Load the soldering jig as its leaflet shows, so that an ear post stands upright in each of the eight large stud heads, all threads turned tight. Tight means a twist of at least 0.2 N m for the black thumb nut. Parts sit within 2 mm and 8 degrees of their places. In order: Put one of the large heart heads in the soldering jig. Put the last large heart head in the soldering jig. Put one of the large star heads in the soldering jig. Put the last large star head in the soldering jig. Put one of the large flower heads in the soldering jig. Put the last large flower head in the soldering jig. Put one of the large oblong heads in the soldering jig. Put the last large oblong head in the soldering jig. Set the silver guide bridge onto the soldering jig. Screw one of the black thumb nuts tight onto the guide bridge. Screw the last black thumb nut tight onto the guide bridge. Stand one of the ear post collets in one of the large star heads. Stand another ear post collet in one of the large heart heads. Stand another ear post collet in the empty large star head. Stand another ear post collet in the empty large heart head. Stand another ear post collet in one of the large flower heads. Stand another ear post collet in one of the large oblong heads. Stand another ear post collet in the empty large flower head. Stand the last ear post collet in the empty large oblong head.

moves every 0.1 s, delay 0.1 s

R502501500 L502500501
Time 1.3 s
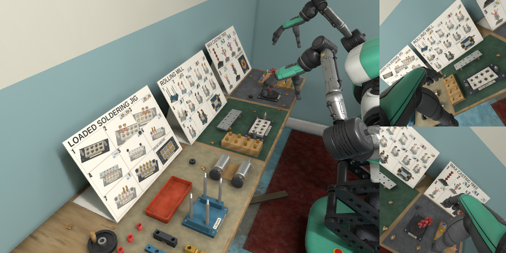C534 R615617603500600500409500542096t515488623i521606624m504606625r487607622l472604602e706620617 L585629497499600500590501457096t515512623i521394624m504394625r487393622l472396602e606617411

L502500501m500502500
Li498500500m500519499r500511501l500502501
Li496500500m500544485r500542494l502524507
Li495500500m501554462r502563467l506554496
Lm502540457r503549448l507560468
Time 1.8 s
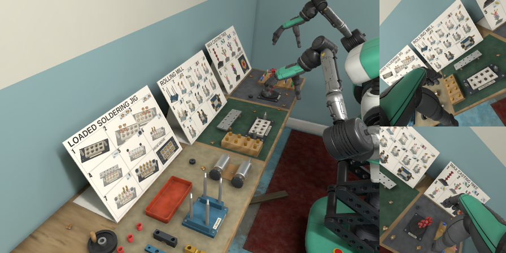C534 R615617603500600500409500542096t515488623i521606624m504606625r487607622l472604602e706620617 L585629497499600500590500457091t515512623i519394624m504418622r487411622l472403606e606617411

Li498500500m502516470l505537455
Lm501504488r501503481l501510466
Lm500501494l500500486
Li500501500m500500496r500500495l500499494
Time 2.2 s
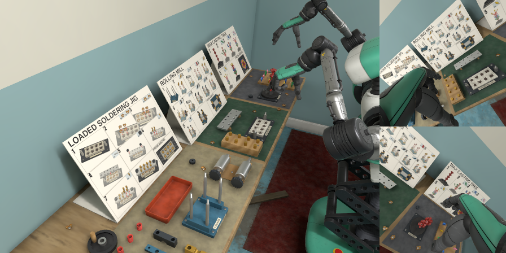C534 R615617603500600500409500542096t515488623i521606624m504606625r487607622l472604602e706620617 L585629497499600500590501457071t515512623i515395624m506456579r490460571l479462566e606617411

L502503503500502500500t500494502i500506502m500500497
L504506507501505500500t500489501i500511501
L507511511503509499500t500489501i500515498
L509516516504513498500t500490499i500511495
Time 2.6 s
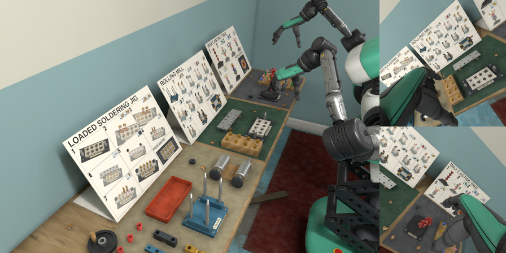C534 R615617603500600500409500542096t515488623i521606624m504606625r487607622l472604602e706620617 L586630498499600500589501455062t515506625i515401626m506456575r490460566l479461560e606617411

L510522521505517497500t500491495i500510488
L512528526506521497500t500489489i501511485
L514533530506525496500t501488484i501511488
L516535534506527494500t501490487i501510494
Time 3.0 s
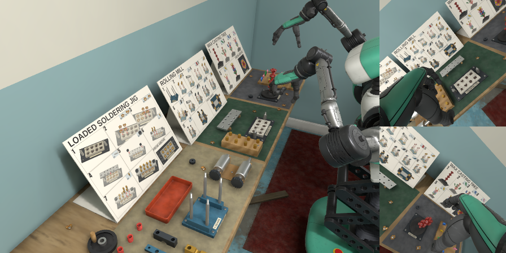C534 R615617603500600500409500542096t515488623i521606624m504606625r487607622l472604602e706620617 L590639506504600506576501435038t516492620i516420613m506457575r490460566l479461560e604623409

L515534533506527493500t501489493i500505499e493521499
L513531530506524494500t500491497i500505500e493518502
L511526525505520495500t499500499i500503499m500500499l500500499e493516505
L510521520503516496500t500500499i501506498m500500497r500500497l501500498
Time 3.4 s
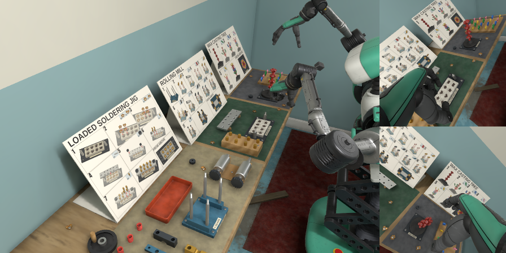C534 R615617603500600500409500542096t515488623i521606624m504606625r487607622l472604602e706620617 L596652519516598510547501412020t517478607i517429608m506457575r490460566l479461560e600629412

L506514513502510497500t500499500i500501500m500500499r500499500l501500500
L503506506i500499501m500500501l500500501
Lt500499500i500499501r500500501
L502500501t501499500i500499500
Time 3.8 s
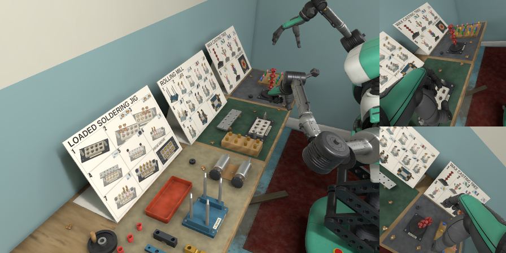C534 R615617603500600500409500542096t515488623i521606624m504606625r487607622l472604602e706620617 L598658525522597510532502405017t516477606i517432607m506457573r490460566l479461559e597632416

hold
Lt500499500 B503496500
B510487500
B518477500
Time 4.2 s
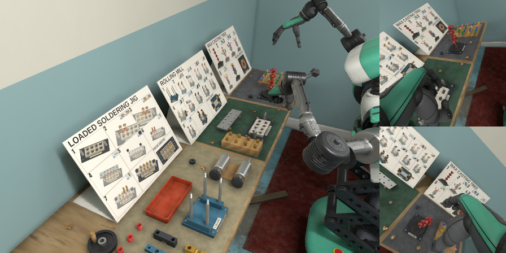C534 R615616603500600500409500542096t515488623i521606624m504606625r487607622l472604602e706620618 L599658525522597510532503405017t517476606i517431607m506457574r490460566l479461560e597632416

B523469500
B523464498
B520469498
B512484500
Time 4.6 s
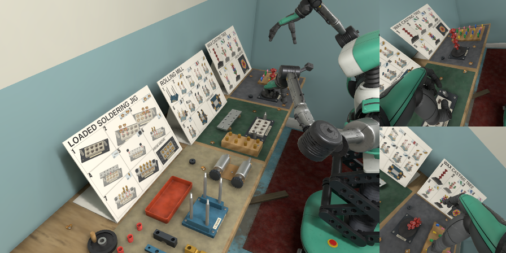C534 R614617619499600500410500543096t515488623i521606624m504606625r487607622l472604602e701620631 L597658540521597510532502405017t517475606i517431607m506457574r490460566l479461560e594633429

hold
hold
hold
hold
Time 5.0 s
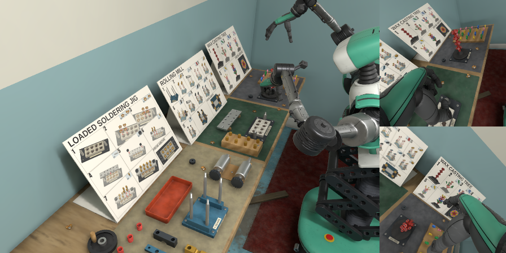C534 R611616622500600500409500542096t515488623i521606624m504606625r487607622l472604602e699619636 L595658544522597510533502405017t517475606i517431607m506457574r490460566l479461560e594633434

hold
hold
hold
hold
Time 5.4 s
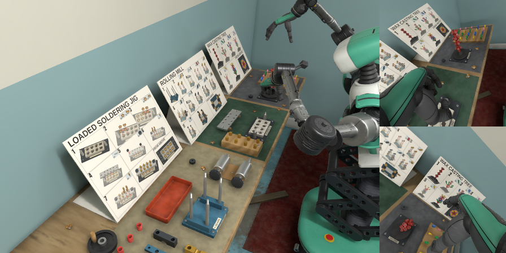C534 R611617623500600500409500542096t515488623i521606624m504606625r487607622l472604602e699619636 L595658545522597510532502405017t517475606i517431607m506457574r490460566l479461560e593633434

hold
hold
L503506506501505499500
L506512513501511497500
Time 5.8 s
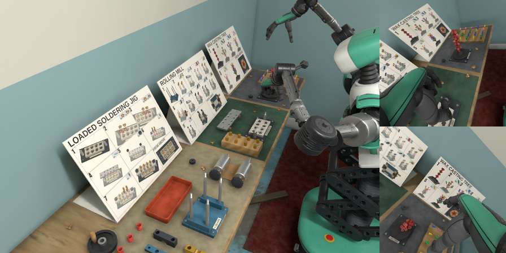C534 R611617623500600500409500542096t515488623i521606624m504606625r487607622l472604602e699619636 L595658544522597510533502405017t517475606i517431607m506457574r490460566l479461560e594633433

L508518520501517495500
L509522525502520494500
L512527531501525492500
L514530534501528491500
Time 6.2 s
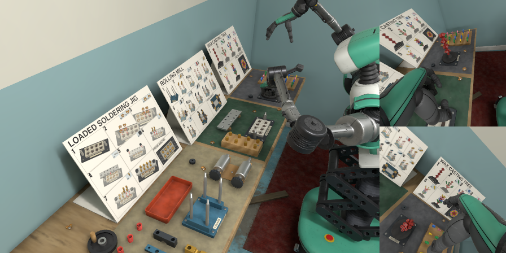C534 R612617623500600500409500542096t515488623i521606624m504606625r487607622l472604602e699619636 L598664551530595506511502401017t517475606i517431607m506457574r490460566l479461560e589637442

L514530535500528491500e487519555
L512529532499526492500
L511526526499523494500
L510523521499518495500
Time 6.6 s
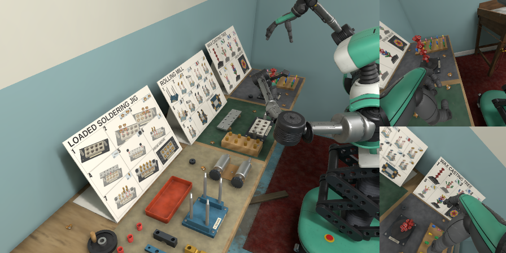C534 R611617623500600500409500542096t515488623i521606624m504606625r487607622l472604602e699619636 L604676565541591490472502404017t517475606i517431607m506457574r490460566l479461560e584646464

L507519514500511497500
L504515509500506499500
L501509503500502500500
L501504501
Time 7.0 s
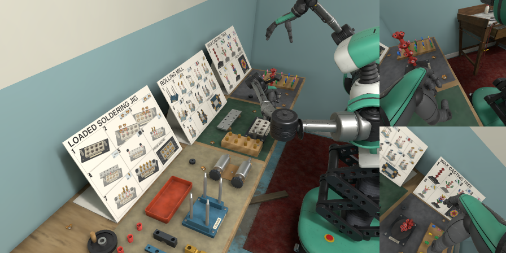C534 R611617623500600500409500542096t515488623i521606624m504606625r487607622l472604602e699619636 L608684571543588481454504411017t517475606i517431607m506457574r490460566l479461560e584652477

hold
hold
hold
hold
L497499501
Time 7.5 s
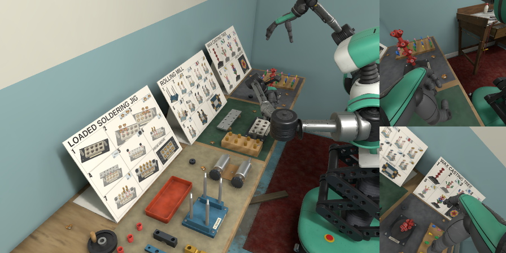C534 R611617623500600500409500542096t515488623i521606624m504606625r487607622l472604602e699619636 L608685571543588481454503411017t517475606i517431607m506457574r490460566l479461560e585652478

L494497502
L492496503
L493497502
L496498501
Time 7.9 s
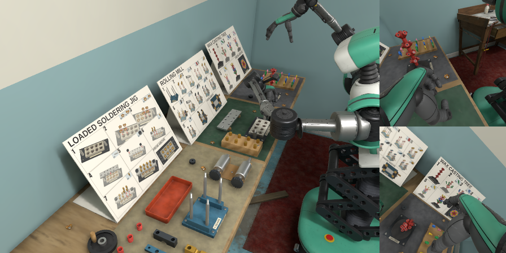C534 R611617623500600500409500542096t515488623i521606624m504606625r487607622l472604602e699619636 L605683572543588481454504411017t517475606i517431607m506457574r490460566l479461560e585652479

hold
L500501500
hold
L500501500
hold
L500498500
L500493501e499492501
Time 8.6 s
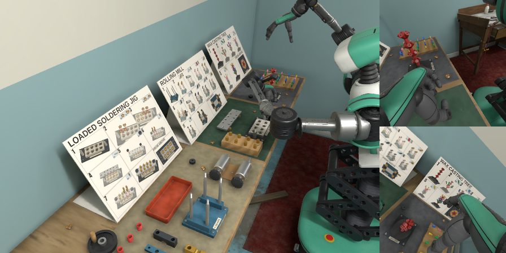C534 R611617623500600500409500542096t515488623i521606624m504606625r487607622l472604602e699619636 L604683573543588481454503411017t517475606i517431607m506457574r490460566l479461560e585652480

L498490503501499502500e499489500
L496491505503498506500
L494493507505496511500
L494498509507494515500
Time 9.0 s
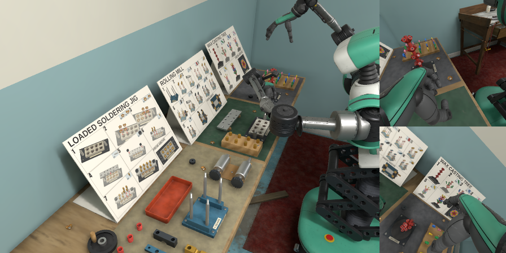C534 R611617623500600500409500542096t515488623i521606624m504606625r487607622l472604602e699619636 L603679574540590483455503411017t517475606i517431607m506457574r490460566l479461560e584648480

L494502510508493518500
L493506511508492519500
L494507510507493518500e500485491
L495507508506494516500
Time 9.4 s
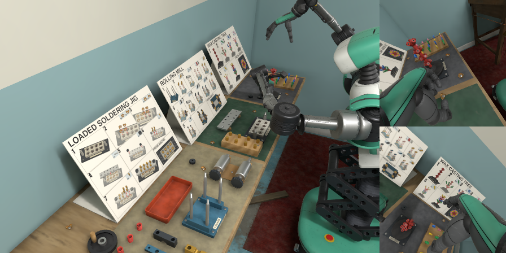C534 R611617623500600500409500542096t515488623i521606624m504606625r487607622l472604602e699619636 L600680579518598496463503407017t517475606i517431607m506457574r490460566l479461560e584644476

L497509505504495512500
L498512503502497506500
L498510502
L499506501500500501500
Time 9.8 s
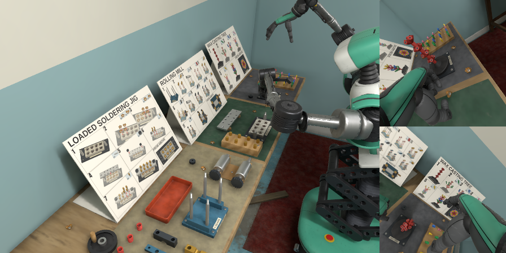C534 R612617623500600500409500542096t515488623i521606624m504606625r487607622l472604602e699619636 L598683582502600503469504405017t517475606i517431607m506457574r490460566l479461560e584641474

hold
hold
L502507503
L503514506500499500500
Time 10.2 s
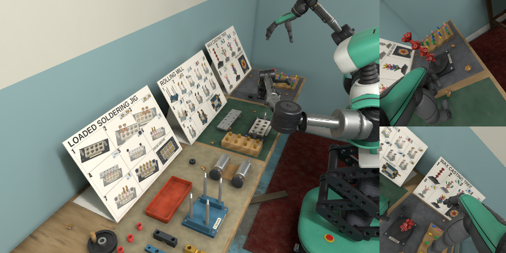C534 R612617623500600500409500542096t515488623i521606624m504606625r487607622l472604602e699619636 L597685582501600503469503405017t517475606i517431607m506457574r490460566l479461560e584641474

L503518507
L502517505
L501513502
L500508501
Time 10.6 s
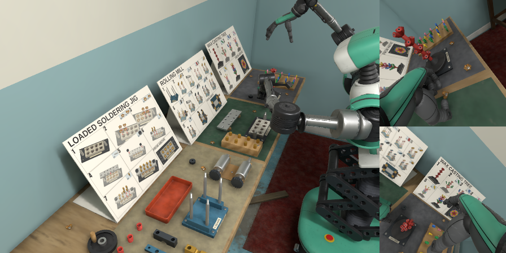C534 R611617623500600500409500542096t515488623i521606624m504606625r487607622l472604602e699619636 L598691584501600503470503405017t517475606i517431607m506457574r490460566l479461560e584644477

L500504500
hold
hold
hold
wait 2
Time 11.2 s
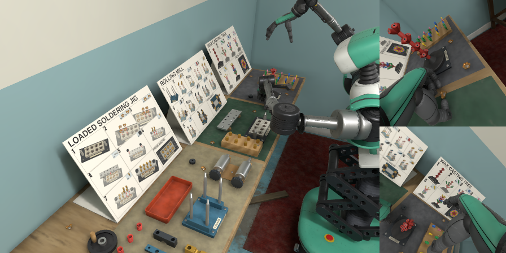C534 R611617623500600500409500542096t515488623i521606624m504606625r487607622l472604602e699619636 L598693585501600503470503405017t517475606i517431607m506457574r490460566l479461560e584645477

L501502500
hold
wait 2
L500502499
L500503499
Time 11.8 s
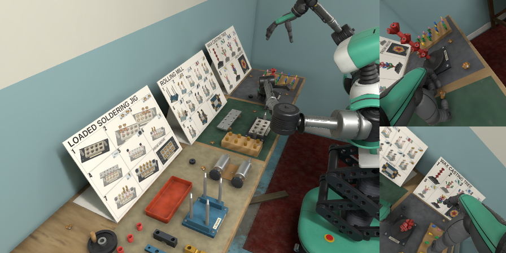C534 R611617623500600500409500542096t515488623i521606624m504606625r487607622l472604602e699619636 L599693585501600503470503405017t517475606i517431607m506457574r490460566l479461560e584645477

hold
hold
L500503500
L500504500
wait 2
L500503502t501498501i500502500
L499503503500501500500t501496501i500504501
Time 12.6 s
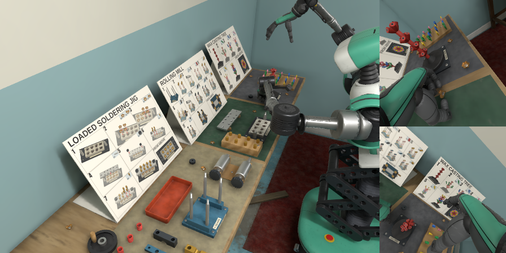C534 R612617622500600500409500542096t515488623i521606624m504606625r487607622l472604602e699619636 L598693584501600503470503405016t517475606i517431607m506457574r490460566l479461560e584646477

Li500504501
L500503501t500496500i500505500
Li501505500
Lt500498500i501505500
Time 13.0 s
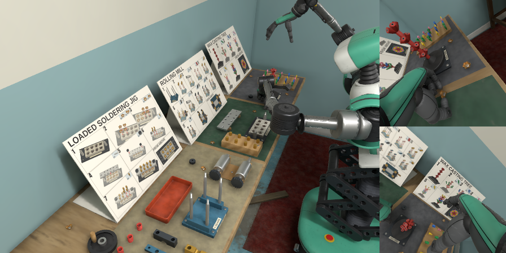C534 R612617623500600500409500542096t515488623i521606624m504606625r487607622l472604602e699619636 L598693585501600503469503405011t518472606i517435608m506457574r490460566l479461560e584646477

Lt500498500i500505500
Lt500501500i500501500
Lt500499499i500502499m500500499r500500499l500500499
Lt501496499i501504498m500500497r500500497l501500497
hold
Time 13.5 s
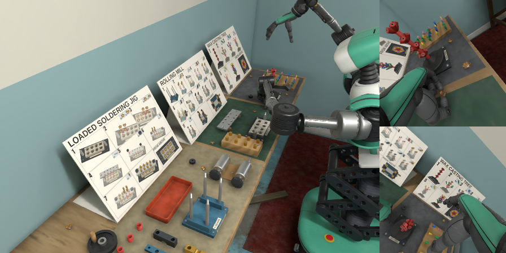C534 R612617623500600500409500542096t515488623i521606624m504606625r487607622l472604602e699619636 L598693585501600503469503405008t517471606i518439607m506457574r490460566l478461560e584646477

Lt501495499i501505498m500500497r500500497l501499497
Lt500496498m500500497r500500497l501499497
Lm500500497r500500497
Lm500500497r500500497l500500498
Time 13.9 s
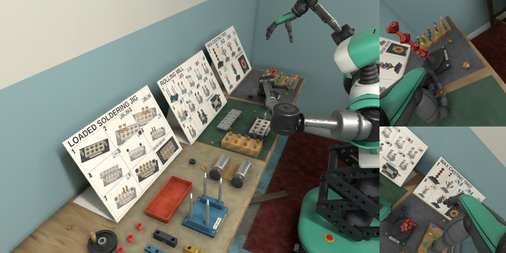C534 R612617623500600500409500542096t515488623i521606624m504606625r487607622l472604602e699619636 L598693585501600503469503405007t518469606i518438608m506456570r490460562l479460556e584646477

hold
Lm500500497r500499497l500500498
hold
Lm500500497r499499498l500499498
hold
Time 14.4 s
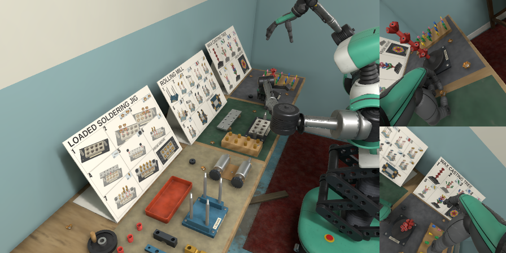C534 R612617623500600500409500542096t515488623i521606624m504606625r487607622l472604602e699619636 L598693585501600503469503405006t518469606i518438608m506456565r491459557l479460552e584646477

hold
L500500500m500499499r500498499l500499499
L500495500
L500488500e500490499
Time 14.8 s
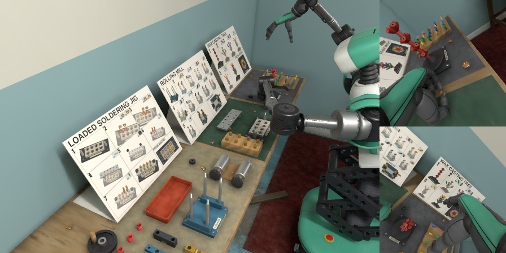C534 R612617623500600500409500542096t515488623i521606624m504606625r487607622l472604602e699619636 L598693585501600503469503405007t518469606i518438608m506456563r490458556l478459551e584646477

L499482498e500488498
L497477492500501500500e500489493
L494474485500503499500e500490487
L490476475500503499500
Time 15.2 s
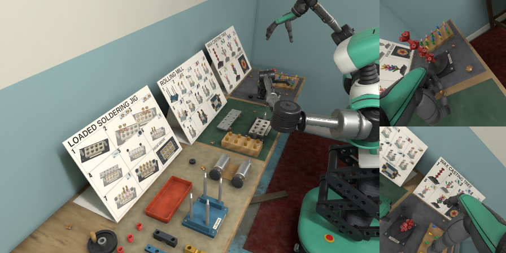C534 R612617623500600500409500542096t515488623i521606624m504606625r487607622l472604602e699619636 L597685583501600503468503405007t518469606i518438608m506455563r490457556l478458551e584642476

L486479466500503500500
L482485456500504500500
L479490449500505500500e504501456
L477495444499505499500e506503456
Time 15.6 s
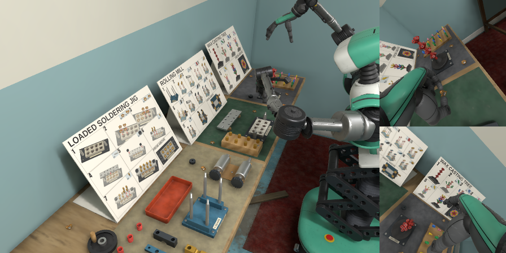C534 R612617623500600500409500542096t515488623i521606624m504606625r487607622l472604602e699619636 L591676568501600504463504407007t518469606i518438608m506455563r490457556l478458551e584641464

L476497444499505499500e509504457
L478501447499504499500e510506462
L480501453500504500500e511504467
L483502459499504500500e510503474
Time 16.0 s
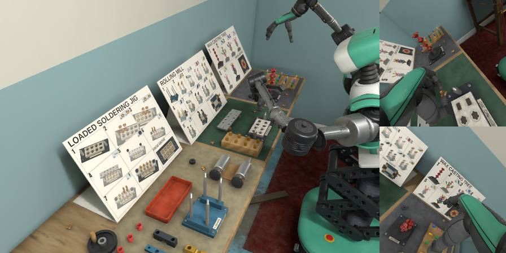C534 R611617623500600500409500542096t515488623i521606624m504606625r487607622l472604602e699619636 L581675546501600504458504409007t518469606i518438608m506455563r490457556l478458551e587643445

L485501465499503500500
L488502471499502499500
L491502477500502499500
L495501487
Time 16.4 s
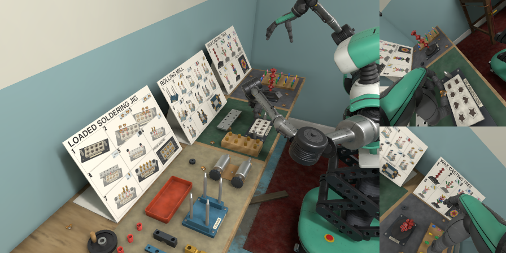C534 R612617623500600500409500542096t515488623i521606624m504606625r487607622l472604602e699619636 L575675532502600504454504411007t518469606i518438608m506455563r490457556l478458551e591645436

L498501495
L500501499499500500500
L500501500
L500502500
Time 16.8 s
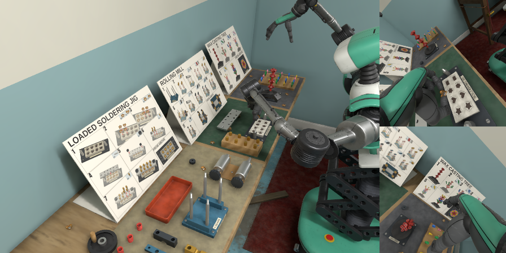C534 R612617623500600500409500542096t515488623i521606624m504606625r487607622l472604602e699619636 L574675530502600503453504412007t518469606i518438608m506455563r490457556l478458551e592645434

L500507500
L499513500
L498518500500501501500
L498520500
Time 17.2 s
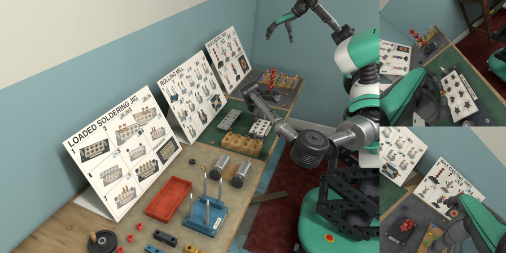C534 R612617623500600500409500542096t515488623i521606624m504606625r487607622l472604602e699619636 L573679530502600503453504412007t518469606i518438608m506455563r490457556l478458551e592646434

L500517500
L500513500
hold
L500503500
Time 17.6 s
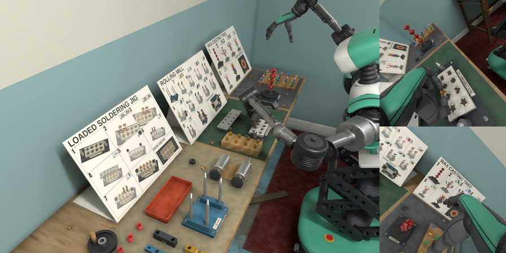C534 R611617623500600500409500542096t515488623i521606624m504606625r487607622l472604602e699619636 L573685530501600503453503412007t518469606i518438608m506455563r490457556l478458551e592648433

hold
hold
L500504500500499500500
L500508500
L500510500500499500500e500498500
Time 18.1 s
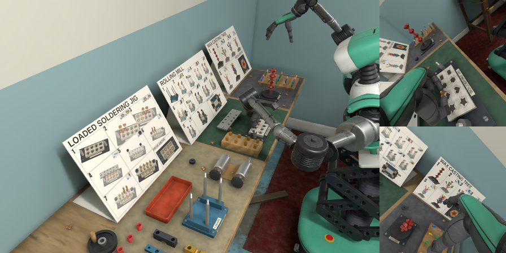C534 R612617623500600500409500542096t515488623i521606624m504606625r487607622l472604602e699619636 L573686530501600503453503412007t518469606i518438608m506455563r490457556l478458551e592648433

L500509500500499500500
L500506500500499500500
L501505500
hold
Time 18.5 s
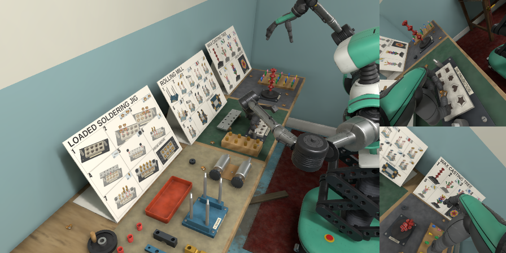C534 R612617623500600500409500542096t515488623i521606624m504606625r487607622l472604602e699619636 L573689530501600503454503411007t518469606i518438608m506455563r490457556l478458551e593649433

L500502500
hold
L500501499
hold
L500501499
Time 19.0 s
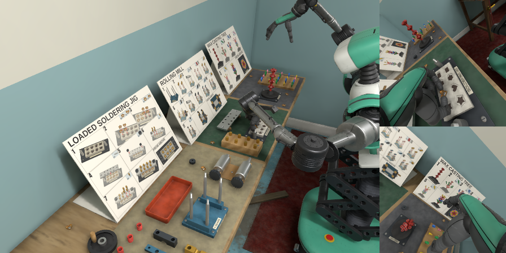C534 R612617623500600500409500542096t515488623i521606624m504606625r487607622l472604602e699619636 L573689530501600503454503411007t518469606i518438608m506455563r490457556l478458551e593649433

hold
hold
Lt500498499i501503499
Lt500501500i500501500
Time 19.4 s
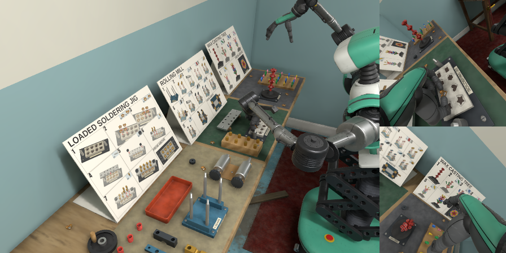C534 R612617623500600500409500542096t515488623i521606624m504606625r487607622l472604602e699619636 L573689530501600503454503411007t518469606i518438608m506455563r490457556l478458551e593649433

Li500499500
Lt500502500i499498500
Lt500503501i500497500
Lt500503500i500497500
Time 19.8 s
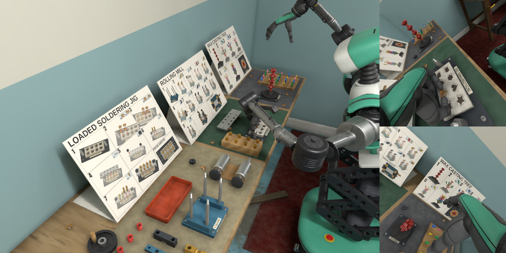C534 R612617623500600500409500542096t515488623i521606624m504606625r487607622l472604602e699619636 L573689530501600503454503411008t518470606i518437608m506455563r490457556l478458551e593649433

Lt499505501i499495500m500501504r500500503l500501503
Lt499504500m500500506r500501504
Lt499504500i499498500m500500506r500502507l501502506
Lm500500506l500501503
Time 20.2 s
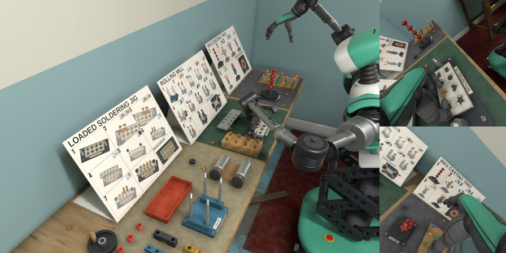C534 R612617623500600500409500542096t515488623i521606624m504606625r487607622l472604602e699619636 L573689530501600503454503411016t517475606i517432608m506456568r490458559l478459553e593649433

Lt500501500m500501505r500500503
Lt500499500r500500502l500500502
Li500501500m500500502r500501503l501501504
Lt500497499i500503498m500499500r500501501l501500502
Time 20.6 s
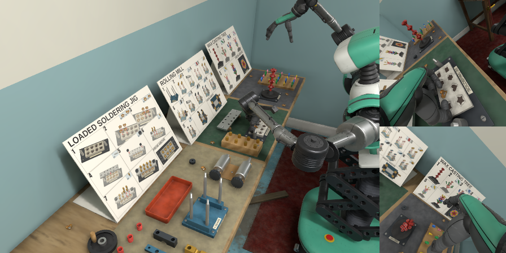C534 R612617623500600500409500542096t515488623i521606624m504606625r487607622l472604602e699619636 L573689530501600503454503411016t517476606i517432608m506457573r490459564l478461557e593649433

Lt501495499i501505498m500500497r500500497l501499498
L500499500t500499500i500499500m500500501r500500501l500500501
L500494500l500500501
L501488500m500500502r500500502
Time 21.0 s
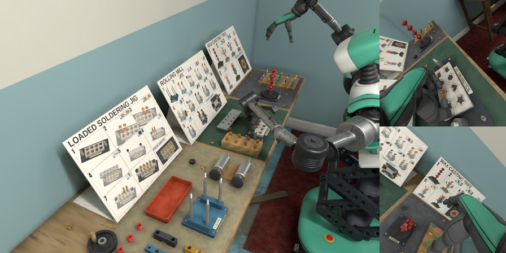C534 R611617623500600500409500542096t515488623i521606624m504606625r487607622l472604602e699619636 L572688530501600503454503411012t517473606i518434607m506457573r490460565l479461558e593649433

L503482499l500500501
L509480496
L517481491
L521491489
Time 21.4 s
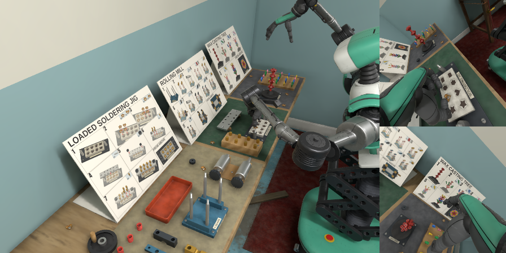C534 R611617623500600500409500542096t515488623i521606624m504606625r487607622l472604602e699619636 L575681529501600503454503411014t517474606i517432607m506457574r490460566l479461560e593647432

L518504490
L511510494
L505507497
hold
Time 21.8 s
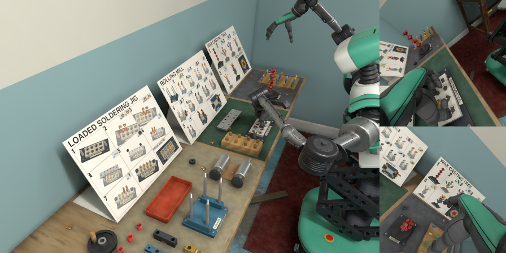C534 R612617623500600500409500542096t515488623i521606624m504606625r487607622l472604602e699619636 L581681525501600503455503411014t517474606i517432607m506457574r490460566l479461560e596647427

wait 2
Lt504499501i499497502m500500501
Lt525486503i499479509m499501515r500501505l500500501
Lt543467496i500452506m498471545r498491535l499500516
Lt543450482i507439492m497418543r494449554l493478540
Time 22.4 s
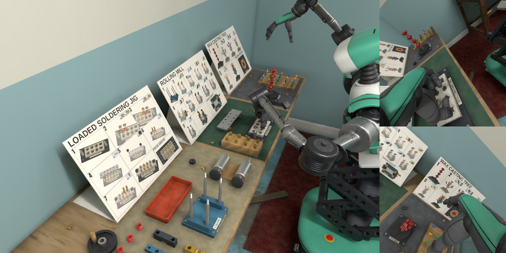C534 R611617623500600500409500542096t515488623i521606624m504606625r487607622l472604602e699619636 L581681525501600503454503411015t520473607i517430609m506457575r490460566l479461560e596647426

Lt522444470i510450481m499399512r493405530l483434535
Lt496452469i508478487m500426485r495413499l482420506
L500501500t488471480i504492492
Lt494490491i502499499m500494495
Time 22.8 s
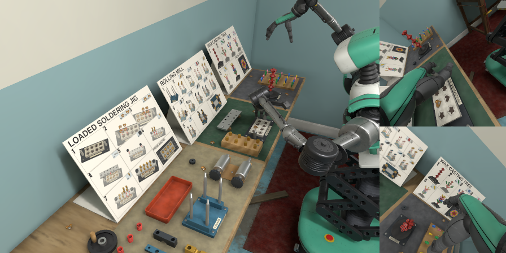C534 R611617623500600500409500542096t515488623i521606624m504606625r487607622l472604602e699619636 L581681525501600503454503411034t568408581i525361601m504359613r483375613l463401602e596647426

Lt496503506i502505506m500526515r500507504l499497497
Lt493512515i502516514m501580512r503553516l502523514
Lt484518519i503522516m501602471r506593489l512566510
Lt478518513i502522514m501573443r506583450l518579476
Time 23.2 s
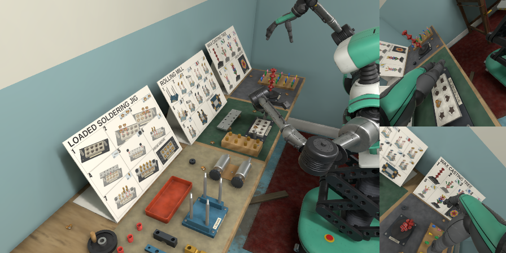C534 R611617623500600500409500542096t515488623i521606624m504606625r487607622l472604602e699619636 L581681525501600503454503411010t557402581i527366607m504388626r484381615l460386593e596647426

Lt481512507r503541441l513553453
Lt490507503i500508504l507515460
Lt497503500i499504502m500500493l502499484
Lt499502500m500499495l501499496
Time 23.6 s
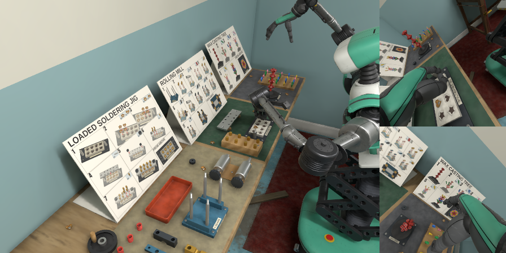C534 R611617623500600500409500542096t515488623i521606624m504606625r487607622l472604602e699619636 L581681525501600503454503411000t533420595i529388621m505461570r490463562l478463559e596647426

L499498500m500499496r500500499
L498494499t500501500m500499498l500500499
L493490495500498500500l500500499
L486488491500494500500
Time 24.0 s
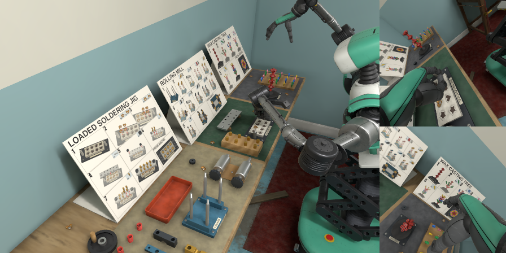C534 R611617623500600500409500542096t515488623i521606624m504606625r487607622l472604602e699619636 L581680525501600503455503411000t533422595i529390622m505460564r490462559l478462555e596647427

L477488486499489501500e506492492
L469489481498485501500
L463490477498482501500
L458491475498480501500
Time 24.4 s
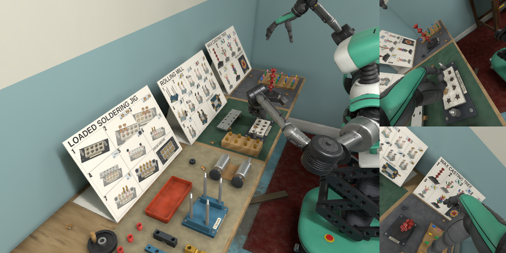C534 R612617623500600500409500542096t515488623i521606624m504606625r487607622l472604602e699619636 L572675520500600502468502405000t533422594i529390622m505460564r490462559l478462555e598644424

L455491473498478501500
L455492473498478501500
L458493474498479502500
L463494477498482502500
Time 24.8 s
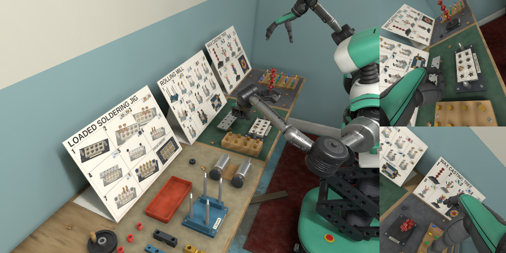C534 R611617623500600500409500542096t515488623i521606624m504606625r487607622l472604602e699619636 L555671510499600499494499400000t533422594i529390622m505460564r490462559l478462555e600644422

L469495482498485501500e500494501
L475497486499488501500
L484498490499492501500
L493500495
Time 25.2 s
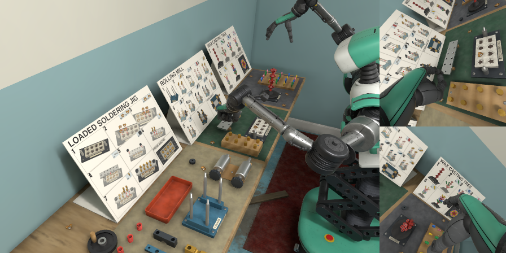C534 R611617623500600500409500542096t515488623i521606624m504606625r487607622l472604602e700619636 L539668501499600497520497402000t533422594i529390622m505460564r490462559l478462555e600642422

hold
hold
hold
hold
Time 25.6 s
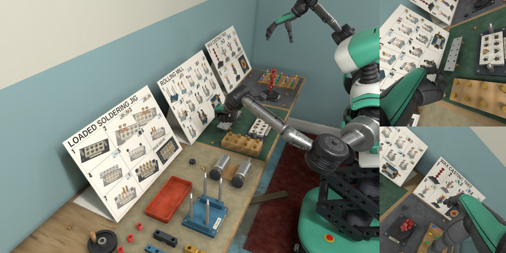C534 R611617623500600500409500542096t515488623i521606624m504606625r487607622l472604602e700619636 L537668500498600496523497403000t533422594i529390622m505460564r490462559l478462555e600642422

hold
B501504500
B503511500
B506520500
B508528500
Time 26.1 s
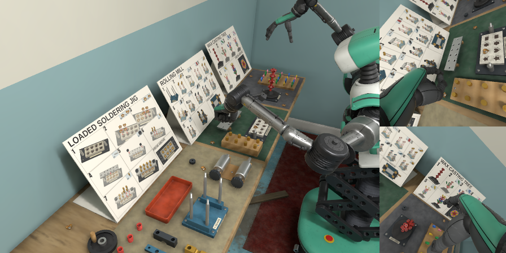C534 R611617622499600500409500542096t515488623i521606624m504606625r487607622l472604602e698619635 L537668499498600496523497403000t533422594i529390622m505460564r490462559l478462555e599642421

B511536499
B513543499
B515549499
L507495505 B516554500
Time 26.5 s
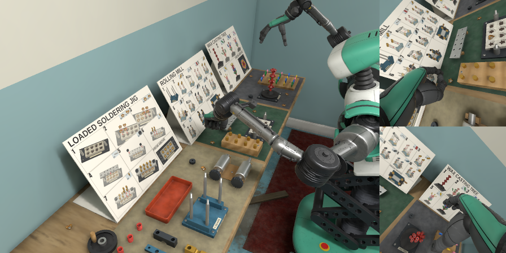C534 R598617608500600500409500542096t515488623i521606624m504606625r487607622l472604602e689619623 L524670486499600497523497403000t533422594i529390622m505460564r490462559l478462555e588642410

B517559499
B518564499
B519568499
B521570500
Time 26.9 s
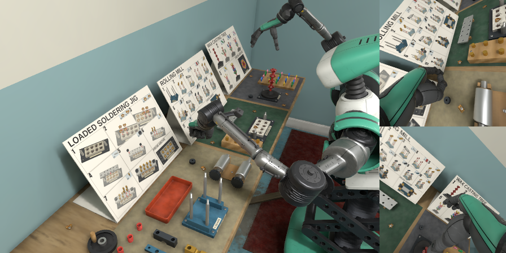C534 R585617592499600500410500543096t515488623i521606624m504606625r487607622l472604602e675620605 L510668469498600496523497403000t533422594i529390622m505460564r490462559l478462555e572641391

B521571500
B521571499
B518569499
B520567499
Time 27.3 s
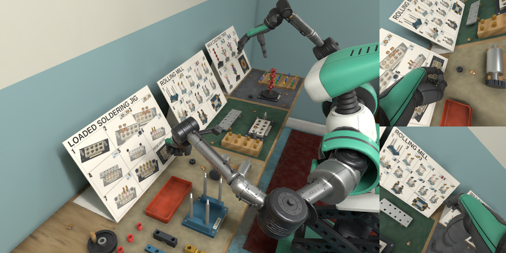C534 R566615567499600500410499543096t515488623i521606624m504606625r487607622l472604602e653620582 L491667445497600497523498403000t533422594i529390622m505460564r490462559l478462555e551641369

B520564500
B519560500
B516555499
B514549499
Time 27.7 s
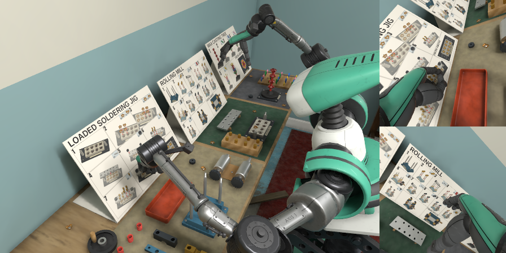C534 R545617547500600500410500543096t515488623i521606624m504606625r487607622l472604602e634620561 L470669425499600496523497403000t533422594i529390622m505460564r490462559l478462555e531642349

B512541499
B510535500
B508529500
B505520500
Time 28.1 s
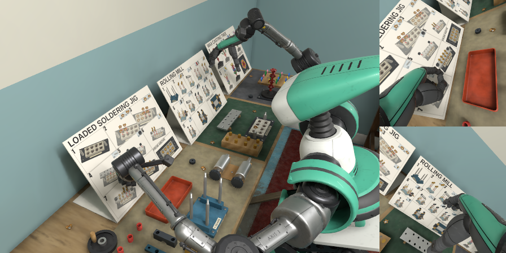C534 R533617534500600500410500543096t515488623i521606624m504606625r487607622l472604602e621619546 L458669412498600496522497403000t533422594i529390622m505460564r490462559l478462555e519642333

B503511500
hold
hold
hold
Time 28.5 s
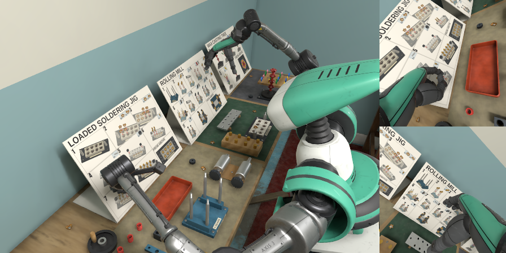C534 R529617529500600500410500543096t515488623i521606624m504606625r487607622l472604602e617619542 L454669407498600496522497403000t533422594i529390622m505460564r490462559l478462555e516642329

hold
hold
hold
hold
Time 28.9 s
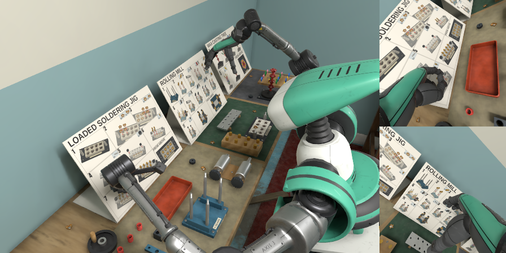C534 R529617529500600500410500543096t515488623i521606624m504606625r487607622l472604602e617619542 L454669407498600496522497403000t533422594i529390622m505460564r490462559l478462555e516642329

hold
hold
L495500491500496500500
L488500481499492500500
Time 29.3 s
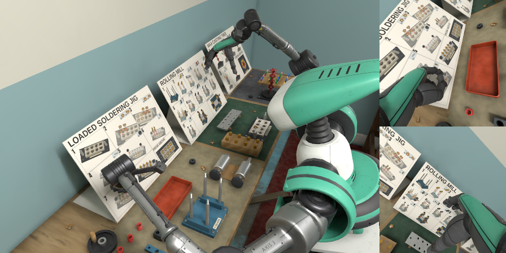C534 R529617529500600500410500543096t515488623i521606624m504606625r487607622l472604602e617619542 L454669407498600496522497403000t533422594i529390622m505460564r490462559l478462555e516642329

L482499471499488500500
L478499465499486500500
L472500458498483500500
L466502454498480500500
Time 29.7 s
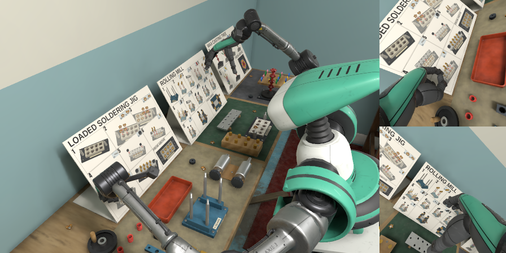C534 R529617529500600500410500543096t515488623i521606624m504606625r487607622l472604602e617619542 L447669397499600495537496407000t533422594i529390622m505460564r490462559l478462555e518642327

L460503454498479500500
L457506460498479500500e490496511
L455510477498480500500e484493520
L455513495498481500500e480496529
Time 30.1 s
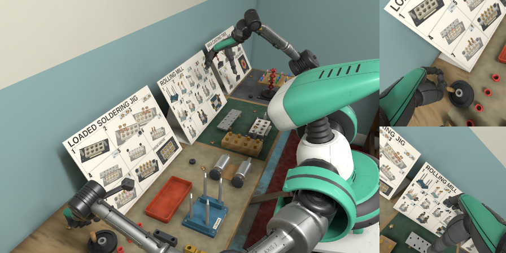C534 R529617529500600500410500543096t515488623i521606624m504606625r487607622l472604602e617619542 L431670379502600493562493422000t533422594i529390622m505460564r490462559l478462555e516642328

L461517507497484500500
L470519512498487501500
L482518509499492501500
L491515505499496501500
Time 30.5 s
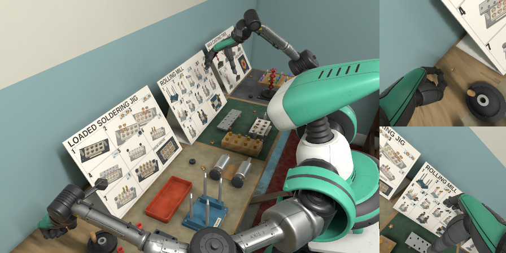C534 R529617529500600500410500543096t515488623i521606624m504606625r487607622l472604602e617619542 L415677379505599491579490439000t533422594i529390622m505460564r490462559l478462555e508641341

L497509502
hold
hold
hold
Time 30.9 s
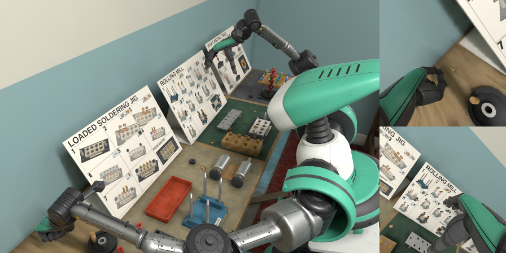C534 R529617529500600500410500543096t515488623i521606624m504606625r487607622l472604602e617619542 L413681380505599491581491442000t533422594i529390622m505460564r490462559l478462555e507642343

hold
hold
hold
L500499501
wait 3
L503501504
L505504508
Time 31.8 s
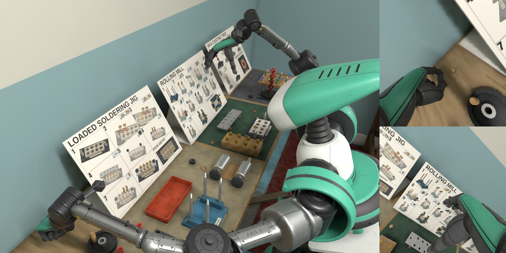C534 R529617529500600500410500543096t515488623i521606624m504606625r487607622l472604602e617619542 L413681381505599491581491442000t533422594i529390622m505460564r490462559l478462555e507642343

L507507512
L508508514
L507506513
L505504509
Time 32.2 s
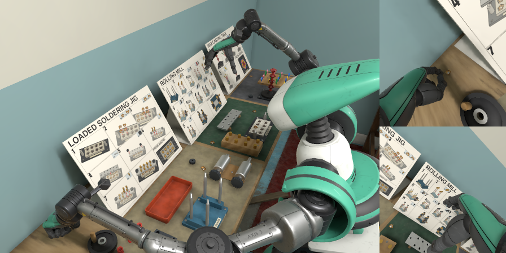C534 R529617529500600500410500543096t515488623i521606624m504606625r487607622l472604602e617619542 L415684385505599491581491442000t533422594i529390622m505460564r490462559l478462555e508644341

L503504504
L501506501
L500506500
L500505500
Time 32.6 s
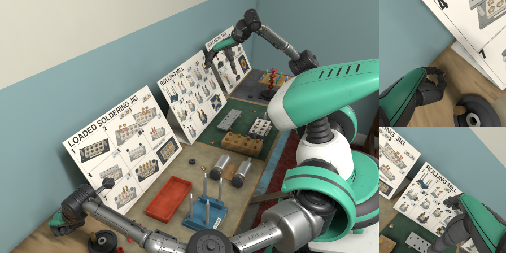C534 R529617529500600500410500543096t515488623i521606624m504606625r487607622l472604602e617619542 L417686388505599491581491442000t533422594i529390622m505460564r490462559l478462555e508644341

L500503500
hold
hold
hold
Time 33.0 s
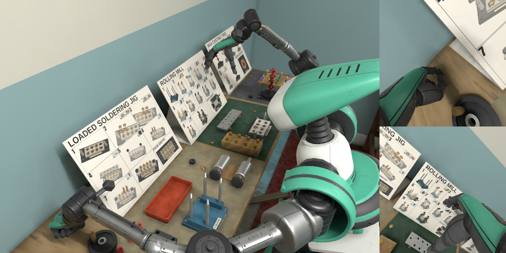C534 R529617529500600500410500543096t515488623i521606624m504606625r487607622l472604602e617619542 L417688388505599491581491442000t533422594i529390622m505460564r490462559l478462555e508645341

L500500500
L500501500
hold
L501501500
Li500499499
hold
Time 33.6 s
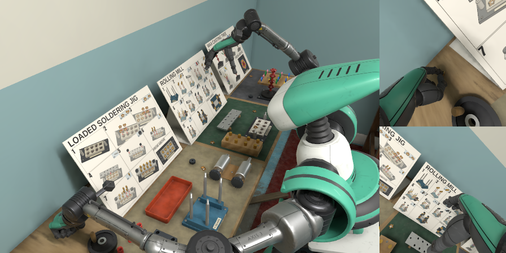C534 R529617529500600500410500543096t515488623i521606624m504606625r487607622l472604602e617619542 L417688388505599491581491442000t533422594i528390622m505460564r490462559l478462555e508645340

Li501500500
L500501499
L500502499
Li500501500
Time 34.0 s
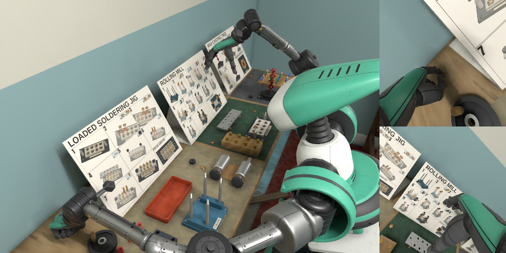C534 R529617529500600500410500543096t515488623i521606624m504606625r487607622l472604602e617619542 L417688388505599491581491442000t533422594i529389621m505460564r490462559l478462555e508645340

hold
Li500502500
hold
Li499502501
Li499503501
hold
L500501498
L499501496i500503502
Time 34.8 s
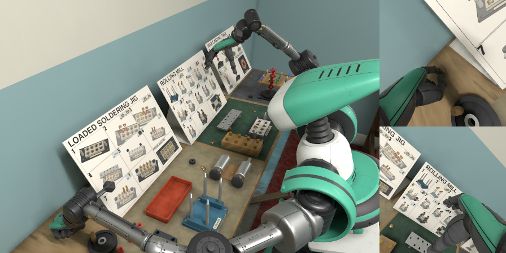C534 R529617529500600500410500543096t515488623i521606624m504606625r487607622l472604602e617619542 L417689388504600491581491442000t533422594i529390621m505460564r490462559l478462555e508645340

L499501492
L498501489
L497501486
L497501484
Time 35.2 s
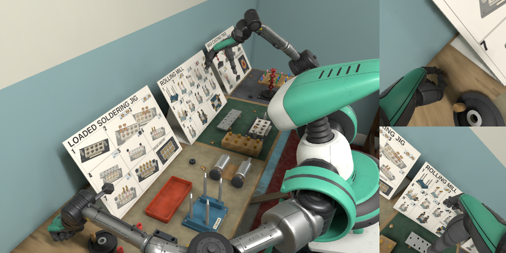C534 R529617529500600500410500543096t515488623i521606624m504606625r487607622l472604602e617619542 L416688385504600491581492442000t533422594i529390622m505460564r490462559l478462555e509646340

L497501481i499501500
L496501479e503497497
L496501478i498502500
L495501478
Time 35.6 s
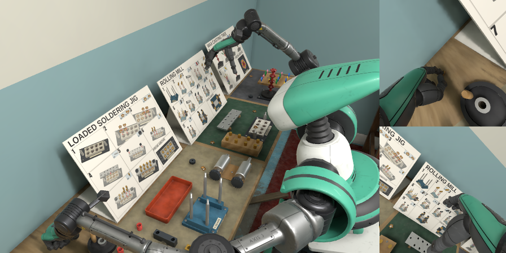C534 R529617529500600500410500543096t515488623i521606624m504606625r487607622l472604602e617619542 L414688378504600491581491441000t533422594i529390621m505460564r490462559l478462555e509645339

L496501480
L497501483i499502501
L497501486
L498500489
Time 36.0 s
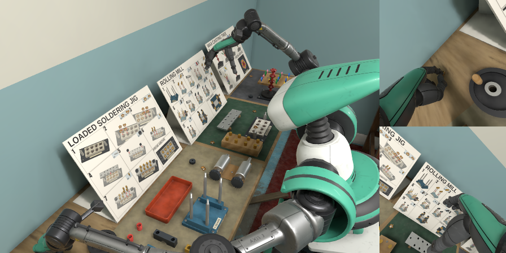C534 R529617529500600500410500543096t515488623i521606624m504606625r487607622l472604602e617619542 L413688370505600491581491442000t533422594i528390621m505460564r490462559l478462555e509645338

L499497493i499502501
L499493497
L500487500
L500485501i501498499
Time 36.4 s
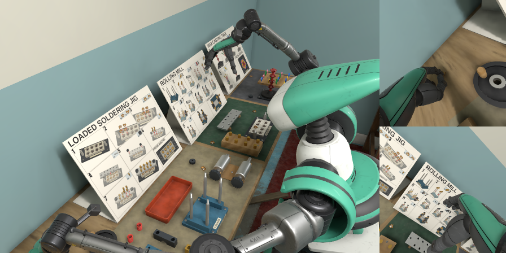C534 R529617529500600500410500543096t515488623i521606624m504606625r487607622l472604602e617619542 L412687367505599491581491442000t533422594i528392622m505460564r490462559l478462555e509645339

L500489501
hold
hold
hold
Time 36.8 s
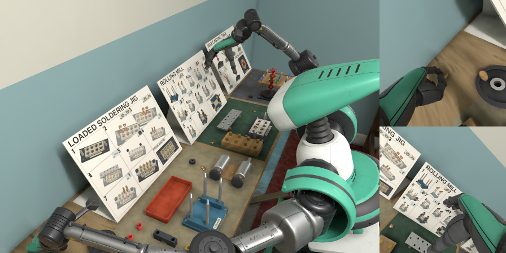C534 R529617529500600500410500543096t515488623i521606624m504606625r487607622l472604602e617619542 L412683367505599491581491442000t533422594i528390621m505460564r490462559l478462555e509643339

L501495500
L501490500
L500483500
L500481500
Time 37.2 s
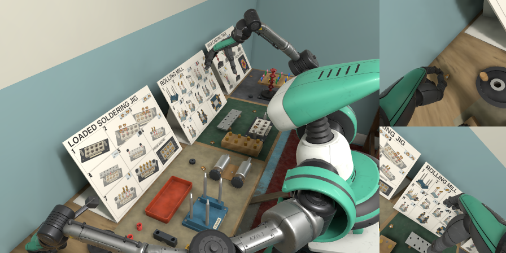C534 R529617529500600500410500543096t515488623i521606624m504606625r487607622l472604602e617619542 L412681367505599491581491442000t533422594i529390621m505460564r490462559l478462555e509643339

L500486500
L500493499
hold
hold
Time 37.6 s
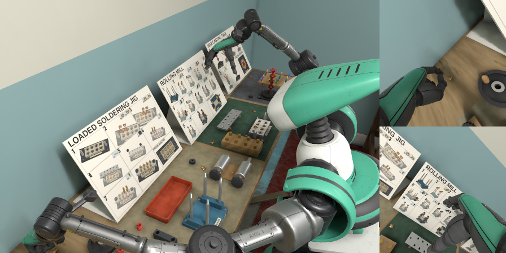C534 R529617529500600500410500543096t515488623i521606624m504606625r487607622l472604602e617619542 L412676367505599491581491442000t533422594i529390621m505460564r490462559l478462555e508641341

hold
Lt500502502
Lt498515515i496501501m500500501
Lt494542530i493502502m501499505r500499501l500500501
Lt489565528i490506503m501499506r500498505l501500502
Lt487571513i493504502m501498507r500499504
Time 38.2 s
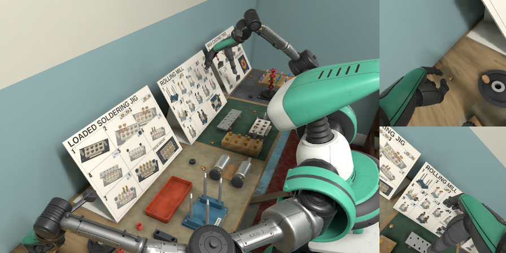C534 R529617529500600500410500543096t515488623i521606624m504606625r487607622l472604602e617619542 L412676367505599491581491442000t531438611i525391622m506460566r490462559l478462555e508641341

Lt489543502i494502501m500498505l501499503
Lt493524496m500498504r500500502l500499503
Lt496511497
Lr500499501
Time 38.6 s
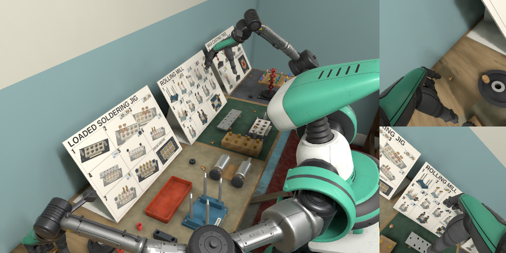C534 R529617529500600500410500543096t515488623i521606624m504606625r487607622l472604602e617619542 L412676367505599491581491442063t517505625i516395624m506457573r490461564l478462558e508641341

L500496501t499494500i500505501r500499502
L499491501t500486501i500510501
L497490502500496500500t500487499i500512501
L494494503501491501500t500490494i500508499
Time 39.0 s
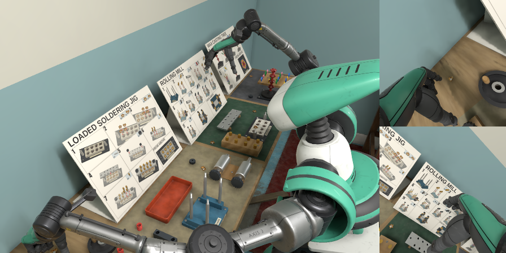C534 R529617529500600500410500543096t515488623i521606624m504606625r487607622l472604602e617619542 L412674367505599491581491442058t515503625i515402626m506457574r490460566l478461559e508640342

L492499504501485501500t500490487i500509490
L492503504502480502500t500489484i500510484e501497497
L492505505502476502500t501490488i501510484
L492506504502472503500t501488494i501509491
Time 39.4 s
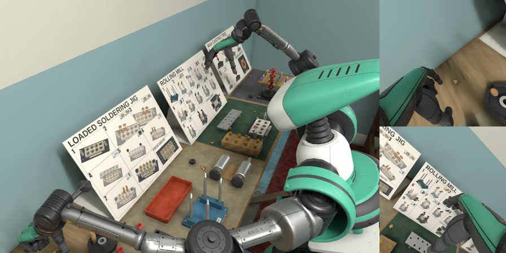C534 R529617529500600500410500543096t515488623i521606624m504606625r487607622l472604602e617619542 L409674369505600494591493459035t516487612i516418617m506457574r490460566l478461559e508639342

L491507505501471503500t500494499i500502499
L491508504501470503500t500498499i500503499m500500499r500499499l501499499
L491508505501470503500t500502499i500503499m500499500r500499500l501500500
L492508505500471503500t501499500i501506499
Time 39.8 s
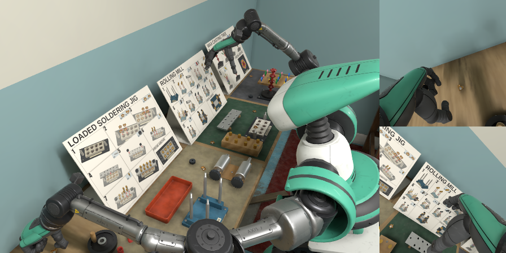C534 R529617529500600500410500543096t515488623i521606624m504606625r487607622l472604602e617619542 L405677371503600498600497499022t516478607i516425609m506457574r490460566l478461559e507639343

L493507504500472503500t500498500
L493507504500473504500
L494507504499476503500t500500499m500501500
L496507503499480502500t500498499i500503499m500501498r500500498l500499499
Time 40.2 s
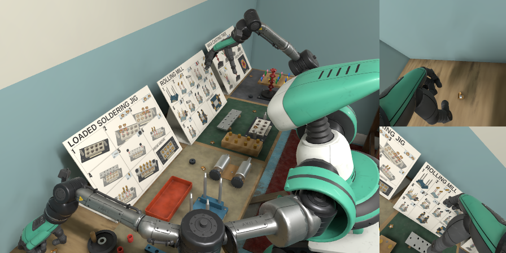C534 R529617529500600500410500543096t515488623i521606624m504606625r487607622l472604602e617619542 L401680373499600499592501539019t517477606i517430608m506456574r490459566l479461560e504640351

L497508502500485502500t500501500i500501500m500501500r500501500l500499500
L498510501500491501500t500498500i500502499m500500499r500500499
L498508501t500499501i500498501m500500501r500500501l500500501
L499504501499499500500
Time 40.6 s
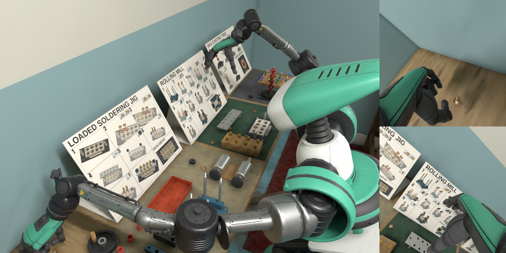C534 R529617529500600500410500543096t515488623i521606624m504606625r487607622l472604602e617619542 L400684374497600499581503558017t517477606i517432607m506457574r490460566l479460559e502641358

hold
hold
hold
L502506505e501499499
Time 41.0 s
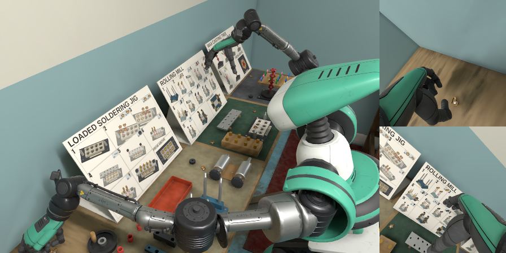C534 R529617529500600500410500543096t515488623i521606624m504606625r487607622l472604602e617619542 L399685374497600498581504559016t517475607i517430608m506457574r490460566l479461560e502641360

L504513510500501500500e501501497
L505516512
L504516509501501500500
L502512506
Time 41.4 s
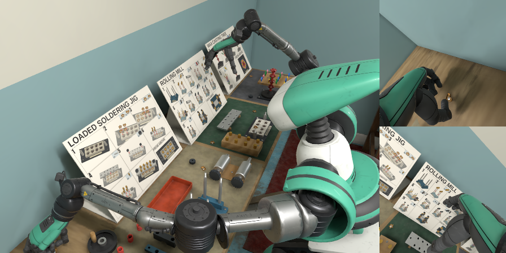C534 R529617529500600500410500543096t515488623i521606624m504606625r487607622l472604602e617619542 L401689377497600498581504558016t517475607i517430608m506457574r490460566l479461560e502642359

L501508502
hold
hold
hold
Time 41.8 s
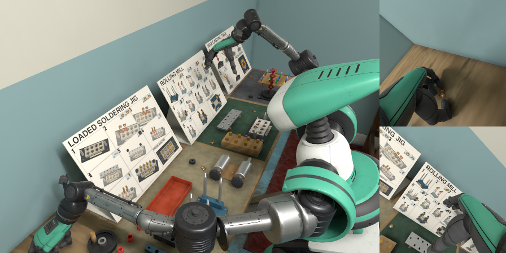C534 R529617529500600500410500543096t515488623i521606624m504606625r487607622l472604602e617619542 L401693379497600498581503558016t517475607i517430608m506457574r490460566l479461560e502644358

L500501500
L500502500
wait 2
Lt501495500i500505500
L500500499500501500500
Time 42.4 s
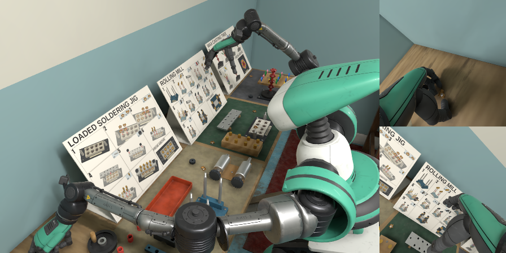C534 R529617529500600500410500543096t515488623i521606624m504606625r487607622l472604602e617619542 L401694379497600499581503558016t517475606i517430608m506457574r490460566l479461560e502644359

Li501505500
Li501505500
Li501505500
Lt500499500i500505500
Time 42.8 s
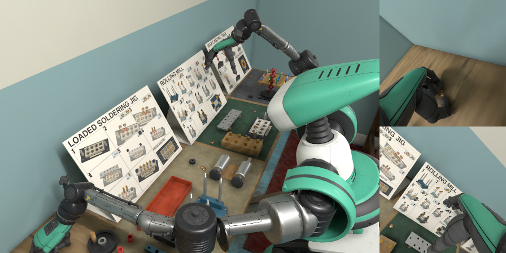C534 R529617529500600500410500543096t515488623i521606624m504606625r487607622l472604602e617619542 L401694379497600499582503557008t517470606i518436608m506457574r490460566l479461560e502644358

Lt500501499i500501499
Lt500499499i500502498m500500499r500500499l500500499
Lt500497499i500503498m500500497r500500497l500500497
Lt500496499l501500497
Li501505499m500500497r500500497
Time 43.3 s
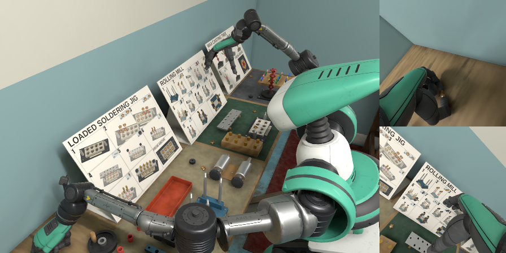C534 R529617529500600500410500543096t515488623i521606624m504606625r487607622l472604602e617619542 L401694379497600499582503557007t517470606i518439607m506457573r490460565l478461559e502644358

Lt500496498i501506498m500500497r500500497l501499498
Lm500500497l500500498
Li501506497m500500497r500500497l500500498
Lm500500497l500500498
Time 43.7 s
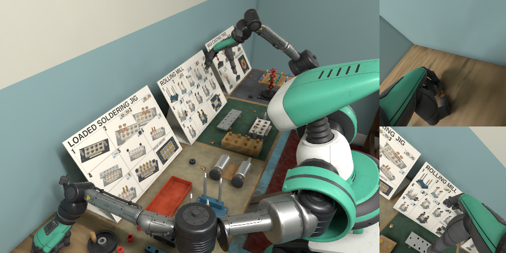C534 R529617529500600500410500543096t515488623i521606624m504606625r487607622l472604602e617619542 L401693379497600499582503557006t518469607i518439608m506457569r490460561l479460555e502644358

Lm500500497r500499497l500499498
hold
L499498500m500499497r500499498l500499498
L497494500
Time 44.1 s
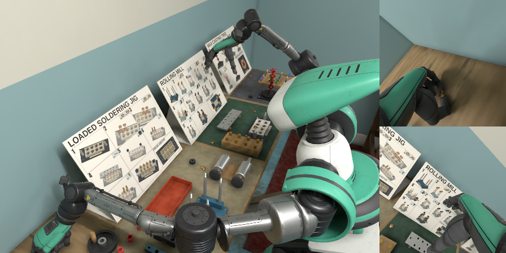C534 R529617529500600500410500543096t515488623i521606624m504606625r487607622l472604602e617619542 L401693379497600499582503557006t518469607i518439608m506457565r490459558l478459553e502644358

L497487500
L500480499m500499499r499499499l500499499
L507475495500498500500
L515473491500497500500
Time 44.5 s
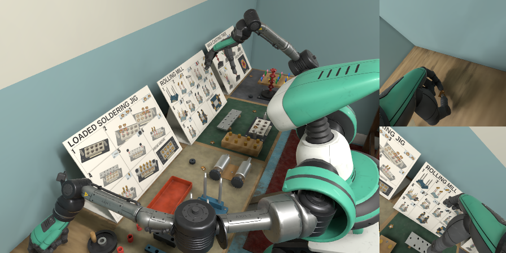C534 R529617529500600500410500543096t515488623i521606624m504606625r487607622l472604602e617619542 L400689379497600499582503557007t518469607i518439608m506455563r490459557l478458552e502642359

L524472490500496500500r500499499
L532473491500495500500e512488467
L541476504500495499500e514488470
L548481519500495499500
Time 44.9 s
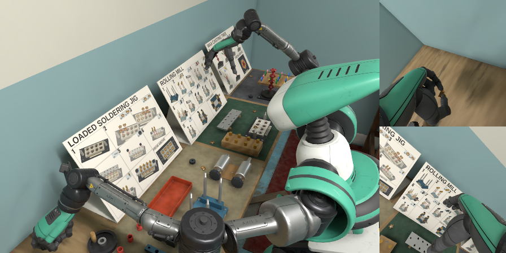C534 R529617529500600500410500543096t515488623i521606624m504606625r487607622l472604602e617619542 L409678375496600498579504562007t518469607i518439608m506455563r490457556l478458551e505638348

L549487534500494499500
L547493543500493499500
L542497546500494498500e495496511
L538499543500495498500e494493515
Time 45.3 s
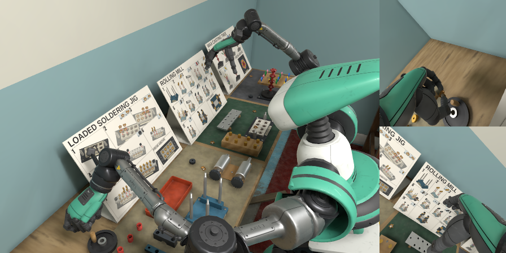C534 R529617529500600500410500543096t515488623i521606624m504606625r487607622l472604602e617619542 L429671386496600498573504568007t518469607i518439608m506455563r490457556l478458551e508635342

L534498537500495498500
L532495531500496499500
L528493522500496499500e498492509
L523491515500497499500e500486507
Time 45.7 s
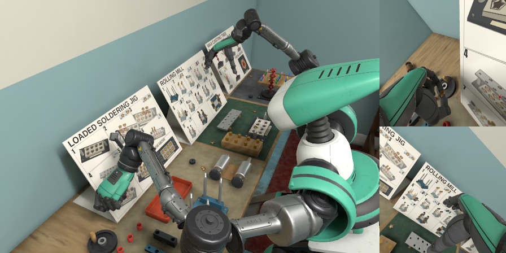C534 R529617529500600500410500543096t515488623i521606624m504606625r487607622l472604602e617619542 L444670401497600498568504573007t518469607i518439608m506455563r490457556l478458551e506633348

L513493507
hold
L501500500
hold
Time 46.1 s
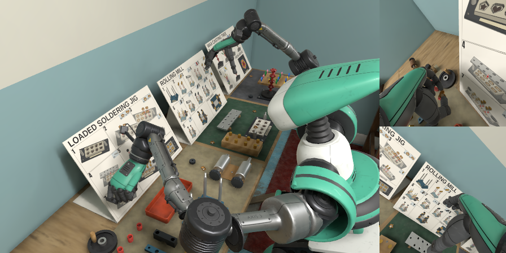C534 R529617529500600500410500543096t515488623i521606624m504606625r487607622l472604602e617619542 L450668405497600498566504575007t518469607i518439608m506455563r490457556l478458551e507630349

hold
B499497500
B498491500
B496484500
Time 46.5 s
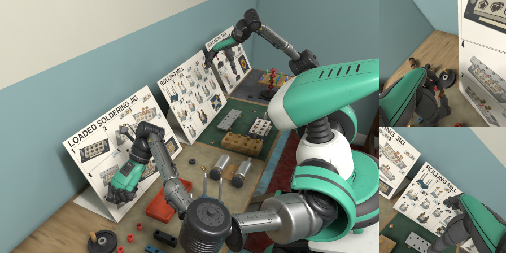C534 R529617529500600500410500543096t515488623i521606624m504606625r487607622l472604602e617619542 L451669405498600498566503575007t518469607i518439608m506455563r490457556l478458551e507630349

B494478500
B492471501
B491465501
B489460501
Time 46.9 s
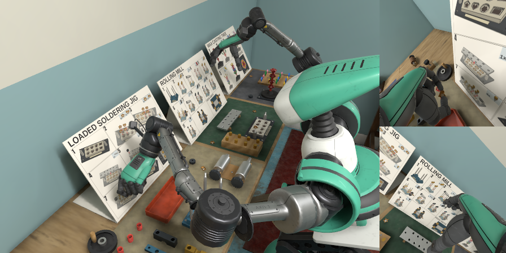C534 R536617537500600500410500543096t515488623i521606624m504606625r487607622l472604602e623619549 L458668413498600498566503575007t518469607i518439608m506455563r490457556l478458551e513630356

B488455501
B487450501
B485445500
B484442501
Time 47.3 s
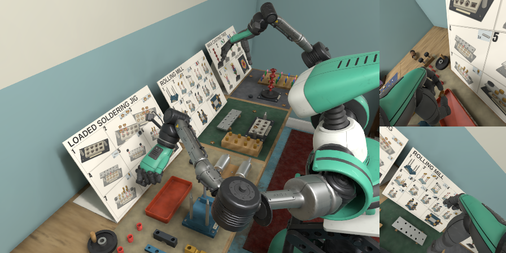C534 R549615548500600502410499543096t515488623i521606624m504606625r487607622l472604602e635619564 L471668425498600499566502575007t518469607i518439608m506455563r490457556l478458551e525630371

B485439501
B485439501
B484440502
B483439502
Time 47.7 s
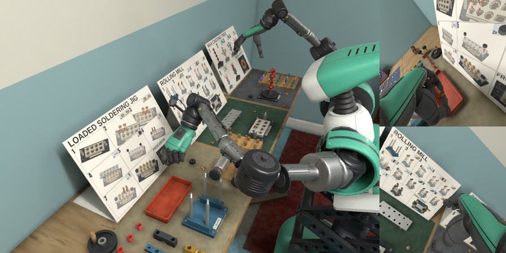C534 R566617573500600500410500543096t515488623i521606624m504606625r487607622l472604602e652620584 L488668448498600498566503575007t518469607i518439608m506455563r490457556l478458551e541630392

B483439501
B485438503
B484441501
B484444501
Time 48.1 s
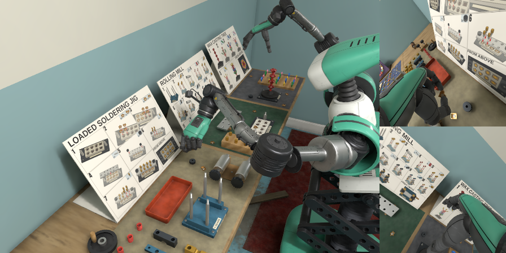C534 R580618593500600499409500542096t515488623i521606624m504606625r487607622l472604602e669620604 L503669468498600497565503576007t518469607i518439608m506455563r490457556l478458551e558630411

B485448501
B487452500
B489457500
B490462500
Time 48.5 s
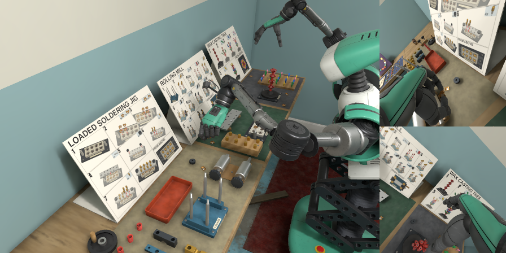C534 R595617609500600500409500542096t515488623i521606624m504606625r487607622l472604602e685620622 L518668484498600498565503576007t518469607i518439608m506455563r490457556l478458551e574629427

B491468501
B493473501
B495477499
B496484499
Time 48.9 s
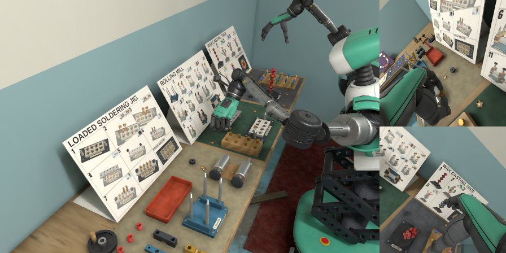C534 R606616620499600500409499542096t515488623i521606624m504606625r487607622l472604602e692619632 L528666494497600498565504576007t518469607i518439608m506455563r490457556l478458551e583630437

hold
hold
hold
hold
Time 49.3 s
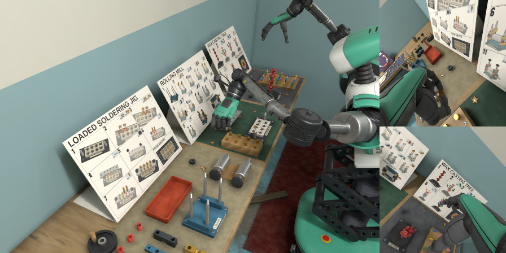C534 R605617621500600500409500542096t515488623i521606624m504606625r487607622l472604602e694619635 L529668496498600498565503576007t518469607i518439608m506455563r490457556l478458551e586630441

hold
hold
hold
L508498504500499500500e501492502
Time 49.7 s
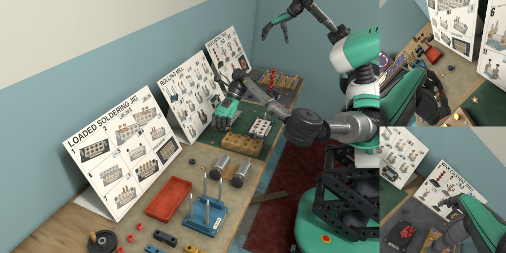C534 R606617621500600500409500542096t515488623i521606624m504606625r487607622l472604602e694619635 L529668496498600498565503576007t518469607i518439608m506455563r490457556l478458551e586630441

L518495511500498500500e501486504
Re499498499 L529496518500496500500e502480509
L537502523500495500500e503476513
L545507528500494500500e505469519
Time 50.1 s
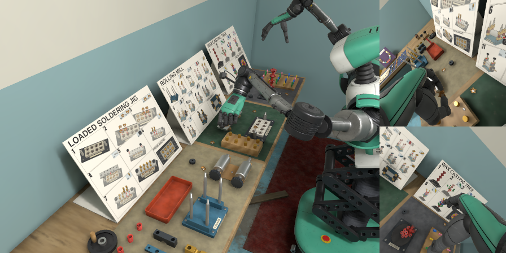C534 R606617621500600500409500542096t515488623i521606624m504606625r487607622l472604602e694619635 L537667501497600498562503578007t518469607i518439608m506455563r490457556l478458551e586626442

L551509532500494499500e507464526
L555512534500493499500e509463533
L554514533500493499500e506473535
L550517531500493499500e505481536
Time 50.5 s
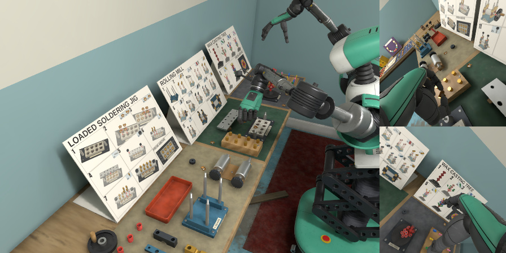C534 R606617621500600500409500542096t515488623i521606624m504606625r487607622l472604602e694619635 L559671514497600497555504584007t518469607i518439608m506455563r490457556l478458551e589612452

L544519527500494499500e505485535
L534522521500495499500e502494530
L525522516500496499500
L514522509
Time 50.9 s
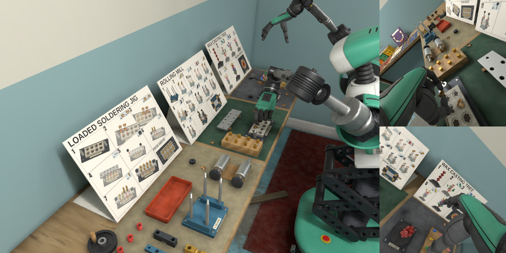C534 R606617621500600500409500542096t515488623i521606624m504606625r487607622l472604602e694619635 L575679523497600497548504588007t518469607i518439608m506455563r490457556l478458551e591606466

L506518503501499499500
L501511500
hold
Lt499496497
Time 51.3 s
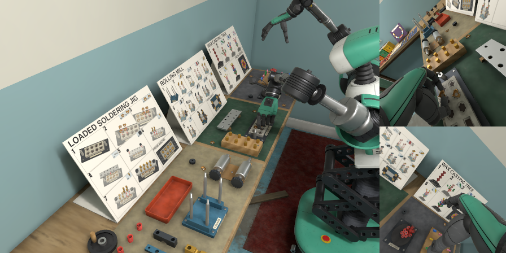C534 R606617621500600500409500542096t515488623i521606624m504606625r487607622l472604602e694619635 L578685525498600497546503589007t518469607i518439608m506455563r490457556l478458551e589609470

hold
hold
hold
L501502500
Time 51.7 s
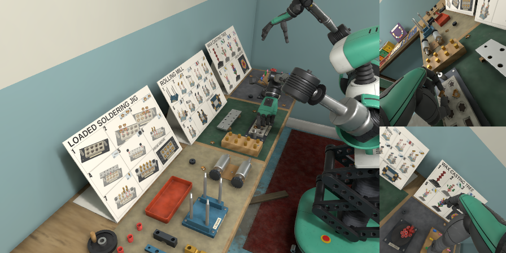C534 R606617621500600500409500542096t515488623i521606624m504606625r487607622l472604602e694619635 L578685525499600497546503589007t517469607i518438608m506455563r490457556l478458551e589609470

L501502501
hold
L500501500
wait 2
L502504501500496500500e502497505
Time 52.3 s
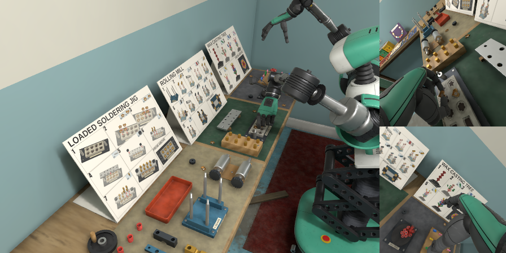C534 R606617621500600500409500542096t515488623i521606624m504606625r487607622l472604602e694619635 L578685525498600497546503589007t517469607i518438608m506455563r490457556l478458551e589609470

L503508501500493500500e503496509
L503510501500492500500e504495510
L503509501500492500500e503497509
L501507501e501499506
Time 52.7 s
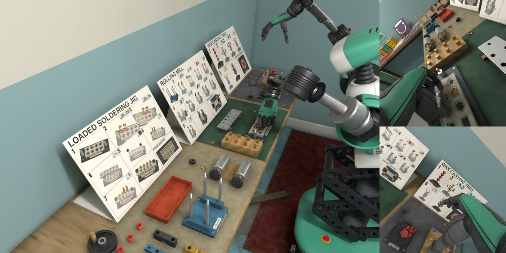C534 R606617621500600500409500542096t515488623i521606624m504606625r487607622l472604602e694619635 L579687525499600497539503592007t517469607i518438608m506455563r490457556l478458551e590608473

L501506500
hold
hold
L500502500
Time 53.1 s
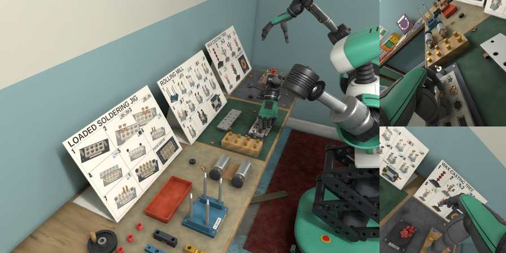C534 R606617621500600500409500542096t515488623i521606624m504606625r487607622l472604602e694619635 L580689526499600497535503594007t517469607i518439608m506455563r490457556l478458551e590608475

L500502501
hold
hold
hold
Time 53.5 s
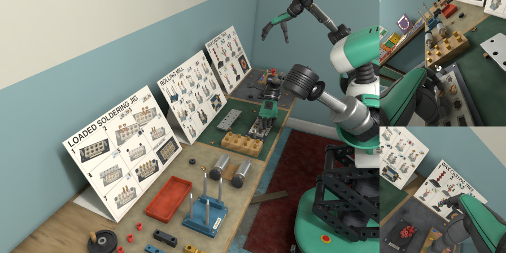C534 R606617621500600500409500542096t515488623i521606624m504606625r487607622l472604602e694619635 L580689526499600497535503594007t517469606i518438608m506455563r490457556l478458551e590608475

L500502500500502500500
L500502501500503500500
hold
L500502501500501500500
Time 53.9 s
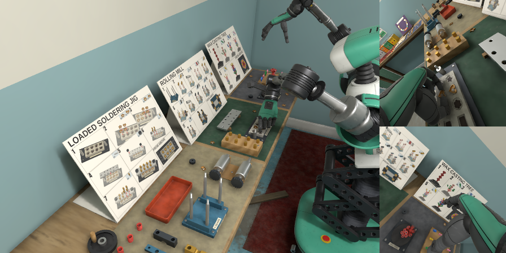C534 R606617621500600500409500542096t515488623i521606624m504606625r487607622l472604602e694619635 L580689526499600497537503593007t517469606i518438608m506455563r490457556l478458551e590608475

L500502501
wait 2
Lt500497498i501505498
Lt500499499i500502499
Lt500501500i500499500
Lt500502500
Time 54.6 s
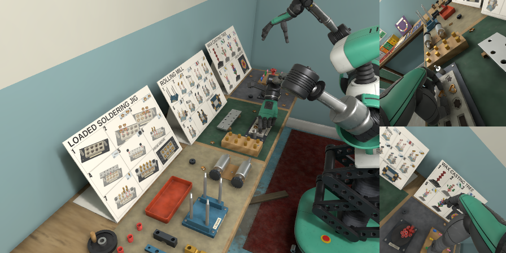C534 R606617621500600500409500542096t515488623i521606624m504606625r487607622l472604602e694619635 L580689526499600497538504592007t517469606i518438608m506455563r490457556l478458551e590608475

Lt500503501i500498500
Lt500504501i500497500
Lt499506502i499495500
Lt499506501i499495500
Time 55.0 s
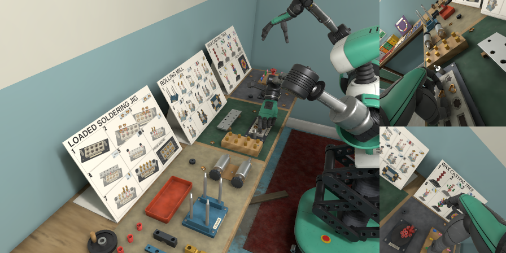C534 R606617621500600500409500542096t515488623i521606624m504606625r487607622l472604602e694619635 L580689526499600497538503592011t517471606i518435608m506455563r490457556l478458551e590608475

Li500498500
Lt500504500
hold
Lt501500500m500502512r500502510l501503509
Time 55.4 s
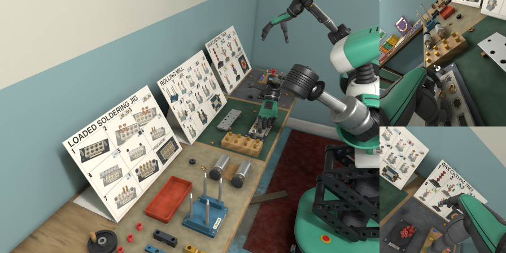C534 R606617621500600500409500542096t515488623i521606624m504606625r487607622l472604602e694619635 L580689526499600497538503592017t516476606i518432607m506455563r490457556l478458551e590608475

Lt501498500i500502500m500502511l501503508
Lt501495499i500504499m500500506r500501505l501501504
Lt501494499i500505498m500500497r500500497l501500498
L500500500m500500497r500500498l501500498
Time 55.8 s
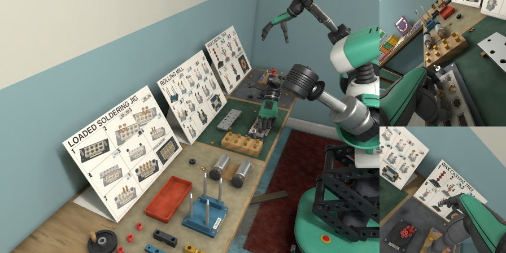C534 R606617621500600500409500542096t515488623i521606624m504606625r487607622l472604602e694619635 L580689526499600497538503592012t517473605i518435607m507456572r490459564l479460558e590608475

L500495500t500499500i500499500m500501500
L500489500500501500500t500503501i499496501m500500503r500500502l500500502
L500486500500507500500t500505501i499494502m500499504r500500502l500500503
L499487499500513500500r500500502l500500502
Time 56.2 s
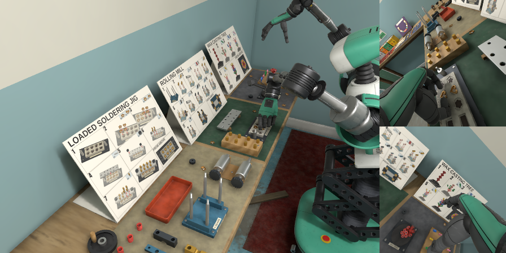C534 R606617621500600500409500542096t515488623i521606624m504606625r487607622l472604602e694619635 L579686526499600497539503592011t517472606i517434607m507457572r490460563l479461557e591607475

L496486498500519500500r500500502l500500502
L494485497500524500500
L491485495500528500500e507491474
L487487494500530500500e507493468
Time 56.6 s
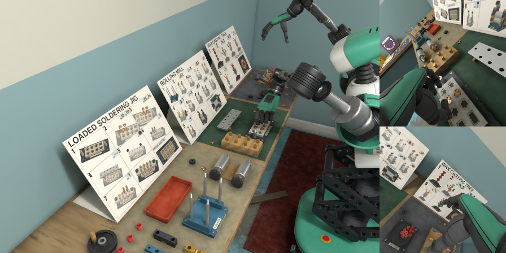C534 R606617621500600500409500542096t515488623i521606624m504606625r487607622l472604602e694619635 L577680526498600497565503576016t517475606i517431608m507456574r490460566l479461560e592604468

L484489493500531500500e502504462
L482491492500531500500e498513457
L481495491500531500500e497522455
L481497491500531501500e499526454
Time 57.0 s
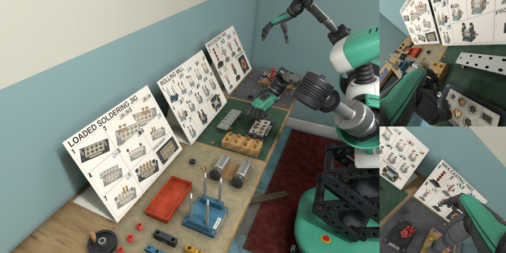C534 R606617621500600500409500542096t515488623i521606624m504606625r487607622l472604602e694619635 L570675523498600498591503540016t517475606i517431608m507456574r490460566l479461560e593606453

L481499491500531501500e500533454
L480499492501531500500
L480501491501532500500
L480501491500532500500
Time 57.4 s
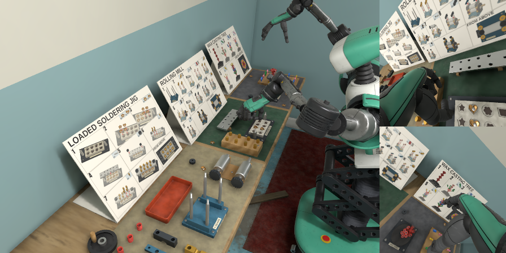C534 R606617621500600500409500542096t515488623i521606624m504606625r487607622l472604602e694619635 L562674520497600500600503496016t517475606i517431608m507456574r490460566l479461560e592618435

L480502491500531501500
L479503491501531500500
L480504491501531500500
L480503491501531500500e510512485
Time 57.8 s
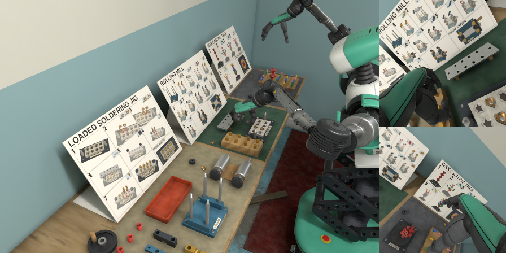C534 R606617621500600500409500542096t515488623i521606624m504606625r487607622l472604602e694619635 L553674516497600501588503453016t517475606i517431608m507456574r490460566l479461560e597628422

L480503492501532500500
L479504492501532500500
L479505491501531500500
L479504491501531500500
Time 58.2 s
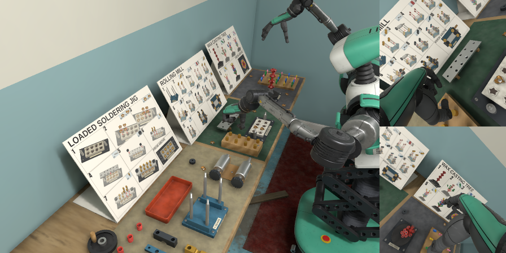C534 R606617621500600500409500542096t515488623i521606624m504606625r487607622l472604602e694619635 L545675513498600502558503419016t517475606i517431608m507456574r490460566l479461560e600632417

L480504492501532501500
L479505492500531501500
L474508489500524501500
L469510487500516500500e484500521
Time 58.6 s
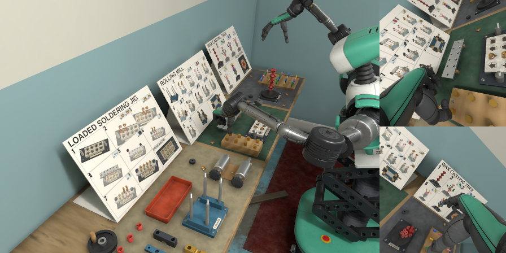C534 R606617621500600500409500542096t515488623i521606624m504606625r487607622l472604602e694619635 L536677510499600503518503402016t517475606i517431608m507456574r490460566l479461560e596635422

L468513487500508500500e487500519
L472516488e489501516
L481517492
L491516495
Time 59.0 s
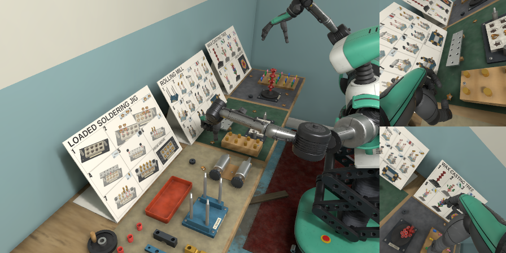C534 R606617621500600500409500542096t515488623i521606624m504606625r487607622l472604602e694619635 L523682505500600504508504400016t517475606i517431608m507456574r490460566l479461560e590635429

L497510498
L499505499
hold
hold
L502507504500501500500
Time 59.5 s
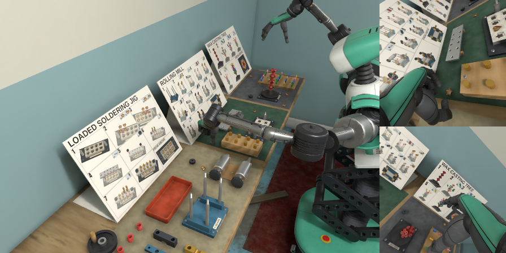C534 R606617621500600500409500542096t515488623i521606624m504606625r487607622l472604602e694619635 L522686504500600503508503400016t517475606i517431608m507456574r490460566l479461560e589637431

L503514507500502500500
L503518507500502500500
L502517505500502501500
L502513503
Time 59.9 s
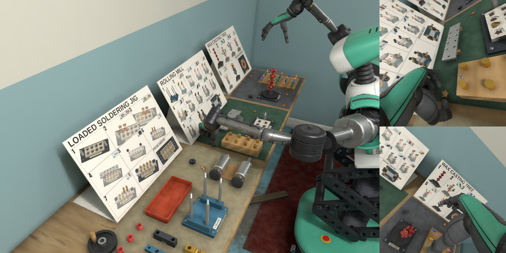C534 R606617621500600500409500542096t515488623i521606624m504606625r487607622l472604602e694619635 L523691506500600503506503400016t517475606i517431608m507456574r490460566l479461560e588638432

L502509502
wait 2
Lt500501501
hold
Lt500498501i500503500
L499502500t501495500i501505500
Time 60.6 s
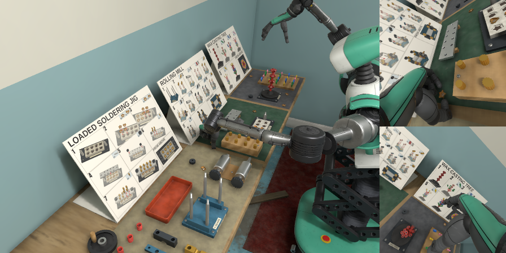C534 R606617621500600500409500542096t515488623i521606624m504606625r487607622l472604602e694619635 L523693507499600503505504400017t517475606i517431608m507456574r490460566l479461560e588640432

Li501505500
Lt500496500i500505500
L500502501i500505500
Li501505500
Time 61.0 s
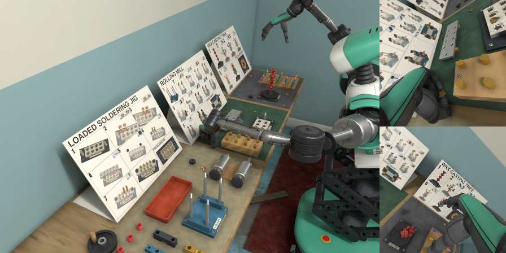C534 R606617621500600500409500542096t515488623i521606624m504606625r487607622l472604602e694619635 L523694507499600503505503400009t518471606i518436608m507456574r490460566l479461560e588640432

Lt500498500i501505500
Lt500500499i500501499l500500499
Lt500497499i500503498m500500497r500500498l500500497
Lr500500497l501500497
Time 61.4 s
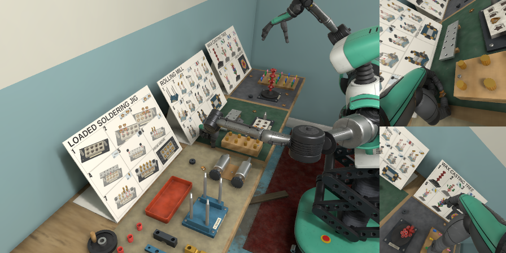C534 R606617621500600500409500542096t515488623i521606624m504606625r487607622l472604602e694619635 L523693507499600504505504400007t517470606i518440608m507456574r490460566l479461560e588640432

Lt501496499i501505498m500500497r500500497
Lm500500497r500500497l501499498
Lm500500497r500500497l500500498
hold
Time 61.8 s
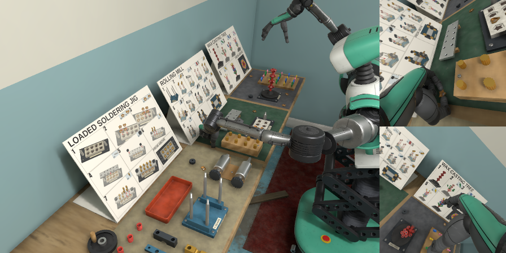C534 R606617621500600500409500542096t515488623i521606624m504606625r487607622l472604602e694619635 L523693507499600504505504400006t518469606i518439608m507456570r490460562l479460556e588640432

Lm500500497r500500497l500500498
hold
Lm500500497r500499498l500499498
hold
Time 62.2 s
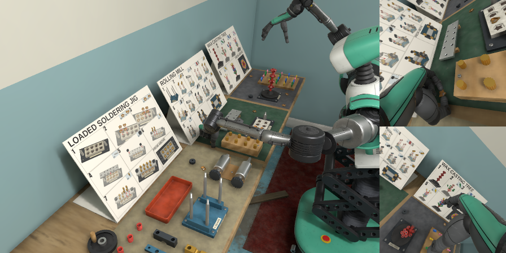C534 R606617621500600500409500542096t515488623i521606624m504606625r487607622l472604602e694619635 L523693507499600504505504400006t518469606i518439608m507456566r490459559l479460553e588640432

L500500500
L500496500m500499499r500499499l500499499
L500490500
L502484501500499500500
L505479501500497500500t499497498r499499499
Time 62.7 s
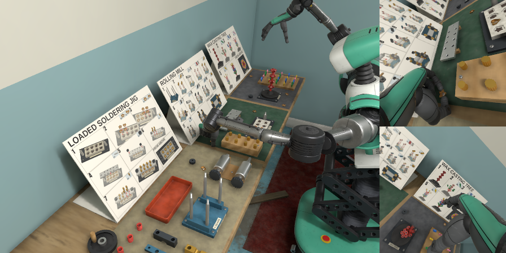C534 R606617621500600500409500542096t515488623i521606624m504606625r487607622l472604602e694619635 L523692507499600504505504400007t519469607i518439608m507455564r490458557l478459552e588639432

L508476503500495500500e506487493
L516474505500494499500
L525475509500493499500
L535481512500491500500
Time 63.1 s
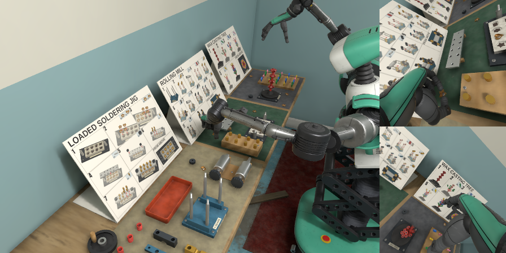C534 R606617621500600500409500542096t515488623i521606624m504606625r487607622l472604602e694619635 L526681509499600503511504401007t518469607i518439608m507455564r490458557l478459552e590635429

L542486515500490500500
L548493517500490499500
L551498518500490499500
L549503517500490500500e512497488
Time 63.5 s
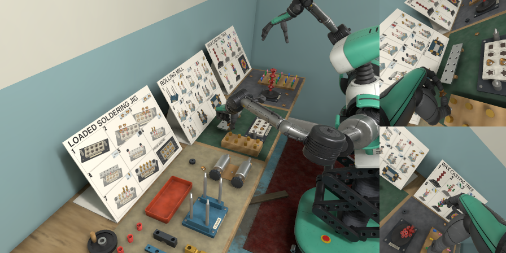C534 R606617621500600500409500542096t515488623i521606624m504606625r487607622l472604602e694619635 L543675514499600503525503403007t518469607i518439608m507455564r489457557l478459552e596633421

L545505516500491500500e509495492
L539508514501492499500
L533512512501492499500
L525516508500494499500
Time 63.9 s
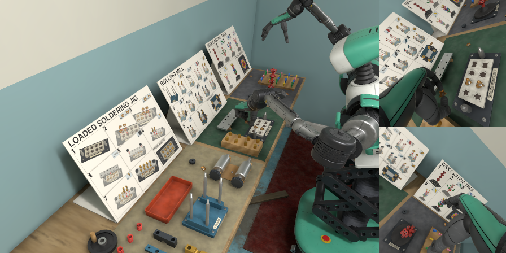C534 R606617621500600500409500542096t515488623i521606624m504606625r487607622l472604602e694619635 L562676520498600503537504407007t518469607i518439608m507455564r489457557l478459552e600632417

L518518505500495499500
L509518503
L503515502500499500500
L501510500
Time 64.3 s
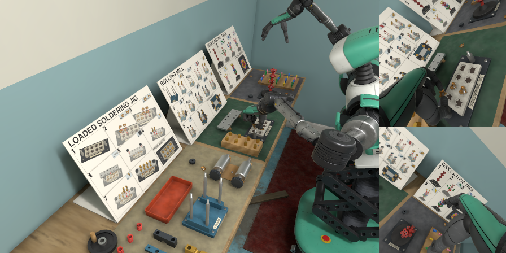C534 R606617621500600500409500542096t515488623i521606624m504606625r487607622l472604602e694619635 L570683523498600504544504410007t518469607i518439608m507455564r489457557l478459552e600634416

hold
hold
hold
L499506500
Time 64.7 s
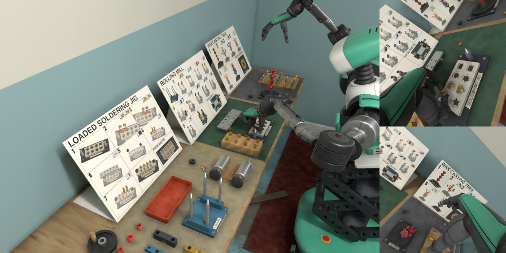C534 R606617621500600500409500542096t515488623i521606624m504606625r487607622l472604602e694619635 L570685523498600503544504410007t518469607i518439608m507455564r489457557l478459552e600634416

L499511500500501500500
L499512500
L500508500
L500504500
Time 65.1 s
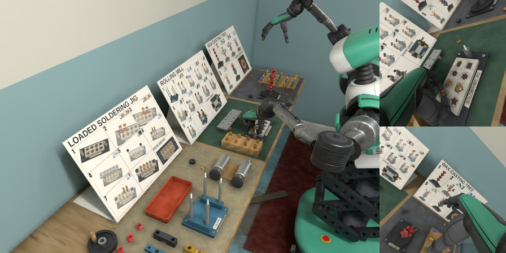C534 R606617621500600500409500542096t515488623i521606624m504606625r487607622l472604602e694619635 L570689523499600503543503410007t518469607i518439608m507455564r489457557l478459552e600635417

hold
L500502499
hold
L501502499
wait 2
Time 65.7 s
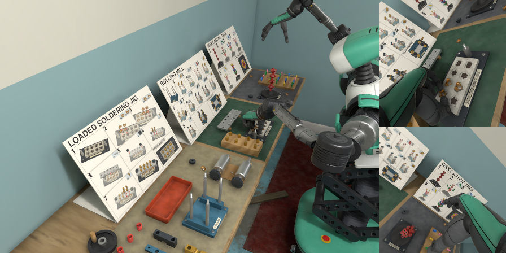C534 R606617621500600500409500542096t515488623i521606624m504606625r487607622l472604602e694619635 L570689523498600503543504410007t518469606i518439608m507455564r489457557l478459552e600635416

hold
Lt499499499i500503499
Lt501500500i500501500
Lt500501500i500499500
Lt500502500i500498500
Lt500503501i500497500
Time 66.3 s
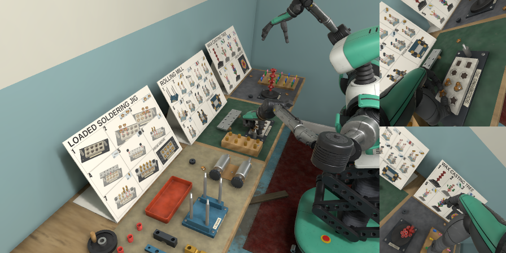C534 R606617621500600500409500542096t515488623i521606624m504606625r487607622l472604602e694619635 L570689523498600503543504410007t518469606i518438608m507455564r489457557l478459552e600635416

Lt500504501i500496500
Lt499506501i499494500m500501504r500500502l500501502
Lt499506500m500500506r500500504l500500503
Li499498500m500500506r500501503l501502505
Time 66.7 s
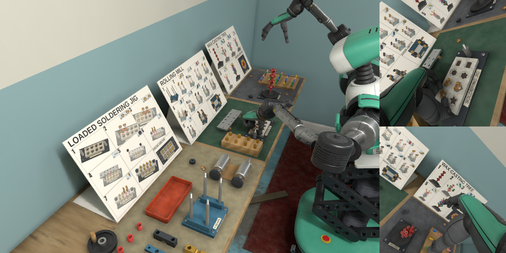C534 R606617621500600500409500542096t515488623i521606624m504606625r487607622l472604602e694619635 L570689523499600503543504410012t518472606i518434608m507455565r490458557l478459552e600635416

Lt499503501m500500505r501503504l500500503
Lt500500501i500501500m500501505r500502506l501501505
Lt500499500i500502499m500501503l501501503
Lt500496499i501505498m500501498r500499500l501500500
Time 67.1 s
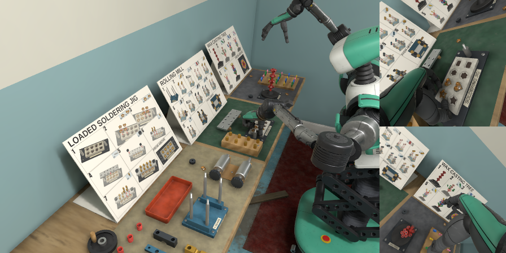C534 R606617621500600500409500542096t515488623i521606624m504606625r487607622l472604602e694619635 L570689523499600503543503410016t517475606i517432608m507456573r490460563l478460557e600635416

Lt500498500i500499500m500500501r500500501l500500501
Li500498501r500500501l500500501
L500498501t500503501i499496501
L501493503
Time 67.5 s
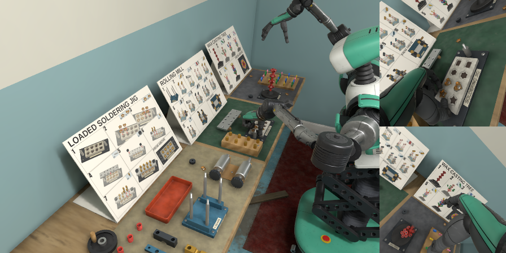C534 R606617621500600500409500542096t515488623i521606624m504606625r487607622l472604602e694619635 L570689523499600503543503410013t517473606i517433607m507457574r490460566l478461560e600635416

L501490507500503500500
L501491511500509500500i500499500
L502494515500516500500e491490513
L503496518500522500500e489489516
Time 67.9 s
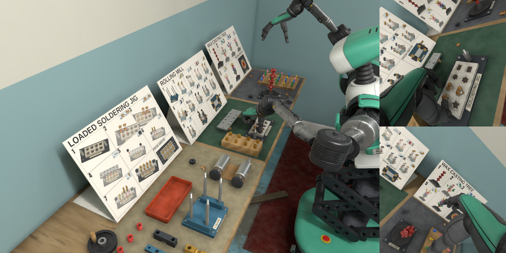C534 R606617621500600500409500542096t515488623i521606624m504606625r487607622l472604602e694619635 L570685525499600503538503408017t517476606i517431608m507456575r490460566l479461560e598634418

L503496521500526500500
L503497523500529500500
L503498525501530500500
L503499525501531500500
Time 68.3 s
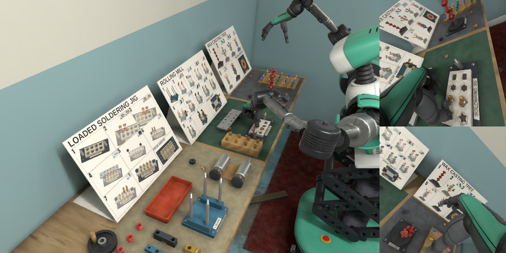C534 R606617621500600500409500542096t515488623i521606624m504606625r487607622l472604602e694619635 L572683534500600503503503400017t517476606i517430608m507456575r490460566l479461560e592631427

L504499525501531500500
L504499526500531500500e482503540
L504500526500531500500e484502543
L504500526501531501500e486503546
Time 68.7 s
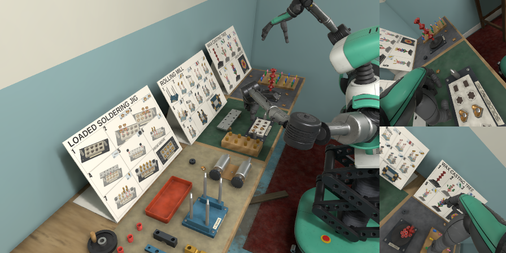C534 R606617621500600500409500542096t515488623i521606624m504606625r487607622l472604602e694619635 L573683544502600503460503409017t517476606i517430608m507456575r490460566l479461560e585633442

L503501525500531500500e489506548
L503500525500531500500e492505552
L504501526500531500500e497505553
L504502526500531501500e501504556
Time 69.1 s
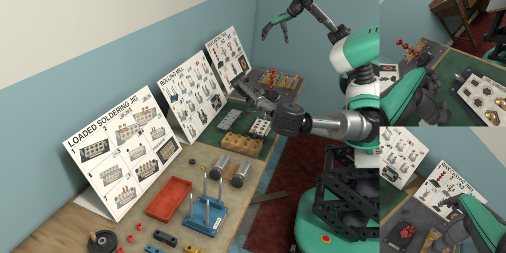C534 R606617621500600500409500542096t515488623i521606624m504606625r487607622l472604602e694619635 L575682555503600502424504436017t517476606i517430608m507456575r490460566l479461560e580635463

L504501525500530501500e506503557
L504502523500528501500e510503556
L503502520500525501500e513502552
L503504517500521501500
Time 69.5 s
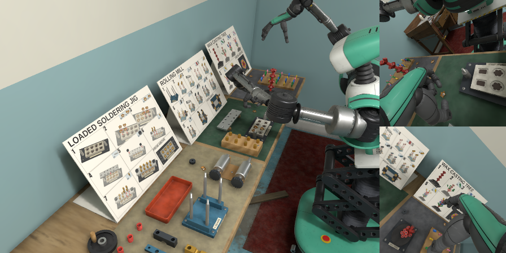C534 R606617621500600500409500542096t515488623i521606624m504606625r487607622l472604602e694619635 L577682565503600501404504474017t517476606i517430608m507456575r490460566l479461560e582637486

L502506514500515500500
L502508511500509500500
L501507507
L501504503500501501500
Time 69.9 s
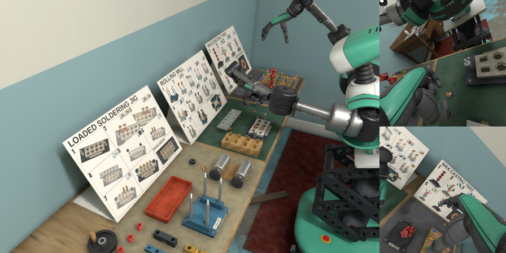C534 R606617621500600500409500542096t515488623i521606624m504606625r487607622l472604602e694619635 L578684572504600500400504497017t517476606i517430608m507456575r490460566l479461560e588639501

hold
hold
hold
L502508498
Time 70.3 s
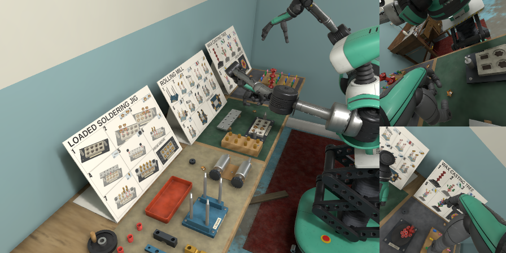C534 R606617621500600500409500542096t515488623i521606624m504606625r487607622l472604602e694619635 L578685572503600500400503498017t517476606i517430608m507456575r490460566l479461560e589640502

L505515497499501500500
L506519497
L505517498
L503513498
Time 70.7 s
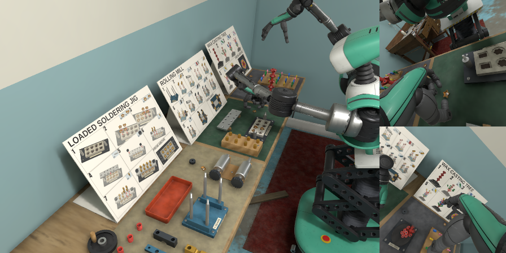C534 R606617621500600500409500542096t515488623i521606624m504606625r487607622l472604602e694619635 L580690571503600500400503499017t517476606i517430608m507456575r490460566l479461560e588642501

L501508499
L500504500
hold
hold
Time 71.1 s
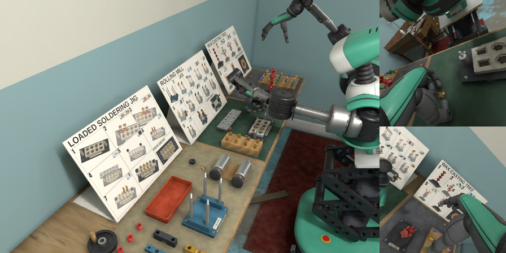C534 R606617621500600500409500542096t515488623i521606624m504606625r487607622l472604602e694619635 L580693571503600500400503499017t517476606i517430608m507456575r490460566l479461560e587644500

L500502500
L500503500
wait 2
L501503500t501495500i501505500
L502502501
Li500505500
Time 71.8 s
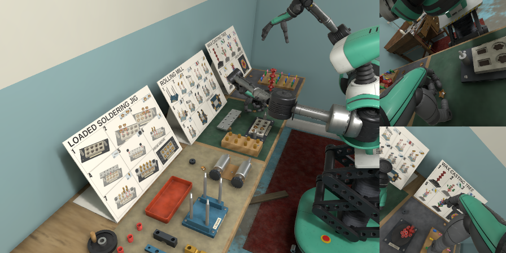C534 R606617621500600500409500542096t515488623i521606624m504606625r487607622l472604602e694619635 L580694571503600500400503499014t517474606i518433608m507456575r490460566l479461560e587644500

Li500505500
Li500505500
Lt500498500i501505500
Lt500497500i501505500
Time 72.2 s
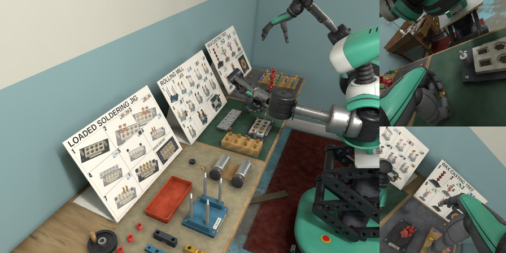C534 R606617621500600500409500542096t515488623i521606624m504606625r487607622l472604602e694619635 L581694571503600500400503499008t518471606i518439608m507456575r490460566l479461560e587644500

Lt500499500i500501500m500500499
Lt500497499i500503498m500500497r500499498l500500498
Lr500500497l501500497
Lm500500497r500500497
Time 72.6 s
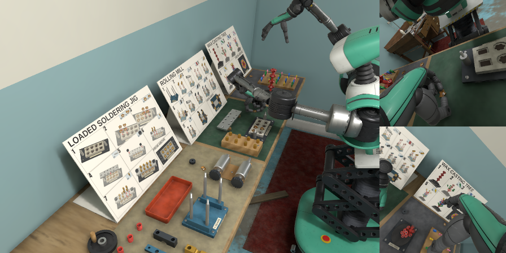C534 R606617621500600500409500542096t515488623i521606624m504606625r487607622l472604602e694619635 L581694571503600500400503499007t518470606i518439608m507456573r490459565l478461559e587644500

Lm500500497r500500497l501499497
Lm500500497r500500497
hold
Lm500500497r500500497l500500498
hold
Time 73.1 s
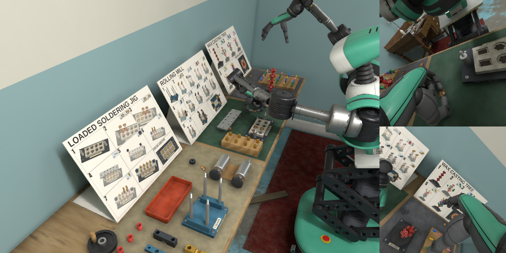C534 R606617621500600500409500542096t515488623i521606624m504606625r487607622l472604602e694619635 L581694571503600500400503499006t518469606i518439608m507456569r490460561l479460555e587644500

Lm500500497r500499497l500500498
L501499500
L501496500m500499498l500499498e500493499
L500489500e501490499
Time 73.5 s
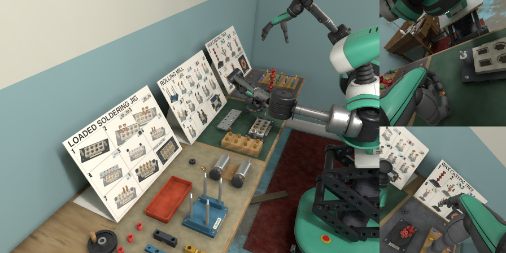C534 R606617621500600500409500542096t515488623i521606624m504606625r487607622l472604602e694619635 L581693572503600500400503499006t518469606i518439608m507456565r490459558l479460553e587644500

L500484499m500499498r500499499e501489498
L500478495500503500500
L500475490500506500500
L500474482500508500500
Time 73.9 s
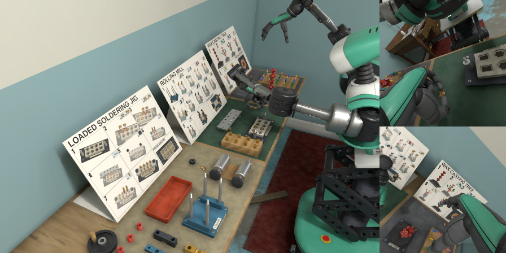C534 R606617621500600500409500542096t515488623i521606624m504606625r487607622l472604602e694619635 L581687571503600499400503500007t518469607i518439608m507455563r490458557l478459551e587640500

L499475473500509500500
L498480461500510499500e490486468
L498486453500511499500e489488460
L498493446499513499500e490494456
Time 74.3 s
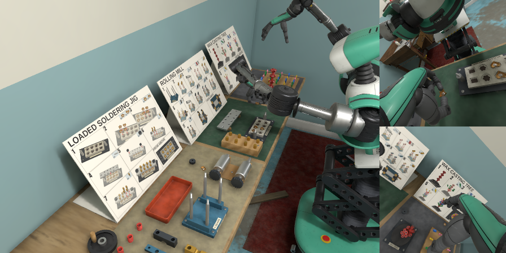C534 R606617621500600500409500542096t515488623i521606624m504606625r487607622l472604602e694619635 L580676560503600500401503513007t518469606i518439608m507455563r490458557l478459551e584634491

L497498444499513499500e493497453
L497502446499512500500e495499457
L498506450499512500500e498501460
L498509457499511499500e500502466
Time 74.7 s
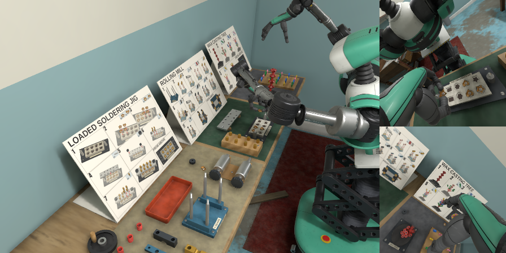C534 R606617621500600500409500542096t515488623i521606624m504606625r487607622l472604602e694619635 L578674538502600499405503531007t518469606i518439608m507455563r490458557l478459551e580633472

L498512463499509499500e502499471
L499516472499507499500e503496478
L499518480500506500500e502498486
L500518489e500503493
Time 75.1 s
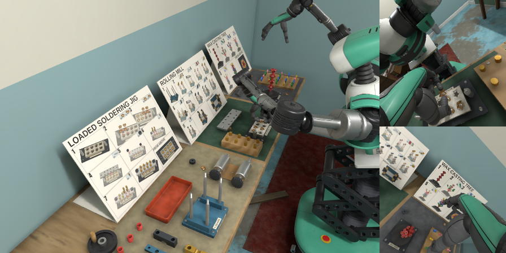C534 R606617621500600500409500542096t515488623i521606624m504606625r487607622l472604602e694619635 L577679522503600499410503543007t518469606i518439608m507455563r490458557l478459551e581633459

L500515496e499504499
L500510499
hold
L501501499500501500500
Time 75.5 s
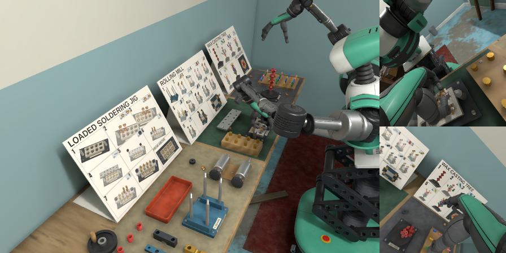C534 R606617621500600500409500542096t515488623i521606624m504606625r487607622l472604602e694619635 L577685519503600499411503546007t518469606i518439608m507455563r490458557l478459551e581634457

hold
hold
L499505501
L499509501500499500500
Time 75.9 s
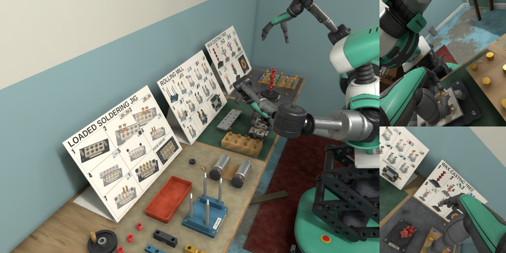C534 R606617621500600500409500542096t515488623i521606624m504606625r487607622l472604602e694619635 L577685519503600499412503547007t518469606i518439608m507455563r490458557l478459551e581634457

L499511501
L499510500
L499508500
L500506500
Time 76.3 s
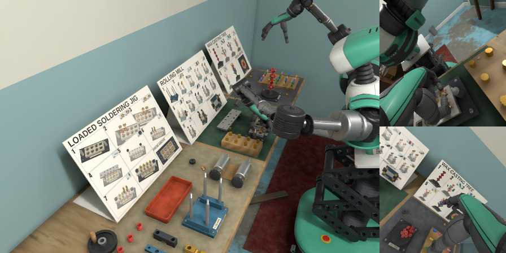C534 R606617621500600500409500542096t515488623i521606624m504606625r487607622l472604602e694619635 L577688520503600499411503546007t518469606i518439608m507455563r490458557l478459551e580636457

hold
hold
L499503500
L498503500
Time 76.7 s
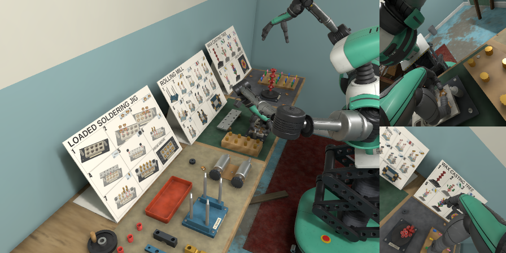C534 R606617621500600500409500542096t515488623i521606624m504606625r487607622l472604602e694619635 L577689520502600499411503546007t518468606i518438608m507455563r490458557l478459551e580636457

hold
hold
hold
Li500503499
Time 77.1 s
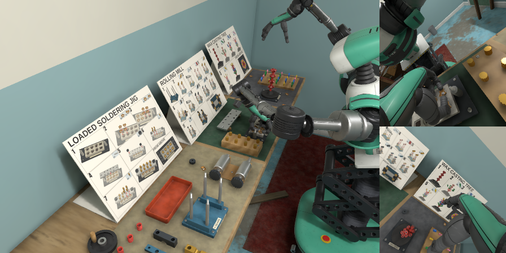C534 R606617621500600500409500542096t515488623i521606624m504606625r487607622l472604602e694619635 L576689520502600499411503546006t518468606i518438608m507455563r490458557l478459551e580636457

Li500501500
Lt500501500i500499500
Lt500503501i500498500
Lt500504502i500497500
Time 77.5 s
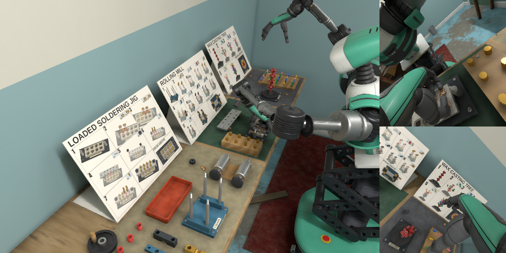C534 R606617621500600500409500542096t515488623i521606624m504606625r487607622l472604602e694619635 L576689520502600499411503546007t518468605i518437608m507455563r490458557l478459551e580636458

Lt500504502
Lt500505501i499497500
Lt500505501i500499500
Lt500505501
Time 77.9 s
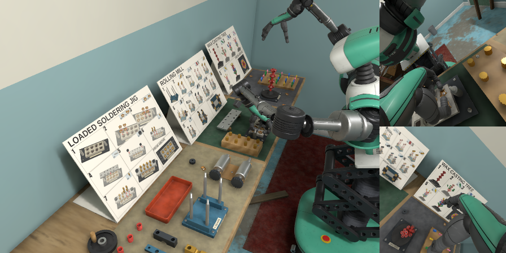C534 R606617621500600500409500542096t515488623i521606624m504606625r487607622l472604602e694619635 L576689520502600499411503546010t518470605i517434608m507455563r490458557l478459551e580636458

hold
Lt500504502
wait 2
L500497500t499508503i499496500m500501504r500500503l500501503
L500490501t498509503m500502507r500501504
L502480504500498499500t499505501m500502508r500501503
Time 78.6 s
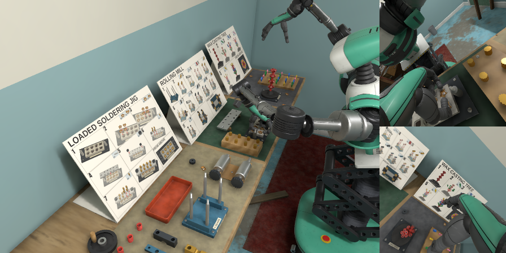C534 R606617621500600500409500542096t515488623i521606624m504606625r487607622l472604602e694619635 L576688520502600499411503546015t518474606i517433608m507455564r490458557l478459552e580636457

L505474508500496500500t500498499i500500499m499500506r500501505l501502503e502485504
L512473518500495500500t500496499m499499504r500501505l501502503
L518477530500494500500l501501503
L524485541500492500500e500491529
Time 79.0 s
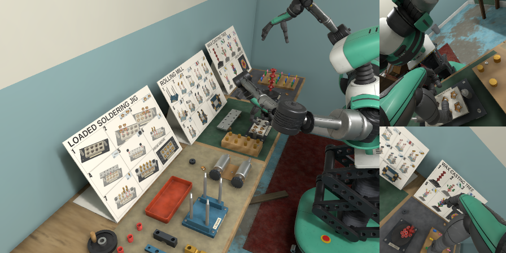C534 R606617621500600500409500542096t515488623i521606624m504606625r487607622l472604602e694619635 L579679523503600499409503542018t517477606i517431607m506457573r490460564l479461556e581632460

L528493548500491500500r500500501l500500502e501493534
L530501550500491500500m500500501e502496537
L531506551500491500500e504498537
L530509551501491500500l500499501e505502537
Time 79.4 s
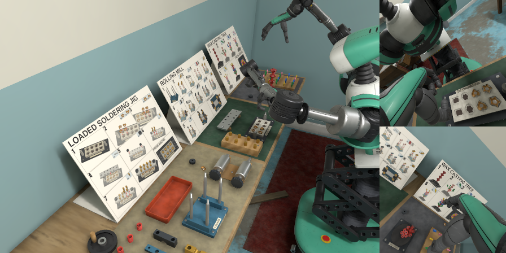C534 R606617621500600500409500542096t515488623i521606624m504606625r487607622l472604602e694619635 L590674542503600498405503531017t517476606i517431607m506456574r490460566l479462559e581629473

L530510550501491500500e507502538
L530511550501491500500e510502538
L530511550501491500500
L529510548501491500500e512513536
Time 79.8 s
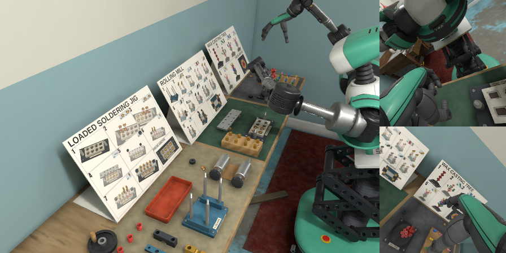C534 R606617621500600500409500542096t515488623i521606624m504606625r487607622l472604602e694619635 L603678563503600498402503518017t517476606i517431607m506456574r490460566l479461560e585630490

L526512543501492500500
L522512537501493500500
L518511530501494500500e511513523
L513511521e509512516
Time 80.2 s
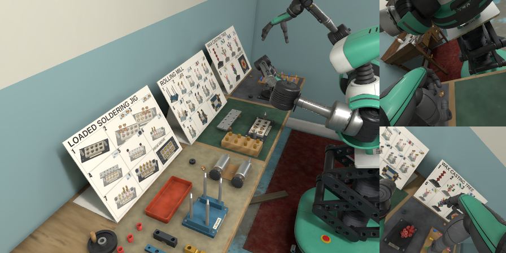C534 R606617621500600500409500542096t515488623i521606624m504606625r487607622l472604602e694619635 L614682581504600498400504507017t517476606i517431607m506456574r490460566l479461560e590635504

L507512512e505510508
L503508506501499501500e502503503
hold
hold
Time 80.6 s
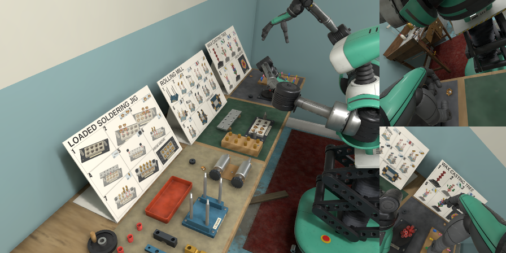C534 R606617621500600500409500542096t515488623i521606624m504606625r487607622l472604602e694619635 L618686587504600499400504503017t517476606i517431607m506456574r490460566l479461560e593640509

hold
L504508497500501500500
L507515496
L507518496500501500500
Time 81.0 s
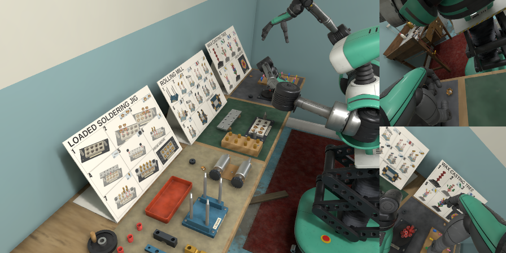C534 R606617621500600500409500542096t515488623i521606624m504606625r487607622l472604602e694619635 L619686587503600499400503503017t517476606i517431607m506456574r490460566l479461560e593640509

L505517497501501500500e497514496
L504513498
L502509499
hold
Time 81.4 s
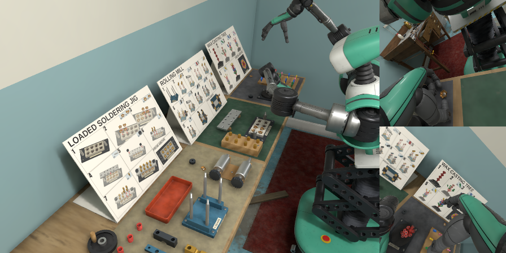C534 R606617621500600500409500542096t515488623i521606624m504606625r487607622l472604602e694619635 L621693585503600500400503505017t517476606i517431607m506456574r490460566l479461560e592645508

hold
L500503500
L500504500
hold
Lt501500501
hold
Li500500501
L501504500t501498501i500502501
L502503500t501496501i501504501
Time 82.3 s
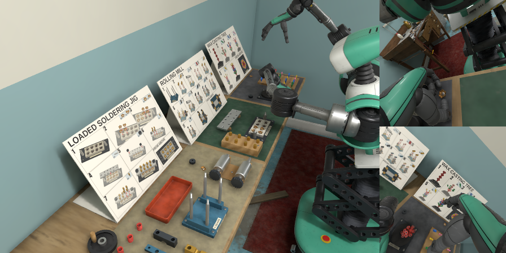C534 R606617621500600500409500542096t515488623i521606624m504606625r487607622l472604602e694619635 L621694585503600500400503505016t517475606i517431607m506456574r490460566l479461560e592645508

L502503500499501499500i501505500
Lt500496500i500505500
Li500505500
L501503500500500500500i500505500
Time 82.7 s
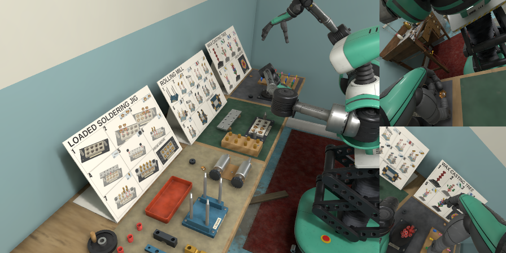C534 R606617621500600500409500542096t515488623i521606624m504606625r487607622l472604602e694619635 L621693586504600500400504505010t517472606i518436608m506456574r490460566l479461560e592646508

Lt500498501i500505500
Lt500497501i500505501
Lt500496500i500505500
Lt500499499i500501499l500500499
Lt501497498i501503497m500500497r500499498l500500498
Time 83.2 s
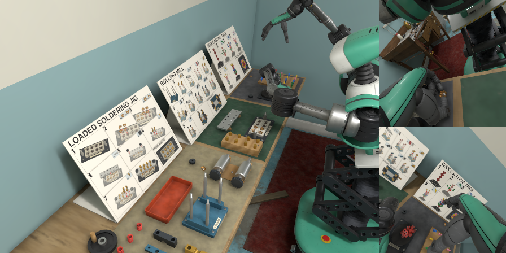C534 R606617621500600500409500542096t515488623i521606624m504606625r487607622l472604602e694619635 L622693586504600500400504505006t517469607i518441608m506456574r490460566l479461560e592646508

Lt501496498i501504497r500500497l501500497
Li501505498m500500497
Lm500500497r500500497l501499497
Lm500500497r500500497
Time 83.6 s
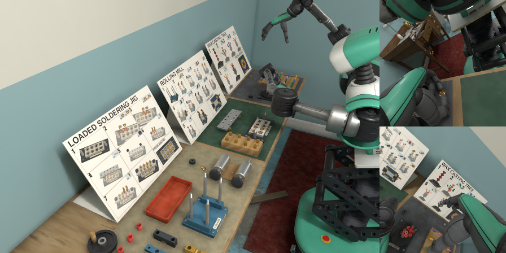C534 R606617621500600500409500542096t515488623i521606624m504606625r487607622l472604602e694619635 L622694586503600500400503505005t518468606i518439608m506456571r491460563l479461557e592646508

hold
Lm500500497r499500497l500500498
hold
Lm500500497r500499497l500500498
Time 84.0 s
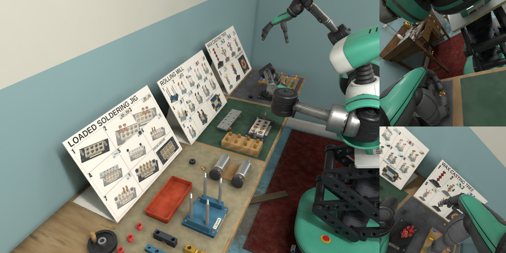C534 R606617621500600500409500542096t515488623i521606624m504606625r487607622l472604602e694619635 L622693586503600500400503505005t518468606i518439608m506456567r490460559l479460554e592646508

hold
Lm500500497l500499498
hold
Lm500499498r499499499
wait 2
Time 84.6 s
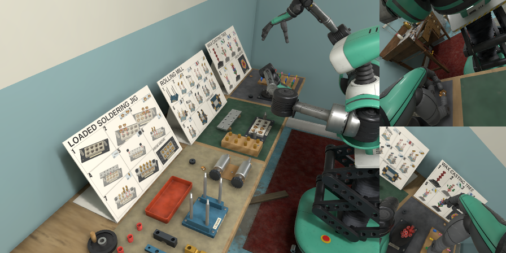C534 R606617621500600500409500542096t515488623i521606624m504606625r487607622l472604602e694619635 L622693586503600500400503505005t518468606i518439608m506455563r490458556l478459551e592646508

L501500499r500498499
L500496499
L497490496
L494486491500501500500
L490485484500503500500
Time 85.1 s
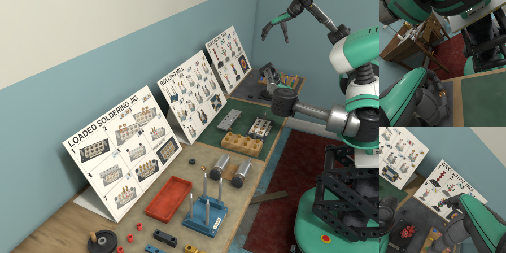C534 R606617621500600500409500542096t515488623i521606624m504606625r487607622l472604602e694619635 L621691585504600500400504505005t518468606i518440608m506455563r490457556l478459551e592645508

L486485478500505500500
L481485472500507500500e489490478
L477485466500508500500e488489475
L473485460499509499500e488491471
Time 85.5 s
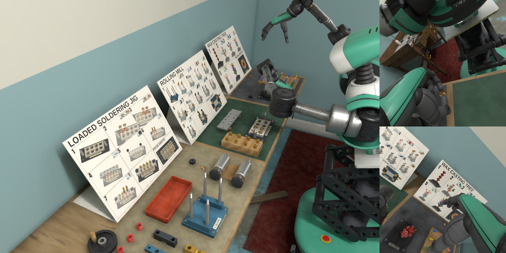C534 R606617621500600500409500542096t515488623i521606624m504606625r487607622l472604602e694619635 L615685577503600500401503512005t518468606i518440608m506455563r490457556l478459551e588642501

L470484455499510499500e489493468
L467485451499511500500e490493465
L466486450500511500500e491494465
L467490451499511500500e493496467
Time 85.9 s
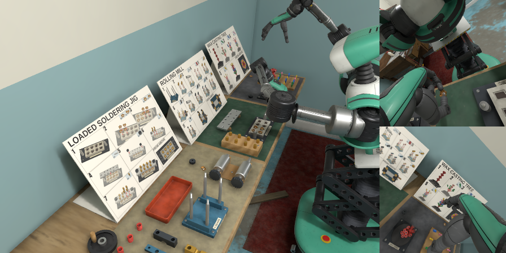C534 R606617621500600500409500542096t515488623i521606624m504606625r487607622l472604602e694619635 L602678559503600500403503526005t518468606i518440608m506455563r490457556l478459551e582639487

L468495455499510500500e495496470
L472502460499509500500e498491472
L477509466499508500500e499492477
L484515476499507500500e500494485
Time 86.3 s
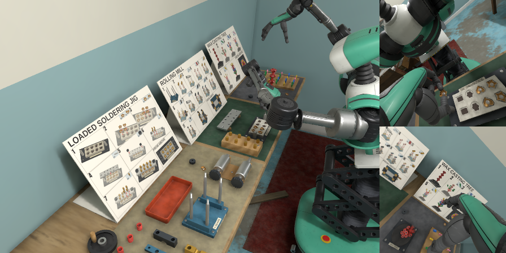C534 R606617621500600500409500542096t515488623i521606624m504606625r487607622l472604602e694619635 L589675540503600500408503539005t518468606i518440608m506455563r490457556l478459551e580637473

L490522485499505500500e500497492
L494521493499503500500e500500497
L498518497e500502499
L500511499
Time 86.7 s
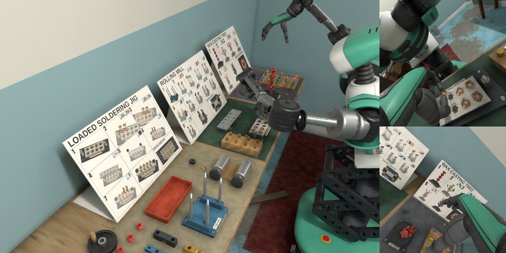C534 R606617621500600500409500542096t515488623i521606624m504606625r487607622l472604602e694619635 L584682533503600499411504546005t518468606i518440608m506455563r490457556l478459551e580636469

hold
hold
hold
L501504500
L501508500500501500500
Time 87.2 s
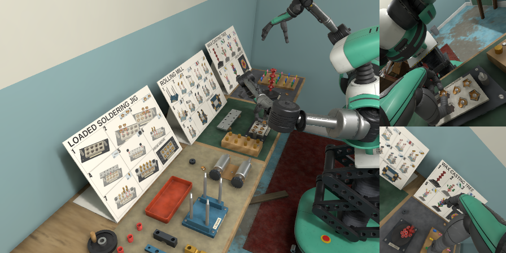C534 R606617621500600500409500542096t515488623i521606624m504606625r487607622l472604602e694619635 L584685533504600498411504546005t518468606i518440608m506455563r490457556l478459551e580637469

L501509500
L500508501t499497498
L500507500
L500506500
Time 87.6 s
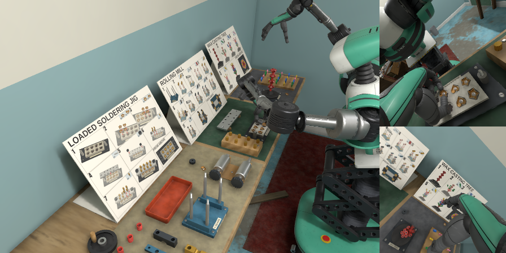C534 R606617621500600500409500542096t515488623i521606624m504606625r487607622l472604602e694619635 L584688533504600498412504547005t518468606i518440608m506455563r490457556l478459551e579638469

hold
hold
hold
L499501500
hold
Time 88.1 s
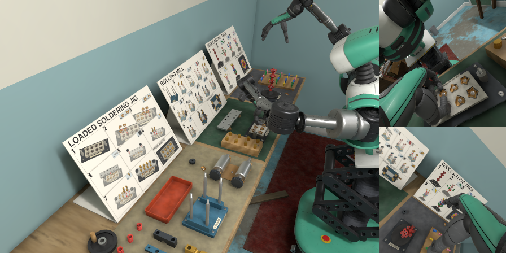C534 R606617621500600500409500542096t515488623i521606624m504606625r487607622l472604602e694619635 L584689533504600498412504547005t518468606i518439608m506455563r490457556l478459551e579639469

hold
hold
Lt500499499i501503499
Lt501500500i500501500
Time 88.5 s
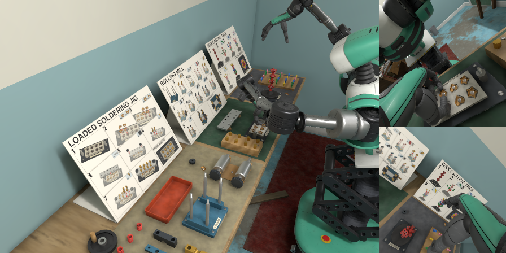C534 R606617621500600500409500542096t515488623i521606624m504606625r487607622l472604602e694619635 L584689533504600498412504547005t517468606i518439608m506455563r490457556l478459551e579639469

Lt500501500i500499500
Lt500502501i500498500
Lt500503500i500497500
Lt500504502i500497500
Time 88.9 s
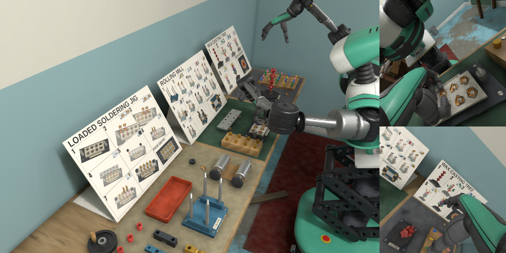C534 R606617621500600500409500542096t515488623i521606624m504606625r487607622l472604602e694619635 L584689533504600498412504547007t518469606i518438608m506455563r490457556l478459551e579639469

Lt499506501i499496500
Lt499505500
Lt499505500
L500502500
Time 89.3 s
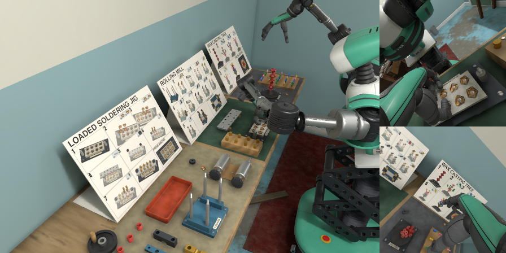C534 R606617621500600500409500542096t515488623i521606624m504606625r487607622l472604602e694619635 L584689533503600498412504547015t517474607i518434608m506455563r490457556l478459551e579639469

Lt500502500
Lt500501500
Lt501499500m500501511r500503510l501502508
Lt500499500i500501499
Lt500496499i500504498m500500507r500502506l500501505
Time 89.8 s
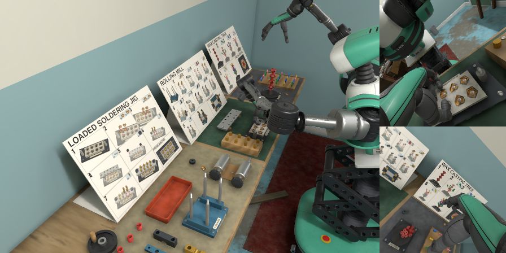C534 R606617621500600500409500542096t515488623i521606624m504606625r487607622l472604602e694619635 L584689533504600498412504547015t517475606i518434608m506457569r490459561l479460556e579639469

L501498500t500497499i500503498m500500501r500500501
L501492500t500499500i500499500m500500501
L500484503500497500500t500502501i499495501r500500501l500500501
L499477508500491500500t500503501i499495501m500500502r500500502
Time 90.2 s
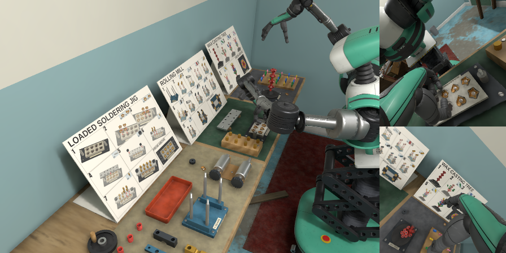C534 R606617621500600500409500542096t515488623i521606624m504606625r487607622l472604602e694619635 L584687533503600498412504547012t517473606i518435607m506457573r490460564l478461558e579639469

L498475518500484500500e502486508
L497476530500479501500e503486515
L496480542500475500500e504490524
L495486551501471500500e504493531
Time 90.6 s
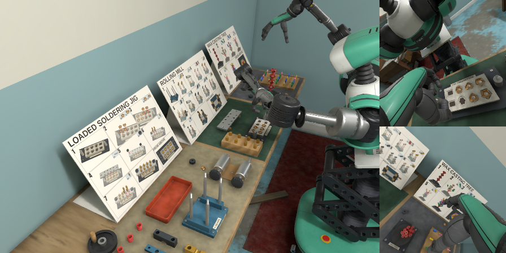C534 R606617621500600500409500542096t515488623i521606624m504606625r487607622l472604602e694619635 L583676542503600499403504524016t517475606i517431607m506457574r490460566l478461559e580634473

L494492556501469500500e506495532
L494496558501469501500e508497532
L494498559501469501500e510498532
L494500559501469501500e511500534
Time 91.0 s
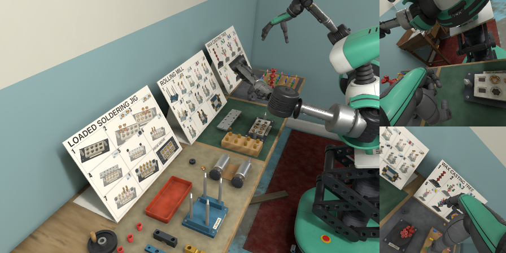C534 R606617621500600500409500542096t515488623i521606624m504606625r487607622l472604602e694619635 L581673566504600500402504480016t517475606i517431607m506457574r490460566l478461559e583632486

L495503555501471501500e512500530
L495504548501474501500e510504528
L495506539501480501500e511507521
L497510529501486501500
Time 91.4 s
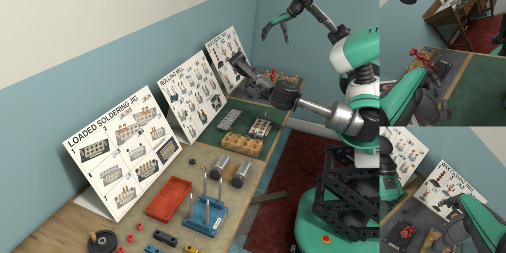C534 R606617621500600500409500542096t515488623i521606624m504606625r487607622l472604602e694619635 L579673588504600501417504444016t517475606i517431607m506457574r490460566l478461559e588633500

L498510518501492501500
hold
L500503502
hold
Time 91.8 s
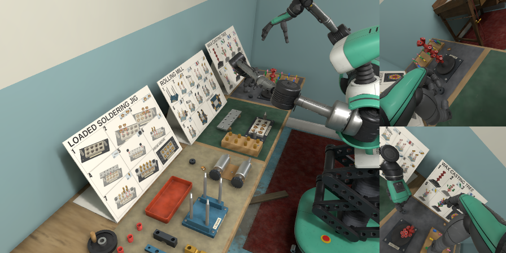C534 R606617621500600500409500542096t515488623i521606624m504606625r487607622l472604602e694619635 L578676594503600502423503436016t517475606i517431607m506457574r490460566l478461559e591636505

hold
B501497500
B503489500
B505478500
B508467500
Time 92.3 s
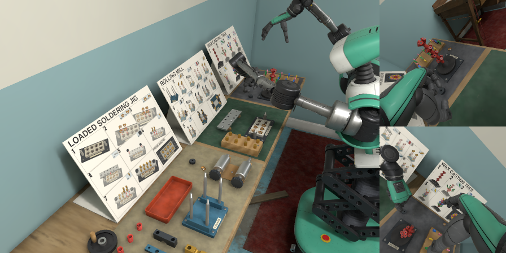C534 R606616622500600500409500542096t515488623i521606624m504606625r487607622l472604602e694619637 L579676595503600503423504436016t517475606i517431607m506457574r490460566l478461559e591636507

B511457500
B514448500
B516442500
B517437500
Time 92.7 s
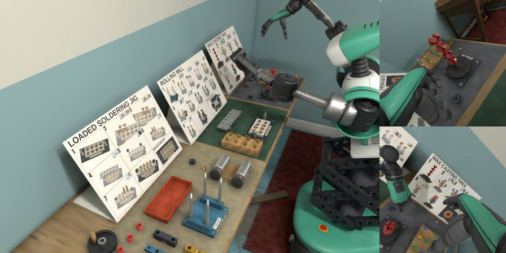C534 R609617640500600500409500542096t515488623i521606624m504606625r487607622l472604602e697619654 L582676613503600503423504436016t517475606i517431607m506457574r490460566l478461559e594636524

B517434500
B517434500
B517436500
B516440500
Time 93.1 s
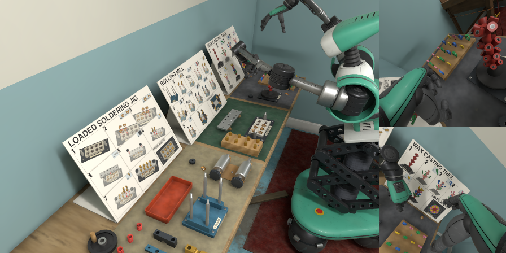C534 R614617668500600500409500542096t515488623i521606624m504606625r487607622l472604602e702619682 L587676641503600502423503436016t517475606i517431607m506457574r490460566l478461559e599636552

B514446500
B512454500
B509464500
B506475500
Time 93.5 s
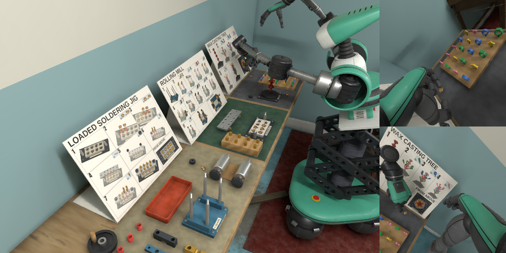C534 R618617692500600499409500542096t515488623i521606624m504606625r487607622l472604602e706619705 L591676664503600502423503436016t517475606i517431607m506457574r490460566l478461559e603636575

B503487500
hold
hold
hold
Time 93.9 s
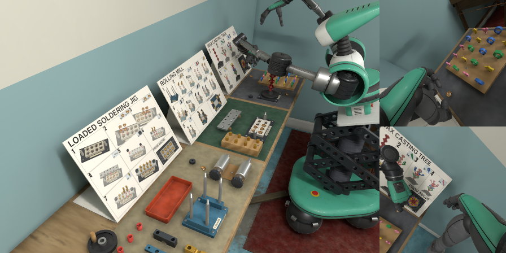C534 R619617698500600500409500542096t515488623i521606624m504606625r487607622l472604602e707619712 L592676671503600502423503436016t517475606i517431607m506457574r490460566l478461559e604636582

hold
L501500501
L500495500
L500493500
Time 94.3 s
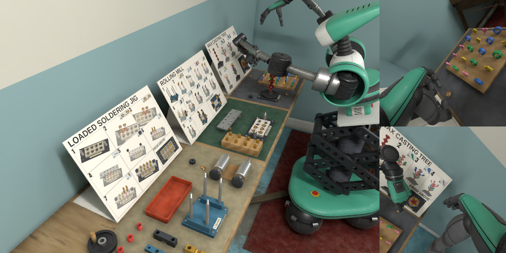C534 R619617698500600500409500542096t515488623i521606624m504606625r487607622l472604602e707619712 L592676671503600502423503436016t517475606i517431607m506457574r490460566l478461559e604636582

L501504502
L501518502
L501523502
L500517500
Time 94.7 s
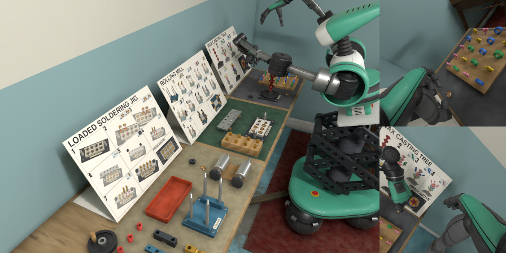C534 R619617698500600500409500542096t515488623i521606624m504606625r487607622l472604602e707619712 L592677671503600502423504436016t517475606i517431607m506457574r490460566l478461559e605637583

L500509500
hold
hold
hold
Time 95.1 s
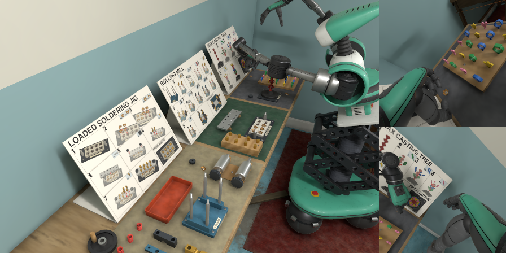C534 R619617698500600500409500542096t515488623i521606624m504606625r487607622l472604602e707619712 L592682672503600502423504436016t517475606i517431607m506457574r490460566l478461559e604639583

L509501499
L519501498500499500500
L527502497e491491482
L529503499e494491485
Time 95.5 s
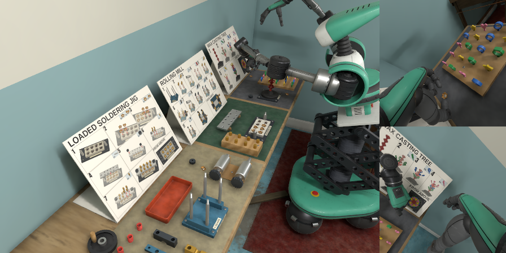C534 R619617698500600500409500542096t515488623i521606624m504606625r487607622l472604602e707619712 L596682671503600502423503436016t517475606i517431607m506457574r490460566l478461559e603639580

L519510506500499500500e499500499
L503517513e505510513
L487519515500499499500
L479516513
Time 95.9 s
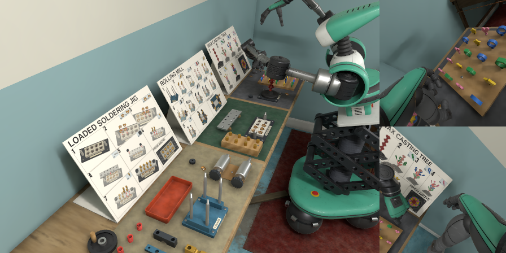C534 R619617698500600500409500542096t515488623i521606624m504606625r487607622l472604602e707619712 L603685673502600502424503435016t517475606i517431607m506457574r490460566l478461559e602639579

L481515509
L487514506
L493513504500499501500
L497509502
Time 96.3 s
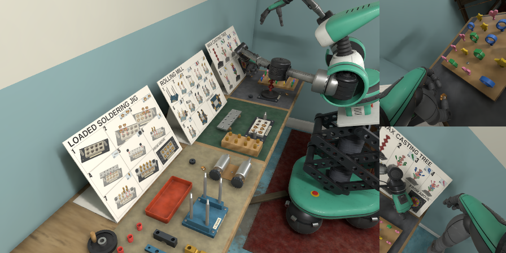C534 R619617698500600500409500542096t515488623i521606624m504606625r487607622l472604602e707619712 L596691678503600502425504434016t517475606i517431607m506457574r490460566l478461559e608644588

hold
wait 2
L500503500
hold
hold
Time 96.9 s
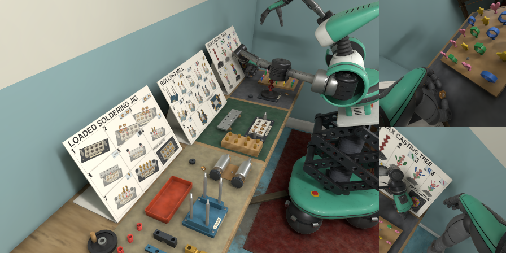C534 R619617698500600500409500542096t515488623i521606624m504606625r487607622l472604602e707619712 L595694678503600502425503434016t517475606i517431607m506457574r490460566l478461559e608645589

L500503500
Lt500501501
hold
Lt500498501i500502500
L500503500500501500500t501496500i501505500
L500503501
Lt500496500i500505500
Li500505501
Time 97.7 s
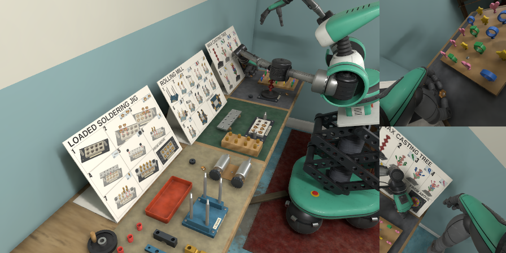C534 R619617698500600500409500542096t515488623i521606624m504606625r487607622l472604602e707619712 L595694678502600502425503434011t518472606i518435607m506457574r490460566l478461559e609645589

Lt500498501
Lt500498500i500505500
Lt500497500i501505500
L500503500t500499500i500501500
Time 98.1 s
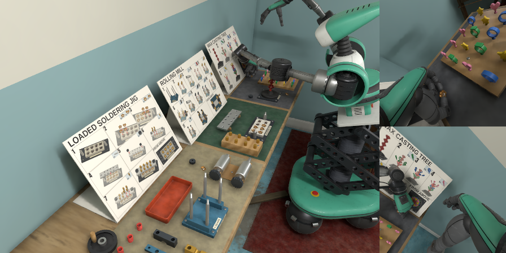C534 R619617698500600500409500542096t515488623i521606624m504606625r487607622l472604602e707619712 L595694679502600502425503434006t517470606i518440608m506457574r490460566l478461559e609645590

Lt500498499i500502499m500500499r500500499
Lt501496498i501504497m500500497r500500497l501500497
hold
Li501505498m500500497r500500497
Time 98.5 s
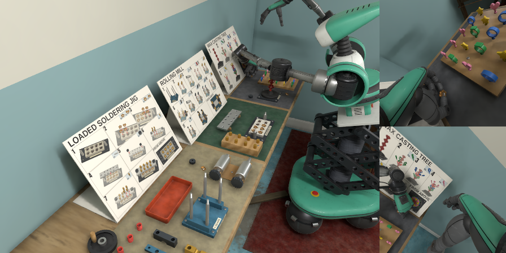C534 R619617698500600500409500542096t515488623i521606624m504606625r487607622l472604602e707619712 L595694679502600502425503434005t518468606i518440608m506457572r490460564l479461558e609645590

Lm500500497r500500497l501500498
Lm500500497r500500497l500500498
hold
Lm500500497r500500497l500500498
hold
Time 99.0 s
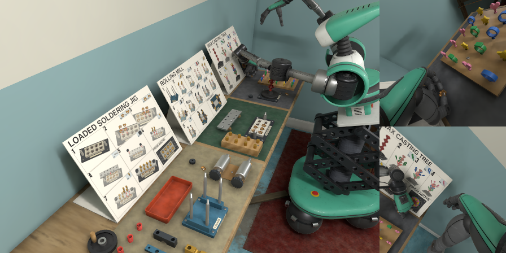C534 R619617698500600500409500542096t515488623i521606624m504606625r487607622l472604602e707619712 L595694679502600502425503434005t518468606i518439608m506457568r490460561l479461555e609645590

Lm500500497r500499497l500499498
hold
Lm500499497l500499499
Lr499499499l500499499
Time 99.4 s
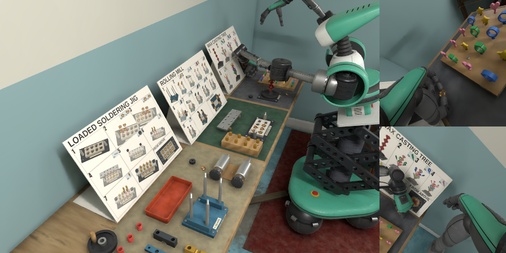C534 R619617698500600500409500542096t515488623i521606624m504606625r487607622l472604602e707619712 L595694679502600502425503434005t518468606i518439608m506456565r490459557l478460552e609645590

hold
hold
L501499500r500498499
L501496499
L500490494
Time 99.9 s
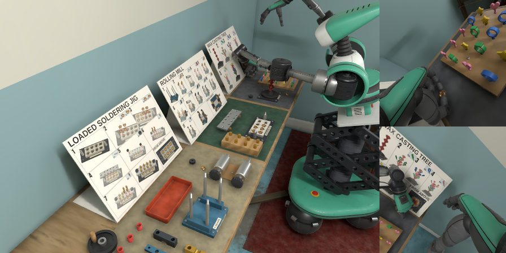C534 R619617698500600500409500542096t515488623i521606624m504606625r487607622l472604602e707619712 L595694679503600502425503434005t518468606i518439608m506455563r490458556l478459551e609645590

L499487488
L497486479500501500500
L497487472
L496488464500501499500
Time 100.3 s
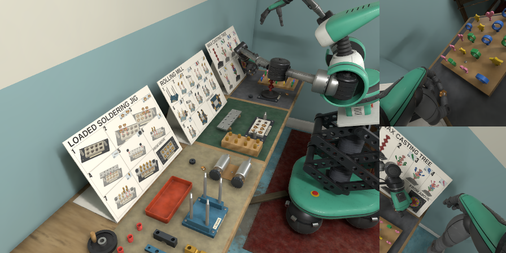C534 R619617698500600500409500542096t515488623i521606624m504606625r487607622l472604602e707619712 L594688674502600502424503435005t518468606i518440608m506455563r490457556l478459551e604643583

L496489457500501499500
L495489450500502499500
L494489444e487493445
L493490439499502499500e491493443
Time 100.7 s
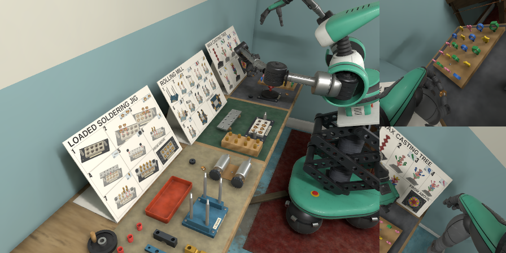C534 R619617698500600500409500542096t515488623i521606624m504606625r487607622l472604602e707619712 L592683657502600503423503436005t518468606i518440608m506455563r490457556l478459551e596641564

L494490436499502499500e496494441
L494492435499502499500e500498443
L493490436500502499500e505497445
L493491436499502499500e509499448
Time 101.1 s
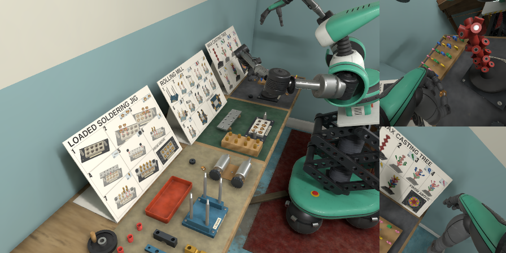C534 R619617698500600500409500542096t515488623i521606624m504606625r487607622l472604602e707619712 L589679631502600503422503438005t518468606i518440608m506455563r490457556l478459551e593639539

L493490436499502499500e512499451
L493490436499502499500e515499454
L493490435499502499500e518501456
L493490435499502499500e520501459
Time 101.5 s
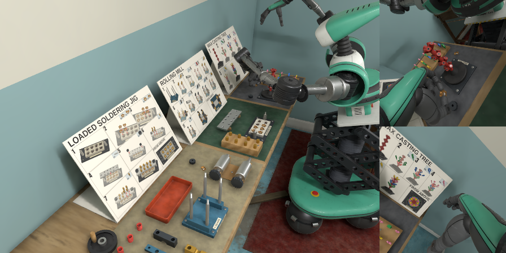C534 R619617698500600500409500542096t515488623i521606624m504606625r487607622l472604602e707619712 L586674605502600503420503440005t518468606i518440608m506455563r490457556l478459551e598639517

L493491435499503499500t499497498i501506497e522501462
L493491436e522501467
L493490436500502499500
L493492435500502499500
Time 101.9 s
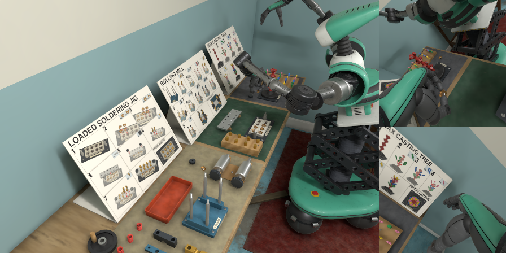C534 R619617698500600500409500542096t515488623i521606624m504606625r487607622l472604602e707619712 L582671581502600502419503442005t518468606i518440608m506455563r490457556l478459551e607640500

L493496435499502500500
L493502439499502500500
L493509445499502499500
L495519456499502499500
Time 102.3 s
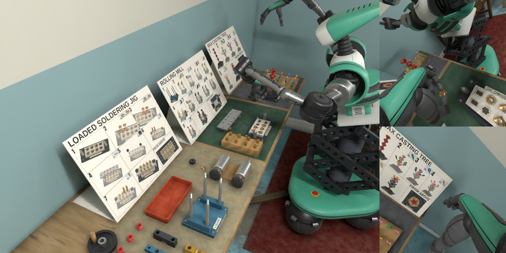C534 R619617698500600500409500542096t515488623i521606624m504606625r487607622l472604602e708619712 L579668552502600503417503444005t518468606i518440608m506455563r490457556l478459551e617642489

L496526467
L497530479499501500500
L498529489499501500500
L500524496
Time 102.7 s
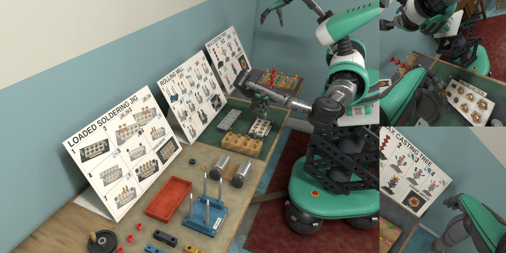C534 R619617698500600500409500542096t515488623i521606624m504606625r487607622l472604602e708618712 L577677537503600502416504445005t518468606i518440608m506455563r490457556l478459551e622644484

L500518499
L500511500
hold
hold
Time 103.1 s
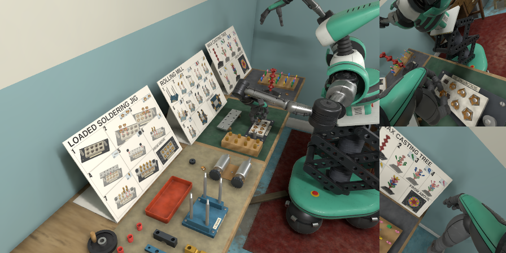C534 R619617698500600500409500542096t515488623i521606624m504606625r487607622l472604602e707618712 L577685536503600502416504446005t518468606i518440608m506455563r490457556l478459551e623645484

hold
L501504501
L500508501
L500510501
L500509500
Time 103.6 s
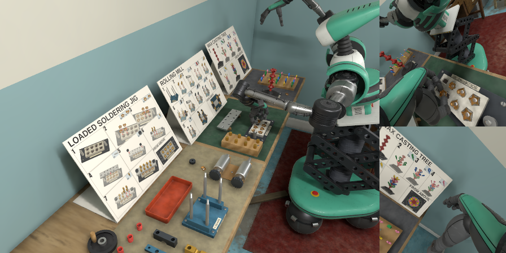C534 R619617698500600500409500542096t515488623i521606624m504606625r487607622l472604602e707618712 L577686536503600502416503446005t518468606i518440608m506455563r490457556l478459551e623645484

L500507500
L500506500
hold
hold
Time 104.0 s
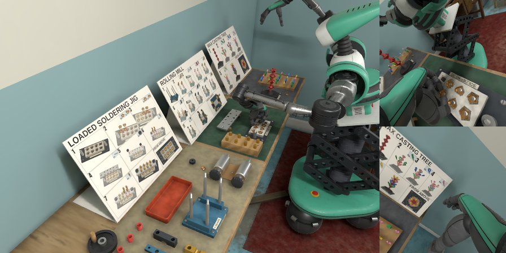C534 R619617698500600500409500542096t515488623i521606624m504606625r487607622l472604602e707618712 L576689537503600502416504446005t518468606i518440608m506455563r490457556l478459551e623646484

hold
L499501499
hold
hold
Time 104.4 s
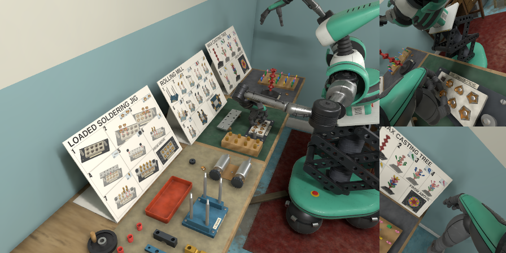C534 R619617698500600500409500542096t515488623i521606624m504606625r487607622l472604602e707618712 L576689536503600502416503446005t518468606i518439608m506455563r490457556l478459551e623646484

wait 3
L500502499
hold
hold
Lt500499499i501503499
Lt501500500i500501500
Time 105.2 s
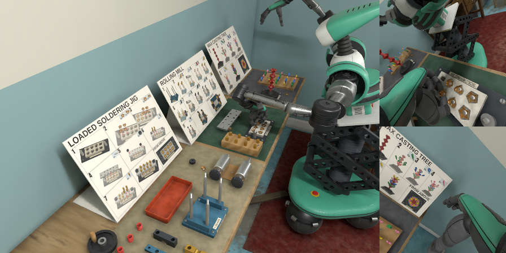C534 R619617698500600500409500542096t515488623i521606624m504606625r487607622l472604602e708618712 L576689536503600502416503446005t517468606i518439608m506455563r490457556l478459551e623646484

Lt500501500i500499500
Lt500502501i499498500
Lt500503500i499497500
Lt500504501i499497500
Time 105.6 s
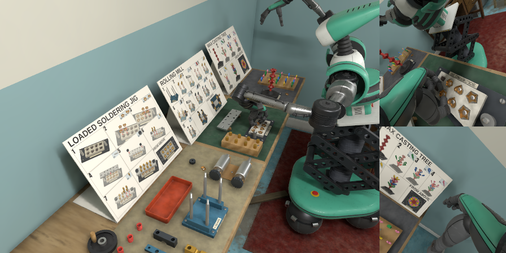C534 R619617698500600500409500542096t515488623i521606624m504606625r487607622l472604602e707618712 L576689536503600502416503446006t517468606i518438608m506455563r490457556l478459551e623646484

Lt500507502i500495500
Lt501507502
Lt501507501
Li499500500
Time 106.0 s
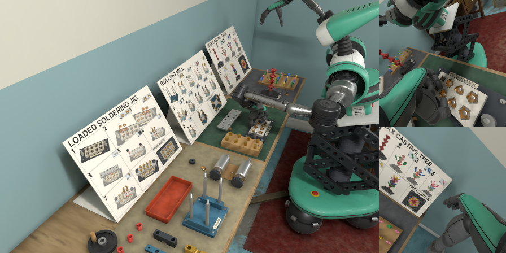C534 R619617698500600500409500542096t515488623i521606624m504606625r487607622l472604602e708618712 L576689537503600502416503446012t517471606i518433608m506455563r490457556l478459551e623646484

Lt501505501i500501500
Lt501504500
Lt501502501m500501511r500503510l501502508
Lt501499500i500502499m500501510r500503509
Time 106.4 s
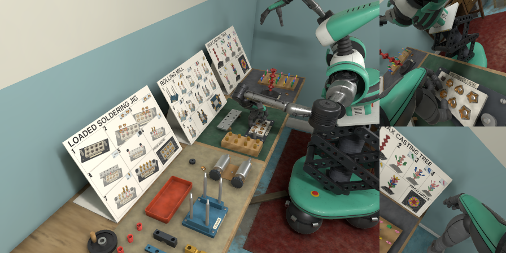C534 R619617698500600500409500542096t515488623i521606624m504606625r487607622l472604602e708618712 L576689537503600501416503446015t516475606i518434608m506455563r490457556l478459551e622646484

Lt501495500i500505498m500500505r500501504l501501503
L500499499t501495499m500500497r500500497l500500498
L501495499t501499501i499497501m500500502r500500502l500500502
L501489500m500500502r500500502l500500502
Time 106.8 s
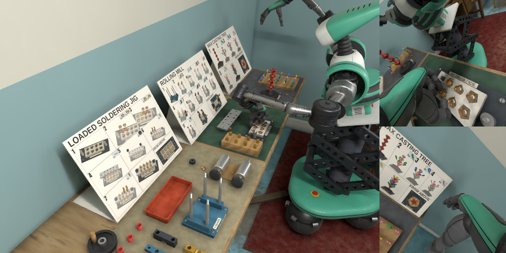C534 R619617698500600500409500542096t515488623i521606624m504606625r487607622l472604602e707618712 L576689536503600501416503446010t516472605i518438606m506457570r490460562l479461557e622646484

L501483500i499496501r500500502
L500483500i500499500m500500502r500500502l500500501
L500490501
Lr500500501
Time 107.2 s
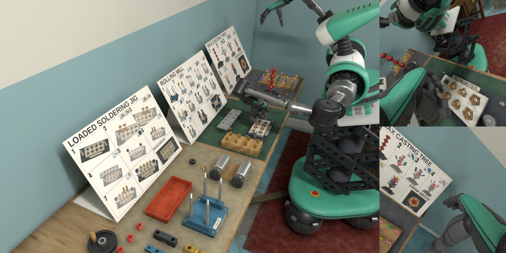C534 R619617698500600500409500542096t515488623i521606624m504606625r487607622l472604602e707618712 L576683536503600502416503446013t517473606i517433608m506457573r490460565l479461559e622645484

L500501500
hold
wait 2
Lt504499501i499497502m500500501
Lt525486502i499482509m499501515r500501505l500500501
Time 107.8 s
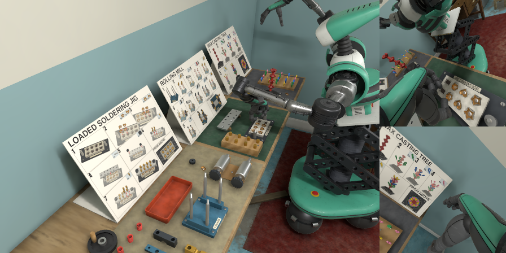C534 R619617698500600500409500542096t515488623i521606624m504606625r487607622l472604602e707618712 L576682536503600502416503446013t517473606i517433608m506457574r490460566l478461560e622645484

Lt543468495i500457508m497471545r498491534l499500516
Lt543451482i505437492m497419543r494448553l493478540
Lt521445470i510446481m499399512r492404529l483434535
Lt495452469m501426485r494413499l482420507
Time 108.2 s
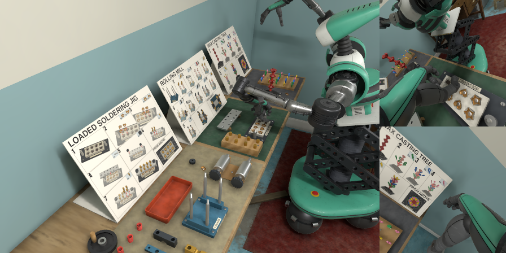C534 R619617698500600500409500542096t515488623i521606624m504606625r487607622l472604602e707618712 L576682536503600501416503446029t567434598i519376612m503405627r486431617l476451592e622645484

Lt487471481i506490491m500450477r499453482l487447488
Lt491489493i502499499m500460480
Lt496503506i502508508m500488495r501507505l499500499
Lt494512514i502515513m501539492r503554517l503523513
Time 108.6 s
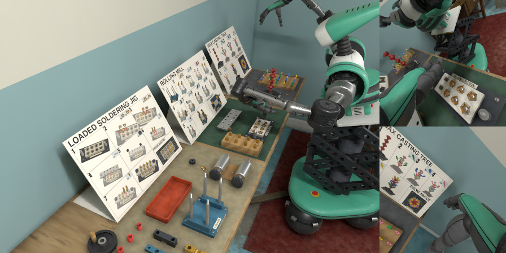C534 R618617697500600500409500542096t515488623i521606624m504606625r487607622l472604602e707618711 L574682534503600502417503445006t558397574i527358599m504392629r483362604l459383591e622645484

Lt486518517i502524518m501567458r506594490l513564506
Lt478519513i502519513m501559441r507584449l517575472
Lt482513507i501512507m501525447r503542443l512550452
Lt490507503i500509504m500502475r501507468l507514461
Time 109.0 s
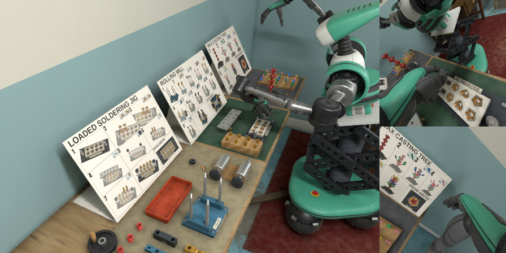C534 R620617698500600500409500542096t515488623i521606624m504606625r487607622l472604602e708618712 L576682537503600501416503446000t538417593i529383618m505460579r489463580l473460582e622645484

Lt498502500
Lt500502500r500499495l501499495
L501497500m500500499
L500491500500499500500r500500498
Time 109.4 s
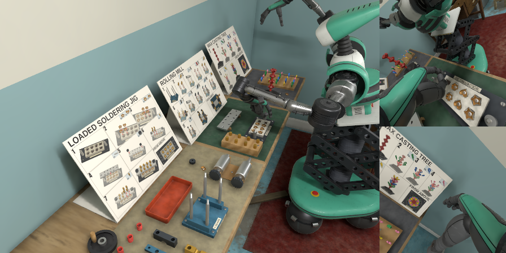C534 R619617698500600500409500542096t515488623i521606624m504606625r487607622l472604602e708618712 L576682536503600502416503446000t533421594i529390621m505460564r490463561l478463555e622645484

L500484500501496501500t499500500r500500499
L500480499501490503500
L500476497501483506500r500499499
L499472495501478507500
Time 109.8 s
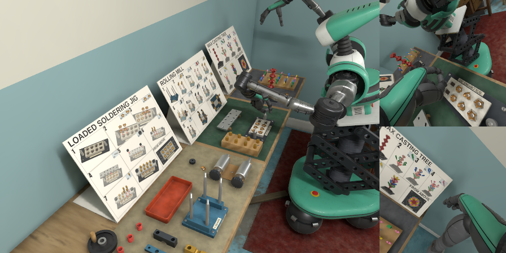C534 R619617698500600500409500542096t515488623i521606624m504606625r487607622l472604602e707618712 L576674536500600503422502438000t533422594i529390621m505460564r490463559l478462554e623644483

L496470490501474508500
L491470485500472510500
L486475478499470510500e518503490
L482482473497469510500e515505492
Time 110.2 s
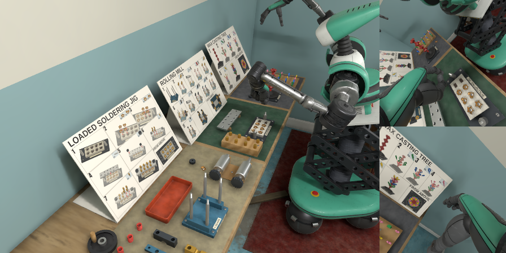C534 R619617698500600500409500542096t515488623i521606624m504606625r487607622l472604602e707618712 L573662531486599500451493413000t532422594i529390621m505460564r490462559l478462554e632643478

L480490470496469510500e514506493
L478495469495470510500e513504493
L478501469494470509500e511504495
L478505469493471508500
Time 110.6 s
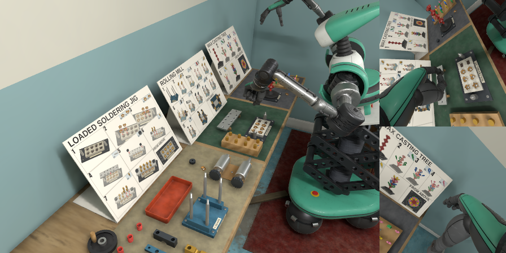C534 R619617698500600500409500542096t515488623i521606624m504606625r487607622l472604602e707619712 L563657518475596486495485401000t532422594i529390621m505460564r490462559l478462554e638645475

L478509469492471507500
L476510469491471506500
L476511469490470505500
L476511470489471504500
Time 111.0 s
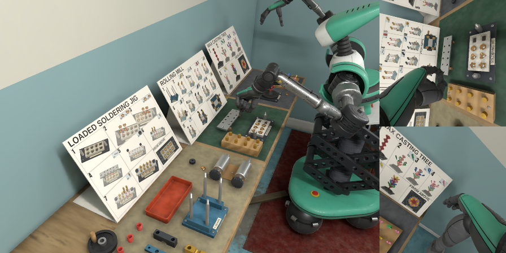C534 R619617698500600500409500542096t515488623i521606624m504606625r487607622l472604602e707619712 L553660505477591466538476411000t532422594i529390621m505460564r490462559l478462554e641646474

L476510470489471503500
L475510469489471502500
L474511469488472501500
L474511469488472499500
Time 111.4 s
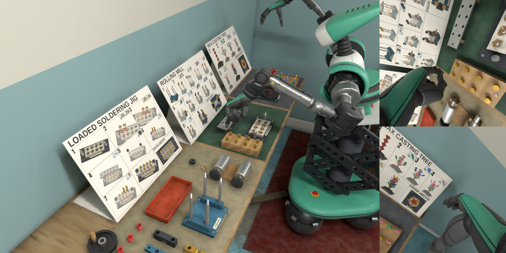C534 R619617698500600500409500542096t515488623i521606624m504606625r487607622l472604602e707619712 L545663493490585448568468434000t532422594i529390621m505460564r490462559l478462554e637645476

L474511469489472498500
L474512469489472497500
L475512469490474496500e462493525
L476512471491475495500
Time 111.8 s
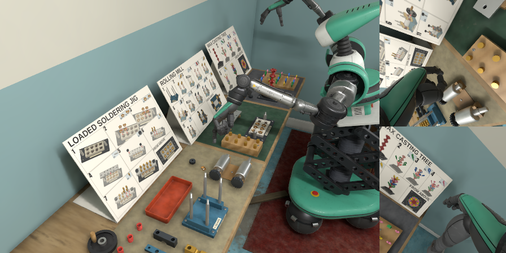C534 R619617698500600500409500542096t515488623i521606624m504606625r487607622l472604602e707619712 L533667478520576438588458477000t532422594i529390621m505460564r490462559l478462554e624643483

L479510474492478495500
L483512479493482495500
L487511483495487497500
L491511488496493498500
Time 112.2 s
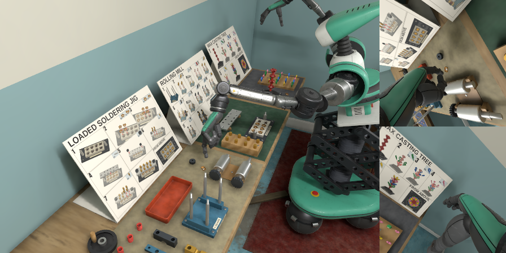C534 R619617698500600500409500542096t515488623i521606624m504606625r487607622l472604602e707619712 L526671467543568441587451508000t532422594i529390621m505460564r490462559l478462554e609640497

L495510493498497499500
hold
hold
hold
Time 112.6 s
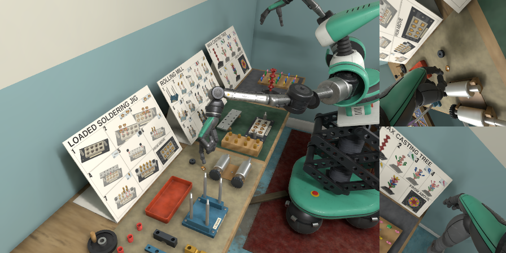C534 R619617698500600500409500542096t515488623i521606624m504606625r487607622l472604602e707619712 L524674465547566442586450513000t532422594i529390621m505460564r490462559l478462554e603640505

hold
L500505501
L499509502
L499511502
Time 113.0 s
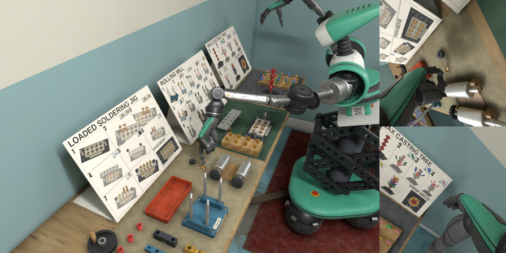C534 R619617698500600500409500542096t515488623i521606624m504606625r487607622l472604602e707619712 L524675465547566441586450513000t532422594i529390621m505460564r490462559l478462554e603640505

L499509502
L500508501
L501508501
L501508500
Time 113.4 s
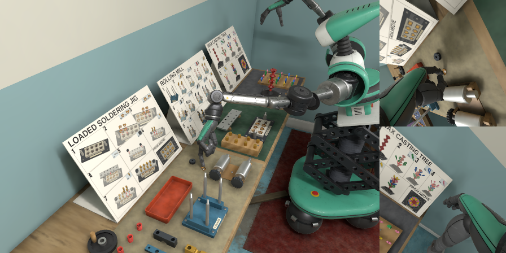C534 R619617698500600500409500542096t515488623i521606624m504606625r487607622l472604602e707619712 L523678466547566441586450513000t532422594i529390621m505460564r490462559l478462554e603642505

L500507499
hold
hold
hold
L501503500
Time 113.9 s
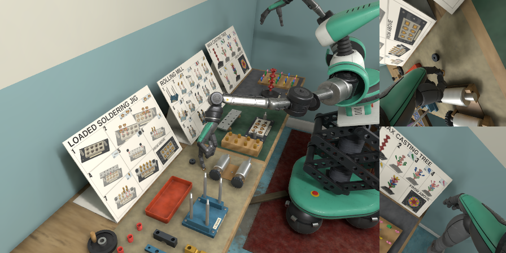C534 R619617698500600500409500542096t515488623i521606624m504606625r487607622l472604602e707619712 L523680466547566441586451513000t532422594i528391622m505460564r490462559l478462554e604643504

L501504500
L501504499
hold
Li502498499
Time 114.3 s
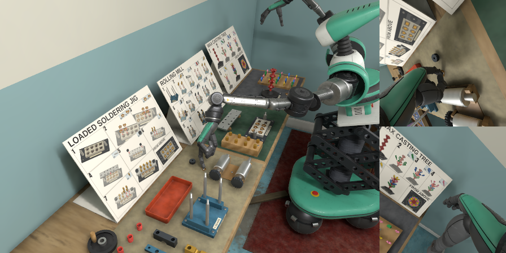C534 R619617698500600500409500542096t515488623i521606624m504606625r487607622l472604602e707619712 L523680466546567441586451513000t532422594i527391622m505460564r490462559l478462554e604643504

hold
Li503498499
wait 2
L500503502i503498499
L500503504i503497499
L499503508
L498503512i504497499
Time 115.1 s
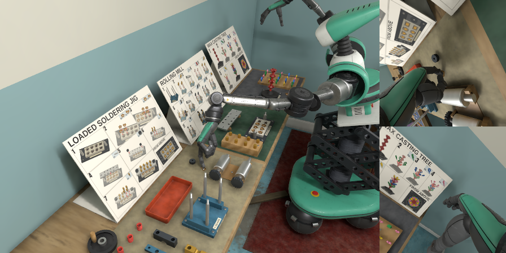C534 R619617698500600500409500542096t515488623i521606624m504606625r487607622l472604602e707619712 L523680467546567441586451513000t532422594i528391621m505460564r490462559l478462554e604643504

L497503517
L497503520
L496503523i505497499
L496503525i505496499
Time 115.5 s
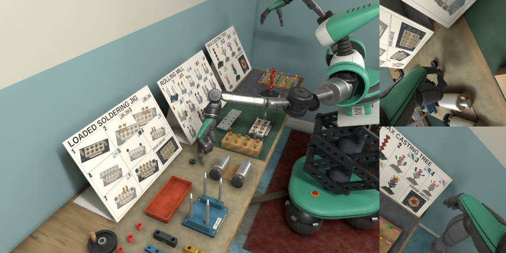C534 R619617698500600500409500542096t515488623i521606624m504606625r487607622l472604602e707619712 L522680474546567441586452513000t532422594i528391622m505460564r490462559l478462554e603643505

L496503526
L495504526i505496498
L496504524i505498499
L496504521i505498498
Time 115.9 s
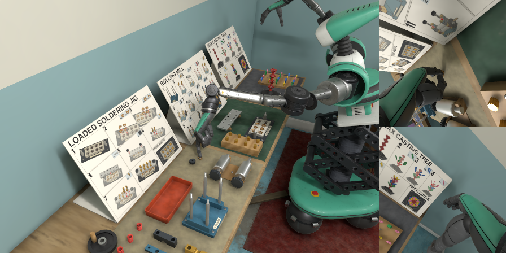C534 R619617698500600500409500542096t515488623i521606624m504606625r487607622l472604602e707619712 L521680483546567441587452513000t532422594i528391622m505460564r490462559l478462554e602644507

L497504517i506496498
L498503514500500498500
L499500509i506495497
L500496504i506495497
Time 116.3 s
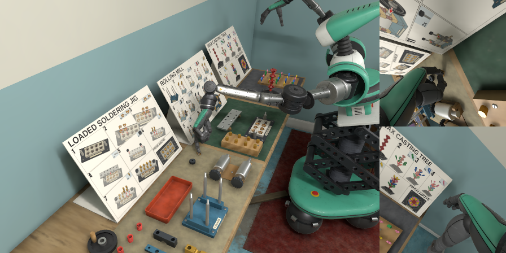C534 R619617698500600500409500542096t515488623i521606624m504606625r487607622l472604602e707619712 L520680490547566441586452514000t532422594i529390622m505460564r490462559l478462554e600644510

L500491501i504497498
L500487500i500499500
L501490500i496503502
L501496500i495503502
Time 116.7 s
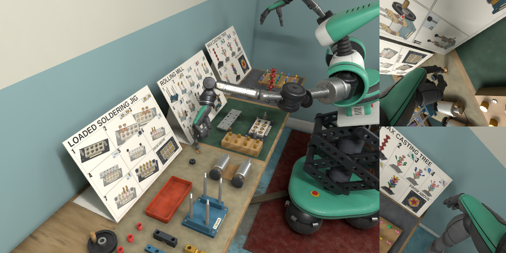C534 R619617698500600500409500542096t515488623i521606624m504606625r487607622l472604602e707619712 L519676491547566441586450513000t532422594i533387620m505460564r490462559l478462554e599642512

Li497503501
hold
Li499501500
Lt500507508i497500501m500500501
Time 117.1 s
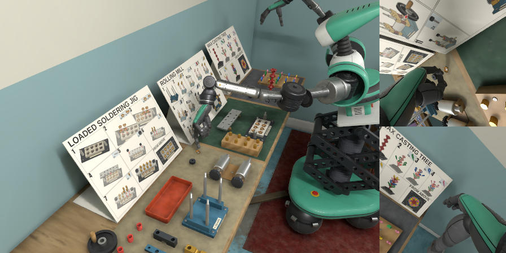C534 R619617698500600500409500542096t515488623i521606624m504606625r487607622l472604602e707619712 L519675491547566441586450513000t532422594i529390621m505460564r490462559l478462554e599642512

Lt497525523i493501502m500499503r500500501l500500501
Lt491561531i493503502m501499505r500500502
Lt487569522i491505502m501498508r500499505l501500502
Lt487556507i493503501m501498507l501499504
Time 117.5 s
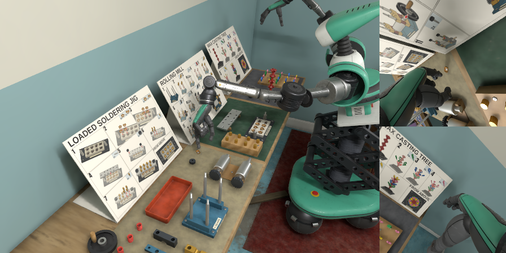C534 R619617698500600500409500542096t515488623i521606624m504606625r487607622l472604602e707619712 L520675491547566441586450513022t527462624i522392623m506459568r490462560l478462555e599642512

Lt491531498i495502500m500498505l501499503
Lt495517496i498501500
Lt498510498r500499501l500499501
Lt499507498
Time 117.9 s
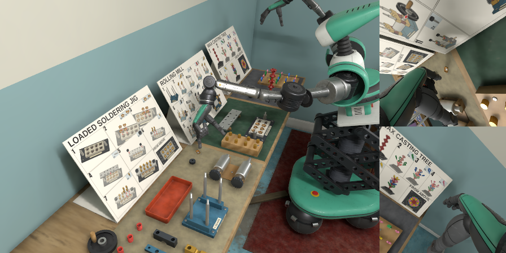C534 R619617698500600500409500542096t515488623i521606624m504606625r487607622l472604602e707619712 L520675491547566441586450513065t516507624i515397625m506457574r490461564l479462558e599642512

Lr500499501l500499501
Lr500499501
L500500500t500492502i500503501
L499495500t500486502i500509501r500500501
L498491500501499501500t500485499i500512500
L495494500503496504500t500489496i500510497
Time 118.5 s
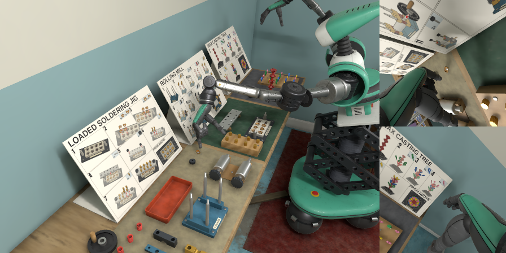C534 R619617698500600500409500542096t515488623i521606624m504606625r487607622l472604602e707619712 L519674491547566441586450513060t515505625i516402626m506457574r490460566l478461559e599641513

L492499498506493508500t499491490i499509489
L491504497509489512500t500489484i500511483
L492506497511487515500t501490487i501510486e506498488
L493509497512485518500t501489492i501510493
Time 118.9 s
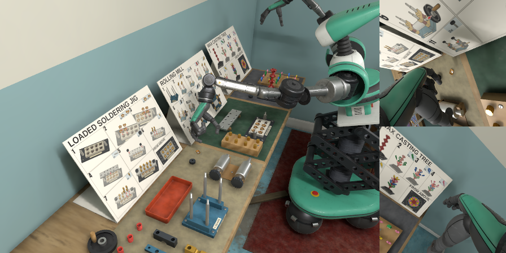C534 R619617698500600500409500542096t515488623i521606624m504606625r487607622l472604602e707619712 L516673491545575452589458518036t516489615i515419615m506457574r490460566l478461559e598640515

L493510496513484520500t500497499i500499500
L494510496514485522500t500495498i500504498m500500498r500500499l501500499
L495510496513487522500t501497499i501505499m500499500r499500500l501500500
L496510497512488521500t501497499r500500501
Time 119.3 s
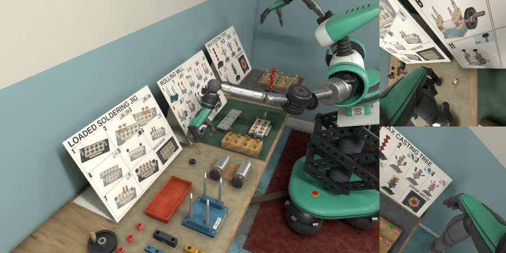C534 R619617698500600500409500542096t515488623i521606624m504606625r487607622l472604602e707619712 L512678491530592476592478532024t516480607i516425608m506457574r490460566l479461559e604642504

L496511498511490520500m500500501r500500501
L497510498509492517500t500499500
L499509499507494514500
L499511499504497509500t500499499i500503499m500500499r500500499
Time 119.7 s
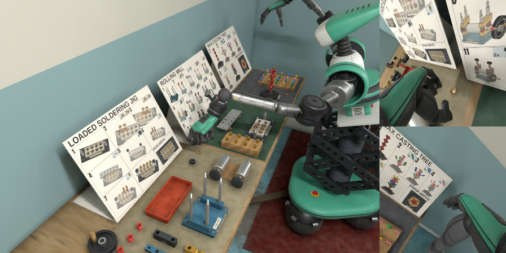C534 R619617698500600500409500542096t515488623i521606624m504606625r487607622l472604602e707619712 L510682490505600494590498544018t517477606i517430607m506456574r490460566l479461559e613646492

L499512499502499504500t500499500i500500501m500500501r500499500
L499508500i500499500m500500501
hold
hold
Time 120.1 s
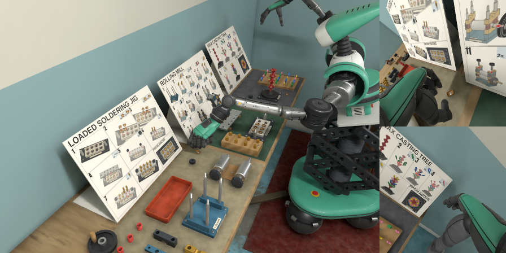C534 R619617698500600500409500542096t515488623i521606624m504606625r487607622l472604602e707619712 L509685490497600498589504546017t517476606i517431608m506457575r490459566l479461559e617647489

Lm500500499
hold
L500503500
L497509501500499500500
L494515501
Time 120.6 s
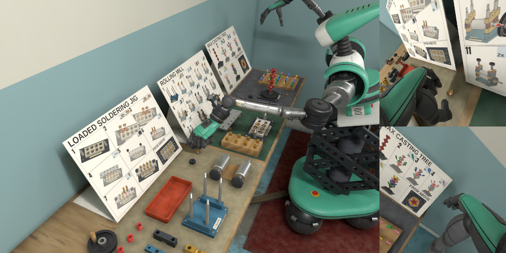C534 R619617698500600500409500542096t515488623i521606624m504606625r487607622l472604602e707619712 L509686490497600498589504546017t517476606i517430607m506456574r490459566l479461559e617647489

L494518501
L496517501
L498512500
L500507500
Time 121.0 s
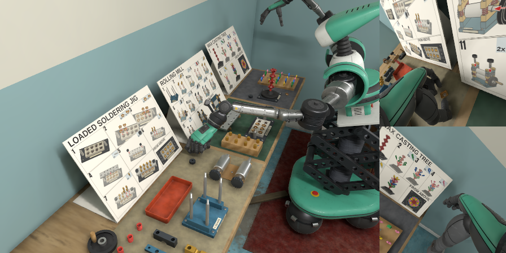C534 R619617698500600500409500542096t515488623i521606624m504606625r487607622l472604602e707619712 L507692491497600498588503547017t517476606i517430607m506456574r490459566l479461559e615649490

L500504500
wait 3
L500503500
hold
L500504500
hold
hold
L500503500500503500500t501496501i500504501
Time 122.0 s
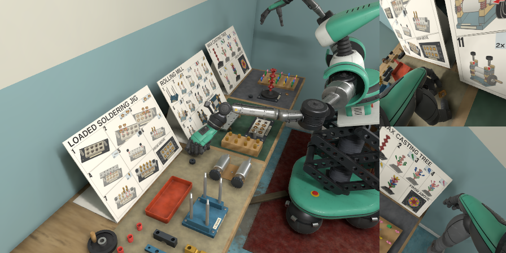C534 R619617698500600500409500542096t515488623i521606624m504606625r487607622l472604602e707619712 L507694491497600498588503547017t517475606i517430607m506456574r490459566l479461559e615649491

L499502499500506500500
L499502499500505500500i501505500
Li501505500
Lt500498500i500505500
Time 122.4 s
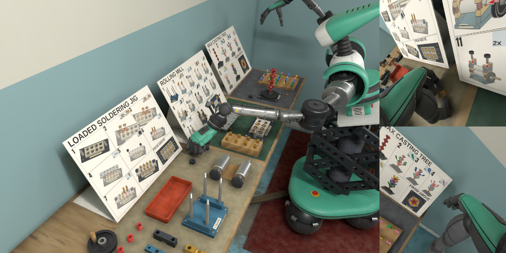C534 R619617698500600500409500542096t515488623i521606624m504606625r487607622l472604602e707619712 L506693491497600499591503542011t517472606i517434608m506457574r490459566l479461559e615649490

Lt500498500i500505500
Lt500497500i500505500
Lt500497500i500505500
Lt500496500i500505500
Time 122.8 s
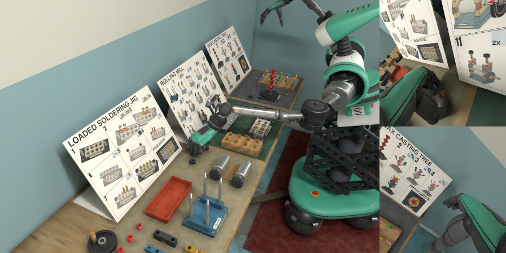C534 R619617698500600500409500542096t515488623i521606624m504606625r487607622l472604602e707619712 L506693491497600499591503542006t517469606i518440608m506457574r490459566l479461559e615649490

Li500505500
Lt500500499i500501499r500500499
Lt501498498i501503497m500500498r500500497l500500498
Lt501496498i501505497m500500497
Lm500500497r500500497l500500497
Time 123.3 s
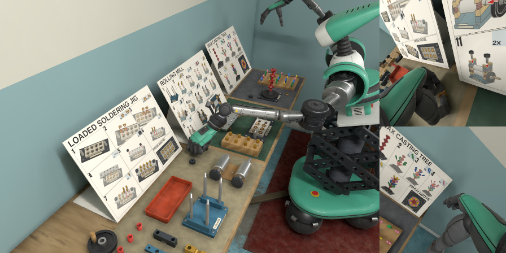C534 R619617698500600500409500542096t515488623i521606624m504606625r487607622l472604602e707619712 L506694491497600499591503542003t517468606i518443607m506457573r490459565l479461559e615649490

Lt500496498m500500497r500500497
Lm500500497r500500497l501499498
L500502499i501506497m500500497r500500497l501499498
L500499499
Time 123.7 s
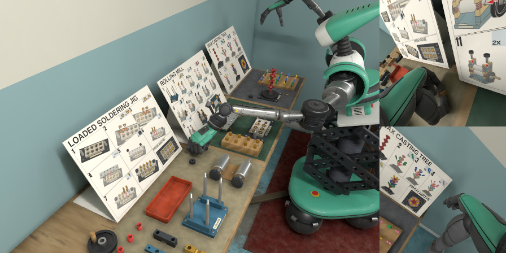C534 R619617698500600500409500542096t515488623i521606624m504606625r487607622l472604602e707619712 L506693491497600499591503542002t518467606i518442608m506456569r490459561l479460556e615649490

L501496500m500500497r500500497l500500498
L503491504
L506487509500501500500m500500497r500499497l500500498
L510485516500503500500
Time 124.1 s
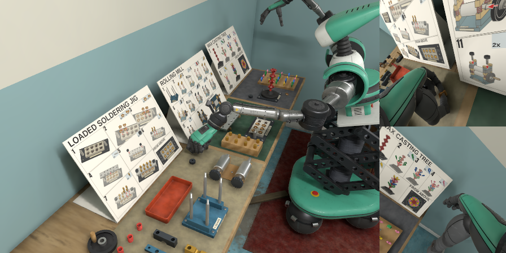C534 R619617698500600500409500542096t515488623i521606624m504606625r487607622l472604602e707619712 L507692491497600499591503542002t518467606i518442608m506456566r490459558l479460553e616649490

L514485522500505500500
L518486528500506500500m500499499r499499499l500499499
L522487533500507500500
L526487539501508499500
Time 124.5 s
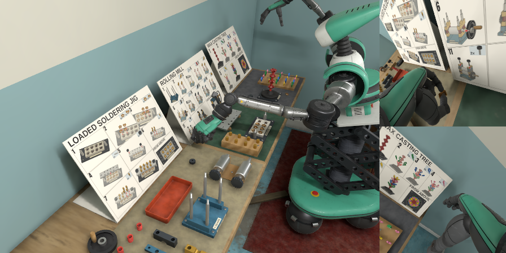C534 R619617698500600500409500542096t515488623i521606624m504606625r487607622l472604602e707619712 L512685500496600498593504536002t518467606i518442608m506456564r490458556l479459552e619648486

L528487544501509499500
L530487549501510499500
L532487551500510499500
L533487551500510499500
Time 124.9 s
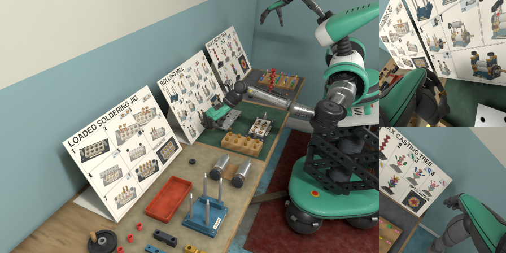C534 R619617698500600500409500542096t515488623i521606624m504606625r487607622l472604602e707619712 L524679517496600499597504524003t518467606i518442608m506455563r490458556l478459551e624646483

L533487551501510499500
L530488549501510499500
L527489545500510499500e493496503
L524491539500508499500
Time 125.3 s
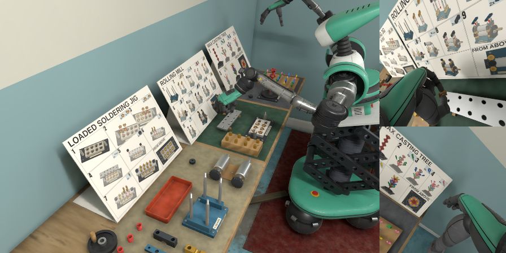C534 R619617698500600500409500542096t515488623i521606624m504606625r487607622l472604602e707619712 L538673538496600499599504511003t518467606i518442608m506455563r490458556l478459551e625646482

L522491534501507499500
L519494529501506499500
L514495523500505500500
L508497513
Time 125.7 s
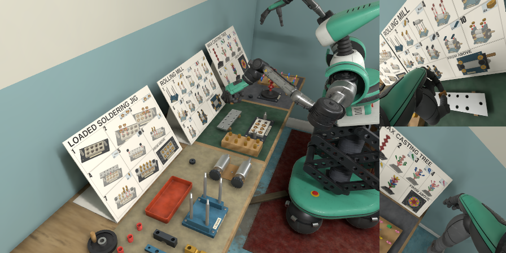C534 R619617698500600500409500542096t515488623i521606624m504606625r487607622l472604602e707619712 L548669552496600500600504500003t518467606i518442608m506455563r490458556l478459551e622645484

hold
hold
hold
B500502500
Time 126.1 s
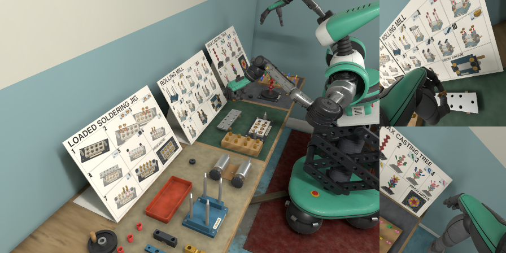C534 R619617698500600500409500542096t515488623i521606624m504606625r487607622l472604602e707619712 L550668556496600500600504498003t518467606i518442608m506455563r490458556l478459551e621645485

B498507500
B496516500
B493525500
B491533501
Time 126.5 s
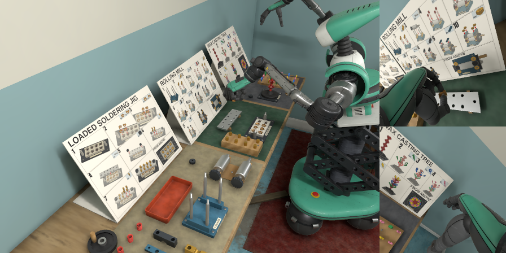C534 R619617695500600499409500542096t515488623i521606624m504606625r487607622l472604602e707619708 L549668553496600499600504498003t518467606i518442608m506455563r490458556l478459551e620645482

B489540501
B488546500
B487550500
B486554501
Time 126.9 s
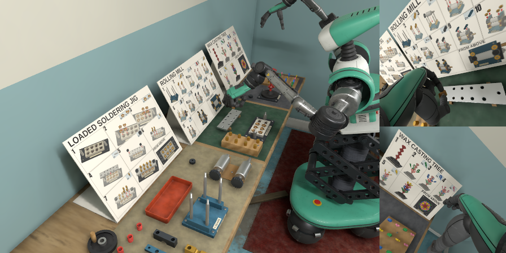C534 R616617678500600500409500542096t515488623i521606624m504606625r487607622l472604602e704619692 L546668536496600500600504498003t518467606i518442608m506455563r490458556l478459551e618645465

B485557501
B485558500
B485557500
B485555501
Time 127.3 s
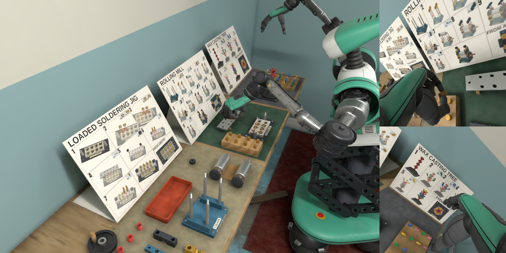C534 R611617654500600500409500542096t515488623i521606624m504606625r487607622l472604602e700619668 L542668512496600500600504498003t518467606i518442608m506455563r490458556l478459551e614645442

B486551501
B488546500
B489541500
B491534500
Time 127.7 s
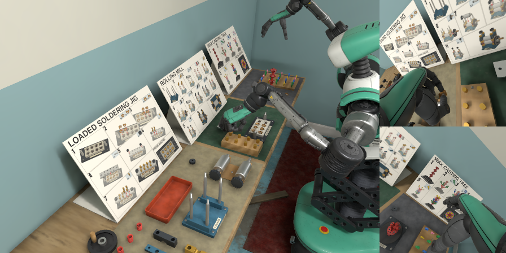C534 R608616632500600500409500541096t515488623i521606624m504606625r487607622l472604602e696619646 L539668489496600500600504498003t518467606i518442608m506455563r490458556l478459551e610645419

B493526500
B495518501
B497509501
hold
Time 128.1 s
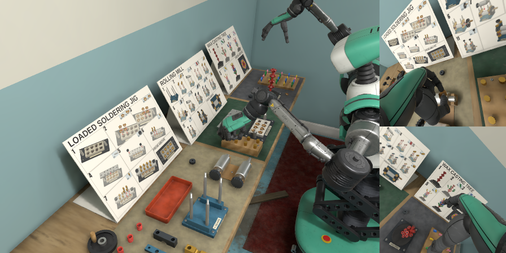C534 R605617620500600500409500541096t515488623i521606624m504606625r487607622l472604602e694619634 L537668477496600500600504498003t518467606i518442608m506455563r490458556l478459551e609645407

hold
hold
hold
L505503507500502500500
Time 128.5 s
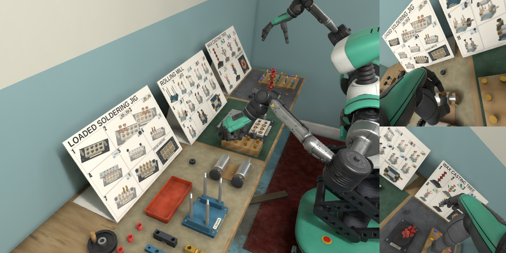C534 R606617620500600500409500541096t515488623i521606624m504606625r487607622l472604602e694619634 L537668477496600500600504498003t518467606i518442608m506455563r490458556l478459551e609645407

L511504518500504500500
L517505527500505500500
L521506533500506500500
L525508540500508500500
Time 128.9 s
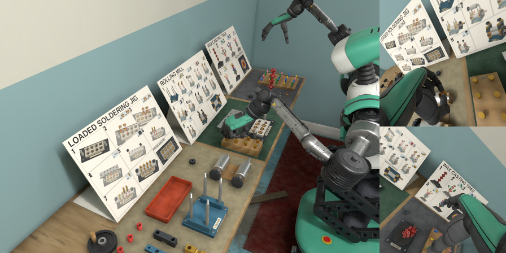C534 R605617619500600500409500541096t515488623i521606624m504606625r487607622l472604602e694619634 L541669483496600500600504494003t518467606i518442608m506455563r490458556l478459551e607645408

L528510545500509500500
L530510548500510499500
L531510549500510499500e477501524
L531509548500510500500
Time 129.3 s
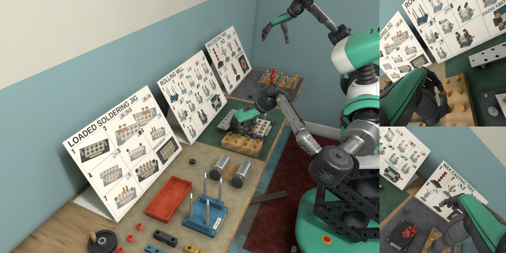C534 R605617619500600500409500541096t515488623i521606624m504606625r487607622l472604602e694619634 L552673501496600500598504482002t518467606i518442608m506455563r490458556l478459551e600647415

L530509548500510500500
L530510548500510500500
L530511547501510500500
L528512544501509500500e482502537
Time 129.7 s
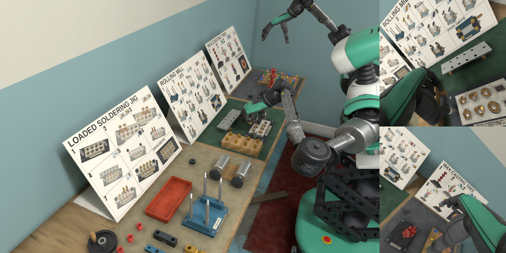C534 R605617619500600500409500541096t515488623i521606624m504606625r487607622l472604602e694619634 L565676521496600501595504468002t518467606i518442608m506455563r490458556l478459551e590648428

L525512540500508499500
L520511533500507500500
L517512526501506500500
L511512517
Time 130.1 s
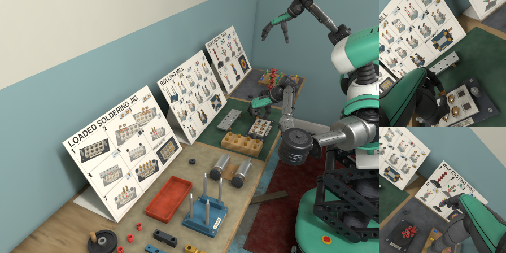C534 R605617619500600500409500541096t515488623i521606624m504606625r487607622l472604602e694619634 L576681538497600501590503457002t518467606i518442608m506455563r490458556l478459551e583650443

L506511509
L502507503
L501504501
hold
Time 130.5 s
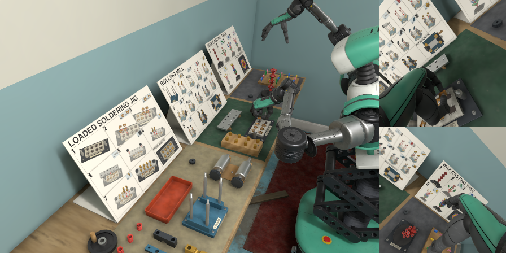C534 R605617619500600500409500541096t515488623i521606624m504606625r487607622l472604602e694619634 L579685543497600502589504454002t518467606i518442608m506455563r490458556l478459551e582652448

hold
L500504500
L501507500500501500500
L501509500
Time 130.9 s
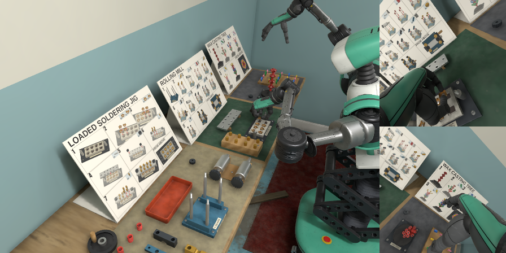C534 R605617619500600500409500541096t515488623i521606624m504606625r487607622l472604602e694619634 L580685543497600502589504454002t518467606i518442608m506455563r490458556l478459551e582653448

L500509500500501500500
L500508500500501500500
L500505500
hold
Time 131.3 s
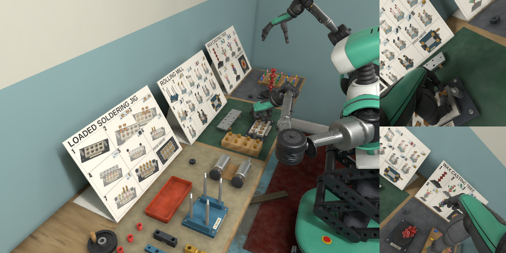C534 R605617619500600500409500541096t515488623i521606624m504606625r487607622l472604602e694619634 L580688543497600502588503453002t518467606i518442608m506455563r490458556l478459551e583654447

hold
L501502499
hold
L501502499
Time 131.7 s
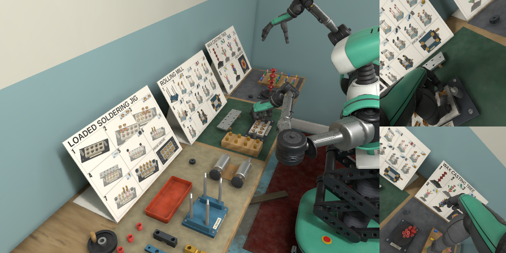C534 R605617619500600500409500541096t515488623i521606624m504606625r487607622l472604602e694619634 L580689543497600502588504453003t518467606i518442608m506455563r490458556l478459551e583654447

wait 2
Lt499497499i501505498r500499500
Lt499499499i500502499
Lt500501500i500499500r500501500
Lr500501500
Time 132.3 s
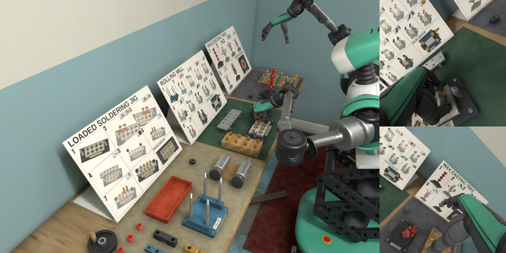C534 R605617619500600500409500541096t515488623i521606624m504606625r487607622l472604602e694619634 L580689543497600502588504453003t517467606i518442608m506455563r490457556l478459551e583654447

Lt501503500i500498500
Lt500503500i499497500
Lt500506502i499494501
Lt500505501
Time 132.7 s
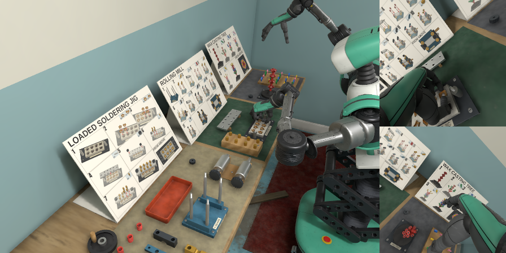C534 R605617619500600500409500541096t515488623i521606624m504606625r487607622l472604602e694619634 L580689543497600502588504453006t518469606i518441607m506455563r490458556l478459551e583654447

Lt500505501i499495501
hold
Li500498500
Lt500500501m500501511r500501509l501502508
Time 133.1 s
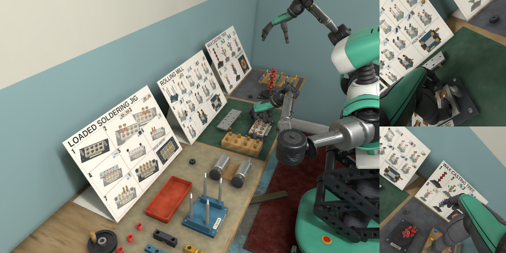C534 R606617619500600500409500541096t515488623i521606624m504606625r487607622l472604602e694619634 L580689543497600502588504453013t518473606i517435608m506455563r490458556l478459551e583654447

Lt499499500i500502499
Lt500496499i501505498m500500506r500500505l500501505
Lt500495498i501506498m500500497r500499498l500500498
L500501500t500498500i500498501m500500501r500500502l500500501
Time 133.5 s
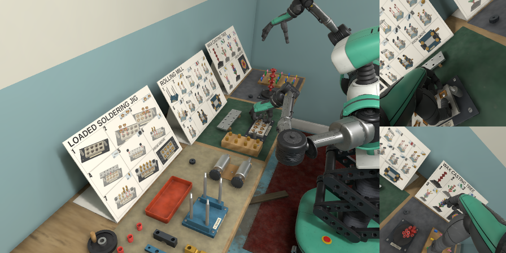C534 R606617619500600500409500541096t515488623i521606624m504606625r487607622l472604602e694619634 L580689543497600502588503453010t517472606i518437607m506457573r490459564l479461559e583654447

L500497500r500500502
L501491500t500502501m500500502r500501503l500500502
L501484500t500501501m500500501l500500501e498488502
L500481500
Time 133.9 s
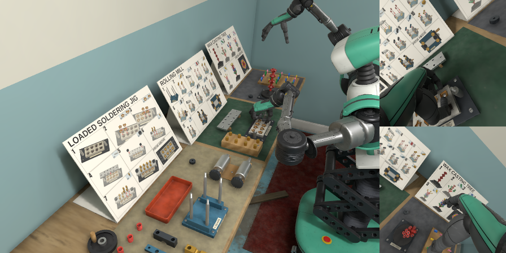C534 R605617619500600500409500541096t515488623i521606624m504606625r487607622l472604602e694619634 L580687542497600502588503453009t517470606i518435608m506457573r490459565l479461559e583654447

L500487500
L500495500
L500499500
hold
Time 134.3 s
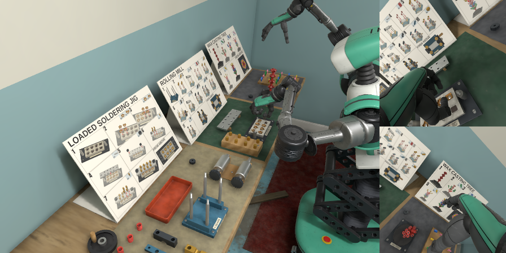C534 R605617619500600500409500541096t515488623i521606624m504606625r487607622l472604602e694619634 L580682542497600502588504453009t517471607i518435608m506457574r490460566l478461560e582651448

hold
hold
Lt504499501i499497502m500500501
Lt525486502i499483509m499497517r500500505l500500501
Lt542468495i501449506m497472545r498490535l499500516
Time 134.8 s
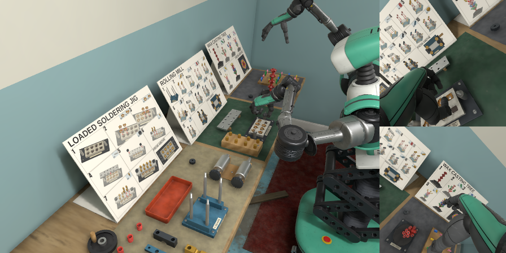C534 R605617619500600500409500541096t515488623i521606624m504606625r487607622l472604602e694619634 L580681543497600502588504453010t521470607i517433610m506457575r490460566l478461560e582651448

Lt542452481i506435492m497421544r494448553l493478540
Lt520446470i508445479m499402513r493405529l483434535
Lt496454469i508472482m501421480r495414499l482420507
Lt487473481i505490491m501464477r499453482l488443485
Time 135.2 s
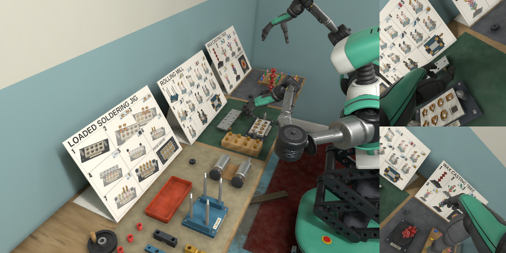C534 R605617619500600500409500541096t515488623i521606624m504606625r487607622l472604602e694619634 L580681543497600502588504453034t569415586i523362602m503368619r483387618l467417605e582651448

Lt493490492i503499499m501490491r500487491l497479485
Lt496503506i502508508m500522515r500507505l500497497
Lt495511514i502515514m500581518r503554517l503523514
Lt486518518i502526519m501606479r506594490l512566510
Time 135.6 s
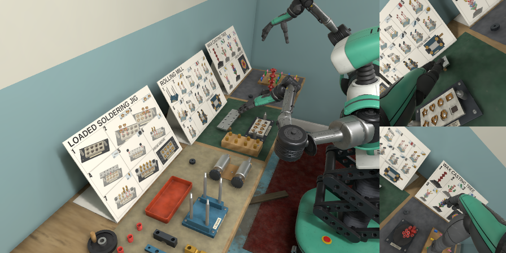C534 R605617619500600500409500541096t515488623i521606624m504606625r487607622l472604602e694619634 L580681543497600502588504453021t557399578i528362603m504364616r483369609l460381589e582651448

Lt479519514m501578441r506583449l517579476
Lt482514509r503541440l511553453
Lt489506502i500508504l507516460
Lt496503501m500500494l503500483
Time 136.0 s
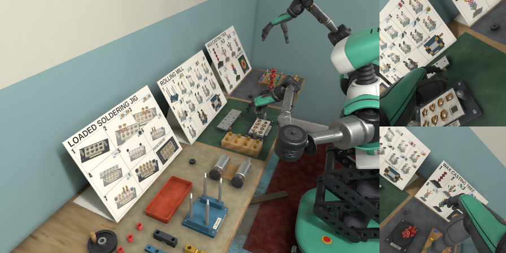C534 R605617619500600500409500541096t515488623i521606624m504606625r487607622l472604602e694619634 L580681543497600502588504453000t535420595i529385619m505460567r490463564l477464564e582651448

Lt500502500
L501498501t500502500m500499499
L504493504l500499499
L509490510499504500500
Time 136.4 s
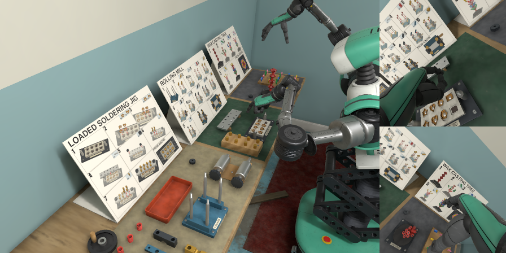C534 R605617619500600500409500541096t515488623i521606624m504606625r487607622l472604602e694619634 L580681543497600502588503453000t533422595i529390621m505460564r490463559l478463555e582650448

L516491519498510500500
L524494528497516500500
L531497536497522500500e496494533
L537499542496526499500e497494539
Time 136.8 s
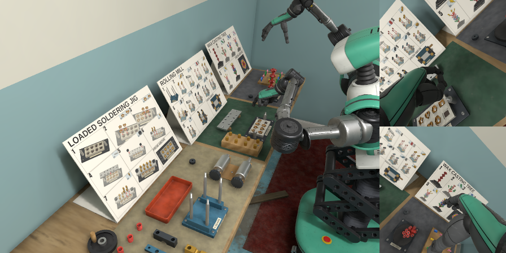C534 R605617619500600500409500541096t515488623i521606624m504606625r487607622l472604602e694619634 L588677552497600499579502439000t533422595i529390621m505459564r490463559l478462555e580649456

L541501547496529500500e499495545
L544502550496531500500e502497549
L545503551496532501500e506496551
L544503549497531502500e510496550
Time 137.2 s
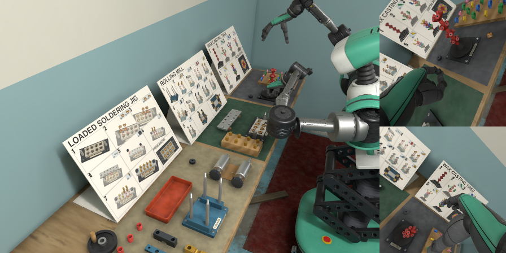C534 R605617619500600500409500541096t515488623i521606624m504606625r487607622l472604602e694619634 L606677571496600494547496412000t533422595i529390621m505459564r490463559l478462555e580647474

L541505546497530502500e513498547
L536505541498526502500e515499541
L531506535498522501500e515500534
L524508526499516501500e512501525
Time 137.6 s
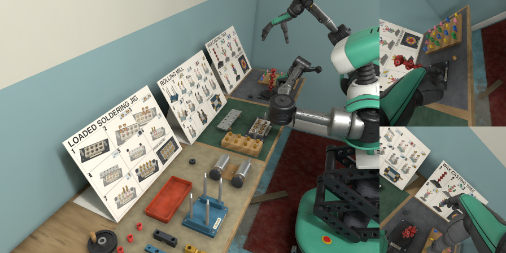C534 R605617619500600500409500541096t515488623i521606624m504606625r487607622l472604602e694619634 L622678589489599491508492401000t533422595i529390621m505459564r490463559l478462555e586646494

L515511517500510501500e508503516
L508510509
hold
hold
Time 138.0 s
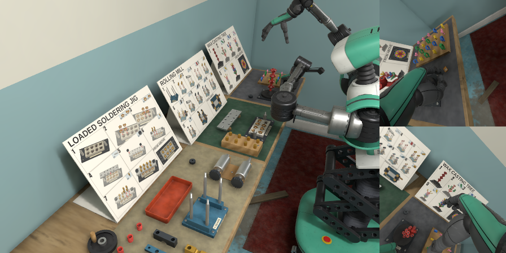C534 R605617619500600500409500541096t515488623i521606624m504606625r487607622l472604602e694619634 L628682595487599492496491400000t533422595i529390621m505459564r490463559l478462555e590647502

hold
L500503504e501496502
L501506508e502492504
L503508512e504489507
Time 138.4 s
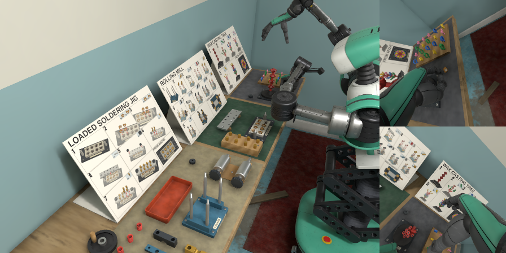C534 R605617619500600500409500541096t515488623i521606624m504606625r487607622l472604602e694619634 L628682596487599492496491400000t533422595i529390621m505459564r490463559l478462555e590647503

L504509513e506487509
L503507512e505487506
L501505508501500500500e503490504
L501506503e501496501
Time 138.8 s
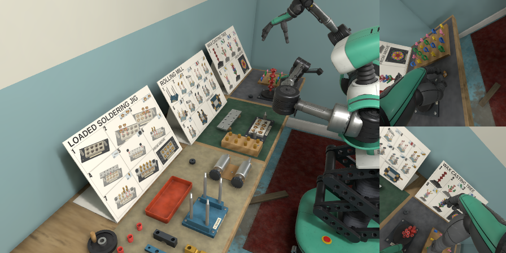C534 R606617619500600500409500541096t515488623i521606624m504606625r487607622l472604602e694619634 L629685601487599492496491400000t533422595i529390621m505459564r490463559l478462555e592642506

L500507501
L500508500
L500508500
hold
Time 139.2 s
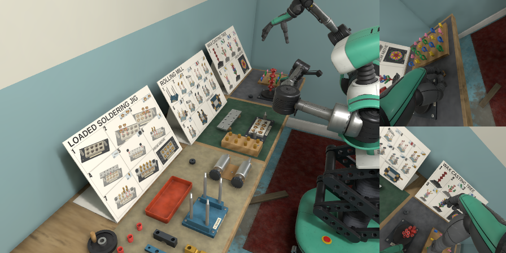C534 R605617619500600500409500541096t515488623i521606624m504606625r487607622l472604602e694619634 L630688602487599492496492400000t533422595i529390621m505459564r490463559l478462555e593642507

hold
L500502499
Li499501500
hold
L500503500
L500504500i500502501
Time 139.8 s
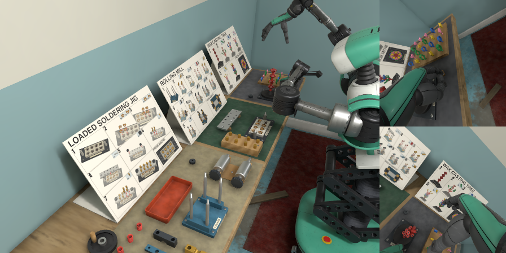C534 R606617619500600500409500541096t515488623i521606624m504606625r487607622l472604602e694619634 L630688602487599493496492400000t533422595i529389621m505459564r490463559l478462555e593642506

hold
Li500502501
Li500503501
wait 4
L499503497
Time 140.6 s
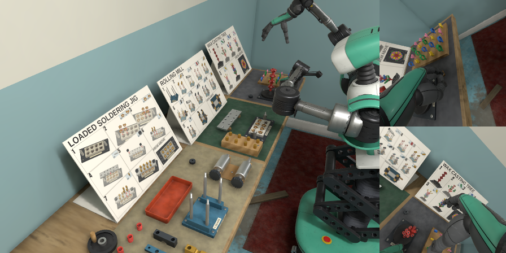C534 R606617619500600500409500541096t515488623i521606624m504606625r487607622l472604602e694619634 L630688602488599494496493400000t533422595i528390621m505459564r490463559l478462555e592643506

L498503495i501503501
L497503491
L496503488i500504502
L495503485i500505502
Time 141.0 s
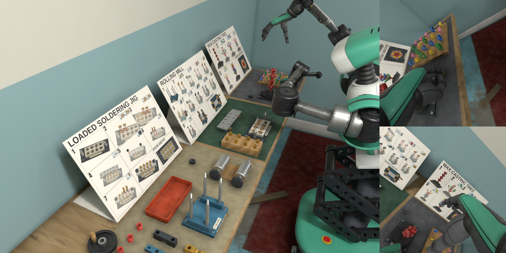C534 R606617619500600500409500541096t515488623i521606624m504606625r487607622l472604602e694619634 L629688600488599494496493400000t533422595i529388621m505459564r490463559l478462555e591643504

L494503482
L492503479i499506502
L491503477e490497479
L491503475i499506502e491496479
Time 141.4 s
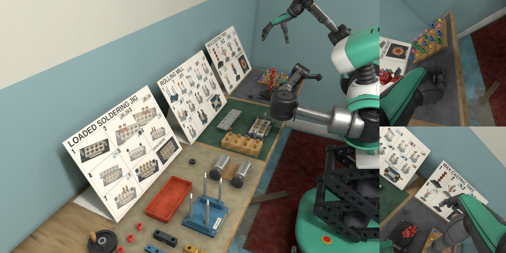C534 R606617619500600500409500541096t515488623i521606624m504606625r487607622l472604602e694619634 L626688592487599494496494400000t533422595i529389621m505459564r490463559l478462555e588643498

L492503475e491497478
L492503475
L491503476
L491503476
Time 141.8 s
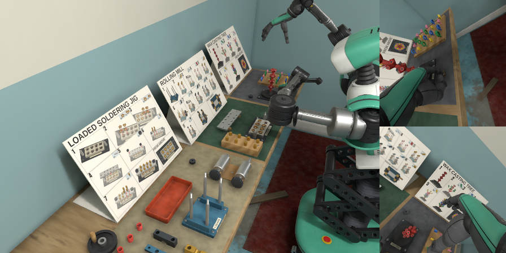C534 R606617619500600500409500541096t515488623i521606624m504606625r487607622l472604602e694619634 L622688582487599494496494400000t533422595i529390621m505459564r490463559l478462555e584643489

L491503475i499505502
L491503475
L491503475
L492503475
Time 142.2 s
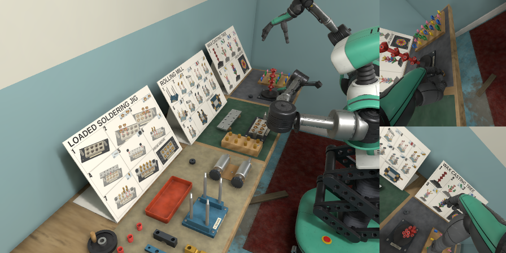C534 R606617619500600500409500541096t515488623i521606624m504606625r487607622l472604602e694619634 L618688573487599494496494400000t533422595i529390622m505459564r490463559l478462555e581644478

L492503476e498497476
L493503478e499497478
L493503481e500498481
L494503484e500499484
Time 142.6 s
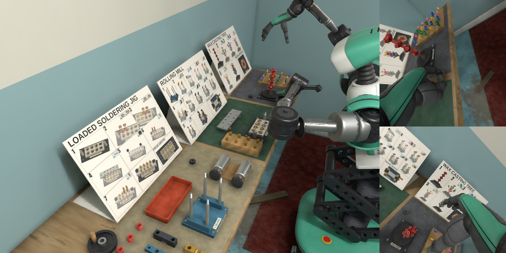C534 R606617619500600500409500541096t515488623i521606624m504606625r487607622l472604602e694619634 L615688564487599494496494400000t533422595i528390622m505459564r490463559l478462555e580644468

L495503488e500498488
L498500493
L499495497
L500489499i500503501
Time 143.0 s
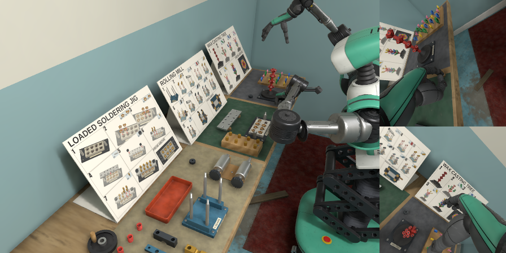C534 R605617619500600500409500541096t515488623i521606624m504606625r487607622l472604602e694619634 L613688560487599493496493400000t533422595i528393623m505459564r490463559l478462555e580644462

L500486500i501498499
L501491500i501496498
L500497500
hold
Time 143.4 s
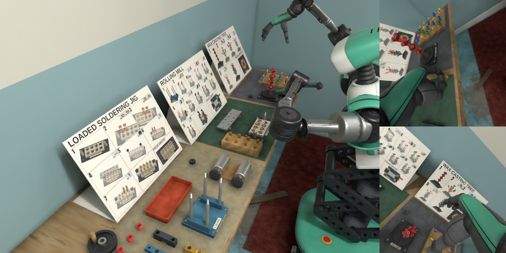C534 R606617619500600500409500541096t515488623i521606624m504606625r487607622l472604602e694619634 L613683559487599493496492400000t533422595i529392622m505459564r490463559l478462555e580642463

Li500499500
hold
Lt500506508i498500501m500500501
Lt497527524i493502502m501500503r500499501
Lt491564531i491504503m501498507r500499503l500500501
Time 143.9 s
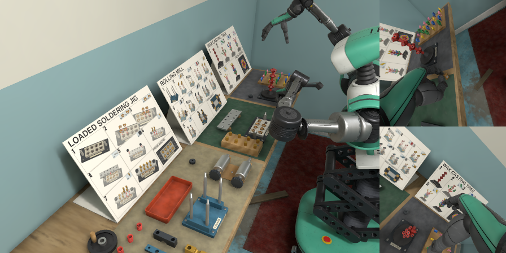C534 R605617619500600500409500541096t515488623i521606624m504606625r487607622l472604602e694619634 L613683559487599492496492400000t533426600i528390622m505459565r490463559l478462555e580641463

Lt488570521i493505502m501498507l501499503
Lt487558505i493503501m500499505r500498505
Lt491528497m500498504l501500502
Lt494517496r500499503l500500502
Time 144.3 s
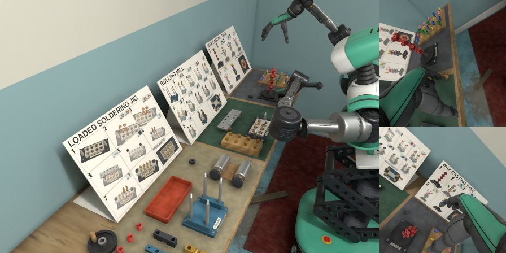C534 R605617619500600500409500541096t515488623i521606624m504606625r487607622l472604602e694619634 L613683559487599493496492400058t519501626i517397625m506458572r490461564l479461557e580641463

Li499498499
hold
hold
L501495501t500498501i500502501
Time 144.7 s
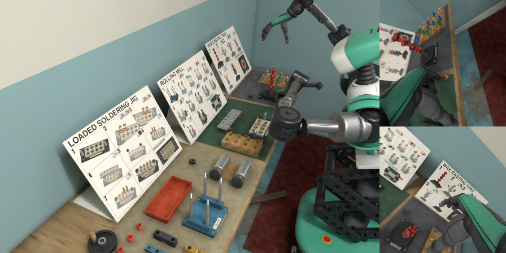C534 R605617619500600500409500541096t515488623i521606624m504606625r487607622l472604602e694619634 L613683559487599492496492400070t515512623i516397625m506456574r490460566l478462559e580641463

L501490502500501499500t500492501i500508500
L502491504501506499500t500489501i500512500
L502495506501512499500t500487501i500512496
L502497508501518498500i500511488
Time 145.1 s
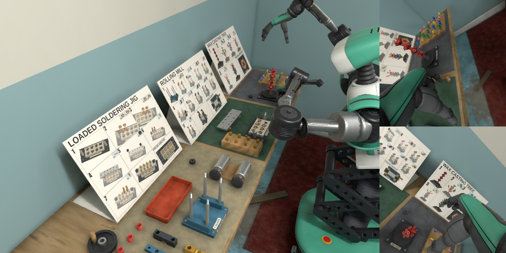C534 R606617619500600500409500541096t515488623i521606624m504606625r487607622l472604602e694619634 L614680561487599494490493401056t515504624i516408625m506456574r490460566l478462559e580641463

L502499508501523497500i500512483
L503501509502526497500t500499497i501510487
L503502510502528497500t500495493i501510494e500510510
L503502511501530497500t500490485i500505499
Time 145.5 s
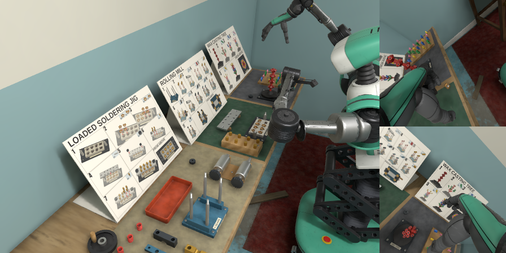C534 R605617619500600500409500541096t515488623i521606624m504606625r487607622l472604602e694619634 L615679565490599499458495409040t516496624i516424608m506456574r490460566l478462559e580645465

L503502511501530497500t500489484i500505500
L503504510500530496500t500490488i500503500
L502504510500529496500t501491495
L502504511500529497500t500501500i500502499
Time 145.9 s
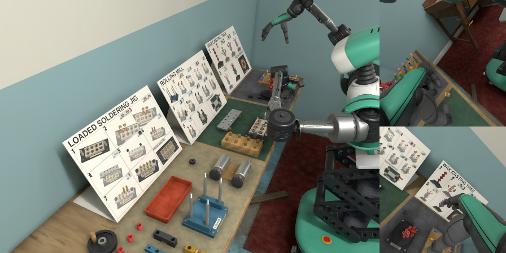C534 R605617619500600500409500541096t515488623i521606624m504606625r487607622l472604602e694619634 L616680569496600503423498436023t516482607i517430608m506456574r490460566l478462559e580650473

L503505511499530497500t500499500i501504499m500500498r500499498l501499499e507503533
L503505510499528497500t501498500i500499500m500501500r500499500l500499501
L502505509499526497500t501495499m500500501r500500501l500500501
L502505507499522498500t500499499i499499500m500500501
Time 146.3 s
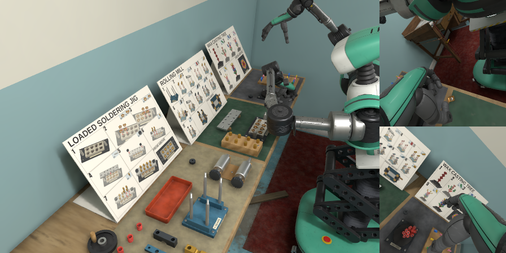C534 R605617619500600500409500541096t515488623i521606624m504606625r487607622l472604602e694619634 L617681573502600502404502472019t517479607i517432607m506457574r490459565l479461559e583653487

L502506506499518499500t500498499i500503499m500500499r500500499l501500499
L501508505499511500500t500498500i500500501m500501500r499500500l501500500
L501510504499506500500t500498500i500501500m500500499r500500499
L500508502i500498500m500500501r500500501
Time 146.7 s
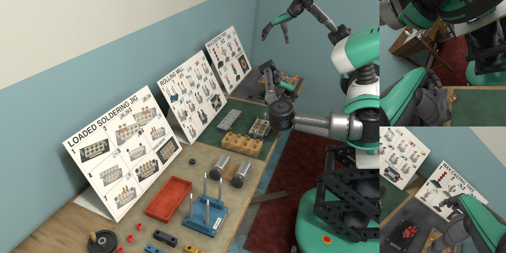C534 R605617619500600500409500541096t515488623i521606624m504606625r487607622l472604602e694619634 L618684576504600500400504494016t517476606i517432608m506457574r490460566l479461559e587654497

Li500499500
hold
hold
L499508497
L498515494
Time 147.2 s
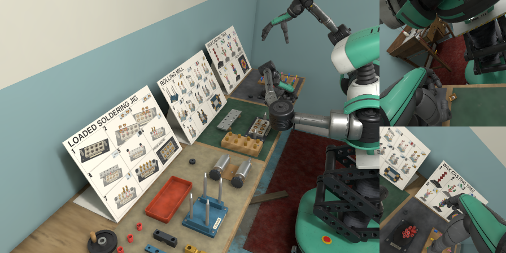C534 R605617619500600500409500541096t515488623i521606624m504606625r487607622l472604602e694619634 L618685576504600500400504495016t517475606i517431608m506457575r490460566l479461560e588654498

L497518494e497505492
L498517495
L499513497
L500509499
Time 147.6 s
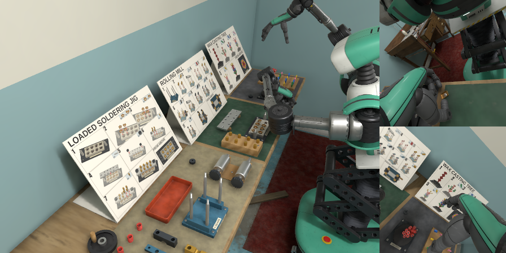C534 R605617619500600500409500541096t515488623i521606624m504606625r487607622l472604602e694619634 L617692574504600500400504495016t517475606i517431608m506457575r490460566l479461560e587657495

hold
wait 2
L501502501t501496501i501505500
hold
L501502501i501505500
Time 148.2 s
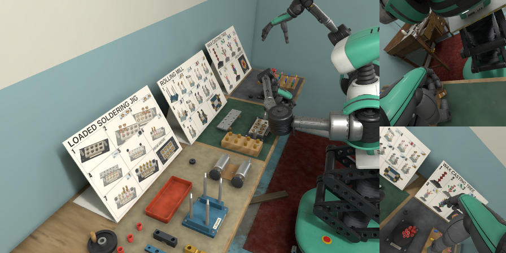C534 R605617619500600500409500541096t515488623i521606624m504606625r487607622l472604602e694619634 L617693574504600500400504495015t517475606i517432608m506457575r490460566l479461560e587658495

Lt500497500i500505500
Lt500498500i500505500
Lt500498500i500505500
Lt500497500i500505500
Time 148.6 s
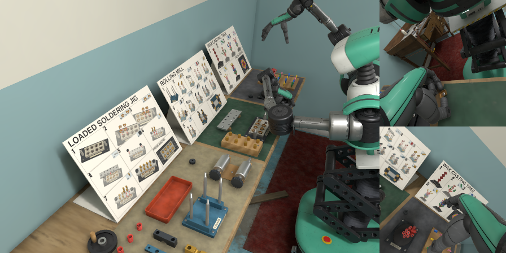C534 R605617619500600500409500541096t515488623i521606624m504606625r487607622l472604602e694619634 L617693574504600500400504495008t517470606i518439608m506457575r490460566l479461560e587658495

Lt500496500i500505500
Lt500496500i500505500
Lt501500500i500501500
Lt501498499i501502498m500500498r500500499l500500499
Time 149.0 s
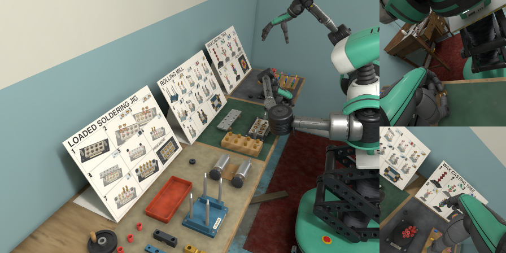C534 R606617619500600500409500541096t515488623i521606624m504606625r487607622l472604602e694619634 L617693574504600500400504495003t517468607i518443608m506457574r490460566l479461560e587658495

Lt501495498i501505497m500500497r500500497l500500497
Lt500496498i501504497m500500497l501500497
Li501505497m500500497r500500497
Lm500500497r500500497l501499497
Lm500500497
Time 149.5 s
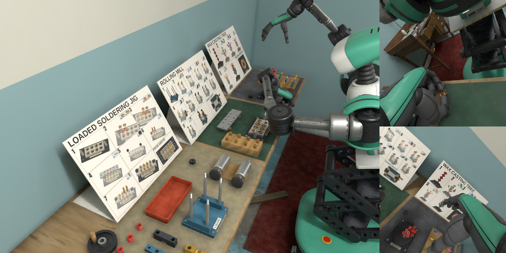C534 R605617619500600500409500541096t515488623i521606624m504606625r487607622l472604602e694619634 L617693574504600500400504495002t518467606i519442608m506457570r490460563l479461557e587658495

Lm500500497r500500497l500500498
L500499500m500500497r500500497l500500498
L500495499
L498490497m500500497r500499498l500499498
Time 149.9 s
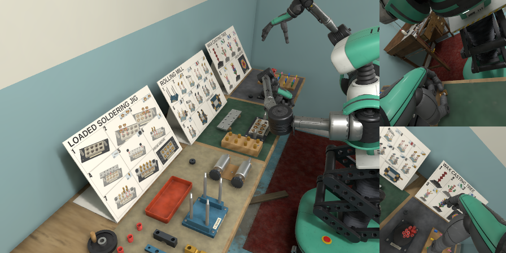C534 R605617619500600500409500541096t515488623i521606624m504606625r487607622l472604602e694619634 L617693574504600500400504495002t518467606i519442608m506457567r490460559l479460553e587658495

L495486493500501500500
L490483488500504500500
L486482482500508500500m500499498r500499499l500499499
L481482476500510500500e494484488
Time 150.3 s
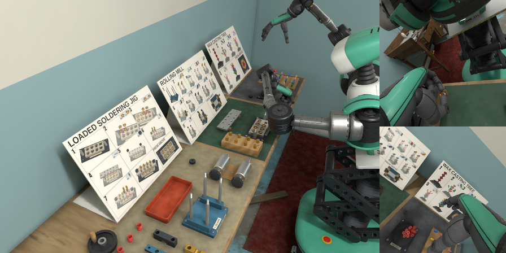C534 R606617619500600500409500541096t515488623i521606624m504606625r487607622l472604602e694619634 L614686571504600500400504499002t518467606i519442608m506457564r490459558l479460552e586656494

L477482472500512500500e492475484
L472481467500514500500m500499500r499499499e492469480
L470482463500515500500e493476479
L468485461499516500500e495479479
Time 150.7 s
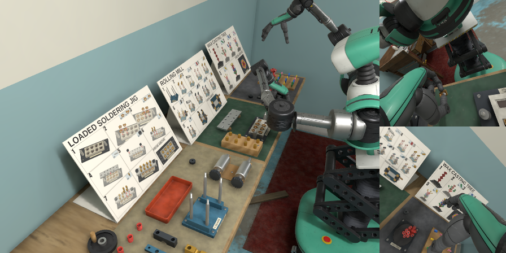C534 R605617619500600500409500541096t515488623i521606624m504606625r487607622l472604602e694619634 L604679558503600500402503517003t518467606i519442608m506455563r490458557l478459551e583648487

L469491462499515500500e497477478
L472498466499514500500e498479480
L477506471499512500500e499485483
L484517479499510500500e499492490
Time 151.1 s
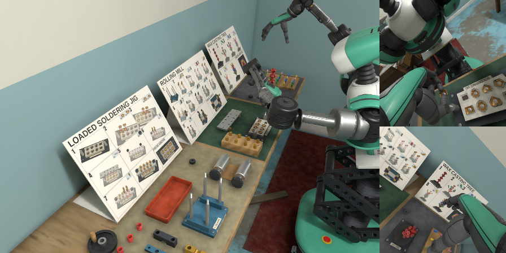C534 R606617619500600500409500541096t515488623i521606624m504606625r487607622l472604602e694619634 L591675544503600499407503537003t518467606i519442608m506455563r490458556l478459551e581639477

L490521488500508500500e500493495
L496521495500505500500e501493499
L499517499e501496500
L500510500
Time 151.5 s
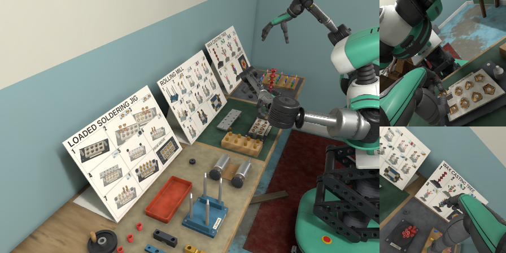C534 R605617619500600500409500541096t515488623i521606624m504606625r487607622l472604602e694619634 L587683539504600499411504546003t518467606i519442608m506455563r490458556l478459551e581636474

hold
hold
hold
L501504500
L502508500500499500500
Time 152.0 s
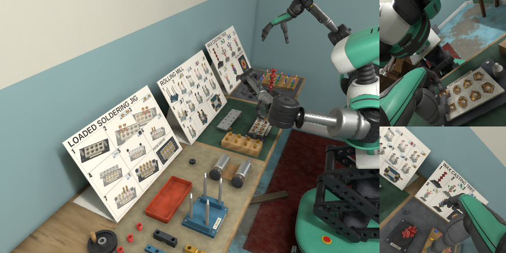C534 R605617619500600500409500541096t515488623i521606624m504606625r487607622l472604602e694619634 L587685539504600499411504546003t518467606i519442608m506455563r490458556l478459551e581636474

L501510499
L501509499500499500500
L500508500
L500506500
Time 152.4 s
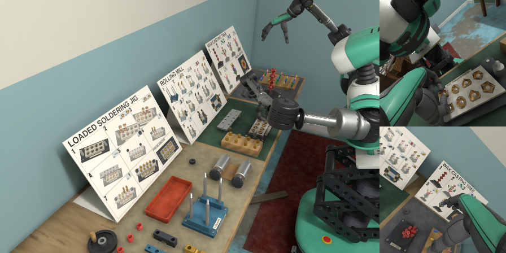C534 R605617619500600500409500541096t515488623i521606624m504606625r487607622l472604602e694619634 L588688539504600499411504545003t518467606i519442608m506455563r490458556l478459551e581638474

hold
hold
L500501500
L499501501
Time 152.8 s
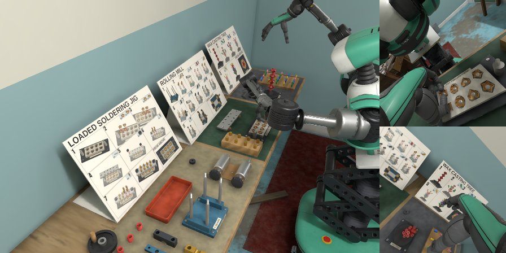C534 R605617619500600500409500541096t515488623i521606624m504606625r487607622l472604602e694619634 L588689539503600499411504545003t518466606i519442608m506455563r490458556l478459551e581639474

hold
hold
hold
Lt500499499i500503499
Lt500499500i500501500
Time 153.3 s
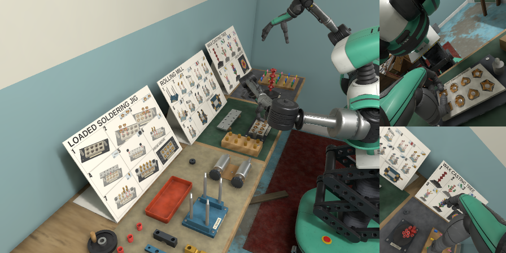C534 R605617619500600500409500541096t515488623i521606624m504606625r487607622l472604602e694619634 L588689540503600499411504545003t518466606i519442608m506455563r490458556l478459551e581639474

Lt500501500i500499500
Lt500502501i500498500
Lt500503500i500497500
Lt500504500i500497500
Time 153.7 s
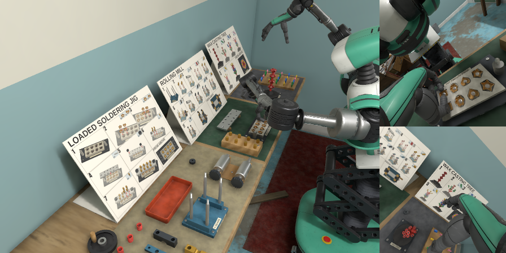C534 R605617619500600500409500541096t515488623i521606624m504606625r487607622l472604602e694619634 L588689540503600499411504545004t518467606i519441608m506455563r490458556l478459551e581639474

hold
Lt500503501
hold
Lt500503501
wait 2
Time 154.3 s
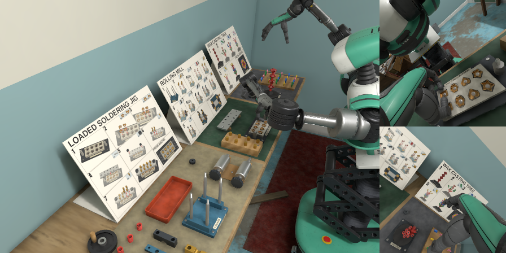C534 R606617619500600500409500541096t515488623i521606624m504606625r487607622l472604602e694619634 L588689540503600499411503545009t518471606i519438608m506455563r490458556l478459551e581639474

hold
L500496499
L500488499t500501501
L500478498500500501500t500499501i500499500m500501503r500501502l500501501
L501472497501500503500t500497500m500501507r500501504l501503503e502483495
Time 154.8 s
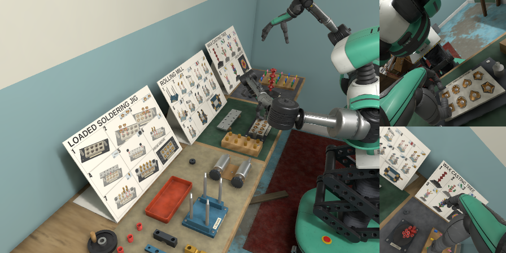C534 R605617619500600500409500541096t515488623i521606624m504606625r487607622l472604602e694619634 L587685539503600499411503545010t518472606i519438608m506455563r490458556l478459551e581638474

L501476495i499499500m500502507l501502505e502483494
L501485495501500502500m500500506r500501506
Lm500500505l500500502
L500499499r500501504l500500502
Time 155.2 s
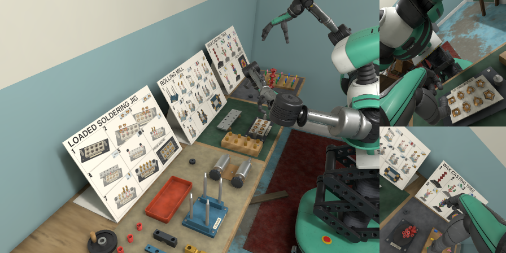C534 R606617619500600500409500541096t515488623i521606624m504606625r487607622l472604602e694619634 L588677538500600500411500545007t518469606i518437608m506457571r490459561l479461556e581632472

Lr500500502
Lr500500502l501500502
hold
Lt500503505i500497505m500500505
Lt500514514i498483515m499496521
Lt501530517i502469516m498475542
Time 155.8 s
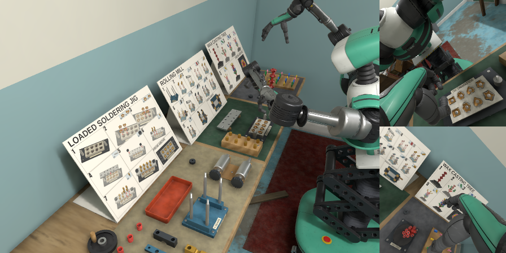C534 R605617619500600500409500541096t515488623i521606624m504606625r487607622l472604602e694619634 L588676537500600500411500545008t518470608i518436610m506457575r490460566l479461558e581632471

Lt500536511i505466509m499446543l500500501
Lt499527503i505477501m501449527
Lt497514499i505491499m502464508
Li503497499m501484500
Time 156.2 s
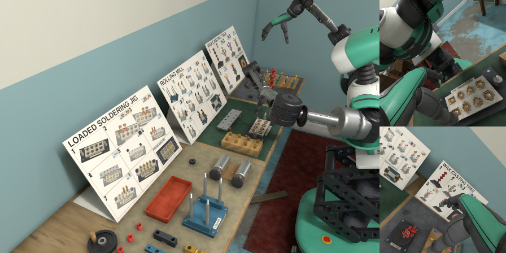C534 R605617619500600500409500541096t515488623i521606624m504606625r487607622l472604602e694619634 L588676537500600500411500545089t518507625i521397625m505410625r490460566l479461559e581632471

hold
L500500500t499497501i500503501m500502500
L497495501t499491501i500508500m500510500
L495491501500498500500t500489501i500511500m500512500
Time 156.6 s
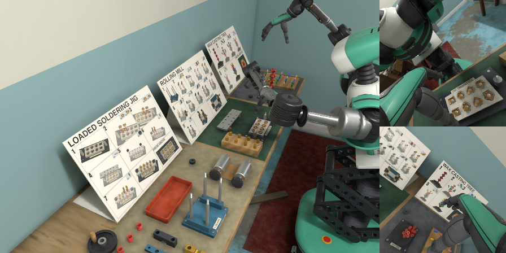C534 R605617619500600500409500541096t515488623i521606624m504606625r487607622l472604602e694619634 L587676537500600500411500545096t515511623i524397625m506395625r490460566l479461559e581632471

L493492501500492500500t500488500i500510499m500511499
L492496501500486500500t500489500i500510500m500511500
L490498502500479500500t500496500i500505500m500505500
L489499503500475500500t500499500i500501500m501500500e500497488
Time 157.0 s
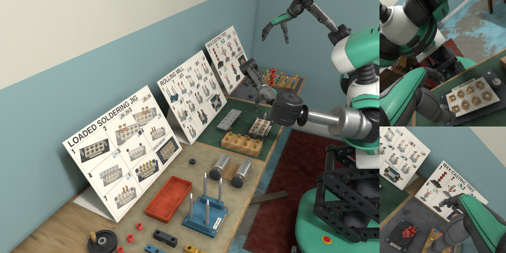C534 R606617619500600500409500541096t515488623i521606624m504606625r487607622l472604602e694619634 L585673538500600500406500535070t515496624i523411625m506410625r490460566l479461559e581632471

L488499503500471500500t500492500i500503500m500502500r500500499l500500499e500497485
L486499503500468500500t500499500i500502500r500499500l500499500e500499482
L486500502500467500500t500496500i500503500m500503500e501500478
L486501503500467500500t500501500i500499500r500500501l500500501e502498478
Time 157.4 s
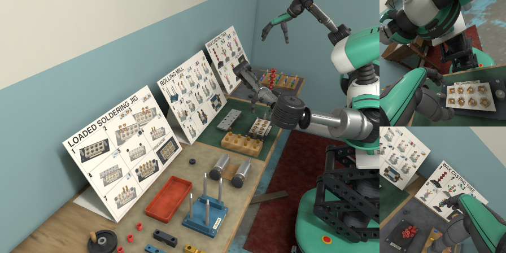C534 R605617619500600500409500541096t515488623i521606624m504606625r487607622l472604602e694619634 L580672540500600499400500495061t515491625i523415625m506414625r490460566l479461559e581631465

L486501503501467500500i500499500e503497476
L486502503501467500500e503498477
L486502503500467501500r500500499e504497478
L486501503500467501500e505495479
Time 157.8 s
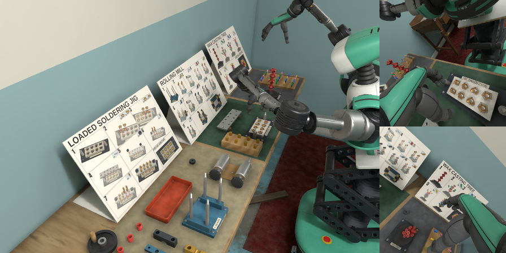C534 R605617619500600500409500541096t515488623i521606624m504606625r487607622l472604602e694619634 L574672541500600499414500449061t515491625i523415625m506415625r490460567l478461560e582631456

L487501503501467500500e506495478
L487502502501467500500e507494478
L486503502500467500500
L486502503500467501500
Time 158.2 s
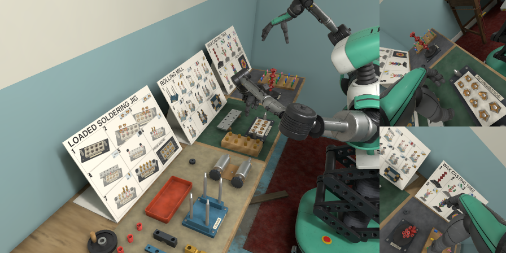C534 R605617619500600500409500541096t515488623i521606624m504606625r487607622l472604602e694619634 L568673543500600499448500415061t515491625i523415625m506415625r490460566l478461560e584629447

L486502503500467501500
L487502503500467501500e508486490
L487502503501467500500e508482494
L487502503501467500500
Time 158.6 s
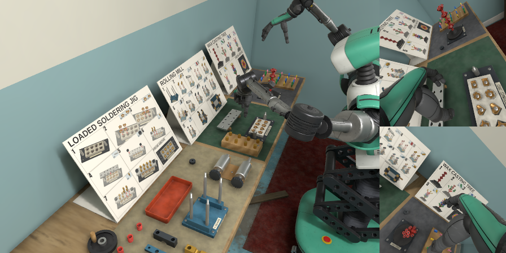C534 R605617619500600500409500541096t515488623i521606624m504606625r487607622l472604602e694619634 L562673544500600499487499401061t515491625i523415625m506415625r490460566l478461560e587625442

L486503503500467501500
L486504503499467501500
L486503504500466501500
L487504503500466500500
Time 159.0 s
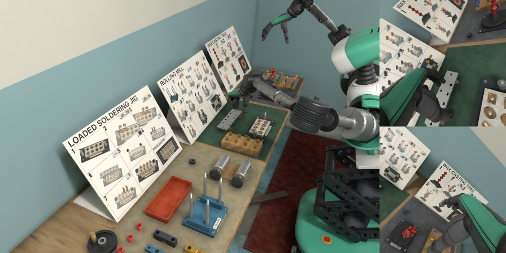C534 R605617619500600500409500541096t515488623i521606624m504606625r487607622l472604602e694619634 L556674545500600500540500408061t515491625i523415625m506415625r490460566l478461560e589618442

L488504503500468500500e501487517
L489504502499471501500e497496517
L490504502499475501500e495501516
L491505502500480501500
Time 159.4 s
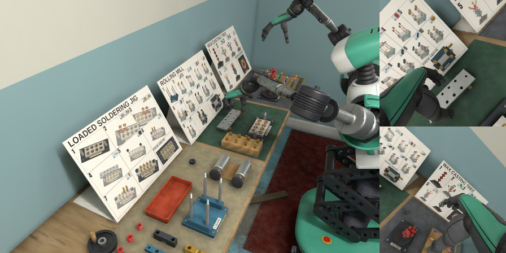C534 R606617619500600500409500541096t515488623i521606624m504606625r487607622l472604602e694619634 L551675547500600500576500435061t515491625i523415625m506415625r490460566l478461560e590613448

L492507502500487500500
L494509502499493500500
L497507501499497500500
hold
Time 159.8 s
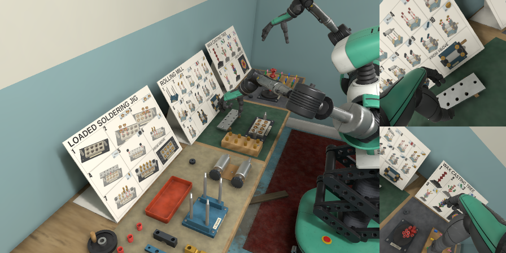C534 R605617619500600500409500541096t515488623i521606624m504606625r487607622l472604602e694619634 L547678548500600500588500453061t515491625i523415625m506415625r490460566l478461560e588614453

hold
L500501499
L500502499t500499500i500502500m500501500
L500507500500501500500t500496500m500502500l501500499
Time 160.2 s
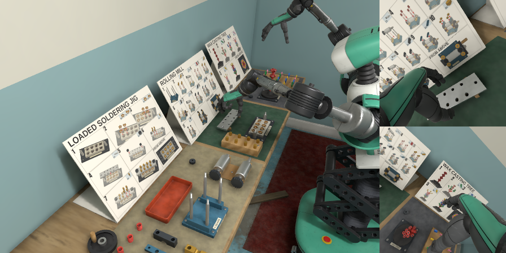C534 R605617619500600500409500541096t515488623i521606624m504606625r487607622l472604602e694619634 L547678548500600500589500453061t515491625i523415625m506415625r490460566l478461560e588614454

L500512501500503500500t500499500m500501500l501500500
L500517501500503500500t500495500i500503500m500503500
L500518500500502500500t500501500i501500500m499500500
L500515500i500499500m500499500
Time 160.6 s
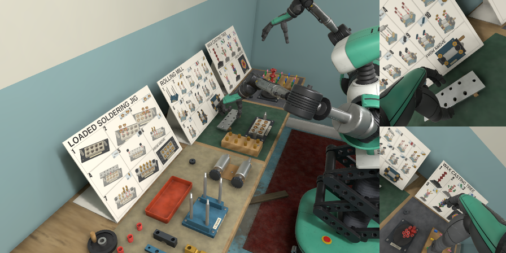C534 R605617619500600500409500541096t515488623i521606624m504606625r487607622l472604602e694619634 L547683548500600500587500451057t515489625i523417625m506417625r490460566l479461560e587616454

L500511500500501500500m500499500
hold
L500502500
hold
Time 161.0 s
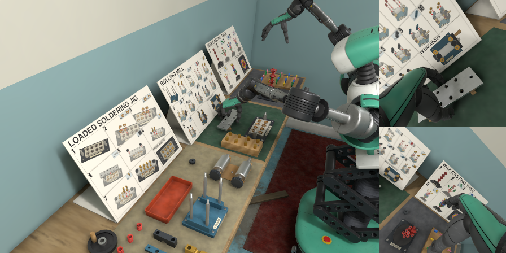C534 R605617619500600500409500541096t515488623i521606624m504606625r487607622l472604602e694619634 L547687548500600499586499450058t515490625i524416625m506416625r490460566l479461560e586618454

hold
Lt500495500i500505500m500505500
hold
Li500505500m500505500
Lt500496500i500505500m500505500
L501501500t500496500i500505500m500505500
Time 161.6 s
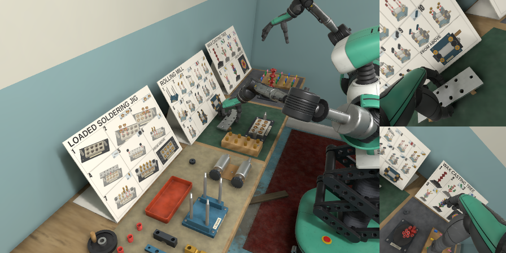C534 R605617619500600500409500541096t515488623i521606624m504606625r487607622l472604602e694619634 L547687548500600500586500450050t515486625i523421625m506421625r490460566l479461560e586618454

Lt500500499i500501500m500501500
Lt500490499i500504500m500504499r500500499l500500499
Lt501480496i499508498m500508497r500500497l500500497
Lt502473494i499512497m500512496
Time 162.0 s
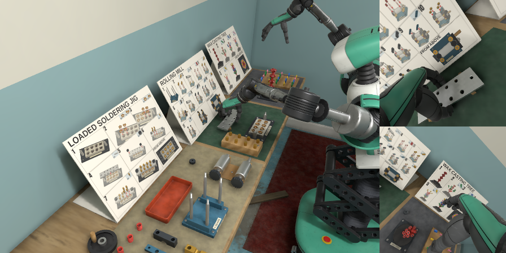C534 R605617619500600500409500541096t515488623i521606624m504606625r487607622l472604602e694619634 L547687548500600500586500450046t515484624i524423626m506423625r490460565l479461559e586618454

Li499512498r500500497l501500497
Lt502474494i499514498m500513497r500500497
Ll501499498
Lr500500497l500500498
hold
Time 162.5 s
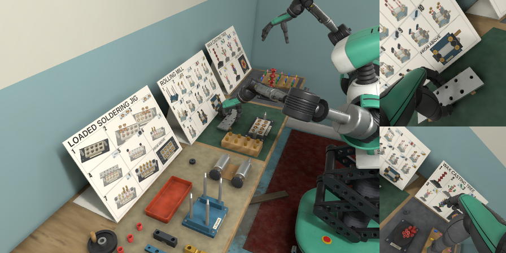C534 R605617619500600500409500541096t515488623i521606624m504606625r487607622l472604602e694619634 L547687548500600500586500450044t515483624i524424625m507424625r490460561l479460555e586618454

Lr500499497l500500498
L501499500
L501495500
L504491500r500499498l500499499
L508487499e505490497
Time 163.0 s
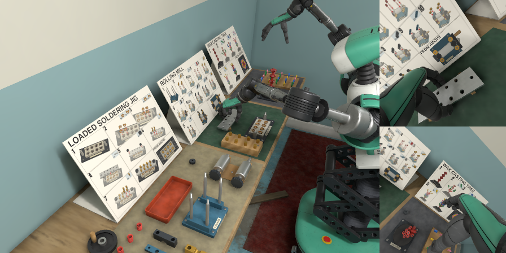C534 R605617619500600500409500541096t515488623i521606624m504606625r487607622l472604602e694619634 L547686548500600499586499450044t515483624i524424625m507424625r490459558l479460553e586618454

L514485499
L521484498500499500500r499499499l500499499
L526483498
L529482498500499500500
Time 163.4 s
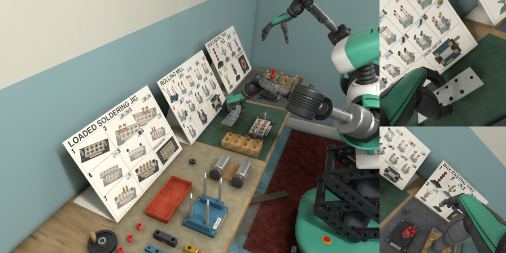C534 R605617619500600500409500541096t515488623i521606624m504606625r487607622l472604602e694619634 L553680548500600500587500450044t515483624i524424625m507424625r490458556l478459551e588614452

L529483498500499500500e509487494
L526485498e507490495
L519490498e503497496
L509495499
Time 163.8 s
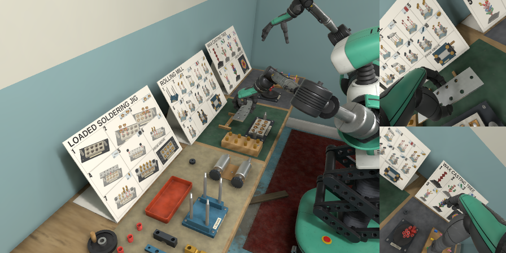C534 R605617619500600500409500541096t515488623i521606624m504606625r487607622l472604602e694619634 L564673546499600500587500451044t515483624i524424625m507424625r490458556l478459551e591610450

hold
hold
hold
B500505500
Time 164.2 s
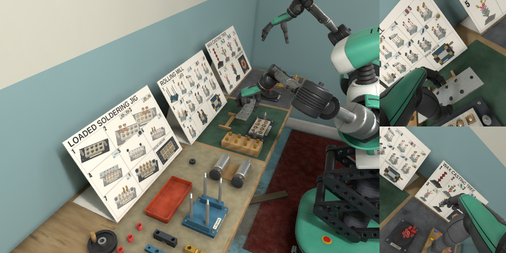C534 R605617619500600500409500541096t515488623i521606624m504606625r487607622l472604602e694619634 L566672546500600500587500451044t515483624i524424625m507424625r490458556l478459551e591610449

B501516500
B502530500
L498501496 B502537500
Lt503473494r500499500 B501532500
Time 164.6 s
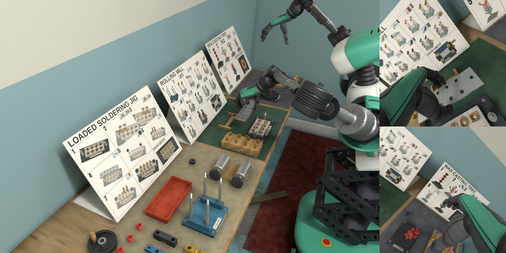C534 R603617615499600499409500541096t515488623i521606624m504606625r487607622l472604602e691619628 L564672541500600499587500451044t515483624i524424625m507424625r490458556l478459551e588610443

B501517500
hold
hold
hold
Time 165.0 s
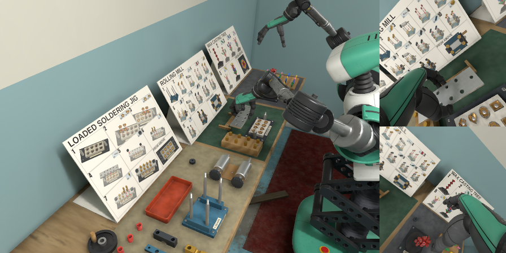C534 R598616605500600500409500541096t515488623i521606624m504606625r487607622l472604602e689620621 L559672533500600500587500451044t516483624i524424625m507424625r490457556l478459551e585609437

hold
hold
hold
hold
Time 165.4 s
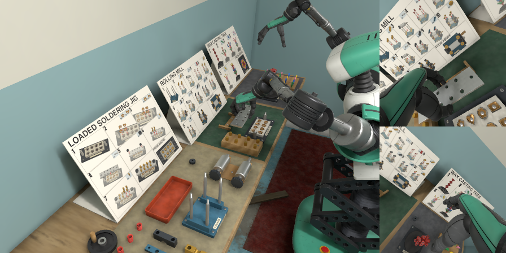C534 R598617605500600500409500541096t515488623i521606624m504606625r487607622l472604602e689620621 L559672532500600500587500451044t516483624i524424625m507424625r490457556l478459551e585609437

hold
hold
hold
L510500500
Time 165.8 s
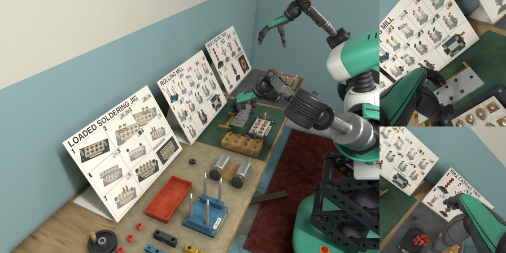C534 R598617606500600500409500541096t515488623i521606624m504606625r487607622l472604602e689620621 L559672533500600500587500451044t516483624i524424625m507424625r490457556l478459551e585609438

L520499500500499500500
L529499499
L534499498500499500500
L533500498500499500500e498507492
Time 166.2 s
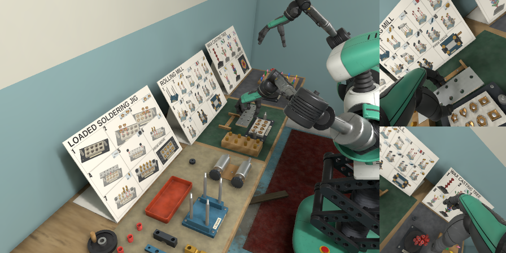C534 R598617606500600500409500541096t515488623i521606624m504606625r487607622l472604602e689620621 L566672532500600500588500452044t516483624i524424625m507424625r490457556l478459551e585608437

L528499498
L520500499500499500500
L514500500
L508500501
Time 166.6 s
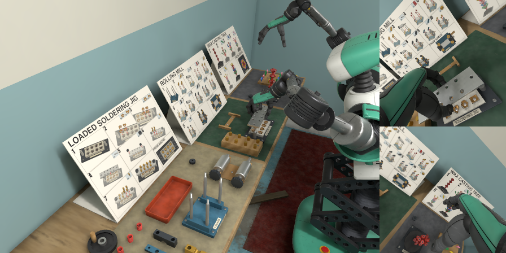C534 R598617606500600500409500541096t515488623i521606624m504606625r487607622l472604602e689620621 L577672531499600501588501453044t516483624i524424625m507424625r490457556l478459551e585608437

hold
hold
hold
hold
L502500501
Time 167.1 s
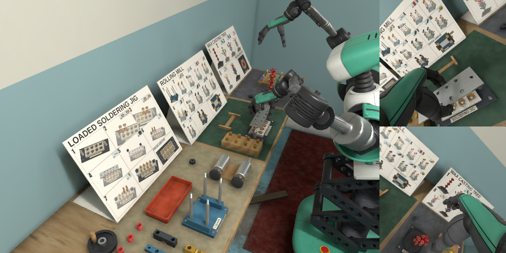C534 R598617606500600500409500541096t515488623i521606624m504606625r487607622l472604602e689620621 L578672531500600501588501453044t516483624i524424625m507424625r490457556l478459551e586607438

L503499502
hold
hold
hold
L501504501499500499500
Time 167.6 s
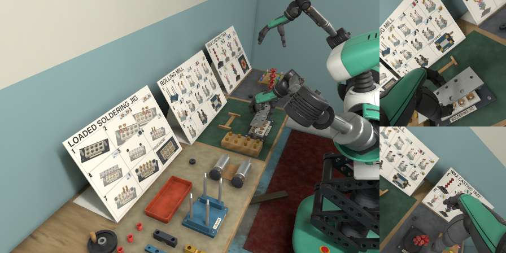C534 R598617606500600500409500541096t515488623i521606624m504606625r487607622l472604602e689620621 L579672531500600501588500453044t516483624i524424625m507424625r490457556l478459551e586607438

L501508501498501499500
L500510501498501499500
L500509501498501499500
L501507501499501499500
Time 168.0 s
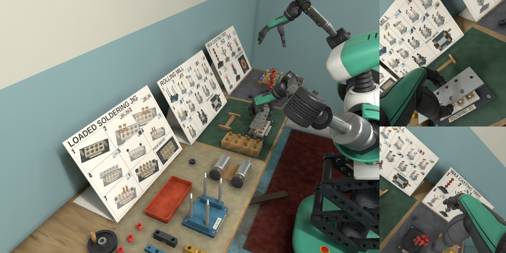C534 R598617606500600500409500541096t515488623i521606624m504606625r487607622l472604602e689620621 L579675531501600498588498453044t516483624i524424625m507424625r490457556l478459551e585608439

L502505501
L501505501
L501505501
L502505501
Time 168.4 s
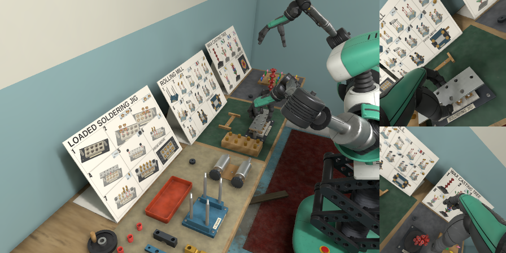C534 R598617606500600500409500541096t515488623i521606624m504606625r487607622l472604602e689620621 L578677531502600498588497452044t516483624i524424625m507424625r490457556l478459551e584609440

L502505501
L501506501
L501506500t501474494
L502506500
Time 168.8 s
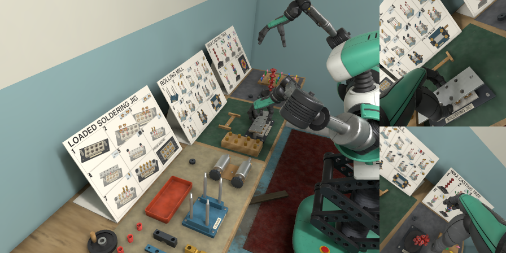C534 R598617606500600500409500541096t515488623i521606624m504606625r487607622l472604602e689620621 L579680531502600498588497452044t516483624i524424625m507424625r490457556l478459551e583610440

L501505501
L501503501
hold
hold
L502502501t501480496i499510498m499510497
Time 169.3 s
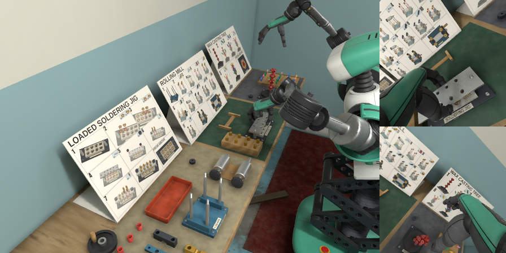C534 R598617606500600500409500541096t515488623i521606624m504606625r487607622l472604602e689620621 L579681531502600498588497452044t516483624i524424625m507424625r490457556l478459551e583611440

Lt500493499i500503499m500503499
Lt500501500i500499500m500499500
Lt500501500i500499500
Lt500502500i500498500m500498500
Lt500502500i500498500m500498500
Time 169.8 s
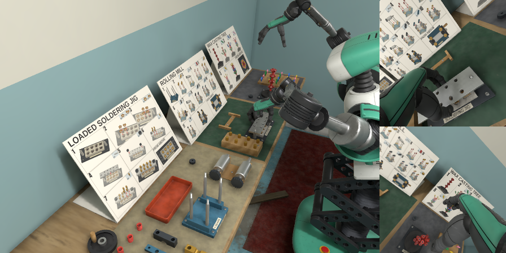C534 R598617606500600500409500541096t515488623i521606624m504606625r487607622l472604602e689620621 L579681531502600498588497452048t516485624i524422625m507422625r490457556l478459551e583611441

Lt500506500i500495500m500495500r500501501l500501501
Lt500504500r500500503l501502503
Li500498500r500501504l501502505
Lr500503504
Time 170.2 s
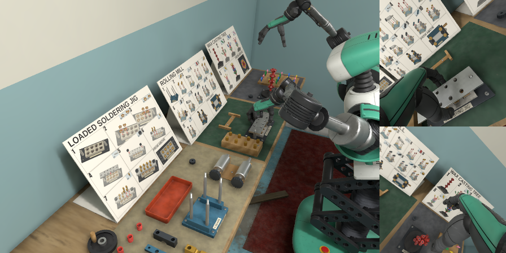C534 R598617606500600500409500541096t515488623i521606624m504606625r487607622l472604602e689620621 L579682531502600498588497452057t516490624i524417625m507418625r490458557l478460552e583611441

Lt499500500r500502505
Lt499499500r500501505l500500502
hold
Lr500500502l500500502
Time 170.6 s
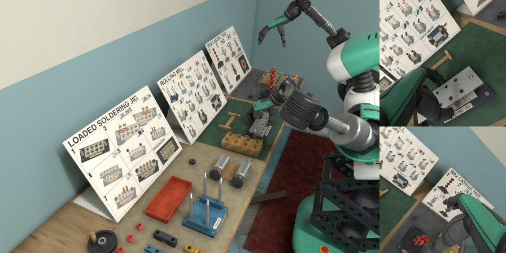C534 R598617606500600500409500541096t515488623i521606624m504606625r487607622l472604602e689620621 L579682531502600498588497452057t515490624i524417625m507417625r490460564l478461557e583611441

Lr500500501
L501499500t500497500i500503500m500503500r500500501l501500502
L500494500t500492500i500509500m500508500e503499489
L499487499500499500500t500498500i500501500m500501500
L492482494500496500500t501493500i500503500m500503500r500500499l500500499
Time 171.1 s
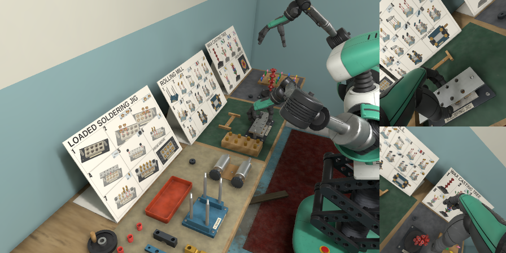C534 R598617606500600500409500541096t515488623i521606624m504606625r487607622l472604602e689620621 L578680531502600498588497452048t515485625i524422625m507422625r490460566l479461559e583610440

L484480487500492500500t501486498i499506499m500506499r500500497l500500497
L472483479500487500500t501482497i499509499m499509498l501500497
L463488472500484501500t499501500i500501500m500501500r500500501l500500502e506507470
L455495465500482501500t499504501i500499501m500499501l500500503e506510469
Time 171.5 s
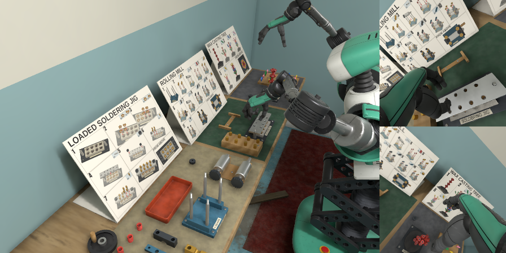C534 R598617606500600500409500541096t515488623i521606624m504606625r487607622l472604602e689620621 L569672524502600498594497465027t516471623i523429625m506428624r490460563l479461557e585609434

L451499462500481501500t499507502i501499501m500500502l500500502e501521469
L448501460500480501500m500502500e498526474
L448504460499479501500i500501500e499522478
L448504460499479501500e501515484
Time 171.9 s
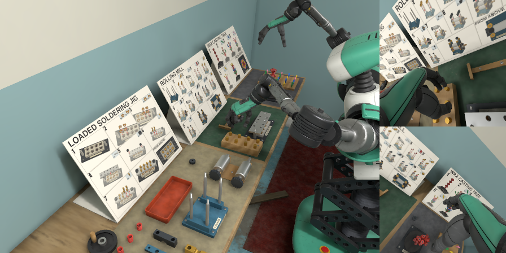C534 R598617606500600500409500541096t515488623i521606624m504606625r487607622l472604602e689620621 L548672509502600500600498492036t515478625i524427626m506428625r490460566l479461559e586615424

L448504461500479501500e501512487
L448504461500480501500e499511493
L449504461499480502500e497509498
L452506463499481502500e495509502
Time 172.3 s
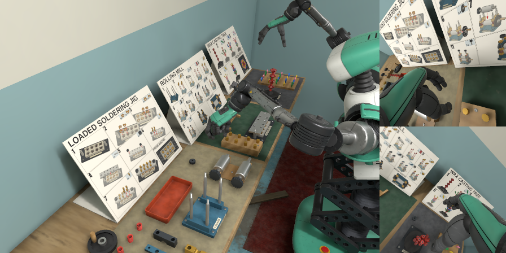C534 R598617606500600500409500541096t515488623i521606624m504606625r487607622l472604602e689620621 L525673492502600500598498521036t515478625i524427626m506428625r490460566l479461559e586619420

L455506466500482502500e494508505
L462508471500484502500e493508508
L469509477499487502500e492508510
L480510485499492501500e493508508
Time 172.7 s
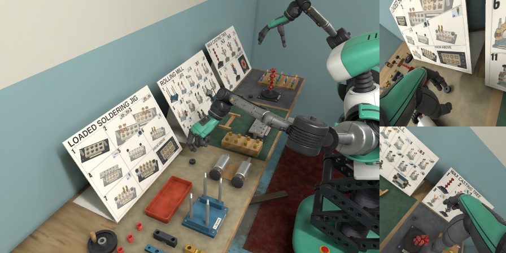C534 R598617606500600500409500541096t515488623i521606624m504606625r487607622l472604602e689620621 L507676479501600501589499545035t515478625i524427626m506428625r490460566l479461559e584621422

L489511492e496506504
L497509497500499501500e497507501
hold
hold
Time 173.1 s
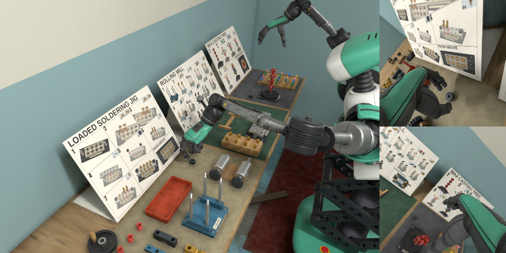C534 R598617606500600500409500541096t515488623i521606624m504606625r487607622l472604602e689620621 L502680476500600500587500549035t515478625i524427626m506428625r490460566l479461559e582623424

hold
L501507499t500499500i500502500m500501501
L500515497
L500519497m500501500
L501518498
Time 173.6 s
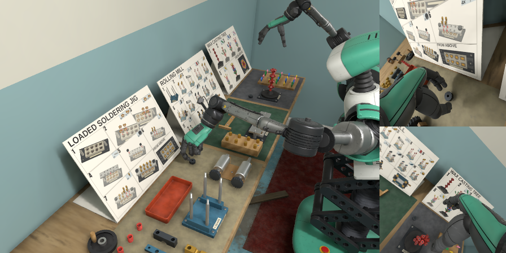C534 R598617606500600500409500541096t515488623i521606624m504606625r487607622l472604602e689620621 L501683475500600500587500549034t515478625i524429626m506429626r490460566l479461559e582624424

L502513500
L502508501
L502504501
hold
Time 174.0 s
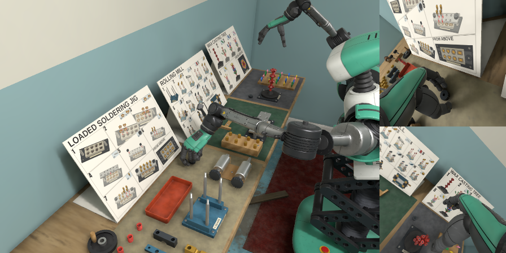C534 R598617606500600500409500541096t515488623i521606624m504606625r487607622l472604602e689620621 L501688474500600500587500549033t515478625i524429626m506429625r490460566l479461559e581627424

hold
Lt500496500i500503500m500503500
Lt500494500i500505500m500505500
Lt500494500i500506500m500505500
Lt500494500i500506500m500505500
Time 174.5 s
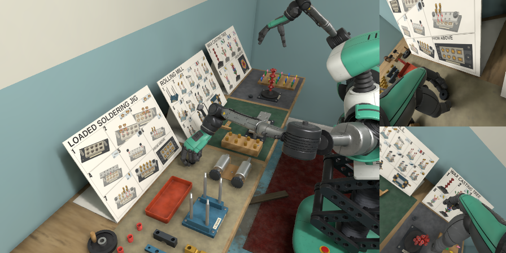C534 R598617606500600500409500541096t515488623i521606624m504606625r487607622l472604602e689620621 L501689475500600500587500549025t515474625i524433626m506433625r490460566l479461559e581627424

Lt500494500i500506500m500505500
Lt500494500i500506500m500505500
Lt500496498i500502499m500501499
Lt501489496i499504498m500504498r500500499l500500499
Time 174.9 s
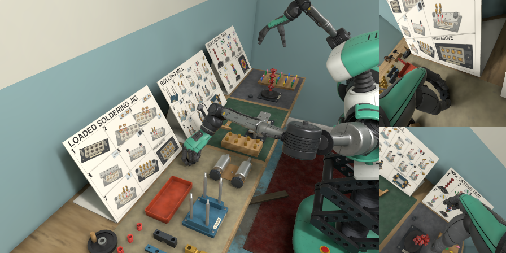C534 R598617606500600500409500541096t515488623i521606624m504606625r487607622l472604602e689620621 L501688474500600500587500549018t515471626i524438626m506436626r490460566l479461559e581627424

Lt502482494i499507497m500507497r500500497l501500497
Lt502481494i498509497m500508496
Lr500500497l501499497
Lt502483495r500500497
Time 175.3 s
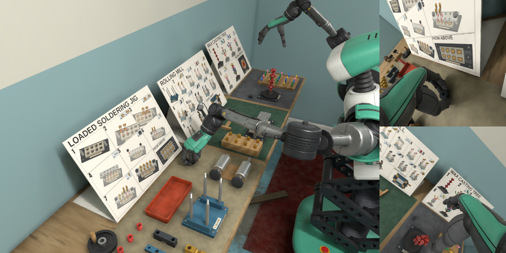C534 R598617606500600500409500541096t515488623i521606624m504606625r487607622l472604602e689620621 L501689474500600500587500549017t515469624i524438625m507436625r490460563l479461557e581627424

Lm499508497l500500498
Lr500500497l500500498
hold
Li499509497r500499497l500499498
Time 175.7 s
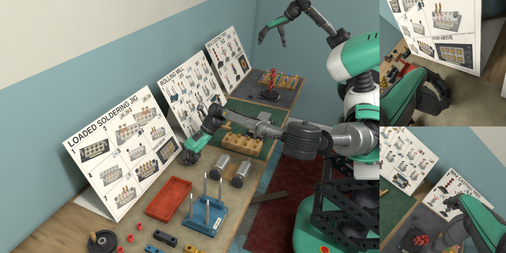C534 R598617606500600500409500541096t515488623i521606624m504606625r487607622l472604602e689620621 L501689474500600500587500549016t515469624i523438625m506436625r490460560l479460554e581627424

L502495500
L502490501
L504482502r500499499l500499499
L508476505500501500500e503493499
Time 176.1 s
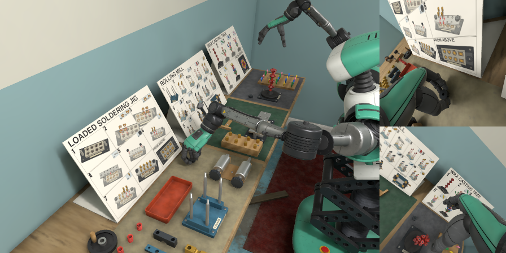C534 R598617606500600500409500541096t515488623i521606624m504606625r487607622l472604602e689620621 L501686474500600500587500549016t515469624i524438625m506436625r490459557l478459552e582626423

L517473510500503500500e505491496
L527473516499504500500t501483494r499499499l500499499e506489496
L538477523499504500500
L547483529500504500500
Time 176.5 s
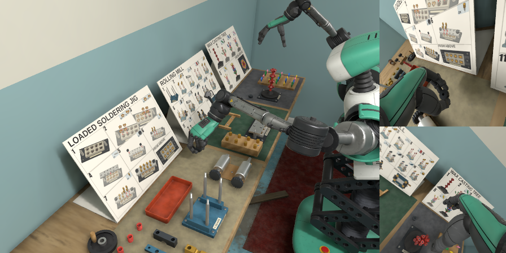C534 R598617606500600500409500541096t515488623i521606624m504606625r487607622l472604602e689620621 L509675479499600500589501546016t515469624i524438625m506436625r490458556l478458551e584622422

L553490532500504499500
L556494533500504499500e502494501
L557498535500505499500e501492505
L558499535500505499500e500491509
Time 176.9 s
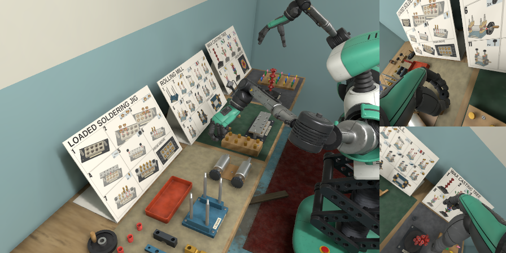C534 R598617606500600500409500541096t515488623i521606624m504606625r487607622l472604602e689620621 L531671491499600500591501540016t515469624i524438625m506436625r490458556l478458551e586618422

L557500535500505499500e498493512
L555501534500505499500e497493515
L549501531500504499500e497493516
L544502527500503499500e498493516
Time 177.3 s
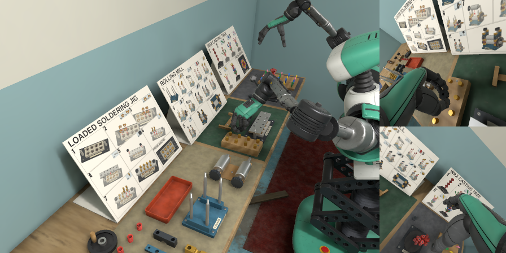C534 R598617606500600500409500541096t515488623i521606624m504606625r487607622l472604602e689620621 L554671504499600500594501534016t515469624i524438625m506436625r490458556l478458551e585613428

L536504522500503499500
L529505518
L520507512500501499500
L513507508
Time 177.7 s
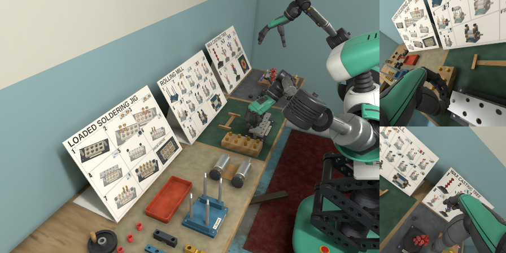C534 R598617606500600500409500541096t515488623i521606624m504606625r487607622l472604602e689620621 L568672512499600500595501530016t515469624i524438625m506436625r490458556l478458551e584609438

L506505504
hold
hold
hold
L501503501
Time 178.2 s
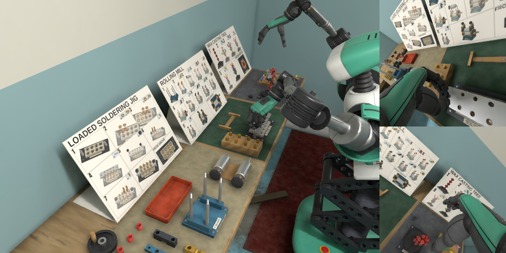C534 R598617606500600500409500541096t515488623i521606624m504606625r487607622l472604602e689620621 L570674513500600500595500530016t515469624i524438625m506436625r490458556l478458551e584609440

L500505502
L500505502
L501503502
L502503501
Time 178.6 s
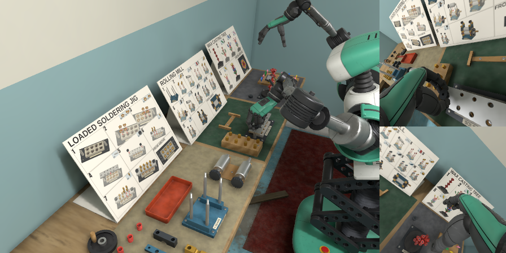C534 R598617606500600500409500541096t515488623i521606624m504606625r487607622l472604602e689620621 L569675514500600500595500530016t515469624i524438625m506436625r490458556l478458551e583610441

L502503501
L501504501
L501504501
hold
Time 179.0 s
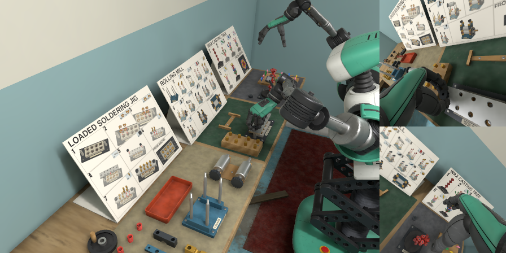C534 R598617606500600500409500541096t515488623i521606624m504606625r487607622l472604602e689620621 L569677514500600500595500530016t514469624i524438625m506436625r490458556l478458551e583610441

hold
L501502501
L501502501500502500500
L501502501500510500500
L501502501500521500500e503508473
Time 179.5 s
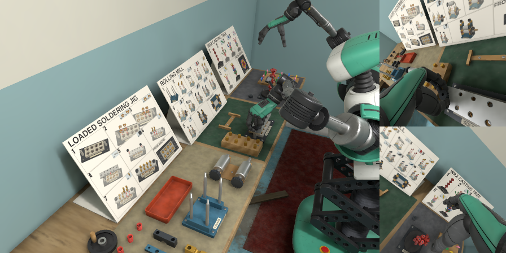C534 R598617606500600500409500541096t515488623i521606624m504606625r487607622l472604602e689620621 L569677514500600500596500529016t514469624i524438625m506436625r490458556l478458551e583611441

L501502501500534500500
L502502501500545500500e509520446
L502502501501550500500
L501502501501551500500t503483495r500499500
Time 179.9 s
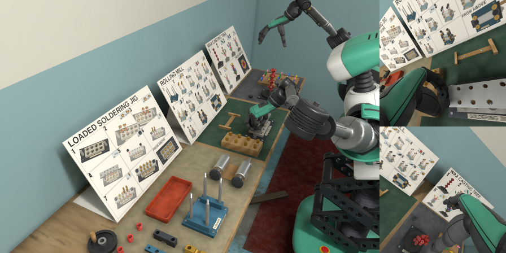C534 R598617606500600500409500541096t515488623i521606624m504606625r487607622l472604602e689620621 L570677514500600499599500486016t514469624i524439625m506437625r490458556l478458551e585614428

L501502501500551500500e516531451
L501502501500551500500
L501502501501551500500
L501502500501550500500
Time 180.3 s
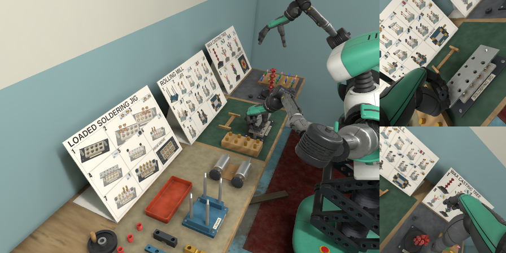C534 R598617606500600500409500541096t515488623i521606624m504606625r487607622l472604602e689620621 L570677513500600498564499424016t515470624i524439625m506437624r490457556l478458551e589624412

L501502501501549500500
L501502501501548499500e495511503
L500502501501549499500
L500502501501550500500t500482495m500505499
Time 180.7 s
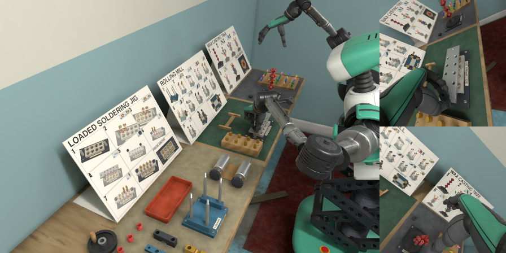C534 R598617606500600500409500541096t515488623i521606624m504606625r487607622l472604602e689620621 L570677513500600499500499400016t516470624i524439625m506438624r490457556l478458551e589630410

L501502501501551500500e481507528
L501502501500552499500
L501502502500552499500
L501502502500551499500i498509497m500506497e482505542
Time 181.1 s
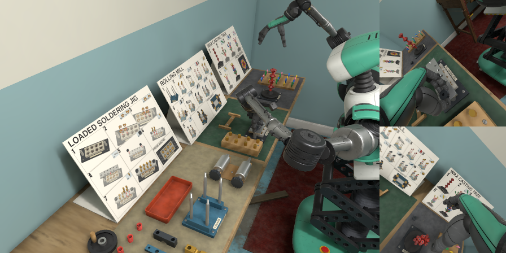C534 R598617606500600500409500541096t515488623i521606624m504606625r487607622l472604602e689620621 L569677513499600499434499425016t516469625i524438625m506437625r490457556l478458551e581631421

L501502502500551500500
L501502502500552500500e489501542
L501502502499552500500
L501502502499551500500e495500538
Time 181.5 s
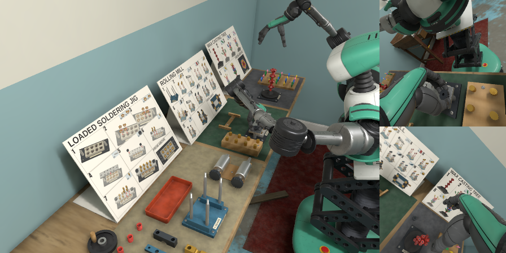C534 R598617606500600500409500541096t515488623i521606624m504606625r487607622l472604602e689620621 L569677513500600501401500489016t516469625i523438625m506437624r490457556l478458551e576632439

L501502503499551500500e499493534
L502501503499550500500t498483494e505477528
L502501502499535500500e506477517
L502501502499516500500
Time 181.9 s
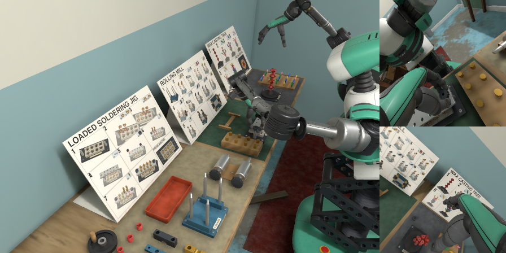C534 R598617606500600500409500541096t515488623i521606624m504606625r487607622l472604602e689620621 L569677513500600500413500550016t516469624i524438625m506437624r490457556l478458551e575627454

hold
hold
L502500502500498500500t499486496i499509497m500506498
L503499502500495500500t500494498i499504499m500503499
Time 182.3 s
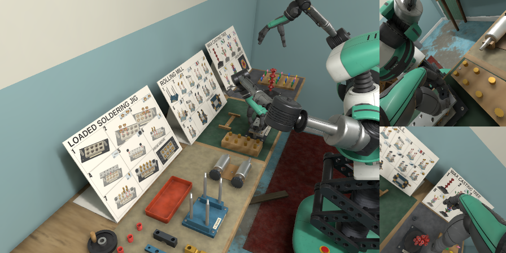C534 R598617606500600500409500541096t515488623i521606624m504606625r487607622l472604602e689620621 L569677513500600499427500568016t515469624i523438625m506437625r490457556l478458551e576624456

L503499502501491500500t501500500i500499500m500499500
L502500502501484500500t500501500
L502500502500470500500t500501500i500498500m500498500e500502480
L502500501500457500500t500502500i499498500m500498500
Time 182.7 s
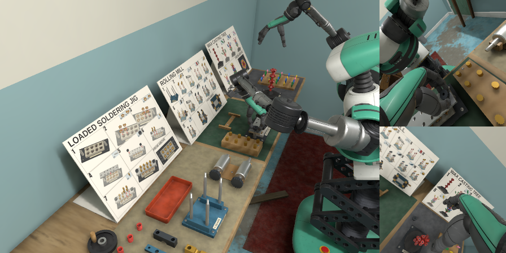C534 R598617606500600500409500541096t515488623i521606624m504606625r487607622l472604602e689620621 L569677513500600500418500557020t516470624i524436625m506435625r490457556l478458551e576625454

L501500500500451500500t500505500i499496500m500496500e502503462
L501501499500449500500t500508500i500494500m500495500r500502504l500500503
L501500499501449500500t500506500i500495500r500501503l500501504e508501453
L501500500501449500500t500502500r500502507l501503506
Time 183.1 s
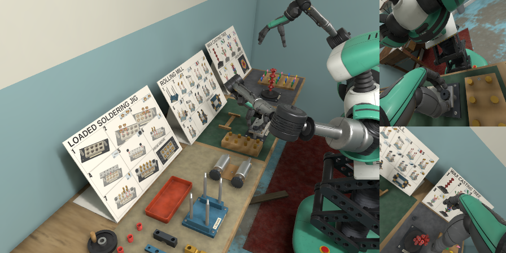C534 R598617606500600500409500541096t515488623i521606624m504606625r487607622l472604602e689620621 L569677514500600499400500495029t515475624i523431626m506431625r490458557l478458552e577625442

L502500499501449500500l501502503e516500453
L502501499500449500500r500500503l500500502
L501500500500449500500r500500502l500500502
L501500500501449501500r500500502
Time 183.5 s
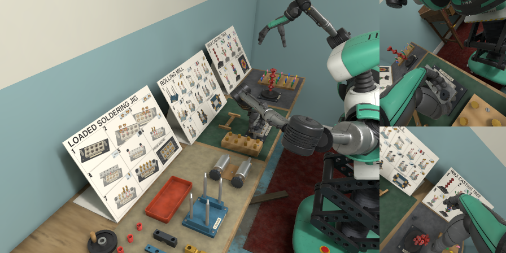C534 R598617606500600500409500541096t515488623i521606624m504606625r487607622l472604602e689620621 L569677513500600499430499429034t515478624i523428625m506429625r490460564l478460557e583624423

L503500500501450501500
L503499501501450501500r500500501l501500501
L502500501500452500500
L502501501500455500500l501501501e509504487
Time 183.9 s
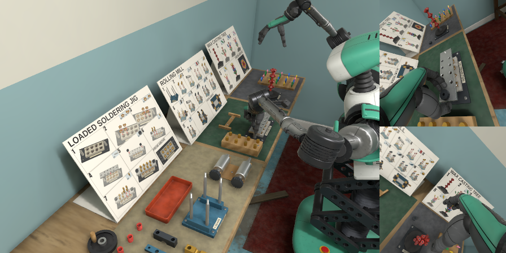C534 R598617606500600500409500541096t515488623i521606624m504606625r487607622l472604602e689620621 L569677513500600500495500400034t515478624i523428625m506429625r490460565l478460559e591623410

L503501501499456501500e500513493
L502501501499454501500e494512500
L501500501499452501500
L501500502499451501500
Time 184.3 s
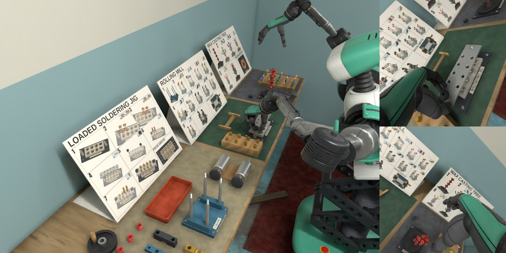C534 R598617606500600500409500541096t515488623i521606624m504606625r487607622l472604602e689620621 L570677513501600500557499418034t515478624i523428625m506429625r490460566l479461560e591624409

L502500502499450501500
L501500502499449501500e489477540
L501500502499448501500
L501500502498449501500e492482547
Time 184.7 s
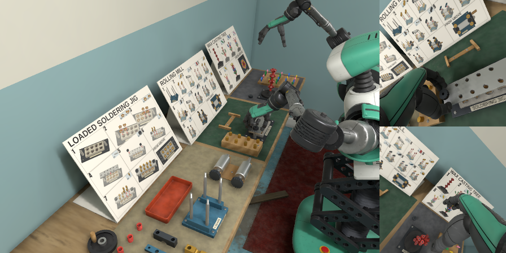C534 R598617606500600500409500541096t515488623i521606624m504606625r487607622l472604602e689620621 L570677513501600501597499475034t515478624i523428625m506429625r490460566l479461560e586615424

L501500501498460501500
L501499501498479501500
L502500500499494500500
hold
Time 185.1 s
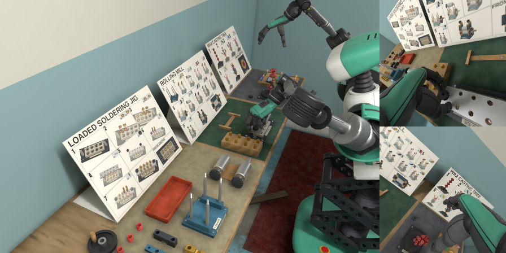C534 R598617606500600500409500541096t515488623i521606624m504606625r487607622l472604602e689620621 L570677514500600500596500529034t515478624i523428625m506429625r490460566l479461560e584609440

hold
L501500501500502500500t500495500i500505500m501504500
L501500502500503500500
L501500501500503500500t500495500i500505500m500504500
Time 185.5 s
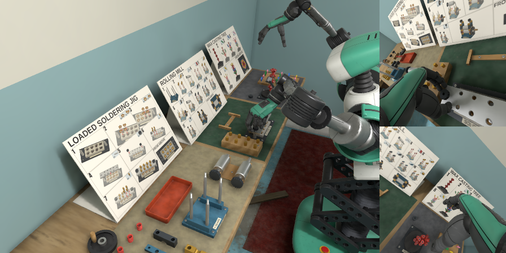C534 R598617606500600500409500541096t515488623i521606624m504606625r487607622l472604602e689620621 L570677513500600500596500529031t515477624i523430626m506430625r490460566l479461560e584609440

L501501501500504500500t500495500i500505500m500504500
L502501500500505500500t500496500i500505500m500504500
L502500500500506500500t500496500i500506500m500499500
L502500501500511501500t500497499i500502499m500501499
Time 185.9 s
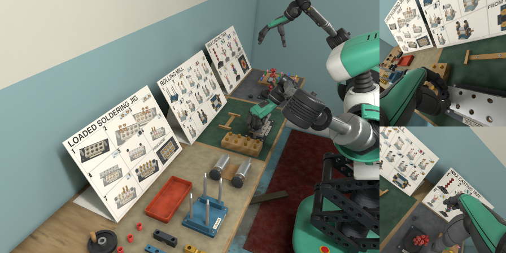C534 R598617606500600500409500541096t515488623i521606624m504606625r487607622l472604602e689620621 L570677513500600500597500523020t516470625i523436626m506435625r490460566l479461560e584609438

L502501501500518500500t500490497i499506498m500505498r500500498l500499498e503508474
L501501501500531500500t500487496i499507497m500508498r500500497l500500497
L501500500500543500500r500500497l501500497e510521448
L502500500500549500500m499506498r500500497l501500497
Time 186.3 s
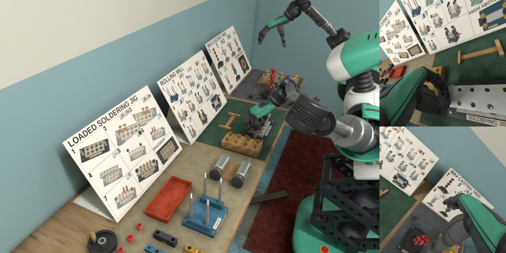C534 R598617606500600500409500541096t515488623i521606624m504606625r487607622l472604602e689620621 L570677514500600500600500496018t516469624i524437625m507435625r490460564l479461558e585612431

L502500500500550500500t501486495i499507498m499506497r500500497
L501500500501550500500t501484495i499508498m500508497r500500497l500500498
L501500500501549500500t501483494i498509497m500509497r500500497l500500498e514529463
L500500500501548500500t500483494l500499498
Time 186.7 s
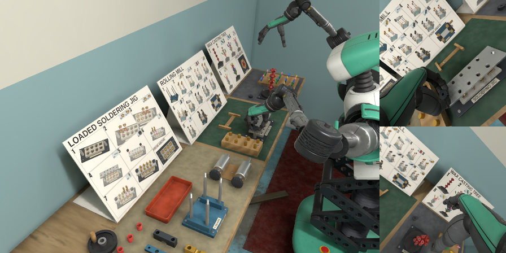C534 R598617606500600500409500541096t515488623i521606624m504606625r487607622l472604602e689620621 L570677513500600499573499432016t517468624i524437625m506436625r490460561l479461555e589622413

L500500501501548500500r500499497l500499498
R502501501 L500500501501548499500t499483494
L500500501501549499500
L500500501501550499500r500499499l500499499e486509515
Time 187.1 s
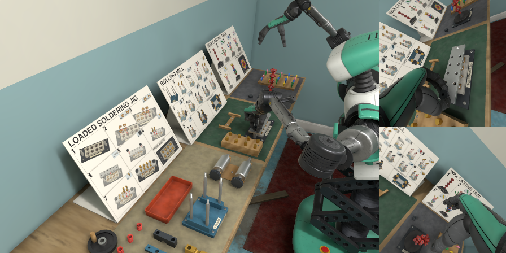C534 R598617606500600500409500541096t515488623i521606624m504606625r487607622l472604602e689620621 L570677513499600499512499401016t517468624i523438625m506436625r490459557l479460552e590629408

L500500502501550499500
L500500502500550499500
L500500502500550499500t498483494r499499499e480505535
L500500503500550500500
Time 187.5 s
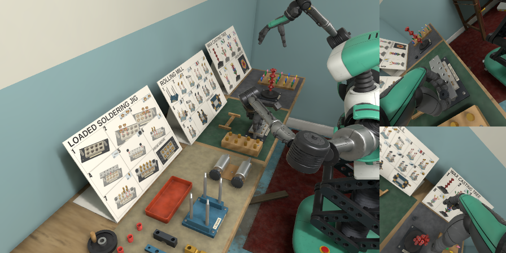C534 R599617606500600500409500541096t515488623i521606624m504606625r487607622l472604602e689620621 L569677513499600500444499417016t517468624i523438625m506436625r490458557l478459551e583631418

L501500503500550500500e484500541
L501499503499550499500
L501499503499550499500t496483494r500499500l500499500
L502500503499550500500e492501541
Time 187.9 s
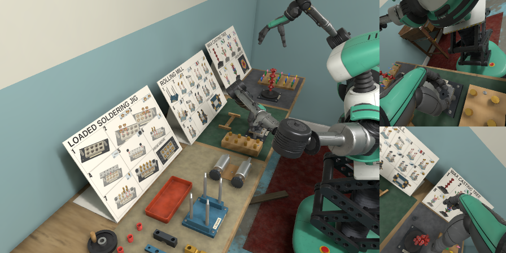C534 R598617606500600500409500541096t515488623i521606624m504606625r487607622l472604602e689620621 L569677513499600501403500474016t518468624i523437625m506436625r490458556l478459551e577631435

L503500503499550500500
L503499503499550500500e500489533
L503499503499548500500e505476529
L503499503499532501500
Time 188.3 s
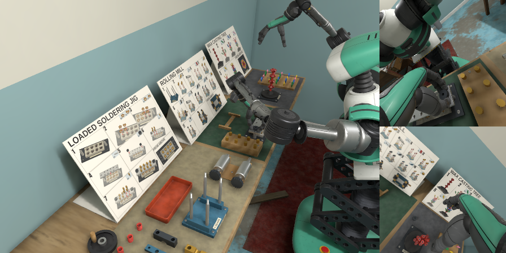C534 R598617606500600500409500541096t515488623i521606624m504606625r487607622l472604602e689620621 L569677513500600501410500544016t517468624i523437625m506436625r490457556l478458551e575630451

L503499503499514501500e503491505
L503499502499503500500
hold
Lt497486496i499507498m500507497
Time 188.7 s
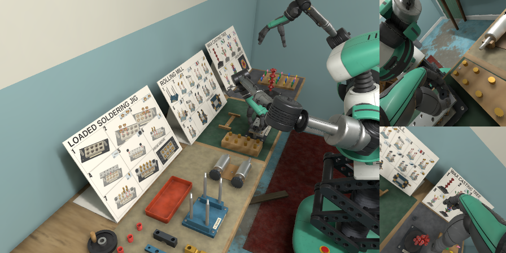C534 R598617606500600500409500541096t515488623i521606624m504606625r487607622l472604602e689620621 L569677513500600501427499568016t517468624i523437625m506436625r490457556l478458551e577624456

L503499502499498500500t499495499i500503500m500503499
L503500502499496500500t500501500i500499500m500499500
L503500502500491500500t500501500m500499500
L503500502500485500500t500501500i499498500m500498500
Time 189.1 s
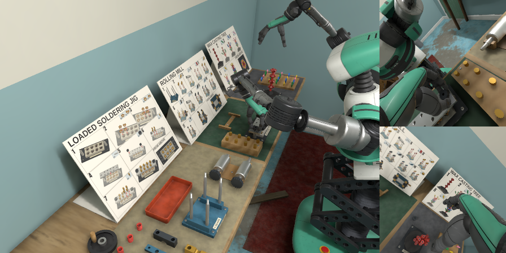C534 R598617606500600500409500541096t515488623i521606624m504606625r487607622l472604602e689620621 L569677513500600500425500566018t517470624i524436625m506435625r490457556l478458551e577624456

L502500501500471500500t499502500i499498500m500498500e499503481
L501500501499458500500t499505500i500495500m500495500r500500501l500500501
L501500500500451500500t499507500i500494500r500502503l501502503e502502463
L501500499500449500500t499505500m500497500r500503504l501503504
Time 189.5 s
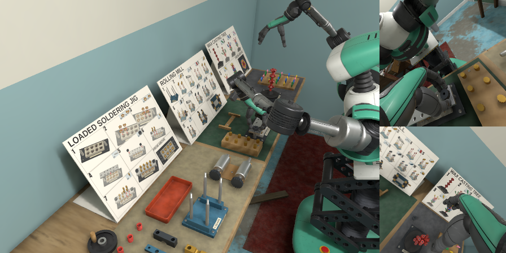C534 R598617606500600500409500541096t515488623i521606624m504606625r487607622l472604602e689620621 L569677514500600500405500532025t516473624i523433625m506432625r490457556l478458551e576624450

L502499499500449500500i500498500r500503504l500501504e507502453
L502500500500449500500r500501505l500500503
L501500500501449500500r500500504l500500503e515501453
L501500500501449500500r500499503
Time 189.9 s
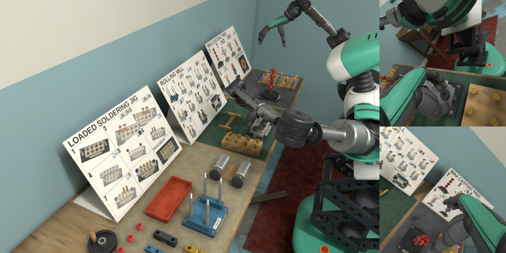C534 R598617606500600500409500541096t515488623i521606624m504606625r487607622l472604602e689620621 L569677513499600499408499461033t516477624i523428625m506429625r490461562l478460556e579624433

L502500500501449500500r500500502e521499457
L503500500500449500500r500500502l501500501
L503500500500449500500e521505464
L502500500500449500500
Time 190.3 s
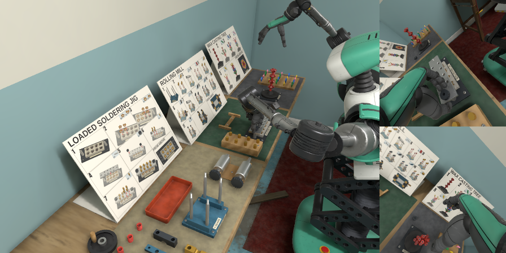C534 R598617606500600500409500541096t515488623i521606624m504606625r487607622l472604602e689620621 L569677513500600499458499409033t516478624i523428625m506429625r490460565l478460558e587622416

L502500501500452500500l500501501e515503478
L503500501500455501500e509506486
L503501501500455501500e501514493
L502501501500454501500e496510500
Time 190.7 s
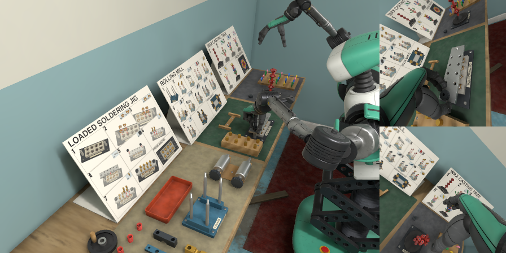C534 R598617606500600500409500541096t515488623i521606624m504606625r487607622l472604602e689620621 L570677513501600499526499403033t516478624i523428625m506429625r490460566l478461559e592622408

L501500502499453501500
L501499502499451501500
L502500502499450501500
L501500502499449501500e489476540
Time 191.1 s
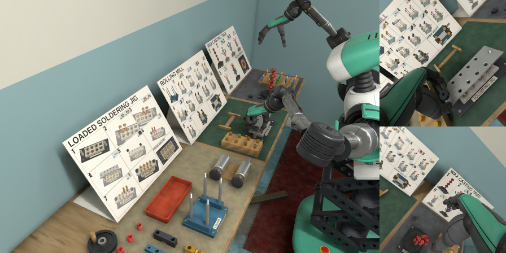C534 R598617606500600500409500541096t515488623i521606624m504606625r487607622l472604602e689620621 L570677513501600501581500441033t516478624i523428625m506429625r490460566l478461560e589620414

L501501501498449500500
L501500501498448500500e492481547
L501500501498458501500
L501500501498477501500
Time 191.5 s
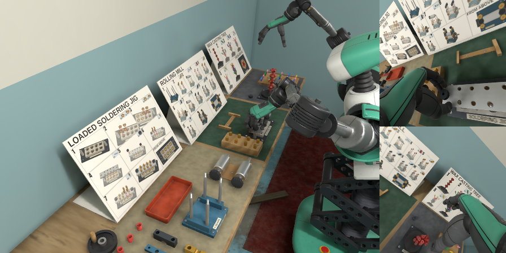C534 R598617606500600500409500541096t515488623i521606624m504606625r487607622l472604602e689620621 L570677513501600501600499510033t516478624i523428625m506429625r490460566l478461560e585610434

hold
hold
L502500501
L502500501500501500500t499495500i500505500m500505500
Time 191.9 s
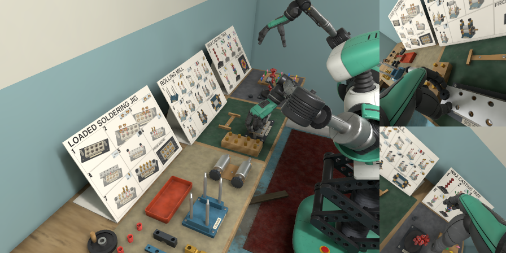C534 R598617606500600500409500541096t515488623i521606624m504606625r487607622l472604602e689620621 L570677513500600500595500530033t516478624i523428625m506429625r490460566l478461560e584609440

L501500501500502500500
L501500501500503500500t500495500i500505500m500505500
L501500501500504500500t500496500i500505500m500505500
L501500501500504500500t500496500i500505500m500505500
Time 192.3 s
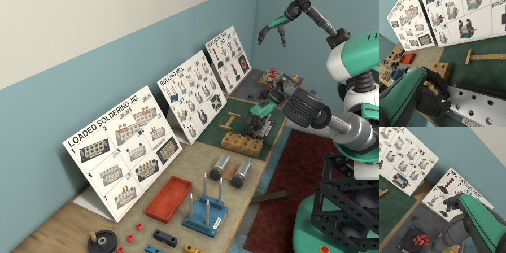C534 R598617606500600500409500541096t515488623i521606624m504606625r487607622l472604602e689620621 L570677513500600500596500527024t515473624i523433625m506434625r490460566l478461560e584609440

L502500501500505501500t500496500i500505500m501500500
L502501501500508501500t500498499i500502499m500502499
L502501501500514500500t501490497i499505498m500506497r500499498l501499498
L502501501500523500500t501484495i499508497m500510496r500500497
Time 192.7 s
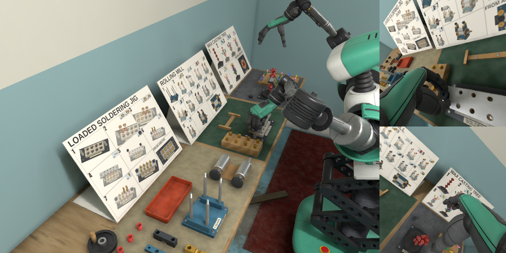C534 R598617606500600500409500541096t515488623i521606624m504606625r487607622l472604602e689620621 L570677513499600500598500519019t515470625i524436626m506435626r490460566l478461560e584609438

L502500501500536500500t501482494i499510497m500510496r500500497l501500497e507518454
L501500500500545500500t501482494r500500497l500500498
L501500500500549500500r500500497l500500498e514530444
L501500501501550500500r500500497l501500498
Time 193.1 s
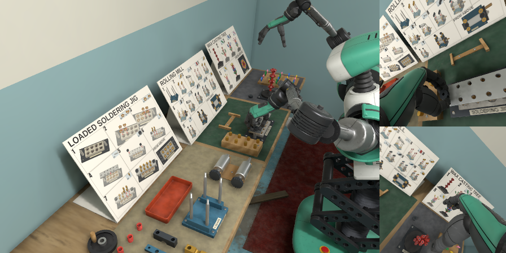C534 R598617606500600500409500541096t515488623i521606624m504606625r487607622l472604602e689620621 L570677513500600499596500473016t516469624i524438625m506437625r490460563l479461556e586615424

L502500501501550500500r500500497l501499498
L501500501501549500500e512526470
L501500501501549500500r500499497l500500498
L501500501501548500500
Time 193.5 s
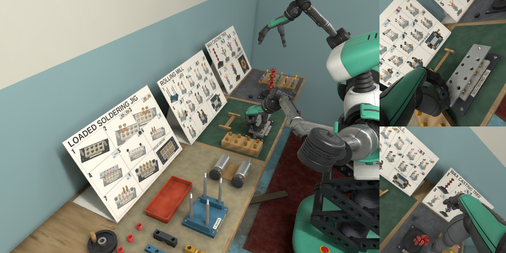C534 R598617606500600500409500541096t515488623i521606624m504606625r487607622l472604602e689620621 L570677513500600499555499416016t516469624i524438625m506437625r490460560l479460554e590625409

L501500501501547500500l500500498
L501500501500548501500
L501500501500549501500r500499499l500499499e485507518
L501500501500550500500
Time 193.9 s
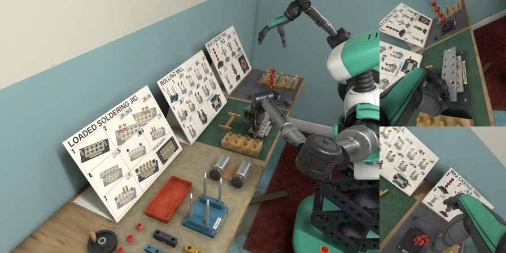C534 R598617606500600500409500541096t515488623i521606624m504606625r487607622l472604602e689620621 L569677513500600500489500401016t516469624i524438625m506437625r490459557l479460552e588630410

L501500502500550500500
L501500502500550500500t500482494r499499499l500499499e480504537
L502500502500551500500
L502500501499551500500e484501543
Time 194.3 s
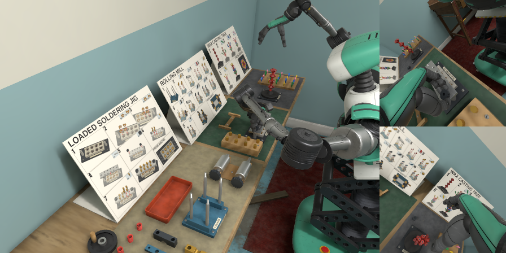C534 R598617606500600500409500541096t515488623i521606624m504606625r487607622l472604602e689620621 L569677513500600501427500432016t517469624i524438625m506438625r490458556l478459551e581631423

L502500501499551500500
L502500502499550501500e490500543
L502500502499550501500
L502500501498551501500e497497536
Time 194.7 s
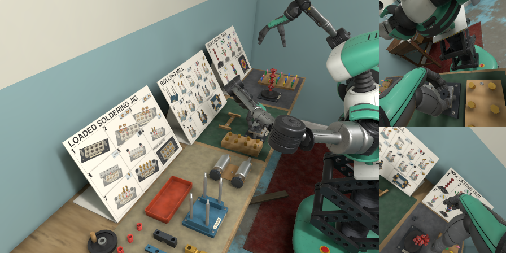C534 R598617606500600500409500541096t515488623i521606624m504606625r487607622l472604602e689620621 L569677513501600501400501497016t517469624i524438625m506438625r490458556l478458551e575632441

L502500502498551501500e501487533
L502499502499544502500t498482494r500499500e505476526
L502499501499526501500
L502499500499510501500
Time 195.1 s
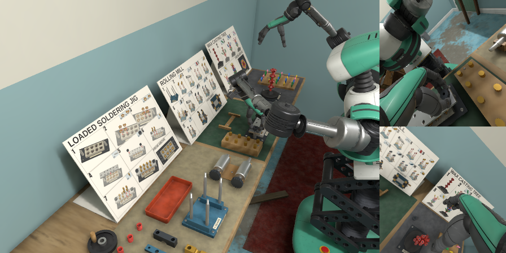C534 R598617606500600500409500541096t515488623i521606624m504606625r487607622l472604602e689620621 L569677514501600501421500561016t517469624i524437625m506438625r490458556l478458551e576626454

hold
hold
L502499501498498501500t498488496i499506498m500505498
L502500501499496501500t500497500i500502500m500501500e500499496
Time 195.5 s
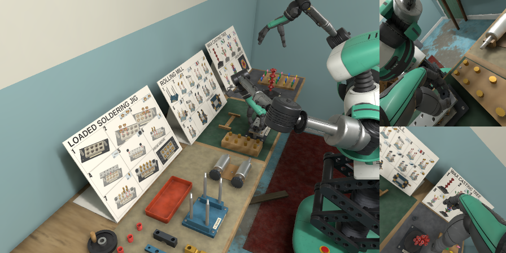C534 R598617606500600500409500541096t515488623i521606624m504606625r487607622l472604602e689620621 L569677514501600501426500568016t517469624i524437625m506438625r490457556l478458551e576625456

L502500501499491501500t500501500i500499500m500499500
L501500501499484502500t500501500i500499500m500499500
L501500500499470501500t500502500i500498500m500498500e499503481
L501500499499457501500t500502500i499498500m500498500
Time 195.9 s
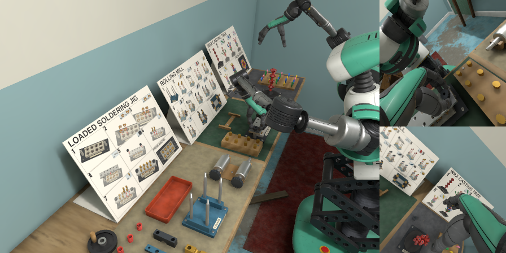C534 R598617606500600500409500541096t515488623i521606624m504606625r487607622l472604602e689620621 L569677514500600500418500557020t517471624i525435626m507436625r490457556l478458551e576624454

L501500499500450501500t499506500i499494500m500494500r500501502l500501501e502501462
L501501499500449500500r500503503l501502505
L501500499500449500500t499504500r500502506l500501504e507503454
L501500499500449500500t499502500m500498500r500501504l501502504
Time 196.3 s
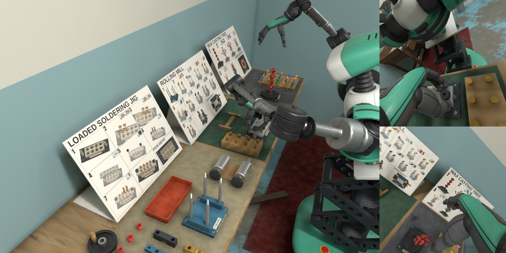C534 R598617606500600500409500541096t515488623i521606624m504606625r487607622l472604602e689620621 L569677514500600500400500495031t517476624i524430626m507430625r490459558l478459552e577624441

L502500499500449500500t499501500l501501504e516501452
L502501499500449500500r500500502l501501504
L501500500500449501500r500500502e522498456
L501500500500449501500r500500502
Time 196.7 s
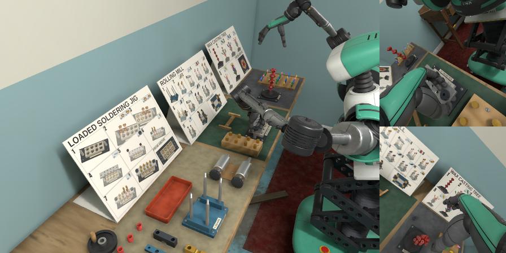C534 R598617606500600500409500541096t515488623i521606624m504606625r487607622l472604602e689620621 L569677513500600499430500429034t516478624i524428626m507429625r490460562l479461558e582624423

L503500500501449501500r500500502l500500501e521505465
L503501500501450500500r500500502
L502500501500452500500
L502500501499455501500r500500501e509502488
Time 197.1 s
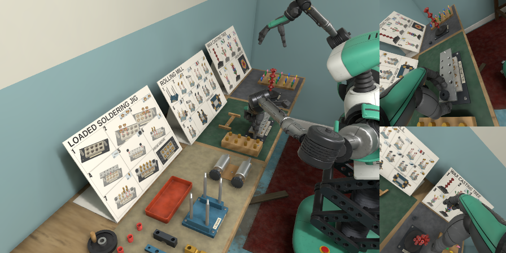C534 R599617606500600500409500541096t515488623i521606624m504606625r487607622l472604602e689620621 L569677513501600500495500400034t516478624i524428626m507428625r490460565l479461559e590623410

L503501501499455501500e501511493
L502501501500454501500e495511500
L501500501499453501500
L502500501499451501500
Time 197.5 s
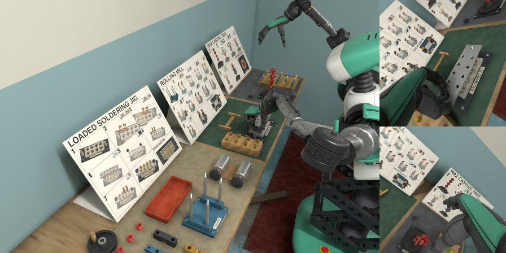C534 R598617606500600500409500541096t515488623i521606624m504606625r487607622l472604602e689620621 L570677513501600500557500418034t515478624i524428626m507428625r490460566l479461560e591623409

L502501502499449501500
L501500502499449501500e489477541
L500500502498449501500
L501499501498449501500
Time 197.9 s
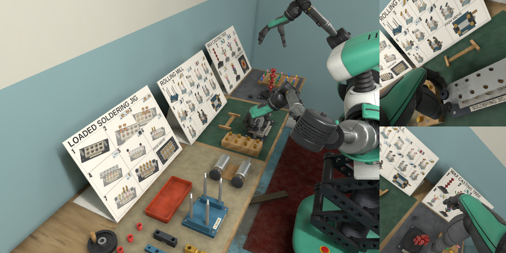C534 R598617606500600500409500541096t515488623i521606624m504606625r487607622l472604602e689620621 L570677513501600501597499475034t515478624i524428626m507428625r490460566l479461560e586615424

L502500501498460501500e495489534
L501500501498479501500
hold
L501500500
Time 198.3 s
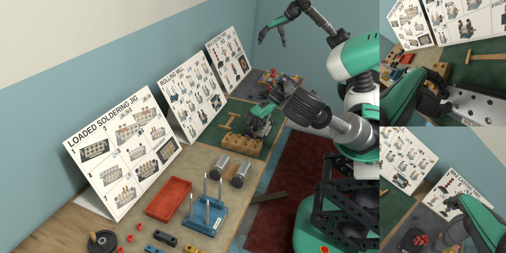C534 R598617606500600500409500541096t515488623i521606624m504606625r487607622l472604602e689620621 L570677514500600501596500529034t516478624i524428626m507428625r490460566l479461560e584608440

hold
L502500501500501500500t500495500i500506500m500505500
L501500501500502500500
L501500501500504500500i500507500m500505500
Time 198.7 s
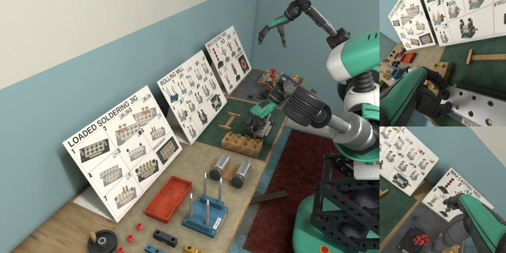C534 R598617606500600500409500541096t515488623i521606624m504606625r487607622l472604602e689620621 L570677513500600500596500530032t516477624i524430626m507430625r490460566l479461560e584608441

L501501500500504500500t499496500i500507500m500505500
L502501500500504500500t499496500i500507500m500505500
L502500501500505500500t500496500i499502499m500503500
L502500501500509500500t500499500i499504499
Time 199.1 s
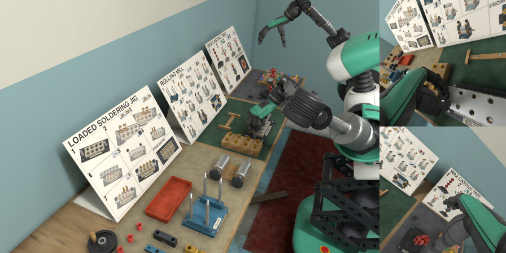C534 R598617606500600500409500541096t515488623i521606624m504606625r487607622l472604602e689620621 L569677513500600500597500524020t515471624i525437626m507436626r490460566l479461560e584609439

L502501501500514501500t501492498i499508498m499505498r500500499l500500499
L502501501500524500500t501485495i498512497m499508496r500500497l501500497
L502501501500537500500t501481493i498513495m499510495e507519453
L502500500500547500500r500500497l501499497
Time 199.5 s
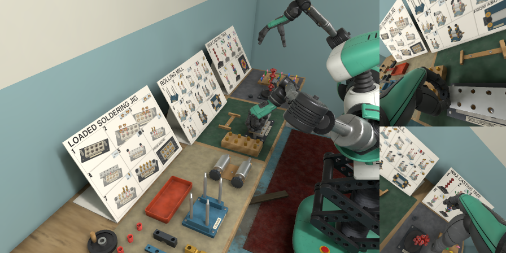C534 R598617606500600500409500541096t515488623i521606624m504606625r487607622l472604602e689620621 L569677513500600500600500503017t515470624i524438626m506437625r490460565l479461558e585611433

L502500500500550500500i498512496m500509497r500500497l501499497
L502500500501550500500e516532450
L502500500501550500500r500500497l500500498
L501500500501550500500
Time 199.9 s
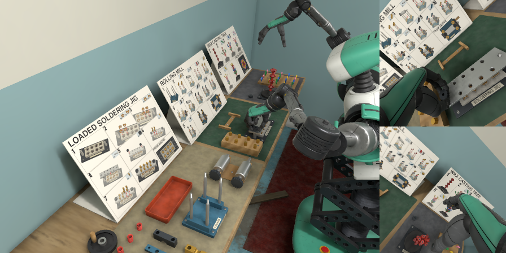C534 R598617606500600500409500541096t515488623i521606624m504606625r487607622l472604602e689620621 L570677513500600499579499439016t515469624i525439626m506437625r490460561l479460555e589620415

L501500500501549500500m500509496r500499497l500500498
L501500500501548500500
L500500501501547500500e496512500
L500500501501548499500r500499499l500499499
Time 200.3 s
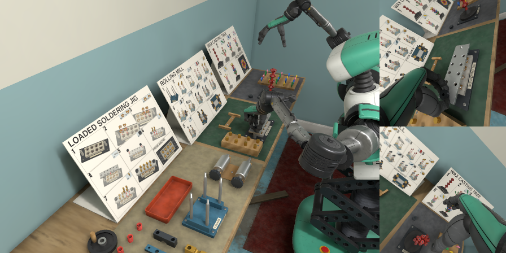C534 R598617606500600500409500541096t515488623i521606624m504606625r487607622l472604602e689620621 L570677513499600499521499402016t515469624i525439626m506437625r490459558l479460553e590628408

L500500501500549499500
L500500501500550500500
L501500501500550500500r499499499l500499499e481506530
L501500501500550499500
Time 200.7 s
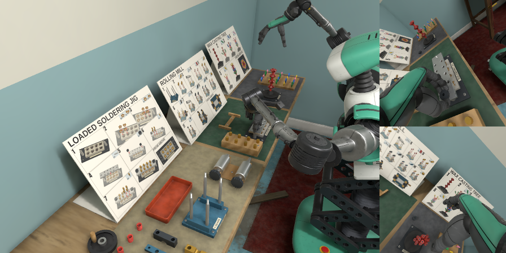C534 R598617606500600500409500541096t515488623i521606624m504606625r487607622l472604602e689620621 L569677513499600499453499412016t515469624i525439626m506438625r490458557l478459552e584631416

L500500502500550499500e482501541
L501500502500550499500
L501499502500550500500
L501500502499550500500e491501541
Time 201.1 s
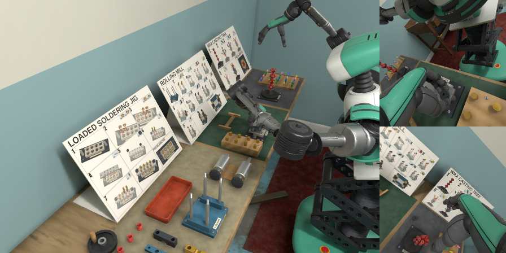C534 R598617606500600500409500541096t515488623i521606624m504606625r487607622l472604602e689620621 L569677513500600500407500464016t515469624i525439626m506438625r490458556l478458551e577631432

L501499502499551500500
L502499502499551500500e497497536
L502500502500550500500e501486532
L502499502499542501500e506476522
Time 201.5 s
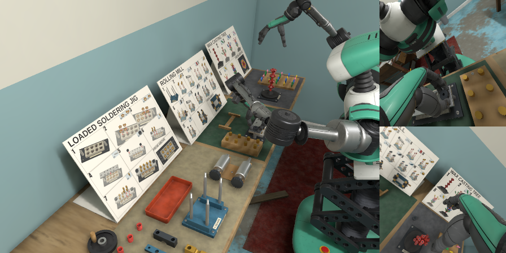C534 R598617606500600500409500541096t515488623i521606624m504606625r487607622l472604602e689620621 L569678513500600500406500535016t515469624i525439626m506438625r490458556l478458551e575631449

L502499502499524501500
hold
hold
L501499502500501500500
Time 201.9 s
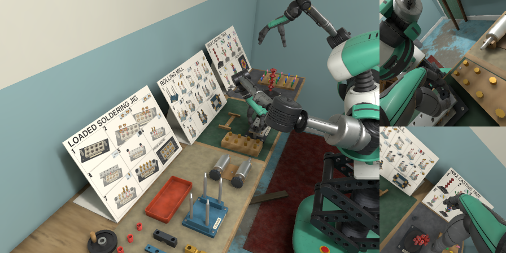C534 R598617606500600500409500541096t515488623i521606624m504606625r487607622l472604602e689620621 L569678513500600500426500567016t516469624i525439626m506438625r490458556l478458551e576625456

hold
L502499502
L502499502500499500500t500489497i498508497m500505498
L502499502500497500500t500498500i500501500m500501500
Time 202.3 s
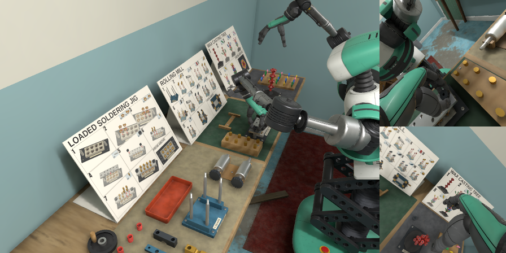C534 R598617606500600500409500541096t515488623i521606624m504606625r487607622l472604602e689620621 L569678513500600500427500568016t516469624i525439626m506438625r490458556l478458551e576625456

L502499502500494500500t500501500i500499500m500499500
L502500502500489501500t500501500i500499500m500499500e500499492
L501500501500480501500t500502500i500498500m500498500
L501500500500466500500t500502500i500498500m500497500
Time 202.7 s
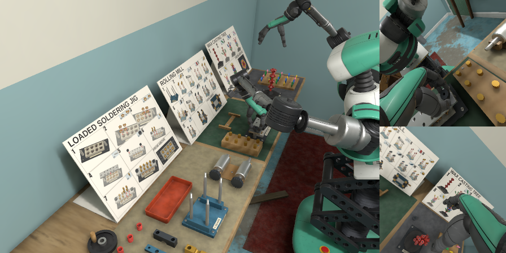C534 R598617606500600500409500541096t515488623i521606624m504606625r487607622l472604602e689620621 L569677514500600500419500559020t516471624i525436626m506436625r490458556l478458551e576624455

L501501500500454500500t500507500i500491499m500493500r500501502l500501502e500506466
L501501500500450500500t500505500i499491499r500501504l500501503e503501461
L501500500501449500500i499495499l501503504
L501499500501449500500i499500500r500501506l501501505e508503452
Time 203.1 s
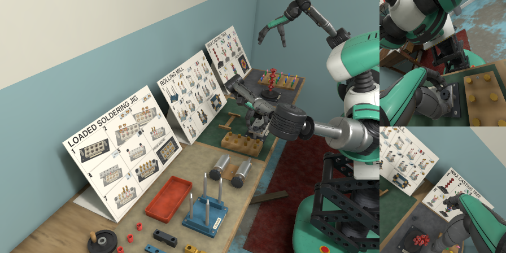C534 R598617606500600500409500541096t515488623i521606624m504606625r487607622l472604602e689620621 L569678514499600499400499499033t515477624i525427625m506429625r490459559l478459553e577624445

L501499499501449500500
L502500499501449500500r500501505l500500503e517501452
L502501499500449500500r500500502
L501500500500449500500r500500502l500500502e522499458
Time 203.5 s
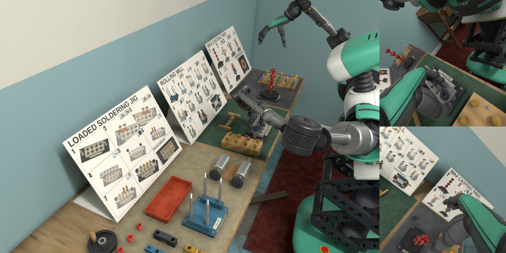C534 R598617606500600500409500541096t515488623i521606624m504606625r487607622l472604602e689620621 L569678513500600499427499432033t515477624i524428626m506429625r490460565l478461558e581624426

L502500501501449500500l501500501
L503500501501449500500e521504466
L503499501500451501500
L502500501500453501500e513502482
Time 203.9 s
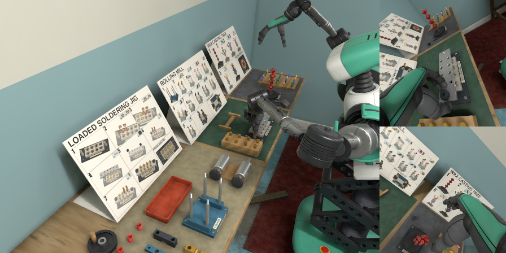C534 R598617606500600500409500541096t515488623i521606624m504606625r487607622l472604602e689620621 L569678513501600500492500400033t515477624i524428626m506429625r490460566l479461559e589623412

L502500501500455501500e507507487
L502501501500455500500e499513495
L502501501499454501500e493508504
L502501501499452501500
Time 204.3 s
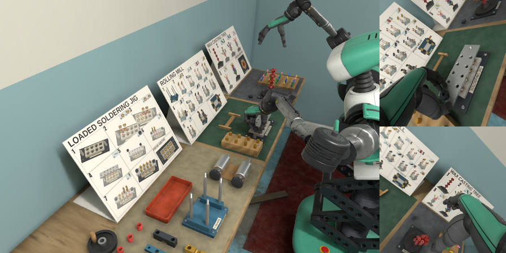C534 R598617606500600500409500541096t515488623i521606624m504606625r487607622l472604602e689620621 L570678513501600500554500416033t515477624i524428626m506429625r490460566l479461559e592623408

L501499502499450501500
L501500502499449501500e488477536
L501500502499449501500
L501500502498449501500e491478547
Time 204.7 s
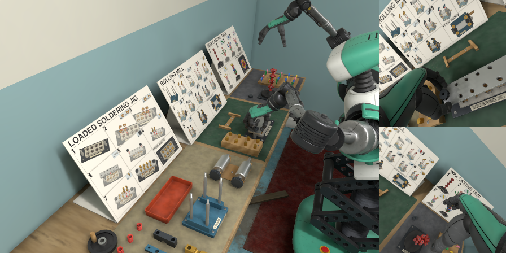C534 R598617606500600500409500541096t515488623i521606624m504606625r487607622l472604602e689620621 L570677513501600501596500472033t515477624i524428626m506429625r490460566l479461559e587617420

L501501501498450500500
L501500501498466501500
L502500501498485501500
hold
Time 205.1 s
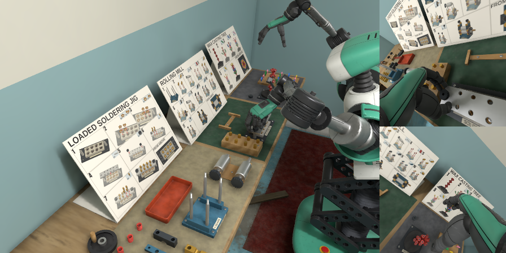C534 R598617606500600500409500541096t515488623i521606624m504606625r487607622l472604602e689620621 L570677514500600501596500529033t515477624i524428626m506429625r490460566l479461559e584610439

L501500500
Li500502500m500502500
L501500501500501500500t500496500i500506500m500505500
L502500501500503500500m500505500
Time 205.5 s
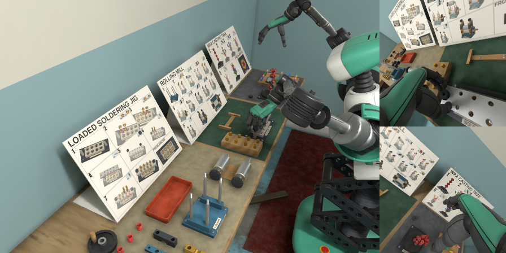C534 R598617606500600500409500541096t515488623i521606624m504606625r487607622l472604602e689620621 L570677513500600500595500530032t515477624i524430626m506430625r490460566l479461559e584609441

L502500501500504500500i499506500m500505500
L501500501500504500500t499497501i499506500m500505500
L501501501500504500500t499497501i500506500m500505500
L502501501500506500500t500496500i500500499m500500499
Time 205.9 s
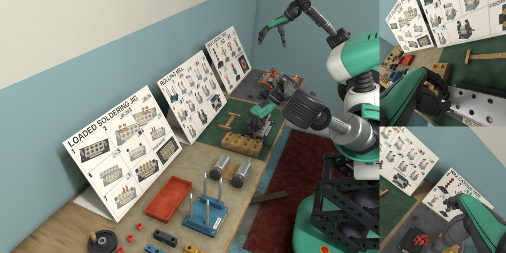C534 R598617606500600500409500541096t515488623i521606624m504606625r487607622l472604602e689620621 L569677513500600500597500525022t515473625i524436626m506436626r490460566l479461559e584610439

L502501501500510500500t500494499e502505482
L502500501500516500500t500493498i499506498m500504498r500500499
L501500501500528500500t501488497i499512498m500509498r500500497l500500498
L501501500500541500500t501481494i498514497m500512496e509520449
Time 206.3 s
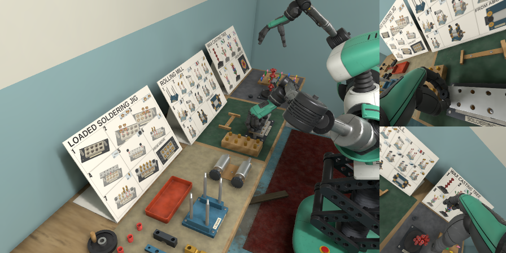C534 R599617606500600500409500541096t515488623i521606624m504606625r487607622l472604602e689620621 L570677513500600500600500506018t515470624i524437625m506436625r490460566l479461559e584610435

L502501500501548500500t501480494m500512496r500500497l501500497
L502500500501550500500t501480493r500500497
L502501500500550500500r500500497l501499498
L501501500500550500500r500500497l500500498e514529463
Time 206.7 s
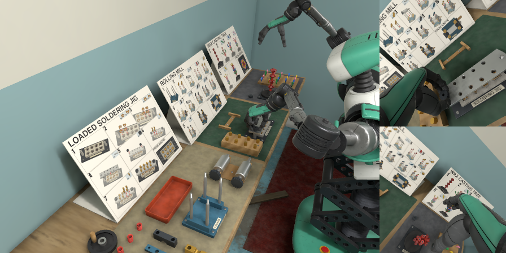C534 R598617606500600500409500541096t515488623i521606624m504606625r487607622l472604602e689620621 L570677513500600500586500449016t516469625i524439626m506437625r490460562l479461556e588619417

L501501500501549500500
L501500500501548500500t500480493r500499497l500500498
L500501500501547499500
L500501500501547499500e494511504
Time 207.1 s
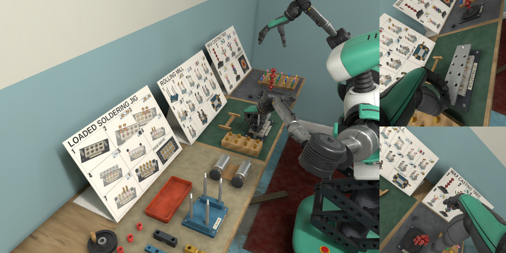C534 R598617606500600500409500541096t515488623i521606624m504606625r487607622l472604602e689620621 L570677513499600499524499403016t516469624i524439626m506437625r490460559l479460553e590628408

L500500500501548499500r500499498l500499498
L500500501500549500500
L500501501500550499500
L500500501500550499500t499480493r500499499l500499499e480506533
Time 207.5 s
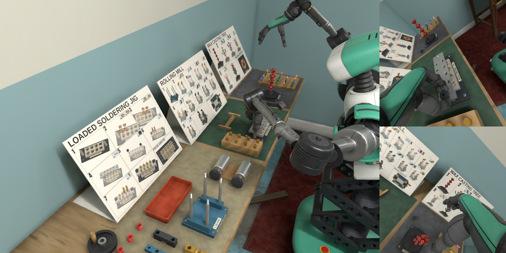C534 R599617606500600500409500541096t515488623i521606624m504606625r487607622l472604602e689620621 L570677513499600500457499410016t517469624i524439626m506437625r490459557l478459551e586631413

L500500502500550499500
L500500502499550500500e483501541
L500500502499550500500
L501500502499550500500t498481493r499499500e488501543
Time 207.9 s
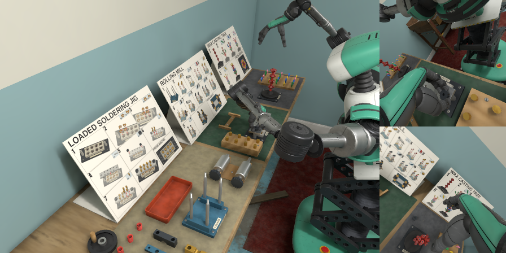C534 R598617606500600500409500541096t515488623i521606624m504606625r487607622l472604602e689620621 L569677513499600500408499461016t516469624i524439626m506437626r490458556l478458551e578632429

L501500503499550500500
L501500503499550500500e494500540
L502500503499550500500e498493536
L502500503499550500500e503481532
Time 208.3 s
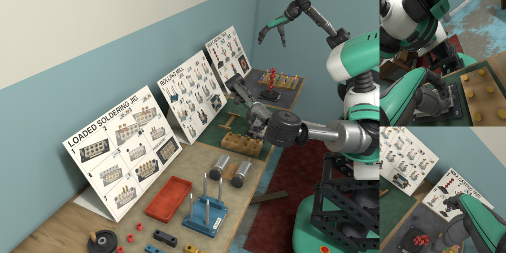C534 R598617606500600500409500541096t515488623i521606624m504606625r487607622l472604602e689620621 L569677513500600501405500531016t516469624i524439626m506437626r490457556l478458551e575632446

L502500503499538500500e505479521
L502499503499518501500
L502500502499505501500
hold
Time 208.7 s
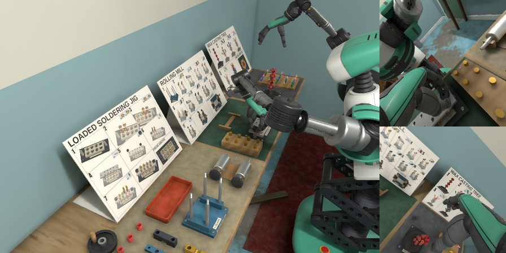C534 R598617606500600500409500541096t515488623i521606624m504606625r487607622l472604602e689620621 L569678513500600500426500568016t516469624i524439626m506437626r490457556l478458551e576624456

Lt497482494i498510496
L502500503499498500500t499491498i499505499m500505498
L502500503500497500500t501500500i500499500m500500501
L502500502500493500500t500501500i500499500m500499500
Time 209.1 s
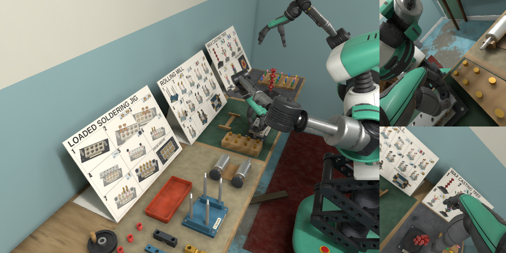C534 R598617606500600500409500541096t515488623i521606624m504606625r487607622l472604602e689620621 L569678513500600500426500567017t516470624i524438626m506436626r490457556l478458551e576624456

L502500502500487500500t500502500i500499500m500499500
L502500502500475500500t500502500i499499500m500498499e499502486
L502500501500461500500t500503500i499498500m500497500
L502500500500452500500t499507500i499491499m500493500r500500503l500501501e501503465
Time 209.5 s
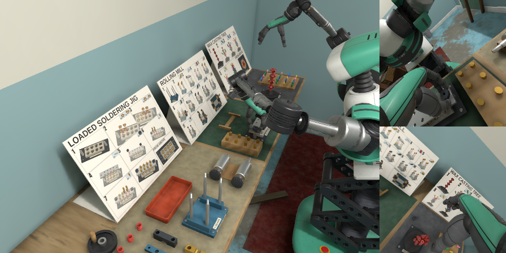C534 R598617606500600500409500541096t515488623i521606624m504606625r487607622l472604602e689620621 L569677514500600500411500545022t516472624i524435626m506434626r490457556l478458551e576625453

L501501499500450500500t499505500m500495500r500501504l501502505
L500500500500449500500i500495499m500497499r501504505l501501504e507501455
L501499500500449500500r500502505l501501506
L502500500500449500500i500501500r500499504e515501452
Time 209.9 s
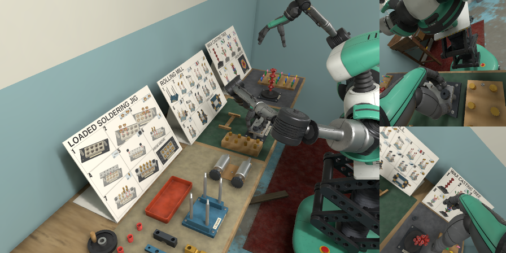C534 R598617606500600500409500541096t515488623i521606624m504606625r487607622l472604602e689620621 L569678514500600500403499474034t516477624i524427625m506429625r490460561l478460555e577625439

L502500499501449500500i500501500r500499503l500501504
L502500500501449500500r500500502l500500502e521500454
L502500500500449500500
L503500500500450500500r500501501
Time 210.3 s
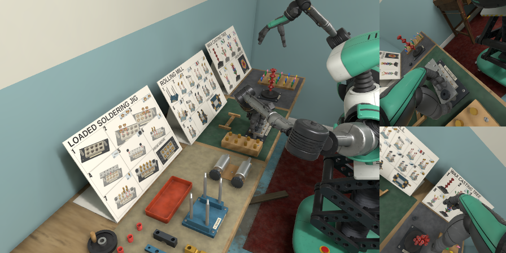C534 R598617606500600500409500541096t515488623i521606624m504606625r487607622l472604602e689620621 L569678513500600499445499416034t516478624i524428625m506428625r490459565l478461559e584624421

L503500500501450500500
L502500501501451501500e518500476
L503500501500454501500e511504485
L503501501499455500500e503511490
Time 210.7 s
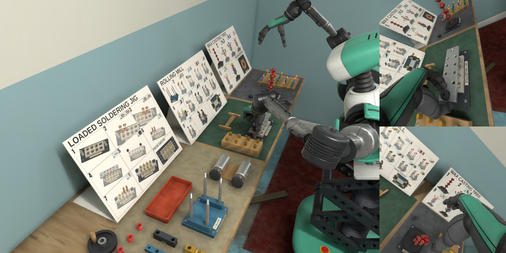C534 R598617606500600500409500541096t515488623i521606624m504606625r487607622l472604602e689620621 L569677513500600500514500401034t516478624i524428625m506428625r490460566l478461560e592622409

L502501501499455500500e496513498
L501501501499453501500
L501500501499451501500
L501500502499450501500
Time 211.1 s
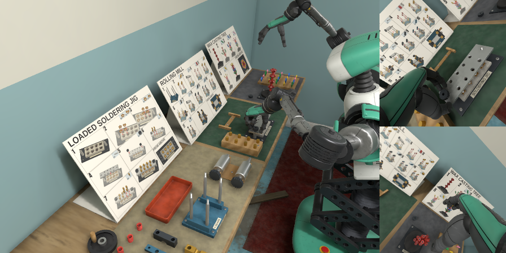C534 R598617606500600500409500541096t515488623i521606624m504606625r487607622l472604602e689620621 L570678513501600500572500430034t516478624i524428625m506428625r490460566l478461560e590623410

L501500502499449501500
L501500502498449501500
L501500501498449501500e491481547
L501500501498454500500
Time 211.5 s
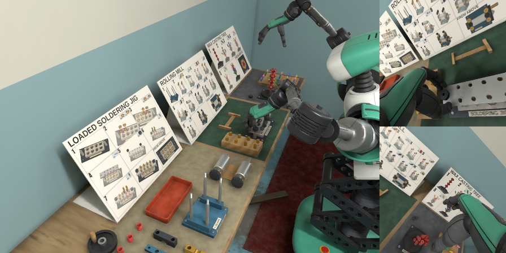C534 R598617606500600500409500541096t515488623i521606624m504606625r487607622l472604602e689620621 L570677513501600501600500495034t516478624i524428625m506428625r490460566l478461560e585614427

L501500501498471501500
L502500501
L502500500499498500500
hold
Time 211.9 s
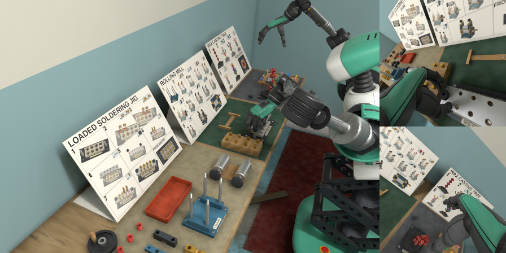C534 R598617606500600500409500541096t515488623i521606624m504606625r487607622l472604602e689620621 L570677513500600500596500530034t516478624i524428625m506428625r490460566l478461560e584609440

hold
L501501501500502500500t499497500i500503500m500503500
L501501501500503500500t499495500i500504500m500505500
L501500501500504500500t500495500i500504500
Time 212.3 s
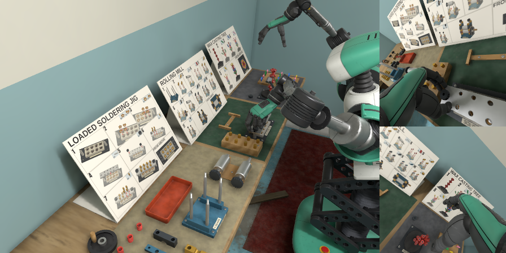C534 R598617606500600500409500541096t515488623i521606624m504606625r487607622l472604602e689620621 L570677513500600500596500528031t515476624i524430625m506430625r490460566l478461560e584609440

L501500501500504500500t500496500i500504500m500505500
L502500501500504500500t500496500i500504500m500505500
L502501501499506501500t500496500i500504500m500505500
L502500501500511501500t500496500i500504500m500499500
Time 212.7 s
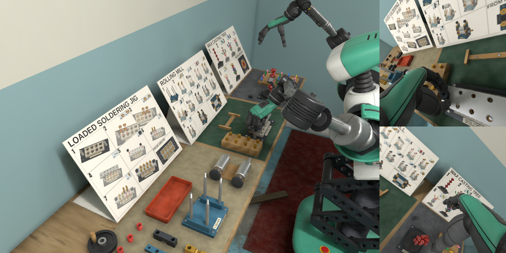C534 R598617606500600500409500541096t515488623i521606624m504606625r487607622l472604602e689620621 L570677513500600500597500523021t515471624i524435625m506435626r490460566l478461560e584610438

L502500500500518500500t500501500i500505500m500499500e504507472
L501501500500531499500t500496499i500502500m500504499
L501501500500543500500t501488496i499505498m500509497r500499498l500500498
L502501500501549500500t501481494i498508497m500510497r500500497l501500497e513529443
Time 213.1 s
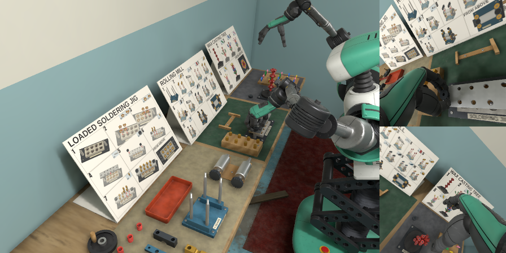C534 R598617606500600500409500541096t515488623i521606624m504606625r487607622l472604602e689620621 L570677513500600499599499488019t515470624i524437626m506436625r490460566l478461560e585612431

L502500500501550500500t501480493i498509497m500509496r500500497
L502500501501550500500r500500497l501499497
L501500501501550500500i499509497m499510496r500500497
L501500501501549500500r500500497l500500498
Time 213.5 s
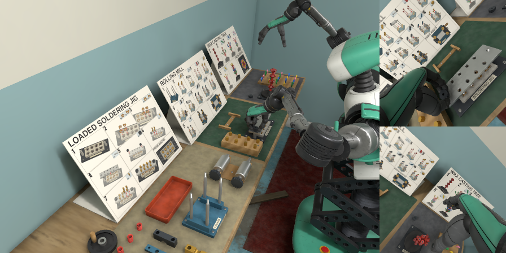C534 R598617606500600500409500541096t515488623i521606624m504606625r487607622l472604602e689620621 L570678513500600499567499426017t515468624i523437625m506436625r490460562l479460556e589622413

L500500501501548500500r500500497l500500498e505517486
L500500501501547500500
L500500501501547501500r500499497l500499498
L500500501501549500500
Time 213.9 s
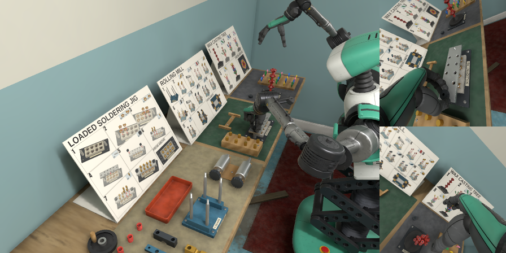C534 R599617606500600500409500541096t515488623i521606624m504606625r487607622l472604602e689620621 L569678513500600499505499400016t516469624i524437625m506437625r490460559l479460553e590629408

L501500501500550500500e483507522
L501500502500550500500r500499499l500499499
L501500502500550500500
L501500502500550500500e481502539
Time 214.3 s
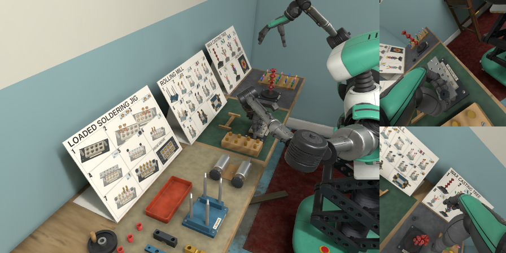C534 R598617606500600500409500541096t515488623i521606624m504606625r487607622l472604602e689620621 L569678513499600500439500421016t516469624i524437625m506437625r490459557l478459552e583631417

L501500502499551500500t499481494m500508497r499498499
L502499502499551500500
L502500502499550500500e488502544
L502500502499550501500
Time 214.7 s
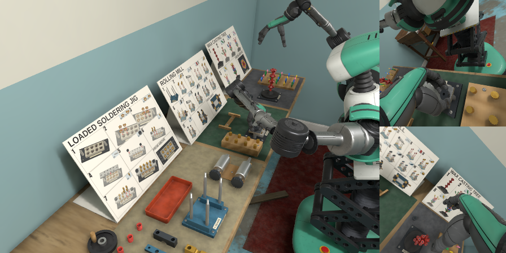C534 R598617606500600500409500541096t515488623i521606624m504606625r487607622l472604602e689620621 L569678513500600501402500481016t516468624i524437625m506437625r490457556l478458551e576632434

L502499502499551501500e495499538
L503500502498551501500e499492534
L503499502498549501500e504478531
L502499502498534501500e505480520
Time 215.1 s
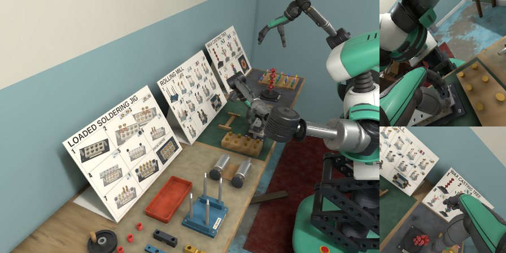C534 R598617606500600500409500541096t515488623i521606624m504606625r487607622l472604602e689620621 L569678513500600501414500550016t516468624i524437625m506437625r490457556l478458551e575630450

L502499501499515501500t498482494
hold
hold
L503499501498499501500t498485495i499508498m500508497
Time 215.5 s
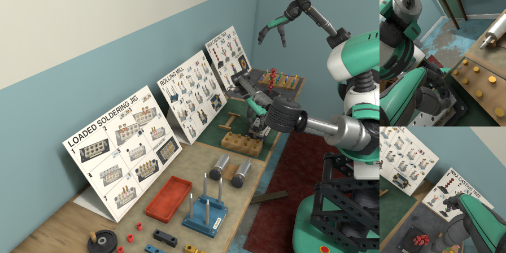C534 R598617606500600500409500541096t515488623i521606624m504606625r487607622l472604602e689620621 L569678513500600501426500567016t516468624i524437625m506437625r490457556l478458551e576625456

L503499501499496501500t500494498i499503499m500503499
L502499501499491500500t501500500i500499500m500499500
L502499501499484500500t500501500i500499500e499502491
L502500501499470501500t500501500i500498500m500498500
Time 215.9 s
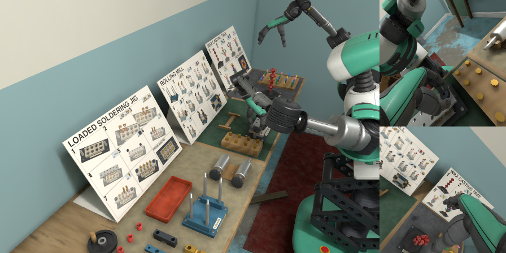C534 R598617606500600500409500541096t515488623i521606624m504606625r487607622l472604602e689620621 L569677514501600500420500560019t516470624i524435625m506436626r490457556l478458551e576625455

L502500500500457501500t500502500i500498500m500498500e500502470
L501500499500450500500t500505500i500496500m500496500
L501500499500449500500t500508500i500494500m500494500r500501502l500500503e505501457
L501500499500449500500t500506500i500496500r500502506l501502505
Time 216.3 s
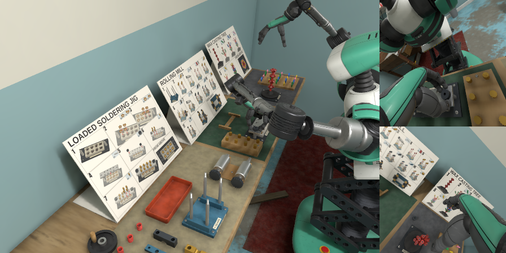C534 R598617606500600500409500541096t515488623i521606624m504606625r487607622l472604602e689620621 L569677514500600500400500503027t516474624i524432625m506432626r490457556l478458551e576625445

L501500500500449500500t500503500r500501504l500501503e511502453
L501500500500449500500r500502506l501502504
L502500499500449500500r500501505e519500454
L502502499500449500500t500499500l501501503
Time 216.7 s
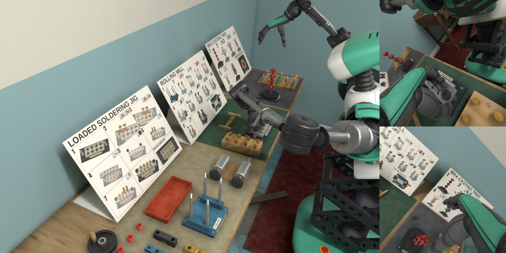C534 R598617606500600500409500541096t515488623i521606624m504606625r487607622l472604602e690619621 L569677513500600499423500436035t515478624i524429625m506428626r490459563l478460557e580624428

L502501500500450500500r500500502
L502500500500450501500l500500501
L503500500500450501500l500500501
L503500501501452501500
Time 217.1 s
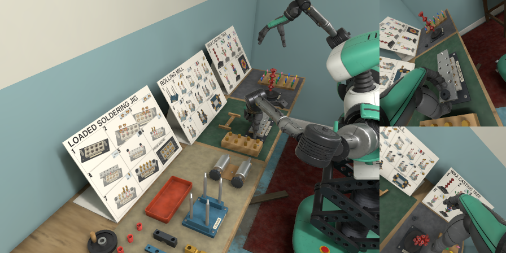C534 R598617606500600500409500541096t515488623i521606624m504606625r487607622l472604602e689620621 L569678513500600499486499401034t516477624i524429625m506428626r490460566l479461559e589623413

L503500501500455501500e509506486
L503501501499455501500e500514492
L501502501499454500500e493514501
L501500501499453501500
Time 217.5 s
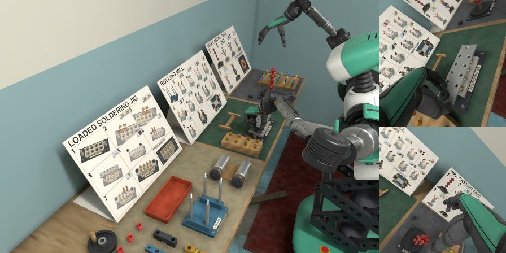C534 R598617606500600500409500541096t515488623i521606624m504606625r487607622l472604602e689620621 L570678513501600500550500413034t516477624i524429625m506428626r490460566l478461560e592623408

L502500501499451501500
L501500502499449501500e489477533
L501500502499449501500
L501500502498449501500
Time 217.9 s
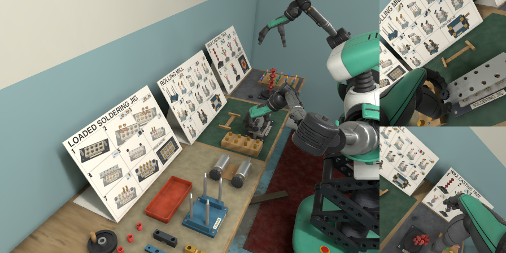C534 R598617606500600500409500541096t515488623i521606624m504606625r487607622l472604602e689620621 L570677513501600501594499467034t516477624i524429625m506428626r490460566l478461560e587618419

L501500502498449501500e491483547
L501500501498460501500
L501500501498479501500
hold
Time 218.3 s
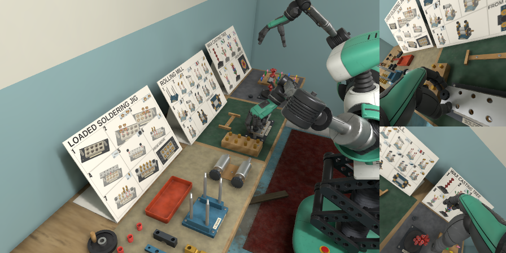C534 R598617606500600500409500541096t515488623i521606624m504606625r487607622l472604602e689620621 L570677514500600501596500528034t516477624i524429625m506428626r490460566l478461560e584609438

hold
hold
L502500501500502500500t499495500i500505500m500506500
L501500501500503500500
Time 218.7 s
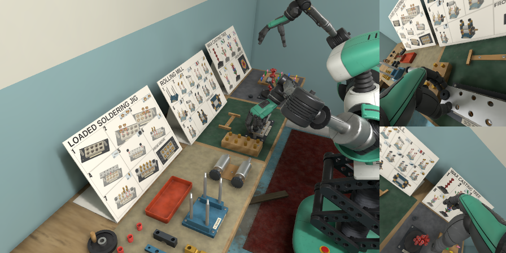C534 R598617606500600500409500541096t515488623i521606624m504606625r487607622l472604602e689620621 L570677513500600500596500530033t515477624i524429625m506429626r490460566l478461560e584609441

L501500500500503500500t500495500i499506500m501506500
L501501500500504500500t500495500i499506500m501506500
L501501501500505500500t500496500i500506500m500506500
L502500501500506500500t500496500i500501500m500501499
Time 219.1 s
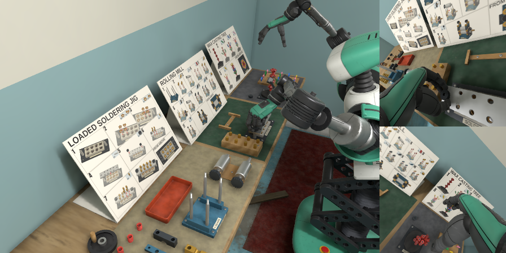C534 R598617606500600500409500541096t515488623i521606624m504606625r487607622l472604602e689620621 L569677513500600500597500524020t515471625i524436626m507436626r490460566l478461560e584610439

L502500501500511500500t501493498i500503499m500504498l500500499
L502501501500519500500t501486495i499507497m500508496r500500497l501500497
L502501501500531500500t501481493i498511496m499512495e506514460
L502500501500543500500t500488496i499507498m499508497r500500497l501499497
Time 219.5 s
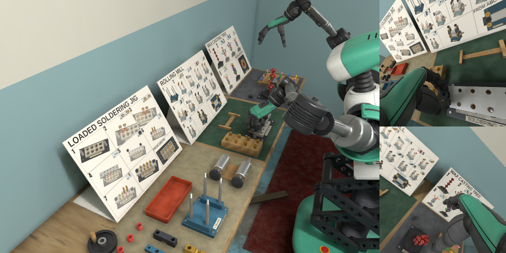C534 R598617606500600500409500541096t515488623i521606624m504606625r487607622l472604602e689620621 L570677513500600500600500503017t516469624i524437625m507436626r490460564l479461558e584611434

L502500500500549500500t500487496m499508497r500500497l501499497
L501500500501550500500t500485496i499508498m500509497e516531447
L501500500501550500500t500483495i498509497m500510496r500500497l500500498
L501500500501550500500t500482494m500511496r500499497l500500498
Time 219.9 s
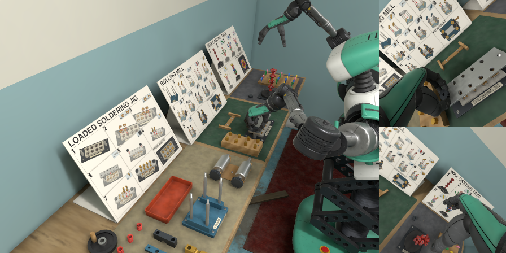C534 R598617606500600500409500541096t515488623i521606624m504606625r487607622l472604602e689620621 L570677513500600499579499439017t516469624i524438625m506437625r490460561l479460554e588619416

L501500500501550500500l500500498
L500500500501549500500r500499498l500499498
L500500501501548500500e498514497
L500500501501546500500
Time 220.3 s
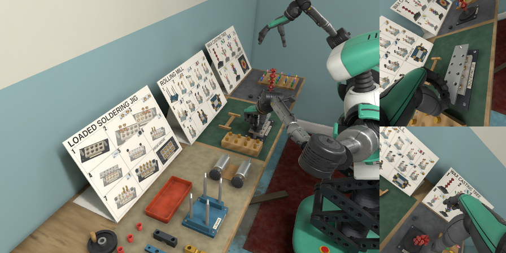C534 R598617606500600500409500541096t515488623i521606624m504606625r487607622l472604602e689620621 L570677513500600499520499402016t516469624i524438625m506437625r490459558l479459552e590628408

L500500501501532499500m500510496r500499499l500499499
L501500501501515499500
hold
Lt497483495m500508497r499499499
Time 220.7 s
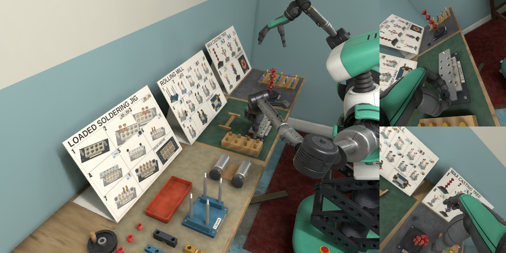C534 R598617606500600500409500541096t515488623i521606624m504606625r487607622l472604602e689620621 L569677513500600500482500402017t517469624i524438625m506438625r490458557l478458551e588631411

Lt497486495i499507498m500507497
L501500501500501500500t498477491i498511496m500511495
L501500501500504500500t499471488i498514495m500514493
L501500501499520500500t499473489m500513494
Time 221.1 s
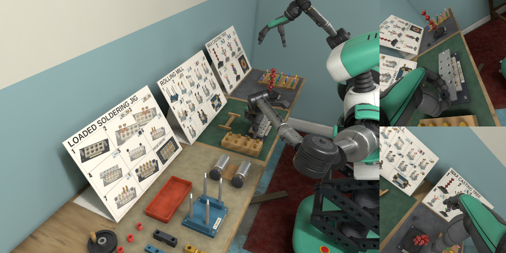C534 R598617606500600500409500541096t515488623i521606624m504606625r487607622l472604602e689620621 L569677513500600500481500402016t516469624i523438625m506438625r489457556l478458551e588631411

L501500501499538500500t499476491i498512496m499512495e486503520
L501500501500533500500t499479493i498511497m499511496
L502499501501516500500t499476491i498512496m500512495
Lt499473489i498514495m500512494
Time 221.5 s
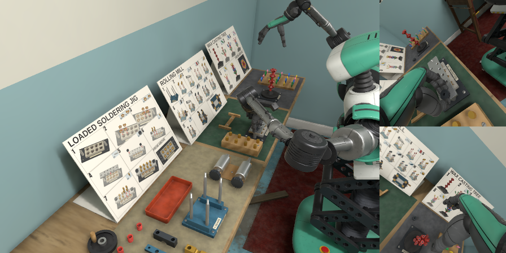C534 R598617606500600500409500541096t515488623i521606624m504606625r487607622l472604602e689620621 L569677513500600500445500417016t516469624i524437625m506438625r489457556l478458551e583631417

L502500501t499472488i498515495m500513494
hold
L502500501499509500500
L502500501499521500500
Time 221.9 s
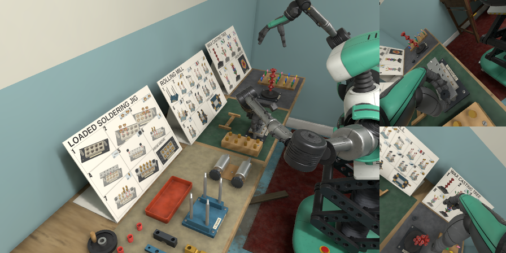C534 R598617606500600500409500541096t515488623i521606624m504606625r487607622l472604602e689620621 L569677513500600500443500418015t516469624i524438625m506438625r489457556l478458551e583631418

L502500501500528500500
L502500501500528500500e491501520
L502500501500520500500
hold
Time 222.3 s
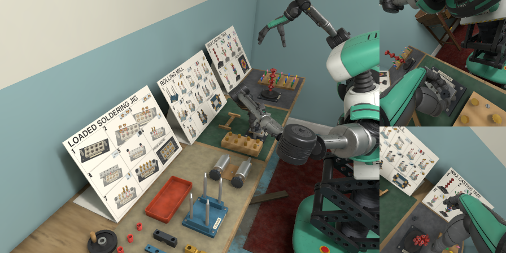C534 R598617606500600500409500541096t515488623i521606624m504606625r487607622l472604602e689620621 L569677513500600500417500444015t516469624i524438625m506439625r489457556l478458551e579632426

hold
hold
L502500500500512501500
L502500500500524501500
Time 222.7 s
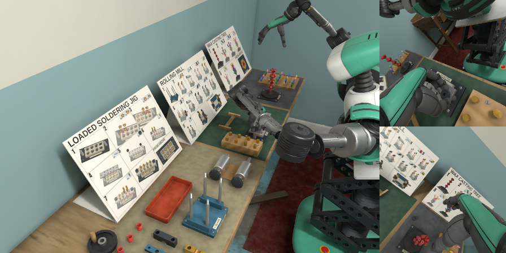C534 R598617606500600500409500541096t515488623i521606624m504606625r487607622l472604602e689620621 L569677513500600500415500448015t517469624i524438625m506439625r489457556l478458551e579631428

L502500501499529500500
L502500501499527500500e494500522
L502500500500518500500t495472488i497515494m499511495
hold
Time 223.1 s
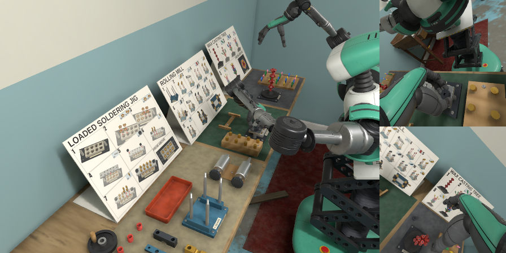C534 R598617606500600500409500541096t515488623i521606624m504606625r487607622l472604602e689620621 L569678514500600500401500483015t520469624i524437626m506440625r489457556l478458551e576632437

Lt492472488
hold
L502500500499503501500
L502500500499514501500t491473488i498516494m501510495
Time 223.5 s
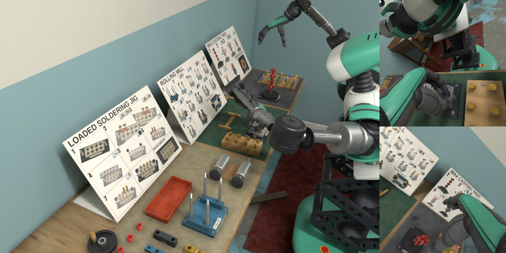C534 R598617606500600500409500541096t515488623i521606624m504606625r487607622l472604602e689620621 L569678513500600500401500486014t520468624i523437625m505440625r489457556l478458551e576631438

L502500500500527500500
L502500500500533500500e496501524
L502500500500532500500t490472488
L502499500499521501500
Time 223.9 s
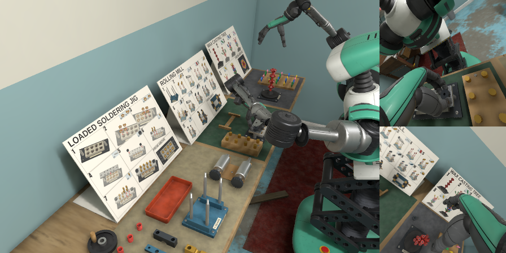C534 R598617606500600500409500541096t515488623i521606624m504606625r487607622l472604602e689620621 L569678514500600500402500522015t520468624i523437625m505440625r489457556l478458551e575632445

Lt488472488m501509496
hold
L501500498500501500500
Lt514482493i498515495m499509495
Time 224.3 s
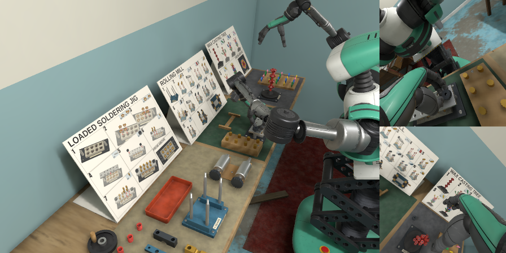C534 R599617606500600500409500541096t515488623i521606624m504606625r487607622l472604602e689620621 L570678514500600500406500535000t502453617i523438625m507444624r489457556l478458551e574631450

Lt514489497i498517495m499512495
Lt511491498i498515495m499512495
Lt508499501i498509497m499506497r500501502l500501501
Lt507515506i499498499m499496499r500501503l501502505
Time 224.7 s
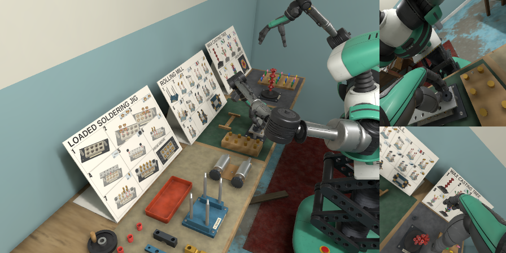C534 R599617606500600500409500541096t515488623i521606624m504606625r487607622l472604602e689620621 L570677514501600500407500535000t504448616i524440625m507443625r489457556l478458551e575631450

Lt506526508i500490500m500488501r501502508l500501505
Lt507529508i500490500m500489501r500501505l501501507
Lt509533508i500492501
Lt513532506i500497500r500500502l501501503
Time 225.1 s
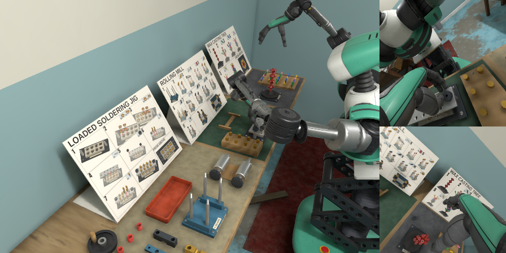C534 R599617606500600500409500541096t515488623i521606624m504606625r487607622l472604602e689620621 L570676514500600501407500536013t505460619i524431625m507431625r490459563l478460558e575631450

Lt514526503r500500502
Lt505502501r500500502
Lt499491500r500500502
Lt497489500
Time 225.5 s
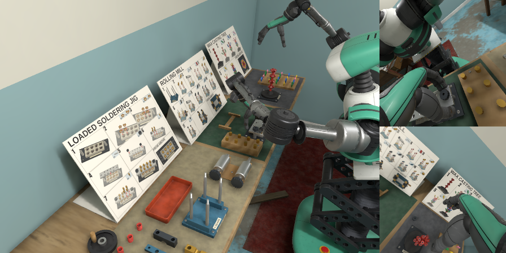C534 R598617606500600500409500541096t515488623i521606624m504606625r487607622l472604602e689620621 L569678513500600500406500535041t518486625i524429625m507430626r490460565l479461560e574632449

hold
hold
hold
L501500501500497500500
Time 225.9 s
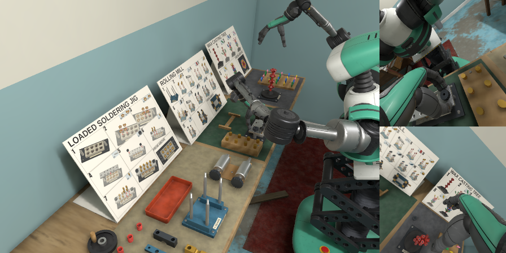C534 R598617606500600500409500541096t515488623i521606624m504606625r487607622l472604602e689620621 L569677513500600500406500535033t516478625i524429625m507430626r490460566l479461560e574631449

L501500501500481500500e501501484
L501500500500464500500
L501500499500455501500
L502501500500453500500e508502458
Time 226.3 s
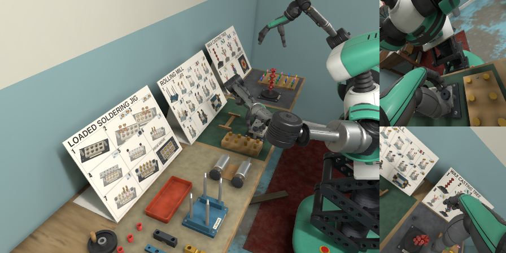C534 R598617606500600500409500541096t515488623i521606624m504606625r487607622l472604602e689620621 L569677513500600500400500502033t516478625i524429625m507430626r490460566l479461560e575631444

L502500500500453500500
L502500500501453500500
L501501500501453500500e517501456
L501500500501456500500
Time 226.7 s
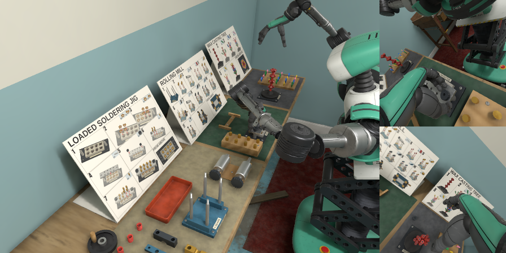C534 R598617606500600500409500541096t515488623i521606624m504606625r487607622l472604602e689620621 L569677513500600499421500439033t516478625i524429625m507430626r490460566l479461560e579632428

L502499501501471500500
hold
hold
hold
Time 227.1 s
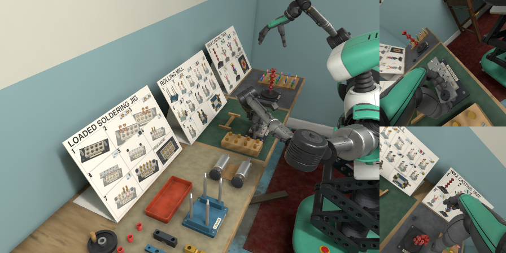C534 R599617606500600500409500541096t515488623i521606624m504606625r487607622l472604602e689620621 L569677513500600500446500416033t516478625i524429625m507430626r490460566l479461560e583631418

Lt499496500i500503500m500503500
Lt499494500i500505500m500506500
Lt500494500i500505500
Lt500494500i500505500m500506500
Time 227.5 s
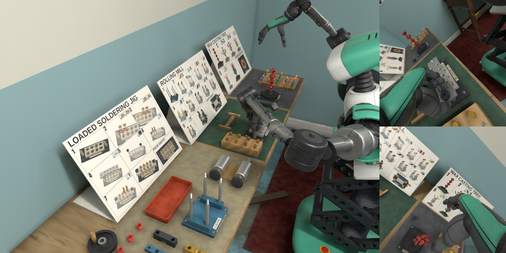C534 R598617606500600500409500541096t515488623i521606624m504606625r487607622l472604602e689620621 L569677513500600500446500416024t515473625i524433625m507434626r490460566l479461560e583631418

L501501500t500494500i500505500m500506500
Lt500500499i500505500m500501499
Lt500493498i500503499m500504498
Lt501481494i499508497m499510496r500500498l500500498
Lt503471489i498512495m499514494r500500497
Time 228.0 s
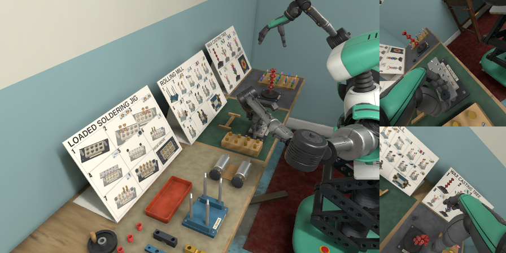C534 R598617606500600500409500541096t515488623i521606624m504606625r487607622l472604602e689620621 L569677513500600500446500416019t515471625i524437626m507436626r490460566l479461560e583631418

Lt502476492i498510497m499512495r500500497l501500497
L502500501500502500500r500500497
L502500501500513500500r500500497l501499497
L501500501500524501500r500500497
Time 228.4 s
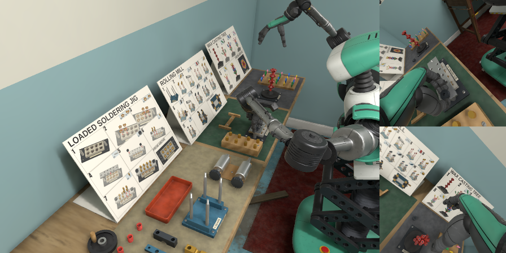C534 R598617606500600500409500541096t515488623i521606624m504606625r487607622l472604602e689620621 L569677513500600500445500417016t516469624i524437625m506438625r490460563l479461557e583631418

L502500501499531500500t501476491i498512496m500512495r500500497l500500498
L502500501499532500500t500478492i498511496m500511495r500499497l500500498e489501525
L502500501500532500500l500500498
L502500501500530500500t497475490i498513495m500511495r500499498l500499498
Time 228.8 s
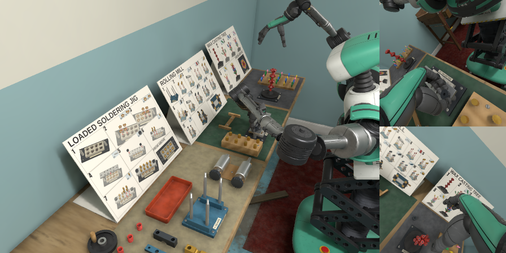C534 R598617606500600500409500541096t515488623i521606624m504606625r487607622l472604602e689620621 L569677513500600500417500444015t519469624i523437625m505439625r490460559l479460554e579632427

L502500500500520500500t495473489i498515495
Lt494470487i498517494m501511495r499499498l500499499
Lt492471487l500499499
Lt491471488r500499499
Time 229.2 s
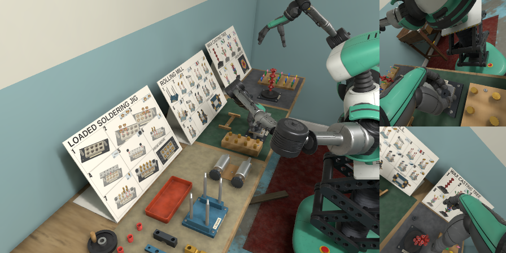C534 R598617606500600500409500541096t515488623i521606624m504606625r487607622l472604602e689620621 L569677514500600501405501470014t522467624i523436625m505441624r490459557l479459552e577632434

Lt497479492i499513495m500508496
Lt497492498i500505499m500503499
Lt499500500i500499500m500499500
Lt499501500i500499500m500498500r500501500
Lt499502500i500498500m500498500
Lt499502500i500498500m500498500
Lt498506500i500495500m500493500r500500502l500501501
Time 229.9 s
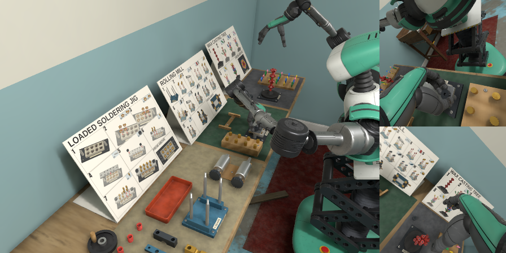C534 R598617606500600500409500541096t515488623i521606624m504606625r487607622l472604602e689620621 L569677513500600501404500470019t523470624i523434625m505438625r490459556l478459551e577632434

Lt495506500m501491500r500501504l500501504
Lt494505500i501498500m501492500r499499505l500501503
Lt495502500m501497500r500501506l501501505
Lt497501500l500500503
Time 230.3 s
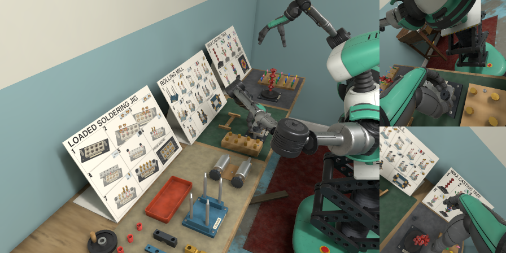C534 R598617606500600500409500541096t515488623i521606624m504606625r487607622l472604602e689620621 L569677513500600500405500470031t519476624i523429625m506429625r490459560l478460554e577632434

Lm500501500r500501503l500500503
L502500501500497500500t499500500r500500502l500500502
L502501501500481500500r500500502e506499481
L501501500499463501500
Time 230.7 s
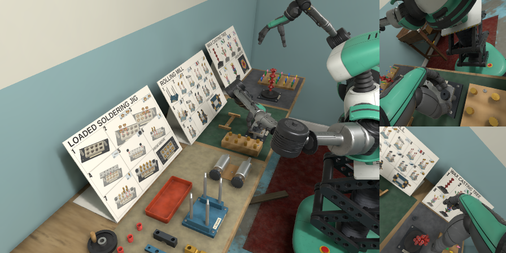C534 R598617606500600500409500541096t515488623i521606624m504606625r487607622l472604602e689620621 L569677513500600500405500469032t516477624i524430625m506429625r490460565l478460558e577632434

L501500499500453501500l501500501
L502499499501455500500e519501458
L502499500501471500500l500501501
L501500501501488500500
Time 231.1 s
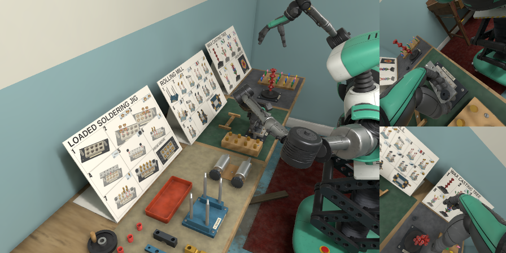C534 R598617606500600500409500541096t515488623i521606624m504606625r487607622l472604602e689620621 L569678513500600500438500422032t515477624i524430625m506429625r490460566l479460559e582631420

L501501502
L501501501500500500500
Lt500497500i500503500m500502500
Lt500495500i500505500m500504500
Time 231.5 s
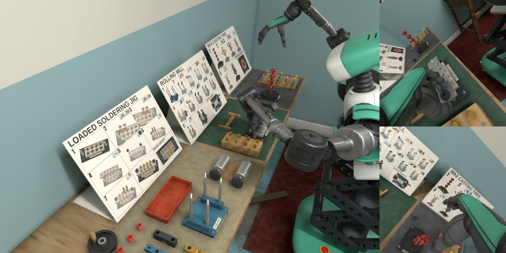C534 R598617606500600500409500541096t515488623i521606624m504606625r487607622l472604602e689620621 L569677513500600500446500416032t515477624i524430625m506429625r490460566l478461560e583631417

Lt499495500i500505500m500504500
Lt499495500i500506500m500504500
Lt500495500i500506500m500504500
Lt500501500i500503500m500504500
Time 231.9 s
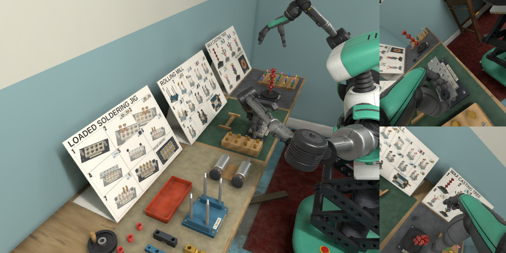C534 R598617606500600500409500541096t515488623i521606624m504606625r487607622l472604602e689620621 L569677513500600500446500416022t515472625i524435626m506434625r490460566l478461560e583631417

Li500500499m500504500
Lt500492498i499505498m500502499
Lt502480495i498511497m500506497r500500498l501499498
Lt502475492i498513496m500509496r500500497
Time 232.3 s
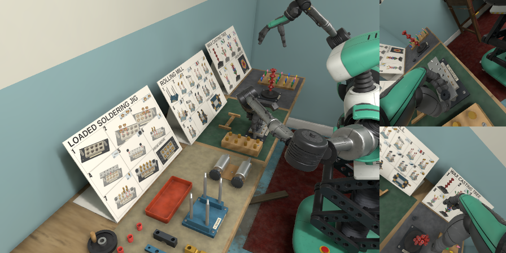C534 R598617606500600500409500541096t515488623i521606624m504606625r487607622l472604602e689620621 L569677513500600500446500416021t515472625i524436626m506437625r490460566l478461560e583631418

L501500500500502500500t502477492i498513496m500509496r500500497l501499497
L501500501500513500500t502477492i498514496m500510496r500500497
L502500501500525500500t502474490i497516495m499512495r500500497l500500498
L502500501500531500500t502472488i496517493m499513494r500500497l500500498
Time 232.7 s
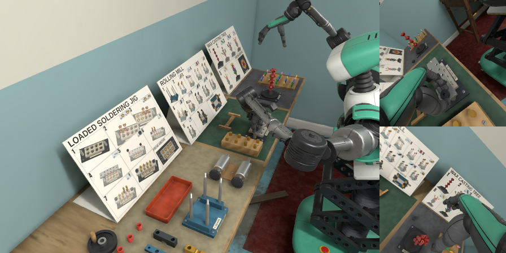C534 R598617606500600500409500541096t515488623i521606624m504606625r487607622l472604602e689620621 L569677513500600500440500420016t516469624i525437626m506437625r490460563l479460557e583631419

L502500501499532500500t501471488r500500497l500500498e489501525
L502500501499532501500t500475490i497516494m501510495r500500497l500499498
L502500501500530501500t498472489i498518494m501510496l500499498
L502500500500520500500t496471488i498520493m501510496r500499498l500499498
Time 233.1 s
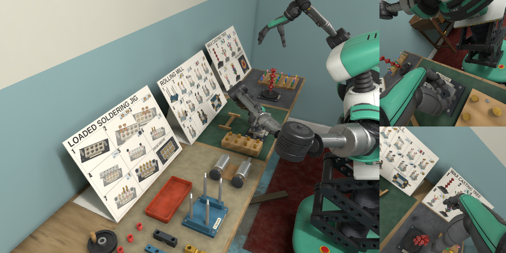C534 R598617606500600500409500541096t515488623i521606624m504606625r487607622l472604602e689620621 L569677513500600500411500454015t520468624i523437626m505440624r490460559l479460554e578631430

Lt493471488m500509496l500499498
Lt491471487
Lr499499499
Lt497479492i497514495m501507497
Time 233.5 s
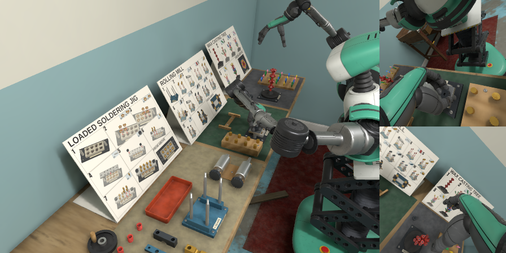C534 R598617606500600500409500541096t515488623i521606624m504606625r487607622l472604602e689620621 L569677513500600500405500470013t522467624i525438626m505440624r491459557l478458552e577632434

Lt497493498i499505499m501503499r500499500
Lt500501500i500499500m501500500r501501501
Lt499501500i500499500m500499500
Lt499501500i500498500m500498500
Lt499502500i500498500m500497500
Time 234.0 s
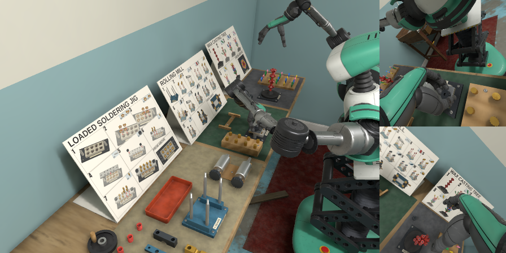C534 R598617606500600500409500541096t515488623i521606624m504606625r487607622l472604602e689620621 L569677513500600500404500470017t524470624i525436626m505439624r491459557l478458551e577632434

Lt498505500i499494500m500494500r500500501l500501501
Lt495508500i499493499m501491500r499500503
Lt494506500i499495499r499501504l501502505
Lt495503500m501497501r499500506l500500504
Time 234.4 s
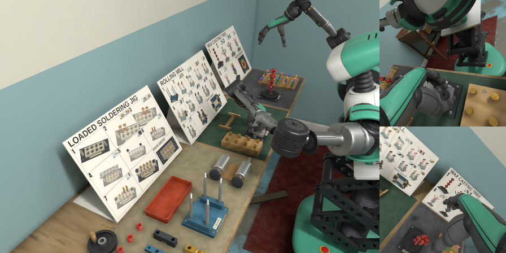C534 R598617606500600500409500541096t515488623i521606624m504606625r487607622l472604602e689620621 L569677513500600500404500470028t521475624i524431626m505432624r491460559l478459552e577632434

Lt497500500l500501503
Lt498500500i500501500r500499503l500500502
Lr500500502
Ll500500502
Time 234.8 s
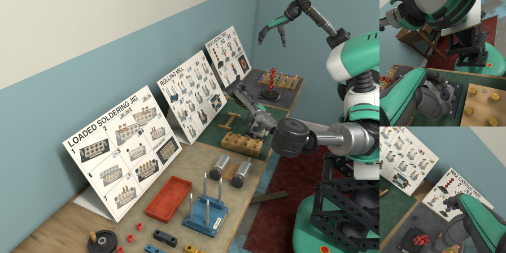C534 R598617606500600500409500541096t515488623i521606624m504606625r487607622l472604602e689620621 L569677513500600500405500470033t516477624i524429625m506429625r490460565l478460557e577632434

hold
R502501502 L501499501t500501500i500498500m500498500
R504503505500502500500 L502495504l501500501
R507505511500503500500 L503491509500499500500m500499500
R512508518500505500500 L503490519500494500500e499494509
R515510525500507500500 L504492530500488500500l500501501
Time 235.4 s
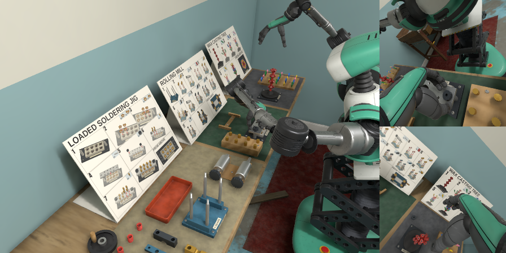C534 R599617608500600500410500543096t515488623i521606624m504606625r487607622l472604602e690621622 L569675515500600500405500470035t515478624i524428625m506428625r490460566l479460559e576631436

R519513532500510500500 L506495542500482500500
R522516538500512500500 L506499551500477501500e497497521
R525517543500514500500 L506501558500474501500e498495525
R527518547500515500500 L507501563500471501500e500493527
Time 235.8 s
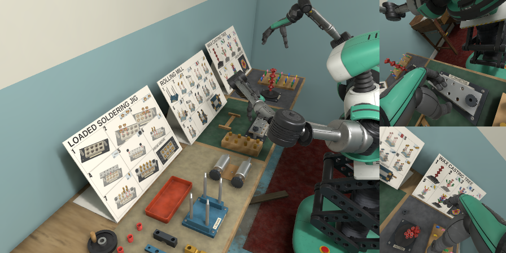C534 R607622620500600500417500555096t515488623i521606624m504606625r487607622l472604602e697626623 L571673530500600499415500448035t515478624i524428625m506428625r490460566l478461560e576628444

R528519548500515500500 L508502566501470501500e501494530
R527519547500514500500 L508503566501470501500e504491532
R524518543500513500500 L508504566501470501500e507489536
R521515537501512500500 L507502566502470501500e510488540
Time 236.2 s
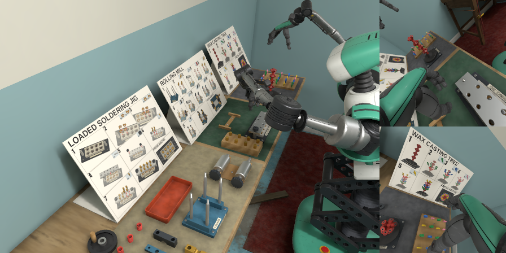C534 R618630639500600500430500571096t515488623i521606624m504606625r487607622l472604602e707634623 L574674557500600499443499418035t515478624i524428625m506428625r490460566l478461560e577624459

R518513529501509500500 L507503566502470501500e515488542
R513509522500507500500 L507504565501470501500e521488546
R508505513500504500500 L507504562501472501500e524493548
L507505558501474501500e523504544
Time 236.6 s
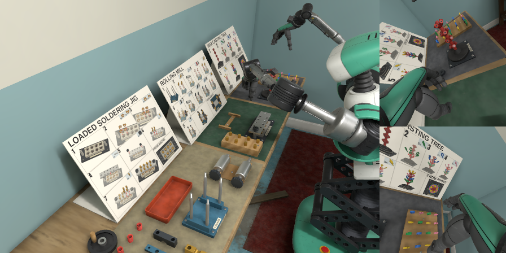C534 R625635652500600500441500581096t515488623i521606624m504606625r487607622l472604602e711637623 L577675584501600499482499402035t515478624i524428625m506428625r490460566l478461560e585617480

L506506549501477502500e517513536
L505506540502482502500e514517529
L504510528501488501500e507521520
L502511519501493501500e502517511
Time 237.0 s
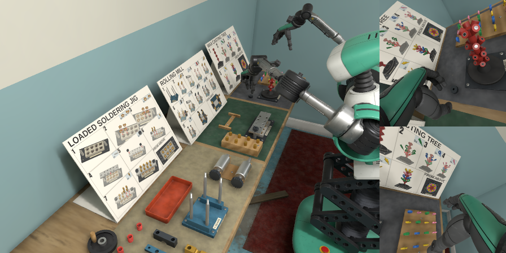C534 R625635653500600500442500581096t515488623i521606624m504606625r487607622l472604602e711638623 L580677604500600499514499401035t515478624i524428625m506428625r490460566l478461560e595621499

R501500501 L500507510
L501504503
hold
hold
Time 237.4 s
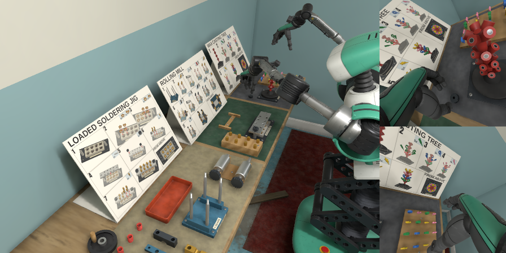C534 R625635653500600500442500581096t515488623i521606624m504606625r487607622l472604602e712638623 L581680609500600500520500402035t515478624i524428625m506428625r490460566l478461560e598626503

hold
hold
R503501501
R503502501
hold
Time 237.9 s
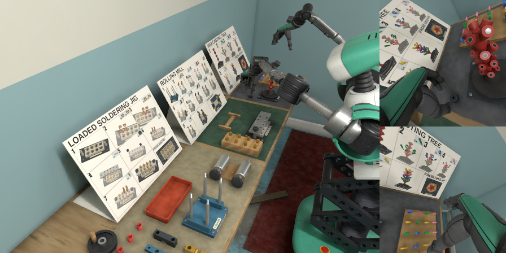C534 R626635653500600500442500581096t515488623i521606624m504606625r487607622l472604602e712638623 L581680609500600500520500402035t515478624i524428625m506428625r490460566l478461560e598626503

hold
hold
L504508500499500500500t500498500m500501500
R502501501 L507516499t500494499i499503500m500503499r500500499l501499499e488511490
L507520498t500498500i500501500m500501500r500499500e486513491
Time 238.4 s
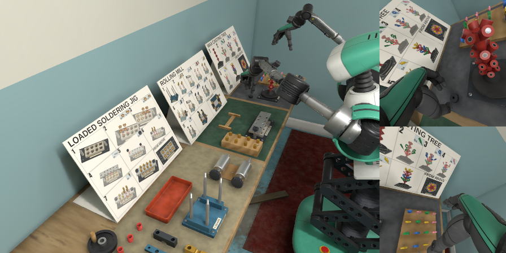C534 R626635653500600500442500581096t515488623i521606624m504606625r487607622l472604602e712638623 L581681609500600500520500402035t515478624i524428625m506428625r490460566l478461560e597626503

L505519499t500501500i500501500r500500501e487514491
L503514500r500500501e490511492
L502510501l500501500e492509493
L501505501e493506493
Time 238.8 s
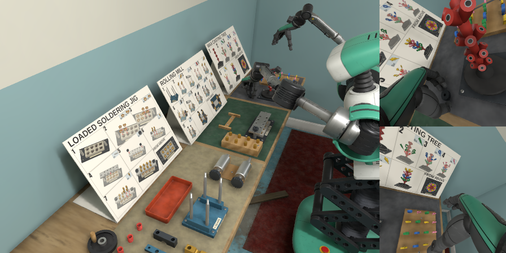C534 R626635653500600500442500581096t515488623i521606624m504606625r487607622l472604602e712638623 L583688608500600500520500402032t515476624i524429625m506429625r490460566l479460559e595631502

hold
hold
Lt500498500i500502500m500503500
Lt500496500i500504500m500505500
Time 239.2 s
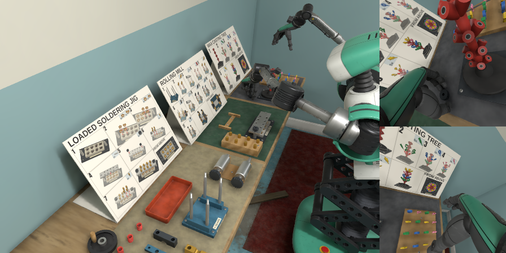C534 R626635653500600500442500581096t515488623i521606624m504606625r487607622l472604602e712638623 L583689608500600500520500402032t515477624i524429625m506429625r490460566l479461559e594633502

Lt500496500i500504500m500505500
Lt500496500i500504500m500505500
Lt500497500i500504500m500505500
Lt500497500i500504500m500505500
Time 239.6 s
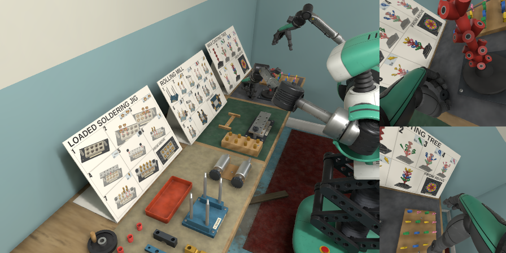C534 R626635654500600500442500581096t515488623i521606624m504606625r487607622l472604602e712638623 L583689608500600500520500402022t515472624i524434625m506435625r490460566l479461559e594633502

Lt499501500i500505500m500500499
Li500505500m500499499
Li500505500
Lt501492498i499501499m500504499r500500499
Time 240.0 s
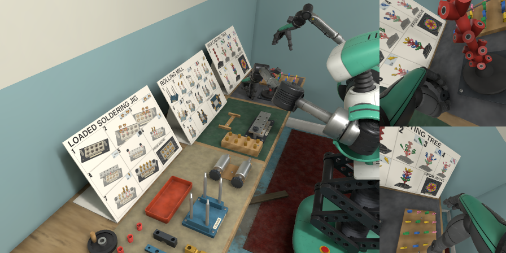C534 R626635654500600500442500581096t515488623i521606624m504606625r487607622l472604602e712638623 L583689608500600500520500402021t515474624i524439626m506436625r490460566l479461559e594633502

Lt502486497i499502498m500507498r500500497l500499498
Lt502490498i499501499m500504499l501500497
Lt501491498i499504499m500504499r500500497l501500497
Lt501490497i499506498m500506498r500500497l501499498
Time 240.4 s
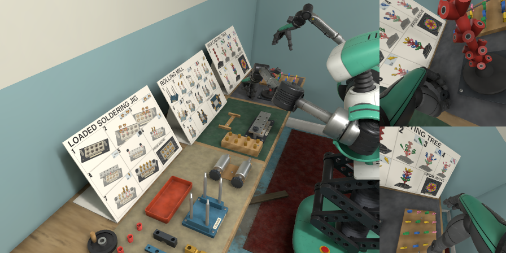C534 R626635653500600500442500581096t515488623i521606624m504606625r487607622l472604602e712638623 L583689608500600500520500402018t516471624i524438625m506437625r490460564l479461557e594633502

Lt501489497r500500497l500500498
R501501501 Lr500500497l500500498
Li499505499r500500497l500500498
Ll500499498
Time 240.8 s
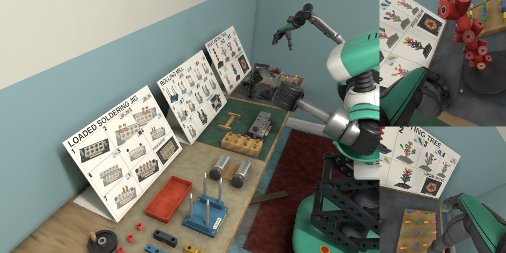C534 R626635654500600500442500581096t515488623i521606624m504606625r487607622l472604602e712638623 L583689608500600500520500402017t516471624i524439625m506438625r490460560l479461554e594633502

Lr500499498l500499498
hold
hold
L501497500r500499499l500499499
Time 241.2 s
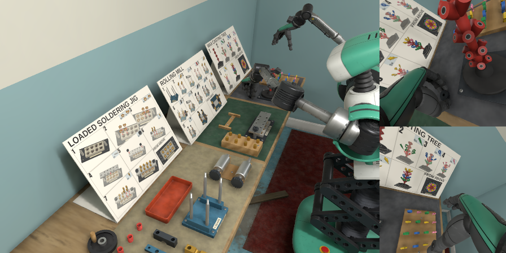C534 R626635654500600500442500581096t515488623i521606624m504606625r487607622l472604602e712638623 L583689608500600500520500402017t516471624i523438625m506437625r490459558l478460552e594633502

L502493498
L502490491500498500500e486497484
L503489484500495500500t500489497r499499499e481496475
L504487475500492499500i499506498m499506497e477495469
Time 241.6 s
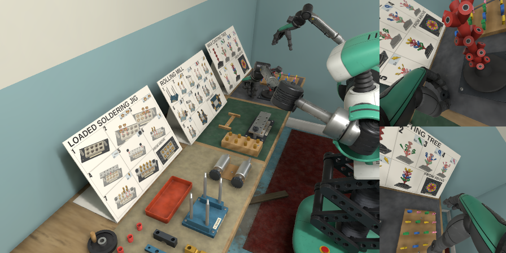C534 R626635654500600500442500581096t515488623i521606624m504606625r487607622l472604602e712638623 L583686605500600500522500402017t516471624i523438625m506437625r490459557l478459551e593631500

L505486468500489500500t501487497i499507498m499507497r500499499e476494463
L506486461500486500500t501485496m500508497r500499499e477490456
L507487455499484500500t502484495m500508497e482482454
L507488450499483499500i499507497e486478452
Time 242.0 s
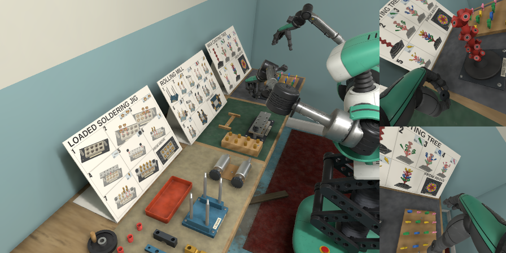C534 R626635654500600500442500581096t515488623i521606624m504606625r487607622l472604602e712638623 L584680591500600501539501408017t515470624i524439625m506438625r490457556l478459551e585628487

L507488448499483499500
L507490447499482499500
L507490449498482500500
L507493453498484500500e498487458
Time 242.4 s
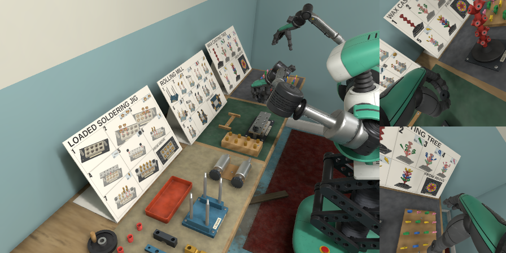C534 R626635654500600500442500581096t515488623i521606624m504606625r487607622l472604602e712638623 L586675572500600501558501418017t515470624i524439625m506438625r490457556l478459551e581619470

L507495459498487500500e500490464
L506497467498489499500e500494469
L504499474499491499500
L503503482499494500500
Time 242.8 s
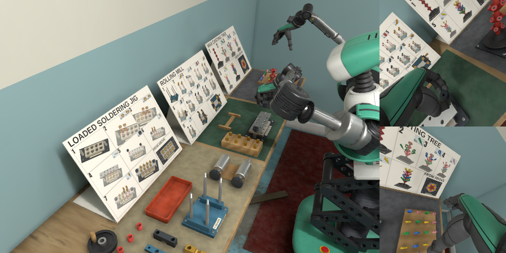C534 R626635654500600500442500581096t515488623i521606624m504606625r487607622l472604602e712638623 L588672553500600501574501433017t515470624i524439625m506438625r490457556l478459551e581614458

L503507490
L502505496t500490498i499505499m500506498
hold
hold
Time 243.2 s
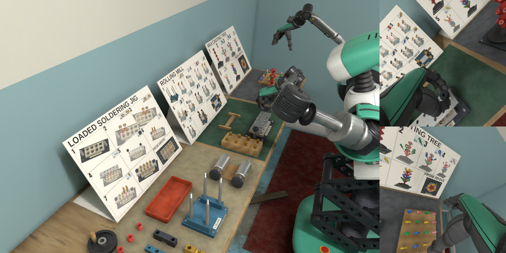C534 R626635654500600500442500581096t515488623i521606624m504606625r487607622l472604602e712638623 L588674549500600500576500435017t515471624i524438625m506438625r490457556l478459551e580614454

hold
L501503502
L501506502
L501506502
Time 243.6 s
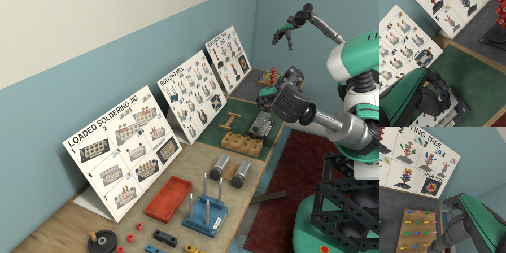C534 R626635654500600500442500581096t515488623i521606624m504606625r487607622l472604602e712638623 L588675549500600500576500435017t515471624i524439625m506438625r490457556l478459551e580614454

L501504501
L501503501
L502503501
L502504501
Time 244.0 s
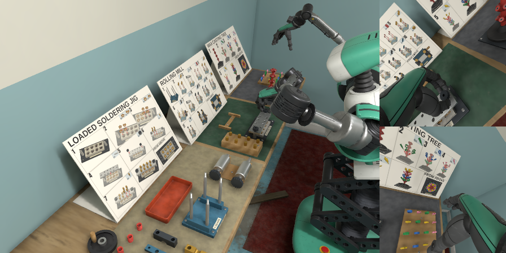C534 R626635654500600500442500581096t515488623i521606624m504606625r487607622l472604602e712638623 L588676549500600500576500435017t515471624i524439625m506438625r490457556l478459551e580615455

L501504501
L501503501
Lt502487496m500507497
Lt503485496i499506499m500508497
Lt503483495i499506498
hold
Lm499508497
L501502501500502500500
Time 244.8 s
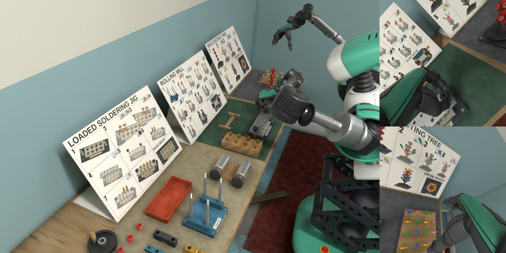C534 R626635653500600500442500581096t515488623i521606624m504606625r487607622l472604602e712638623 L588677549500600500576500435017t515471624i524439625m506438625r490457556l478459551e580615455

L502502501500510500500
L502502501500520499500e496511474
L502502500499534499500
L502502500500544500500
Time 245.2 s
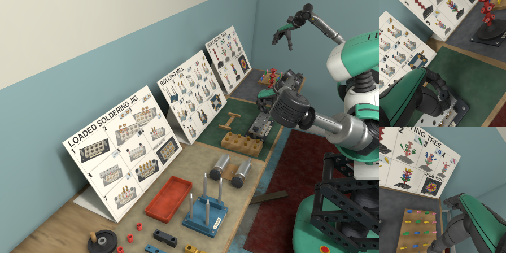C534 R626635653500600500442500581096t515488623i521606624m504606625r487607622l472604602e712638623 L588677549500600500562500422016t516471624i524439625m505439625r490457556l478459551e579617451

L502502500500548500500e494526469
L502502500500548500500t500485495i499507498
L502502500501549499500
L502502500501550499500
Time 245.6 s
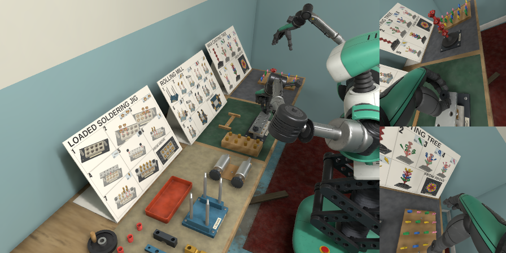C534 R626635654500600500442500581096t515488623i521606624m504606625r487607622l472604602e712638623 L588677549499600499499499400016t516470624i524439625m505438625r490457556l478459551e576625443

L502503500500550499500e493531511
L502502500500551499500
L502502500500551499500e496521528
L502503500500551499500
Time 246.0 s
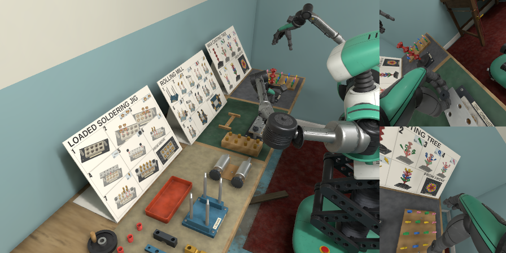C534 R626635654500600500442500581096t515488623i521606624m504606625r487607622l472604602e712638623 L588677548499600500434499425016t516470624i524439625m505438625r490457556l478459551e574636450

L502502500500550499500e502511538
L502502499500550499500
L502502499500551500500
L501502500499551500500e511499542
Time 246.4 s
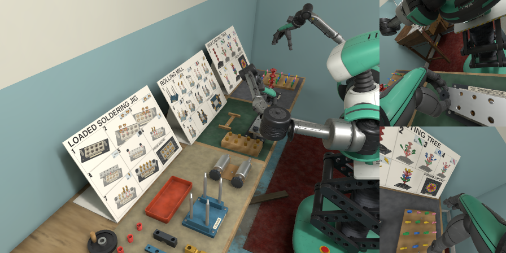C534 R626635654500600500442500581096t515488623i521606624m504606625r487607622l472604602e712638623 L588677548500600501401500487016t516471624i524439625m505439625r490457556l478459551e575640467

L501502500499551500500e514486538
L501501500499548500500e515478531
L501501500499532501500t500484495
hold
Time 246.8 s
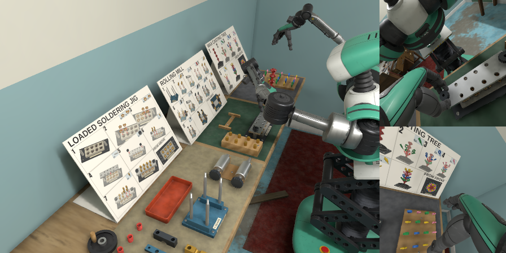C534 R626636654500600500442500581096t515488623i521606624m504606625r487607622l472604602e712638623 L588677548500600500415500552016t516471624i524440625m505439624r490457556l478459551e581636484

L501501500500503500500
hold
hold
L501500502499498500500t500487497i499504499m500506498
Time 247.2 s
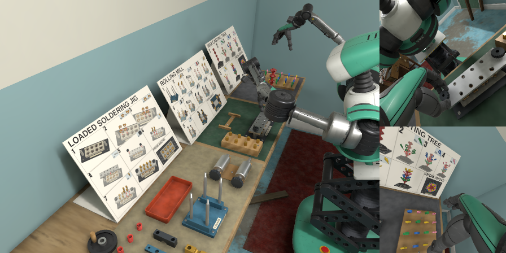C534 R626635654500600500442500581096t515488623i521606624m504606625r487607622l472604602e712638623 L588677548500600500418500557016t515471624i524440625m505439624r490457556l478459551e583635486

L501499503500495500500t500495499i500502499m500502499
L501499503500490500500t500501500i500500499m500500499
L501500502500484500500t500502500i500499500m500499500e493499484
L501500502500469501500t500502500m500499500
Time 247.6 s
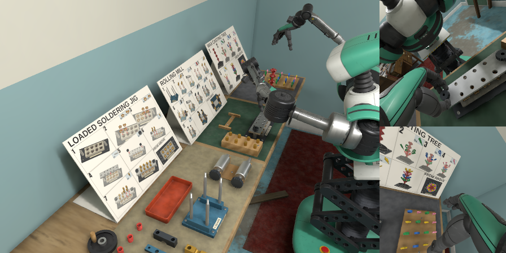C534 R626635653500600500442500581096t515488623i521606624m504606625r487607622l472604602e712638623 L588677549501600500412501548019t515472624i524438625m505437625r490457556l478459551e582635486

L501500501500455501500t500503500i499498500m500498500e483500456
L500501500500447500500t500505500i499495500m500494500r500500501l500500501
L500501499501446500500t500505500i500492500m500493500r500500503l500500503e486497440
L501500500501446500500t500503500i500494500m501494500r500501503l500501503
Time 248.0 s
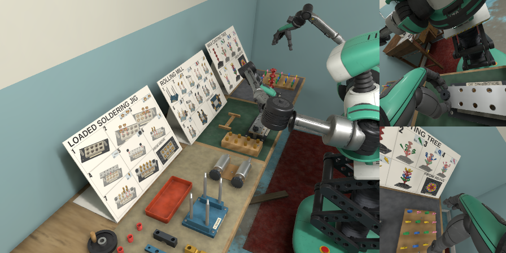C534 R626636654500600500442500581096t515488623i521606624m504606625r487607622l472604602e712638623 L588677549500600499401500487028t515476624i523433625m505433625r490457557l478459552e577634473

L502499500501446500500r500502506l501502505e496491443
L501500500501445500500r500501504l500501503
L501500500501446500500r500500504l500500503e507477453
L502499500501449500500r500500502l500500502
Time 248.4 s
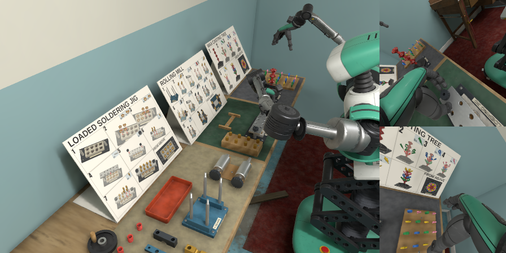C534 R626636654500600500442500581096t515488623i521606624m504606625r487607622l472604602e712638623 L588677549500600499439499421034t515478624i524429625m506429625r490459562l478460556e575629452

L503499500501451501500r500500502
L502500501501453501500r500500502l501500501e519461484
L502499501501456500500l501500501
L502500501500457500500r500501501
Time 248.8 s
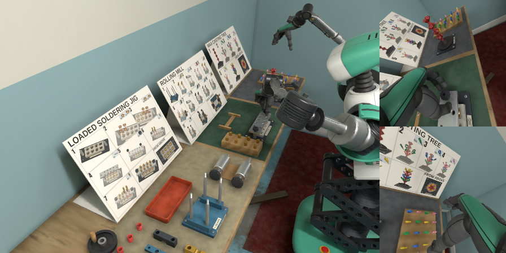C534 R626635653500600500442500581096t515488623i521606624m504606625r487607622l472604602e712638623 L588677548500600500504500400034t515478624i524429625m506429625r490459565l478460558e581613443

L502501501499456501500r500501501l500501501e511481508
L502501501499455501500e498501512
L501500502500452501500
L501500502500448501500
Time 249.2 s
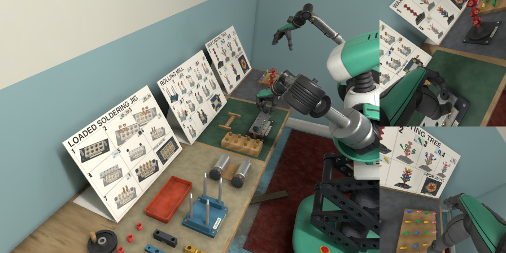C534 R626635654500600500442500581096t515488623i521606624m504606625r487607622l472604602e712638623 L588677548502600500563499422034t515478624i524429625m506429625r490460566l478461560e586604449

L502499502499446502500
L502500502499446502500e507499541
L501501502499446501500e497516539
L501501501499447500500
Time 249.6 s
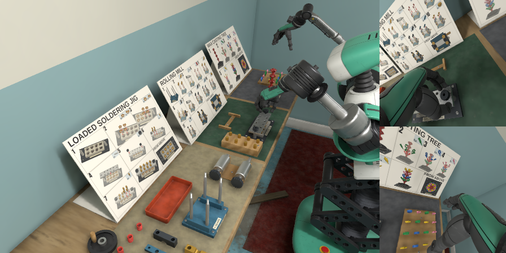C534 R626635654500600500442500581096t515488623i521606624m504606625r487607622l472604602e712638623 L588676549500600501599500487034t515478624i524429625m506429625r490460566l478461560e591600467

L501501500498463500500
L502500501
hold
hold
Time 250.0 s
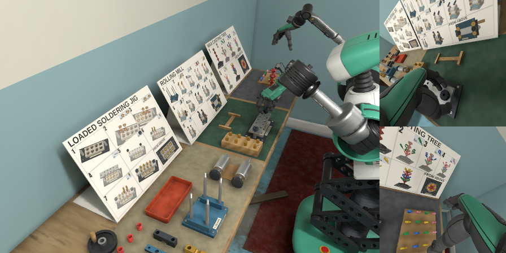C534 R626635654500600500442500581096t515488623i521606624m504606625r487607622l472604602e712638623 L588677549500600500596500529034t515478624i524429625m506429625r490460566l478461560e592604479

hold
hold
L501501501500499500500
hold
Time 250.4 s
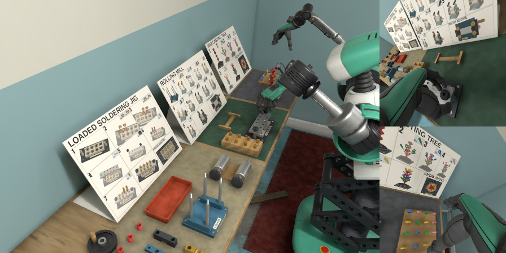C534 R626635654500600500442500581096t515488623i521606624m504606625r487607622l472604602e712638623 L588677549500600500596500529034t515478624i524429625m506429625r490460566l478461560e592604480

hold
L501500501500502500500t500499500i500501500
L501500501500503500500t500496500i500504500m500504500
L501500501500504500500i500504500
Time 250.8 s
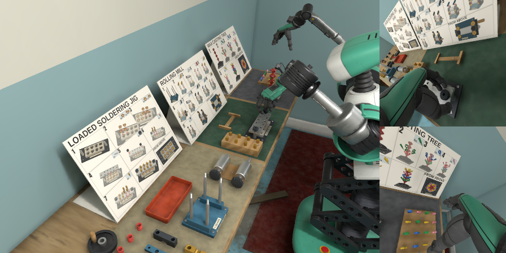C534 R626635654500600500442500581096t515488623i521606624m504606625r487607622l472604602e712638623 L588677549500600500596500528033t515478624i523430625m506429625r490460566l478461560e592605479

L502501501500504500500t500496500i500504500m500504500
L502501501500505501500t500497500i500504500m500504500
L501501501500506501500t500497500i500504500m500504500
L501500501500511500500t500497500i500505500m500504500
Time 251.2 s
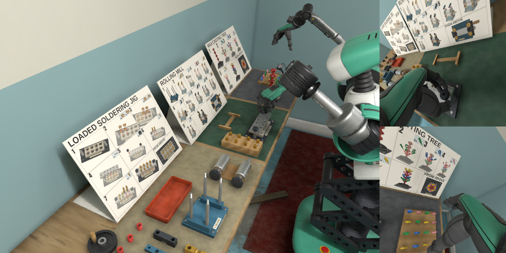C534 R626635654500600500442500581096t515488623i521606624m504606625r487607622l472604602e712638623 L588677549500600500598500522023t515473624i524435625m506434625r490460566l478461560e592604478

L501500500500518500500t500496500i500505500m500499500
L501501500500532500500t500496500i500500499
L501501501500545500500t500497499i500502499m500502499e483505451
L501501500500552500500t500490497i499506498m500506498r500500498l501499498
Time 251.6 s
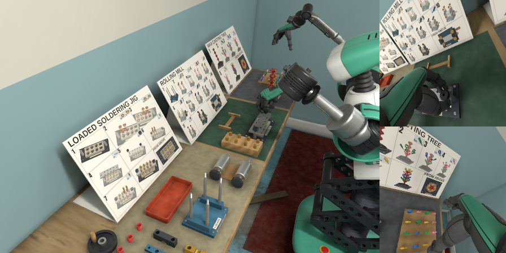C534 R626635654500600500442500581096t515488623i521606624m504606625r487607622l472604602e712638623 L588677549500600500599500487020t516470625i524437625m506434625r490460566l478461560e589605472

L501501499500553500500t500483494i499510497m500510497r500500497
L500501499500553500500t500482494r500500497l501500497e484524443
L500501499500552500500m499509497r500500497l500500498
L500500500501550499500t499483494i498508498m499509497r500500497l500500498
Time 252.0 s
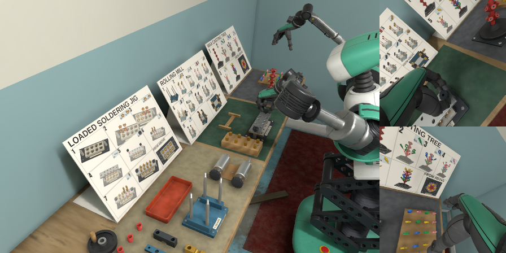C534 R626636654500600500442500581096t515488623i521606624m504606625r487607622l472604602e712638623 L589677549500600499563499422016t518469624i524440624m507436625r490460563l479461557e582610453

L499500500501548499500r500500497l500500498e490531467
L499501500501546499500t498483495r500500497l501499498
L499501501501546500500e488542489
L498501501500547499500t497483494r500499497l500499498
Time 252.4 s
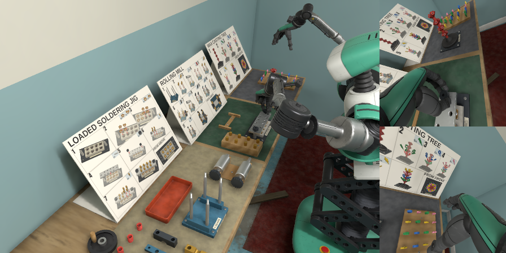C534 R626635653500600500442500581096t515488623i521606624m504606625r487607622l472604602e712638623 L589677548500600499499499400015t518469624i524440625m506437625r490460560l479460554e578621443

L498501501500550499500
L498501501500552499500
L499501502501553499500r500499499l500499498e495524533
L499501503500553499500
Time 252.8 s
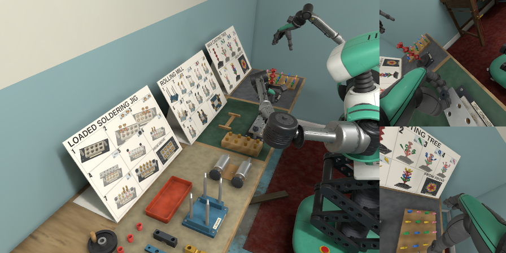C534 R626635653500600500442500581096t515488623i521606624m504606625r487607622l472604602e712638623 L588677548499600499434499425015t518469624i524439625m506437625r490459557l479459552e574636450

L499501503500553499500e503510545
L500501503500553500500t496483494r499499499e507501546
L500501503500553500500
L501501504499554500500e515497545
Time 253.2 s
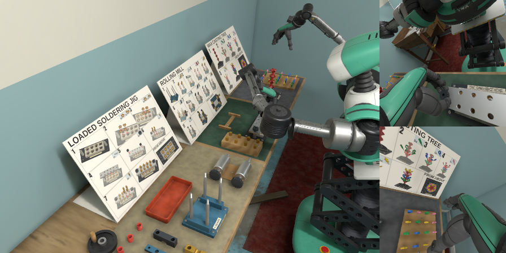C534 R626635653500600500442500581096t515488623i521606624m504606625r487607622l472604602e712638623 L588677548500600501400500492015t518468624i524439625m506437625r490458556l478458551e575639468

L501501504499554500500e518485542
L502500504499544500500t495484494r500499499e516481530
L502500504499523500500e508490514
Le502496502
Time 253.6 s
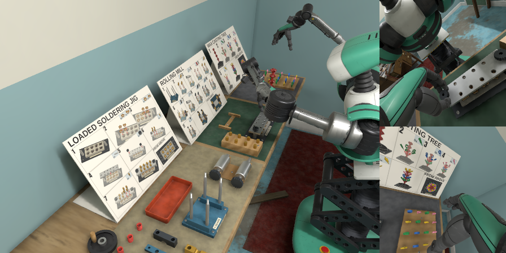C534 R626635653500600500442500581096t515488623i521606624m504606625r487607622l472604602e712638623 L587677548501600500417500555016t517468624i524439625m506436625r490457556l478458551e582634486

L503500503
hold
Lt498491498i499505499m500506498
L503500503500498500500t500499500i500501500m500501500
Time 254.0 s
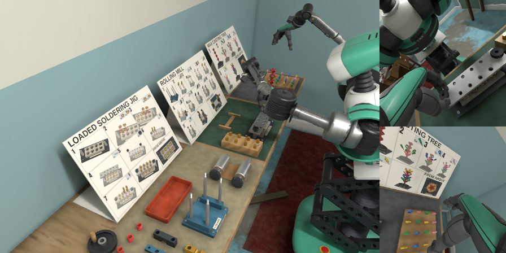C534 R626635653500600500442500581096t515488623i521606624m504606625r487607622l472604602e712638623 L587677548500600500418501557016t516468624i524439625m506436625r490457556l478458551e583633487

L503501503500494500500t500501500i500499500m500499500
L502501503500488500500i500498500m500498500
L502501502500477500500t499501500i500498500m500498500
L502501501500462501500t499502500i499498500m500497500
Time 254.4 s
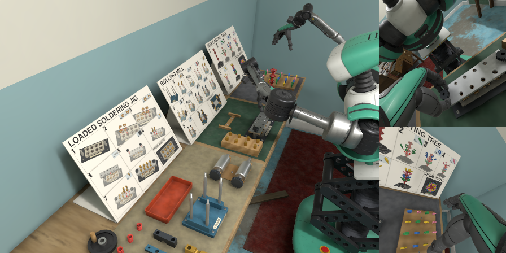C534 R626635654500600500442500581096t515488623i521606624m504606625r487607622l472604602e712638623 L588677549500600500411500546020t517470624i525436626m506434626r490457556l478458551e582633486

L501501500500451501500t499507500i499493499m500495500r500501502l500501501e482500452
L501500500500447500500t499507500i499492499r500502506l501502505
L501499500501446499500t499504500r500501505l500501504e488495443
L501500500501445499500i500499500r500501503l501502504
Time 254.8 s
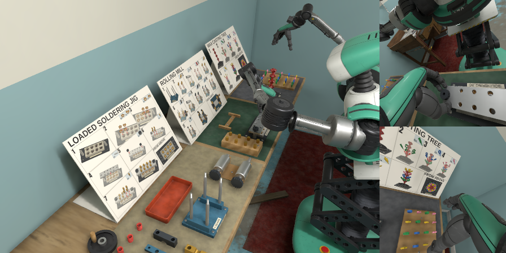C534 R626635654500600500442500581096t515488623i521606624m504606625r487607622l472604602e712638623 L588677549499600499402499479033t515477624i524429625m506429626r490459560l479460554e577633470

L501500500500445500500r500500502l501502503e499487444
L501500500500446500500r500500502l501501503
L502499500501447500500r500500502e509473457
L503500500501450500500r500500502
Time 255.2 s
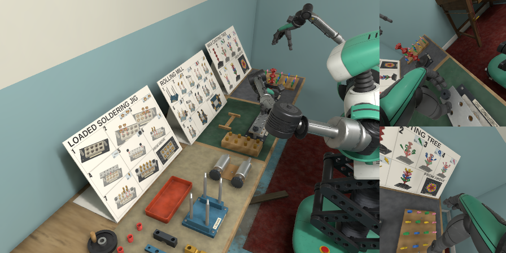C534 R626635654500600500442500581096t515488623i521606624m504606625r487607622l472604602e712638623 L588677549500600499445499416033t515477624i524429625m506429626r490459563l479461558e576627451

L502499501501452500500r500500502l500500502e519460479
L502500501501454500500r500500502
L502500501500456501500
L502499501499457501500r500501501e523464507
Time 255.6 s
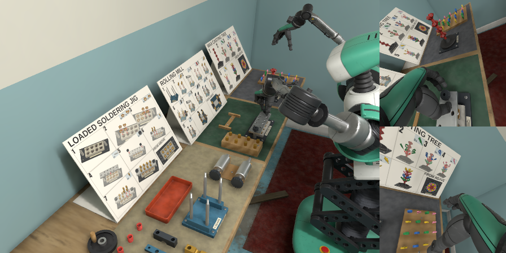C534 R626636654500600500442500581096t515488623i521606624m504606625r487607622l472604602e712638623 L588677548501600500510500401033t515477624i524429625m506429626r490459565l479461560e583609444

L502500500499457501500e510485510
L502501501500456501500e496504512
L501501502500451501500e493508522
L500501502499447501500t500501500e496506532
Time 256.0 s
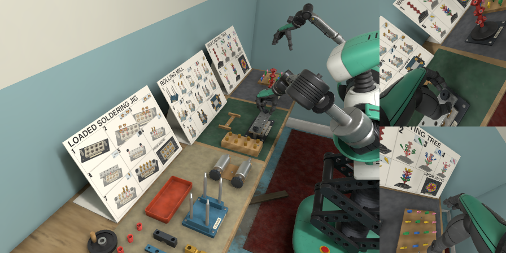C534 R626635653500600500442500581096t515488623i521606624m504606625r487607622l472604602e712638623 L588677548501600500566499425033t515477624i524429625m506429626r490460566l479461560e589600451

L501500502499446501500
L502501502499446501500e502507541
L501500501499446501500
L501501501498450500500
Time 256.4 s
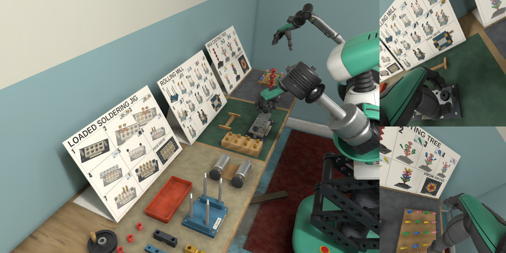C534 R626635654500600500442500581096t515488623i521606624m504606625r487607622l472604602e712638623 L588677549501600501600500493034t515478624i524429625m506429626r490460566l479461560e590601468

L502501501498469500500
hold
hold
hold
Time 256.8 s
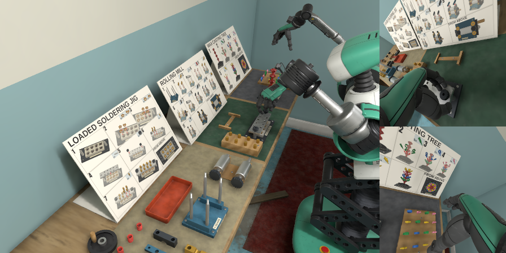C534 R626636654500600500442500581096t515488623i521606624m504606625r487607622l472604602e712638623 L588677549500600500596500529034t515478624i524429625m506429626r490460566l479461560e593604480

hold
Lm500501499
L501501501500501500500t500496500i500504500m500506499
L501501501500502500500m500505500
L501500501500503500500t500496500i500504500m500504500
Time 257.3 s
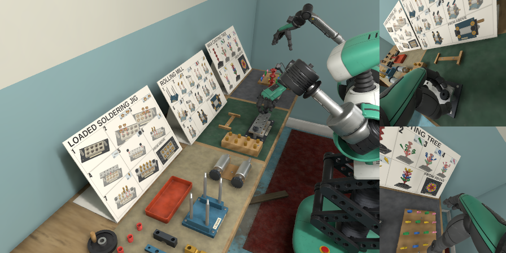C534 R626635654500600500442500581096t515488623i521606624m504606625r487607622l472604602e712638623 L588677549500600500596500528029t515476624i524431625m506432625r490460566l479461560e593604480

L501500500500504500500t500497500i500504500m500504500
L501500500500505501500t500497500i500504500m500505500
L501501501500507501500t500497500i500504500
L501501501500511500500t500497500i500504500m500499500
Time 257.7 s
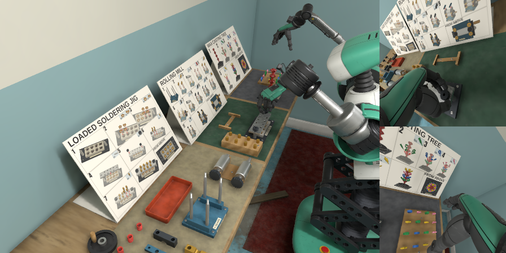C534 R626635654500600500442500581096t515488623i521606624m504606625r487607622l472604602e712638623 L588677549500600500597500522021t515472624i524436625m506436625r490460566l479461560e592604478

L502501501500518500500t500501500i500504500
L502501501500532500500t500498499i500501499m500503499
L501501500500545500500t500492498i499503499m500507498r500500498l500499498e482506450
L501500500500552499500t501488497i499505498m500508498r500500497l501500497
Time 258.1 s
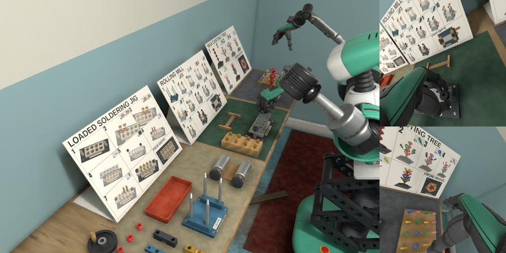C534 R626636654500600500442500581096t515488623i521606624m504606625r487607622l472604602e712638623 L588677549500600500599500487019t516471624i524437625m506436625r490460566l479461560e590604472

L501500500500553500500t500487497i499506499r500500497l501500497e482518441
L501501500501553500500t499485496i499507498m500507497r500500497l501499497
L501501500501552500500t499484495i499507498m500508497r500500497l501500497e486528448
L501500500501550500500t499482494i499508497m500509496r500500497l500500498
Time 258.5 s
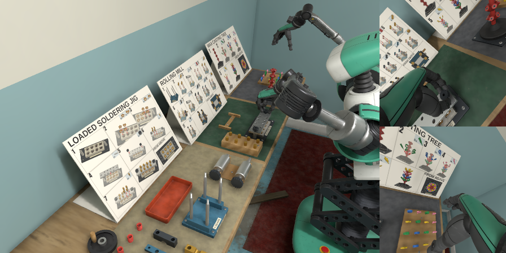C534 R626636654500600500442500581096t515488623i521606624m504606625r487607622l472604602e712638623 L588677549500600499563499422017t517470624i524438625m506438625r490460562l479460556e583610453

L501500500500548499500r500500497l500500498
L500501501500546499500r500499497l500500498
L500501501501546499500l500499498e487544489
L500501501501547499500
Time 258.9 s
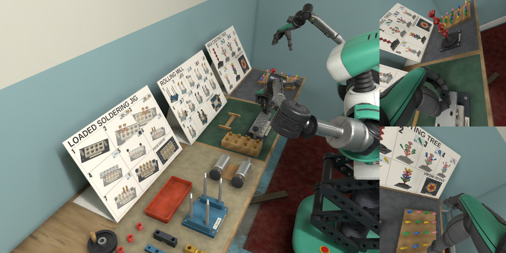C534 R626635654500600500442500581096t515488623i521606624m504606625r487607622l472604602e712638623 L588677548500600499500499400016t516470624i524438625m506438625r490460558l479460553e578621443

L500501501500550499500r500499499l500499499
L500501501500552499500
L501501502500553499500e496523532
L501501502500553499500r499499499l500499499
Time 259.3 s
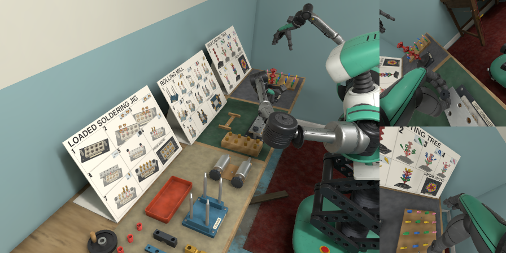C534 R626635654500600500442500581096t515488623i521606624m504606625r487607622l472604602e711638623 L588677548499600500434499425016t517469624i524438625m506438625r490459557l479459552e574636449

L501500502500554499500e503509544
L501501502499554499500e507502546
L501500502499553500500
L501500502499553500500e514496546
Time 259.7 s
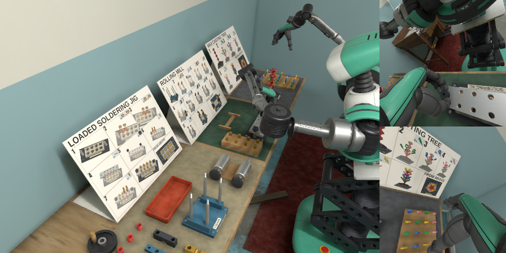C534 R626635654500600500442500581096t515488623i521606624m504606625r487607622l472604602e712638623 L588677549500600500400500492016t517469624i524438625m506438625r490458556l478458551e575639468

L502500502499553500500t498484495i498509497r500499499e517489541
L502500502499544500500e516483529
L501500502499524500500
hold
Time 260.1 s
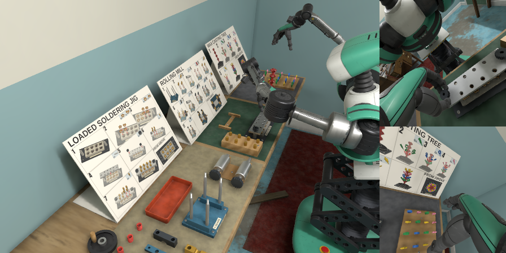C534 R626635654500600500442500581096t515488623i521606624m504606625r487607622l472604602e712638623 L588677549501600500417500555016t517469624i524438625m506438625r490457556l478458551e582635486

L501500501
hold
L502500502499499501500t498491498i499505499m500505498
L502500502499497501500t500499500i500501500m500501500
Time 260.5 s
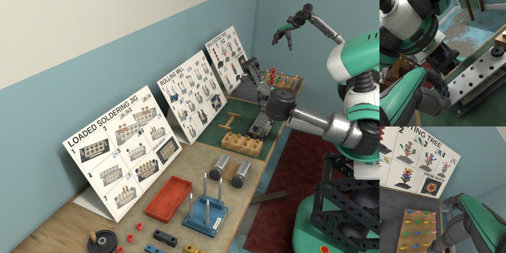C534 R626635653500600500442500581096t515488623i521606624m504606625r487607622l472604602e712638623 L588677549501600500418501557016t517469624i524438625m506438625r490457556l478458551e583634487

L501500501500493500500t500501500i500499500m500499500
L501501501500488500500t500501500i500499500m500499500
L501501501500478500500t500502500i500498500m500498500e490499477
L501501501500463500500t500502500i500498500m500498500
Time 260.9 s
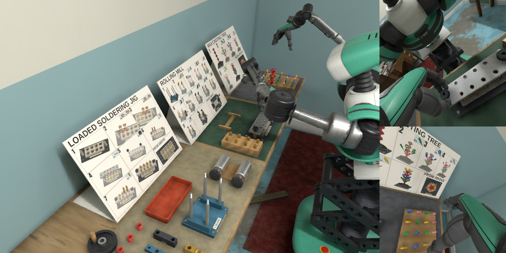C534 R626635654500600500442500581096t515488623i521606624m504606625r487607622l472604602e712638623 L588677549500600500411500546021t517471624i524435625m506435626r490457556l478458551e582634485

L501500500500451500500t499506500i499494500m500494500r500501502l500501501
L501500499500446500500r500502506l501502506e483500444
L501500499500445500500t499504500m500496500r500501505l500501504
L501500500500445500500r500501503l500501503e494490441
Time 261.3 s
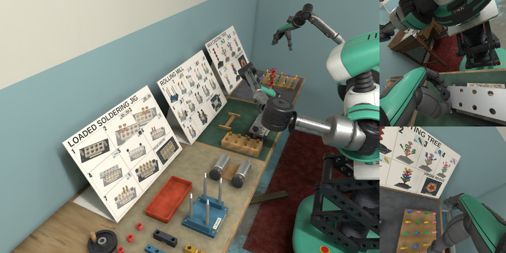C534 R626636654500600500442500581096t515488623i521606624m504606625r487607622l472604602e712638623 L588677549499600500402499479032t516477624i524429625m506430626r490459560l478460554e576633470

L501500500500446500500t499501500r500500502l500500502
L502499500501446500500r500500502e504482450
L502500500501447500500r500500502l501500502
L502500500501450500500r500500502e514468467
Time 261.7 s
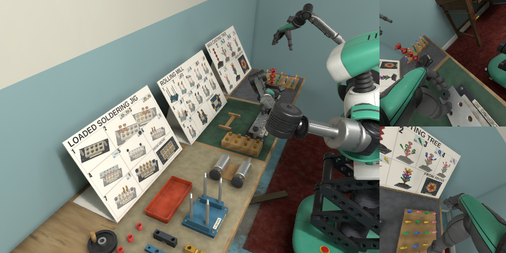C534 R626636653500600500442500581096t515488623i521606624m504606625r487607622l472604602e712638623 L588677549500600499445499416034t515478624i523429625m506429626r490459563l478460557e576627451

L502499501501452500500r500500502l500500502
L503499501501454500500r500500502l500500502
L503500501500456500500e527454501
L502500501500457501500r500501501e523464508
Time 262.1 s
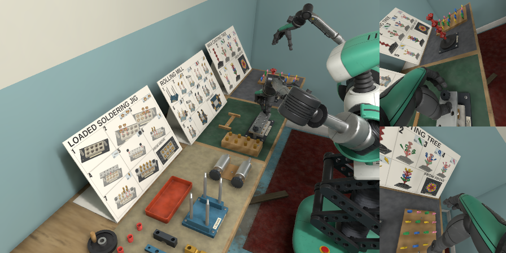C534 R626635653500600500442500581096t515488623i521606624m504606625r487607622l472604602e712638623 L588677548501600500510500400034t515478624i523429625m506429626r490459565l478460559e583610444

L501500501499457501500e509485509
L501501501499456501500e495505513
L501502501499451501500e493508522
L501501502499447501500
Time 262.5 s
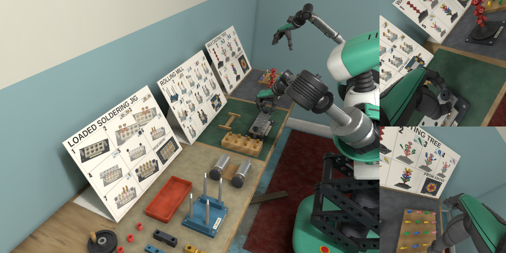C534 R626635653500600500442500581096t515488623i521606624m504606625r487607622l472604602e712638623 L588677548501600500567499425034t515478624i523429625m506429626r490460566l478460560e588601451

L502500502499446501500
L502500502499446501500e504505540
L501500501499446501500e497518539
L501501501499451501500
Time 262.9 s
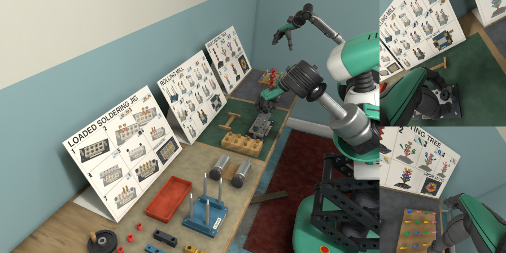C534 R626635654500600500442500581096t515488623i521606624m504606625r487607622l472604602e712638623 L588677549501600501600499493034t515478624i523429625m506429626r490460566l478460560e591600468

L502501501498469501500
hold
hold
hold
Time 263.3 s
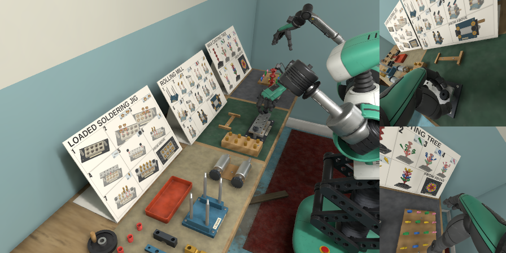C534 R626635654500600500442500581096t515488623i521606624m504606625r487607622l472604602e712638623 L588677549500600500595500530034t515478624i523429625m506429626r490460566l478460560e593605480

L501501500500500500500
L501500501i500501500m500501500
L501500501500501500500t500496500i500505500m500506500
L501500501500502500500i500505500
L501501501500503500500t500496500i500505500m500506500
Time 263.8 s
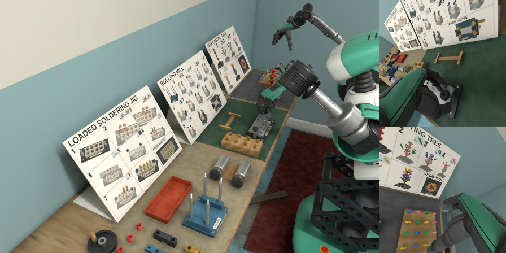C534 R626635654500600500442500581096t515488623i521606624m504606625r487607622l472604602e712638623 L588677549500600500596500529031t515477624i523430626m506431626r490460566l478460560e592605480

L501501501500504500500t500496500i500505500m500506500
L501501501500505500500i500505500m500501499
L502500501500505500500t500496500i500506500m500500499
L502500501500509500500t500496500i500501499
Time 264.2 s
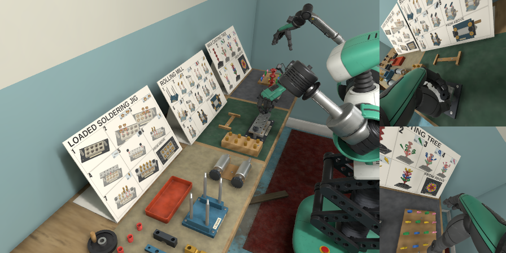C534 R626635654500600500442500581096t515488623i521606624m504606625r487607622l472604602e712638623 L588677549500600500597500524021t515472624i524437626m506436626r490460566l478460560e592605478

L502501501500515500500t500497499i500504499m500504499
L501501501500527500500t500490497i499507497m500508497r500499498l501500498
L501501500500540500500t500488496i499509497m500509497r500500497e484503455
L501501500500549500500r500500497l501500497
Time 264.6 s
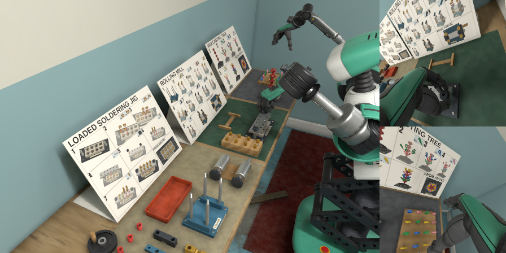C534 R626635654500600500442500581096t515488623i521606624m504606625r487607622l472604602e712638623 L588677549500600500600500501018t516470624i524438625m506436625r490460565l479460559e589605473

L501500499500552500500t500486496r500500497e482515442
L501500499500553500500t500484495i498507498m499508497r500500497l500500498
L501501500501553500500t500482494i498508497m499509496r500500497l500500498e486526446
L500501500501551500500r500500497l500500498
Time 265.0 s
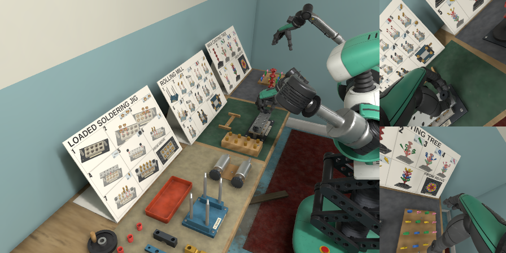C534 R626636654500600500442500581096t515488623i521606624m504606625r487607622l472604602e712638623 L588677549500600499575499434016t516470624i524439625m506437625r490460561l479460556e583609455

L500500500501548499500r500499497l500499498
L499500500500547499500l500499498
L499501501501546499500
L499501501501546499500r500499498l500499498e488543495
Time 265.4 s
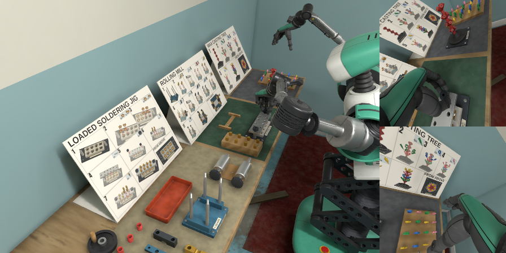C534 R626635654500600500442500581096t515488623i521606624m504606625r487607622l472604602e712638623 L588677548500600499514499401016t517469624i524439625m505437625r490459558l478459553e578620443

L499501501501548499500
L499501501500551499500
L499501502500553499500t498483494r499499499e495525528
L500501502500554499500
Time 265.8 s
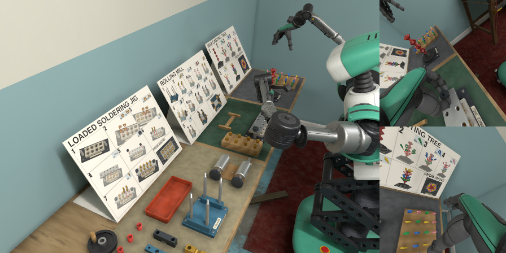C534 R626635653500600500442500581096t515488623i521606624m504606625r487607622l472604602e712638623 L588677548499600499448499415016t518469624i524439625m505437625r490458556l478458551e574635448

L500500502500554499500
L500501502500553499500e504506547
L501500503499553500500t496484495i498510498r500499500e509497546
L501500503499553500500
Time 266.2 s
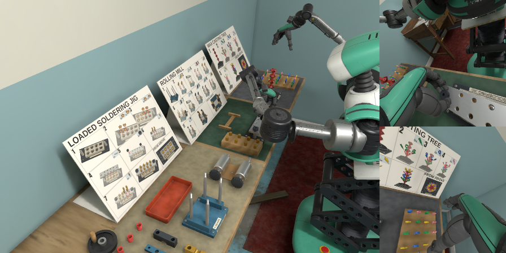C534 R626635653500600500442500581096t515488623i521606624m504606625r487607622l472604602e712638623 L588677548500600500403500475016t518469623i524439625m505437625r490458556l478458551e575640466

L501500503499553500500e516493543
L502500503499550500500e518483535
L502500503499532500500
L502500503499513500500
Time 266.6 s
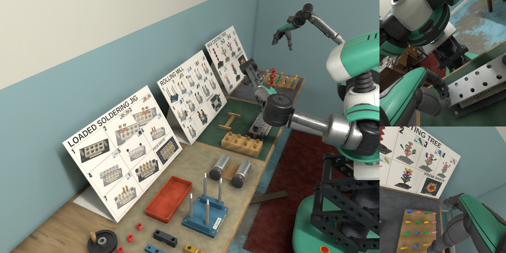C534 R626635653500600500442500581096t515488623i521606624m504606625r487607622l472604602e712638623 L587677548500600500412500548016t517469624i524439626m505437625r490457556l478458551e582636485

hold
hold
L502500503500497501500t497488496i499507497m500507498
L502501503500495501500t499496499i499503499m500503499e496498492
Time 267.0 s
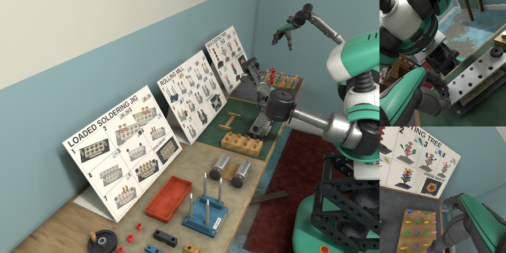C534 R626635653500600500442500581096t515488623i521606624m504606625r487607622l472604602e712638623 L587677548501600500418501557016t516469624i524439626m506437625r490457556l478458551e583634487

L502501502500490500500t500501500i500499500m500499500
L502501502500483500500t500502500
L502501502500468500500t500502500i500498500m500499500e487500471
L501501502500454500500t500502500i499498500m500498500
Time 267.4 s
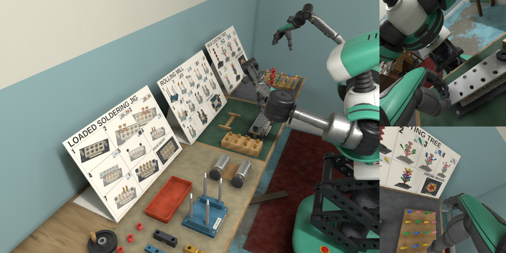C534 R626635653500600500442500581096t515488623i521606624m504606625r487607622l472604602e712638623 L588677549500600500411500545020t517471624i525437626m506435625r490457556l478458551e582634484

L501500500500447500500t500505500i499494500m500494500r500501501l500501501
L501500499500446499500t499505500i499492499r500500503l500501504e486498443
L501500499500446499500t499504500r500501504l500501503
L501500500500445500500i500498499m501499500r500502507l501501505e497488442
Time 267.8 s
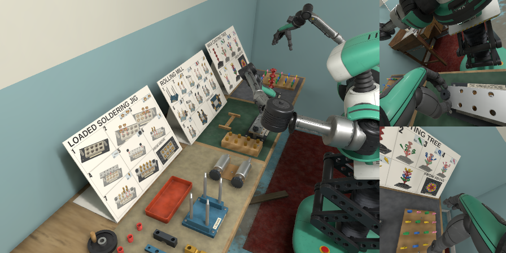C534 R626635654500600500442500581096t515488623i521606624m504606625r487607622l472604602e712638623 L588677549499600500403499477030t516475624i524430626m506430625r490458557l478459553e576633467

L502500500500445500500i500501500l501501504
L502499500501446500500r500501505l501501504e507478453
L502499500501448500500r500500502
L502499501501451500500r500500502e517462474
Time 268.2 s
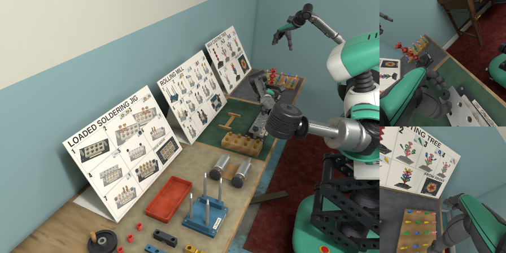C534 R626635653500600500442500581096t515488623i521606624m504606625r487607622l472604602e712638623 L588677549499600499446499416033t516477624i524429625m507429625r490460564l479461558e576625448

L502499501501453500500t499501500r500500501
L503499501500455500500
L503500501500456500500
L502501501500457500500e513480508
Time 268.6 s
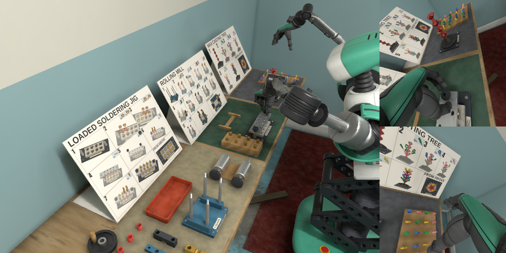C534 R626635654500600500442500581096t515488623i521606624m504606625r487607622l472604602e712638623 L588677548500600500511500401033t515478624i524429625m507429625r490460566l479461559e585607445

L501501501499457501500e499500510
L500501501499453501500e491511518
L500501501499448501500
L501500502500446501500
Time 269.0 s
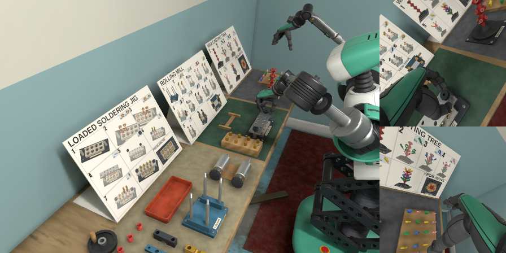C534 R626635653500600500442500581096t515488623i521606624m504606625r487607622l472604602e712638623 L588677548501600500568499427033t515478624i524429625m507429625r490460566l479461559e587602452

L502500502499446501500e508498541
L502500502499445501500e497516540
L501501501499446501500
L501502501498461500500
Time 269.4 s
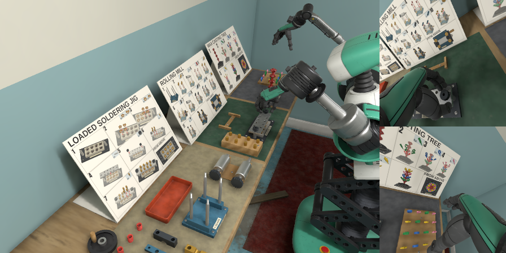C534 R626635654500600500442500581096t515488623i521606624m504606625r487607622l472604602e712638623 L588677549501600501600500495034t515478624i524429625m507429625r490460566l479461559e590603471

L502501501498482500500
hold
hold
L501500500500501500500i500501500m500501500
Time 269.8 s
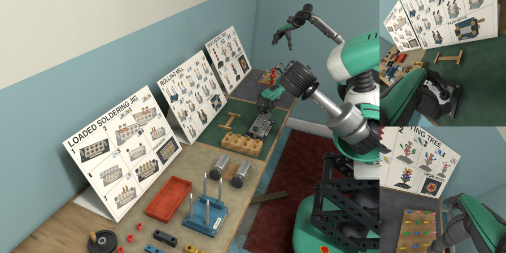C534 R626635654500600500442500581096t515488623i521606624m504606625r487607622l472604602e712638623 L588677549500600500596500530034t515478624i524429625m507429625r490460566l479461559e592606480

L501501501500503500500t500496500i500505500m500505500
L501500501500504500500
L501500501500504500500i500505500m500505500
L501500501500504501500t500497500i500505500m500505500
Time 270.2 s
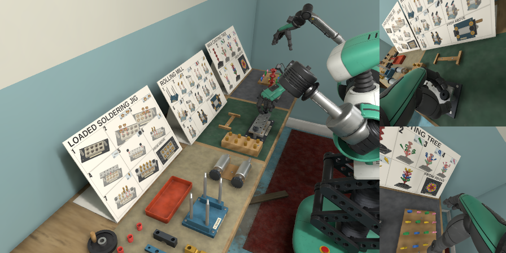C534 R626635654500600500442500581096t515488623i521606624m504606625r487607622l472604602e712638623 L588677549501600500596500526027t515475624i524433625m507433625r490460566l479461559e591605479

L501501501500506501500i500505500m500505500
L502501501500511500500t500497501i500505500m500500499
L502501500500519500500t500497501i500500499m500499500
L502501501500532500500t500496500i500499500
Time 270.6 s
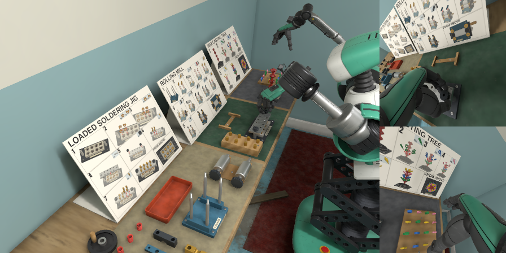C534 R626635654500600500442500581096t515488623i521606624m504606625r487607622l472604602e712638623 L588677549500600500599500517020t515472624i524437626m507436626r490460566l479461559e591605477

L501501501500545500500t500498500i500502500m500501500e483506451
L501501500500551500500t500492498i499506499m500505498r500500499
L501501499500553500500t500485495i499509497m499509496r500500497l500500497e483517441
L501501499500553499500t501479493i498511497m499510496l501500497
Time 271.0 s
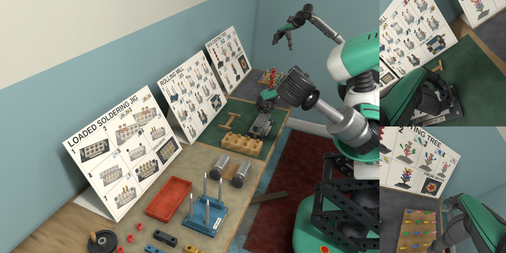C534 R626635654500600500442500581096t515488623i521606624m504606625r487607622l472604602e712638623 L588677549500600500592500460019t516471625i524438626m507435625r490460566l479461559e585607463

L500500500500553500500r500500497e487527448
L500500500501550500500i498511497r500500497l501499498
L499500500501548500500l501500498
L499501500501546499500t500481493r500500497l500500498
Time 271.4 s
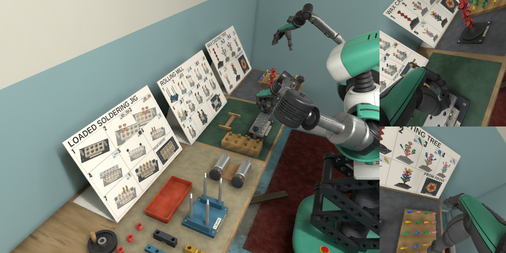C534 R626635654500600500442500581096t515488623i521606624m504606625r487607622l472604602e712638623 L589677549500600499540499408016t516469624i524439626m506437625r490460562l479461556e580616446

L499501501501546499500l500500498e488543489
L499501501500547499500t499481493r500499497l500500498
L499501501500550499500
L499500502500552499500i498511496r500499498l500499498
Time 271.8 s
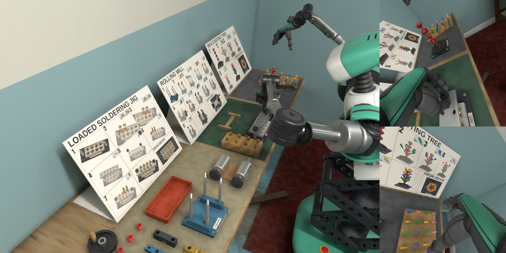C534 R626636653500600500442500581096t515488623i521606624m504606625r487607622l472604602e712639623 L588677548500600499474499403016t516469624i524439626m506437625r490460559l479460553e575630444

L499501502500553499500e496523533
L500501502500553499500
L500500502500553499500t498481494r500499499l500499499e503509543
L500501503500553499500e507501546
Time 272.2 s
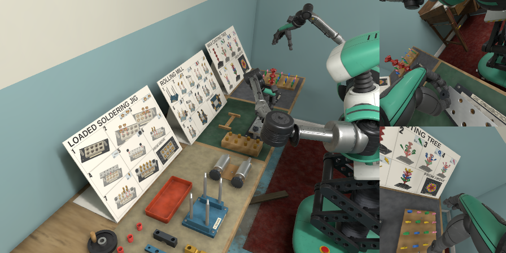C534 R626635653500600500442500581096t515488623i521606624m504606625r487607622l472604602e712638623 L588677548499600500415499447016t516469624i524439626m506437625r490459557l479460551e574639458

L500500503500554500500
L501500503500554500500r499499499l500499500e514495546
L502500503499553500500e517485541
L502500503499543500500e516481530
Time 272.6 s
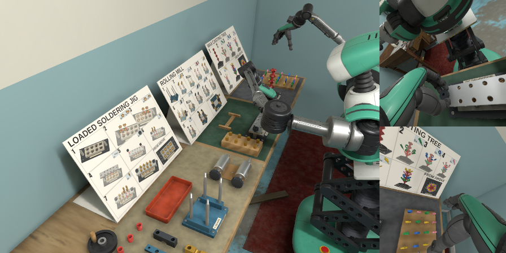C534 R626635653500600500442500581096t515488623i521606624m504606625r487607622l472604602e712638623 L588677548500600501402500521016t516469624i524438626m506437625r490458556l478458551e578639478

L502499503499524500500
hold
L502500502
hold
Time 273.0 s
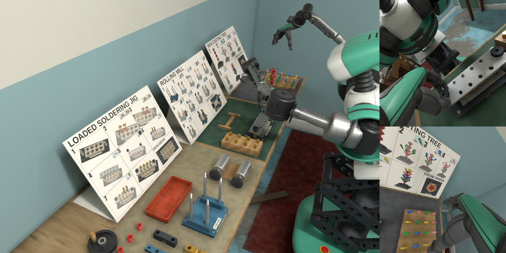C534 R626635653500600500442500581096t515488623i521606624m504606625r487607622l472604602e712638623 L587677548501600500418501557016t516469624i524438626m506437625r490457556l478458551e583634487

L502500502500499501500t498490497i499507498m500505498
L502500502500497501500t500499500i500501500m500501500
L502500502500493500500t500501500i500499500m500499500
L502500502500488500500t500501500i500499500m500499500
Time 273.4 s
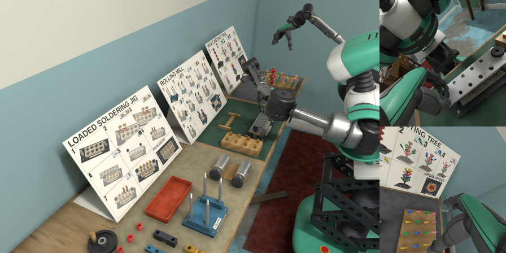C534 R626635653500600500442500581096t515488623i521606624m504606625r487607622l472604602e712638623 L587677549500600500417500556017t516469624i525438626m506436625r490457556l478458551e583634487

L502500502500478500500t500502500i499498500m500498500
L501500501500463500500t500502500i499498500m500497500e485501465
L501501500500451500500t499507500i499492499m500493500r500502502l500501501
L501500499500446500500i499492499m500495500r500502506l501503503e484497443
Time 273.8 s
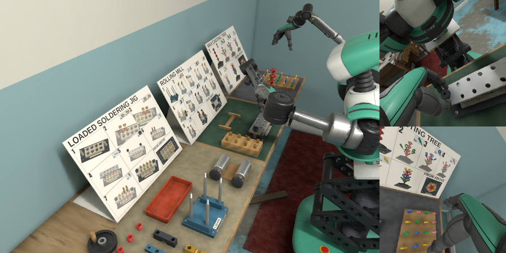C534 R626636654500600500442500581096t515488623i521606624m504606625r487607622l472604602e712638623 L588677549500600500404500527023t516472625i524434626m506434625r490457556l478458551e580634480

L501500499500446499500i500495499r500500505l501502506
L501500500500446499500i500499500r500500503l501501504e493493443
L501501500500446500500i500501500r500500502
L501500500501445501500r500500502l500500502e504481450
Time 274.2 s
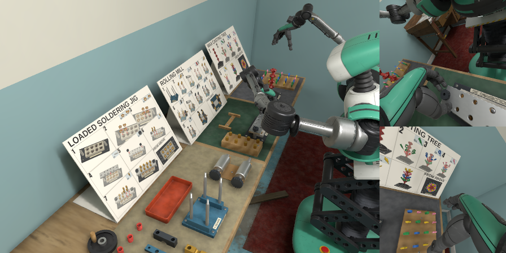C534 R626635654500600500442500581096t515488623i521606624m504606625r487607622l472604602e712638623 L588677549500600499412499452034t515478625i524428625m506429625r490459561l478460556e575632460

L502499500501447501500r500500502
L502499500501450500500r500500502e514467467
L502500500501452500500m501500500r500500502l500500502
L502499501501454500500
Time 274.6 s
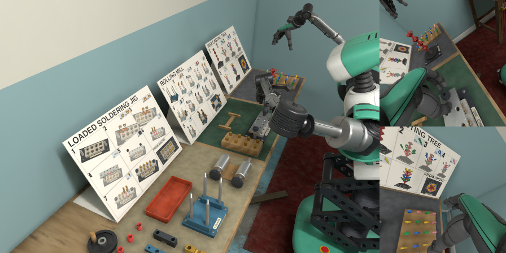C534 R626635653500600500442500581096t515488623i521606624m504606625r487607622l472604602e712638623 L588677548500600499469499405034t515478625i523428625m506429625r490459564l478460558e578620445

L502499501500456501500l501500501e526455500
L502500501500457501500r500501501e521466507
L502501501499457501500e508486509
L502502501499456501500e494506513
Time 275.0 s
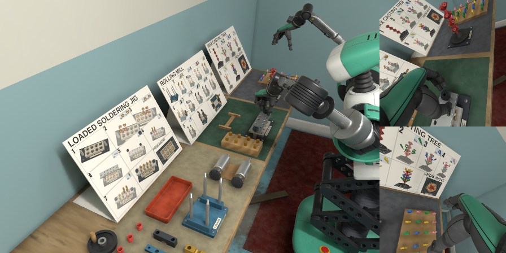C534 R626635654500600500442500581096t515488623i521606624m504606625r487607622l472604602e712638623 L588677548501600500533500405034t515478625i523428625m507429625r490459565l479461559e588602447

L500501501499452501500e492510522
L500501502500448501500
L501500502499446501500
L502500502499445501500e504505542
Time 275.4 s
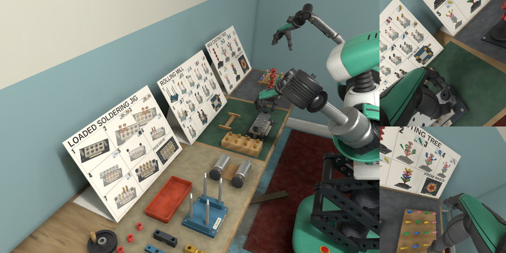C534 R625635653500600500442500581096t515488623i521606624m504606625r487607622l472604602e712638623 L588677549501600501585499447034t515478625i523428625m507429625r490460566l479460559e588602458

L502500501499445501500e498518540
L501501500498451501500
L501501501498470500500
L502500501499488500500
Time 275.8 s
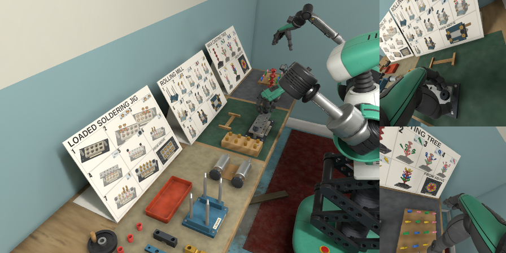C534 R626636654500600500442500581096t515488623i521606624m504606625r487607622l472604602e712638623 L588677549500600501598500520034t515478625i523428625m507429625r490460566l479460559e591605477

hold
hold
hold
L501501501499501500500t500499500m500501500
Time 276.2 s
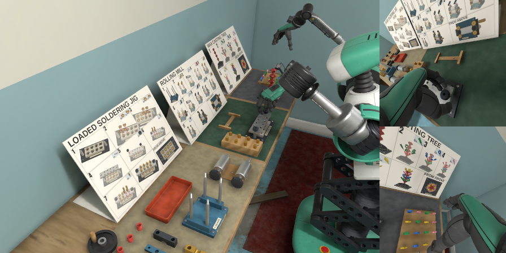C534 R626635653500600500442500581096t515488623i521606624m504606625r487607622l472604602e712638623 L588677549500600500595500530034t515478625i523428625m507429625r490460566l479460559e591606479

L501500501499502500500t500494500i500504500m500505500
L501500501500503500500
L501500501500503500500t500495500i500504500m500505500
L501501501500504500500t499495500i500504500m500506500
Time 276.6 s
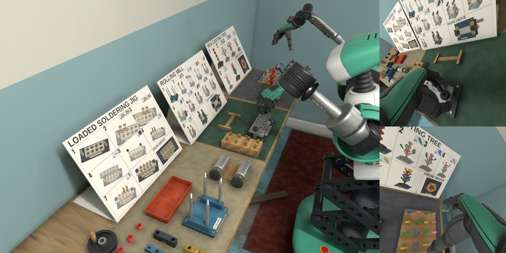C534 R626635654500600500442500581096t515488623i521606624m504606625r487607622l472604602e712638623 L588677549500600500596500528026t516474625i523431625m507433625r490460566l479460559e591606479

L501501501500505501500t499495500i500504500m500506500
L501501500500506501500t500498500i500504500m500500499
L501501500500511500500t500501499i500505500
L501501501500518500500i500502500
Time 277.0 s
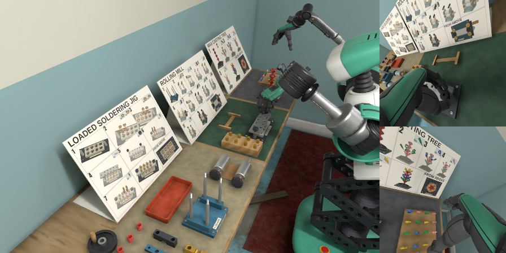C534 R626635654500600500442500581096t515488623i521606624m504606625r487607622l472604602e712638623 L588677549500600500598500521020t515471625i524436625m507436626r490460566l479460559e591606478

L501501501500532500500t500490498i500502499m499506499r500500499e487501464
L501500500500545500500t501484496i499505498m499509498r500500497l500500497
L501500499500551500500e482510442
L501501500500553499500t500485495i499506498r500500497
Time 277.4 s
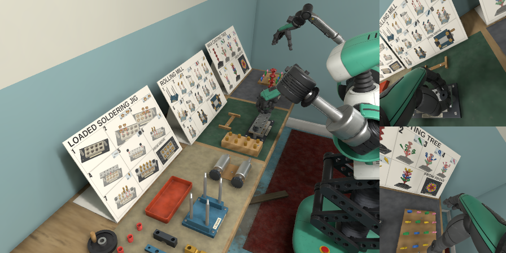C534 R626635654500600500442500581096t515488623i521606624m504606625r487607622l472604602e712638623 L588677549500600499597500478017t516470624i524437625m506437625r490460565l479460558e587606467

L501501500500553499500t499483495i499507498m500508497r500500497l501499498e485523444
L500500500501553500500t499482494i499508497m500509496l501499498
L500500500501550500500t499480493m500510496r500500497l501499498
L500501500501547499500l500500498e491530467
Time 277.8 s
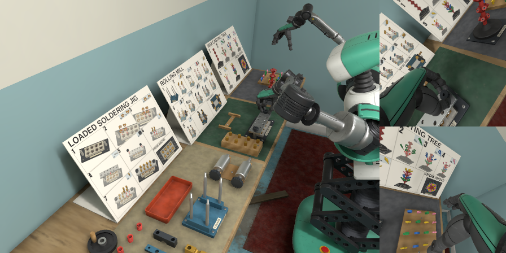C534 R626635654500600500442500581096t515488623i521606624m504606625r487607622l472604602e712638623 L588677549500600499555499417016t517469624i524438625m506437625r490460561l479460555e581614449

L500501501501546499500r500499497l500500498
L500501501501546499500t498481494l500500498e488544489
L500501501501547499500
L499501501500550499500
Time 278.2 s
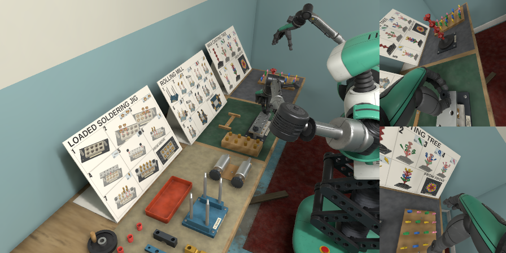C534 R626635653500600500442500581096t515488623i521606624m504606625r487607622l472604602e712638623 L588677548499600499491499400016t517469624i524438625m506437625r490459558l479459552e576626443

L500501502500553499500r500499499l500499499
L500501502500553499500e496522533
L500501502500553499500
L501501502500553499500t497481493r500499499e503509543
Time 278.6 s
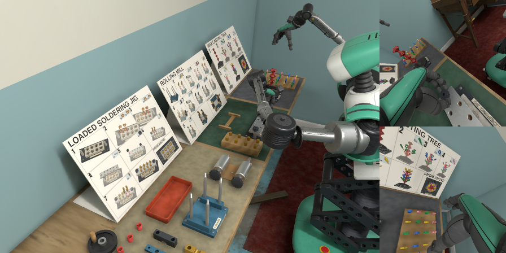C534 R626635653500600500442500581096t515488623i521606624m504606625r487607622l472604602e712638623 L588677548499600500427499432016t517468624i524437625m506437625r490458557l478459551e573638454

L501501502499554499500e507502546
L501500503499554499500
L502500503499553500500e514496546
L502500503500553500500e517485540
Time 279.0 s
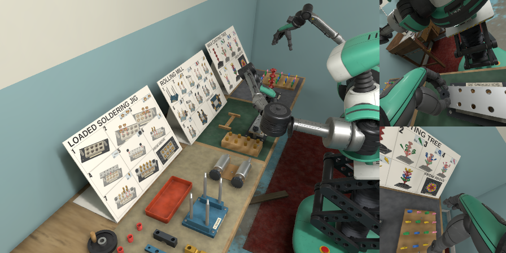C534 R626635653500600500442500581096t515488623i521606624m504606625r487607622l472604602e712638623 L587677548500600500400500502016t516468624i524437625m506437625r490458556l478458551e577640474

L502500502499544500500m500511495e516480529
L502500502499524500500
hold
hold
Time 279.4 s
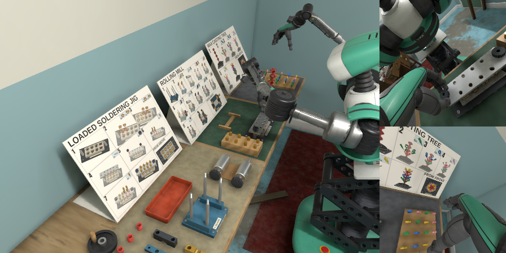C534 R626635654500600500442500581096t515488623i521606624m504606625r487607622l472604602e712638623 L587677549500600500417500556016t516468624i524437625m507437625r490458556l478458551e583634487

hold
L503500502499498500500t499489497i499504499m500507498
L502500502499495500500t500499500i500501500m500501500
L502500502500490500500t500501500i500499500m500499500
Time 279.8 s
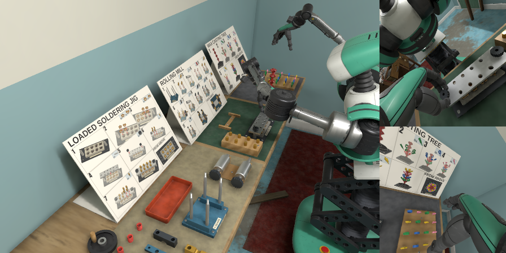C534 R626635653500600500442500581096t515488623i521606624m504606625r487607622l472604602e712638623 L587677549500600500417500556016t516468624i524437625m507436625r490458556l478458551e583634487

L502500501500483500500t500501500i500498500m500499500
L502500501500469500500t500502500i500498500m500498500e486502471
L501501501500456500500t500502500i500498500m500497500
L501501500500450500500t500507500i500493500m500494500r500502502l500501501e483499450
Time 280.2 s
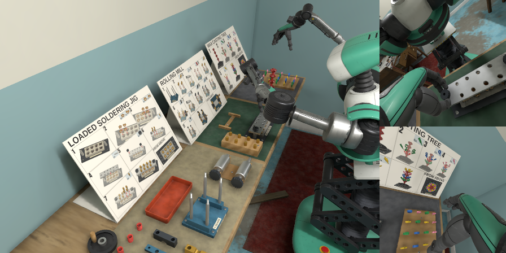C534 R626636654500600500442500581096t515488623i521606624m504606625r487607622l472604602e712638623 L588677549500600500406500533022t516471625i525435625m507434626r490458556l478458551e580634482

L501500499500448500500i499494500r500502506l500501503
L501499499500448500500i499497501l500501503e491493444
L501499500500448500500t499501500l501501505
L502500500501448500500r500500502l500500503e501485448
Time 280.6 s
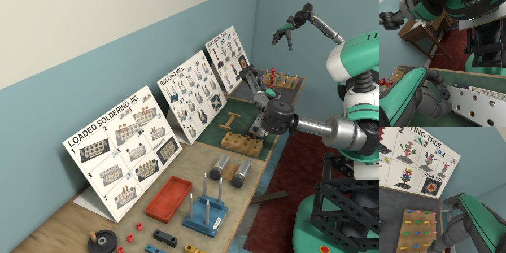C534 R626635654500600500442500581096t515488623i521606624m504606625r487607622l472604602e712638623 L588677549499600499407499462034t516478625i524428625m507429626r490460561l478459554e575632463

L502500500501448500500r500500502l500500503
L502499500501449500500r500500502
L502499501501450500500r500500502e515466472
L502500501501453500500r500500502l500500501
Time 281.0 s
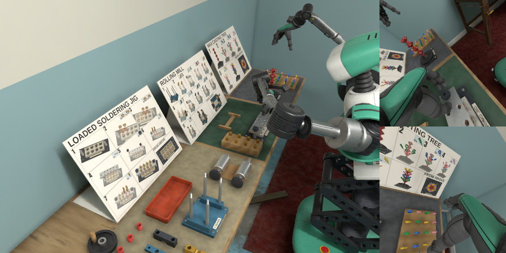C534 R626635653500600500442500581096t515488623i521606624m504606625r487607622l472604602e712638623 L588677548500600499457499410034t515478625i524429626m507428626r490460564l478460558e577623446

L502499501501455500500r500500502
L502500500500456500500
L502500501499457501500l501501501e515475507
L502501501499456501500e502496510
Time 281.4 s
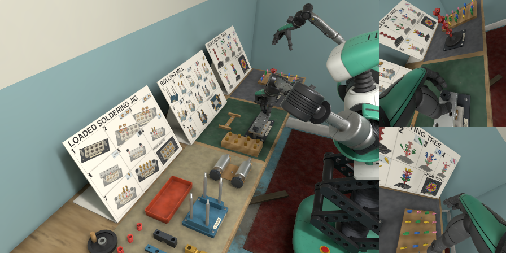C534 R626635654500600500442500581096t515488623i521606624m504606625r487607622l472604602e712638623 L588677548501600500522500402034t515478625i524429626m507428626r490460566l478460558e586605445

L501501501499453501500e496504517
L500501501499450501500e498502527
L501500502499448501500
L502500502499448501500
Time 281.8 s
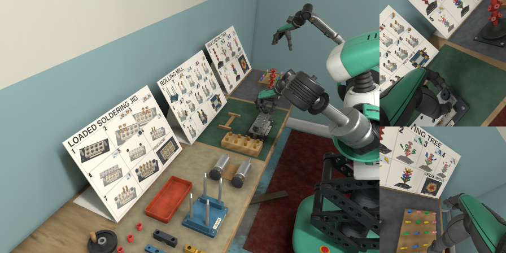C534 R625635653500600500442500581096t515488623i521606624m504606625r487607622l472604602e712638623 L588677548501600500577499437034t515478625i524429626m507428626r490460566l479461559e587602455

L502500502499448502500e506503540
L501500502499453501500
L501501501499471501500
L501501501499489501500
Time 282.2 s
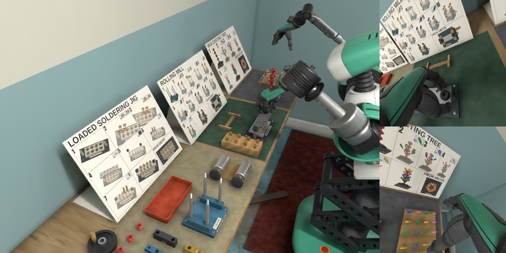C534 R626635654500600500442500581096t515488623i521606624m504606625r487607622l472604602e712638623 L588677549501600501600499504034t515478625i524429626m507428626r490460566l479461559e591602473

L502501500
L502501500499500500500
Lt500496500i500506500m499504500
L501500501500501500500t500494500i500507500m499506500
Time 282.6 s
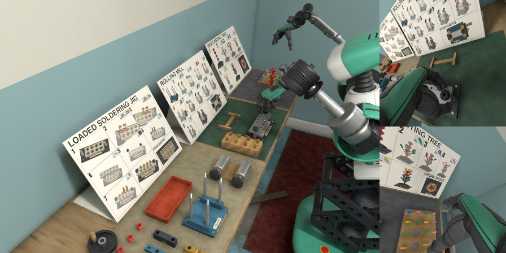C534 R626635653500600500442500581096t515488623i521606624m504606625r487607622l472604602e712638623 L588677549500600500599500513034t515478625i524429626m507428626r490460566l479461559e592602476

L501500501500503500500t500494500i500508500m500506500
L501500501500504500500t500495499i500508499m500506499
L501501501500504500500t500495499i500506499m500506499
L501501501500505500500t500500499i500503499m500501500
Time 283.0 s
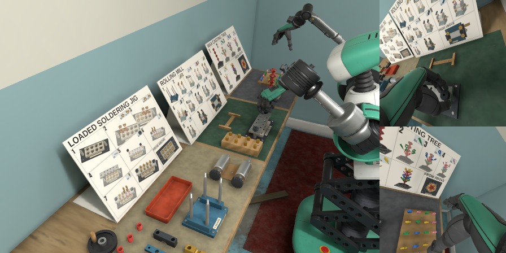C534 R626635654500600500442500581096t515488623i521606624m504606625r487607622l472604602e712638623 L588677549500600500600500510020t515471625i524437626m506435626r490460566l479461559e592602475

L502500501499507500500t501492498i499506498m500503498r500500499l500500499
L502500500500512500500t501486496i498508497m500506497r500500497l500500497
L502501500500519500500i498509497l501500497
L501500500500532500500r500500497e487504461
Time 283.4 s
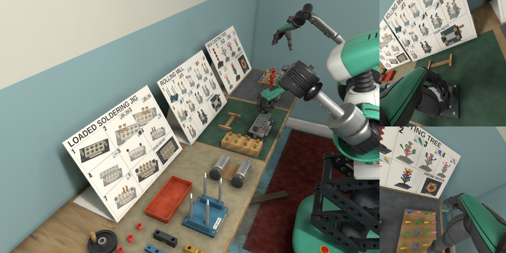C534 R626635654500600500442500581096t515488623i521606624m504606625r487607622l472604602e712638623 L588677549500600500600500499017t515470624i524438626m506437625r490460565l479461558e591603473

L501500500500544500500t501486496r500500497l501499498
L501501500500550500500t501484496i499510497m500507498l500500498
L501501500500550500500t501482494i498511496m500508497r500500497l500500498e483522445
L501501500501550500500r500500497l500500498
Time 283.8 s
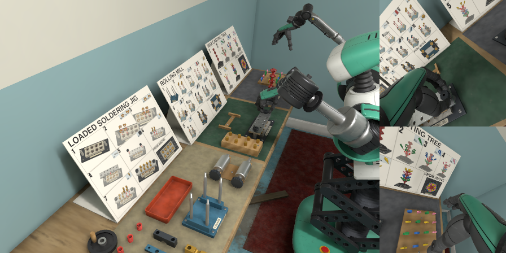C534 R626635654500600500442500581096t515488623i521606624m504606625r487607622l472604602e712638623 L588677549500600499584499445017t515470624i524439626m506437625r491460561l479460555e585606458

L501501500501550499500t501482494i498511496l500499498e488528456
L500501500500549499500r499499497l500499498
L500501501501548500500
L500501501501547500500e485548486
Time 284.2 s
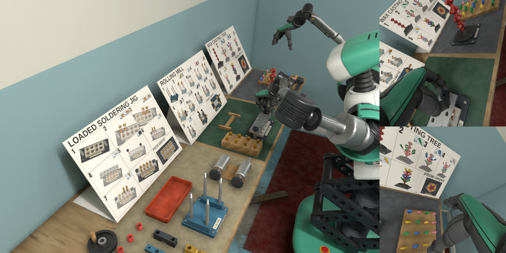C534 R626635654500600500442500581096t515488623i521606624m504606625r487607622l472604602e712638623 L588677548500600499527499404016t515469624i524439625m507437625r490460558l479460552e580615445

L500501501500547499500m499508497r500499499l500499499
L500501501500549499500
L500501501500550499500
L500501501500551499500r500498499e495524528
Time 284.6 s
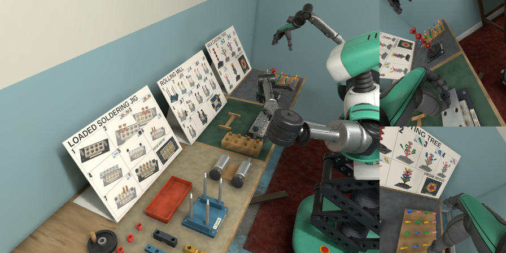C534 R626635654500600500442500581096t515488623i521606624m504606625r487607622l472604602e712638623 L588677548499600499460499408016t516470624i524439625m506438625r490459556l478459551e575631446

L500501502500551499500
L500501502500551499500
L501501502499551499500e505507543
L501501502499551499500e509497545
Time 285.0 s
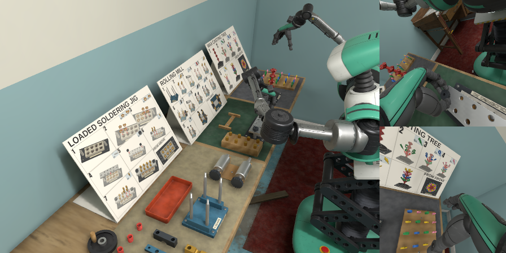C534 R626635653500600500442500581096t515488623i521606624m504606625r487607622l472604602e712638623 L588677548499600500409500458016t516469624i524439625m506438625r490457556l478458551e574639461

L501500502499551500500
L501500502499551500500e515495541
L501501502499550500500e517485536
L501500502499535500500
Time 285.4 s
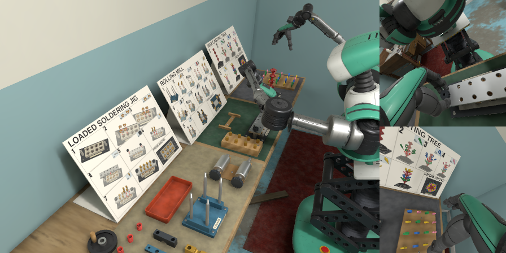C534 R626635653500600500442500581096t515488623i521606624m504606625r487607622l472604602e712638623 L588677549500600500404500529016t516469624i525438625m506438625r490457556l478458551e579637480

Lt499482494i497512496
hold
hold
Lt499485496i498511497m500507498
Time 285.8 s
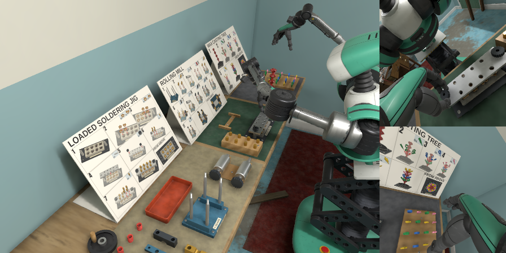C534 R626635653500600500442500581096t515488623i521606624m504606625r487607622l472604602e712638623 L588677549500600500418500557016t516469624i524438626m506437625r490457556l478458551e583634487

L502500502t500494498i500505499m500503499
Lt500501500i501500500m500500499
L502500502500501500500t500501500i500499500m500499500
Lt500501500i499498500m500498500
Lt500502500i499498500m500498500
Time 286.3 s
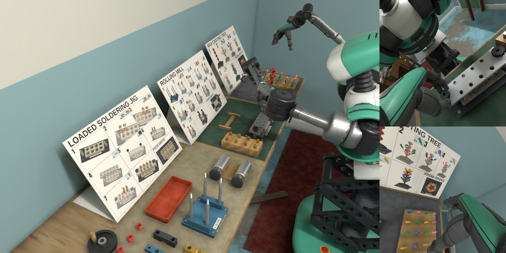C534 R626635653500600500442500581096t515488623i521606624m504606625r487607622l472604602e712638623 L588677549500600500418500557019t516471624i525436626m506436625r490457556l478458551e583634487

Lt500505500i499496499m500496500
Lt499505500i500493499m500495500r500501502l500501501
Li500495499r500502506l500502505
Li500498500r500502504l500501504
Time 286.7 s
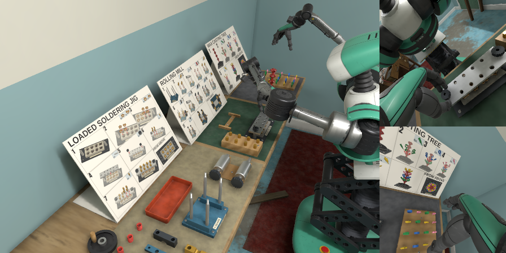C534 R626635654500600500442500581096t515488623i521606624m504606625r487607622l472604602e712638623 L588677549500600500418500557028t516475624i524432625m506432625r490457556l478459551e583634488

L501501500r500501506l500501503
Lr500501505l501502503
L501501500500498500500l501501503
L501501501500484500500r500500502e492499483
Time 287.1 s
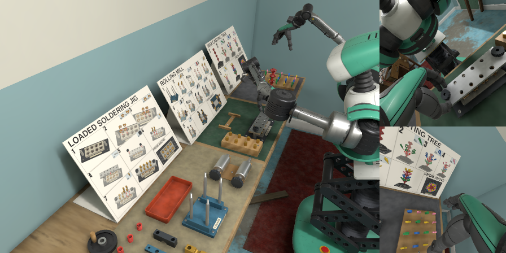C534 R626635654500600500442500581096t515488623i521606624m504606625r487607622l472604602e712638623 L588677549500600500418500557031t515476624i524429625m506430625r490460564l478461556e583634487

L500501500500466501500r500500501l500500501
L500500500500455501500l500500501e482501458
L500500499500451500500l500500501e483499451
L501500500500451499500
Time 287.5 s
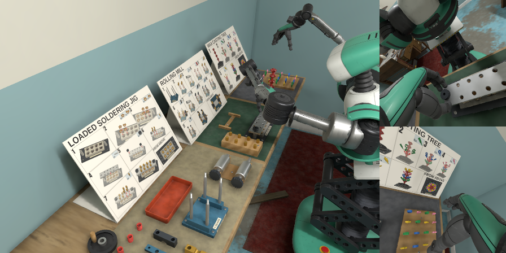C534 R626635654500600500442500581096t515488623i521606624m504606625r487607622l472604602e712638623 L588677549499600500402499521031t515476624i524430625m506430625r490460566l479461558e579634479

L501499500501451500500e490495445
L501500500501451500500
L501500500501451500500e498490449
L502500500501451500500
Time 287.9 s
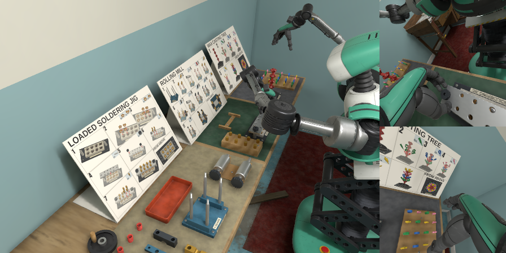C534 R626635654500600500442500581096t515488623i521606624m504606625r487607622l472604602e712638623 L587677549499600499412499453031t515476624i524430625m506430625r490460566l478461559e575631460

L502500500501451500500e507479458
L502499500501451500500
L502499500500452500500e517463475
L502499501501454500500
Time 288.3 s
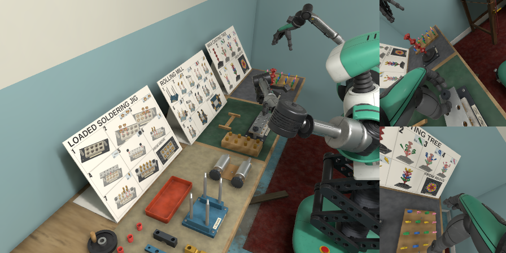C534 R626636654500600500442500581096t515488623i521606624m504606625r487607622l472604602e711638623 L588678548500600499463499407031t515476624i524430625m506430625r490460566l478461559e578621445

L503499502501456501500e527452498
L503501501500457501500e525460505
L502500501499458501500e514479508
L501500501500463501500e501498507
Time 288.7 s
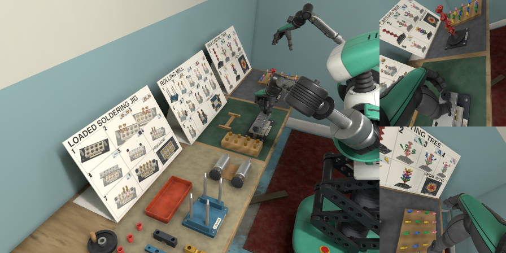C534 R626635654500600500442500581096t515488623i521606624m504606625r487607622l472604602e712638623 L588677548501600500527499404031t515476624i524430625m506430625r490460566l478461559e588602446

L501500501501478501500
L501501501500492501500
hold
hold
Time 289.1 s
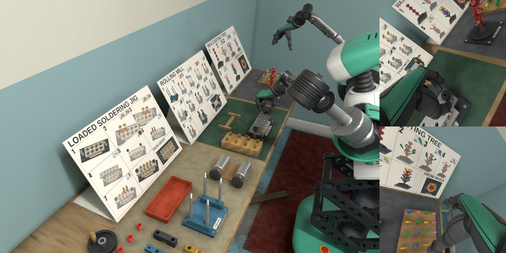C534 R626635654500600500442500581096t515488623i521606624m504606625r487607622l472604602e712638623 L588677548500600500558500418031t515476624i524430625m506430625r490460566l478461559e589600450

hold
Li500501500m501501500
Lt500496500i500505500m501505500
Lm500505500e493510489
Li500505500m500505500
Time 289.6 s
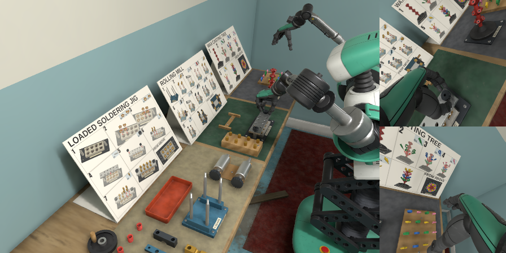C534 R626635654500600500442500581096t515488623i521606624m504606625r487607622l472604602e712638623 L588677548500600500558500418029t515476624i524431625m507432625r490460566l478461559e589600451

Lt500497500i500505500m500505500
Lt499497500i500505500m500505500
Lt499501500i500505500m500505500
Lt500493498i499504498m500503498
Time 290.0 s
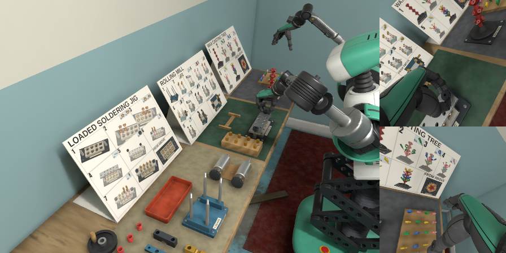C534 R626635654500600500442500581096t515488623i521606624m504606625r487607622l472604602e712638623 L588677548500600500558500418020t515472624i524437626m507437626r490460566l478461559e588601450

Lt502481495i498509497m499508496r500500497l500499498
L502501500t503470489i498513495m499513493l501499497
Lt504471489i498514495r500500497
L501500501500509500500t504471488i498516494m499515493r500500497l501499498e490515484
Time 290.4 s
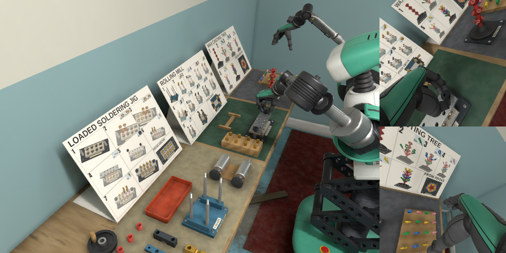C534 R626635654500600500442500581096t515488623i521606624m504606625r487607622l472604602e712638623 L588677548500600500558500418016t515470624i524438625m506439625r490460563l479460557e588601450

L501501501500522500500i497516494r500500497l500500498
L501501501500530500500r500500497l500500498
L501501501500532500500t502471489r500500497l500500498
L501501501500532499500
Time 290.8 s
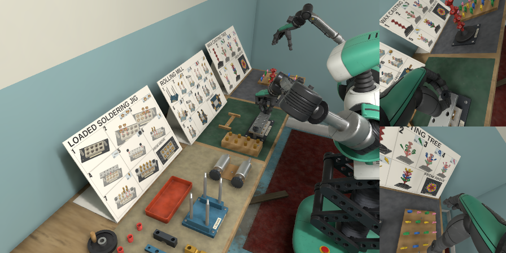C534 R626635653500600500442500581096t515488623i521606624m504606625r487607622l472604602e712638623 L588677548500600500529500404015t517469624i524438625m505440625r490460560l479460554e584608446

L501501500500532499500t500471488m501513494r500499498l500499498
L501501500501523500500
hold
L502501500500503501500r499499499l500499499
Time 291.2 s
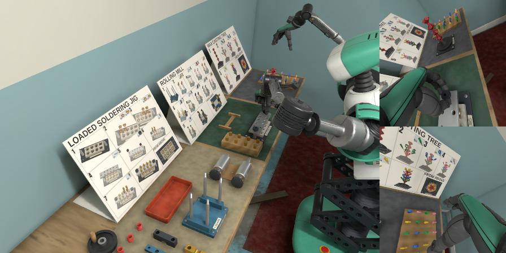C534 R626636654500600500442500581096t515488623i521606624m504606625r487607622l472604602e712638623 L588677549500600500493500400015t517470624i524438625m506440625r491459558l479459552e579618443

hold
hold
Lt499472488r500499499
hold
hold
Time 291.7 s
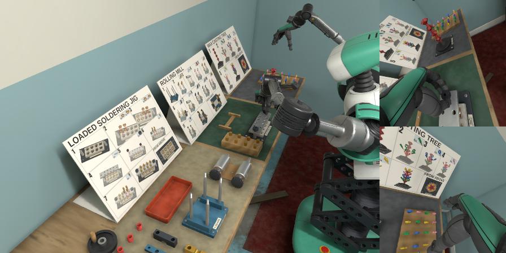C534 R626635654500600500442500581096t515488623i521606624m504606625r487607622l472604602e712638623 L588677549500600500491500400015t517469624i524438625m507440625r490458557l478458551e579619443

Lt500484495i498509497m499508497
Lt501499500i500501500m500501500
Lt501501500i500499500m500499500
Lt500501500i500499500
Lt500502500i500498500m500499500
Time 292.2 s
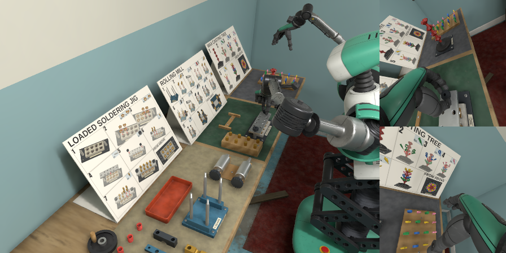C534 R626635654500600500442500581096t515488623i521606624m504606625r487607622l472604602e712638623 L588677548500600500491500400019t517471624i524437626m506438626r490458556l478458551e579619443

Lt500502500i500498500m500498500
Lt499506500i500493500m500492500r500501502l500501501
Lt499505500m500491499r500502506l500500503
Lt499503500i499497499m500494499l500501504
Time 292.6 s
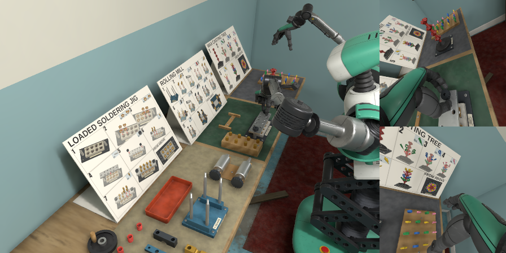C534 R626635654500600500442500581096t515488623i521606624m504606625r487607622l472604602e712638623 L588677548500600500491500400028t516475624i524431626m506432625r490459557l478459552e579619443

Li499500500m500499500l501503504
Lt499500500r500500502l501502505
Lr500500502
L502500501500497500500r500500502e502498493
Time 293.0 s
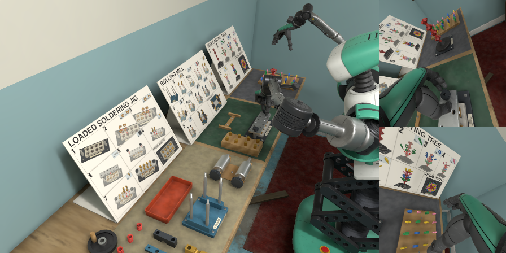C534 R626635654500600500442500581096t515488623i521606624m504606625r487607622l472604602e712638623 L588677548500600500491500400032t516477624i523430626m506429625r490460563l479461558e579619443

L502500501500493500500r500500502l500500501
L502500501500492500500r500500502
L501501501500495500500
hold
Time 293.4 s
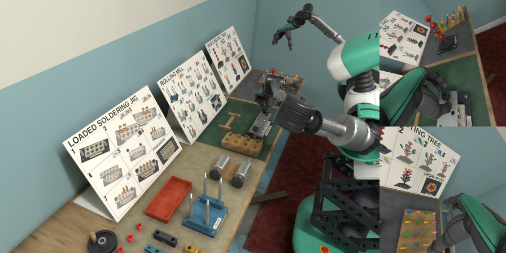C534 R626635654500600500442500581096t515488623i521606624m504606625r487607622l472604602e712638623 L588677548500600500500500400032t515477624i523430626m506429625r490460565l478461559e580616443

hold
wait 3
L503500500
hold
hold
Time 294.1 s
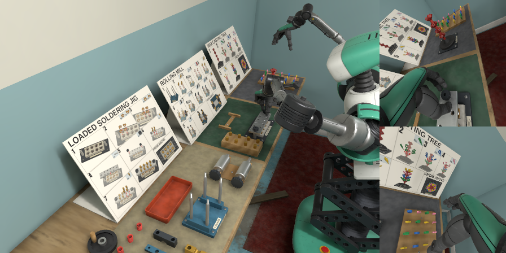C534 R626635654500600500442500581096t515488623i521606624m504606625r487607622l472604602e712638623 L588677548500600500500500400032t515477624i523430626m506429625r490460566l478461559e580616443

hold
Lt500496500i500506500m500505500
hold
Lt500496500i500506499m500505500
Lt500496500i500506499m500505500
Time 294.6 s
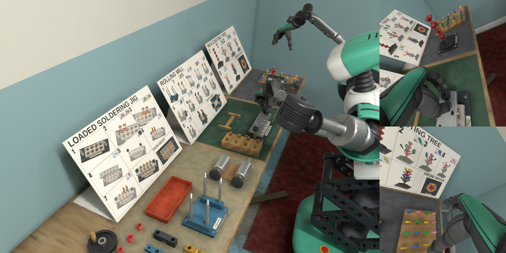C534 R626635654500600500442500581096t515488623i521606624m504606625r487607622l472604602e712638623 L588677548500600500500500400025t515474624i523434626m506433625r490460566l478461559e580616443

Li500501500m500505500
Lt500497500m500502500
Lt500497499i500503499m500502499
Lt501486496i499509497m500507497r500500498l501500498
Lt502479493i498512496m499511495r500500497
Lr500500497l501500497
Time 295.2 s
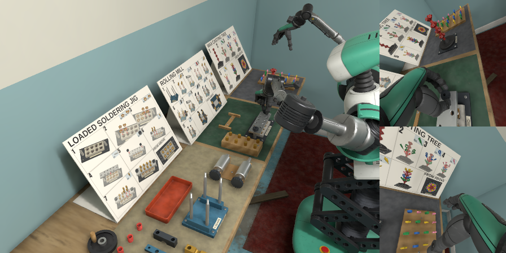C534 R626635654500600500442500581096t515488623i521606624m504606625r487607622l472604602e712638623 L588677548500600500500500400018t515470624i524437625m506436625r490460565l479461559e580616443

L501501501499506500500i498511497m499511496r500500497
L501501501499518500500r500500497l501500498
L501501501500527500500r500500497l500500498
L501501500500531500500r500500497l500500498
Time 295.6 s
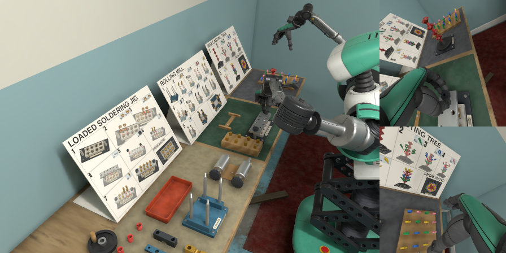C534 R626635654500600500442500581096t515488623i521606624m504606625r487607622l472604602e712638623 L588677548500600499489499401016t516469624i523438625m505438625r490460561l479461556e579619443

L501501500500532500500t500479493i499512496l500500498e491527507
L502501500500533500500t500478492i498513495m500511495r500499498l500499498
L502501501500527500500t500475490i498514494m500512494r500499498
L502501501500515500500t501472488i497515494m500513493l500499499
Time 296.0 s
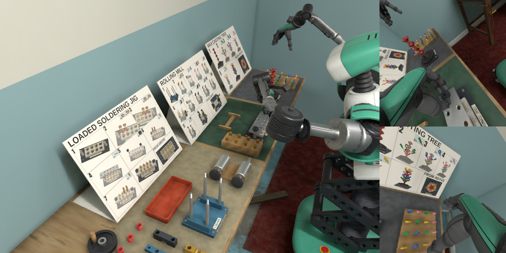C534 R626636654500600500442500581096t515488623i521606624m504606625r487607622l472604602e712638623 L588677548500600500446500416016t516469624i524438625m505438625r490460558l479461553e575629448

Li498515495m500513494r499499499l500499499
hold
Lt501472489r500499499l500499499
Lt500484495i498508497m500507497
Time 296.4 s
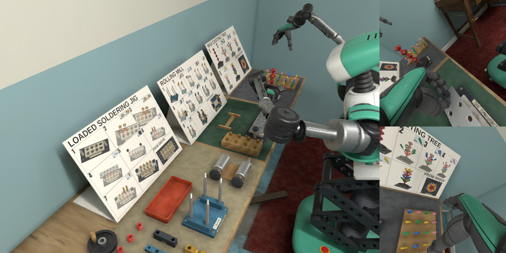C534 R626635654500600500442500581096t515488623i521606624m504606625r487607622l472604602e712638623 L588677548500600500436500423015t516469624i524438625m505439625r490459557l478459552e575631450

Lt500498500i499501500m500501500r500501500l500501500
Lt500501500i500499500m500499500r500501501l500501501
L501501500t500501500i500498500m500498500
L501501500t500501499i500498499
Lt500502500i500497500m500498500
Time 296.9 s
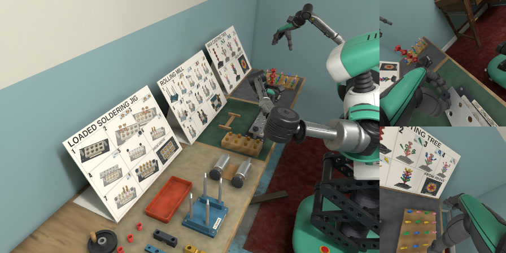C534 R626635654500600500442500581096t515488623i521606624m504606625r487607622l472604602e712638623 L588677548500600500436500423020t516472624i524437625m505437625r490459557l478460552e575631450

Lt500506500i500494500m500494500r500500502l501500502
Lt499504500m501493500r500500504
Lt499503500m501495500l501501505
Lr500499504
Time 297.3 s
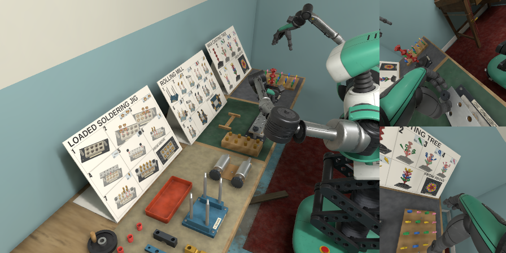C534 R626635654500600500442500581096t515488623i521606624m504606625r487607622l472604602e712638623 L588677548500600500436500423030t516476624i524431625m505431625r490459559l478460554e575631450

Lr500500504l500500503
Lr500500503l500500502
L501501501500493500500l500500502e501498489
L501501501500479500500r500500502
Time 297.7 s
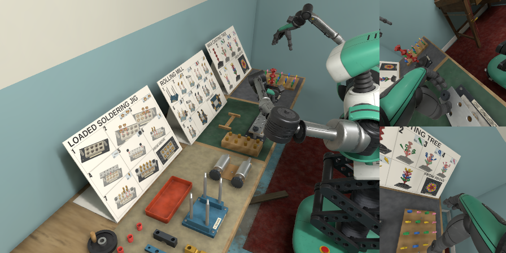C534 R626635654500600500442500581096t515488623i521606624m504606625r487607622l472604602e712638623 L588677548500600500436500423032t515477624i524430625m506429625r490459564l479460558e575631450

L502500500500475500500
L502499500500485500500
hold
hold
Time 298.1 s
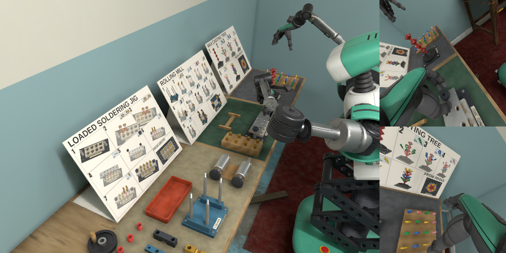C534 R626635653500600500442500581096t515488623i521606624m504606625r487607622l472604602e712638623 L588677548500600500458500409032t515477624i524430625m506429625r490459566l479460559e576627446

hold
hold
Lt500499500i500501500m500502500
Lt500496500i500504500m500505500
Li500504500
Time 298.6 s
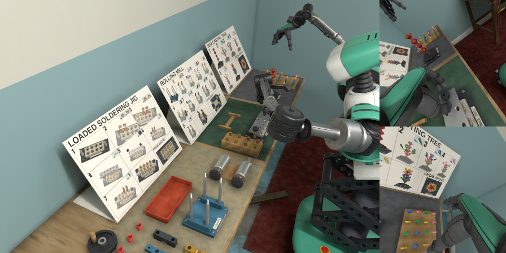C534 R626635654500600500442500581096t515488623i521606624m504606625r487607622l472604602e712638623 L588677548500600500458500409032t515477624i524430625m506430625r490459566l479460559e576627446

Lt500496500i500504500m500505500
Lt500497500i500504500m500505500
Lt500497500i500504500m500505500
Lt499497500i500504500m501500500
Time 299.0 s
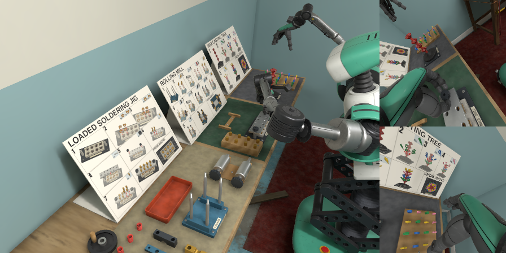C534 R626635654500600500442500581096t515488623i521606624m504606625r487607622l472604602e712638623 L588677548500600500458500409022t516472624i524435625m506435625r490459566l479460559e576627446

L501501500i500502500m500502499
Lt501485496i499506498m500508497r500500498l500500498
Lt502479493i498510496m499512495r500500497
L501501500500501500500l501500497
L501501501500511500500t502480493i498511497m499513495r500500497e498508499
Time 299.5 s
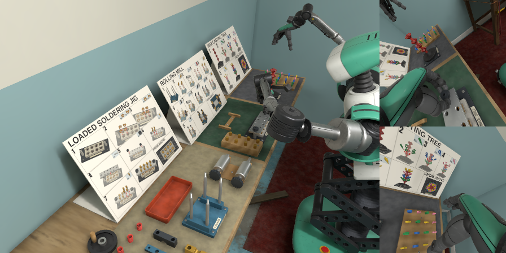C534 R626635654500600500442500581096t515488623i521606624m504606625r487607622l472604602e712638623 L588677548500600500458500409017t516469624i524438625m506437625r490459564l478460558e576627446

L501501501500524500500r500500497l501499498
L501501501500531500500t501477492i498512496m500514495l500500498
L501501501500532500500t499480493i499511496m500511495r500500497l500500498e496516518
L502501500500532500500t499477492i499513496m500512495l500500498
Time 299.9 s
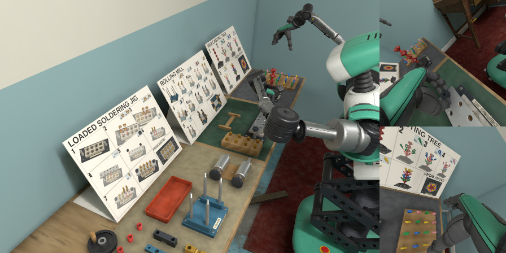C534 R626636654500600500442500581096t515488623i521606624m504606625r487607622l472604602e712638623 L588677548500600500430500428016t518469624i523438625m506439625r490459561l479460555e575631451

L502501500500531500500t499474490i498514495m499513494r500499497l500499498
L502501500500521500500l500499498
Lt499471488i497514495m500514494r499499498l500499498
Lr499499498
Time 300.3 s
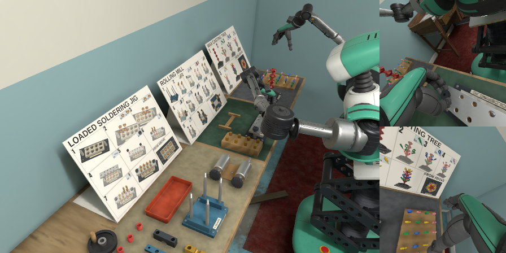C534 R626636654500600500442500581096t515488623i521606624m504606625r487607622l472604602e712638623 L588677548501600500410501457015t518469624i523438625m505439625r491459558l479459552e574635460

Ll500499499
Lt499477491i499512496m500511495
Lt499491497i500505498m500504498
Lt500501500i500499500m499500500r500500501l500501501
Lt500501500m500499500
Lt499501500i499498500m500498500
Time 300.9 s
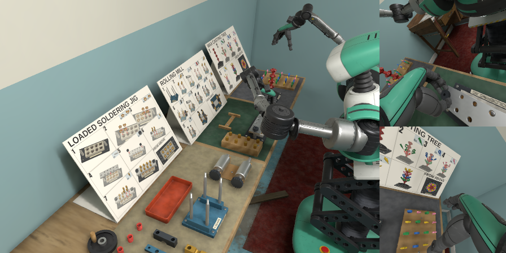C534 R626635654500600500442500581096t515488623i521606624m504606625r487607622l472604602e712638623 L588677549501600500410501457017t518470624i524437625m505438625r490458556l478458551e574635461

Lt499501500i500498500m500498500
Lt499504500i500495500m500494500r500501501
Lt498506500i500495500m501492500r500500503l501502503
Lt498504500i500496500m501494500r500501504
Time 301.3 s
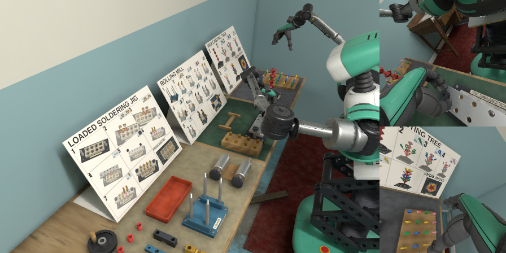C534 R626635654500600500442500581096t515488623i521606624m504606625r487607622l472604602e712638623 L588677548500600500410500457026t517474624i523433625m505433625r490459558l478459552e574635460

Lm501498500l501501505
Lt499500500r500500502
Lr500500502l500500503
L501500501500498500500r500500502
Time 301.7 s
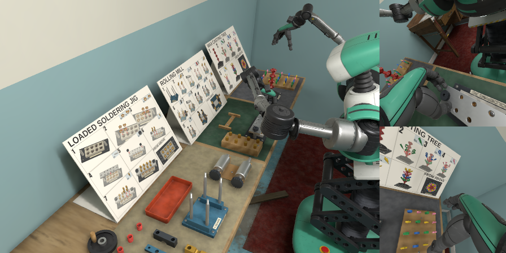C534 R626635654500600500442500581096t515488623i521606624m504606625r487607622l472604602e712638623 L588677548500600500410500457032t516477624i523430625m506429625r490459562l479461557e574635460

L501500501499483500500r500500502l500500502e500494478
L501501500499465501500r500500502
L501500499500454501500r500500502
L502500500501454500500e506482460
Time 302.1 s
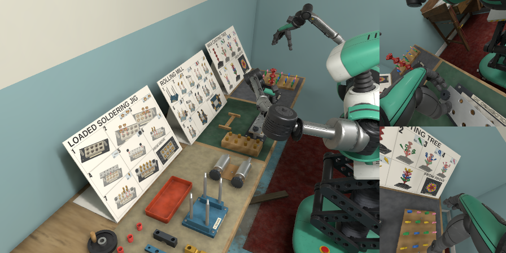C534 R626635654500600500442500581096t515488623i521606624m504606625r487607622l472604602e712638623 L588677548500600499428499430032t515477624i523430625m506429625r490459564l478461559e574632455

L502499501501469500500r500501501
L502499501501487500500
hold
hold
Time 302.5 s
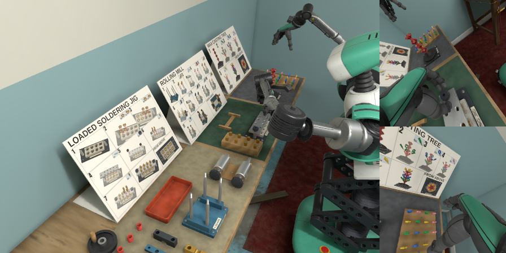C534 R626635654500600500442500581096t515488623i521606624m504606625r487607622l472604602e712638623 L588677548501600500458500409032t515477624i523430625m506429625r490460566l478461559e576625446

hold
hold
Lt500495500i500505500m500505500
hold
Li500505500m500505500
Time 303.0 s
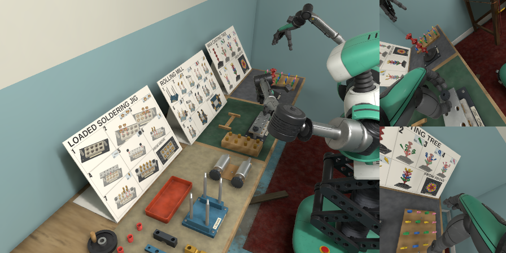C534 R626635654500600500442500581096t515488623i521606624m504606625r487607622l472604602e712638623 L588677548500600500458500409027t515474624i523433625m506432625r490460566l478461559e576625445

Lt499496500i500505500m500505500
Li500505500m500505500
Lt500496500i501500500m500501500
Lt501491497i499505498m500505497r500500499l501500499
Lt502480493i498510496m499510495r500500497l501500497
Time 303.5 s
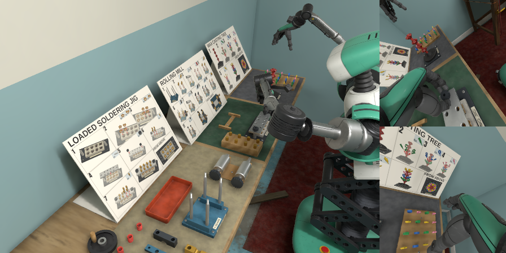C534 R626635654500600500442500581096t515488623i521606624m504606625r487607622l472604602e712638623 L588677548500600500458500409019t515471625i524437626m506436626r490460566l478461559e576625445

Lt503471488i497515495m499516493
Li498515495r500500497l501500497
L501500501500506500500r500500497
L501500501499518500500l501499498
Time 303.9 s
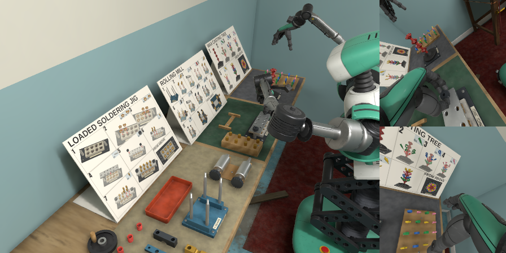C534 R626635654500600500442500581096t515488623i521606624m504606625r487607622l472604602e712638623 L588677548500600500458500409016t515469624i523438625m506437625r490460563l479461556e576626445

L501501501499527500500r500500497l500500498
L502501501500531500500
L502501500500532500500i497515494m500513494r500499497l500500498e497514519
L502501500500533500500
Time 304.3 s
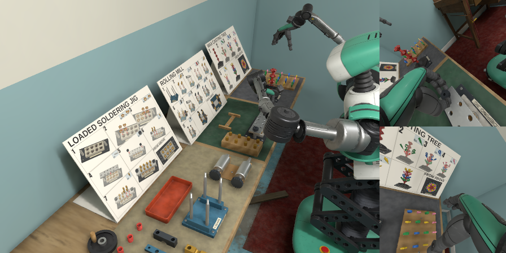C534 R626635654500600500442500581096t515488623i521606624m504606625r487607622l472604602e712638623 L588677548500600500431500428015t518469624i524438625m506439625r490460559l479461554e574632452

L502500500500527500500
L502501500500514500500t497472488i498516494r500499499l500499499
hold
Lt494472488m500510495r499499499l500499499
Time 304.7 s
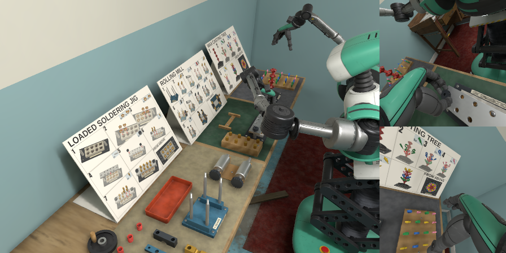C534 R626636654500600500442500581096t515488623i521606624m504606625r487607622l472604602e712638623 L588677549501600500410501457014t521469624i523437625m506440624r490459557l479460552e574635460

hold
Lt496484495i499509498m500506498r500499500
Lt500498500i500501500m500501500r501500500
Lt500501500i500499500m500499500
Lt500501500i500499500m500499500
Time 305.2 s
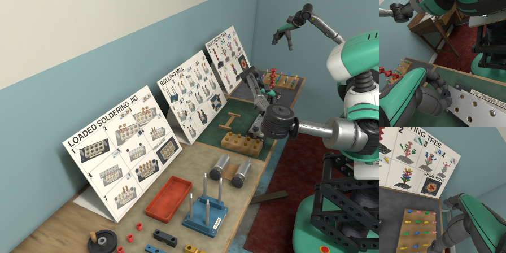C534 R626635654500600500442500581096t515488623i521606624m504606625r487607622l472604602e712638623 L588677549501600500410501457016t521469624i524437626m505439625r490458557l478459551e574635461

Lt500501499i500498499m500498499
Lt500502500i500497500m500498500
Lt498507500i500494500m501492500r500501502l500500502
Lt496506500m501491500r499501506l500501503
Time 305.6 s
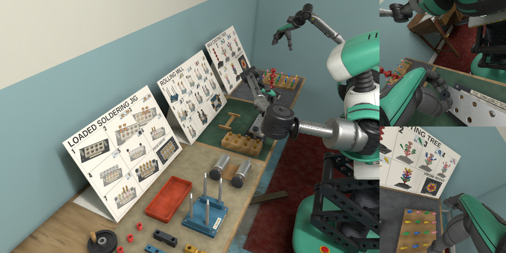C534 R626635654500600500442500581096t515488623i521606624m504606625r487607622l472604602e712638623 L588677548501600500410501457021t521472624i524435625m505436625r491458557l478459551e574635461

Lt495504500m501494500l501503504
Ll501501505
Lr500500502
Lm500501500r500500502l500500503
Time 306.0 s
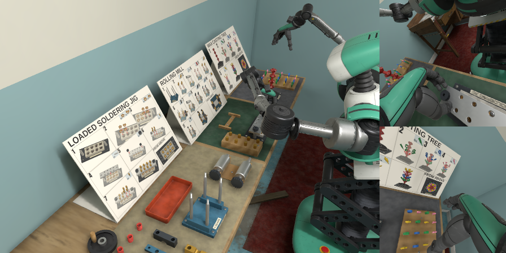C534 R626635654500600500442500581096t515488623i521606624m504606625r487607622l472604602e712638623 L588677548501600500410500457033t516477624i524430625m506429625r490460562l479461556e574635460

Lt499500500r500500502l500500502
Lr500500502
hold
Lt500496500i500505500m500504500r500500501
hold
Li500505500m500504500
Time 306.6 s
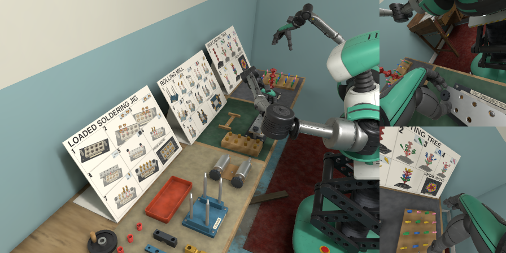C534 R626635654500600500442500581096t515488623i521606624m504606625r487607622l472604602e712638623 L588677548500600500410500457031t515477624i524431625m506430625r490460566l479461559e574635461

L502500501t500497500i500505500m500504500
Lt500497500i500505500m500504500
Lt500497500i500505500m500504500
Lt500501500i500501499m500504500
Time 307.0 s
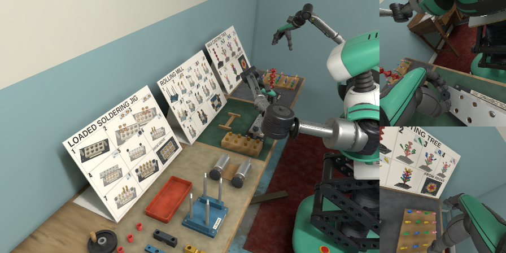C534 R626635654500600500442500581096t515488623i521606624m504606625r487607622l472604602e712638623 L588677548501600500410500457021t515473624i524438626m506436625r490460566l479461559e574635461

Lt500496499i499503499m500501499
Lt501484495i498508497m500506497r500500498l500500498
Lt502477493i498512497m500509496r500500497
L501501501500506500500i498511496r500500497l501500497
L501500501500519500500i498512496m499510496r500500497e501502513
L501500501500528501500t501479493r500500497l501499498
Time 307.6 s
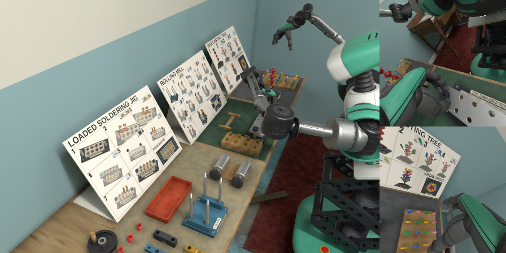C534 R626635653500600500442500581096t515488623i521606624m504606625r487607622l472604602e712638623 L588677548501600500409501459016t516470624i524439625m507438625r490460563l479461557e575635461

L501500502500532501500t500476491i498513495m499511495r500500497l500500498
L501500501499532500500t499473490i498515495m500511495r500500497l500500498
L501500501499532500500t498472489i497517494m500511495l500500498e508501526
L502500500500527500500t496473489r500499497l500499498
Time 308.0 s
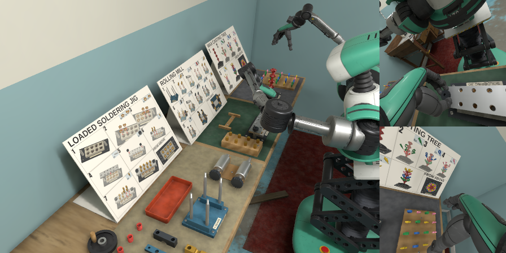C534 R626635654500600500442500581096t515488623i521606624m504606625r487607622l472604602e712638623 L588677549500600500400500501015t520469624i524439626m505440624r490460560l479460554e577636473

L502500500500515501500t494474489i497518493l500499498
Lm501509495
Lt491474489r500499499l500499499
hold
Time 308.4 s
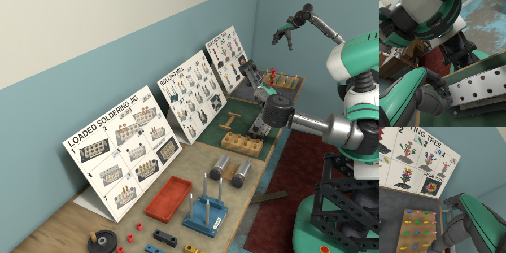C534 R626635654500600500442500581096t515488623i521606624m504606625r487607622l472604602e712638623 L588677549500600500403500525013t522468623i525439626m505441624r490459557l478459552e579636480

Lt496486495i497509497m500506497
Lt500499500i499501500m500501500r500501500l500501500
Lt500501500i500499500m500499500
Lt499501500i500498500m500498500
Lt499501500i500498500m500498500
Lt499502500i500498500m500498500
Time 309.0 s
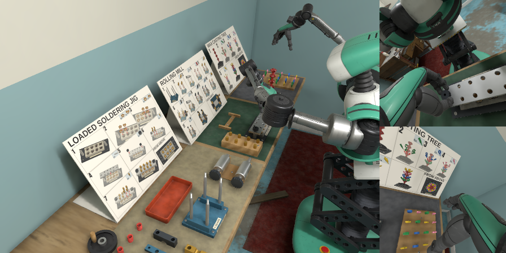C534 R626635654500600500442500581096t515488623i521606624m504606625r487607622l472604602e712638623 L588677549500600500403500525017t523471624i525437626m505439624r490459557l478460551e579636480

Lt496507500i500492499m500492500r500500503l500500502
Lt494507500i499493499m501490500r500501504l501501503
Lt494504501i499495500m501493501r500500507l501502504
Lt496501500l501501505
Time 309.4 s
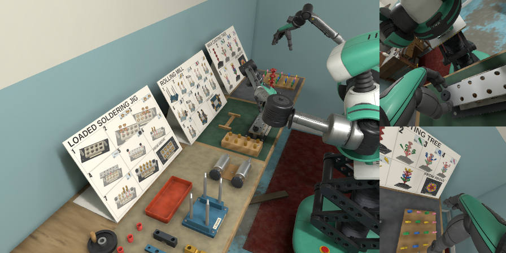C534 R626635654500600500442500581096t515488623i521606624m504606625r487607622l472604602e712638623 L588677549500600500403500525032t518477624i525430625m505430625r491460560l478460554e579636480

Li499500500m501500500
Lr500500502l500499503
Lm500501500r500500502l500500502
hold
hold
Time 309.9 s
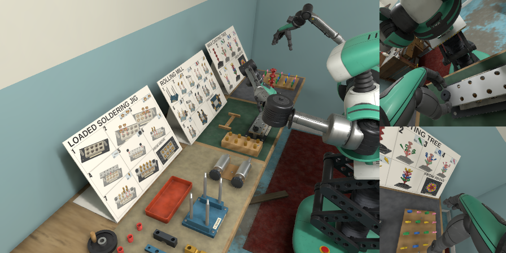C534 R626635654500600500442500581096t515488623i521606624m504606625r487607622l472604602e712638623 L588677549500600500403500525033t516477624i524429625m506429625r491460566l479461559e579636480

L500495498t499496500i500504500m500504500
L499491495500499500500m500505500
L498490490500494500500i500504500m500505500
L496493486500487500500t500497500i500503500
L494495481500481500500i500501500e489499460
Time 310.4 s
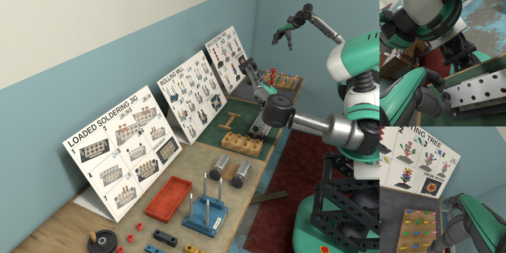C534 R626635654500600500442500581096t515488623i521606624m504606625r487607622l472604602e712638623 L587674546500600500402500522025t515474624i524433625m506434625r491460566l479461560e578635477

L493496477500476500500t500500501i500501500e490498452
L493497474500472500500t500499500m500501500e492500445
L492497471500470499500t501494499i500503500m500503499r500500499l500500499e496501440
L491499470500469499500t500499500i500501500m500499500r499500500l501500500e501501438
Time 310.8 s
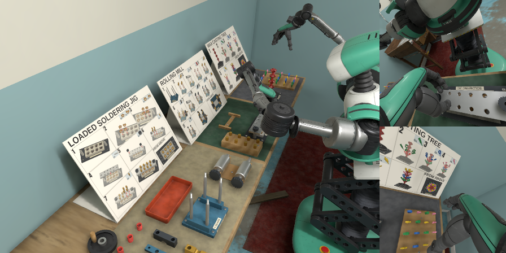C534 R626635654500600500442500581096t515488623i521606624m504606625r487607622l472604602e712638623 L584672537499600500401499489022t515473625i524435625m506435625r491460566l479461560e575633459

L491499470500469500500m500499500l501500500
L491500470500469500500i500499500r500500501l500500501
L491500470500469500500
L491500471500469500500
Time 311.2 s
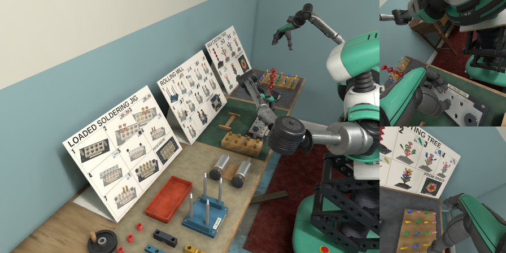C534 R626635654500600500442500581096t515488623i521606624m504606625r487607622l472604602e712638623 L579672524500600500415500447020t515471624i524436625m506435625r490460566l479461560e576633436

L491501471500470500500e522505448
L491501470500470500500e525504452
L491501470500470500500e527507455
L492502472499471499500e527508460
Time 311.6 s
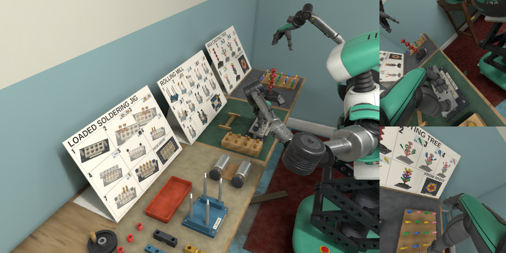C534 R626635654500600500442500581096t515488623i521606624m504606625r487607622l472604602e712638623 L575672512500600500447500415021t515471625i524436625m506435625r490460566l479461560e584634415

L493503475499473499500
L494503479500477500500
L496504482500481501500
L497506486499488500500
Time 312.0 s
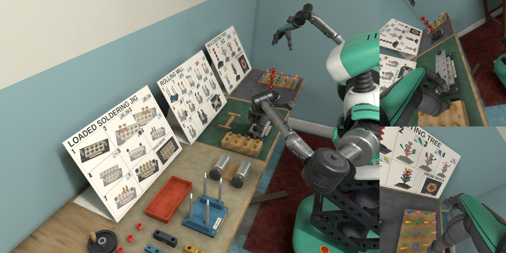C534 R626635654500600500442500581096t515488623i521606624m504606625r487607622l472604602e712638623 L571673501501600500483500401021t515471625i524436625m506435625r490460566l479461560e594637401

L498508491499494500500
L500507496
L501503499
hold
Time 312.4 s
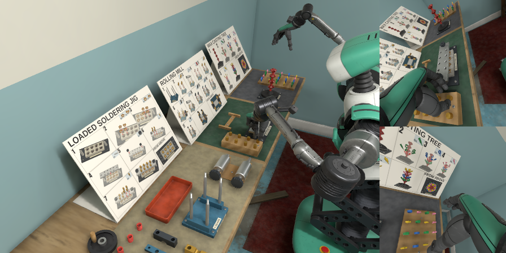C534 R626635654500600500442500581096t515488623i521606624m504606625r487607622l472604602e712638623 L569675496500600500495500400021t515471625i524436625m506435625r490460566l479461560e598639397

hold
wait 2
L500500501
hold
hold
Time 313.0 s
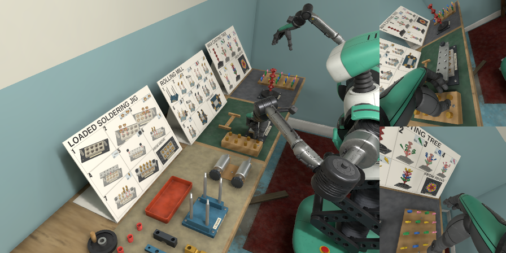C534 R626635654500600500442500581096t515488623i521606624m504606625r487607622l472604602e712638623 L569675496500600500495500400021t515471625i524436625m506435625r490460566l479461560e598639397

hold
L502504501
L501508501
L501511501500499500500
L501511501
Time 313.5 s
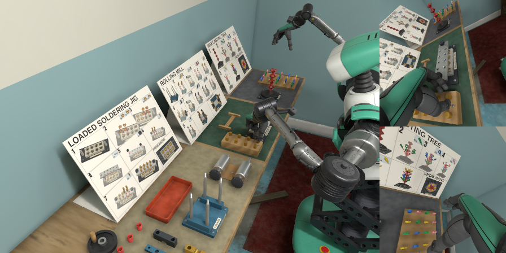C534 R626635654500600500442500581096t515488623i521606624m504606625r487607622l472604602e712638623 L569677496500600500495500400021t515471625i524436625m506435625r490460566l479461560e598640397

L501510501
L501507500
L502504500
hold
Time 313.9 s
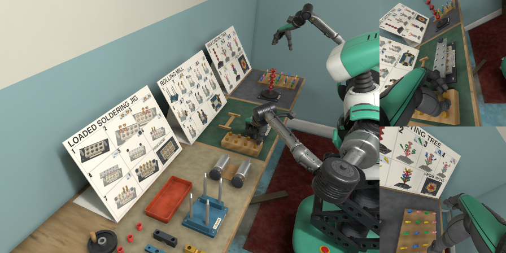C534 R626635654500600500442500581096t515488623i521606624m504606625r487607622l472604602e712638623 L569681496500600500496500400021t515471625i524436625m506435625r490460566l479461560e598641397

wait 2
L501500501t500494500i500504500m500504500
hold
L501500500t500494500i500505500m500504500
Lt500495500i500505500m500504500
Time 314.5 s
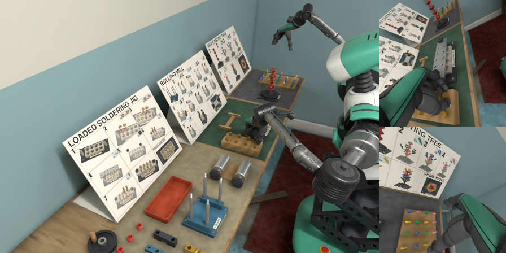C534 R626635654500600500442500581096t515488623i521606624m504606625r487607622l472604602e712638623 L569681496500600500496500400014t515467625i524438625m506438625r490460566l479461560e598641397

Lt500495500i500505500m500504500
Lt500497500i500505500m500505500
Lt500500499i500500499m500505500
Lt500496498i499502499m500500499
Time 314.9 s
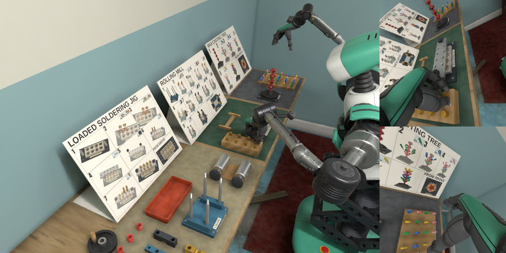C534 R626635654500600500442500581096t515488623i521606624m504606625r487607622l472604602e712638623 L569681496500600500496500400006t515464625i524443626m506443625r490460566l479461560e598641397

Lt501490497i499504499m500501499r500500498l500500498
Lt501488497i499505499m500501499r500500497l501500497
L501499501t501490497m500503498
L501496501i499506498m500504498r500500497l501499497
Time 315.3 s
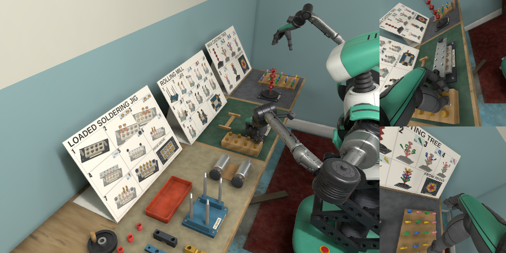C534 R626635654500600500442500581096t515488623i521606624m504606625r487607622l472604602e712638623 L569681496500600500496500400005t515462624i524443626m506443625r490460565l479461558e598641397

L502491501r500500497
L502487501r500500497l500500498
L501485501r500500497l500500498
L501483501l500500498
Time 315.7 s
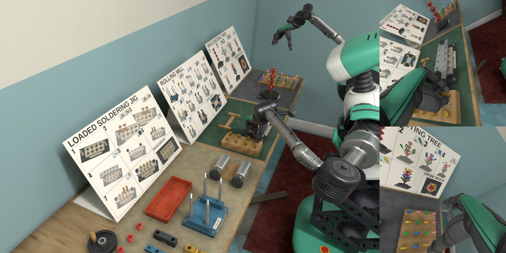C534 R626635654500600500442500581096t515488623i521606624m504606625r487607622l472604602e712638623 L569677496500600500496500400004t515462624i524443626m506443625r490460561l479460555e598640397

L502482501t501490497r500499497l500499498
L502483503l500499498
L504487509i498507497
L506491516m499504498r499499498l500499499e493493506
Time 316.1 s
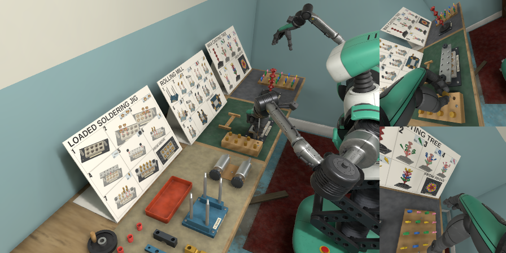C534 R626635654500600500442500581096t515488623i521606624m504606625r487607622l472604602e712638623 L569670496500600500496500400004t515462624i524443626m506443625r491459558l479460553e597639398

L509493524l500499499e489490511
L511492531t502489497r499499499
L513493535r500498499
L513494537
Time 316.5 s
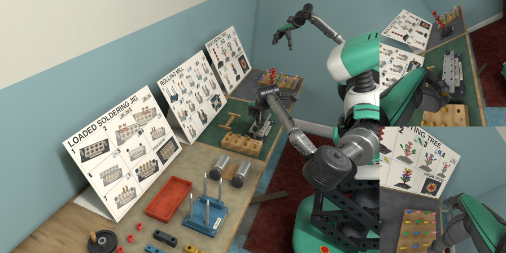C534 R626635653500600500442500581096t515488623i521606624m504606625r487607622l472604602e712638623 L572666505500600500496500400004t515462624i524443625m506443624r490458556l478458551e592634404

L511500532m500504498
L509506525t502489496
L506510514
L504511505e501503496
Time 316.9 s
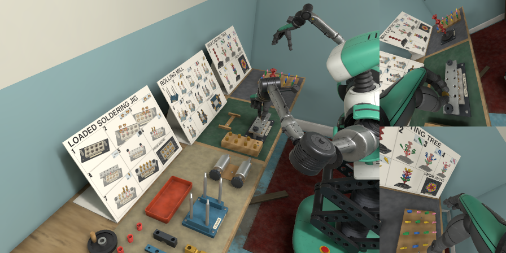C534 R626635654500600500442500581096t515488623i521606624m504606625r487607622l472604602e712638623 L576666518500600499496499400004t515462624i524443625m506443624r490457556l478458551e586630414

L502507501
hold
hold
L501502500500500501500
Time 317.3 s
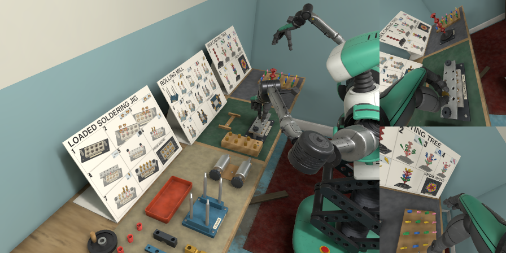C534 R626635654500600500442500581096t515488623i521606624m504606625r487607622l472604602e712638623 L577669519500600500496500400004t515462624i524443625m506443624r490457556l478458551e585630414

L501504498
L501506498
L501506500
L501508501
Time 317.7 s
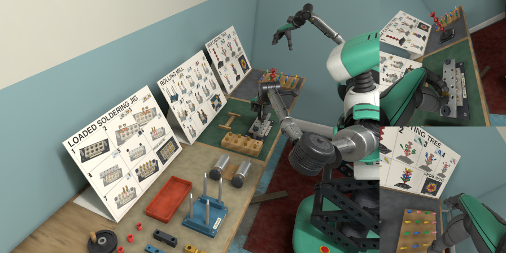C534 R626635654500600500442500581096t515488623i521606624m504606625r487607622l472604602e712638623 L576670519500600500496500400004t515462624i524443625m506443624r490457556l478458551e586631413

L502510501
L502512500
L502512500
L501511501
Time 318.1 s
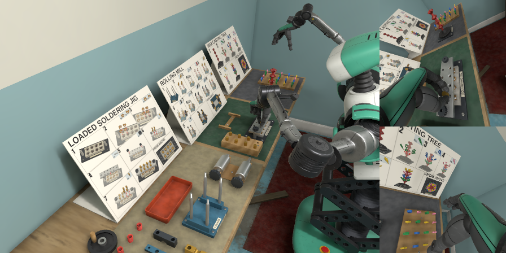C534 R626635654500600500442500581096t515488623i521606624m504606625r487607622l472604602e712638623 L577674518500600500496500400004t515462624i524443625m506443624r490457556l478458551e586632413

L501508501
hold
L502502501t501489497i498508498
hold
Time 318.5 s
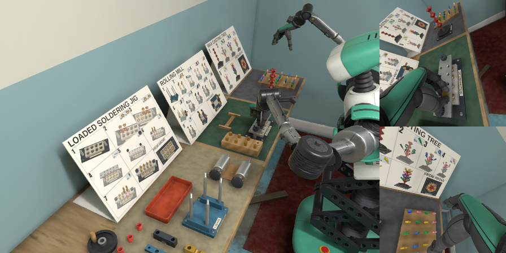C534 R626635654500600500442500581096t515488623i521606624m504606625r487607622l472604602e712638623 L576677518500600500496500400004t515462624i524442625m506443624r490457556l478458551e585634413

hold
Lt501492497i499506497m500503499
Lt500497499i500502499m500501500
Lt500501500i500499500m500499500
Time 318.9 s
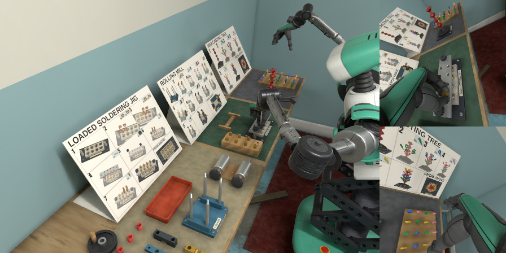C534 R626635654500600500442500581096t515488623i521606624m504606625r487607622l472604602e712638623 L577677519500600500496500400004t515462625i524443626m506443624r490457556l478458551e585634413

Lt500501500i500498500m500499500
Lt500502500i500498500m500498500
Lt500502500i500498500m500497500
Lt500506500i500495500m500494500r500501501l500501501
Lr500501502
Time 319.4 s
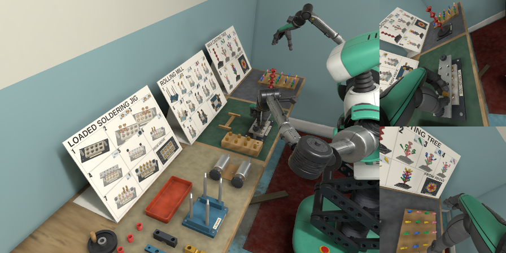C534 R626635654500600500442500581096t515488623i521606624m504606625r487607622l472604602e712638623 L576677519500600500496500400009t514465625i524440626m506441625r490457556l478458551e585634413

Li500497500r500502506l501502505
Lr500501504l501501504
L501499501t501501500m501500501r500501506l501502504
L501495500i500501500r500501505l501501503
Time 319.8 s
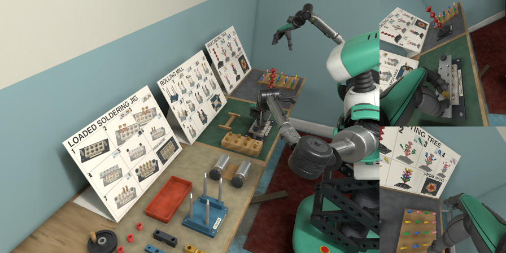C534 R626635654500600500442500581096t515488623i521606624m504606625r487607622l472604602e712638623 L577677519500600500496500400019t514470625i524436626m506436625r490459561l479460555e585634413

L500491499r500502503
L494487493r500500502
L488486486r500500501l500500501
L480489476
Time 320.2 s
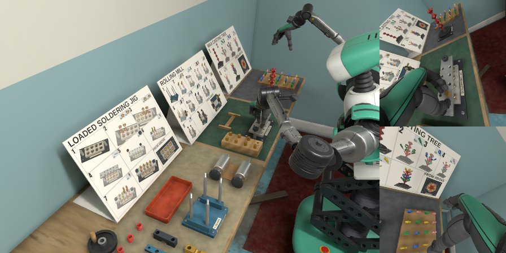C534 R626635654500600500442500581096t515488623i521606624m504606625r487607622l472604602e712638623 L575674517500600500496500400019t515470625i524436626m507436626r490460565l479462558e586633412

L475494470e515506478
L474504469l500499501
L477512473
L485520482
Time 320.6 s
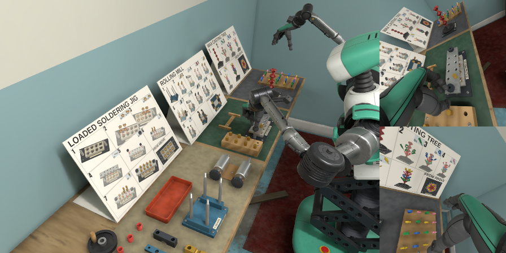C534 R626635653500600500442500581096t515488623i521606624m504606625r487607622l472604602e712638623 L565671506499600500496500400019t515470625i524437626m507436626r490460566l479461559e591635405

L492522491
L498519497
L501512500
L502506501
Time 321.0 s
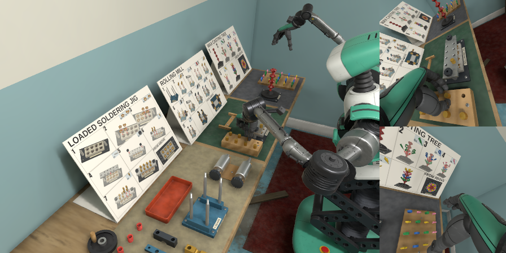C534 R626635654500600500442500581096t515488623i521606624m504606625r487607622l472604602e712638623 L560679501500600500496500400019t515470625i524437626m507436626r490460566l479461560e593639402

hold
hold
hold
Lt500494500i500506500m500506500
hold
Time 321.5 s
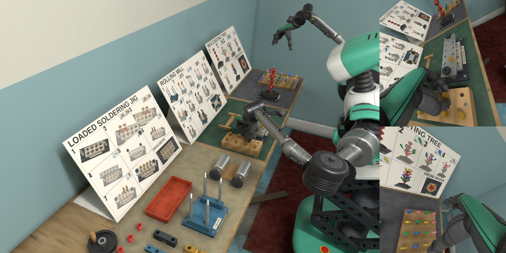C534 R626635654500600500442500581096t515488623i521606624m504606625r487607622l472604602e712638623 L560681501500600500496500400018t515470625i524437626m507436626r490460566l479461560e593639402

Lt500494500i500507500m500506500
Lt500495500i500507500m500506500
Lt500499499i500507499m500502499
Lt500496498i499503498m500502498
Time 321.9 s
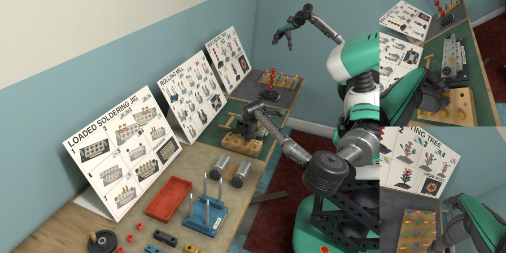C534 R626635654500600500442500581096t515488623i521606624m504606625r487607622l472604602e712638623 L560681501500600500496500400006t515465625i524444627m507443626r490460566l479461560e593639402

Lt501491497i498503498m499503498r500500498l500500498
Lt501489497r500500497
Lm500504499r500500497l501500497
Li499504498m500504498r500500497
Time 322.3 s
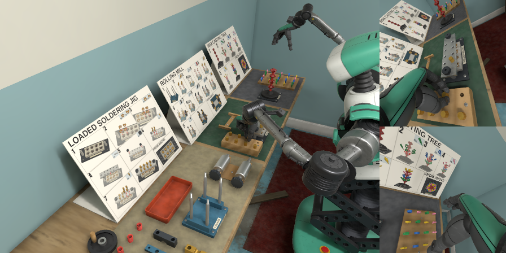C534 R626635654500600500442500581096t515488623i521606624m504606625r487607622l472604602e712638623 L560681501500600500496500400005t515463624i524444626m506443626r490460564l478461558e593639402

Lt501492498i499505498m500505498r500500497l501499498
Lr500500497l500500498
hold
Lr500500497l500500498
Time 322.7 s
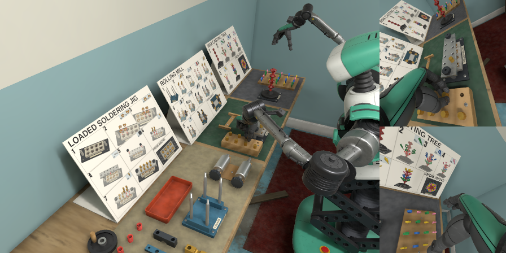C534 R626635654500600500442500581096t515488623i521606624m504606625r487607622l472604602e712638623 L560681501500600500496500400005t515464624i524444625m506443626r490460560l479461555e593639402

hold
hold
L501499500r499499499l500499498
L501497500
L502494501
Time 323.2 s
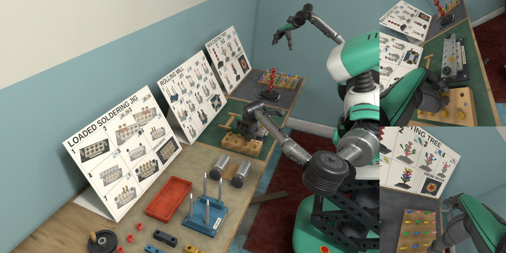C534 R626635654500600500442500581096t515488623i521606624m504606625r487607622l472604602e712638623 L560680501500600500496500400005t515464624i524444625m506443626r490460558l478460552e593639402

L502490501r500498499l500499499
L502486501
L502483501
L502483501
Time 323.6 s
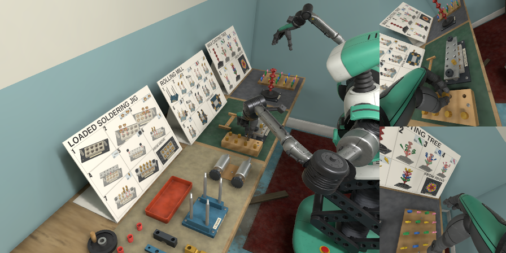C534 R626635654500600500442500581096t515488623i521606624m504606625r487607622l472604602e712638623 L560676501500600500496500400005t515464624i524444625m506443626r490458557l478458551e593638402

L501482501
L502483503
L506484506500498500500
L511487513500496500500e498494502
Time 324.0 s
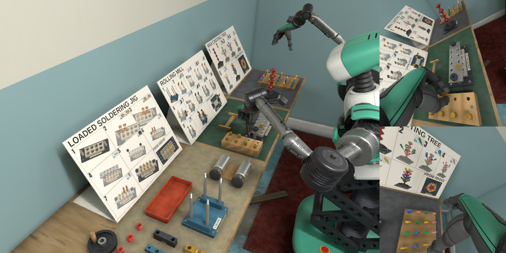C534 R626635654500600500442500581096t515488623i521606624m504606625r487607622l472604602e712638623 L560668501500600500496500400005t515464624i524444625m506443626r490458557l478458551e592636404

L517489521500494500500e497492505
L523491528500493500500e494492509
L528493535500492500500e492489513
L529496537500491500500
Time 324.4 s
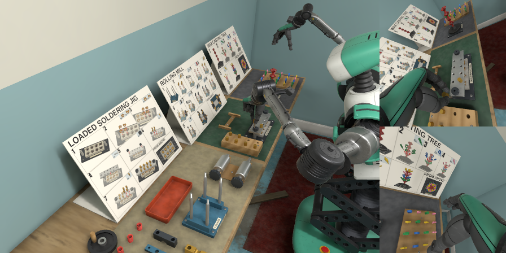C534 R626635654500600500442500581096t515488623i521606624m504606625r487607622l472604602e712638623 L568664510500600500505500400005t515464624i524444625m506443626r490458557l478458551e590632407

L528499535500491500500
L524504530500492500500t502491497
L519510523501494500500r500499499
L512513514501495500500
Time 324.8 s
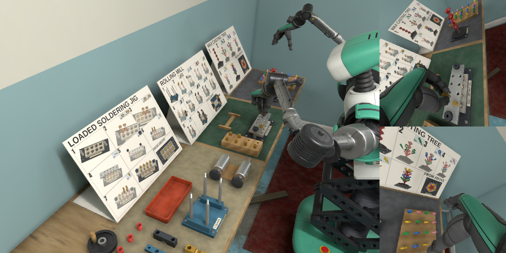C534 R626635654500600500442500581096t515488623i521606624m504606625r487607622l472604602e712638623 L578664523500600500517500401004t515463624i524444625m506443626r490458556l478458551e585626416

L506513506
L503510502500498500500t501492498
hold
hold
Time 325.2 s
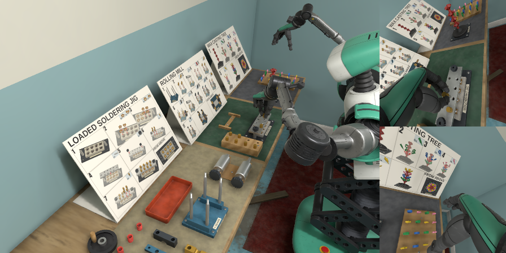C534 R626635654500600500442500581096t515488623i521606624m504606625r487607622l472604602e712638623 L581669526500600500521500402005t515464624i524444625m506443626r490457556l478458551e584626419

hold
L501502501
L500505500
L500506500
L501507501e503504493
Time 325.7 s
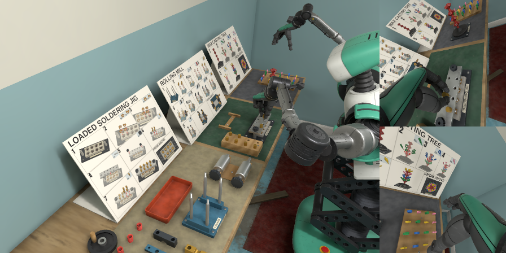C534 R626635654500600500442500581096t515488623i521606624m504606625r487607622l472604602e712638623 L580669526500600500521500402005t515464625i524444625m506443626r490457556l478458551e584627419

L502508501e503503493
L502510501
L501511501
L501513501
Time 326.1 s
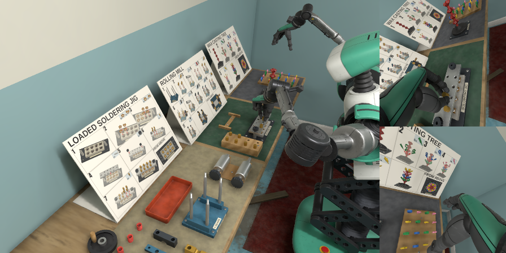C534 R626635654500600500442500581096t515488623i521606624m504606625r487607622l472604602e712638623 L580672526500600500521500402005t515464625i524444625m506443626r490457556l478458551e584627419

L501511501500500501500
L502508501
L502505501
hold
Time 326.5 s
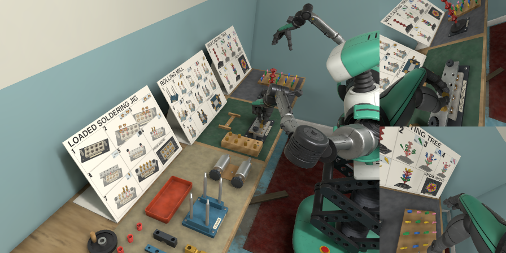C534 R626635654500600500442500581096t515488623i521606624m504606625r487607622l472604602e712638623 L580677526500600500521500402005t515464625i524444625m506443626r490457556l478458551e583629418

hold
hold
Lt500496499i500502500m500502499
Lt500499500i500501500m500501500
Lt500501500i500499500m500499500
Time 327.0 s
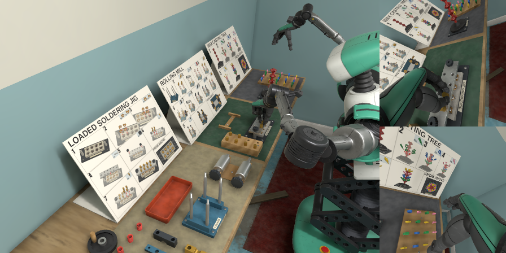C534 R626635654500600500442500581096t515488623i521606624m504606625r487607622l472604602e712638623 L580677526500600500521500402005t515464625i524444626m506443626r490457556l478458551e583629418

Lt500502500i500498500m500498500
Lt500502500i500497500m500497500
Lt500503500i500497500m500497500
Lt500505500i500494500m500495500r500502504l500501503
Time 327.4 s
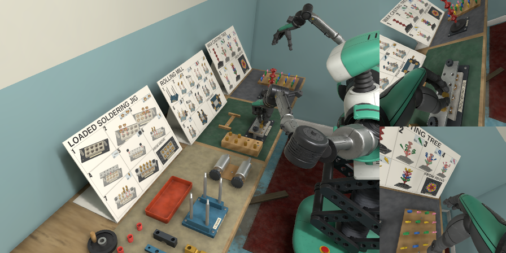C534 R626635654500600500442500581096t515488623i521606624m504606625r487607622l472604602e712638623 L580677526500600500521500402010t515467625i524442626m506441626r490457556l478458551e583629418

Lt500504500r500501503
Lt500502500r500502507l501502506
Lr500500504
Lr500500504l500500503
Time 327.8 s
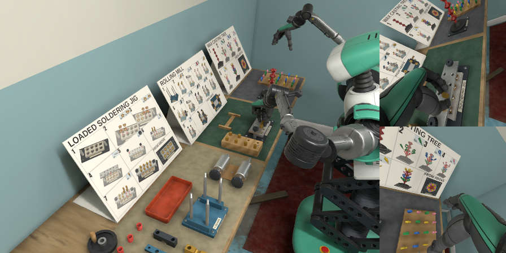C534 R626635654500600500442500581096t515488623i521606624m504606625r487607622l472604602e712638623 L580677526500600500521500402019t515471625i524436626m506436626r490459562l478460556e583629419

Lr500500502l500500502
L501498501r500500502
L502493501
L500487499500501500500r500501501l501500501
L495482496500502500500r500501501
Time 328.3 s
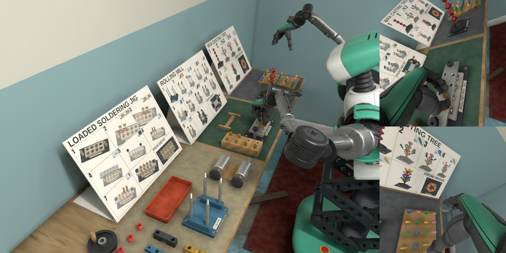C534 R626635654500600500442500581096t515488623i521606624m504606625r487607622l472604602e712638623 L580676526500600500521500402019t515471625i524436626m506436626r490459565l478461559e583628419

L486483490500504500500
L476490482500507500500
L467500475500509500500
L462509472500510500500e509516481
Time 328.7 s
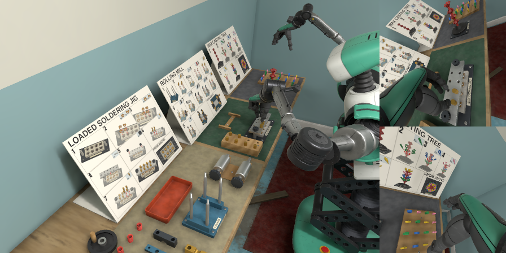C534 R626635654500600500442500581096t515488623i521606624m504606625r487607622l472604602e712638623 L574670521499600500515500401019t515471625i524436626m506436626r490460566l479461559e585629415

L462514472499510500500e508513484
L466516475499510500500
L473516480500508501500
L480515485500505501500
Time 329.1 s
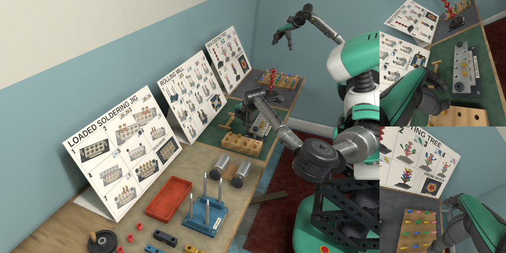C534 R626635654500600500442500581096t515488623i521606624m504606625r487607622l472604602e712638623 L558674510500600500501500400019t515471625i524436626m506436626r490460566l479461559e587634410

L488513491500503501500
L495511496
L499508499
L501504500499500500500
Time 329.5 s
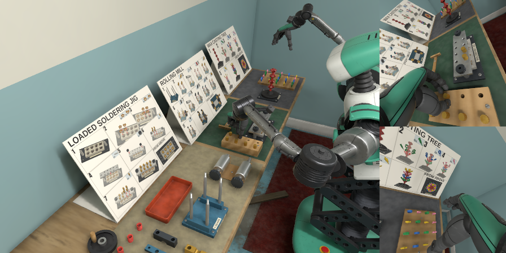C534 R626635654500600500442500581096t515488623i521606624m504606625r487607622l472604602e712638623 L551680506499600501495501400019t515471625i524436626m506436626r490460566l479461559e588637408

L502501501
hold
hold
Lt500493500i500507500m500506500
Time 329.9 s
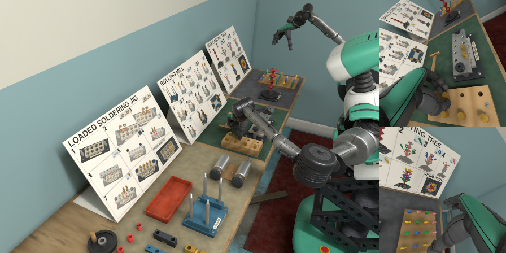C534 R626635654500600500442500581096t515488623i521606624m504606625r487607622l472604602e712638623 L551681506499600500495500400019t515471625i524436626m506436626r490460566l479461559e588638409

hold
Lt500493499i500508499m500506499
Lt500494499i499508499m500506499
Lt500499499i499504499m500501499
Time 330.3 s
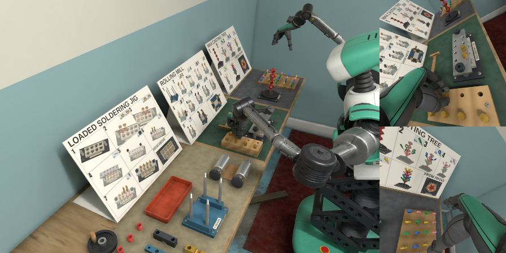C534 R626635654500600500442500581096t515488623i521606624m504606625r487607622l472604602e712638623 L551680506499600500495500400006t515464625i524443626m506442626r490460566l479461559e588638409

Lt501494498m500502499
Lt502489496i499503498m500503498r500500497l500500498
Lt502488496m500504498
Lt501491498r500500497l501500497
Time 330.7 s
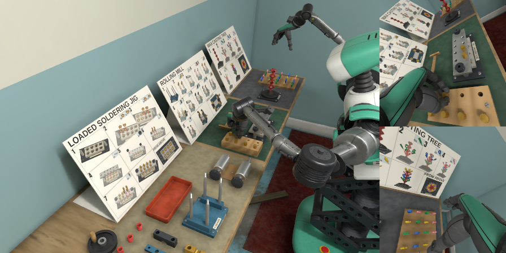C534 R626635654500600500442500581096t515488623i521606624m504606625r487607622l472604602e712638623 L551680506499600500495500400005t515463624i524444626m507443625r490460564l479461558e588638409

Lr500500497
Li499505498r500500497l501500498
Lr500500497l500500498
Lt501491497r500500497l500500498
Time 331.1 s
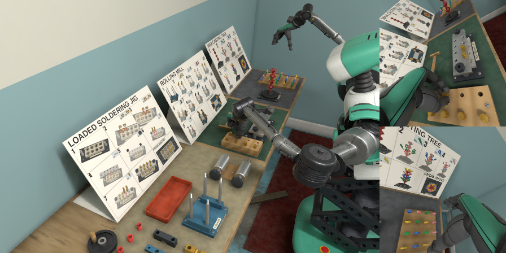C534 R626635654500600500442500581096t515488623i521606624m504606625r487607622l472604602e712638623 L551681506499600500495500400005t515463625i524444625m507443625r490460561l479461555e588638409

Ll500500498
Lr500499498l500499498
Ll500499498
L501499501t502490497m499505498r499499498
L501497501r499499499l500499499
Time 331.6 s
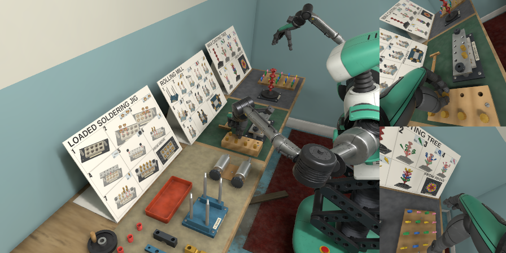C534 R626635654500600500442500581096t515488623i521606624m504606625r487607622l472604602e712638623 L551681506499600500495500400004t515463624i524444625m507443625r491459558l479460552e588638409

L502494501
L502490500i498505498r500498499l500499499
L502486500
L501483501t501489496i498506498
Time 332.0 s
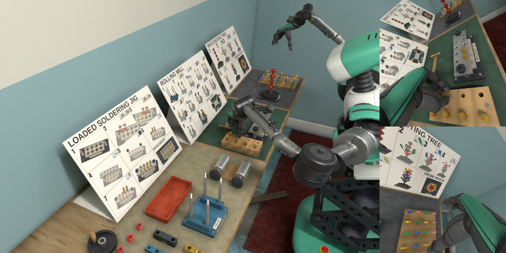C534 R626635654500600500442500581096t515488623i521606624m504606625r487607622l472604602e712638623 L551678506499600500495500400004t515463624i524444625m506443625r490458556l478459551e588637409

L501482501
L502482501
L505486504500498500500i499507498
L510493509500494500500e502495498
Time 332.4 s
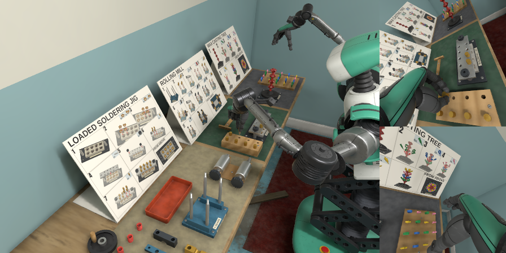C534 R626635654500600500442500581096t515488623i521606624m504606625r487607622l472604602e712638623 L551671505499600500495500400004t515463624i523444625m506443625r490457556l478458551e587635409

L516498514500489500500
L521500519500484500500
L525500523500481500500
L528500525500479500500
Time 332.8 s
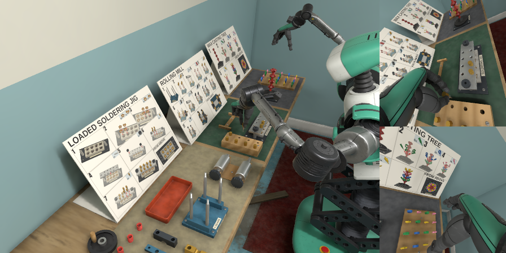C534 R626635654500600500442500581096t515488623i521606624m504606625r487607622l472604602e712638623 L557669510500600500510500401004t515463624i524444626m506443625r490457556l478458551e588633410

L527500525500480500500
L523500521500483500500
L518499516501487500500
L513500511501490500500e500494504
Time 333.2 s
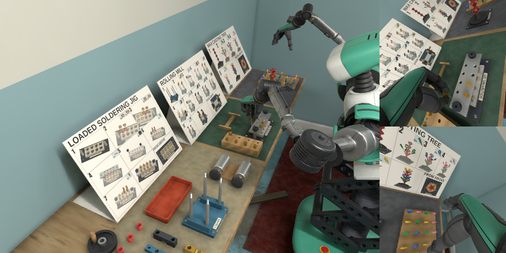C534 R626635654500600500442500581096t515488623i521606624m504606625r487607622l472604602e712638623 L567669520499600500537500407004t515463624i524444626m506443625r490457556l478458551e586628414

L508500507500494500500
hold
hold
hold
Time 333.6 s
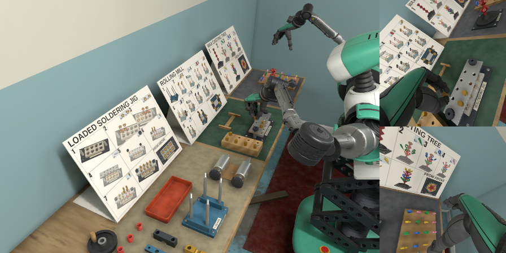C534 R626635654500600500442500581096t515488623i521606624m504606625r487607622l472604602e712638623 L570669523500600500546500411004t515463624i524444626m506443625r490457556l478458551e585625417

hold
L501502500
L501504500
L501506500
L501507500
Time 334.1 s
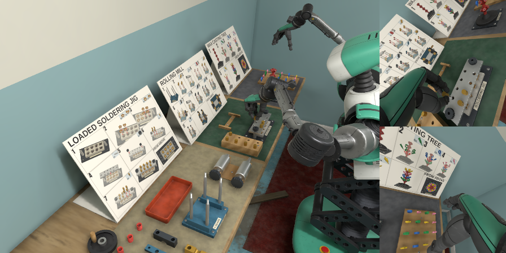C534 R626635654500600500442500581096t515488623i521606624m504606625r487607622l472604602e712638623 L570669522500600500546501411004t515463624i524444626m506443625r490457556l478458551e585626417

L501509501
L501511501
L502512501
L502512501
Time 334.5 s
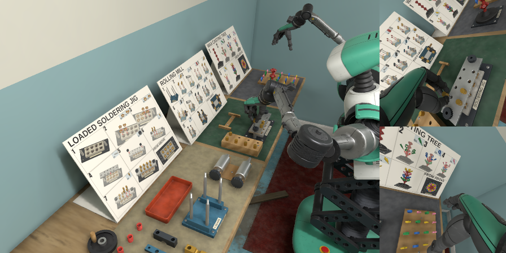C534 R626635654500600500442500581096t515488623i521606624m504606625r487607622l472604602e712638623 L570673522500600500546500411004t515463624i524444626m506443625r490457556l478458551e585627417

L502510501
L501508500
hold
L501502501
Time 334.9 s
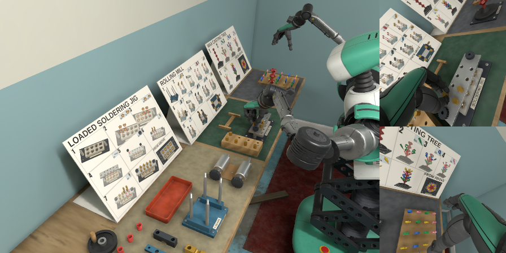C534 R626635654500600500442500581096t515488623i521606624m504606625r487607622l472604602e712638623 L570677522500600500546500411004t515463624i524444626m506443625r490457556l478458551e584629417

Lt500490497i498507497
hold
Lt500492498i499505498m500503499
Lt501497499i500501500m500501500
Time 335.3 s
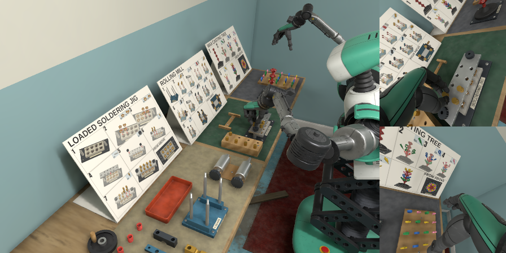C534 R626635654500600500442500581096t515488623i521606624m504606625r487607622l472604602e712638623 L570677522500600500546501411004t514463624i524445625m506443625r490457556l478458551e584629417

Lt501500500i500499501m500499500
Lt501501500i500498500m500499500
Lt500502500i500498500m500498500
Lt500502500i500498500m500497500
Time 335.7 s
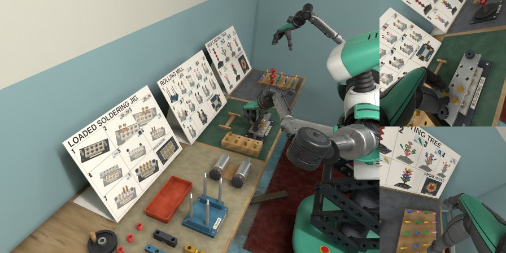C534 R626635654500600500442500581096t515488623i521606624m504606625r487607622l472604602e712638623 L570677522500600500546501411007t515464624i524443626m506442625r490457556l478458551e584629417

Lt500505500i500493500m500494500r500501501l500501501
Li500494500m500496500r500500503
Lr500501504l501502505
Li500499500r500502507l501501504
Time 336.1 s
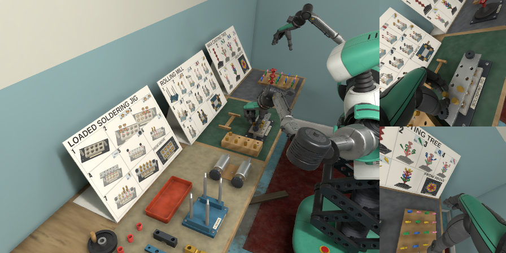C534 R626635654500600500442500581096t515488623i521606624m504606625r487607622l472604602e712638623 L570677522500600500546501411017t515469624i524437626m506437625r490458557l478459552e584629417

L502500501
L501495500r500501504l500500502
L498490499r500500502
L489489495500505500500r500500502l500500502
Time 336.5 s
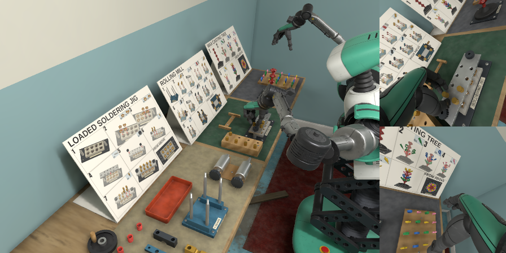C534 R626635654500600500442500581096t515488623i521606624m504606625r487607622l472604602e712638623 L570676522500600500546500411018t515470624i524436626m506437625r490460564l479460556e584629416

L480492491500511500500l500500502
L470498486500517500500
L463503483500521500500l500500501
L461508482500523500500l501500501e499513497
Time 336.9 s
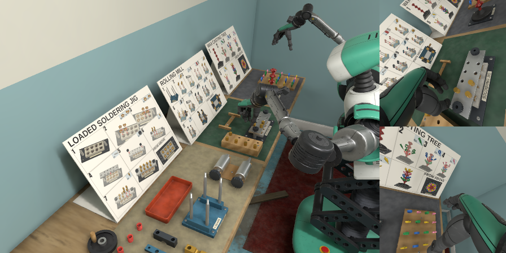C534 R626635654500600500442500581096t515488623i521606624m504606625r487607622l472604602e712638623 L562673519500600500533500405018t515470624i524436626m506437625r490460566l478460558e586631414

L464510483500523500500e497511501
L471511486500519501500
L479512490500514501500
L488512495500508501500
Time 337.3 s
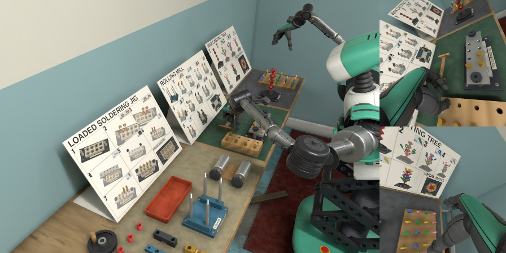C534 R626636654500600500442500581096t515488623i521606624m504606625r487607622l472604602e712638623 L548676512500600500505500400018t515470624i524436626m506437625r490460566l479460559e584635415

L496510498
L500506500499500500500
hold
hold
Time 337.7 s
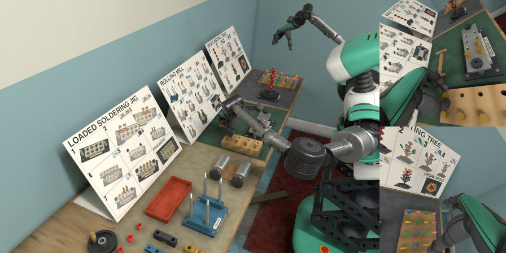C534 R626635654500600500442500581096t515488623i521606624m504606625r487607622l472604602e712638623 L543680510500600500495500400018t515470624i524436626m506437625r490460566l479460559e583637416

hold
Lt500495500i500507500m500505500
L501500500
Lt500495500i499507500m500505500
Lt500495500i499507500m500505500
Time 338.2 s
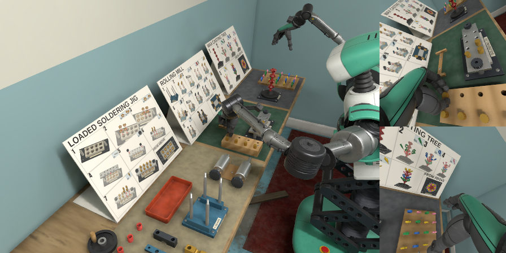C534 R626635654500600500442500581096t515488623i521606624m504606625r487607622l472604602e712638623 L542681510500600500495500400011t515466624i524441626m506440626r490460566l479460559e583637416

Lt500495500i500507499m500505500
Lt500498499i500504498m500501499
Lt501494498i499504498m500502498r500500499
Lt502489496i498505498m500504497r500500497l500500498
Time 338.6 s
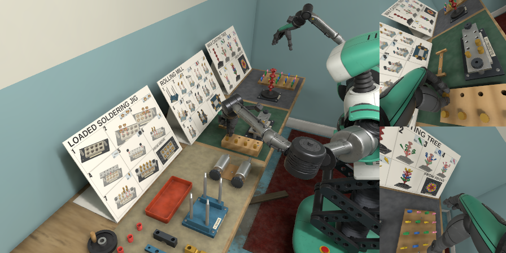C534 R626635654500600500442500581096t515488623i521606624m504606625r487607622l472604602e712638623 L542680510500600500495500400005t515465625i525446626m506444626r490460566l479460559e583637416

Lt502487496i498506498m500505498
Lm500505498r500500497l500500497
Li498507497r500500497
Lr500500497l501499498
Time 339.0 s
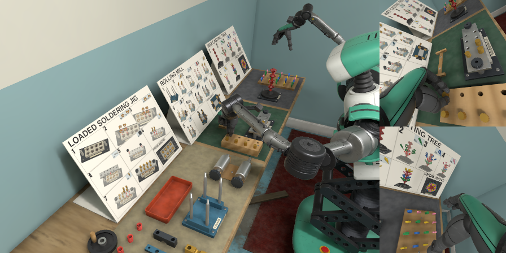C534 R626635654500600500442500581096t515488623i521606624m504606625r487607622l472604602e712638623 L542681510500600500495500400004t515463624i524445626m506443625r490460563l479460557e583637416

Lr500500497l501499498
hold
Lr500499497l500500498
hold
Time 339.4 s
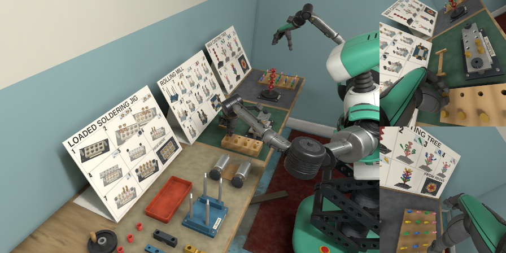C534 R626635654500600500442500581096t515488623i521606624m504606625r487607622l472604602e712638623 L542681510500600500495500400004t515463624i524445626m506443625r490460559l479459554e583637416

Ll500500498
Lr499499498l500499498
hold
L502498500
L502494500m500506497r500498499
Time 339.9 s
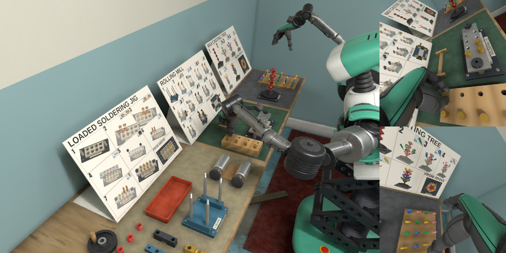C534 R626635654500600500442500581096t515488623i521606624m504606625r487607622l472604602e712638623 L542681510500600500495500400004t515463624i524445626m506443625r490458556l478458551e583637416

L502489501
L502485501
L502483501
L501482501
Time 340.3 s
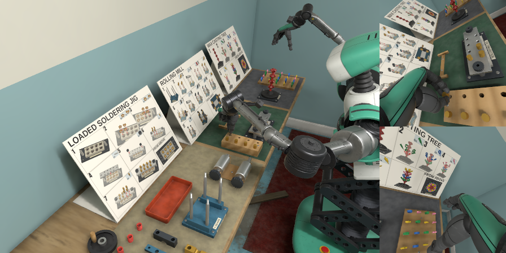C534 R626635654500600500442500581096t515488623i521606624m504606625r487607622l472604602e712638623 L542675510500600500495500400004t515463624i524445626m506444625r490457556l478458551e583636416

L501483501
L505485503500499500500e501495500
L512490507500498500500e502496498
L520494513500496500500e503497496
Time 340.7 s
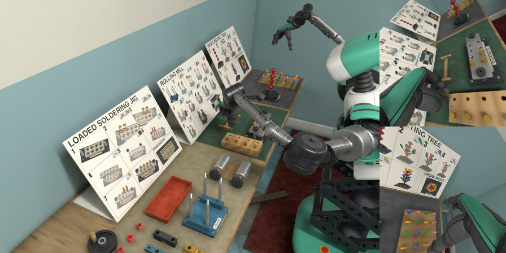C534 R626635654500600500442500581096t515488623i521606624m504606625r487607622l472604602e712638623 L543669511500600500496500400004t515463624i524445626m506444625r490457556l478458551e583633417

L527496517500494500500e502498497
L533493521500493500500e502493499
L540492525500492500500
L542492527500491500500
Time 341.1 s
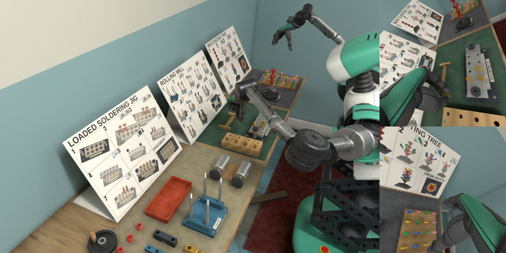C534 R626635654500600500442500581096t515488623i521606624m504606625r487607622l472604602e712638623 L555666518500600500505500400004t515463624i524445626m506444625r490457556l478458551e584630417

L540496526500491500500
L534501522500492500500
L528505517500494500500
L520509512500496500500
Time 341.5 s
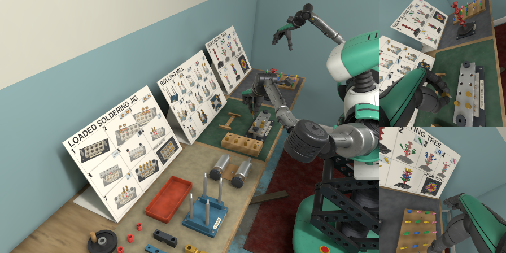C534 R626635654500600500442500581096t515488623i521606624m504606625r487607622l472604602e712638623 L570665527500600500517500401004t515463624i524445626m506444625r490457556l478458551e583625421

L511510507501497500500
L504509503501498500500
L502505500500499500500
hold
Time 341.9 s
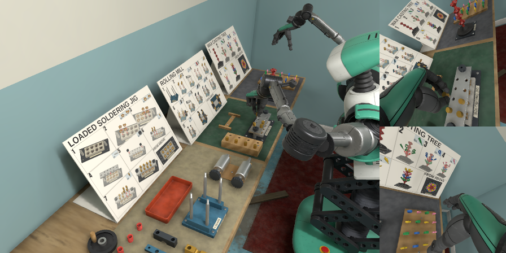C534 R626635654500600500442500581096t515488623i521606624m504606625r487607622l472604602e712638623 L574669529500600501521501402004t515463624i524445626m506444625r490457556l478458551e583625422

hold
L501500501
L500501501e503500494
L500503501e502502495
L500505501
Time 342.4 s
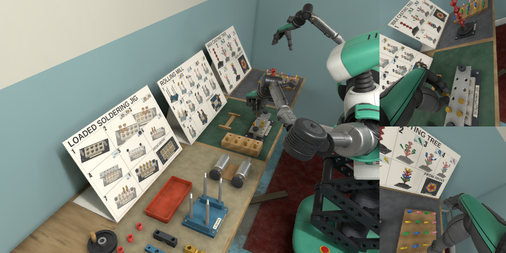C534 R626635654500600500442500581096t515488623i521606624m504606625r487607622l472604602e712638623 L574669529500600500521500402004t515463624i524445626m506444625r490457556l478458551e583624422

L501506500
L501507500
L502509501
L502512501
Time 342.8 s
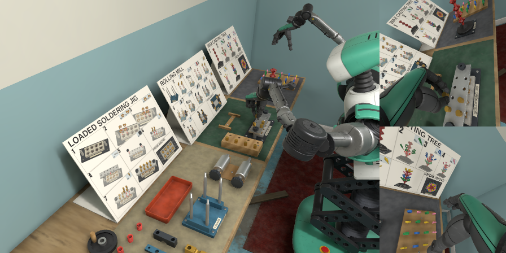C534 R626635654500600500442500581096t515488623i521606624m504606625r487607622l472604602e712638623 L573671529500600500521500402004t515463624i524445626m506444625r490457556l478458551e583625422

L502513501
L501511500
L501509501
L501506501
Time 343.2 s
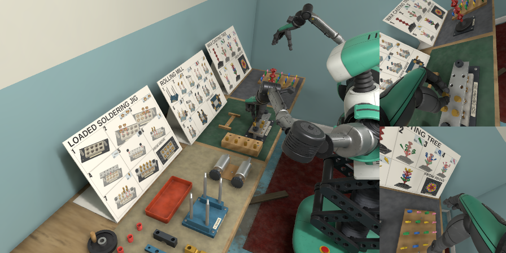C534 R626635654500600500442500581096t515488623i521606624m504606625r487607622l472604602e712638623 L573676529500600500521500402004t515463624i524445626m506444625r490457556l478458551e582627422

Lt502488496i499506498
hold
L501501501
hold
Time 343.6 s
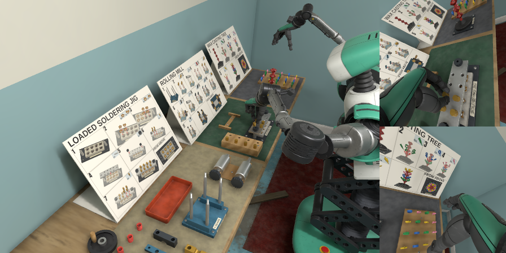C534 R626635654500600500442500581096t515488623i521606624m504606625r487607622l472604602e712638623 L573677529500600500521500402003t516463624i525445626m507444625r490457556l478458551e582627422

Lt501494498i499503499m500503499
Lt499500500i499500500m500500501
Lt500501500i500499500m500499500
Lt500501500i500499500m500498500
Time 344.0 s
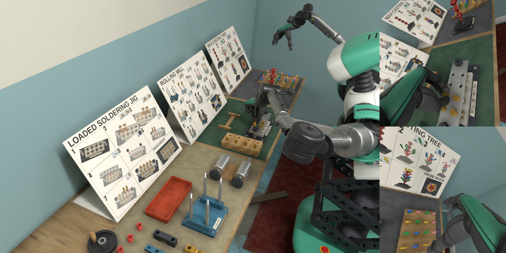C534 R626635654500600500442500581096t515488623i521606624m504606625r487607622l472604602e712638623 L573677529500600500521500402005t516464624i525444626m507443626r490457556l478458551e582627422

Lt500502500i500498500m500497500
Lt500503500i500497500m500497500
Lt500506500i500492500m500495500r500502504l500500502
Lt500504500i499494500l500501503
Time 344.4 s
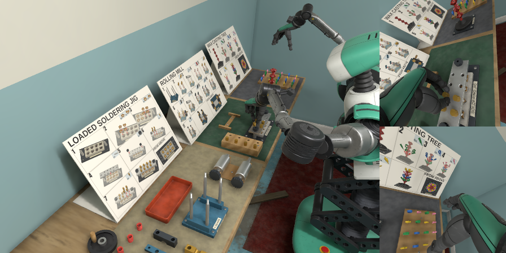C534 R626635654500600500442500581096t515488623i521606624m504606625r487607622l472604602e712638623 L573677529500600500521500402010t516466625i525442626m507440626r490457556l478458551e582627422

Lr500502507l501502506
Lr500500504
L502498500t499500500r500500504l500500503
L502493499l500500502
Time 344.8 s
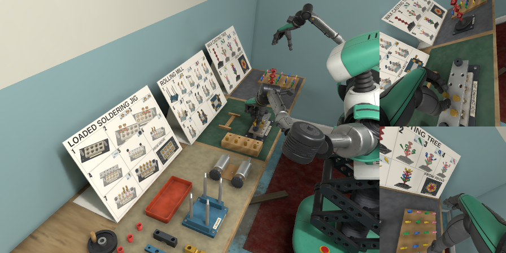C534 R626635654500600500442500581096t515488623i521606624m504606625r487607622l472604602e712638623 L573677529500600500521500402019t516470624i524436626m507437626r490459562l479460557e582627422

L500489492r500500502l500500502
L497487482500502500500
L496489470500505500500r500501501e517508469
L494492460500507500500r500501501l500501501
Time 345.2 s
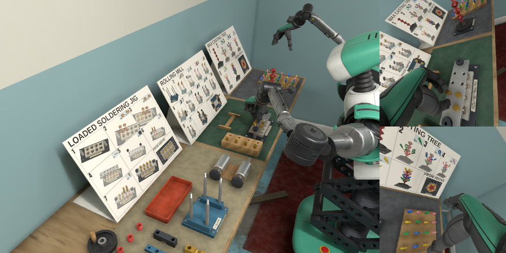C534 R626635654500600500442500581096t515488623i521606624m504606625r487607622l472604602e712638623 L573674527500600500521500402019t515470625i524436626m507436626r490459565l479460559e584628418

L492495451500509500500
L490498443499510500500
L491503443499510500500
L493509450499510499500
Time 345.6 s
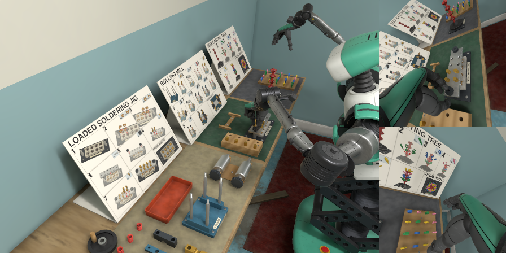C534 R626635654500600500442500581096t515488623i521606624m504606625r487607622l472604602e712638623 L568670506499600501508501400019t515470625i524436626m507436626r490460566l478461560e593634403

L494515462499508499500
L496521476499506500500
L499522487499504500500
L501517495
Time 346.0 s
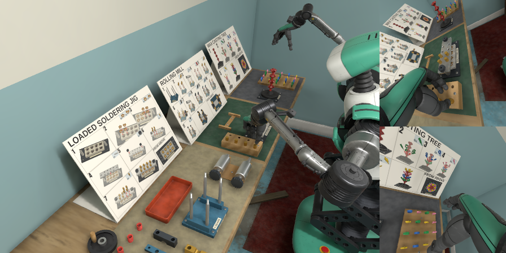C534 R626635653500600500442500581096t515488623i521606624m504606625r487607622l472604602e712638623 L565676489500600500497500400019t515470625i524436626m507436626r490460566l478461560e602641393

L501510499
L501504501
hold
hold
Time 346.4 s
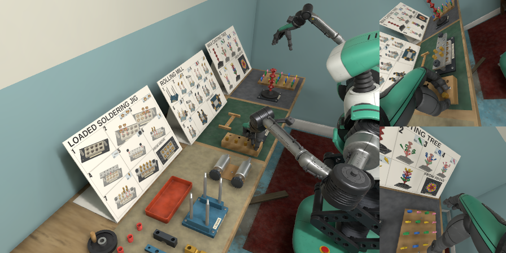C534 R626635654500600500442500581096t515488623i521606624m504606625r487607622l472604602e712638623 L565681487500600500495500400019t515470625i524436626m507436626r490460566l478461560e603642393

Lt500494500i500507500m500506500
L500500500
Lt500495500i500508499m500506500
Lt500495500i500508499m500506500
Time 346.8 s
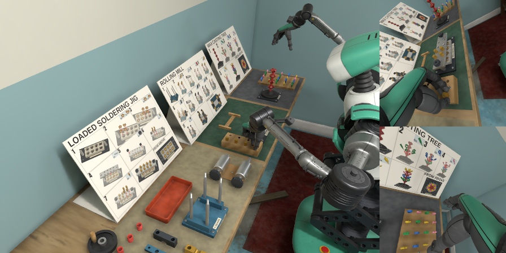C534 R626635654500600500442500581096t515488623i521606624m504606625r487607622l472604602e712638623 L564681487500600500495500400009t515466625i524442626m507442626r490460566l478461560e603642393

Lt500499500i500506500m500506500
Lt501496499i499502499m499502499
Lt501491497i498503498m499503497r500500499l501499498
Lt502486495i498504497m499504496r500500497
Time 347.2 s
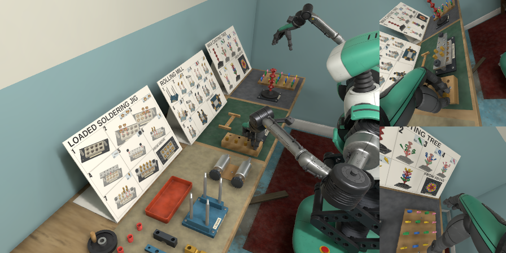C534 R626635654500600500442500581096t515488623i521606624m504606625r487607622l472604602e712638623 L564680487500600500495500400006t515465625i524445626m506444626r490460566l478461560e603642393

Li499506497l501500497
L502500501t501489496r500500497l501500497
L502498501i498508497m500505498r500500497
L502496501r500500497l500500498
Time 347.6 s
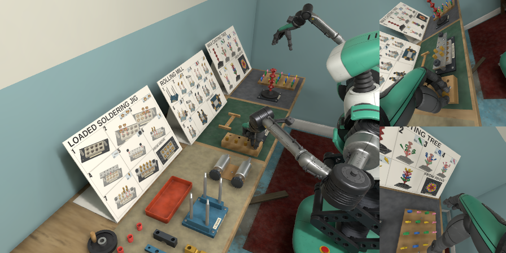C534 R626635654500600500442500581096t515488623i521606624m504606625r487607622l472604602e712638623 L564681487500600500495500400003t515463624i524444625m506444625r490460562l479461556e603642393

L501491501t500491497r500500497l500500498
L501488501
L502485501r500499497l500499498
L502483501
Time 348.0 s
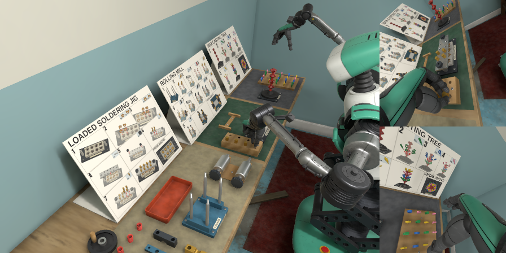C534 R626635654500600500442500581096t515488623i521606624m504606625r487607622l472604602e712638623 L564677487500600500495500400003t515463624i524444625m506444625r490460559l479460554e603642393

L502482501
L502482502r499499499l500499498
L504484506500499500500
L506486513500497500500e495493504
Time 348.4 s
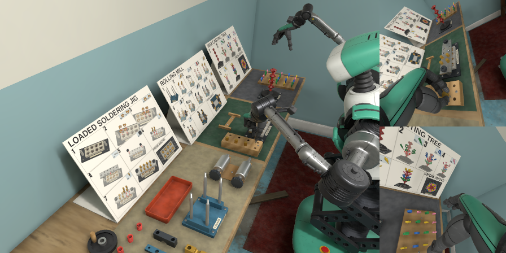C534 R626635654500600500442500581096t515488623i521606624m504606625r487607622l472604602e712638623 L564669488500600500496500400003t515463624i524444625m506444625r490459557l478459552e602640394

L510489524500496500500t500490497r500498499e491491508
Re493493500 L514491533500495500500e488488512
L519494542500494500500e484487517
L520494548500493500500
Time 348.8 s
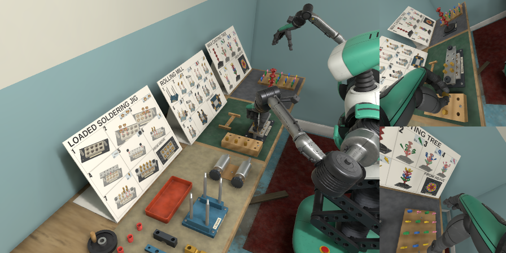C534 R626636653500600500442500581096t515488623i521606624m504606625r487607622l472604602e712637623 L569665498500600500502500400003t515463624i524445625m506444625r490457556l478459551e598636398

L522495552500492500500
L523496553500492500500
L522499549500493501500e483482530
L519503543501493501500e488483529
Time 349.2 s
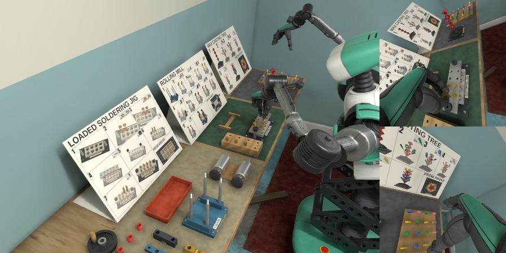C534 R626635654500600500442500581096t515488623i521606624m504606625r487607622l472604602e712638623 L578663519500600499513499401003t515463624i524445625m506444625r490457556l478459551e588627411

L515508535501494500500
L512512526501496500500
L507513515501497500500
L503512506
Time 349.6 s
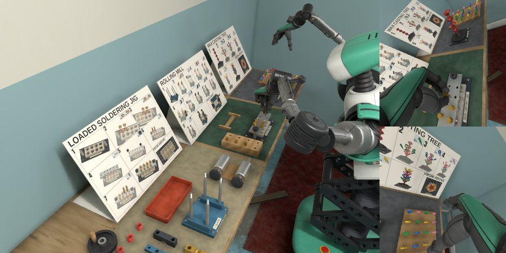C534 R626636654500600500442500581096t515488623i521606624m504606625r487607622l472604602e712638623 L584666532500600500520500402003t515463624i524445625m506444625r490457556l478459551e583620424

L502507502500499500500
L502503501
L502501501500500501500
hold
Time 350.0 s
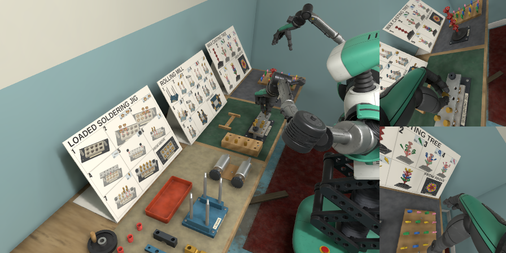C534 R626635654500600500442500581096t515488623i521606624m504606625r487607622l472604602e712638623 L584669532500600500521500402003t515463624i524445625m506444625r490457556l478459551e582621426

hold
L501502500
L501505499
L501507500
L501507500
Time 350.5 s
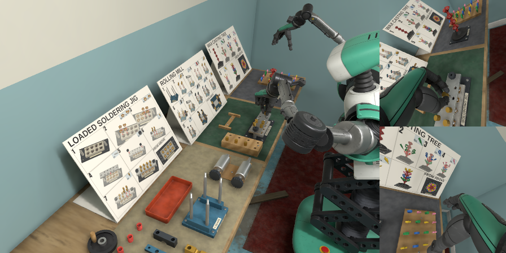C534 R626635654500600500442500581096t515488623i521606624m504606625r487607622l472604602e712638623 L584669532500600500521500402003t515463624i524445625m506444625r490457556l478459551e582621425

L501508501
L502510501
L502512501
L502512501
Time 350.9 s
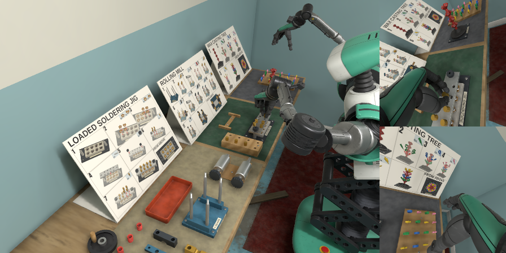C534 R626635654500600500442500581096t515488623i521606624m504606625r487607622l472604602e712638623 L584673532500600500521500402003t515463624i524445625m506444625r490457556l478459551e582623425

L501510501
L501508500
L501505500
hold
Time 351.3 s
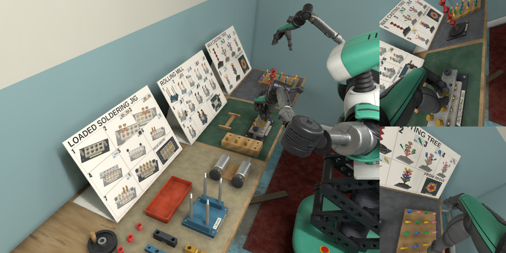C534 R626635654500600500442500581096t515488623i521606624m504606625r487607622l472604602e712638623 L584677532500600500521500402003t515463624i524445625m506444625r490457556l478459551e581624425

hold
Lt500492498i499505498m500503499
Lt500497499i500502499m500501499
Lt500501500i500499500m500499500
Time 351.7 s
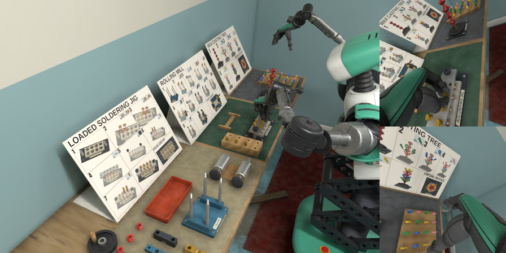C534 R626635654500600500442500581096t515488623i521606624m504606625r487607622l472604602e712638623 L584677532500600500521500402004t514463624i524444625m506444625r490457556l478459551e581625425

Lt500501500i500499500m500499500
L502501501t500502500i499498500m500498500
Lt500502500i499498500m500497500
Lt500506500i500494500m500494500r500501501l500501501
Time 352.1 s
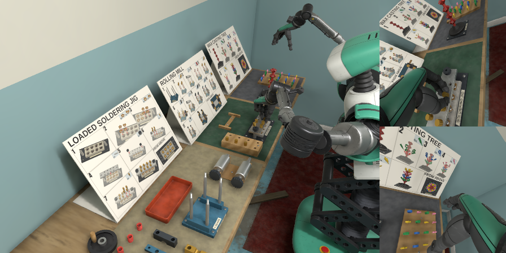C534 R626635654500600500442500581096t515488623i521606624m504606625r487607622l472604602e712638623 L584677532500600500521500402008t514465624i524442625m506442625r490457556l478459551e581625425

Lt500504500r500500503l501502503
Li500496500r500501504l500501505
Lt501501500r500503504l500501504
L501500501r500502505
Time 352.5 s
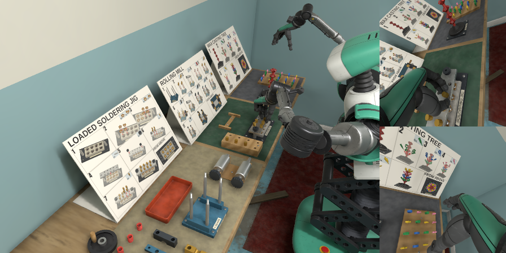C534 R626635654500600500442500581096t515488623i521606624m504606625r487607622l472604602e712638623 L584677532500600500521500402018t514470624i524437625m506437625r490458560l478460555e581625425

L501496501r500501505l501500502e504498492
L500491499e505498490
L496486493500501500500r500500502l501500502
L491485484500502500500r500500501l500500502
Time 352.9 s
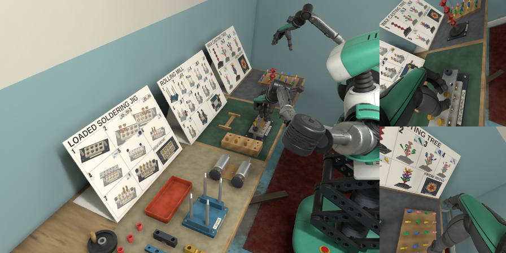C534 R626635654500600500442500581096t515488623i521606624m504606625r487607622l472604602e712638623 L583675531500600500521500402018t515470624i524436625m506437625r490460565l479461557e582623425

L484488474500504500500r500500501
L479492467500506500500l500500501
L474496460500508500500
L471498455500508500500
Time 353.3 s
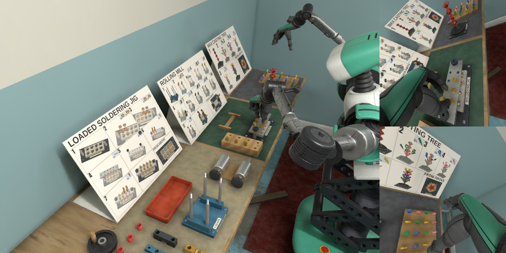C534 R626635654500600500442500581096t515488623i521606624m504606625r487607622l472604602e712638623 L575670520500600500514500401018t515470624i524436625m506437625r490460566l479461559e586627415

L470502453499508500500e521520468
L470505454499508500500e518516474
L474510460499508500500e515513480
L479516467499507500500
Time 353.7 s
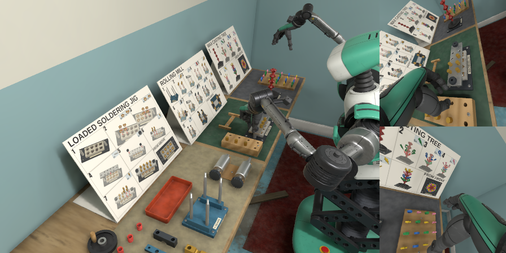C534 R626635653500600500442500581096t515488623i521606624m504606625r487607622l472604602e712637623 L562671501500600501503501400018t515470624i524436625m506437625r490460566l479461559e593634402

L486519478499505500500
L492520487500503500500
L498517495500502500500
L500512499
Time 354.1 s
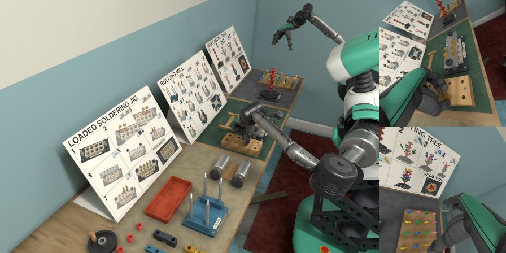C534 R626635654500600500442500581096t515488623i521606624m504606625r487607622l472604602e712638623 L556679492500600501496501400018t515470624i524436625m506437625r490460566l479461559e597639398

hold
L501502501
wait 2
Lt500495500i500505500m500505500
hold
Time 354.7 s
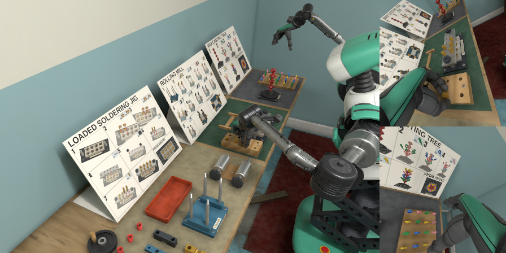C534 R626635654500600500442500581096t515488623i521606624m504606625r487607622l472604602e712638623 L556681492500600500496500400018t515470624i524436625m506437625r490460566l479461559e597639398

Li500505500m500505500
Lt500496500i500505500m500505500
Lt500496500i500505500m500505500
Lt500501500i500506500m501500500
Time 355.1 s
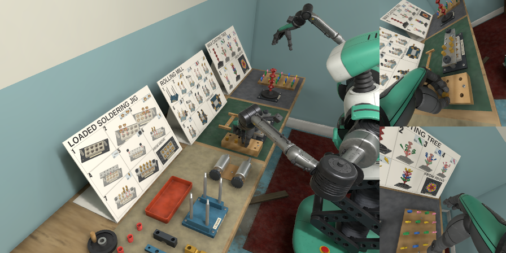C534 R626635654500600500442500581096t515488623i521606624m504606625r487607622l472604602e712638623 L556681492500600500496500400007t515465625i524443626m506443626r490460566l479461559e597639398

Lt500498499i500502499m500501499
Lt500493498i499502499m500503498r500500499
L501501500t501489497i499502498m500505498r500500497l501500497
Lt501491497
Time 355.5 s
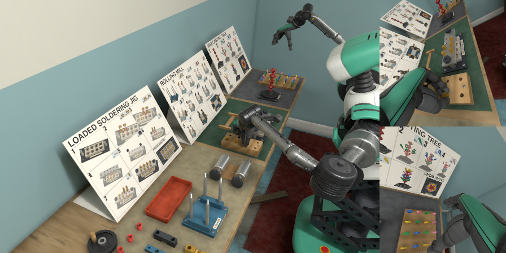C534 R626635654500600500442500581096t515488623i521606624m504606625r487607622l472604602e712638623 L556681492500600500496500400005t515465624i524445626m506443625r490460566l479461559e597639398

Li499504499r500500497
Li499504499r500500497l500500498
Lt501493498m499505498r500500497l500500498
hold
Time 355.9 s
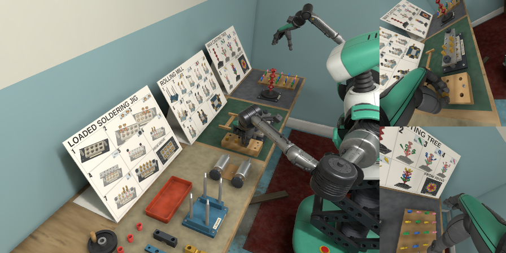C534 R626635654500600500442500581096t515488623i521606624m504606625r487607622l472604602e712638623 L555681492500600500496500400005t515464624i524445626m507443625r490460562l479461555e597639398

Lr500500497l501499498
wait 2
Lt501492498r500499498l500499499
L501499501
L501497501
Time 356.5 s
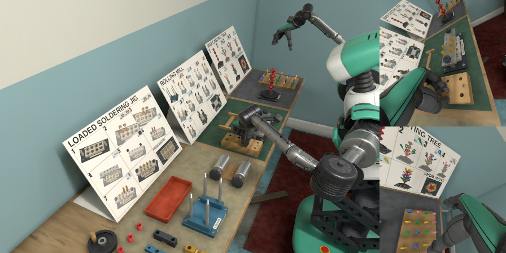C534 R626635654500600500442500581096t515488623i521606624m504606625r487607622l472604602e712638623 L555681492500600500496500400005t515464624i524445626m506444625r491460558l479459553e597639398

L502493501r499499499l500499499
L502489501
L502486501
L501484501r500498500
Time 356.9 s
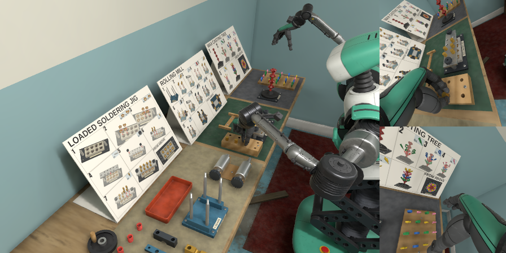C534 R626635654500600500442500581096t515488623i521606624m504606625r487607622l472604602e712638623 L555678492500600500496500400004t515464624i524445626m506444625r490459557l479458551e597639398

L502483501
L502482501
L504483504
L508485510
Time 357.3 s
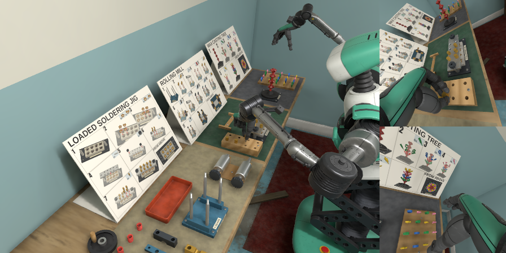C534 R626635654500600500442500581096t515488623i521606624m504606625r487607622l472604602e712638623 L555671492500600500496500400004t515464624i524445626m506444625r490457557l478458551e596637399

L513487520e493493507
L520490529e491490512
L526492539e489488516
L531494547e485487521
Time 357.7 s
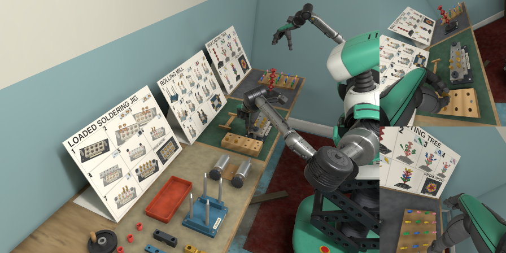C534 R626635654500600500442500581096t515488623i521606624m504606625r487607622l472604602e712637623 L560665499500600500496500400004t515464624i524445626m506444625r490457557l478458551e593634403

L534496553e483486526
L536496555500500501500t501491497i499504498m500505498r500500499e483484530
L535498552t501490497i499505498e484485534
L532500548t501489496m500506497e487487532
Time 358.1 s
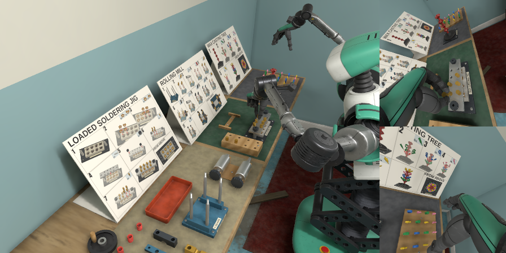C534 R626636654500600500442500581096t515488623i521606624m504606625r487607622l472604602e712638623 L574664519500600499496499400004t515464624i524445625m506444625r490457557l478458551e586626415

L527505541e490491528
L521509533t501489497
L515512522i499506498
L509514511
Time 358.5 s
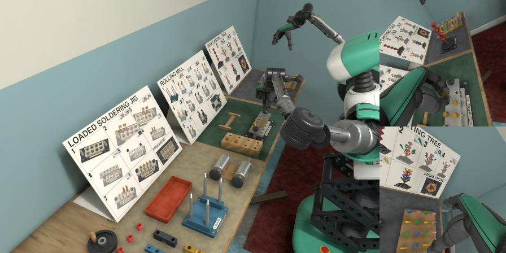C534 R626635654500600500442500581096t515488623i521606624m504606625r487607622l472604602e712638623 L585665536500600499495499400004t515463624i524445625m506444625r490457556l478458551e581620430

L504511504t501491497i499505498m500505498
Lt501493498i499503499m500504498
L501502501
hold
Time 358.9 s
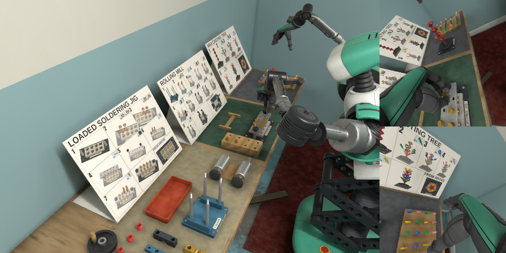C534 R626635654500600500442500581096t515488623i521606624m504606625r487607622l472604602e712638623 L587669539500600500496500400004t516464624i524445625m506444625r490457556l478458551e580620433

hold
L501502500
L501504499
L501505500
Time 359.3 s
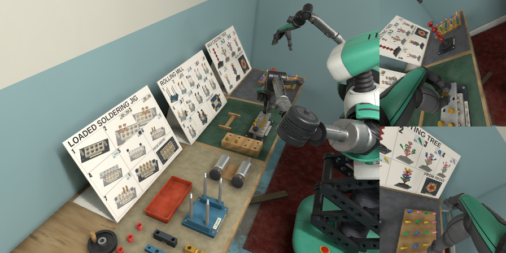C534 R626635654500600500442500581096t515488623i521606624m504606625r487607622l472604602e712638623 L587669539500600500496500400004t516464624i524445625m506444625r490457556l478458551e580621433

L501506501
L502508501
L502511500
L502512500
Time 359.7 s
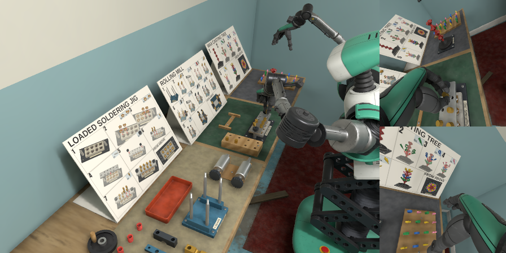C534 R626635654500600500442500581096t515488623i521606624m504606625r487607622l472604602e712638623 L587672539500600500496500400004t516464624i524445625m506444625r490457556l478458551e580622432

L501512501
L501510501e501504493
L501508501
L502505501
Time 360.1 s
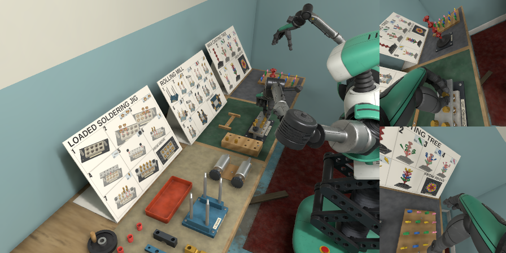C534 R626635654500600500442500581096t515488623i521606624m504606625r487607622l472604602e712638623 L587676539500600500495500400004t516464624i524445625m506444625r490457556l478458551e579623432

hold
hold
hold
hold
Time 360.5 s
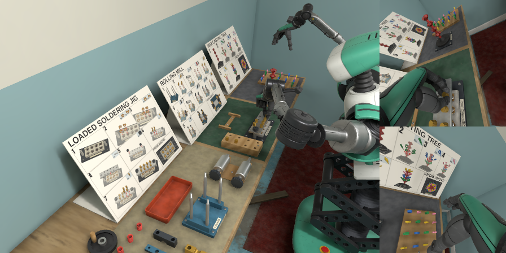C534 R626635654500600500442500581096t515488623i521606624m504606625r487607622l472604602e712638623 L587677539500600500496500400004t516464624i524445625m506444625r490457556l478458551e580623433

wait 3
Lt500496499i499502499m500502499
Lt500499500i500501500m500501500
Lt500501500i500499500m500499500
Lt500501500i500498500m500498500
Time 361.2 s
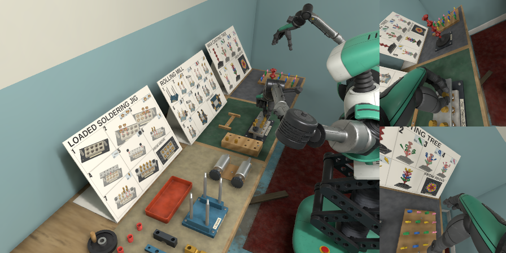C534 R626635654500600500442500581096t515488623i521606624m504606625r487607622l472604602e712638623 L587677539500600500496500400005t516465625i524444625m506444625r490457556l478458551e580623432

Lt500502500i500497500m500497500
Lt500502500i500497500m500496500
L502501501t500506499i500494500m500491500r500502503l500502502
Lt500504500m500490501r500503504l501502503
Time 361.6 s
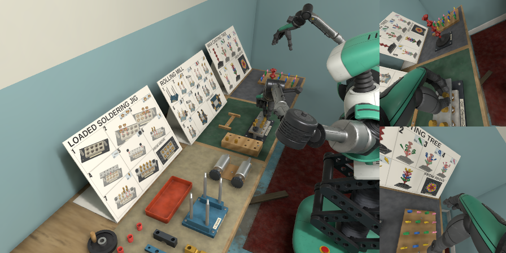C534 R626635653500600500442500581096t515488623i521606624m504606625r487607622l472604602e712638623 L587677539500600500496500400010t516467625i524442625m506443624r490457556l478458551e580623432

Lt500502500m500490502r500502506l501502506
Lm500490503
L502499502
L502494501m501492503r500500502l500500502
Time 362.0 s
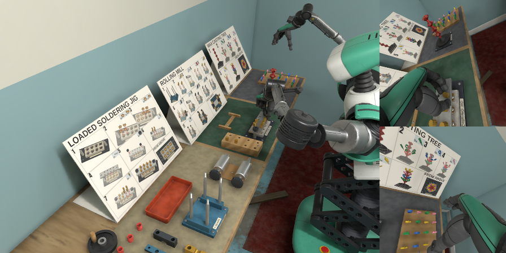C534 R626635653500600500442500581096t515488623i521606624m504606625r487607622l472604602e712638623 L587677538500600500496500400018t515471625i524437625m506438624r490460562l479461557e580623432

L498488498m501494502r500500502
L492482491r500500502l500500502
L483484481m500504499r500500502
L474490471m500505499
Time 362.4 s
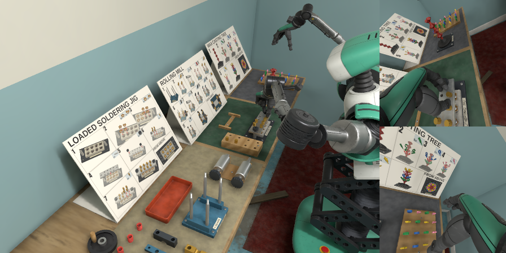C534 R626636654500600500442500581096t515488623i521606624m504606625r487607622l472604602e712638623 L586672537500600500496500400022t516471625i524437625m507430627r490460565l479461559e580622430

L466498463m500505499e512518462
L461504457e514520461
L459509454e515521464
L459512453e515520469
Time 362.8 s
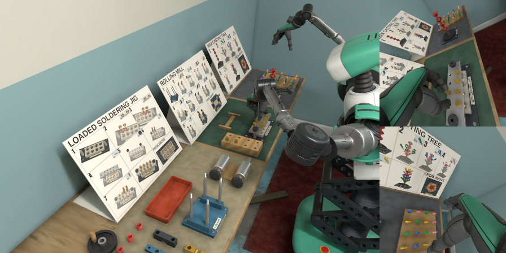C534 R626636654500600500442500581096t515488623i521606624m504606625r487607622l472604602e712638623 L571670523500600500496500400019t516471625i524437625m507436626r490460566l479461560e584628417

L461514456e514518475
L465513462
L472512469
L479513476
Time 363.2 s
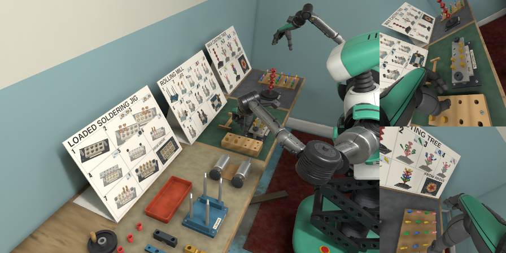C534 R626635654500600500442500581096t515488623i521606624m504606625r487607622l472604602e712638623 L554675504500600501495501400019t516471625i524437625m507436626r490460566l479461560e589634407

L486512484
L493510492
L498508497
hold
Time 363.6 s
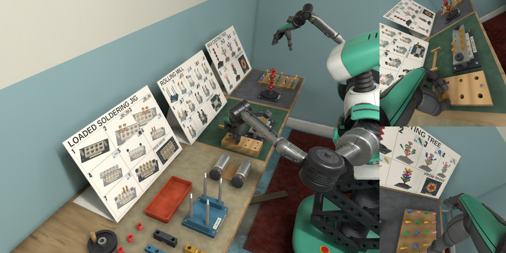C534 R626635654500600500442500581096t515488623i521606624m504606625r487607622l472604602e712638623 L547680497500600500495500400019t516471625i524437625m507436626r490460566l479461560e591637405

hold
hold
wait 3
L502499501
hold
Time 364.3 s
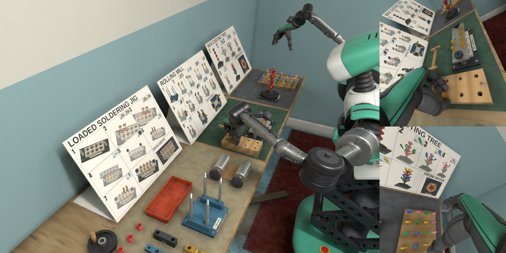C534 R626635654500600500442500581096t515488623i521606624m504606625r487607622l472604602e712638623 L547681497500600500496500400019t516471625i524437625m507436626r490460566l479461560e591638404

hold
hold
L501500501t499495500i500505500m500506500
L500500501
Lt500495500i500506500m500506500
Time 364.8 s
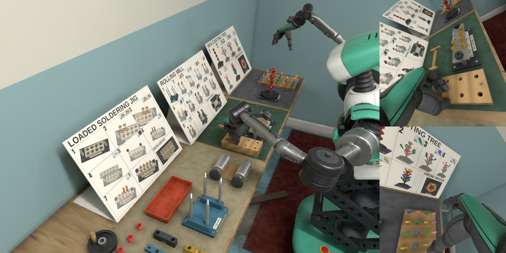C534 R626635654500600500442500581096t515488623i521606624m504606625r487607622l472604602e712638623 L547681497500600500496500400014t515468625i524439626m507439626r490460566l479461560e591637405

Lt500495500i500506500m500506500
Lt500495500i500506500m500506500
Lt500498499i499502499m500502499
Lt501494498i499502499m499502498r500500499l500500499
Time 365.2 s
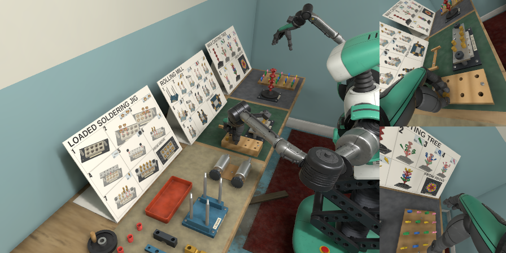C534 R626635654500600500442500581096t515488623i521606624m504606625r487607622l472604602e712638623 L546681497500600500496500400005t515465625i525444626m507444627r490460566l479461560e591637405

Lt501489496i498504498m499504497r500500497l500500497
Lt501487496i499506498
Lm500505498r500500497l501500497
L502499501i499507497r500500497l501499498
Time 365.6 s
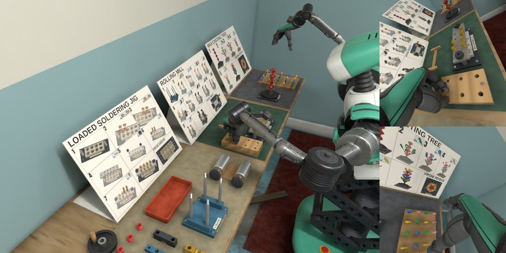C534 R626635654500600500442500581096t515488623i521606624m504606625r487607622l472604602e712638623 L546681497500600500496500400004t515463624i524444626m506445625r490460563l479461557e591637405

L502496501r500500497l501499498
L502491501r500500497l500500498
L502487500
L502484500r500499497l500500498
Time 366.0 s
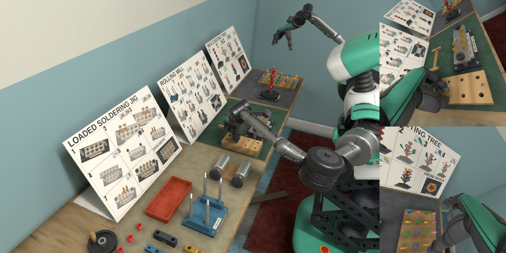C534 R626635654500600500442500581096t515488623i521606624m504606625r487607622l472604602e712638623 L547678497500600500496500400003t515463624i525444625m506445625r490460560l479460554e591637405

L501483501
L501483501
L502483502r499499499l500499499
L506484506500499500500e499494501
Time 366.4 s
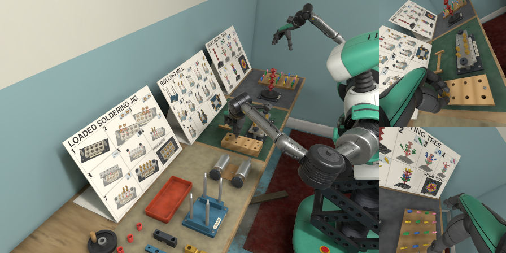C534 R626635654500600500442500581096t515488623i521606624m504606625r487607622l472604602e712638623 L546671497500600500496500400003t515463624i525444625m506445625r490459557l479460552e591636405

L510486512500498500500e499493503
L516489520500496500500r500499499l500499499e498494505
L522491528500495500500e496494507
L529493537500494500500e493492512
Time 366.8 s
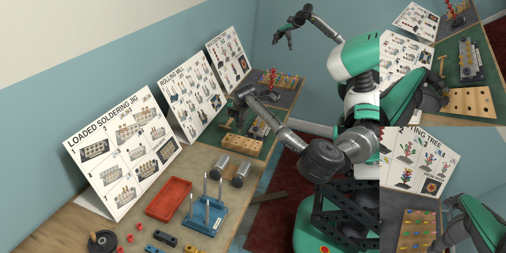C534 R626635654500600500442500581096t515488623i521606624m504606625r487607622l472604602e712638623 L551666502500600500500500400003t515463624i525444625m506445625r490458556l478458551e590632407

L532494543500493500500e492490514
L535495546500492500500e491487518
L535496546500492500500e491485521
L533500543500493500500
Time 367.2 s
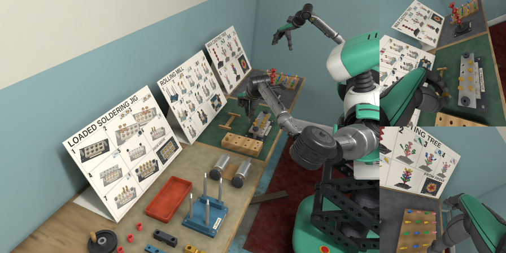C534 R626635654500600500442500581096t515488623i521606624m504606625r487607622l472604602e712638623 L564663520500600500510500401003t515463624i525444625m506445625r490458556l478458551e586626415

L529504538500493500500
L524508530501494500500
L519511522501496500500
L511512513501497500500
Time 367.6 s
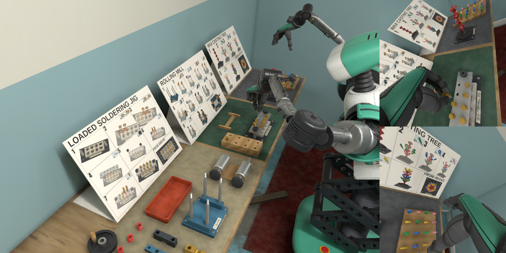C534 R626636654500600500442500581096t515488623i521606624m504606625r487607622l472604602e712638623 L576665534500600500519500402003t515463624i525444625m506445625r490458556l478458551e583620426

L505512506
L502508502500499500500e501503494
hold
hold
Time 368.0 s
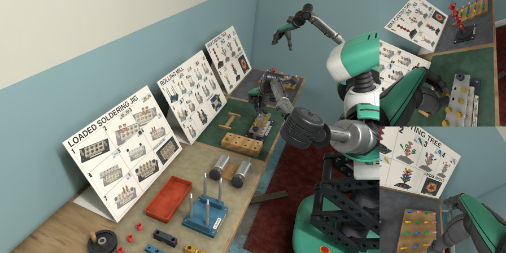C534 R626635654500600500442500581096t515488623i521606624m504606625r487607622l472604602e712638623 L577669536500600500521500402003t515463624i525444625m506445625r490458556l478458551e582620429

hold
L500502499
L500504499
L500506499
L501507500
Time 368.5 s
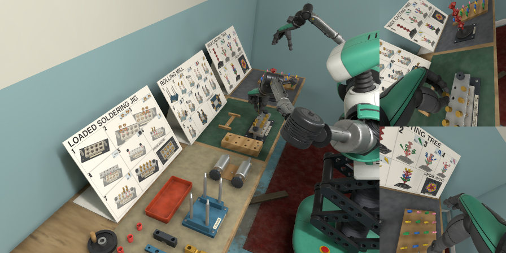C534 R626635654500600500442500581096t515488623i521606624m504606625r487607622l472604602e712638623 L577670536500600500521500402003t515463624i525444625m506445625r490458556l478458551e582620429

L501508501
L502510501
L502512501
L502512500
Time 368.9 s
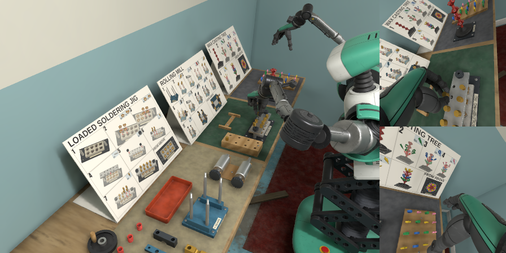C534 R626635654500600500442500581096t515488623i521606624m504606625r487607622l472604602e712638623 L577673536500600500521500402003t515463624i525444625m506445625r490458556l478458551e581621429

L501510500500500501500
L501508501
L501505501
Lt502490497i498506498r500499500
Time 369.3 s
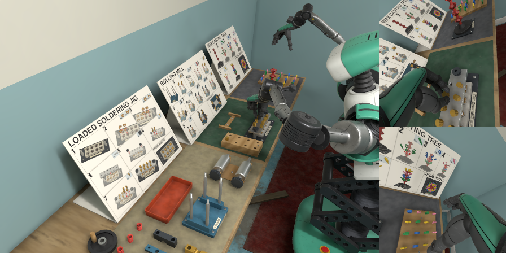C534 R626635654500600500442500581096t515488623i521606624m504606625r487607622l472604602e712638623 L577677535500600500521500402003t515463624i525444625m506445625r490458556l478458551e581622429

Lt501492497m500504498
L502501501
Lt501494499i498504499m500503499
Lt500498500i500501500m500501500
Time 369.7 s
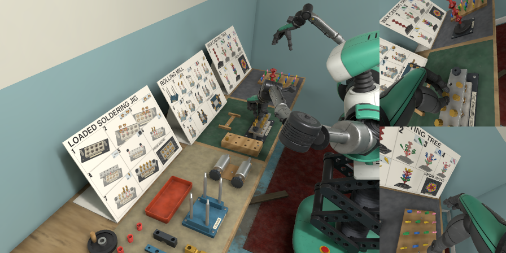C534 R626635654500600500442500581096t515488623i521606624m504606625r487607622l472604602e712638623 L577677536500600500521500402004t515464624i524444625m507445625r490457556l478458551e581623429

Lt500499500i500499500m500499500
Lt500501500i501499500m500499500
Lt500502500i500498500m500498500
Lt500502500i500498500m500497500
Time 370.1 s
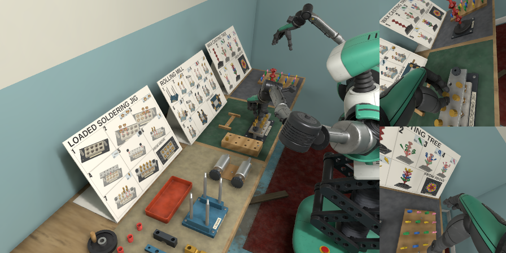C534 R626635654500600500442500581096t515488623i521606624m504606625r487607622l472604602e712638623 L577677536500600500521500402007t515465625i525443626m507444626r490457556l478458551e581623429

Lt500505500i500494500m500493500r500501501l500501501
Li500495500r500500503l500500503
Li499496500r500501504l500501504
Lr500501503l501503504
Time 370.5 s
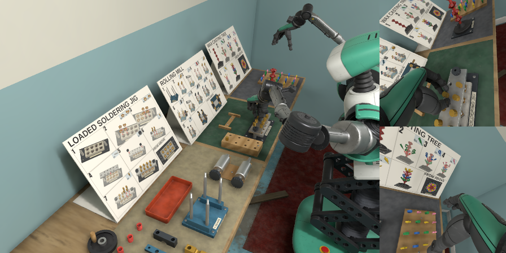C534 R626635654500600500442500581096t515488623i521606624m504606625r487607622l472604602e712638623 L577677536500600500521500402017t515469625i525437626m507437626r490458557l478459552e581623429

Lr500503504l501502504
Lr500502504l501501504
L501500500
L501496500r500500502
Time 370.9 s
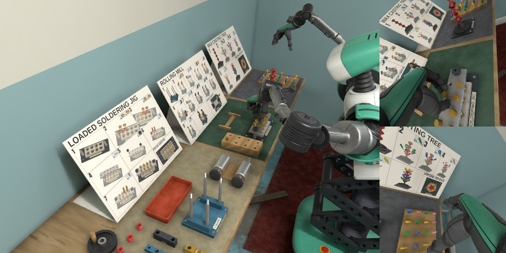C534 R626635654500600500442500581096t515488623i521606624m504606625r487607622l472604602e712638623 L577677536500600500521500402019t515470625i524436626m507436626r490460563l479461558e581623429

L500491499r500500502l500500501
L494488494500501500500
L486488487500503500500
L478493479500504500500e507512475
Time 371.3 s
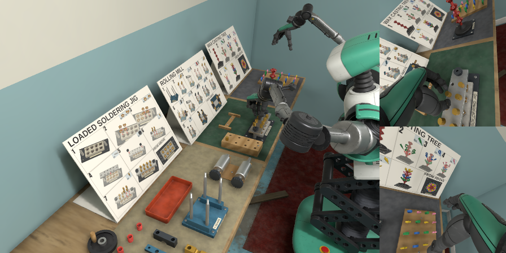C534 R626635654500600500442500581096t515488623i521606624m504606625r487607622l472604602e712638623 L576674534500600500521500402019t515470625i524436626m507436626r490460565l479461559e581622427

L472497473500506500500e508514474
L465501468500507500500e508518474
L462505464500508500500e508520476
L460508463500509500500
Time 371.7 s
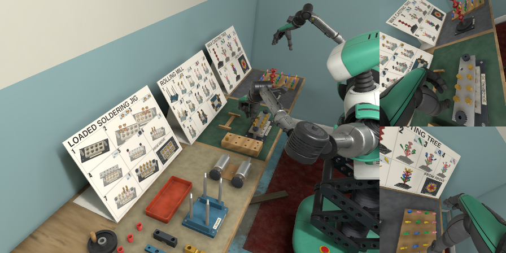C534 R626635654500600500442500581096t515488623i521606624m504606625r487607622l472604602e712637623 L563672524500600500513500401019t515470625i524436626m507436626r490460566l479461560e584627419

L461508463499509500500
L465509467499507501500
L471510472500506501500
L478511478500505500500
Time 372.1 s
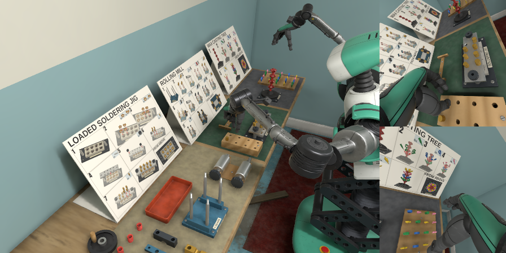C534 R626635654500600500442500581096t515488623i521606624m504606625r487607622l472604602e712638623 L546675509500600500501500400019t515470625i524436626m507436626r490460566l479461560e586633412

L483511484499504500500
L490510491e499501501
L497508497e500500500
L501504499e500503499
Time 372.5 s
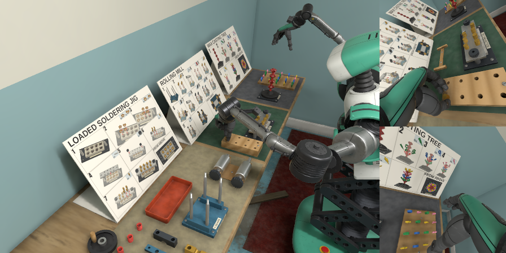C534 R626635654500600500442500581096t515488623i521606624m504606625r487607622l472604602e712638623 L538680502500600500495500400019t515470625i524436626m507436626r490460566l479461560e586636412

L502502500
L501500501
hold
Lt500496500i500504500m500504500
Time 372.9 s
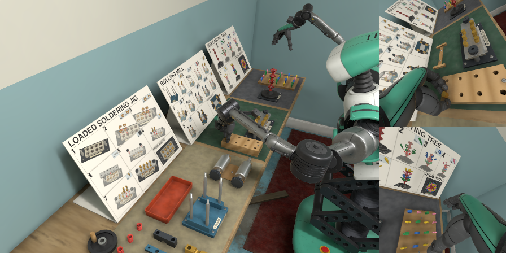C534 R626635654500600500442500581096t515488623i521606624m504606625r487607622l472604602e712638623 L538681501500600500495500400019t515470625i524436626m507436626r490460566l479461560e586636412

L501500501t500494500i500506500m500506500
L500500502t500494500i500507500m500506500
Lt500494500i500507500m500506500
Lt500494499i500507499m500506499
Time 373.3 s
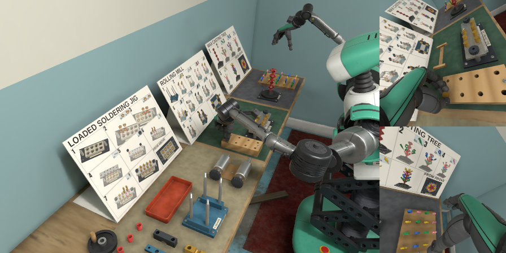C534 R626635654500600500442500581096t515488623i521606624m504606625r487607622l472604602e712638623 L538681501500600500495500400009t515465625i524441626m507442626r490460566l479461560e586636412

Lt500499499i500502499m500504499
Lt501493497i499504498
Lt501488496i498505498m499503498r500499498l500500498
Lr500500497l501500497
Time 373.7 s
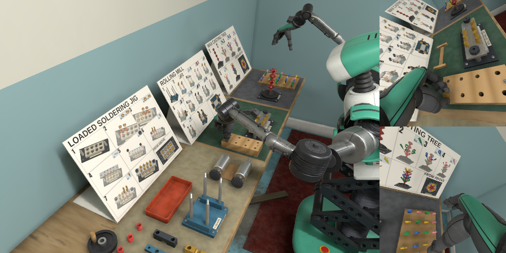C534 R626635654500600500442500581096t515488623i521606624m504606625r487607622l472604602e712638623 L537681502500600500495500400006t515465625i524444626m507445626r490460566l479461560e585636412

Lt501490497r500500497
Li499506498m500504498r500500497l501499497
L502499500r500500497
L502496500
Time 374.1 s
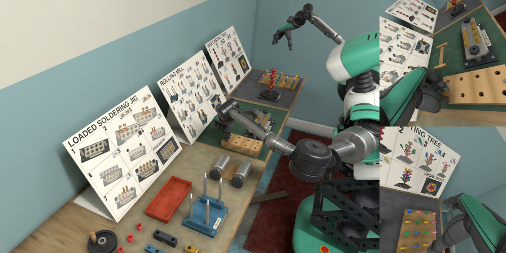C534 R626635654500600500442500581096t515488623i521606624m504606625r487607622l472604602e712638623 L538681502500600500495500400004t515463624i524444626m506445625r490460562l479461556e586636412

L502491501r500500497l500500498
L502487501
L502484501
L501483501i498507498r500499498l500499498
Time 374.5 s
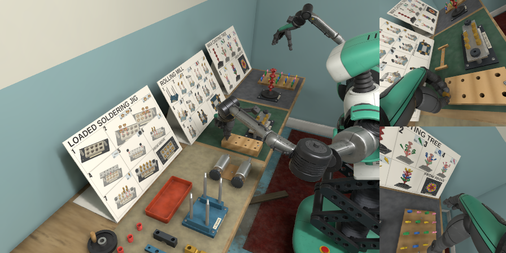C534 R626635654500600500442500581096t515488623i521606624m504606625r487607622l472604602e712638623 L538677502500600500496500400004t515463624i524444626m506445625r490460559l479460554e586635412

L501483501
L503483502
L510488508500499500500r499499499l500499499
L517493516500497500500t501490497e500496501
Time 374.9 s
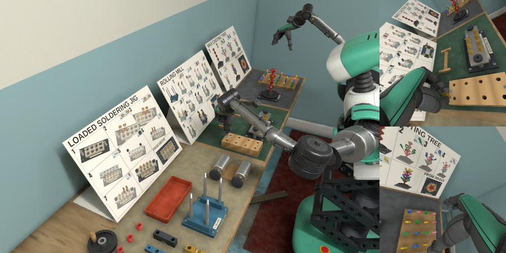C534 R626635654500600500442500581096t515488623i521606624m504606625r487607622l472604602e712638623 L538670502500600500496500400004t515464624i524444626m506445625r491459557l479459552e585633413

L525496524500496500500r499498499e500494501
L531495530500495500500e499493503
L538494537500494500500t502489497e497493508
L543492543500493500500i499507497e496490511
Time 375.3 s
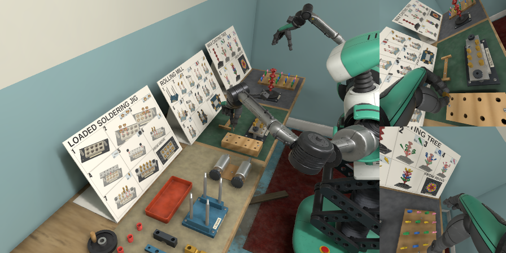C534 R626635654500600500442500581096t515488623i521606624m504606625r487607622l472604602e712638623 L547668510500600500501500400004t515464624i524444626m506445625r490457556l478458551e585630414

L547493545500492500500m500505498e495486516
L547493546500492500500t502488496e495483520
L544495543500493500500e495483523
L539500538500494500500i498508497e496486523
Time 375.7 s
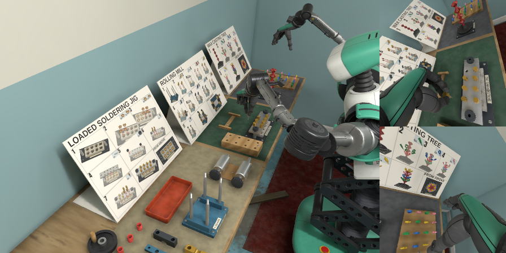C534 R626635654500600500442500581096t515488623i521606624m504606625r487607622l472604602e712637623 L565664528500600500512500401004t515464624i524444626m507445625r490457556l478458551e583622423

L532503532501495500500m499505497
L526509524501495500500
L516511515
L508512506500498500500
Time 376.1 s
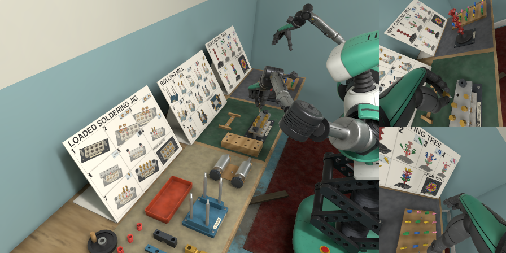C534 R626635654500600500442500581096t515488623i521606624m504606625r487607622l472604602e712638623 L579666541500600500520500402003t515463624i525444626m506445625r490457556l478458551e582616434

L503508502
hold
hold
hold
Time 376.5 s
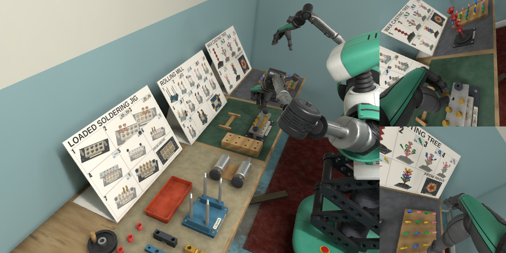C534 R626635654500600500442500581096t515488623i521606624m504606625r487607622l472604602e712638623 L581669543500600500521500402003t515463624i525444626m506445625r490457556l478458551e581616436

hold
hold
L500501500
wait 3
L501503501
L501505500
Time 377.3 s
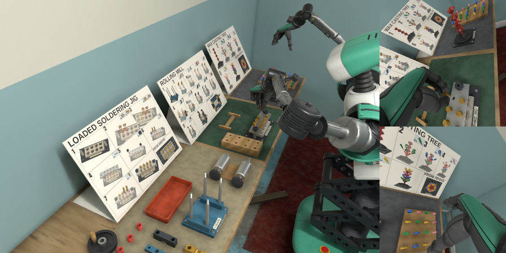C534 R626635654500600500442500581096t515488623i521606624m504606625r487607622l472604602e712638623 L580669542500600500521500402003t515463624i525444626m506445625r490457556l478458551e581616436

L501507500
L501507500
L502509501
L502510501i497509497m500504499
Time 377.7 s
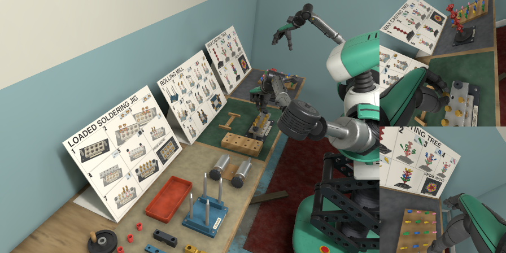C534 R626635654500600500442500581096t515488623i521606624m504606625r487607622l472604602e712638623 L580671542500600500521500402003t515463624i525444626m506445625r490457556l478458551e581617435

L502511501e500504493
L501511501
L501510501
L501509501
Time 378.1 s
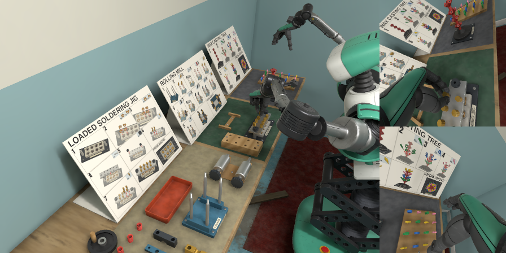C534 R626635654500600500442500581096t515488623i521606624m504606625r487607622l472604602e712638623 L580675542500600500521500402004t515463624i524444626m506445625r490457556l478458551e581617436

L501505500
hold
hold
hold
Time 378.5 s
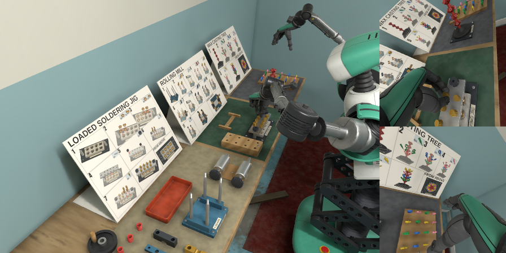C534 R626635654500600500442500581096t515488623i521606624m504606625r487607622l472604602e712638623 L580677542500600500521500402004t515463624i524444626m506445625r490457556l478458551e580618436

L501502501t501494498i499505498m500502499
Lt500501500i500501500m500501500
Li500499500m500499500
Lt500501500i500498500m500498500
Lt500502500i499498500m500497500
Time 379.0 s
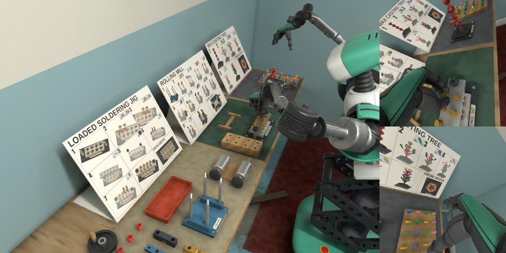C534 R626635654500600500442500581096t515488623i521606624m504606625r487607622l472604602e712638623 L580677542500600500521500402006t515465625i524443626m506445626r490457556l478458551e580618436

Lt500503500i499497500m500496500
Lt500506500i500491500m500492500r500501504l501502502
Lt500504500i500494499l501503503
Lr501503504l500502505
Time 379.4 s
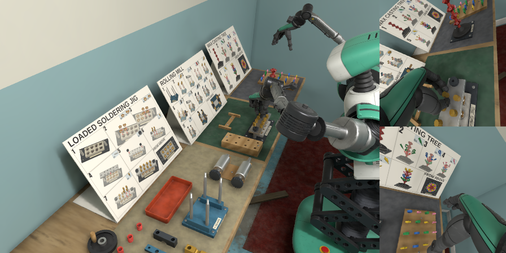C534 R626635654500600500442500581096t515488623i521606624m504606625r487607622l472604602e712638623 L580678542500600500521500402014t515469625i523438626m506440625r490458557l478459552e580618436

Lm500499500r500501505l500501504
L502498500i501501500r500501505
L503493500r500499503l501500502
L505487497500497501500r500500502l501500502
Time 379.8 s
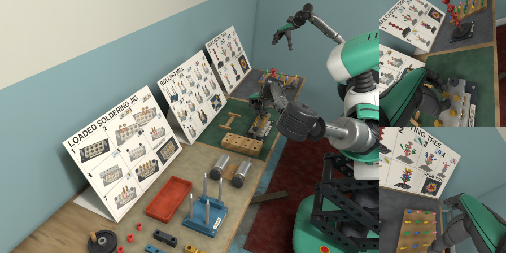C534 R626635654500600500442500581096t515488623i521606624m504606625r487607622l472604602e712638623 L580677542500600500521500402020t515471625i523435625m506436625r490460563l478461557e580618436

L508482494500493501500r500500502
L513478489500488500500l500500502
L517476484500482500500
L522474480500477500500
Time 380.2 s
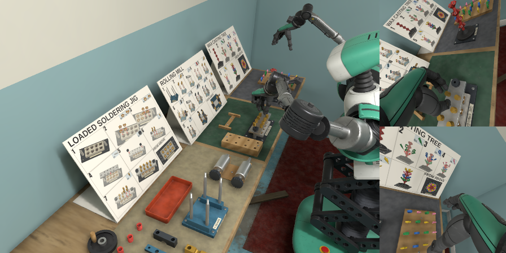C534 R626635654500600500442500581096t515488623i521606624m504606625r487607622l472604602e712638623 L583670539500600500531500405020t515471625i524436625m506436625r490460566l479461559e583615433

L525471477500473500500e514489481
L527471474499471500500e509496484
L526473474499472500500e503503489
L517483484499482500500e500505492
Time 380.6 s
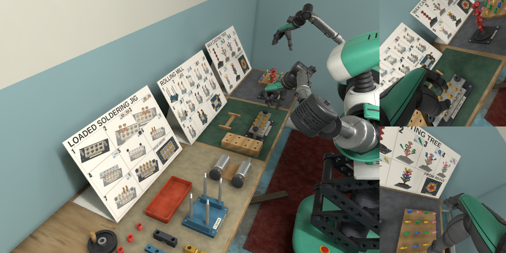C534 R626635654500600500442500581096t515488623i521606624m504606625r487607622l472604602e712638623 L592659529499600501563501422020t515471625i524436625m506436625r490460566l479461560e588609428

L508494495499493499500
hold
L501501501
hold
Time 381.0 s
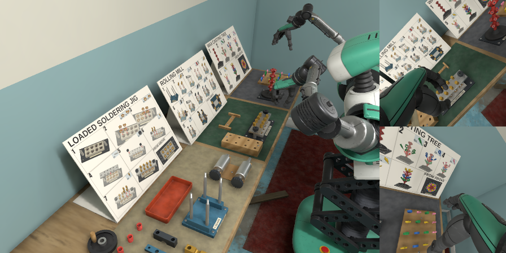C534 R626635654500600500442500581096t515488623i521606624m504606625r487607622l472604602e712638623 L596654525500600501575501434020t515471625i524436625m506436625r490460566l479461560e588608429

L498496496t500505500i500495500m500495500
L493488487t500510500i500490500m500490500
L489481480
L487479478e503523470
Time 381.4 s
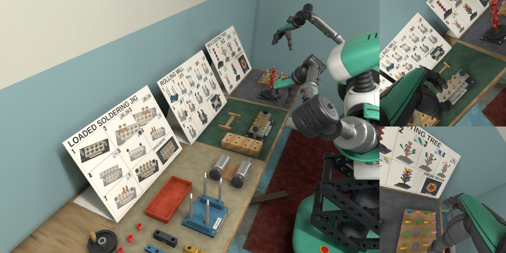C534 R626636654500600500442500581096t515488623i521606624m504606625r487607622l472604602e712638623 L594652522500600500575500434029t515475625i524431625m506431625r490460566l479461560e589609426

L487480478
L486480479
L487479479
L488479479
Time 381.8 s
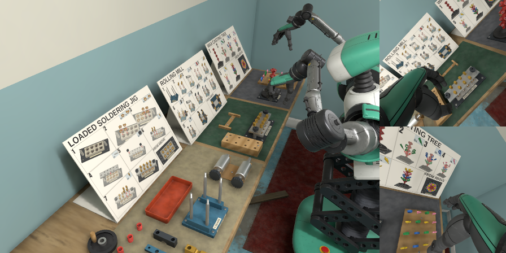C534 R626635654500600500442500581096t515488623i521606624m504606625r487607622l472604602e712638623 L588643513500600500575500434040t515481625i524426625m506426625r490460566l479461560e590615416

L491484483
L496492492
hold
hold
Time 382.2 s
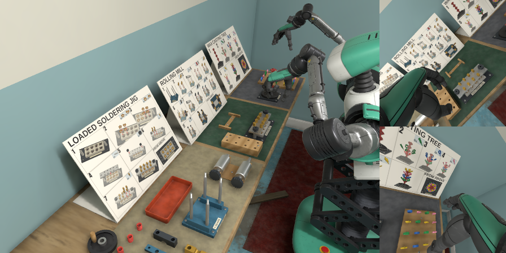C534 R626635653500600500442500581096t515488623i521606624m504606625r487607622l472604602e712638623 L583636506500600500575500434040t515481625i524426625m506426625r490460566l479461560e592617411

hold
hold
hold
hold
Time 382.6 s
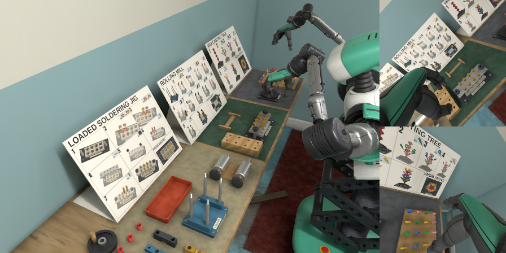C534 R626635654500600500442500581096t515488623i521606624m504606625r487607622l472604602e712638623 L583636506500600500575500434040t515481625i524426625m506426625r490460566l479461560e592617411

hold
hold
hold
hold
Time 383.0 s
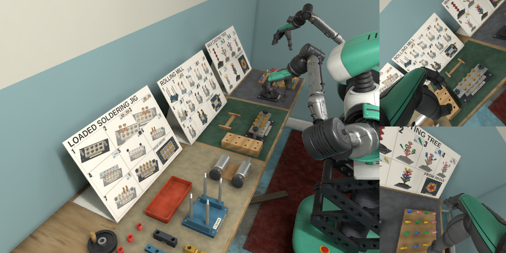C534 R626635654500600500442500581096t515488623i521606624m504606625r487607622l472604602e712638623 L583637506500600500575500434040t515481625i524426625m506426625r490460566l479461560e592617411

hold
hold
hold
hold
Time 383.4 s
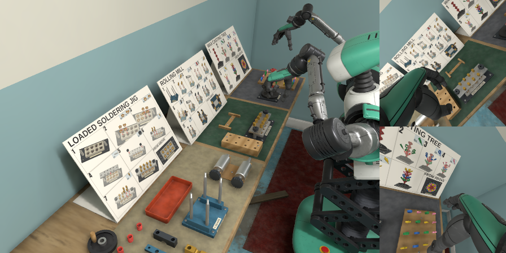C534 R626635654500600500442500581096t515488623i521606624m504606625r487607622l472604602e712638623 L583637506500600500575500434040t515481625i524426625m506426625r490460566l479461560e592617411

done
